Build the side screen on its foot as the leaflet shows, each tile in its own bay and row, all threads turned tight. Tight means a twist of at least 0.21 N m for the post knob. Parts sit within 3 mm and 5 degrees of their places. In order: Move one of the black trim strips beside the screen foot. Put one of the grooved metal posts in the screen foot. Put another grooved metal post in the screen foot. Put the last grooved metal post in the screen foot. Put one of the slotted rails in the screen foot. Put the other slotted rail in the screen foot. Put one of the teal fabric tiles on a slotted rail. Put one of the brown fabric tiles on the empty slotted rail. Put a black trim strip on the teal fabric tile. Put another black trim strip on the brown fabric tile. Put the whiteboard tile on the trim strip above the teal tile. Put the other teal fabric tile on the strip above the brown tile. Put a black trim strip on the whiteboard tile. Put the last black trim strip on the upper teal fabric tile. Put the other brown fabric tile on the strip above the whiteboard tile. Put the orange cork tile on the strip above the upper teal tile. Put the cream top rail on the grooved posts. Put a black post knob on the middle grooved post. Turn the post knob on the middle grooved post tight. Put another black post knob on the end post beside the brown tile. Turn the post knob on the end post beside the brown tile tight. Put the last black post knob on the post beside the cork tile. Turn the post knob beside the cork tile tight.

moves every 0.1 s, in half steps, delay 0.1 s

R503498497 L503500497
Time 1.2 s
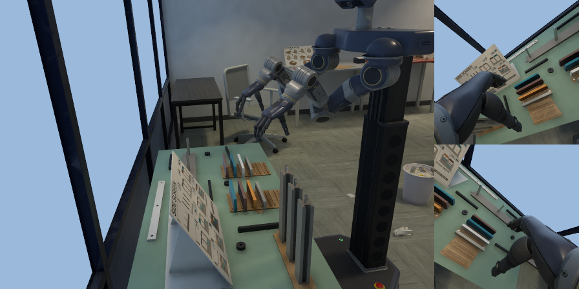C522 R538610631500600500401500485096t515488623i521606624m504606625r487607622l472604602e594603692 L547608538500600500599500515096t515512623i521394624m504394625r487393622l472396602e609602588

B502497503
B509488509
B518476518
R494504506 L494500506 B526465526
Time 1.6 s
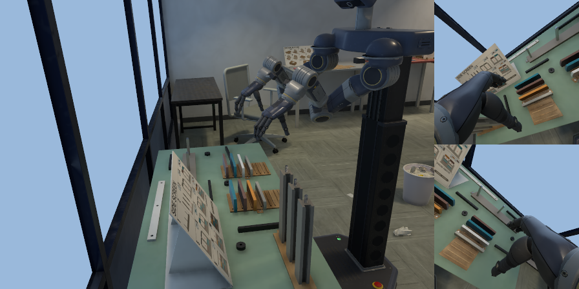C522 R535609630500600500401500483096t515488623i521606624m504606625r487607622l472604602e591603693 L547608537500600500599500517096t515512623i521394624m504394625r487393622l472396602e608602589

B531457532
B535453535
B536453536
B533456534
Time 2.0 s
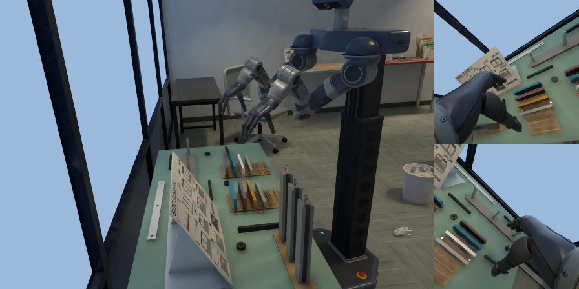C522 R514610636501600500404500474096t515488623i521606624m504606625r487607622l472604602e567603702 L534608545500600500597500526096t515512623i521394624m504394625r487393622l472396602e592602600

B528462530
B522470523
B515481515
B506492506
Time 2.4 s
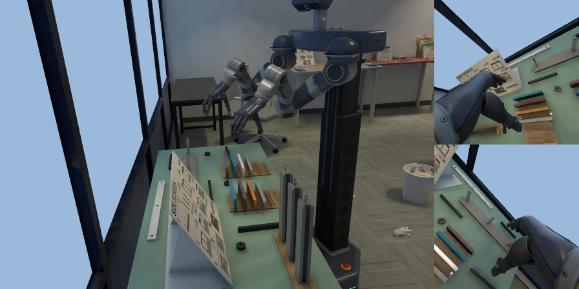C522 R497610638501600500406501466096t515488623i521606624m504606625r487607622l472604602e542603708 L525608548501600500594500534096t515512623i521394624m504394625r487393622l472396602e576602609

hold
hold
hold
hold
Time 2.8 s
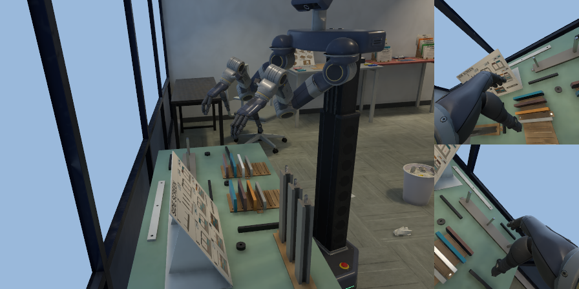C522 R497609637500600500406500465096t515488623i521606624m504606625r487607622l472604602e539603708 L526608548500600500594500535096t515512623i521394624m504394625r487393622l472396602e575602610

hold
R499500501
hold
hold
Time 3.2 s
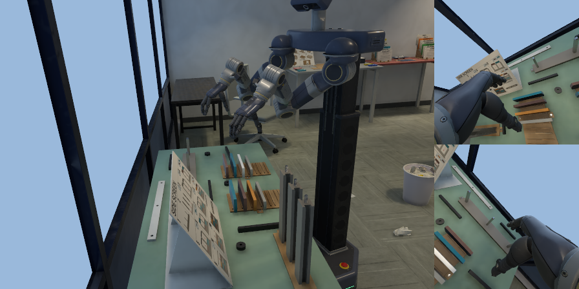C522 R496610638501600500406501465096t515488623i521606624m504606625r487607622l472604602e539603708 L524608548500600500594500534096t515512623i521394624m504394625r487393622l472396602e575602610

hold
R489512500500502500500t500504501i500496501m500496500r500496500l500497502
R469528503500504500500t500512501i500488501m500488500r500488500l500491505
R451546505500506500500t500511501i500488501m500488500r500488500
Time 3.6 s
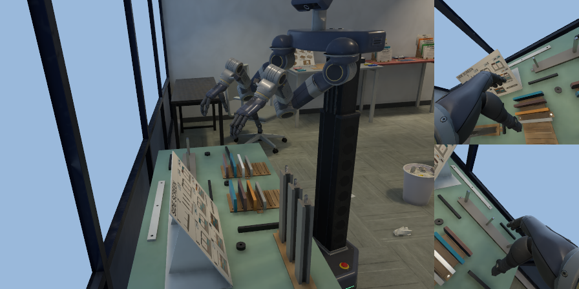C522 R494612638501600500406501466096t515490624i521603625m504604625r488604622l472603603e540603708 L525608548500600500594500535096t515512623i521394624m504394625r487393622l472396602e575602610

R438560506500508500500t500513500i500488500m500488500r500488500l501491504
R432568507501508501500t500512500i500489500m500488500r500488500l501490503
R427570507500508503500t500512500i500489500m500488500r500488500l501490502e506512491
R427572507500510503500t500513500i500489500m500488500r500488500l500488501e497508489
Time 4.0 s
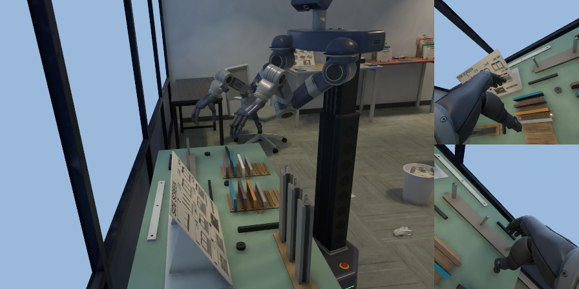C522 R480625639501600500404501472066t515506624i521586626m504588625r488588622l473590609e543607707 L524608548500600500594500535096t515512623i521394624m504394625r487393622l472396602e575602610

R425572508500510503500t500512500i500489500m500488500r500488500l500488500e491506483
R424570507499510501500t500510500i500488500m500488500r500488500l500488500
R424570507499510501500t500509500i500487500m500488500r500488500l500488500
R424570507500510503500t500509500i500494500m500495500r500495500l500495500
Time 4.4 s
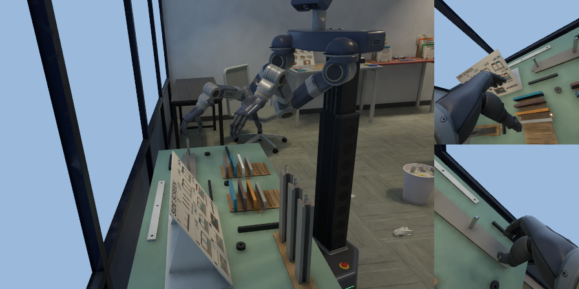C522 R463641641501600500402501479038t515520624i521572626m504573625r488573622l473574609e541608704 L524608548500600500594500535096t515512623i521394624m504394625r487393622l472396602e575602610

R424570507500510503500t500505500i500494500m500495500r500495500l500495500
R424570507500510503500t500503500m500496500r500497500
R427570507500508503500t500502499i500497499m500498499e459484462
R428566505500508503500t501513497i500492498m500496499
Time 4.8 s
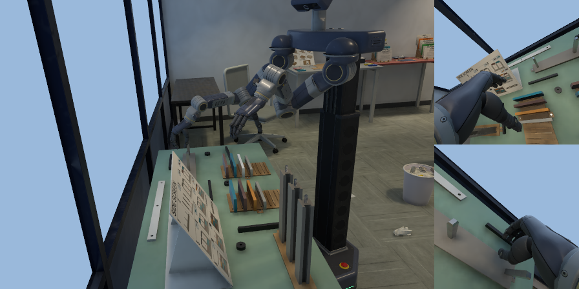C522 R446657643501600500401501486024t515526625i521565626m504566625r488566622l473568609e535608697 L525608548500600500594500535096t515512623i521394624m504394625r487393622l472396602e575602610

R432560507500510503500t500503500i500498500m500499500
R449546503t501508498i500496499m500497500
R465528502500504503500t499495502i500504501m500501501
R483512500m500501500
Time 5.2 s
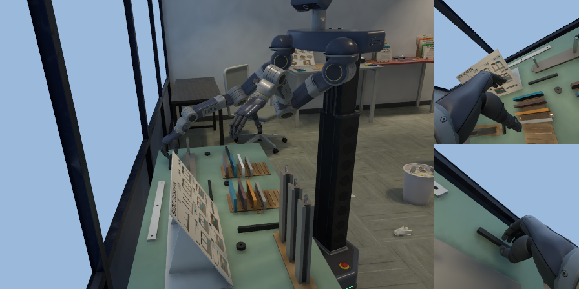C522 R433670644501600500400501490013t516534623i521560625m504563625r488566622l473568609e527604687 L524608548500600500594500535096t515512623i521394624m504394625r487393622l472396602e575602610

R496500499t499495501i500504501
hold
Rt500499500
hold
hold
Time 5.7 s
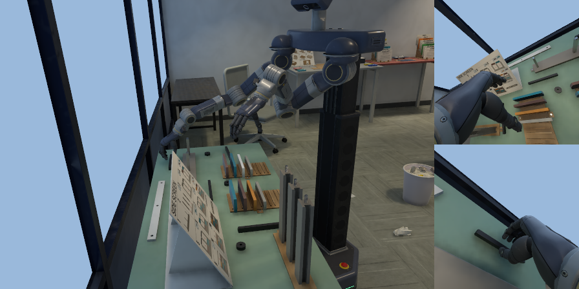C522 R431671644500600500400500491021t515529624i521564625m504565625r488566622l473568609e525603685 L525608548500600500594500535096t515512623i521394624m504394625r487393622l472396602e575602610

R504496499
hold
hold
hold
R504512501500502500500
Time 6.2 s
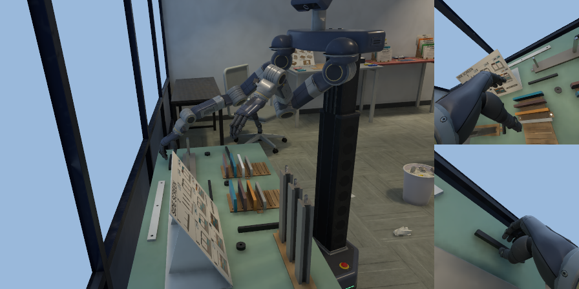C522 R432671644500600500400500491021t515529625i521564625m504565625r488566622l473568609e525604685 L525608548500600500594500535096t515512623i521394624m504394625r487393622l472396602e575602610

R506526506500504500500
R504530504
R503528500
R504516499
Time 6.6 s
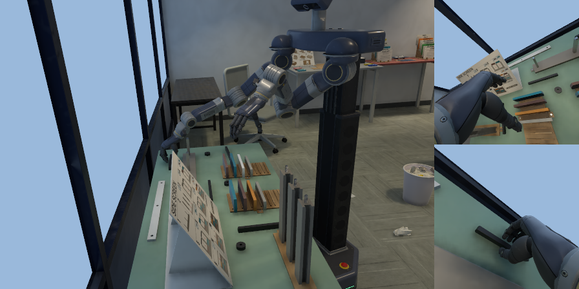C522 R432676645500600500400500493021t515529625i521564625m504565625r488566622l473568609e526604683 L525608548500600500594500535096t515512623i521394624m504394625r487393622l472396602e575602610

R503504500
hold
hold
Rt501508500i500496500m500495501r500495500
Rt502513499i500491498
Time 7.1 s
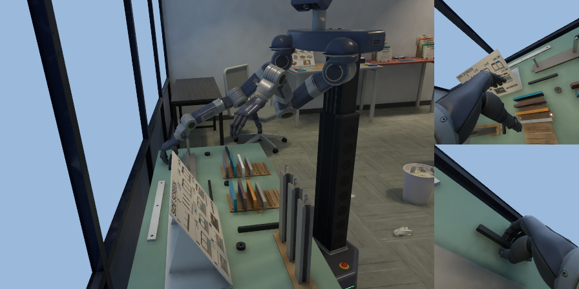C522 R432678645500600500400500493021t515529625i521564625m504565625r488566622l473568609e526605682 L525608548500600500594500535096t515512623i521394624m504394625r487393622l472396602e575602610

Rt502513498i500491497r500494500
Rt502513497i500491497m500494499
Rt502519494i500491497m500494499
Ri500491497r500497499
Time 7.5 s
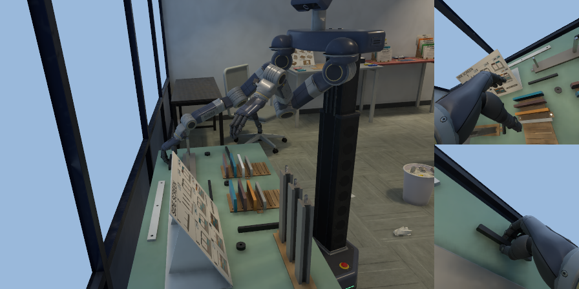C522 R432678645500600500400500493008t516536625i521559624m504560626r488560622l473568609e526605682 L524608548500600500594500535096t515512623i521394624m504394625r487393622l472396602e575602610

Rm500494499r500497499
Ri499489496m500493498r500496498
hold
hold
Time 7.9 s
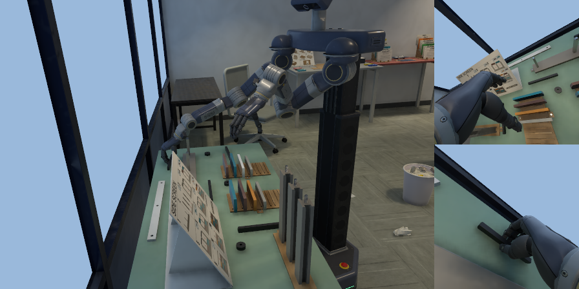C522 R432678645500600500400500493007t517538625i522560625m504559627r487558622l473568609e526605682 L525608548500600500594500535096t515512623i521394624m504394625r487393622l472396602e575602610

R504480499
R504458499
R508434497e500488528
R516420496e500486534
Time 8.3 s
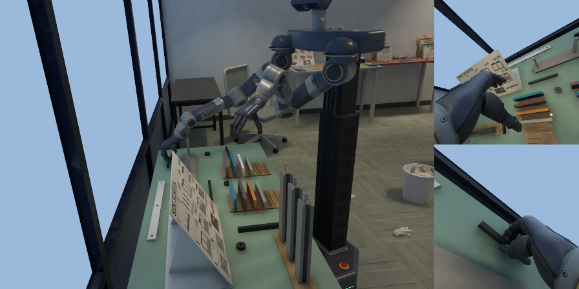C522 R432674645500600500400500493007t517537625i522560625m503558627r487557621l473568609e526605684 L524608548500600500594500535096t515512623i521394624m504394625r487393622l472396602e575602610

R524410493500498500500
R532404487
R549412481500496500500
R566428475
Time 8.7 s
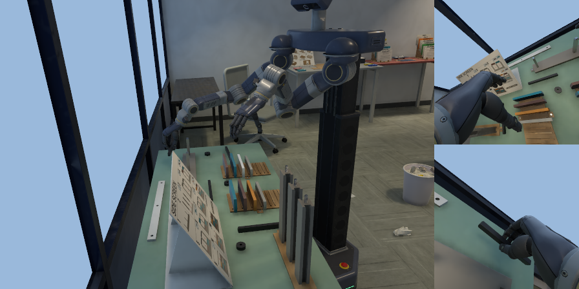C522 R436655644499600500400499492007t517537625i522560625m503558627r487557621l473568609e528603692 L525608548500600500594500535096t515512623i521394624m504394625r487393622l472396602e575602610

R582454471501494499500e524512524
R592476466500492497500e529518519
R597492463500494497500e536528512
R599500462500494500500e540532505
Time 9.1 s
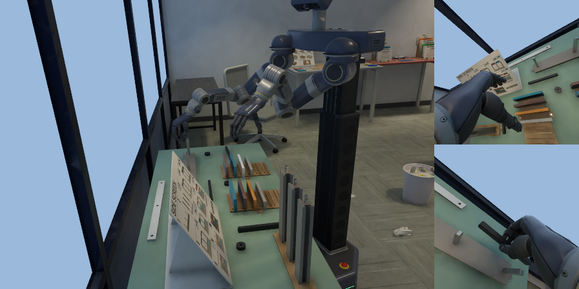C522 R452644638499600500401499488007t517537625i522560625m503558627r487557621l473568609e533606697 L525608548500600500594500535096t515512623i521394624m504394625r487393622l472396602e575602610

R597518463500492500500e545536499
R589538466e549538495
R570562474500496497500
R553580480500496497500
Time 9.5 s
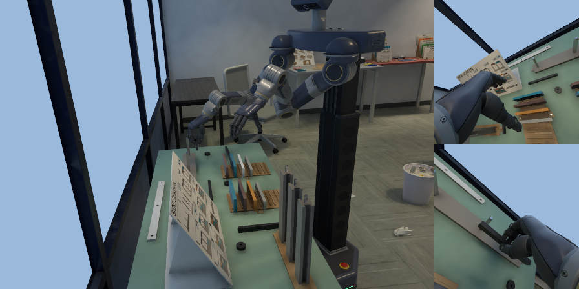C522 R472648631499600500401499484007t517537625i522560625m503558627r487557621l473568609e544614698 L525608548500600500594500535096t515512623i521394624m504394625r487393622l472396602e575602610

R537586485500496500500
R527582490e538522490
R517564494
R508544497
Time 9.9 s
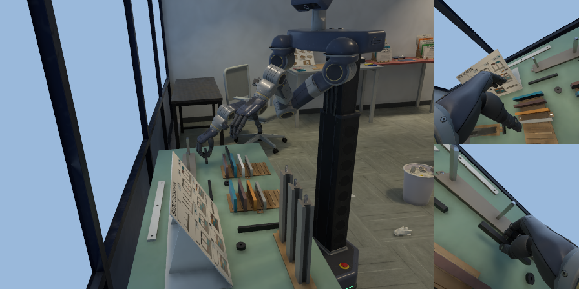C522 R481666627500600500402500482007t517537625i522560625m503558627r487557621l473568609e555621696 L525608548500600500594500535096t515512623i521394624m504394625r487393622l472396602e575602610

R504522499
R503506500
hold
hold
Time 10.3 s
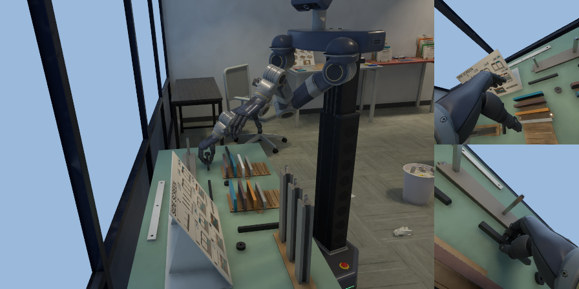C522 R482672627500600500402500482007t517537625i522560625m503558627r487557621l473568609e557622695 L525608548500600500594500535096t515512623i521394624m504394625r487393622l472396602e575602610

R501510501500500497500
R501522501
R501524501
R503518500
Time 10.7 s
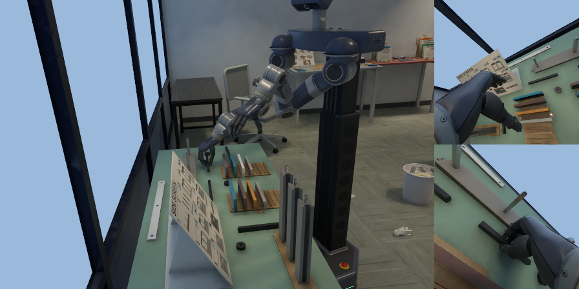C522 R482676627501600500402501482007t517537625i522560625m503558627r487557621l473568609e557622694 L525608548500600500594500535096t515512623i521394624m504394625r487393622l472396602e575602610

R503510500
hold
hold
hold
L501496499
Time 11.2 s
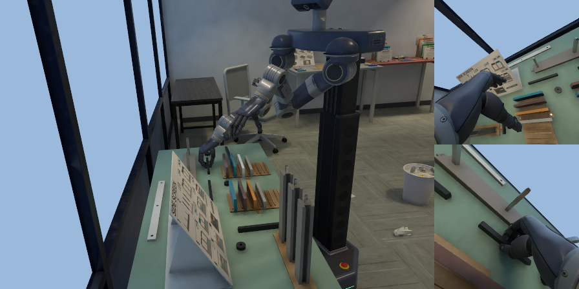C522 R482678628501600500402501482007t517537625i522560625m503558627r487557621l473568609e558623694 L525608548500600500594500535096t515512623i521394624m504394625r487393622l472396602e575602610

L496490496500500503500
L489482492500498508500e489498489
L483472489500498511500e483500483
L477464486500498514500e477498478
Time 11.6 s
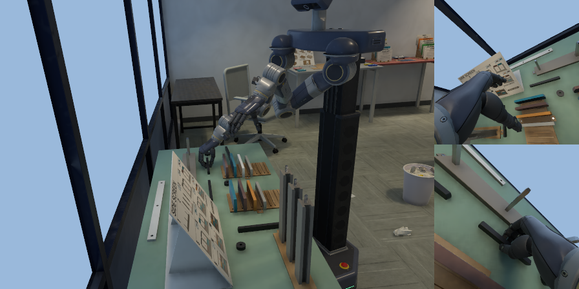C522 R482678628501600500402501482007t517537625i522560625m503558627r487557621l473568609e558623694 L522605547496600500593503535096t515512623i521394624m504394625r487393622l472396602e573601609

L473452482500498517500e473494473
L469442478499498521500e468492466
L466432475497496523500e466492461
R503498500 L467424471496496524500e463490452
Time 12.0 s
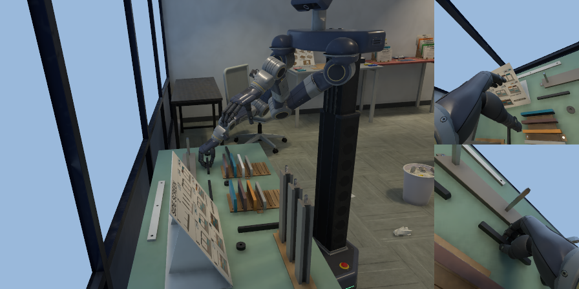C522 R482678628501600500402501482007t517537625i522560625m503558627r487557621l473568609e558623694 L515594543483599499592516537096t515512623i521394624m504394625r487393622l472396602e568600604

L468416466496498527500e461490445
L470410465495498528500e462488435
L474404464492498526500e464488428
L480400463489498526500e466486423
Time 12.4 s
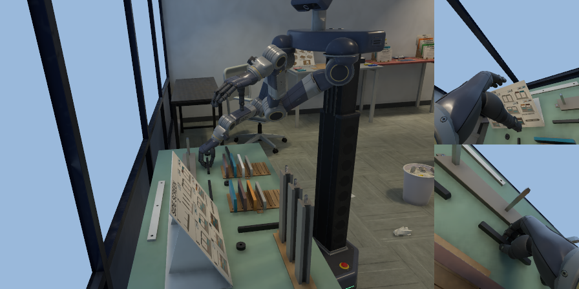C522 R482678628501600500402501482007t517537625i522560625m503558627r487557621l473568609e558623694 L507575536465594495586534537096t515512623i521394624m504394625r487393622l472396602e559598592

L485400463488500524500e471486416
L491404466485500521500e476486407
L495408468482500519500e483484400
R503498500501500499500 L498416470480500514500e492484397
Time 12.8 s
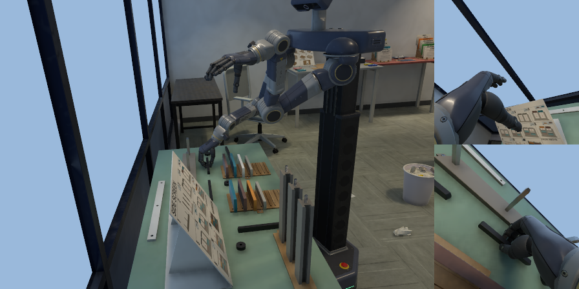C522 R482678628501600500402501482007t517537625i522560625m503558627r487557621l473568609e558623694 L503554528451586485579552533096t515512623i521394624m504394625r487393622l472396602e552594573

L501428470480498509500e501482392
L500442472482500504500e513482390
L493458473486502500500e523482388
L483476472492506500500e534486393
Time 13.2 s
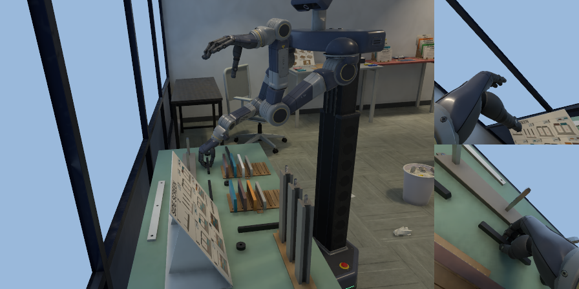C522 R482678628502600501402502482007t517537625i522560625m503558627r487557621l473568609e557623694 L501539521447580473576560525096t515512623i521394624m504394625r487393622l472396602e552589550

L476494471500510497500e544488398
L474508466507512496500e554486402
L478520465513512493500e561484406
L490528468514510489500e565480413
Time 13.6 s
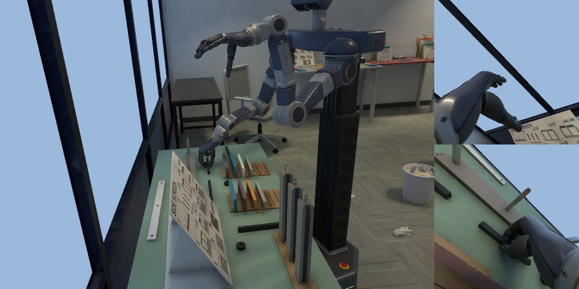C522 R482678628502600501402502482007t517537625i522560625m503558627r487557621l473568609e557623694 L496539515448582477580556520096t515512623i521394624m504394625r487393622l472396602e561586527

L501536473513508484500e570476420
L510544479507506479500e573470428
L518552479504504476500e571468438
L524556476505502474500e567468448
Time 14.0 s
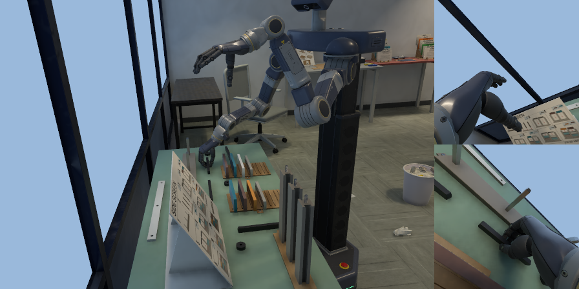C522 R482677627502600501402502482007t517537625i522560625m503558627r487557621l473568609e557623694 L496548509460590485588543520096t515512623i521394624m504394625r487393622l472396602e576580509

L531560471507498473500e565468457
L535560470508496472500e563468464
L538558467511494474500e560468470
L539554468511492477500e553474477
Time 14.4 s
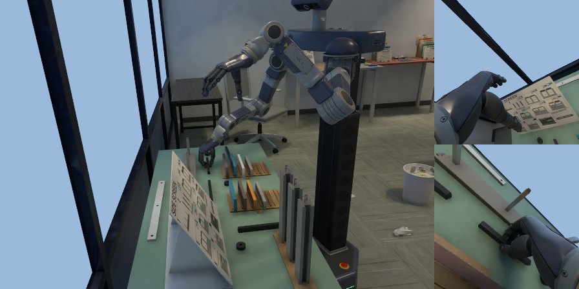C522 R482677627502600501402502482007t517537625i522560625m503558627r487557621l473568609e557623694 L504562502480597490595522523096t515512623i521394624m504394625r487393622l472396602e591573499

L541548470510490479500e548478482
L538542473508490483500e545478485
L532536478508492486500e535482490
L528528483508494489500e523486494
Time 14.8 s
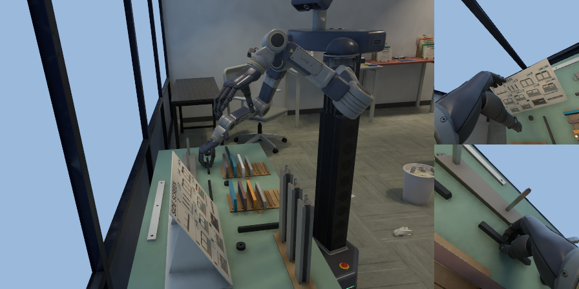C522 R482678627502600501402502482007t517537625i522560625m503558627r487557621l473568609e557623694 L512573496494600496595507531096t515512623i521394624m504394625r487393622l472396602e603568495

L522518488506494491500e518490496
L515512493503496494500e511492497
hold
hold
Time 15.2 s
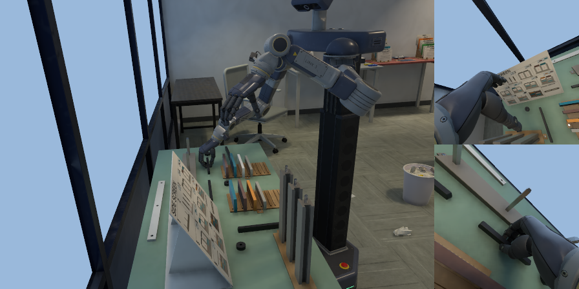C522 R482678627502600501402502482007t517537625i522560625m503558627r487557621l473568609e557623694 L516577493500600500594500535096t515512623i521394624m504394625r487393622l472396602e608566494

hold
hold
L503498503
L504496504
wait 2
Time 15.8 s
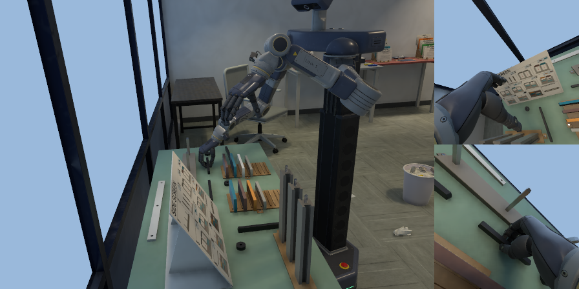C522 R482678627502600501402502482007t517537625i522560625m503558627r487557621l473568609e557623694 L516577493500600500594500534096t515512623i521394624m504394625r487393622l472396602e608565494

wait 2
Li501500500r500511501l500502501
Li502500500m501500500r500542494l502524507
Lm502500500r502564467l506554496
Li502500500r503552448l507562468
Lr502523454l504539454
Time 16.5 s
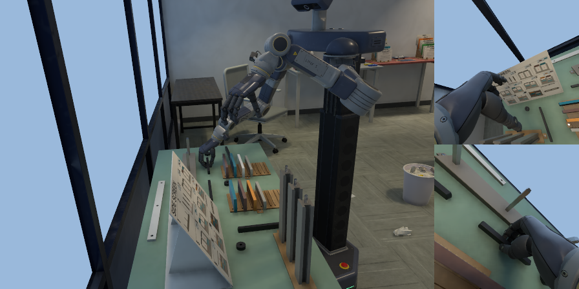C522 R482678627502600501402502482007t517537625i522560625m503558627r487557621l473568609e557623694 L516577494500600500594500535096t515512623i523395624m505394625r488436614l474422609e608565494

Lr501504475l502512462
hold
Rt500517494r500502501 Lt500499500i500501500m500501500r500500497
Rt500508497i500495498m500497499r500501500 L508504494t500491501i500512501m500509500l500500498
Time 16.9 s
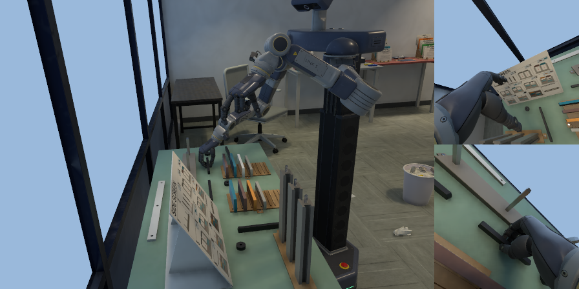C522 R482678627502600501402502482007t517537625i522560625m503558627r487557621l473568609e557623694 L516577494500600500594500535096t515512623i524395624m506394625r490460568l479461562e608565494

Rt500499500i500501500m500501500r500500499 L518514484500504500500t500489501i500515501m500512500
Rt500498500i500502500m500502500r500501499l500502500 L532528467500508500500t500485501i500513500m500512500
Rt500498500i500503500m500503500r500503500l500504500 L543540453500510500500t500487500i500512500m500512500
R501488501t500497500i500504500m500504500r500504501l500505500 L552548441501510501500t500487500i500512500m500512500
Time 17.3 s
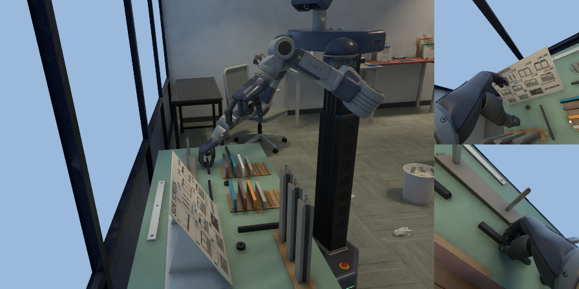C522 R482678627502600501402502482010t517535625i522561625m503560627r487558620l473568609e557623694 L520580490501600500595499532079t515501624i524409625m506405625r490460566l478461560e612569494

R501470501499498501500t499492499i500508500m500508499r500507501l500507500 L556552437500512500500t500487500i500511500m500512500e555540509
R501458504i499505501m500506499l500503500 L557552436499514501500t500494500i500505500m500510500e551534511
R501458504t498495500i499501501m501503499l500499500 L559552437499512501500t500496500i500503500m500505500
R500470503i499497500l500496500 L559552437500512500500t500501500i500501500m501500500
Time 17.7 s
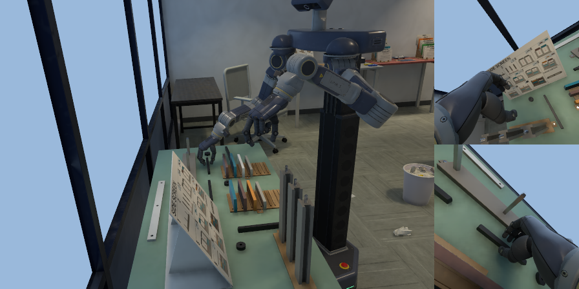C522 R482672627501600500402501481023t517529624i522568625m503566626r487565621l472575609e557622695 L531591476500600500597500523051t515486624i524422625m506419625r490460566l478461560e623577496

R500486503t499500500l500494500 L557552436500512500500t500490499i499506499m500504499r500500498l501500499
L553552437500512500500t500498500i500501500m500502500r500500499l501500500
Rm500499499 L552550441499512499500t500491499i500504500m500506499r500500499l500500499e517512508
L543538453499510499500t500503500i500497500m500499500r500500501l500500501e513504504
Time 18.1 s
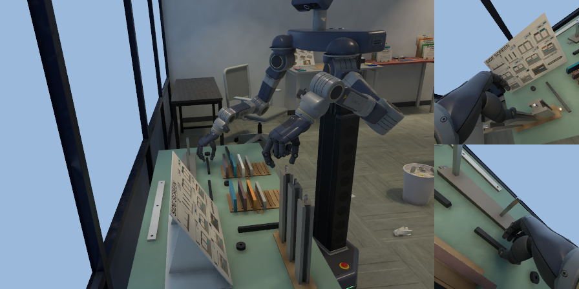C522 R482668628501600500402501481023t515528625i521565625m504567626r487566621l472569609e556621696 L543603461500600501599500514041t515481624i523425625m506423625r490460565l479461559e630584499

L532526467500508500500i500498500m500499500
L518514484
L508504497
Ll500500499
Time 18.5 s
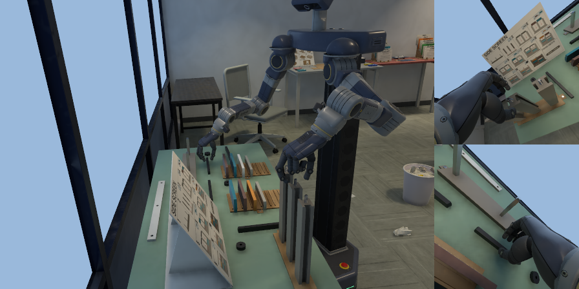C522 R482668628501600500402501481023t516528624i521565625m504566625r487566621l472568609e556622696 L550610453500600501600500508045t515483624i523423625m506423625r490460566l479461560e631585499

L500498503
L500498503
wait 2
R501500504
hold
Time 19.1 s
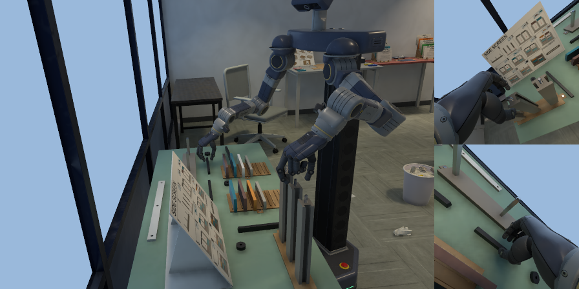C522 R482668628501600500402501481023t516528624i521565625m504566625r487566621l472568609e556622696 L551610453500600501600500508045t515483624i523423625m506423625r490460566l478461559e631585499

hold
L500500503
R500500503 L499516504
L497534503500502500500
L497542503
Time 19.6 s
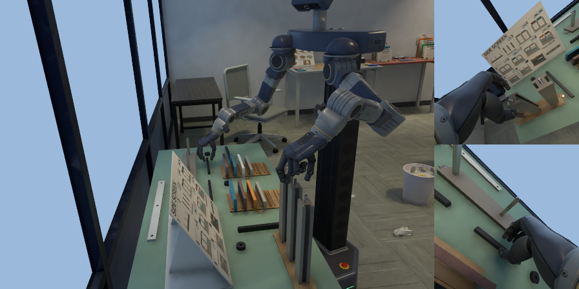C522 R482668628501600500402501481023t516528624i521565625m504566625r487566621l472568609e556622696 L550612453500600501600500508045t515483624i523423625m506423625r490460566l478461559e631586500

L500542503
L503540503
L503534503499500501500
L501518501
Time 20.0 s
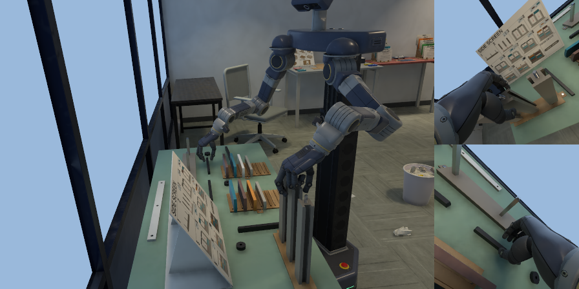C522 R482669628501600500402501481023t516528624i521565625m504566625r487566621l472568609e556622696 L550621453500600501600500508045t515483624i523423625m506423625r490460566l478461559e631591502

hold
L500498503
hold
Lt500496500i500504500m500504500
Lt500488500i500511500m500511500
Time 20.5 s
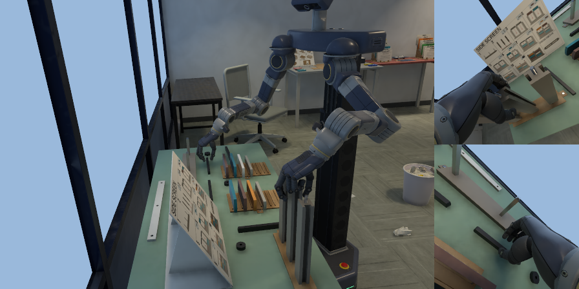C522 R482669628501600500402501481023t516528624i521565625m504566625r487566621l472568609e556622696 L550624453500600500600500507045t515483624i523423625m506423625r490460566l478461559e631592503

Li500511500m500511500
Lt500490500i500511500m500511500
Lt500502500i500502500m500499500
Lt501491498i499504499m500503499r500500499
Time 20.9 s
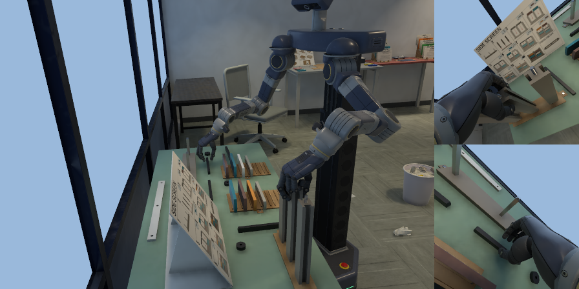C522 R482669628501600500402501481023t516528624i521565625m504566625r487566621l472568609e556622696 L550624453499600500600501507027t515475625i524434626m506433626r490460566l478461559e631592503

Lt502479493i499508497m500508496r500500497l501499498
Lt503470490i498512496m499513495
Lt503473490i498513495m499513494r500500497l501499497
Lt503472490i498515495m499515494r500500497
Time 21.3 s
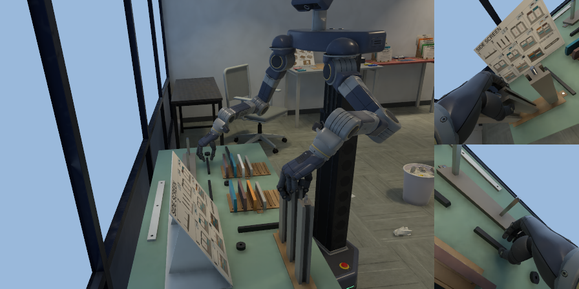C522 R482669628501600500402501481023t516528624i521565625m504566625r487566621l472568609e556622696 L550624453500600500600500507024t515473624i523433625m506433625r490460564l479460557e631592503

Ll500500498
Lr500500497l500500498
Lm500514495l500500498
L501494501
L501478501r500499497l500499498e503482491
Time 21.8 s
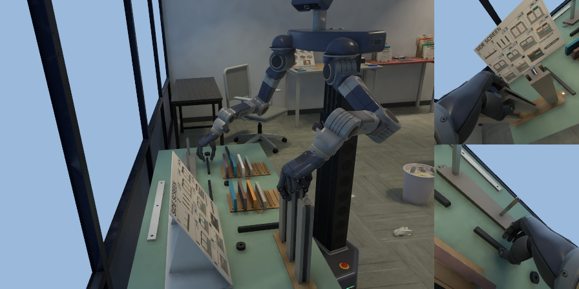C522 R482669628501600500402501481023t516528624i521565625m504566625r487566621l472568609e556622696 L550624453500600500600500507024t515473624i523433625m506434625r490460560l479460554e631592503

L501456504
L497436511
L488428521t502472490r500499498l500499498
L465442544
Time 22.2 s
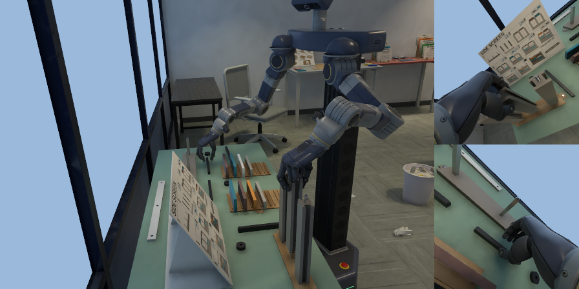C522 R482669628501600500402501481023t516528624i521565625m504566625r487566621l472568609e556621696 L549614454499600500600501507024t515473624i523434625m506434625r490459557l478459552e631588501

L447464569
L436480583r499498499e477498495
Re493496504 L433484586
L435484584
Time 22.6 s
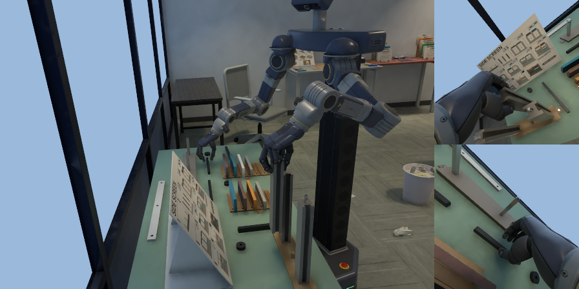C522 R482669628501600500402501481023t516528624i521565625m504566625r487566621l472568609e556622696 L537608468500600500600500507024t515473624i523434625m506433625r490457556l478458551e628586499

L433484586
L433486586
L433486586e449488495
L435486584e443484495
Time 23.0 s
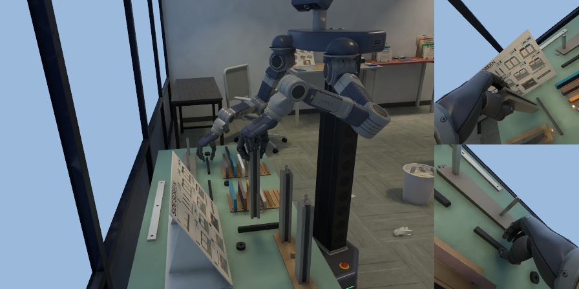C522 R482669628501600500402501481023t516528624i521565625m504566625r487566621l472568609e555621696 L522605486500600500600500507024t515473624i523434625m506433625r490457556l478458551e619586499

L435484584e438484498
L435484584e434484502
L435484584e431480505
L436486586
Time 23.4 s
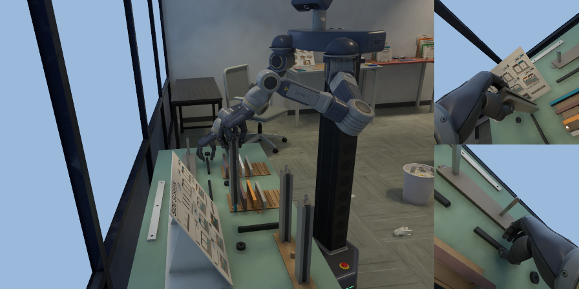C522 R482668628501600500402501481023t516528624i521565625m504566625r487566621l472568609e556621696 L507602504500600500600500507024t515473624i523434625m506433625r490457556l478458551e607583498

L437486587
L440484590
L445486591e427476524
L450484594e428476528
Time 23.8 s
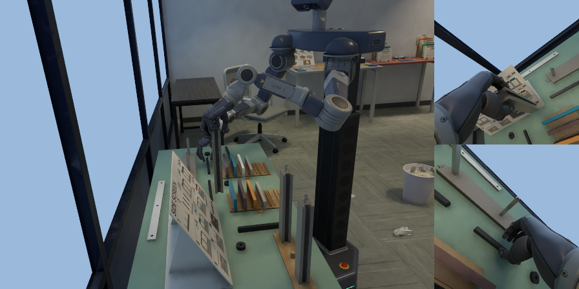C522 R482669628501600500402501481023t516528624i521565625m504566625r487566621l472568609e556621696 L493600523500600500600500507024t515473624i523434625m506433625r490457556l478458551e591579501

L453484594e428476533
L456486597e430476538
L459484600
L464484599
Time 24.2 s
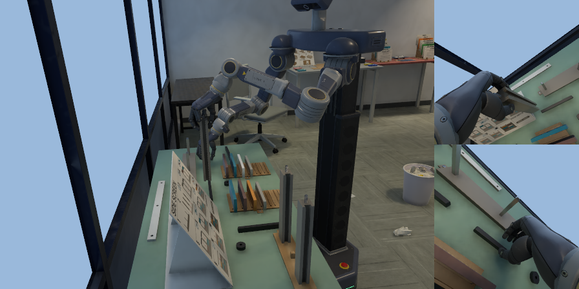C522 R482669628501600500402501481023t516528624i521565625m504566625r487566621l472568609e556621696 L483597544500600500600500507024t515473624i523434625m506433625r490457556l478458551e575573508

L469484601
L470484602e437474559
L469484601e441472563
L469484601e444478571
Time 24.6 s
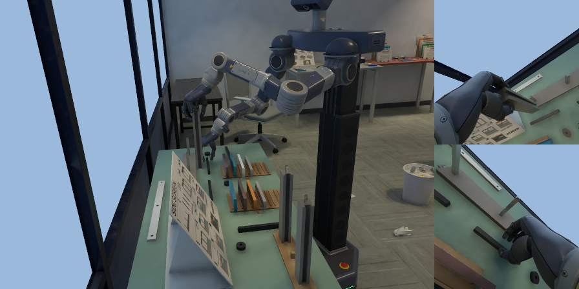C522 R482669628501600500402501481023t516528624i521565625m504566625r487566621l472568609e556621696 L475594566500600500600500507024t515473624i523434625m506433625r490457556l478458551e561569519

L469486601e449478576
L470486602e453474580
L469484601e457474587
L469484601e463472592
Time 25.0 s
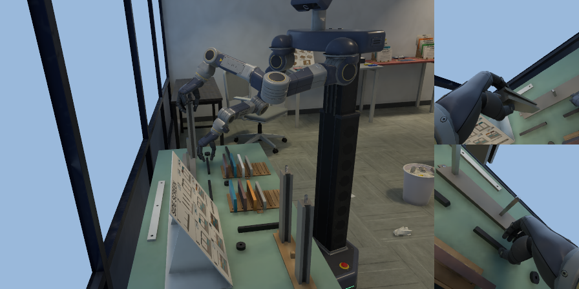C522 R482669628501600500402501481023t516528624i521565625m504566625r487566621l472568609e556621696 L468592586500600500600500507024t515473624i523434625m506433625r490457556l478458551e550564536

L470486599
L472488595
L476496585
L485512555
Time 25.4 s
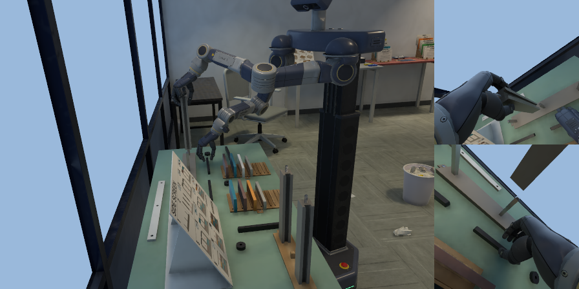C522 R482669628501600500402501481023t516528624i521565625m504566625r487566621l472568609e556621696 L460590610500600500600500507024t515473624i523434625m506433625r490457556l478458551e543558557

L496524524
L500520503
hold
L504498499
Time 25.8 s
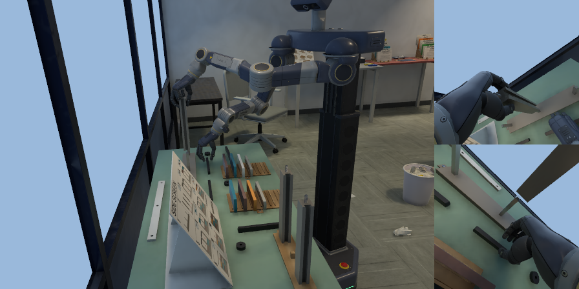C522 R482669628501600500402501481023t516528624i521565625m504566625r487566621l472568609e556621696 L458594615500600500600500507024t515473624i523434625m506433625r490457556l478458551e543559565

hold
hold
hold
L504496496
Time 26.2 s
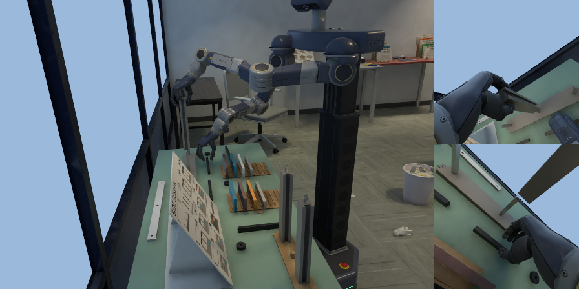C522 R482669628501600500402501481023t516528624i521565625m504566625r487566621l472568609e556621696 L458594616500600500600500507024t515473624i523434625m506433625r490457556l478458551e543559565

L506496494
hold
hold
L504498499
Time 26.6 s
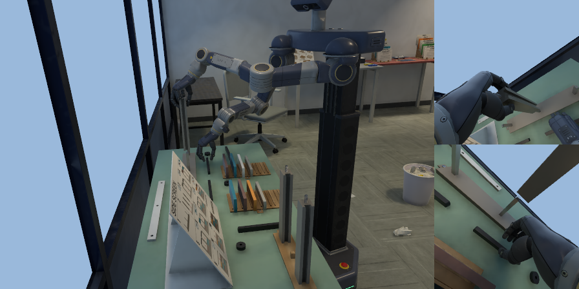C522 R482669628501600500402501481023t516528624i521565625m504566625r487566621l472568609e556621696 L458594615500600500600500507024t515473624i523434625m506433625r490457556l478458551e543559565

hold
L504500499
L504504499497500500500
L503506497
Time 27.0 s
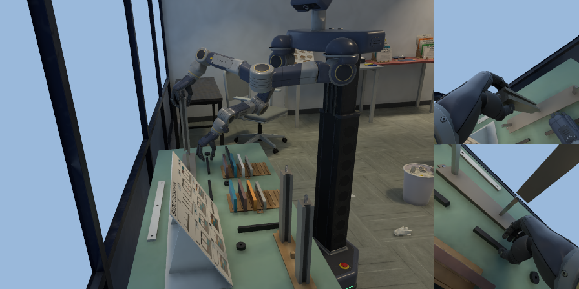C522 R482669628501600500402501481023t516528624i521565625m504566625r487566621l472568609e556621696 L458594615500600500600500507024t515473624i523434625m506433625r490457556l478458551e543559565

L503508497497498500500
L504508496
L504506499
L504506499
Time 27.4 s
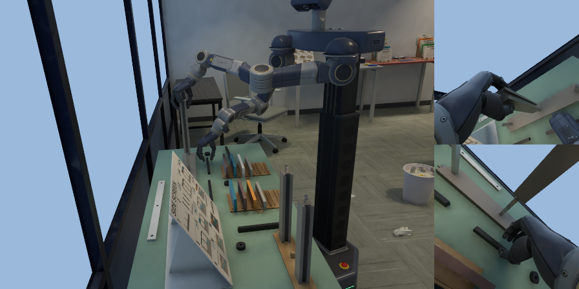C522 R482669628501600500402501481023t516528624i521565625m504566625r487566621l472568609e556621696 L458597615500600498600500508024t515473624i523434625m506433625r490457556l478458551e543560565

L504508499
L504508499
L504508499
L504506499
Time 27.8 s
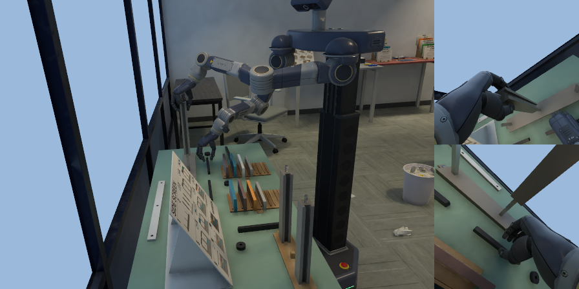C522 R482669628501600500402501481023t516528624i521565625m504566625r487566621l472568609e556621696 L458599615500600498600500508024t515473624i523434625m506433625r490457556l478458551e543561565

L503506497
L504504499
L504502499
hold
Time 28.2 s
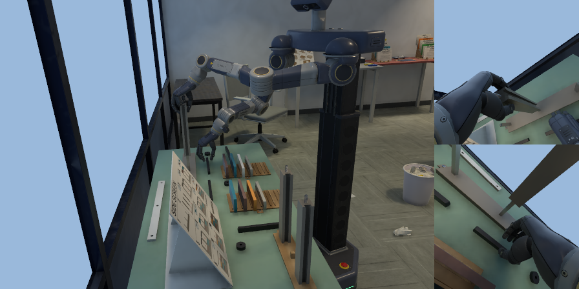C522 R482669628501600500402501481023t516528624i521565625m504566625r487566621l472568609e556621696 L458601615500600498600500508024t515473624i523434625m506433625r490457556l478458551e543563565

hold
hold
L504512499
L504532499e500512500
L503552497e501520499
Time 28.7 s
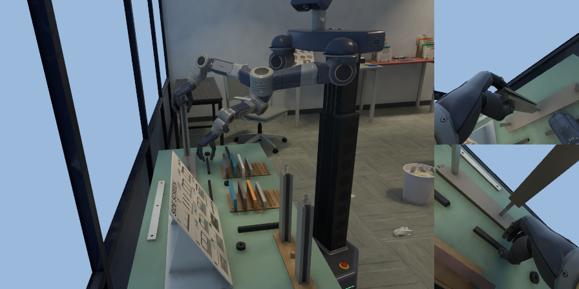C522 R482669628501600500402501481023t516528624i521565625m504566625r487566621l472568609e556621696 L458602615500600498600500508024t515473624i523434625m506433625r490457556l478458551e543563565

L503564497i499514496m499515494
L504568499
L504560499
L504544499
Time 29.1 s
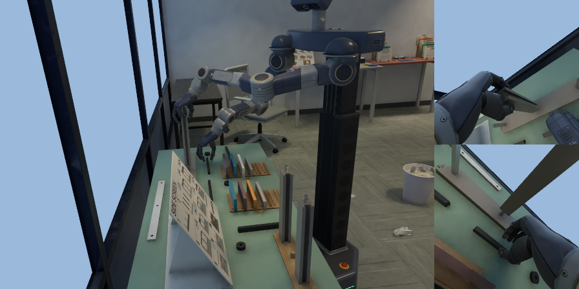C522 R482669628501600500402501481023t516528624i521565625m504566625r487566621l472568609e556621696 L458615615500600498600500508024t515473624i524434625m506433625r490457556l478458551e544569564

L504526499
L504510499
hold
L504502499
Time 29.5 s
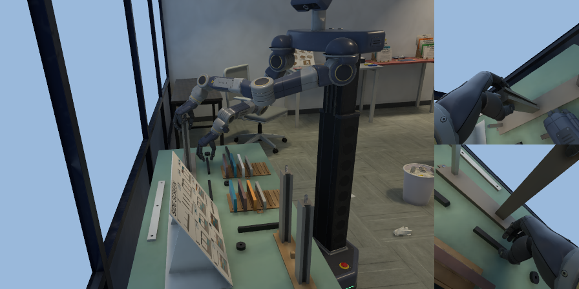C522 R482669628501600500402501481023t516528624i521565625m504566625r487566621l472568609e556621696 L458622615500600498600500508024t515473624i524434625m506434625r490457556l478458551e544573564

hold
hold
Re473478519
Re450456535
Re438446538
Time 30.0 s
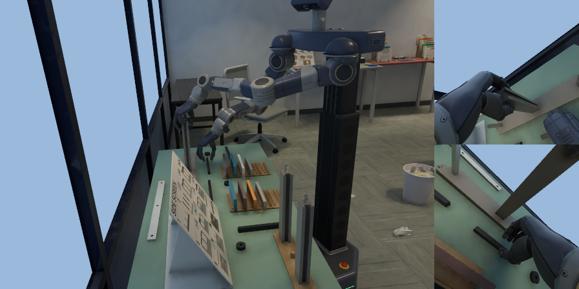C522 R482669628501600500402501481023t516528624i521565625m504566625r487566621l472568609e554619698 L458622615500600498600501508024t515473624i524434625m506434625r490457556l478458551e544573565

Re438442532
Re437438525
Re438434518
Re439432511
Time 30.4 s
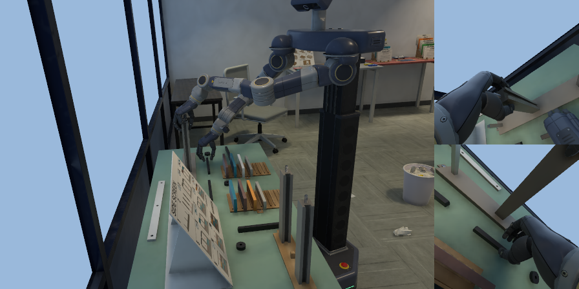C522 R482669628501600500402501481023t516528624i521565625m504566625r487566621l472568609e541607705 L458622615500600498600501508024t515473624i524434625m506433625r490457556l478458551e544573565

Re442430502
Re443430495
R503498500e445428488
Re453436485
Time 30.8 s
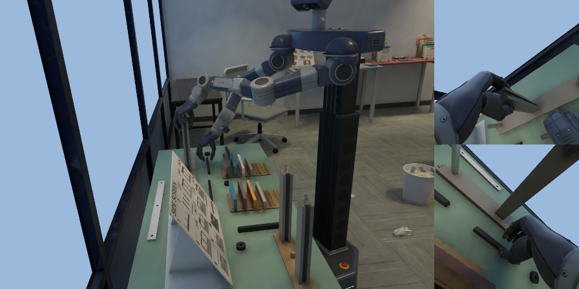C522 R482669628501600500402501481023t516528624i521565625m504566625r487566621l472568609e528592706 L458622615500600498600501508024t515473624i524434625m506434625r490457556l478458551e544573565

hold
hold
hold
hold
L504498499
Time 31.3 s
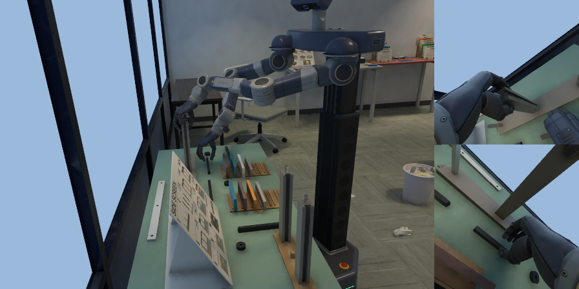C522 R482669628501600500402501481023t516528624i521565625m504566625r487566621l472568609e522584704 L458622615500600498600500508024t515473624i524434625m506434625r490457556l478458551e544573565

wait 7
Lt502479493i498511497m500511495
Lt501493498i499504499m500504498
Lt500501500i500499500m500499500
Lt500502500i500498500m500498500
Lt500503500i500497500m500497500
Lt500504500i500496500m500496500
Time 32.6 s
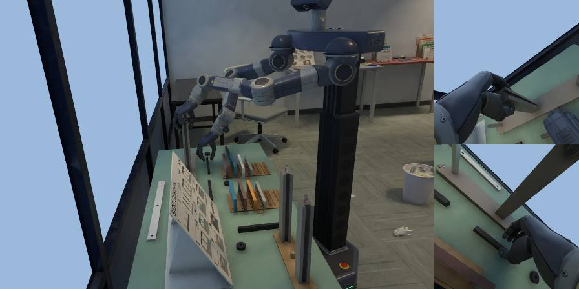C522 R482669628501600500402501481023t516528624i521565625m504566625r487566621l472568609e522584704 L458622615500600498600500508029t515475624i524432625m506431625r490457556l478458551e544573564

Lt500510500i500490500m500490500r500502504l501502504
Li500491500l500501503
Lt500506500i500494500m500494500r500502507l501502506
Lr500500504l500501503
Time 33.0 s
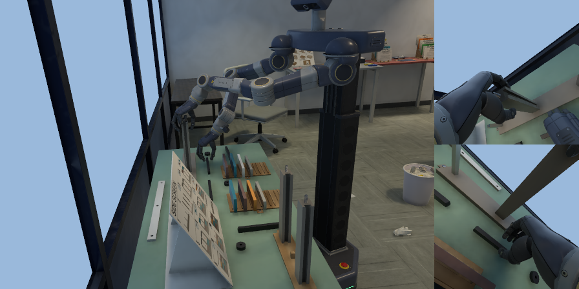C522 R482669628501600500402501481023t516528624i521565625m504566625r487566621l472568609e522584704 L458622615500600498600500508047t515484624i524422625m506422625r490459559l478460554e544573564

Lr500500504l500500503
Ll500500502
R503496497 L504494499r500500502
R510490484 L504480499r500500502
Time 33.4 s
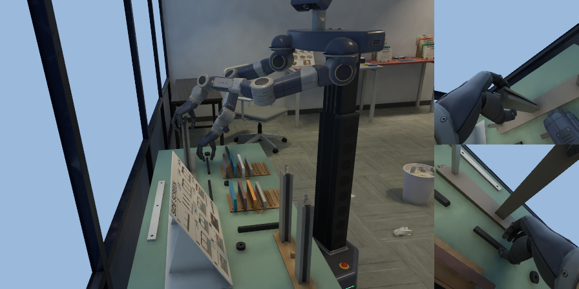C522 R482669628501600500402501481023t516528624i521565625m504566625r487566621l472568609e522584704 L458622615500600498600500508049t515485624i524422625m506421625r490459564l478460558e544573564

R517480469500502500500 L503460497l501500501
R526468447 L504436496r500501501l501500501
R534458430500502500500e473498451 L508422486r500501501
R539450420500502500500e468496438 L521434453500502500500
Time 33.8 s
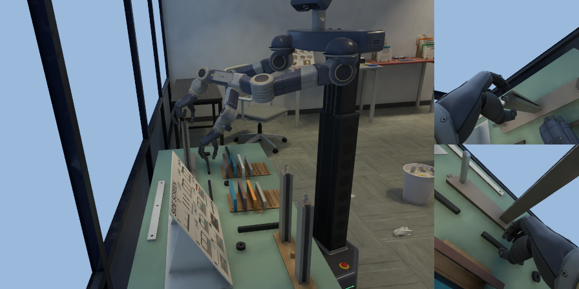C522 R485663620501600500402501482023t515528624i521565625m504566625r487566621l472568609e521585701 L459612614500600498600500508049t515485624i524422625m506421625r490459566l479461559e544569564

R539448417500502500500e471498432 L531458416500504500500
R540448416501502501500e474500427 L537472399500506500500
R540448416501504501500e476498421 L540478396501506499500
R539448417e481496417 L541480398501506499500
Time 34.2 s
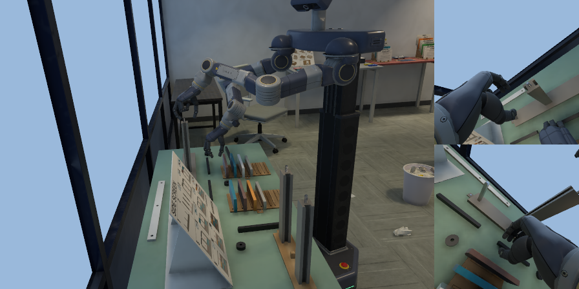C522 R494652602501600500401501484023t515528624i521565625m504566625r487566621l472568609e514584686 L465603597499600498600501505049t515485624i524422625m506421625r490460566l479461559e546568547

R540450419499502501500e485492413 L541480400501506499500
R540450419499502501500e489488411 L540478399500506500500e546504419
R540448419500504500500e495486408 L540478399499506499500e549502424
R539448417e499482407 L540478399500506497500e551504433
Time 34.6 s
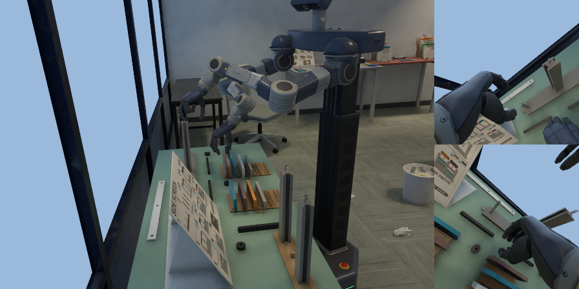C522 R502641585500600500401500486023t515528624i521565625m504566625r487566621l472568609e511583667 L473599575499600499600501501049t515485624i524422625m506421625r490460566l479461559e556570528

R539450417500502500500e506480408 L540480399501506499500e554506438
R539450420499502501500e513478409 L540480399500506500500e556504443
R539450420499504501500e519476409 L538480401500506500500
R539448420e524472409 L538478401501506499500
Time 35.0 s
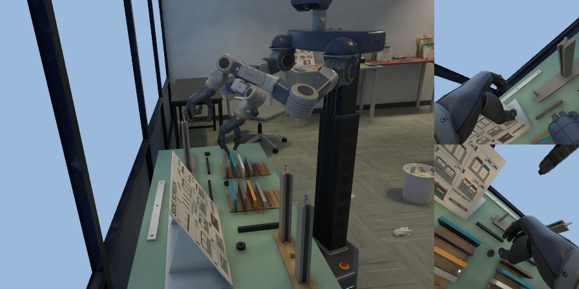C522 R510631566500600500401500488023t515528624i521565625m504566625r487566621l472568609e512578647 L481594552500600499600500496049t515485624i524422625m506421625r490460566l479461559e568571513

R539448420500502500500e530470415 L538478401501506499500
R539448420500502500500e537470416 L538478401500506500500
R540450422500502500500e543466419 L538478401499506499500
R539450426499502501500 L537478402499506499500
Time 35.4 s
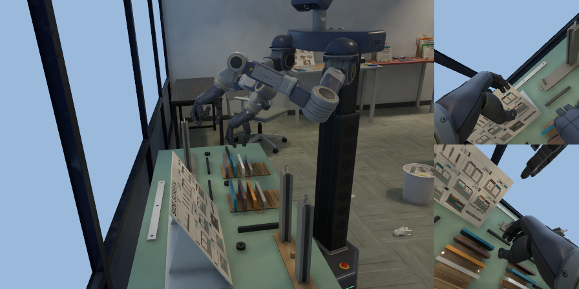C522 R519620548500600500400500490023t515528624i521565625m504566625r487566621l472568609e519572628 L490590530500600500600500491049t515485624i524422625m506421625r490460566l479461559e581572504

R533454432499504501500 L538478403500506500500
R525466449 L538480403500506500500
R518476467 L537478402500506500500
R508486486 L536478406500506500500e528480485
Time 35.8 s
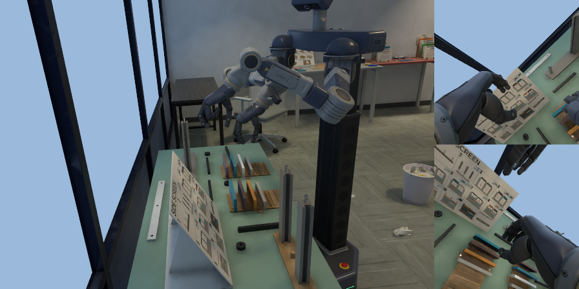C522 R525611535500600501400500492023t515528624i521565625m504566625r487566621l472568609e529566613 L498586508500600500599500487049t515485624i524422625m506421625r490460566l479461559e590572500

L533480415500506500500
L527484435499504499500
L519490457
L508492480
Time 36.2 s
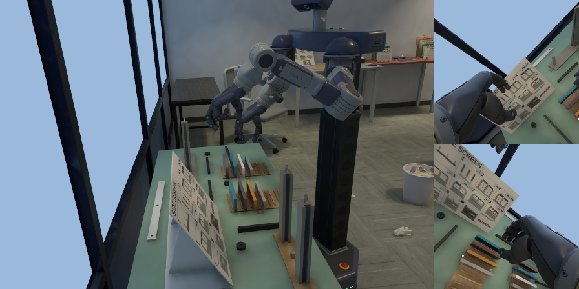C522 R526610533500600500400500492023t515528624i521565625m504566625r487566621l472568609e531565611 L504582491500600500599500483049t515485624i524422625m506421625r490460566l479461559e595568497

L504496496
hold
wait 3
L500498506
L499498507
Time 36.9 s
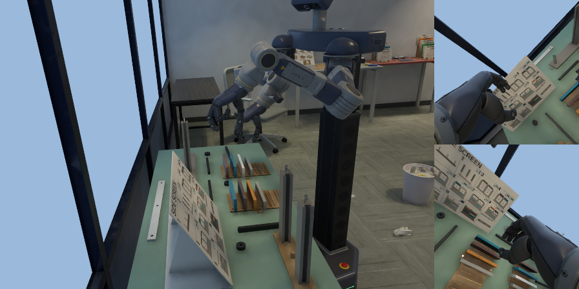C522 R526610533500600500400500492023t515528624i521565625m504566625r487566621l472568609e531565611 L505582489500600500599500483049t515485624i524422625m506421625r490460566l479461559e596568497

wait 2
L501498504
hold
Ri500502500
Rt499493501i501510502m500505501r500498499
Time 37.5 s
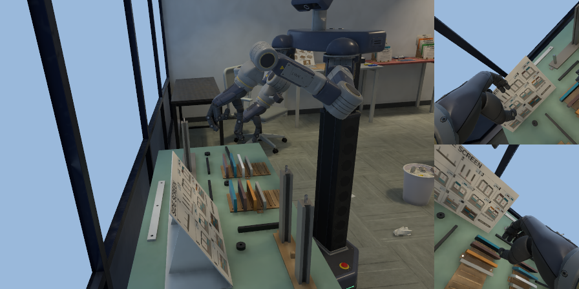C522 R526610533500600500400500492023t515528624i521565625m504566625r487566621l472568609e531565611 L504582489500600500599500483049t515485624i524422625m506421625r490460566l479461559e595568497

Rt499479502i501521503m500517503r501484488l503490496
Rt500467500i502532500m501530502r502475471l507474482
Rt500467497i502530497m502533499r503477455l507471463
Rm502524497r501491462l501483459
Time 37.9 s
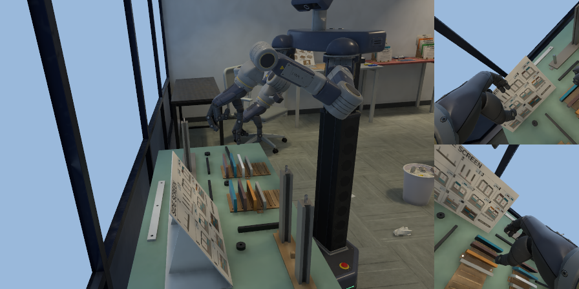C522 R526610533500600500400500492072t515503626i522592627m505588628r489545601l478549599e531565611 L504582489500600500599500483049t515485624i524422625m506421625r490460566l479461559e595568497

Rm501513498r501499475l501496470
hold
Rr500500495l501500495
hold
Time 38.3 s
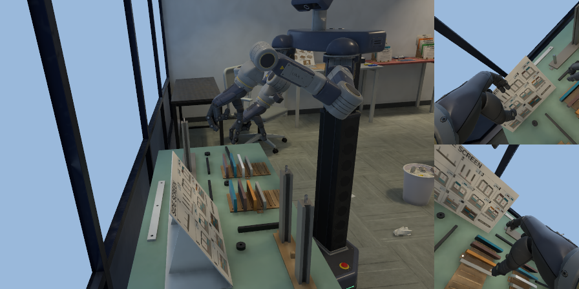C522 R526610533500600500400500492096t515488623i523605624m506606625r490540568l478539561e531565611 L504582489500600500599500483049t515485624i524422625m506421625r490460566l479461559e595568497

B500502500
B500508500
B500518500
B499529500
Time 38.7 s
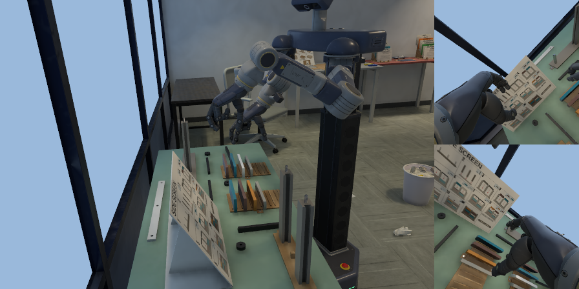C522 R526610532500600500400500492096t515488623i523605624m506607625r490540566l479539560e531565610 L505581488501600499599499483049t515485624i524422625m506421625r490460566l479461559e596568496

B499538501
B499545501
B500550501
B499554500
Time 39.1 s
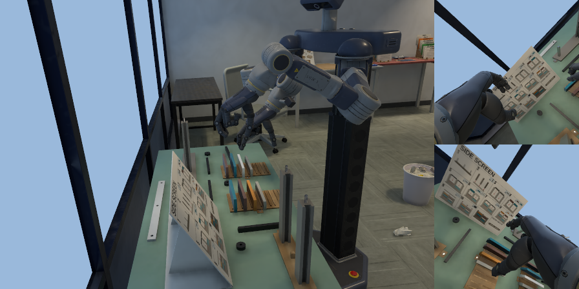C522 R533610515500600500400500492096t515488623i523605624m506607625r490540566l479539560e537565596 L512582471500600500599500483049t515485624i524422625m506421625r490460566l479461559e602568481

B499555500
B499554500
B499551501
B499547501
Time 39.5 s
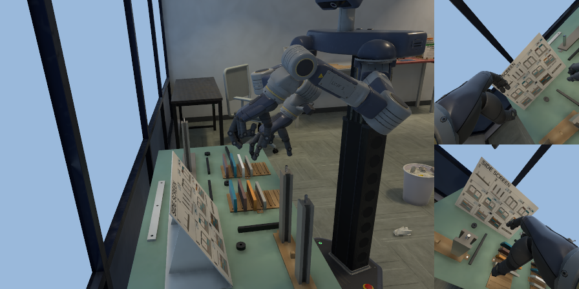C522 R542610492500600500400500492096t515488623i523605624m506607625r490540566l479539560e546565573 L521582448500600500599500483049t515485624i524422625m506421625r490460566l479461559e610568459

B499541501
B500533500
B500523500
B500513500
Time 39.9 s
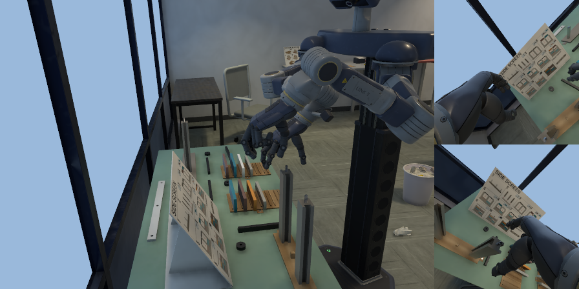C522 R547610478500600500400500492096t515488623i523605624m506607625r490540566l479539560e552565557 L527582433500600500599500484049t515485624i524422625m506421625r490460566l479461559e617568442

hold
hold
hold
hold
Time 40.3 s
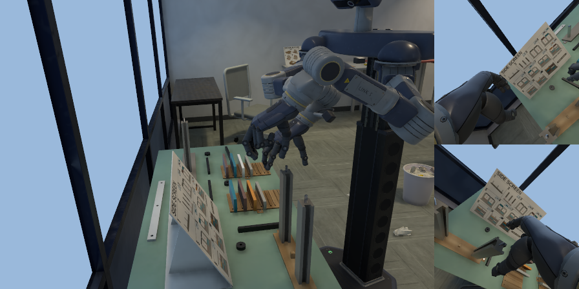C522 R548610476500600500400500492096t515488623i523605624m506607625r490540566l479539560e553565554 L527581432500600499599499484049t515485624i524422625m506421625r490460566l479461559e618567439

hold
hold
hold
hold
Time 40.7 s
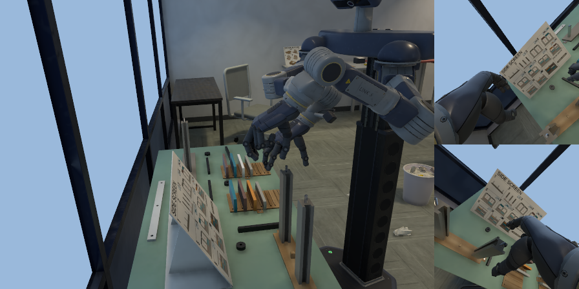C522 R549610475500600500400500492096t515488623i523605624m506607625r490540566l479539560e553565553 L528582430500600500599500484049t515485624i524422625m506421625r490460566l479461559e618568439

hold
hold
hold
hold
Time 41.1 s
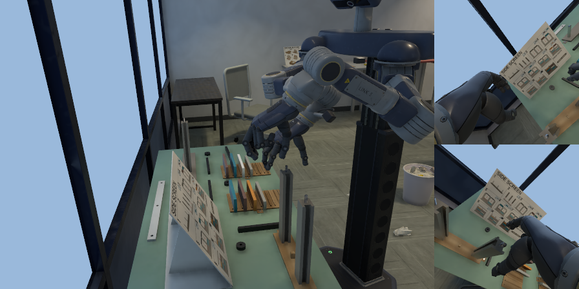C522 R548610475500600500400500492096t515488623i523605624m506607625r490540566l479539560e553565553 L527582431500600500599500484049t515485624i524422625m506421625r490460566l479461559e618568439

R501498499t500513502i500493501m500493500
R499496496500502500500t500518502i500488501m500488500
Rt500517501i500487500m500488500
Rt500512500i500489500m500488500
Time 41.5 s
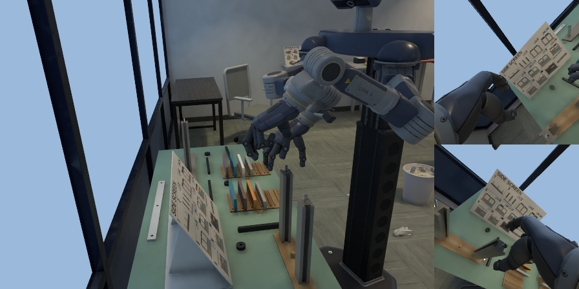C522 R548610474500600500400500492086t515498624i523598626m506600625r490540566l479539560e554564553 L527582431500600500599500484049t515485624i524422625m506421625r490460566l479461559e618568439

Rt500512500i500489500m500488500
Ri500488500m500488500
Rt500507500i500490500m500488500
Rt501507500i500499500m500499500r500500499l500500499
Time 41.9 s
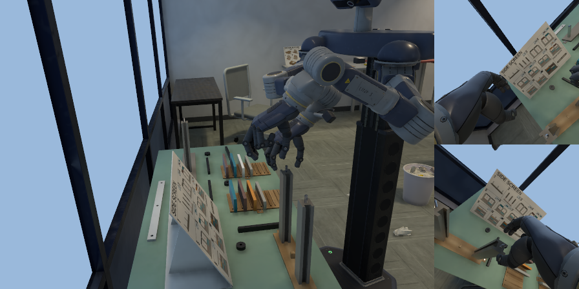C522 R548610474500600500400500493053t515514625i523581625m506583626r490540566l479539560e554564552 L527582431500600500599500484049t515485624i524422625m506421625r490460566l479461559e618568439

Rt501500500i500498500m500498500r500501500
Rt500502499i500497499m500497499
Rt500498500i500498500m500498500r500500501
Rt500505500i500498500m500498500r500499500
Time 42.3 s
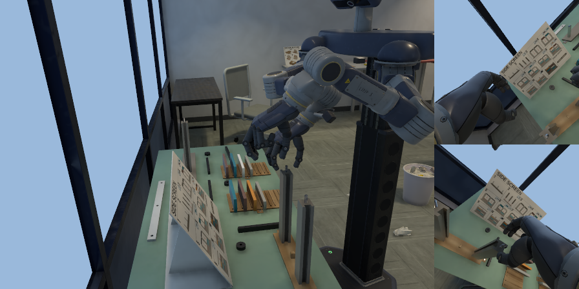C522 R548610474500600500400500493046t515517624i523577625m506579625r490541566l479539559e554564552 L527582431500600500599500484049t515485624i524422625m506421625r490460566l479461559e618568439

R503508506t500499500i500500501m500499500
R506520508
R506530508
R503534506r500501500
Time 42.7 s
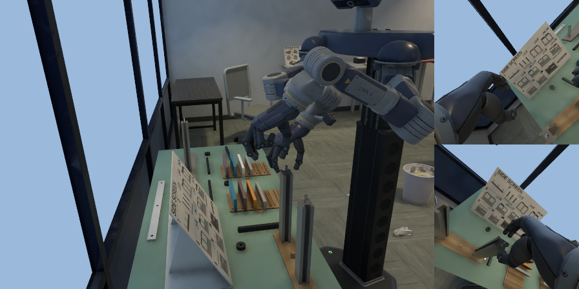C522 R549613475500600500400500493045t515517624i523577626m506578625r490540566l479539559e554566553 L527582431500600500599500484049t515485624i524422625m506421625r490460566l479461559e618568439

R500534506
R500534503
R500530503
R503528503
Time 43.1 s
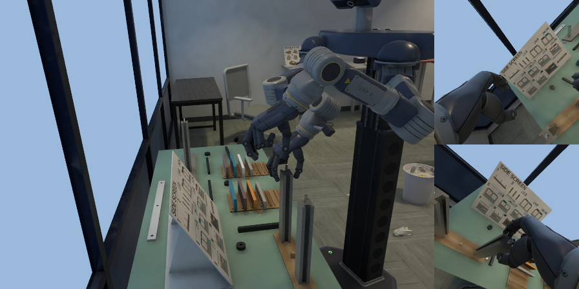C522 R549621475500600500400500493046t515517624i523577626m506577625r490540566l479539559e554570553 L527582431500600500599500484049t515485624i524422625m506421625r490460566l479461559e618568439

R503516503
hold
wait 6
Rt500506500i500492499m500494500
Rt500512500i500486499m500488500
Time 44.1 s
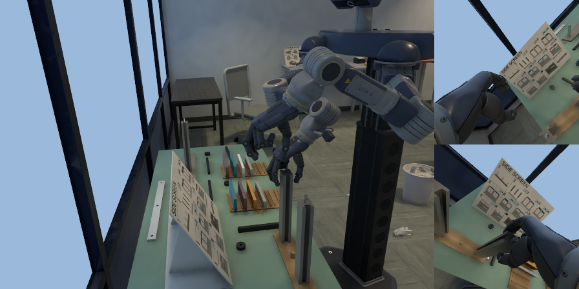C522 R549624475500600500400500493046t515517624i523577626m506577625r490540566l479539559e555572553 L527582431500600500599500484049t515485624i524422625m506421625r490460566l479461559e618568439

Rm500488500
Rt500510500i500495500m500490500
Rt500499500i500499500m501500500
Rt501508498i500496499m500497498r500500499
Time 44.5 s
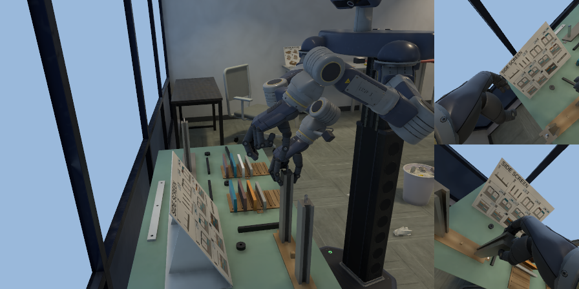C522 R549624475500600500400500493027t515525625i524566626m506567626r490540566l479539559e555572553 L527582431500600500599500484049t515485624i524422625m506421625r490460566l479461559e618568439

Rt502520494i499490497m500492496r500500497l501501498
Rt503530489i498485495m499487494
Rt503528490r500500497l501501497
Rt503528490i498484495m499486495r500500497
Rl500500498
Rr500500497l500500498
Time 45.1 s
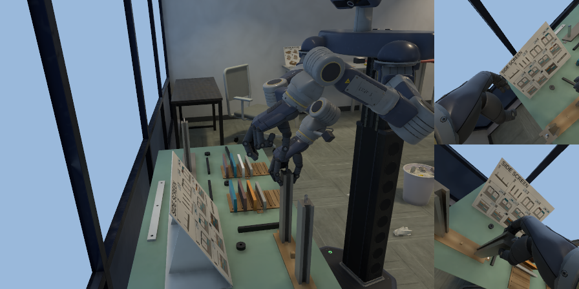C522 R549624475500600500400500493024t515527624i524566625m506566625r490540562l479540556e555572553 L527582431500600500599500484049t515485624i524422625m506421625r490460566l479461559e618568439

Rl500500498
R501490504
R501472504r500501497l500501498
R500450506e494470497
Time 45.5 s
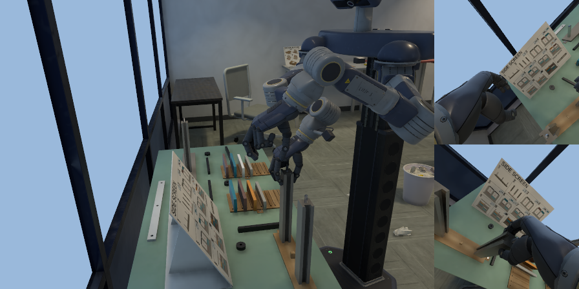C522 R549623475500600500400500493024t515527624i524566625m506566625r490540560l479540554e555572554 L527582431500600500599500484049t515485624i524422625m506421625r490460566l479461559e618568439

R497432511
R488432530r500501498l500501498
R474452561
R460472587e439498571
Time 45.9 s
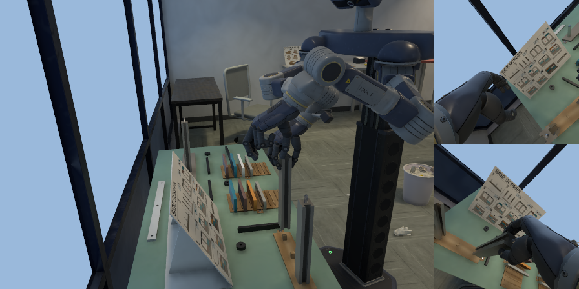C522 R547610479500600500400500492024t515527624i524566625m506566625r490542557l478541551e551566555 L528582431500600500599500484049t515485624i524422625m506421625r490460566l479461559e618568439

R453482597r499501499e439504583
R453486600e445504588
R455488598e453504588
R456488597e460504592
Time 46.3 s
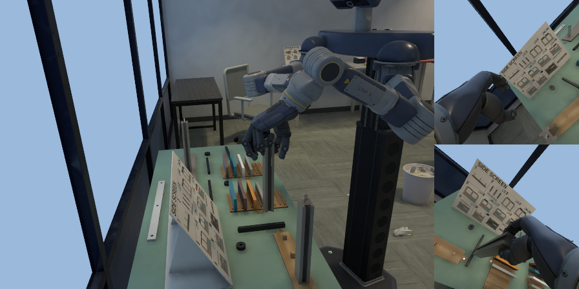C522 R536607500500600500400500492024t515527624i524566625m506566625r490543556l478542551e538566573 L527582431500600500599499484049t515485624i524422625m506421625r490460566l479461559e618568439

R456488597e469506592
R455488598e474504598
R455488598e481502599
R456486600e489500603
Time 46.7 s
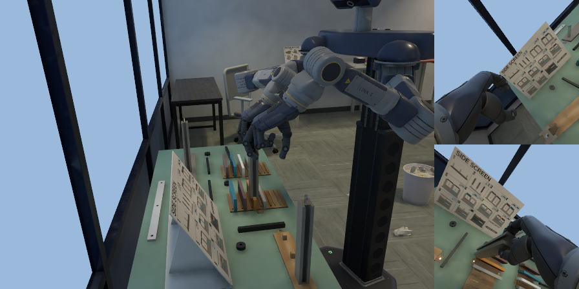C522 R526604520500600500400500492024t515527624i524566625m506566625r490543556l478542551e531567594 L527582431500600500599500484049t515485624i524422625m506421625r490460566l479461559e618568439

R456488600e497502603
R456488597e504502605
R455486595e513502599
R455486598e521502599
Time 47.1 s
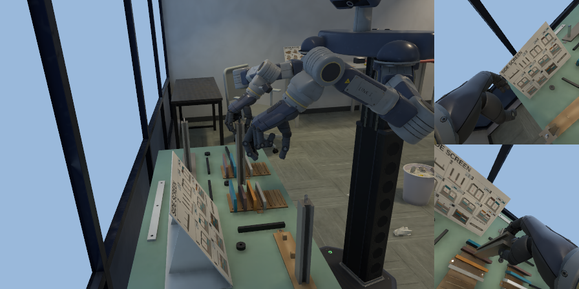C522 R516602541500600500400500492024t515527624i524566625m506566625r490543556l478542551e530568617 L527582431500600500599500484049t515485624i524422625m506421625r490460566l479461559e618568439

R455488598e528502597
R455488598e535504593
R456486597e539504583
R456486597500502500500e543504581
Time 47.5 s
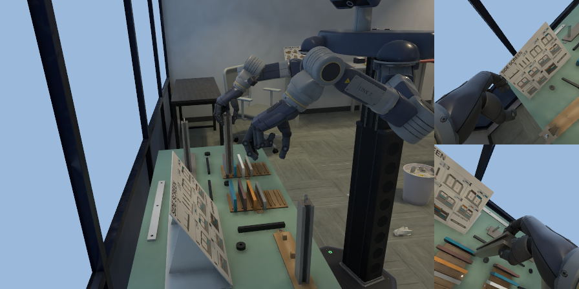C522 R506600562500600500400500492024t515527624i524566625m506566625r490543556l478542551e536569639 L527582431500600500599500484049t515485624i524422625m506421625r490460566l479461559e618568439

R456488597e546504573
R455486595e548506566
R455488595e547506557
R456488597e546502550
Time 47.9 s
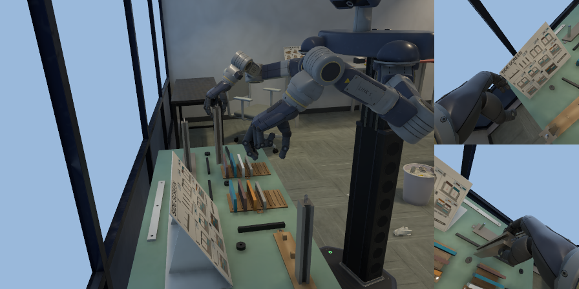C522 R495597583500600500400500493024t515527624i524566625m506566625r490543556l478542551e546570655 L527582431500600500599500484049t515485624i524422625m506421625r490460566l479461559e618568439

R456488597e542504540
R456486597e537502533
R456486597e533498529
R456486597e527500521
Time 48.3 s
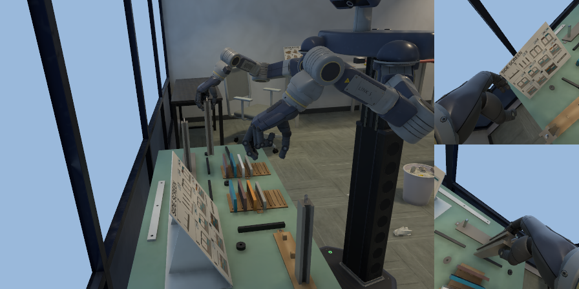C522 R485595604500600500400500493024t515527624i524566625m506566625r490543556l478542551e556571665 L527582431500600500599500484049t515485624i524422625m506421625r490460566l479461559e618568439

R455486595e523500517
R455488595e514496511
R457488595e509492508
R457486595e501488504
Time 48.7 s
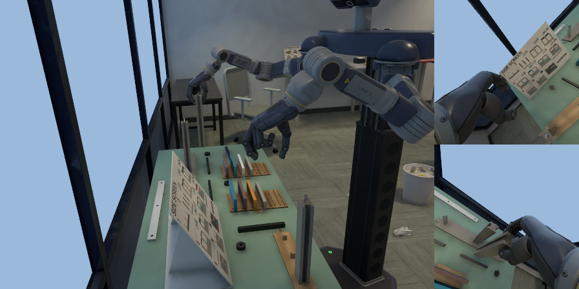C522 R474593625500600499400500493024t515527624i524566625m506566625r490543556l478542551e561570669 L527582431500600500599499484049t515485624i524422625m506421625r490460566l479461559e618568439

R455486595e497488500
R455486595e490482496
R456486594
R459486591
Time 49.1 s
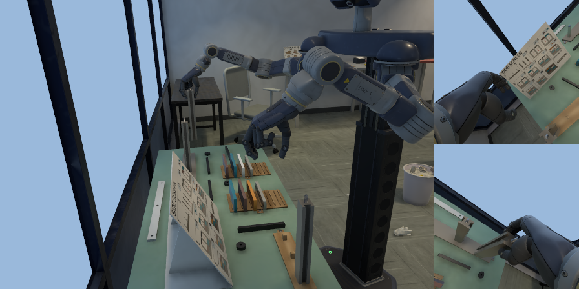C522 R464591646500600499400500493024t515527624i524566625m506566625r490543556l478542551e561567669 L527581431500600500599500484049t515485624i524422625m506421625r490460566l479461559e618568439

R462492588
R467502574
R481518546
R493524518
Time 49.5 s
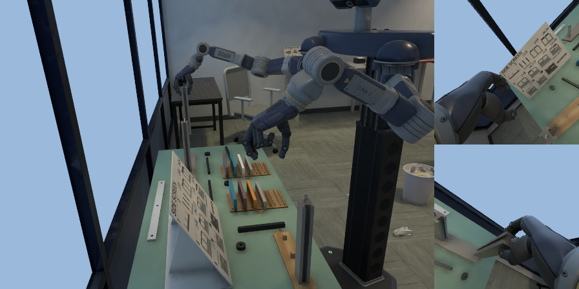C522 R456591663500600499400500493024t515527624i524566625m506566625r490543556l478542551e556564666 L527582431500600500599499484049t515485624i524422625m506421625r490460566l479461559e618568439

R501516504
hold
hold
hold
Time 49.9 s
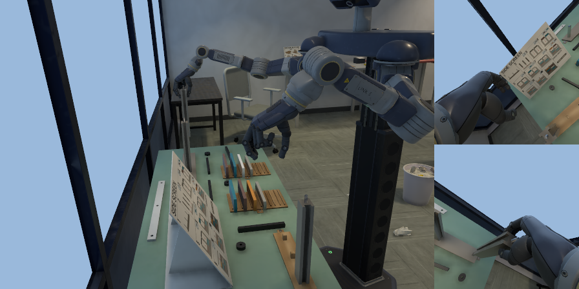C522 R455594665500600499400500493024t515527624i524566625m506566625r490543556l478542551e555565665 L527582431500600500599499484049t515485624i524422625m506421625r490460566l479461559e618568439

hold
hold
R504496496
hold
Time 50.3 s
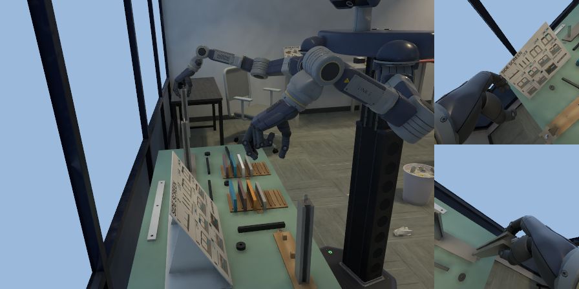C522 R455594665500600500400500493024t515527624i524566625m506566625r490543556l478542551e555565665 L527582431500600500599499484049t515485624i524422625m506421625r490460566l479461559e618568439

R504496496
hold
hold
hold
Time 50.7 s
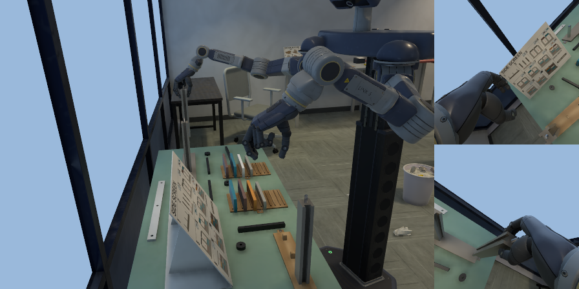C522 R455594664500600500400500493024t515527624i524566625m506566625r490543556l478542551e555566665 L527582431500600500599499484049t515485624i524422625m506421625r490460566l479461559e618568439

R501500499
R500504497
R501506496501500501500
R501506496
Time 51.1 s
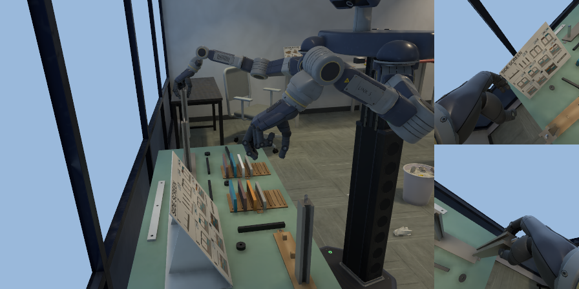C522 R455595664500600500400500493024t515527624i524566625m506566625r490543556l478542551e555566665 L527582431500600500599499484049t515485624i524422625m506421625r490460566l479461559e618568439

R501506499
R503506500500502500500
R504506499
R504506499e499496501
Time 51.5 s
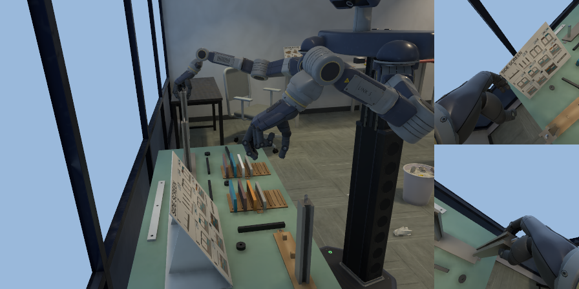C522 R454597664500600500400500494024t515527624i524566625m506566625r490543556l478542551e555567665 L527582431500600500599499484049t515485624i524422625m506421625r490460566l479461559e618568439

R503504500
R503504500
R504506499t504528490i497484495
R504506499
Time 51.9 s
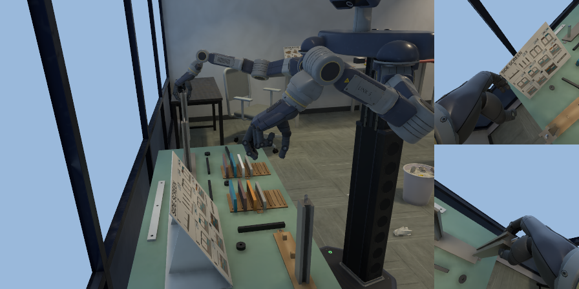C522 R454599664500600500400500494024t515527624i524566625m506566625r490543556l478542551e556567666 L527582431500600500599499484049t515485624i524422625m506421625r490460566l479461559e618568439

R503502500
hold
hold
R503514497
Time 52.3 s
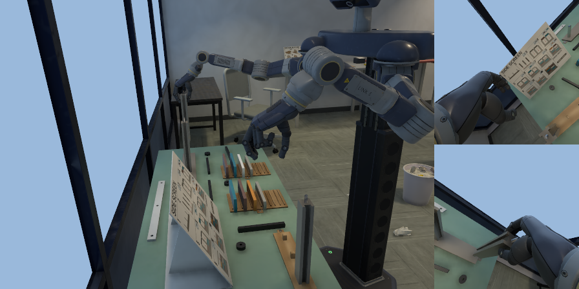C522 R454600664500600500400500494024t516526624i523566625m506565625r490543556l478542551e556568666 L527582431500600500599499484049t515485624i524422625m506421625r490460566l479461559e618568439

R504532499
R503552500
R503566500
R504570499
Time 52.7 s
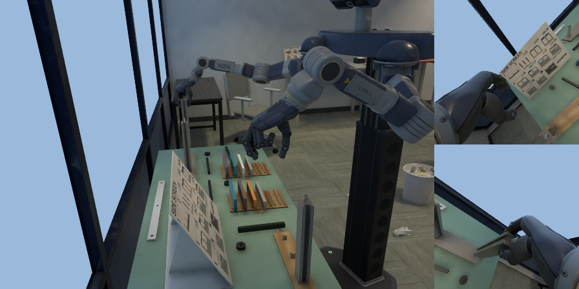C522 R454609664500600500400500494024t516526624i523566625m506565625r490543556l478542551e557572665 L527582431500600500599500484049t515485624i524422625m506421625r490460566l479461559e618568439

R503562500
R503546500
R503528497e499508496
R503510497
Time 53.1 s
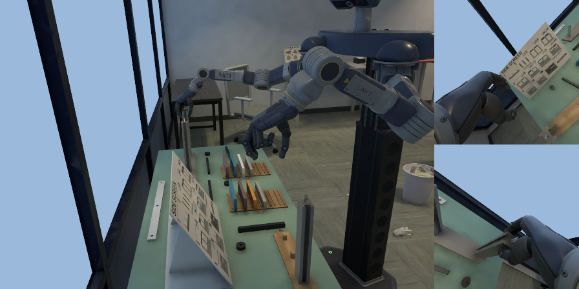C522 R454621664500600500400500494024t516526624i523566625m506565625r490543556l478542551e558579664 L527582431501600500599499484049t515485624i524422625m506421625r490460566l479461559e618568439

R504500499
hold
hold
Rt502522493i499488496m500490496 L514510500500496500500t500499500
Rt501508498i500496499m500496499 L531524500500492500500t501494500i500503500m500503500r500500499
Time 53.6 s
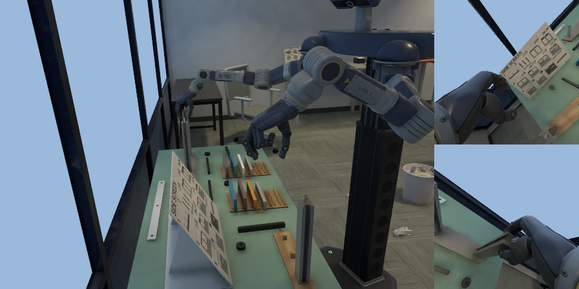C522 R454622664499600500400499494024t516526624i523566625m506565625r490543556l478542551e558579664 L527582431500600500599499484049t515485624i524422625m506421625r490460566l479461559e618568439

Rt500499500i500501500m500501500 L549542498500488500500t500499500i500501500m500501500r501500500
R504498499t500498500i500502500m500502500 L562554499500484500500t500494500i500503500m500503500r500500499
R503480500t500497500i499503500m500503500 L571560499501480501500t500502500i500499500m500499500r500500501
R503458500t500497500i500504500m500504500 L572562500501480501500e575560512
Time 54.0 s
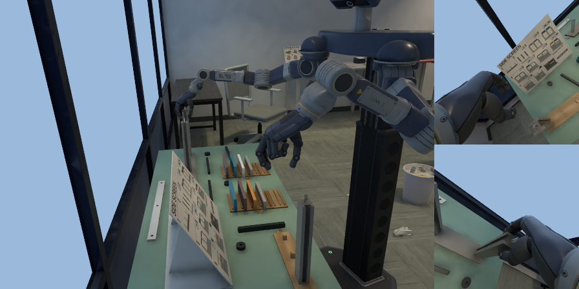C522 R455622663500600500400500494028t515524624i523567625m506567625r490543556l478542551e558579664 L537590431501600499600499492044t515482624i524423625m506423625r490460566l479461559e628577439

R503432497t500491500i500511500m500511500r500500503l500499504 L565566499500484500500i500499500m500499500e568552516
R510424490500498500500i501509500m500509500r500499503l500499503 L554564499500486500500
R524444459500496500500t500494500r500498507l501498506 L533554501
R541476426500494500500t500498500m500502500r500499503l501499502e523506517 L514540500
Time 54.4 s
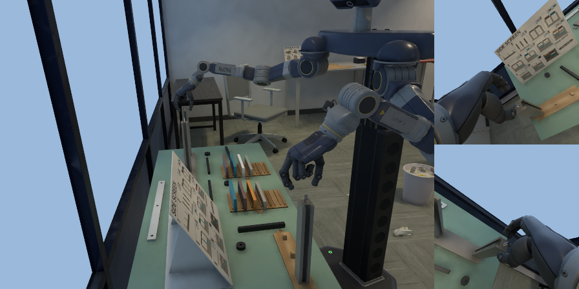C522 R455610662500600500400500494045t515517624i523576626m506576625r490542558l478541553e558574665 L550604431500600500600500506046t515484624i524423625m506422625r490460566l479461559e644589442

R550498409500494500500r500500502l500500502e528516517 L504522499
R553504406500494500500r500500502l500500502e526520511
R553506403499492499500e516520504
R554506405499492499500e510516501 L501498501500498500500
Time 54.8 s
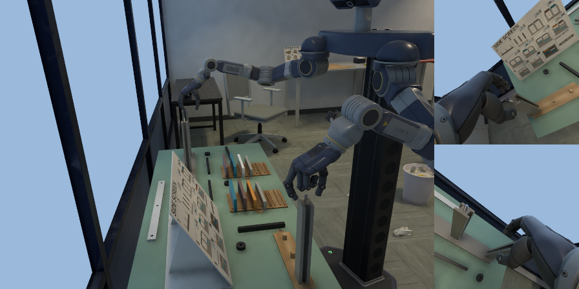C522 R465607645499600501401499489048t515515624i524578625m506578625r490541562l478540556e564577669 L552610431500600500600500507046t515484624i524423625m506422625r490460566l479461559e646593444

R553506406499492499500r500500502l501500502e506516497
R553506406500492500500r500500502e498514493 L501498501500500500500
R551510405500494500500e493514490 L503500500
R553514406499494499500r500499501e490514487
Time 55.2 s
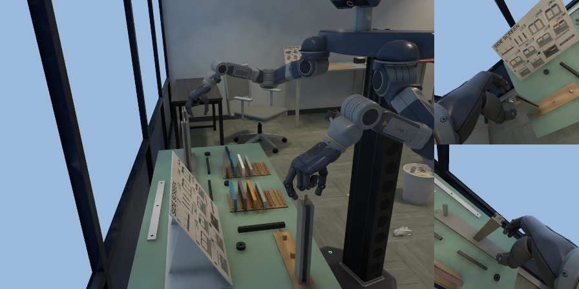C522 R476609624499600501401499483048t515515624i524578625m506578625r490541565l479539559e566581669 L551610431500600500600500507046t515484624i524423625m506422625r490460566l479461559e646593444

R553516406499492499500e486514483
R551518407499492499500e481518479
R551520407500492500500e476516476
R550524409500494500500e473516473
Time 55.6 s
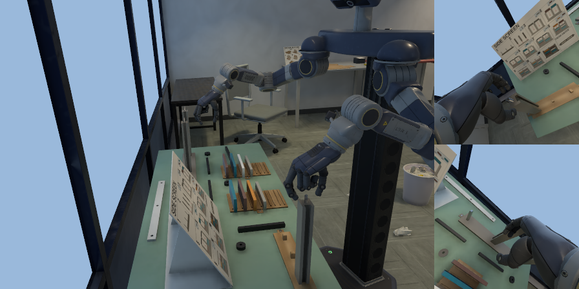C522 R487612603500600500402500478048t515515624i524578625m506578625r490540566l479540559e563584666 L552610431500600500600500507046t515484624i524423625m506422625r490460566l479461559e646593444

R550528409499494499500e470518465
R550530409499492499500e470518462
R551530410500492500500e467518457
R551532410500494500500e465520452
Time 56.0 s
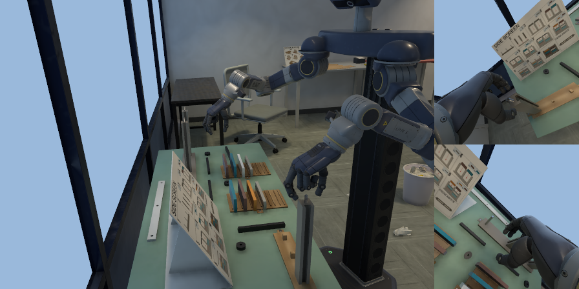C522 R498618583500600500404500473048t515515624i524578625m506578625r490540566l479540559e557588659 L552610431500600500600500507046t515484624i524423625m506422625r490460566l479461559e646593444

R550532412500494500500e465520447
R550532412500492500500e467520442
R547530415500492500500e468520438
R543528422499494499500e472518440
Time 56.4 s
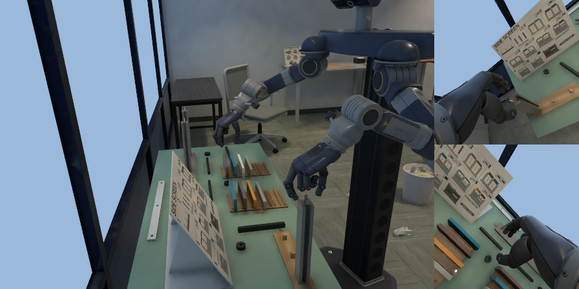C522 R508626563500600500405500469048t515515624i524578625m506578625r490540566l479540559e550592647 L552610431500600500600500507046t515484624i524423625m506422625r490460566l479461559e646593444

R533522440499496499500e481514451
R525516460e487508468
R512506481499498501500e494504483
hold
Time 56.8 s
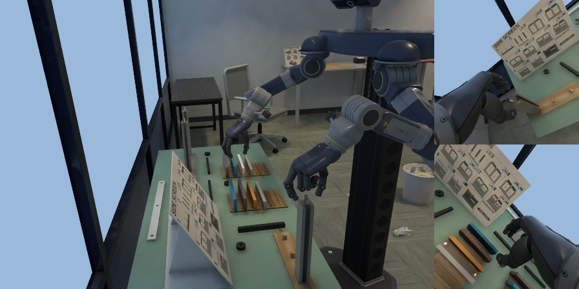C522 R516631549501600500406501466048t515515624i524578625m506578625r490540566l479540559e545595637 L552610431500600500600500507046t515484624i524423625m506422625r490460566l479461559e646593444

R501498501
hold
hold
hold
R500500506 L501498501
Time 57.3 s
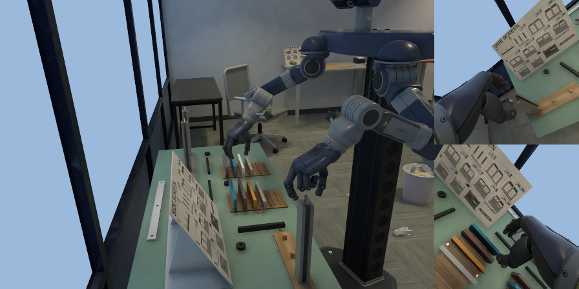C522 R516631548500600500406500465048t515515624i524578625m506578625r490540566l479540559e545595636 L552610431500600500600500507046t515484624i524423625m506422625r490460566l479461559e646593444

L503498500
R501500504
hold
hold
L500512503
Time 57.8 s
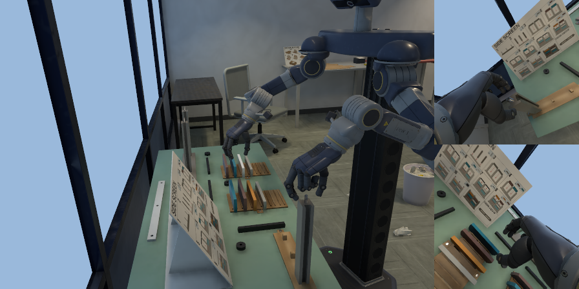C522 R516631549500600500406500465048t515515624i524578625m506578625r490540566l479540559e545595636 L552610431500600500600500507046t515484624i524423625m506422625r490460566l479461559e646593444

L500524503
L501530501
L501532501
L501534504
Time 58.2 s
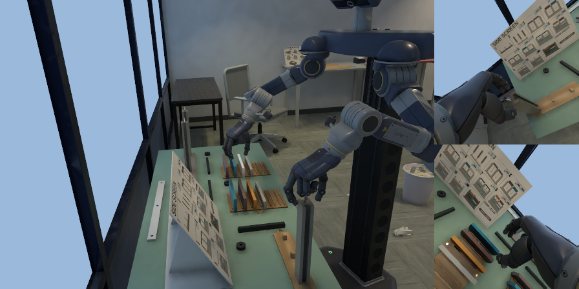C522 R516631549500600500406500465048t515515624i524578625m506578625r490540566l479540559e545595636 L552614431500600500600500507046t515484624i524423625m506422625r490460566l479461559e646595446

L503534503
L501532501
L501526501
hold
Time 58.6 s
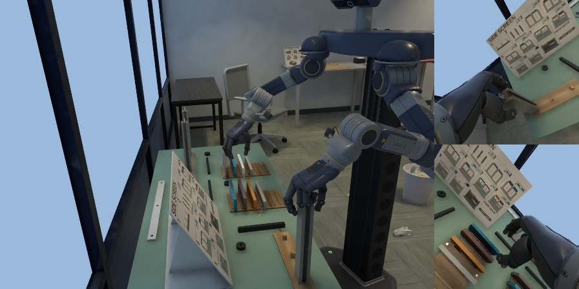C522 R516631549500600500406500465048t515515624i524578625m506578625r490540566l479540559e545595636 L552622431500600500600500507046t515484624i524423625m506422625r490460566l479461559e647600449

L503502503
hold
hold
Lt500496500i500504500m500504500
Lt500488500i500512500m500512500
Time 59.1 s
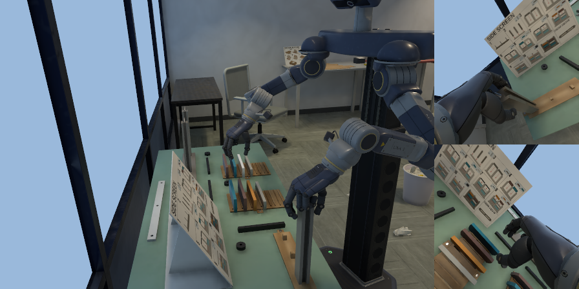C522 R516631549500600500406500465048t515515624i524578625m506578625r490540566l479540559e545595636 L552624431500600500600500507046t515484624i524423625m506422625r490460566l479461559e647601449

Li500512500m500512500
Lt500489500i500511500m500511500
Lt500502500i500503500m500502500
Lt501491498i499504499m500504498r500500498
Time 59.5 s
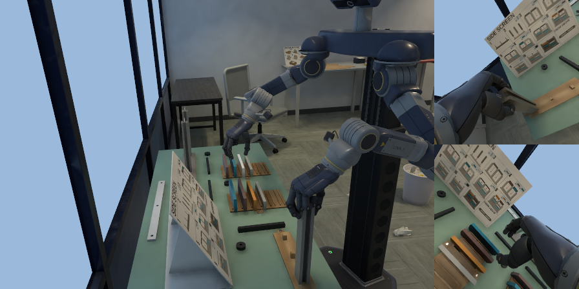C522 R516631549500600500406500465048t515515624i524578625m506578625r490540566l479540559e545595636 L552624431500600500600500507027t515475625i524433626m506433626r490460566l479461559e647601449

L501500501t502479494i498509497m500508496r500500497l500500497
Lt503469489i498513495m499512494
Lt503472490r500500497l501500497
Lt503471489i498515495m499514494r500500497l501499498
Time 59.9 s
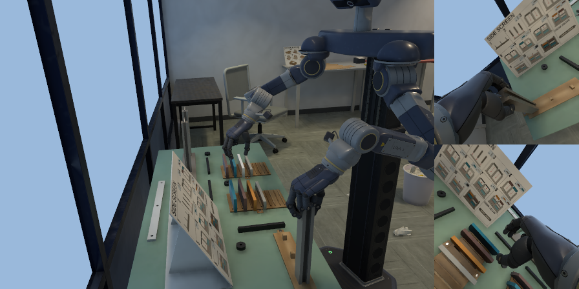C522 R516631549500600500406500465048t515515624i524578625m506578625r490540566l479540559e545595636 L552624431500600500600500507024t515473624i524434625m506434625r490460564l479460557e647601449

Lt503472490i498516495l501499498
Lr500500497l500500498
Lt502472490l500500498
L501494501r500499497l500500498
L501478501e498486490
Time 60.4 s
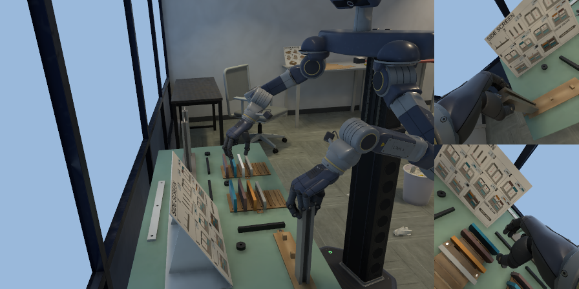C522 R516631549500600500406500465048t515515624i524578625m506578625r490540566l479540559e545595636 L552624431500600500600500507024t515473624i524434625m506434625r490460560l479460554e647601449

L500458503r500499498l500499498e496476482
L497438506e487466476
L486428511500498500500r500499498e477462475
L459434527500494500500e456460477
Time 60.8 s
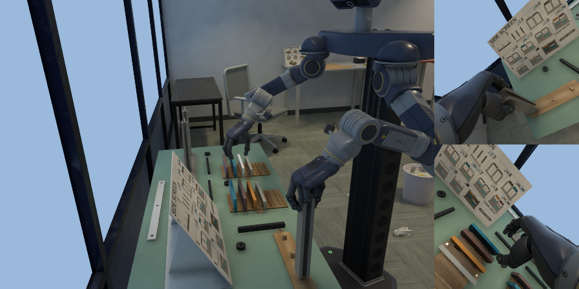C522 R516631549500600500406500465048t515515624i524578625m506578625r490540566l479540559e545596636 L551616431500600500600500507024t515473624i524434625m506434625r490459558l478459552e646596446

L433450543500492500500e435462481
L419464549500490500500m500514495r499499499e426466487
L423472548500490500500
L441478538499492501500
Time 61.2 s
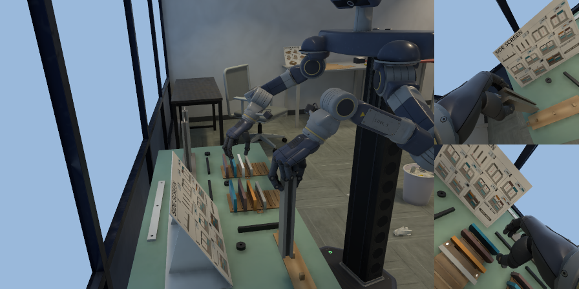C522 R516631549500600500406500465048t515515624i524578625m506578625r490540566l479540559e545595636 L538606438500600500599500513024t515473624i524434625m506434625r490458556l478459551e634588442

L461482526499494501500
L483488514
hold
hold
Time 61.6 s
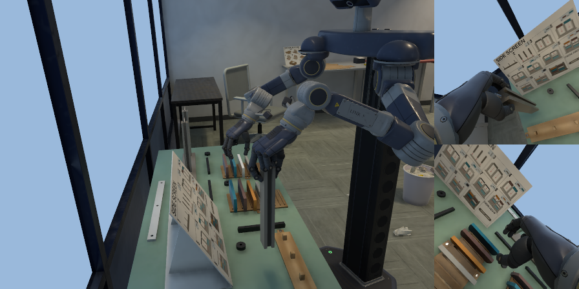C522 R516631549500600500406500465048t515515624i524578625m506578625r490540566l479540559e545595636 L528602444500600500599500517024t515473624i524434625m506434625r490458556l478459551e625584442

hold
L501498501 B500499499
B499492494
B497480483
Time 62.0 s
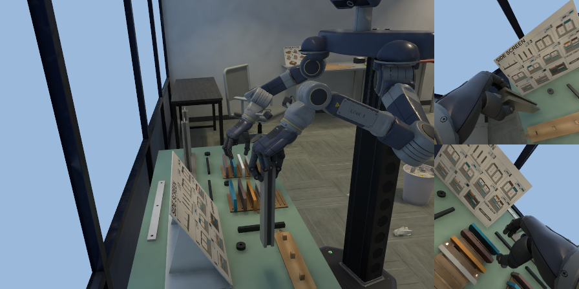C522 R516631549500600500406500465048t515515624i524578625m506578625r490540566l479540559e545595637 L528602444500600500599500517024t515473624i524434625m506434625r490458556l478459551e625584442

B494466471
B492454461
B490445454
B489441451
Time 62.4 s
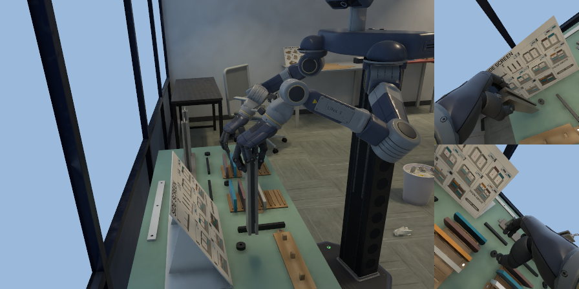C522 R513631571500600500404500472048t515515624i524578625m506578625r490540566l479540559e549595658 L517603465500600500600500509024t515473624i524434625m506434625r490458556l478459551e612584457

B489442451
B490447454
B492455460
B494465470
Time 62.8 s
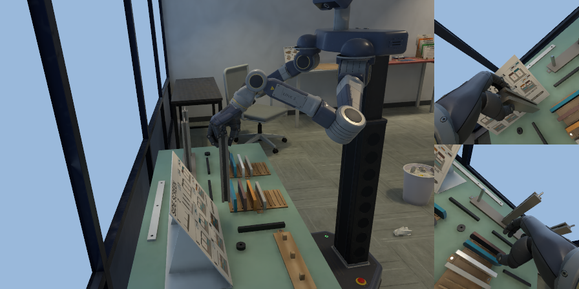C522 R511631617500600499401500487048t515515624i524578625m506578625r490540566l479540559e560595695 L500602512500600499600500494024t515473624i524434625m506434625r490458556l478459551e593585487

B496478481
hold
hold
hold
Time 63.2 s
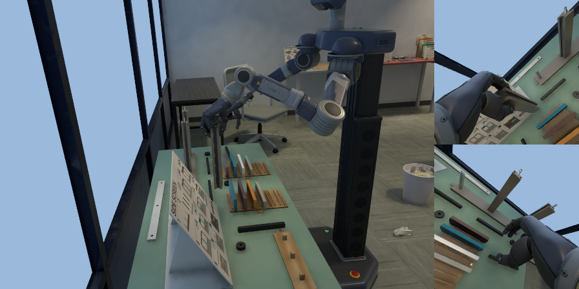C522 R513631636500600499400500493048t515515624i524578625m506578625r490540566l479540559e566595710 L495602532500600499599500488024t515473624i524434625m506434625r490458556l478459551e586585501

hold
hold
Lt504471490m499515494r500499500l500499500
hold
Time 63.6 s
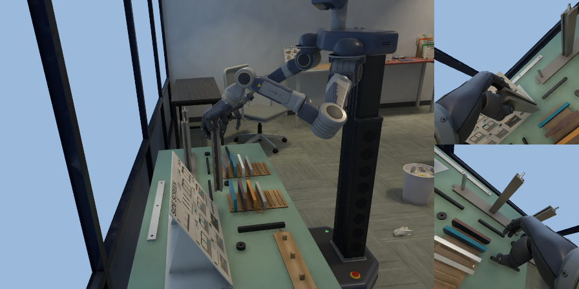C522 R513631633500600500400500493048t515515624i524578625m506578625r490540566l479540559e566595709 L495603529500600500599500488024t515473624i524434625m506434625r490458556l478459551e586585501

hold
hold
hold
L490492516500498500500
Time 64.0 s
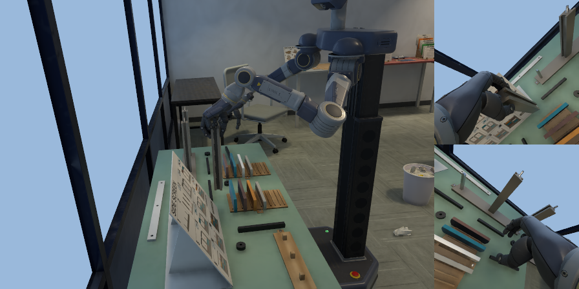C522 R513631634500600500400500493048t515515624i524578625m506578625r490540566l479540559e566595710 L495602530500600500599500488024t515473624i524434625m506434625r490457556l478458551e586585501

L475484534500496500500
L457476553500494500500
L444472566499490501500
L437470576499490501500
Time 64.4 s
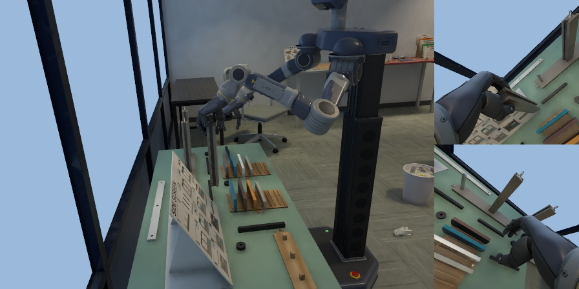C522 R513631634500600500400500493048t515515624i524578625m506578625r490540566l479540559e566595710 L489600536500600500600500491024t515473624i524434625m506434625r490457556l478458551e580582504

L435468579500490500500e424452555
L433466577501488501500
L434468576500488503500
L439472574500490503500
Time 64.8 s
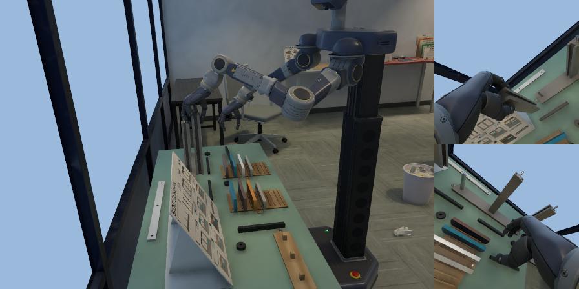C522 R513631634500600500400500493048t515515624i524578625m506578625r490540566l479540559e566595710 L474594552501600500600499499024t515473624i524434625m506434625r490457556l478458551e564572515

L446480567499492501500
L462502544499494501500
L485520521501496501500
L499518504
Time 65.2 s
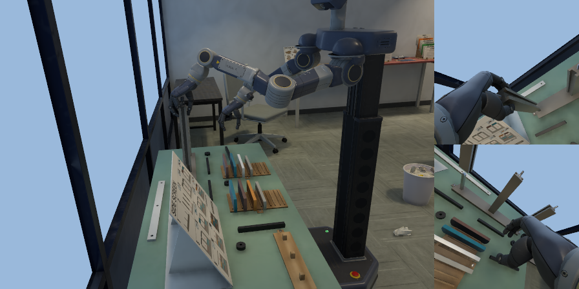C522 R513631635500600500400500493048t515515624i524578625m506578625r490540566l479540559e566595710 L462591566500600499600500505024t516473624i524434625m506434625r490457556l478458551e553566530

L503506497
hold
hold
hold
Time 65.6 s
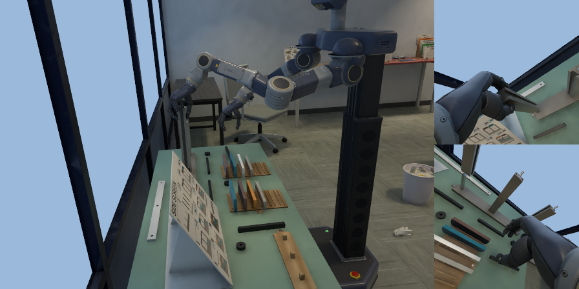C522 R513631634500600500400500493048t515515624i524578625m506578625r490540566l479540559e566595710 L461594566500600500600500506024t516473624i524434625m506434625r490457556l478458551e553567531

L503500497
L503504494497500500500
L504506493
L504506493499502499500
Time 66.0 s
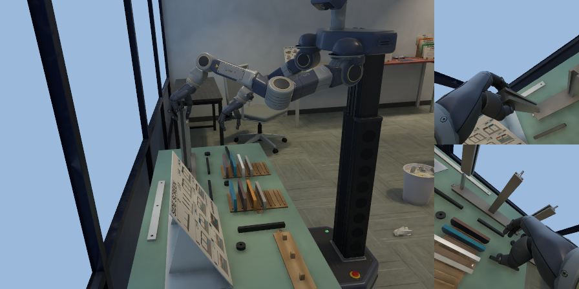C522 R513631635500600500400500493048t515515624i524578625m506578625r490540566l479540559e566595710 L461594566500600500600500506024t516473624i524434625m506434625r490457556l478458551e553568530

L503506494499502499500
L503508497
L504508499
L504508499t502471489
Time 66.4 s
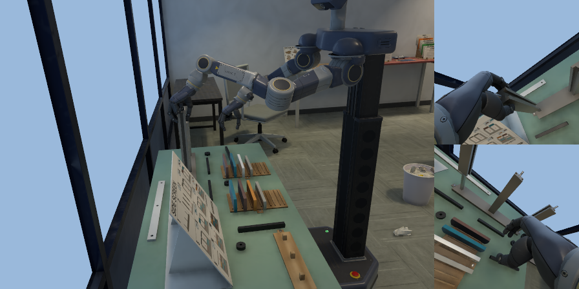C522 R513631634500600500400500493048t515515624i524578625m506578625r490540566l479540559e566595710 L461596565501600499600499505024t516473624i524434625m506434625r490457556l478458551e554568530

L503508500e500498500
L503508500
L503506500
L504508501
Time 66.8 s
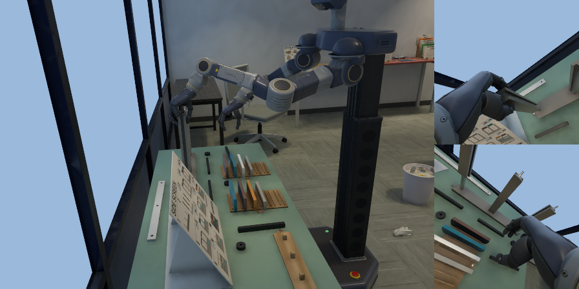C522 R513631634500600500400500493048t515515624i524578625m506578625r490540566l479540559e566595710 L461599565501600498600499505024t515473624i524434625m506434625r490457556l478458551e554569529

L504504501
L503500500
hold
hold
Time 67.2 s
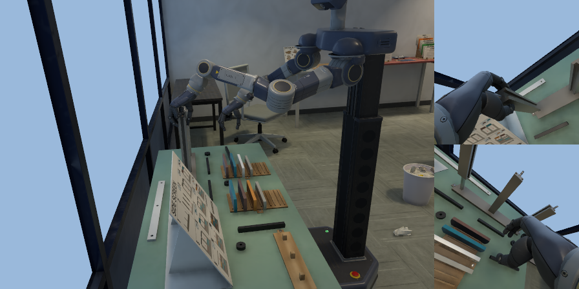C522 R513631634500600500400500493048t515515624i524578625m506578625r490540566l479540559e566595710 L461600565501600498600499505024t515473624i524434625m506434625r490457556l478458551e554570529

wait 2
L503514500
L503532500
L503552500
L503564500
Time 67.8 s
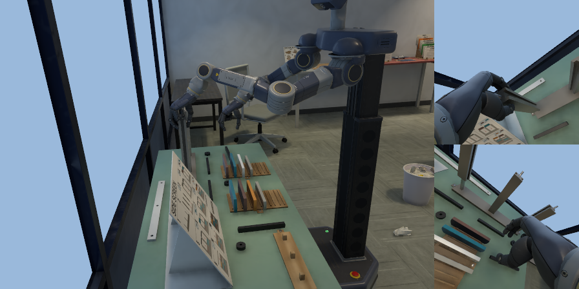C522 R513631634500600500400500493048t515515624i524578625m506578625r490540566l479540559e566595710 L461604565501600499600499505024t515473624i524434625m506434625r490457556l478458551e555572529

L504568501
L503562500e504524504
L503544500
L504526499
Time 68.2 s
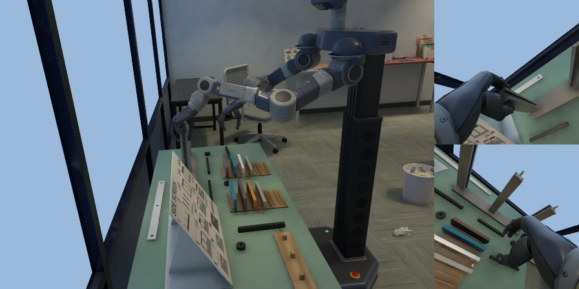C522 R513631634500600500400500493048t515515624i524578625m506578625r490540566l479540559e566595710 L461618565501600498600499505024t515473624i524434625m506434625r490457556l478458551e556579530

L504510499
L503500500
hold
hold
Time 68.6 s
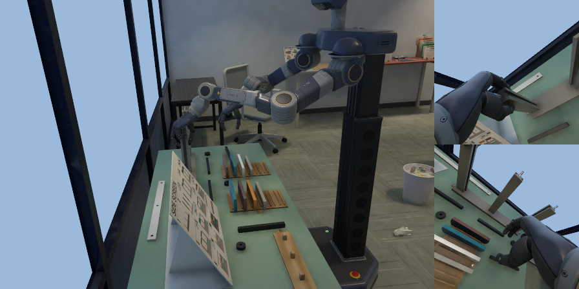C522 R513631634500600500400500493048t515515624i524578625m506578625r490540566l479540559e566595710 L462622565501600499600500505024t515473624i524434625m506434625r490457556l478458551e557581530

Ri500502500
Rt500494501i500508501m500505500r500499505l500499501
Rt500484501i499518501m499514501r499502527l501496513
Rt500477500i498520500m498522501r498529551l499509538
Rt500479498i497518498m498522500r498555550l495541547
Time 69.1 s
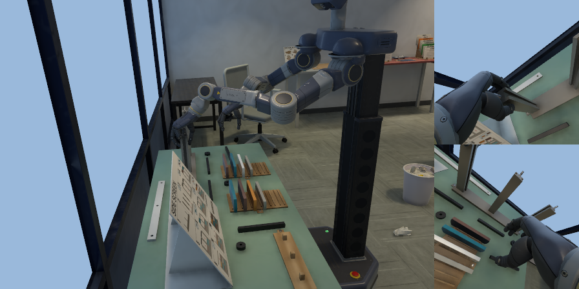C522 R513631634500600500400500493070t515505625i523591627m506587626r489538582l479536567e566595710 L462622565501600499600499505024t515473624i524434625m506434625r490457556l478458551e557581530

Ri498511498m498515499r499563528l491562531
Rm499507499r500536507l494552507
Rr500517498l499527495
Rr500508498l500511495
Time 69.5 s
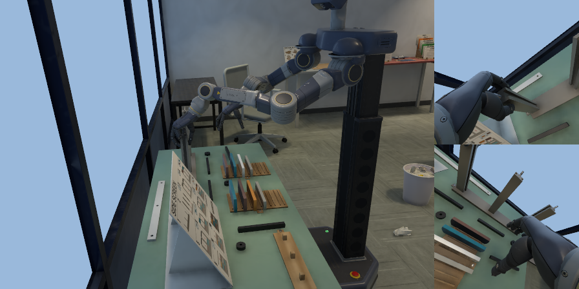C522 R513631634500600500400500493096t515488623i521604625m504606626r488600623l472596607e566595710 L462622565501600498600499505024t515473624i524434625m506434625r490457556l478458551e557581530

Rl500507496 L503500500t501485496i499508498m500508497
Rl499505497 Lt499500500i500501500m500501500
Lt500501500i500498500m500499500
Lt500502500i500497500m500497500
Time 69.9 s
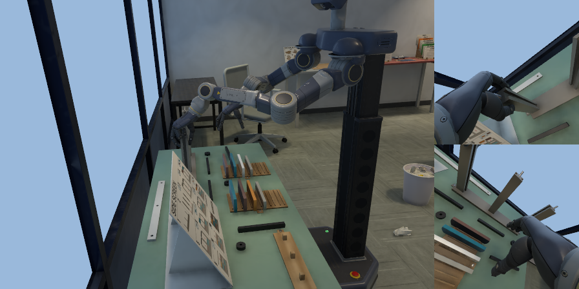C522 R513631634500600500400500493096t515488623i521604625m504606626r488607621l472602604e566595710 L462622565501600499600500505026t515475624i524434626m506434626r490457556l478458551e557581530

Lt500503500i500496500m500496500
Lt500507500i500492500m500492500r500501502l500501501
Lt500509500i500491500m500490500r500500504l501502505
L503498500r500502506l500502503
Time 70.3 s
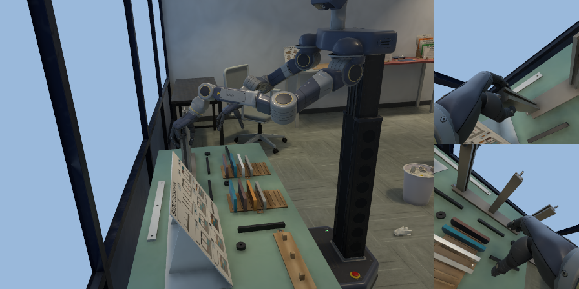C522 R513631634500600500400500493096t515488623i521604625m504606626r488607621l472602604e566595710 L462622565501600498600499505038t515480624i524427625m506427626r490458557l478458552e557581530

Lr500501503l501502505
Lt500501500r500503504l500500503
Lr500502503
Lr500501503l500500502
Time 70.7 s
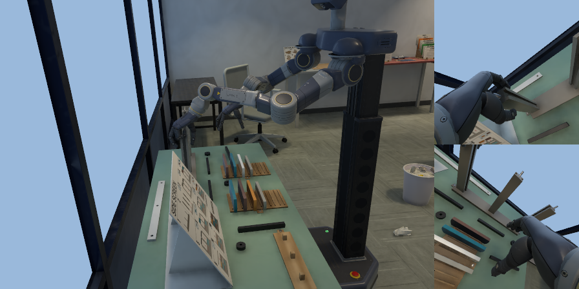C522 R513631634500600500400500493096t515488623i521604625m504606626r488607621l472602604e566595710 L462622565501600498600499505048t515485624i524422625m506421626r490460563l478460557e557581530

Lr500500502
hold
L503486500r500499501l501500501
L503468500
L503444500
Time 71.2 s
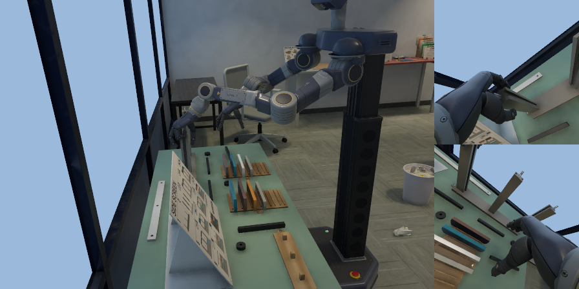C522 R513631634500600500400500493096t515488623i521604625m504606626r488607621l472602604e566595710 L462621565501600498600499505048t515485624i524422625m506421626r490460565l478460559e557580530

L503422497
L511410486l500501500
L526412467501498501500e505460469
L549446461503498500500e525488452
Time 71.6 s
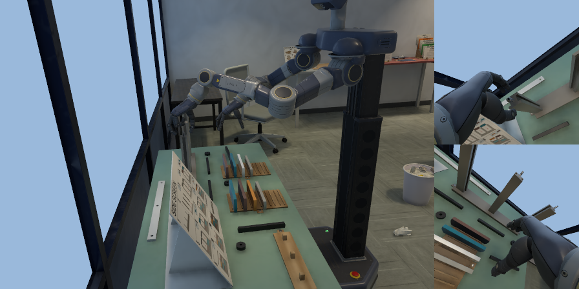C522 R513631635500600500400500493096t515488623i521604625m504606626r488607621l472602604e566595710 L462606564500600499600500505048t515485624i524422625m506421626r490460566l479460559e556574528

L573504474e542532449
L585548488e553558451
L583564495e555558458
L571558499e548550471
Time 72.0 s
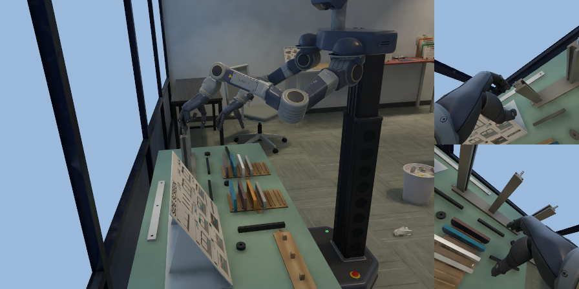C522 R513631634500600500400500493096t515488623i521604625m504606626r488607621l472602604e566595710 L476604558500600500600500506048t515485624i524422625m506421626r490460566l478461559e564578517

L552542501e537538483
L531524502500500500500e520520491
L514510503
hold
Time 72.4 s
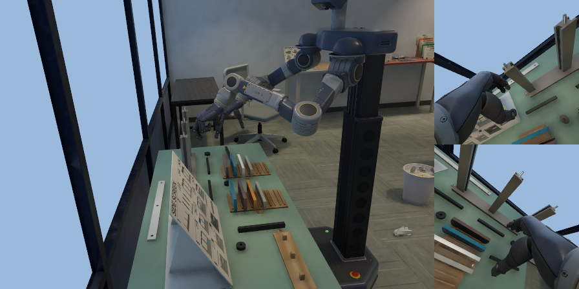C522 R513631634500600500400500493096t515488623i521604625m504606626r488607621l472602604e566595710 L487614558500600500600500506048t515485624i524422625m506421626r490460566l478461559e573587512

hold
hold
R503508500e500508500 L503506500e497508503
R503524500e500524500 L503522500e497524503
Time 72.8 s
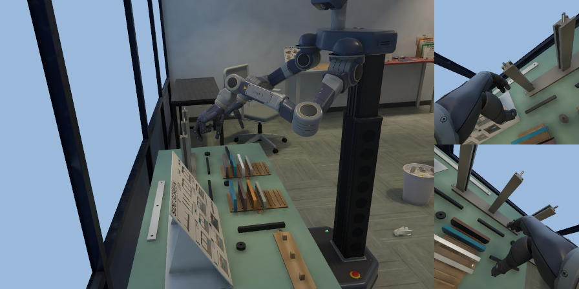C522 R513631634500600500400500493096t515488623i521604625m504606626r488607621l472602604e566595710 L488614558500600500600500506048t515485624i524422625m506421626r490460566l478461559e573587512

R501540501e500538500 L501540501e499538501
R501548501e501546499 L500550500e500546503
R501548501e501546499 L500548500e500546503
R501542501e500544500 L503542500e499544501
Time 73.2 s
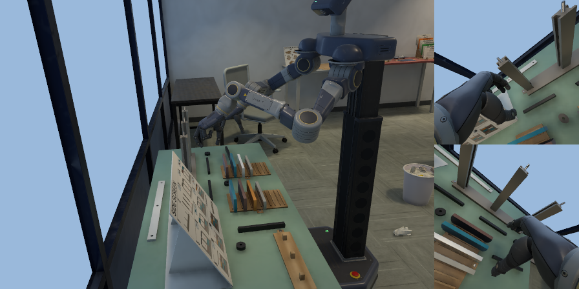C522 R513639634500600500400500493096t515488623i521604625m504606626r488607621l472602604e566603710 L487622558500600500600500506048t515485624i524422625m506421626r490460566l478461559e573594512

R503542500e499544499 L504540501e499542501
R503540500e499542499 L503538500e499542501
R503532500e496536499 L503532500e496536501
R501516501e494522500 L503516500e494522500
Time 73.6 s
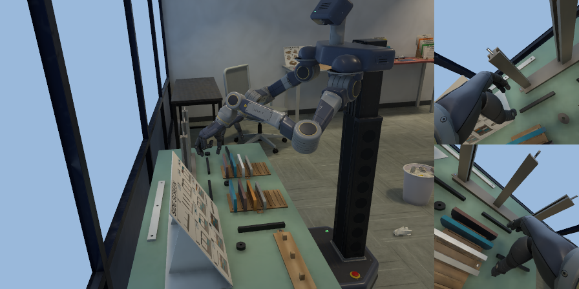C522 R513649634500600500400500493096t515488623i521604625m504606626r488607621l472602604e567612710 L488632558500600500600500506048t515485624i524422625m506421626r490460566l478461559e573604512

L501502501
hold
hold
R503500500
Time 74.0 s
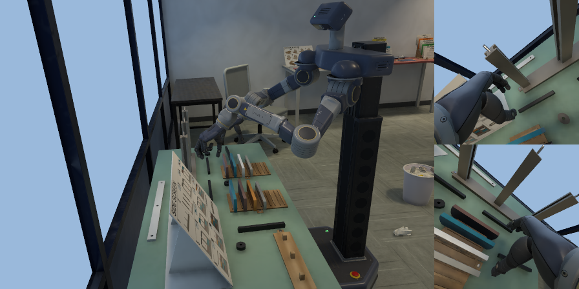C522 R513651635500600500400500493096t515488623i521604625m504606626r488607621l472602604e566615710 L487634558500600500600500506048t515485624i524422625m506421626r490460566l478461559e573607512

hold
Lt500501501i500497501
Lt500508501i499489501m500494500r500502507l501500502
Lt500518501i498482501m499485501r499495532l502503517
Lt500523498i497481499m498477500r496465553l498485542
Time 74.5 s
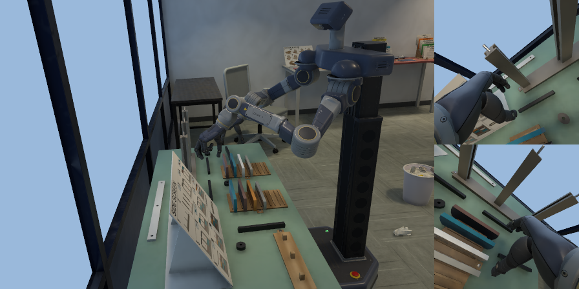C522 R513651635500600500400500493096t515488623i521604625m504606626r488607621l472602604e566615710 L487634558500600500600500506058t515489625i524415627m506418626r490461570l479462561e573607512

Lt501519497i498483497m498479499r498441548l493451545
Lr499444524l492437526
Lm499494499r501469505l495454504
Lt500502500r500484498l499476493
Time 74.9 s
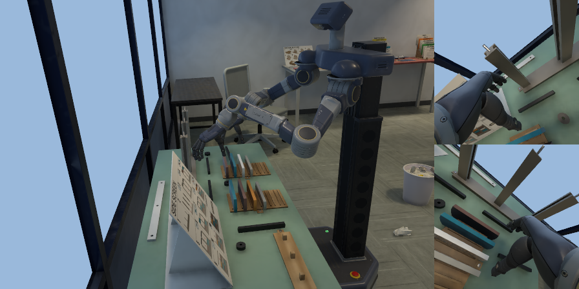C522 R513651634500600500400500493096t515488623i521604625m504606626r488607621l472602604e566615710 L487634558500600500600500506096t515511623i521395624m504395625r488405624l472411609e573607512

Lr500491498l500490495
hold
hold
hold
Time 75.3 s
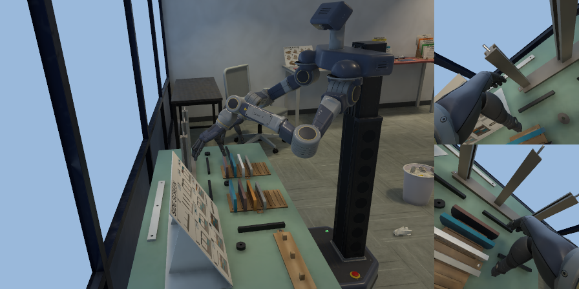C522 R513651634500600500400500493096t515488623i521604625m504606626r488607621l472602604e566615710 L487634558500600500600500506096t515512623i521395624m504394625r488393622l472397603e573607512

R514502489500500506500t500512502i500493501m500493500r500492500l500493504 L518506496500498503500t500493501i500512501m500508500r500508500l500506503
R527506476500500511500t500516502i500488501m500488500r500487500l500489505 L538516490500498506500t500488501i500517501m500513500r500512500l500510505
R543510458499500518500t500515501i500490500r500487500l500489505 L562526485500500511500t500486501i500515501m500513500r500512500l500511505
R554514447499500524500t500510500m500489500r500487500l500488502 L579534479499500516500t500487500i500513500m500513500r500512500l500511503e587556473
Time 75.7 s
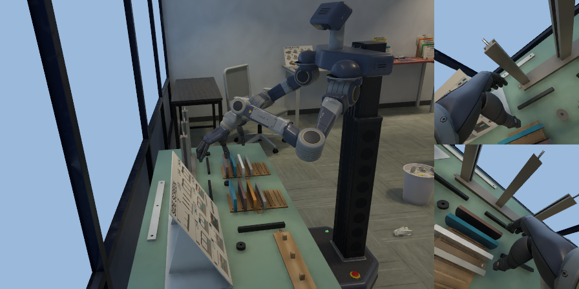C522 R515652632496600500400496493086t515497625i521597627m504600626r488600621l472595607e566617709 L491636557498600500600502507088t515506624i521405625m504401625r488400622l473404606e577610510

R563516438498500528500t500509500i500494499m500488500r500487500l500488500 L589540478500500517500t500487500i500513500m500512500r500512500l500512501e606560477
R566520436498498528500t500511500i500490500m500488500r500487500l500490500 L592542478500500517500t500487500i500512500m500512500r500512500l500512500e622564490
R557528441499498527500t500511500i500489500m500488500r499488500l500490500 L593542476499500516500t500487500i500512500m500512500r500512500l500510500e633562504
R546534453499500521500t500508500i500489500m500488500r499488500l500488500 L593542476497500517500t500489500i500512500m500512500r500512500l500511500e644550512
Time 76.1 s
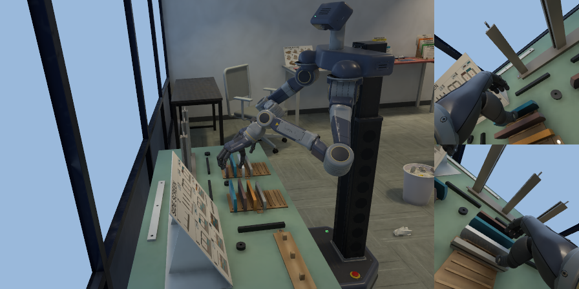C522 R529656617474597498404474492057t515512625i521585626m504583626r488581621l472579609e566624700 L511645551484599499598516507052t515488624i521423625m504418625r488417622l473421609e600623506

R529536473499500513500t500509500i500489500m500487500r500488500 L592540478497498517500t500490500i500510500m500512500r500512500l500511500e647512498
R513532490500500506500t500510500i500488500m500487500r500489500l500496500 L590540479497498517500t500491500i500505500m500511500r500512500l500504500e640468480
R504518499t500510500i500488500m500494500r500495500l500498500 L585546479500500514500t500492500i500503500m500505500r500505500l500503500e623442474
Rt500505500i500494500m500495500r500497500 L575552483500500511500t500497500m500504500r500504500e600442483
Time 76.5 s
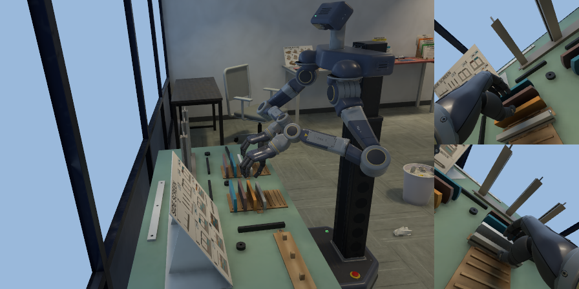C522 R533663612466594498406466493031t515524625i521571626m504568626r487567621l472568609e567629694 L530654546470595497595530507027t515476624i521434625m504433625r488432622l473431609e631626506

Rt500504499i500497499m500497499l500499500 L549548489500500506500i499500500m500500501e558460489
Rt501511497i500495499m500495499 L524540498t500494498i500504499m500503499e520480494
Rt500501500i500499500m500499500 L508524500t500498500i500501500m500501500e501492496
Lt500493498i500504499m500502499e497496497
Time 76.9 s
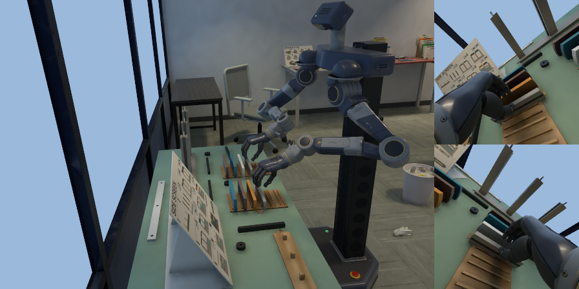C522 R533663612466594498406466493016t516532623i521564625m504563625r487566621l472567609e567629694 L538663545466594498594534507020t515471624i521436625m504435625r488434622l473432609e646618504

Lt501488497i500506498m500504499
Rm500501500 Lt500501500i500498500m500500501
R501500501 Lt499505502i500496501m500499501
R500510503
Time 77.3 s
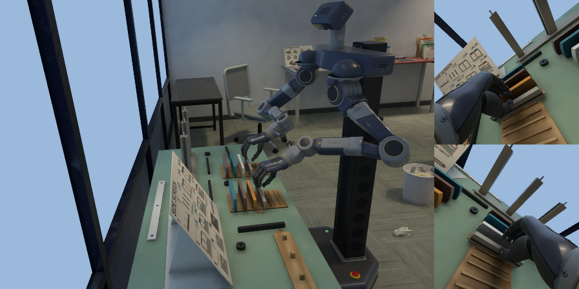C522 R533663612466594498406466493021t515529625i521565625m504565625r487566621l472567609e567629694 L538664544466594498594534508013t516465622i521439624m504437625r488434622l473432609e646617503

R500522506
R501528504 Lt500501500
R501530501 L501500501
R501528501e499502499
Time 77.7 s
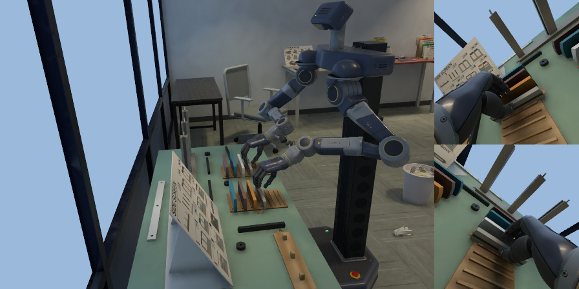C522 R533668613466594498406466493021t515529625i521565625m504565625r487566621l472567609e568630694 L538664544466594498594534507021t515471624i521435625m504435626r488434622l473432609e646617503

R501522501e499500499
R501512501e500500497
hold
hold
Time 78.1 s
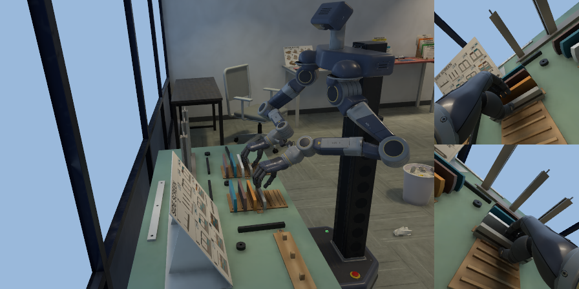C522 R533672613466594498406466493021t515529625i521565625m504565625r487566621l472567609e568630694 L538664544466594498594534507021t515471624i521435625m504435626r488434622l473432609e646617503

hold
Rt501514498i501493499m500495501r500495501
Ri501491498
Rt501514498i500491498r500495500
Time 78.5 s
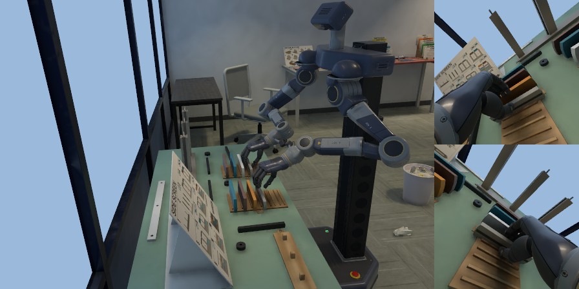C522 R533672613466594498406466493013t516535624i521562625m504563626r487563622l472567609e568630694 L538664544466594498594534507021t515471624i521435625m504435626r488434622l473432609e646617503

Rt502515496i499491497m500494499r500496499
Rt502518494m500493498r500493498
Rt501519494i500491497r501492497
Rt501519493r501492497
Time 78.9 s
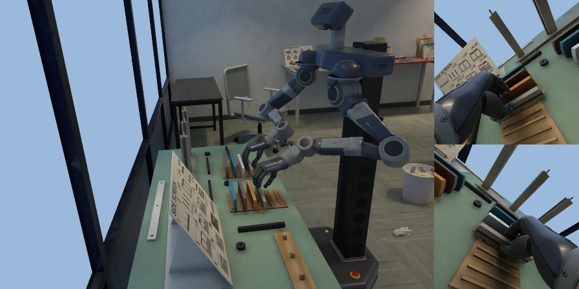C522 R533672613466594498406466493008t516537625i521560625m504559627r487560622l472567609e568630694 L538664544466594498594534507021t515471624i521435625m504435626r488434622l473432609e646617503

Rt501520493r501491497
Rr501491497
hold
hold
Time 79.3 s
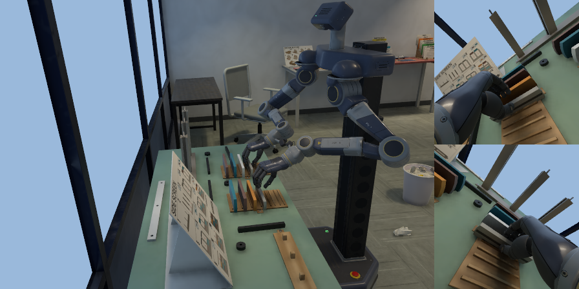C522 R533672613466594498406466493008t516536625i522559625m504559626r487559622l472567609e568630694 L538664544466594498594534507021t515471624i521435625m504435626r488434622l473432609e646617503

R500480503
R496456504
R480434509
R466422512501500499500r500504501e479476507
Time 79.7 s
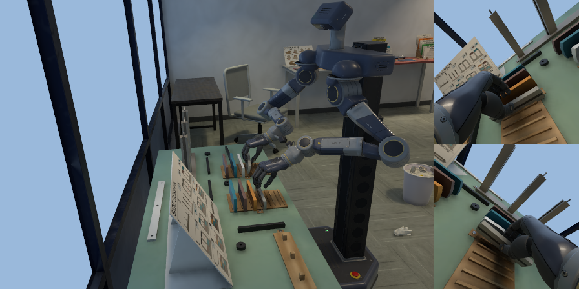C522 R532666613466594498406466493007t517536625i522559625m504557626r488555621l472567609e568629695 L538664544466594498594534508021t515471624i521435625m504435626r488434622l473432609e646617503

R449416518501500496500r499507502e472464515
R437416522500498497500r500507502e473460519
R431418525500498497500r500505501e473456522
R430418526501498496500m500494498r500499500
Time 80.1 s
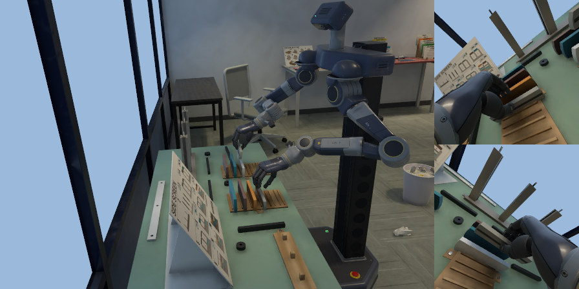C522 R520649617469595498405469492007t516537625i522560625m503559627r487562623l472567609e563623698 L538664544466594498594534508021t515471624i521435625m504435626r488434622l473432609e646617503

R428418525501496496500r500497499
R428420525500496497500e475450514
R427422526500498497500e475446512
R425424528500498494500e476446507
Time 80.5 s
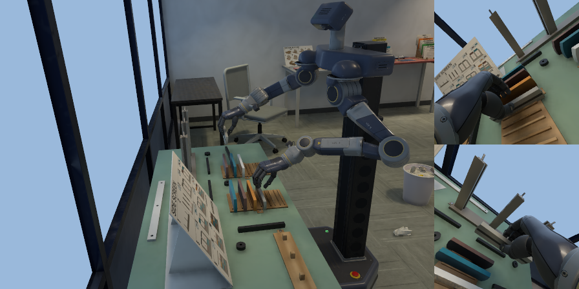C522 R504631622472596498405472489007t516537625i522560625m503559627r487560622l472567609e557612701 L538664544466594498594534508021t515471624i521435625m504435626r488434622l473432609e646617503

R423428528500498494500e477448503
R420432528501498496500e477450500
R418434529501498496500e477450495
R417434528501496496500e479450490
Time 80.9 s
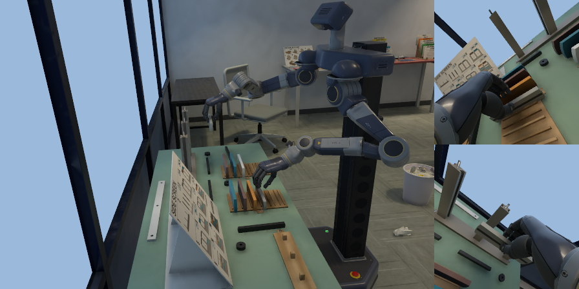C522 R487616628477597498404477487007t516537625i522560625m503559627r487560622l472567609e552600702 L538664544466594498594534508021t515471624i521435625m504435626r488434622l473432609e646617503

R416438529501496496500e479450485
R414440531501498496500e479452479
R417444531500498497500e478456473
R424454526500498497500e480458469
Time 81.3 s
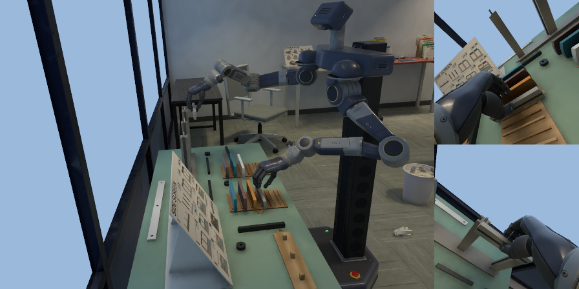C522 R468603634481598499403481485007t516537625i522560625m503559627r487560622l472567609e547589699 L538664544466594498594534508021t515471624i521435625m504435626r488434622l473432609e646617503

R447484520500498497500
R472512512
R490518507
hold
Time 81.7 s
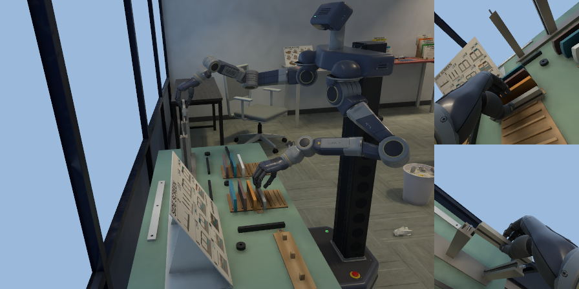C522 R457601637483599498403483483007t516537625i522560625m503559627r487560622l472567609e544584694 L538664544466594498594534508021t515471624i521435625m504435626r488434622l473432609e646617503

hold
hold
hold
R503508500499504499500
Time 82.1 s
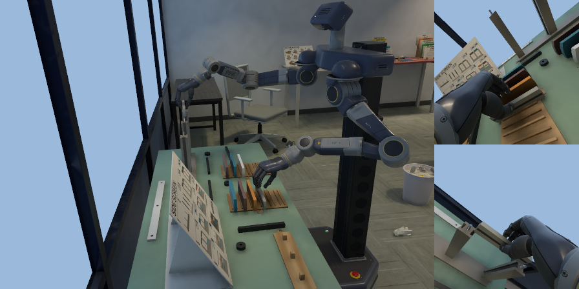C522 R457602638483599498403483483007t516537625i522560625m503559627r487560622l472567609e544585694 L538664544466594498594534507021t515471624i521435625m504435626r488434622l473432609e646617503

R503518500499506499500
R503522500499504499500
R501520501
R501520501
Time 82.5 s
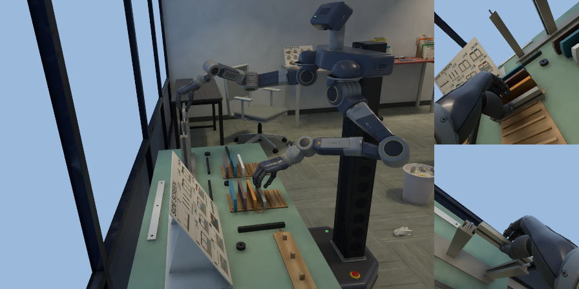C522 R457606637484599498402484486007t516537625i522560625m503559627r487560622l472567609e544587694 L538664544466594498594534507021t515471624i521435625m504435626r488434622l473432609e646617503

R501520501
R503518500
R504516501
hold
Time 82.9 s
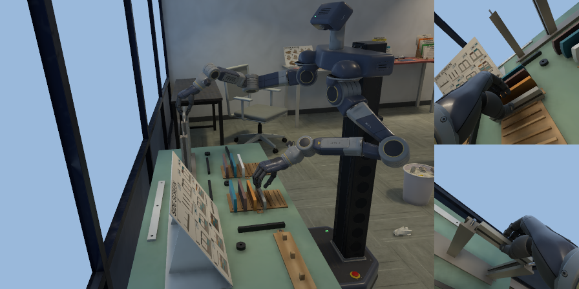C522 R457610637484599498402484486007t516537625i522560625m503559627r487560622l472567609e545590694 L538664544466594498594534507021t515471624i521435625m504435626r488434622l473432609e646617503

R501500501
hold
hold
R503516500
R503536500
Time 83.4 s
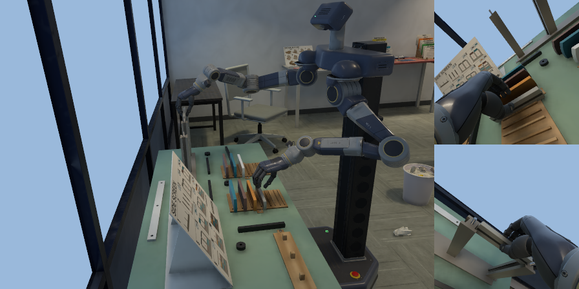C522 R457611637484599498402484486007t516537625i522560625m503559627r487560622l472567609e545590694 L538664544466594498594534507021t515471624i521435625m504435626r488434622l473432609e646617503

R503558503e509526506
R503570503e511532506
R503578503e513540501
R503580500e513542498
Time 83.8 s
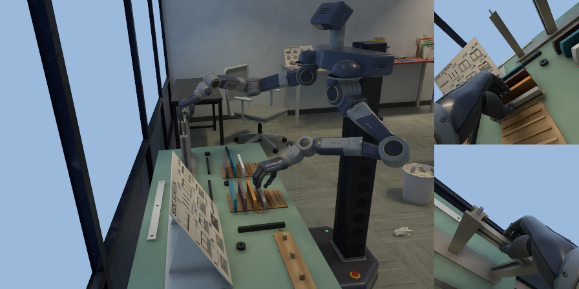C522 R457623637484599498402484487007t516537625i522560625m503559627r487560622l472567609e547596695 L538664544466594498594534507021t515471624i521435625m504435626r488434622l473432609e646617503

R503580500e513540496
R503580500e513536496
R503580500
R503580503
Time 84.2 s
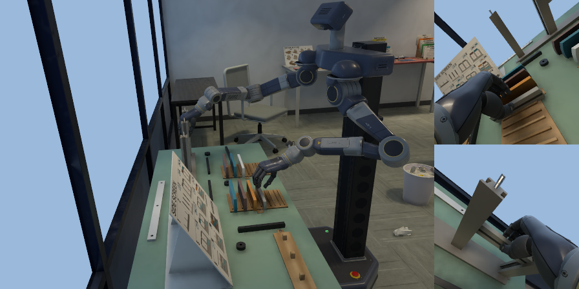C522 R457641637484599498402484486007t516537625i522560625m503559627r488560622l472567609e550605695 L538664544466594498594534507021t515471624i521435625m504435626r488434622l473432609e646617503

R503578500
R503578500
R503574500
R503566503e507520487
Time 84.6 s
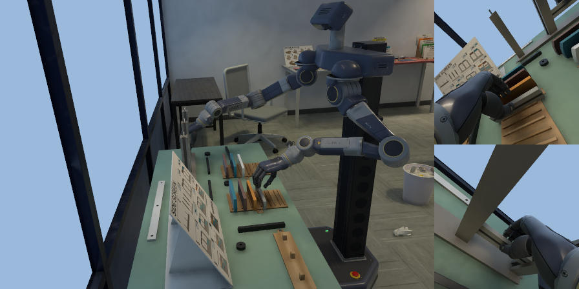C522 R457658637484599498402484487007t516537625i522560625m503559627r488560622l472567609e553613692 L538664544466594498594534507021t515471624i521435625m504435626r488434622l473432609e646617503

R503548503e503510491
R503528500
R503512500
hold
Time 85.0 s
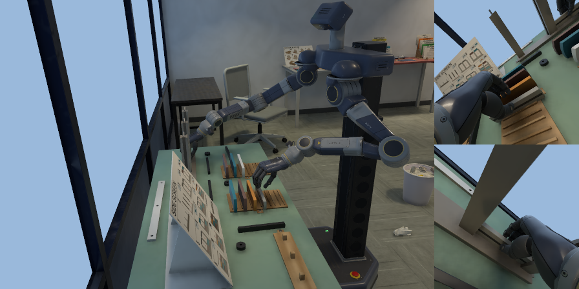C522 R457670637484599498402484487007t516537625i522560625m503559627r488560622l472567609e554616690 L538664544466594498594534507021t515471624i521435625m504435626r488434622l473432609e646617503

hold
hold
Rt500510497i500496499m500497499 L500510500500500503500
Rt500501500i500500501m500499500 L500520500e500508506
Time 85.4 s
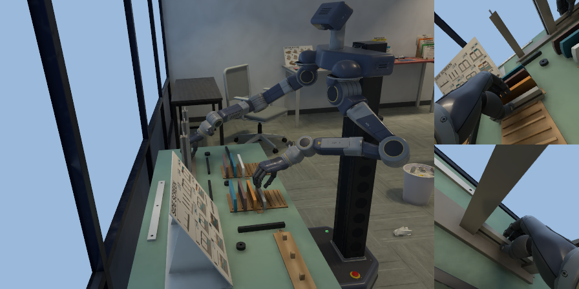C522 R457670637484599498402484487007t516537625i522560625m503559627r487560622l472567609e554616690 L538664544466594498594534507021t515471624i521435625m504435626r488434622l473432609e646617503

Rt500498500i500502500m500502500r500502500l500502500 L500528500e491502497
R501502501t500497500i500502500m500503500r500503500l500503500 L500530500e487498493
Rt500496499i500504499m500504499r500505500l500505500 L501526501e490500496
Rt500491499i500508500m500508499r500507500l500508500 L503520503e493502499
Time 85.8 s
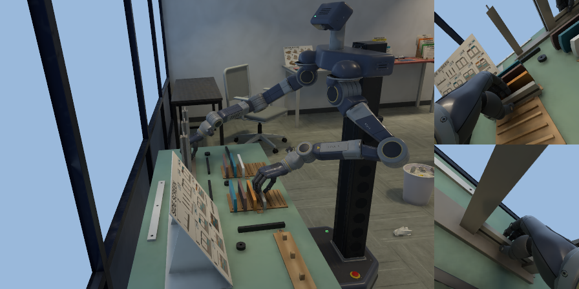C522 R457670637484599498402484487012t516535625i522562625m503561627r487562622l472569609e554616690 L538670544465594498593535508021t515471624i521435625m504435626r488434622l473432609e645618504

Rt499493499i499506500m501505499r500504500l500504500 L503512503e494502500
Rt499495500i499502500l500499500 Le496500499
Ri499497500m501499499l500495500
Rl500494500
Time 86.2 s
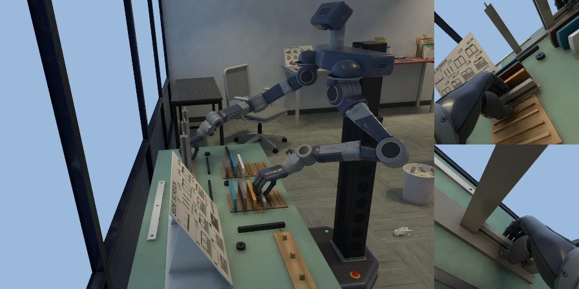C522 R457670637484599498402484487025t515527624i522568625m504567626r487567622l472573609e554616690 L538672544465594498593535508021t515471624i521435625m504435626r488434622l473432609e645618504

Rt500501500 Lt501493500i500504500m500506500r499505500
Lt501489499i501508498m500505500
Lt501488499i500508498m500505501r500505500
Lt502487497i500509497m500506499r500504500
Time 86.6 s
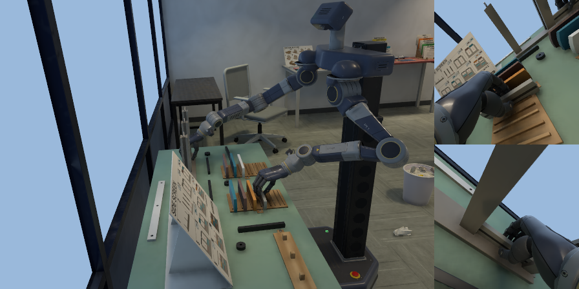C522 R457670637484599498402484487023t515528625i521565625m504566625r487567622l472568609e554616690 L538672544465594498593535508010t515465624i522440624m504440626r487438622l473432609e645618503

Lt502485496i499509497m500506499
Lt502482494m500507498r501505499
Lt501481494m500507498r501506499
Lm501508497r501507498
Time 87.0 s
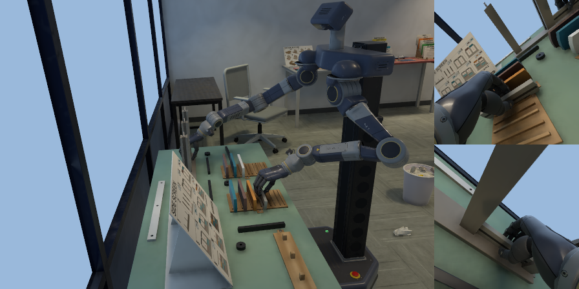C522 R457670637484599498402484487023t515528625i521565625m504566625r487567622l472568609e554616690 L538672544465594498593535507008t516464625i521442624m504442627r487440622l473432609e645618503

Li500508497m501509496
Lr501506497
hold
hold
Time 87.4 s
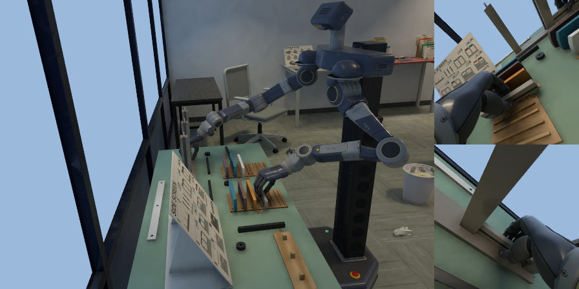C522 R457670637484599498402484487023t515528625i521565625m504566625r487567622l472568609e554616690 L538672544465594498594535507007t515465625i522443624m504443626r488442622l473432609e645618503

R501480501 L500480500e487484485
R507460501 L496458501e477474475
R530448501500502497500 L483436509e457474472
R558450498500502494500 L469424520499500499500m500501499r499494502
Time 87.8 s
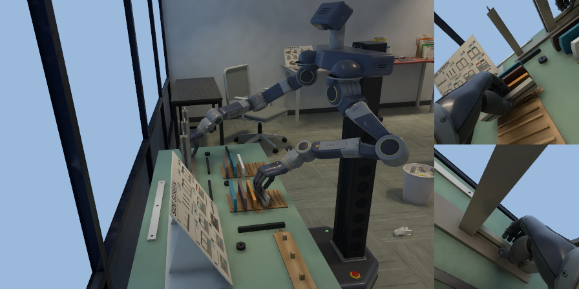C522 R459665637484599498402484487023t515528625i521565625m504566625r487567622l472568609e554615691 L537667544466594498594535508007t517465625i522442624m504444626r488445620l473432609e642615500

R582460496500502494500 L452420532499502496500r498491503
R598472495500504492500e530516535 L441424540t499481494m500501498r497491503
R603478494501504490500e530514532 L435426543500502497500i499509497m500505497r499498501e377482489
R606478494501504490500e529514525 L434426542499502496500t501483494m500508496r501503499e374472495
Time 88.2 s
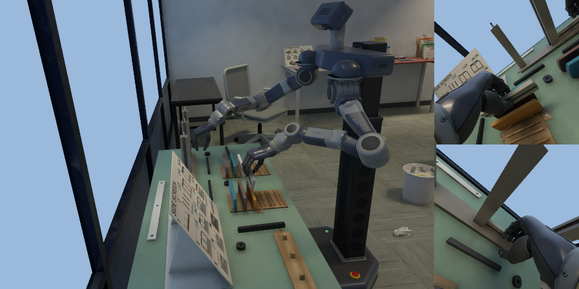C522 R476657636489599498401489489023t515528625i521565625m504566625r487567622l472568609e559617699 L526650551468595498594532506007t515463625i522441624m504441626r486436623l473432609e623611495

R606478494501504490500e527516521 L434424542499504496500e380462506
R606478494501502490500e524514515 L434424542500504497500e387458513
R600478494501502490500e520512511 L434426542500502497500e393454521
R592480495501504490500e516510507 L433428543500502497500e399452530
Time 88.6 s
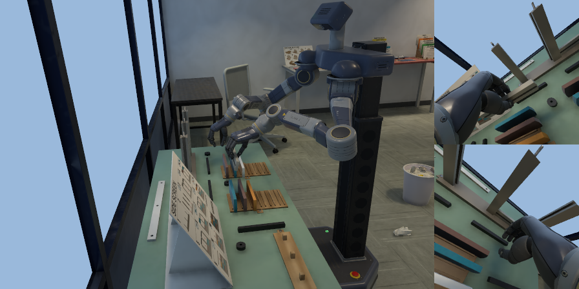C522 R499652635495600499401495491023t515528625i521565625m504566625r487567622l472568609e566621704 L511634560471596498596529504007t515464625i522442624m503442626r487440622l473432609e597603495

R572484498500502492500e509506503 L428430545500502497500e407450538
R549490498501502493500e504504501 L428434545499502496500e413450544
R527496498 L427436546500502494500e420454551
L424438546501502496500e427454555
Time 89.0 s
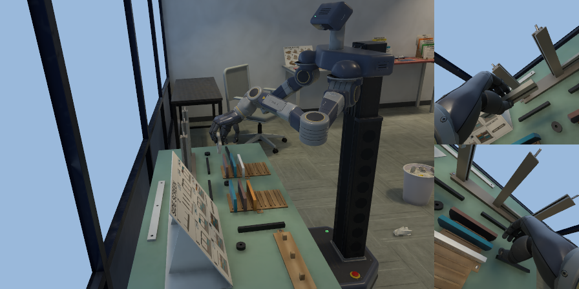C522 R512649635500600500400500494023t515528625i521565625m504566625r487567622l472568609e569623706 L495620570475597498597525502007t515464625i522442624m503442626r487440622l473432609e576592503

L424442546500504497500e433456560
R503498500 L424444549500504497500e437458567
R503498500 L423444548499502496500e442460574
L423446548499502496500e446458578
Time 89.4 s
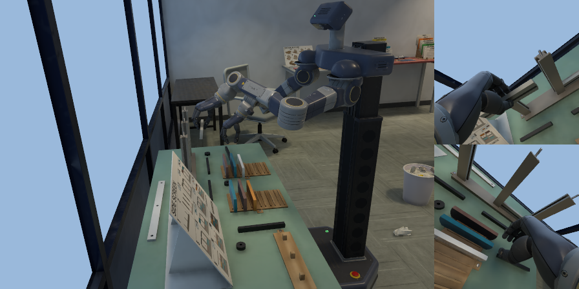C522 R513649634500600500400500494023t515528625i521565625m504566625r487567622l472568609e569623705 L478608580479598499598521500007t515464625i522442624m503442626r487440622l473432609e562582516

L424452546500502497500e456460580
L431460542500502497500
L454488527
L476516513
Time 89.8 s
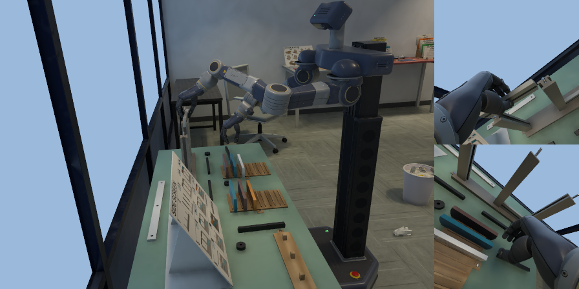C522 R513649635500600500400500494023t515528625i521565625m504566625r487567622l472568609e569622705 L463599590484599499599516498007t515464625i522442624m503442626r487440622l473432609e551573533

L492520500
hold
hold
L504498499500502500500
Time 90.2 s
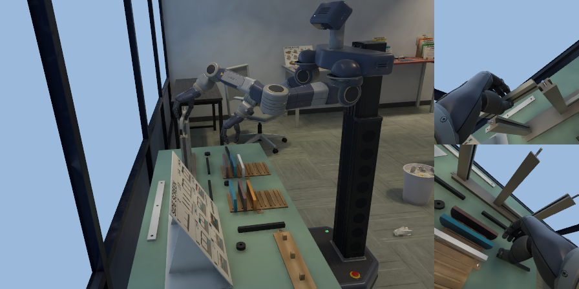C522 R513649634500600500400500494023t515528625i521565625m504566625r487567622l472568609e569622705 L460602591483599499599517498007t515464625i522442624m503442626r487440622l473432609e550575537

hold
hold
L501500499503496497500
L501502501504494493500
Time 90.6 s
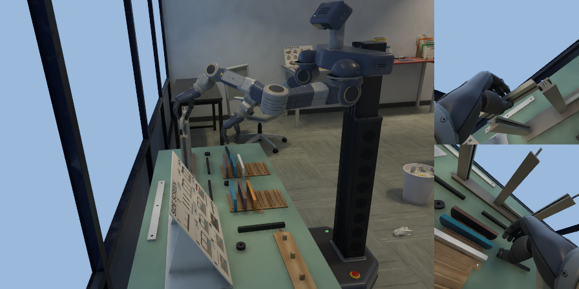C522 R513649635500600500400500494023t515528625i521565625m504566625r487567622l472568609e569622705 L460602591483599499599517498007t515464625i522442624m503442626r487440622l473432609e550575536

L500504503506494491500
L501504501504492490500
L501504501504492490500
L501502501504494493500
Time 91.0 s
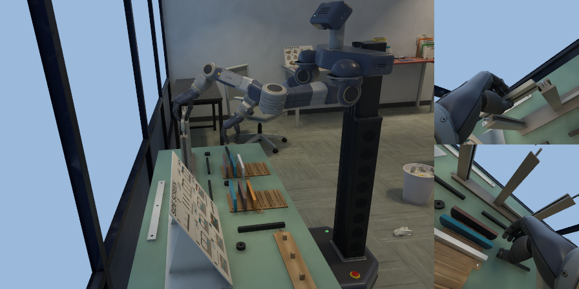C522 R513649635500600500400500494023t515528625i521565625m504566625r487567622l472568609e569622705 L460603591490600502599509504007t515464625i522442624m503442626r487440622l473432609e549574539

hold
hold
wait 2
L503508497
L503518497
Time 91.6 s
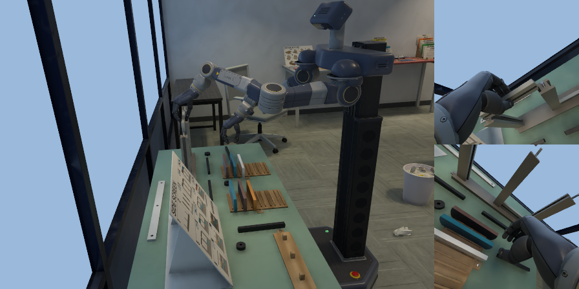C522 R513649635500600500400500494023t515528625i521565625m504566625r487567622l472568609e569622705 L460604592493600503600507506007t515464625i522442624m503442626r487440622l473432609e549574541

L503522497
L501522499
L501520499
L503516500
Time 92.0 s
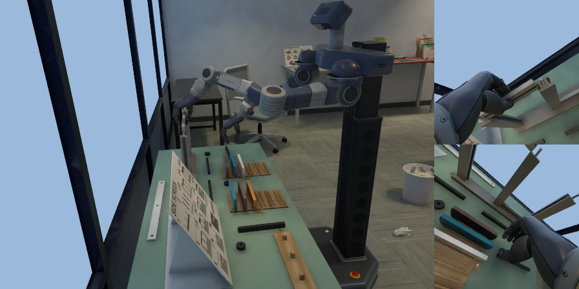C522 R513649635500600500400500494023t515528625i521565625m504566625r487567622l472568609e569622705 L460608591493600503600507506007t515464625i522442624m503442626r487440622l473432609e549577540

L503510500
hold
hold
hold
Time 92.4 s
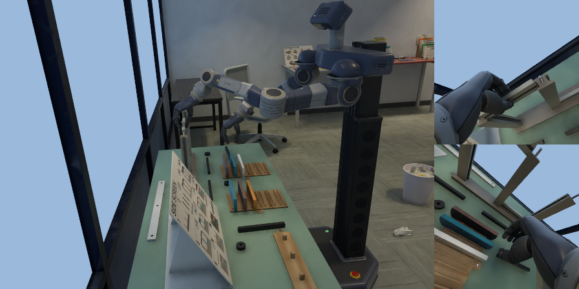C522 R513649635500600500400500494023t515528625i521565625m504566625r487567622l472568609e569622705 L460611591493600503600507506007t515464625i522442624m503442625r487440622l473432609e549578540

L503514500
L503536500e500516500
L504558499e501522496
L504570499
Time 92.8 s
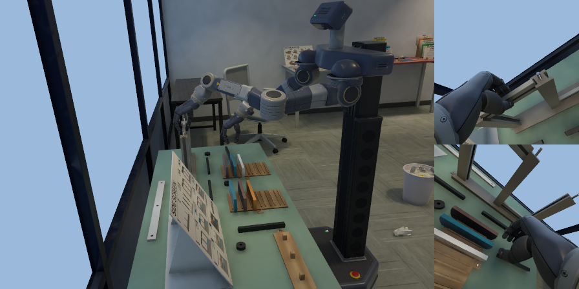C522 R513649635500600500400500494023t515528625i521565625m504566625r487567622l472568609e569623705 L460616591493600503600507506007t515464625i522442624m503442625r487440622l473432609e549580540

L503578500
L503580500
L503580500
L503580500
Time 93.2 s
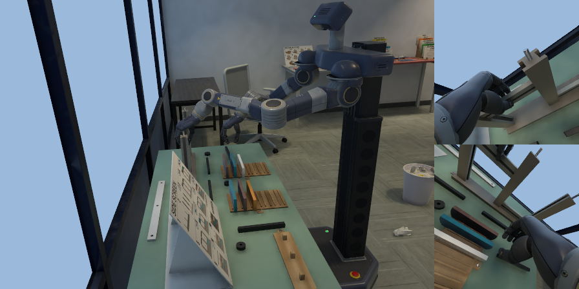C522 R513649635500600500400500494023t515528625i521565625m504566625r487567622l472568609e569623705 L460634591493600503600507506007t515464625i522442624m503442625r487440622l473432609e550588539

L503580500e504534510
L503578500e506532511
L503578500e506534514
L503578500e504534518
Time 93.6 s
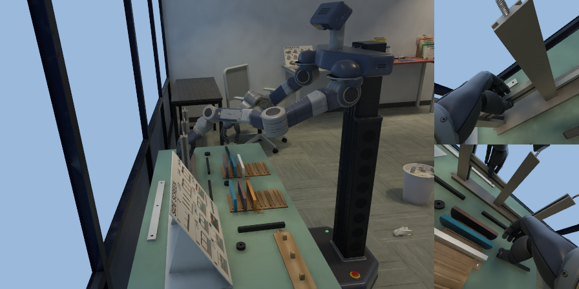C522 R513649635500600500400500493023t515528625i521565625m504566625r487567622l472568609e569623705 L460651591493600503600507506007t515464625i522442624m503442625r487440622l473432609e551597540

L503574497e504530518
L504566499
L503548500
L503528500
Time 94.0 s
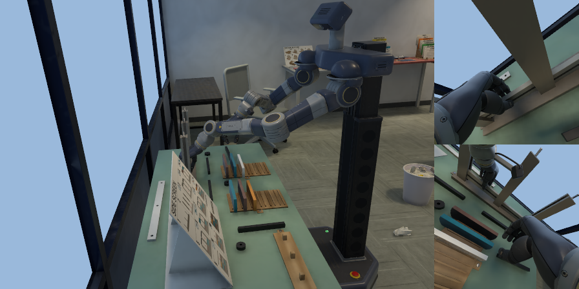C522 R513649635500600500400500494023t515528625i521565625m504566625r487567622l472568609e569623705 L460667591493600503600507506007t515464625i522442624m503442625r487440622l473432609e553603544

L503512500
hold
hold
hold
Rt500503499i500499500r500499500l500499500 Lt500491497i500505498m500501500
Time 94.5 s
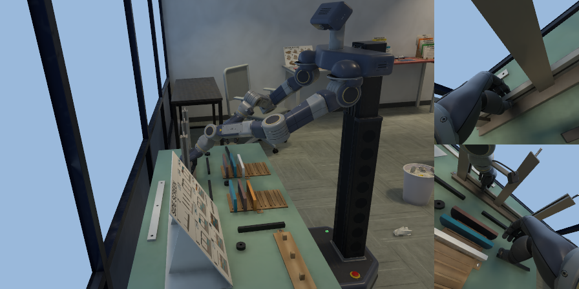C522 R513649635500600500400500494023t515528625i521565625m504566625r487567622l472568609e569623705 L460670591493600503600507506007t515464625i522442624m503442625r487440622l473432609e553605545

Rt500508498i500497499m500499499 Lt501500500i500501500m500501500
Rt500503499i500499500m500499500r500499500 Lt500501500i500498500m500499500r500498500l500498500
Rt500505499i500498500m500499500 Lt500502500i500497500m500497500r500497500l500497500
Rt501508498i499496499m500498500 L503490500t500503500i500496500m500496500r500495500l500495500
Rt500496501i500501500m500500501 L503472500t500508499i500493500m500494499r500495500l500495500
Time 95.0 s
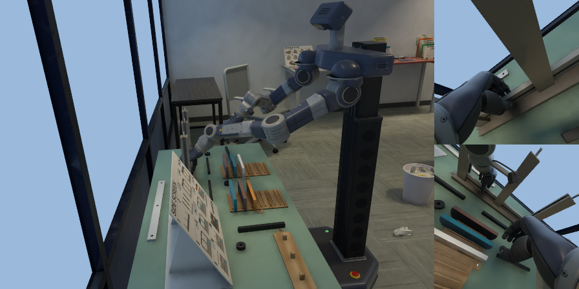C522 R513649635500600500400500494017t515533623i521564625m504565625r488566622l472567609e569623705 L460670591493600503600507506011t516466625i522440624m503440626r487438622l472431609e553605545

L513450498t500506499i499494501m500496500r500497500l500498500
Rt499492502 L533438498t500503499i499497501m501498500l500502500
L554434499i499502501l500505500e509482450
L575440500l500505500e515484445
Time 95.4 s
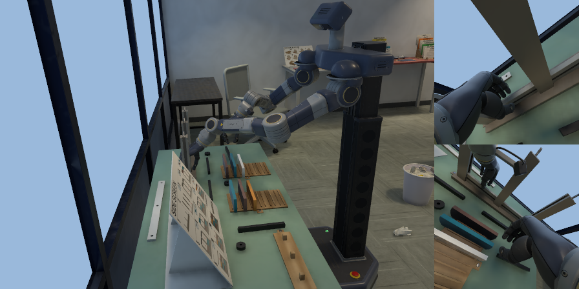C522 R513649635500600500400500494020t515530624i521564625m504565626r488566622l472567609e569623705 L463661592492600503600507506023t515472624i521433625m503435626r487434622l472427609e554603540

L585450488i500502500e525492437
L584460468500500503500e534500430
L579474445499498504500e547506426
L568488427497498506500e558510423
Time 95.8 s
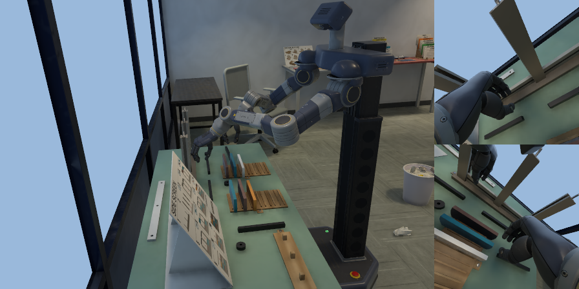C522 R513649635500600500400500494021t515529624i521564625m504565626r488566622l472567609e569623705 L480650589491600503599509506021t515472624i521436625m504435626r487434622l472432609e560601525

L561498417497500509500e570512423
L558504414497500509500e578516428
R503502491500500503500 L560506416499500507500e585516435
R504508479499500507500 L563510419499498507500e591516441
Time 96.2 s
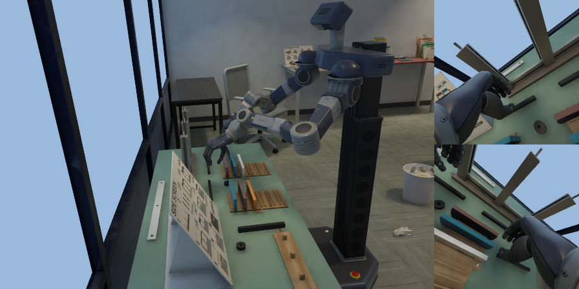C522 R513649634500600500400500493021t515529624i521564625m504565626r488566622l472567609e569623705 L493649572484599501599515507021t515472624i521436625m504435626r487434622l472432609e575604509

R507516459499498513500 L564516423497498509500e597516449
R508522440497500520500 L566522427497500509500e604516459
R510528429499500524500 L566528433497500506500e603514469
R510530426499500524500 L566530438497498506500e603512477
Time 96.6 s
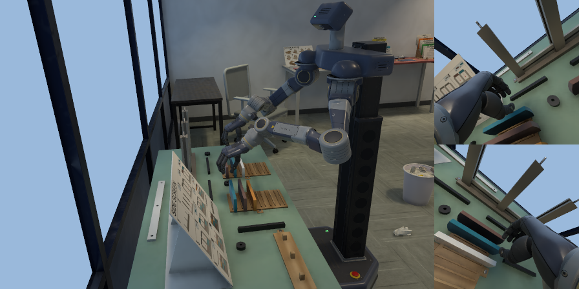C522 R513653626491600499401491493021t515529624i521564625m504565626r488566622l472567609e568626701 L506652555478598500597522507021t515472624i521436625m504435626r487434622l472432609e597608497

R508524438499500521500 L557526453499500504500
R505518455497500517500 L542520468500500503500
R504512476499498510500 L525514483
R501504493
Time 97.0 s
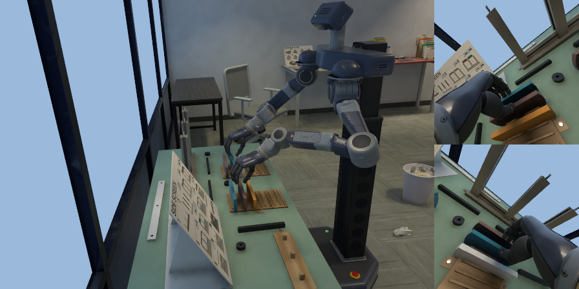C522 R514658612476597499403476493021t515529624i521564625m504565626r488566622l472567609e566630692 L518658544474597499596526507021t515472624i521436625m504435626r487434622l472432609e616610494

hold
R501498501
hold
R501506501 L503498500499500501500
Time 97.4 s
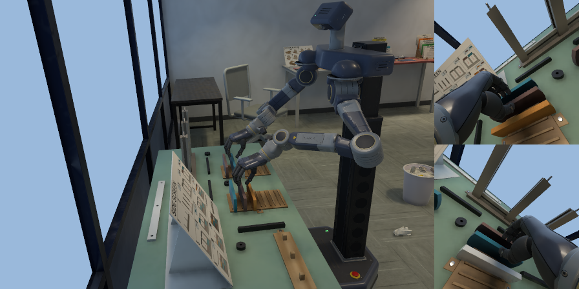C522 R514659611474597499404474493021t515529624i521564625m504565626r488566622l472567609e566630691 L519659543475597499596526507021t515472624i521436625m504435626r487434622l472432609e618610494

R501522504499502499500
R500534506e510506504
R501536504e509506506
R501526501
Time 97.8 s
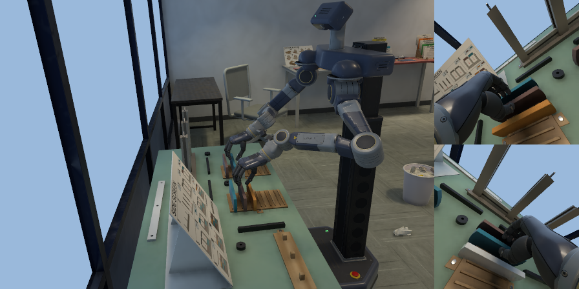C522 R514663611475597498403475494021t515529624i521564625m504565626r488566622l472567609e568631691 L519659543474597498596526507021t515472624i521436625m504435626r487434622l472432609e618610494

R501512501
hold
hold
hold
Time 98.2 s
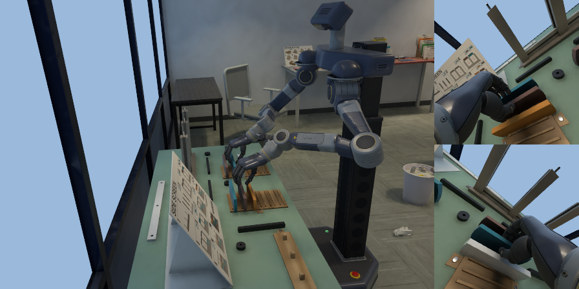C522 R514666611475597498403475494021t515529624i521564625m504565626r488566622l472567609e569632692 L519659543474597498596526507021t515472624i521436625m504435626r487434622l472432609e618610494

Rt501512499i500492499m500495501r500495500
hold
Rt501512498i500492498m500495500r500494500
Rt502514497i500491497m500494499
Rt502517495m500493498r500495499
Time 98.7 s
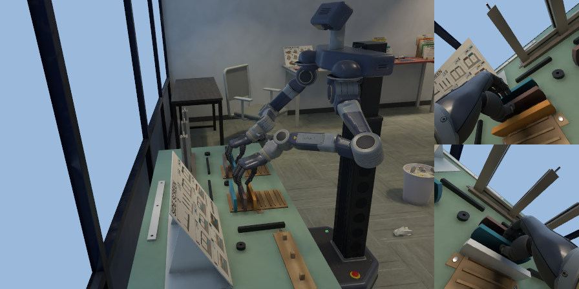C522 R514666612475597498403475494009t516536624i522560625m504561627r487562622l472567609e569632692 L519659543474597498596526507021t515472624i521436625m504435626r487434622l472432609e618610494

Rm500492498r500493498
Rm500492497r501492498
Rr501492497
hold
hold
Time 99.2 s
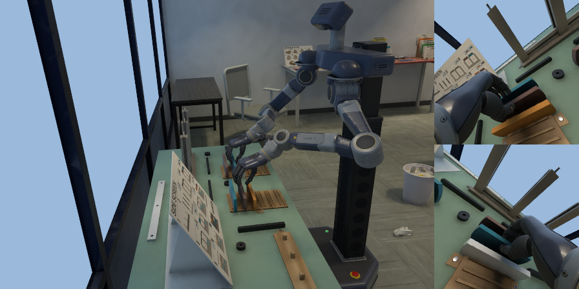C522 R514666611475597498403475493007t516536625i522559624m503558627r487559622l472567609e569632692 L519659543474597498596526507021t515472624i521436625m504435626r487434622l472432609e618610494

R501480501
R499456504
R489430511500500500500e477476506
R483414520500498497500r500505501e469466512
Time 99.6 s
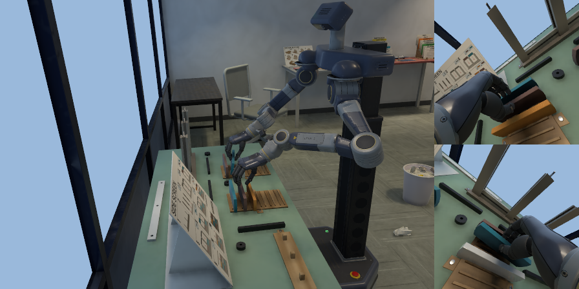C522 R513660612475597498403475493007t517536625i522559624m503556626r488555620l472567609e568631692 L519659543474597498596526507021t515472624i521436625m504435626r487434622l472432609e618610494

R475406531500498497500r500508502e468460516
R467404537501496496500r500509503e468454522
R460404542501496496500r500503501e469448520
R455406540500496494500t500517494r500498500e471446519
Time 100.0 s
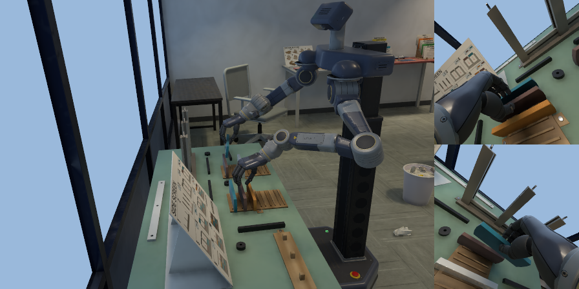C522 R508643618477597498403477491007t517536625i522559624m503557626r488562622l472567609e561622695 L519659543474597498596526507021t515472624i521436625m504435626r487434622l472432609e618610494

R448410539500496494500r500496499e469446515
R440414536501496496500e469444509
R431418533501498496500e469442503
R425422531500498497500e470440496
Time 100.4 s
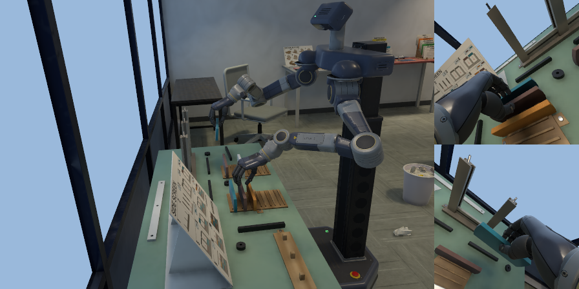C522 R496623626482598498402482488007t517536625i522559624m503557626r488559622l472567609e554610698 L519659543474597498596526507021t515472624i521436625m504435626r487434622l472432609e618610494

R423428528501498499500e472442492
R420432525501496499500e473442488
R417434525500496497500
R415434527500498497500
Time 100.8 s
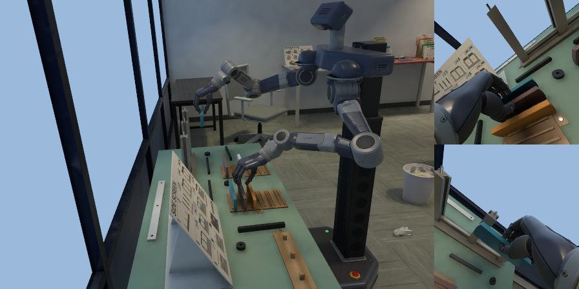C522 R477606632485599499402485485007t517536625i522559624m503557626r488559622l472567609e548597697 L519659543474597498596526507021t515472624i521436625m504435626r487434622l472432609e618610494

R420436525501498499500
R425446522501498499500
R448478516
R472510512
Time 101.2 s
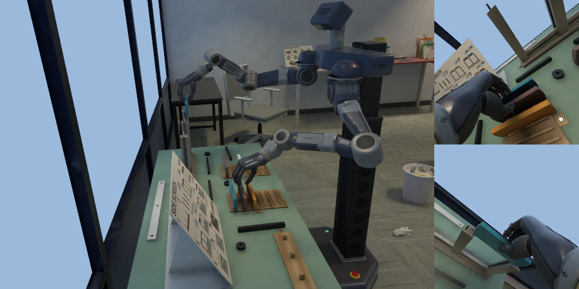C522 R460593637488599499402488483007t517536625i522559624m503557626r488559622l472567609e543585690 L519659543474597498596526507021t515472624i521436625m504435626r487434622l472432609e618610494

R489518506
hold
hold
hold
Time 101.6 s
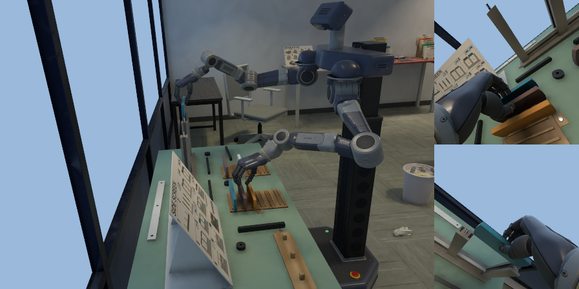C522 R457596637487599499402487484007t517536625i522559624m503557626r488559622l472567609e542585688 L519659543474597498596526507021t515472624i521436625m504435626r487434622l472432609e619610494

hold
hold
R504498504
hold
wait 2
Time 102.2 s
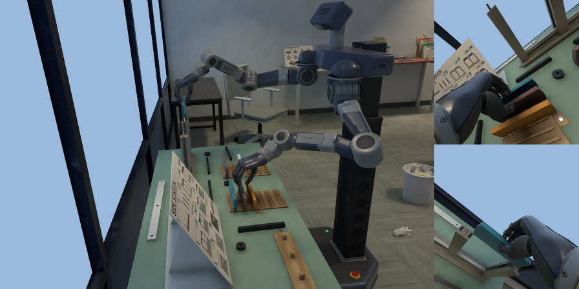C522 R457596638487599499402487484007t517536625i522559624m503557626r488559622l472567609e542585689 L519659543474597498596526507021t515472624i521436625m504435626r487434622l472432609e618610494

R501504501499498496500
R500510500498496493500
R500514500496494493500
R501518501497494494500
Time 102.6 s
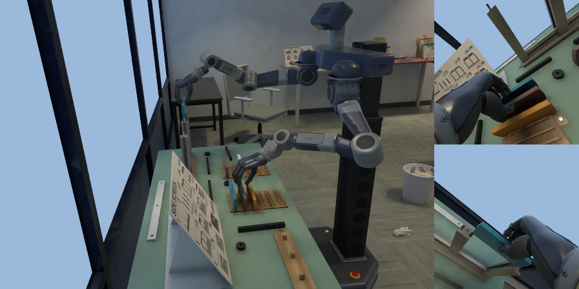C522 R457597638489599498402489483007t517536625i522559624m503557626r488559622l472567609e542585688 L519659543474597498596526507021t515472624i521436625m504435626r487434622l472432609e618610494

R501522504
R501522501499500499500
R501522501e503506506
R503520503e501506504
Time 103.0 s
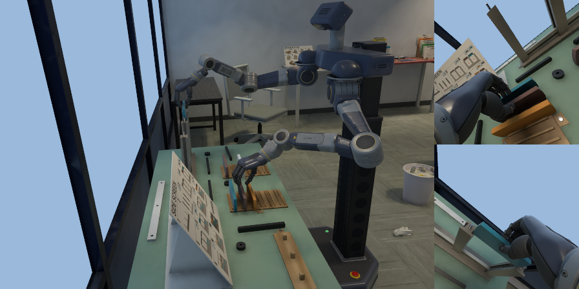C522 R457602638493600496402492480007t517536625i522559624m503557626r488559622l472567609e542587688 L519659543474597498596526507021t515472624i521436625m504435626r487434622l472432609e618610494

R504510501
hold
hold
R501516501
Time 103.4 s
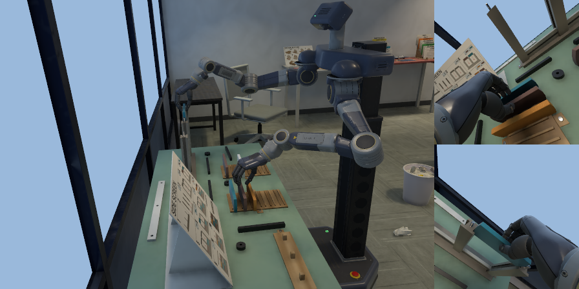C522 R457605638493600496402492480007t517536625i522559624m503557626r488559622l472567609e543589689 L519659543474597498596526507021t515472624i521436625m504435626r487434622l472432609e618610494

R501536501
R503556503
R503568503
R504576501
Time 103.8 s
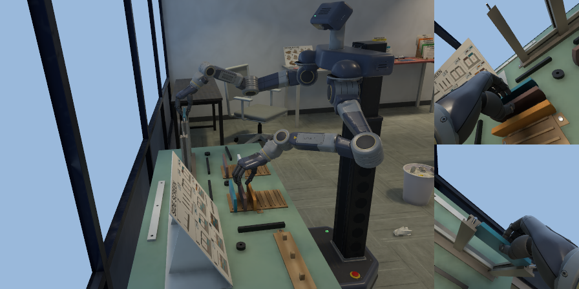C522 R457612638493600496402492480007t517536625i522559624m503557626r488559622l472567609e544593689 L519659543474597498596526507021t515472624i521436625m504435626r487434622l472432609e618610494

R503578500e513538504
R503578500
R504578501
R504580501
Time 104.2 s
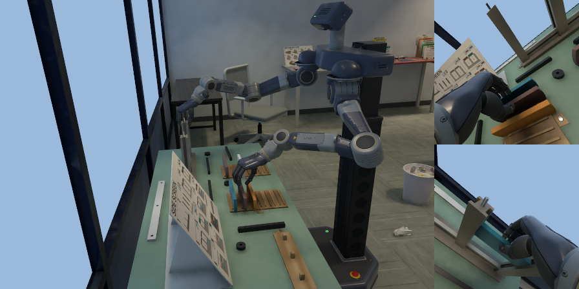C522 R457629638493600496402493480007t517536625i522559624m503557626r488559622l472567609e547602690 L519659543474597498596526507021t515472624i521436625m504435626r487434622l472432609e618610494

R503578500
R503574500
R503564500
R503546500e507512496
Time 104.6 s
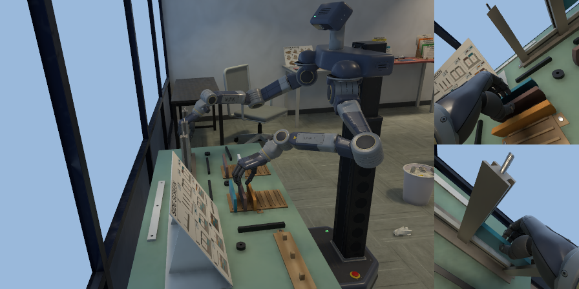C522 R457647638493600496402493480007t517536625i522559625m503557626r488559622l472567609e550611689 L519659543474597498596526507021t515472624i521436625m504435626r487434622l472432609e618610494

R503530503
R503512503
hold
hold
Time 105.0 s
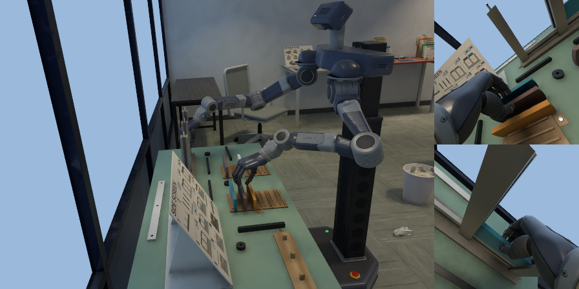C522 R457654637493600496402492480007t517536625i522559625m503557626r488559622l472567609e552613689 L519659543474597498596526507021t515472624i521436625m504435626r487434622l472432609e619610494

Rt500512496i499494498m500496498 L499516501
Rt500504499i500498500m500499500 L497530500
Rt500499500i500501500m500501500r500501500l500501500 L500536500
Rt500498500i500502500m500502500r500503500l500503500 L500530500500500503500
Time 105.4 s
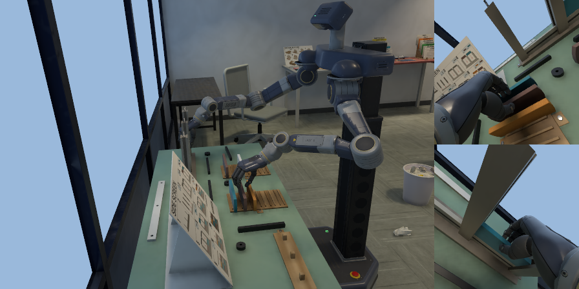C522 R457654637493600496402492480007t517536625i522559625m503557626r488559622l472567609e552613689 L519662543474597498596526507021t515472624i521436625m504435626r487434622l472432609e619612495

Rt500497500i500503500m500503500r500504500l500504500 L501518501
Rt500496500i500504500m500504500r500505500l500505500
Rt499492499i500508500m500508499r500505500l500505500
R501498501t498494499i499506500m501506499l500501500
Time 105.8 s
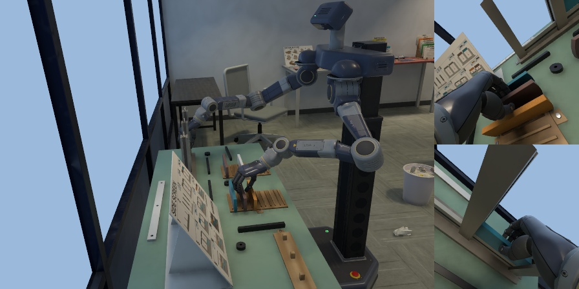C522 R457654638493600496402493480014t517533625i522563625m503560626r488563622l472571609e552613689 L518666543473596498596527507021t515472624i521436625m504435626r487434622l472432609e620615497

Rt498497499i499502500l500497500
Ri499498501l501495500
hold
R501496501
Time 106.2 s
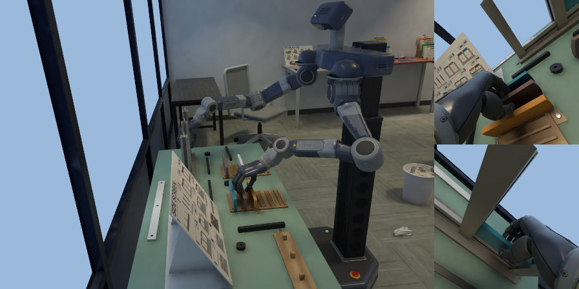C522 R457654638493600496402493480024t515528624i521567625m504566625r488566622l472570610e552613689 L519666543473596498596527507021t515472624i521436625m504435626r487434622l472432609e620615497

hold
hold
hold
Lt500489500i500509498m500505501r500506500
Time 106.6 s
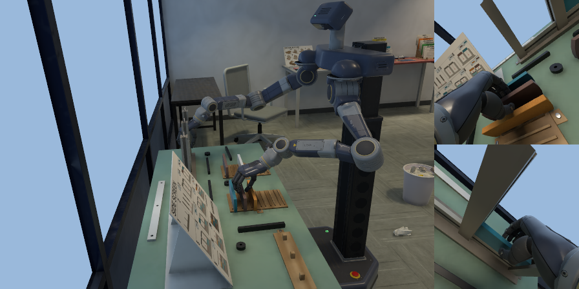C522 R457654638493600496402492480024t515528624i521566626m504566625r488567622l473569610e552613689 L519666543473596498596527507021t515472624i521436625m504435626r487434622l472432609e620615497

Lt501488499
Lt501487498i500508497m500505500r500506500
Lt502484496i500509497m500506499
Lt502481494r500503499
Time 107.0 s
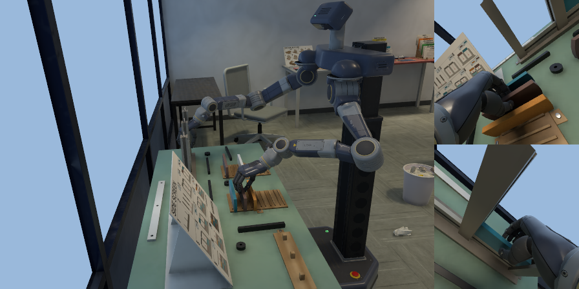C522 R457654638493600496402492480024t515528624i521566626m504566625r488567622l473569610e552613689 L519666543473596498596527507009t516465625i521441624m504440626r487440622l472432609e620615497

Lm500506498r500504498
Lm500508497r501506497
Lm500509496r501506497
Lm500509496r501507497
hold
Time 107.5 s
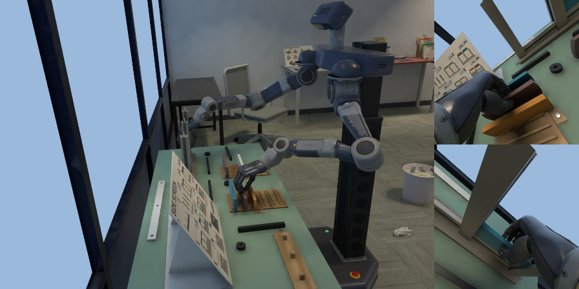C522 R457654638493600496402492480024t515528624i521566626m504566625r488567622l473569610e552613689 L519666543473596499596527507007t516464625i522442624m503442626r488441621l472432609e620615497

hold
R501482501t500502500i500498500m500499500r500499500l500499500 L501480501
R504466499t500507499i500495499m500498500 L499456504
R524458490501502499500t500502500i500498499m500499500 L493434516499500499500e462464482
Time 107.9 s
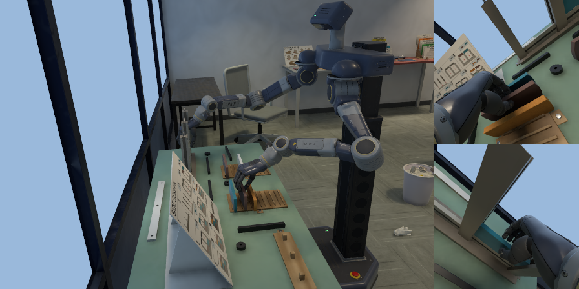C522 R457652638493600496402492480022t515529624i521565626m504566625r488566622l473568610e551612689 L519664543473596499596527507007t516465625i522442624m503443626r488442621l472432609e620614497

R546464481503506497500t500499500i500501500 L486422531500502497500m501501500r500496502e439456482
R566492475503510494500 L475414548500502497500r499493503e419460491
R576526471503512494500 L468414558499502496500r499491503e402462503
R569554472503510494500 L464418563500504494500m501504498r500496501e398460513
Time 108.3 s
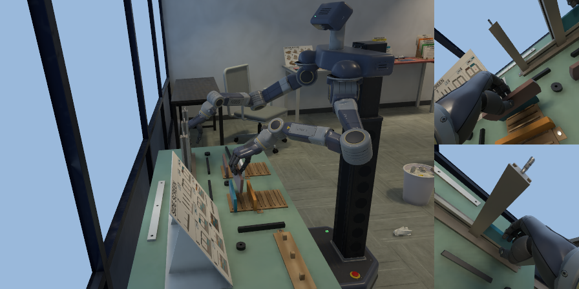C522 R468648633496600498401495486021t515529624i521565625m504565625r488566622l473568610e552613691 L514647550475597499597525506007t517464625i522441624m504442627r487440622l472432609e609606493

R559570477501508493500 L463418561500504494500m501507497r500501500e400452520
R549576481500506494500 L458420560499502496500m501509496r500504499e401448527
R539572485501504496500 L453422560500502497500e406448537
R524556493 L446424556500504497500
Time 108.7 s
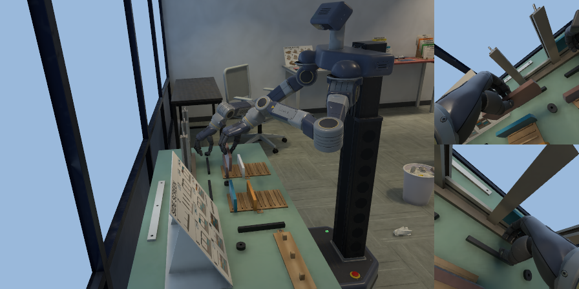C522 R480663628499600499400499491021t515529624i521565626m504565625r488566622l473568610e558622690 L505630563479598499598521503007t517464625i522441624m505442626r487440622l472432609e587596497

R511538497 L440426553500504497500
R504520499 L434430550500504497500
L428432548500502497500e433448557
L424434543500502497500
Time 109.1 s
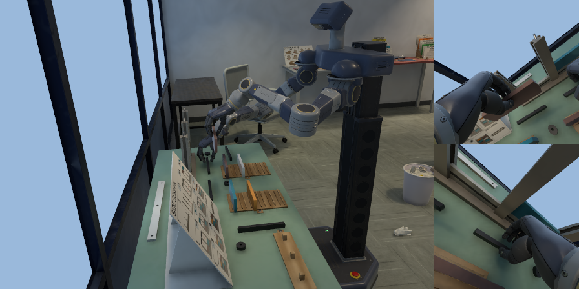C522 R482670627500600500400500492021t515529624i521565626m504565625r488566622l473568610e561626689 L491614575482598499598518501007t517464625i522441624m505442626r487441622l472432609e569586507

L423436542500502497500
L423438542500502497500
L423440542499502499500
L426444539499502499500
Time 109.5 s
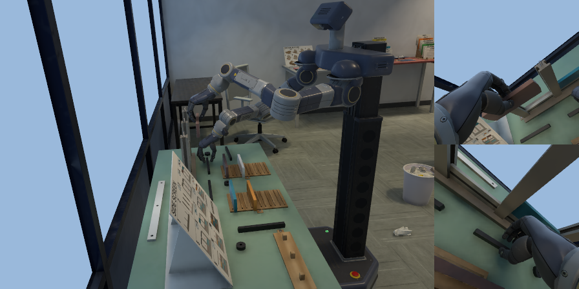C522 R482670627500600500400500492021t515529624i521565626m504565625r488566622l473568610e561626689 L474601584486599500599514499007t517464625i522441624m505442626r487441622l472432609e557576522

L431452536499502499500e469462581
L454482525500502500500
L475512512
L492520500
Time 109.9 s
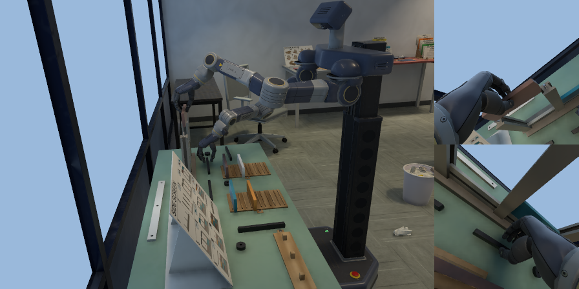C522 R482670627500600500400500492021t515529624i521565626m504565625r488566622l473568610e561625688 L461594591488599500599512497007t517464625i522441624m505442626r487441622l472432609e550568538

hold
L503500497
hold
hold
L501506499501496501500
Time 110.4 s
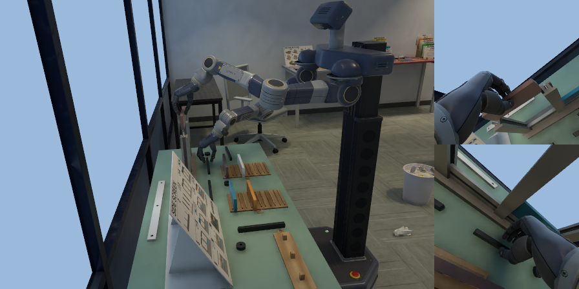C522 R482670627500600500400500492021t515529624i521565626m504565625r488566622l473568610e561625688 L460596591487599499599513497007t517464625i522441624m505442626r487441622l472432609e549570539

L501514496501494501500
L501520496501494501500
L503522497501496501500
L503522500
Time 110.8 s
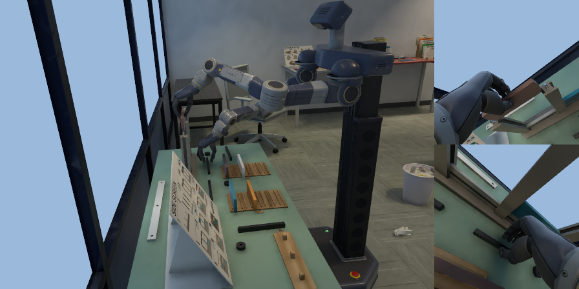C522 R482670627500600500400500492021t515529624i521565626m504565625r488566622l473568610e561625688 L460599591486599500599514501007t517464625i522441624m505442626r487441622l472432609e550572538

L503520500500498500500
L503520500
L503516500
L503508500
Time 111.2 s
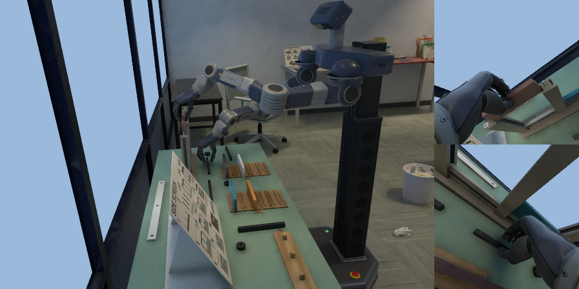C522 R482670627500600500400500492021t515529624i521565626m504565625r488566622l473568610e561625688 L460604591486599500599514502007t517464625i522441624m505442626r487441622l472432609e550574538

L503502500
hold
hold
L503514500
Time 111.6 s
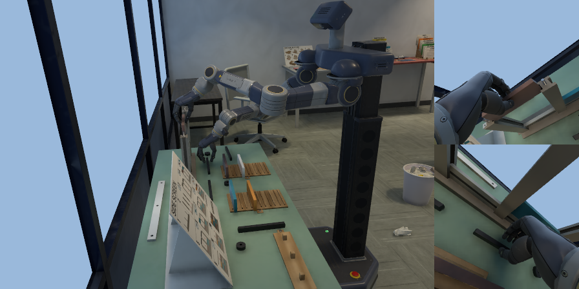C522 R482670627500600500400500492021t515529624i521565626m504565625r488566622l473568610e561625688 L460605591486599500599514502007t517464625i522441624m505442626r487441622l472432609e550575538

L503534500
L503556500e503524494
Re494498500 L503570500
L501576499
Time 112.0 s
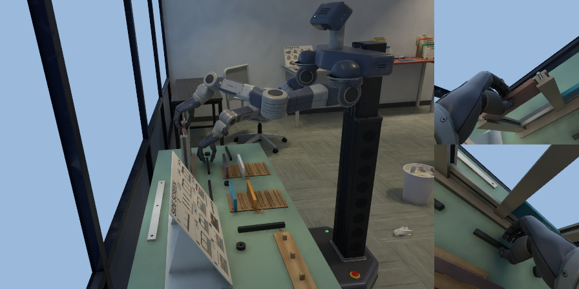C522 R482671627500600500400500492021t515529624i521565626m504565625r488566622l473568610e561626689 L460615591486599500599514502007t517464625i522442624m505442626r487441622l472432609e550578537

L503576500
L504580499
L503578500
L501580499
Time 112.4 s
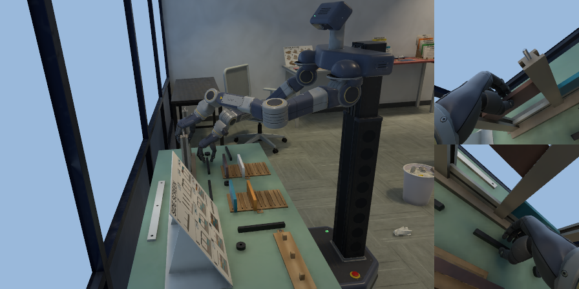C522 R482670627500600500400500492021t515529624i521565626m504565625r488566622l473568610e561625689 L460632591486599500599514502007t517464625i522442624m505442626r487441622l472432609e551587536

L503578500e504538510
L503572500e504530510
L503564500e503528511
L503546500e502520510
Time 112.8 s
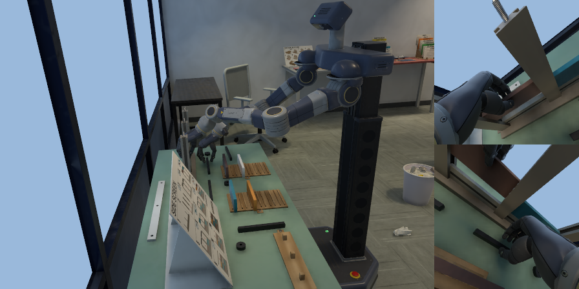C522 R482670627500600500400500492021t515529624i521565626m504565625r488566622l473568610e561625689 L460649591486599500599514502007t517464625i522442624m505442626r487441622l472432609e552595537

L503528500
R503498500 L503512500
hold
L503502500
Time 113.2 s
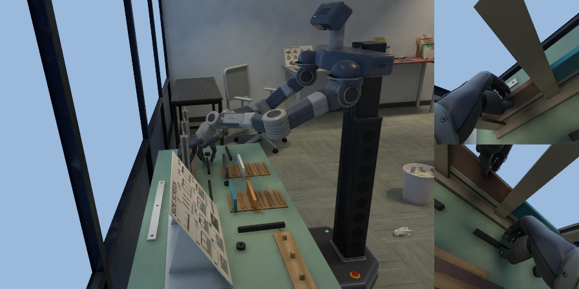C522 R482670627500600500400500492021t515529624i521565626m504565625r488566622l473568610e561625689 L460654591486599500599514502007t517464625i522442624m505442626r487441622l472432609e553598538

hold
R500502500 Lt501486496i499506498m499502500
R500514500 Lt500495499i500502500m500501500
R503526500 Lt500501500i500499500m500499500r500499500l500499500
R503532500 Lt500502500i500498500m501498500r500497500l500497500
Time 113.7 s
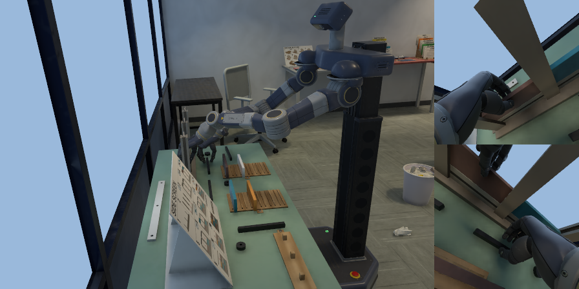C522 R482672627500600500400500492021t515529624i521565626m504565625r488566622l473568610e561626689 L460654591486599500599514502008t517464625i522441625m505442627r487441622l472432609e553598538

R503530500 Lt500503500i500497500m501497500r500496500l500496500
R501518501 Lt500504500i500496500m500496500r500495500l500495500
Lt499507499i500493500m499493499r500495500l500495500
R503498500 Lt499505499i499495500m499495499l500499500
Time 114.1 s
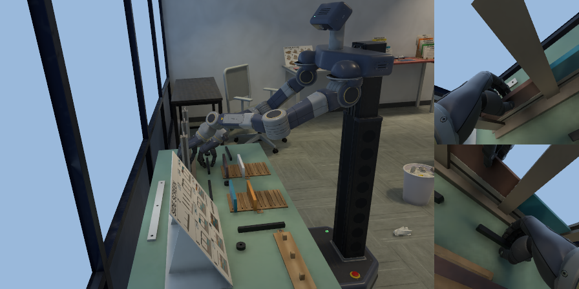C522 R482678627500600500400500492021t515529624i521565626m504565625r488566622l473568610e563628688 L460655591486599500599514502014t517468625i522438625m506439627r487437622l472428609e553598539

Li499499501m499497499l500503500
Lt499501500i499501501l500506500
hold
hold
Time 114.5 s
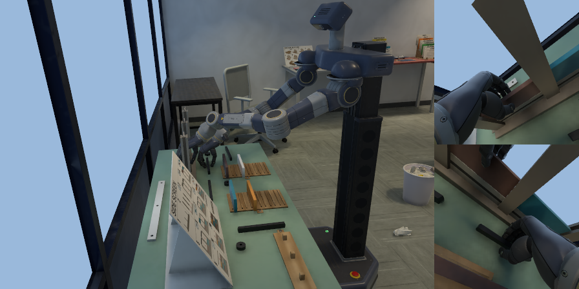C522 R482678627500600500400500492021t515529624i521565626m504565625r488566622l473568610e563628688 L460654591486599500599514502023t516472624i521434625m504434625r487433622l472429609e553598538

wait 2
Rt501510500i500493499m500495501r500494500
Rt501511499i500491497
R501500499t501512499i500491497r500494500
Rt502514497i500491497m500494499
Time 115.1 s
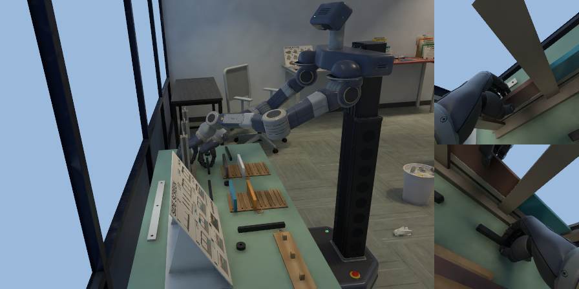C522 R482678627500600500400500492011t516535624i521560625m504562626r488561622l473568610e563628688 L460654591486599500599514502023t515473625i521435626m504434625r487433622l472432609e553598538

R503498500t501515496i500491497r500497499
Rt501518494m500493498r500496498
Rt500519494i500491496m500493498r500495498
hold
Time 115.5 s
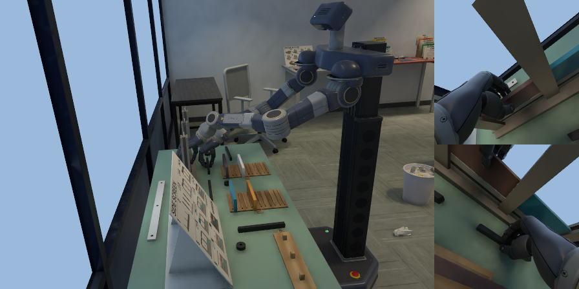C522 R482678627500600500400500492007t516537625i522559624m504559627r487559622l473568610e563628688 L460654591486599500599514502023t515473625i521435626m504434625r487433622l472432609e553598538

Rr500496498
Rt500519493
hold
hold
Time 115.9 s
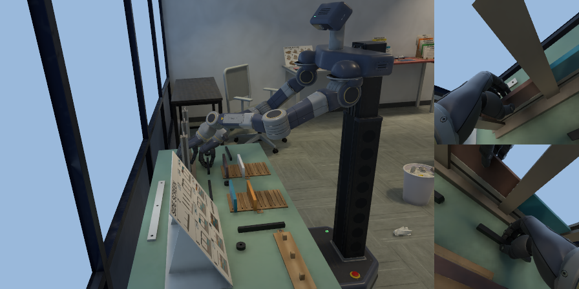C522 R482678627500600500400500492007t516537625i523559624m504559627r487558621l473568610e563628688 L460654591486599500599514502023t515473625i521435626m504434625r487433622l472432609e553598538

L503482500
L506464500
L527456495
L552458492501500499500
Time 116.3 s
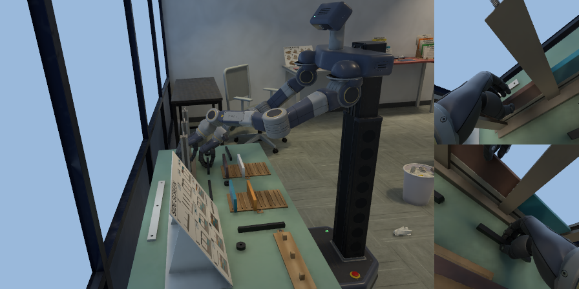C522 R482678627500600500400500492007t516537625i523559624m504559627r487558621l473568610e563628688 L461650591486599500599514502023t515473625i521435626m504434625r487433622l472432609e552597538

L575472486500500497500e523494445
L587490479500500497500e530502440
L581500457500498494500e539508437
R501496499 L566502436500496489500e543504436
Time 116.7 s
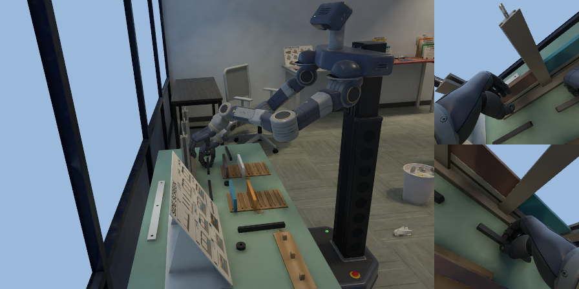C522 R482678627500600500400500492007t516537625i523559624m504559627r487558621l473568610e563628688 L477645587487599500599513503023t515473625i521435626m504434625r487433622l472432609e557596526

R501480499 L537500416500496489500e540500444
R500458500 L516502406500496489500e538494450
R497430503 L512508411500498489500
R492412506e473464510 L516514421500498489500
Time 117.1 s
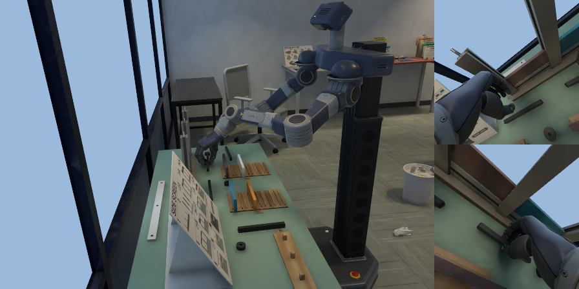C522 R482672627500600500400500492007t516537625i523559624m504559627r487558621l473568610e562627688 L484646569495600500600505506023t515473625i521435626m504434625r487433622l472432609e567596513

R487400507e466454509 L519516443500498492500
R483394509500498500500e466450506 L518514464499498496500
R482392510e465448502 L511508486
R482392510500498500500e465446499 L504502496
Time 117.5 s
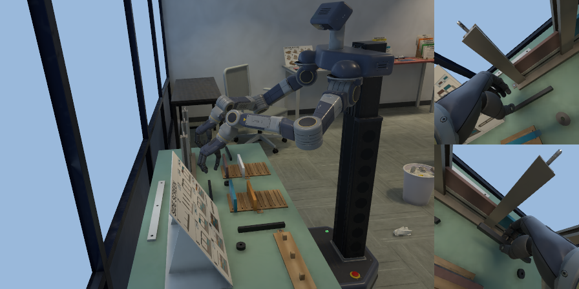C522 R478650629500600500400500491007t516537625i523559624m504559627r487558621l473568610e556618690 L488649557500600500600500507023t515473625i521435626m504434625r487433622l472432609e573597507

R480394509500496500500e467444496
R480392509e467438493
R482392510500498500500e469436492
R482394510500498500500e472436489
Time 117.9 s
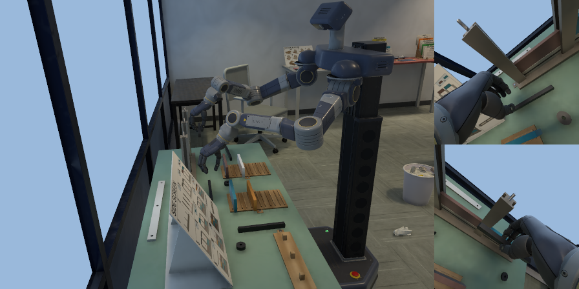C522 R474627630500600500401500489007t516537625i523559624m504559627r487558621l473568610e549606690 L488649557500600500600500507023t515473625i521435626m504434625r487433622l472432609e574597507

R475396512500496500500e474434483
R465402516500496500500e479432482
R447428523500494500500
R435460529500492500500
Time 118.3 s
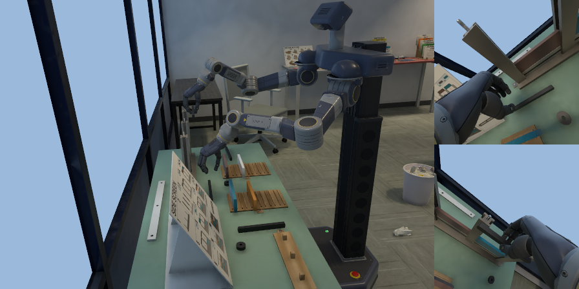C522 R467605633500600500401500486007t516537625i523559624m504559627r487558621l473568610e543591687 L488649557500600500600500507023t515473625i521435626m504434625r487433622l472432609e574597507

R449498523499492501500
R473522513500496503500
R492520506
R500506503 L504498501
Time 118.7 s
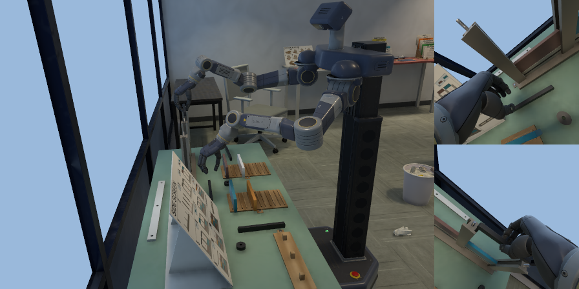C522 R457605637500600500402500482007t516537625i523559624m504559627r487558621l473568610e541586684 L487649557500600500600500507023t515473625i521435626m504434625r487433622l472432609e574597507

hold
hold
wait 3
R504500501
hold
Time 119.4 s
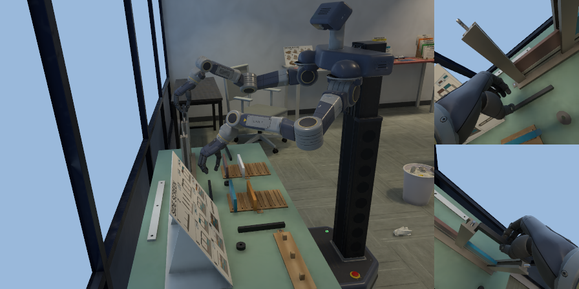C522 R457606637500600500402500482007t516537625i523559624m504559627r487558621l473568610e541587684 L488649557500600500600500507023t515473625i521435626m504434625r487433622l472432609e574597507

hold
hold
R501504501500502497500
R501508501500504492500
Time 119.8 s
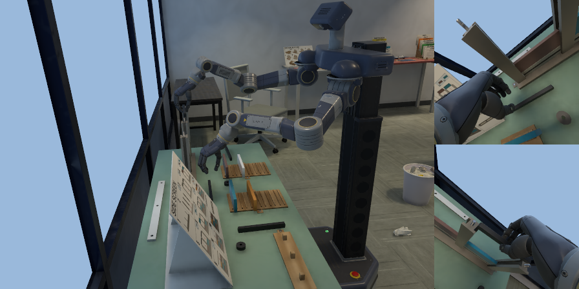C522 R457606637500600500402500482007t516537625i523559624m504559627r487558621l473568610e541587684 L488649557500600500600500507023t515473625i521435626m504434625r487433622l472432609e574597507

R501512501500506492500
R500516503500506492500
R503522503
R504522501
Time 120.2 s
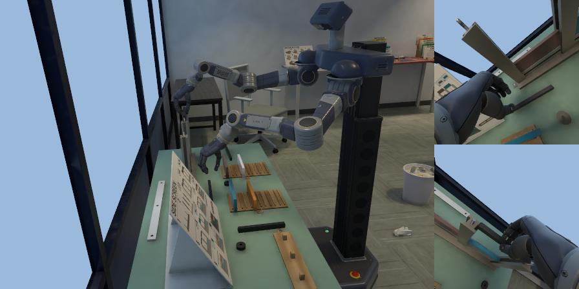C522 R457610638507600500401507486007t516537625i523559624m504559627r487558621l473568610e541586682 L488649557500600500600500507023t515473625i521435626m504434625r487433622l472432609e574597507

R503524503
R501522501
R503512500
hold
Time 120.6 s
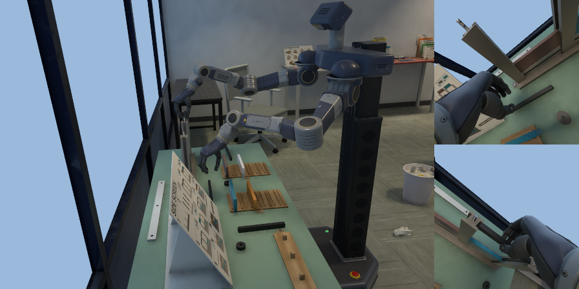C522 R457615638507600500401507486007t517537625i523559624m504559627r487558621l473568610e541589682 L488649557500600500600500507023t515473625i521435626m504434625r487433622l472432609e574597507

hold
hold
R503518503
R501538501
R501560501
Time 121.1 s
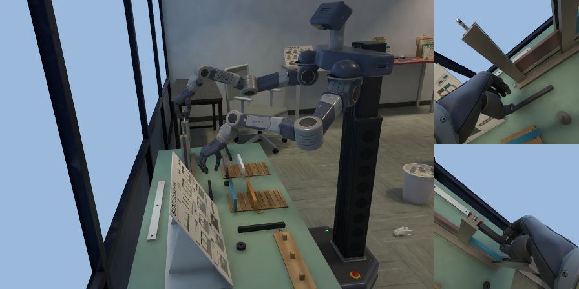C522 R457616638507600500401506486007t517537625i523559624m504559627r487558621l473568610e542591682 L488649557500600500600500507023t515473625i521435626m504434625r487433622l472432609e574597507

R503574500e510536504
R504582501e510536504
R503582500
R503578500
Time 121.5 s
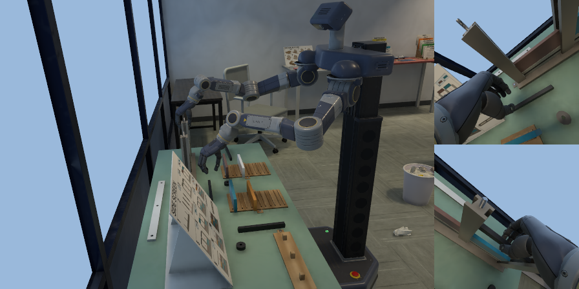C522 R457632638507600500401507486007t517537625i523559624m504559627r487557621l473568610e544598683 L488649557500600500600500507023t515473625i521435626m504434625r487433622l472432609e574597507

R503572500
R501552501
R503532500
R504514501
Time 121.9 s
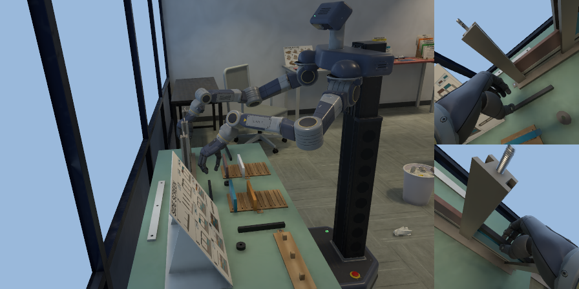C522 R457647637507600500401507486007t517537625i523559624m504559627r487557621l473568610e546606682 L488649557500600500600500507023t515473625i521435626m504434625r487433622l472432609e574597507

hold
hold
hold
Rt500510497i500495498m500497499r500501501 L500512508t500498500i500501500m500501500r500501500l500501500
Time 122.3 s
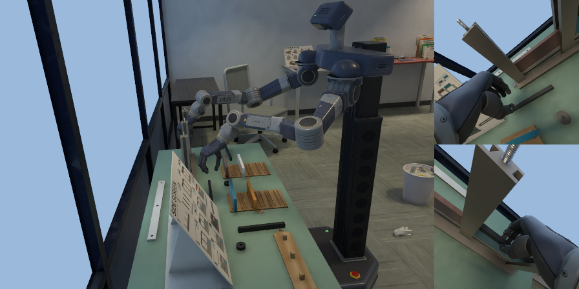C522 R457649637506600500401506486007t517537625i523559624m504559627r487557621l473568610e547606682 L488649557500600500600500507023t515473625i521435626m504434625r487433622l472432609e574597507

Rt500501500i500500501m500499500r500500501 L497526517
Rt500498500i500501500m500502500r500501500l500502500 L493544527t500499500
R501498501t500497500i500503500m500503500r500502499l500503500 L491556533
R501484501t500497500i500504500m500504500r500504499l500505500 L492564534
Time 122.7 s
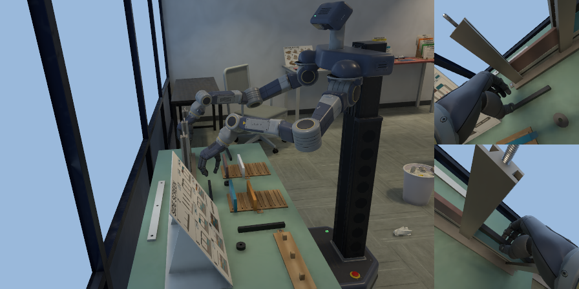C522 R457649637506600500401506486009t517536625i523561625m503559627r487558621l473568610e547606682 L487655560500600500600500507021t515471625i521435626m504435625r487434622l472433610e572600509

R507466498t499492499i500508500m500507499r500506500l500506500 L496562527e488528527
R531462491t499494499i499506501m500504499l500502500 L499550516e493520518
R556470482501502501500t499496499i499502501r500503501l500498500e512510525 L502534507501498501500e497514511
R577492472500502503500t499499500i498498501l500494500e520526528 L503516503
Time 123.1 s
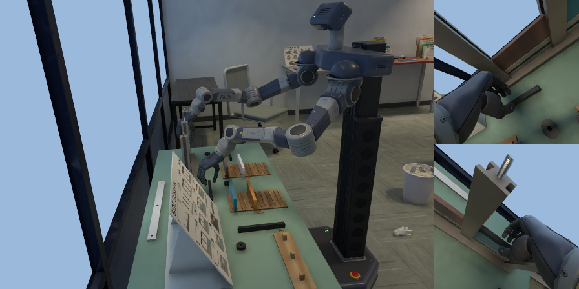C522 R459644637506600500401506486022t516529625i523567625m503566626r487564621l472574610e547606684 L485668566501600500600500507021t515471625i521436626m504435625r487434622l472433610e570606515

R589512466499502501500i499496500m501499499e529540522
R594522463499502501500e530544515
R594522463501502501500i500499500
R594524463501502501500
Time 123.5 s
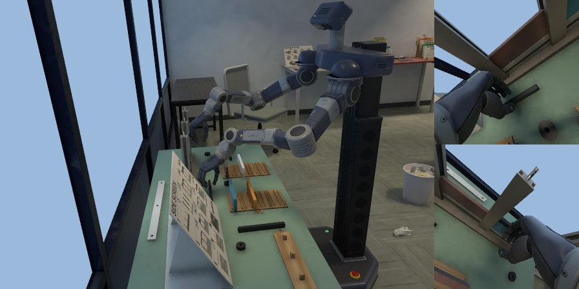C522 R477645630504600500401504488022t515528625i521565625m504565625r487565621l472568610e553614690 L485670566500600500600500508021t515471625i521436626m504435625r487434622l472433610e570607515

R594522463499504501500
R594522463499504501500e527536498
R593522465501502501500e524530495
R593522465501502501500e524532490
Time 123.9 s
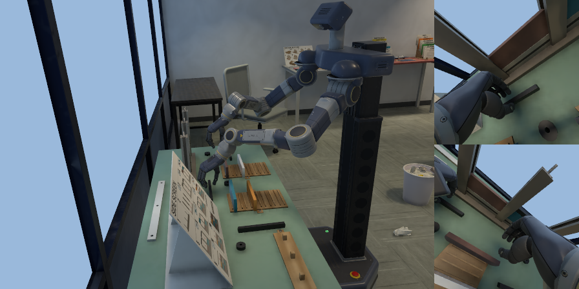C522 R497650622502600499400502490022t515528625i521565626m504565625r487565621l472568610e559623690 L485670566500600500600500508021t515471625i521436626m504435625r487434622l472433610e570607515

R593522465e525532486
R587526468500502500500e524530484
R575530472500502503500e524528487
R548534482
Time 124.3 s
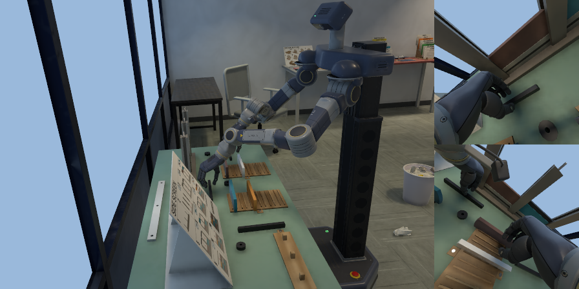C522 R517655614501600500400501492022t515528625i521565626m504565625r487565621l472568610e565630688 L485670566500600500600500508021t515471625i521436626m504435625r487434622l472433610e570607515

R521534493
R507522498
hold
hold
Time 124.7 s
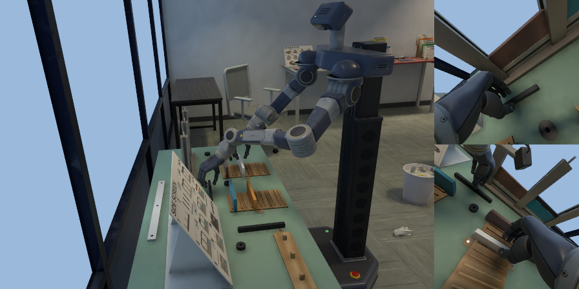C522 R523661612500600500400500492022t515528625i521565626m504565625r487565621l472568610e569634687 L485670566500600500600500508021t515471625i521436626m504435625r487434622l472433610e570607515

hold
hold
L503512500
L503526500
L501532501
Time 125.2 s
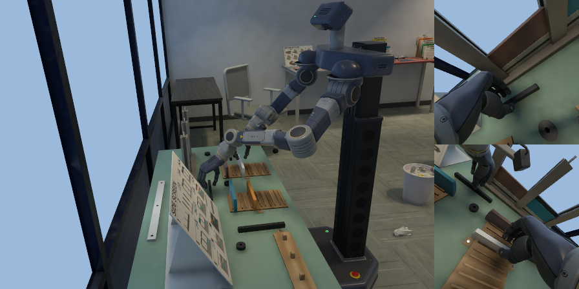C522 R523662612500600500400500492022t515528625i521565626m504565625r487565621l472568610e569634687 L485672566500600500600500508021t515471625i521436626m504435625r487434622l472433610e570608515

L501530501
L501518499
L501504501
hold
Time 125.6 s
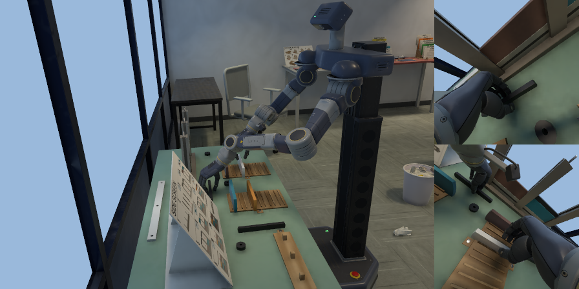C522 R523662612500600500400500492022t515528625i521565626m504565625r487565621l472568610e569634687 L485678566500600500600500508021t515471625i521436626m504435625r487434622l472433610e571611517

hold
Lt500493500i500504500m500505500r500505500
Lt501487498i500509497
Lt501486498i500509497m500505501r500506500
Lt502487497i500509497m500505500
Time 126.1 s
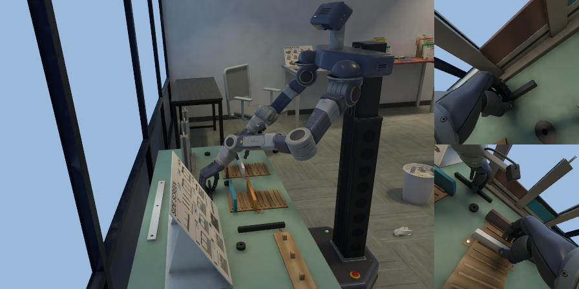C522 R523662612500600500400500492022t515528625i521565626m504565625r487565621l472568610e569634687 L485678566500600500600500508009t516464624i521441624m504439625r487439622l472433610e571611517

Lt502484495i500509496m500505500
Lt502481494m499506500r501503499
Lt501481494m499506499r501504498
Lt500481493r502505498
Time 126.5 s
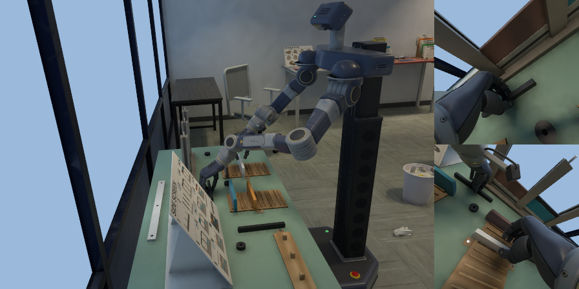C522 R523662612500600500400500492022t515528625i521565626m504565625r487565621l472568610e569634687 L485678566500600500600500508007t516462625i522440624m503441627r487441622l472433610e571611517

Lm500506498r501504498
Li499511497
hold
hold
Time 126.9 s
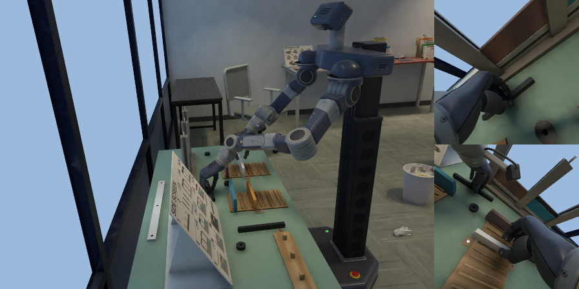C522 R523662612500600500400500492022t515528625i521565626m504565625r487565621l472568610e569634687 L485678566500600500600500508006t517462625i522440625m503441627r488443621l472433610e571611517

L503478500
L501454501500502500500
L499428510e486464492
L497412520500502500500e477456497
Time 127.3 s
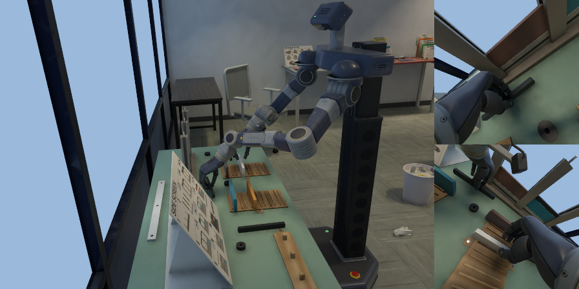C522 R523662612500600500400500492022t515528625i521565626m504565625r487565621l472568610e569634687 L485671566500600500600500507006t517462625i522440625m503441627r488443621l472433610e571609516

L496400533500504500500e470450505
L493396538499506499500e468448510
L492394543e466448517
L492396543500504500500e466450523
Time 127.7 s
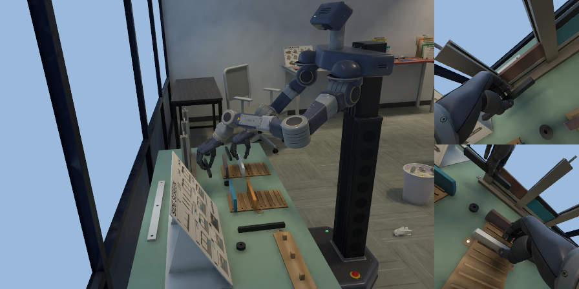C522 R523662612500600500400500492022t515528625i521565626m504565625r487565621l472568610e569634687 L483650573500600500600500504006t517462625i522440625m503441627r488443621l472433610e565599516

L492396543500506500500e469446523
L491396541500506500500e469448529
L486396540500504500500e471446533
L479398538500504500500e471442539
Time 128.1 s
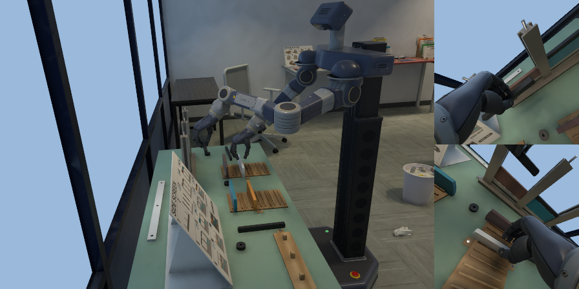C522 R523661612500600500400500492022t515528625i521565626m504565625r487565621l472568610e569634687 L481627582500600500600500500006t517462625i522440625m503441627r488443621l472433610e559587521

L461406534500504500500
L441414529500504500500
L427428524500504500500
L425446519501504501500
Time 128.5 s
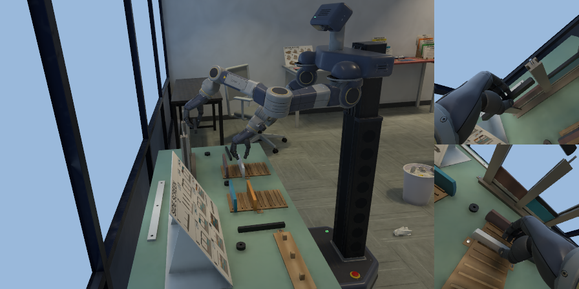C522 R523661612500600500400500492022t515528625i521565626m504565625r487565621l472568610e569635687 L473610588501600500600499498006t517462625i522440625m503441627r488443621l472433610e552576532

L446482512500502503500
L470514505
L489518500
L499508499
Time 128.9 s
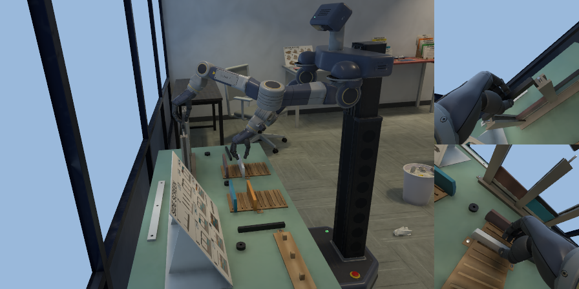C522 R523662612500600500400500492022t515528625i521565626m504565625r487565621l472568610e569635687 L460605592501600500600499496006t517462625i522440625m503441627r488443621l472433610e548572544

hold
hold
L506512497501500499500e499502499
L506524497501500496500e500506497
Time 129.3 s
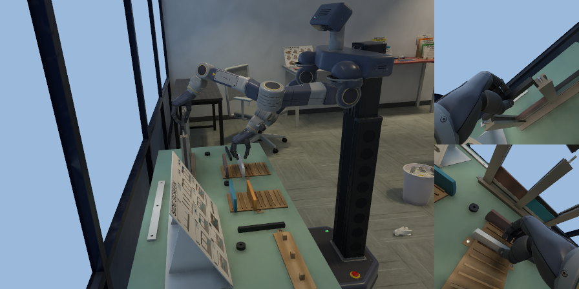C522 R523662612500600500400500492022t515528625i521565626m504565625r487565621l472568610e569635687 L460606592500600500600500496006t517462625i522440625m503441627r488443621l472433610e548573544

Re501492501 L506528497501500496500
L506528500
L504528499
L501520499
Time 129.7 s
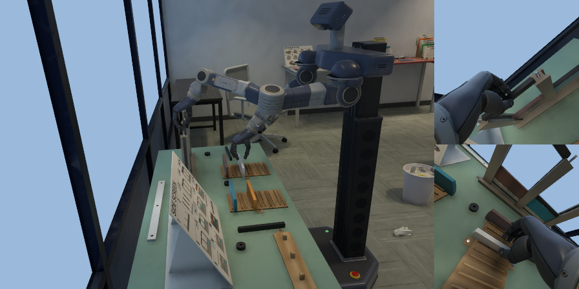C522 R523662612500600500400500492022t515528625i521565626m504565625r487565621l472568610e569634687 L460612591503600501600497496006t517462625i522440625m503441627r488443621l472433610e548576543

L503512500
L503502500
hold
hold
L503518500e499504501
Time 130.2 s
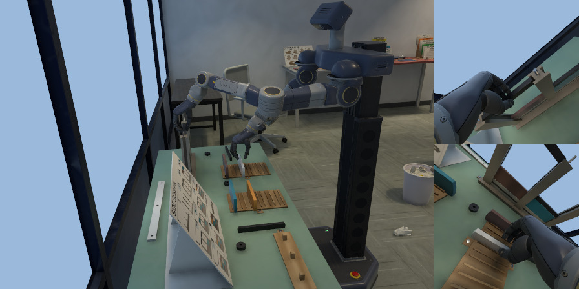C522 R523661612500600500400500492022t515528625i521565626m504565625r487565621l472568610e569634687 L460615591503600501600497496006t517462625i522440625m503441627r488443621l472433610e548578543

L503538500e500516500
L503560500e503530497
L503574500e503536497
L503582500
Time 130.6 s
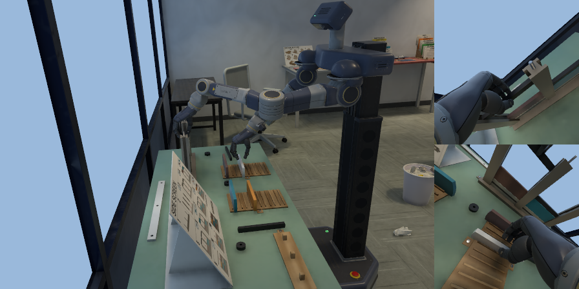C522 R523662612500600500400500492022t515528625i521565626m504565625r487565621l472568610e569634687 L460625591503600501600497496006t517462625i522440625m503441627r488443621l472433610e548581542

L503580500
L503578500
L503572500
L503552500
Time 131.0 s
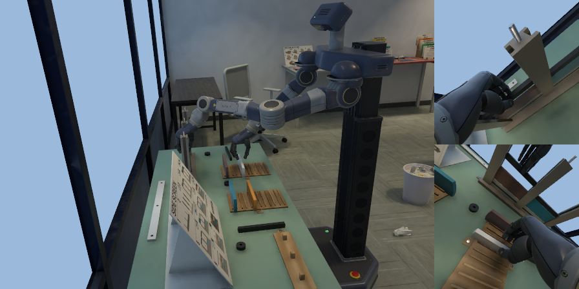C522 R523661612500600500400500492022t515528625i521565626m504565625r487565621l472568610e569634687 L460643591503600501600497496006t517462625i522440625m503441627r488443621l472433610e549590542

L503532500
L503514500
hold
hold
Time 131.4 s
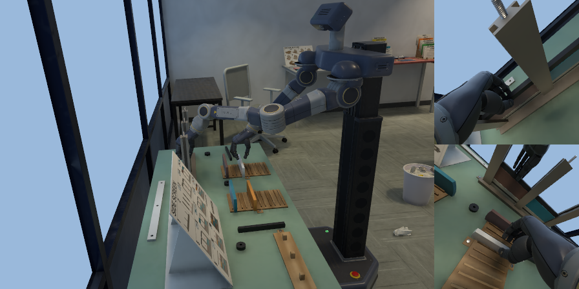C522 R523661612500600500400500492022t515528625i521565626m504565625r487565621l472568610e569634687 L460649591502600501600498496006t517462625i522440625m503442627r488443621l472433610e550594543

hold
R500514500500500503500 Lt500491497i500506498m500503499r500499501
R500528503 Lt500499500i500500501m500501500r500500501
R501532501500502503500 Lt500501500i500498500m500498500r500499500l500498500
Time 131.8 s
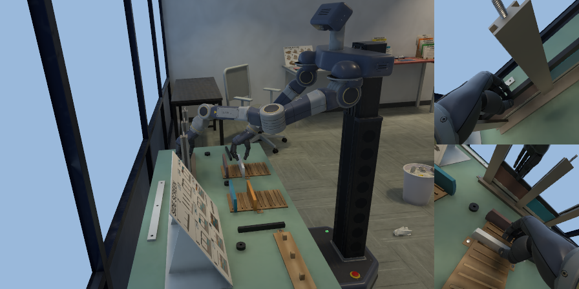C522 R523664612499600500400499492022t515528625i521565626m504565625r487565621l472568610e570635687 L460649591502600501600498496007t517463625i522440625m502442627r488442621l472433610e550594543

R500526500 Lt500502500i500497500m500497500r500497499l500497500
R503516500 Lt500503499i500496499m500496499r500495499l500495500
Lt499509499i500492500m500490499r500491500l500492500
Li499494500m501494498r500494501l500496500
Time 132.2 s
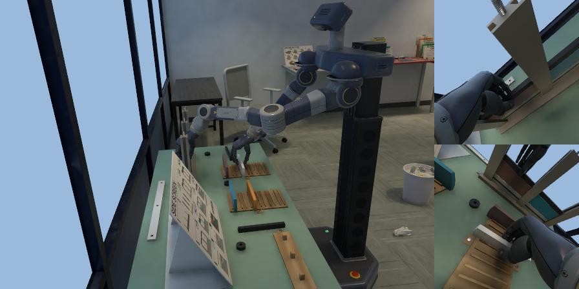C522 R523669612498600500400498493022t515528625i521565626m504565625r487565621l472568610e573637688 L460649591503600501600497496014t517466625i522436625m502438627r488439620l472429610e550594543

Lt499505500i499498501m501497499l500501500
Li499503500r499500501l500505500
Lt499500500m501501500r499500500l501506500
Rt501513499i500493499m499495501r500495500 Li500502500
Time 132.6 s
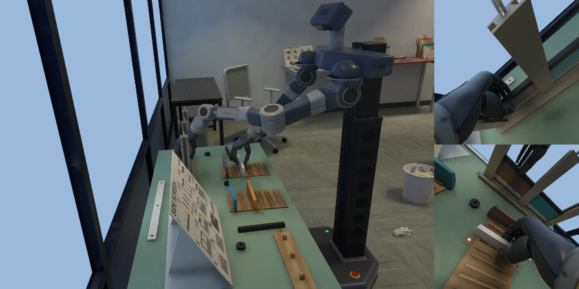C522 R523668612498600500400498493022t515528625i521565626m504565625r487565621l472568610e573637688 L460649591503600501600497496024t516472624i521433625m503433626r488434622l472429610e550594543

Ri500491498
Rt501514498i500491498r500495500
Rt502515496i500491497m500494500
Rt502519493m501494499r501497500
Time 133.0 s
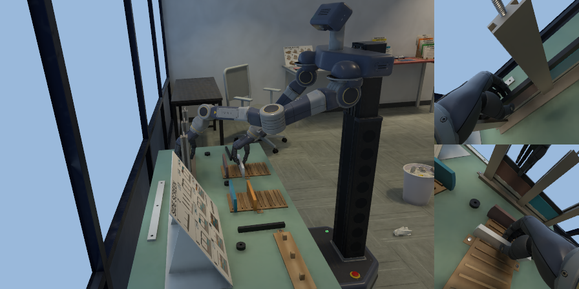C522 R523668612498600500400498493009t516537625i522560625m503561626r487561622l472568610e573637688 L460649591503600501600497496023t515472624i521434626m504434626r487434621l473432610e550594543

R500500500t501519493m501494499r501496500
Rt501520493i499491497m501493498r502494499
Rr501493498
Rr501493497
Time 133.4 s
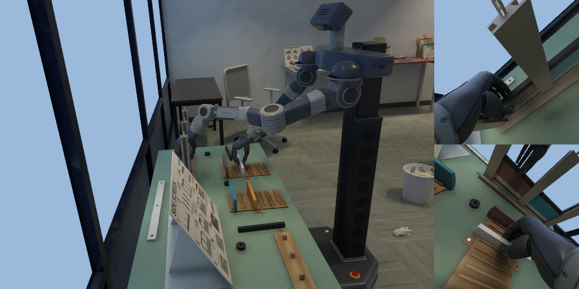C522 R523668612498600500400498493007t516537625i522559625m504559627r488559623l472568610e573637688 L460649591503600501600497496023t515472624i521434626m504434626r487434621l473432610e550594543

R503500500500500500500
hold
hold
L503478500i500501500m500501500r500501500l500501500e497482500
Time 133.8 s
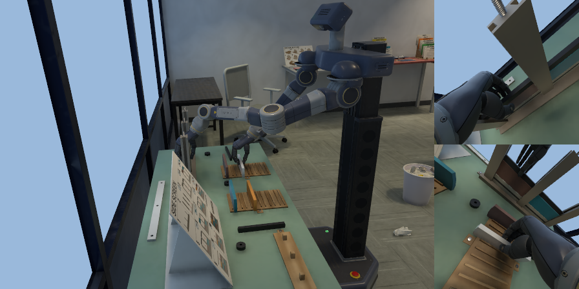C522 R523668612498600500400498492007t516537625i522559625m504559627r488559622l472568610e573637688 L460649591503600501600497496023t515472624i521434626m504434626r487434621l473432610e550594543

L508460500t500495499i500503499m500502499
L534456494t500501500i500501500m500501500
L566468489t500499500m500501500
L590484482500498500500
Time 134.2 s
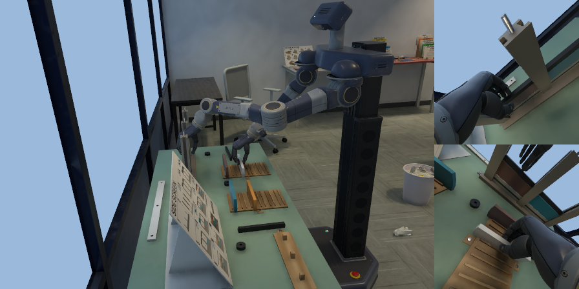C522 R523668612498600500400498492007t516537625i522559625m504559627r488558622l472568610e573636688 L465642590502600501600498496020t515471624i521436625m504435625r487435621l473433610e550591539

L603502480e539512423
L607510476501498499500
L606514469t500501500
L597520455500496500500
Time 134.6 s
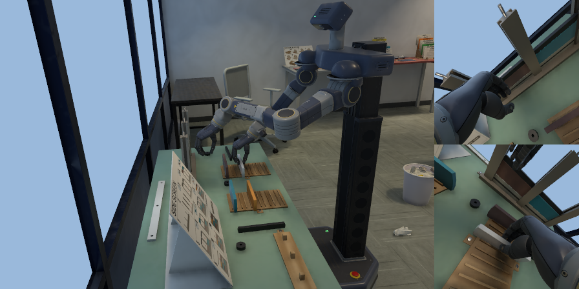C522 R523668612498600500400498492007t516537625i522559625m504559627r488559622l472568610e573636688 L486642586502600501600498497020t515471624i521435626m504435625r487435621l473433610e559594523

L584526440e563522436
L568530424499496499500e570514434
R500498500 L551534413499494499500e576518440
R500482500 L534536405500494500500e579520448
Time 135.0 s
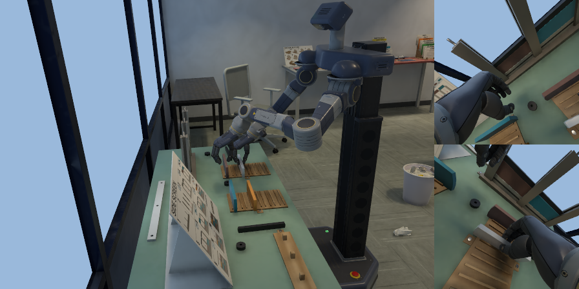C522 R523668612498600500400498492007t516537625i522559625m504559627r488559622l472568610e573636688 L503648571501600501600499500021t515472624i521435626m504435625r487435621l473433610e573599508

R499460501 L523536402499494501500e577514455
R487438507 L517534405499494501500
R473424513500500500500r499503500e458466501 L516530415500494500500
R458418518500498500500i499491497r498506501e452456503 L512524433500496500500
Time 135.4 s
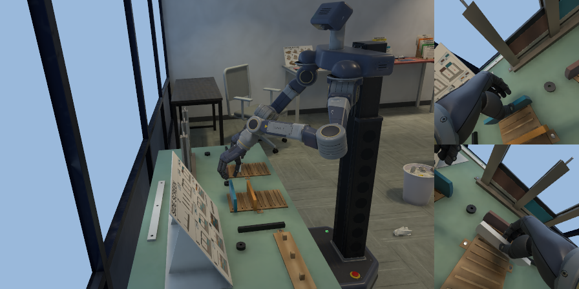C522 R521659613498600500400498493006t518538625i522560625m504558627r488556621l472568610e570634687 L508656550500600501600500505021t515472624i521435626m504435625r487435621l473433610e590602498

R444418523500498500500r497506501e453452505 L508516455499498501500
R438420526500496500500t499519493r499503501e456452505 L505508477
R440420528r501499500e458450503
R440418528500498500500r501497500e460448503
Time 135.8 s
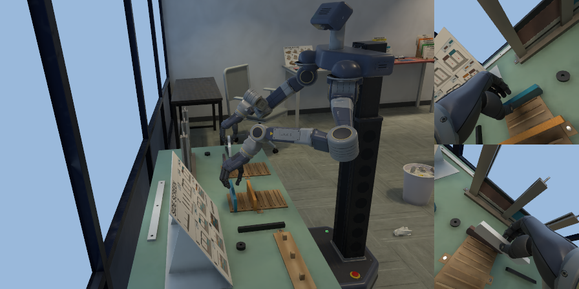C522 R508641617498600500400498490007t517538625i521561625m504559628r486562622l472568610e560624688 L509659542500600500600500507021t515472624i521435626m504435625r487435621l473433610e598603495

R438418526500498500500e463444500
R438422526500498500500e466444500
R435426526500498500500
R432428529500496500500
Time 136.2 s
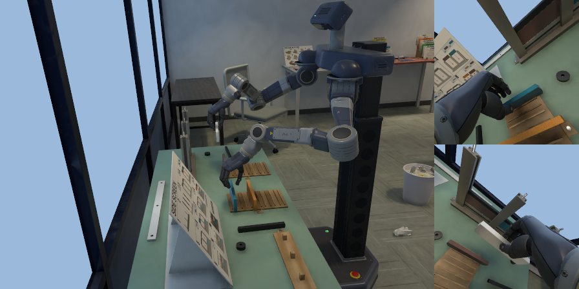C522 R496626622499600500401499489007t517539625i521561625m504559628r487559622l472568610e551612689 L509659542500600500600500507021t515472624i521435626m504435625r487435621l473433610e598603495

R430428529
R428432531500498500500
R427434532500498500500
R424436532500496500500
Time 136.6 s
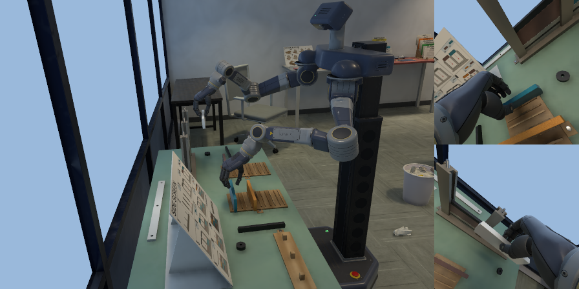C522 R478609629500600500401500486007t517539625i521561625m504559628r487559622l472568610e545600687 L509659542500600500600500507021t515472624i521435626m504435625r487435621l473433610e598603495

R424440532e480432483
R425444531499498501500
R432454529500498503500
R455484520
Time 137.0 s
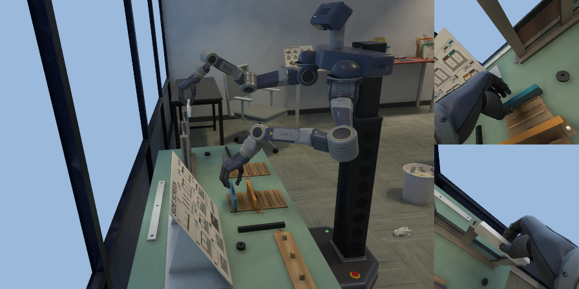C522 R462597635501600500401501484007t517539625i521561625m504559628r487559622l472568610e541586683 L509659542500600500600500507021t515472624i521435626m504435625r487435621l473433610e598603495

R478514512
R493518507500500500500
hold
hold
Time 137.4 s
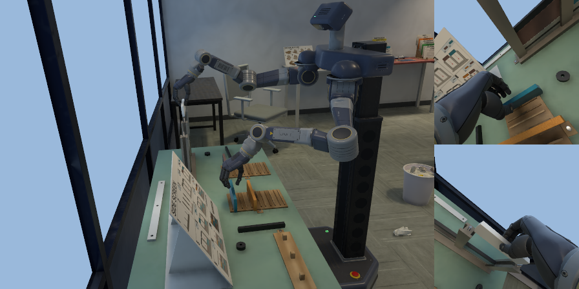C522 R456598637501600500401501483007t517539625i521561625m504559628r487559622l472568610e540583680 L509659542500600500600500507021t515472624i521435626m504435625r487435621l473433610e598603495

R504500501
hold
hold
R506506503501500504500
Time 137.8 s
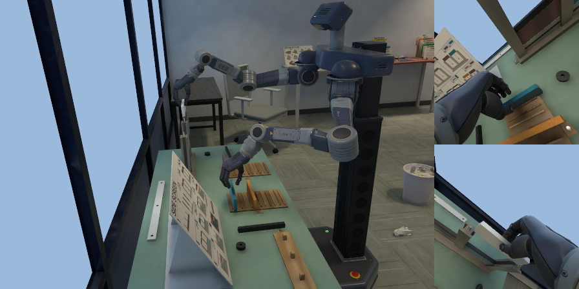C522 R457598637500600500401500483007t517539625i521561625m504559628r487559622l472568610e540583681 L509659542500600500600500507021t515472624i521435626m504435625r487435621l473433610e598603495

R507514504502498507500
R507518504502498507500
R507520501501500504500
R504520501
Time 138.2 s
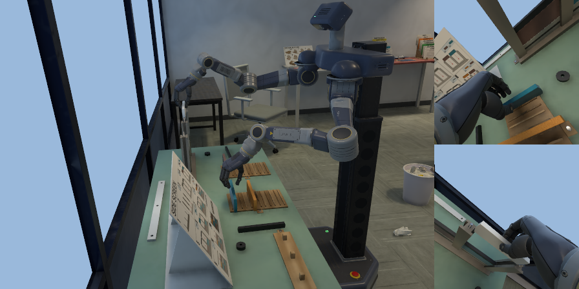C522 R457602638496600501402496483007t517539625i521561625m504559628r487559622l472568610e541587683 L509659542500600500600500507021t515472624i521435626m504435625r487435621l473433610e598603495

R504522501
R503520500
R503516500
R503508503
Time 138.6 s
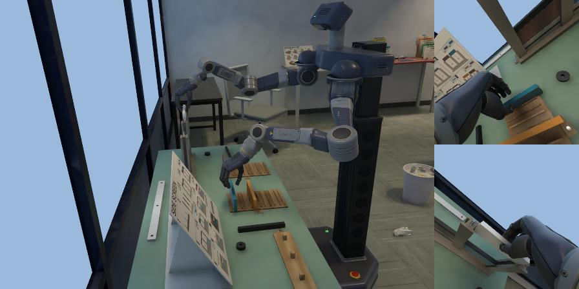C522 R457606638496600502402496483007t517539625i521561625m504559628r487559622l472568610e542590684 L509659542500600500600500507021t515472624i521435626m504435625r487435621l473433610e598603495

R503502503
hold
hold
R503514500
R503532500
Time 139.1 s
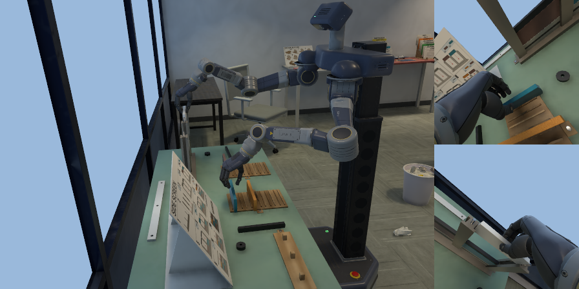C522 R457607638496600502402496483007t517539625i521561625m504559628r487559622l472568610e542591684 L509659542500600500600500507021t515472624i521435626m504435625r487435621l473433610e598603495

R503550503
R503562503e511532508
R501572501
R501574501
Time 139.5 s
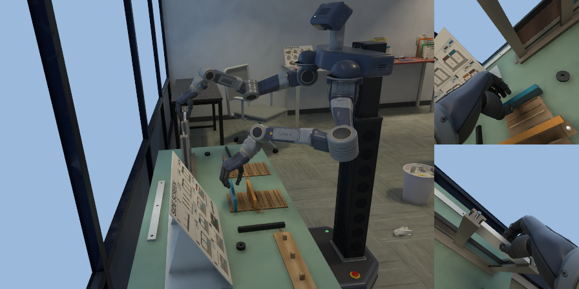C522 R457618638496600502402496483007t517539625i521561625m504559628r487559622l472568610e544597685 L509659542500600500600500507021t515472624i521435626m504435625r487435621l473433610e598603495

R503568500
R503558500
R504542501
R503526503
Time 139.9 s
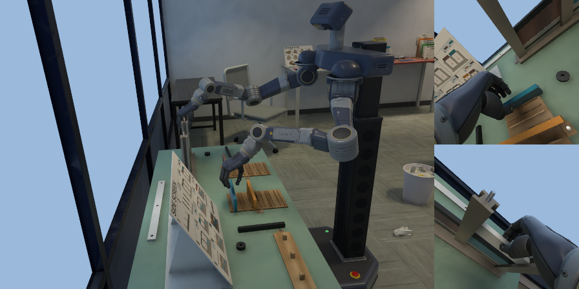C522 R457633637496600502402496483007t517539625i521561625m504559628r487559622l472568610e547605685 L509659542500600500600500507021t515472624i521435626m504435625r487435621l473433610e598603495

R501510501
hold
hold
hold
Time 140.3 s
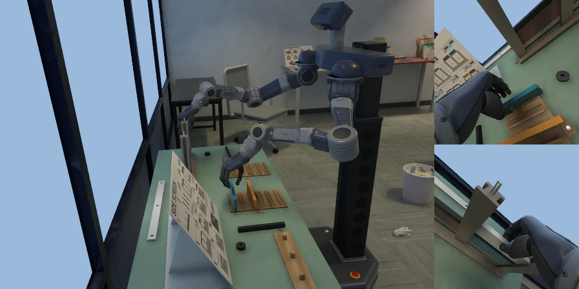C522 R457636638496600502402496483007t517539625i521561625m504559628r487559622l472568610e547607685 L509659542500600500600500507021t515472624i521435626m504435625r487435621l473433610e598603495

Rt500509497i500495499m500497499 L500514503499500501500
Rt501500500i500499500m500499500 L501526504499500504500
Rt500498500i500501500m500502500r500502500l500502500 L503530503
Rt500498500i500503500m500503500r500503500l500503500 L501528501
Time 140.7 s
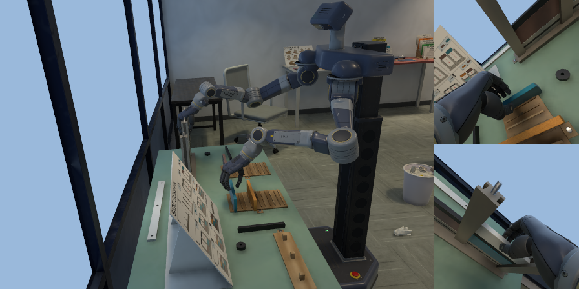C522 R457636638496600502402496483008t517538625i522561626m504560628r487559622l472568610e547607685 L509662542498600500600502507021t515472624i521435626m504435625r487435621l473433610e599606496

Rt499497500i500504500m500504500r500505500l500505500 L501516501
Rt499491499i500508500m500508499r500508500l500508500 L501504501
Ri500506499m500505498r500505500l500505500
R504498501t499494499i500502500r500502500l500500499
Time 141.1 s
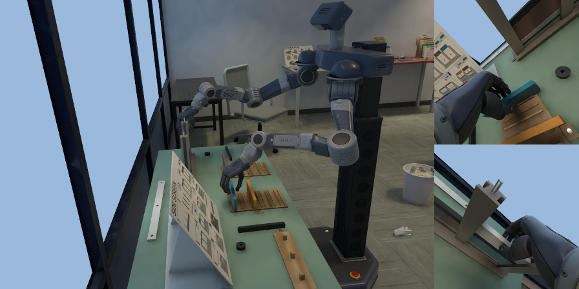C522 R457636638496600502402496483020t517531625i522567626m504566627r487566622l472575610e547607685 L509666542498600500600502507021t515472624i521435626m504435625r487435621l473433610e600608497

Rt499498500i499497500m500500499l500495500
Rm500499499l500494500
Rt499500500l500495500 Lt501490500i500507499m500505501r500504501
Rm500499500 Lt501489499i500509497
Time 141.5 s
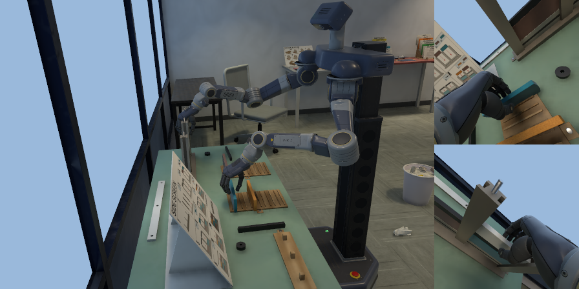C522 R457636638496600502402496483024t516527624i521566625m504567625r487567622l472570609e548607685 L509666542498600500600502507021t515471624i521436626m504435625r487435621l473433610e600608496

Lt501488499i500509497m500505500r500505500
Lt502486497i500509497m500506499r500504499
Lt501485497i500509497
Lt501482494m500507498
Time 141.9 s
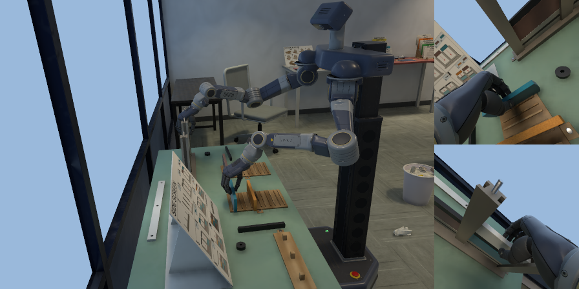C522 R457636638496600502402496483023t515528624i521566625m504566625r487567622l472568609e548607685 L509666542498600500600502507008t516464625i522441624m504441627r487440622l473433610e600608497

Lt501481493m500508497r501502500
Li499509496m500509496r501503500
Lt501481494r501504499
Lr500505499
hold
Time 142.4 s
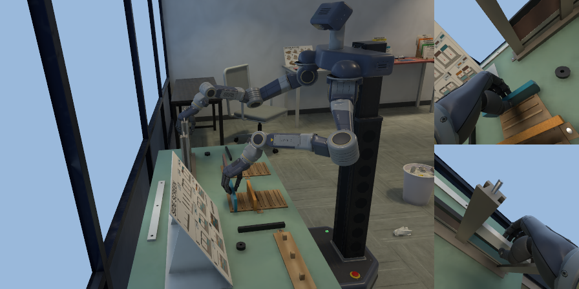C522 R457636638496600502402496483023t515528624i521566625m504566625r487567622l472568609e548607685 L509666542498600500600502507007t516463625i522441624m503441627r488441622l473433610e600608496

hold
R501480501m500499500r501499500l501499500 L501480501
R506464503t500505499i500497499m500498499 L499460501e490476493
R530464507t499500500i501500500m500499500 L490436510e474466495
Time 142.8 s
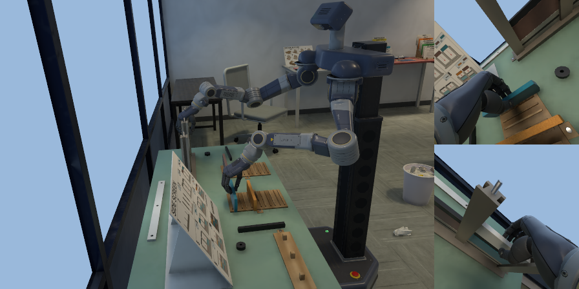C522 R458636638496600502402496483023t515528624i521566625m504566625r487567622l472568609e547607685 L509666542498600500600502506007t516463625i522441624m503441627r487442622l473433610e600607496

R557476516t500505499i500497499m500498499e517512537 L481424526e459462499
R578500523t501509498i500496499m500498499e532532548 L468418539500502500500e441458509
R589520529t500499500i500501500m500501500e546548548 L457418547e430456518
R591536533500502497500t500496501i500502501m500501501e556556543 L453420552500502500500e427456526
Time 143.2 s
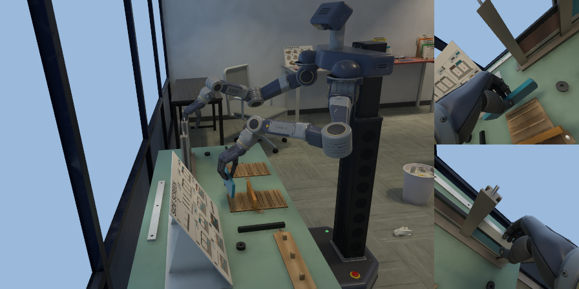C522 R468630640495600502402496483015t515533623i521563624m504564625r488566622l473567609e551609692 L504650547498600500600502506007t517463626i522441624m503442626r488444622l473433610e592599496

R587544534e561558537 L453422552500504500500e428456531
R580552539499502496500e568558533 L453422549e431456536
R574560541499502496500e574558527 L453420549500502500500e435454540
R568564544499502496500 L454420550500502500500e438454546
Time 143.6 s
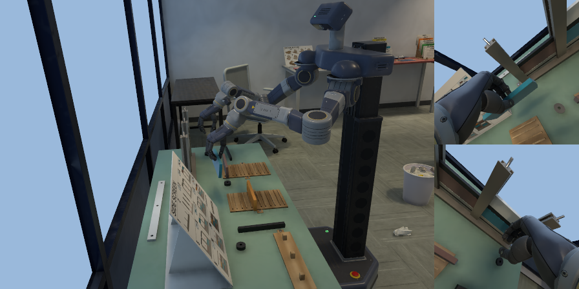C522 R486640648497600501401497484021t515529624i521565625m504565625r488566622l473567609e565622701 L493633557498600500600502504007t517463626i522441624m503442626r488444622l473433610e577589502

R563566547500502497500 L454420550500504500500e443456550
R561566549500502497500e588554505 L453420549e446454553
R561568546500502497500e588556496 L453422549500502500500e450454557
R556566540500502497500e586548486 L454422550500502500500e453454563
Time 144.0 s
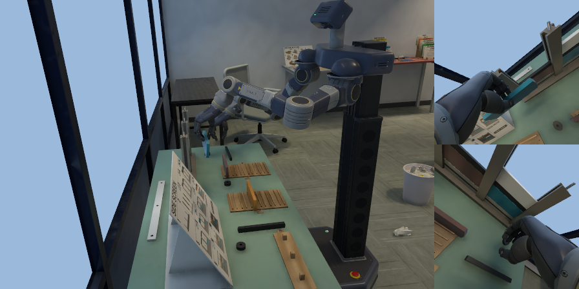C522 R500654658498600501401499486021t515529624i521565625m504565625r488566622l473567609e585634704 L483615568499600500600501502007t517463626i522441624m503442626r488444622l473433610e564579512

R546562533500502497500e578536478 L454420550500502500500e457454567
R530554521e555524478 L450426552500504500500e460458575
R514540508 L447434554e463460587
R506522503 L444452557500502503500
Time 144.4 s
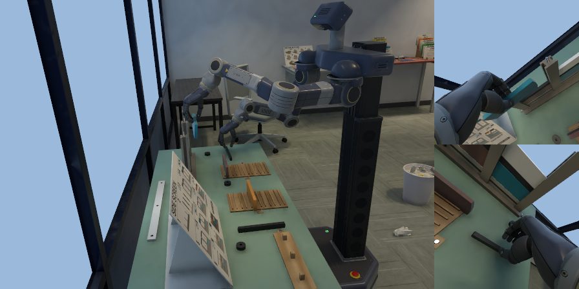C522 R509666664500600500401500488021t515529624i521565625m504565625r488566622l473567609e602643700 L473601578500600500600500500006t517463626i522441624m503442626r488444622l473433610e554569527

L446472556500504503500
L461500537
R501498499 L483522517500500500500
L496520501
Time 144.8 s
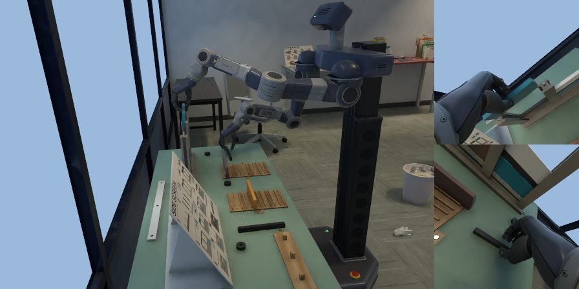C522 R510671665500600500401500487021t515529624i521565625m504565625r488566622l473567609e604644699 L461593591500600500600500497006t517463626i522441624m503442626r488444622l473433610e549565545

L501506496
hold
hold
L503502500500500497500
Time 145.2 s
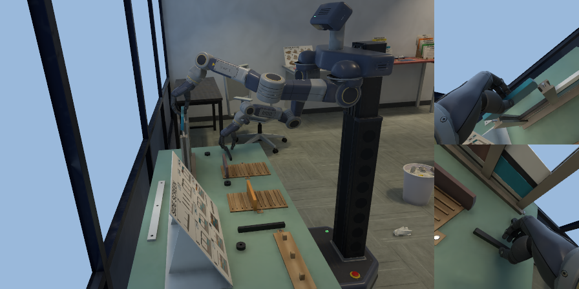C522 R510670665500600501401500487021t515529624i521565625m504565625r488566622l473567609e603644699 L460596591500600500600500498006t517463626i522441624m503442626r488444622l473433610e548566546

L503506500500502494500
L501508499500502492500
L503508497501502490500
L503512497500500492500
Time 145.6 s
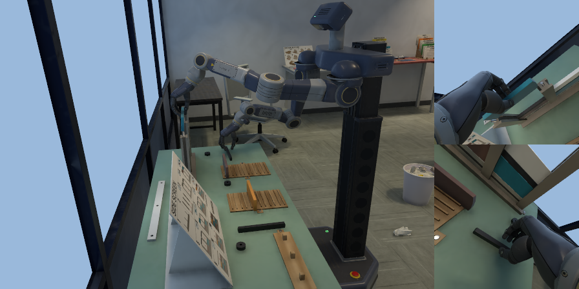C522 R510671665500600500401500487021t515529624i521565625m504565625r488566622l473567609e603644699 L460597591504600500600496497006t517463626i522441624m503442626r488444622l473433610e548566549

L504516499500500494500
L504520499
L503522497
L503520497500500500500
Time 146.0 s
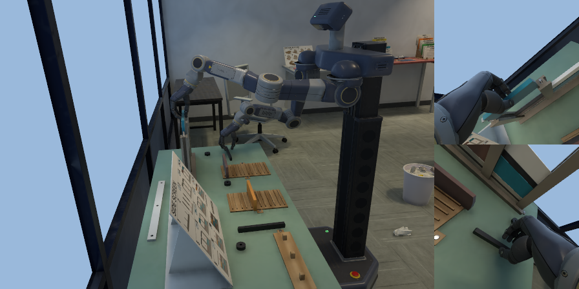C522 R510671665500600500401500487021t515529624i521565625m504565625r488566622l473567609e603644699 L460601591509600500600491496006t517463626i522441624m503442626r488444622l473433610e547567551

L503516497
L504510499
hold
hold
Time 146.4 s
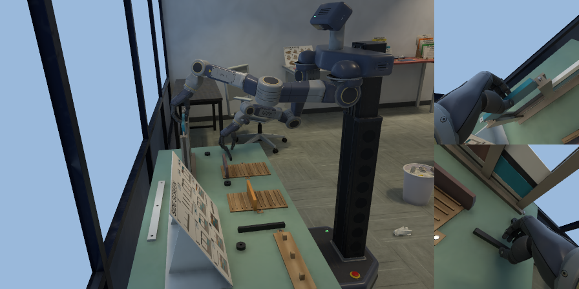C522 R510671665500600500401500487021t515529624i521565625m504565625r488566622l473567609e603644699 L460604591509600500600491496006t517463626i522441624m503442626r488444622l473433610e547570549

hold
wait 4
L503514497
L503532497
L504552499e498524493
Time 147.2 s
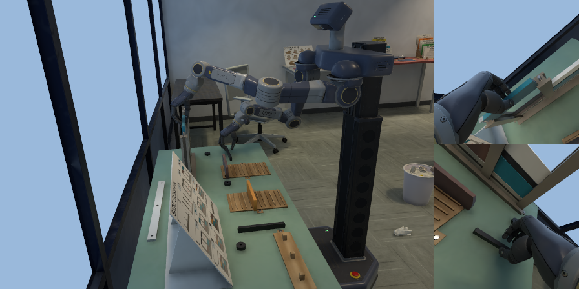C522 R510671665500600500401500487021t515529624i521565625m504565625r488566622l473567609e603644699 L460607591509600500600491496006t517463626i522441624m503442626r488444622l473433610e547570549

Re497498500 L503564500e500528492
L503570497e498534493
L503572497500500500500e501538496
L504570499e500536500
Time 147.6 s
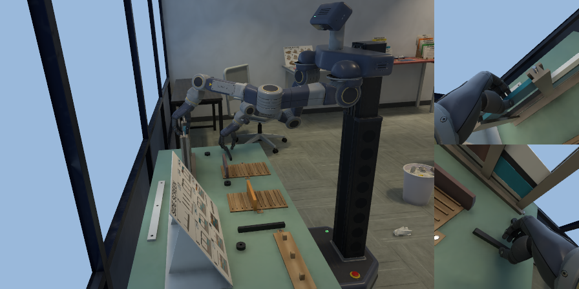C522 R510671665500600500401500487021t515529624i521565625m504565625r488566622l473567609e603644699 L460621591509600500600491496006t517463626i522441624m503442626r488444622l473433610e547576547

L503558500
L503544500
L503524500
L504510499
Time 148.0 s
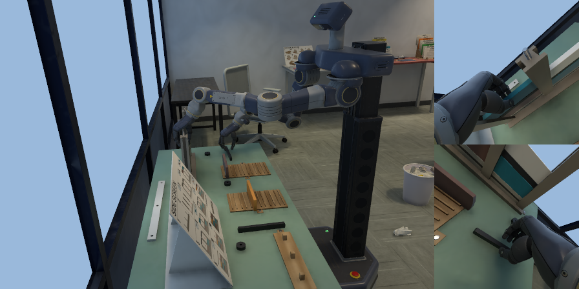C522 R510671665500600500401500488021t515529624i521565625m504565625r488566622l473567609e603644699 L460633591510600500599490496007t517463626i522441624m503442626r488444622l473433610e548583546

hold
hold
hold
R501512499 Lt500490497i500505498m500504498r500499500
R501526499 Lt500499500i500500501m500501500r500500501
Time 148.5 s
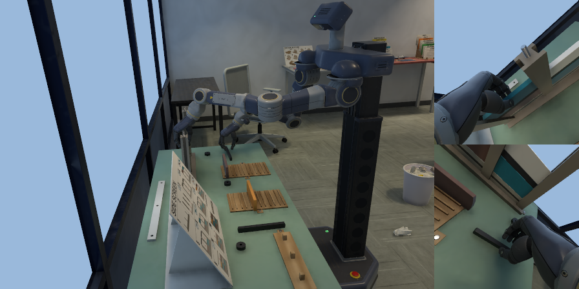C522 R510671665500600500401500487021t515529624i521565625m504565625r488566622l473567609e603644699 L460633591509600500599491496006t517463626i522441624m503442626r488444622l473433610e548584546

R501532499500502500500 Lt500502500i500498500m500498500r500498500l500498500
R501528499499502501500 Lt500503500i500497500m500497500r500497500l500497500
R503516500 Lt500503499i500496499m500496499r500496499l500495500
Lt499510499i500491500m500492499r500492500l500492500
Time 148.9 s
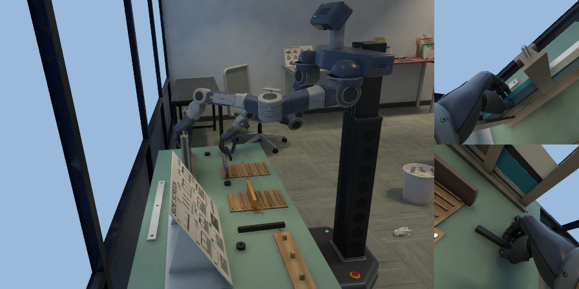C522 R509677665500600500401500488021t515529624i521565625m504565625r488566622l473567609e606646696 L460633591509600500599491496011t517465626i522439624m503440626r488442622l473431610e548584546

Lt499508499i499492501m501494499r500493500l500496500
Lt499505499i499496501m501497500l500501500
Li499501501l500505500
Lt499499500i500504500l500506500
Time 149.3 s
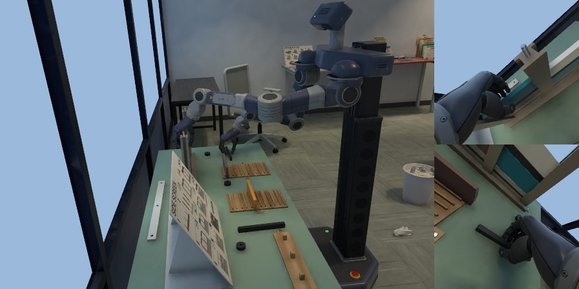C522 R510677665500600500401500488021t515529624i521565625m504565625r488566622l473567609e607646696 L460634591509600500599491496026t516473625i521430625m504433625r488434622l473426610e548584546

R501498499
Li500502500
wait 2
Rt501511499i501493499m500495501r499494500
Ri500491498
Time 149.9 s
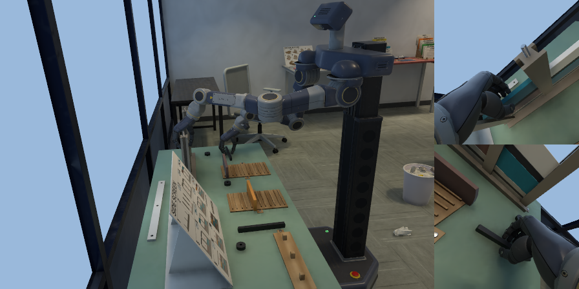C522 R509677665500600500401500488021t515529624i521565625m504565625r488566622l473567609e606646696 L460634591509600500599491496023t515472625i521434625m504434626r488434622l472432610e548584546

Rt501512498i500491497m500495500r500494499
Rt501513498i499491497m500494499
Rt501514497i500491497m500493498r501497499
Ri500491497r501497499
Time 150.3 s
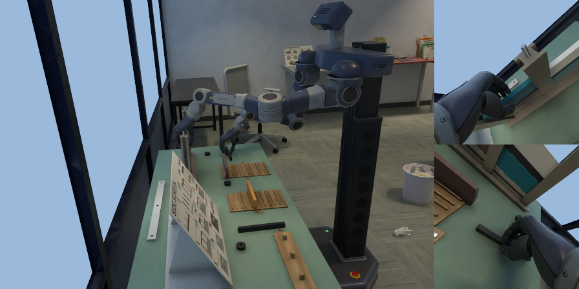C522 R509677665500600500401500488008t516536624i521559624m504560626r487560622l473567609e606646696 L460634591509600500599491496023t515472625i521434625m504434626r488434622l472432610e548584546

Rr501496499
R501500499
Rr499496500
hold
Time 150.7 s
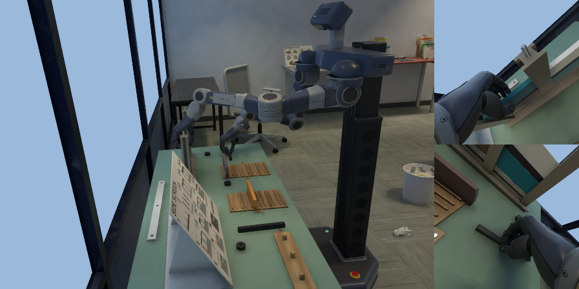C522 R509677665500600500401500488007t516536625i522558624m504559627r488558622l473567609e606646696 L460634591509600500599491496023t515472625i521434625m504434626r488434622l472432610e548584546

hold
R501480499 L503480500t500497499m500501499r500501500l500501500
R499458499 L507460498t500492498i500503499m500502499
R489434494 L528448491500506500500t500498500i500501500m500501500
R477418486500498500500e428462542 L556450479500510500500t500495499i500502500m500502500
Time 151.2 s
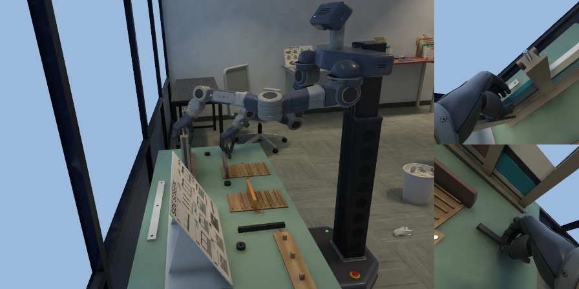C522 R509673665500600500401500488007t516536625i522558624m504558626r487557622l473567609e604645697 L460630591509600500599491496020t515470624i521435625m504435625r488434622l472432610e548582545

R463410478e407450544 L580462469501512501500t501492497i500504499m500503499
R452410472500498500500e397444531 L594474463501516501500t500503500i500500501m500499500e540500405
R447410468e397440517 L600482461500518500500m500499501e547502409
R446410470500498500500e402436505 L601482459500518500500t499508502i500497501m500498501e551506416
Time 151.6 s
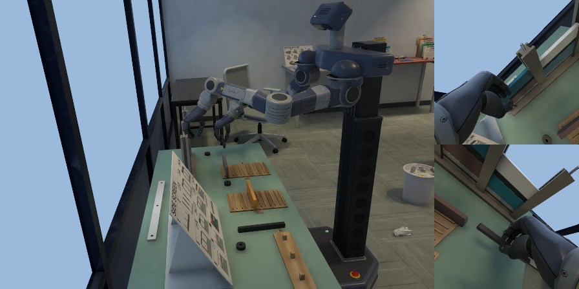C522 R501655661500600500401500487007t516536625i522558624m504558626r487557622l473567609e586635705 L476621586508600499599492487011t516463622i521438625m504437624r488434622l472433610e554581528

R446410472e409434495 L601488456501520499500e557514421
R446410470499498501500e416432488 L597494449501524499500e566518424
R444414468e421430481 L587506439501526499500e574526430
R442416468501498501500 L581516431501530499500e581534434
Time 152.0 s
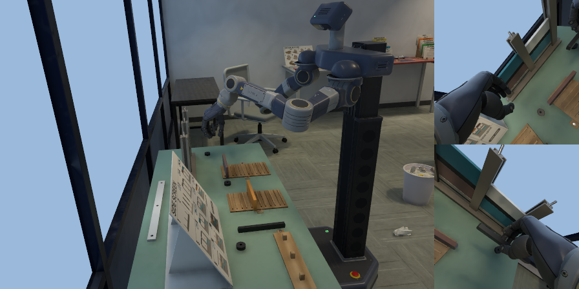C522 R489635654500600500401500486007t516536625i522558624m504558626r487557622l473567609e566621705 L496619576507600498596493472021t515471624i521435626m504435625r488434622l472433610e567583509

R437420467501498501500 L568526424503532500500e590546442
R433422465 L557536419501534501500e590548454
R430426466499498501500 L546544416501536501500
R432428464499496501500 L539550415501536501500
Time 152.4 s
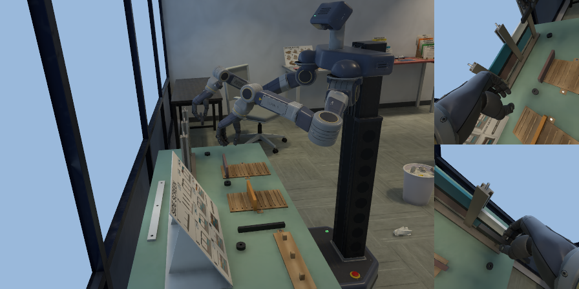C522 R475618647500600500401500484007t516536625i522558624m504558626r487557622l473567609e551604698 L511624560505600498587494451021t515471624i521435626m504435625r488434622l472433610e586592496

R433432465 L533552415501536501500
R437442470501498501500 L530552415500536500500e554532494
R456478479 L530552415500536500500
R476510490 L530552415501536501500
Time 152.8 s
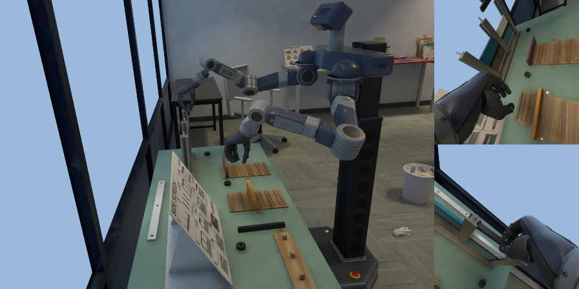C522 R462605639501600500402501482007t516536625i522558624m504558626r487557622l473567609e542588685 L517634543504600498573496432021t515471624i521435626m504435625r488434622l472433610e602602493

R492518500 L531552416501536501500
L531550416501536501500e517512503
L531552416500536503500e506504500
R503500503499500501500 L530552415500536503500e496502501
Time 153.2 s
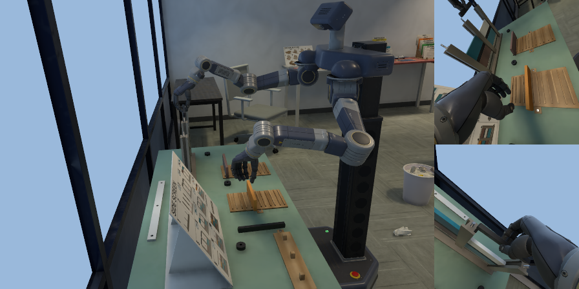C522 R456605637500600500402500482007t516536625i522558624m504558626r487557622l473567609e541587682 L525647522502600499549498413021t515471624i521435626m504435625r488434622l472433610e609607494

L529552416501536501500e483500503
L527552418501534501500e475494503
L526552422500532503500
L523552433499528501500
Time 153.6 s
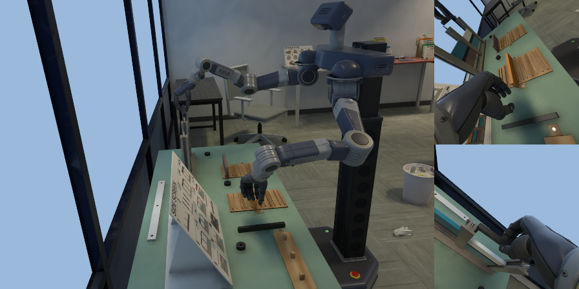C522 R456605637500600500402500482007t516536625i522558624m504558626r487557622l473567609e541588682 L531659503501600500525500403021t515471624i521435626m504435625r488434622l472433610e607607494

L518548459499518501500
L508538483499508501500
L503522497
hold
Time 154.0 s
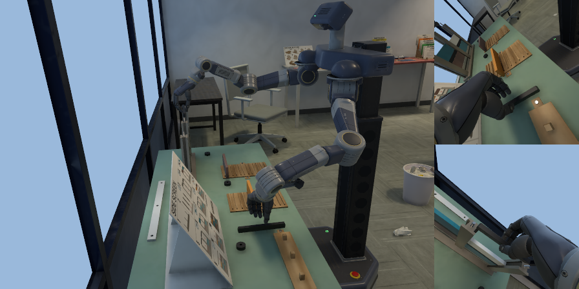C522 R456606637500600500402500482007t516536625i522558624m504558626r487557622l473567609e541588682 L534670493500600501512501401021t515471624i521435626m504435625r488434622l472433610e602608496

hold
hold
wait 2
R501498504
R503498506 L500496503
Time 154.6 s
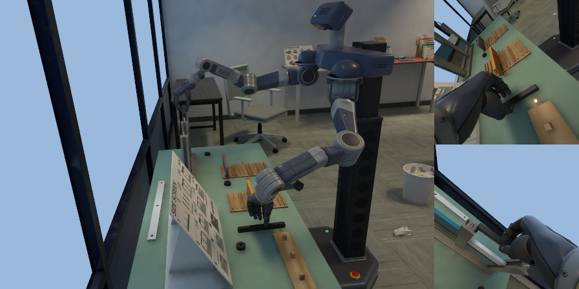C522 R456605637500600500402500482007t516536625i522558624m504558626r487557622l473567609e541588682 L534671493500600500512500401021t515471624i521435626m504435625r488434622l472433610e602608496

hold
L501498504500502500500
hold
hold
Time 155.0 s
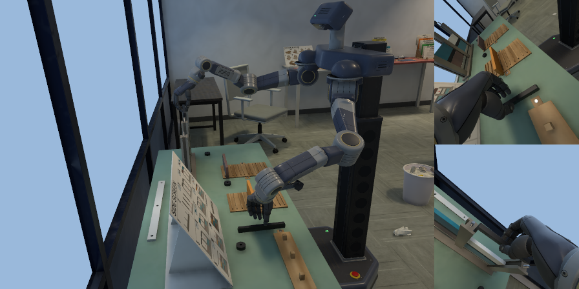C522 R456605637500600500402500482007t516536625i522558624m504558626r487557622l473567609e541588682 L534671493500600500511500401021t515471624i521435626m504435625r488434622l472433610e602608496

R501502501501500496500
R501506501501502493500
R503508503500504492500
R503508503500506492500
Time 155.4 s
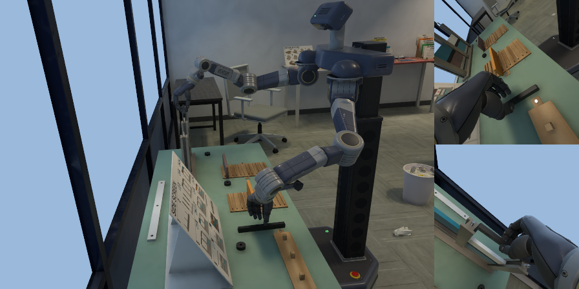C522 R456606637503600500402503482007t516536625i522558624m504558626r487557622l473567609e541587681 L534671493500600500511500401021t515471624i521435626m504435625r488434622l472433610e602608496

R501512504501504493500
R501516504501504493500
R503520503
R501520501
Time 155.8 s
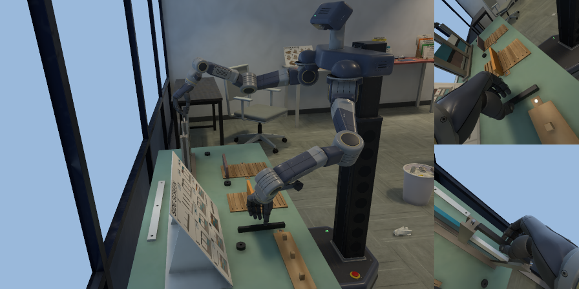C522 R457609637509600501401509486007t516536625i522558624m504558626r487557622l473567609e540586679 L534671493500600500511500401021t515471624i521435626m504435625r488434622l472433610e602608496

R503522503
R503520503
R503512503
hold
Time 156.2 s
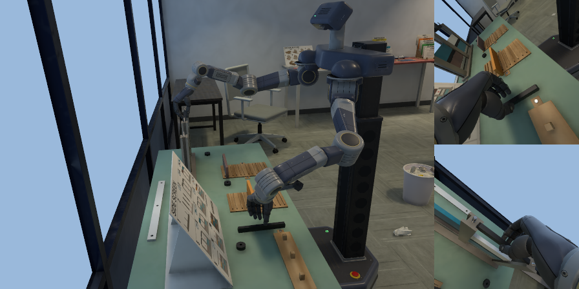C522 R456614637509600501401509486007t516536625i522558624m504558626r487556622l473567609e541589679 L534671493500600500511500401021t515471624i521435626m504435625r488434622l472433610e602608496

hold
hold
R503518503
R503540503
R501560501
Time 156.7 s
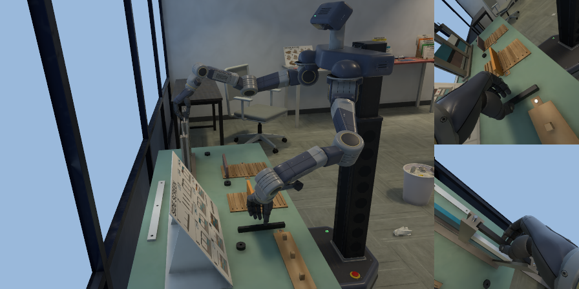C522 R456615637509600501401509486007t516536625i522558624m504558626r487556622l473567609e541590679 L534671493500600500511500401021t515471624i521435626m504435625r488434622l472433610e602608496

R501566501e507530504
R503554500
R503534503
R503516503
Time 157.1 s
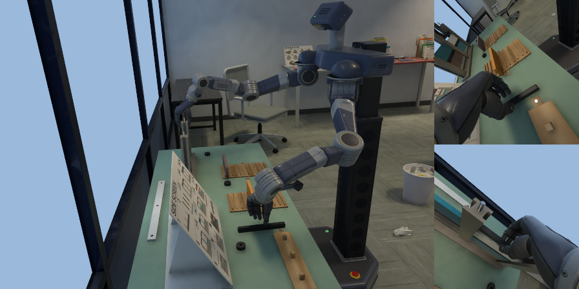C522 R456629637509600501401509486007t516536625i522558624m504558626r487556622l473567609e542597680 L534671493500600500511500401021t515471624i521435626m504435625r488434622l472433610e602608496

hold
hold
hold
Rt500507498i500496498m500498499r500501500 L500512503
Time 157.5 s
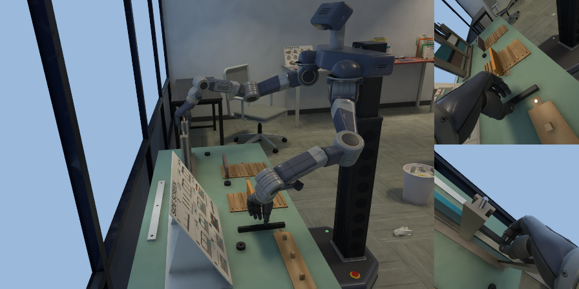C522 R457631637509600501401509486007t516536625i522558624m504558626r487556622l473567609e543598680 L534671493500600500511500401021t515471624i521435626m504435625r488434622l472433610e602608496

Rt500501500i500500501m500500501r500499500 L500526503
Rt500498500i500502500m500502500r500501500l500502500 L501530501
Rt500497500i500503500m500503500r500503500l500503500 L501528501
Rt500496499i500504499m500504499r500505500l500505500 L501516501
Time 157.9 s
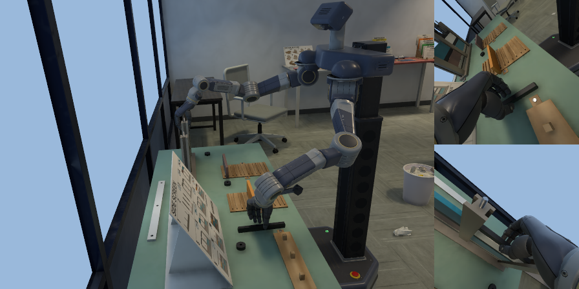C522 R456631637509600501401509486010t517534626i522559625m504559627r487557622l473568609e543598680 L534675493500600500511500401021t515471624i521435626m504435625r488434622l472433610e600610497

Rt500492499i500508500m500508499r500505499l500506500
Rt499494499i499506501m500506499r500507500
Ri499503501l500501500
Rt499500500i499499501l500497500 Lt501494500i500504500m500505500r500505500
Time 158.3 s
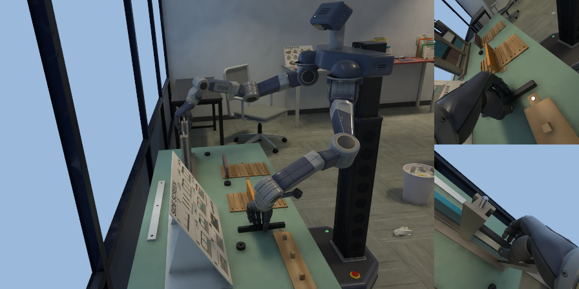C522 R456631637509600501401509486024t516528625i522566625m504566626r487563621l472574609e543598680 L533678493500600500511500401021t515471624i521435626m504435625r488434622l472433610e600611498

Rl500494500 Lt501490500i500509498m500505501
Rm500499500 Lt501489499i500509497r500506500
Lt501488498i500509497m500506500
Lt502485496i500509496m500505499
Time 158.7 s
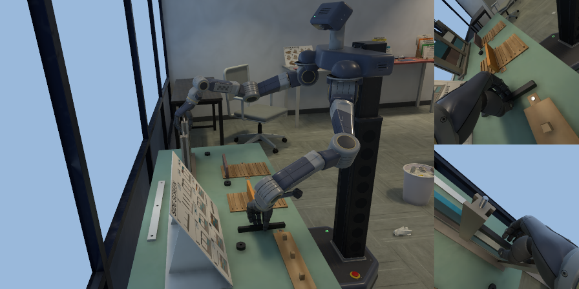C522 R456631637509600501401509486024t516527625i521566626m504567625r487566622l472569609e543598680 L533678493500600500511500401009t516465624i521441624m504439626r488439622l472433610e600611498

Lt501483495m500507498r500502499
Lt501481494m500508497r500502499
Lt500481493m500509496r500503499
Li499510496r500503499
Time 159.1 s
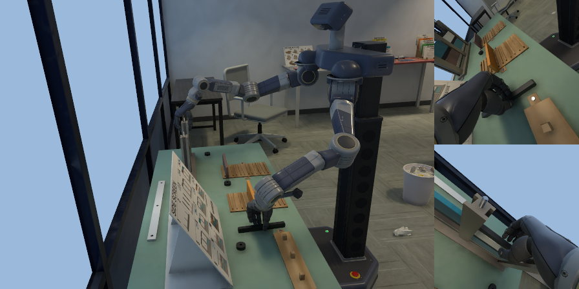C522 R456631637509600501401509486023t516527625i521565626m504566625r487566622l472568609e543598680 L533677493500600500511500401007t516463625i522441624m504441627r487441622l472433610e600611498

hold
hold
R503478503t499501500i500499500m500499500r501499500l500499500 L501478504e501486493
R507458498 L499456507499496499500
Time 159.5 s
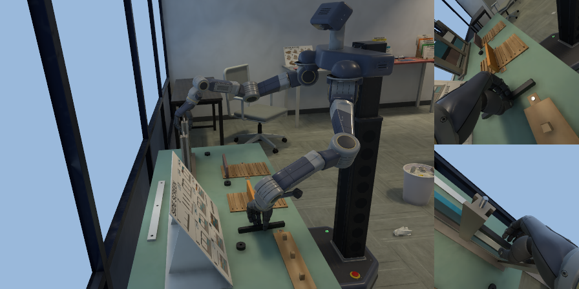C522 R456631637509600501401509486023t516527625i521565626m504566625r487566622l472568609e543598680 L533677493500600500511500401007t516463625i522441624m503442626r487442621l472433610e600611498

R534452483500500503500 L490438524499490499500
R565462468500502503500 L478430548500482500500
R586478458499504504500 L467430568501474501500
R594496452499504504500 L460436581500468500500e511498497
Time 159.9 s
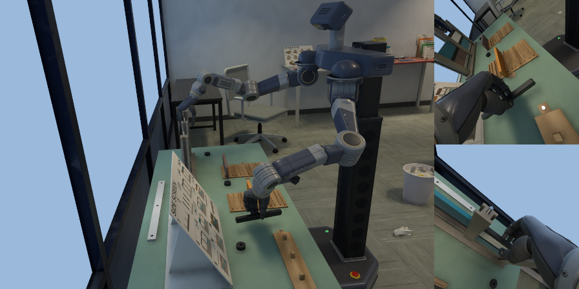C522 R463622633508600501401508487021t515528625i521565625m504565625r488565622l472567609e543598682 L531666498500600500518500402007t516463625i522441624m503442626r487442621l472433610e603608495

R594520449499504504500e517540508 L456442585500466500500e503496497
R590542451500504503500e518544504 L456442585500464500500e493494499
R580564458500502503500 L456442585501464501500e486492500
R570576462500502503500 L456440585501466501500e477488500
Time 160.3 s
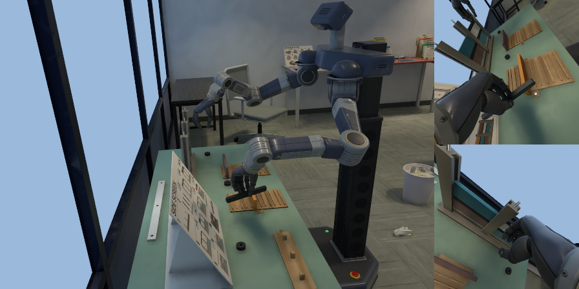C522 R482626623504600500401504490021t515528625i521564625m504565625r488565622l472567609e547607685 L521653516500600499542499409007t516463625i522441624m503442626r487442621l472433610e605607495

R566582467500502503500 L456440585500466500500e469482500
R563584467500502503500 L456442585500464500500e462476502
R558584470 L456442585501464501500e456472505
R551580474499502501500 L456442585501466501500e448464508
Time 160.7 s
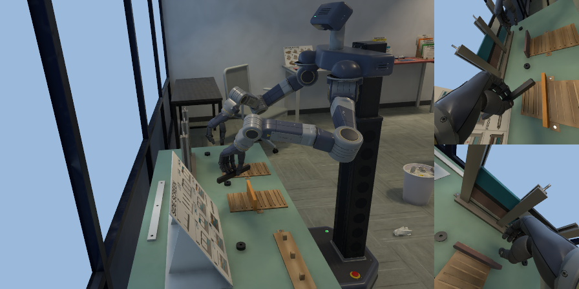C522 R497643615501600500400501492021t515528625i521564625m504565625r488565622l472567609e554619684 L511640534500600499564499423007t516463625i522441624m503442626r487442621l472433610e599603495

R534566485 L457442584500466500500
R517548494 L457442584500464500500
R506524500 L456440585501464501500
L453442585501466501500e421444538
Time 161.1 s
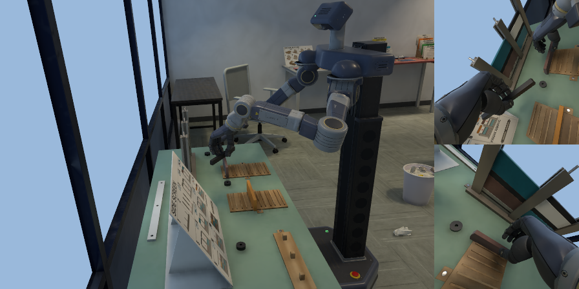C522 R504658610500600500400500493021t515528625i521564625m504565625r488565622l472567609e561627683 L501628552500600500581500442007t516463625i522441624m503442626r487442621l472433610e586594497

L449444581500466500500
L443444579500466500500
L436446574501468501500
R501500501 L430450569501472501500
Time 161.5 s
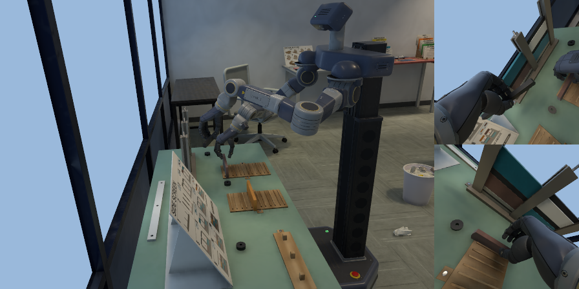C522 R504659610500600500400500493021t515528625i521564625m504565625r488565622l472567609e561628683 L489616570500600500593499464007t516463625i522441624m503442626r487442621l472433610e569582508

L424454563500474500500e435450590
L420456559499474501500
L419462555499476501500
L424472549499478501500
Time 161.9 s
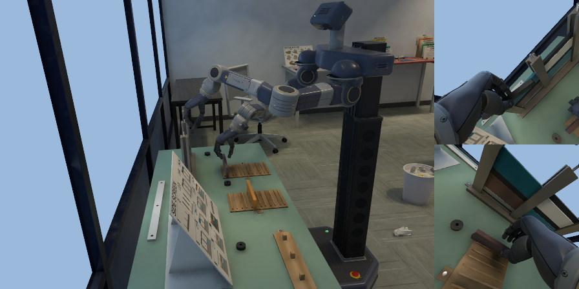C522 R504659610500600500400500493021t515528625i521564625m504565625r488565622l472567609e561627683 L472606584500600500599500484007t516463625i522441624m503442626r487442621l472433610e554572527

L448498533500484503500
L476520516500492503500
L493522502
hold
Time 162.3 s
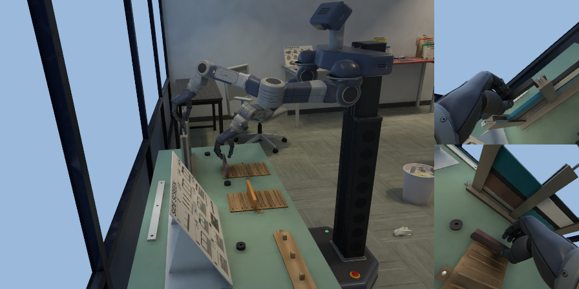C522 R504659611500600500400500493021t515528625i521564625m504565625r488565622l472567609e561628683 L460604592500600500600500496007t516463625i522441624m503442626r487442621l472433610e548570543

R503498500
hold
hold
hold
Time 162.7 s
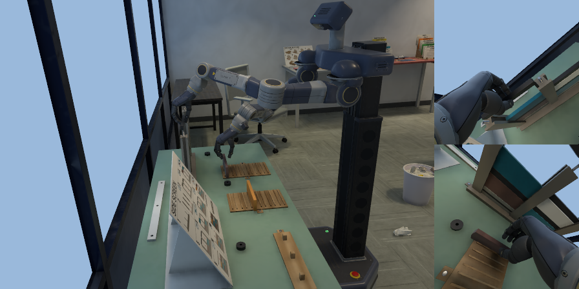C522 R504659611500600500400500493021t515528625i521564625m504565625r488565622l472567609e561628683 L460606591500600500600500496007t516463625i522441624m503442626r487442621l472433610e548570543

L503500497
R501500499
L504500499
hold
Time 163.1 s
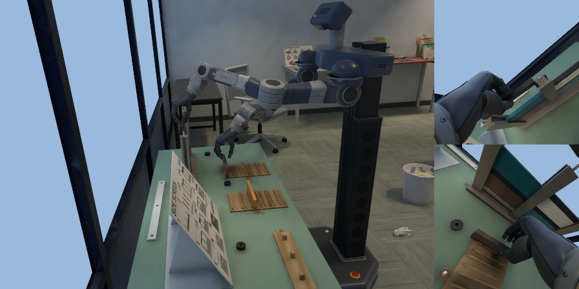C522 R504659611500600500400500493021t515528625i521564625m504565625r488565622l472567609e561628683 L460606591500600500600500496007t516463625i522441624m503442626r487442621l472433610e548570543

hold
hold
L503502500501498496500
L504508501501496493500
L504516501501494493500
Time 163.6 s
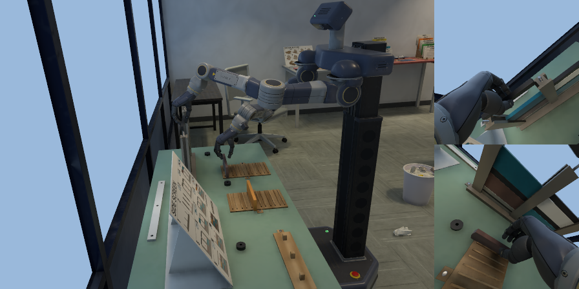C522 R504659611500600500400500493021t515528625i521564625m504565625r488565622l472567609e561628683 L460606591501600500600499496007t516463625i522441624m503442626r487442621l472433610e548571544

L504520501503496494500
L503520500501498496500
L503520500
L503522500
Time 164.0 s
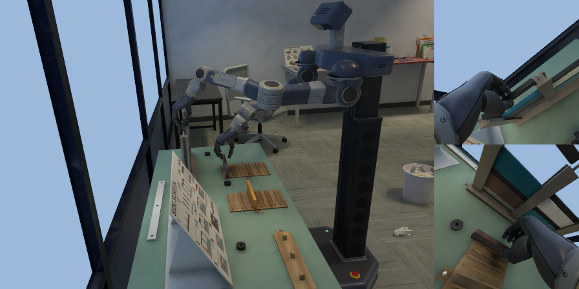C522 R504659611500600500400500493021t515528625i521564625m504565625r488565622l472567609e561628683 L460610591506600502600494499007t516463625i522441624m503442626r487442621l472433610e548572545

L503520500
L503512500
hold
hold
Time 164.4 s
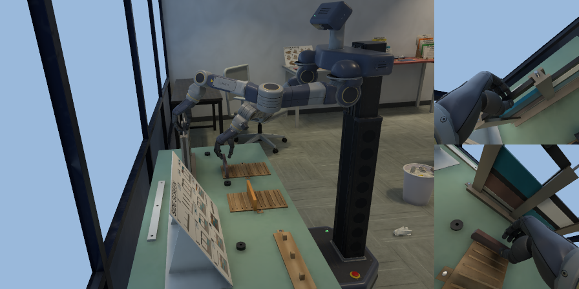C522 R504659611500600500400500493021t515528625i521564625m504565625r488565622l472567609e561628683 L460615591506600501600494499007t516463625i522441624m503442626r487442621l472433610e548575545

hold
hold
L503514500e500504500
Re497498500 L503534500e500512497
L504552499
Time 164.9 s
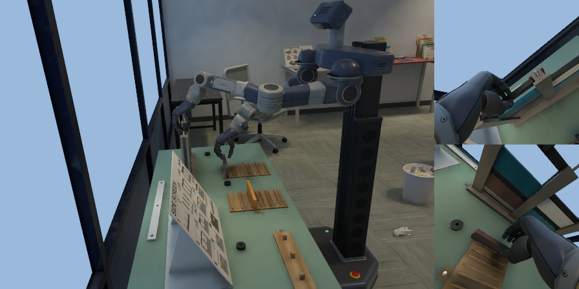C522 R504659611500600500400500493021t515528625i521564625m504565625r488565622l472567609e561627683 L460617591506600502600494499007t516463625i522441624m503442626r487442621l472433610e548575545

L503556500
L501544499
L503530500
hold
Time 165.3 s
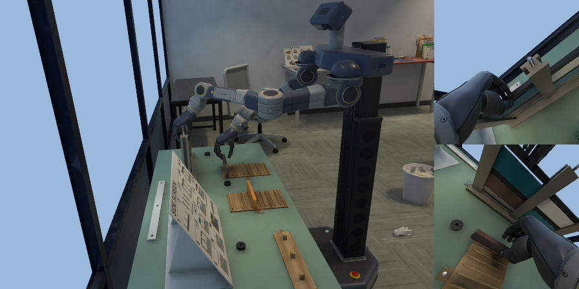C522 R504659611500600500400500493021t515528625i521564625m504565625r488565622l472567609e561627683 L460628591506600502600494499007t516463625i522441624m503442626r487442621l472433610e548580544

L504502501
hold
L503500500
R500500500 Lt500486495i499508497m500502499r500499500
R501512501 Lt500495499i500503499m500501500
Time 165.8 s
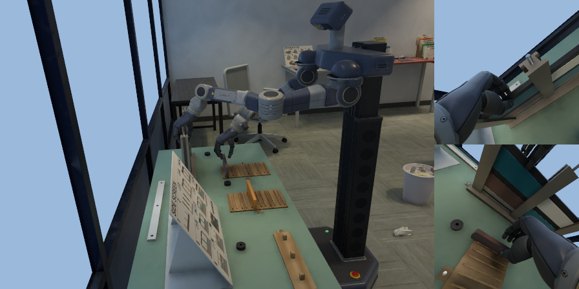C522 R504659611500600500400500493021t515528625i521564625m504565625r488565622l472567609e561627683 L460629591505600501600495499006t516463625i522441624m503442626r487443621l472433610e548581544

R500524503 Lt500501500i500499500m500499500l500499500
R501530501 Lt500502500i500498500m500498500r500498500l500497500
R501528501 Lt500503500i500497500m500497500r500497500l500496500
R501516501 Lt500504500i500496500m500496500r500495500l500495500
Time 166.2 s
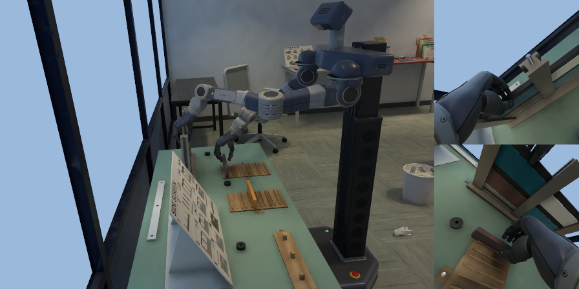C522 R504664611500600500400500493021t515528625i521564625m504565625r488565622l472567609e562629683 L460629591506600501600494499010t516465625i522439624m503440626r487441621l472432610e548581544

Lt499508499i500492500m500494499r500494500
R503498500 Lt499506499i500495501l500500499
Li499498501m501497499l500504500
Li499502501l500504500
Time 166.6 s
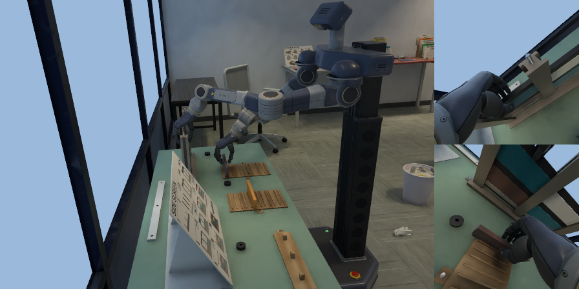C522 R504666611500600500400500493021t515528625i521564625m504565625r488565622l472567609e563630683 L460629591506600501600494499023t516471624i522432624m503434626r487435621l472427610e548581544

Lm501500500
Rt502513499i500493499m500495501r499494500
Rt502513498i500491497
Rt502514498i500491498r500494500
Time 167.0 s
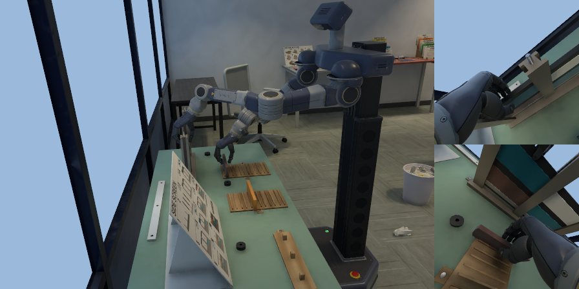C522 R504666611500600500400500493018t515530625i521563625m504564626r488564622l472567609e563630683 L460629591506600501600494499024t515472624i521434625m504434625r487434621l472431610e548581544

Rt502516496i500491497m500494499
Rt501517495i500491497m500493499r501497499
Rt501519493m500493498r501496498
Rt501520493
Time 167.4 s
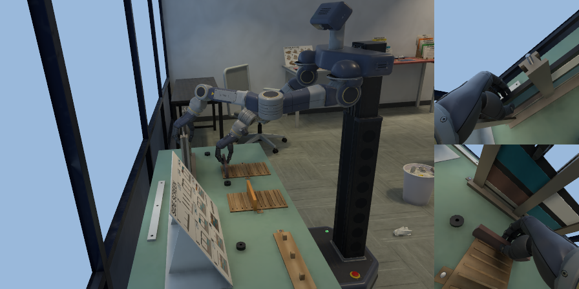C522 R504666611500600500400500493007t516537625i522559625m503560627r488560622l472567609e563630683 L460629591506600501600494499023t515472624i521434625m504434625r487434621l472431610e548581544

Rr500496498
Rr500495498
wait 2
L503480500t500499500i500501500m500501500r500501500l500501500
L507462498t500491498i500505499m500503499
L530454493t500497500i500502500m500501500
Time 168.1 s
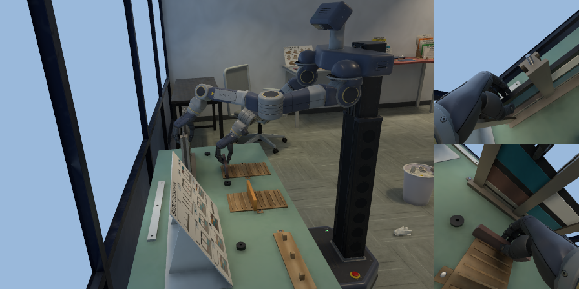C522 R504666611501600500400500493007t516537625i522559625m503559627r487559622l472567609e563630683 L460628591506600501600494499023t515472624i521434625m504434625r487434621l472431610e548581544

L558458484t501490498i500506499m500503499e516480443
L580472475501498501500t500504501i500498500m499500500e526484422
L594490469
L597504463499498501500i500496501m500499501
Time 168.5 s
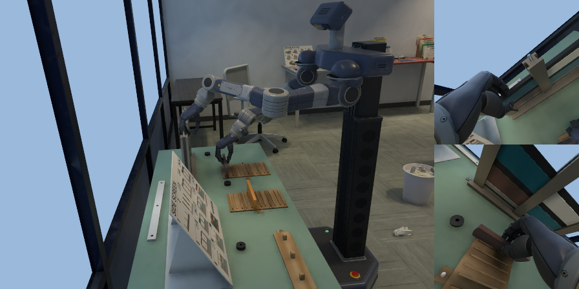C522 R504666611501600500400501493007t516537625i522559625m503559627r487559622l472567609e563630683 L471619588505600502600495500012t516465623i521439625m504436625r487435621l472432610e552577532

L596514459
L588528452499498499500e549516430
L580540447500496500500e554522433
L571550444e560528436
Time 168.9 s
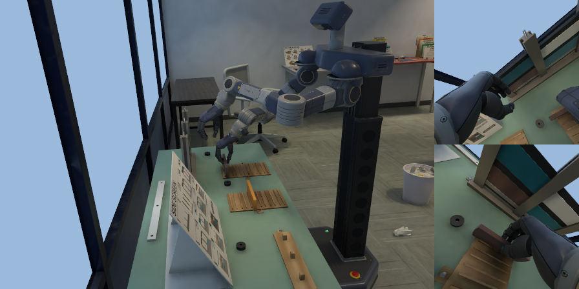C522 R504666611501600500400500493007t516537625i522559625m503559627r487559622l472567609e563630683 L490622579503600501600497501021t515471624i521435626m504435626r487435621l472432610e562579515

L566556441500498500500
L563558441
L563558441499498501500
L563556441499496501500
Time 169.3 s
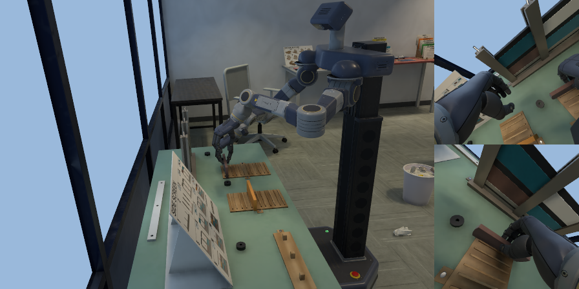C522 R504666611501600500400500493007t516537625i522559625m503559627r487559622l472567609e563630683 L505634567502600501600498503021t515471624i521435626m504435626r487435621l472432610e576587502

R501496501 L563556441e582530462
R501480501 L560556441499498501500e586524466
R499460501 L559558443499498501500e589526472
R490436507 L556558448499498501500e585528482
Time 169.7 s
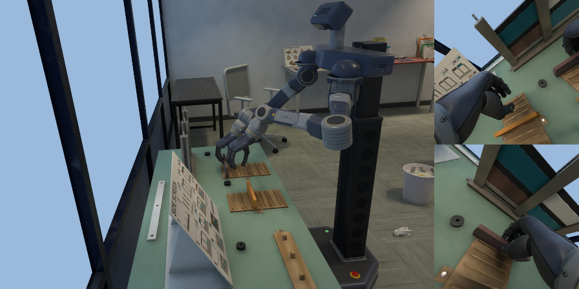C522 R504664611501600500400501493007t516537625i522559625m503559627r487559622l472567609e563629684 L518646553501600501600499505021t515471624i521435626m504435626r487435621l472432610e595594493

R479422513 L548558457499498501500e575526489
R464414523500498500500 L531550474
R454414530 L514538489
R449412532500496500500e463444509 L504520499
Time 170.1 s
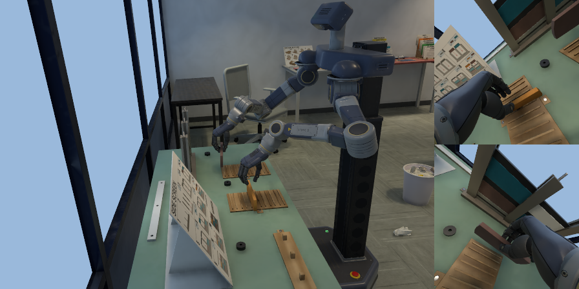C522 R499649613500600500400500492007t517538625i522560625m503559627r488557621l472567609e557623684 L528659544499600500600501507021t515471624i521435626m504435626r487435621l472432610e611600491

R449412532 L501506501
R449412532500498500500
R451412530501496501500
R451412530
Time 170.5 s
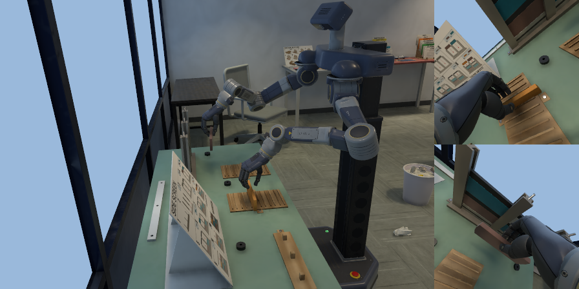C522 R487630620501600500400501490007t517538625i522560625m503559627r488557621l472567609e549611685 L528662544500600500600500507021t515471624i521435626m504435626r487435621l472432610e612601491

R449414532500498500500e475436500
R449414532500496500500
R449412532
R449414532499498501500
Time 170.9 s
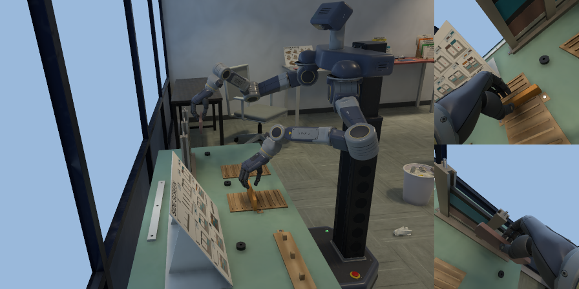C522 R476611626501600501401501487007t517538625i522560625m503559627r488557621l472567609e544597685 L528662544500600500600500507021t515471624i521435626m504435626r487435621l472432610e612601491

R445418533499496501500
R438436538
R437458539500496503500
R458492529
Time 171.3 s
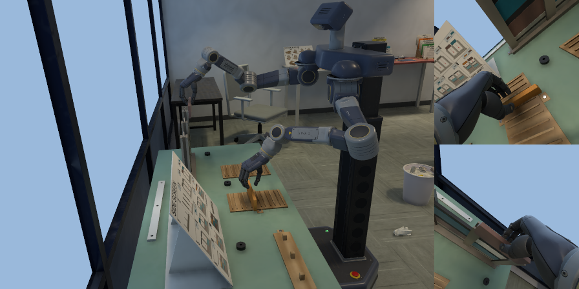C522 R463594633501600500401501485007t517538625i522560625m503559627r488557621l472567609e540583681 L528662544500600500600500507021t515471624i521435626m504435626r487435621l472432610e612601491

R479518516
R493520507
hold
hold
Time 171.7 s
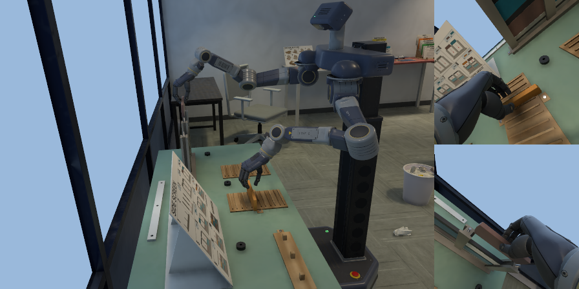C522 R456595637500600500401500483007t517538625i522560625m503559627r488557621l472567609e540582679 L528662544500600500600500507021t515471624i521435626m504435626r487435621l472432610e612601491

R504498501500500500500
R503500503
R504508504497498497500
R509516506494498497500
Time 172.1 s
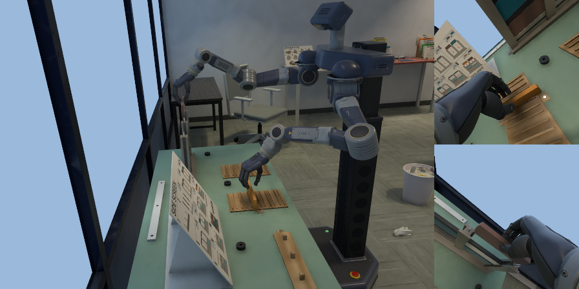C522 R456596637500600500401500483007t517538625i522560625m503559627r488557621l472567609e540582680 L528662544500600500600500507021t515471624i521435626m504435626r487435621l472432610e612601491

R507520507
R504522504497500497500
R503520503e501504504
R503520500
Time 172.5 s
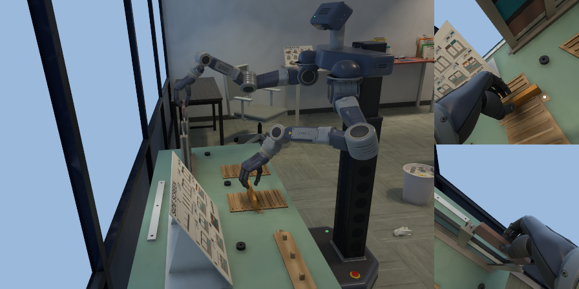C522 R457600638502600497402502482007t517538625i522560625m503559627r488557621l472567609e540585681 L528662544500600500600500507021t515471624i521435626m504435626r487435621l472432610e612601491

R504518501
R504516501
R503508503
hold
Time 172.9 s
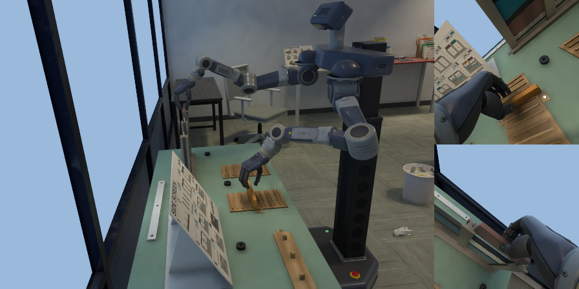C522 R457604638502600497402502482007t517538625i522560625m503559627r488557621l472567609e541587682 L528662544500600500600500507021t515471624i521435626m504435626r487435621l472432610e612601491

hold
hold
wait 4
R504512501
R504528501
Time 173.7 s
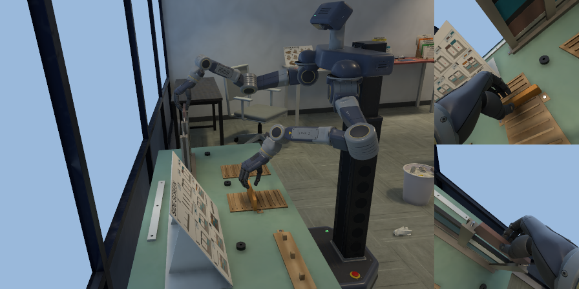C522 R457605638502600497402502482007t517538625i522560625m503559627r488557621l472567609e541587682 L528662544500600500600500507021t515471624i521435626m504435626r487435621l472432610e612601491

R503542503
R501546501
R501538501
R504524501
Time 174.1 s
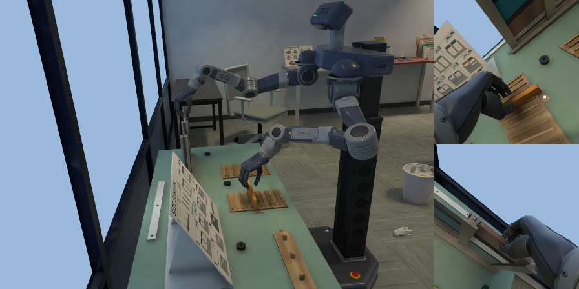C522 R457614638503600497402502482007t517538625i522560625m503559627r488557621l472567609e542593683 L528662544500600500600500507021t515471624i521435626m504435626r487435621l472432610e612601491

hold
R503500500
hold
hold
Rt500515495i499493497m500496498r500501500 L501514501
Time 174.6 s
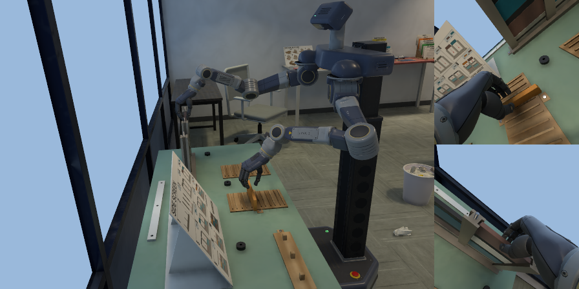C522 R457616638502600497402502482007t517538625i522560625m503559627r488557621l472567609e543595684 L528662544500600500600500507021t515471624i521435626m504435626r487435621l472432610e612601491

Rt500505498i500497499m500499499 L501526501500500503500
Rt500499500i500501500m500501500l500501500 L501530501
Rt500498500i500502500m500502500r500501500l500503500 L501528501500500503500
Rt500497500i500503500m500503500r500503500l500504500 L501516501
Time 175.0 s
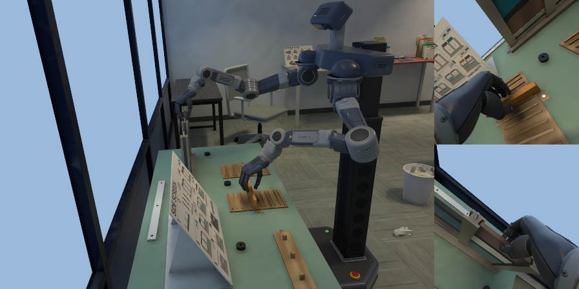C522 R457616638502600497402502482009t517537625i523561625m503560627r488559621l472567609e543595683 L528666544499600500600501507021t515471624i521435626m504435626r487435621l472432610e613604492

Rt500496500i500504500m500504500r500505500l500505500
Rt499491499i500508500m501506499r500507500l500506500
Rt498493499i499506500m501504499r500505500l500502500 L503500500
Ri499502500l500498500
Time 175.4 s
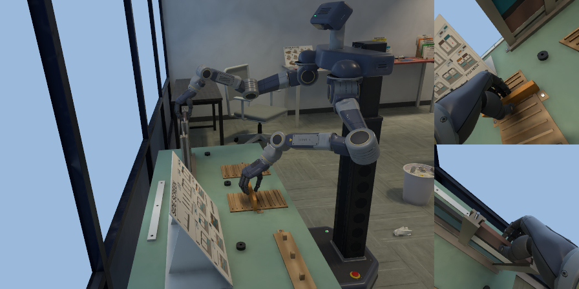C522 R457616638503600497402502482016t517534625i522565625m503563627r488562621l472572609e543595683 L528669544498600500600502507021t515471624i521435626m504435626r487435621l472432610e614606493

Ri499497501l501495500 L501498501t500493500i500504500m500506500r500504501
Rl501495500 Lt501489499i501509497m500505500
Lt501489499i500510497m500505500r500505500
Rm500499500 Lt502488498i500509497m500505500
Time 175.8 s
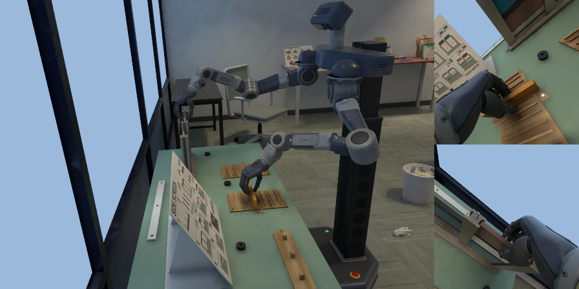C522 R457616638502600497402502482024t515528624i521567626m504566626r487566621l473570609e543595683 L528669544498600500600502507012t515466624i521439625m504439626r487438622l472432610e614606493

Lt501487497i499509497m499505500
Lt501485496m499506500
Lt501482494m500507498r500501500
Lt501481493m501509496r500502500
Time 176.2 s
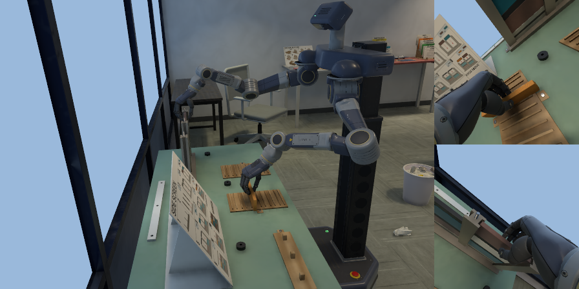C522 R457616638502600497402502482023t515528624i521566626m504566626r487566621l473569609e543595683 L528668544498600500600502507007t516463625i521441624m503441627r487440622l472432610e614606493

Lr501503500
Lt501482494i500509496r501504499
hold
hold
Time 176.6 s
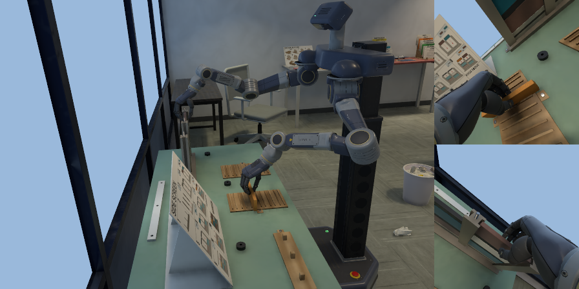C522 R457616638502600497402502482023t515528624i521566626m504566626r487566621l473569609e543595683 L528668544498600500600502507007t516463625i521441624m504441627r488441622l472432610e614606493

R503482503 L501478501
R506464503 L497456503e484474490
R521450512501502501500 L485434513e462460491
R541444524501504501500 L469420526
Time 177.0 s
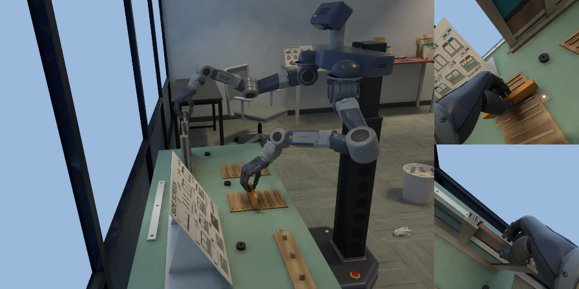C522 R458612638502600497402502482023t515528624i521566626m504566626r487566621l473569609e542593683 L527664544498600500600502507007t516463625i522441624m504442627r488442622l472432610e613603492

R560450539501508501500e513496547 L454416536500502500500
R573462546503510500500 L443418545
R577468547503510500500 L437418547499502499500
R570470543503508500500 L437418547499502499500e410452527
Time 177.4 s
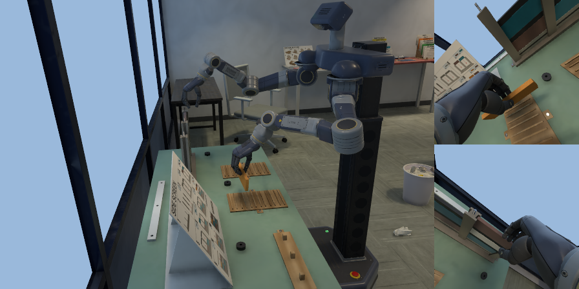C522 R469602645501600499401501488023t515528624i521566626m504566626r487566621l473569609e545593692 L518647551498600500600502506007t516463625i522441624m504442627r488443622l472432610e598595492

R554478533503506500500 L437420545500504500500e418450532
R538484521501504499500 L436420546e424452538
R520492511 L434422548
R507498504500502500500 L433426549500502500500
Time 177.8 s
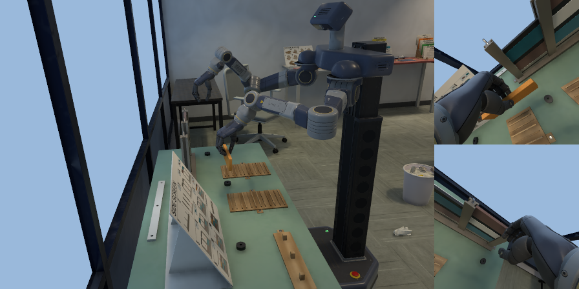C522 R481597652500600500400500493023t515527624i521566626m504565626r487566621l473569609e548594699 L503629561499600500600501504007t516463625i522441624m504442627r488443622l472432610e579584499

L433430549500504500500
L431432550e440458562
L429434553501504501500
L427436555
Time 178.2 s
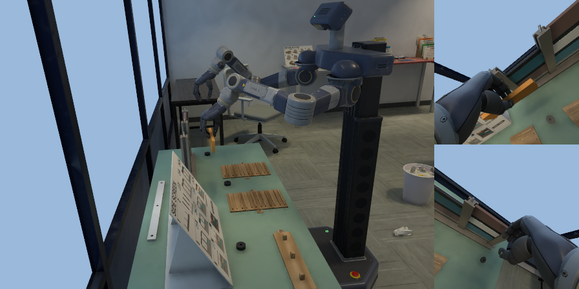C522 R481597652500600500400500493023t515527624i521566626m504565626r487566621l473569609e549594700 L490616570500600500600500502007t516463625i522441624m504442627r488443622l472432610e565575511

L426440553499502501500
R503498500 L426442553499502501500
L427446552500504500500
L431454548
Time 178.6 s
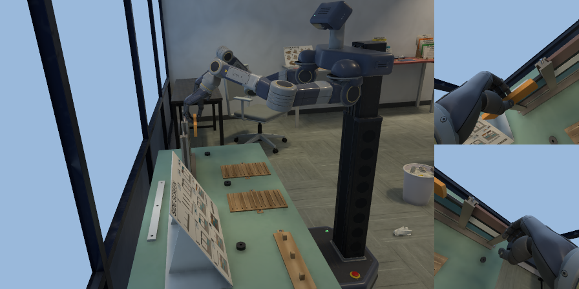C522 R481597652500600500400500493023t515527624i521566626m504565626r487566621l473569609e549594700 L471601583500600500600500499007t516463625i522441624m504442627r488443622l472432610e553568530

L452484532
L476514516
L492518503500500503500
L500508497
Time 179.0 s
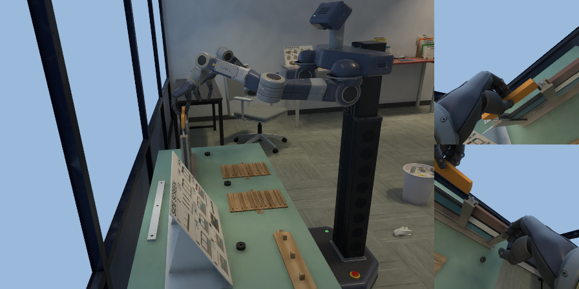C522 R481597653500600500400500493023t515527624i521566626m504565626r487566621l473569609e549594700 L460597592501600500600499498007t516463625i522441624m504442627r488443622l472432610e548566545

hold
hold
hold
hold
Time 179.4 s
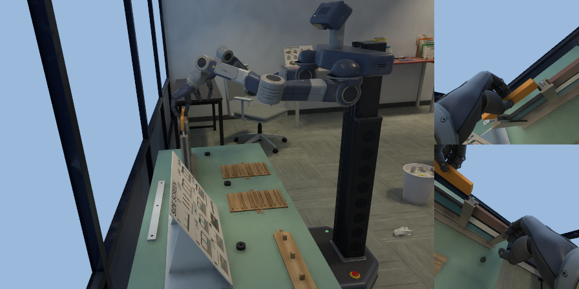C522 R481597652500600500400500493023t515527624i521566626m504565626r487566621l473569609e549594700 L460598591500600500600500498007t516463625i522441624m504442627r488443622l472432610e548567545

hold
R503498497
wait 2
L503498500
hold
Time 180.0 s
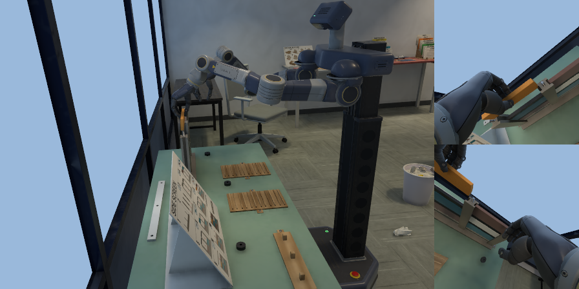C522 R481597652500600500400500493023t515527624i521566626m504565626r487566621l473569609e549594700 L460598591500600500600500498007t516463625i522441624m504442627r488443622l472432610e548567545

L503500500500500497500
L503506497501498496500
L503514497503498494500
L501518499501498493500
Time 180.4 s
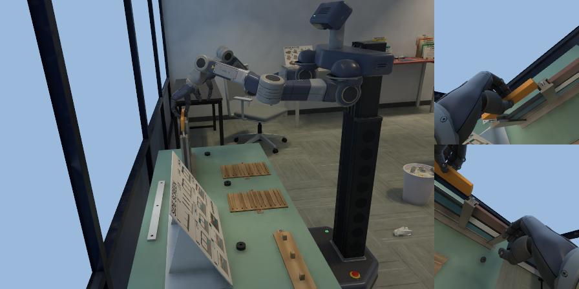C522 R481597652500600500400500493023t515527624i521566626m504565626r487566621l473569609e549594700 L460599591502600501600498498007t516463625i522441624m504442627r488443622l472432610e548567546

L503520500e497502511
L504522501501500499500
L504520499
L504520499
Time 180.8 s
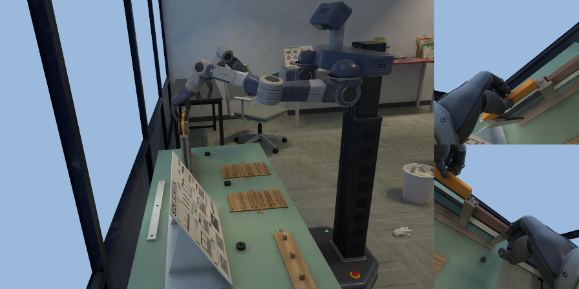C522 R481597652500600500400500493023t515527624i521566626m504565626r487566621l473569609e549594700 L460604592505600502600495499007t516463625i522441624m504442627r488443622l472432610e548568547

L503516497
hold
hold
hold
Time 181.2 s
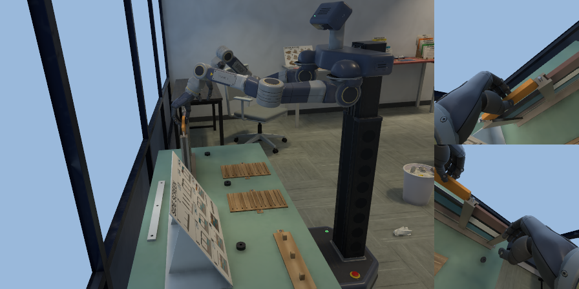C522 R481597652500600500400500493023t515527624i521566626m504565626r487566621l473569609e549594700 L460607591505600502600495499007t516463625i522441624m504442627r488443622l472432610e548570546

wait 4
L504508499
L504522499
L503534497
L503536497
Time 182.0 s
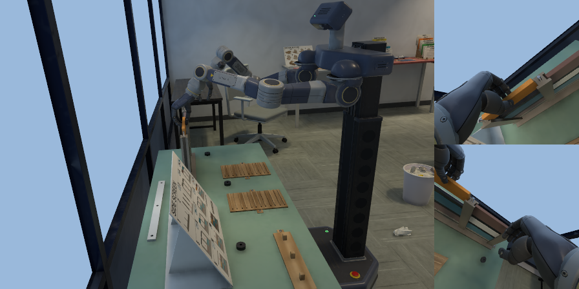C522 R481597652500600500400500493023t515527624i521566626m504565626r487566621l473569609e549594700 L460609591505600502600495499007t516463625i522441624m504442627r488443622l472432610e548571545

L503528497
L504518499
hold
L503500500
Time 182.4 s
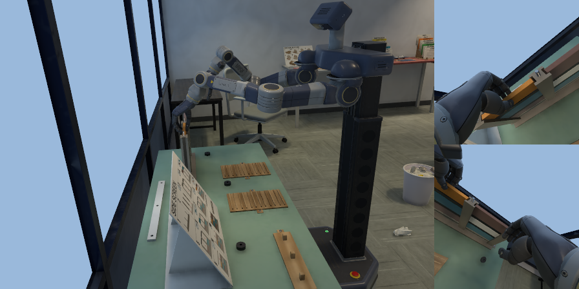C522 R481597652500600500400500493023t515527624i521566626m504565626r487566621l473569609e549594700 L460616591505600502600495499007t516463625i522441624m504442627r488443622l472432610e548575544

hold
hold
hold
Rt499496501i500506501m500503500r500499500
Rt499484503i501519503m500513502r501488493l501495499
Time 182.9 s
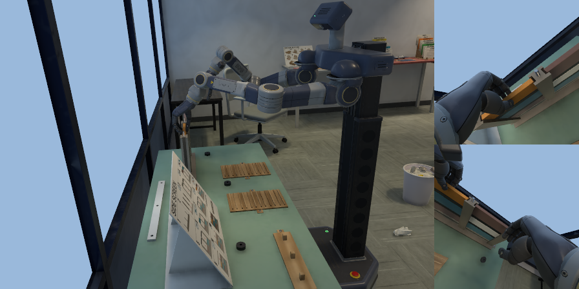C522 R481597652500600500400500493024t515527624i521566626m504566626r487566621l473569609e549594700 L460616591505600502600495499007t516463625i522441624m504442627r488443621l472432610e548575544

Rt499471501i502531500m501527502r502477477l505478487
Rt500466498i502531497m502532500r502475457l507469468
Rt501475497i502521496m502528498r502488457l505478457
Rt501486497r501497470l501493468
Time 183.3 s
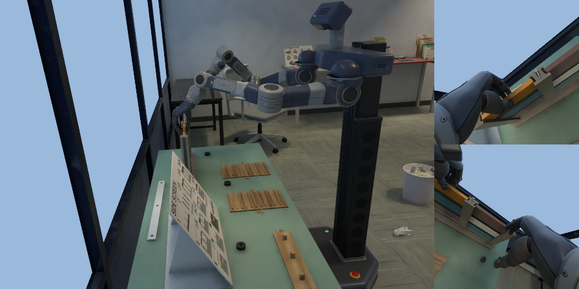C522 R481597652500600500400500493086t515496625i523599626m505595627r490540588l479541587e549594700 L460616591505600502600495499007t516463625i522441624m504442627r488443621l472432610e548575544

Rr500500490l499502484
Ri500501500r500500498l500500496
Rr500500497l500500496 Lt500486496i499507498m500506498r500499500
Lt500495499i500502499m500502499
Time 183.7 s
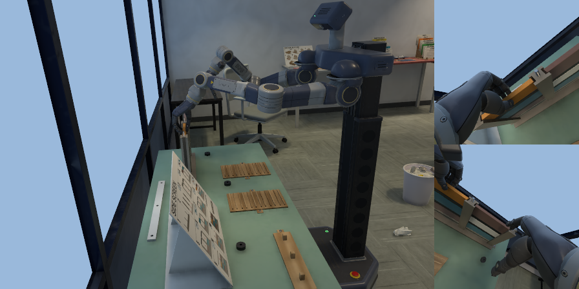C522 R481597652500600500400500493096t515488623i524605624m506606626r490540569l479539563e549594700 L460616591505600502600495499007t516463625i522441624m504442627r488443621l472432610e548575544

Rr500500498l500500498 Lt500501500i500499500m500499500l500499500
Rr500500499l501500499 Lt500502500i500498500m500498500r500498500l500497500
Lt500503500i500497500m500497500r500497500l500496500
Rl500500499 Lt500504499i500496500m500496499r500495500l500495500
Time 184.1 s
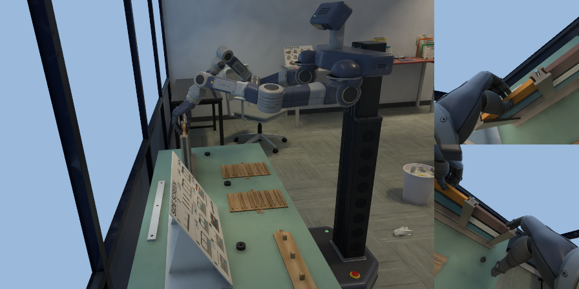C522 R481597652500600500400500493096t515488623i524604625m506606626r490540566l479539560e549594700 L460616591505600502600495499011t516466625i522439624m503440627r488441622l472430610e548575544

Lt499508499i500492501m500493499r500493500l500495500
L504500499t499506499i499494501m501495499l500499500
Li499498501l500503500
Lt499501500i499502501l500506500
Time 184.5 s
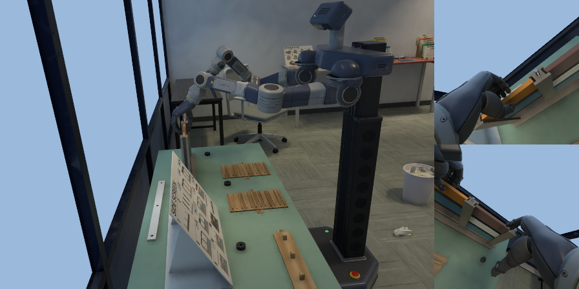C522 R481597652500600500400500493096t515488623i524604625m506606626r490540566l478539560e549594700 L460616591505600502600495499024t516472624i521432625m504434626r488434622l472426610e548575544

Li500503500
hold
L503494500t500499500
L503478500
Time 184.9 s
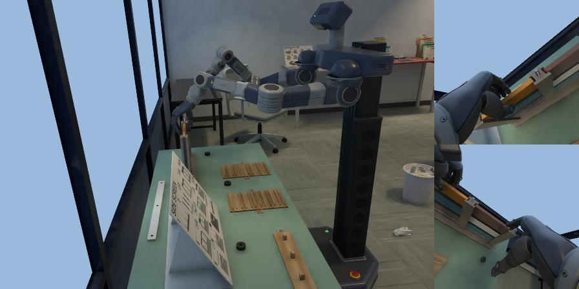C522 R481597652500600500400500493096t515488623i524604625m506606626r490540566l478539560e549594700 L460616591505600502600495499024t515473625i521435625m504434626r488433622l472432610e548575544

L507458498500502500500
L528446485499512501500e508472472
L552444472500524503500
L570452462500532503500
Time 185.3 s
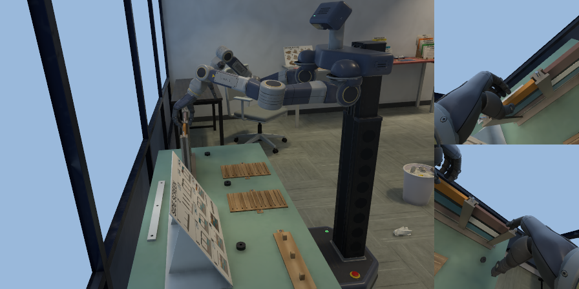C522 R481597653500600500400500493096t515488623i524604625m506606626r490540566l478539560e549594700 L463607590505600501600495493023t515472625i521435625m504434626r488433622l472432610e549571542

L577462458500536503500
L577470458500536503500
L573474462500536503500e543506430
L559478471500528503500e535502447
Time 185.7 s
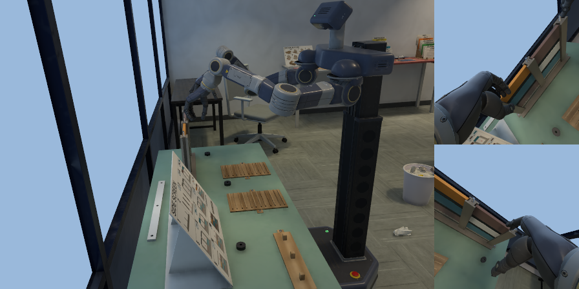C522 R481597652500600500400500493096t515488623i524604625m506606626r490540566l478539560e549594700 L479599581502600500595498467023t515472625i521435625m504434626r488433622l472432610e556572523

L541482481501518501500e521510470
L523490491500510500500e508506489
Le501504499
hold
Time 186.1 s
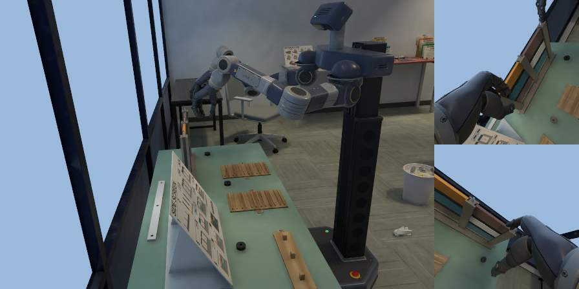C522 R482597652500600500400500493096t515488623i524604625m506606626r490540566l478539560e549594700 L486597577500600500590500456023t515472625i521435625m504434626r488433622l472432610e562573515

hold
R503500500
hold
B501502500
B502507502
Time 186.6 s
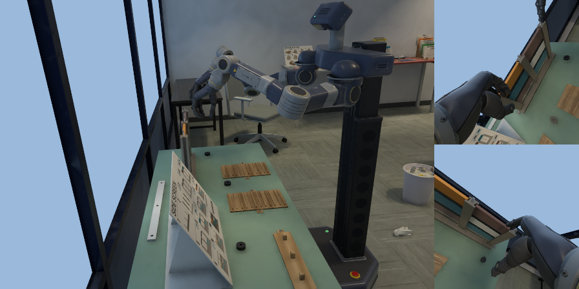C522 R481597652500600500400500493096t515488623i524604625m506606626r490540566l478539560e549594700 L486597577501600500590499456023t515472625i521435625m504434626r488433622l472432610e562572515

B504515505
B507524508
B509533510
B511540513
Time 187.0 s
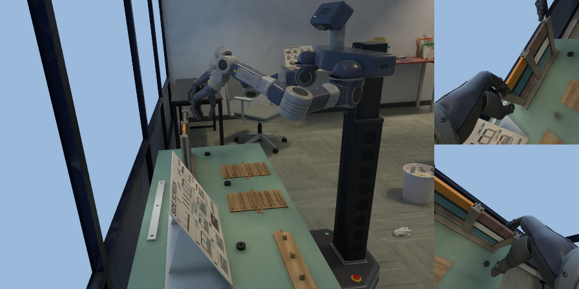C522 R479597643500600500400500492096t515488623i524604625m506606626r490540566l478539560e546594692 L485596568500600499591499458023t515472625i521435625m504434626r488433622l472432610e562572508

B513546515
B514551517
B515557518
B517561519
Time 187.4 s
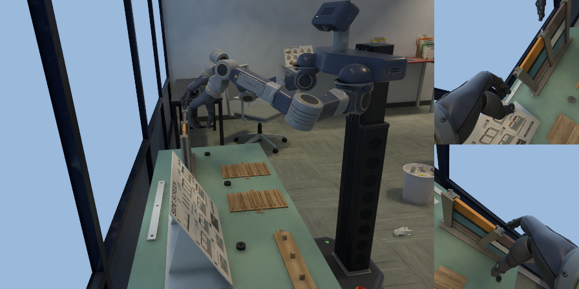C522 R474597613500600500401500487096t515488623i524604625m506606626r490540566l478539560e539594668 L483597539501600500593499462023t515472625i521435625m504434626r488433622l472432610e563572485

B518564520
B518566522
B518568522
B518568522
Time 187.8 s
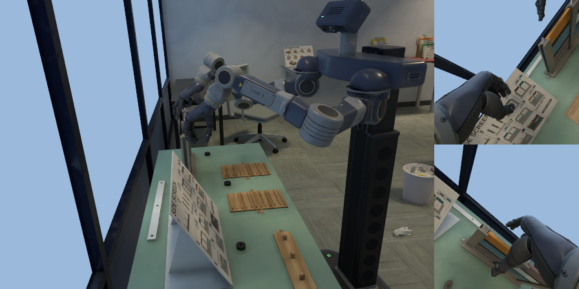C522 R469597574500600500402500481096t515488623i524604625m506606626r490540566l478539560e531594634 L483597500501600500595499468023t515472625i521435625m504434626r488433622l472432610e566572452

B518567522
B517564521
L503498503 B517561520
B516558519
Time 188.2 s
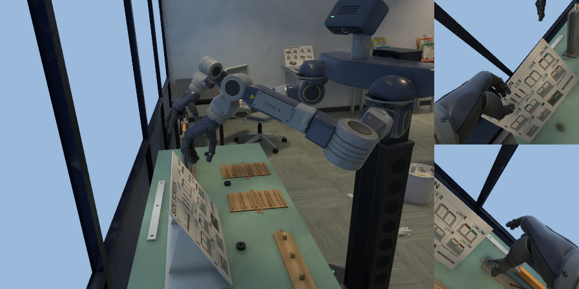C522 R467597533500600500403500474096t515488623i524604625m506606626r490540566l478539560e524594597 L485597461501600500597499474023t515472625i521435625m504434626r488433622l472432610e572572418

B515553517
B513547515
B511541513
B509534511
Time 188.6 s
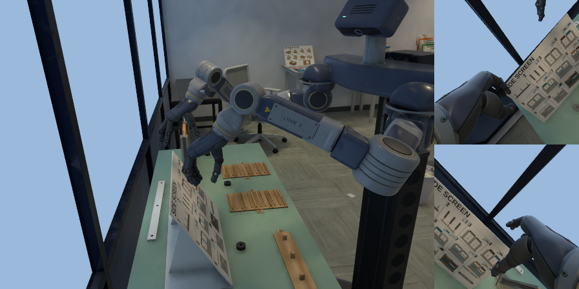C522 R466597501500600500405500470096t515488623i524604625m506606626r490540566l478539560e520594567 L489597430501600500598499479023t515472625i521435625m504434626r488433622l472432610e577572391

B507526508
B505518506
B503510503
hold
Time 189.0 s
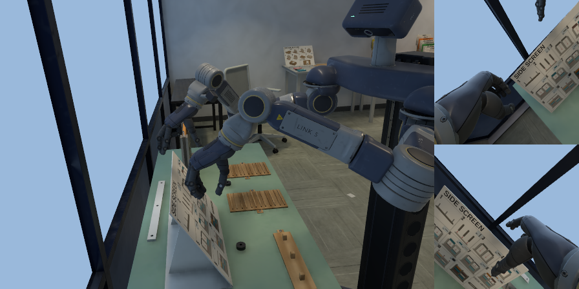C522 R467597487500600500405500467096t515488623i524604625m506606626r490540566l478539560e520594552 L491597416501600500598500482023t515472625i521435625m504434626r488433622l472432610e581572377

hold
hold
hold
hold
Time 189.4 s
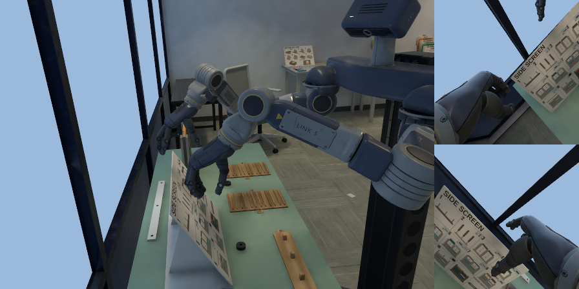C522 R467597488500600500405500467096t515488623i524604625m506606626r490540566l478539560e519594551 L491596417501600500598499481023t515472625i521435625m504434626r488433622l472432610e581572376

R502498518500494500500t500503501i500496501m500497500
R501500545500490500500t500511502i500488501m500488500
R488504572500496500500t500512501i500489500
R474508587500506500500t500512501m500489500
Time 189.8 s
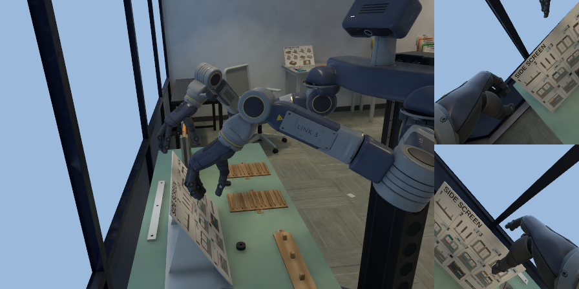C522 R467597494500600500407500463088t515494625i524595627m506599626r490540566l478539560e521596554 L491597416501600500598499482023t515472625i521435625m504434626r488433622l472432610e581572376

R461512580500520500500t499510500i500493499m500489500
R454516564500532500500t499511500i500489500m500489500e507502518
R453516549500536500500t500510500i500488500m500488500e500490508
R452514540501538501500t500509500i500488500m500488500
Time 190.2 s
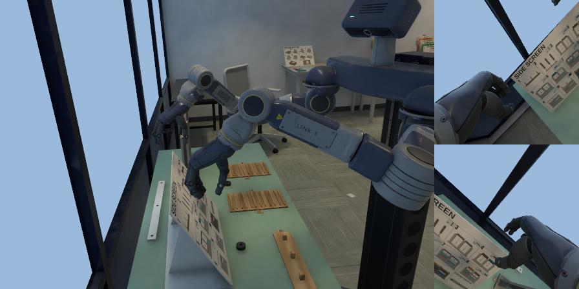C522 R457600510501600500402500480062t515508625i524584626m506585626r490540566l478539560e523598561 L491596417501600500598499482023t515472625i521435625m504434626r488433622l472432610e581572376

R454514539501538501500t500509500i500495500m500495500
R455514540501538501500t500508500i500495500m500495500
R455514540500538503500t500503499i500497499m500496499
R454514539499538501500i500498500m500497500
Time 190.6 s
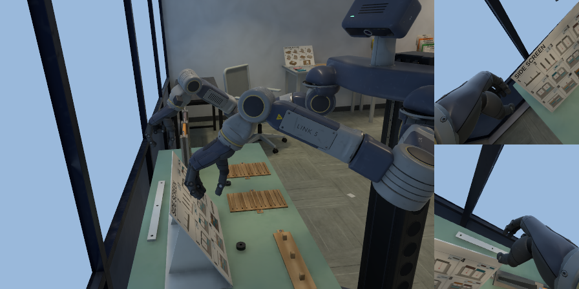C522 R447604519500600500400500509043t515518625i524576625m506576626r490540566l478539560e522595560 L491597417501600500598499482023t515472625i521435625m504434626r488433622l472432610e581572376

R454514539500538500500t500505499i500497500m500497499
R455514537501538501500t501513498i499494499m500495498r500500497l501501498
R454516539501536501500t500502500i500499500m500499500r500501500l501500500
R452520540501536501500t500497501i500503501m500502501r500500501
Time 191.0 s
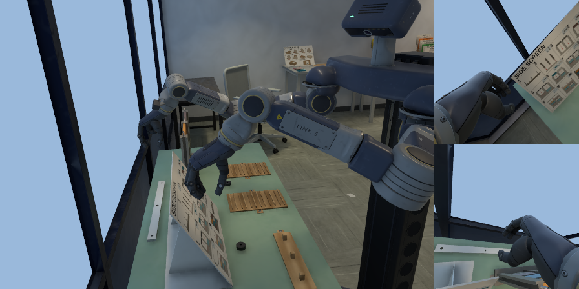C522 R436607527500600500407500536030t515525623i523570625m506571624r490540565l479539559e520592556 L491597417501600500598499482023t515472625i521435625m504434626r488433622l472432610e581572376

R450530546501538501500i501504501
R450544546500536503500i500502500
R454566542500524503500
R465586533t500499500
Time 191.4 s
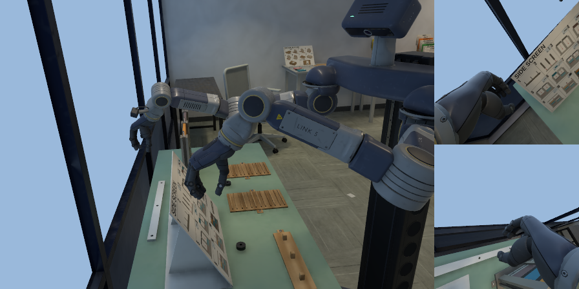C522 R426614535500600500418500558039t515520625i524574626m506574625r490540566l479539560e518587549 L491597417501600500598499482023t515472625i521435625m504434626r488433622l472432610e581572376

R486596520500490500500
R503600506500474500500e517558528
R516592496500466503500
R523582491500462503500
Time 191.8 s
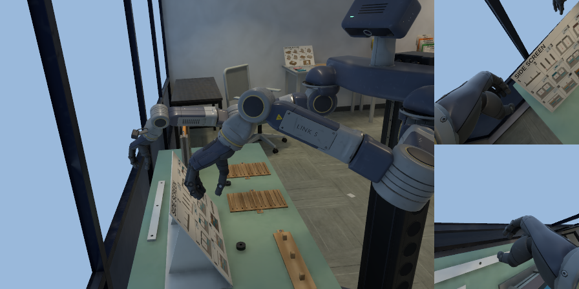C522 R421637540501600500414500551040t515519625i523574625m506574625r490540566l479539560e519594549 L491597417501600500598499482023t515472625i521435625m504434626r488433622l472432610e581572376

R525578488500462500500
R524576487500462500500
R524574487500462500500
R522574488500462500500
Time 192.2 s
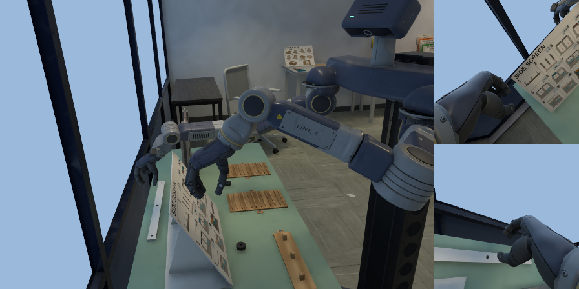C522 R426654537500600501403500525040t515519625i523574625m506574625r490540566l479539560e526608556 L491596417501600500598499482023t515472625i521435625m504434626r488433622l472432610e581572376

R522572488500464500500
R521566490499466501500
R518550493497474500500
R513534496499482499500
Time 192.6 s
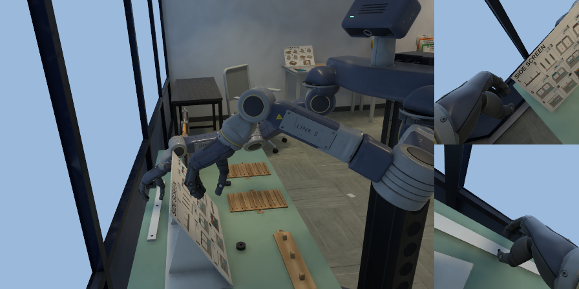C522 R430669535500600500400500498040t515519625i523574625m506574625r490540566l479539560e532617558 L491597417501600500598499482023t515472625i521435625m504434626r488433622l472432610e581572376

R507516496
R504504499500498500500
hold
R503496500
hold
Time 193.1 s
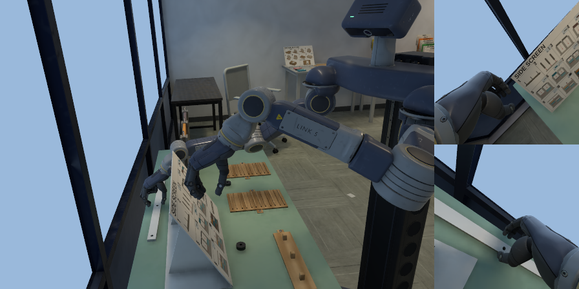C522 R431673535500600500400500493040t515519625i523574625m506574625r490540566l479539560e533619558 L491597417501600500598499482023t515472625i521435625m504434626r488433622l472432610e581572376

hold
hold
R503496500
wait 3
R504506513
R505516524
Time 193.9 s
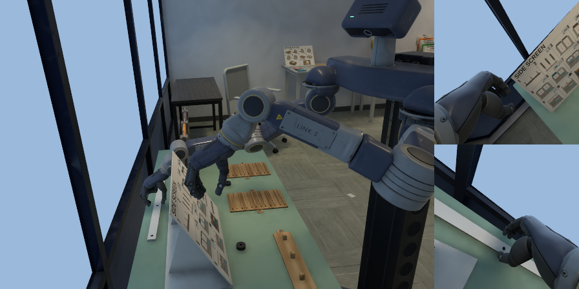C522 R431672535500600500400500493040t515519625i523574625m506574625r490540566l479539560e533619558 L491597417501600500598499482023t515472625i521435625m504434626r488433622l472432610e581572376

R506526520
R504528507
R503518500
hold
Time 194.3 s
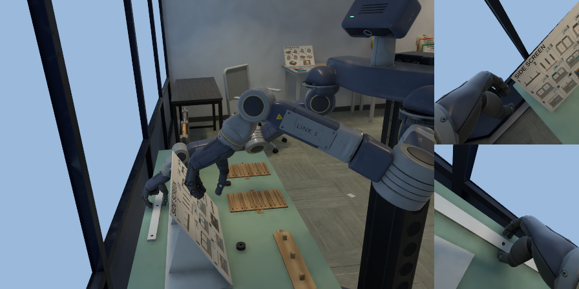C522 R431678538500600500400500493040t515519625i523574625m506574625r490540566l479539560e534620558 L491596417501600500598499482023t515472625i521435625m504434626r488433622l472432610e581572376

R503500500500502500500
hold
Rm501501500
Rt500505500i500496500m501496500
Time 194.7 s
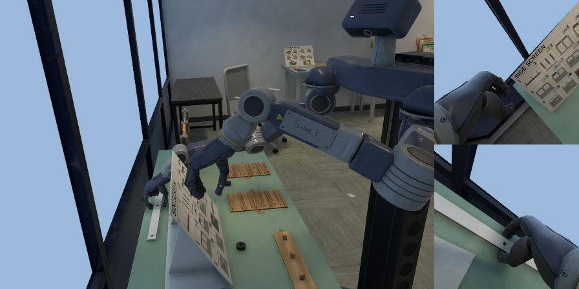C522 R431678538500600500400500494040t515519625i523574625m506574625r490540566l479539560e534620558 L491596417501600500598499482023t515472625i521435625m504434626r488433622l472432610e581572376

Rt500513500i500488500m500488500
hold
Rt501509498i500496499m499496499r500500499l500500499
Rt502516495i499495498m500495497r500500497l500500498
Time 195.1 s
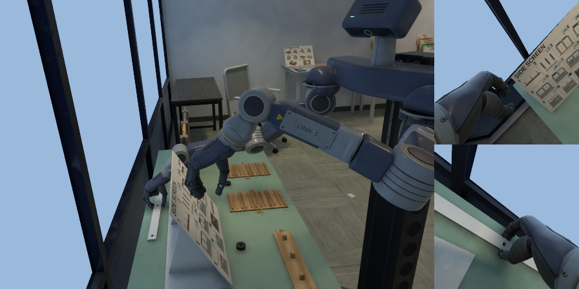C522 R431678538500600500400500494026t515525625i524566626m506566626r490540566l479539560e533620558 L491596417501600500598499482023t515472625i521435625m504434626r488433622l472432610e581572376

Rt503524492i499492497m500492496l500500497
Rt502522493m500491496r500500497
Rt502522493i499489497m499489496r500500497l501500497
Rr500500497
Rr500500497l501501498
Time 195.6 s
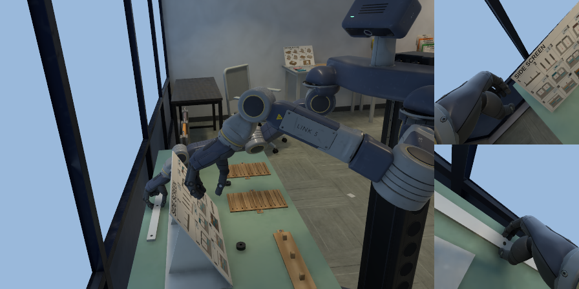C522 R431678538500600500400500494025t515527624i524567625m506567625r490540562l479539556e534620558 L491597417501600500598499482023t515472625i521435625m504434626r488433622l472432610e581572376

Rr500500497l500500498
R503496500
R503480500r500501498l500500498e497490509
R499460501499502501500
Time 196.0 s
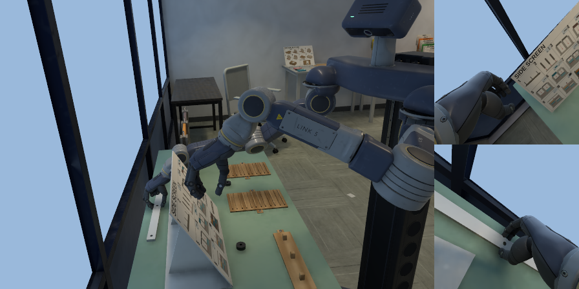C522 R431678538500600500400500494025t515527624i524567625m506567625r491540559l479539554e534620558 L491597417501600500598499482023t515472625i521435625m504434626r488433622l472432610e581572376

R482442507499512501500
R465438510500524500500r499501499l500501499
R452448509500532500500
R452454509501534501500
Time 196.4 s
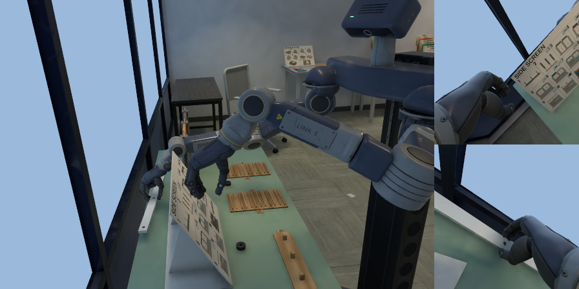C522 R427668540500600499400500503025t515527624i524567625m506567625r491541558l479540552e530615558 L491596417501600500598499482023t515472625i521435625m504434626r488433622l472432610e581572376

R472436495501520501500r500501499l500501499
R497412477501502501500
R522402466501488501500
R538402461500478500500t501522493m500489496r500501499l500501500e506492531
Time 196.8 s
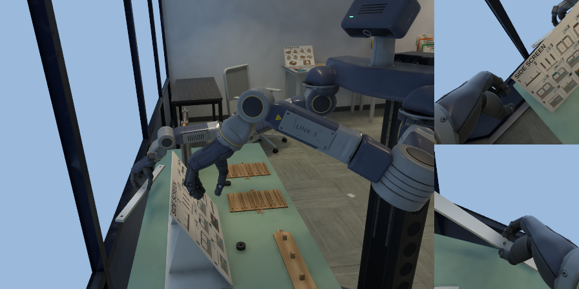C522 R420655538500600500401500517025t515527624i524567625m506567625r490542557l478541551e524605553 L491597417501600500598499482023t515472625i521435625m504434626r488433622l472432610e581572376

R543406458500472500500e503488528
R542406457501472499500e499482518
R542406454500472497500e496478510
R543406456499472499500e493474507
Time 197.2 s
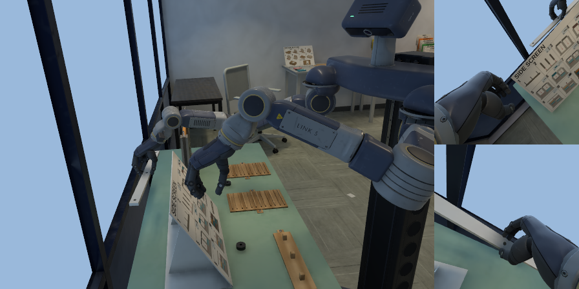C522 R428635530499600500400499499025t514527624i524567625m507567625r490543556l478542551e525604560 L491596417501600500598499482023t515472625i521435625m504434626r488433622l472432610e581572376

R545408454499472499500e493472504
R549410453500474500500e490470502
R557418450500480500500
R564428445499486499500
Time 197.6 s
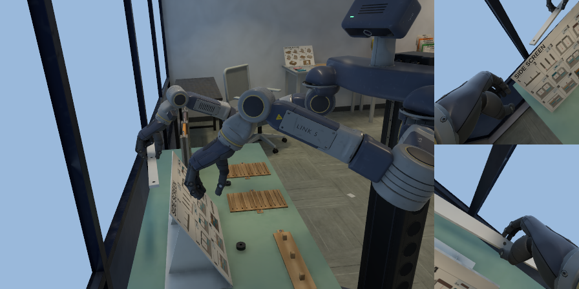C522 R437615520499600500402499480025t514527624i524567625m507567625r490543556l478542551e524598562 L491597417501600500598499482023t515472625i521435625m504434626r488433622l472432610e581572376

R573440442499490499500
R578452440
R585466438501504499500
R588478438501508499500t503522494i498489497e494498483
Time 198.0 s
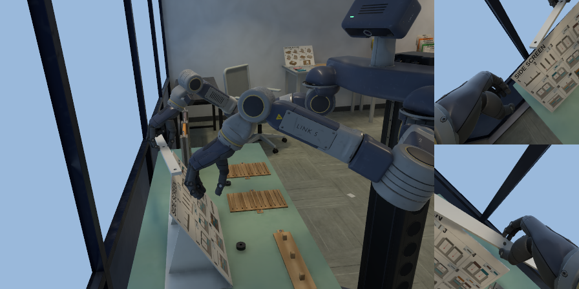C522 R452602508500600500404499472025t514527624i524567625m507567625r490543556l478542551e523596561 L491597417501600500598499482023t515472625i521435625m504434626r488433622l472432610e581572376

R588490441499512499500e494502480
R583498447499514499500e494506475
R565502457500512500500e494504475
R545500471500508500500
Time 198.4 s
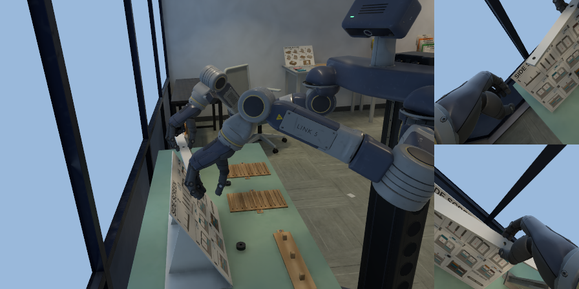C522 R471599495500600500402500480025t514527624i523567625m507567625r490543556l478542551e522597557 L491597417501600500598499482023t515472625i521435625m504434626r488433622l472432610e581572376

R524500487
R508498497
hold
hold
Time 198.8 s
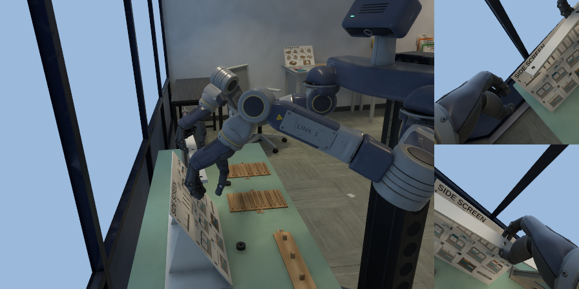C522 R477600491500600500401500484025t515527624i523567625m506567625r490543556l478542551e521597554 L491597417501600500598499482023t515472625i521435625m504434626r488433622l472432610e581572376

B500499500
B500495498
B501487496
B503478492
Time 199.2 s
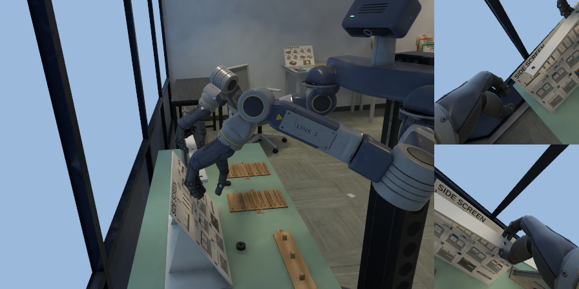C522 R476599492500600500401500484025t514527624i523567625m506567625r490543556l478542551e521597555 L491597417501600500598499481023t515472625i521435625m504434626r488433622l472432610e581572377

B504469489
B504460486
B504453484
B505447482
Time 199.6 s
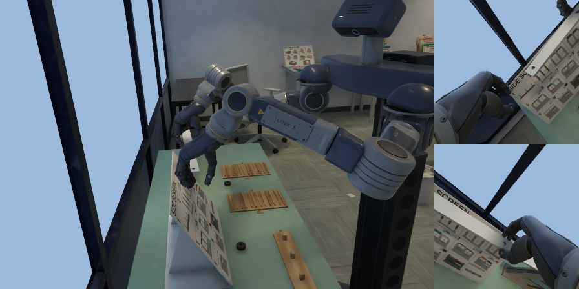C522 R471600508500600500401500487025t514527624i523567625m506567625r490543556l478542551e518597570 L483597433501600500598499478023t515472625i521435625m504434626r488433622l472432610e571572390

R504498501 B506442480
B506438478
B506435477
B506433477
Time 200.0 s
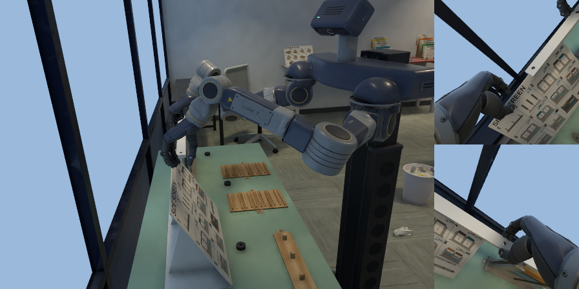C522 R462600540500600500400500493025t515527625i523567625m506567625r490543556l478542551e512597599 L470597465501600500596499472023t515472625i521435625m504434626r488433622l472432610e555572416

B506432477
B506433477
B506436477
B506439479
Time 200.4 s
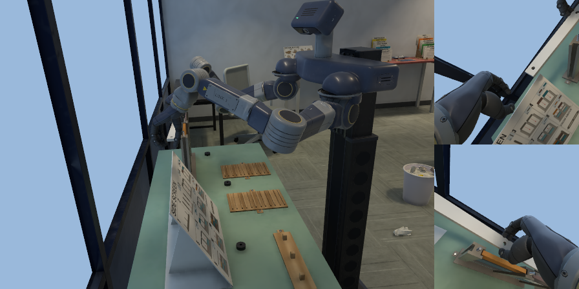C522 R454600580500600500400500500025t515527625i523567625m506567625r490543556l478542551e508597634 L456597504501600500594499466023t515472625i521435625m504434626r488433622l472432610e538572449

B505444480
B505449482
B505456485
B504464488
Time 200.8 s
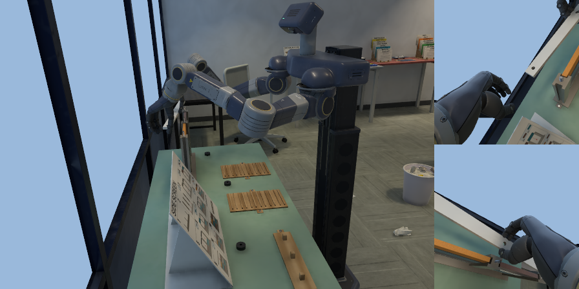C522 R449600613500600500400500506025t515527625i523567625m506567625r490543556l478542551e507597664 L447597537501600499592499460023t515472625i521435625m504434626r488433622l472432610e526572477

B503472490
B502480493
B501490497
hold
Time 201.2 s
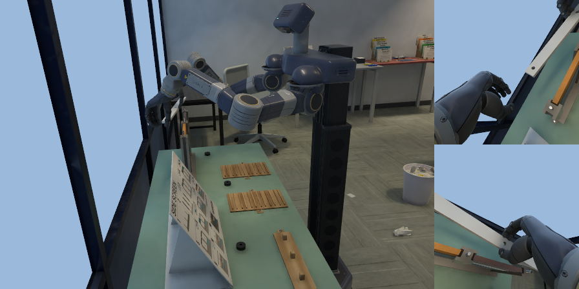C522 R447600631500600500400500509025t514527625i523567625m506567625r490543556l478542551e507597680 L443596555501600499590499457023t515472625i521435625m504434626r488433622l472432610e520572492

hold
hold
hold
hold
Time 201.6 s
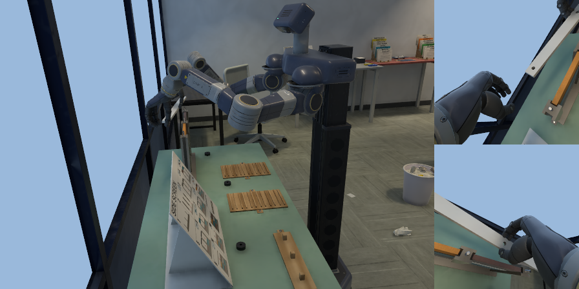C522 R448599630500600500400500509025t515527625i523567625m506567625r490543556l478542551e507597680 L443597554501600500590499457023t515472625i521435625m504434626r488433622l472432610e520572493

Li500499501
Lt500504501i500493502m500498500r500501500
Lt500516502i501481503m500488502r500512493l502505498
Lt500530501i502469500m501474502r501523476l505520488
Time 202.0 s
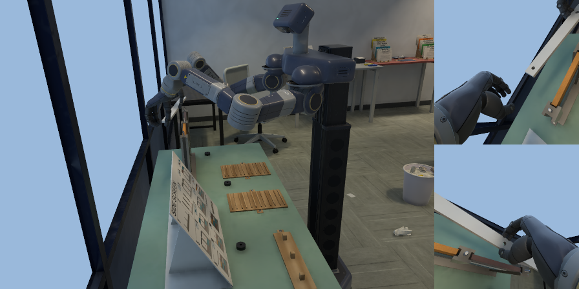C522 R448600631500600500400500509025t514527624i523567625m506567625r490543556l478542551e507597680 L443597555501600500590499457025t515473625i521433626m504433626r488434622l472432610e519572493

Lt500534498i502469497m502468500r502525456l508530468
Lt500525496i502478496m502472497r501512457l505523458
Lr501503470l502509464
Lr500500490l500499481
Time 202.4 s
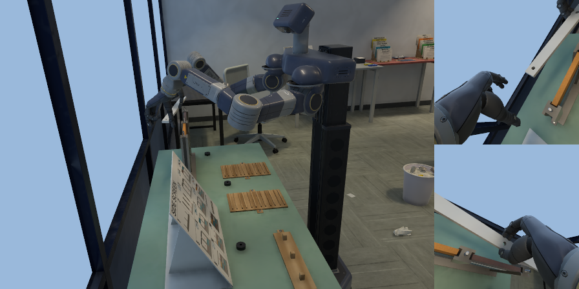C522 R448600631500600500400500509025t515527625i523567625m506567625r490543556l478542551e507597680 L443597555501600500590499457092t515507625i523398625m506401627r489461579l479462580e520572493

Lm500498500r500500498l500498494
Lt500501500r500500498l500499498
hold
hold
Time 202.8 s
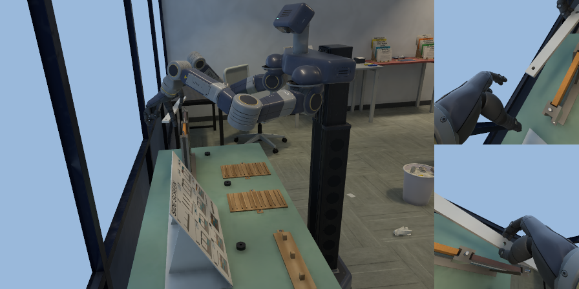C522 R448600631500600500400500509025t515527625i523567625m506567625r490543556l478542551e507597680 L443597555501600500590499457096t515512623i524394624m506394625r490460568l479461560e520572493

hold
L521492507500502500500t500496501i500507501m500504500r500500499
L543486516500504500500t500488501i500515501m500512500
L568480527500506500500t500489501i500514501m500512500
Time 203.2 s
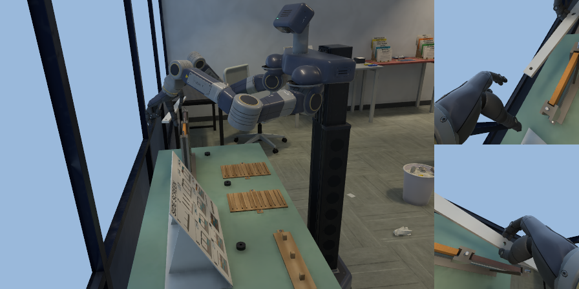C522 R447600631500600500400500509025t515527625i523567625m506567625r490543556l478542551e507597680 L445596556501600500590499456096t515510624i524399625m506396625r490460566l479461560e520572493

L587478534500506500500t500487500i500512500m500512500e515488484
L598490540500508500500t500488500i500512500m500512500e517490483
L600508541500508500500t500487500i500511500m500512500e514500486
L595532540500508500500t500487500i500511500m500512500e514516483
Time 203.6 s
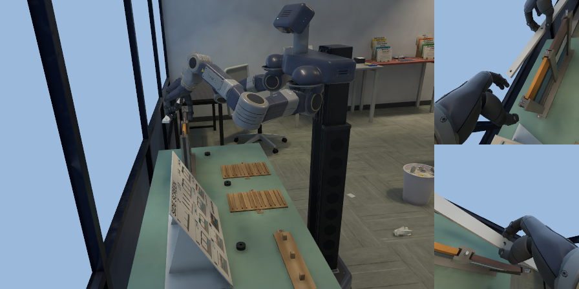C522 R448599631500600500400500509025t514527625i523567625m506567625r490543556l478542551e507597680 L464593564500600499587500452064t515494624i524416626m506413625r490460566l479461560e524570489

R504498496 L585554536501508499500t500490500i500505500m500510500e511530486
R514496483500494500500 L571574530501508499500t500497500i500504500m500505500e510540487
R526496464500488500500e496502493 L558588523t500498500m500503500e508546491
R543498444500482500500e494484500 L550596518500504500500t500498500i500503500l500500499e510552493
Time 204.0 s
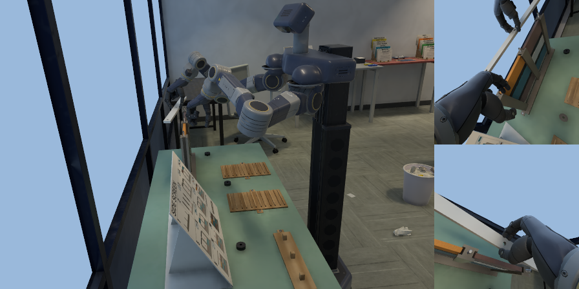C522 R449600628500600500400500506025t515527625i523567625m506567625r490543556l478542551e506597680 L481606571500600500585500447045t515484624i524424626m506423625r490460566l479461560e526576485

R550502434500480500500e496468510 L544600518500504500500t501490499i499506499m500505499r500500498l500500498e510554496
R539518451500484500500e500484508 L543602516500504500500t500498500i500501500m500502500r501500500l501500500e511556500
R521528476e504508504 L541600518500504500500t500501500i500498500m500499500r500500501e511560503
R508522491499498499500 L541600518500504500500m500498500r500500501e514560503
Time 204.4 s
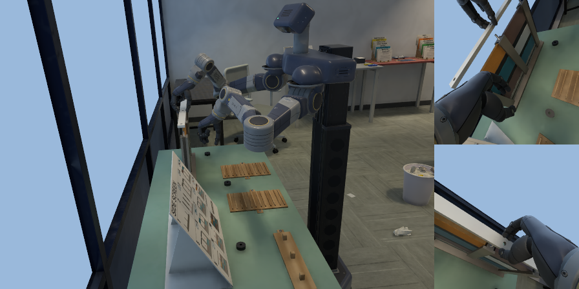C522 R457601618499600500400499495025t515527625i523567625m506567625r490543556l478542551e506593681 L489626574500600500584500445035t516478624i523428625m506427625r490460565l478461559e529587484

L540600516500504500500e517560505
L540600516500504500500e520562505
L543600516e521564510
L538598515500502500500e524560510
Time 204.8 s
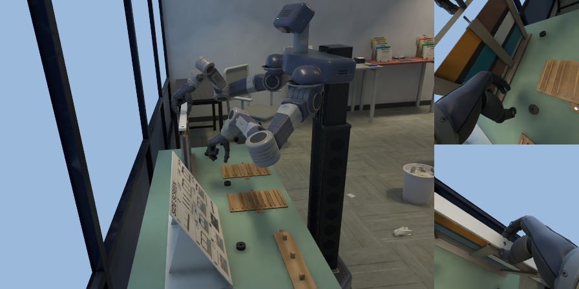C522 R458604616500600500400500494025t515527625i523567625m506567625r490543556l478542551e506595681 L498651579500600500582500442042t515482624i524425625m506425625r490460566l479461560e533601485

L533590512500504500500e527554510
L521572507e523538508
L510550504e514524505
L503524500
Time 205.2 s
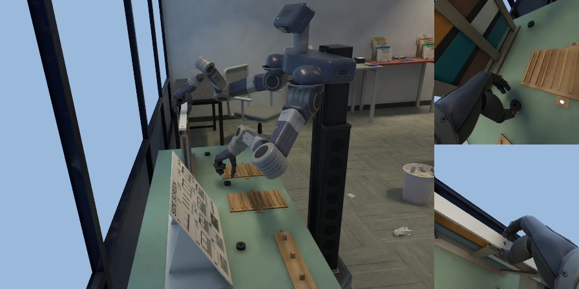C522 R458604616500600500400500494025t515527625i523567625m506567625r490543556l478542551e506595681 L504669581500600500580500441042t515482624i524425625m506425625r490460566l479461560e538612487

hold
hold
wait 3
L500500500
hold
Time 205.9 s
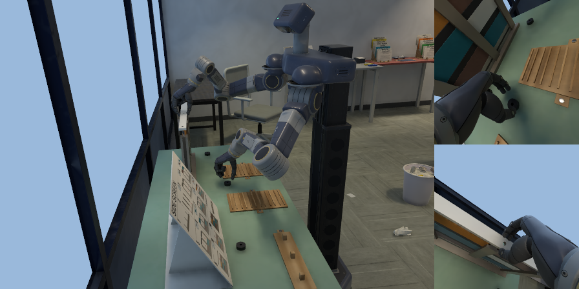C522 R458604617500600500400500494025t515527625i523567625m506567625r490543556l478542551e506595681 L504670581500600500581500441042t515482624i524425625m506425625r490460566l479461560e539614488

hold
hold
R504500493499498499500
R504502484500498497500
R504500487
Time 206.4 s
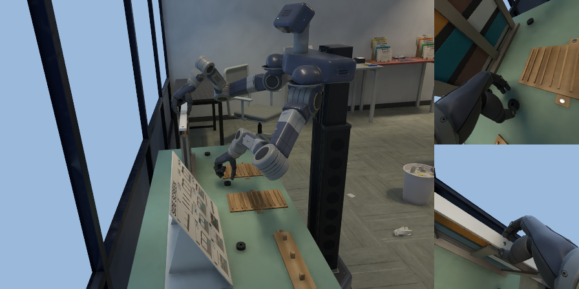C522 R458604615501600499400501493025t515527625i523567625m506567625r490543556l478542551e506595681 L504671581500600500581500441042t515482624i524425625m506425625r490460566l479461560e539614488

R503498494 L501500499
hold
hold
R503500500
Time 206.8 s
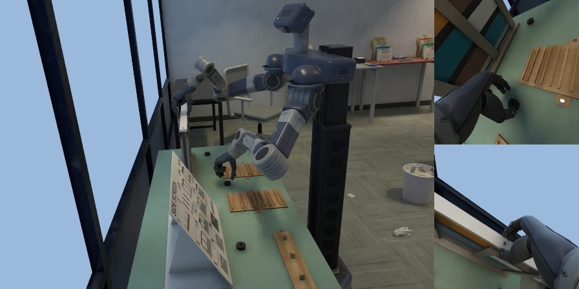C522 R458605614501600500400501493025t515527625i523567625m506567625r490543556l478542551e505595679 L504671581500600500581500441042t515482624i524425625m506425625r490460566l479461560e539613488

R503502500499500499500
hold
hold
hold
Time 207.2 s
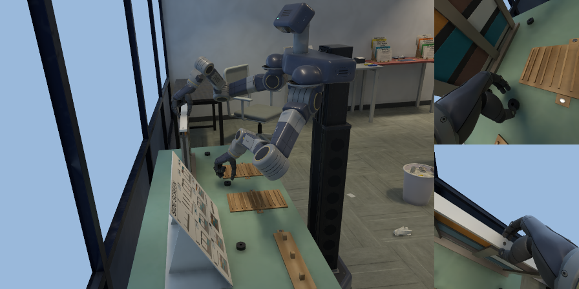C522 R458605614502600499400502493025t515527625i523567625m506567625r490543556l478542551e505595679 L504671581500600500581500441042t515482624i524425625m506425625r490460566l479461560e539613488

R503502500
R503506500
R501508499
R501508499
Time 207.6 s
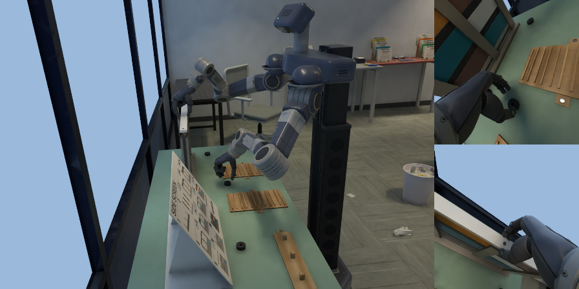C522 R458606614502600499400502493025t515527625i523567625m506567625r490543556l478542551e506596679 L504671581500600500581500441042t515482624i524425625m506425625r490460566l479461560e539613488

R503508500
R503508500
R503508500
R503508500
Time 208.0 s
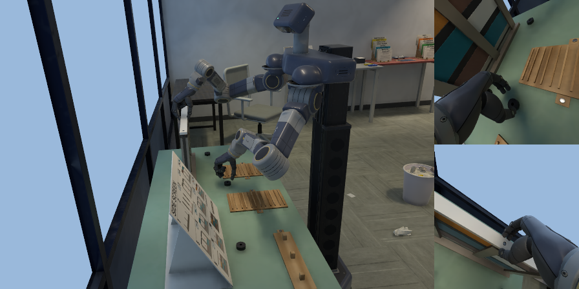C522 R458608614502600499400502493025t515527625i523567625m506567625r490543556l478542551e506597679 L504671581500600500581500441042t515482624i524425625m506425625r490460566l479461560e539613488

R503508500
R503508500
R501508501
R501506501
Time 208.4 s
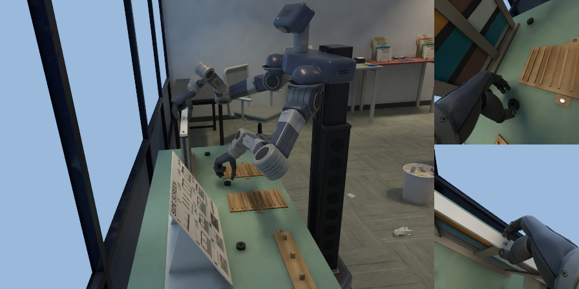C522 R458611614502600499400502493025t515527625i523567625m506567625r490543556l478542551e507599680 L504671581500600500581500441042t515482624i524425625m506425625r490460566l479461560e539613488

R503504500
R503502500
R503502500501500499500
hold
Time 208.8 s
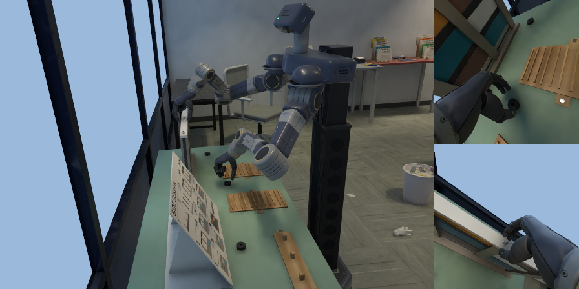C522 R458611614502600499400502493025t515527625i523567625m506567625r490543556l478542551e507600680 L504671581500600500581500441042t515482624i524425625m506425625r490460566l479461560e539613488

hold
R501498501500500500500
hold
hold
hold
R503498500
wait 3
Rt502517495i499492498m499492498 L506510491
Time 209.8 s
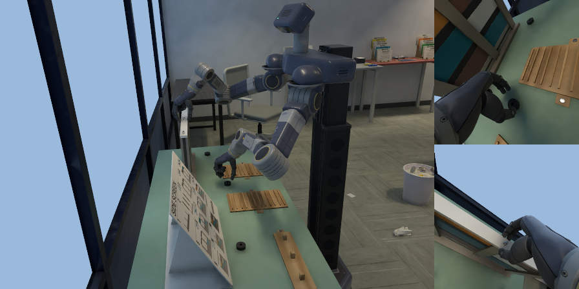C522 R458611614502600500400502493025t515527625i523567625m506567625r490543556l478542551e507599680 L504671581500600500581500441042t515482624i524425625m506425625r490460566l479461560e539613488

Rt501506498i500497499m500497499 L508522483499498501500
Rt500499500i500501500m500501500 L505530486
Rt500498500i500502500m500502500 L503530494
Rt500497500i500503500m500503500 L503520500
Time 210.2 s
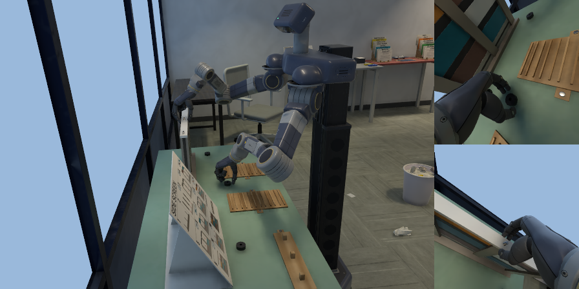C522 R458611614502600500400502493028t515525625i524568625m506568625r490543556l478542551e507599680 L505676578500600499581500441042t515482624i524425625m506425625r490460566l479461560e542615486

Rt500496500i500504500m500504500
Rt500493500i500506500m500506500r500500503l501498503
Rt500495500r500499504l500499503
Rr500498507l500499504
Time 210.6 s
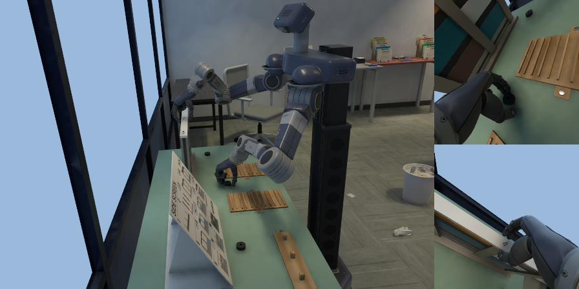C522 R458611614502600500400502493038t514520625i524573625m506573625r490542557l478541552e507599680 L505678578500600499581500441042t515482624i524425625m506425625r490460566l479461560e543616487

Rr500499504l500499502
Rr500500504l501498504 L501500501
Rr500500502
Rr500500502l501499503
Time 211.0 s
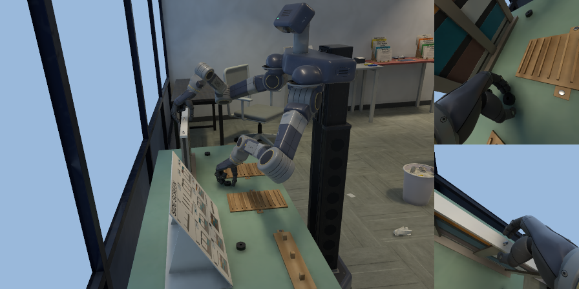C522 R458611614502600500400502493042t514518625i524575625m506575625r490541563l479539557e507599680 L505678579500600499581500441042t515482624i524425625m506425625r490460566l479461560e543616487

Rr500500502
Rr500500502l500500502
Rr500499501
Lt500491500i500509500m500508500
Lt500488500i500512500m500511500
Lt500488500i500512500m500511500
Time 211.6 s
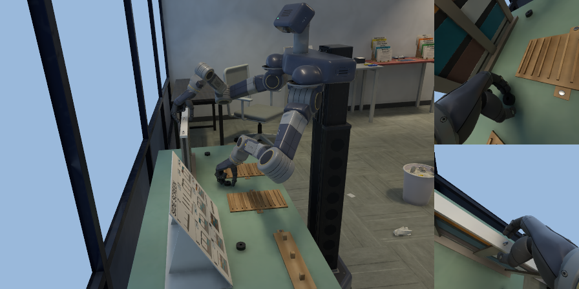C522 R458611614502600500400502493042t514518625i524575625m506575625r490540566l479539560e507599680 L505678579500600499581500441034t515478624i524429626m506429625r490460566l479461560e543616487

Lt500498500i500502500m500501500
Lt501492498i499502499m500501499r500500498l500500498
Lt502485495i499505497m500504497r500500497
Lt502484495i499507497m500506497r500500497l500500497
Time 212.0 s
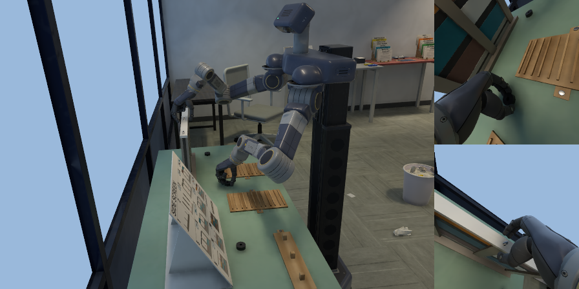C522 R458611614502600500400502493042t514518625i524575625m506575625r490540566l479539560e507599680 L505678579500600499581500441025t515473624i524433626m506432625r490460565l479461559e543616487

Lt501484495i499511497m500509497r500500497
Lt501485496r500500497l501500498
Lr500500497l501499498
Li498510498r500500497l501499498
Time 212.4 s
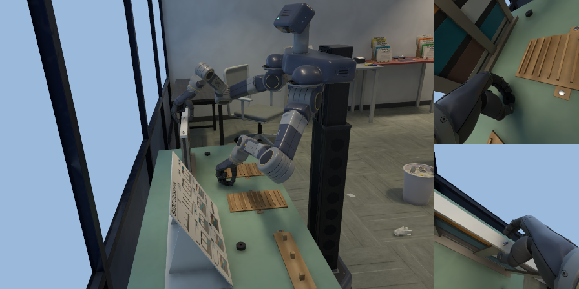C522 R458611614502600500400502493042t514518625i524575625m506575625r490540566l479539560e507599680 L505678579500600499581500441023t515472624i525434625m506433625r490460562l479460556e543616487

R503490500 L501488501t501484496i498509498r500500497l500500498
R501472499 L501470501l500500498
R518458507500498500500 L503460500m500507498r500499497l500500498
R550458521500492500500e510462538 L501458499
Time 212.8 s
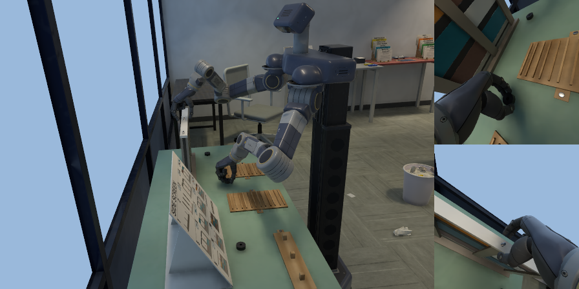C522 R458607614502600500400502493042t514518625i524575625m506575625r490540566l479539560e506598679 L505674579500600499581500442024t515472624i524434625m506434625r490460559l479460553e542615487

R574476536501488501500e533452575 L503468500t502483495l500499498
R587504551500482500500e561468593 L503482503
R579538560500478500500e582514591 Lr499499499
R552568564500476500500e594560570 L501500501
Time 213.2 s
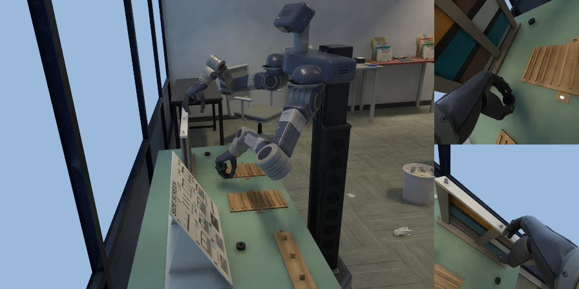C522 R474605623501600500402501482042t514518625i524575625m506575625r490540566l479539560e513590692 L505668579500600499581500441024t515472624i524434625m507433625r490459557l478459551e541612486

R526584562499474499500e604584554
R514590561499474499500e611598533 Lr500498500l500499500
R511592561500476500500e613594516
R511592561501476501500
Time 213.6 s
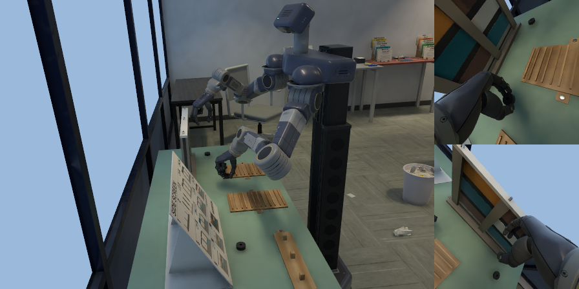C522 R479624636502600500407501464042t514518625i524575625m506575625r490540566l479539560e535607705 L505668579500600499581500441024t515472624i524434626m507433625r490458556l478458551e540613486

R508590561501476501500
R508586558500476500500
R508574549500478500500
R505554535501484501500
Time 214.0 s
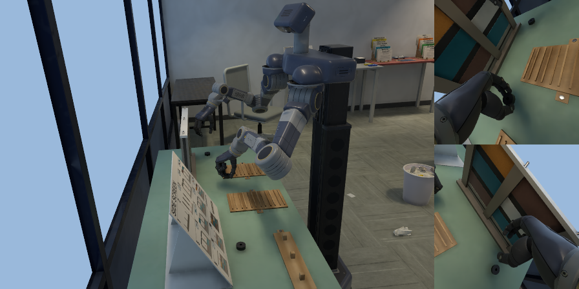C522 R481643649501600500414501448042t514518625i524575625m506575625r490540566l479539560e558621704 L505668579500600499581500441024t515472624i524434626m507433625r490457556l478458551e540613486

R505532521501490501500
R503512508e510500501
Re501496504
hold
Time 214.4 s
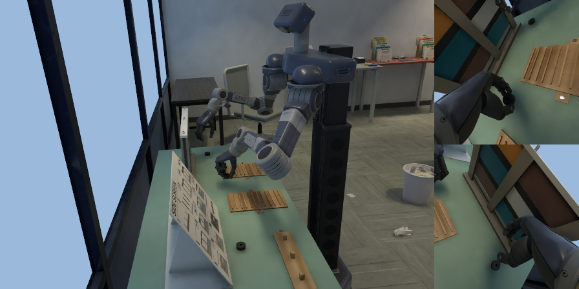C522 R481649653501600500418501443042t514518625i524575625m506575625r490540566l479539560e565624703 L505668579500600499581500441024t515472624i524434626m507433625r490457556l478458551e540613486

Lt503483495r500500499
R503494497 L501494499
R501482499e499482501 L501482499e497478497
R503466500e501464501 L503466500e499462499
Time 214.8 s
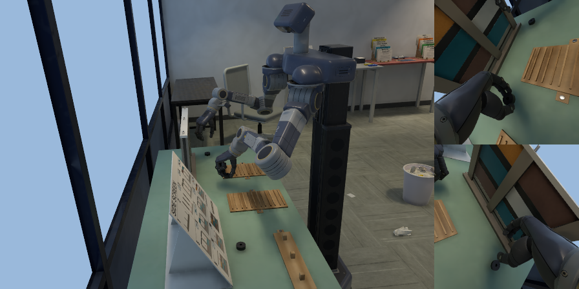C522 R481648653501600500418501443042t514518625i524575625m506575625r490540566l479539560e565624703 L505668579500600499581500442024t516472624i524434626m507433625r490457556l478458551e540612486

R503452500e500454500 L503454500e499452499
R504446499e496452501 L503446500e499450499
R501444499e494452503 L501444499e499450499
R501448499e496454501 L501450499e499452499
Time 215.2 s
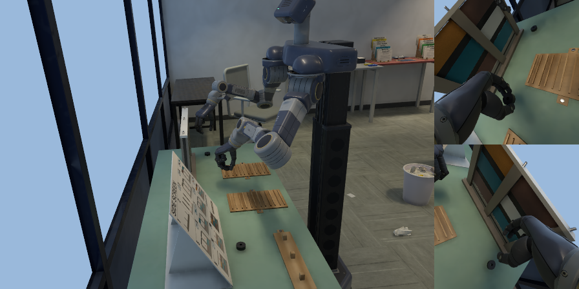C522 R481638653501600500418501443042t514518625i524575625m506575625r490540566l479539560e565615704 L505657579500600499581500441024t516472624i524434626m507433625r490457556l478458551e540603486

R501456499e500456500 L501456499e501456499
R501466499e504460499 L503466500e503460500
R503482500e506476497 L503482500e503474500
Re503492497 Le500492497
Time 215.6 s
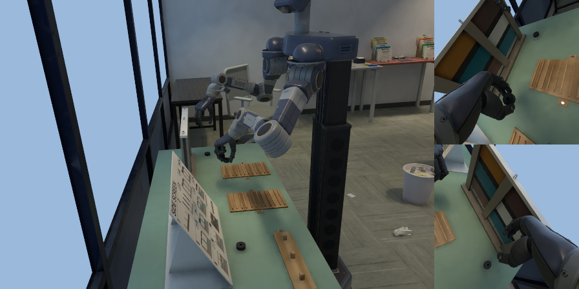C522 R481629653501600500418501443042t514518625i524575625m506575625r490540566l479539560e565605704 L505648579500600499581500441024t516472624i524434626m507433625r490457556l478458551e540593486

hold
hold
hold
R502516507500498500500 L499490501500492500500
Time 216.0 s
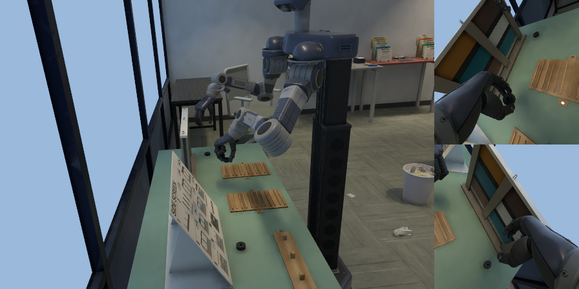C522 R481629653501600500418501443042t514518625i524575625m506575625r490540566l479539560e565604703 L505649579500600499581500441024t516472624i524434626m507433625r490457556l478458551e540592486

R500540517499496501500 L494480506501484501500
R500564528499492501500 L489470511501476501500
R502584535501488501500 L485462513500470500500
R501594540501486501500e525516486 L483458514500466500500e467520546
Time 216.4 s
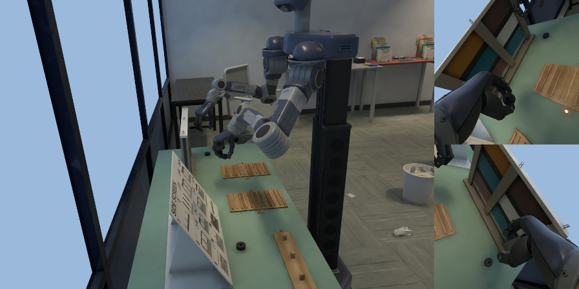C522 R481640658500600500420500440042t514518625i524575625m506575625r490540566l479539560e569607701 L503644580500600500588500453024t516472624i524434626m507433625r490457556l478458551e539595489

R499598541500486500500 L482456516500464500500e461516551
R501596540500488500500 L480454517500462500500e457514556
R500590534500490503500 L479456516500462500500
R502570521500494503500 L478456517500462500500
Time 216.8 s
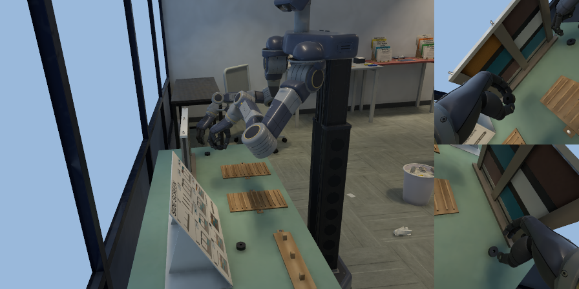C522 R480661666500600500427500432042t514518625i524575625m506575625r490540566l479539560e573610698 L498634584500600500598500479024t516472624i524434626m507433625r490457556l478458551e531599500

R503548508 L476456519500462500500
R503524500500498500500 L473454519500464500500
L471454522499464501500e453478568
L468456524499464501500e454472570
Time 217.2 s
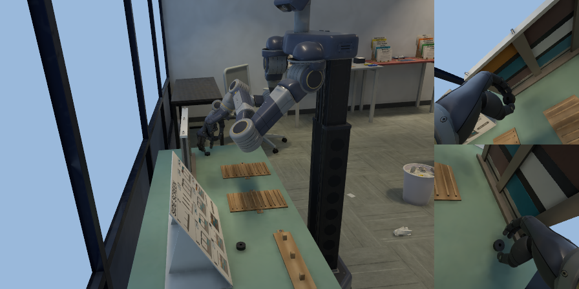C522 R480671669500600499428499430042t514518625i524575625m506575625r490540566l479539560e574613695 L492625588501600500600499507024t516472624i524434626m507433625r490457556l478458551e522599514

L465456527500462500500e460470570
L459454530500462500500e456448566
L457454533500464500500e448412556
R501498499 L450454537501464501500e453400554
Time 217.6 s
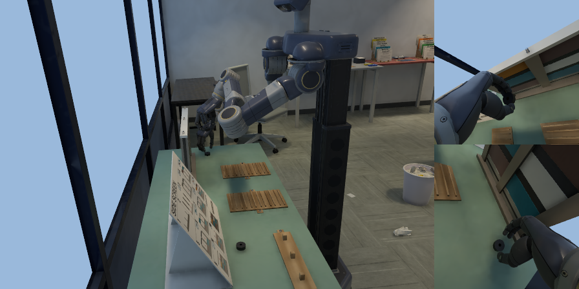C522 R480671669500600500428499430042t514518625i524575625m506575625r490540566l479539560e574613695 L485616594501600500595499532024t516472624i524434626m507433625r490457556l478458551e512591529

L443454542501462501500e467410565
L437454547500462500500e480422578
L434454550500464500500e490424585
L434458550501466501500e501436588
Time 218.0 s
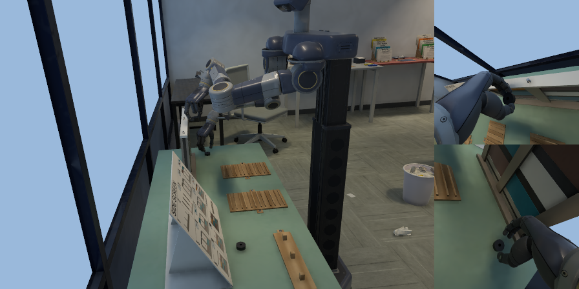C522 R480671669500600500428499430042t514518625i524575625m506575625r490540566l479539560e574613695 L470605605501600500580499560024t516472624i524434626m507433625r490457556l478458551e504572544

L440466545500468503500e512452590
L459494527500476503500
L479520513501488501500
L492520500
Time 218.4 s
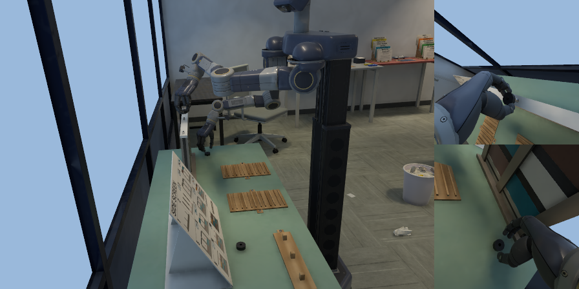C522 R480671669500600499428499430042t514518625i524575625m506575625r490540566l479539560e574613695 L459601614500600500566500575024t516472624i524434626m507433625r490457556l478458551e506561561

hold
L503500494499500501500
hold
hold
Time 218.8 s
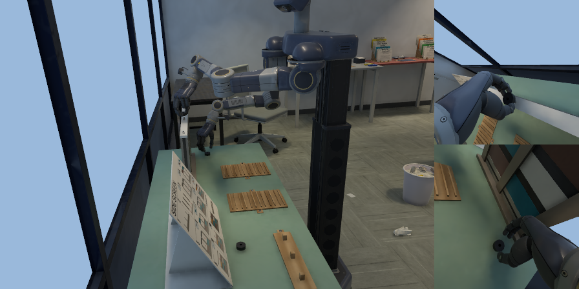C522 R480670668500600500428499430042t514518625i524575625m506575625r490540566l479539560e574613695 L458603614500600500566500575024t516472624i524434626m507433625r490457556l478458551e506562563

L504504499
L504510499
L506508497
hold
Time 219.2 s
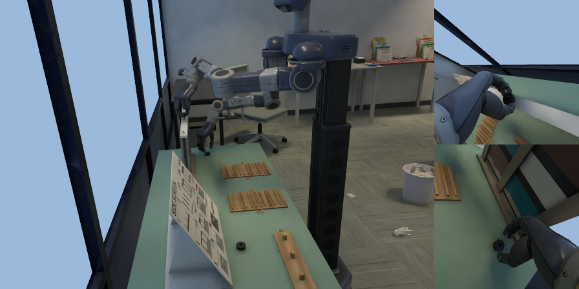C522 R480670669500600499428499430042t514518625i524575625m506575625r490540566l479539560e574613695 L458605614500600500566500575024t516472624i524434626m507433625r490457556l478458551e506563563

L503498497
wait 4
L504498496
hold
hold
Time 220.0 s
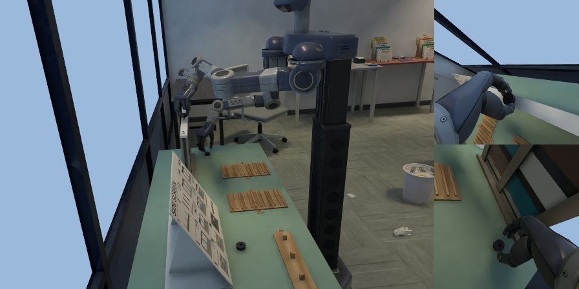C522 R480670669500600500428499430042t514518625i524575625m506575625r490540566l479539560e574613695 L459605614500600500566500575024t516472624i524434626m507433625r490457556l478458551e506563563

hold
L503502497
L501506499
L501508499t501484495
L501510499
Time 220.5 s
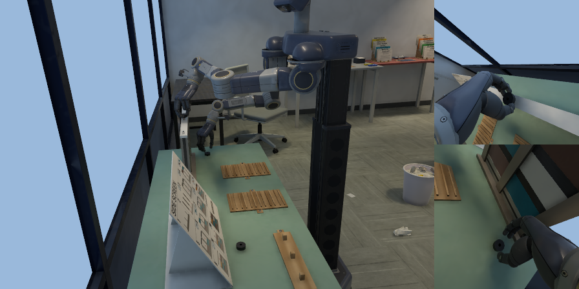C522 R480670669500600500428499430042t514518625i524575625m506575625r490540566l479539560e574613695 L459605614500600500566500575024t516472624i524434626m507433625r490457556l478458551e506564562

L501512499
L501500499500500500500
hold
hold
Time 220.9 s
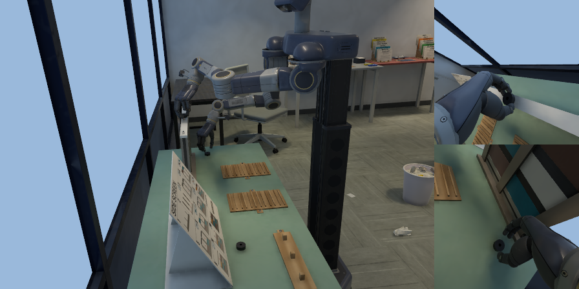C522 R480670669500600500428499430042t514518625i524575625m506575625r490540566l479539560e573613695 L459606614499600500566500575023t515472624i524434625m507433625r490457556l478458551e506564563

hold
hold
hold
L503500497
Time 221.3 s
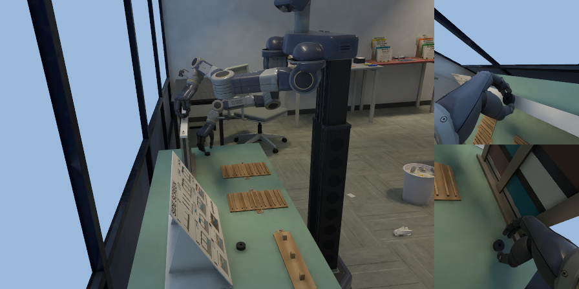C522 R480670669500600500428499430042t514518625i524575625m506575625r490540566l479539560e574613695 L459606614499600500566500575023t515472624i524434625m507433625r490457556l478458551e506564563

L503496497501500499500
L503492497
L503492497
hold
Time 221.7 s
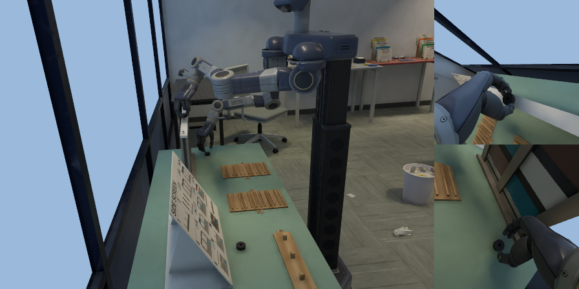C522 R480671669500600500428499430042t514518625i524575625m506575625r490540566l479539560e574613695 L459605614500600501566499575024t515472624i524434626m507433625r490457556l478458551e506564562

hold
Lt503484496m499508497
hold
L503502497
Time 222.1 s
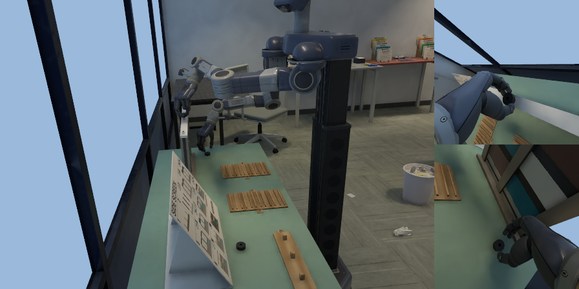C522 R480670669500600500428499430042t514518625i524575625m506575625r490540566l479539560e574613695 L459605614500600501566499575024t515472624i524434626m506434625r490457556l478458551e506564562

L503504497
hold
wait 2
L503500497
L503504497
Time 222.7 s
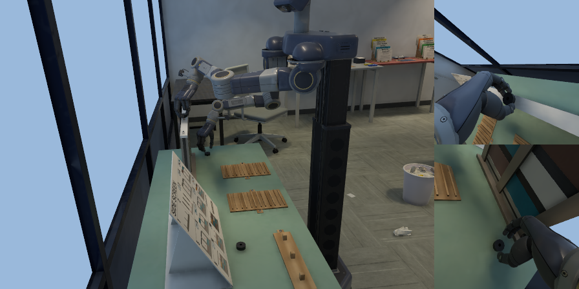C522 R480670669500600500428499430042t514518625i524575625m506575625r490540566l479539560e574613695 L459605614500600501566499575023t516472624i524434626m506434625r490457556l478458551e506564562

L503508497
L503510497
L501498499
L501498499t500484496m500507498
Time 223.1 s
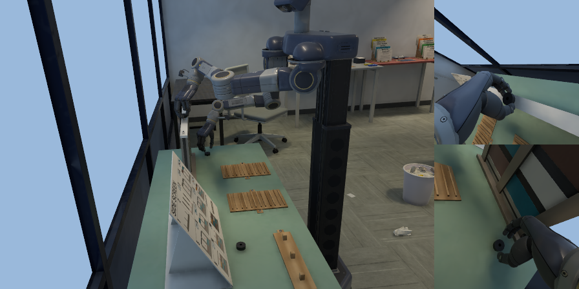C522 R480670669500600500428499430042t514518625i524575625m506575625r490540566l479539560e574613695 L459606614500600501566500576023t516472624i524434625m506434625r490457556l478458551e506564562

hold
hold
hold
hold
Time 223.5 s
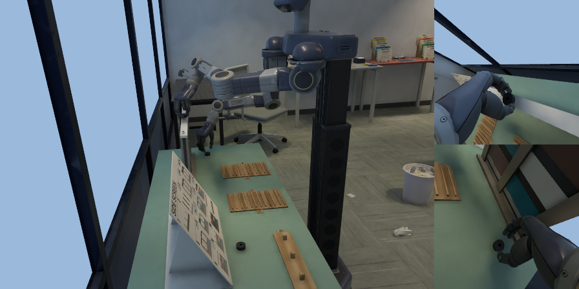C522 R480671669500600499428499430042t514518625i524575625m506575625r490540566l479539560e573613695 L459605614500600501566499575023t515472624i524434625m506434625r490457556l478458551e506564562

L503496497
L503494497
L503494497
hold
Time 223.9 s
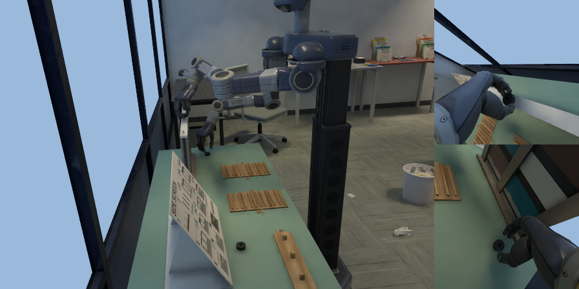C522 R480670669500600500428499430042t514518625i524575625m506575625r490540566l479539560e574613695 L459605614500600501566499575023t515472624i524434625m506434625r490457556l478458551e506564562

hold
hold
L503500497499500501500
L501504496
L501504496
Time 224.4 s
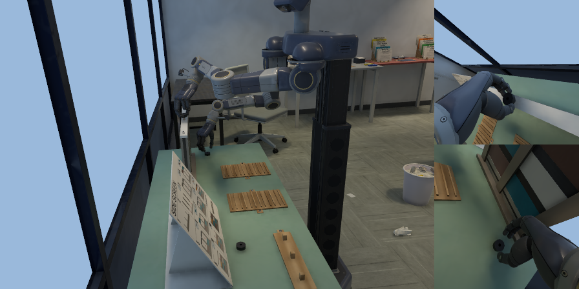C522 R480670669500600500428499430042t514518625i524575625m506575625r490540566l479539560e574613695 L459605614500600500566500576023t515472624i524434625m506434625r490457556l478458551e506564562

hold
hold
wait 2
L501502496
hold
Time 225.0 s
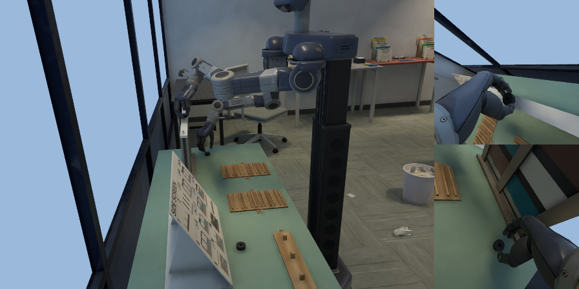C522 R480670669500600500428499430042t514518625i524575625m506575625r490540566l479539560e574613695 L458605614500600500566500575023t515472624i524434625m506434625r490457556l478458551e506564562

hold
hold
L503504497
L503508497
L503512497
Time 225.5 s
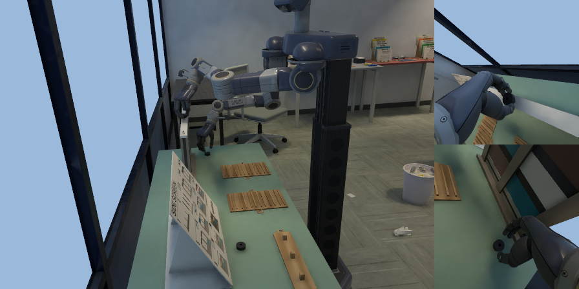C522 R480670669500600500428499430042t514518625i524575625m506575625r490540566l479539560e574613695 L458606613500600500566500575023t515472624i524434625m506434625r490457556l478458551e506564562

L501514499
L501500499500500500500
hold
hold
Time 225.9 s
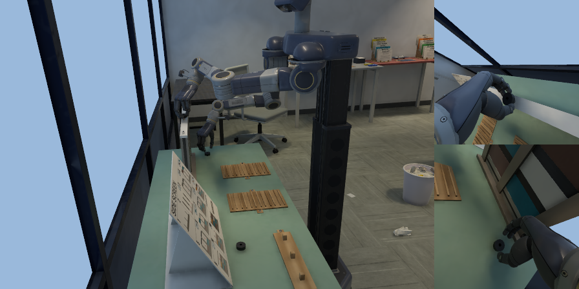C522 R480670669500600500428499430042t514518625i524575625m506575625r490540566l479539560e573613695 L458605613499600500566500576023t515472624i524434625m506434625r490457556l478458551e506564562

hold
hold
hold
L503498497500500497500
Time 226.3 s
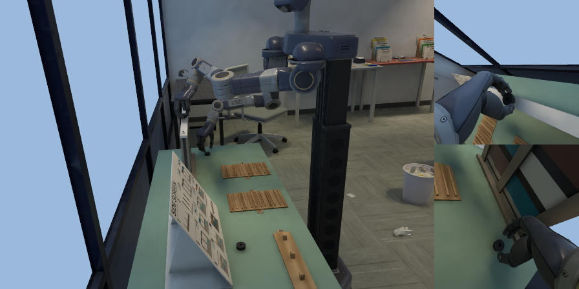C522 R480670669500600500428499430042t514518625i524575625m506575625r490540566l479539560e573613695 L458606613499600500566500576023t514472624i524434625m506434625r490457556l478458551e506565562

L503494497
L503494497500500500500
hold
hold
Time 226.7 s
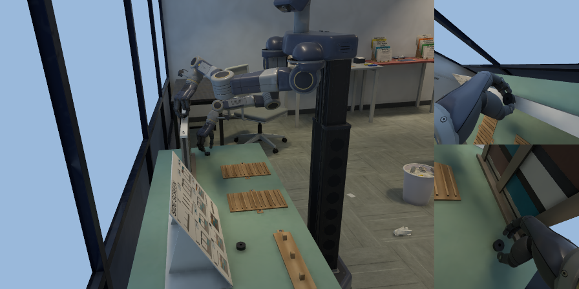C522 R480671669500600500428499430042t514518625i524575625m506575625r490540566l479539560e574613695 L458605613501600500566500575023t514472624i524434625m506434625r490457556l478458551e506564562

hold
Lt503484495i498509497
hold
L503502500
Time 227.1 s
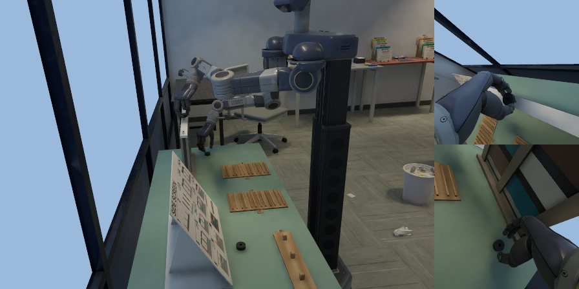C522 R480670669500600500428499430042t514518625i524575625m506575625r490540566l479539560e574613695 L458605613500600500566500576023t515472624i524434625m506434625r490457556l478458551e506564562

L503506500
hold
hold
hold
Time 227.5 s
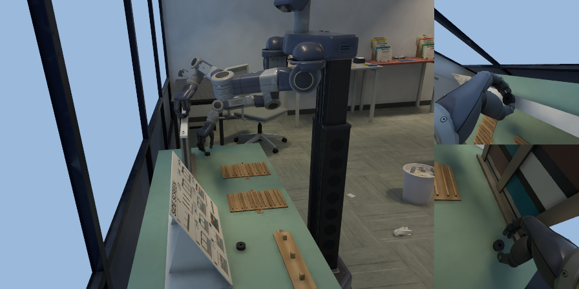C522 R480670669500600500428499430042t514518625i524575625m506575625r490540566l479539560e574613695 L458606614500600500566500575023t516472624i523434625m505434625r490457556l478458551e506564562

L503506497
L503510497
L503512497
L501498499t501484496m501507497
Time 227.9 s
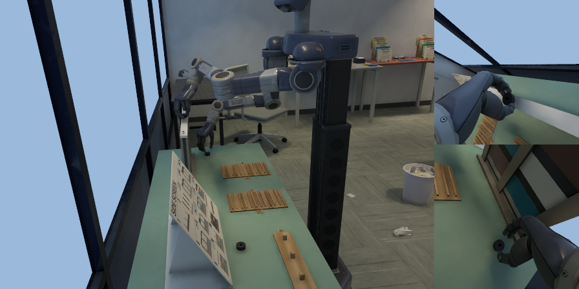C522 R480670669500600500428499430042t514518625i524575625m506575625r490540566l479539560e574613695 L458606614500600500566500576023t516472624i523434625m505434625r490457556l478458551e506565562

L501498499
hold
hold
hold
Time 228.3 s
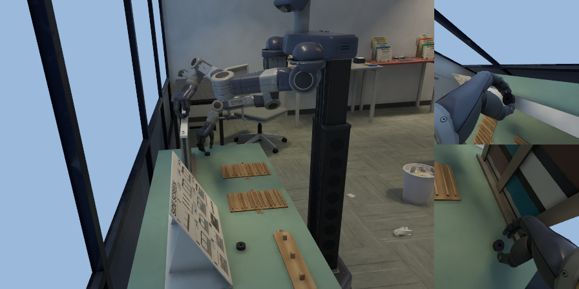C522 R480671669500600499428499430042t514518625i524575625m506575625r490540566l479539560e573613695 L458606614500600500566500575024t515473624i523434625m506434625r490457556l478458551e506565563

hold
L503496497
L503494497
L503494497
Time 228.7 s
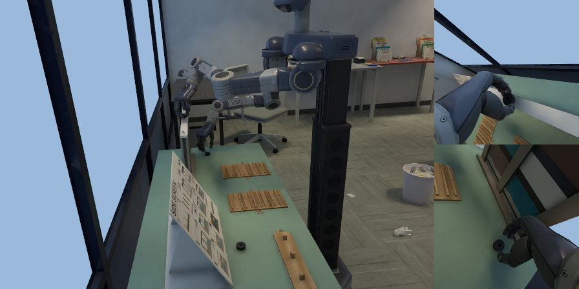C522 R480670669500600500428499430042t514518625i524575625m506575625r490540566l479539560e574613695 L458605614500600500566500576024t515473624i523434625m507434625r490457556l478458551e506565562

hold
hold
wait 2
L501496501
L501496504
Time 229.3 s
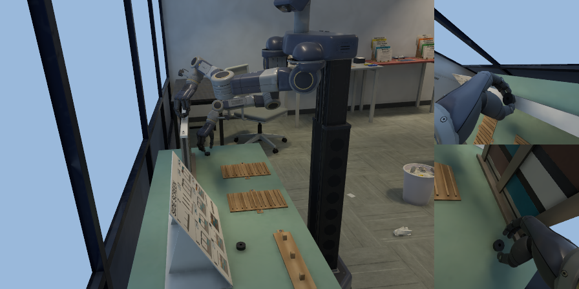C522 R480670669500600500428499430042t514518625i524575625m506575625r490540566l479539560e574613695 L458605614500600500566500576024t515473624i523434625m507434625r490457556l478458551e506564562

L503498503
hold
hold
hold
L504502499
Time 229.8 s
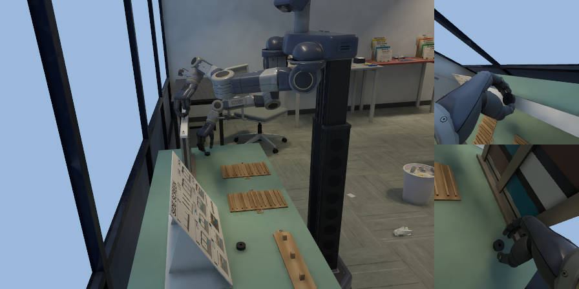C522 R480670669500600500428499430042t514518625i524575625m506575625r490540566l479539560e574613695 L458605614500600500566500576024t515473624i523434625m507434625r490457556l478458551e507564563

L504504499
L504506499
L503506497
L503508497
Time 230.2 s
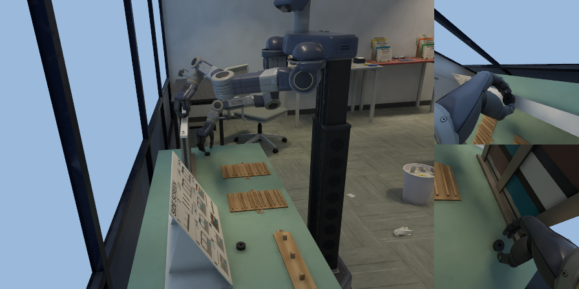C522 R480670669500600499428499430042t514518625i524575625m506575625r490540566l479539560e574613695 L459606615500600500566500576024t515473624i523434625m507434625r490457556l478458551e507565563

L503508497
hold
hold
hold
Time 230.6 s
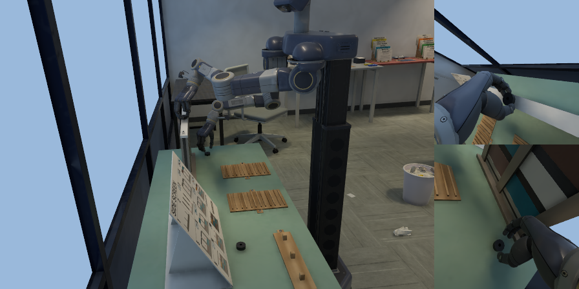C522 R480670669500600500428499430042t514518625i524575625m506575625r490540566l479539560e574613695 L459607614500600500566500576024t515473624i523434625m507434625r490457556l478458551e507566563

L503498500501510501500t501477493i499512497m499510497
L504498499501526501500t501475492i499513497m499511496
L503498497500552500500
L501498496500574500500i498513496e485506421
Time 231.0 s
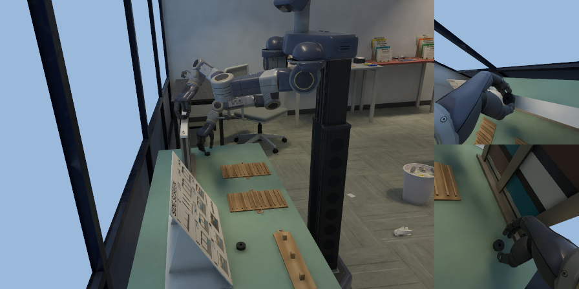C522 R480670669500600499428499430042t514518625i524575625m506575625r490540566l479539560e574613695 L459607615500600500575500566023t515472624i524434625m506434625r490457556l478458551e506566560

L501498496501586499500
L504498496501588499500
L503498497501586501500e499510418
L503498497501580501500
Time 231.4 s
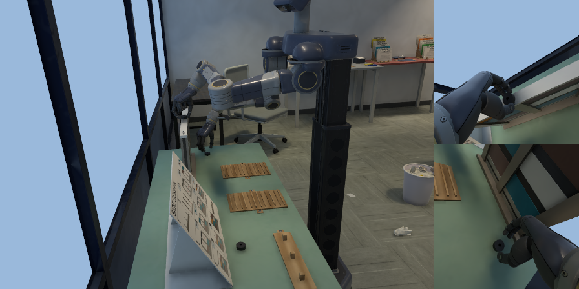C522 R480670669500600499428499430042t514518625i524575625m506575625r490540566l479539560e574613695 L459607614500600500600500508022t515472624i525434625m506434625r490457556l478458551e504569542

L503498497501550501500
L503498497500518500500
hold
hold
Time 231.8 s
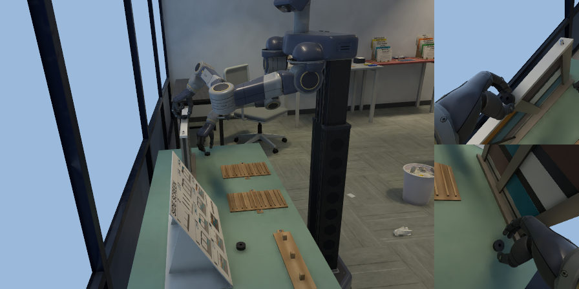C522 R480670669500600499428499430042t514518625i524575625m506575625r490540566l479539560e574613695 L459607614500600500597500477022t515472624i525434625m506434625r490457556l478458551e504570532

Lt501482494i498510497m500509497
Lt500494498i499503499m500503499
Lt500501500i500499500m500499500
Lt500502500i500498500m500498500
Lt500503500i500497500m500497500
Lt500504500i500496500m500496500
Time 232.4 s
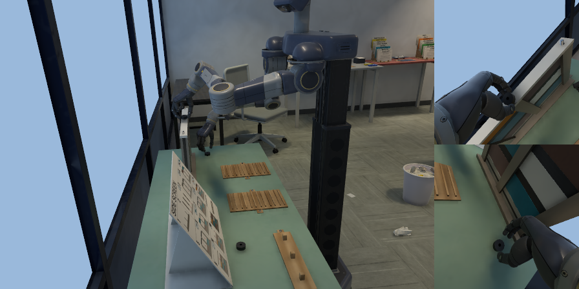C522 R480670669500600500428499430042t514518625i524575625m506575625r490540566l479539560e574613695 L459607614500600500598500478027t515474624i525432626m505432625r490457556l478458551e504570532

Lt500509500i500491500m500491500r500502504l501502503
Lt500507500i499493500m501493500r500501504l500501503
Li499496500r500502507l500501504
Ll500501502
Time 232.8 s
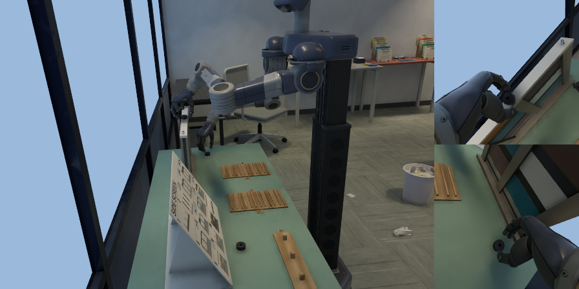C522 R480670669500600500428499430042t514518625i524575625m506575625r490540566l479539560e574613695 L459607614500600500598500478042t515481624i524424626m506425625r490459559l478459553e504570532

L500498500r500500504l501503504
L490498502r500500502l501501504
L477496500r500500502
L473496488500498500500r500500502l500500502
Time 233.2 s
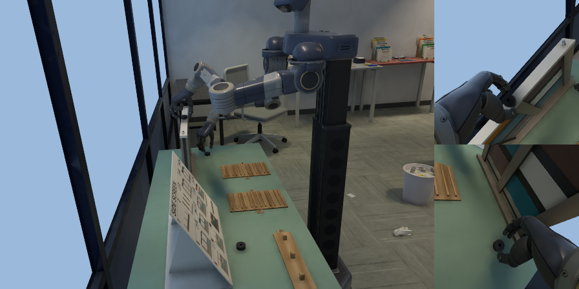C522 R480670669500600500428499430042t514518625i524575625m506575625r490540566l479539560e574613695 L457607615500600500598500478044t515483624i524424626m506423625r490459564l479461558e504570533

L473498476500494500500r500500502l500500501
L466498478501492501500e499492499
L462500493501492501500t498492500
L469500515500492500500t500490500
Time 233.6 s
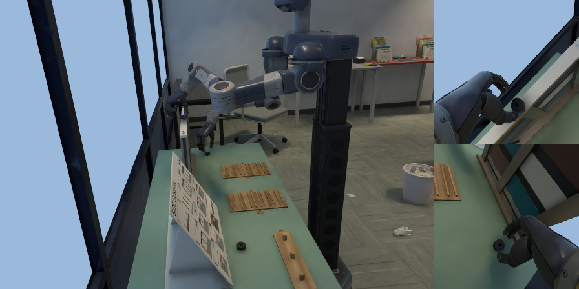C522 R480670669500600500428499430042t514518625i524575625m506575625r490540566l479539560e574613695 L450607611500600500598500482051t514489624i524424626m506423625r490459566l479461560e504569533

L482498533500492500500t502490500
L503496540501492501500t505492500
L525498538501492501500t506496500
L538500518499492501500t505501500
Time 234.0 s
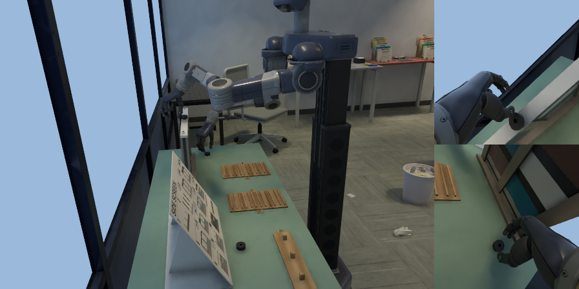C522 R480671669500600500428499430042t514518625i524575625m506575625r490540566l479539560e573613695 L447607618501600501599499488037t513476624i524424626m506423625r490459566l479461560e503567540

L544500498499492501500t503505500
L535500476500492500500t500506500
L522500460500492500500t498506501e501504467
L502500455500492500500t495507501e501500467
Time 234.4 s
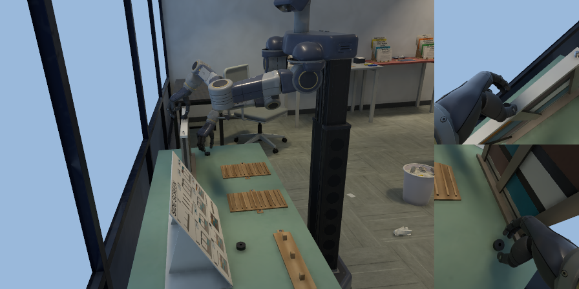C522 R480670669500600499428499430042t514518625i524575625m506575625r490540566l479539560e574613695 L455607617500600501600500493039t521478624i524424626m506423625r490459566l479461560e503568540

L484500454500492500500t491506500e501500473
L470500468500492500500t491501500e500496492
L460500486500492500500t492495499
L465498510500492500500t496492499
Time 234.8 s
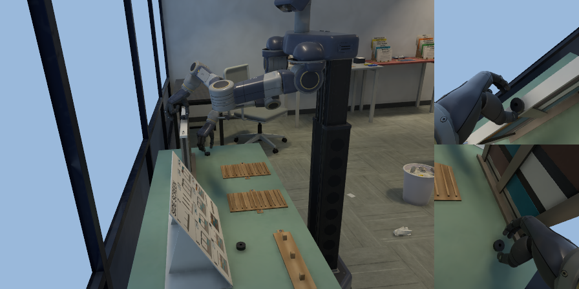C522 R480670668500600500428499430042t514518625i524575625m506575625r490540566l479539560e574613695 L451607610500600501600500499052t513491625i524424626m506423625r490459566l479461560e504568535

L476498530500492500500t500492499
L498496537499492501500t502494500
L517496539501492501500t507496501
L536500526501492501500t508501501
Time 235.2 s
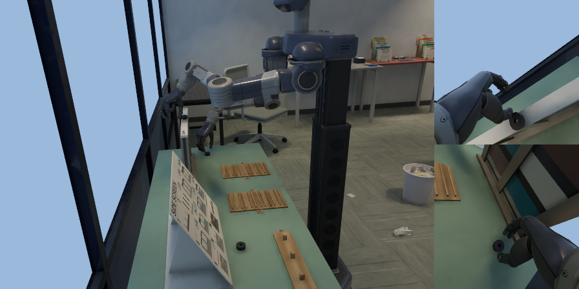C522 R480671668500600500428499430042t514518625i524575625m506575625r490540566l479539560e573613695 L447607615500600500600500506039t508477623i524424626m506423625r490459566l479461560e503567543

L545502508500492500500t508506502
L544502487500494500500t505511502
L534502466500492500500t500514502e500506469
L512502453500492500500t497512501e498498467
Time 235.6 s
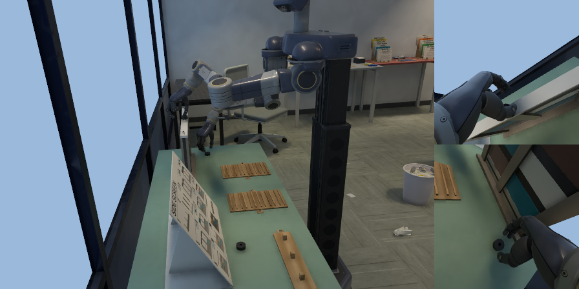C522 R480671669500600499428499430042t514518625i524575625m506575625r490540566l479539560e574613695 L454607617500600501599500511039t521477624i524424626m506423625r490459566l479461560e503568544

L494502452499492499500t493509500
L475500462500492500500t492503500
L464500479500492500500t493497500
L465500502500492500500t495492500
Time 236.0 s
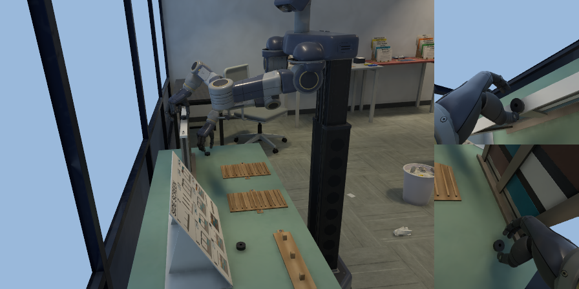C522 R480670668500600500428499430042t514518625i524575625m506575625r490540566l479539560e574613695 L452607609500600501599500517056t515494625i524424626m506423625r490459566l479461560e503568539

L472500523500492500500t499488500
L489498534499492501500t504488500
L508498541500492503500t510490500
L529500536501492501500t513496500
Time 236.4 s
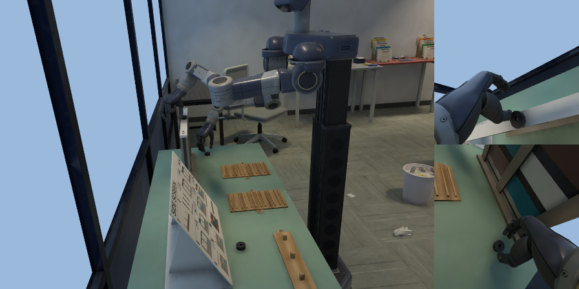C522 R480670668500600500428500430042t514518625i524575625m506575625r490540566l479539560e573613695 L447607612500600500597500523041t505479623i524424626m506423625r490459566l479461560e503566545

L543502519500492500500t511503501
L545502494500492500500t507509502
L539500471500492500500t502512502e498504473
L519500454500492500500t498510501e497502469
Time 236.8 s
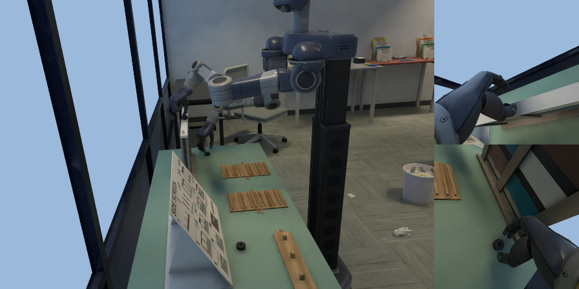C522 R480671669500600499428499430042t514518625i524575625m506575625r490540566l479539560e574613695 L454607616500600500596500528039t522477624i524424626m506423625r490459566l479461560e504567549

L501500450500492500500t494507501e498502467
L481502459500492500500t493502500
L467500474500492500500t492497500
L463500495500492500500t493491499
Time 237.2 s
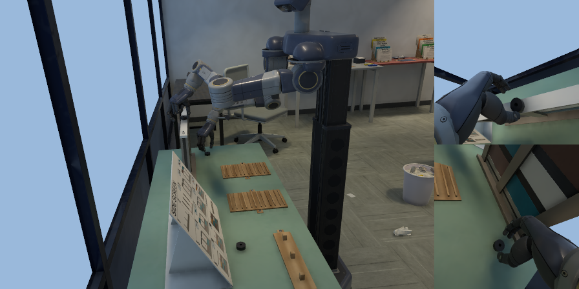C522 R480670668500600500428499430042t514518625i524575625m506575625r490540566l479539560e574613695 L453608608500600501594500534056t518495625i524424626m506423625r490459566l479461560e503567542

L465500516500492500500t497485500
L479500533500492500500t502485500
L499498541501492501500t509488500
L523498539501492501500t511496500
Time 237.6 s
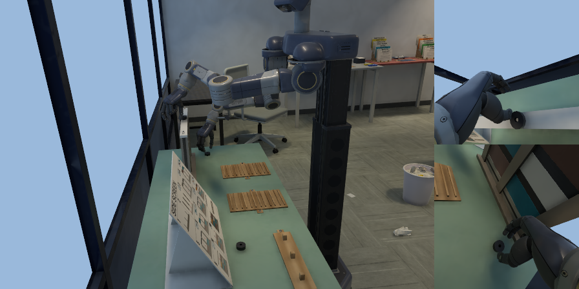C522 R480670668500600500428500430042t514518625i524575625m506575625r490540566l479539560e573613695 L447608611501600500592499539039t507478623i524424626m506423625r490459566l479461560e504566548

L540500525499492501500t509503501
L545500502500492500500t506508502
L542502480500492500500t501512502e497504480
L528502460500492500500t497512502
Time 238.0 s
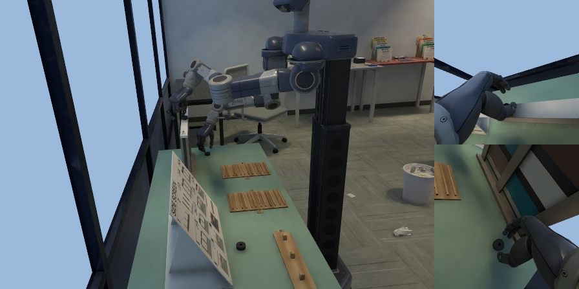C522 R480671669500600499428499430042t514518625i524575625m506575625r490540566l479539560e574613695 L453607615500600501589500545035t522474623i524424626m506423625r490459566l479461560e504567553

L511502452499492499500t493510501
L490502453499492499500t491505500
L471500466500492500500t490498500
L463500486500492500500t493493500
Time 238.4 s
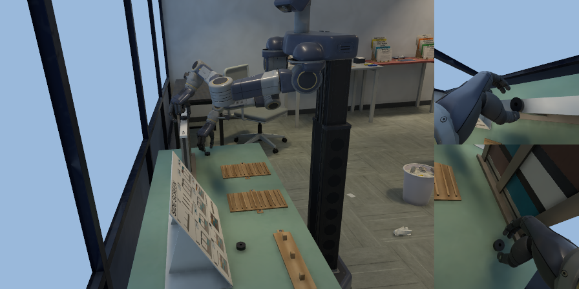C522 R480670669500600500428499430042t514518625i524575625m506575625r490540566l479539560e574613695 L454608607500600501587499550055t517494625i524424626m506423625r490459566l479461560e504567547

L463498509500492500500t497488500
L475498529499492501500t503487500
L492498540500492503500t508489500
L516498541501492501500t511496500
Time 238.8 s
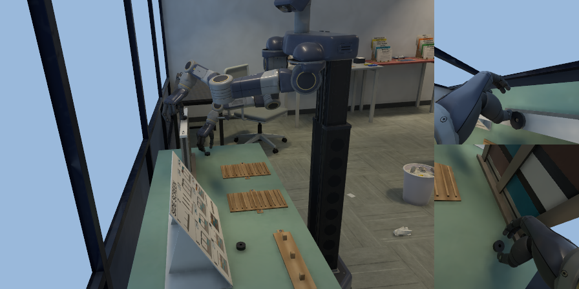C522 R480670668500600500428500430042t514518625i524575625m506575625r490540566l479539560e573613695 L448608609500600500584500555040t506479623i524424626m506423625r490459566l479461560e504566552

L534500531501492501500t510503501
L544500509500492500500t507509502e503504500
L548502491500494500500t503515503e497504486
L541502473501494499500t498522504
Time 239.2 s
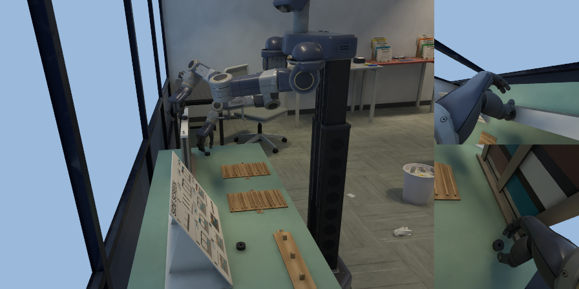C522 R480671669500600499428499430042t514518625i524575625m506575625r490540566l479539560e574613695 L452607613499600500580500560026t523465621i524424626m506423625r490459566l479461560e505566557

L529502461500494497500t492525504
L511504457499494496500t485527503
L495506462499494496500t477526502
L486506475497494497500t471523501
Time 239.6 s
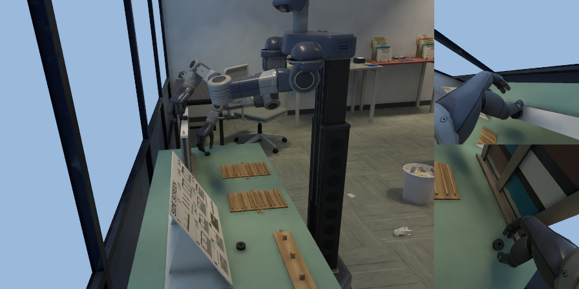C522 R480671669500600499428499431042t514518625i524575625m506575625r490540566l479539560e574613695 L453607608499600502576500565041t539479622i524424626m506423625r490459566l479461560e504567551

L482506493497496497500t468516500
L487506513497496497500t467508500
L497506525497496497500t470502499
L516506532497498500500t476499499
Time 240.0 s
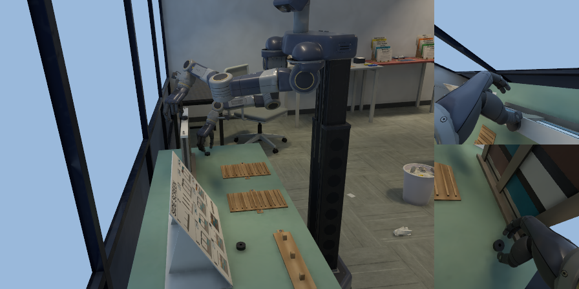C522 R480671668500600500428499430042t514518625i524575625m506575625r490540566l479539560e574613695 L448607609500600502571499570055t522494624i524424626m506423625r490459566l479461560e505565556

L533504529497498500500t478499497
L550504515499496499500t481502497
L559502499499496499500e498510490
L554502496499496499500e498506493
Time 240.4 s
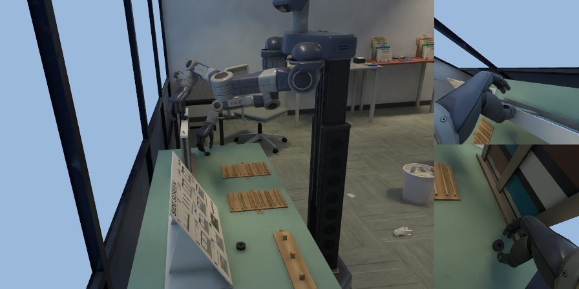C522 R480671669500600499428499430042t514518625i524575625m506575625r490540566l479539560e574613695 L452607614499600501568500574040t516478624i524424626m506423625r490459566l479461560e507565563

L544504501499496496500t478513499
L535504504499500496500t475517499
Lt473521498
Lt471525498
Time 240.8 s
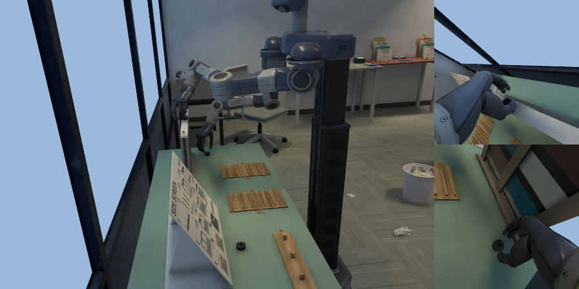C522 R479671669500600500428500430042t514518625i524575625m506575625r490540566l479539560e574613695 L455607614498600501564500577032t521470623i524424626m506423625r490459566l479461560e506565563

Lt469527497
Lt468530496
L527494498t467531495
L528484500t467532494
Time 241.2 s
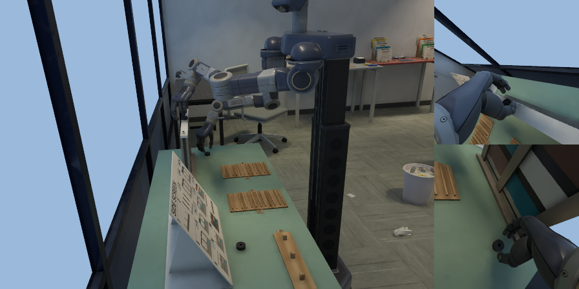C522 R479671669500600499428500430042t514518625i524575625m506575625r490540566l479539560e574613695 L456607614500600501564500577045t510484624i524424626m506423625r490459566l479461560e507565563

L510472496t506499501
L499478499t520485505
L494488500t521482505
Lt513489501
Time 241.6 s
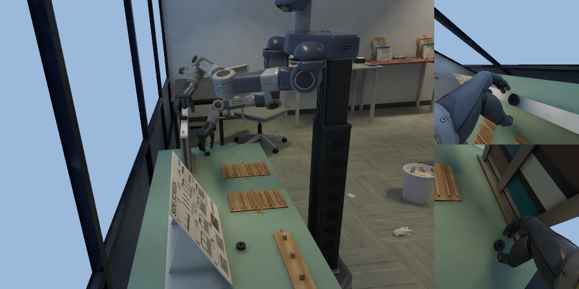C522 R480670668500600500428499430042t514518625i524575625m506575625r490540566l479539560e574613695 L459603614500600500565500576052t505491624i524424626m506423625r490459566l479461560e507563563

Lt507495500
hold
hold
hold
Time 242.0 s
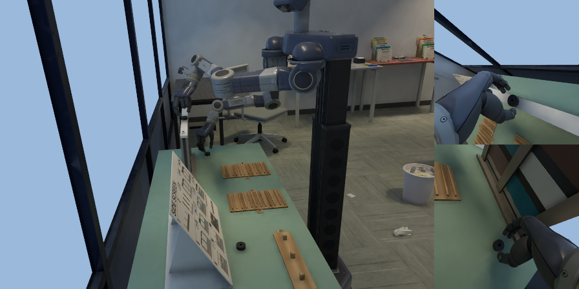C522 R480670669500600500428499430042t514518625i524575625m506575625r490540566l479539560e574613695 L459602615500600500566500575044t515483624i524424626m506423625r490459566l479461560e507563563

L501512496
L501522496
L501526496
L501522496
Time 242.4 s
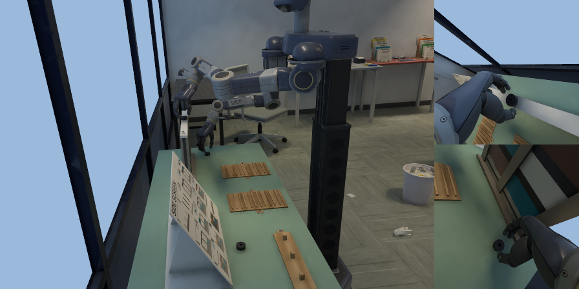C522 R480671669500600499428499430042t514518625i524575625m506575625r490540566l479539560e574613695 L458606614500600500566500575044t515483624i524424626m506423625r490459566l479461560e507565563

L503512497
hold
hold
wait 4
L494494489
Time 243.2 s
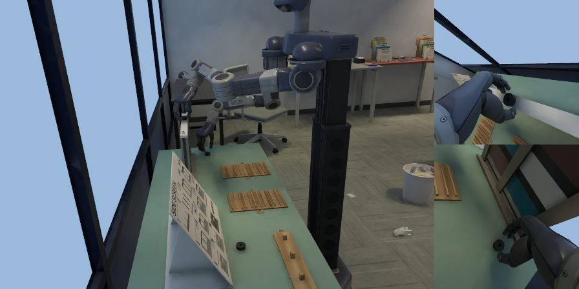C522 R480670669500600500428499430042t514518625i524575625m506575625r490540566l479539560e574613695 L458608614500600500566500575044t515483624i524424626m506423625r490459566l479461560e507566563

L487492479
L495496468
L508498460e490502462
L498498456t499495500
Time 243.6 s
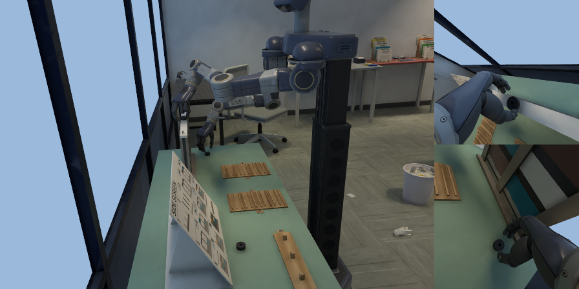C522 R480671669500600499428499430042t514518625i524575625m506575625r490540566l479539560e574613695 L457607610500600501566499575049t516487624i524424626m506423625r490459566l479461560e506566560

L481498462
L466500478t501491500
L462500499t504490500
L469500523
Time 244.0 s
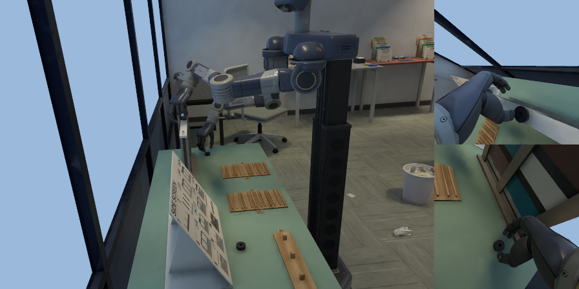C522 R480670668500600500428499430042t514518625i524575625m506575625r490540566l479539560e573613695 L453607604500600500566500575045t510484624i524424626m506423625r490459566l479461560e505566554

L484500540t507498500
L506500540t504502500
L526498531t502503500
L538498509t500504500
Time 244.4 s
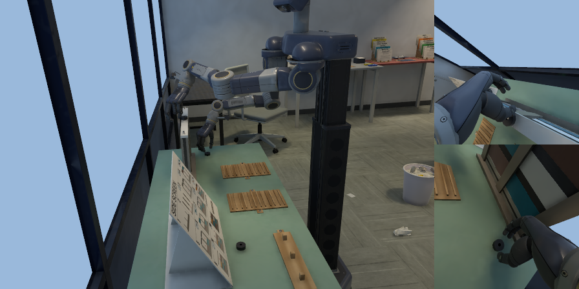C522 R480671669500600499428499430042t514518625i524575625m506575625r490540566l479539560e574613695 L450608612500600500566500575039t518478624i524424626m506423625r490459566l479461560e506564563

L544500492t498506500
L535500473t495506500e491508463
L525500460t490506501
L509500453t485506501
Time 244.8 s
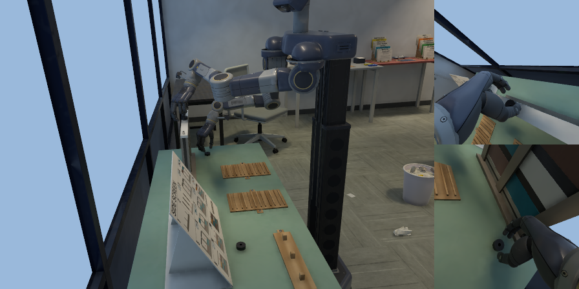C522 R480671669500600499428499430042t514518625i524575625m506575625r490540566l479539560e574613695 L456607611499600501565500576043t531482623i524424626m506423625r490459566l479461560e506566560

L494502455t480502501
L481502468t473497500
L473502482t471490500
L475502500t471483499
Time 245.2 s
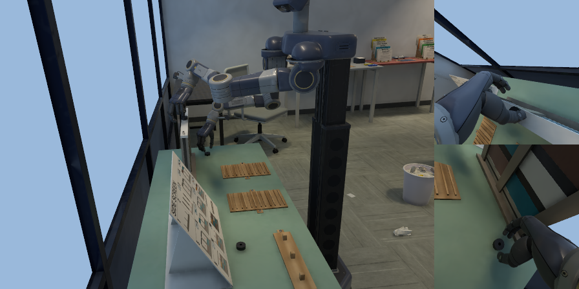C522 R480671669500600499428499431042t514518625i524575625m506575625r490540566l479539560e574613695 L452607607500600502565499576060t531499624i524424626m506423625r490459566l479461560e505566555

L482502513t475478498
L502504518t479475497
L520502514t485475496
L534502500t489478496
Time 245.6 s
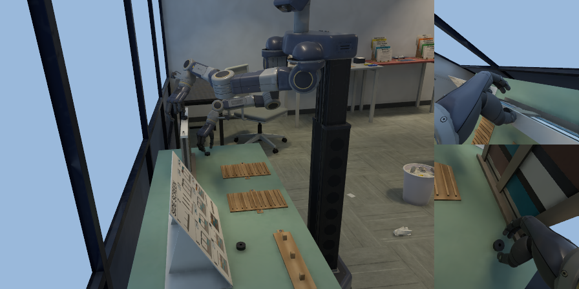C522 R480671669500600499428499430042t514518625i524575625m506575625r490540566l479539560e574613695 L450607613500600501565499576049t511488624i524424626m506423625r490459566l479461560e507564563

L541502484t490483497
L538502464t488490497e490510462
L530504449t484495498e488510455
L513504440t478497498e491508455
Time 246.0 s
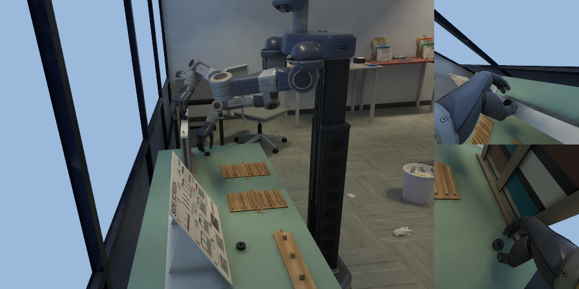C522 R479671669500600499428499430042t514518625i524575625m506575625r490540566l479539560e574613695 L455607612499600502565499576037t525475624i524424626m506423625r490459566l479461560e506565560

L496506441t474496498
L482506455t470493497
L473506471
L476504490t470480496
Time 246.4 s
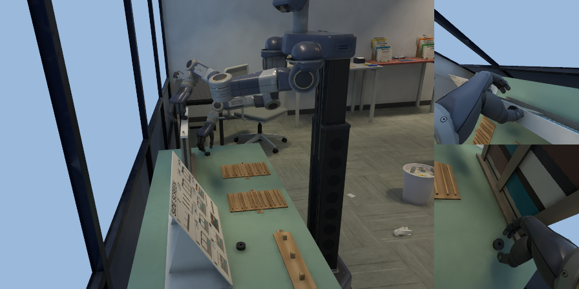C522 R480671669500600499428499430042t514518625i524575625m506575625r490540566l479539560e574613695 L452607608500600502565498576056t527494625i524424626m506423625r490459566l479461560e505566555

L483504506t474474495
L499504513t477471494
L517504511t483472494
L534502497t487475494
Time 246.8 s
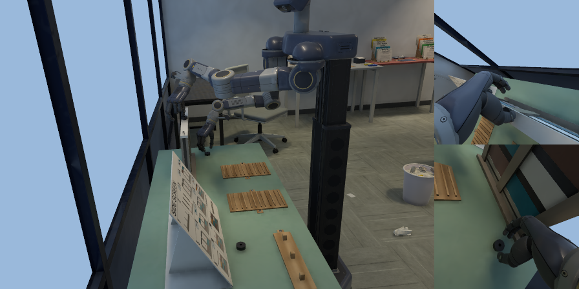C522 R480671669500600499428499430042t514518625i524575625m506575625r490540566l479539560e574613695 L450607613500600502565499576047t510485624i524424626m507423625r490459566l479461560e507564563

L542502480t490481495
L538502459t488488496
L530502443t483493497
L513504438t479496497e491508455
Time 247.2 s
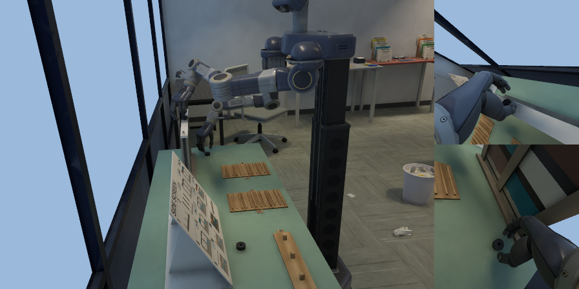C522 R479671669500600499428499430042t514518625i524575625m506575625r490540566l479539560e574613695 L455607613499600502565499576035t524473623i524424626m506423625r490459566l479461560e506566560

L495506439t473495497e494500466
L481506451t470492497
L474506466
L476506488t470479496
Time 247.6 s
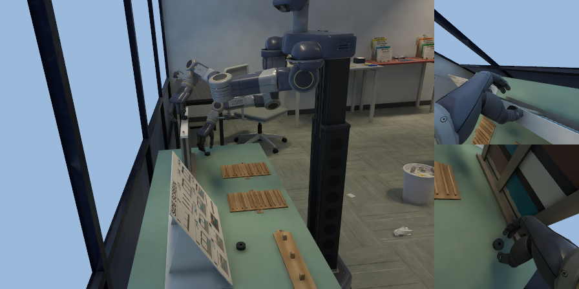C522 R480671669500600499428499430042t514518625i524575625m506575625r490540566l479539560e574613695 L452607609499600502565498576055t527493625i524424626m506423625r490459566l479461560e505566556

L482506504t473474495
L500506511t477471494
L519504510t483471494
L532502495t488475494
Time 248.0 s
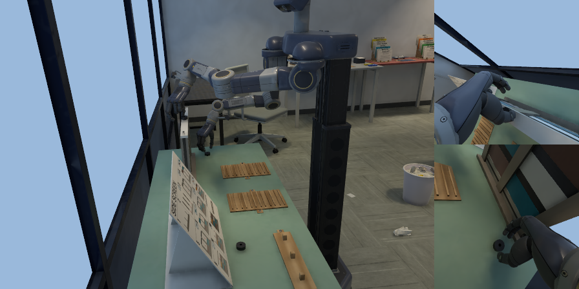C522 R480671669500600499428499430042t514518625i524575625m506575625r490540566l479539560e574613695 L450607613500600502565499576046t510485624i524424626m506423625r490459566l479461560e507564563

L542502480t489481494
L538502459t488488495
L529504444t484493496e488508452
L513504438t479496497e490504456
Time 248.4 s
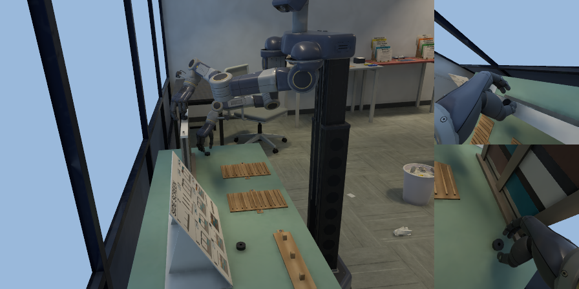C522 R479671669500600499428499430042t514518625i524575625m506575625r490540566l479539560e574613695 L455607613499600502565499576034t524473623i524424626m506423625r490459566l479461560e506566560

L496504438t474495498
L481506451t471492497
L473506468t469486497
L476506488t470479496
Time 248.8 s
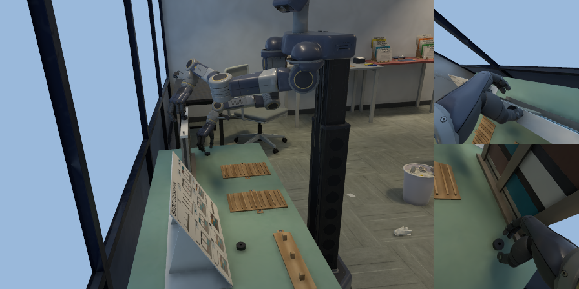C522 R480671669500600499428499430042t514518625i524575625m506575625r490540566l479539560e574614695 L452607609500600503565498576054t527493625i524424626m506423625r490459566l479461560e505566556

L483506503t473474495
L499506513t477471494
L517504514t483472494
L535504501t488476494
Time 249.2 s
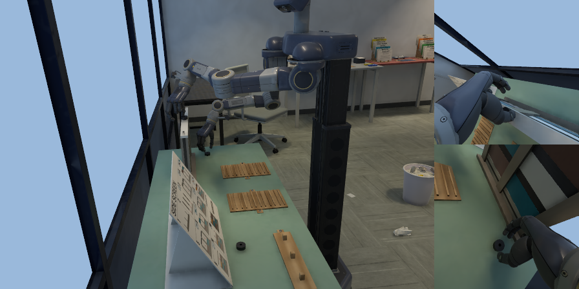C522 R480671669500600499428499430042t514518625i524575625m506575625r490540566l479539560e574613695 L450607613500600502565499576045t509484624i524424626m506423625r490459566l479461560e507564563

L547502487t490482495
L542502485t489490496
L532504490t484497497
L527502490t482503498
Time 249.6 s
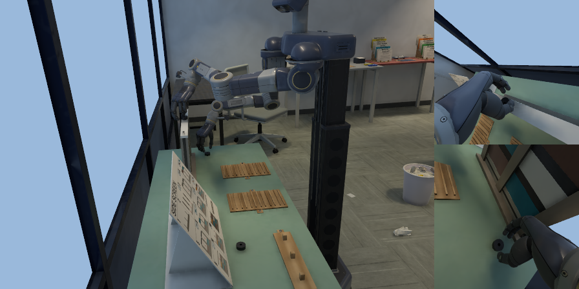C522 R479671669500600499428499430042t514518625i524575625m506575625r490540566l479539560e574613695 L456607615499600502565499576026t519465621i524424626m506423625r490459566l479461560e507565563

L521502487t480509500
Lt478513501
Lt477517501
Lt476520500
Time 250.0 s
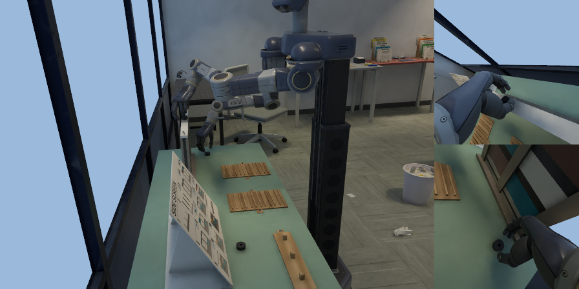C522 R480671669500600499428499430042t514518625i524575625m506575625r490540566l479539560e574613695 L456607615499600501565500576026t520465621i524424626m506423625r490459566l479461560e507566563

L521500490t475523500
L521490493t474525499
L523480494t474527499
L508472494t498509500
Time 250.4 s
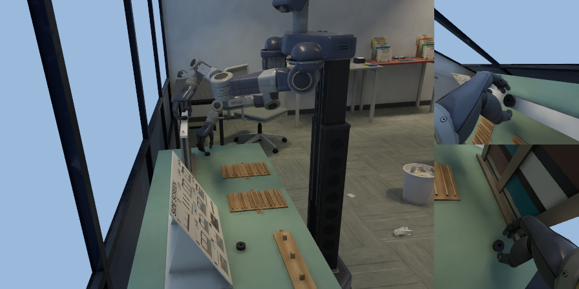C522 R480670668500600499428499430042t514518625i524575625m506575625r490540566l479539560e574614695 L458606614500600500565500576048t499486622i524424626m507423625r490459566l479461560e507566563

L499480496t515496503e499480504
L494490500t518491503
Lt513492501
Lt506495500
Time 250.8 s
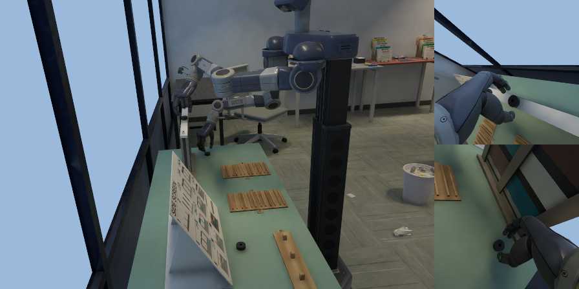C522 R480671669500600499428499430042t514518625i524575625m506575625r490540566l479539560e574613695 L458602614500600500565500576047t511486624i524424626m507423625r490459566l479461560e507562563

hold
hold
L504500496
L503510497
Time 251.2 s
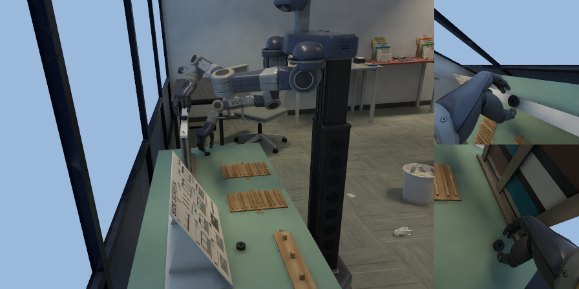C522 R480670669500600500428499430042t514518625i524575625m506575625r490540566l479539560e574613695 L458602614500600500566500575044t515483624i524424626m507423625r490459566l479461560e506562563

L503522497
L503526497
L503522497
L503512497
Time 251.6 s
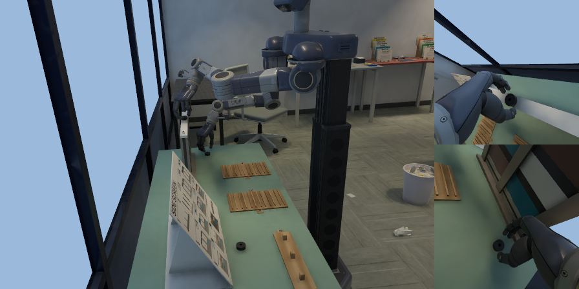C522 R480671669500600499428499430042t514518625i524575625m506575625r490540566l479539560e574613695 L458607614500600500566500575044t515483624i524424626m507423625r490459566l479461560e507565563

hold
hold
Lt500497500i500505500m500504500
L503496500500502500500t500489500i500513500m500512500
L503496500500506500500t500489500
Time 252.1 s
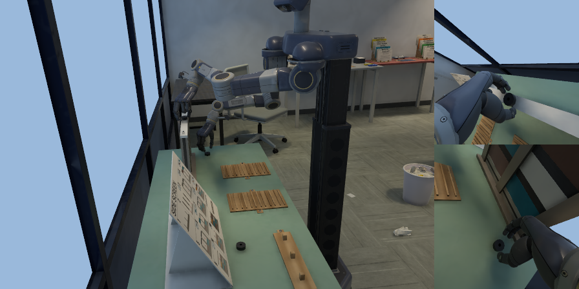C522 R480670669500600500428499430042t514518625i524575625m506575625r490540566l479539560e574613695 L458608614500600500566500575040t515481624i524426626m506425625r490459566l479461560e507566563

L503498497500510500500t500489500i500509500m500512500
L501500496500516500500t501500500i500501499m500502500
L503500497500522500500t501491497i499506498m500503498r500500499l500500499
L504500499500532500500t501481494i499510497m499506496r500500497l501500497
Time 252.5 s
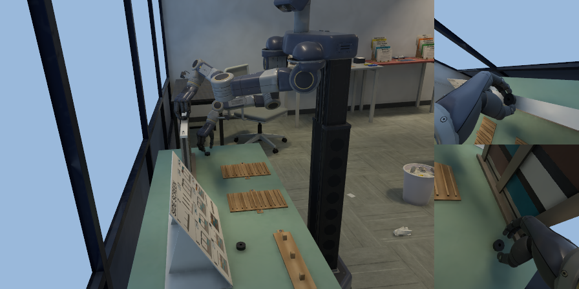C522 R480670669500600500428499430042t514518625i524575625m506575625r490540566l479539560e574613695 L458608614500600500573500569026t516476625i524434626m507435626r490459566l479461560e506566561

L503498500501542501500t501474491i498514496m499510495
L501498499501552501500t500476492r500500497e489502445
L503498497500560500500i498516495r500500497l501500497
L503498500500564500500t496477492m500508497
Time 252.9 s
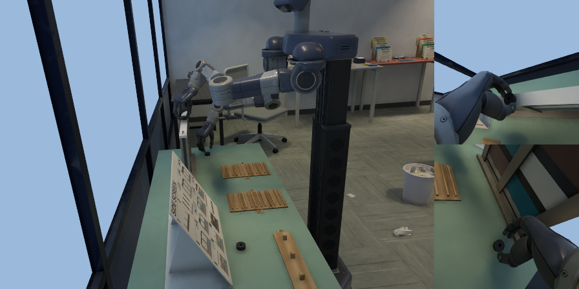C522 R480671668500600500428499430042t514518625i524575625m506575625r490540566l479539560e574613695 L458608614500600500591500541022t521472624i523434626m505437624r490459563l479461557e504567551

L503498503500560500500t492477492r500500497
L503498503500540500500t490477492m501506498r500500497l500500498
L503498503503516500500t488478493i497517495l500500498
Lt487478492r500499497
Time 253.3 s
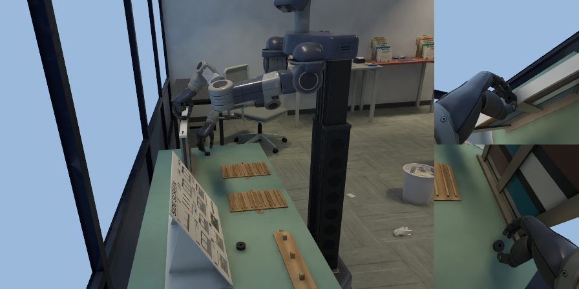C522 R480670668500600500428499430042t514518625i524575625m506575625r490540566l479539560e574613695 L458608613500600499600500509020t524472623i524434626m504439624r490460560l480461554e504569540

Lt486478492l500499499
hold
L503498500500500500500t485478492r499499499l500499499
hold
hold
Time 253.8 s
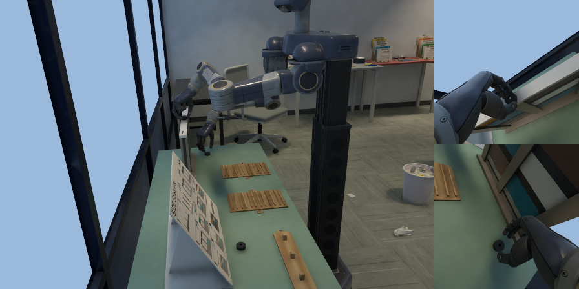C522 R480670669500600500428499430042t514518625i524575625m506575625r490540566l479539560e574613695 L458608613500600499600500509021t522472624i524433626m504439624r490458557l479460552e504569540

Lt485478491r500499499l500499499
L503498497500500500500
hold
hold
hold
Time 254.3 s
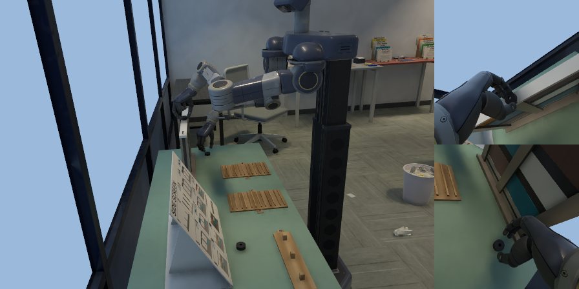C522 R480670669500600499428499430042t514518625i524575625m506575625r490540566l479539560e574613695 L458608613500600499600500510021t520472624i524433626m504438624r490458556l478459551e504569540

R503512497 Lt493480494i498516495m501505498
R503526497 Lt494491498i499507498m501502499
R501530499 Lt500501500i500499500m500499500
R501526499 Lt500502500i500498500m500498500
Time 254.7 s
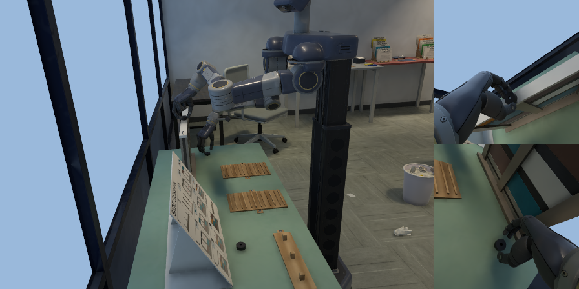C522 R480673669500600499428499430042t514518625i524575625m506575625r490540566l479539560e574614694 L458608613500600499600500510022t520473624i524433626m504438624r490458556l478459551e504569540

R501516499 Lt499503500i500497500m500497500
Lt499503500i499497500m500495500
Lt497509500i499491499m500488500r500502502l500501502
Lt496509500i499493499m501488501r500502506l500502505
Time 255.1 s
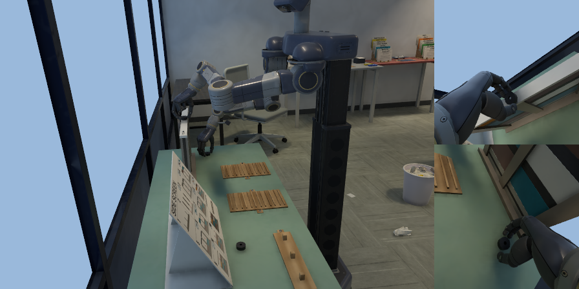C522 R480677669500600499428499430042t514518625i524575625m506575625r490540566l479539560e573615692 L458608613500600499600500509029t520476624i524429626m504435624r490458556l478459551e504569540

Lt496505500i500496499m501492501r500500505
Rt501507500i500495500m500494500 Lm502497501r500500503
Rt501513500i500488500m500488500 Lr500500502l501500502
Rm500488500 Lt499500500r500500502
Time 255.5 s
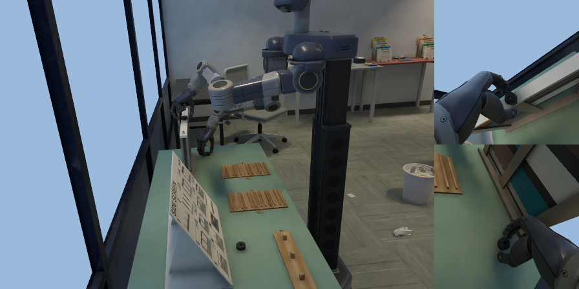C522 R480677669500600499428499430040t515519625i524574625m506574625r490540566l479539560e573615692 L458608613500600499600500509044t516483624i524423625m505424625r490459561l478461556e504569540

Rt500503499i500499500m500498499 Lr500500502l501500502
Rt500509497i499498499m500498498r500500498l500501498 Lr500500502l500500502
Rt501516495i499495498m500495497r500500497l501500497 Lr500500502
Rt501516495i499492497m500493497l501500497 Lr500500502l500500502
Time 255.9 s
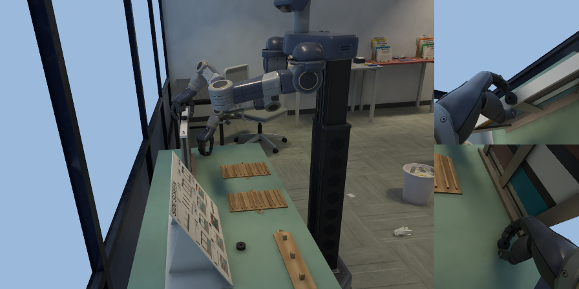C522 R480677669500600500428499430026t515526624i524568625m506567625r490540565l479539559e573615692 L458608613500600499600500509044t515483624i524423625m506424625r490459564l479461558e504569540

Rt502515496i499491498m500491497r500500497l501501497
Rr500500497l501500497 Lr500501501
Rl500500498
Rr500500497l500500498
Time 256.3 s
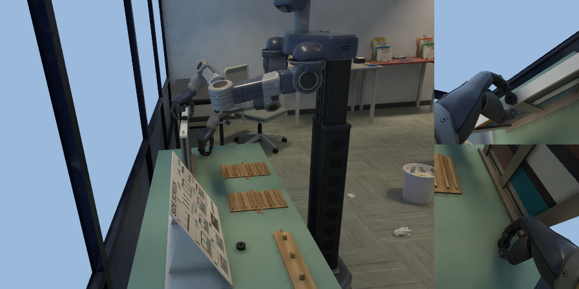C522 R480677669500600500428499430024t515528624i524567625m507566625r490540561l479540555e573615692 L458608613500600499600500509044t515483624i524423625m506424625r490459566l479461560e504569540

hold
Rr500501497l500501498 Lt500499500i500501500m500501500
R503484497 L503484500503502500500t500496500m500502499
R503464497 L503466503t500499500m500501500
R503438500500496500500m499493498r499501499l500501499 L518460484500496500500
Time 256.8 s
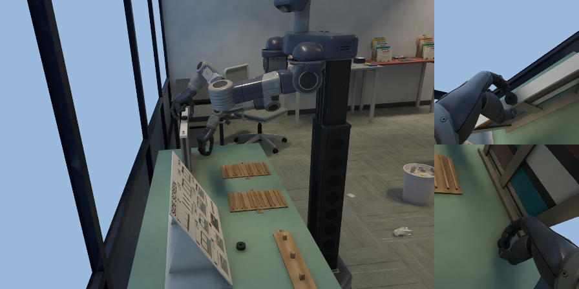C522 R480676668500600499428499430024t515528624i524567625m507566625r491541558l479540553e573615693 L458607614500600500600500508043t516482624i524424625m506425625r490460566l479461560e504569540

R504418499500490500500e492470534 L542470457500490500500
R506402497500482500500 L561486434500482500500
R507394496500476500500r500501499l500501499 L570502423500478500500e506512445
R507392496500472500500 L570514417501478499500e511512438
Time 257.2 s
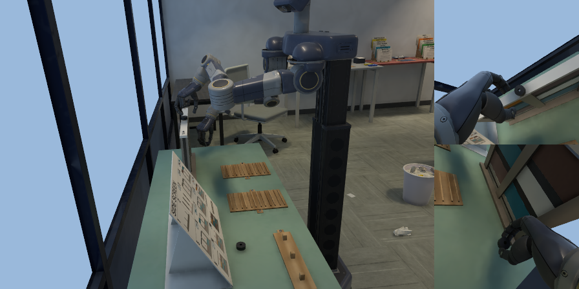C522 R480660669500600500434499425024t515528624i524567625m506566625r490541557l478541552e572610699 L466601606500600500599500515042t515482624i524424625m506425625r490460566l479461560e504568534

R506392497500472500500 L568520416501476499500e512494433
R506392497500472500500 L563524413499474499500e512464431
R504392496500470500500 L555530409499474499500e516452429
R493394496500468500500 L547536406499474499500e522450429
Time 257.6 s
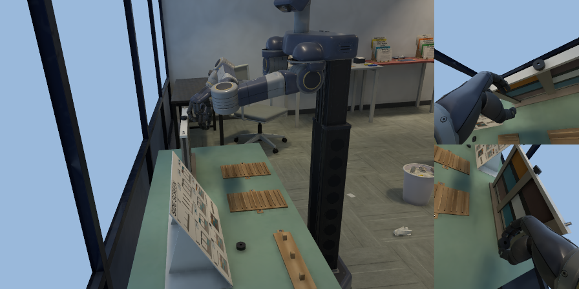C522 R481636668499600500451500413024t515528624i524567625m506566625r490542556l478542551e566599707 L480604588499600501595500532042t515482624i524424625m506425625r490460566l479461560e506566519

R480400495500466500500 L538542403499474499500e527448429
R465412493500464497500 L530546403500474497500e534452430
R449426492501464499500 L527548403500474497500e537480433
R439438491500464500500 L524548404499474499500e542510432
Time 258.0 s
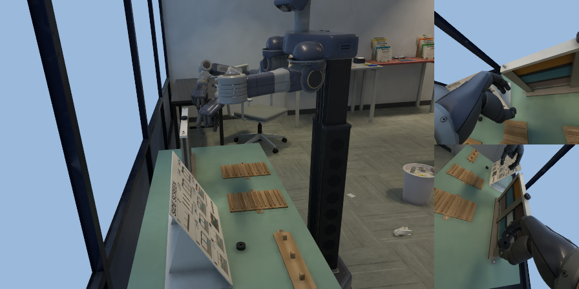C522 R477615667500600500474500403024t515528624i524567625m506566625r490542556l478542551e552585712 L488613568499600501587500550042t515482624i524424625m506425625r490460566l479461560e512555504

R433446491500464500500 L523548405500474500500e546518436
R432454490500464500500 L524548406500474500500
R435460490500466500500 L524548406500476500500
R452482492501474501500 L524548406500476500500e561514443
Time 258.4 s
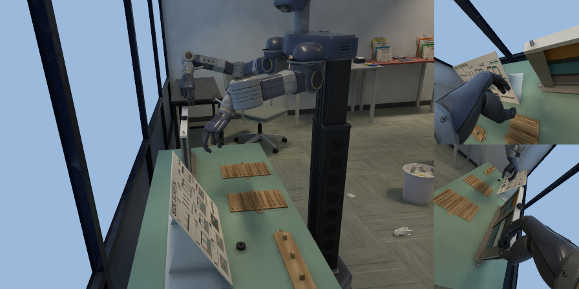C522 R463603666500600500502500400024t515528624i524567625m506566625r490542556l478542551e530573707 L493624548500600501575500566042t515482624i524424625m506425625r490460566l479461560e523558489

R473512496501484501500 L524548406499474499500e560508450
R492520500 L526546408499474499500e563512455
R500510500 L526546408499474501500e573526457
L524546406499474501500e577524458
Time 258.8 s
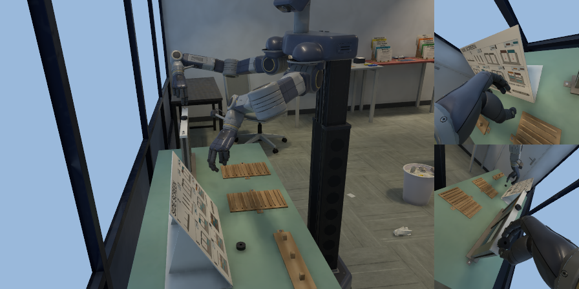C522 R455603664500600500516500401024t515528624i524567625m506566625r490542556l478542551e520569700 L498635527500600501561499579042t515482624i524424625m506425625r490460566l479461560e537561477

L524548406500474500500e570514468
L523550405500474500500e565506474
L521548406500476500500e558502481
L523546408500476500500
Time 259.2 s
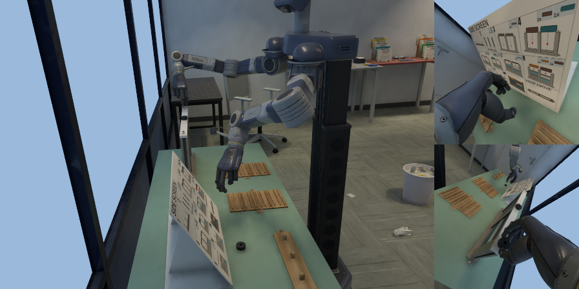C522 R455603664500600500516500401024t515528624i524567625m506566625r490542556l478542551e520569700 L503646507500600501545499590042t515482624i524424625m506425625r490460566l479461560e553565470

L524546409499474501500
L524546409499474501500e544512492
L523548408500474500500e535510495
L522548412500476500500e528518500
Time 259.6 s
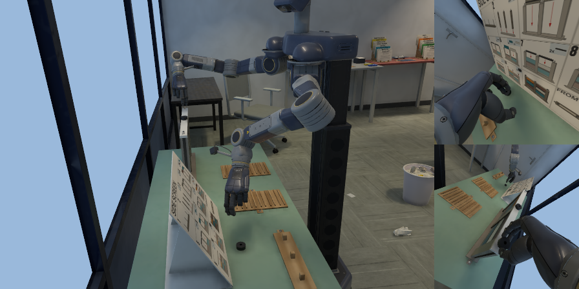C522 R455603664500600500515500401024t515528624i524567625m506566625r490542556l478542551e520569700 L507655489500600500529500596042t515482624i524424625m506425625r490460566l479461560e565566467

L519550421500478500500e521522501
Rt500515496i499491497r500501500 L515548445500484500500e518534504
L510542473e520548508
L506528491e514540508
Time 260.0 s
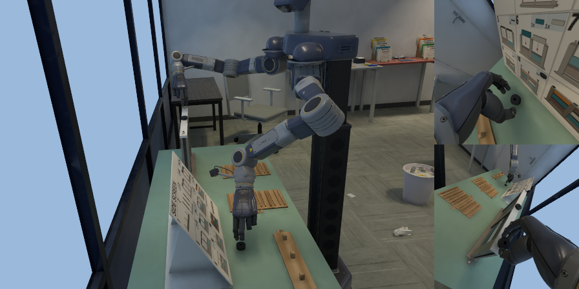C522 R455603664500600500515500401024t515528624i524567625m506566625r490542556l478542551e520569700 L511667470500600501511499599042t515482624i524424625m506425625r490460566l479461560e571571467

hold
hold
hold
Rt503515496
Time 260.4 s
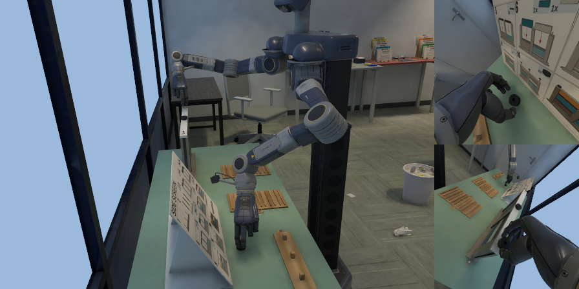C522 R455603664500600500515500401024t514528624i524566625m506566625r490543556l478542551e520569700 L512671469500600501511499599042t515482624i524424625m506425625r490460566l479461560e574576468

hold
L500500503
hold
hold
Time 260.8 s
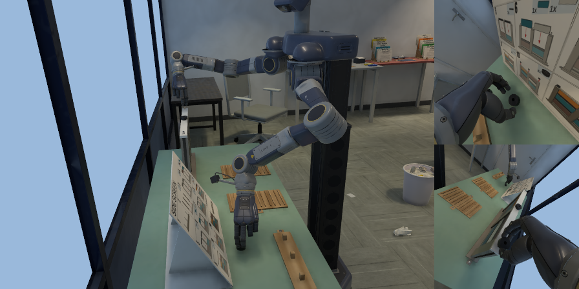C522 R455603664500600500515500401024t515528624i524566625m506566625r490543556l478542551e520569700 L511671469500600501511499599042t515482624i524424625m506425625r490460566l479461560e573576468

R501504501
R500506500
hold
R503500500
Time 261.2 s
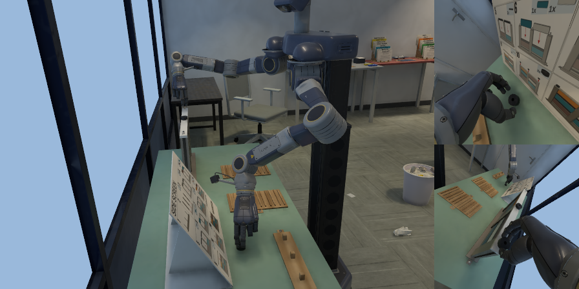C522 R455604664500600500515500401024t515528624i524566625m506566625r490543556l478542551e520569700 L511671469500600501511499599042t515482624i524424625m506425625r490460566l479461560e573576468

R503500500
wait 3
R503500500
R503504500
R503506500
R503506500
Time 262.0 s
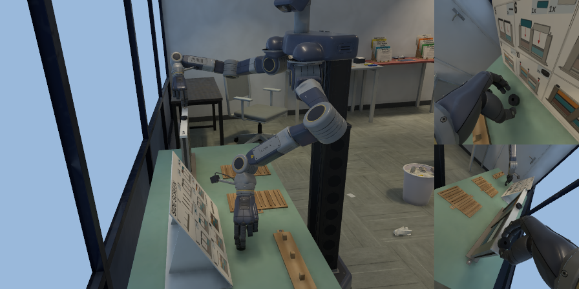C522 R455605664500600500515500401024t515528624i524566625m506566625r490543556l478542551e520570700 L511671469500600501511499599042t515482624i524424625m506425625r490460566l479461560e573576468

R503506500
R503508500
R503506500
hold
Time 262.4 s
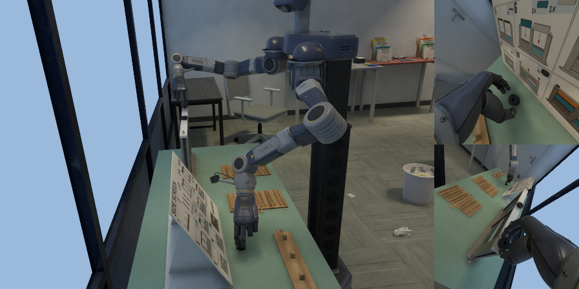C522 R455607664500600500515500401024t515528624i524566625m506566625r490543556l478542551e520571700 L511671469500600501511499599042t515482624i524424625m506425625r490460566l479461560e573576468

hold
R503498500500510500500t503518495i498490497m501492497
R503498500500526500500t504523493i497488496m500490496
R504498501500552500500t504524492i497487496e541516529
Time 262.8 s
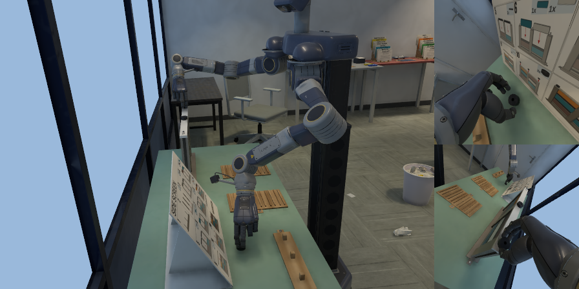C522 R455607664500600500513500401023t515528624i524566625m506566625r490543556l478542551e521572700 L511671469500600501511499599042t515482624i524424625m506425625r490460566l479461560e573576468

R503498503500574500500t504525492i498486496m499489496
R503498500499584501500t504522494i499488497m500491497e568520539
R503498500499588501500t504524492i499486496m500489496
R503500500500588500500
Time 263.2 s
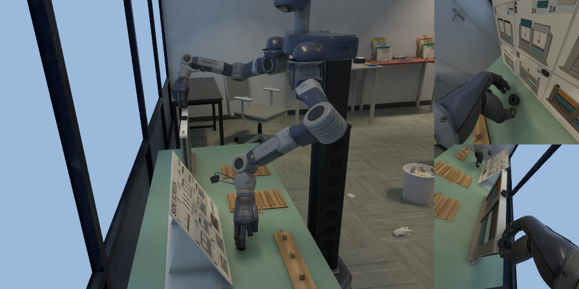C522 R455607664500600500464500407023t515528624i523566625m506565625r490543556l478542551e533576708 L511671469500600501511499599042t515482624i524424625m506425625r490460566l479461560e573576468

R503498500500582500500t504522493i498487496m500490496e544500521
R501498499499550501500t504520494i498488497m500491497
R501498499499518501500t504517495i498490497m500493497
hold
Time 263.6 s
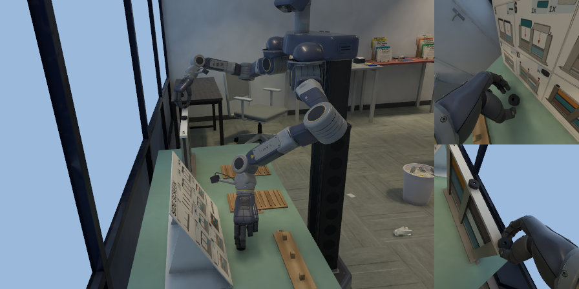C522 R455607664499600500421500439023t515528624i524566625m506565625r490543556l478542551e542577712 L511671469500600501511499599042t515482624i524424625m506425625r490460566l479461560e573576468

hold
Rt502513497i499492498m500495498
Rt501505499i500497499m500498499
Rt500499500i500501500m500501500 L503498500500498500500
Rt500498500i500502500m500502500
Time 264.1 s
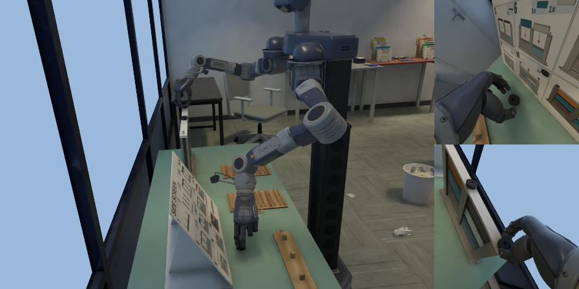C522 R455607664499600500420499440025t515527625i524567625m506566625r490543556l478542551e542577712 L511671469500600501511499599042t515482624i524424625m506425625r490460566l479461560e573576468

Rt500497500i500504500m500503500
Rt500497500i500504500m500504500
Rt500491500i500508500m500509500r500499502l501498502
Rt500493500i500506500r500498506l500499503
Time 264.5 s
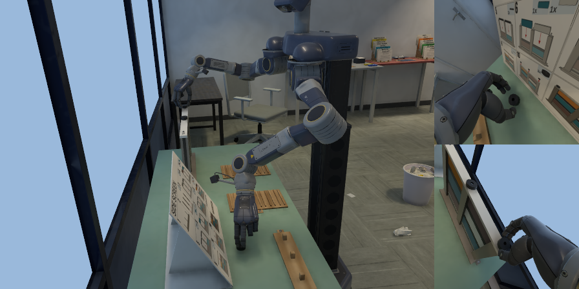C522 R455607664499600500420499440032t515523625i524571625m506570625r490543556l478542551e542577712 L511671469500600501510499600042t515482624i524424625m506425625r490460566l479461560e573576468

Rm500505500r500499505l501498506
Rr500499503l500499503
R500500500r500500502l501498503
R491498494r500500502l500499503
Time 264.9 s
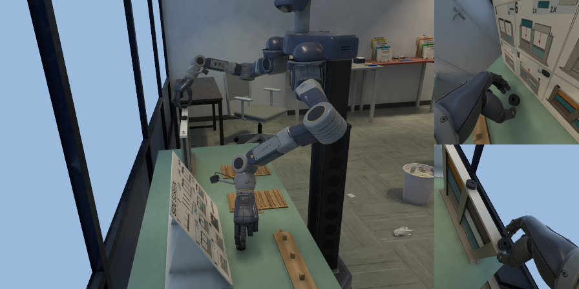C522 R455607664499600500420499440044t515517624i524576625m507576625r490541561l479540556e542577712 L511671469500600501510499600042t515482624i524424625m506425625r490460566l479461560e573576468

R487498485r500500502
R494498472500496500500r500500502
R502500463500490500500r500500502l500500501
R494498460500488500500t502504500e476492490
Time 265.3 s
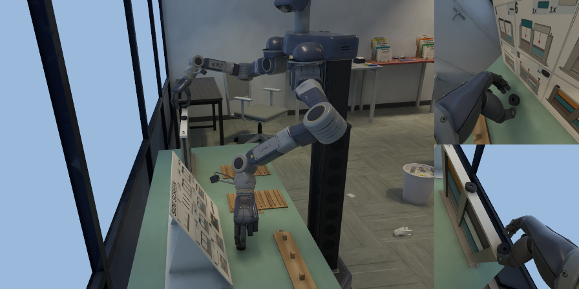C522 R453607660500600500422500438049t513512625i524576625m507576625r490541564l478539559e539576711 L511671469500600501510499600042t515482624i524424625m506425625r490460566l479461560e573576468

R480498466500488500500t503507499r500500502
R467498485500490500500t501510499r500499501
R463500503499488501500t498512499
R471500524499488501500t494510499
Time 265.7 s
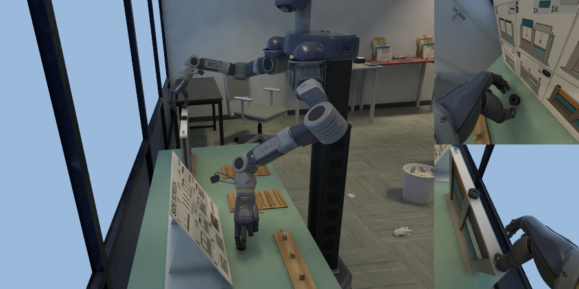C522 R448607654500600500427500432045t521516624i524576625m507576625r490540566l478539559e533575708 L512671469500600501510499600042t515482624i524424625m506425625r490460566l479461560e573576468

R486502540500488500500t492504500 L500498503
R509500539500488500500t495499500
R527500532501488501500t497495501
R540500514500490500500t499494501
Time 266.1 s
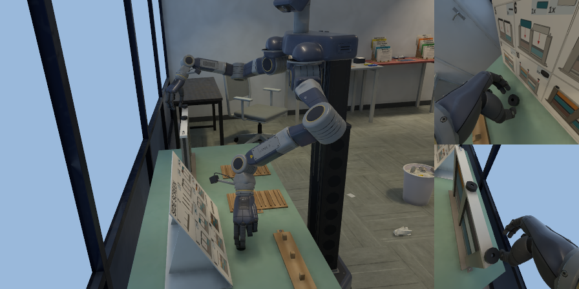C522 R446607661500600500433500426036t512525623i524576625m506576625r490540566l478539559e532575707 L511671469500600501510499600042t515482624i524424625m506425625r490460566l479461560e573576468

R544500495500490500500t502493501e523506511
R538498475500488500500t504494501e513502507
R526498461500488500500t508496501e499502499
R507498456500488500500t509500500e481500490
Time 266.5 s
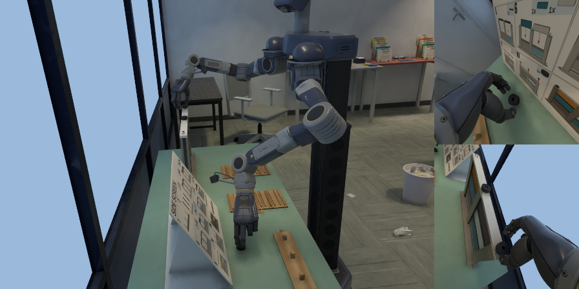C522 R454607660500600500440500420048t508513624i524576625m507576625r490540566l478539559e536576710 L511671470500600501510499600042t515482624i524424625m506425625r490460566l479461560e573576468

R488500458500490500500t508505500e469496483
R473500473500490500500t505508500e463492481
R463498492500488500500t501510500
R465498513499488501500t496511499
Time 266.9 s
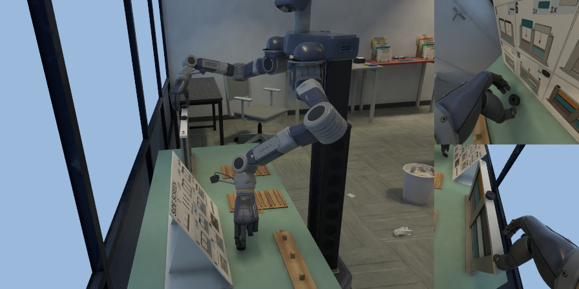C522 R452607654500600500446500416051t522510625i524576625m507576625r490540566l478539559e532576707 L512671469500600501510499600042t515482624i524424625m506425625r490460566l479461560e573576468

R475500531499490501500
R495502542500490500500t491501500
R515502542500488500500t490495501
R534502531501488501500t492490501
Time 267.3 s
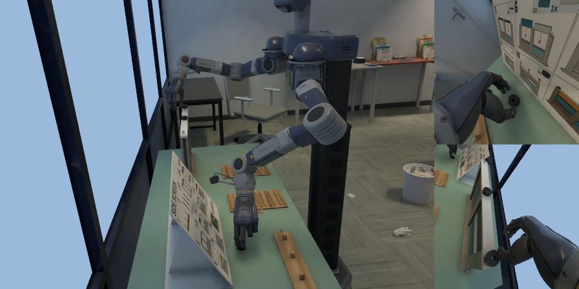C522 R447607658500600500454500411032t517529622i524576625m506576625r490540566l478539559e528575705 L511671469500600501510499600042t515482624i524424625m506425625r490460566l479461560e573576468

R545504514500488500500t496486502
R545502491500488500500t502485502e519506510
R539500471499490499500t508489502e507502504
R519500460500490500500t511495501
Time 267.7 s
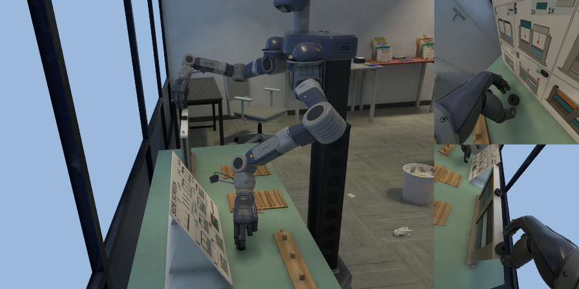C522 R455607660499600500462500408048t506513624i524576625m506576625r490540566l478539559e532576707 L511671470500600501510499600042t515482624i524424625m506425625r490460566l479461560e573576468

R497500458500490500500t510501501
R477500466500488500500t508506500
R467498482500488500500t504510500
R463498503500490500500t497513500
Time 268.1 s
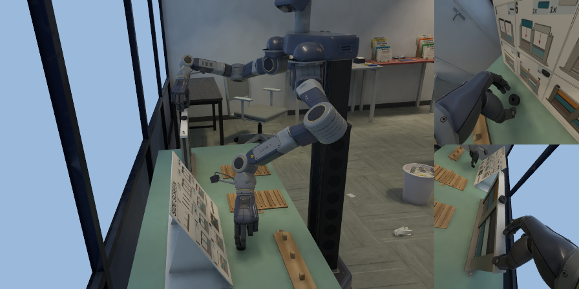C522 R454607653500600500469500405055t524506624i524576625m506576625r490540566l478539559e529576705 L512671469500600501510499600042t515482624i524424625m506425625r490460566l479461560e573576468

R468500522499490501500t494512500
R479500536500488503500t488508500
R499502544501486501500t486499501
R522504541500488500500t486491502e516496513
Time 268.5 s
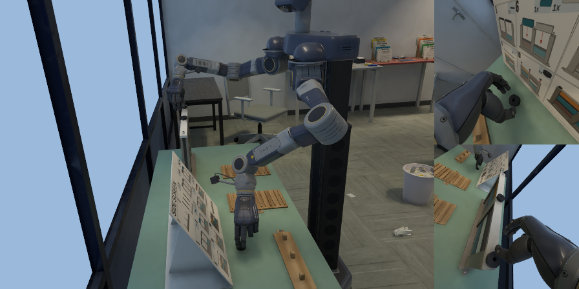C522 R449607656500600500477500403030t525531622i524576625m506576625r490540566l478539559e524574702 L512671469500600501510499600042t515482624i524424625m506425625r490460566l479461560e573576468

R540506531500488500500t486484502
R550504515501488501500t492478503
R552506498501490499500t500472504
R538504481500490497500t504470504
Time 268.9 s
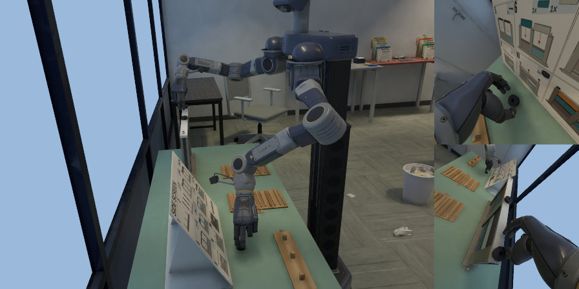C522 R455607658498600499486499401026t498536619i524576625m506576625r490540566l478539559e527575704 L511671469500600501510499600042t515482624i524424625m506425625r490460566l479461560e573576468

R519504471501490496500t513469505
R500504475500492497500t520473505
R481504485501492499500t526480504
R470504505501492499500t527487503
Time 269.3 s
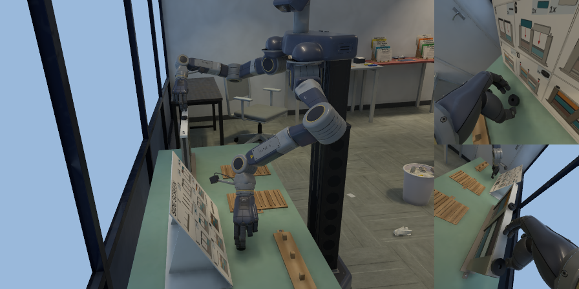C522 R456607652499600499495499400050t496512622i524576625m506576625r490540566l478539559e525576703 L511671469500600501510499600042t515482624i524424625m506425625r490460566l479461560e573576468

R466506523500492497500t529492501e467480476
R479506541499494499500t525494500e484482490
R501504551500492500500t519496500
R526502551500492500500t514498500
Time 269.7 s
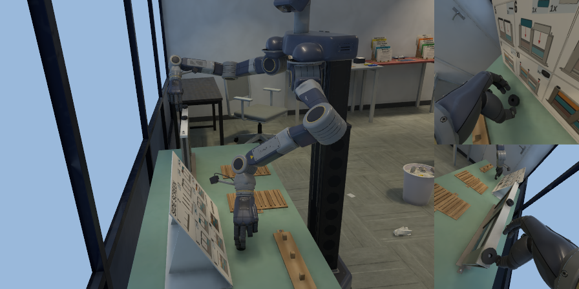C522 R449607656499600500503500400053t519508624i524576625m506576625r490540566l478539559e519572698 L511671469500600501510499600042t515482624i524424625m506425625r490460566l479461560e573576468

R540500539500492500500t509503500
R529498528500490500500t495508501
R509500517500490500500t489509500
R499502507t487508500
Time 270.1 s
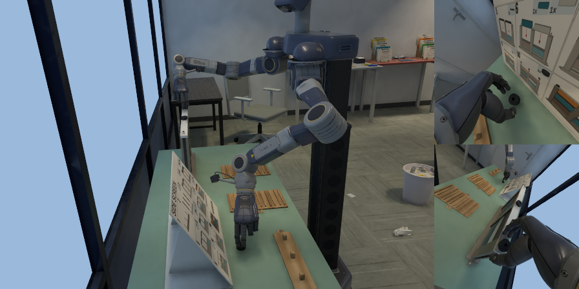C522 R455608664499600499511499401051t527510625i524576625m506576625r490540566l478539559e522572701 L512671470500600501510499600042t515482624i524424625m506425625r490460566l479461560e573576468

Rt490505499
R501498501t494503500
hold
Rt499503500i500496500m500496500
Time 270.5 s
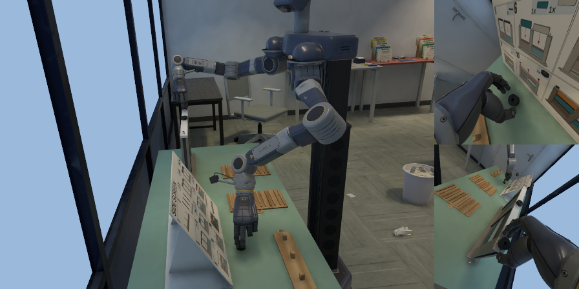C522 R455608664500600500512500401045t515517624i524576625m506576625r490540566l478539559e522572701 L511671469500600501510499600042t515482624i524424625m506425625r490460566l479461560e573576468

Rt500511500i500489500m500488500
R501498501500502500500t500512500i500489500m500488500
R501498501500506500500t500511500i500489500m500488500
R503498500500510500500t500503500i500495500m499500500
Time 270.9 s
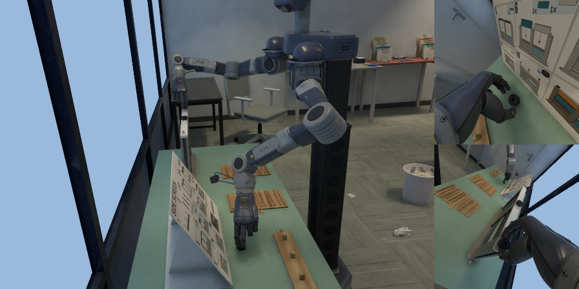C522 R455608664500600500511500401026t515526625i524567625m507567626r490540566l478539559e522572701 L511671469500600501510499600042t515482624i524424625m506425625r490460566l479461560e573576468

R503500500500516500500t501508498i499497499m499495498r500500499
R501500501500524500500t502518494i498494497m499491495r500500497l501501498
R503500503500534500500t503522493i498491497m500489496e527510518
R503498500500542500500t503517495i499492498m500492497r500500497l501501497
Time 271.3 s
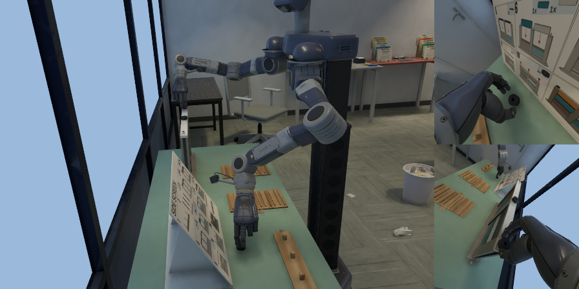C522 R455608664500600500496500400024t515527624i524566625m506565625r490540564l479539558e524574703 L511671469500600501510499600042t515482624i524424625m506425625r490460566l479461560e573576468

R503498500500538500500t502518495i499490498m500490497r500500497
R503498500499528501500l500500498
R503498500499524501500t503519494i498489497r500500497l500500498e521502512
R501498501500524500500t503520494m500489496l500500498
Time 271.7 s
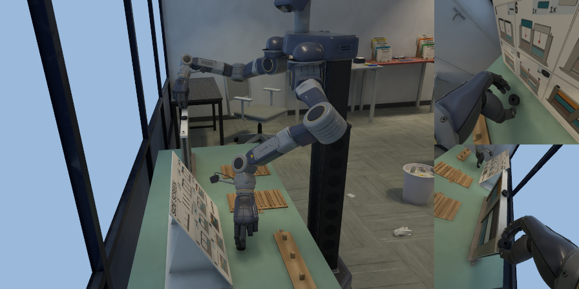C522 R455608664500600499471499404023t514527624i524565625m506565625r490540561l479540555e531576706 L511671469500600501510499600042t515482624i524424625m506425625r490460566l479461560e573576468

R501498501500522500500r500500497l500501498
R503498500500526500500t503521494l500501498
R503498500500542500500t504522493i498489496r500501498l500501498
R503498500500560500500l500501498
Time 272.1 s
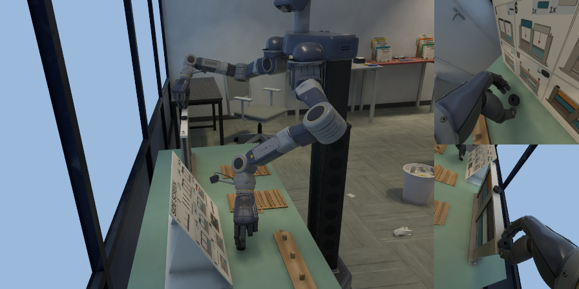C522 R455608664500600499452500412023t514527624i524565625m506565625r491540558l479541553e535577709 L511671469500600501510499600042t515482624i524424625m506425625r490460566l479461560e573576468

R503498500500568500500e538498518
R503498500500566500500t504523492i498488496m500488495r499501499
R503498500500542500500
Rt503524492r499501499
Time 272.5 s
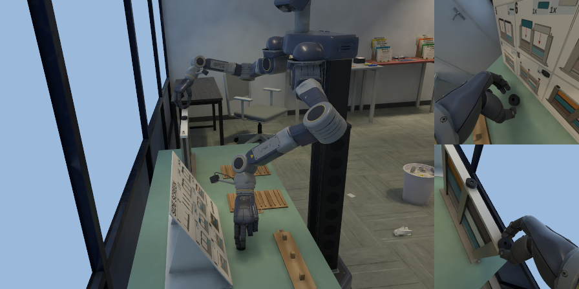C522 R455608664500600500418500443023t515527624i524566625m507565625r490541557l478542551e543577712 L511671469500600501510499600042t515482624i524424625m506425625r490460566l479461560e573576468

Ri498487496m499488495r500502499
hold
R503498500500502500500t504525492
R503498500500514500500
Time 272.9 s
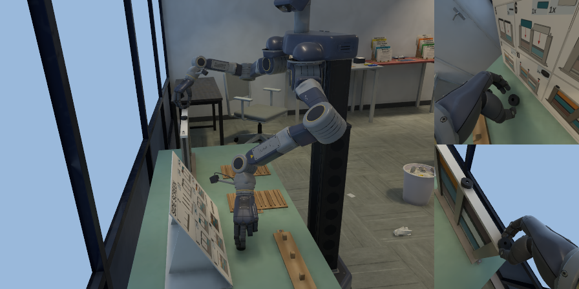C522 R455608664500600500416500445023t514527624i524565625m506565625r490543556l478542551e543577712 L511671469500600501510499600042t515482624i524424625m506425625r490460566l479461560e573576468

R503498500500526500500
R501498501500540500500e503486506
R501498501500550500500
R503498500500552500500
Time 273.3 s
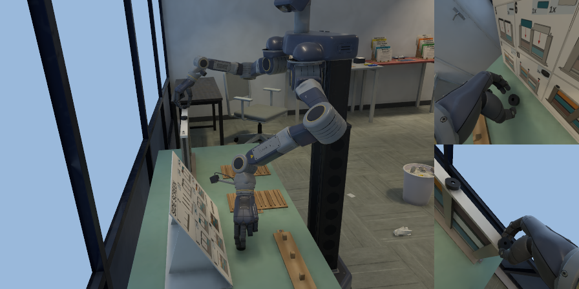C522 R455608664500600500406500466023t515527624i524566625m506565625r490543556l478542551e544576713 L511671469500600501510499600042t515482624i524424625m506425625r490460566l479461560e573576468

R503498500500550500500
R501498501500532500500
hold
hold
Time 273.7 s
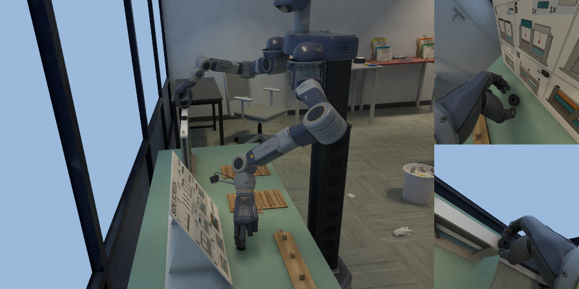C522 R455608664500600500400500494023t515527624i524566625m506565625r490543556l478542551e543574713 L511671469500600501510499600042t515482624i524424625m506425625r490460566l479461560e573576468

hold
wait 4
R503498503500514500500
R503498503500528500500e489492497
R501498501500540500500
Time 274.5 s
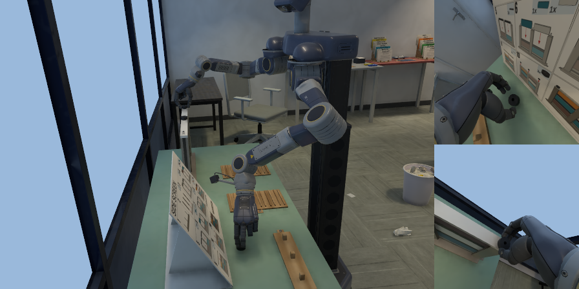C522 R455608664500600500400500495023t515527624i524566625m506565625r490543556l478542551e542574713 L511671469500600501510499600042t515482624i524424625m506425625r490460566l479461560e573576468

R501498501500550500500
R503498500501554501500e462488485
R503498500501550501500
R501498501500530500500
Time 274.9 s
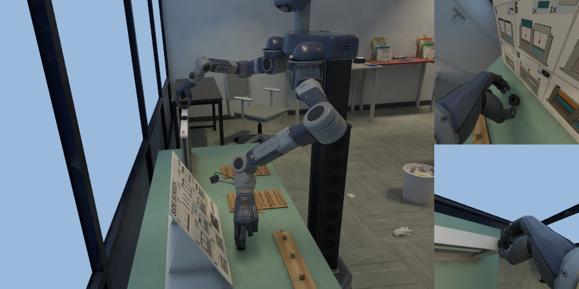C522 R455608664500600500405500532023t515527624i524566625m506565625r490543556l478542551e536572711 L511671469500600501510499600042t515482624i524424625m506425625r490460566l479461560e573576468

hold
R503498503500502500500
hold
R501498501
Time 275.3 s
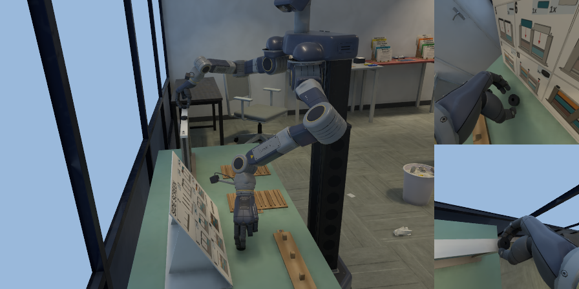C522 R455608664500600500411500545023t515527624i524566625m506564625r490543556l478542551e533571709 L511671469500600501510499600042t515482624i524424625m506425625r490460566l479461560e573576468

R501498501500502500500
R501498501500514500500
R501498501500526500500
R501498501500540500500e466494481
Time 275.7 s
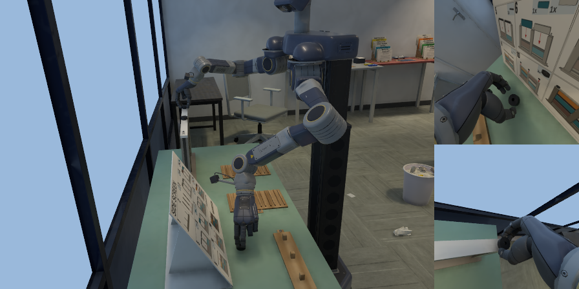C522 R455608664500600500413500549023t515527624i524566625m506564625r490543556l478542551e532571708 L511671469500600501510499600042t515482624i524424625m506425625r490460566l479461560e573576468

R501498501499550501500t502525491
R501498501500552500500
R501498501500550500500e459496468
R501498501500532500500
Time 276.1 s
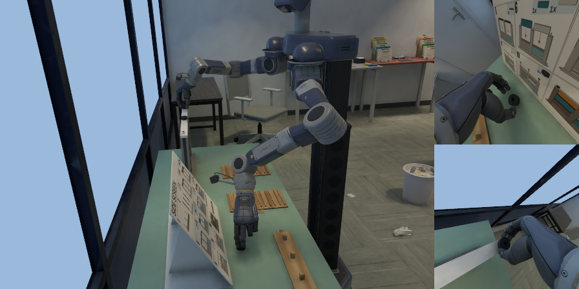C522 R455608664500600499434500575023t514527624i524565625m506564625r490543556l478542551e524571703 L511671469500600501510499600042t515482624i524424625m506425625r490460566l479461560e573576468

hold
hold
Rt503519494i498490497m500491496
Rt501507499i499497499m500497499
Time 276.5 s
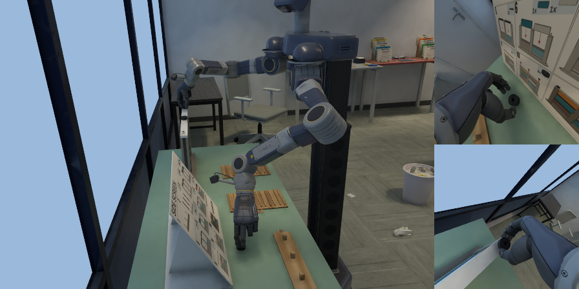C522 R455608664500600500445500583023t514527624i524565625m506565625r490543556l478542551e521570700 L511671469500600501510499600042t515482624i524424625m506425625r490460566l479461560e573576468

Rt500499500i500501500m500501500
R504498501t500498500i500502500m500502500
Rt500498500i500503500m500503500
Rt500497500i500504500m500504500
Rt501492500i500509500m500510500r500498504l500499501
Rt501493500m500508500r500499503l500498505
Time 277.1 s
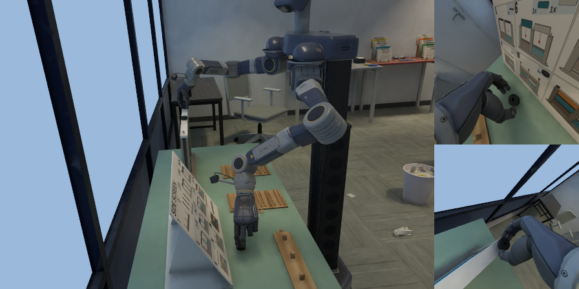C522 R455608664500600500445500583030t514524624i524569625m506568625r490543556l478542551e521570701 L511671469500600501510499600042t515482624i524424625m506425625r490460566l479461560e573576468

Rr500498507l500499504
Rr500500504l500499503
R500498503r500500504l501498503
R494498511r500500502l501499503
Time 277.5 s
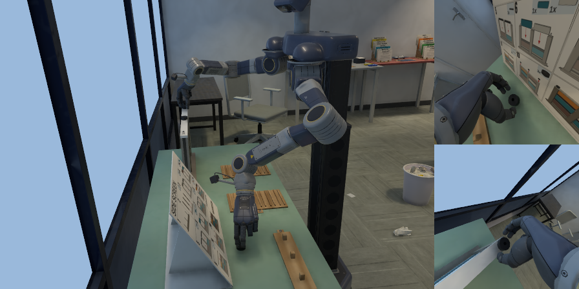C522 R455608664500600500445500583044t515517624i524576625m506576625r490541562l478540555e521570700 L511671469500600501510499600042t515482624i524424625m506425625r490460566l479461560e573576468

R488498519500498500500t500501500r500500502
R475498512500488500500r500500502
R463498500501474501500l500500502
R460498506501468501500t502505500r500499501
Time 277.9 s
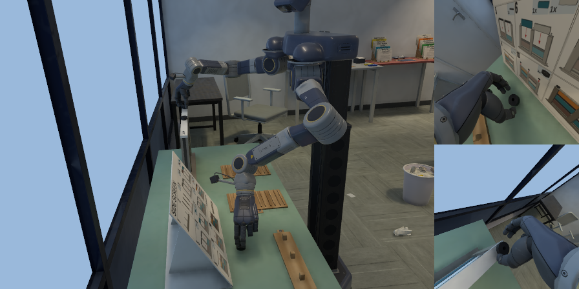C522 R452608666500600499442501581048t513513625i524576625m506576625r490541565l479539558e521570701 L511671469500600501510499600042t515482624i524424625m506425625r490460566l479461560e573576468

R466500520500468500500t503508500r500499501
R481500531499468501500t501510499e531498525
R499500535500466503500t498510499e540498531
R519500529501466501500t496507499
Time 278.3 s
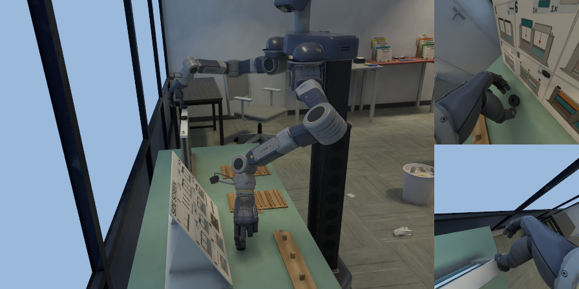C522 R444608668500600499424501565046t519515625i524576625m506576625r490540566l479539560e524569703 L511671469500600501510499600042t515482624i524424625m506425625r490460566l479461560e573576468

R531500519500466500500t494502500
R535500498500466500500t495498500
R531502480500466500500t497495500
R519500466500466500500t500495500
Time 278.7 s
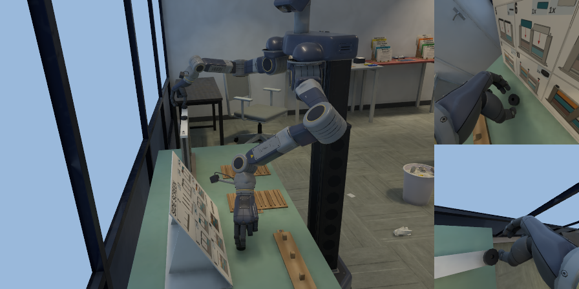C522 R449608672500600500410500544038t514523624i524576625m506576625r490540566l479539560e534571710 L511671470500600501510499600042t515482624i524424625m506425625r490460566l479461560e573576468

R509500456500466500500t502493501e506502503
R494500452499468501500t505493501e489494494
R481498454499468501500t508496501
R470498468500468500500t509501501
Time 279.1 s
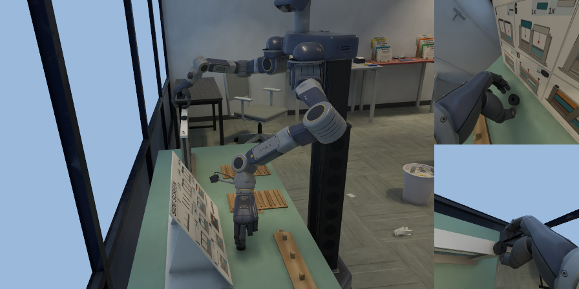C522 R451608665500600500402500520047t508514624i524576625m506576625r490540566l479539560e536571711 L511671470500600501510499600042t515482624i524424625m506425625r490460566l479461560e573576468

R463498486500468500500t508506501
R466498506499468501500t504509500
R476500524499468501500t501510500
R493500535500468500500t497509499
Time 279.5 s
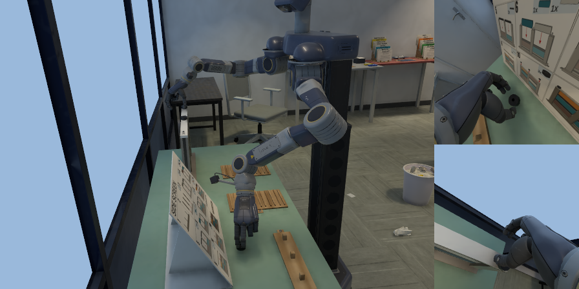C522 R444608660500600500400500496050t521511625i524576625m506576625r490540566l479539560e533572709 L511671469500600501510499600042t515482624i524424625m506425625r490460566l479461560e573576468

R509500537501468501500t494506500
R526500528501466501500t492500500
R538502515500466500500t491494501e530508512
R544502492499466499500t494490501e524506510
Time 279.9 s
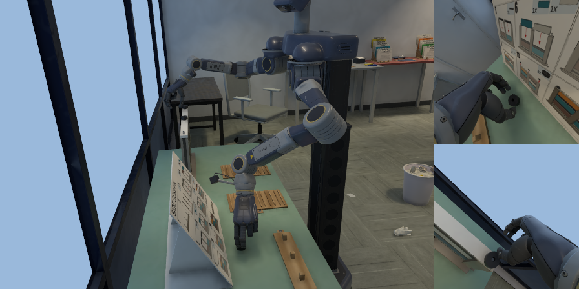C522 R445607665499600500404499471033t518528623i524576625m506576625r490540566l479539560e537574711 L511671469500600501510499600042t515482624i524424625m506425625r490460566l479461560e573576468

R544502475500468497500t497485502
R535502459500468497500t502483502
R525502449499466499500t508483502
R508502446499466499500t512483502
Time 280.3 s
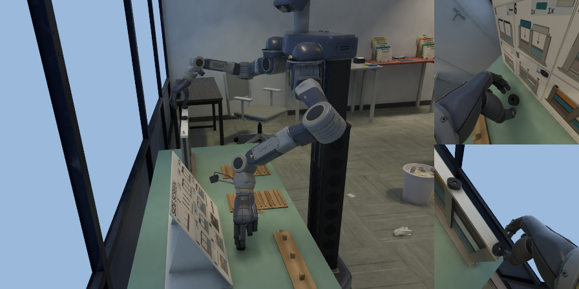C522 R451607663499600500414499449035t502526622i524576625m506576625r490540566l479539560e540575712 L511671470500600501510499600042t515482624i524424625m506425625r490460566l479461560e573576468

R495504451500468497500t518487503
R481506468500468497500t523495503
R473506485497468497500t528504504
R475508503496468499500t531511502
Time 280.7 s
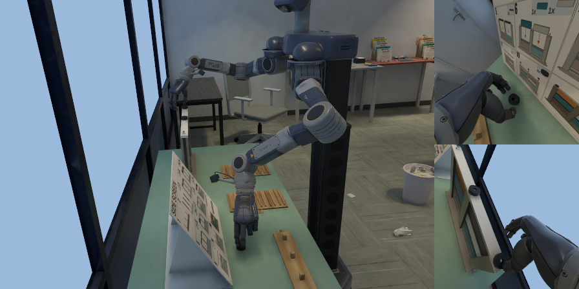C522 R449607656499600502430501429059t498502622i524576625m506576625r490540566l479539560e533575708 L512671470500600500510500600042t515482624i524424625m506425625r490460566l479461560e573576468

R486510517496468499500t528517501e479498488
R505512524496468499500t521522499
R523514525497468500500t512524499
R543514519497468500500t506522498
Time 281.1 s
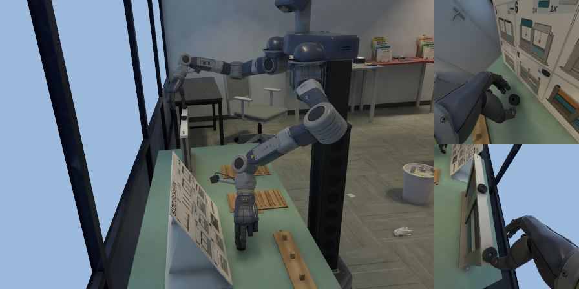C522 R446606660500600501449501414056t525505624i524576625m506576625r490540566l479539560e528573705 L512671469500600501510499600042t515482624i524424625m506425625r490460566l479461560e573577468

R552514512496468499500t502517499
R543514508496468499500
R524516510497470500500t503504500
R510516507499482499500t501499501
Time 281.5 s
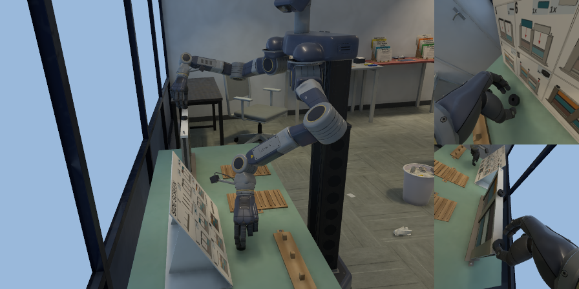C522 R454606663499600500472500404034t524527622i524576625m506576625r490540566l479539560e530574706 L511671469500600501510499600042t515482624i524424625m506425625r490460566l479461560e573576468

Rt499496502
Rt492493502
R504498501t490492501
Rt491494500
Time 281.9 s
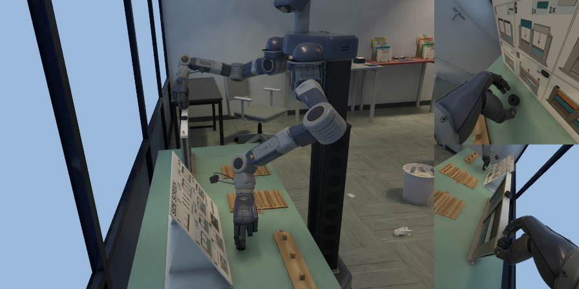C522 R454608664500600500480500402037t524524624i524576625m506576625r490540566l479539560e529575706 L511671469500600501510499600042t515482624i524424625m506425625r490460566l479461560e573576468

Rt495496500
Rt498510500i500492500m500491500
R501500501500502500500t499512500i500489500m500488500
R503500500500504500500t500512500i500489500m500488500
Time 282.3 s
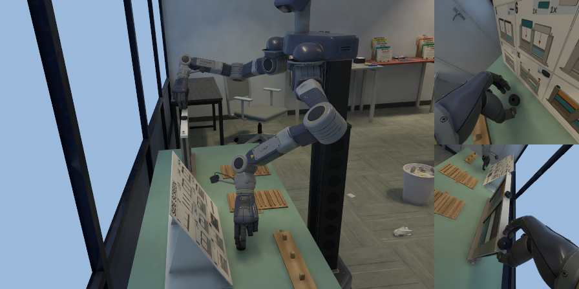C522 R455608664500600500480500402040t515519625i524575625m506574625r490540566l479539560e529575706 L511671469500600501510499600042t515482624i524424625m506425625r490460566l479461560e573576468

R503500500500508500500t500500499i500497500m500500499
R503500500500512500500t501509497i499499499m500498498r500500499l500501499e509498506
R503500500500518500500t502519494i499495498m500493496r500500497l501500497
R503498500500526500500t502518495i499495498
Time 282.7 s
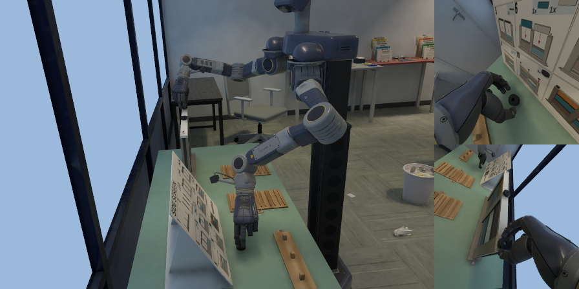C522 R455608664500600500474500403027t515526624i524567625m506568625r490540566l478539560e531576707 L511671469500600501510499600042t515482624i524424625m506425625r490460566l479461560e573576468

R503498500499536501500i499493498m500491497r500500497l501501497
R501498499500546500500t504518495i499492498m499490497r500500497l501501497e533506515
R500498500500558500500t506521494i499492498m499488496r500500497
R501498501500564500500t508524492i499491498m499487495r500500497l500500498
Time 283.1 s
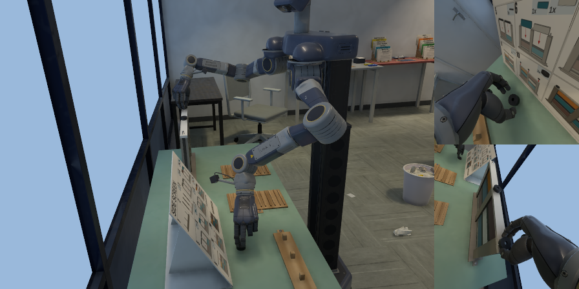C522 R455608664500600500450500413023t511528624i524566624m507568625r490540562l479540556e536577709 L511671469500600501510499600042t515482624i524424625m506425625r490460566l479461560e573576468

R501498501500564500500i498492498r500500497l500500498e531494517
R500498503499550501500m499486495l500500498
R500498503499526501500t511523493r500501498l500501498
R500498503
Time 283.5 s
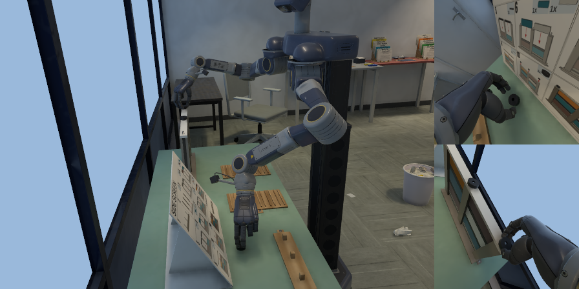C522 R455608664500600499419500442022t509529623i524565625m507568625r491540559l479540553e543577713 L511671469500600501510499600042t515482624i524424625m506425625r490460566l479461560e573577468

Rt513523492r499501498l500501499
hold
R500498503500510500500t515523492i497491497r499501499l500501499
R500498503500522500500
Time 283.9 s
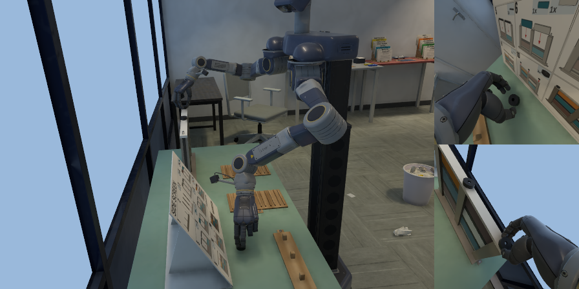C522 R455608664500600499417499445022t509529623i525565625m506567625r490541557l479541552e543577713 L511671469500600501510499600042t515482624i524424625m506425625r490460566l479461560e573576468

R501498501500534500500
R504498496500544500500i498489497m499492497r500502499e501484504
R504498496500540500500
hold
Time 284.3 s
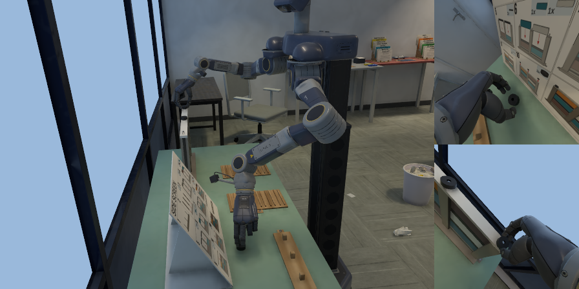C522 R455608665499600500405499468020t511530624i524567625m506563624r490543556l478542551e545575714 L511671470500600501510499600042t515482624i524424625m506425625r490460566l479461560e573576468

R503498494t514523491i498488496
hold
hold
R504496493500494497500t508511497i498494498m500497499
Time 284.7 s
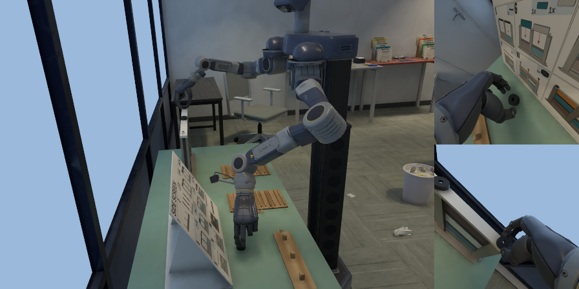C522 R454608665499600500404499473019t511531623i525567625m505563624r490543556l478542551e545575714 L511671470500600501510499600042t515482624i524424625m506425625r490460566l479461560e573576468

R503496491500484497500t500499500i499499500m500501500
R503496491500474500500t500498500i500501500m500502500
R501496493500466500500t500498500i500503500m500503500
R503498494500458500500t501498500i500504500m500504500
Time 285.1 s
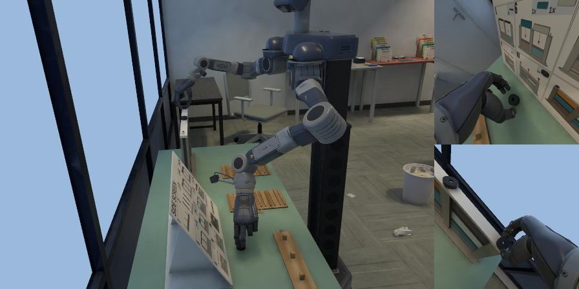C522 R454608665499600500408499460024t510527623i524568625m505564624r490543556l478542551e544575713 L511671469500600501510499600042t515482624i524424625m506425625r490460566l479461560e573576468

R503500497500452500500t502494500i500506500m500507500r500499502l500499501
R503500500500446500500t504493501i500503501m501506501r500496504l500500503e480500492
R501500501500442500500m501505501r500499505l501498504
R501498501500438500500t502498500i499500500r500499503l501498506
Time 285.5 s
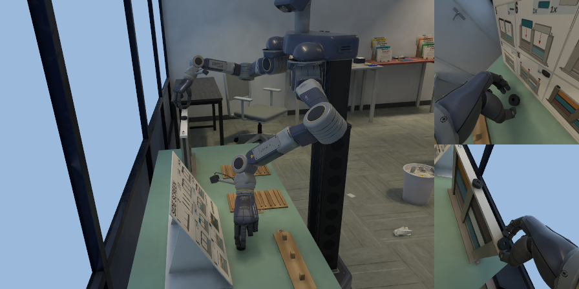C522 R454608664500600500430500429036t513521624i524573625m505571625r490541558l478541553e542576712 L511671469500600501510499600042t515482624i524424625m506425625r490460566l479461560e573576468

R503498500500438500500t501500500r500501505
R503498500500458500500l500500503
Rl500500502
Rr500500502
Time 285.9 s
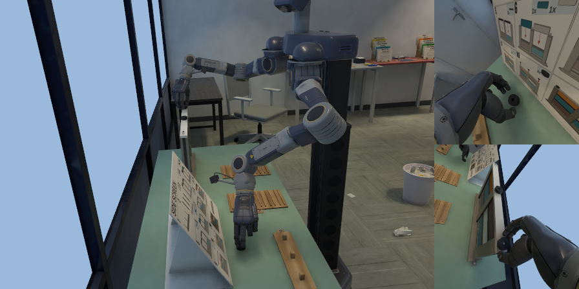C522 R454608664500600499459499409038t514520624i523573625m506573625r490541564l479540558e534576709 L511671469500600501510499600042t515482624i524424625m506425625r490460566l479461560e573576468

hold
Rt501504500i500497500m500496500r500499502
Rt501512500i500489500m500489500
R503500500500502500500i500489500m500489500
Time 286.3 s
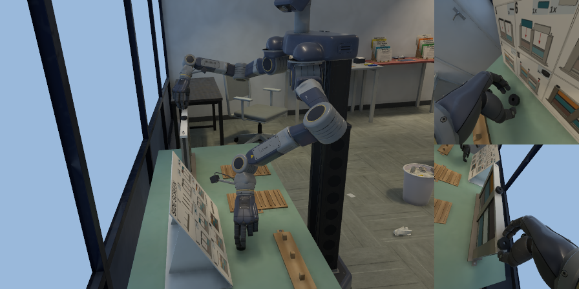C522 R455608664500600499459499409034t515522624i523572625m506571625r490541566l478539559e534576708 L511671469500600501510499600042t515482624i524424625m506425625r490460566l479461560e573576468

R503498500500506500500t500502500i500499500m500499500
R503498500500508500500t501512497i499498499m500498498r500500498l501500499
R503500500500510500500t503524491i499492496m500492495r500500497l501500497
R503500500500514500500t504531488i498487496m500487494e506494506
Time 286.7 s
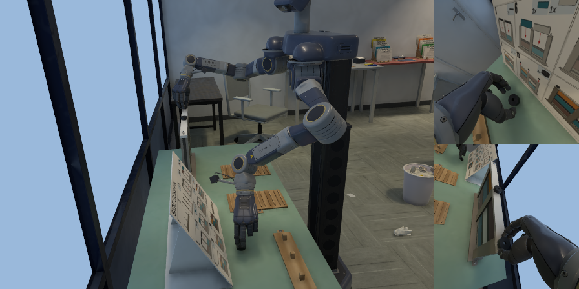C522 R455608664500600500455500411025t515527624i523567625m506566625r490540565l479539559e535576709 L511671469500600501510499600042t515482624i524424625m506425625r490460566l479461560e573576468

R501498499500520500500t504529489i498487496r500500497
R501496499501524501500t505530489i498485496m499484494r500500497l500500498
R501498499500522500500l500500498
R503498500500516500500t507530488r500500497l500501498
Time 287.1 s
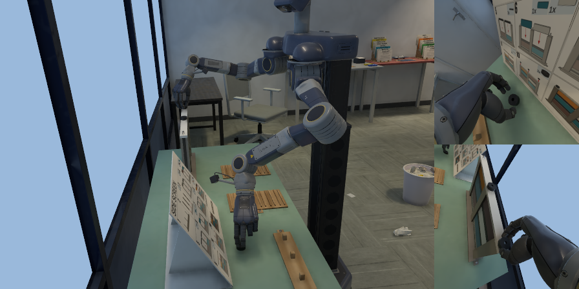C522 R455608664500600500443500418023t512528624i524565625m506567625r490540562l479539555e538576710 L511671469500600501510499600042t515482624i524424625m506425625r490460566l479461560e573576468

R501498501500514500500t508531488l501501498
R501498501500514500500r500501497l500501498
R501498501500516500500
R501498501501516501500
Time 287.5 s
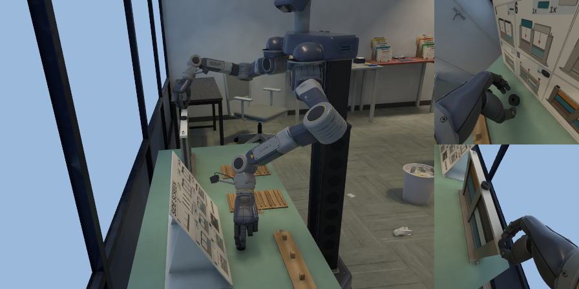C522 R455608664500600500434500425022t511528624i524564625m506567625r490541559l479541553e539576711 L511671469500600501510499600042t515482624i524424625m506425625r490460566l479461560e573576468

R501498501501514501500t511531488r500501498l500501498
R501500501500496500500
Rt513531488m499483493
Rr499501499
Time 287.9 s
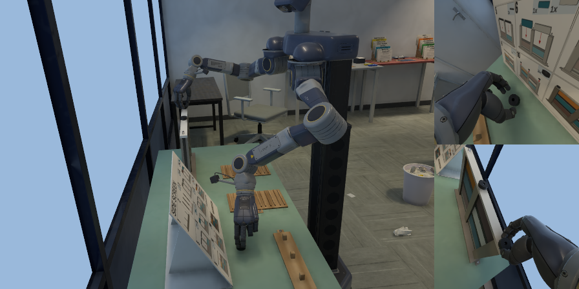C522 R455608664500600500433500426022t511528624i524564625m506567625r490542556l478542551e540577711 L511671469500600501510499600042t515482624i524424625m506425625r490460566l479461560e573576468

hold
hold
R501498501500510500500t512531488r500501500
R501498501500520500500
R500498503500528500500
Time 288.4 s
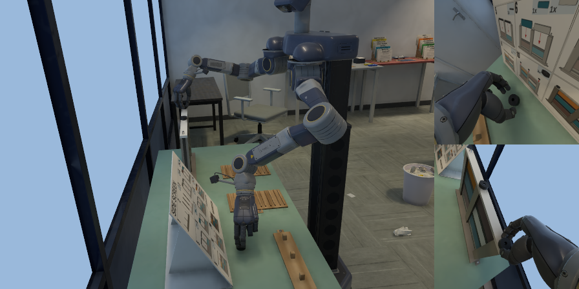C522 R455608664500600500431500427022t513528624i524564625m506567625r490542556l478542551e540577711 L511671469500600501510499600042t515482624i524424625m506425625r490460566l479461560e573576468

R500498503500534500500
R500498503500536500500e510490507
R499498504499534501500t512531487
R500498506499524501500
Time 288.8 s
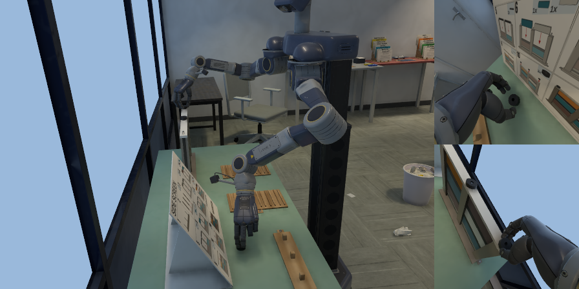C522 R455608664501600500417500444022t513528624i524563625m506567625r490543556l478542551e543576713 L511671469500600501510499600042t515482624i524424625m506425625r490460566l479461560e573576468

R501498504500516500500
R500498503500512500500
R500498503500510500500t514530487i496487495m500482492
R500498503500510500500
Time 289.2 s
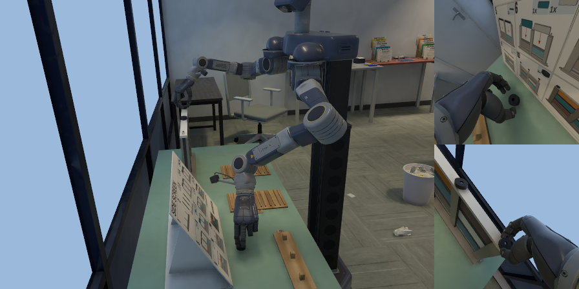C522 R455608664500600499411500454021t512529624i525563625m505567625r490543556l478542551e544576713 L511671469500600501510499600042t515482624i524424625m506425625r490460566l479461560e573576468

R500498503501510501500
R500498503501508501500
hold
Rt516531487
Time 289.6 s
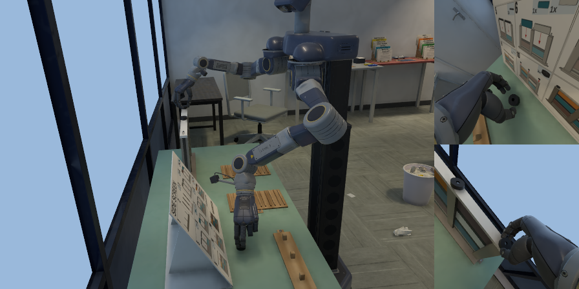C522 R455608664500600500409500458021t512529624i525563625m505567625r490543556l478542551e544575713 L511671469500600501510499600042t515482624i524424625m506425625r490460566l479461560e573576468

hold
Rt513524492i497490497m500486495 L501500501
Rt504508498i499497499m500495498 L500512500
Rt499499500i500501500m500501500 L499524496
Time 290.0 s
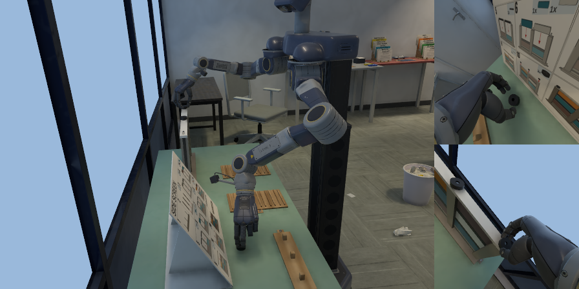C522 R455608664500600500409500458021t513529624i525563625m505567625r490543556l478542551e544575713 L511671469500600501510499600042t515482624i524424625m506425625r490460566l479461560e573576468

Rt499498500i500502500m500502500 L499528499
Rt500497500i500503500m500503500 L500524500
Rt501497500i500504500m500504500 L501514501
Rt502490500i500511500m501509500r500498503l500499504
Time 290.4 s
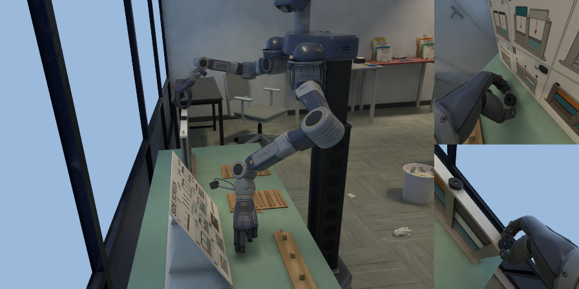C522 R455608664500600500409500459027t512526624i526566625m505569625r490543556l478542551e544575713 L511677469500600501510499600042t515482624i524424625m506425625r490460566l479461560e572580469

Rt502492500i498510500m501506500r500497504l500499503
Rt502494500i498506500r500498506l501498506
Rl500500503
Rl500500503
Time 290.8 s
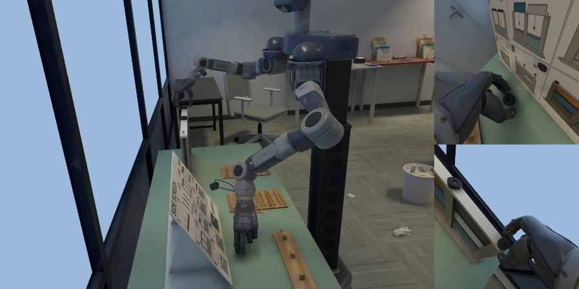C522 R455608664500600500408500460044t514517624i524576625m506576625r490540560l478540554e544575713 L511677469500600501510499600042t515482624i524424625m506425625r490460566l479461560e572581469

Rr500500502l500500502
R501500499m501500500r500500502
Rr500500502
R503500500r500500502l501500501
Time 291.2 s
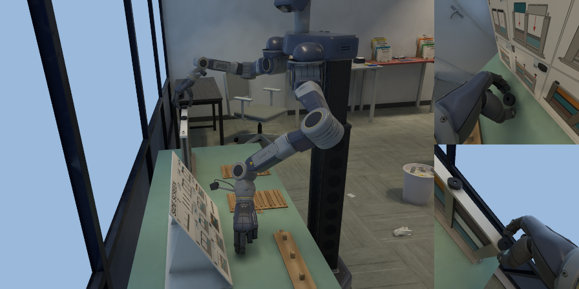C522 R455608664500600500409500460044t514517624i524576625m506576625r490540564l478540558e544575713 L511677469500600501510499600042t515482624i524424625m506425625r490460566l479461560e572581469

Rr500500502
hold
Rl500499501 Lt500492500i500508500m500509500
Lt500489500i500511500m500512500
Lt500489500i500512500m500512500
Lt500495500i500505500m500506500
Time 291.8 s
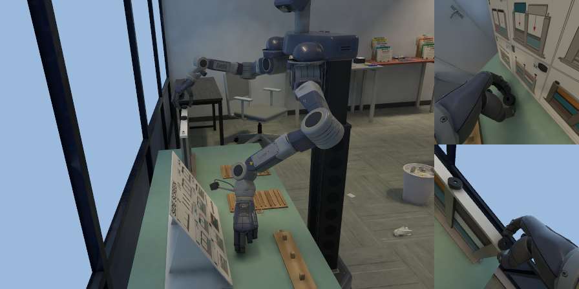C522 R455608664500600500409500460044t514517624i524576625m507576625r490540566l479539559e544575713 L511677469500600501510499600030t515476624i524431625m506432626r490460566l479461560e572581469

Lt500499500i500501500m500502499
Lt500491498i499502499m500504498r500500498l500500499
Lt501484495i499505498m499507496r500500497l501500497
Lt501482495i499507498m499508497
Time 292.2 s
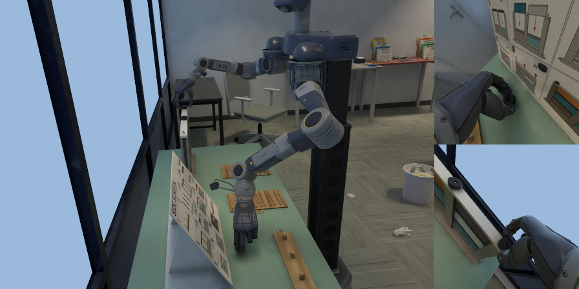C522 R455608664500600500409500460044t514517624i524576625m507576625r490540566l479539560e544575713 L511677469500600501510499600026t516475625i524434626m507435626r490460566l479461559e572581469

Lt501482495i499509498m499510496r500500497
Lr500500497l501500497
hold
Lr500500497
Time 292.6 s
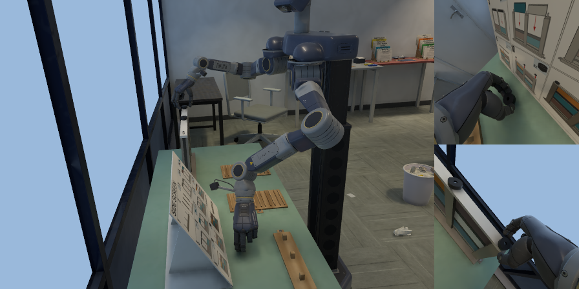C522 R455608664500600500409500460044t514517624i524576625m507576625r490540566l479539560e544575713 L511677469500600501510499600023t516473624i524434625m506435625r490460562l479461556e572581469

Lt500488497i499506498m501507498r500500497l500500498
R503490500 L501488501l500500498
R503474500e494478503 L501468501r500499498e498478493
R503462500 L493446510500504500500l500499499e496464490
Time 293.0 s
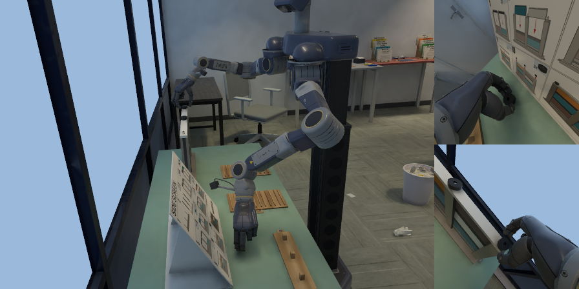C522 R455607664500600500409500460044t514517624i524576625m507576625r490540566l479539560e544575713 L511676469500600501510499600024t515473624i524434625m507435626r491460558l479461553e572580469

R503460500 L482430527500508500500e489462492
R503470500 L468424544500514500500m499508497r499499499l500499499e474462495
R501486501 L456428560500520500500r499499499l500499499
L450430569500522500500t501485496i499507498m499509497
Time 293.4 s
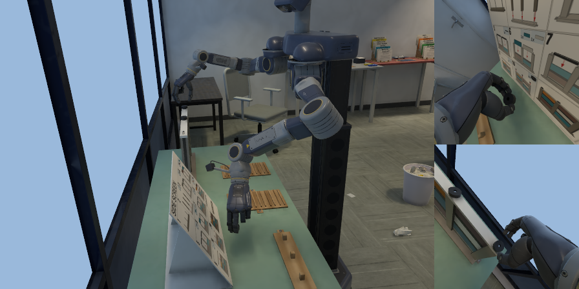C522 R455600664500600500409500460044t514517624i524576625m507576625r490540566l479539560e543570714 L505661476500600500518500598024t515473624i524434625m506435626r490459557l479460552e570572467

L450432571500520500500i499508498r500499499l500499499
L450432571500518500500t501484496r500498499e441474509
L450434571500518500500t501483495i499509498m500510496e435476515
L451434573500516500500e435476518
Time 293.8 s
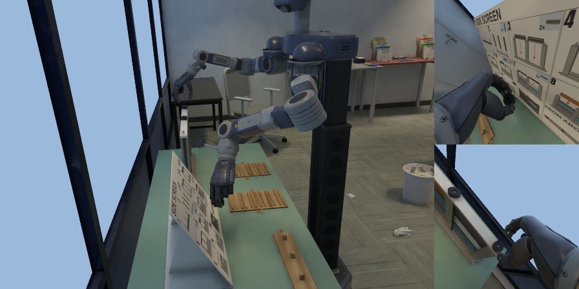C522 R455600664500600500409500460044t514517624i524576625m507576625r490540566l479539560e543570714 L494646491500600500532500595023t515473624i524435625m506435626r490457556l478458551e559567468

L451436576500514500500e434482522
L451438576500514500500e430480529
L451438576501512501500e433478532
L454438578501510501500e433480538
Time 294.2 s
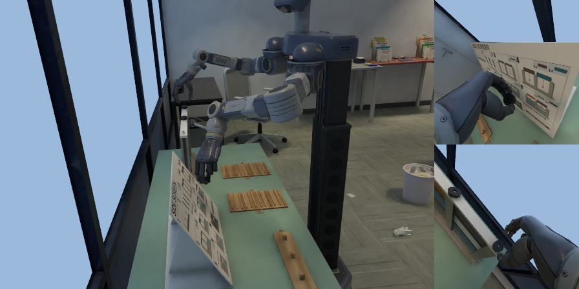C522 R455600664500600500409500460044t514517624i524576625m507576625r490540566l479539560e543570714 L483632508500600500542500591023t515473624i524435625m506435626r490457556l478458551e545562473

Re500498500 L457438581500508500500e430482546
L461440583500506500500e429482553
Re500500500 L463442584500504500500e433480557
R503498500 L466444587e434474564
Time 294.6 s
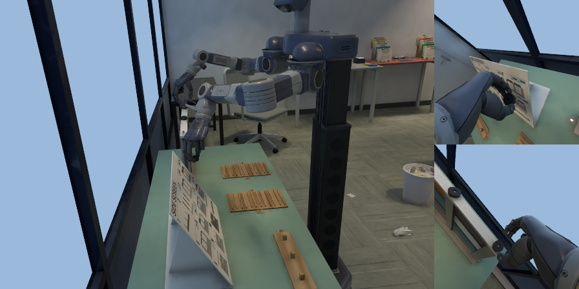C522 R455600664500600500409500460044t514517624i524576625m507576625r490540566l479539560e543569714 L473619525500600500547500588023t515473624i524435625m506435626r490457556l478458551e530558482

L469446590e436450577
L473448591500498500500e444428583
L474448592501496501500e454420590
L476450591501494501500e460446592
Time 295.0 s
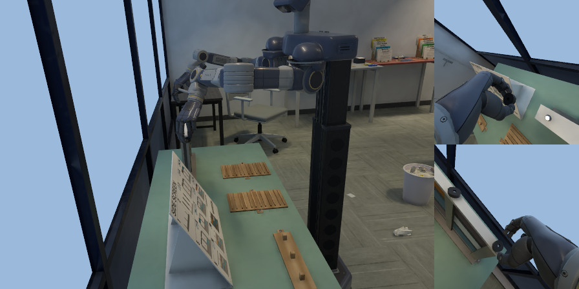C522 R455600664500600500409500460044t514517624i524576625m507576625r490540566l479539560e543569714 L466608545500600500547500588023t515473624i524435625m506435626r490457556l478458551e516547499

L477454589500494500500e466472590
L481476571e476480577
L489506543501498501500e486488548
L497518517
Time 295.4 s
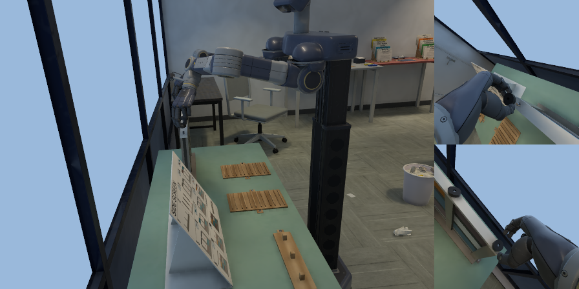C522 R455600664500600500409500460044t514517624i524576625m507576625r490540566l479539560e543570714 L461601563500600500544500590023t515473624i524435625m506435626r490457556l478458551e509538518

L501512501
hold
hold
hold
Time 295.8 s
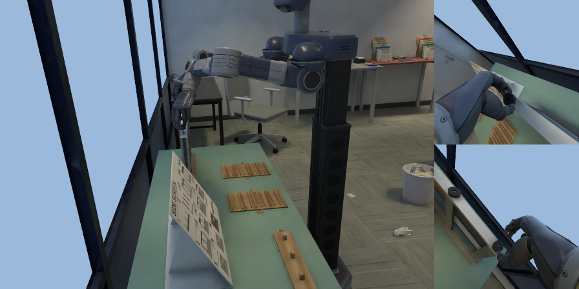C522 R455600664500600500409500460044t514517624i524576625m507576625r490540566l479539560e543569714 L461603564500600500543500590023t515473624i524435625m506435626r490457556l478458551e508538520

hold
hold
L504500496
hold
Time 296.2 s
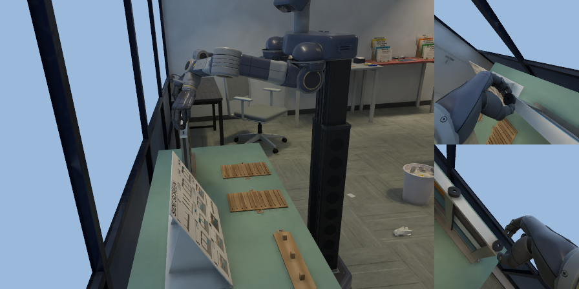C522 R455600664500600500409500460044t514517624i524576625m507576625r490540566l479539560e543569714 L461603564500600500543500590023t515473624i524435625m506435626r490457556l478458551e508538520

hold
L503498497
hold
L503500497
L507504498
L510508498
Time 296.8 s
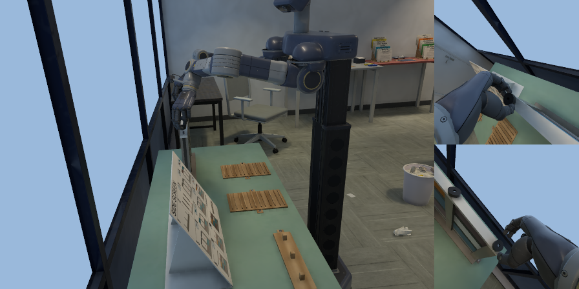C522 R455600664500600500409500460044t514517624i524576625m507576625r490540566l479539560e543569714 L461603564500600500543500590023t515473624i524435625m506435626r490457556l478458551e508538520

hold
hold
hold
L501502499499500499500
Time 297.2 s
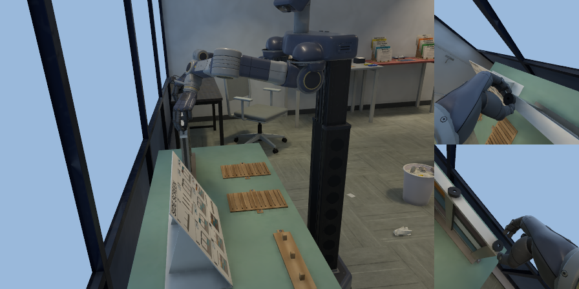C522 R455600664500600500409500460044t514517624i524576625m507576625r490540566l479539560e543569714 L462604564500600500543500590023t515473624i524435625m506435626r490457556l478458551e508539520

L501504499
L503506500
L503508500
L504508499
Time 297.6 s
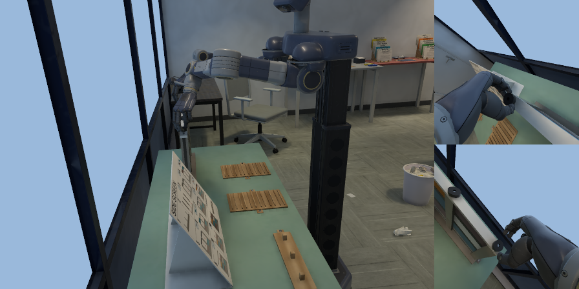C522 R455600664500600500409500460044t514517624i524576625m507576625r490540566l479539560e543569714 L462605564500600500543500590023t515473624i524435625m506435626r490457556l478458551e508539520

L503508497
L503506497
hold
Lm500508497
hold
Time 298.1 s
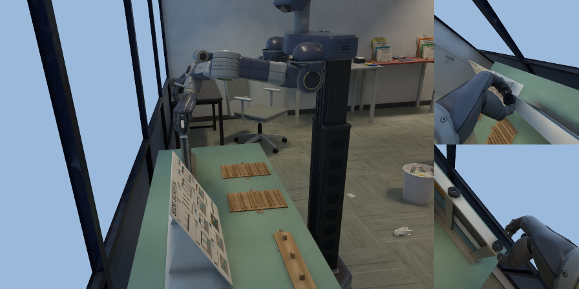C522 R455600664500600500409500460044t514517624i524576625m507576625r490540566l479539560e543569714 L462607564500600500543500590023t515474624i524435625m506436626r490457556l478458551e507540520

hold
L501500499501512499500t502476492i498511496m499511495
L501500499501526499500t502474492i498512496m499512495
L503500497501552501500e516484463
L503500497501574501500t502478493i499511496m500510496
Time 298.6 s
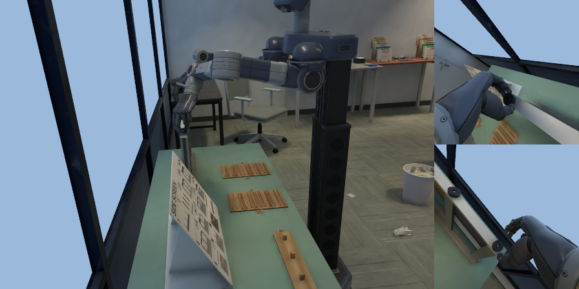C522 R455600664500600500409500460044t514517624i524576625m507576625r490540566l479539560e543569714 L462607564501600500556499583023t515473624i523435625m506436625r490457556l478458551e508540518

L503500497500584500500t502476492i498512496m500511496e534486430
L503500497500588500500t502475491i498513496m500512495
L501500499501588501500e543500427
L501500499501580501500
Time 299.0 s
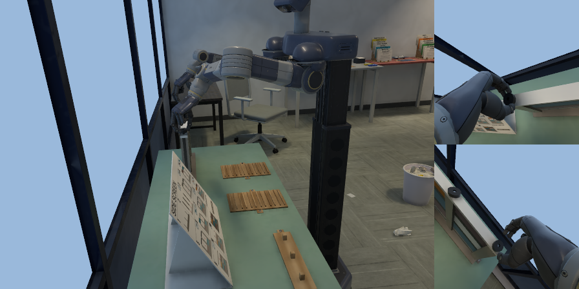C522 R455600664500600500409500460044t514517624i524576625m507576625r490540566l479539560e543570714 L462607564501600500594499534023t516473624i523435625m506436625r490457556l478458551e515537504

L501500499501550501500
hold
L501500499500504500500t500478493i499512496m500510496
Lt499483495i499510497m500508497
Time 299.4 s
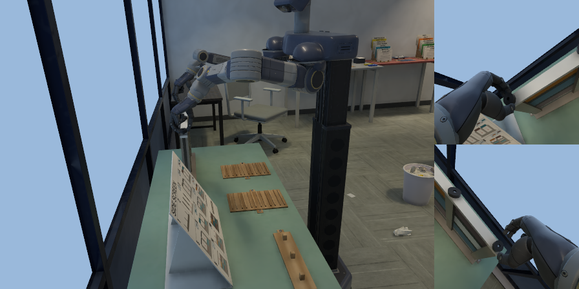C522 R455600664500600500409500460044t514517624i524576625m507576625r490540566l479539560e543569714 L462607564500600500600500504023t516473624i523435625m506436625r490457556l478458551e521538495

hold
Lt500487497i499507498m500506498
Lt500495499i500502499m500502499
Lt501500500i500499500m500499500
Lt500501500i500498500m500498500
Lt500503500i500497500m500497500
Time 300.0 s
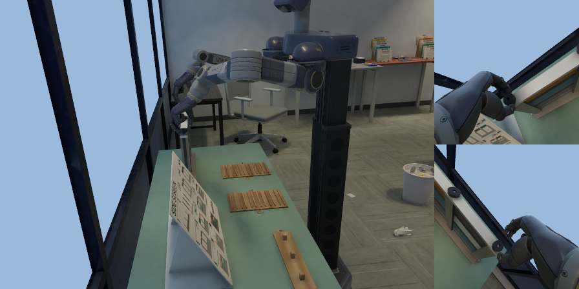C522 R455600664500600500409500460044t514517624i524576625m507576625r490540566l479539560e543569714 L462607564500600500600500503024t516474624i524435625m507435625r490457556l478458551e521538495

Lt500504500i500496500m500496500
Lt500509500i500491500m500490500r500502504l500501504
Lt499506500r500501503l500501503
Lr500502507l501502506
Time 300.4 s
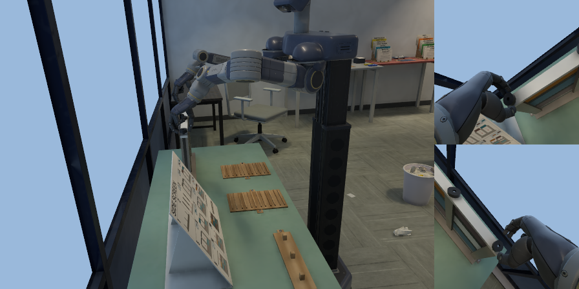C522 R455600664500600500409500460044t514517624i524576625m507576625r490540566l479539560e543569714 L462607564500600500600500503035t516479624i524429625m507430626r490457557l478459552e521538495

Lr500500504l500501503
L501498499r500500504l500500503
L490498499r500500502l500500502
L479496496r500500502
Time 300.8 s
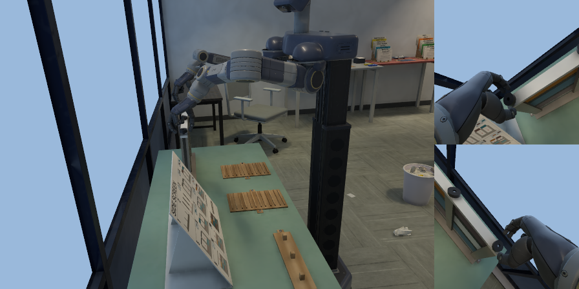C522 R455600664500600500409500460044t514517624i524576625m507576625r490540566l479539560e543569714 L461607564500600500600500503044t515483624i524424625m507424626r490459563l478460557e521538495

L479498482500498500500
L480498469500496500500r500500502l501500501e506498494
L471498472500494500500t499496500r500501501
L463498486t499493500r500501501
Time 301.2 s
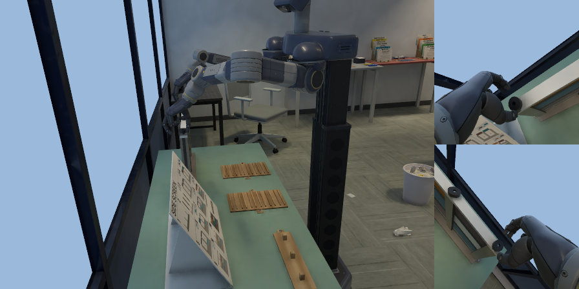C522 R455600664500600500409500460044t514517624i524576625m507576625r490540566l479539560e543569714 L457607561501600500600499505050t515489625i524424625m507423626r490459565l479461559e521539494

L466500509501496501500t500490500
L475500529501494501500t503490500
L495500540
L515500542500496500500t507496500
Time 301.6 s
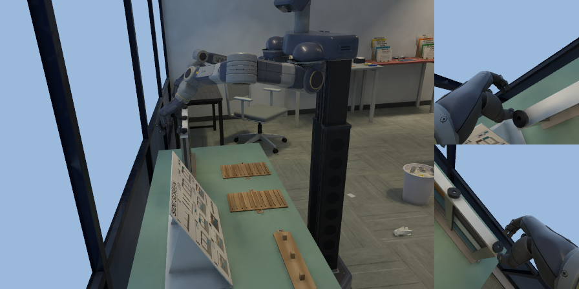C522 R454600664500600500409500460044t514517624i524576625m507576625r490540566l479539560e543569714 L450607563501600500600499509040t511479624i524424625m507423626r490460566l479460559e518540498

L533500526500494500500t505501500e492490517
L544498509500494500500t504505500
L541498484t501506500
L531500466500496500500t498509501
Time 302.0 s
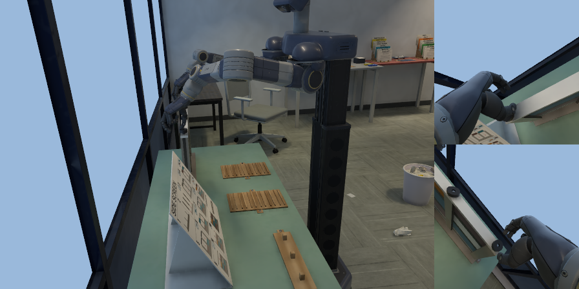C522 R455600665500600500409500460044t514517624i524576625m507576625r490540566l479539560e543569714 L456607568501600500599499512036t520474623i524424625m507423626r490460566l479460559e516538501

L511502455500494500500t495509501
L492502451t491507500
L475502462500496500500t490501500e507502490
L462500479499494501500t491495499e492502511
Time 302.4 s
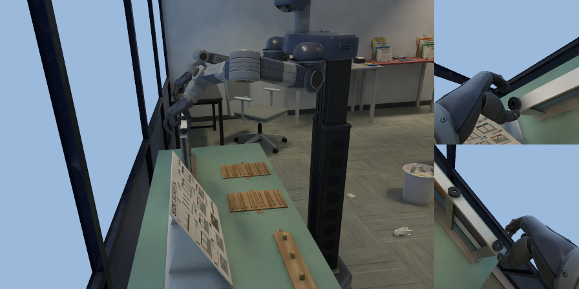C522 R455600664500600500409500460044t514517624i524576625m507576625r490540566l479539560e543569714 L457607560501600500599499515052t518491624i524424625m507423626r490460566l479460559e520538496

L462500505t495492500e482506521
L472500526500496500500t499490500e475508531
L491498538500496500500t502493500e476504533
L510498541501496501500t506495500e482500530
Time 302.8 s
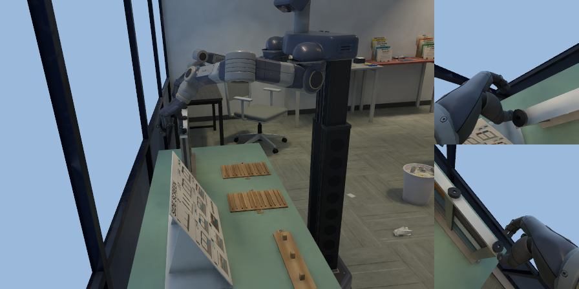C522 R454600664500600500409500460044t514517624i524576625m507576625r490540566l479539560e543569714 L450607561501600500598499519044t507482624i524424625m507423626r490460566l479460559e518539499

L530498532501494501500t509500501
L543500516t509506502
L544502492500496500500t506512502
L538502470500494500500t501515502
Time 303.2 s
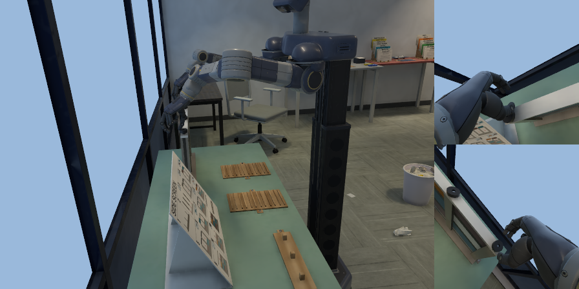C522 R454600664500600500409500460044t514517624i524576625m507576625r490540566l479539560e543570714 L455607567500600500598500521033t519472623i524424625m507423626r490460566l479460559e516538503

L519502454t496514501
L499502449499496499500t493510500e515498479
L478502459499494499500t491503500e506500491
L466500478t492497500e494504506
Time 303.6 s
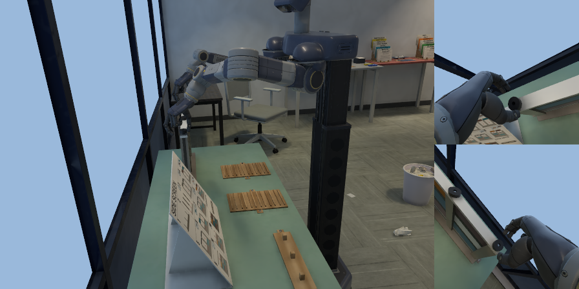C522 R455599664500600500409500460044t514517624i524576625m507576625r490540566l479539560e543569714 L458607560501600500597499525053t519492625i524424625m507423626r490460566l479460559e519538498

L463500503500496500500t494493500
L468500522501496501500t498489500
L485500536501494501500t503488500
L503498542t509489500
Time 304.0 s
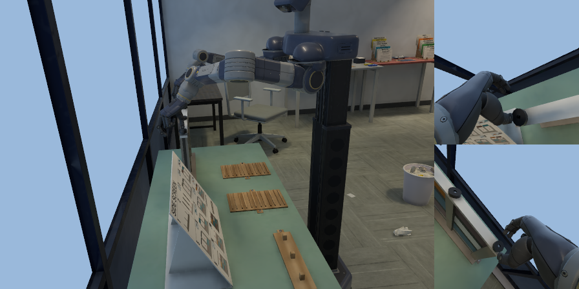C522 R455600664500600500409500460044t514517624i524576625m507576625r490540566l479539560e543569714 L451607560501600500596499528049t503488623i524424625m507423626r490460566l479460559e517539500

L525500538500496500500t513495501
L541500524500494500500t512503501e496490513
L547502501500494500500t508509502
L542502477t503513502
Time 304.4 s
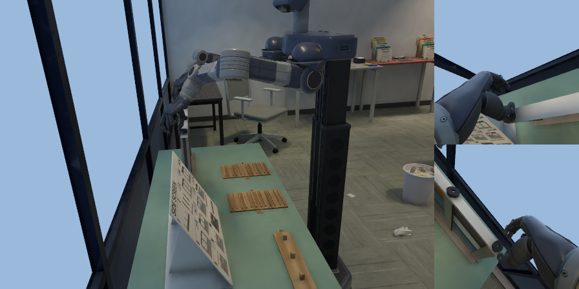C522 R454600664500600500409500460044t514517624i524576625m507576625r490540566l479539560e543569714 L454607567500600500595499531032t520471623i524424625m507423626r490460566l479460559e514538505

L525502457500496500500t498513502
L505502449500494500500t494511501
L482502455500494500500t493505501
L467502471500496500500t491498500
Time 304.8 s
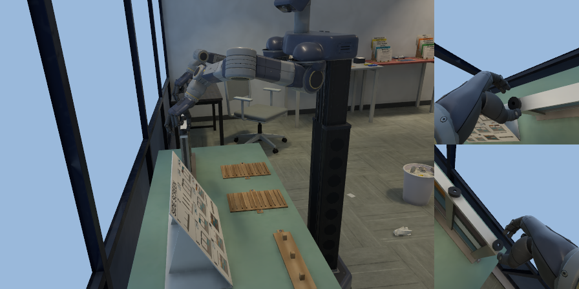C522 R455599664500600500409500460044t514517624i524576625m507576625r490540566l479539560e543569714 L458607560500600501594499534053t523492625i524424625m507423626r490460566l479460559e518537500

L460502495499496501500t491491500e486502520
L463500517499494501500t495486500e478502534
L479498533t501485500
L498498542501496501500t509486500
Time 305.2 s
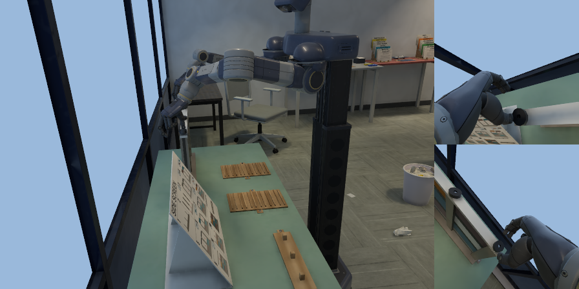C522 R455600663500600500409500459044t514517624i524576625m507576625r490540566l479539560e543569714 L451608559501600500593499538049t503488624i524424625m507423626r490460566l479460559e516538502

L522500541501494501500t512493500
L539500526500494500500t512502501
L545500502500496500500t508508502
L542502480500496500500t503513502e511490486
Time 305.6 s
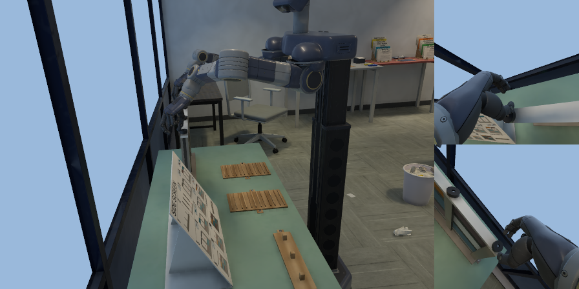C522 R454600664500600500409500460044t514517624i524576625m507576625r490540566l479539560e543570714 L454607566500600500592500540031t519469622i524424625m507423626r490460566l479460559e513539506

R504496496 L528502460500494500500t497515502
L511502449499494499500t493514501
L488504452499494499500t492509501
L470504465t491500500
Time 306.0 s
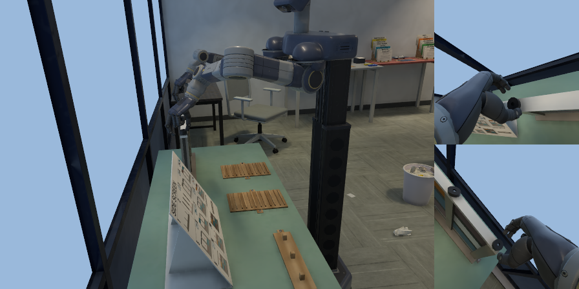C522 R455600665500600500408500460044t514517624i524576625m507576625r490540566l479539560e543569714 L459607560500600500590500544053t524492624i524424625m507423626r490460566l479460559e516537502

L462502488500496500500t490491500
L463500509499494501500t492484500
L472500529499494501500t499481500e478502537
L489500540501494501500t507481500e481498537
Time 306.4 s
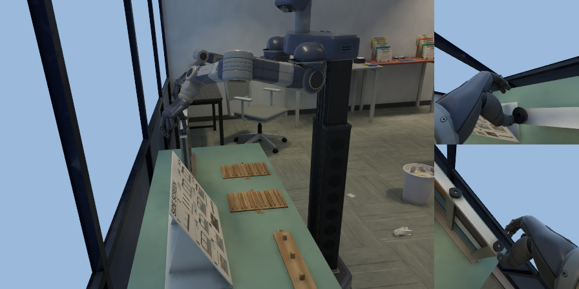C522 R455599664500600500409500459044t514517624i524576625m507576625r490540566l479539560e543569714 L452608558501600500589499546054t503493623i524424625m507423626r490460566l479460559e515539503

L513498541t514484501
L530498535501496501500t520490502
L538498521501494501500t523498503
L538500507501494501500t524505503
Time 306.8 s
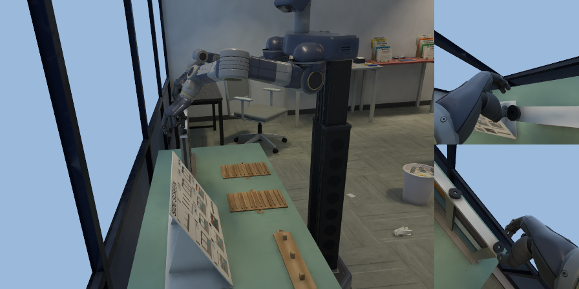C522 R455599663500600500409500459044t514517624i524576625m507576625r490540566l479539560e543569714 L455608561501600499587500549029t499468620i524424625m507423626r490460566l479460559e513538507

L530500490501494501500t524512504
L518500479503496500500t521518504e514496477
L497500477503496500500t518522504e510498484
L477502483501496499500t514524503e500506497
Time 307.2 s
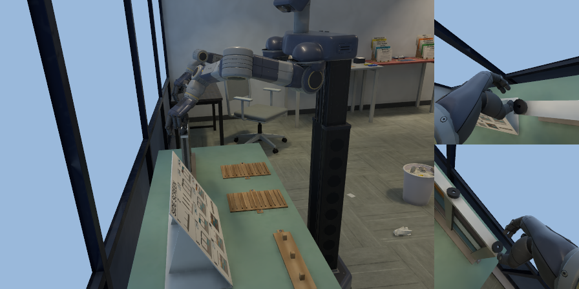C522 R455599664500600500408500460044t514517624i524576625m507576625r490540566l479539560e543569714 L459607556500600500585500552029t519468622i524424625m507423626r490460566l479460559e516537503

L465502502501496499500t510521501e486512517
L462500522500496500500t507517500
L474500544501496501500t507513500
L494500558501494501500t508511500
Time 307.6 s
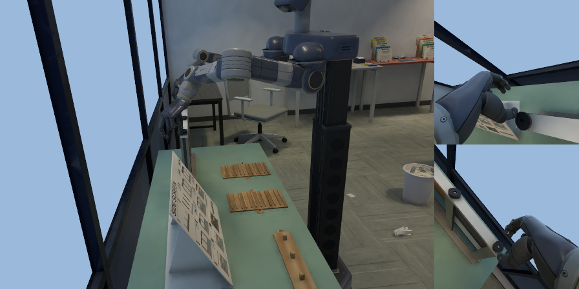C522 R455599663500600500409500460044t514517624i524576625m507576625r490540566l479539560e543569714 L451608555501600499584499555046t518484624i524424625m507423626r490460566l479460559e515538504

L518500551500494500500
L536498529499494501500t495499500
L547498504t490491500e504490499
L548498485501496501500t490490500e511486486
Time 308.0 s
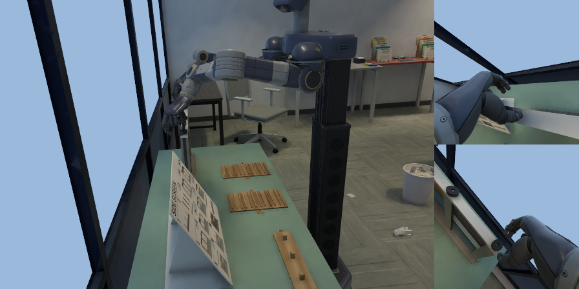C522 R455600665500600499408500460044t514517624i524576625m507576625r490540566l479539560e543569714 L455608566501600500582500558054t524492625i524424625m507423626r490460566l479460559e511539511

L537500488503494500500t493492500
L523500503501496499500
L510500507499498499500
hold
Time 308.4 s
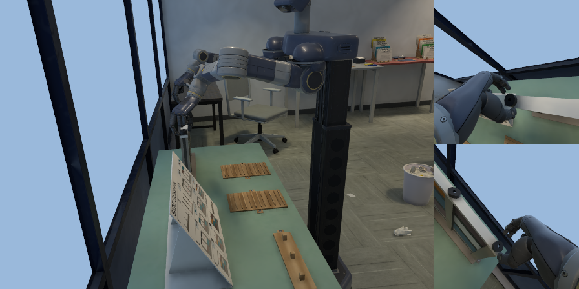C522 R455599664500600500409500460044t514517624i524576625m507576625r490540566l479539560e543569714 L462608564500600501580499560044t515483625i524424625m507423626r490460566l479460559e512537509

hold
hold
hold
hold
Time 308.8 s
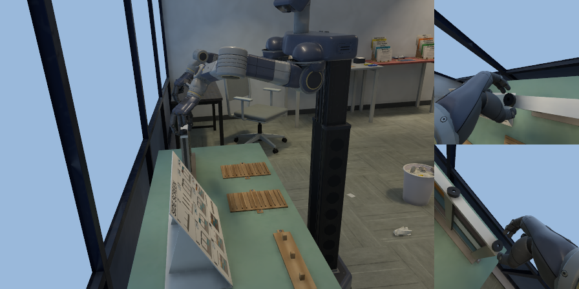C522 R455600664500600500409500460044t514517624i524576625m507576625r490540566l479539560e543570714 L462608564501600500580500560044t515483625i524424625m507423626r490460566l479460559e512537510

Lt500492500i500508501m500509500
L503500500500504500500t500488500i500511501m500512500
L504500499500508500500t500488500i500512500m500513500
L503500497501510501500t500490500m500506500
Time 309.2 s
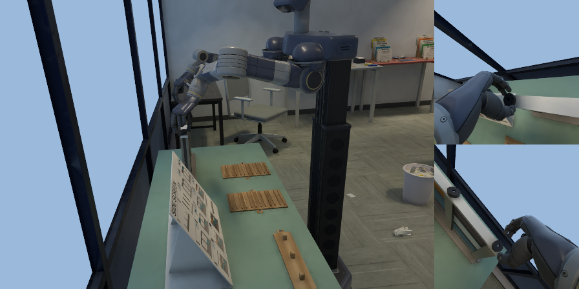C522 R455600664500600500409500460044t514517624i524576625m507576625r490540566l479539560e543570714 L462608565501600500581500559028t515475625i524432626m507433626r490460566l479460559e512537510

L503498497501516501500t500496499i499504499m500502499
L503500497500520500500t501486496i498508498m499506497r500500498l500500499
L501500499500520500500t501477492i498513496m499511495r500500497l500500497
L501498499500518500500t501474490i498515495m499512495
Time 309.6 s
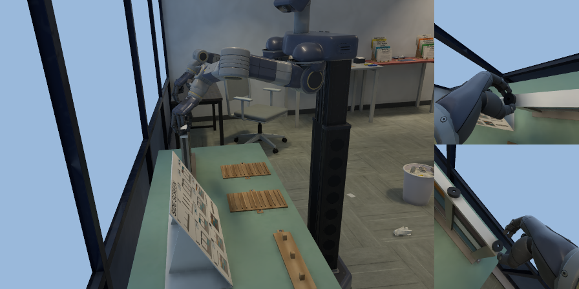C522 R455600664500600500409500460044t514517624i524576625m507576625r490540566l479539560e543570714 L462608564500600500587500550024t516474625i524434626m506435626r490460566l479460559e514537507

L503498497500518500500t500473490i498516495m500512495r500500497e508496486
L501498499501516501500r500500497l501499498
L501498499501516501500i498516495l501499498
L504498499500518500500r500500497l501499498
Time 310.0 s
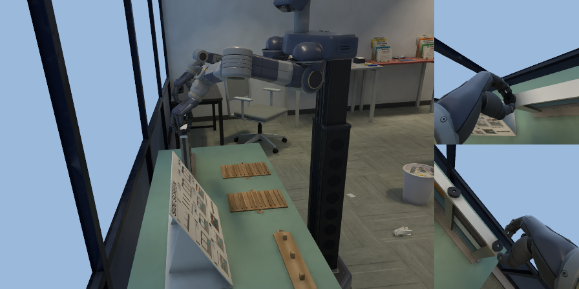C522 R455600664500600500409500460044t514517624i524576625m507576625r490540566l479539560e543569714 L462608564500600500593500537022t517472624i524434626m506436625r490460561l479460555e516537503

L503498500500520500500l500500498
L501498499500522500500t499474491r500499497l500500498
L503498500500524500500e514498480
L503498500500524500500l500499498
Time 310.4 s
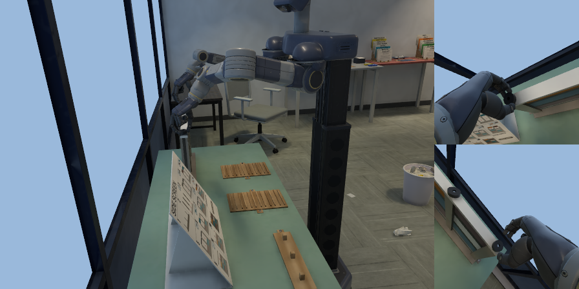C522 R455600664500600500409500460044t514517624i524576625m507576625r490540566l479539560e543569714 L462608564500600500597500523022t517472625i524434626m506436625r490459558l479459553e518538500

L503498500500524500500r499499498
L503498500501524501500
L503498500501524501500
L503498500500524500500t497474491m500511496r500498499
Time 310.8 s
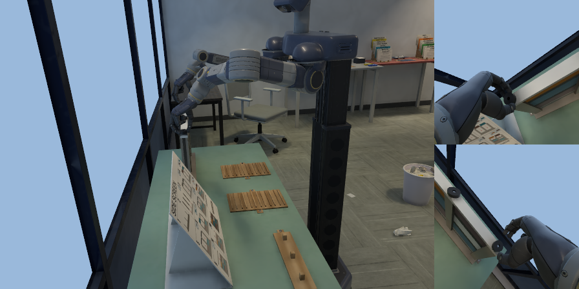C522 R455600664500600500409500460044t514517624i524576625m507576625r490540566l479539560e543569714 L462608564500600500600500506022t518472625i524434626m506436625r490458556l478458551e520538496

L503498500500524500500e513500484
L503498500500524500500
L503498500500524500500
L503498500503528500500t495473490
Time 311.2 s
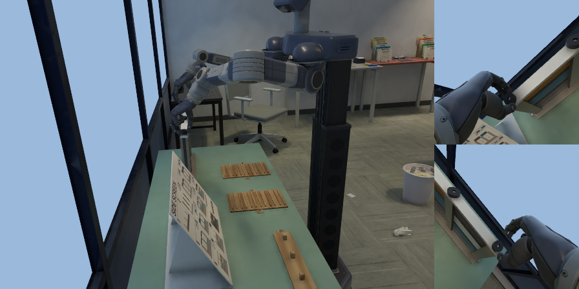C522 R455600664500600500409500460044t514517624i524576625m507576625r490540566l479539560e543570714 L462608564500600500599500489022t519473625i524434626m506437625r490457556l478458551e523538492

L503498500503544500500
L503498500500556500500e518518476
L503498500500542500500t493474490
L503498500500500500500
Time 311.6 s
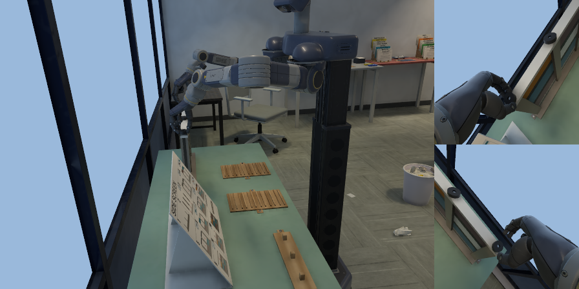C522 R455600664500600500409500460044t514517624i524576625m507576625r490540566l479539560e543569714 L462608564501600500591500459021t521472624i525434626m505438625r490457556l478458551e527541488

Lt489474490m501509496
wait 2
Lt489474490
Lt492475491i497515495
R511496500 Lt494488497i499507498m500505498
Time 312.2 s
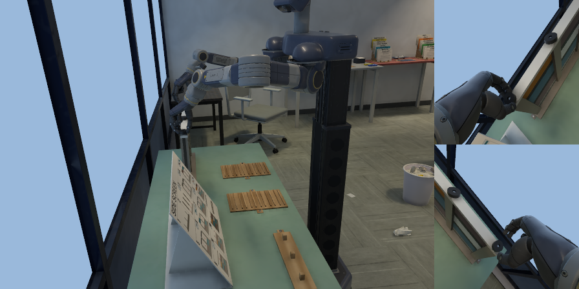C522 R455600664500600500409500460044t514517624i524576625m507576625r490540566l479539560e543569714 L462608564501600500593500463021t519472624i525434626m505437625r490457556l478458551e527541488

R527492501 Lt501500500i500499500m500499500
R547488504 Lt500501500i500498500m500498500
R564484503 Lt500502500i500497500m500497500
R576482505e555498515 L504488501t499503500i500497500m500496500
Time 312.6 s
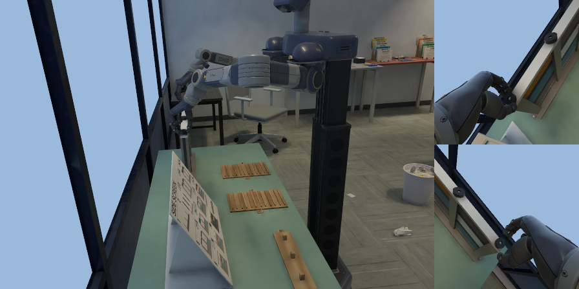C522 R460598664500600500409500460044t514517624i524576625m507576625r490540566l479539560e547570715 L461608564501600500593499463024t521474625i525432626m505436625r490457556l478458551e527541488

R586480506e562494513 L504470501t497508500i500493500m501490500r500502502l500501501
R585480505e565500510 L521456498t496509500i499492500m501488500r500501504l500501503e511494491
R579480505e561502506 L550452501t496506500m501492500r500502507l501503504e520512477
R562484502 L575458503l501501505e522522474
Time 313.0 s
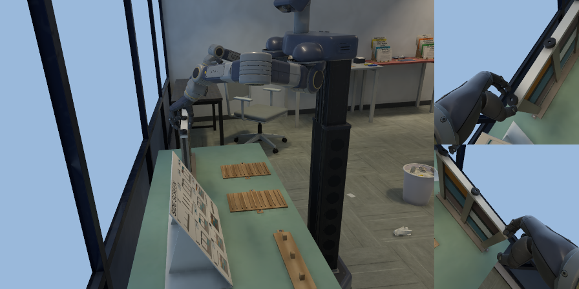C522 R477594666499600500408499460044t514517624i524576625m507576625r490540566l479539560e561570719 L463602564501600500592499462039t518481625i525426626m506426625r490458557l478459552e528539487

R545488499 L592468503i500500499r500500504e524530473
R525494500 L596476504t499500500r500500502l500500503e524522476
R511498500 L593478504500500500500r500500502e521510484
L576482505l500500502e513516487
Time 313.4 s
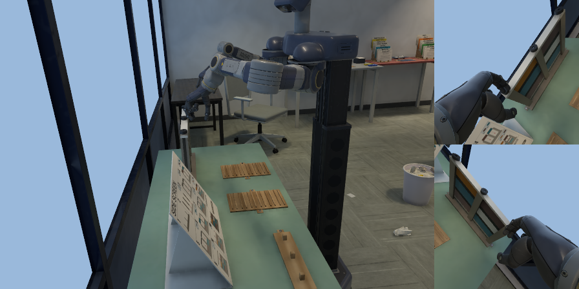C522 R487592666500600500409500460044t514517624i524576625m507576625r490540566l479539560e570571719 L481595565500600500593500462044t516483625i524424625m506423625r490459563l479461557e534544481

L557488502r500500502e506518494
L533494501r500501501e501508499
L514498500r500501501e500502500
L506498500
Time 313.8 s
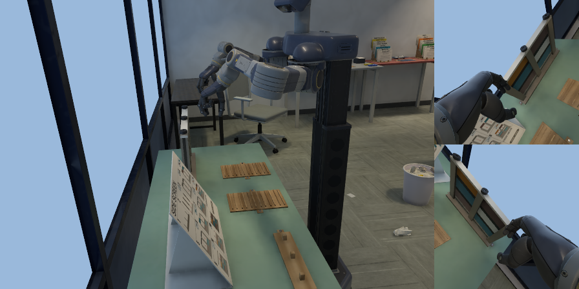C522 R487592666500600500409500460044t514517624i524576625m507576625r490540566l479539560e570571719 L494592566500600500593500462044t515483625i524424625m506423625r490459566l478461559e536547479

hold
hold
hold
hold
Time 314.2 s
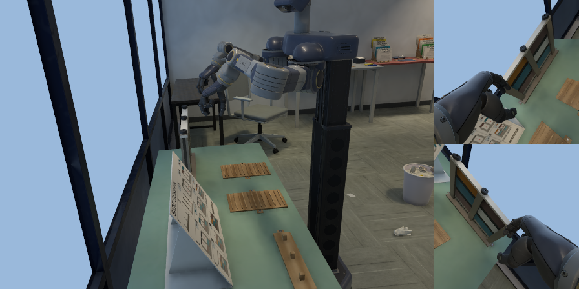C522 R487592667500600500409500460044t514517624i524576625m507576625r490540566l479539560e570571719 L494592566500600500593500462044t515483625i524424625m506423625r490460566l478461559e536547479

hold
hold
hold
hold
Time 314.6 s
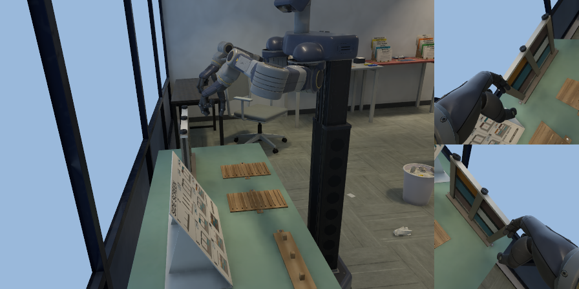C522 R487592667500600500409500460044t514517624i524576625m507576625r490540566l479539560e570571719 L494592566500600500593500462044t515483625i524424625m506423625r490460566l478461559e536547479

done
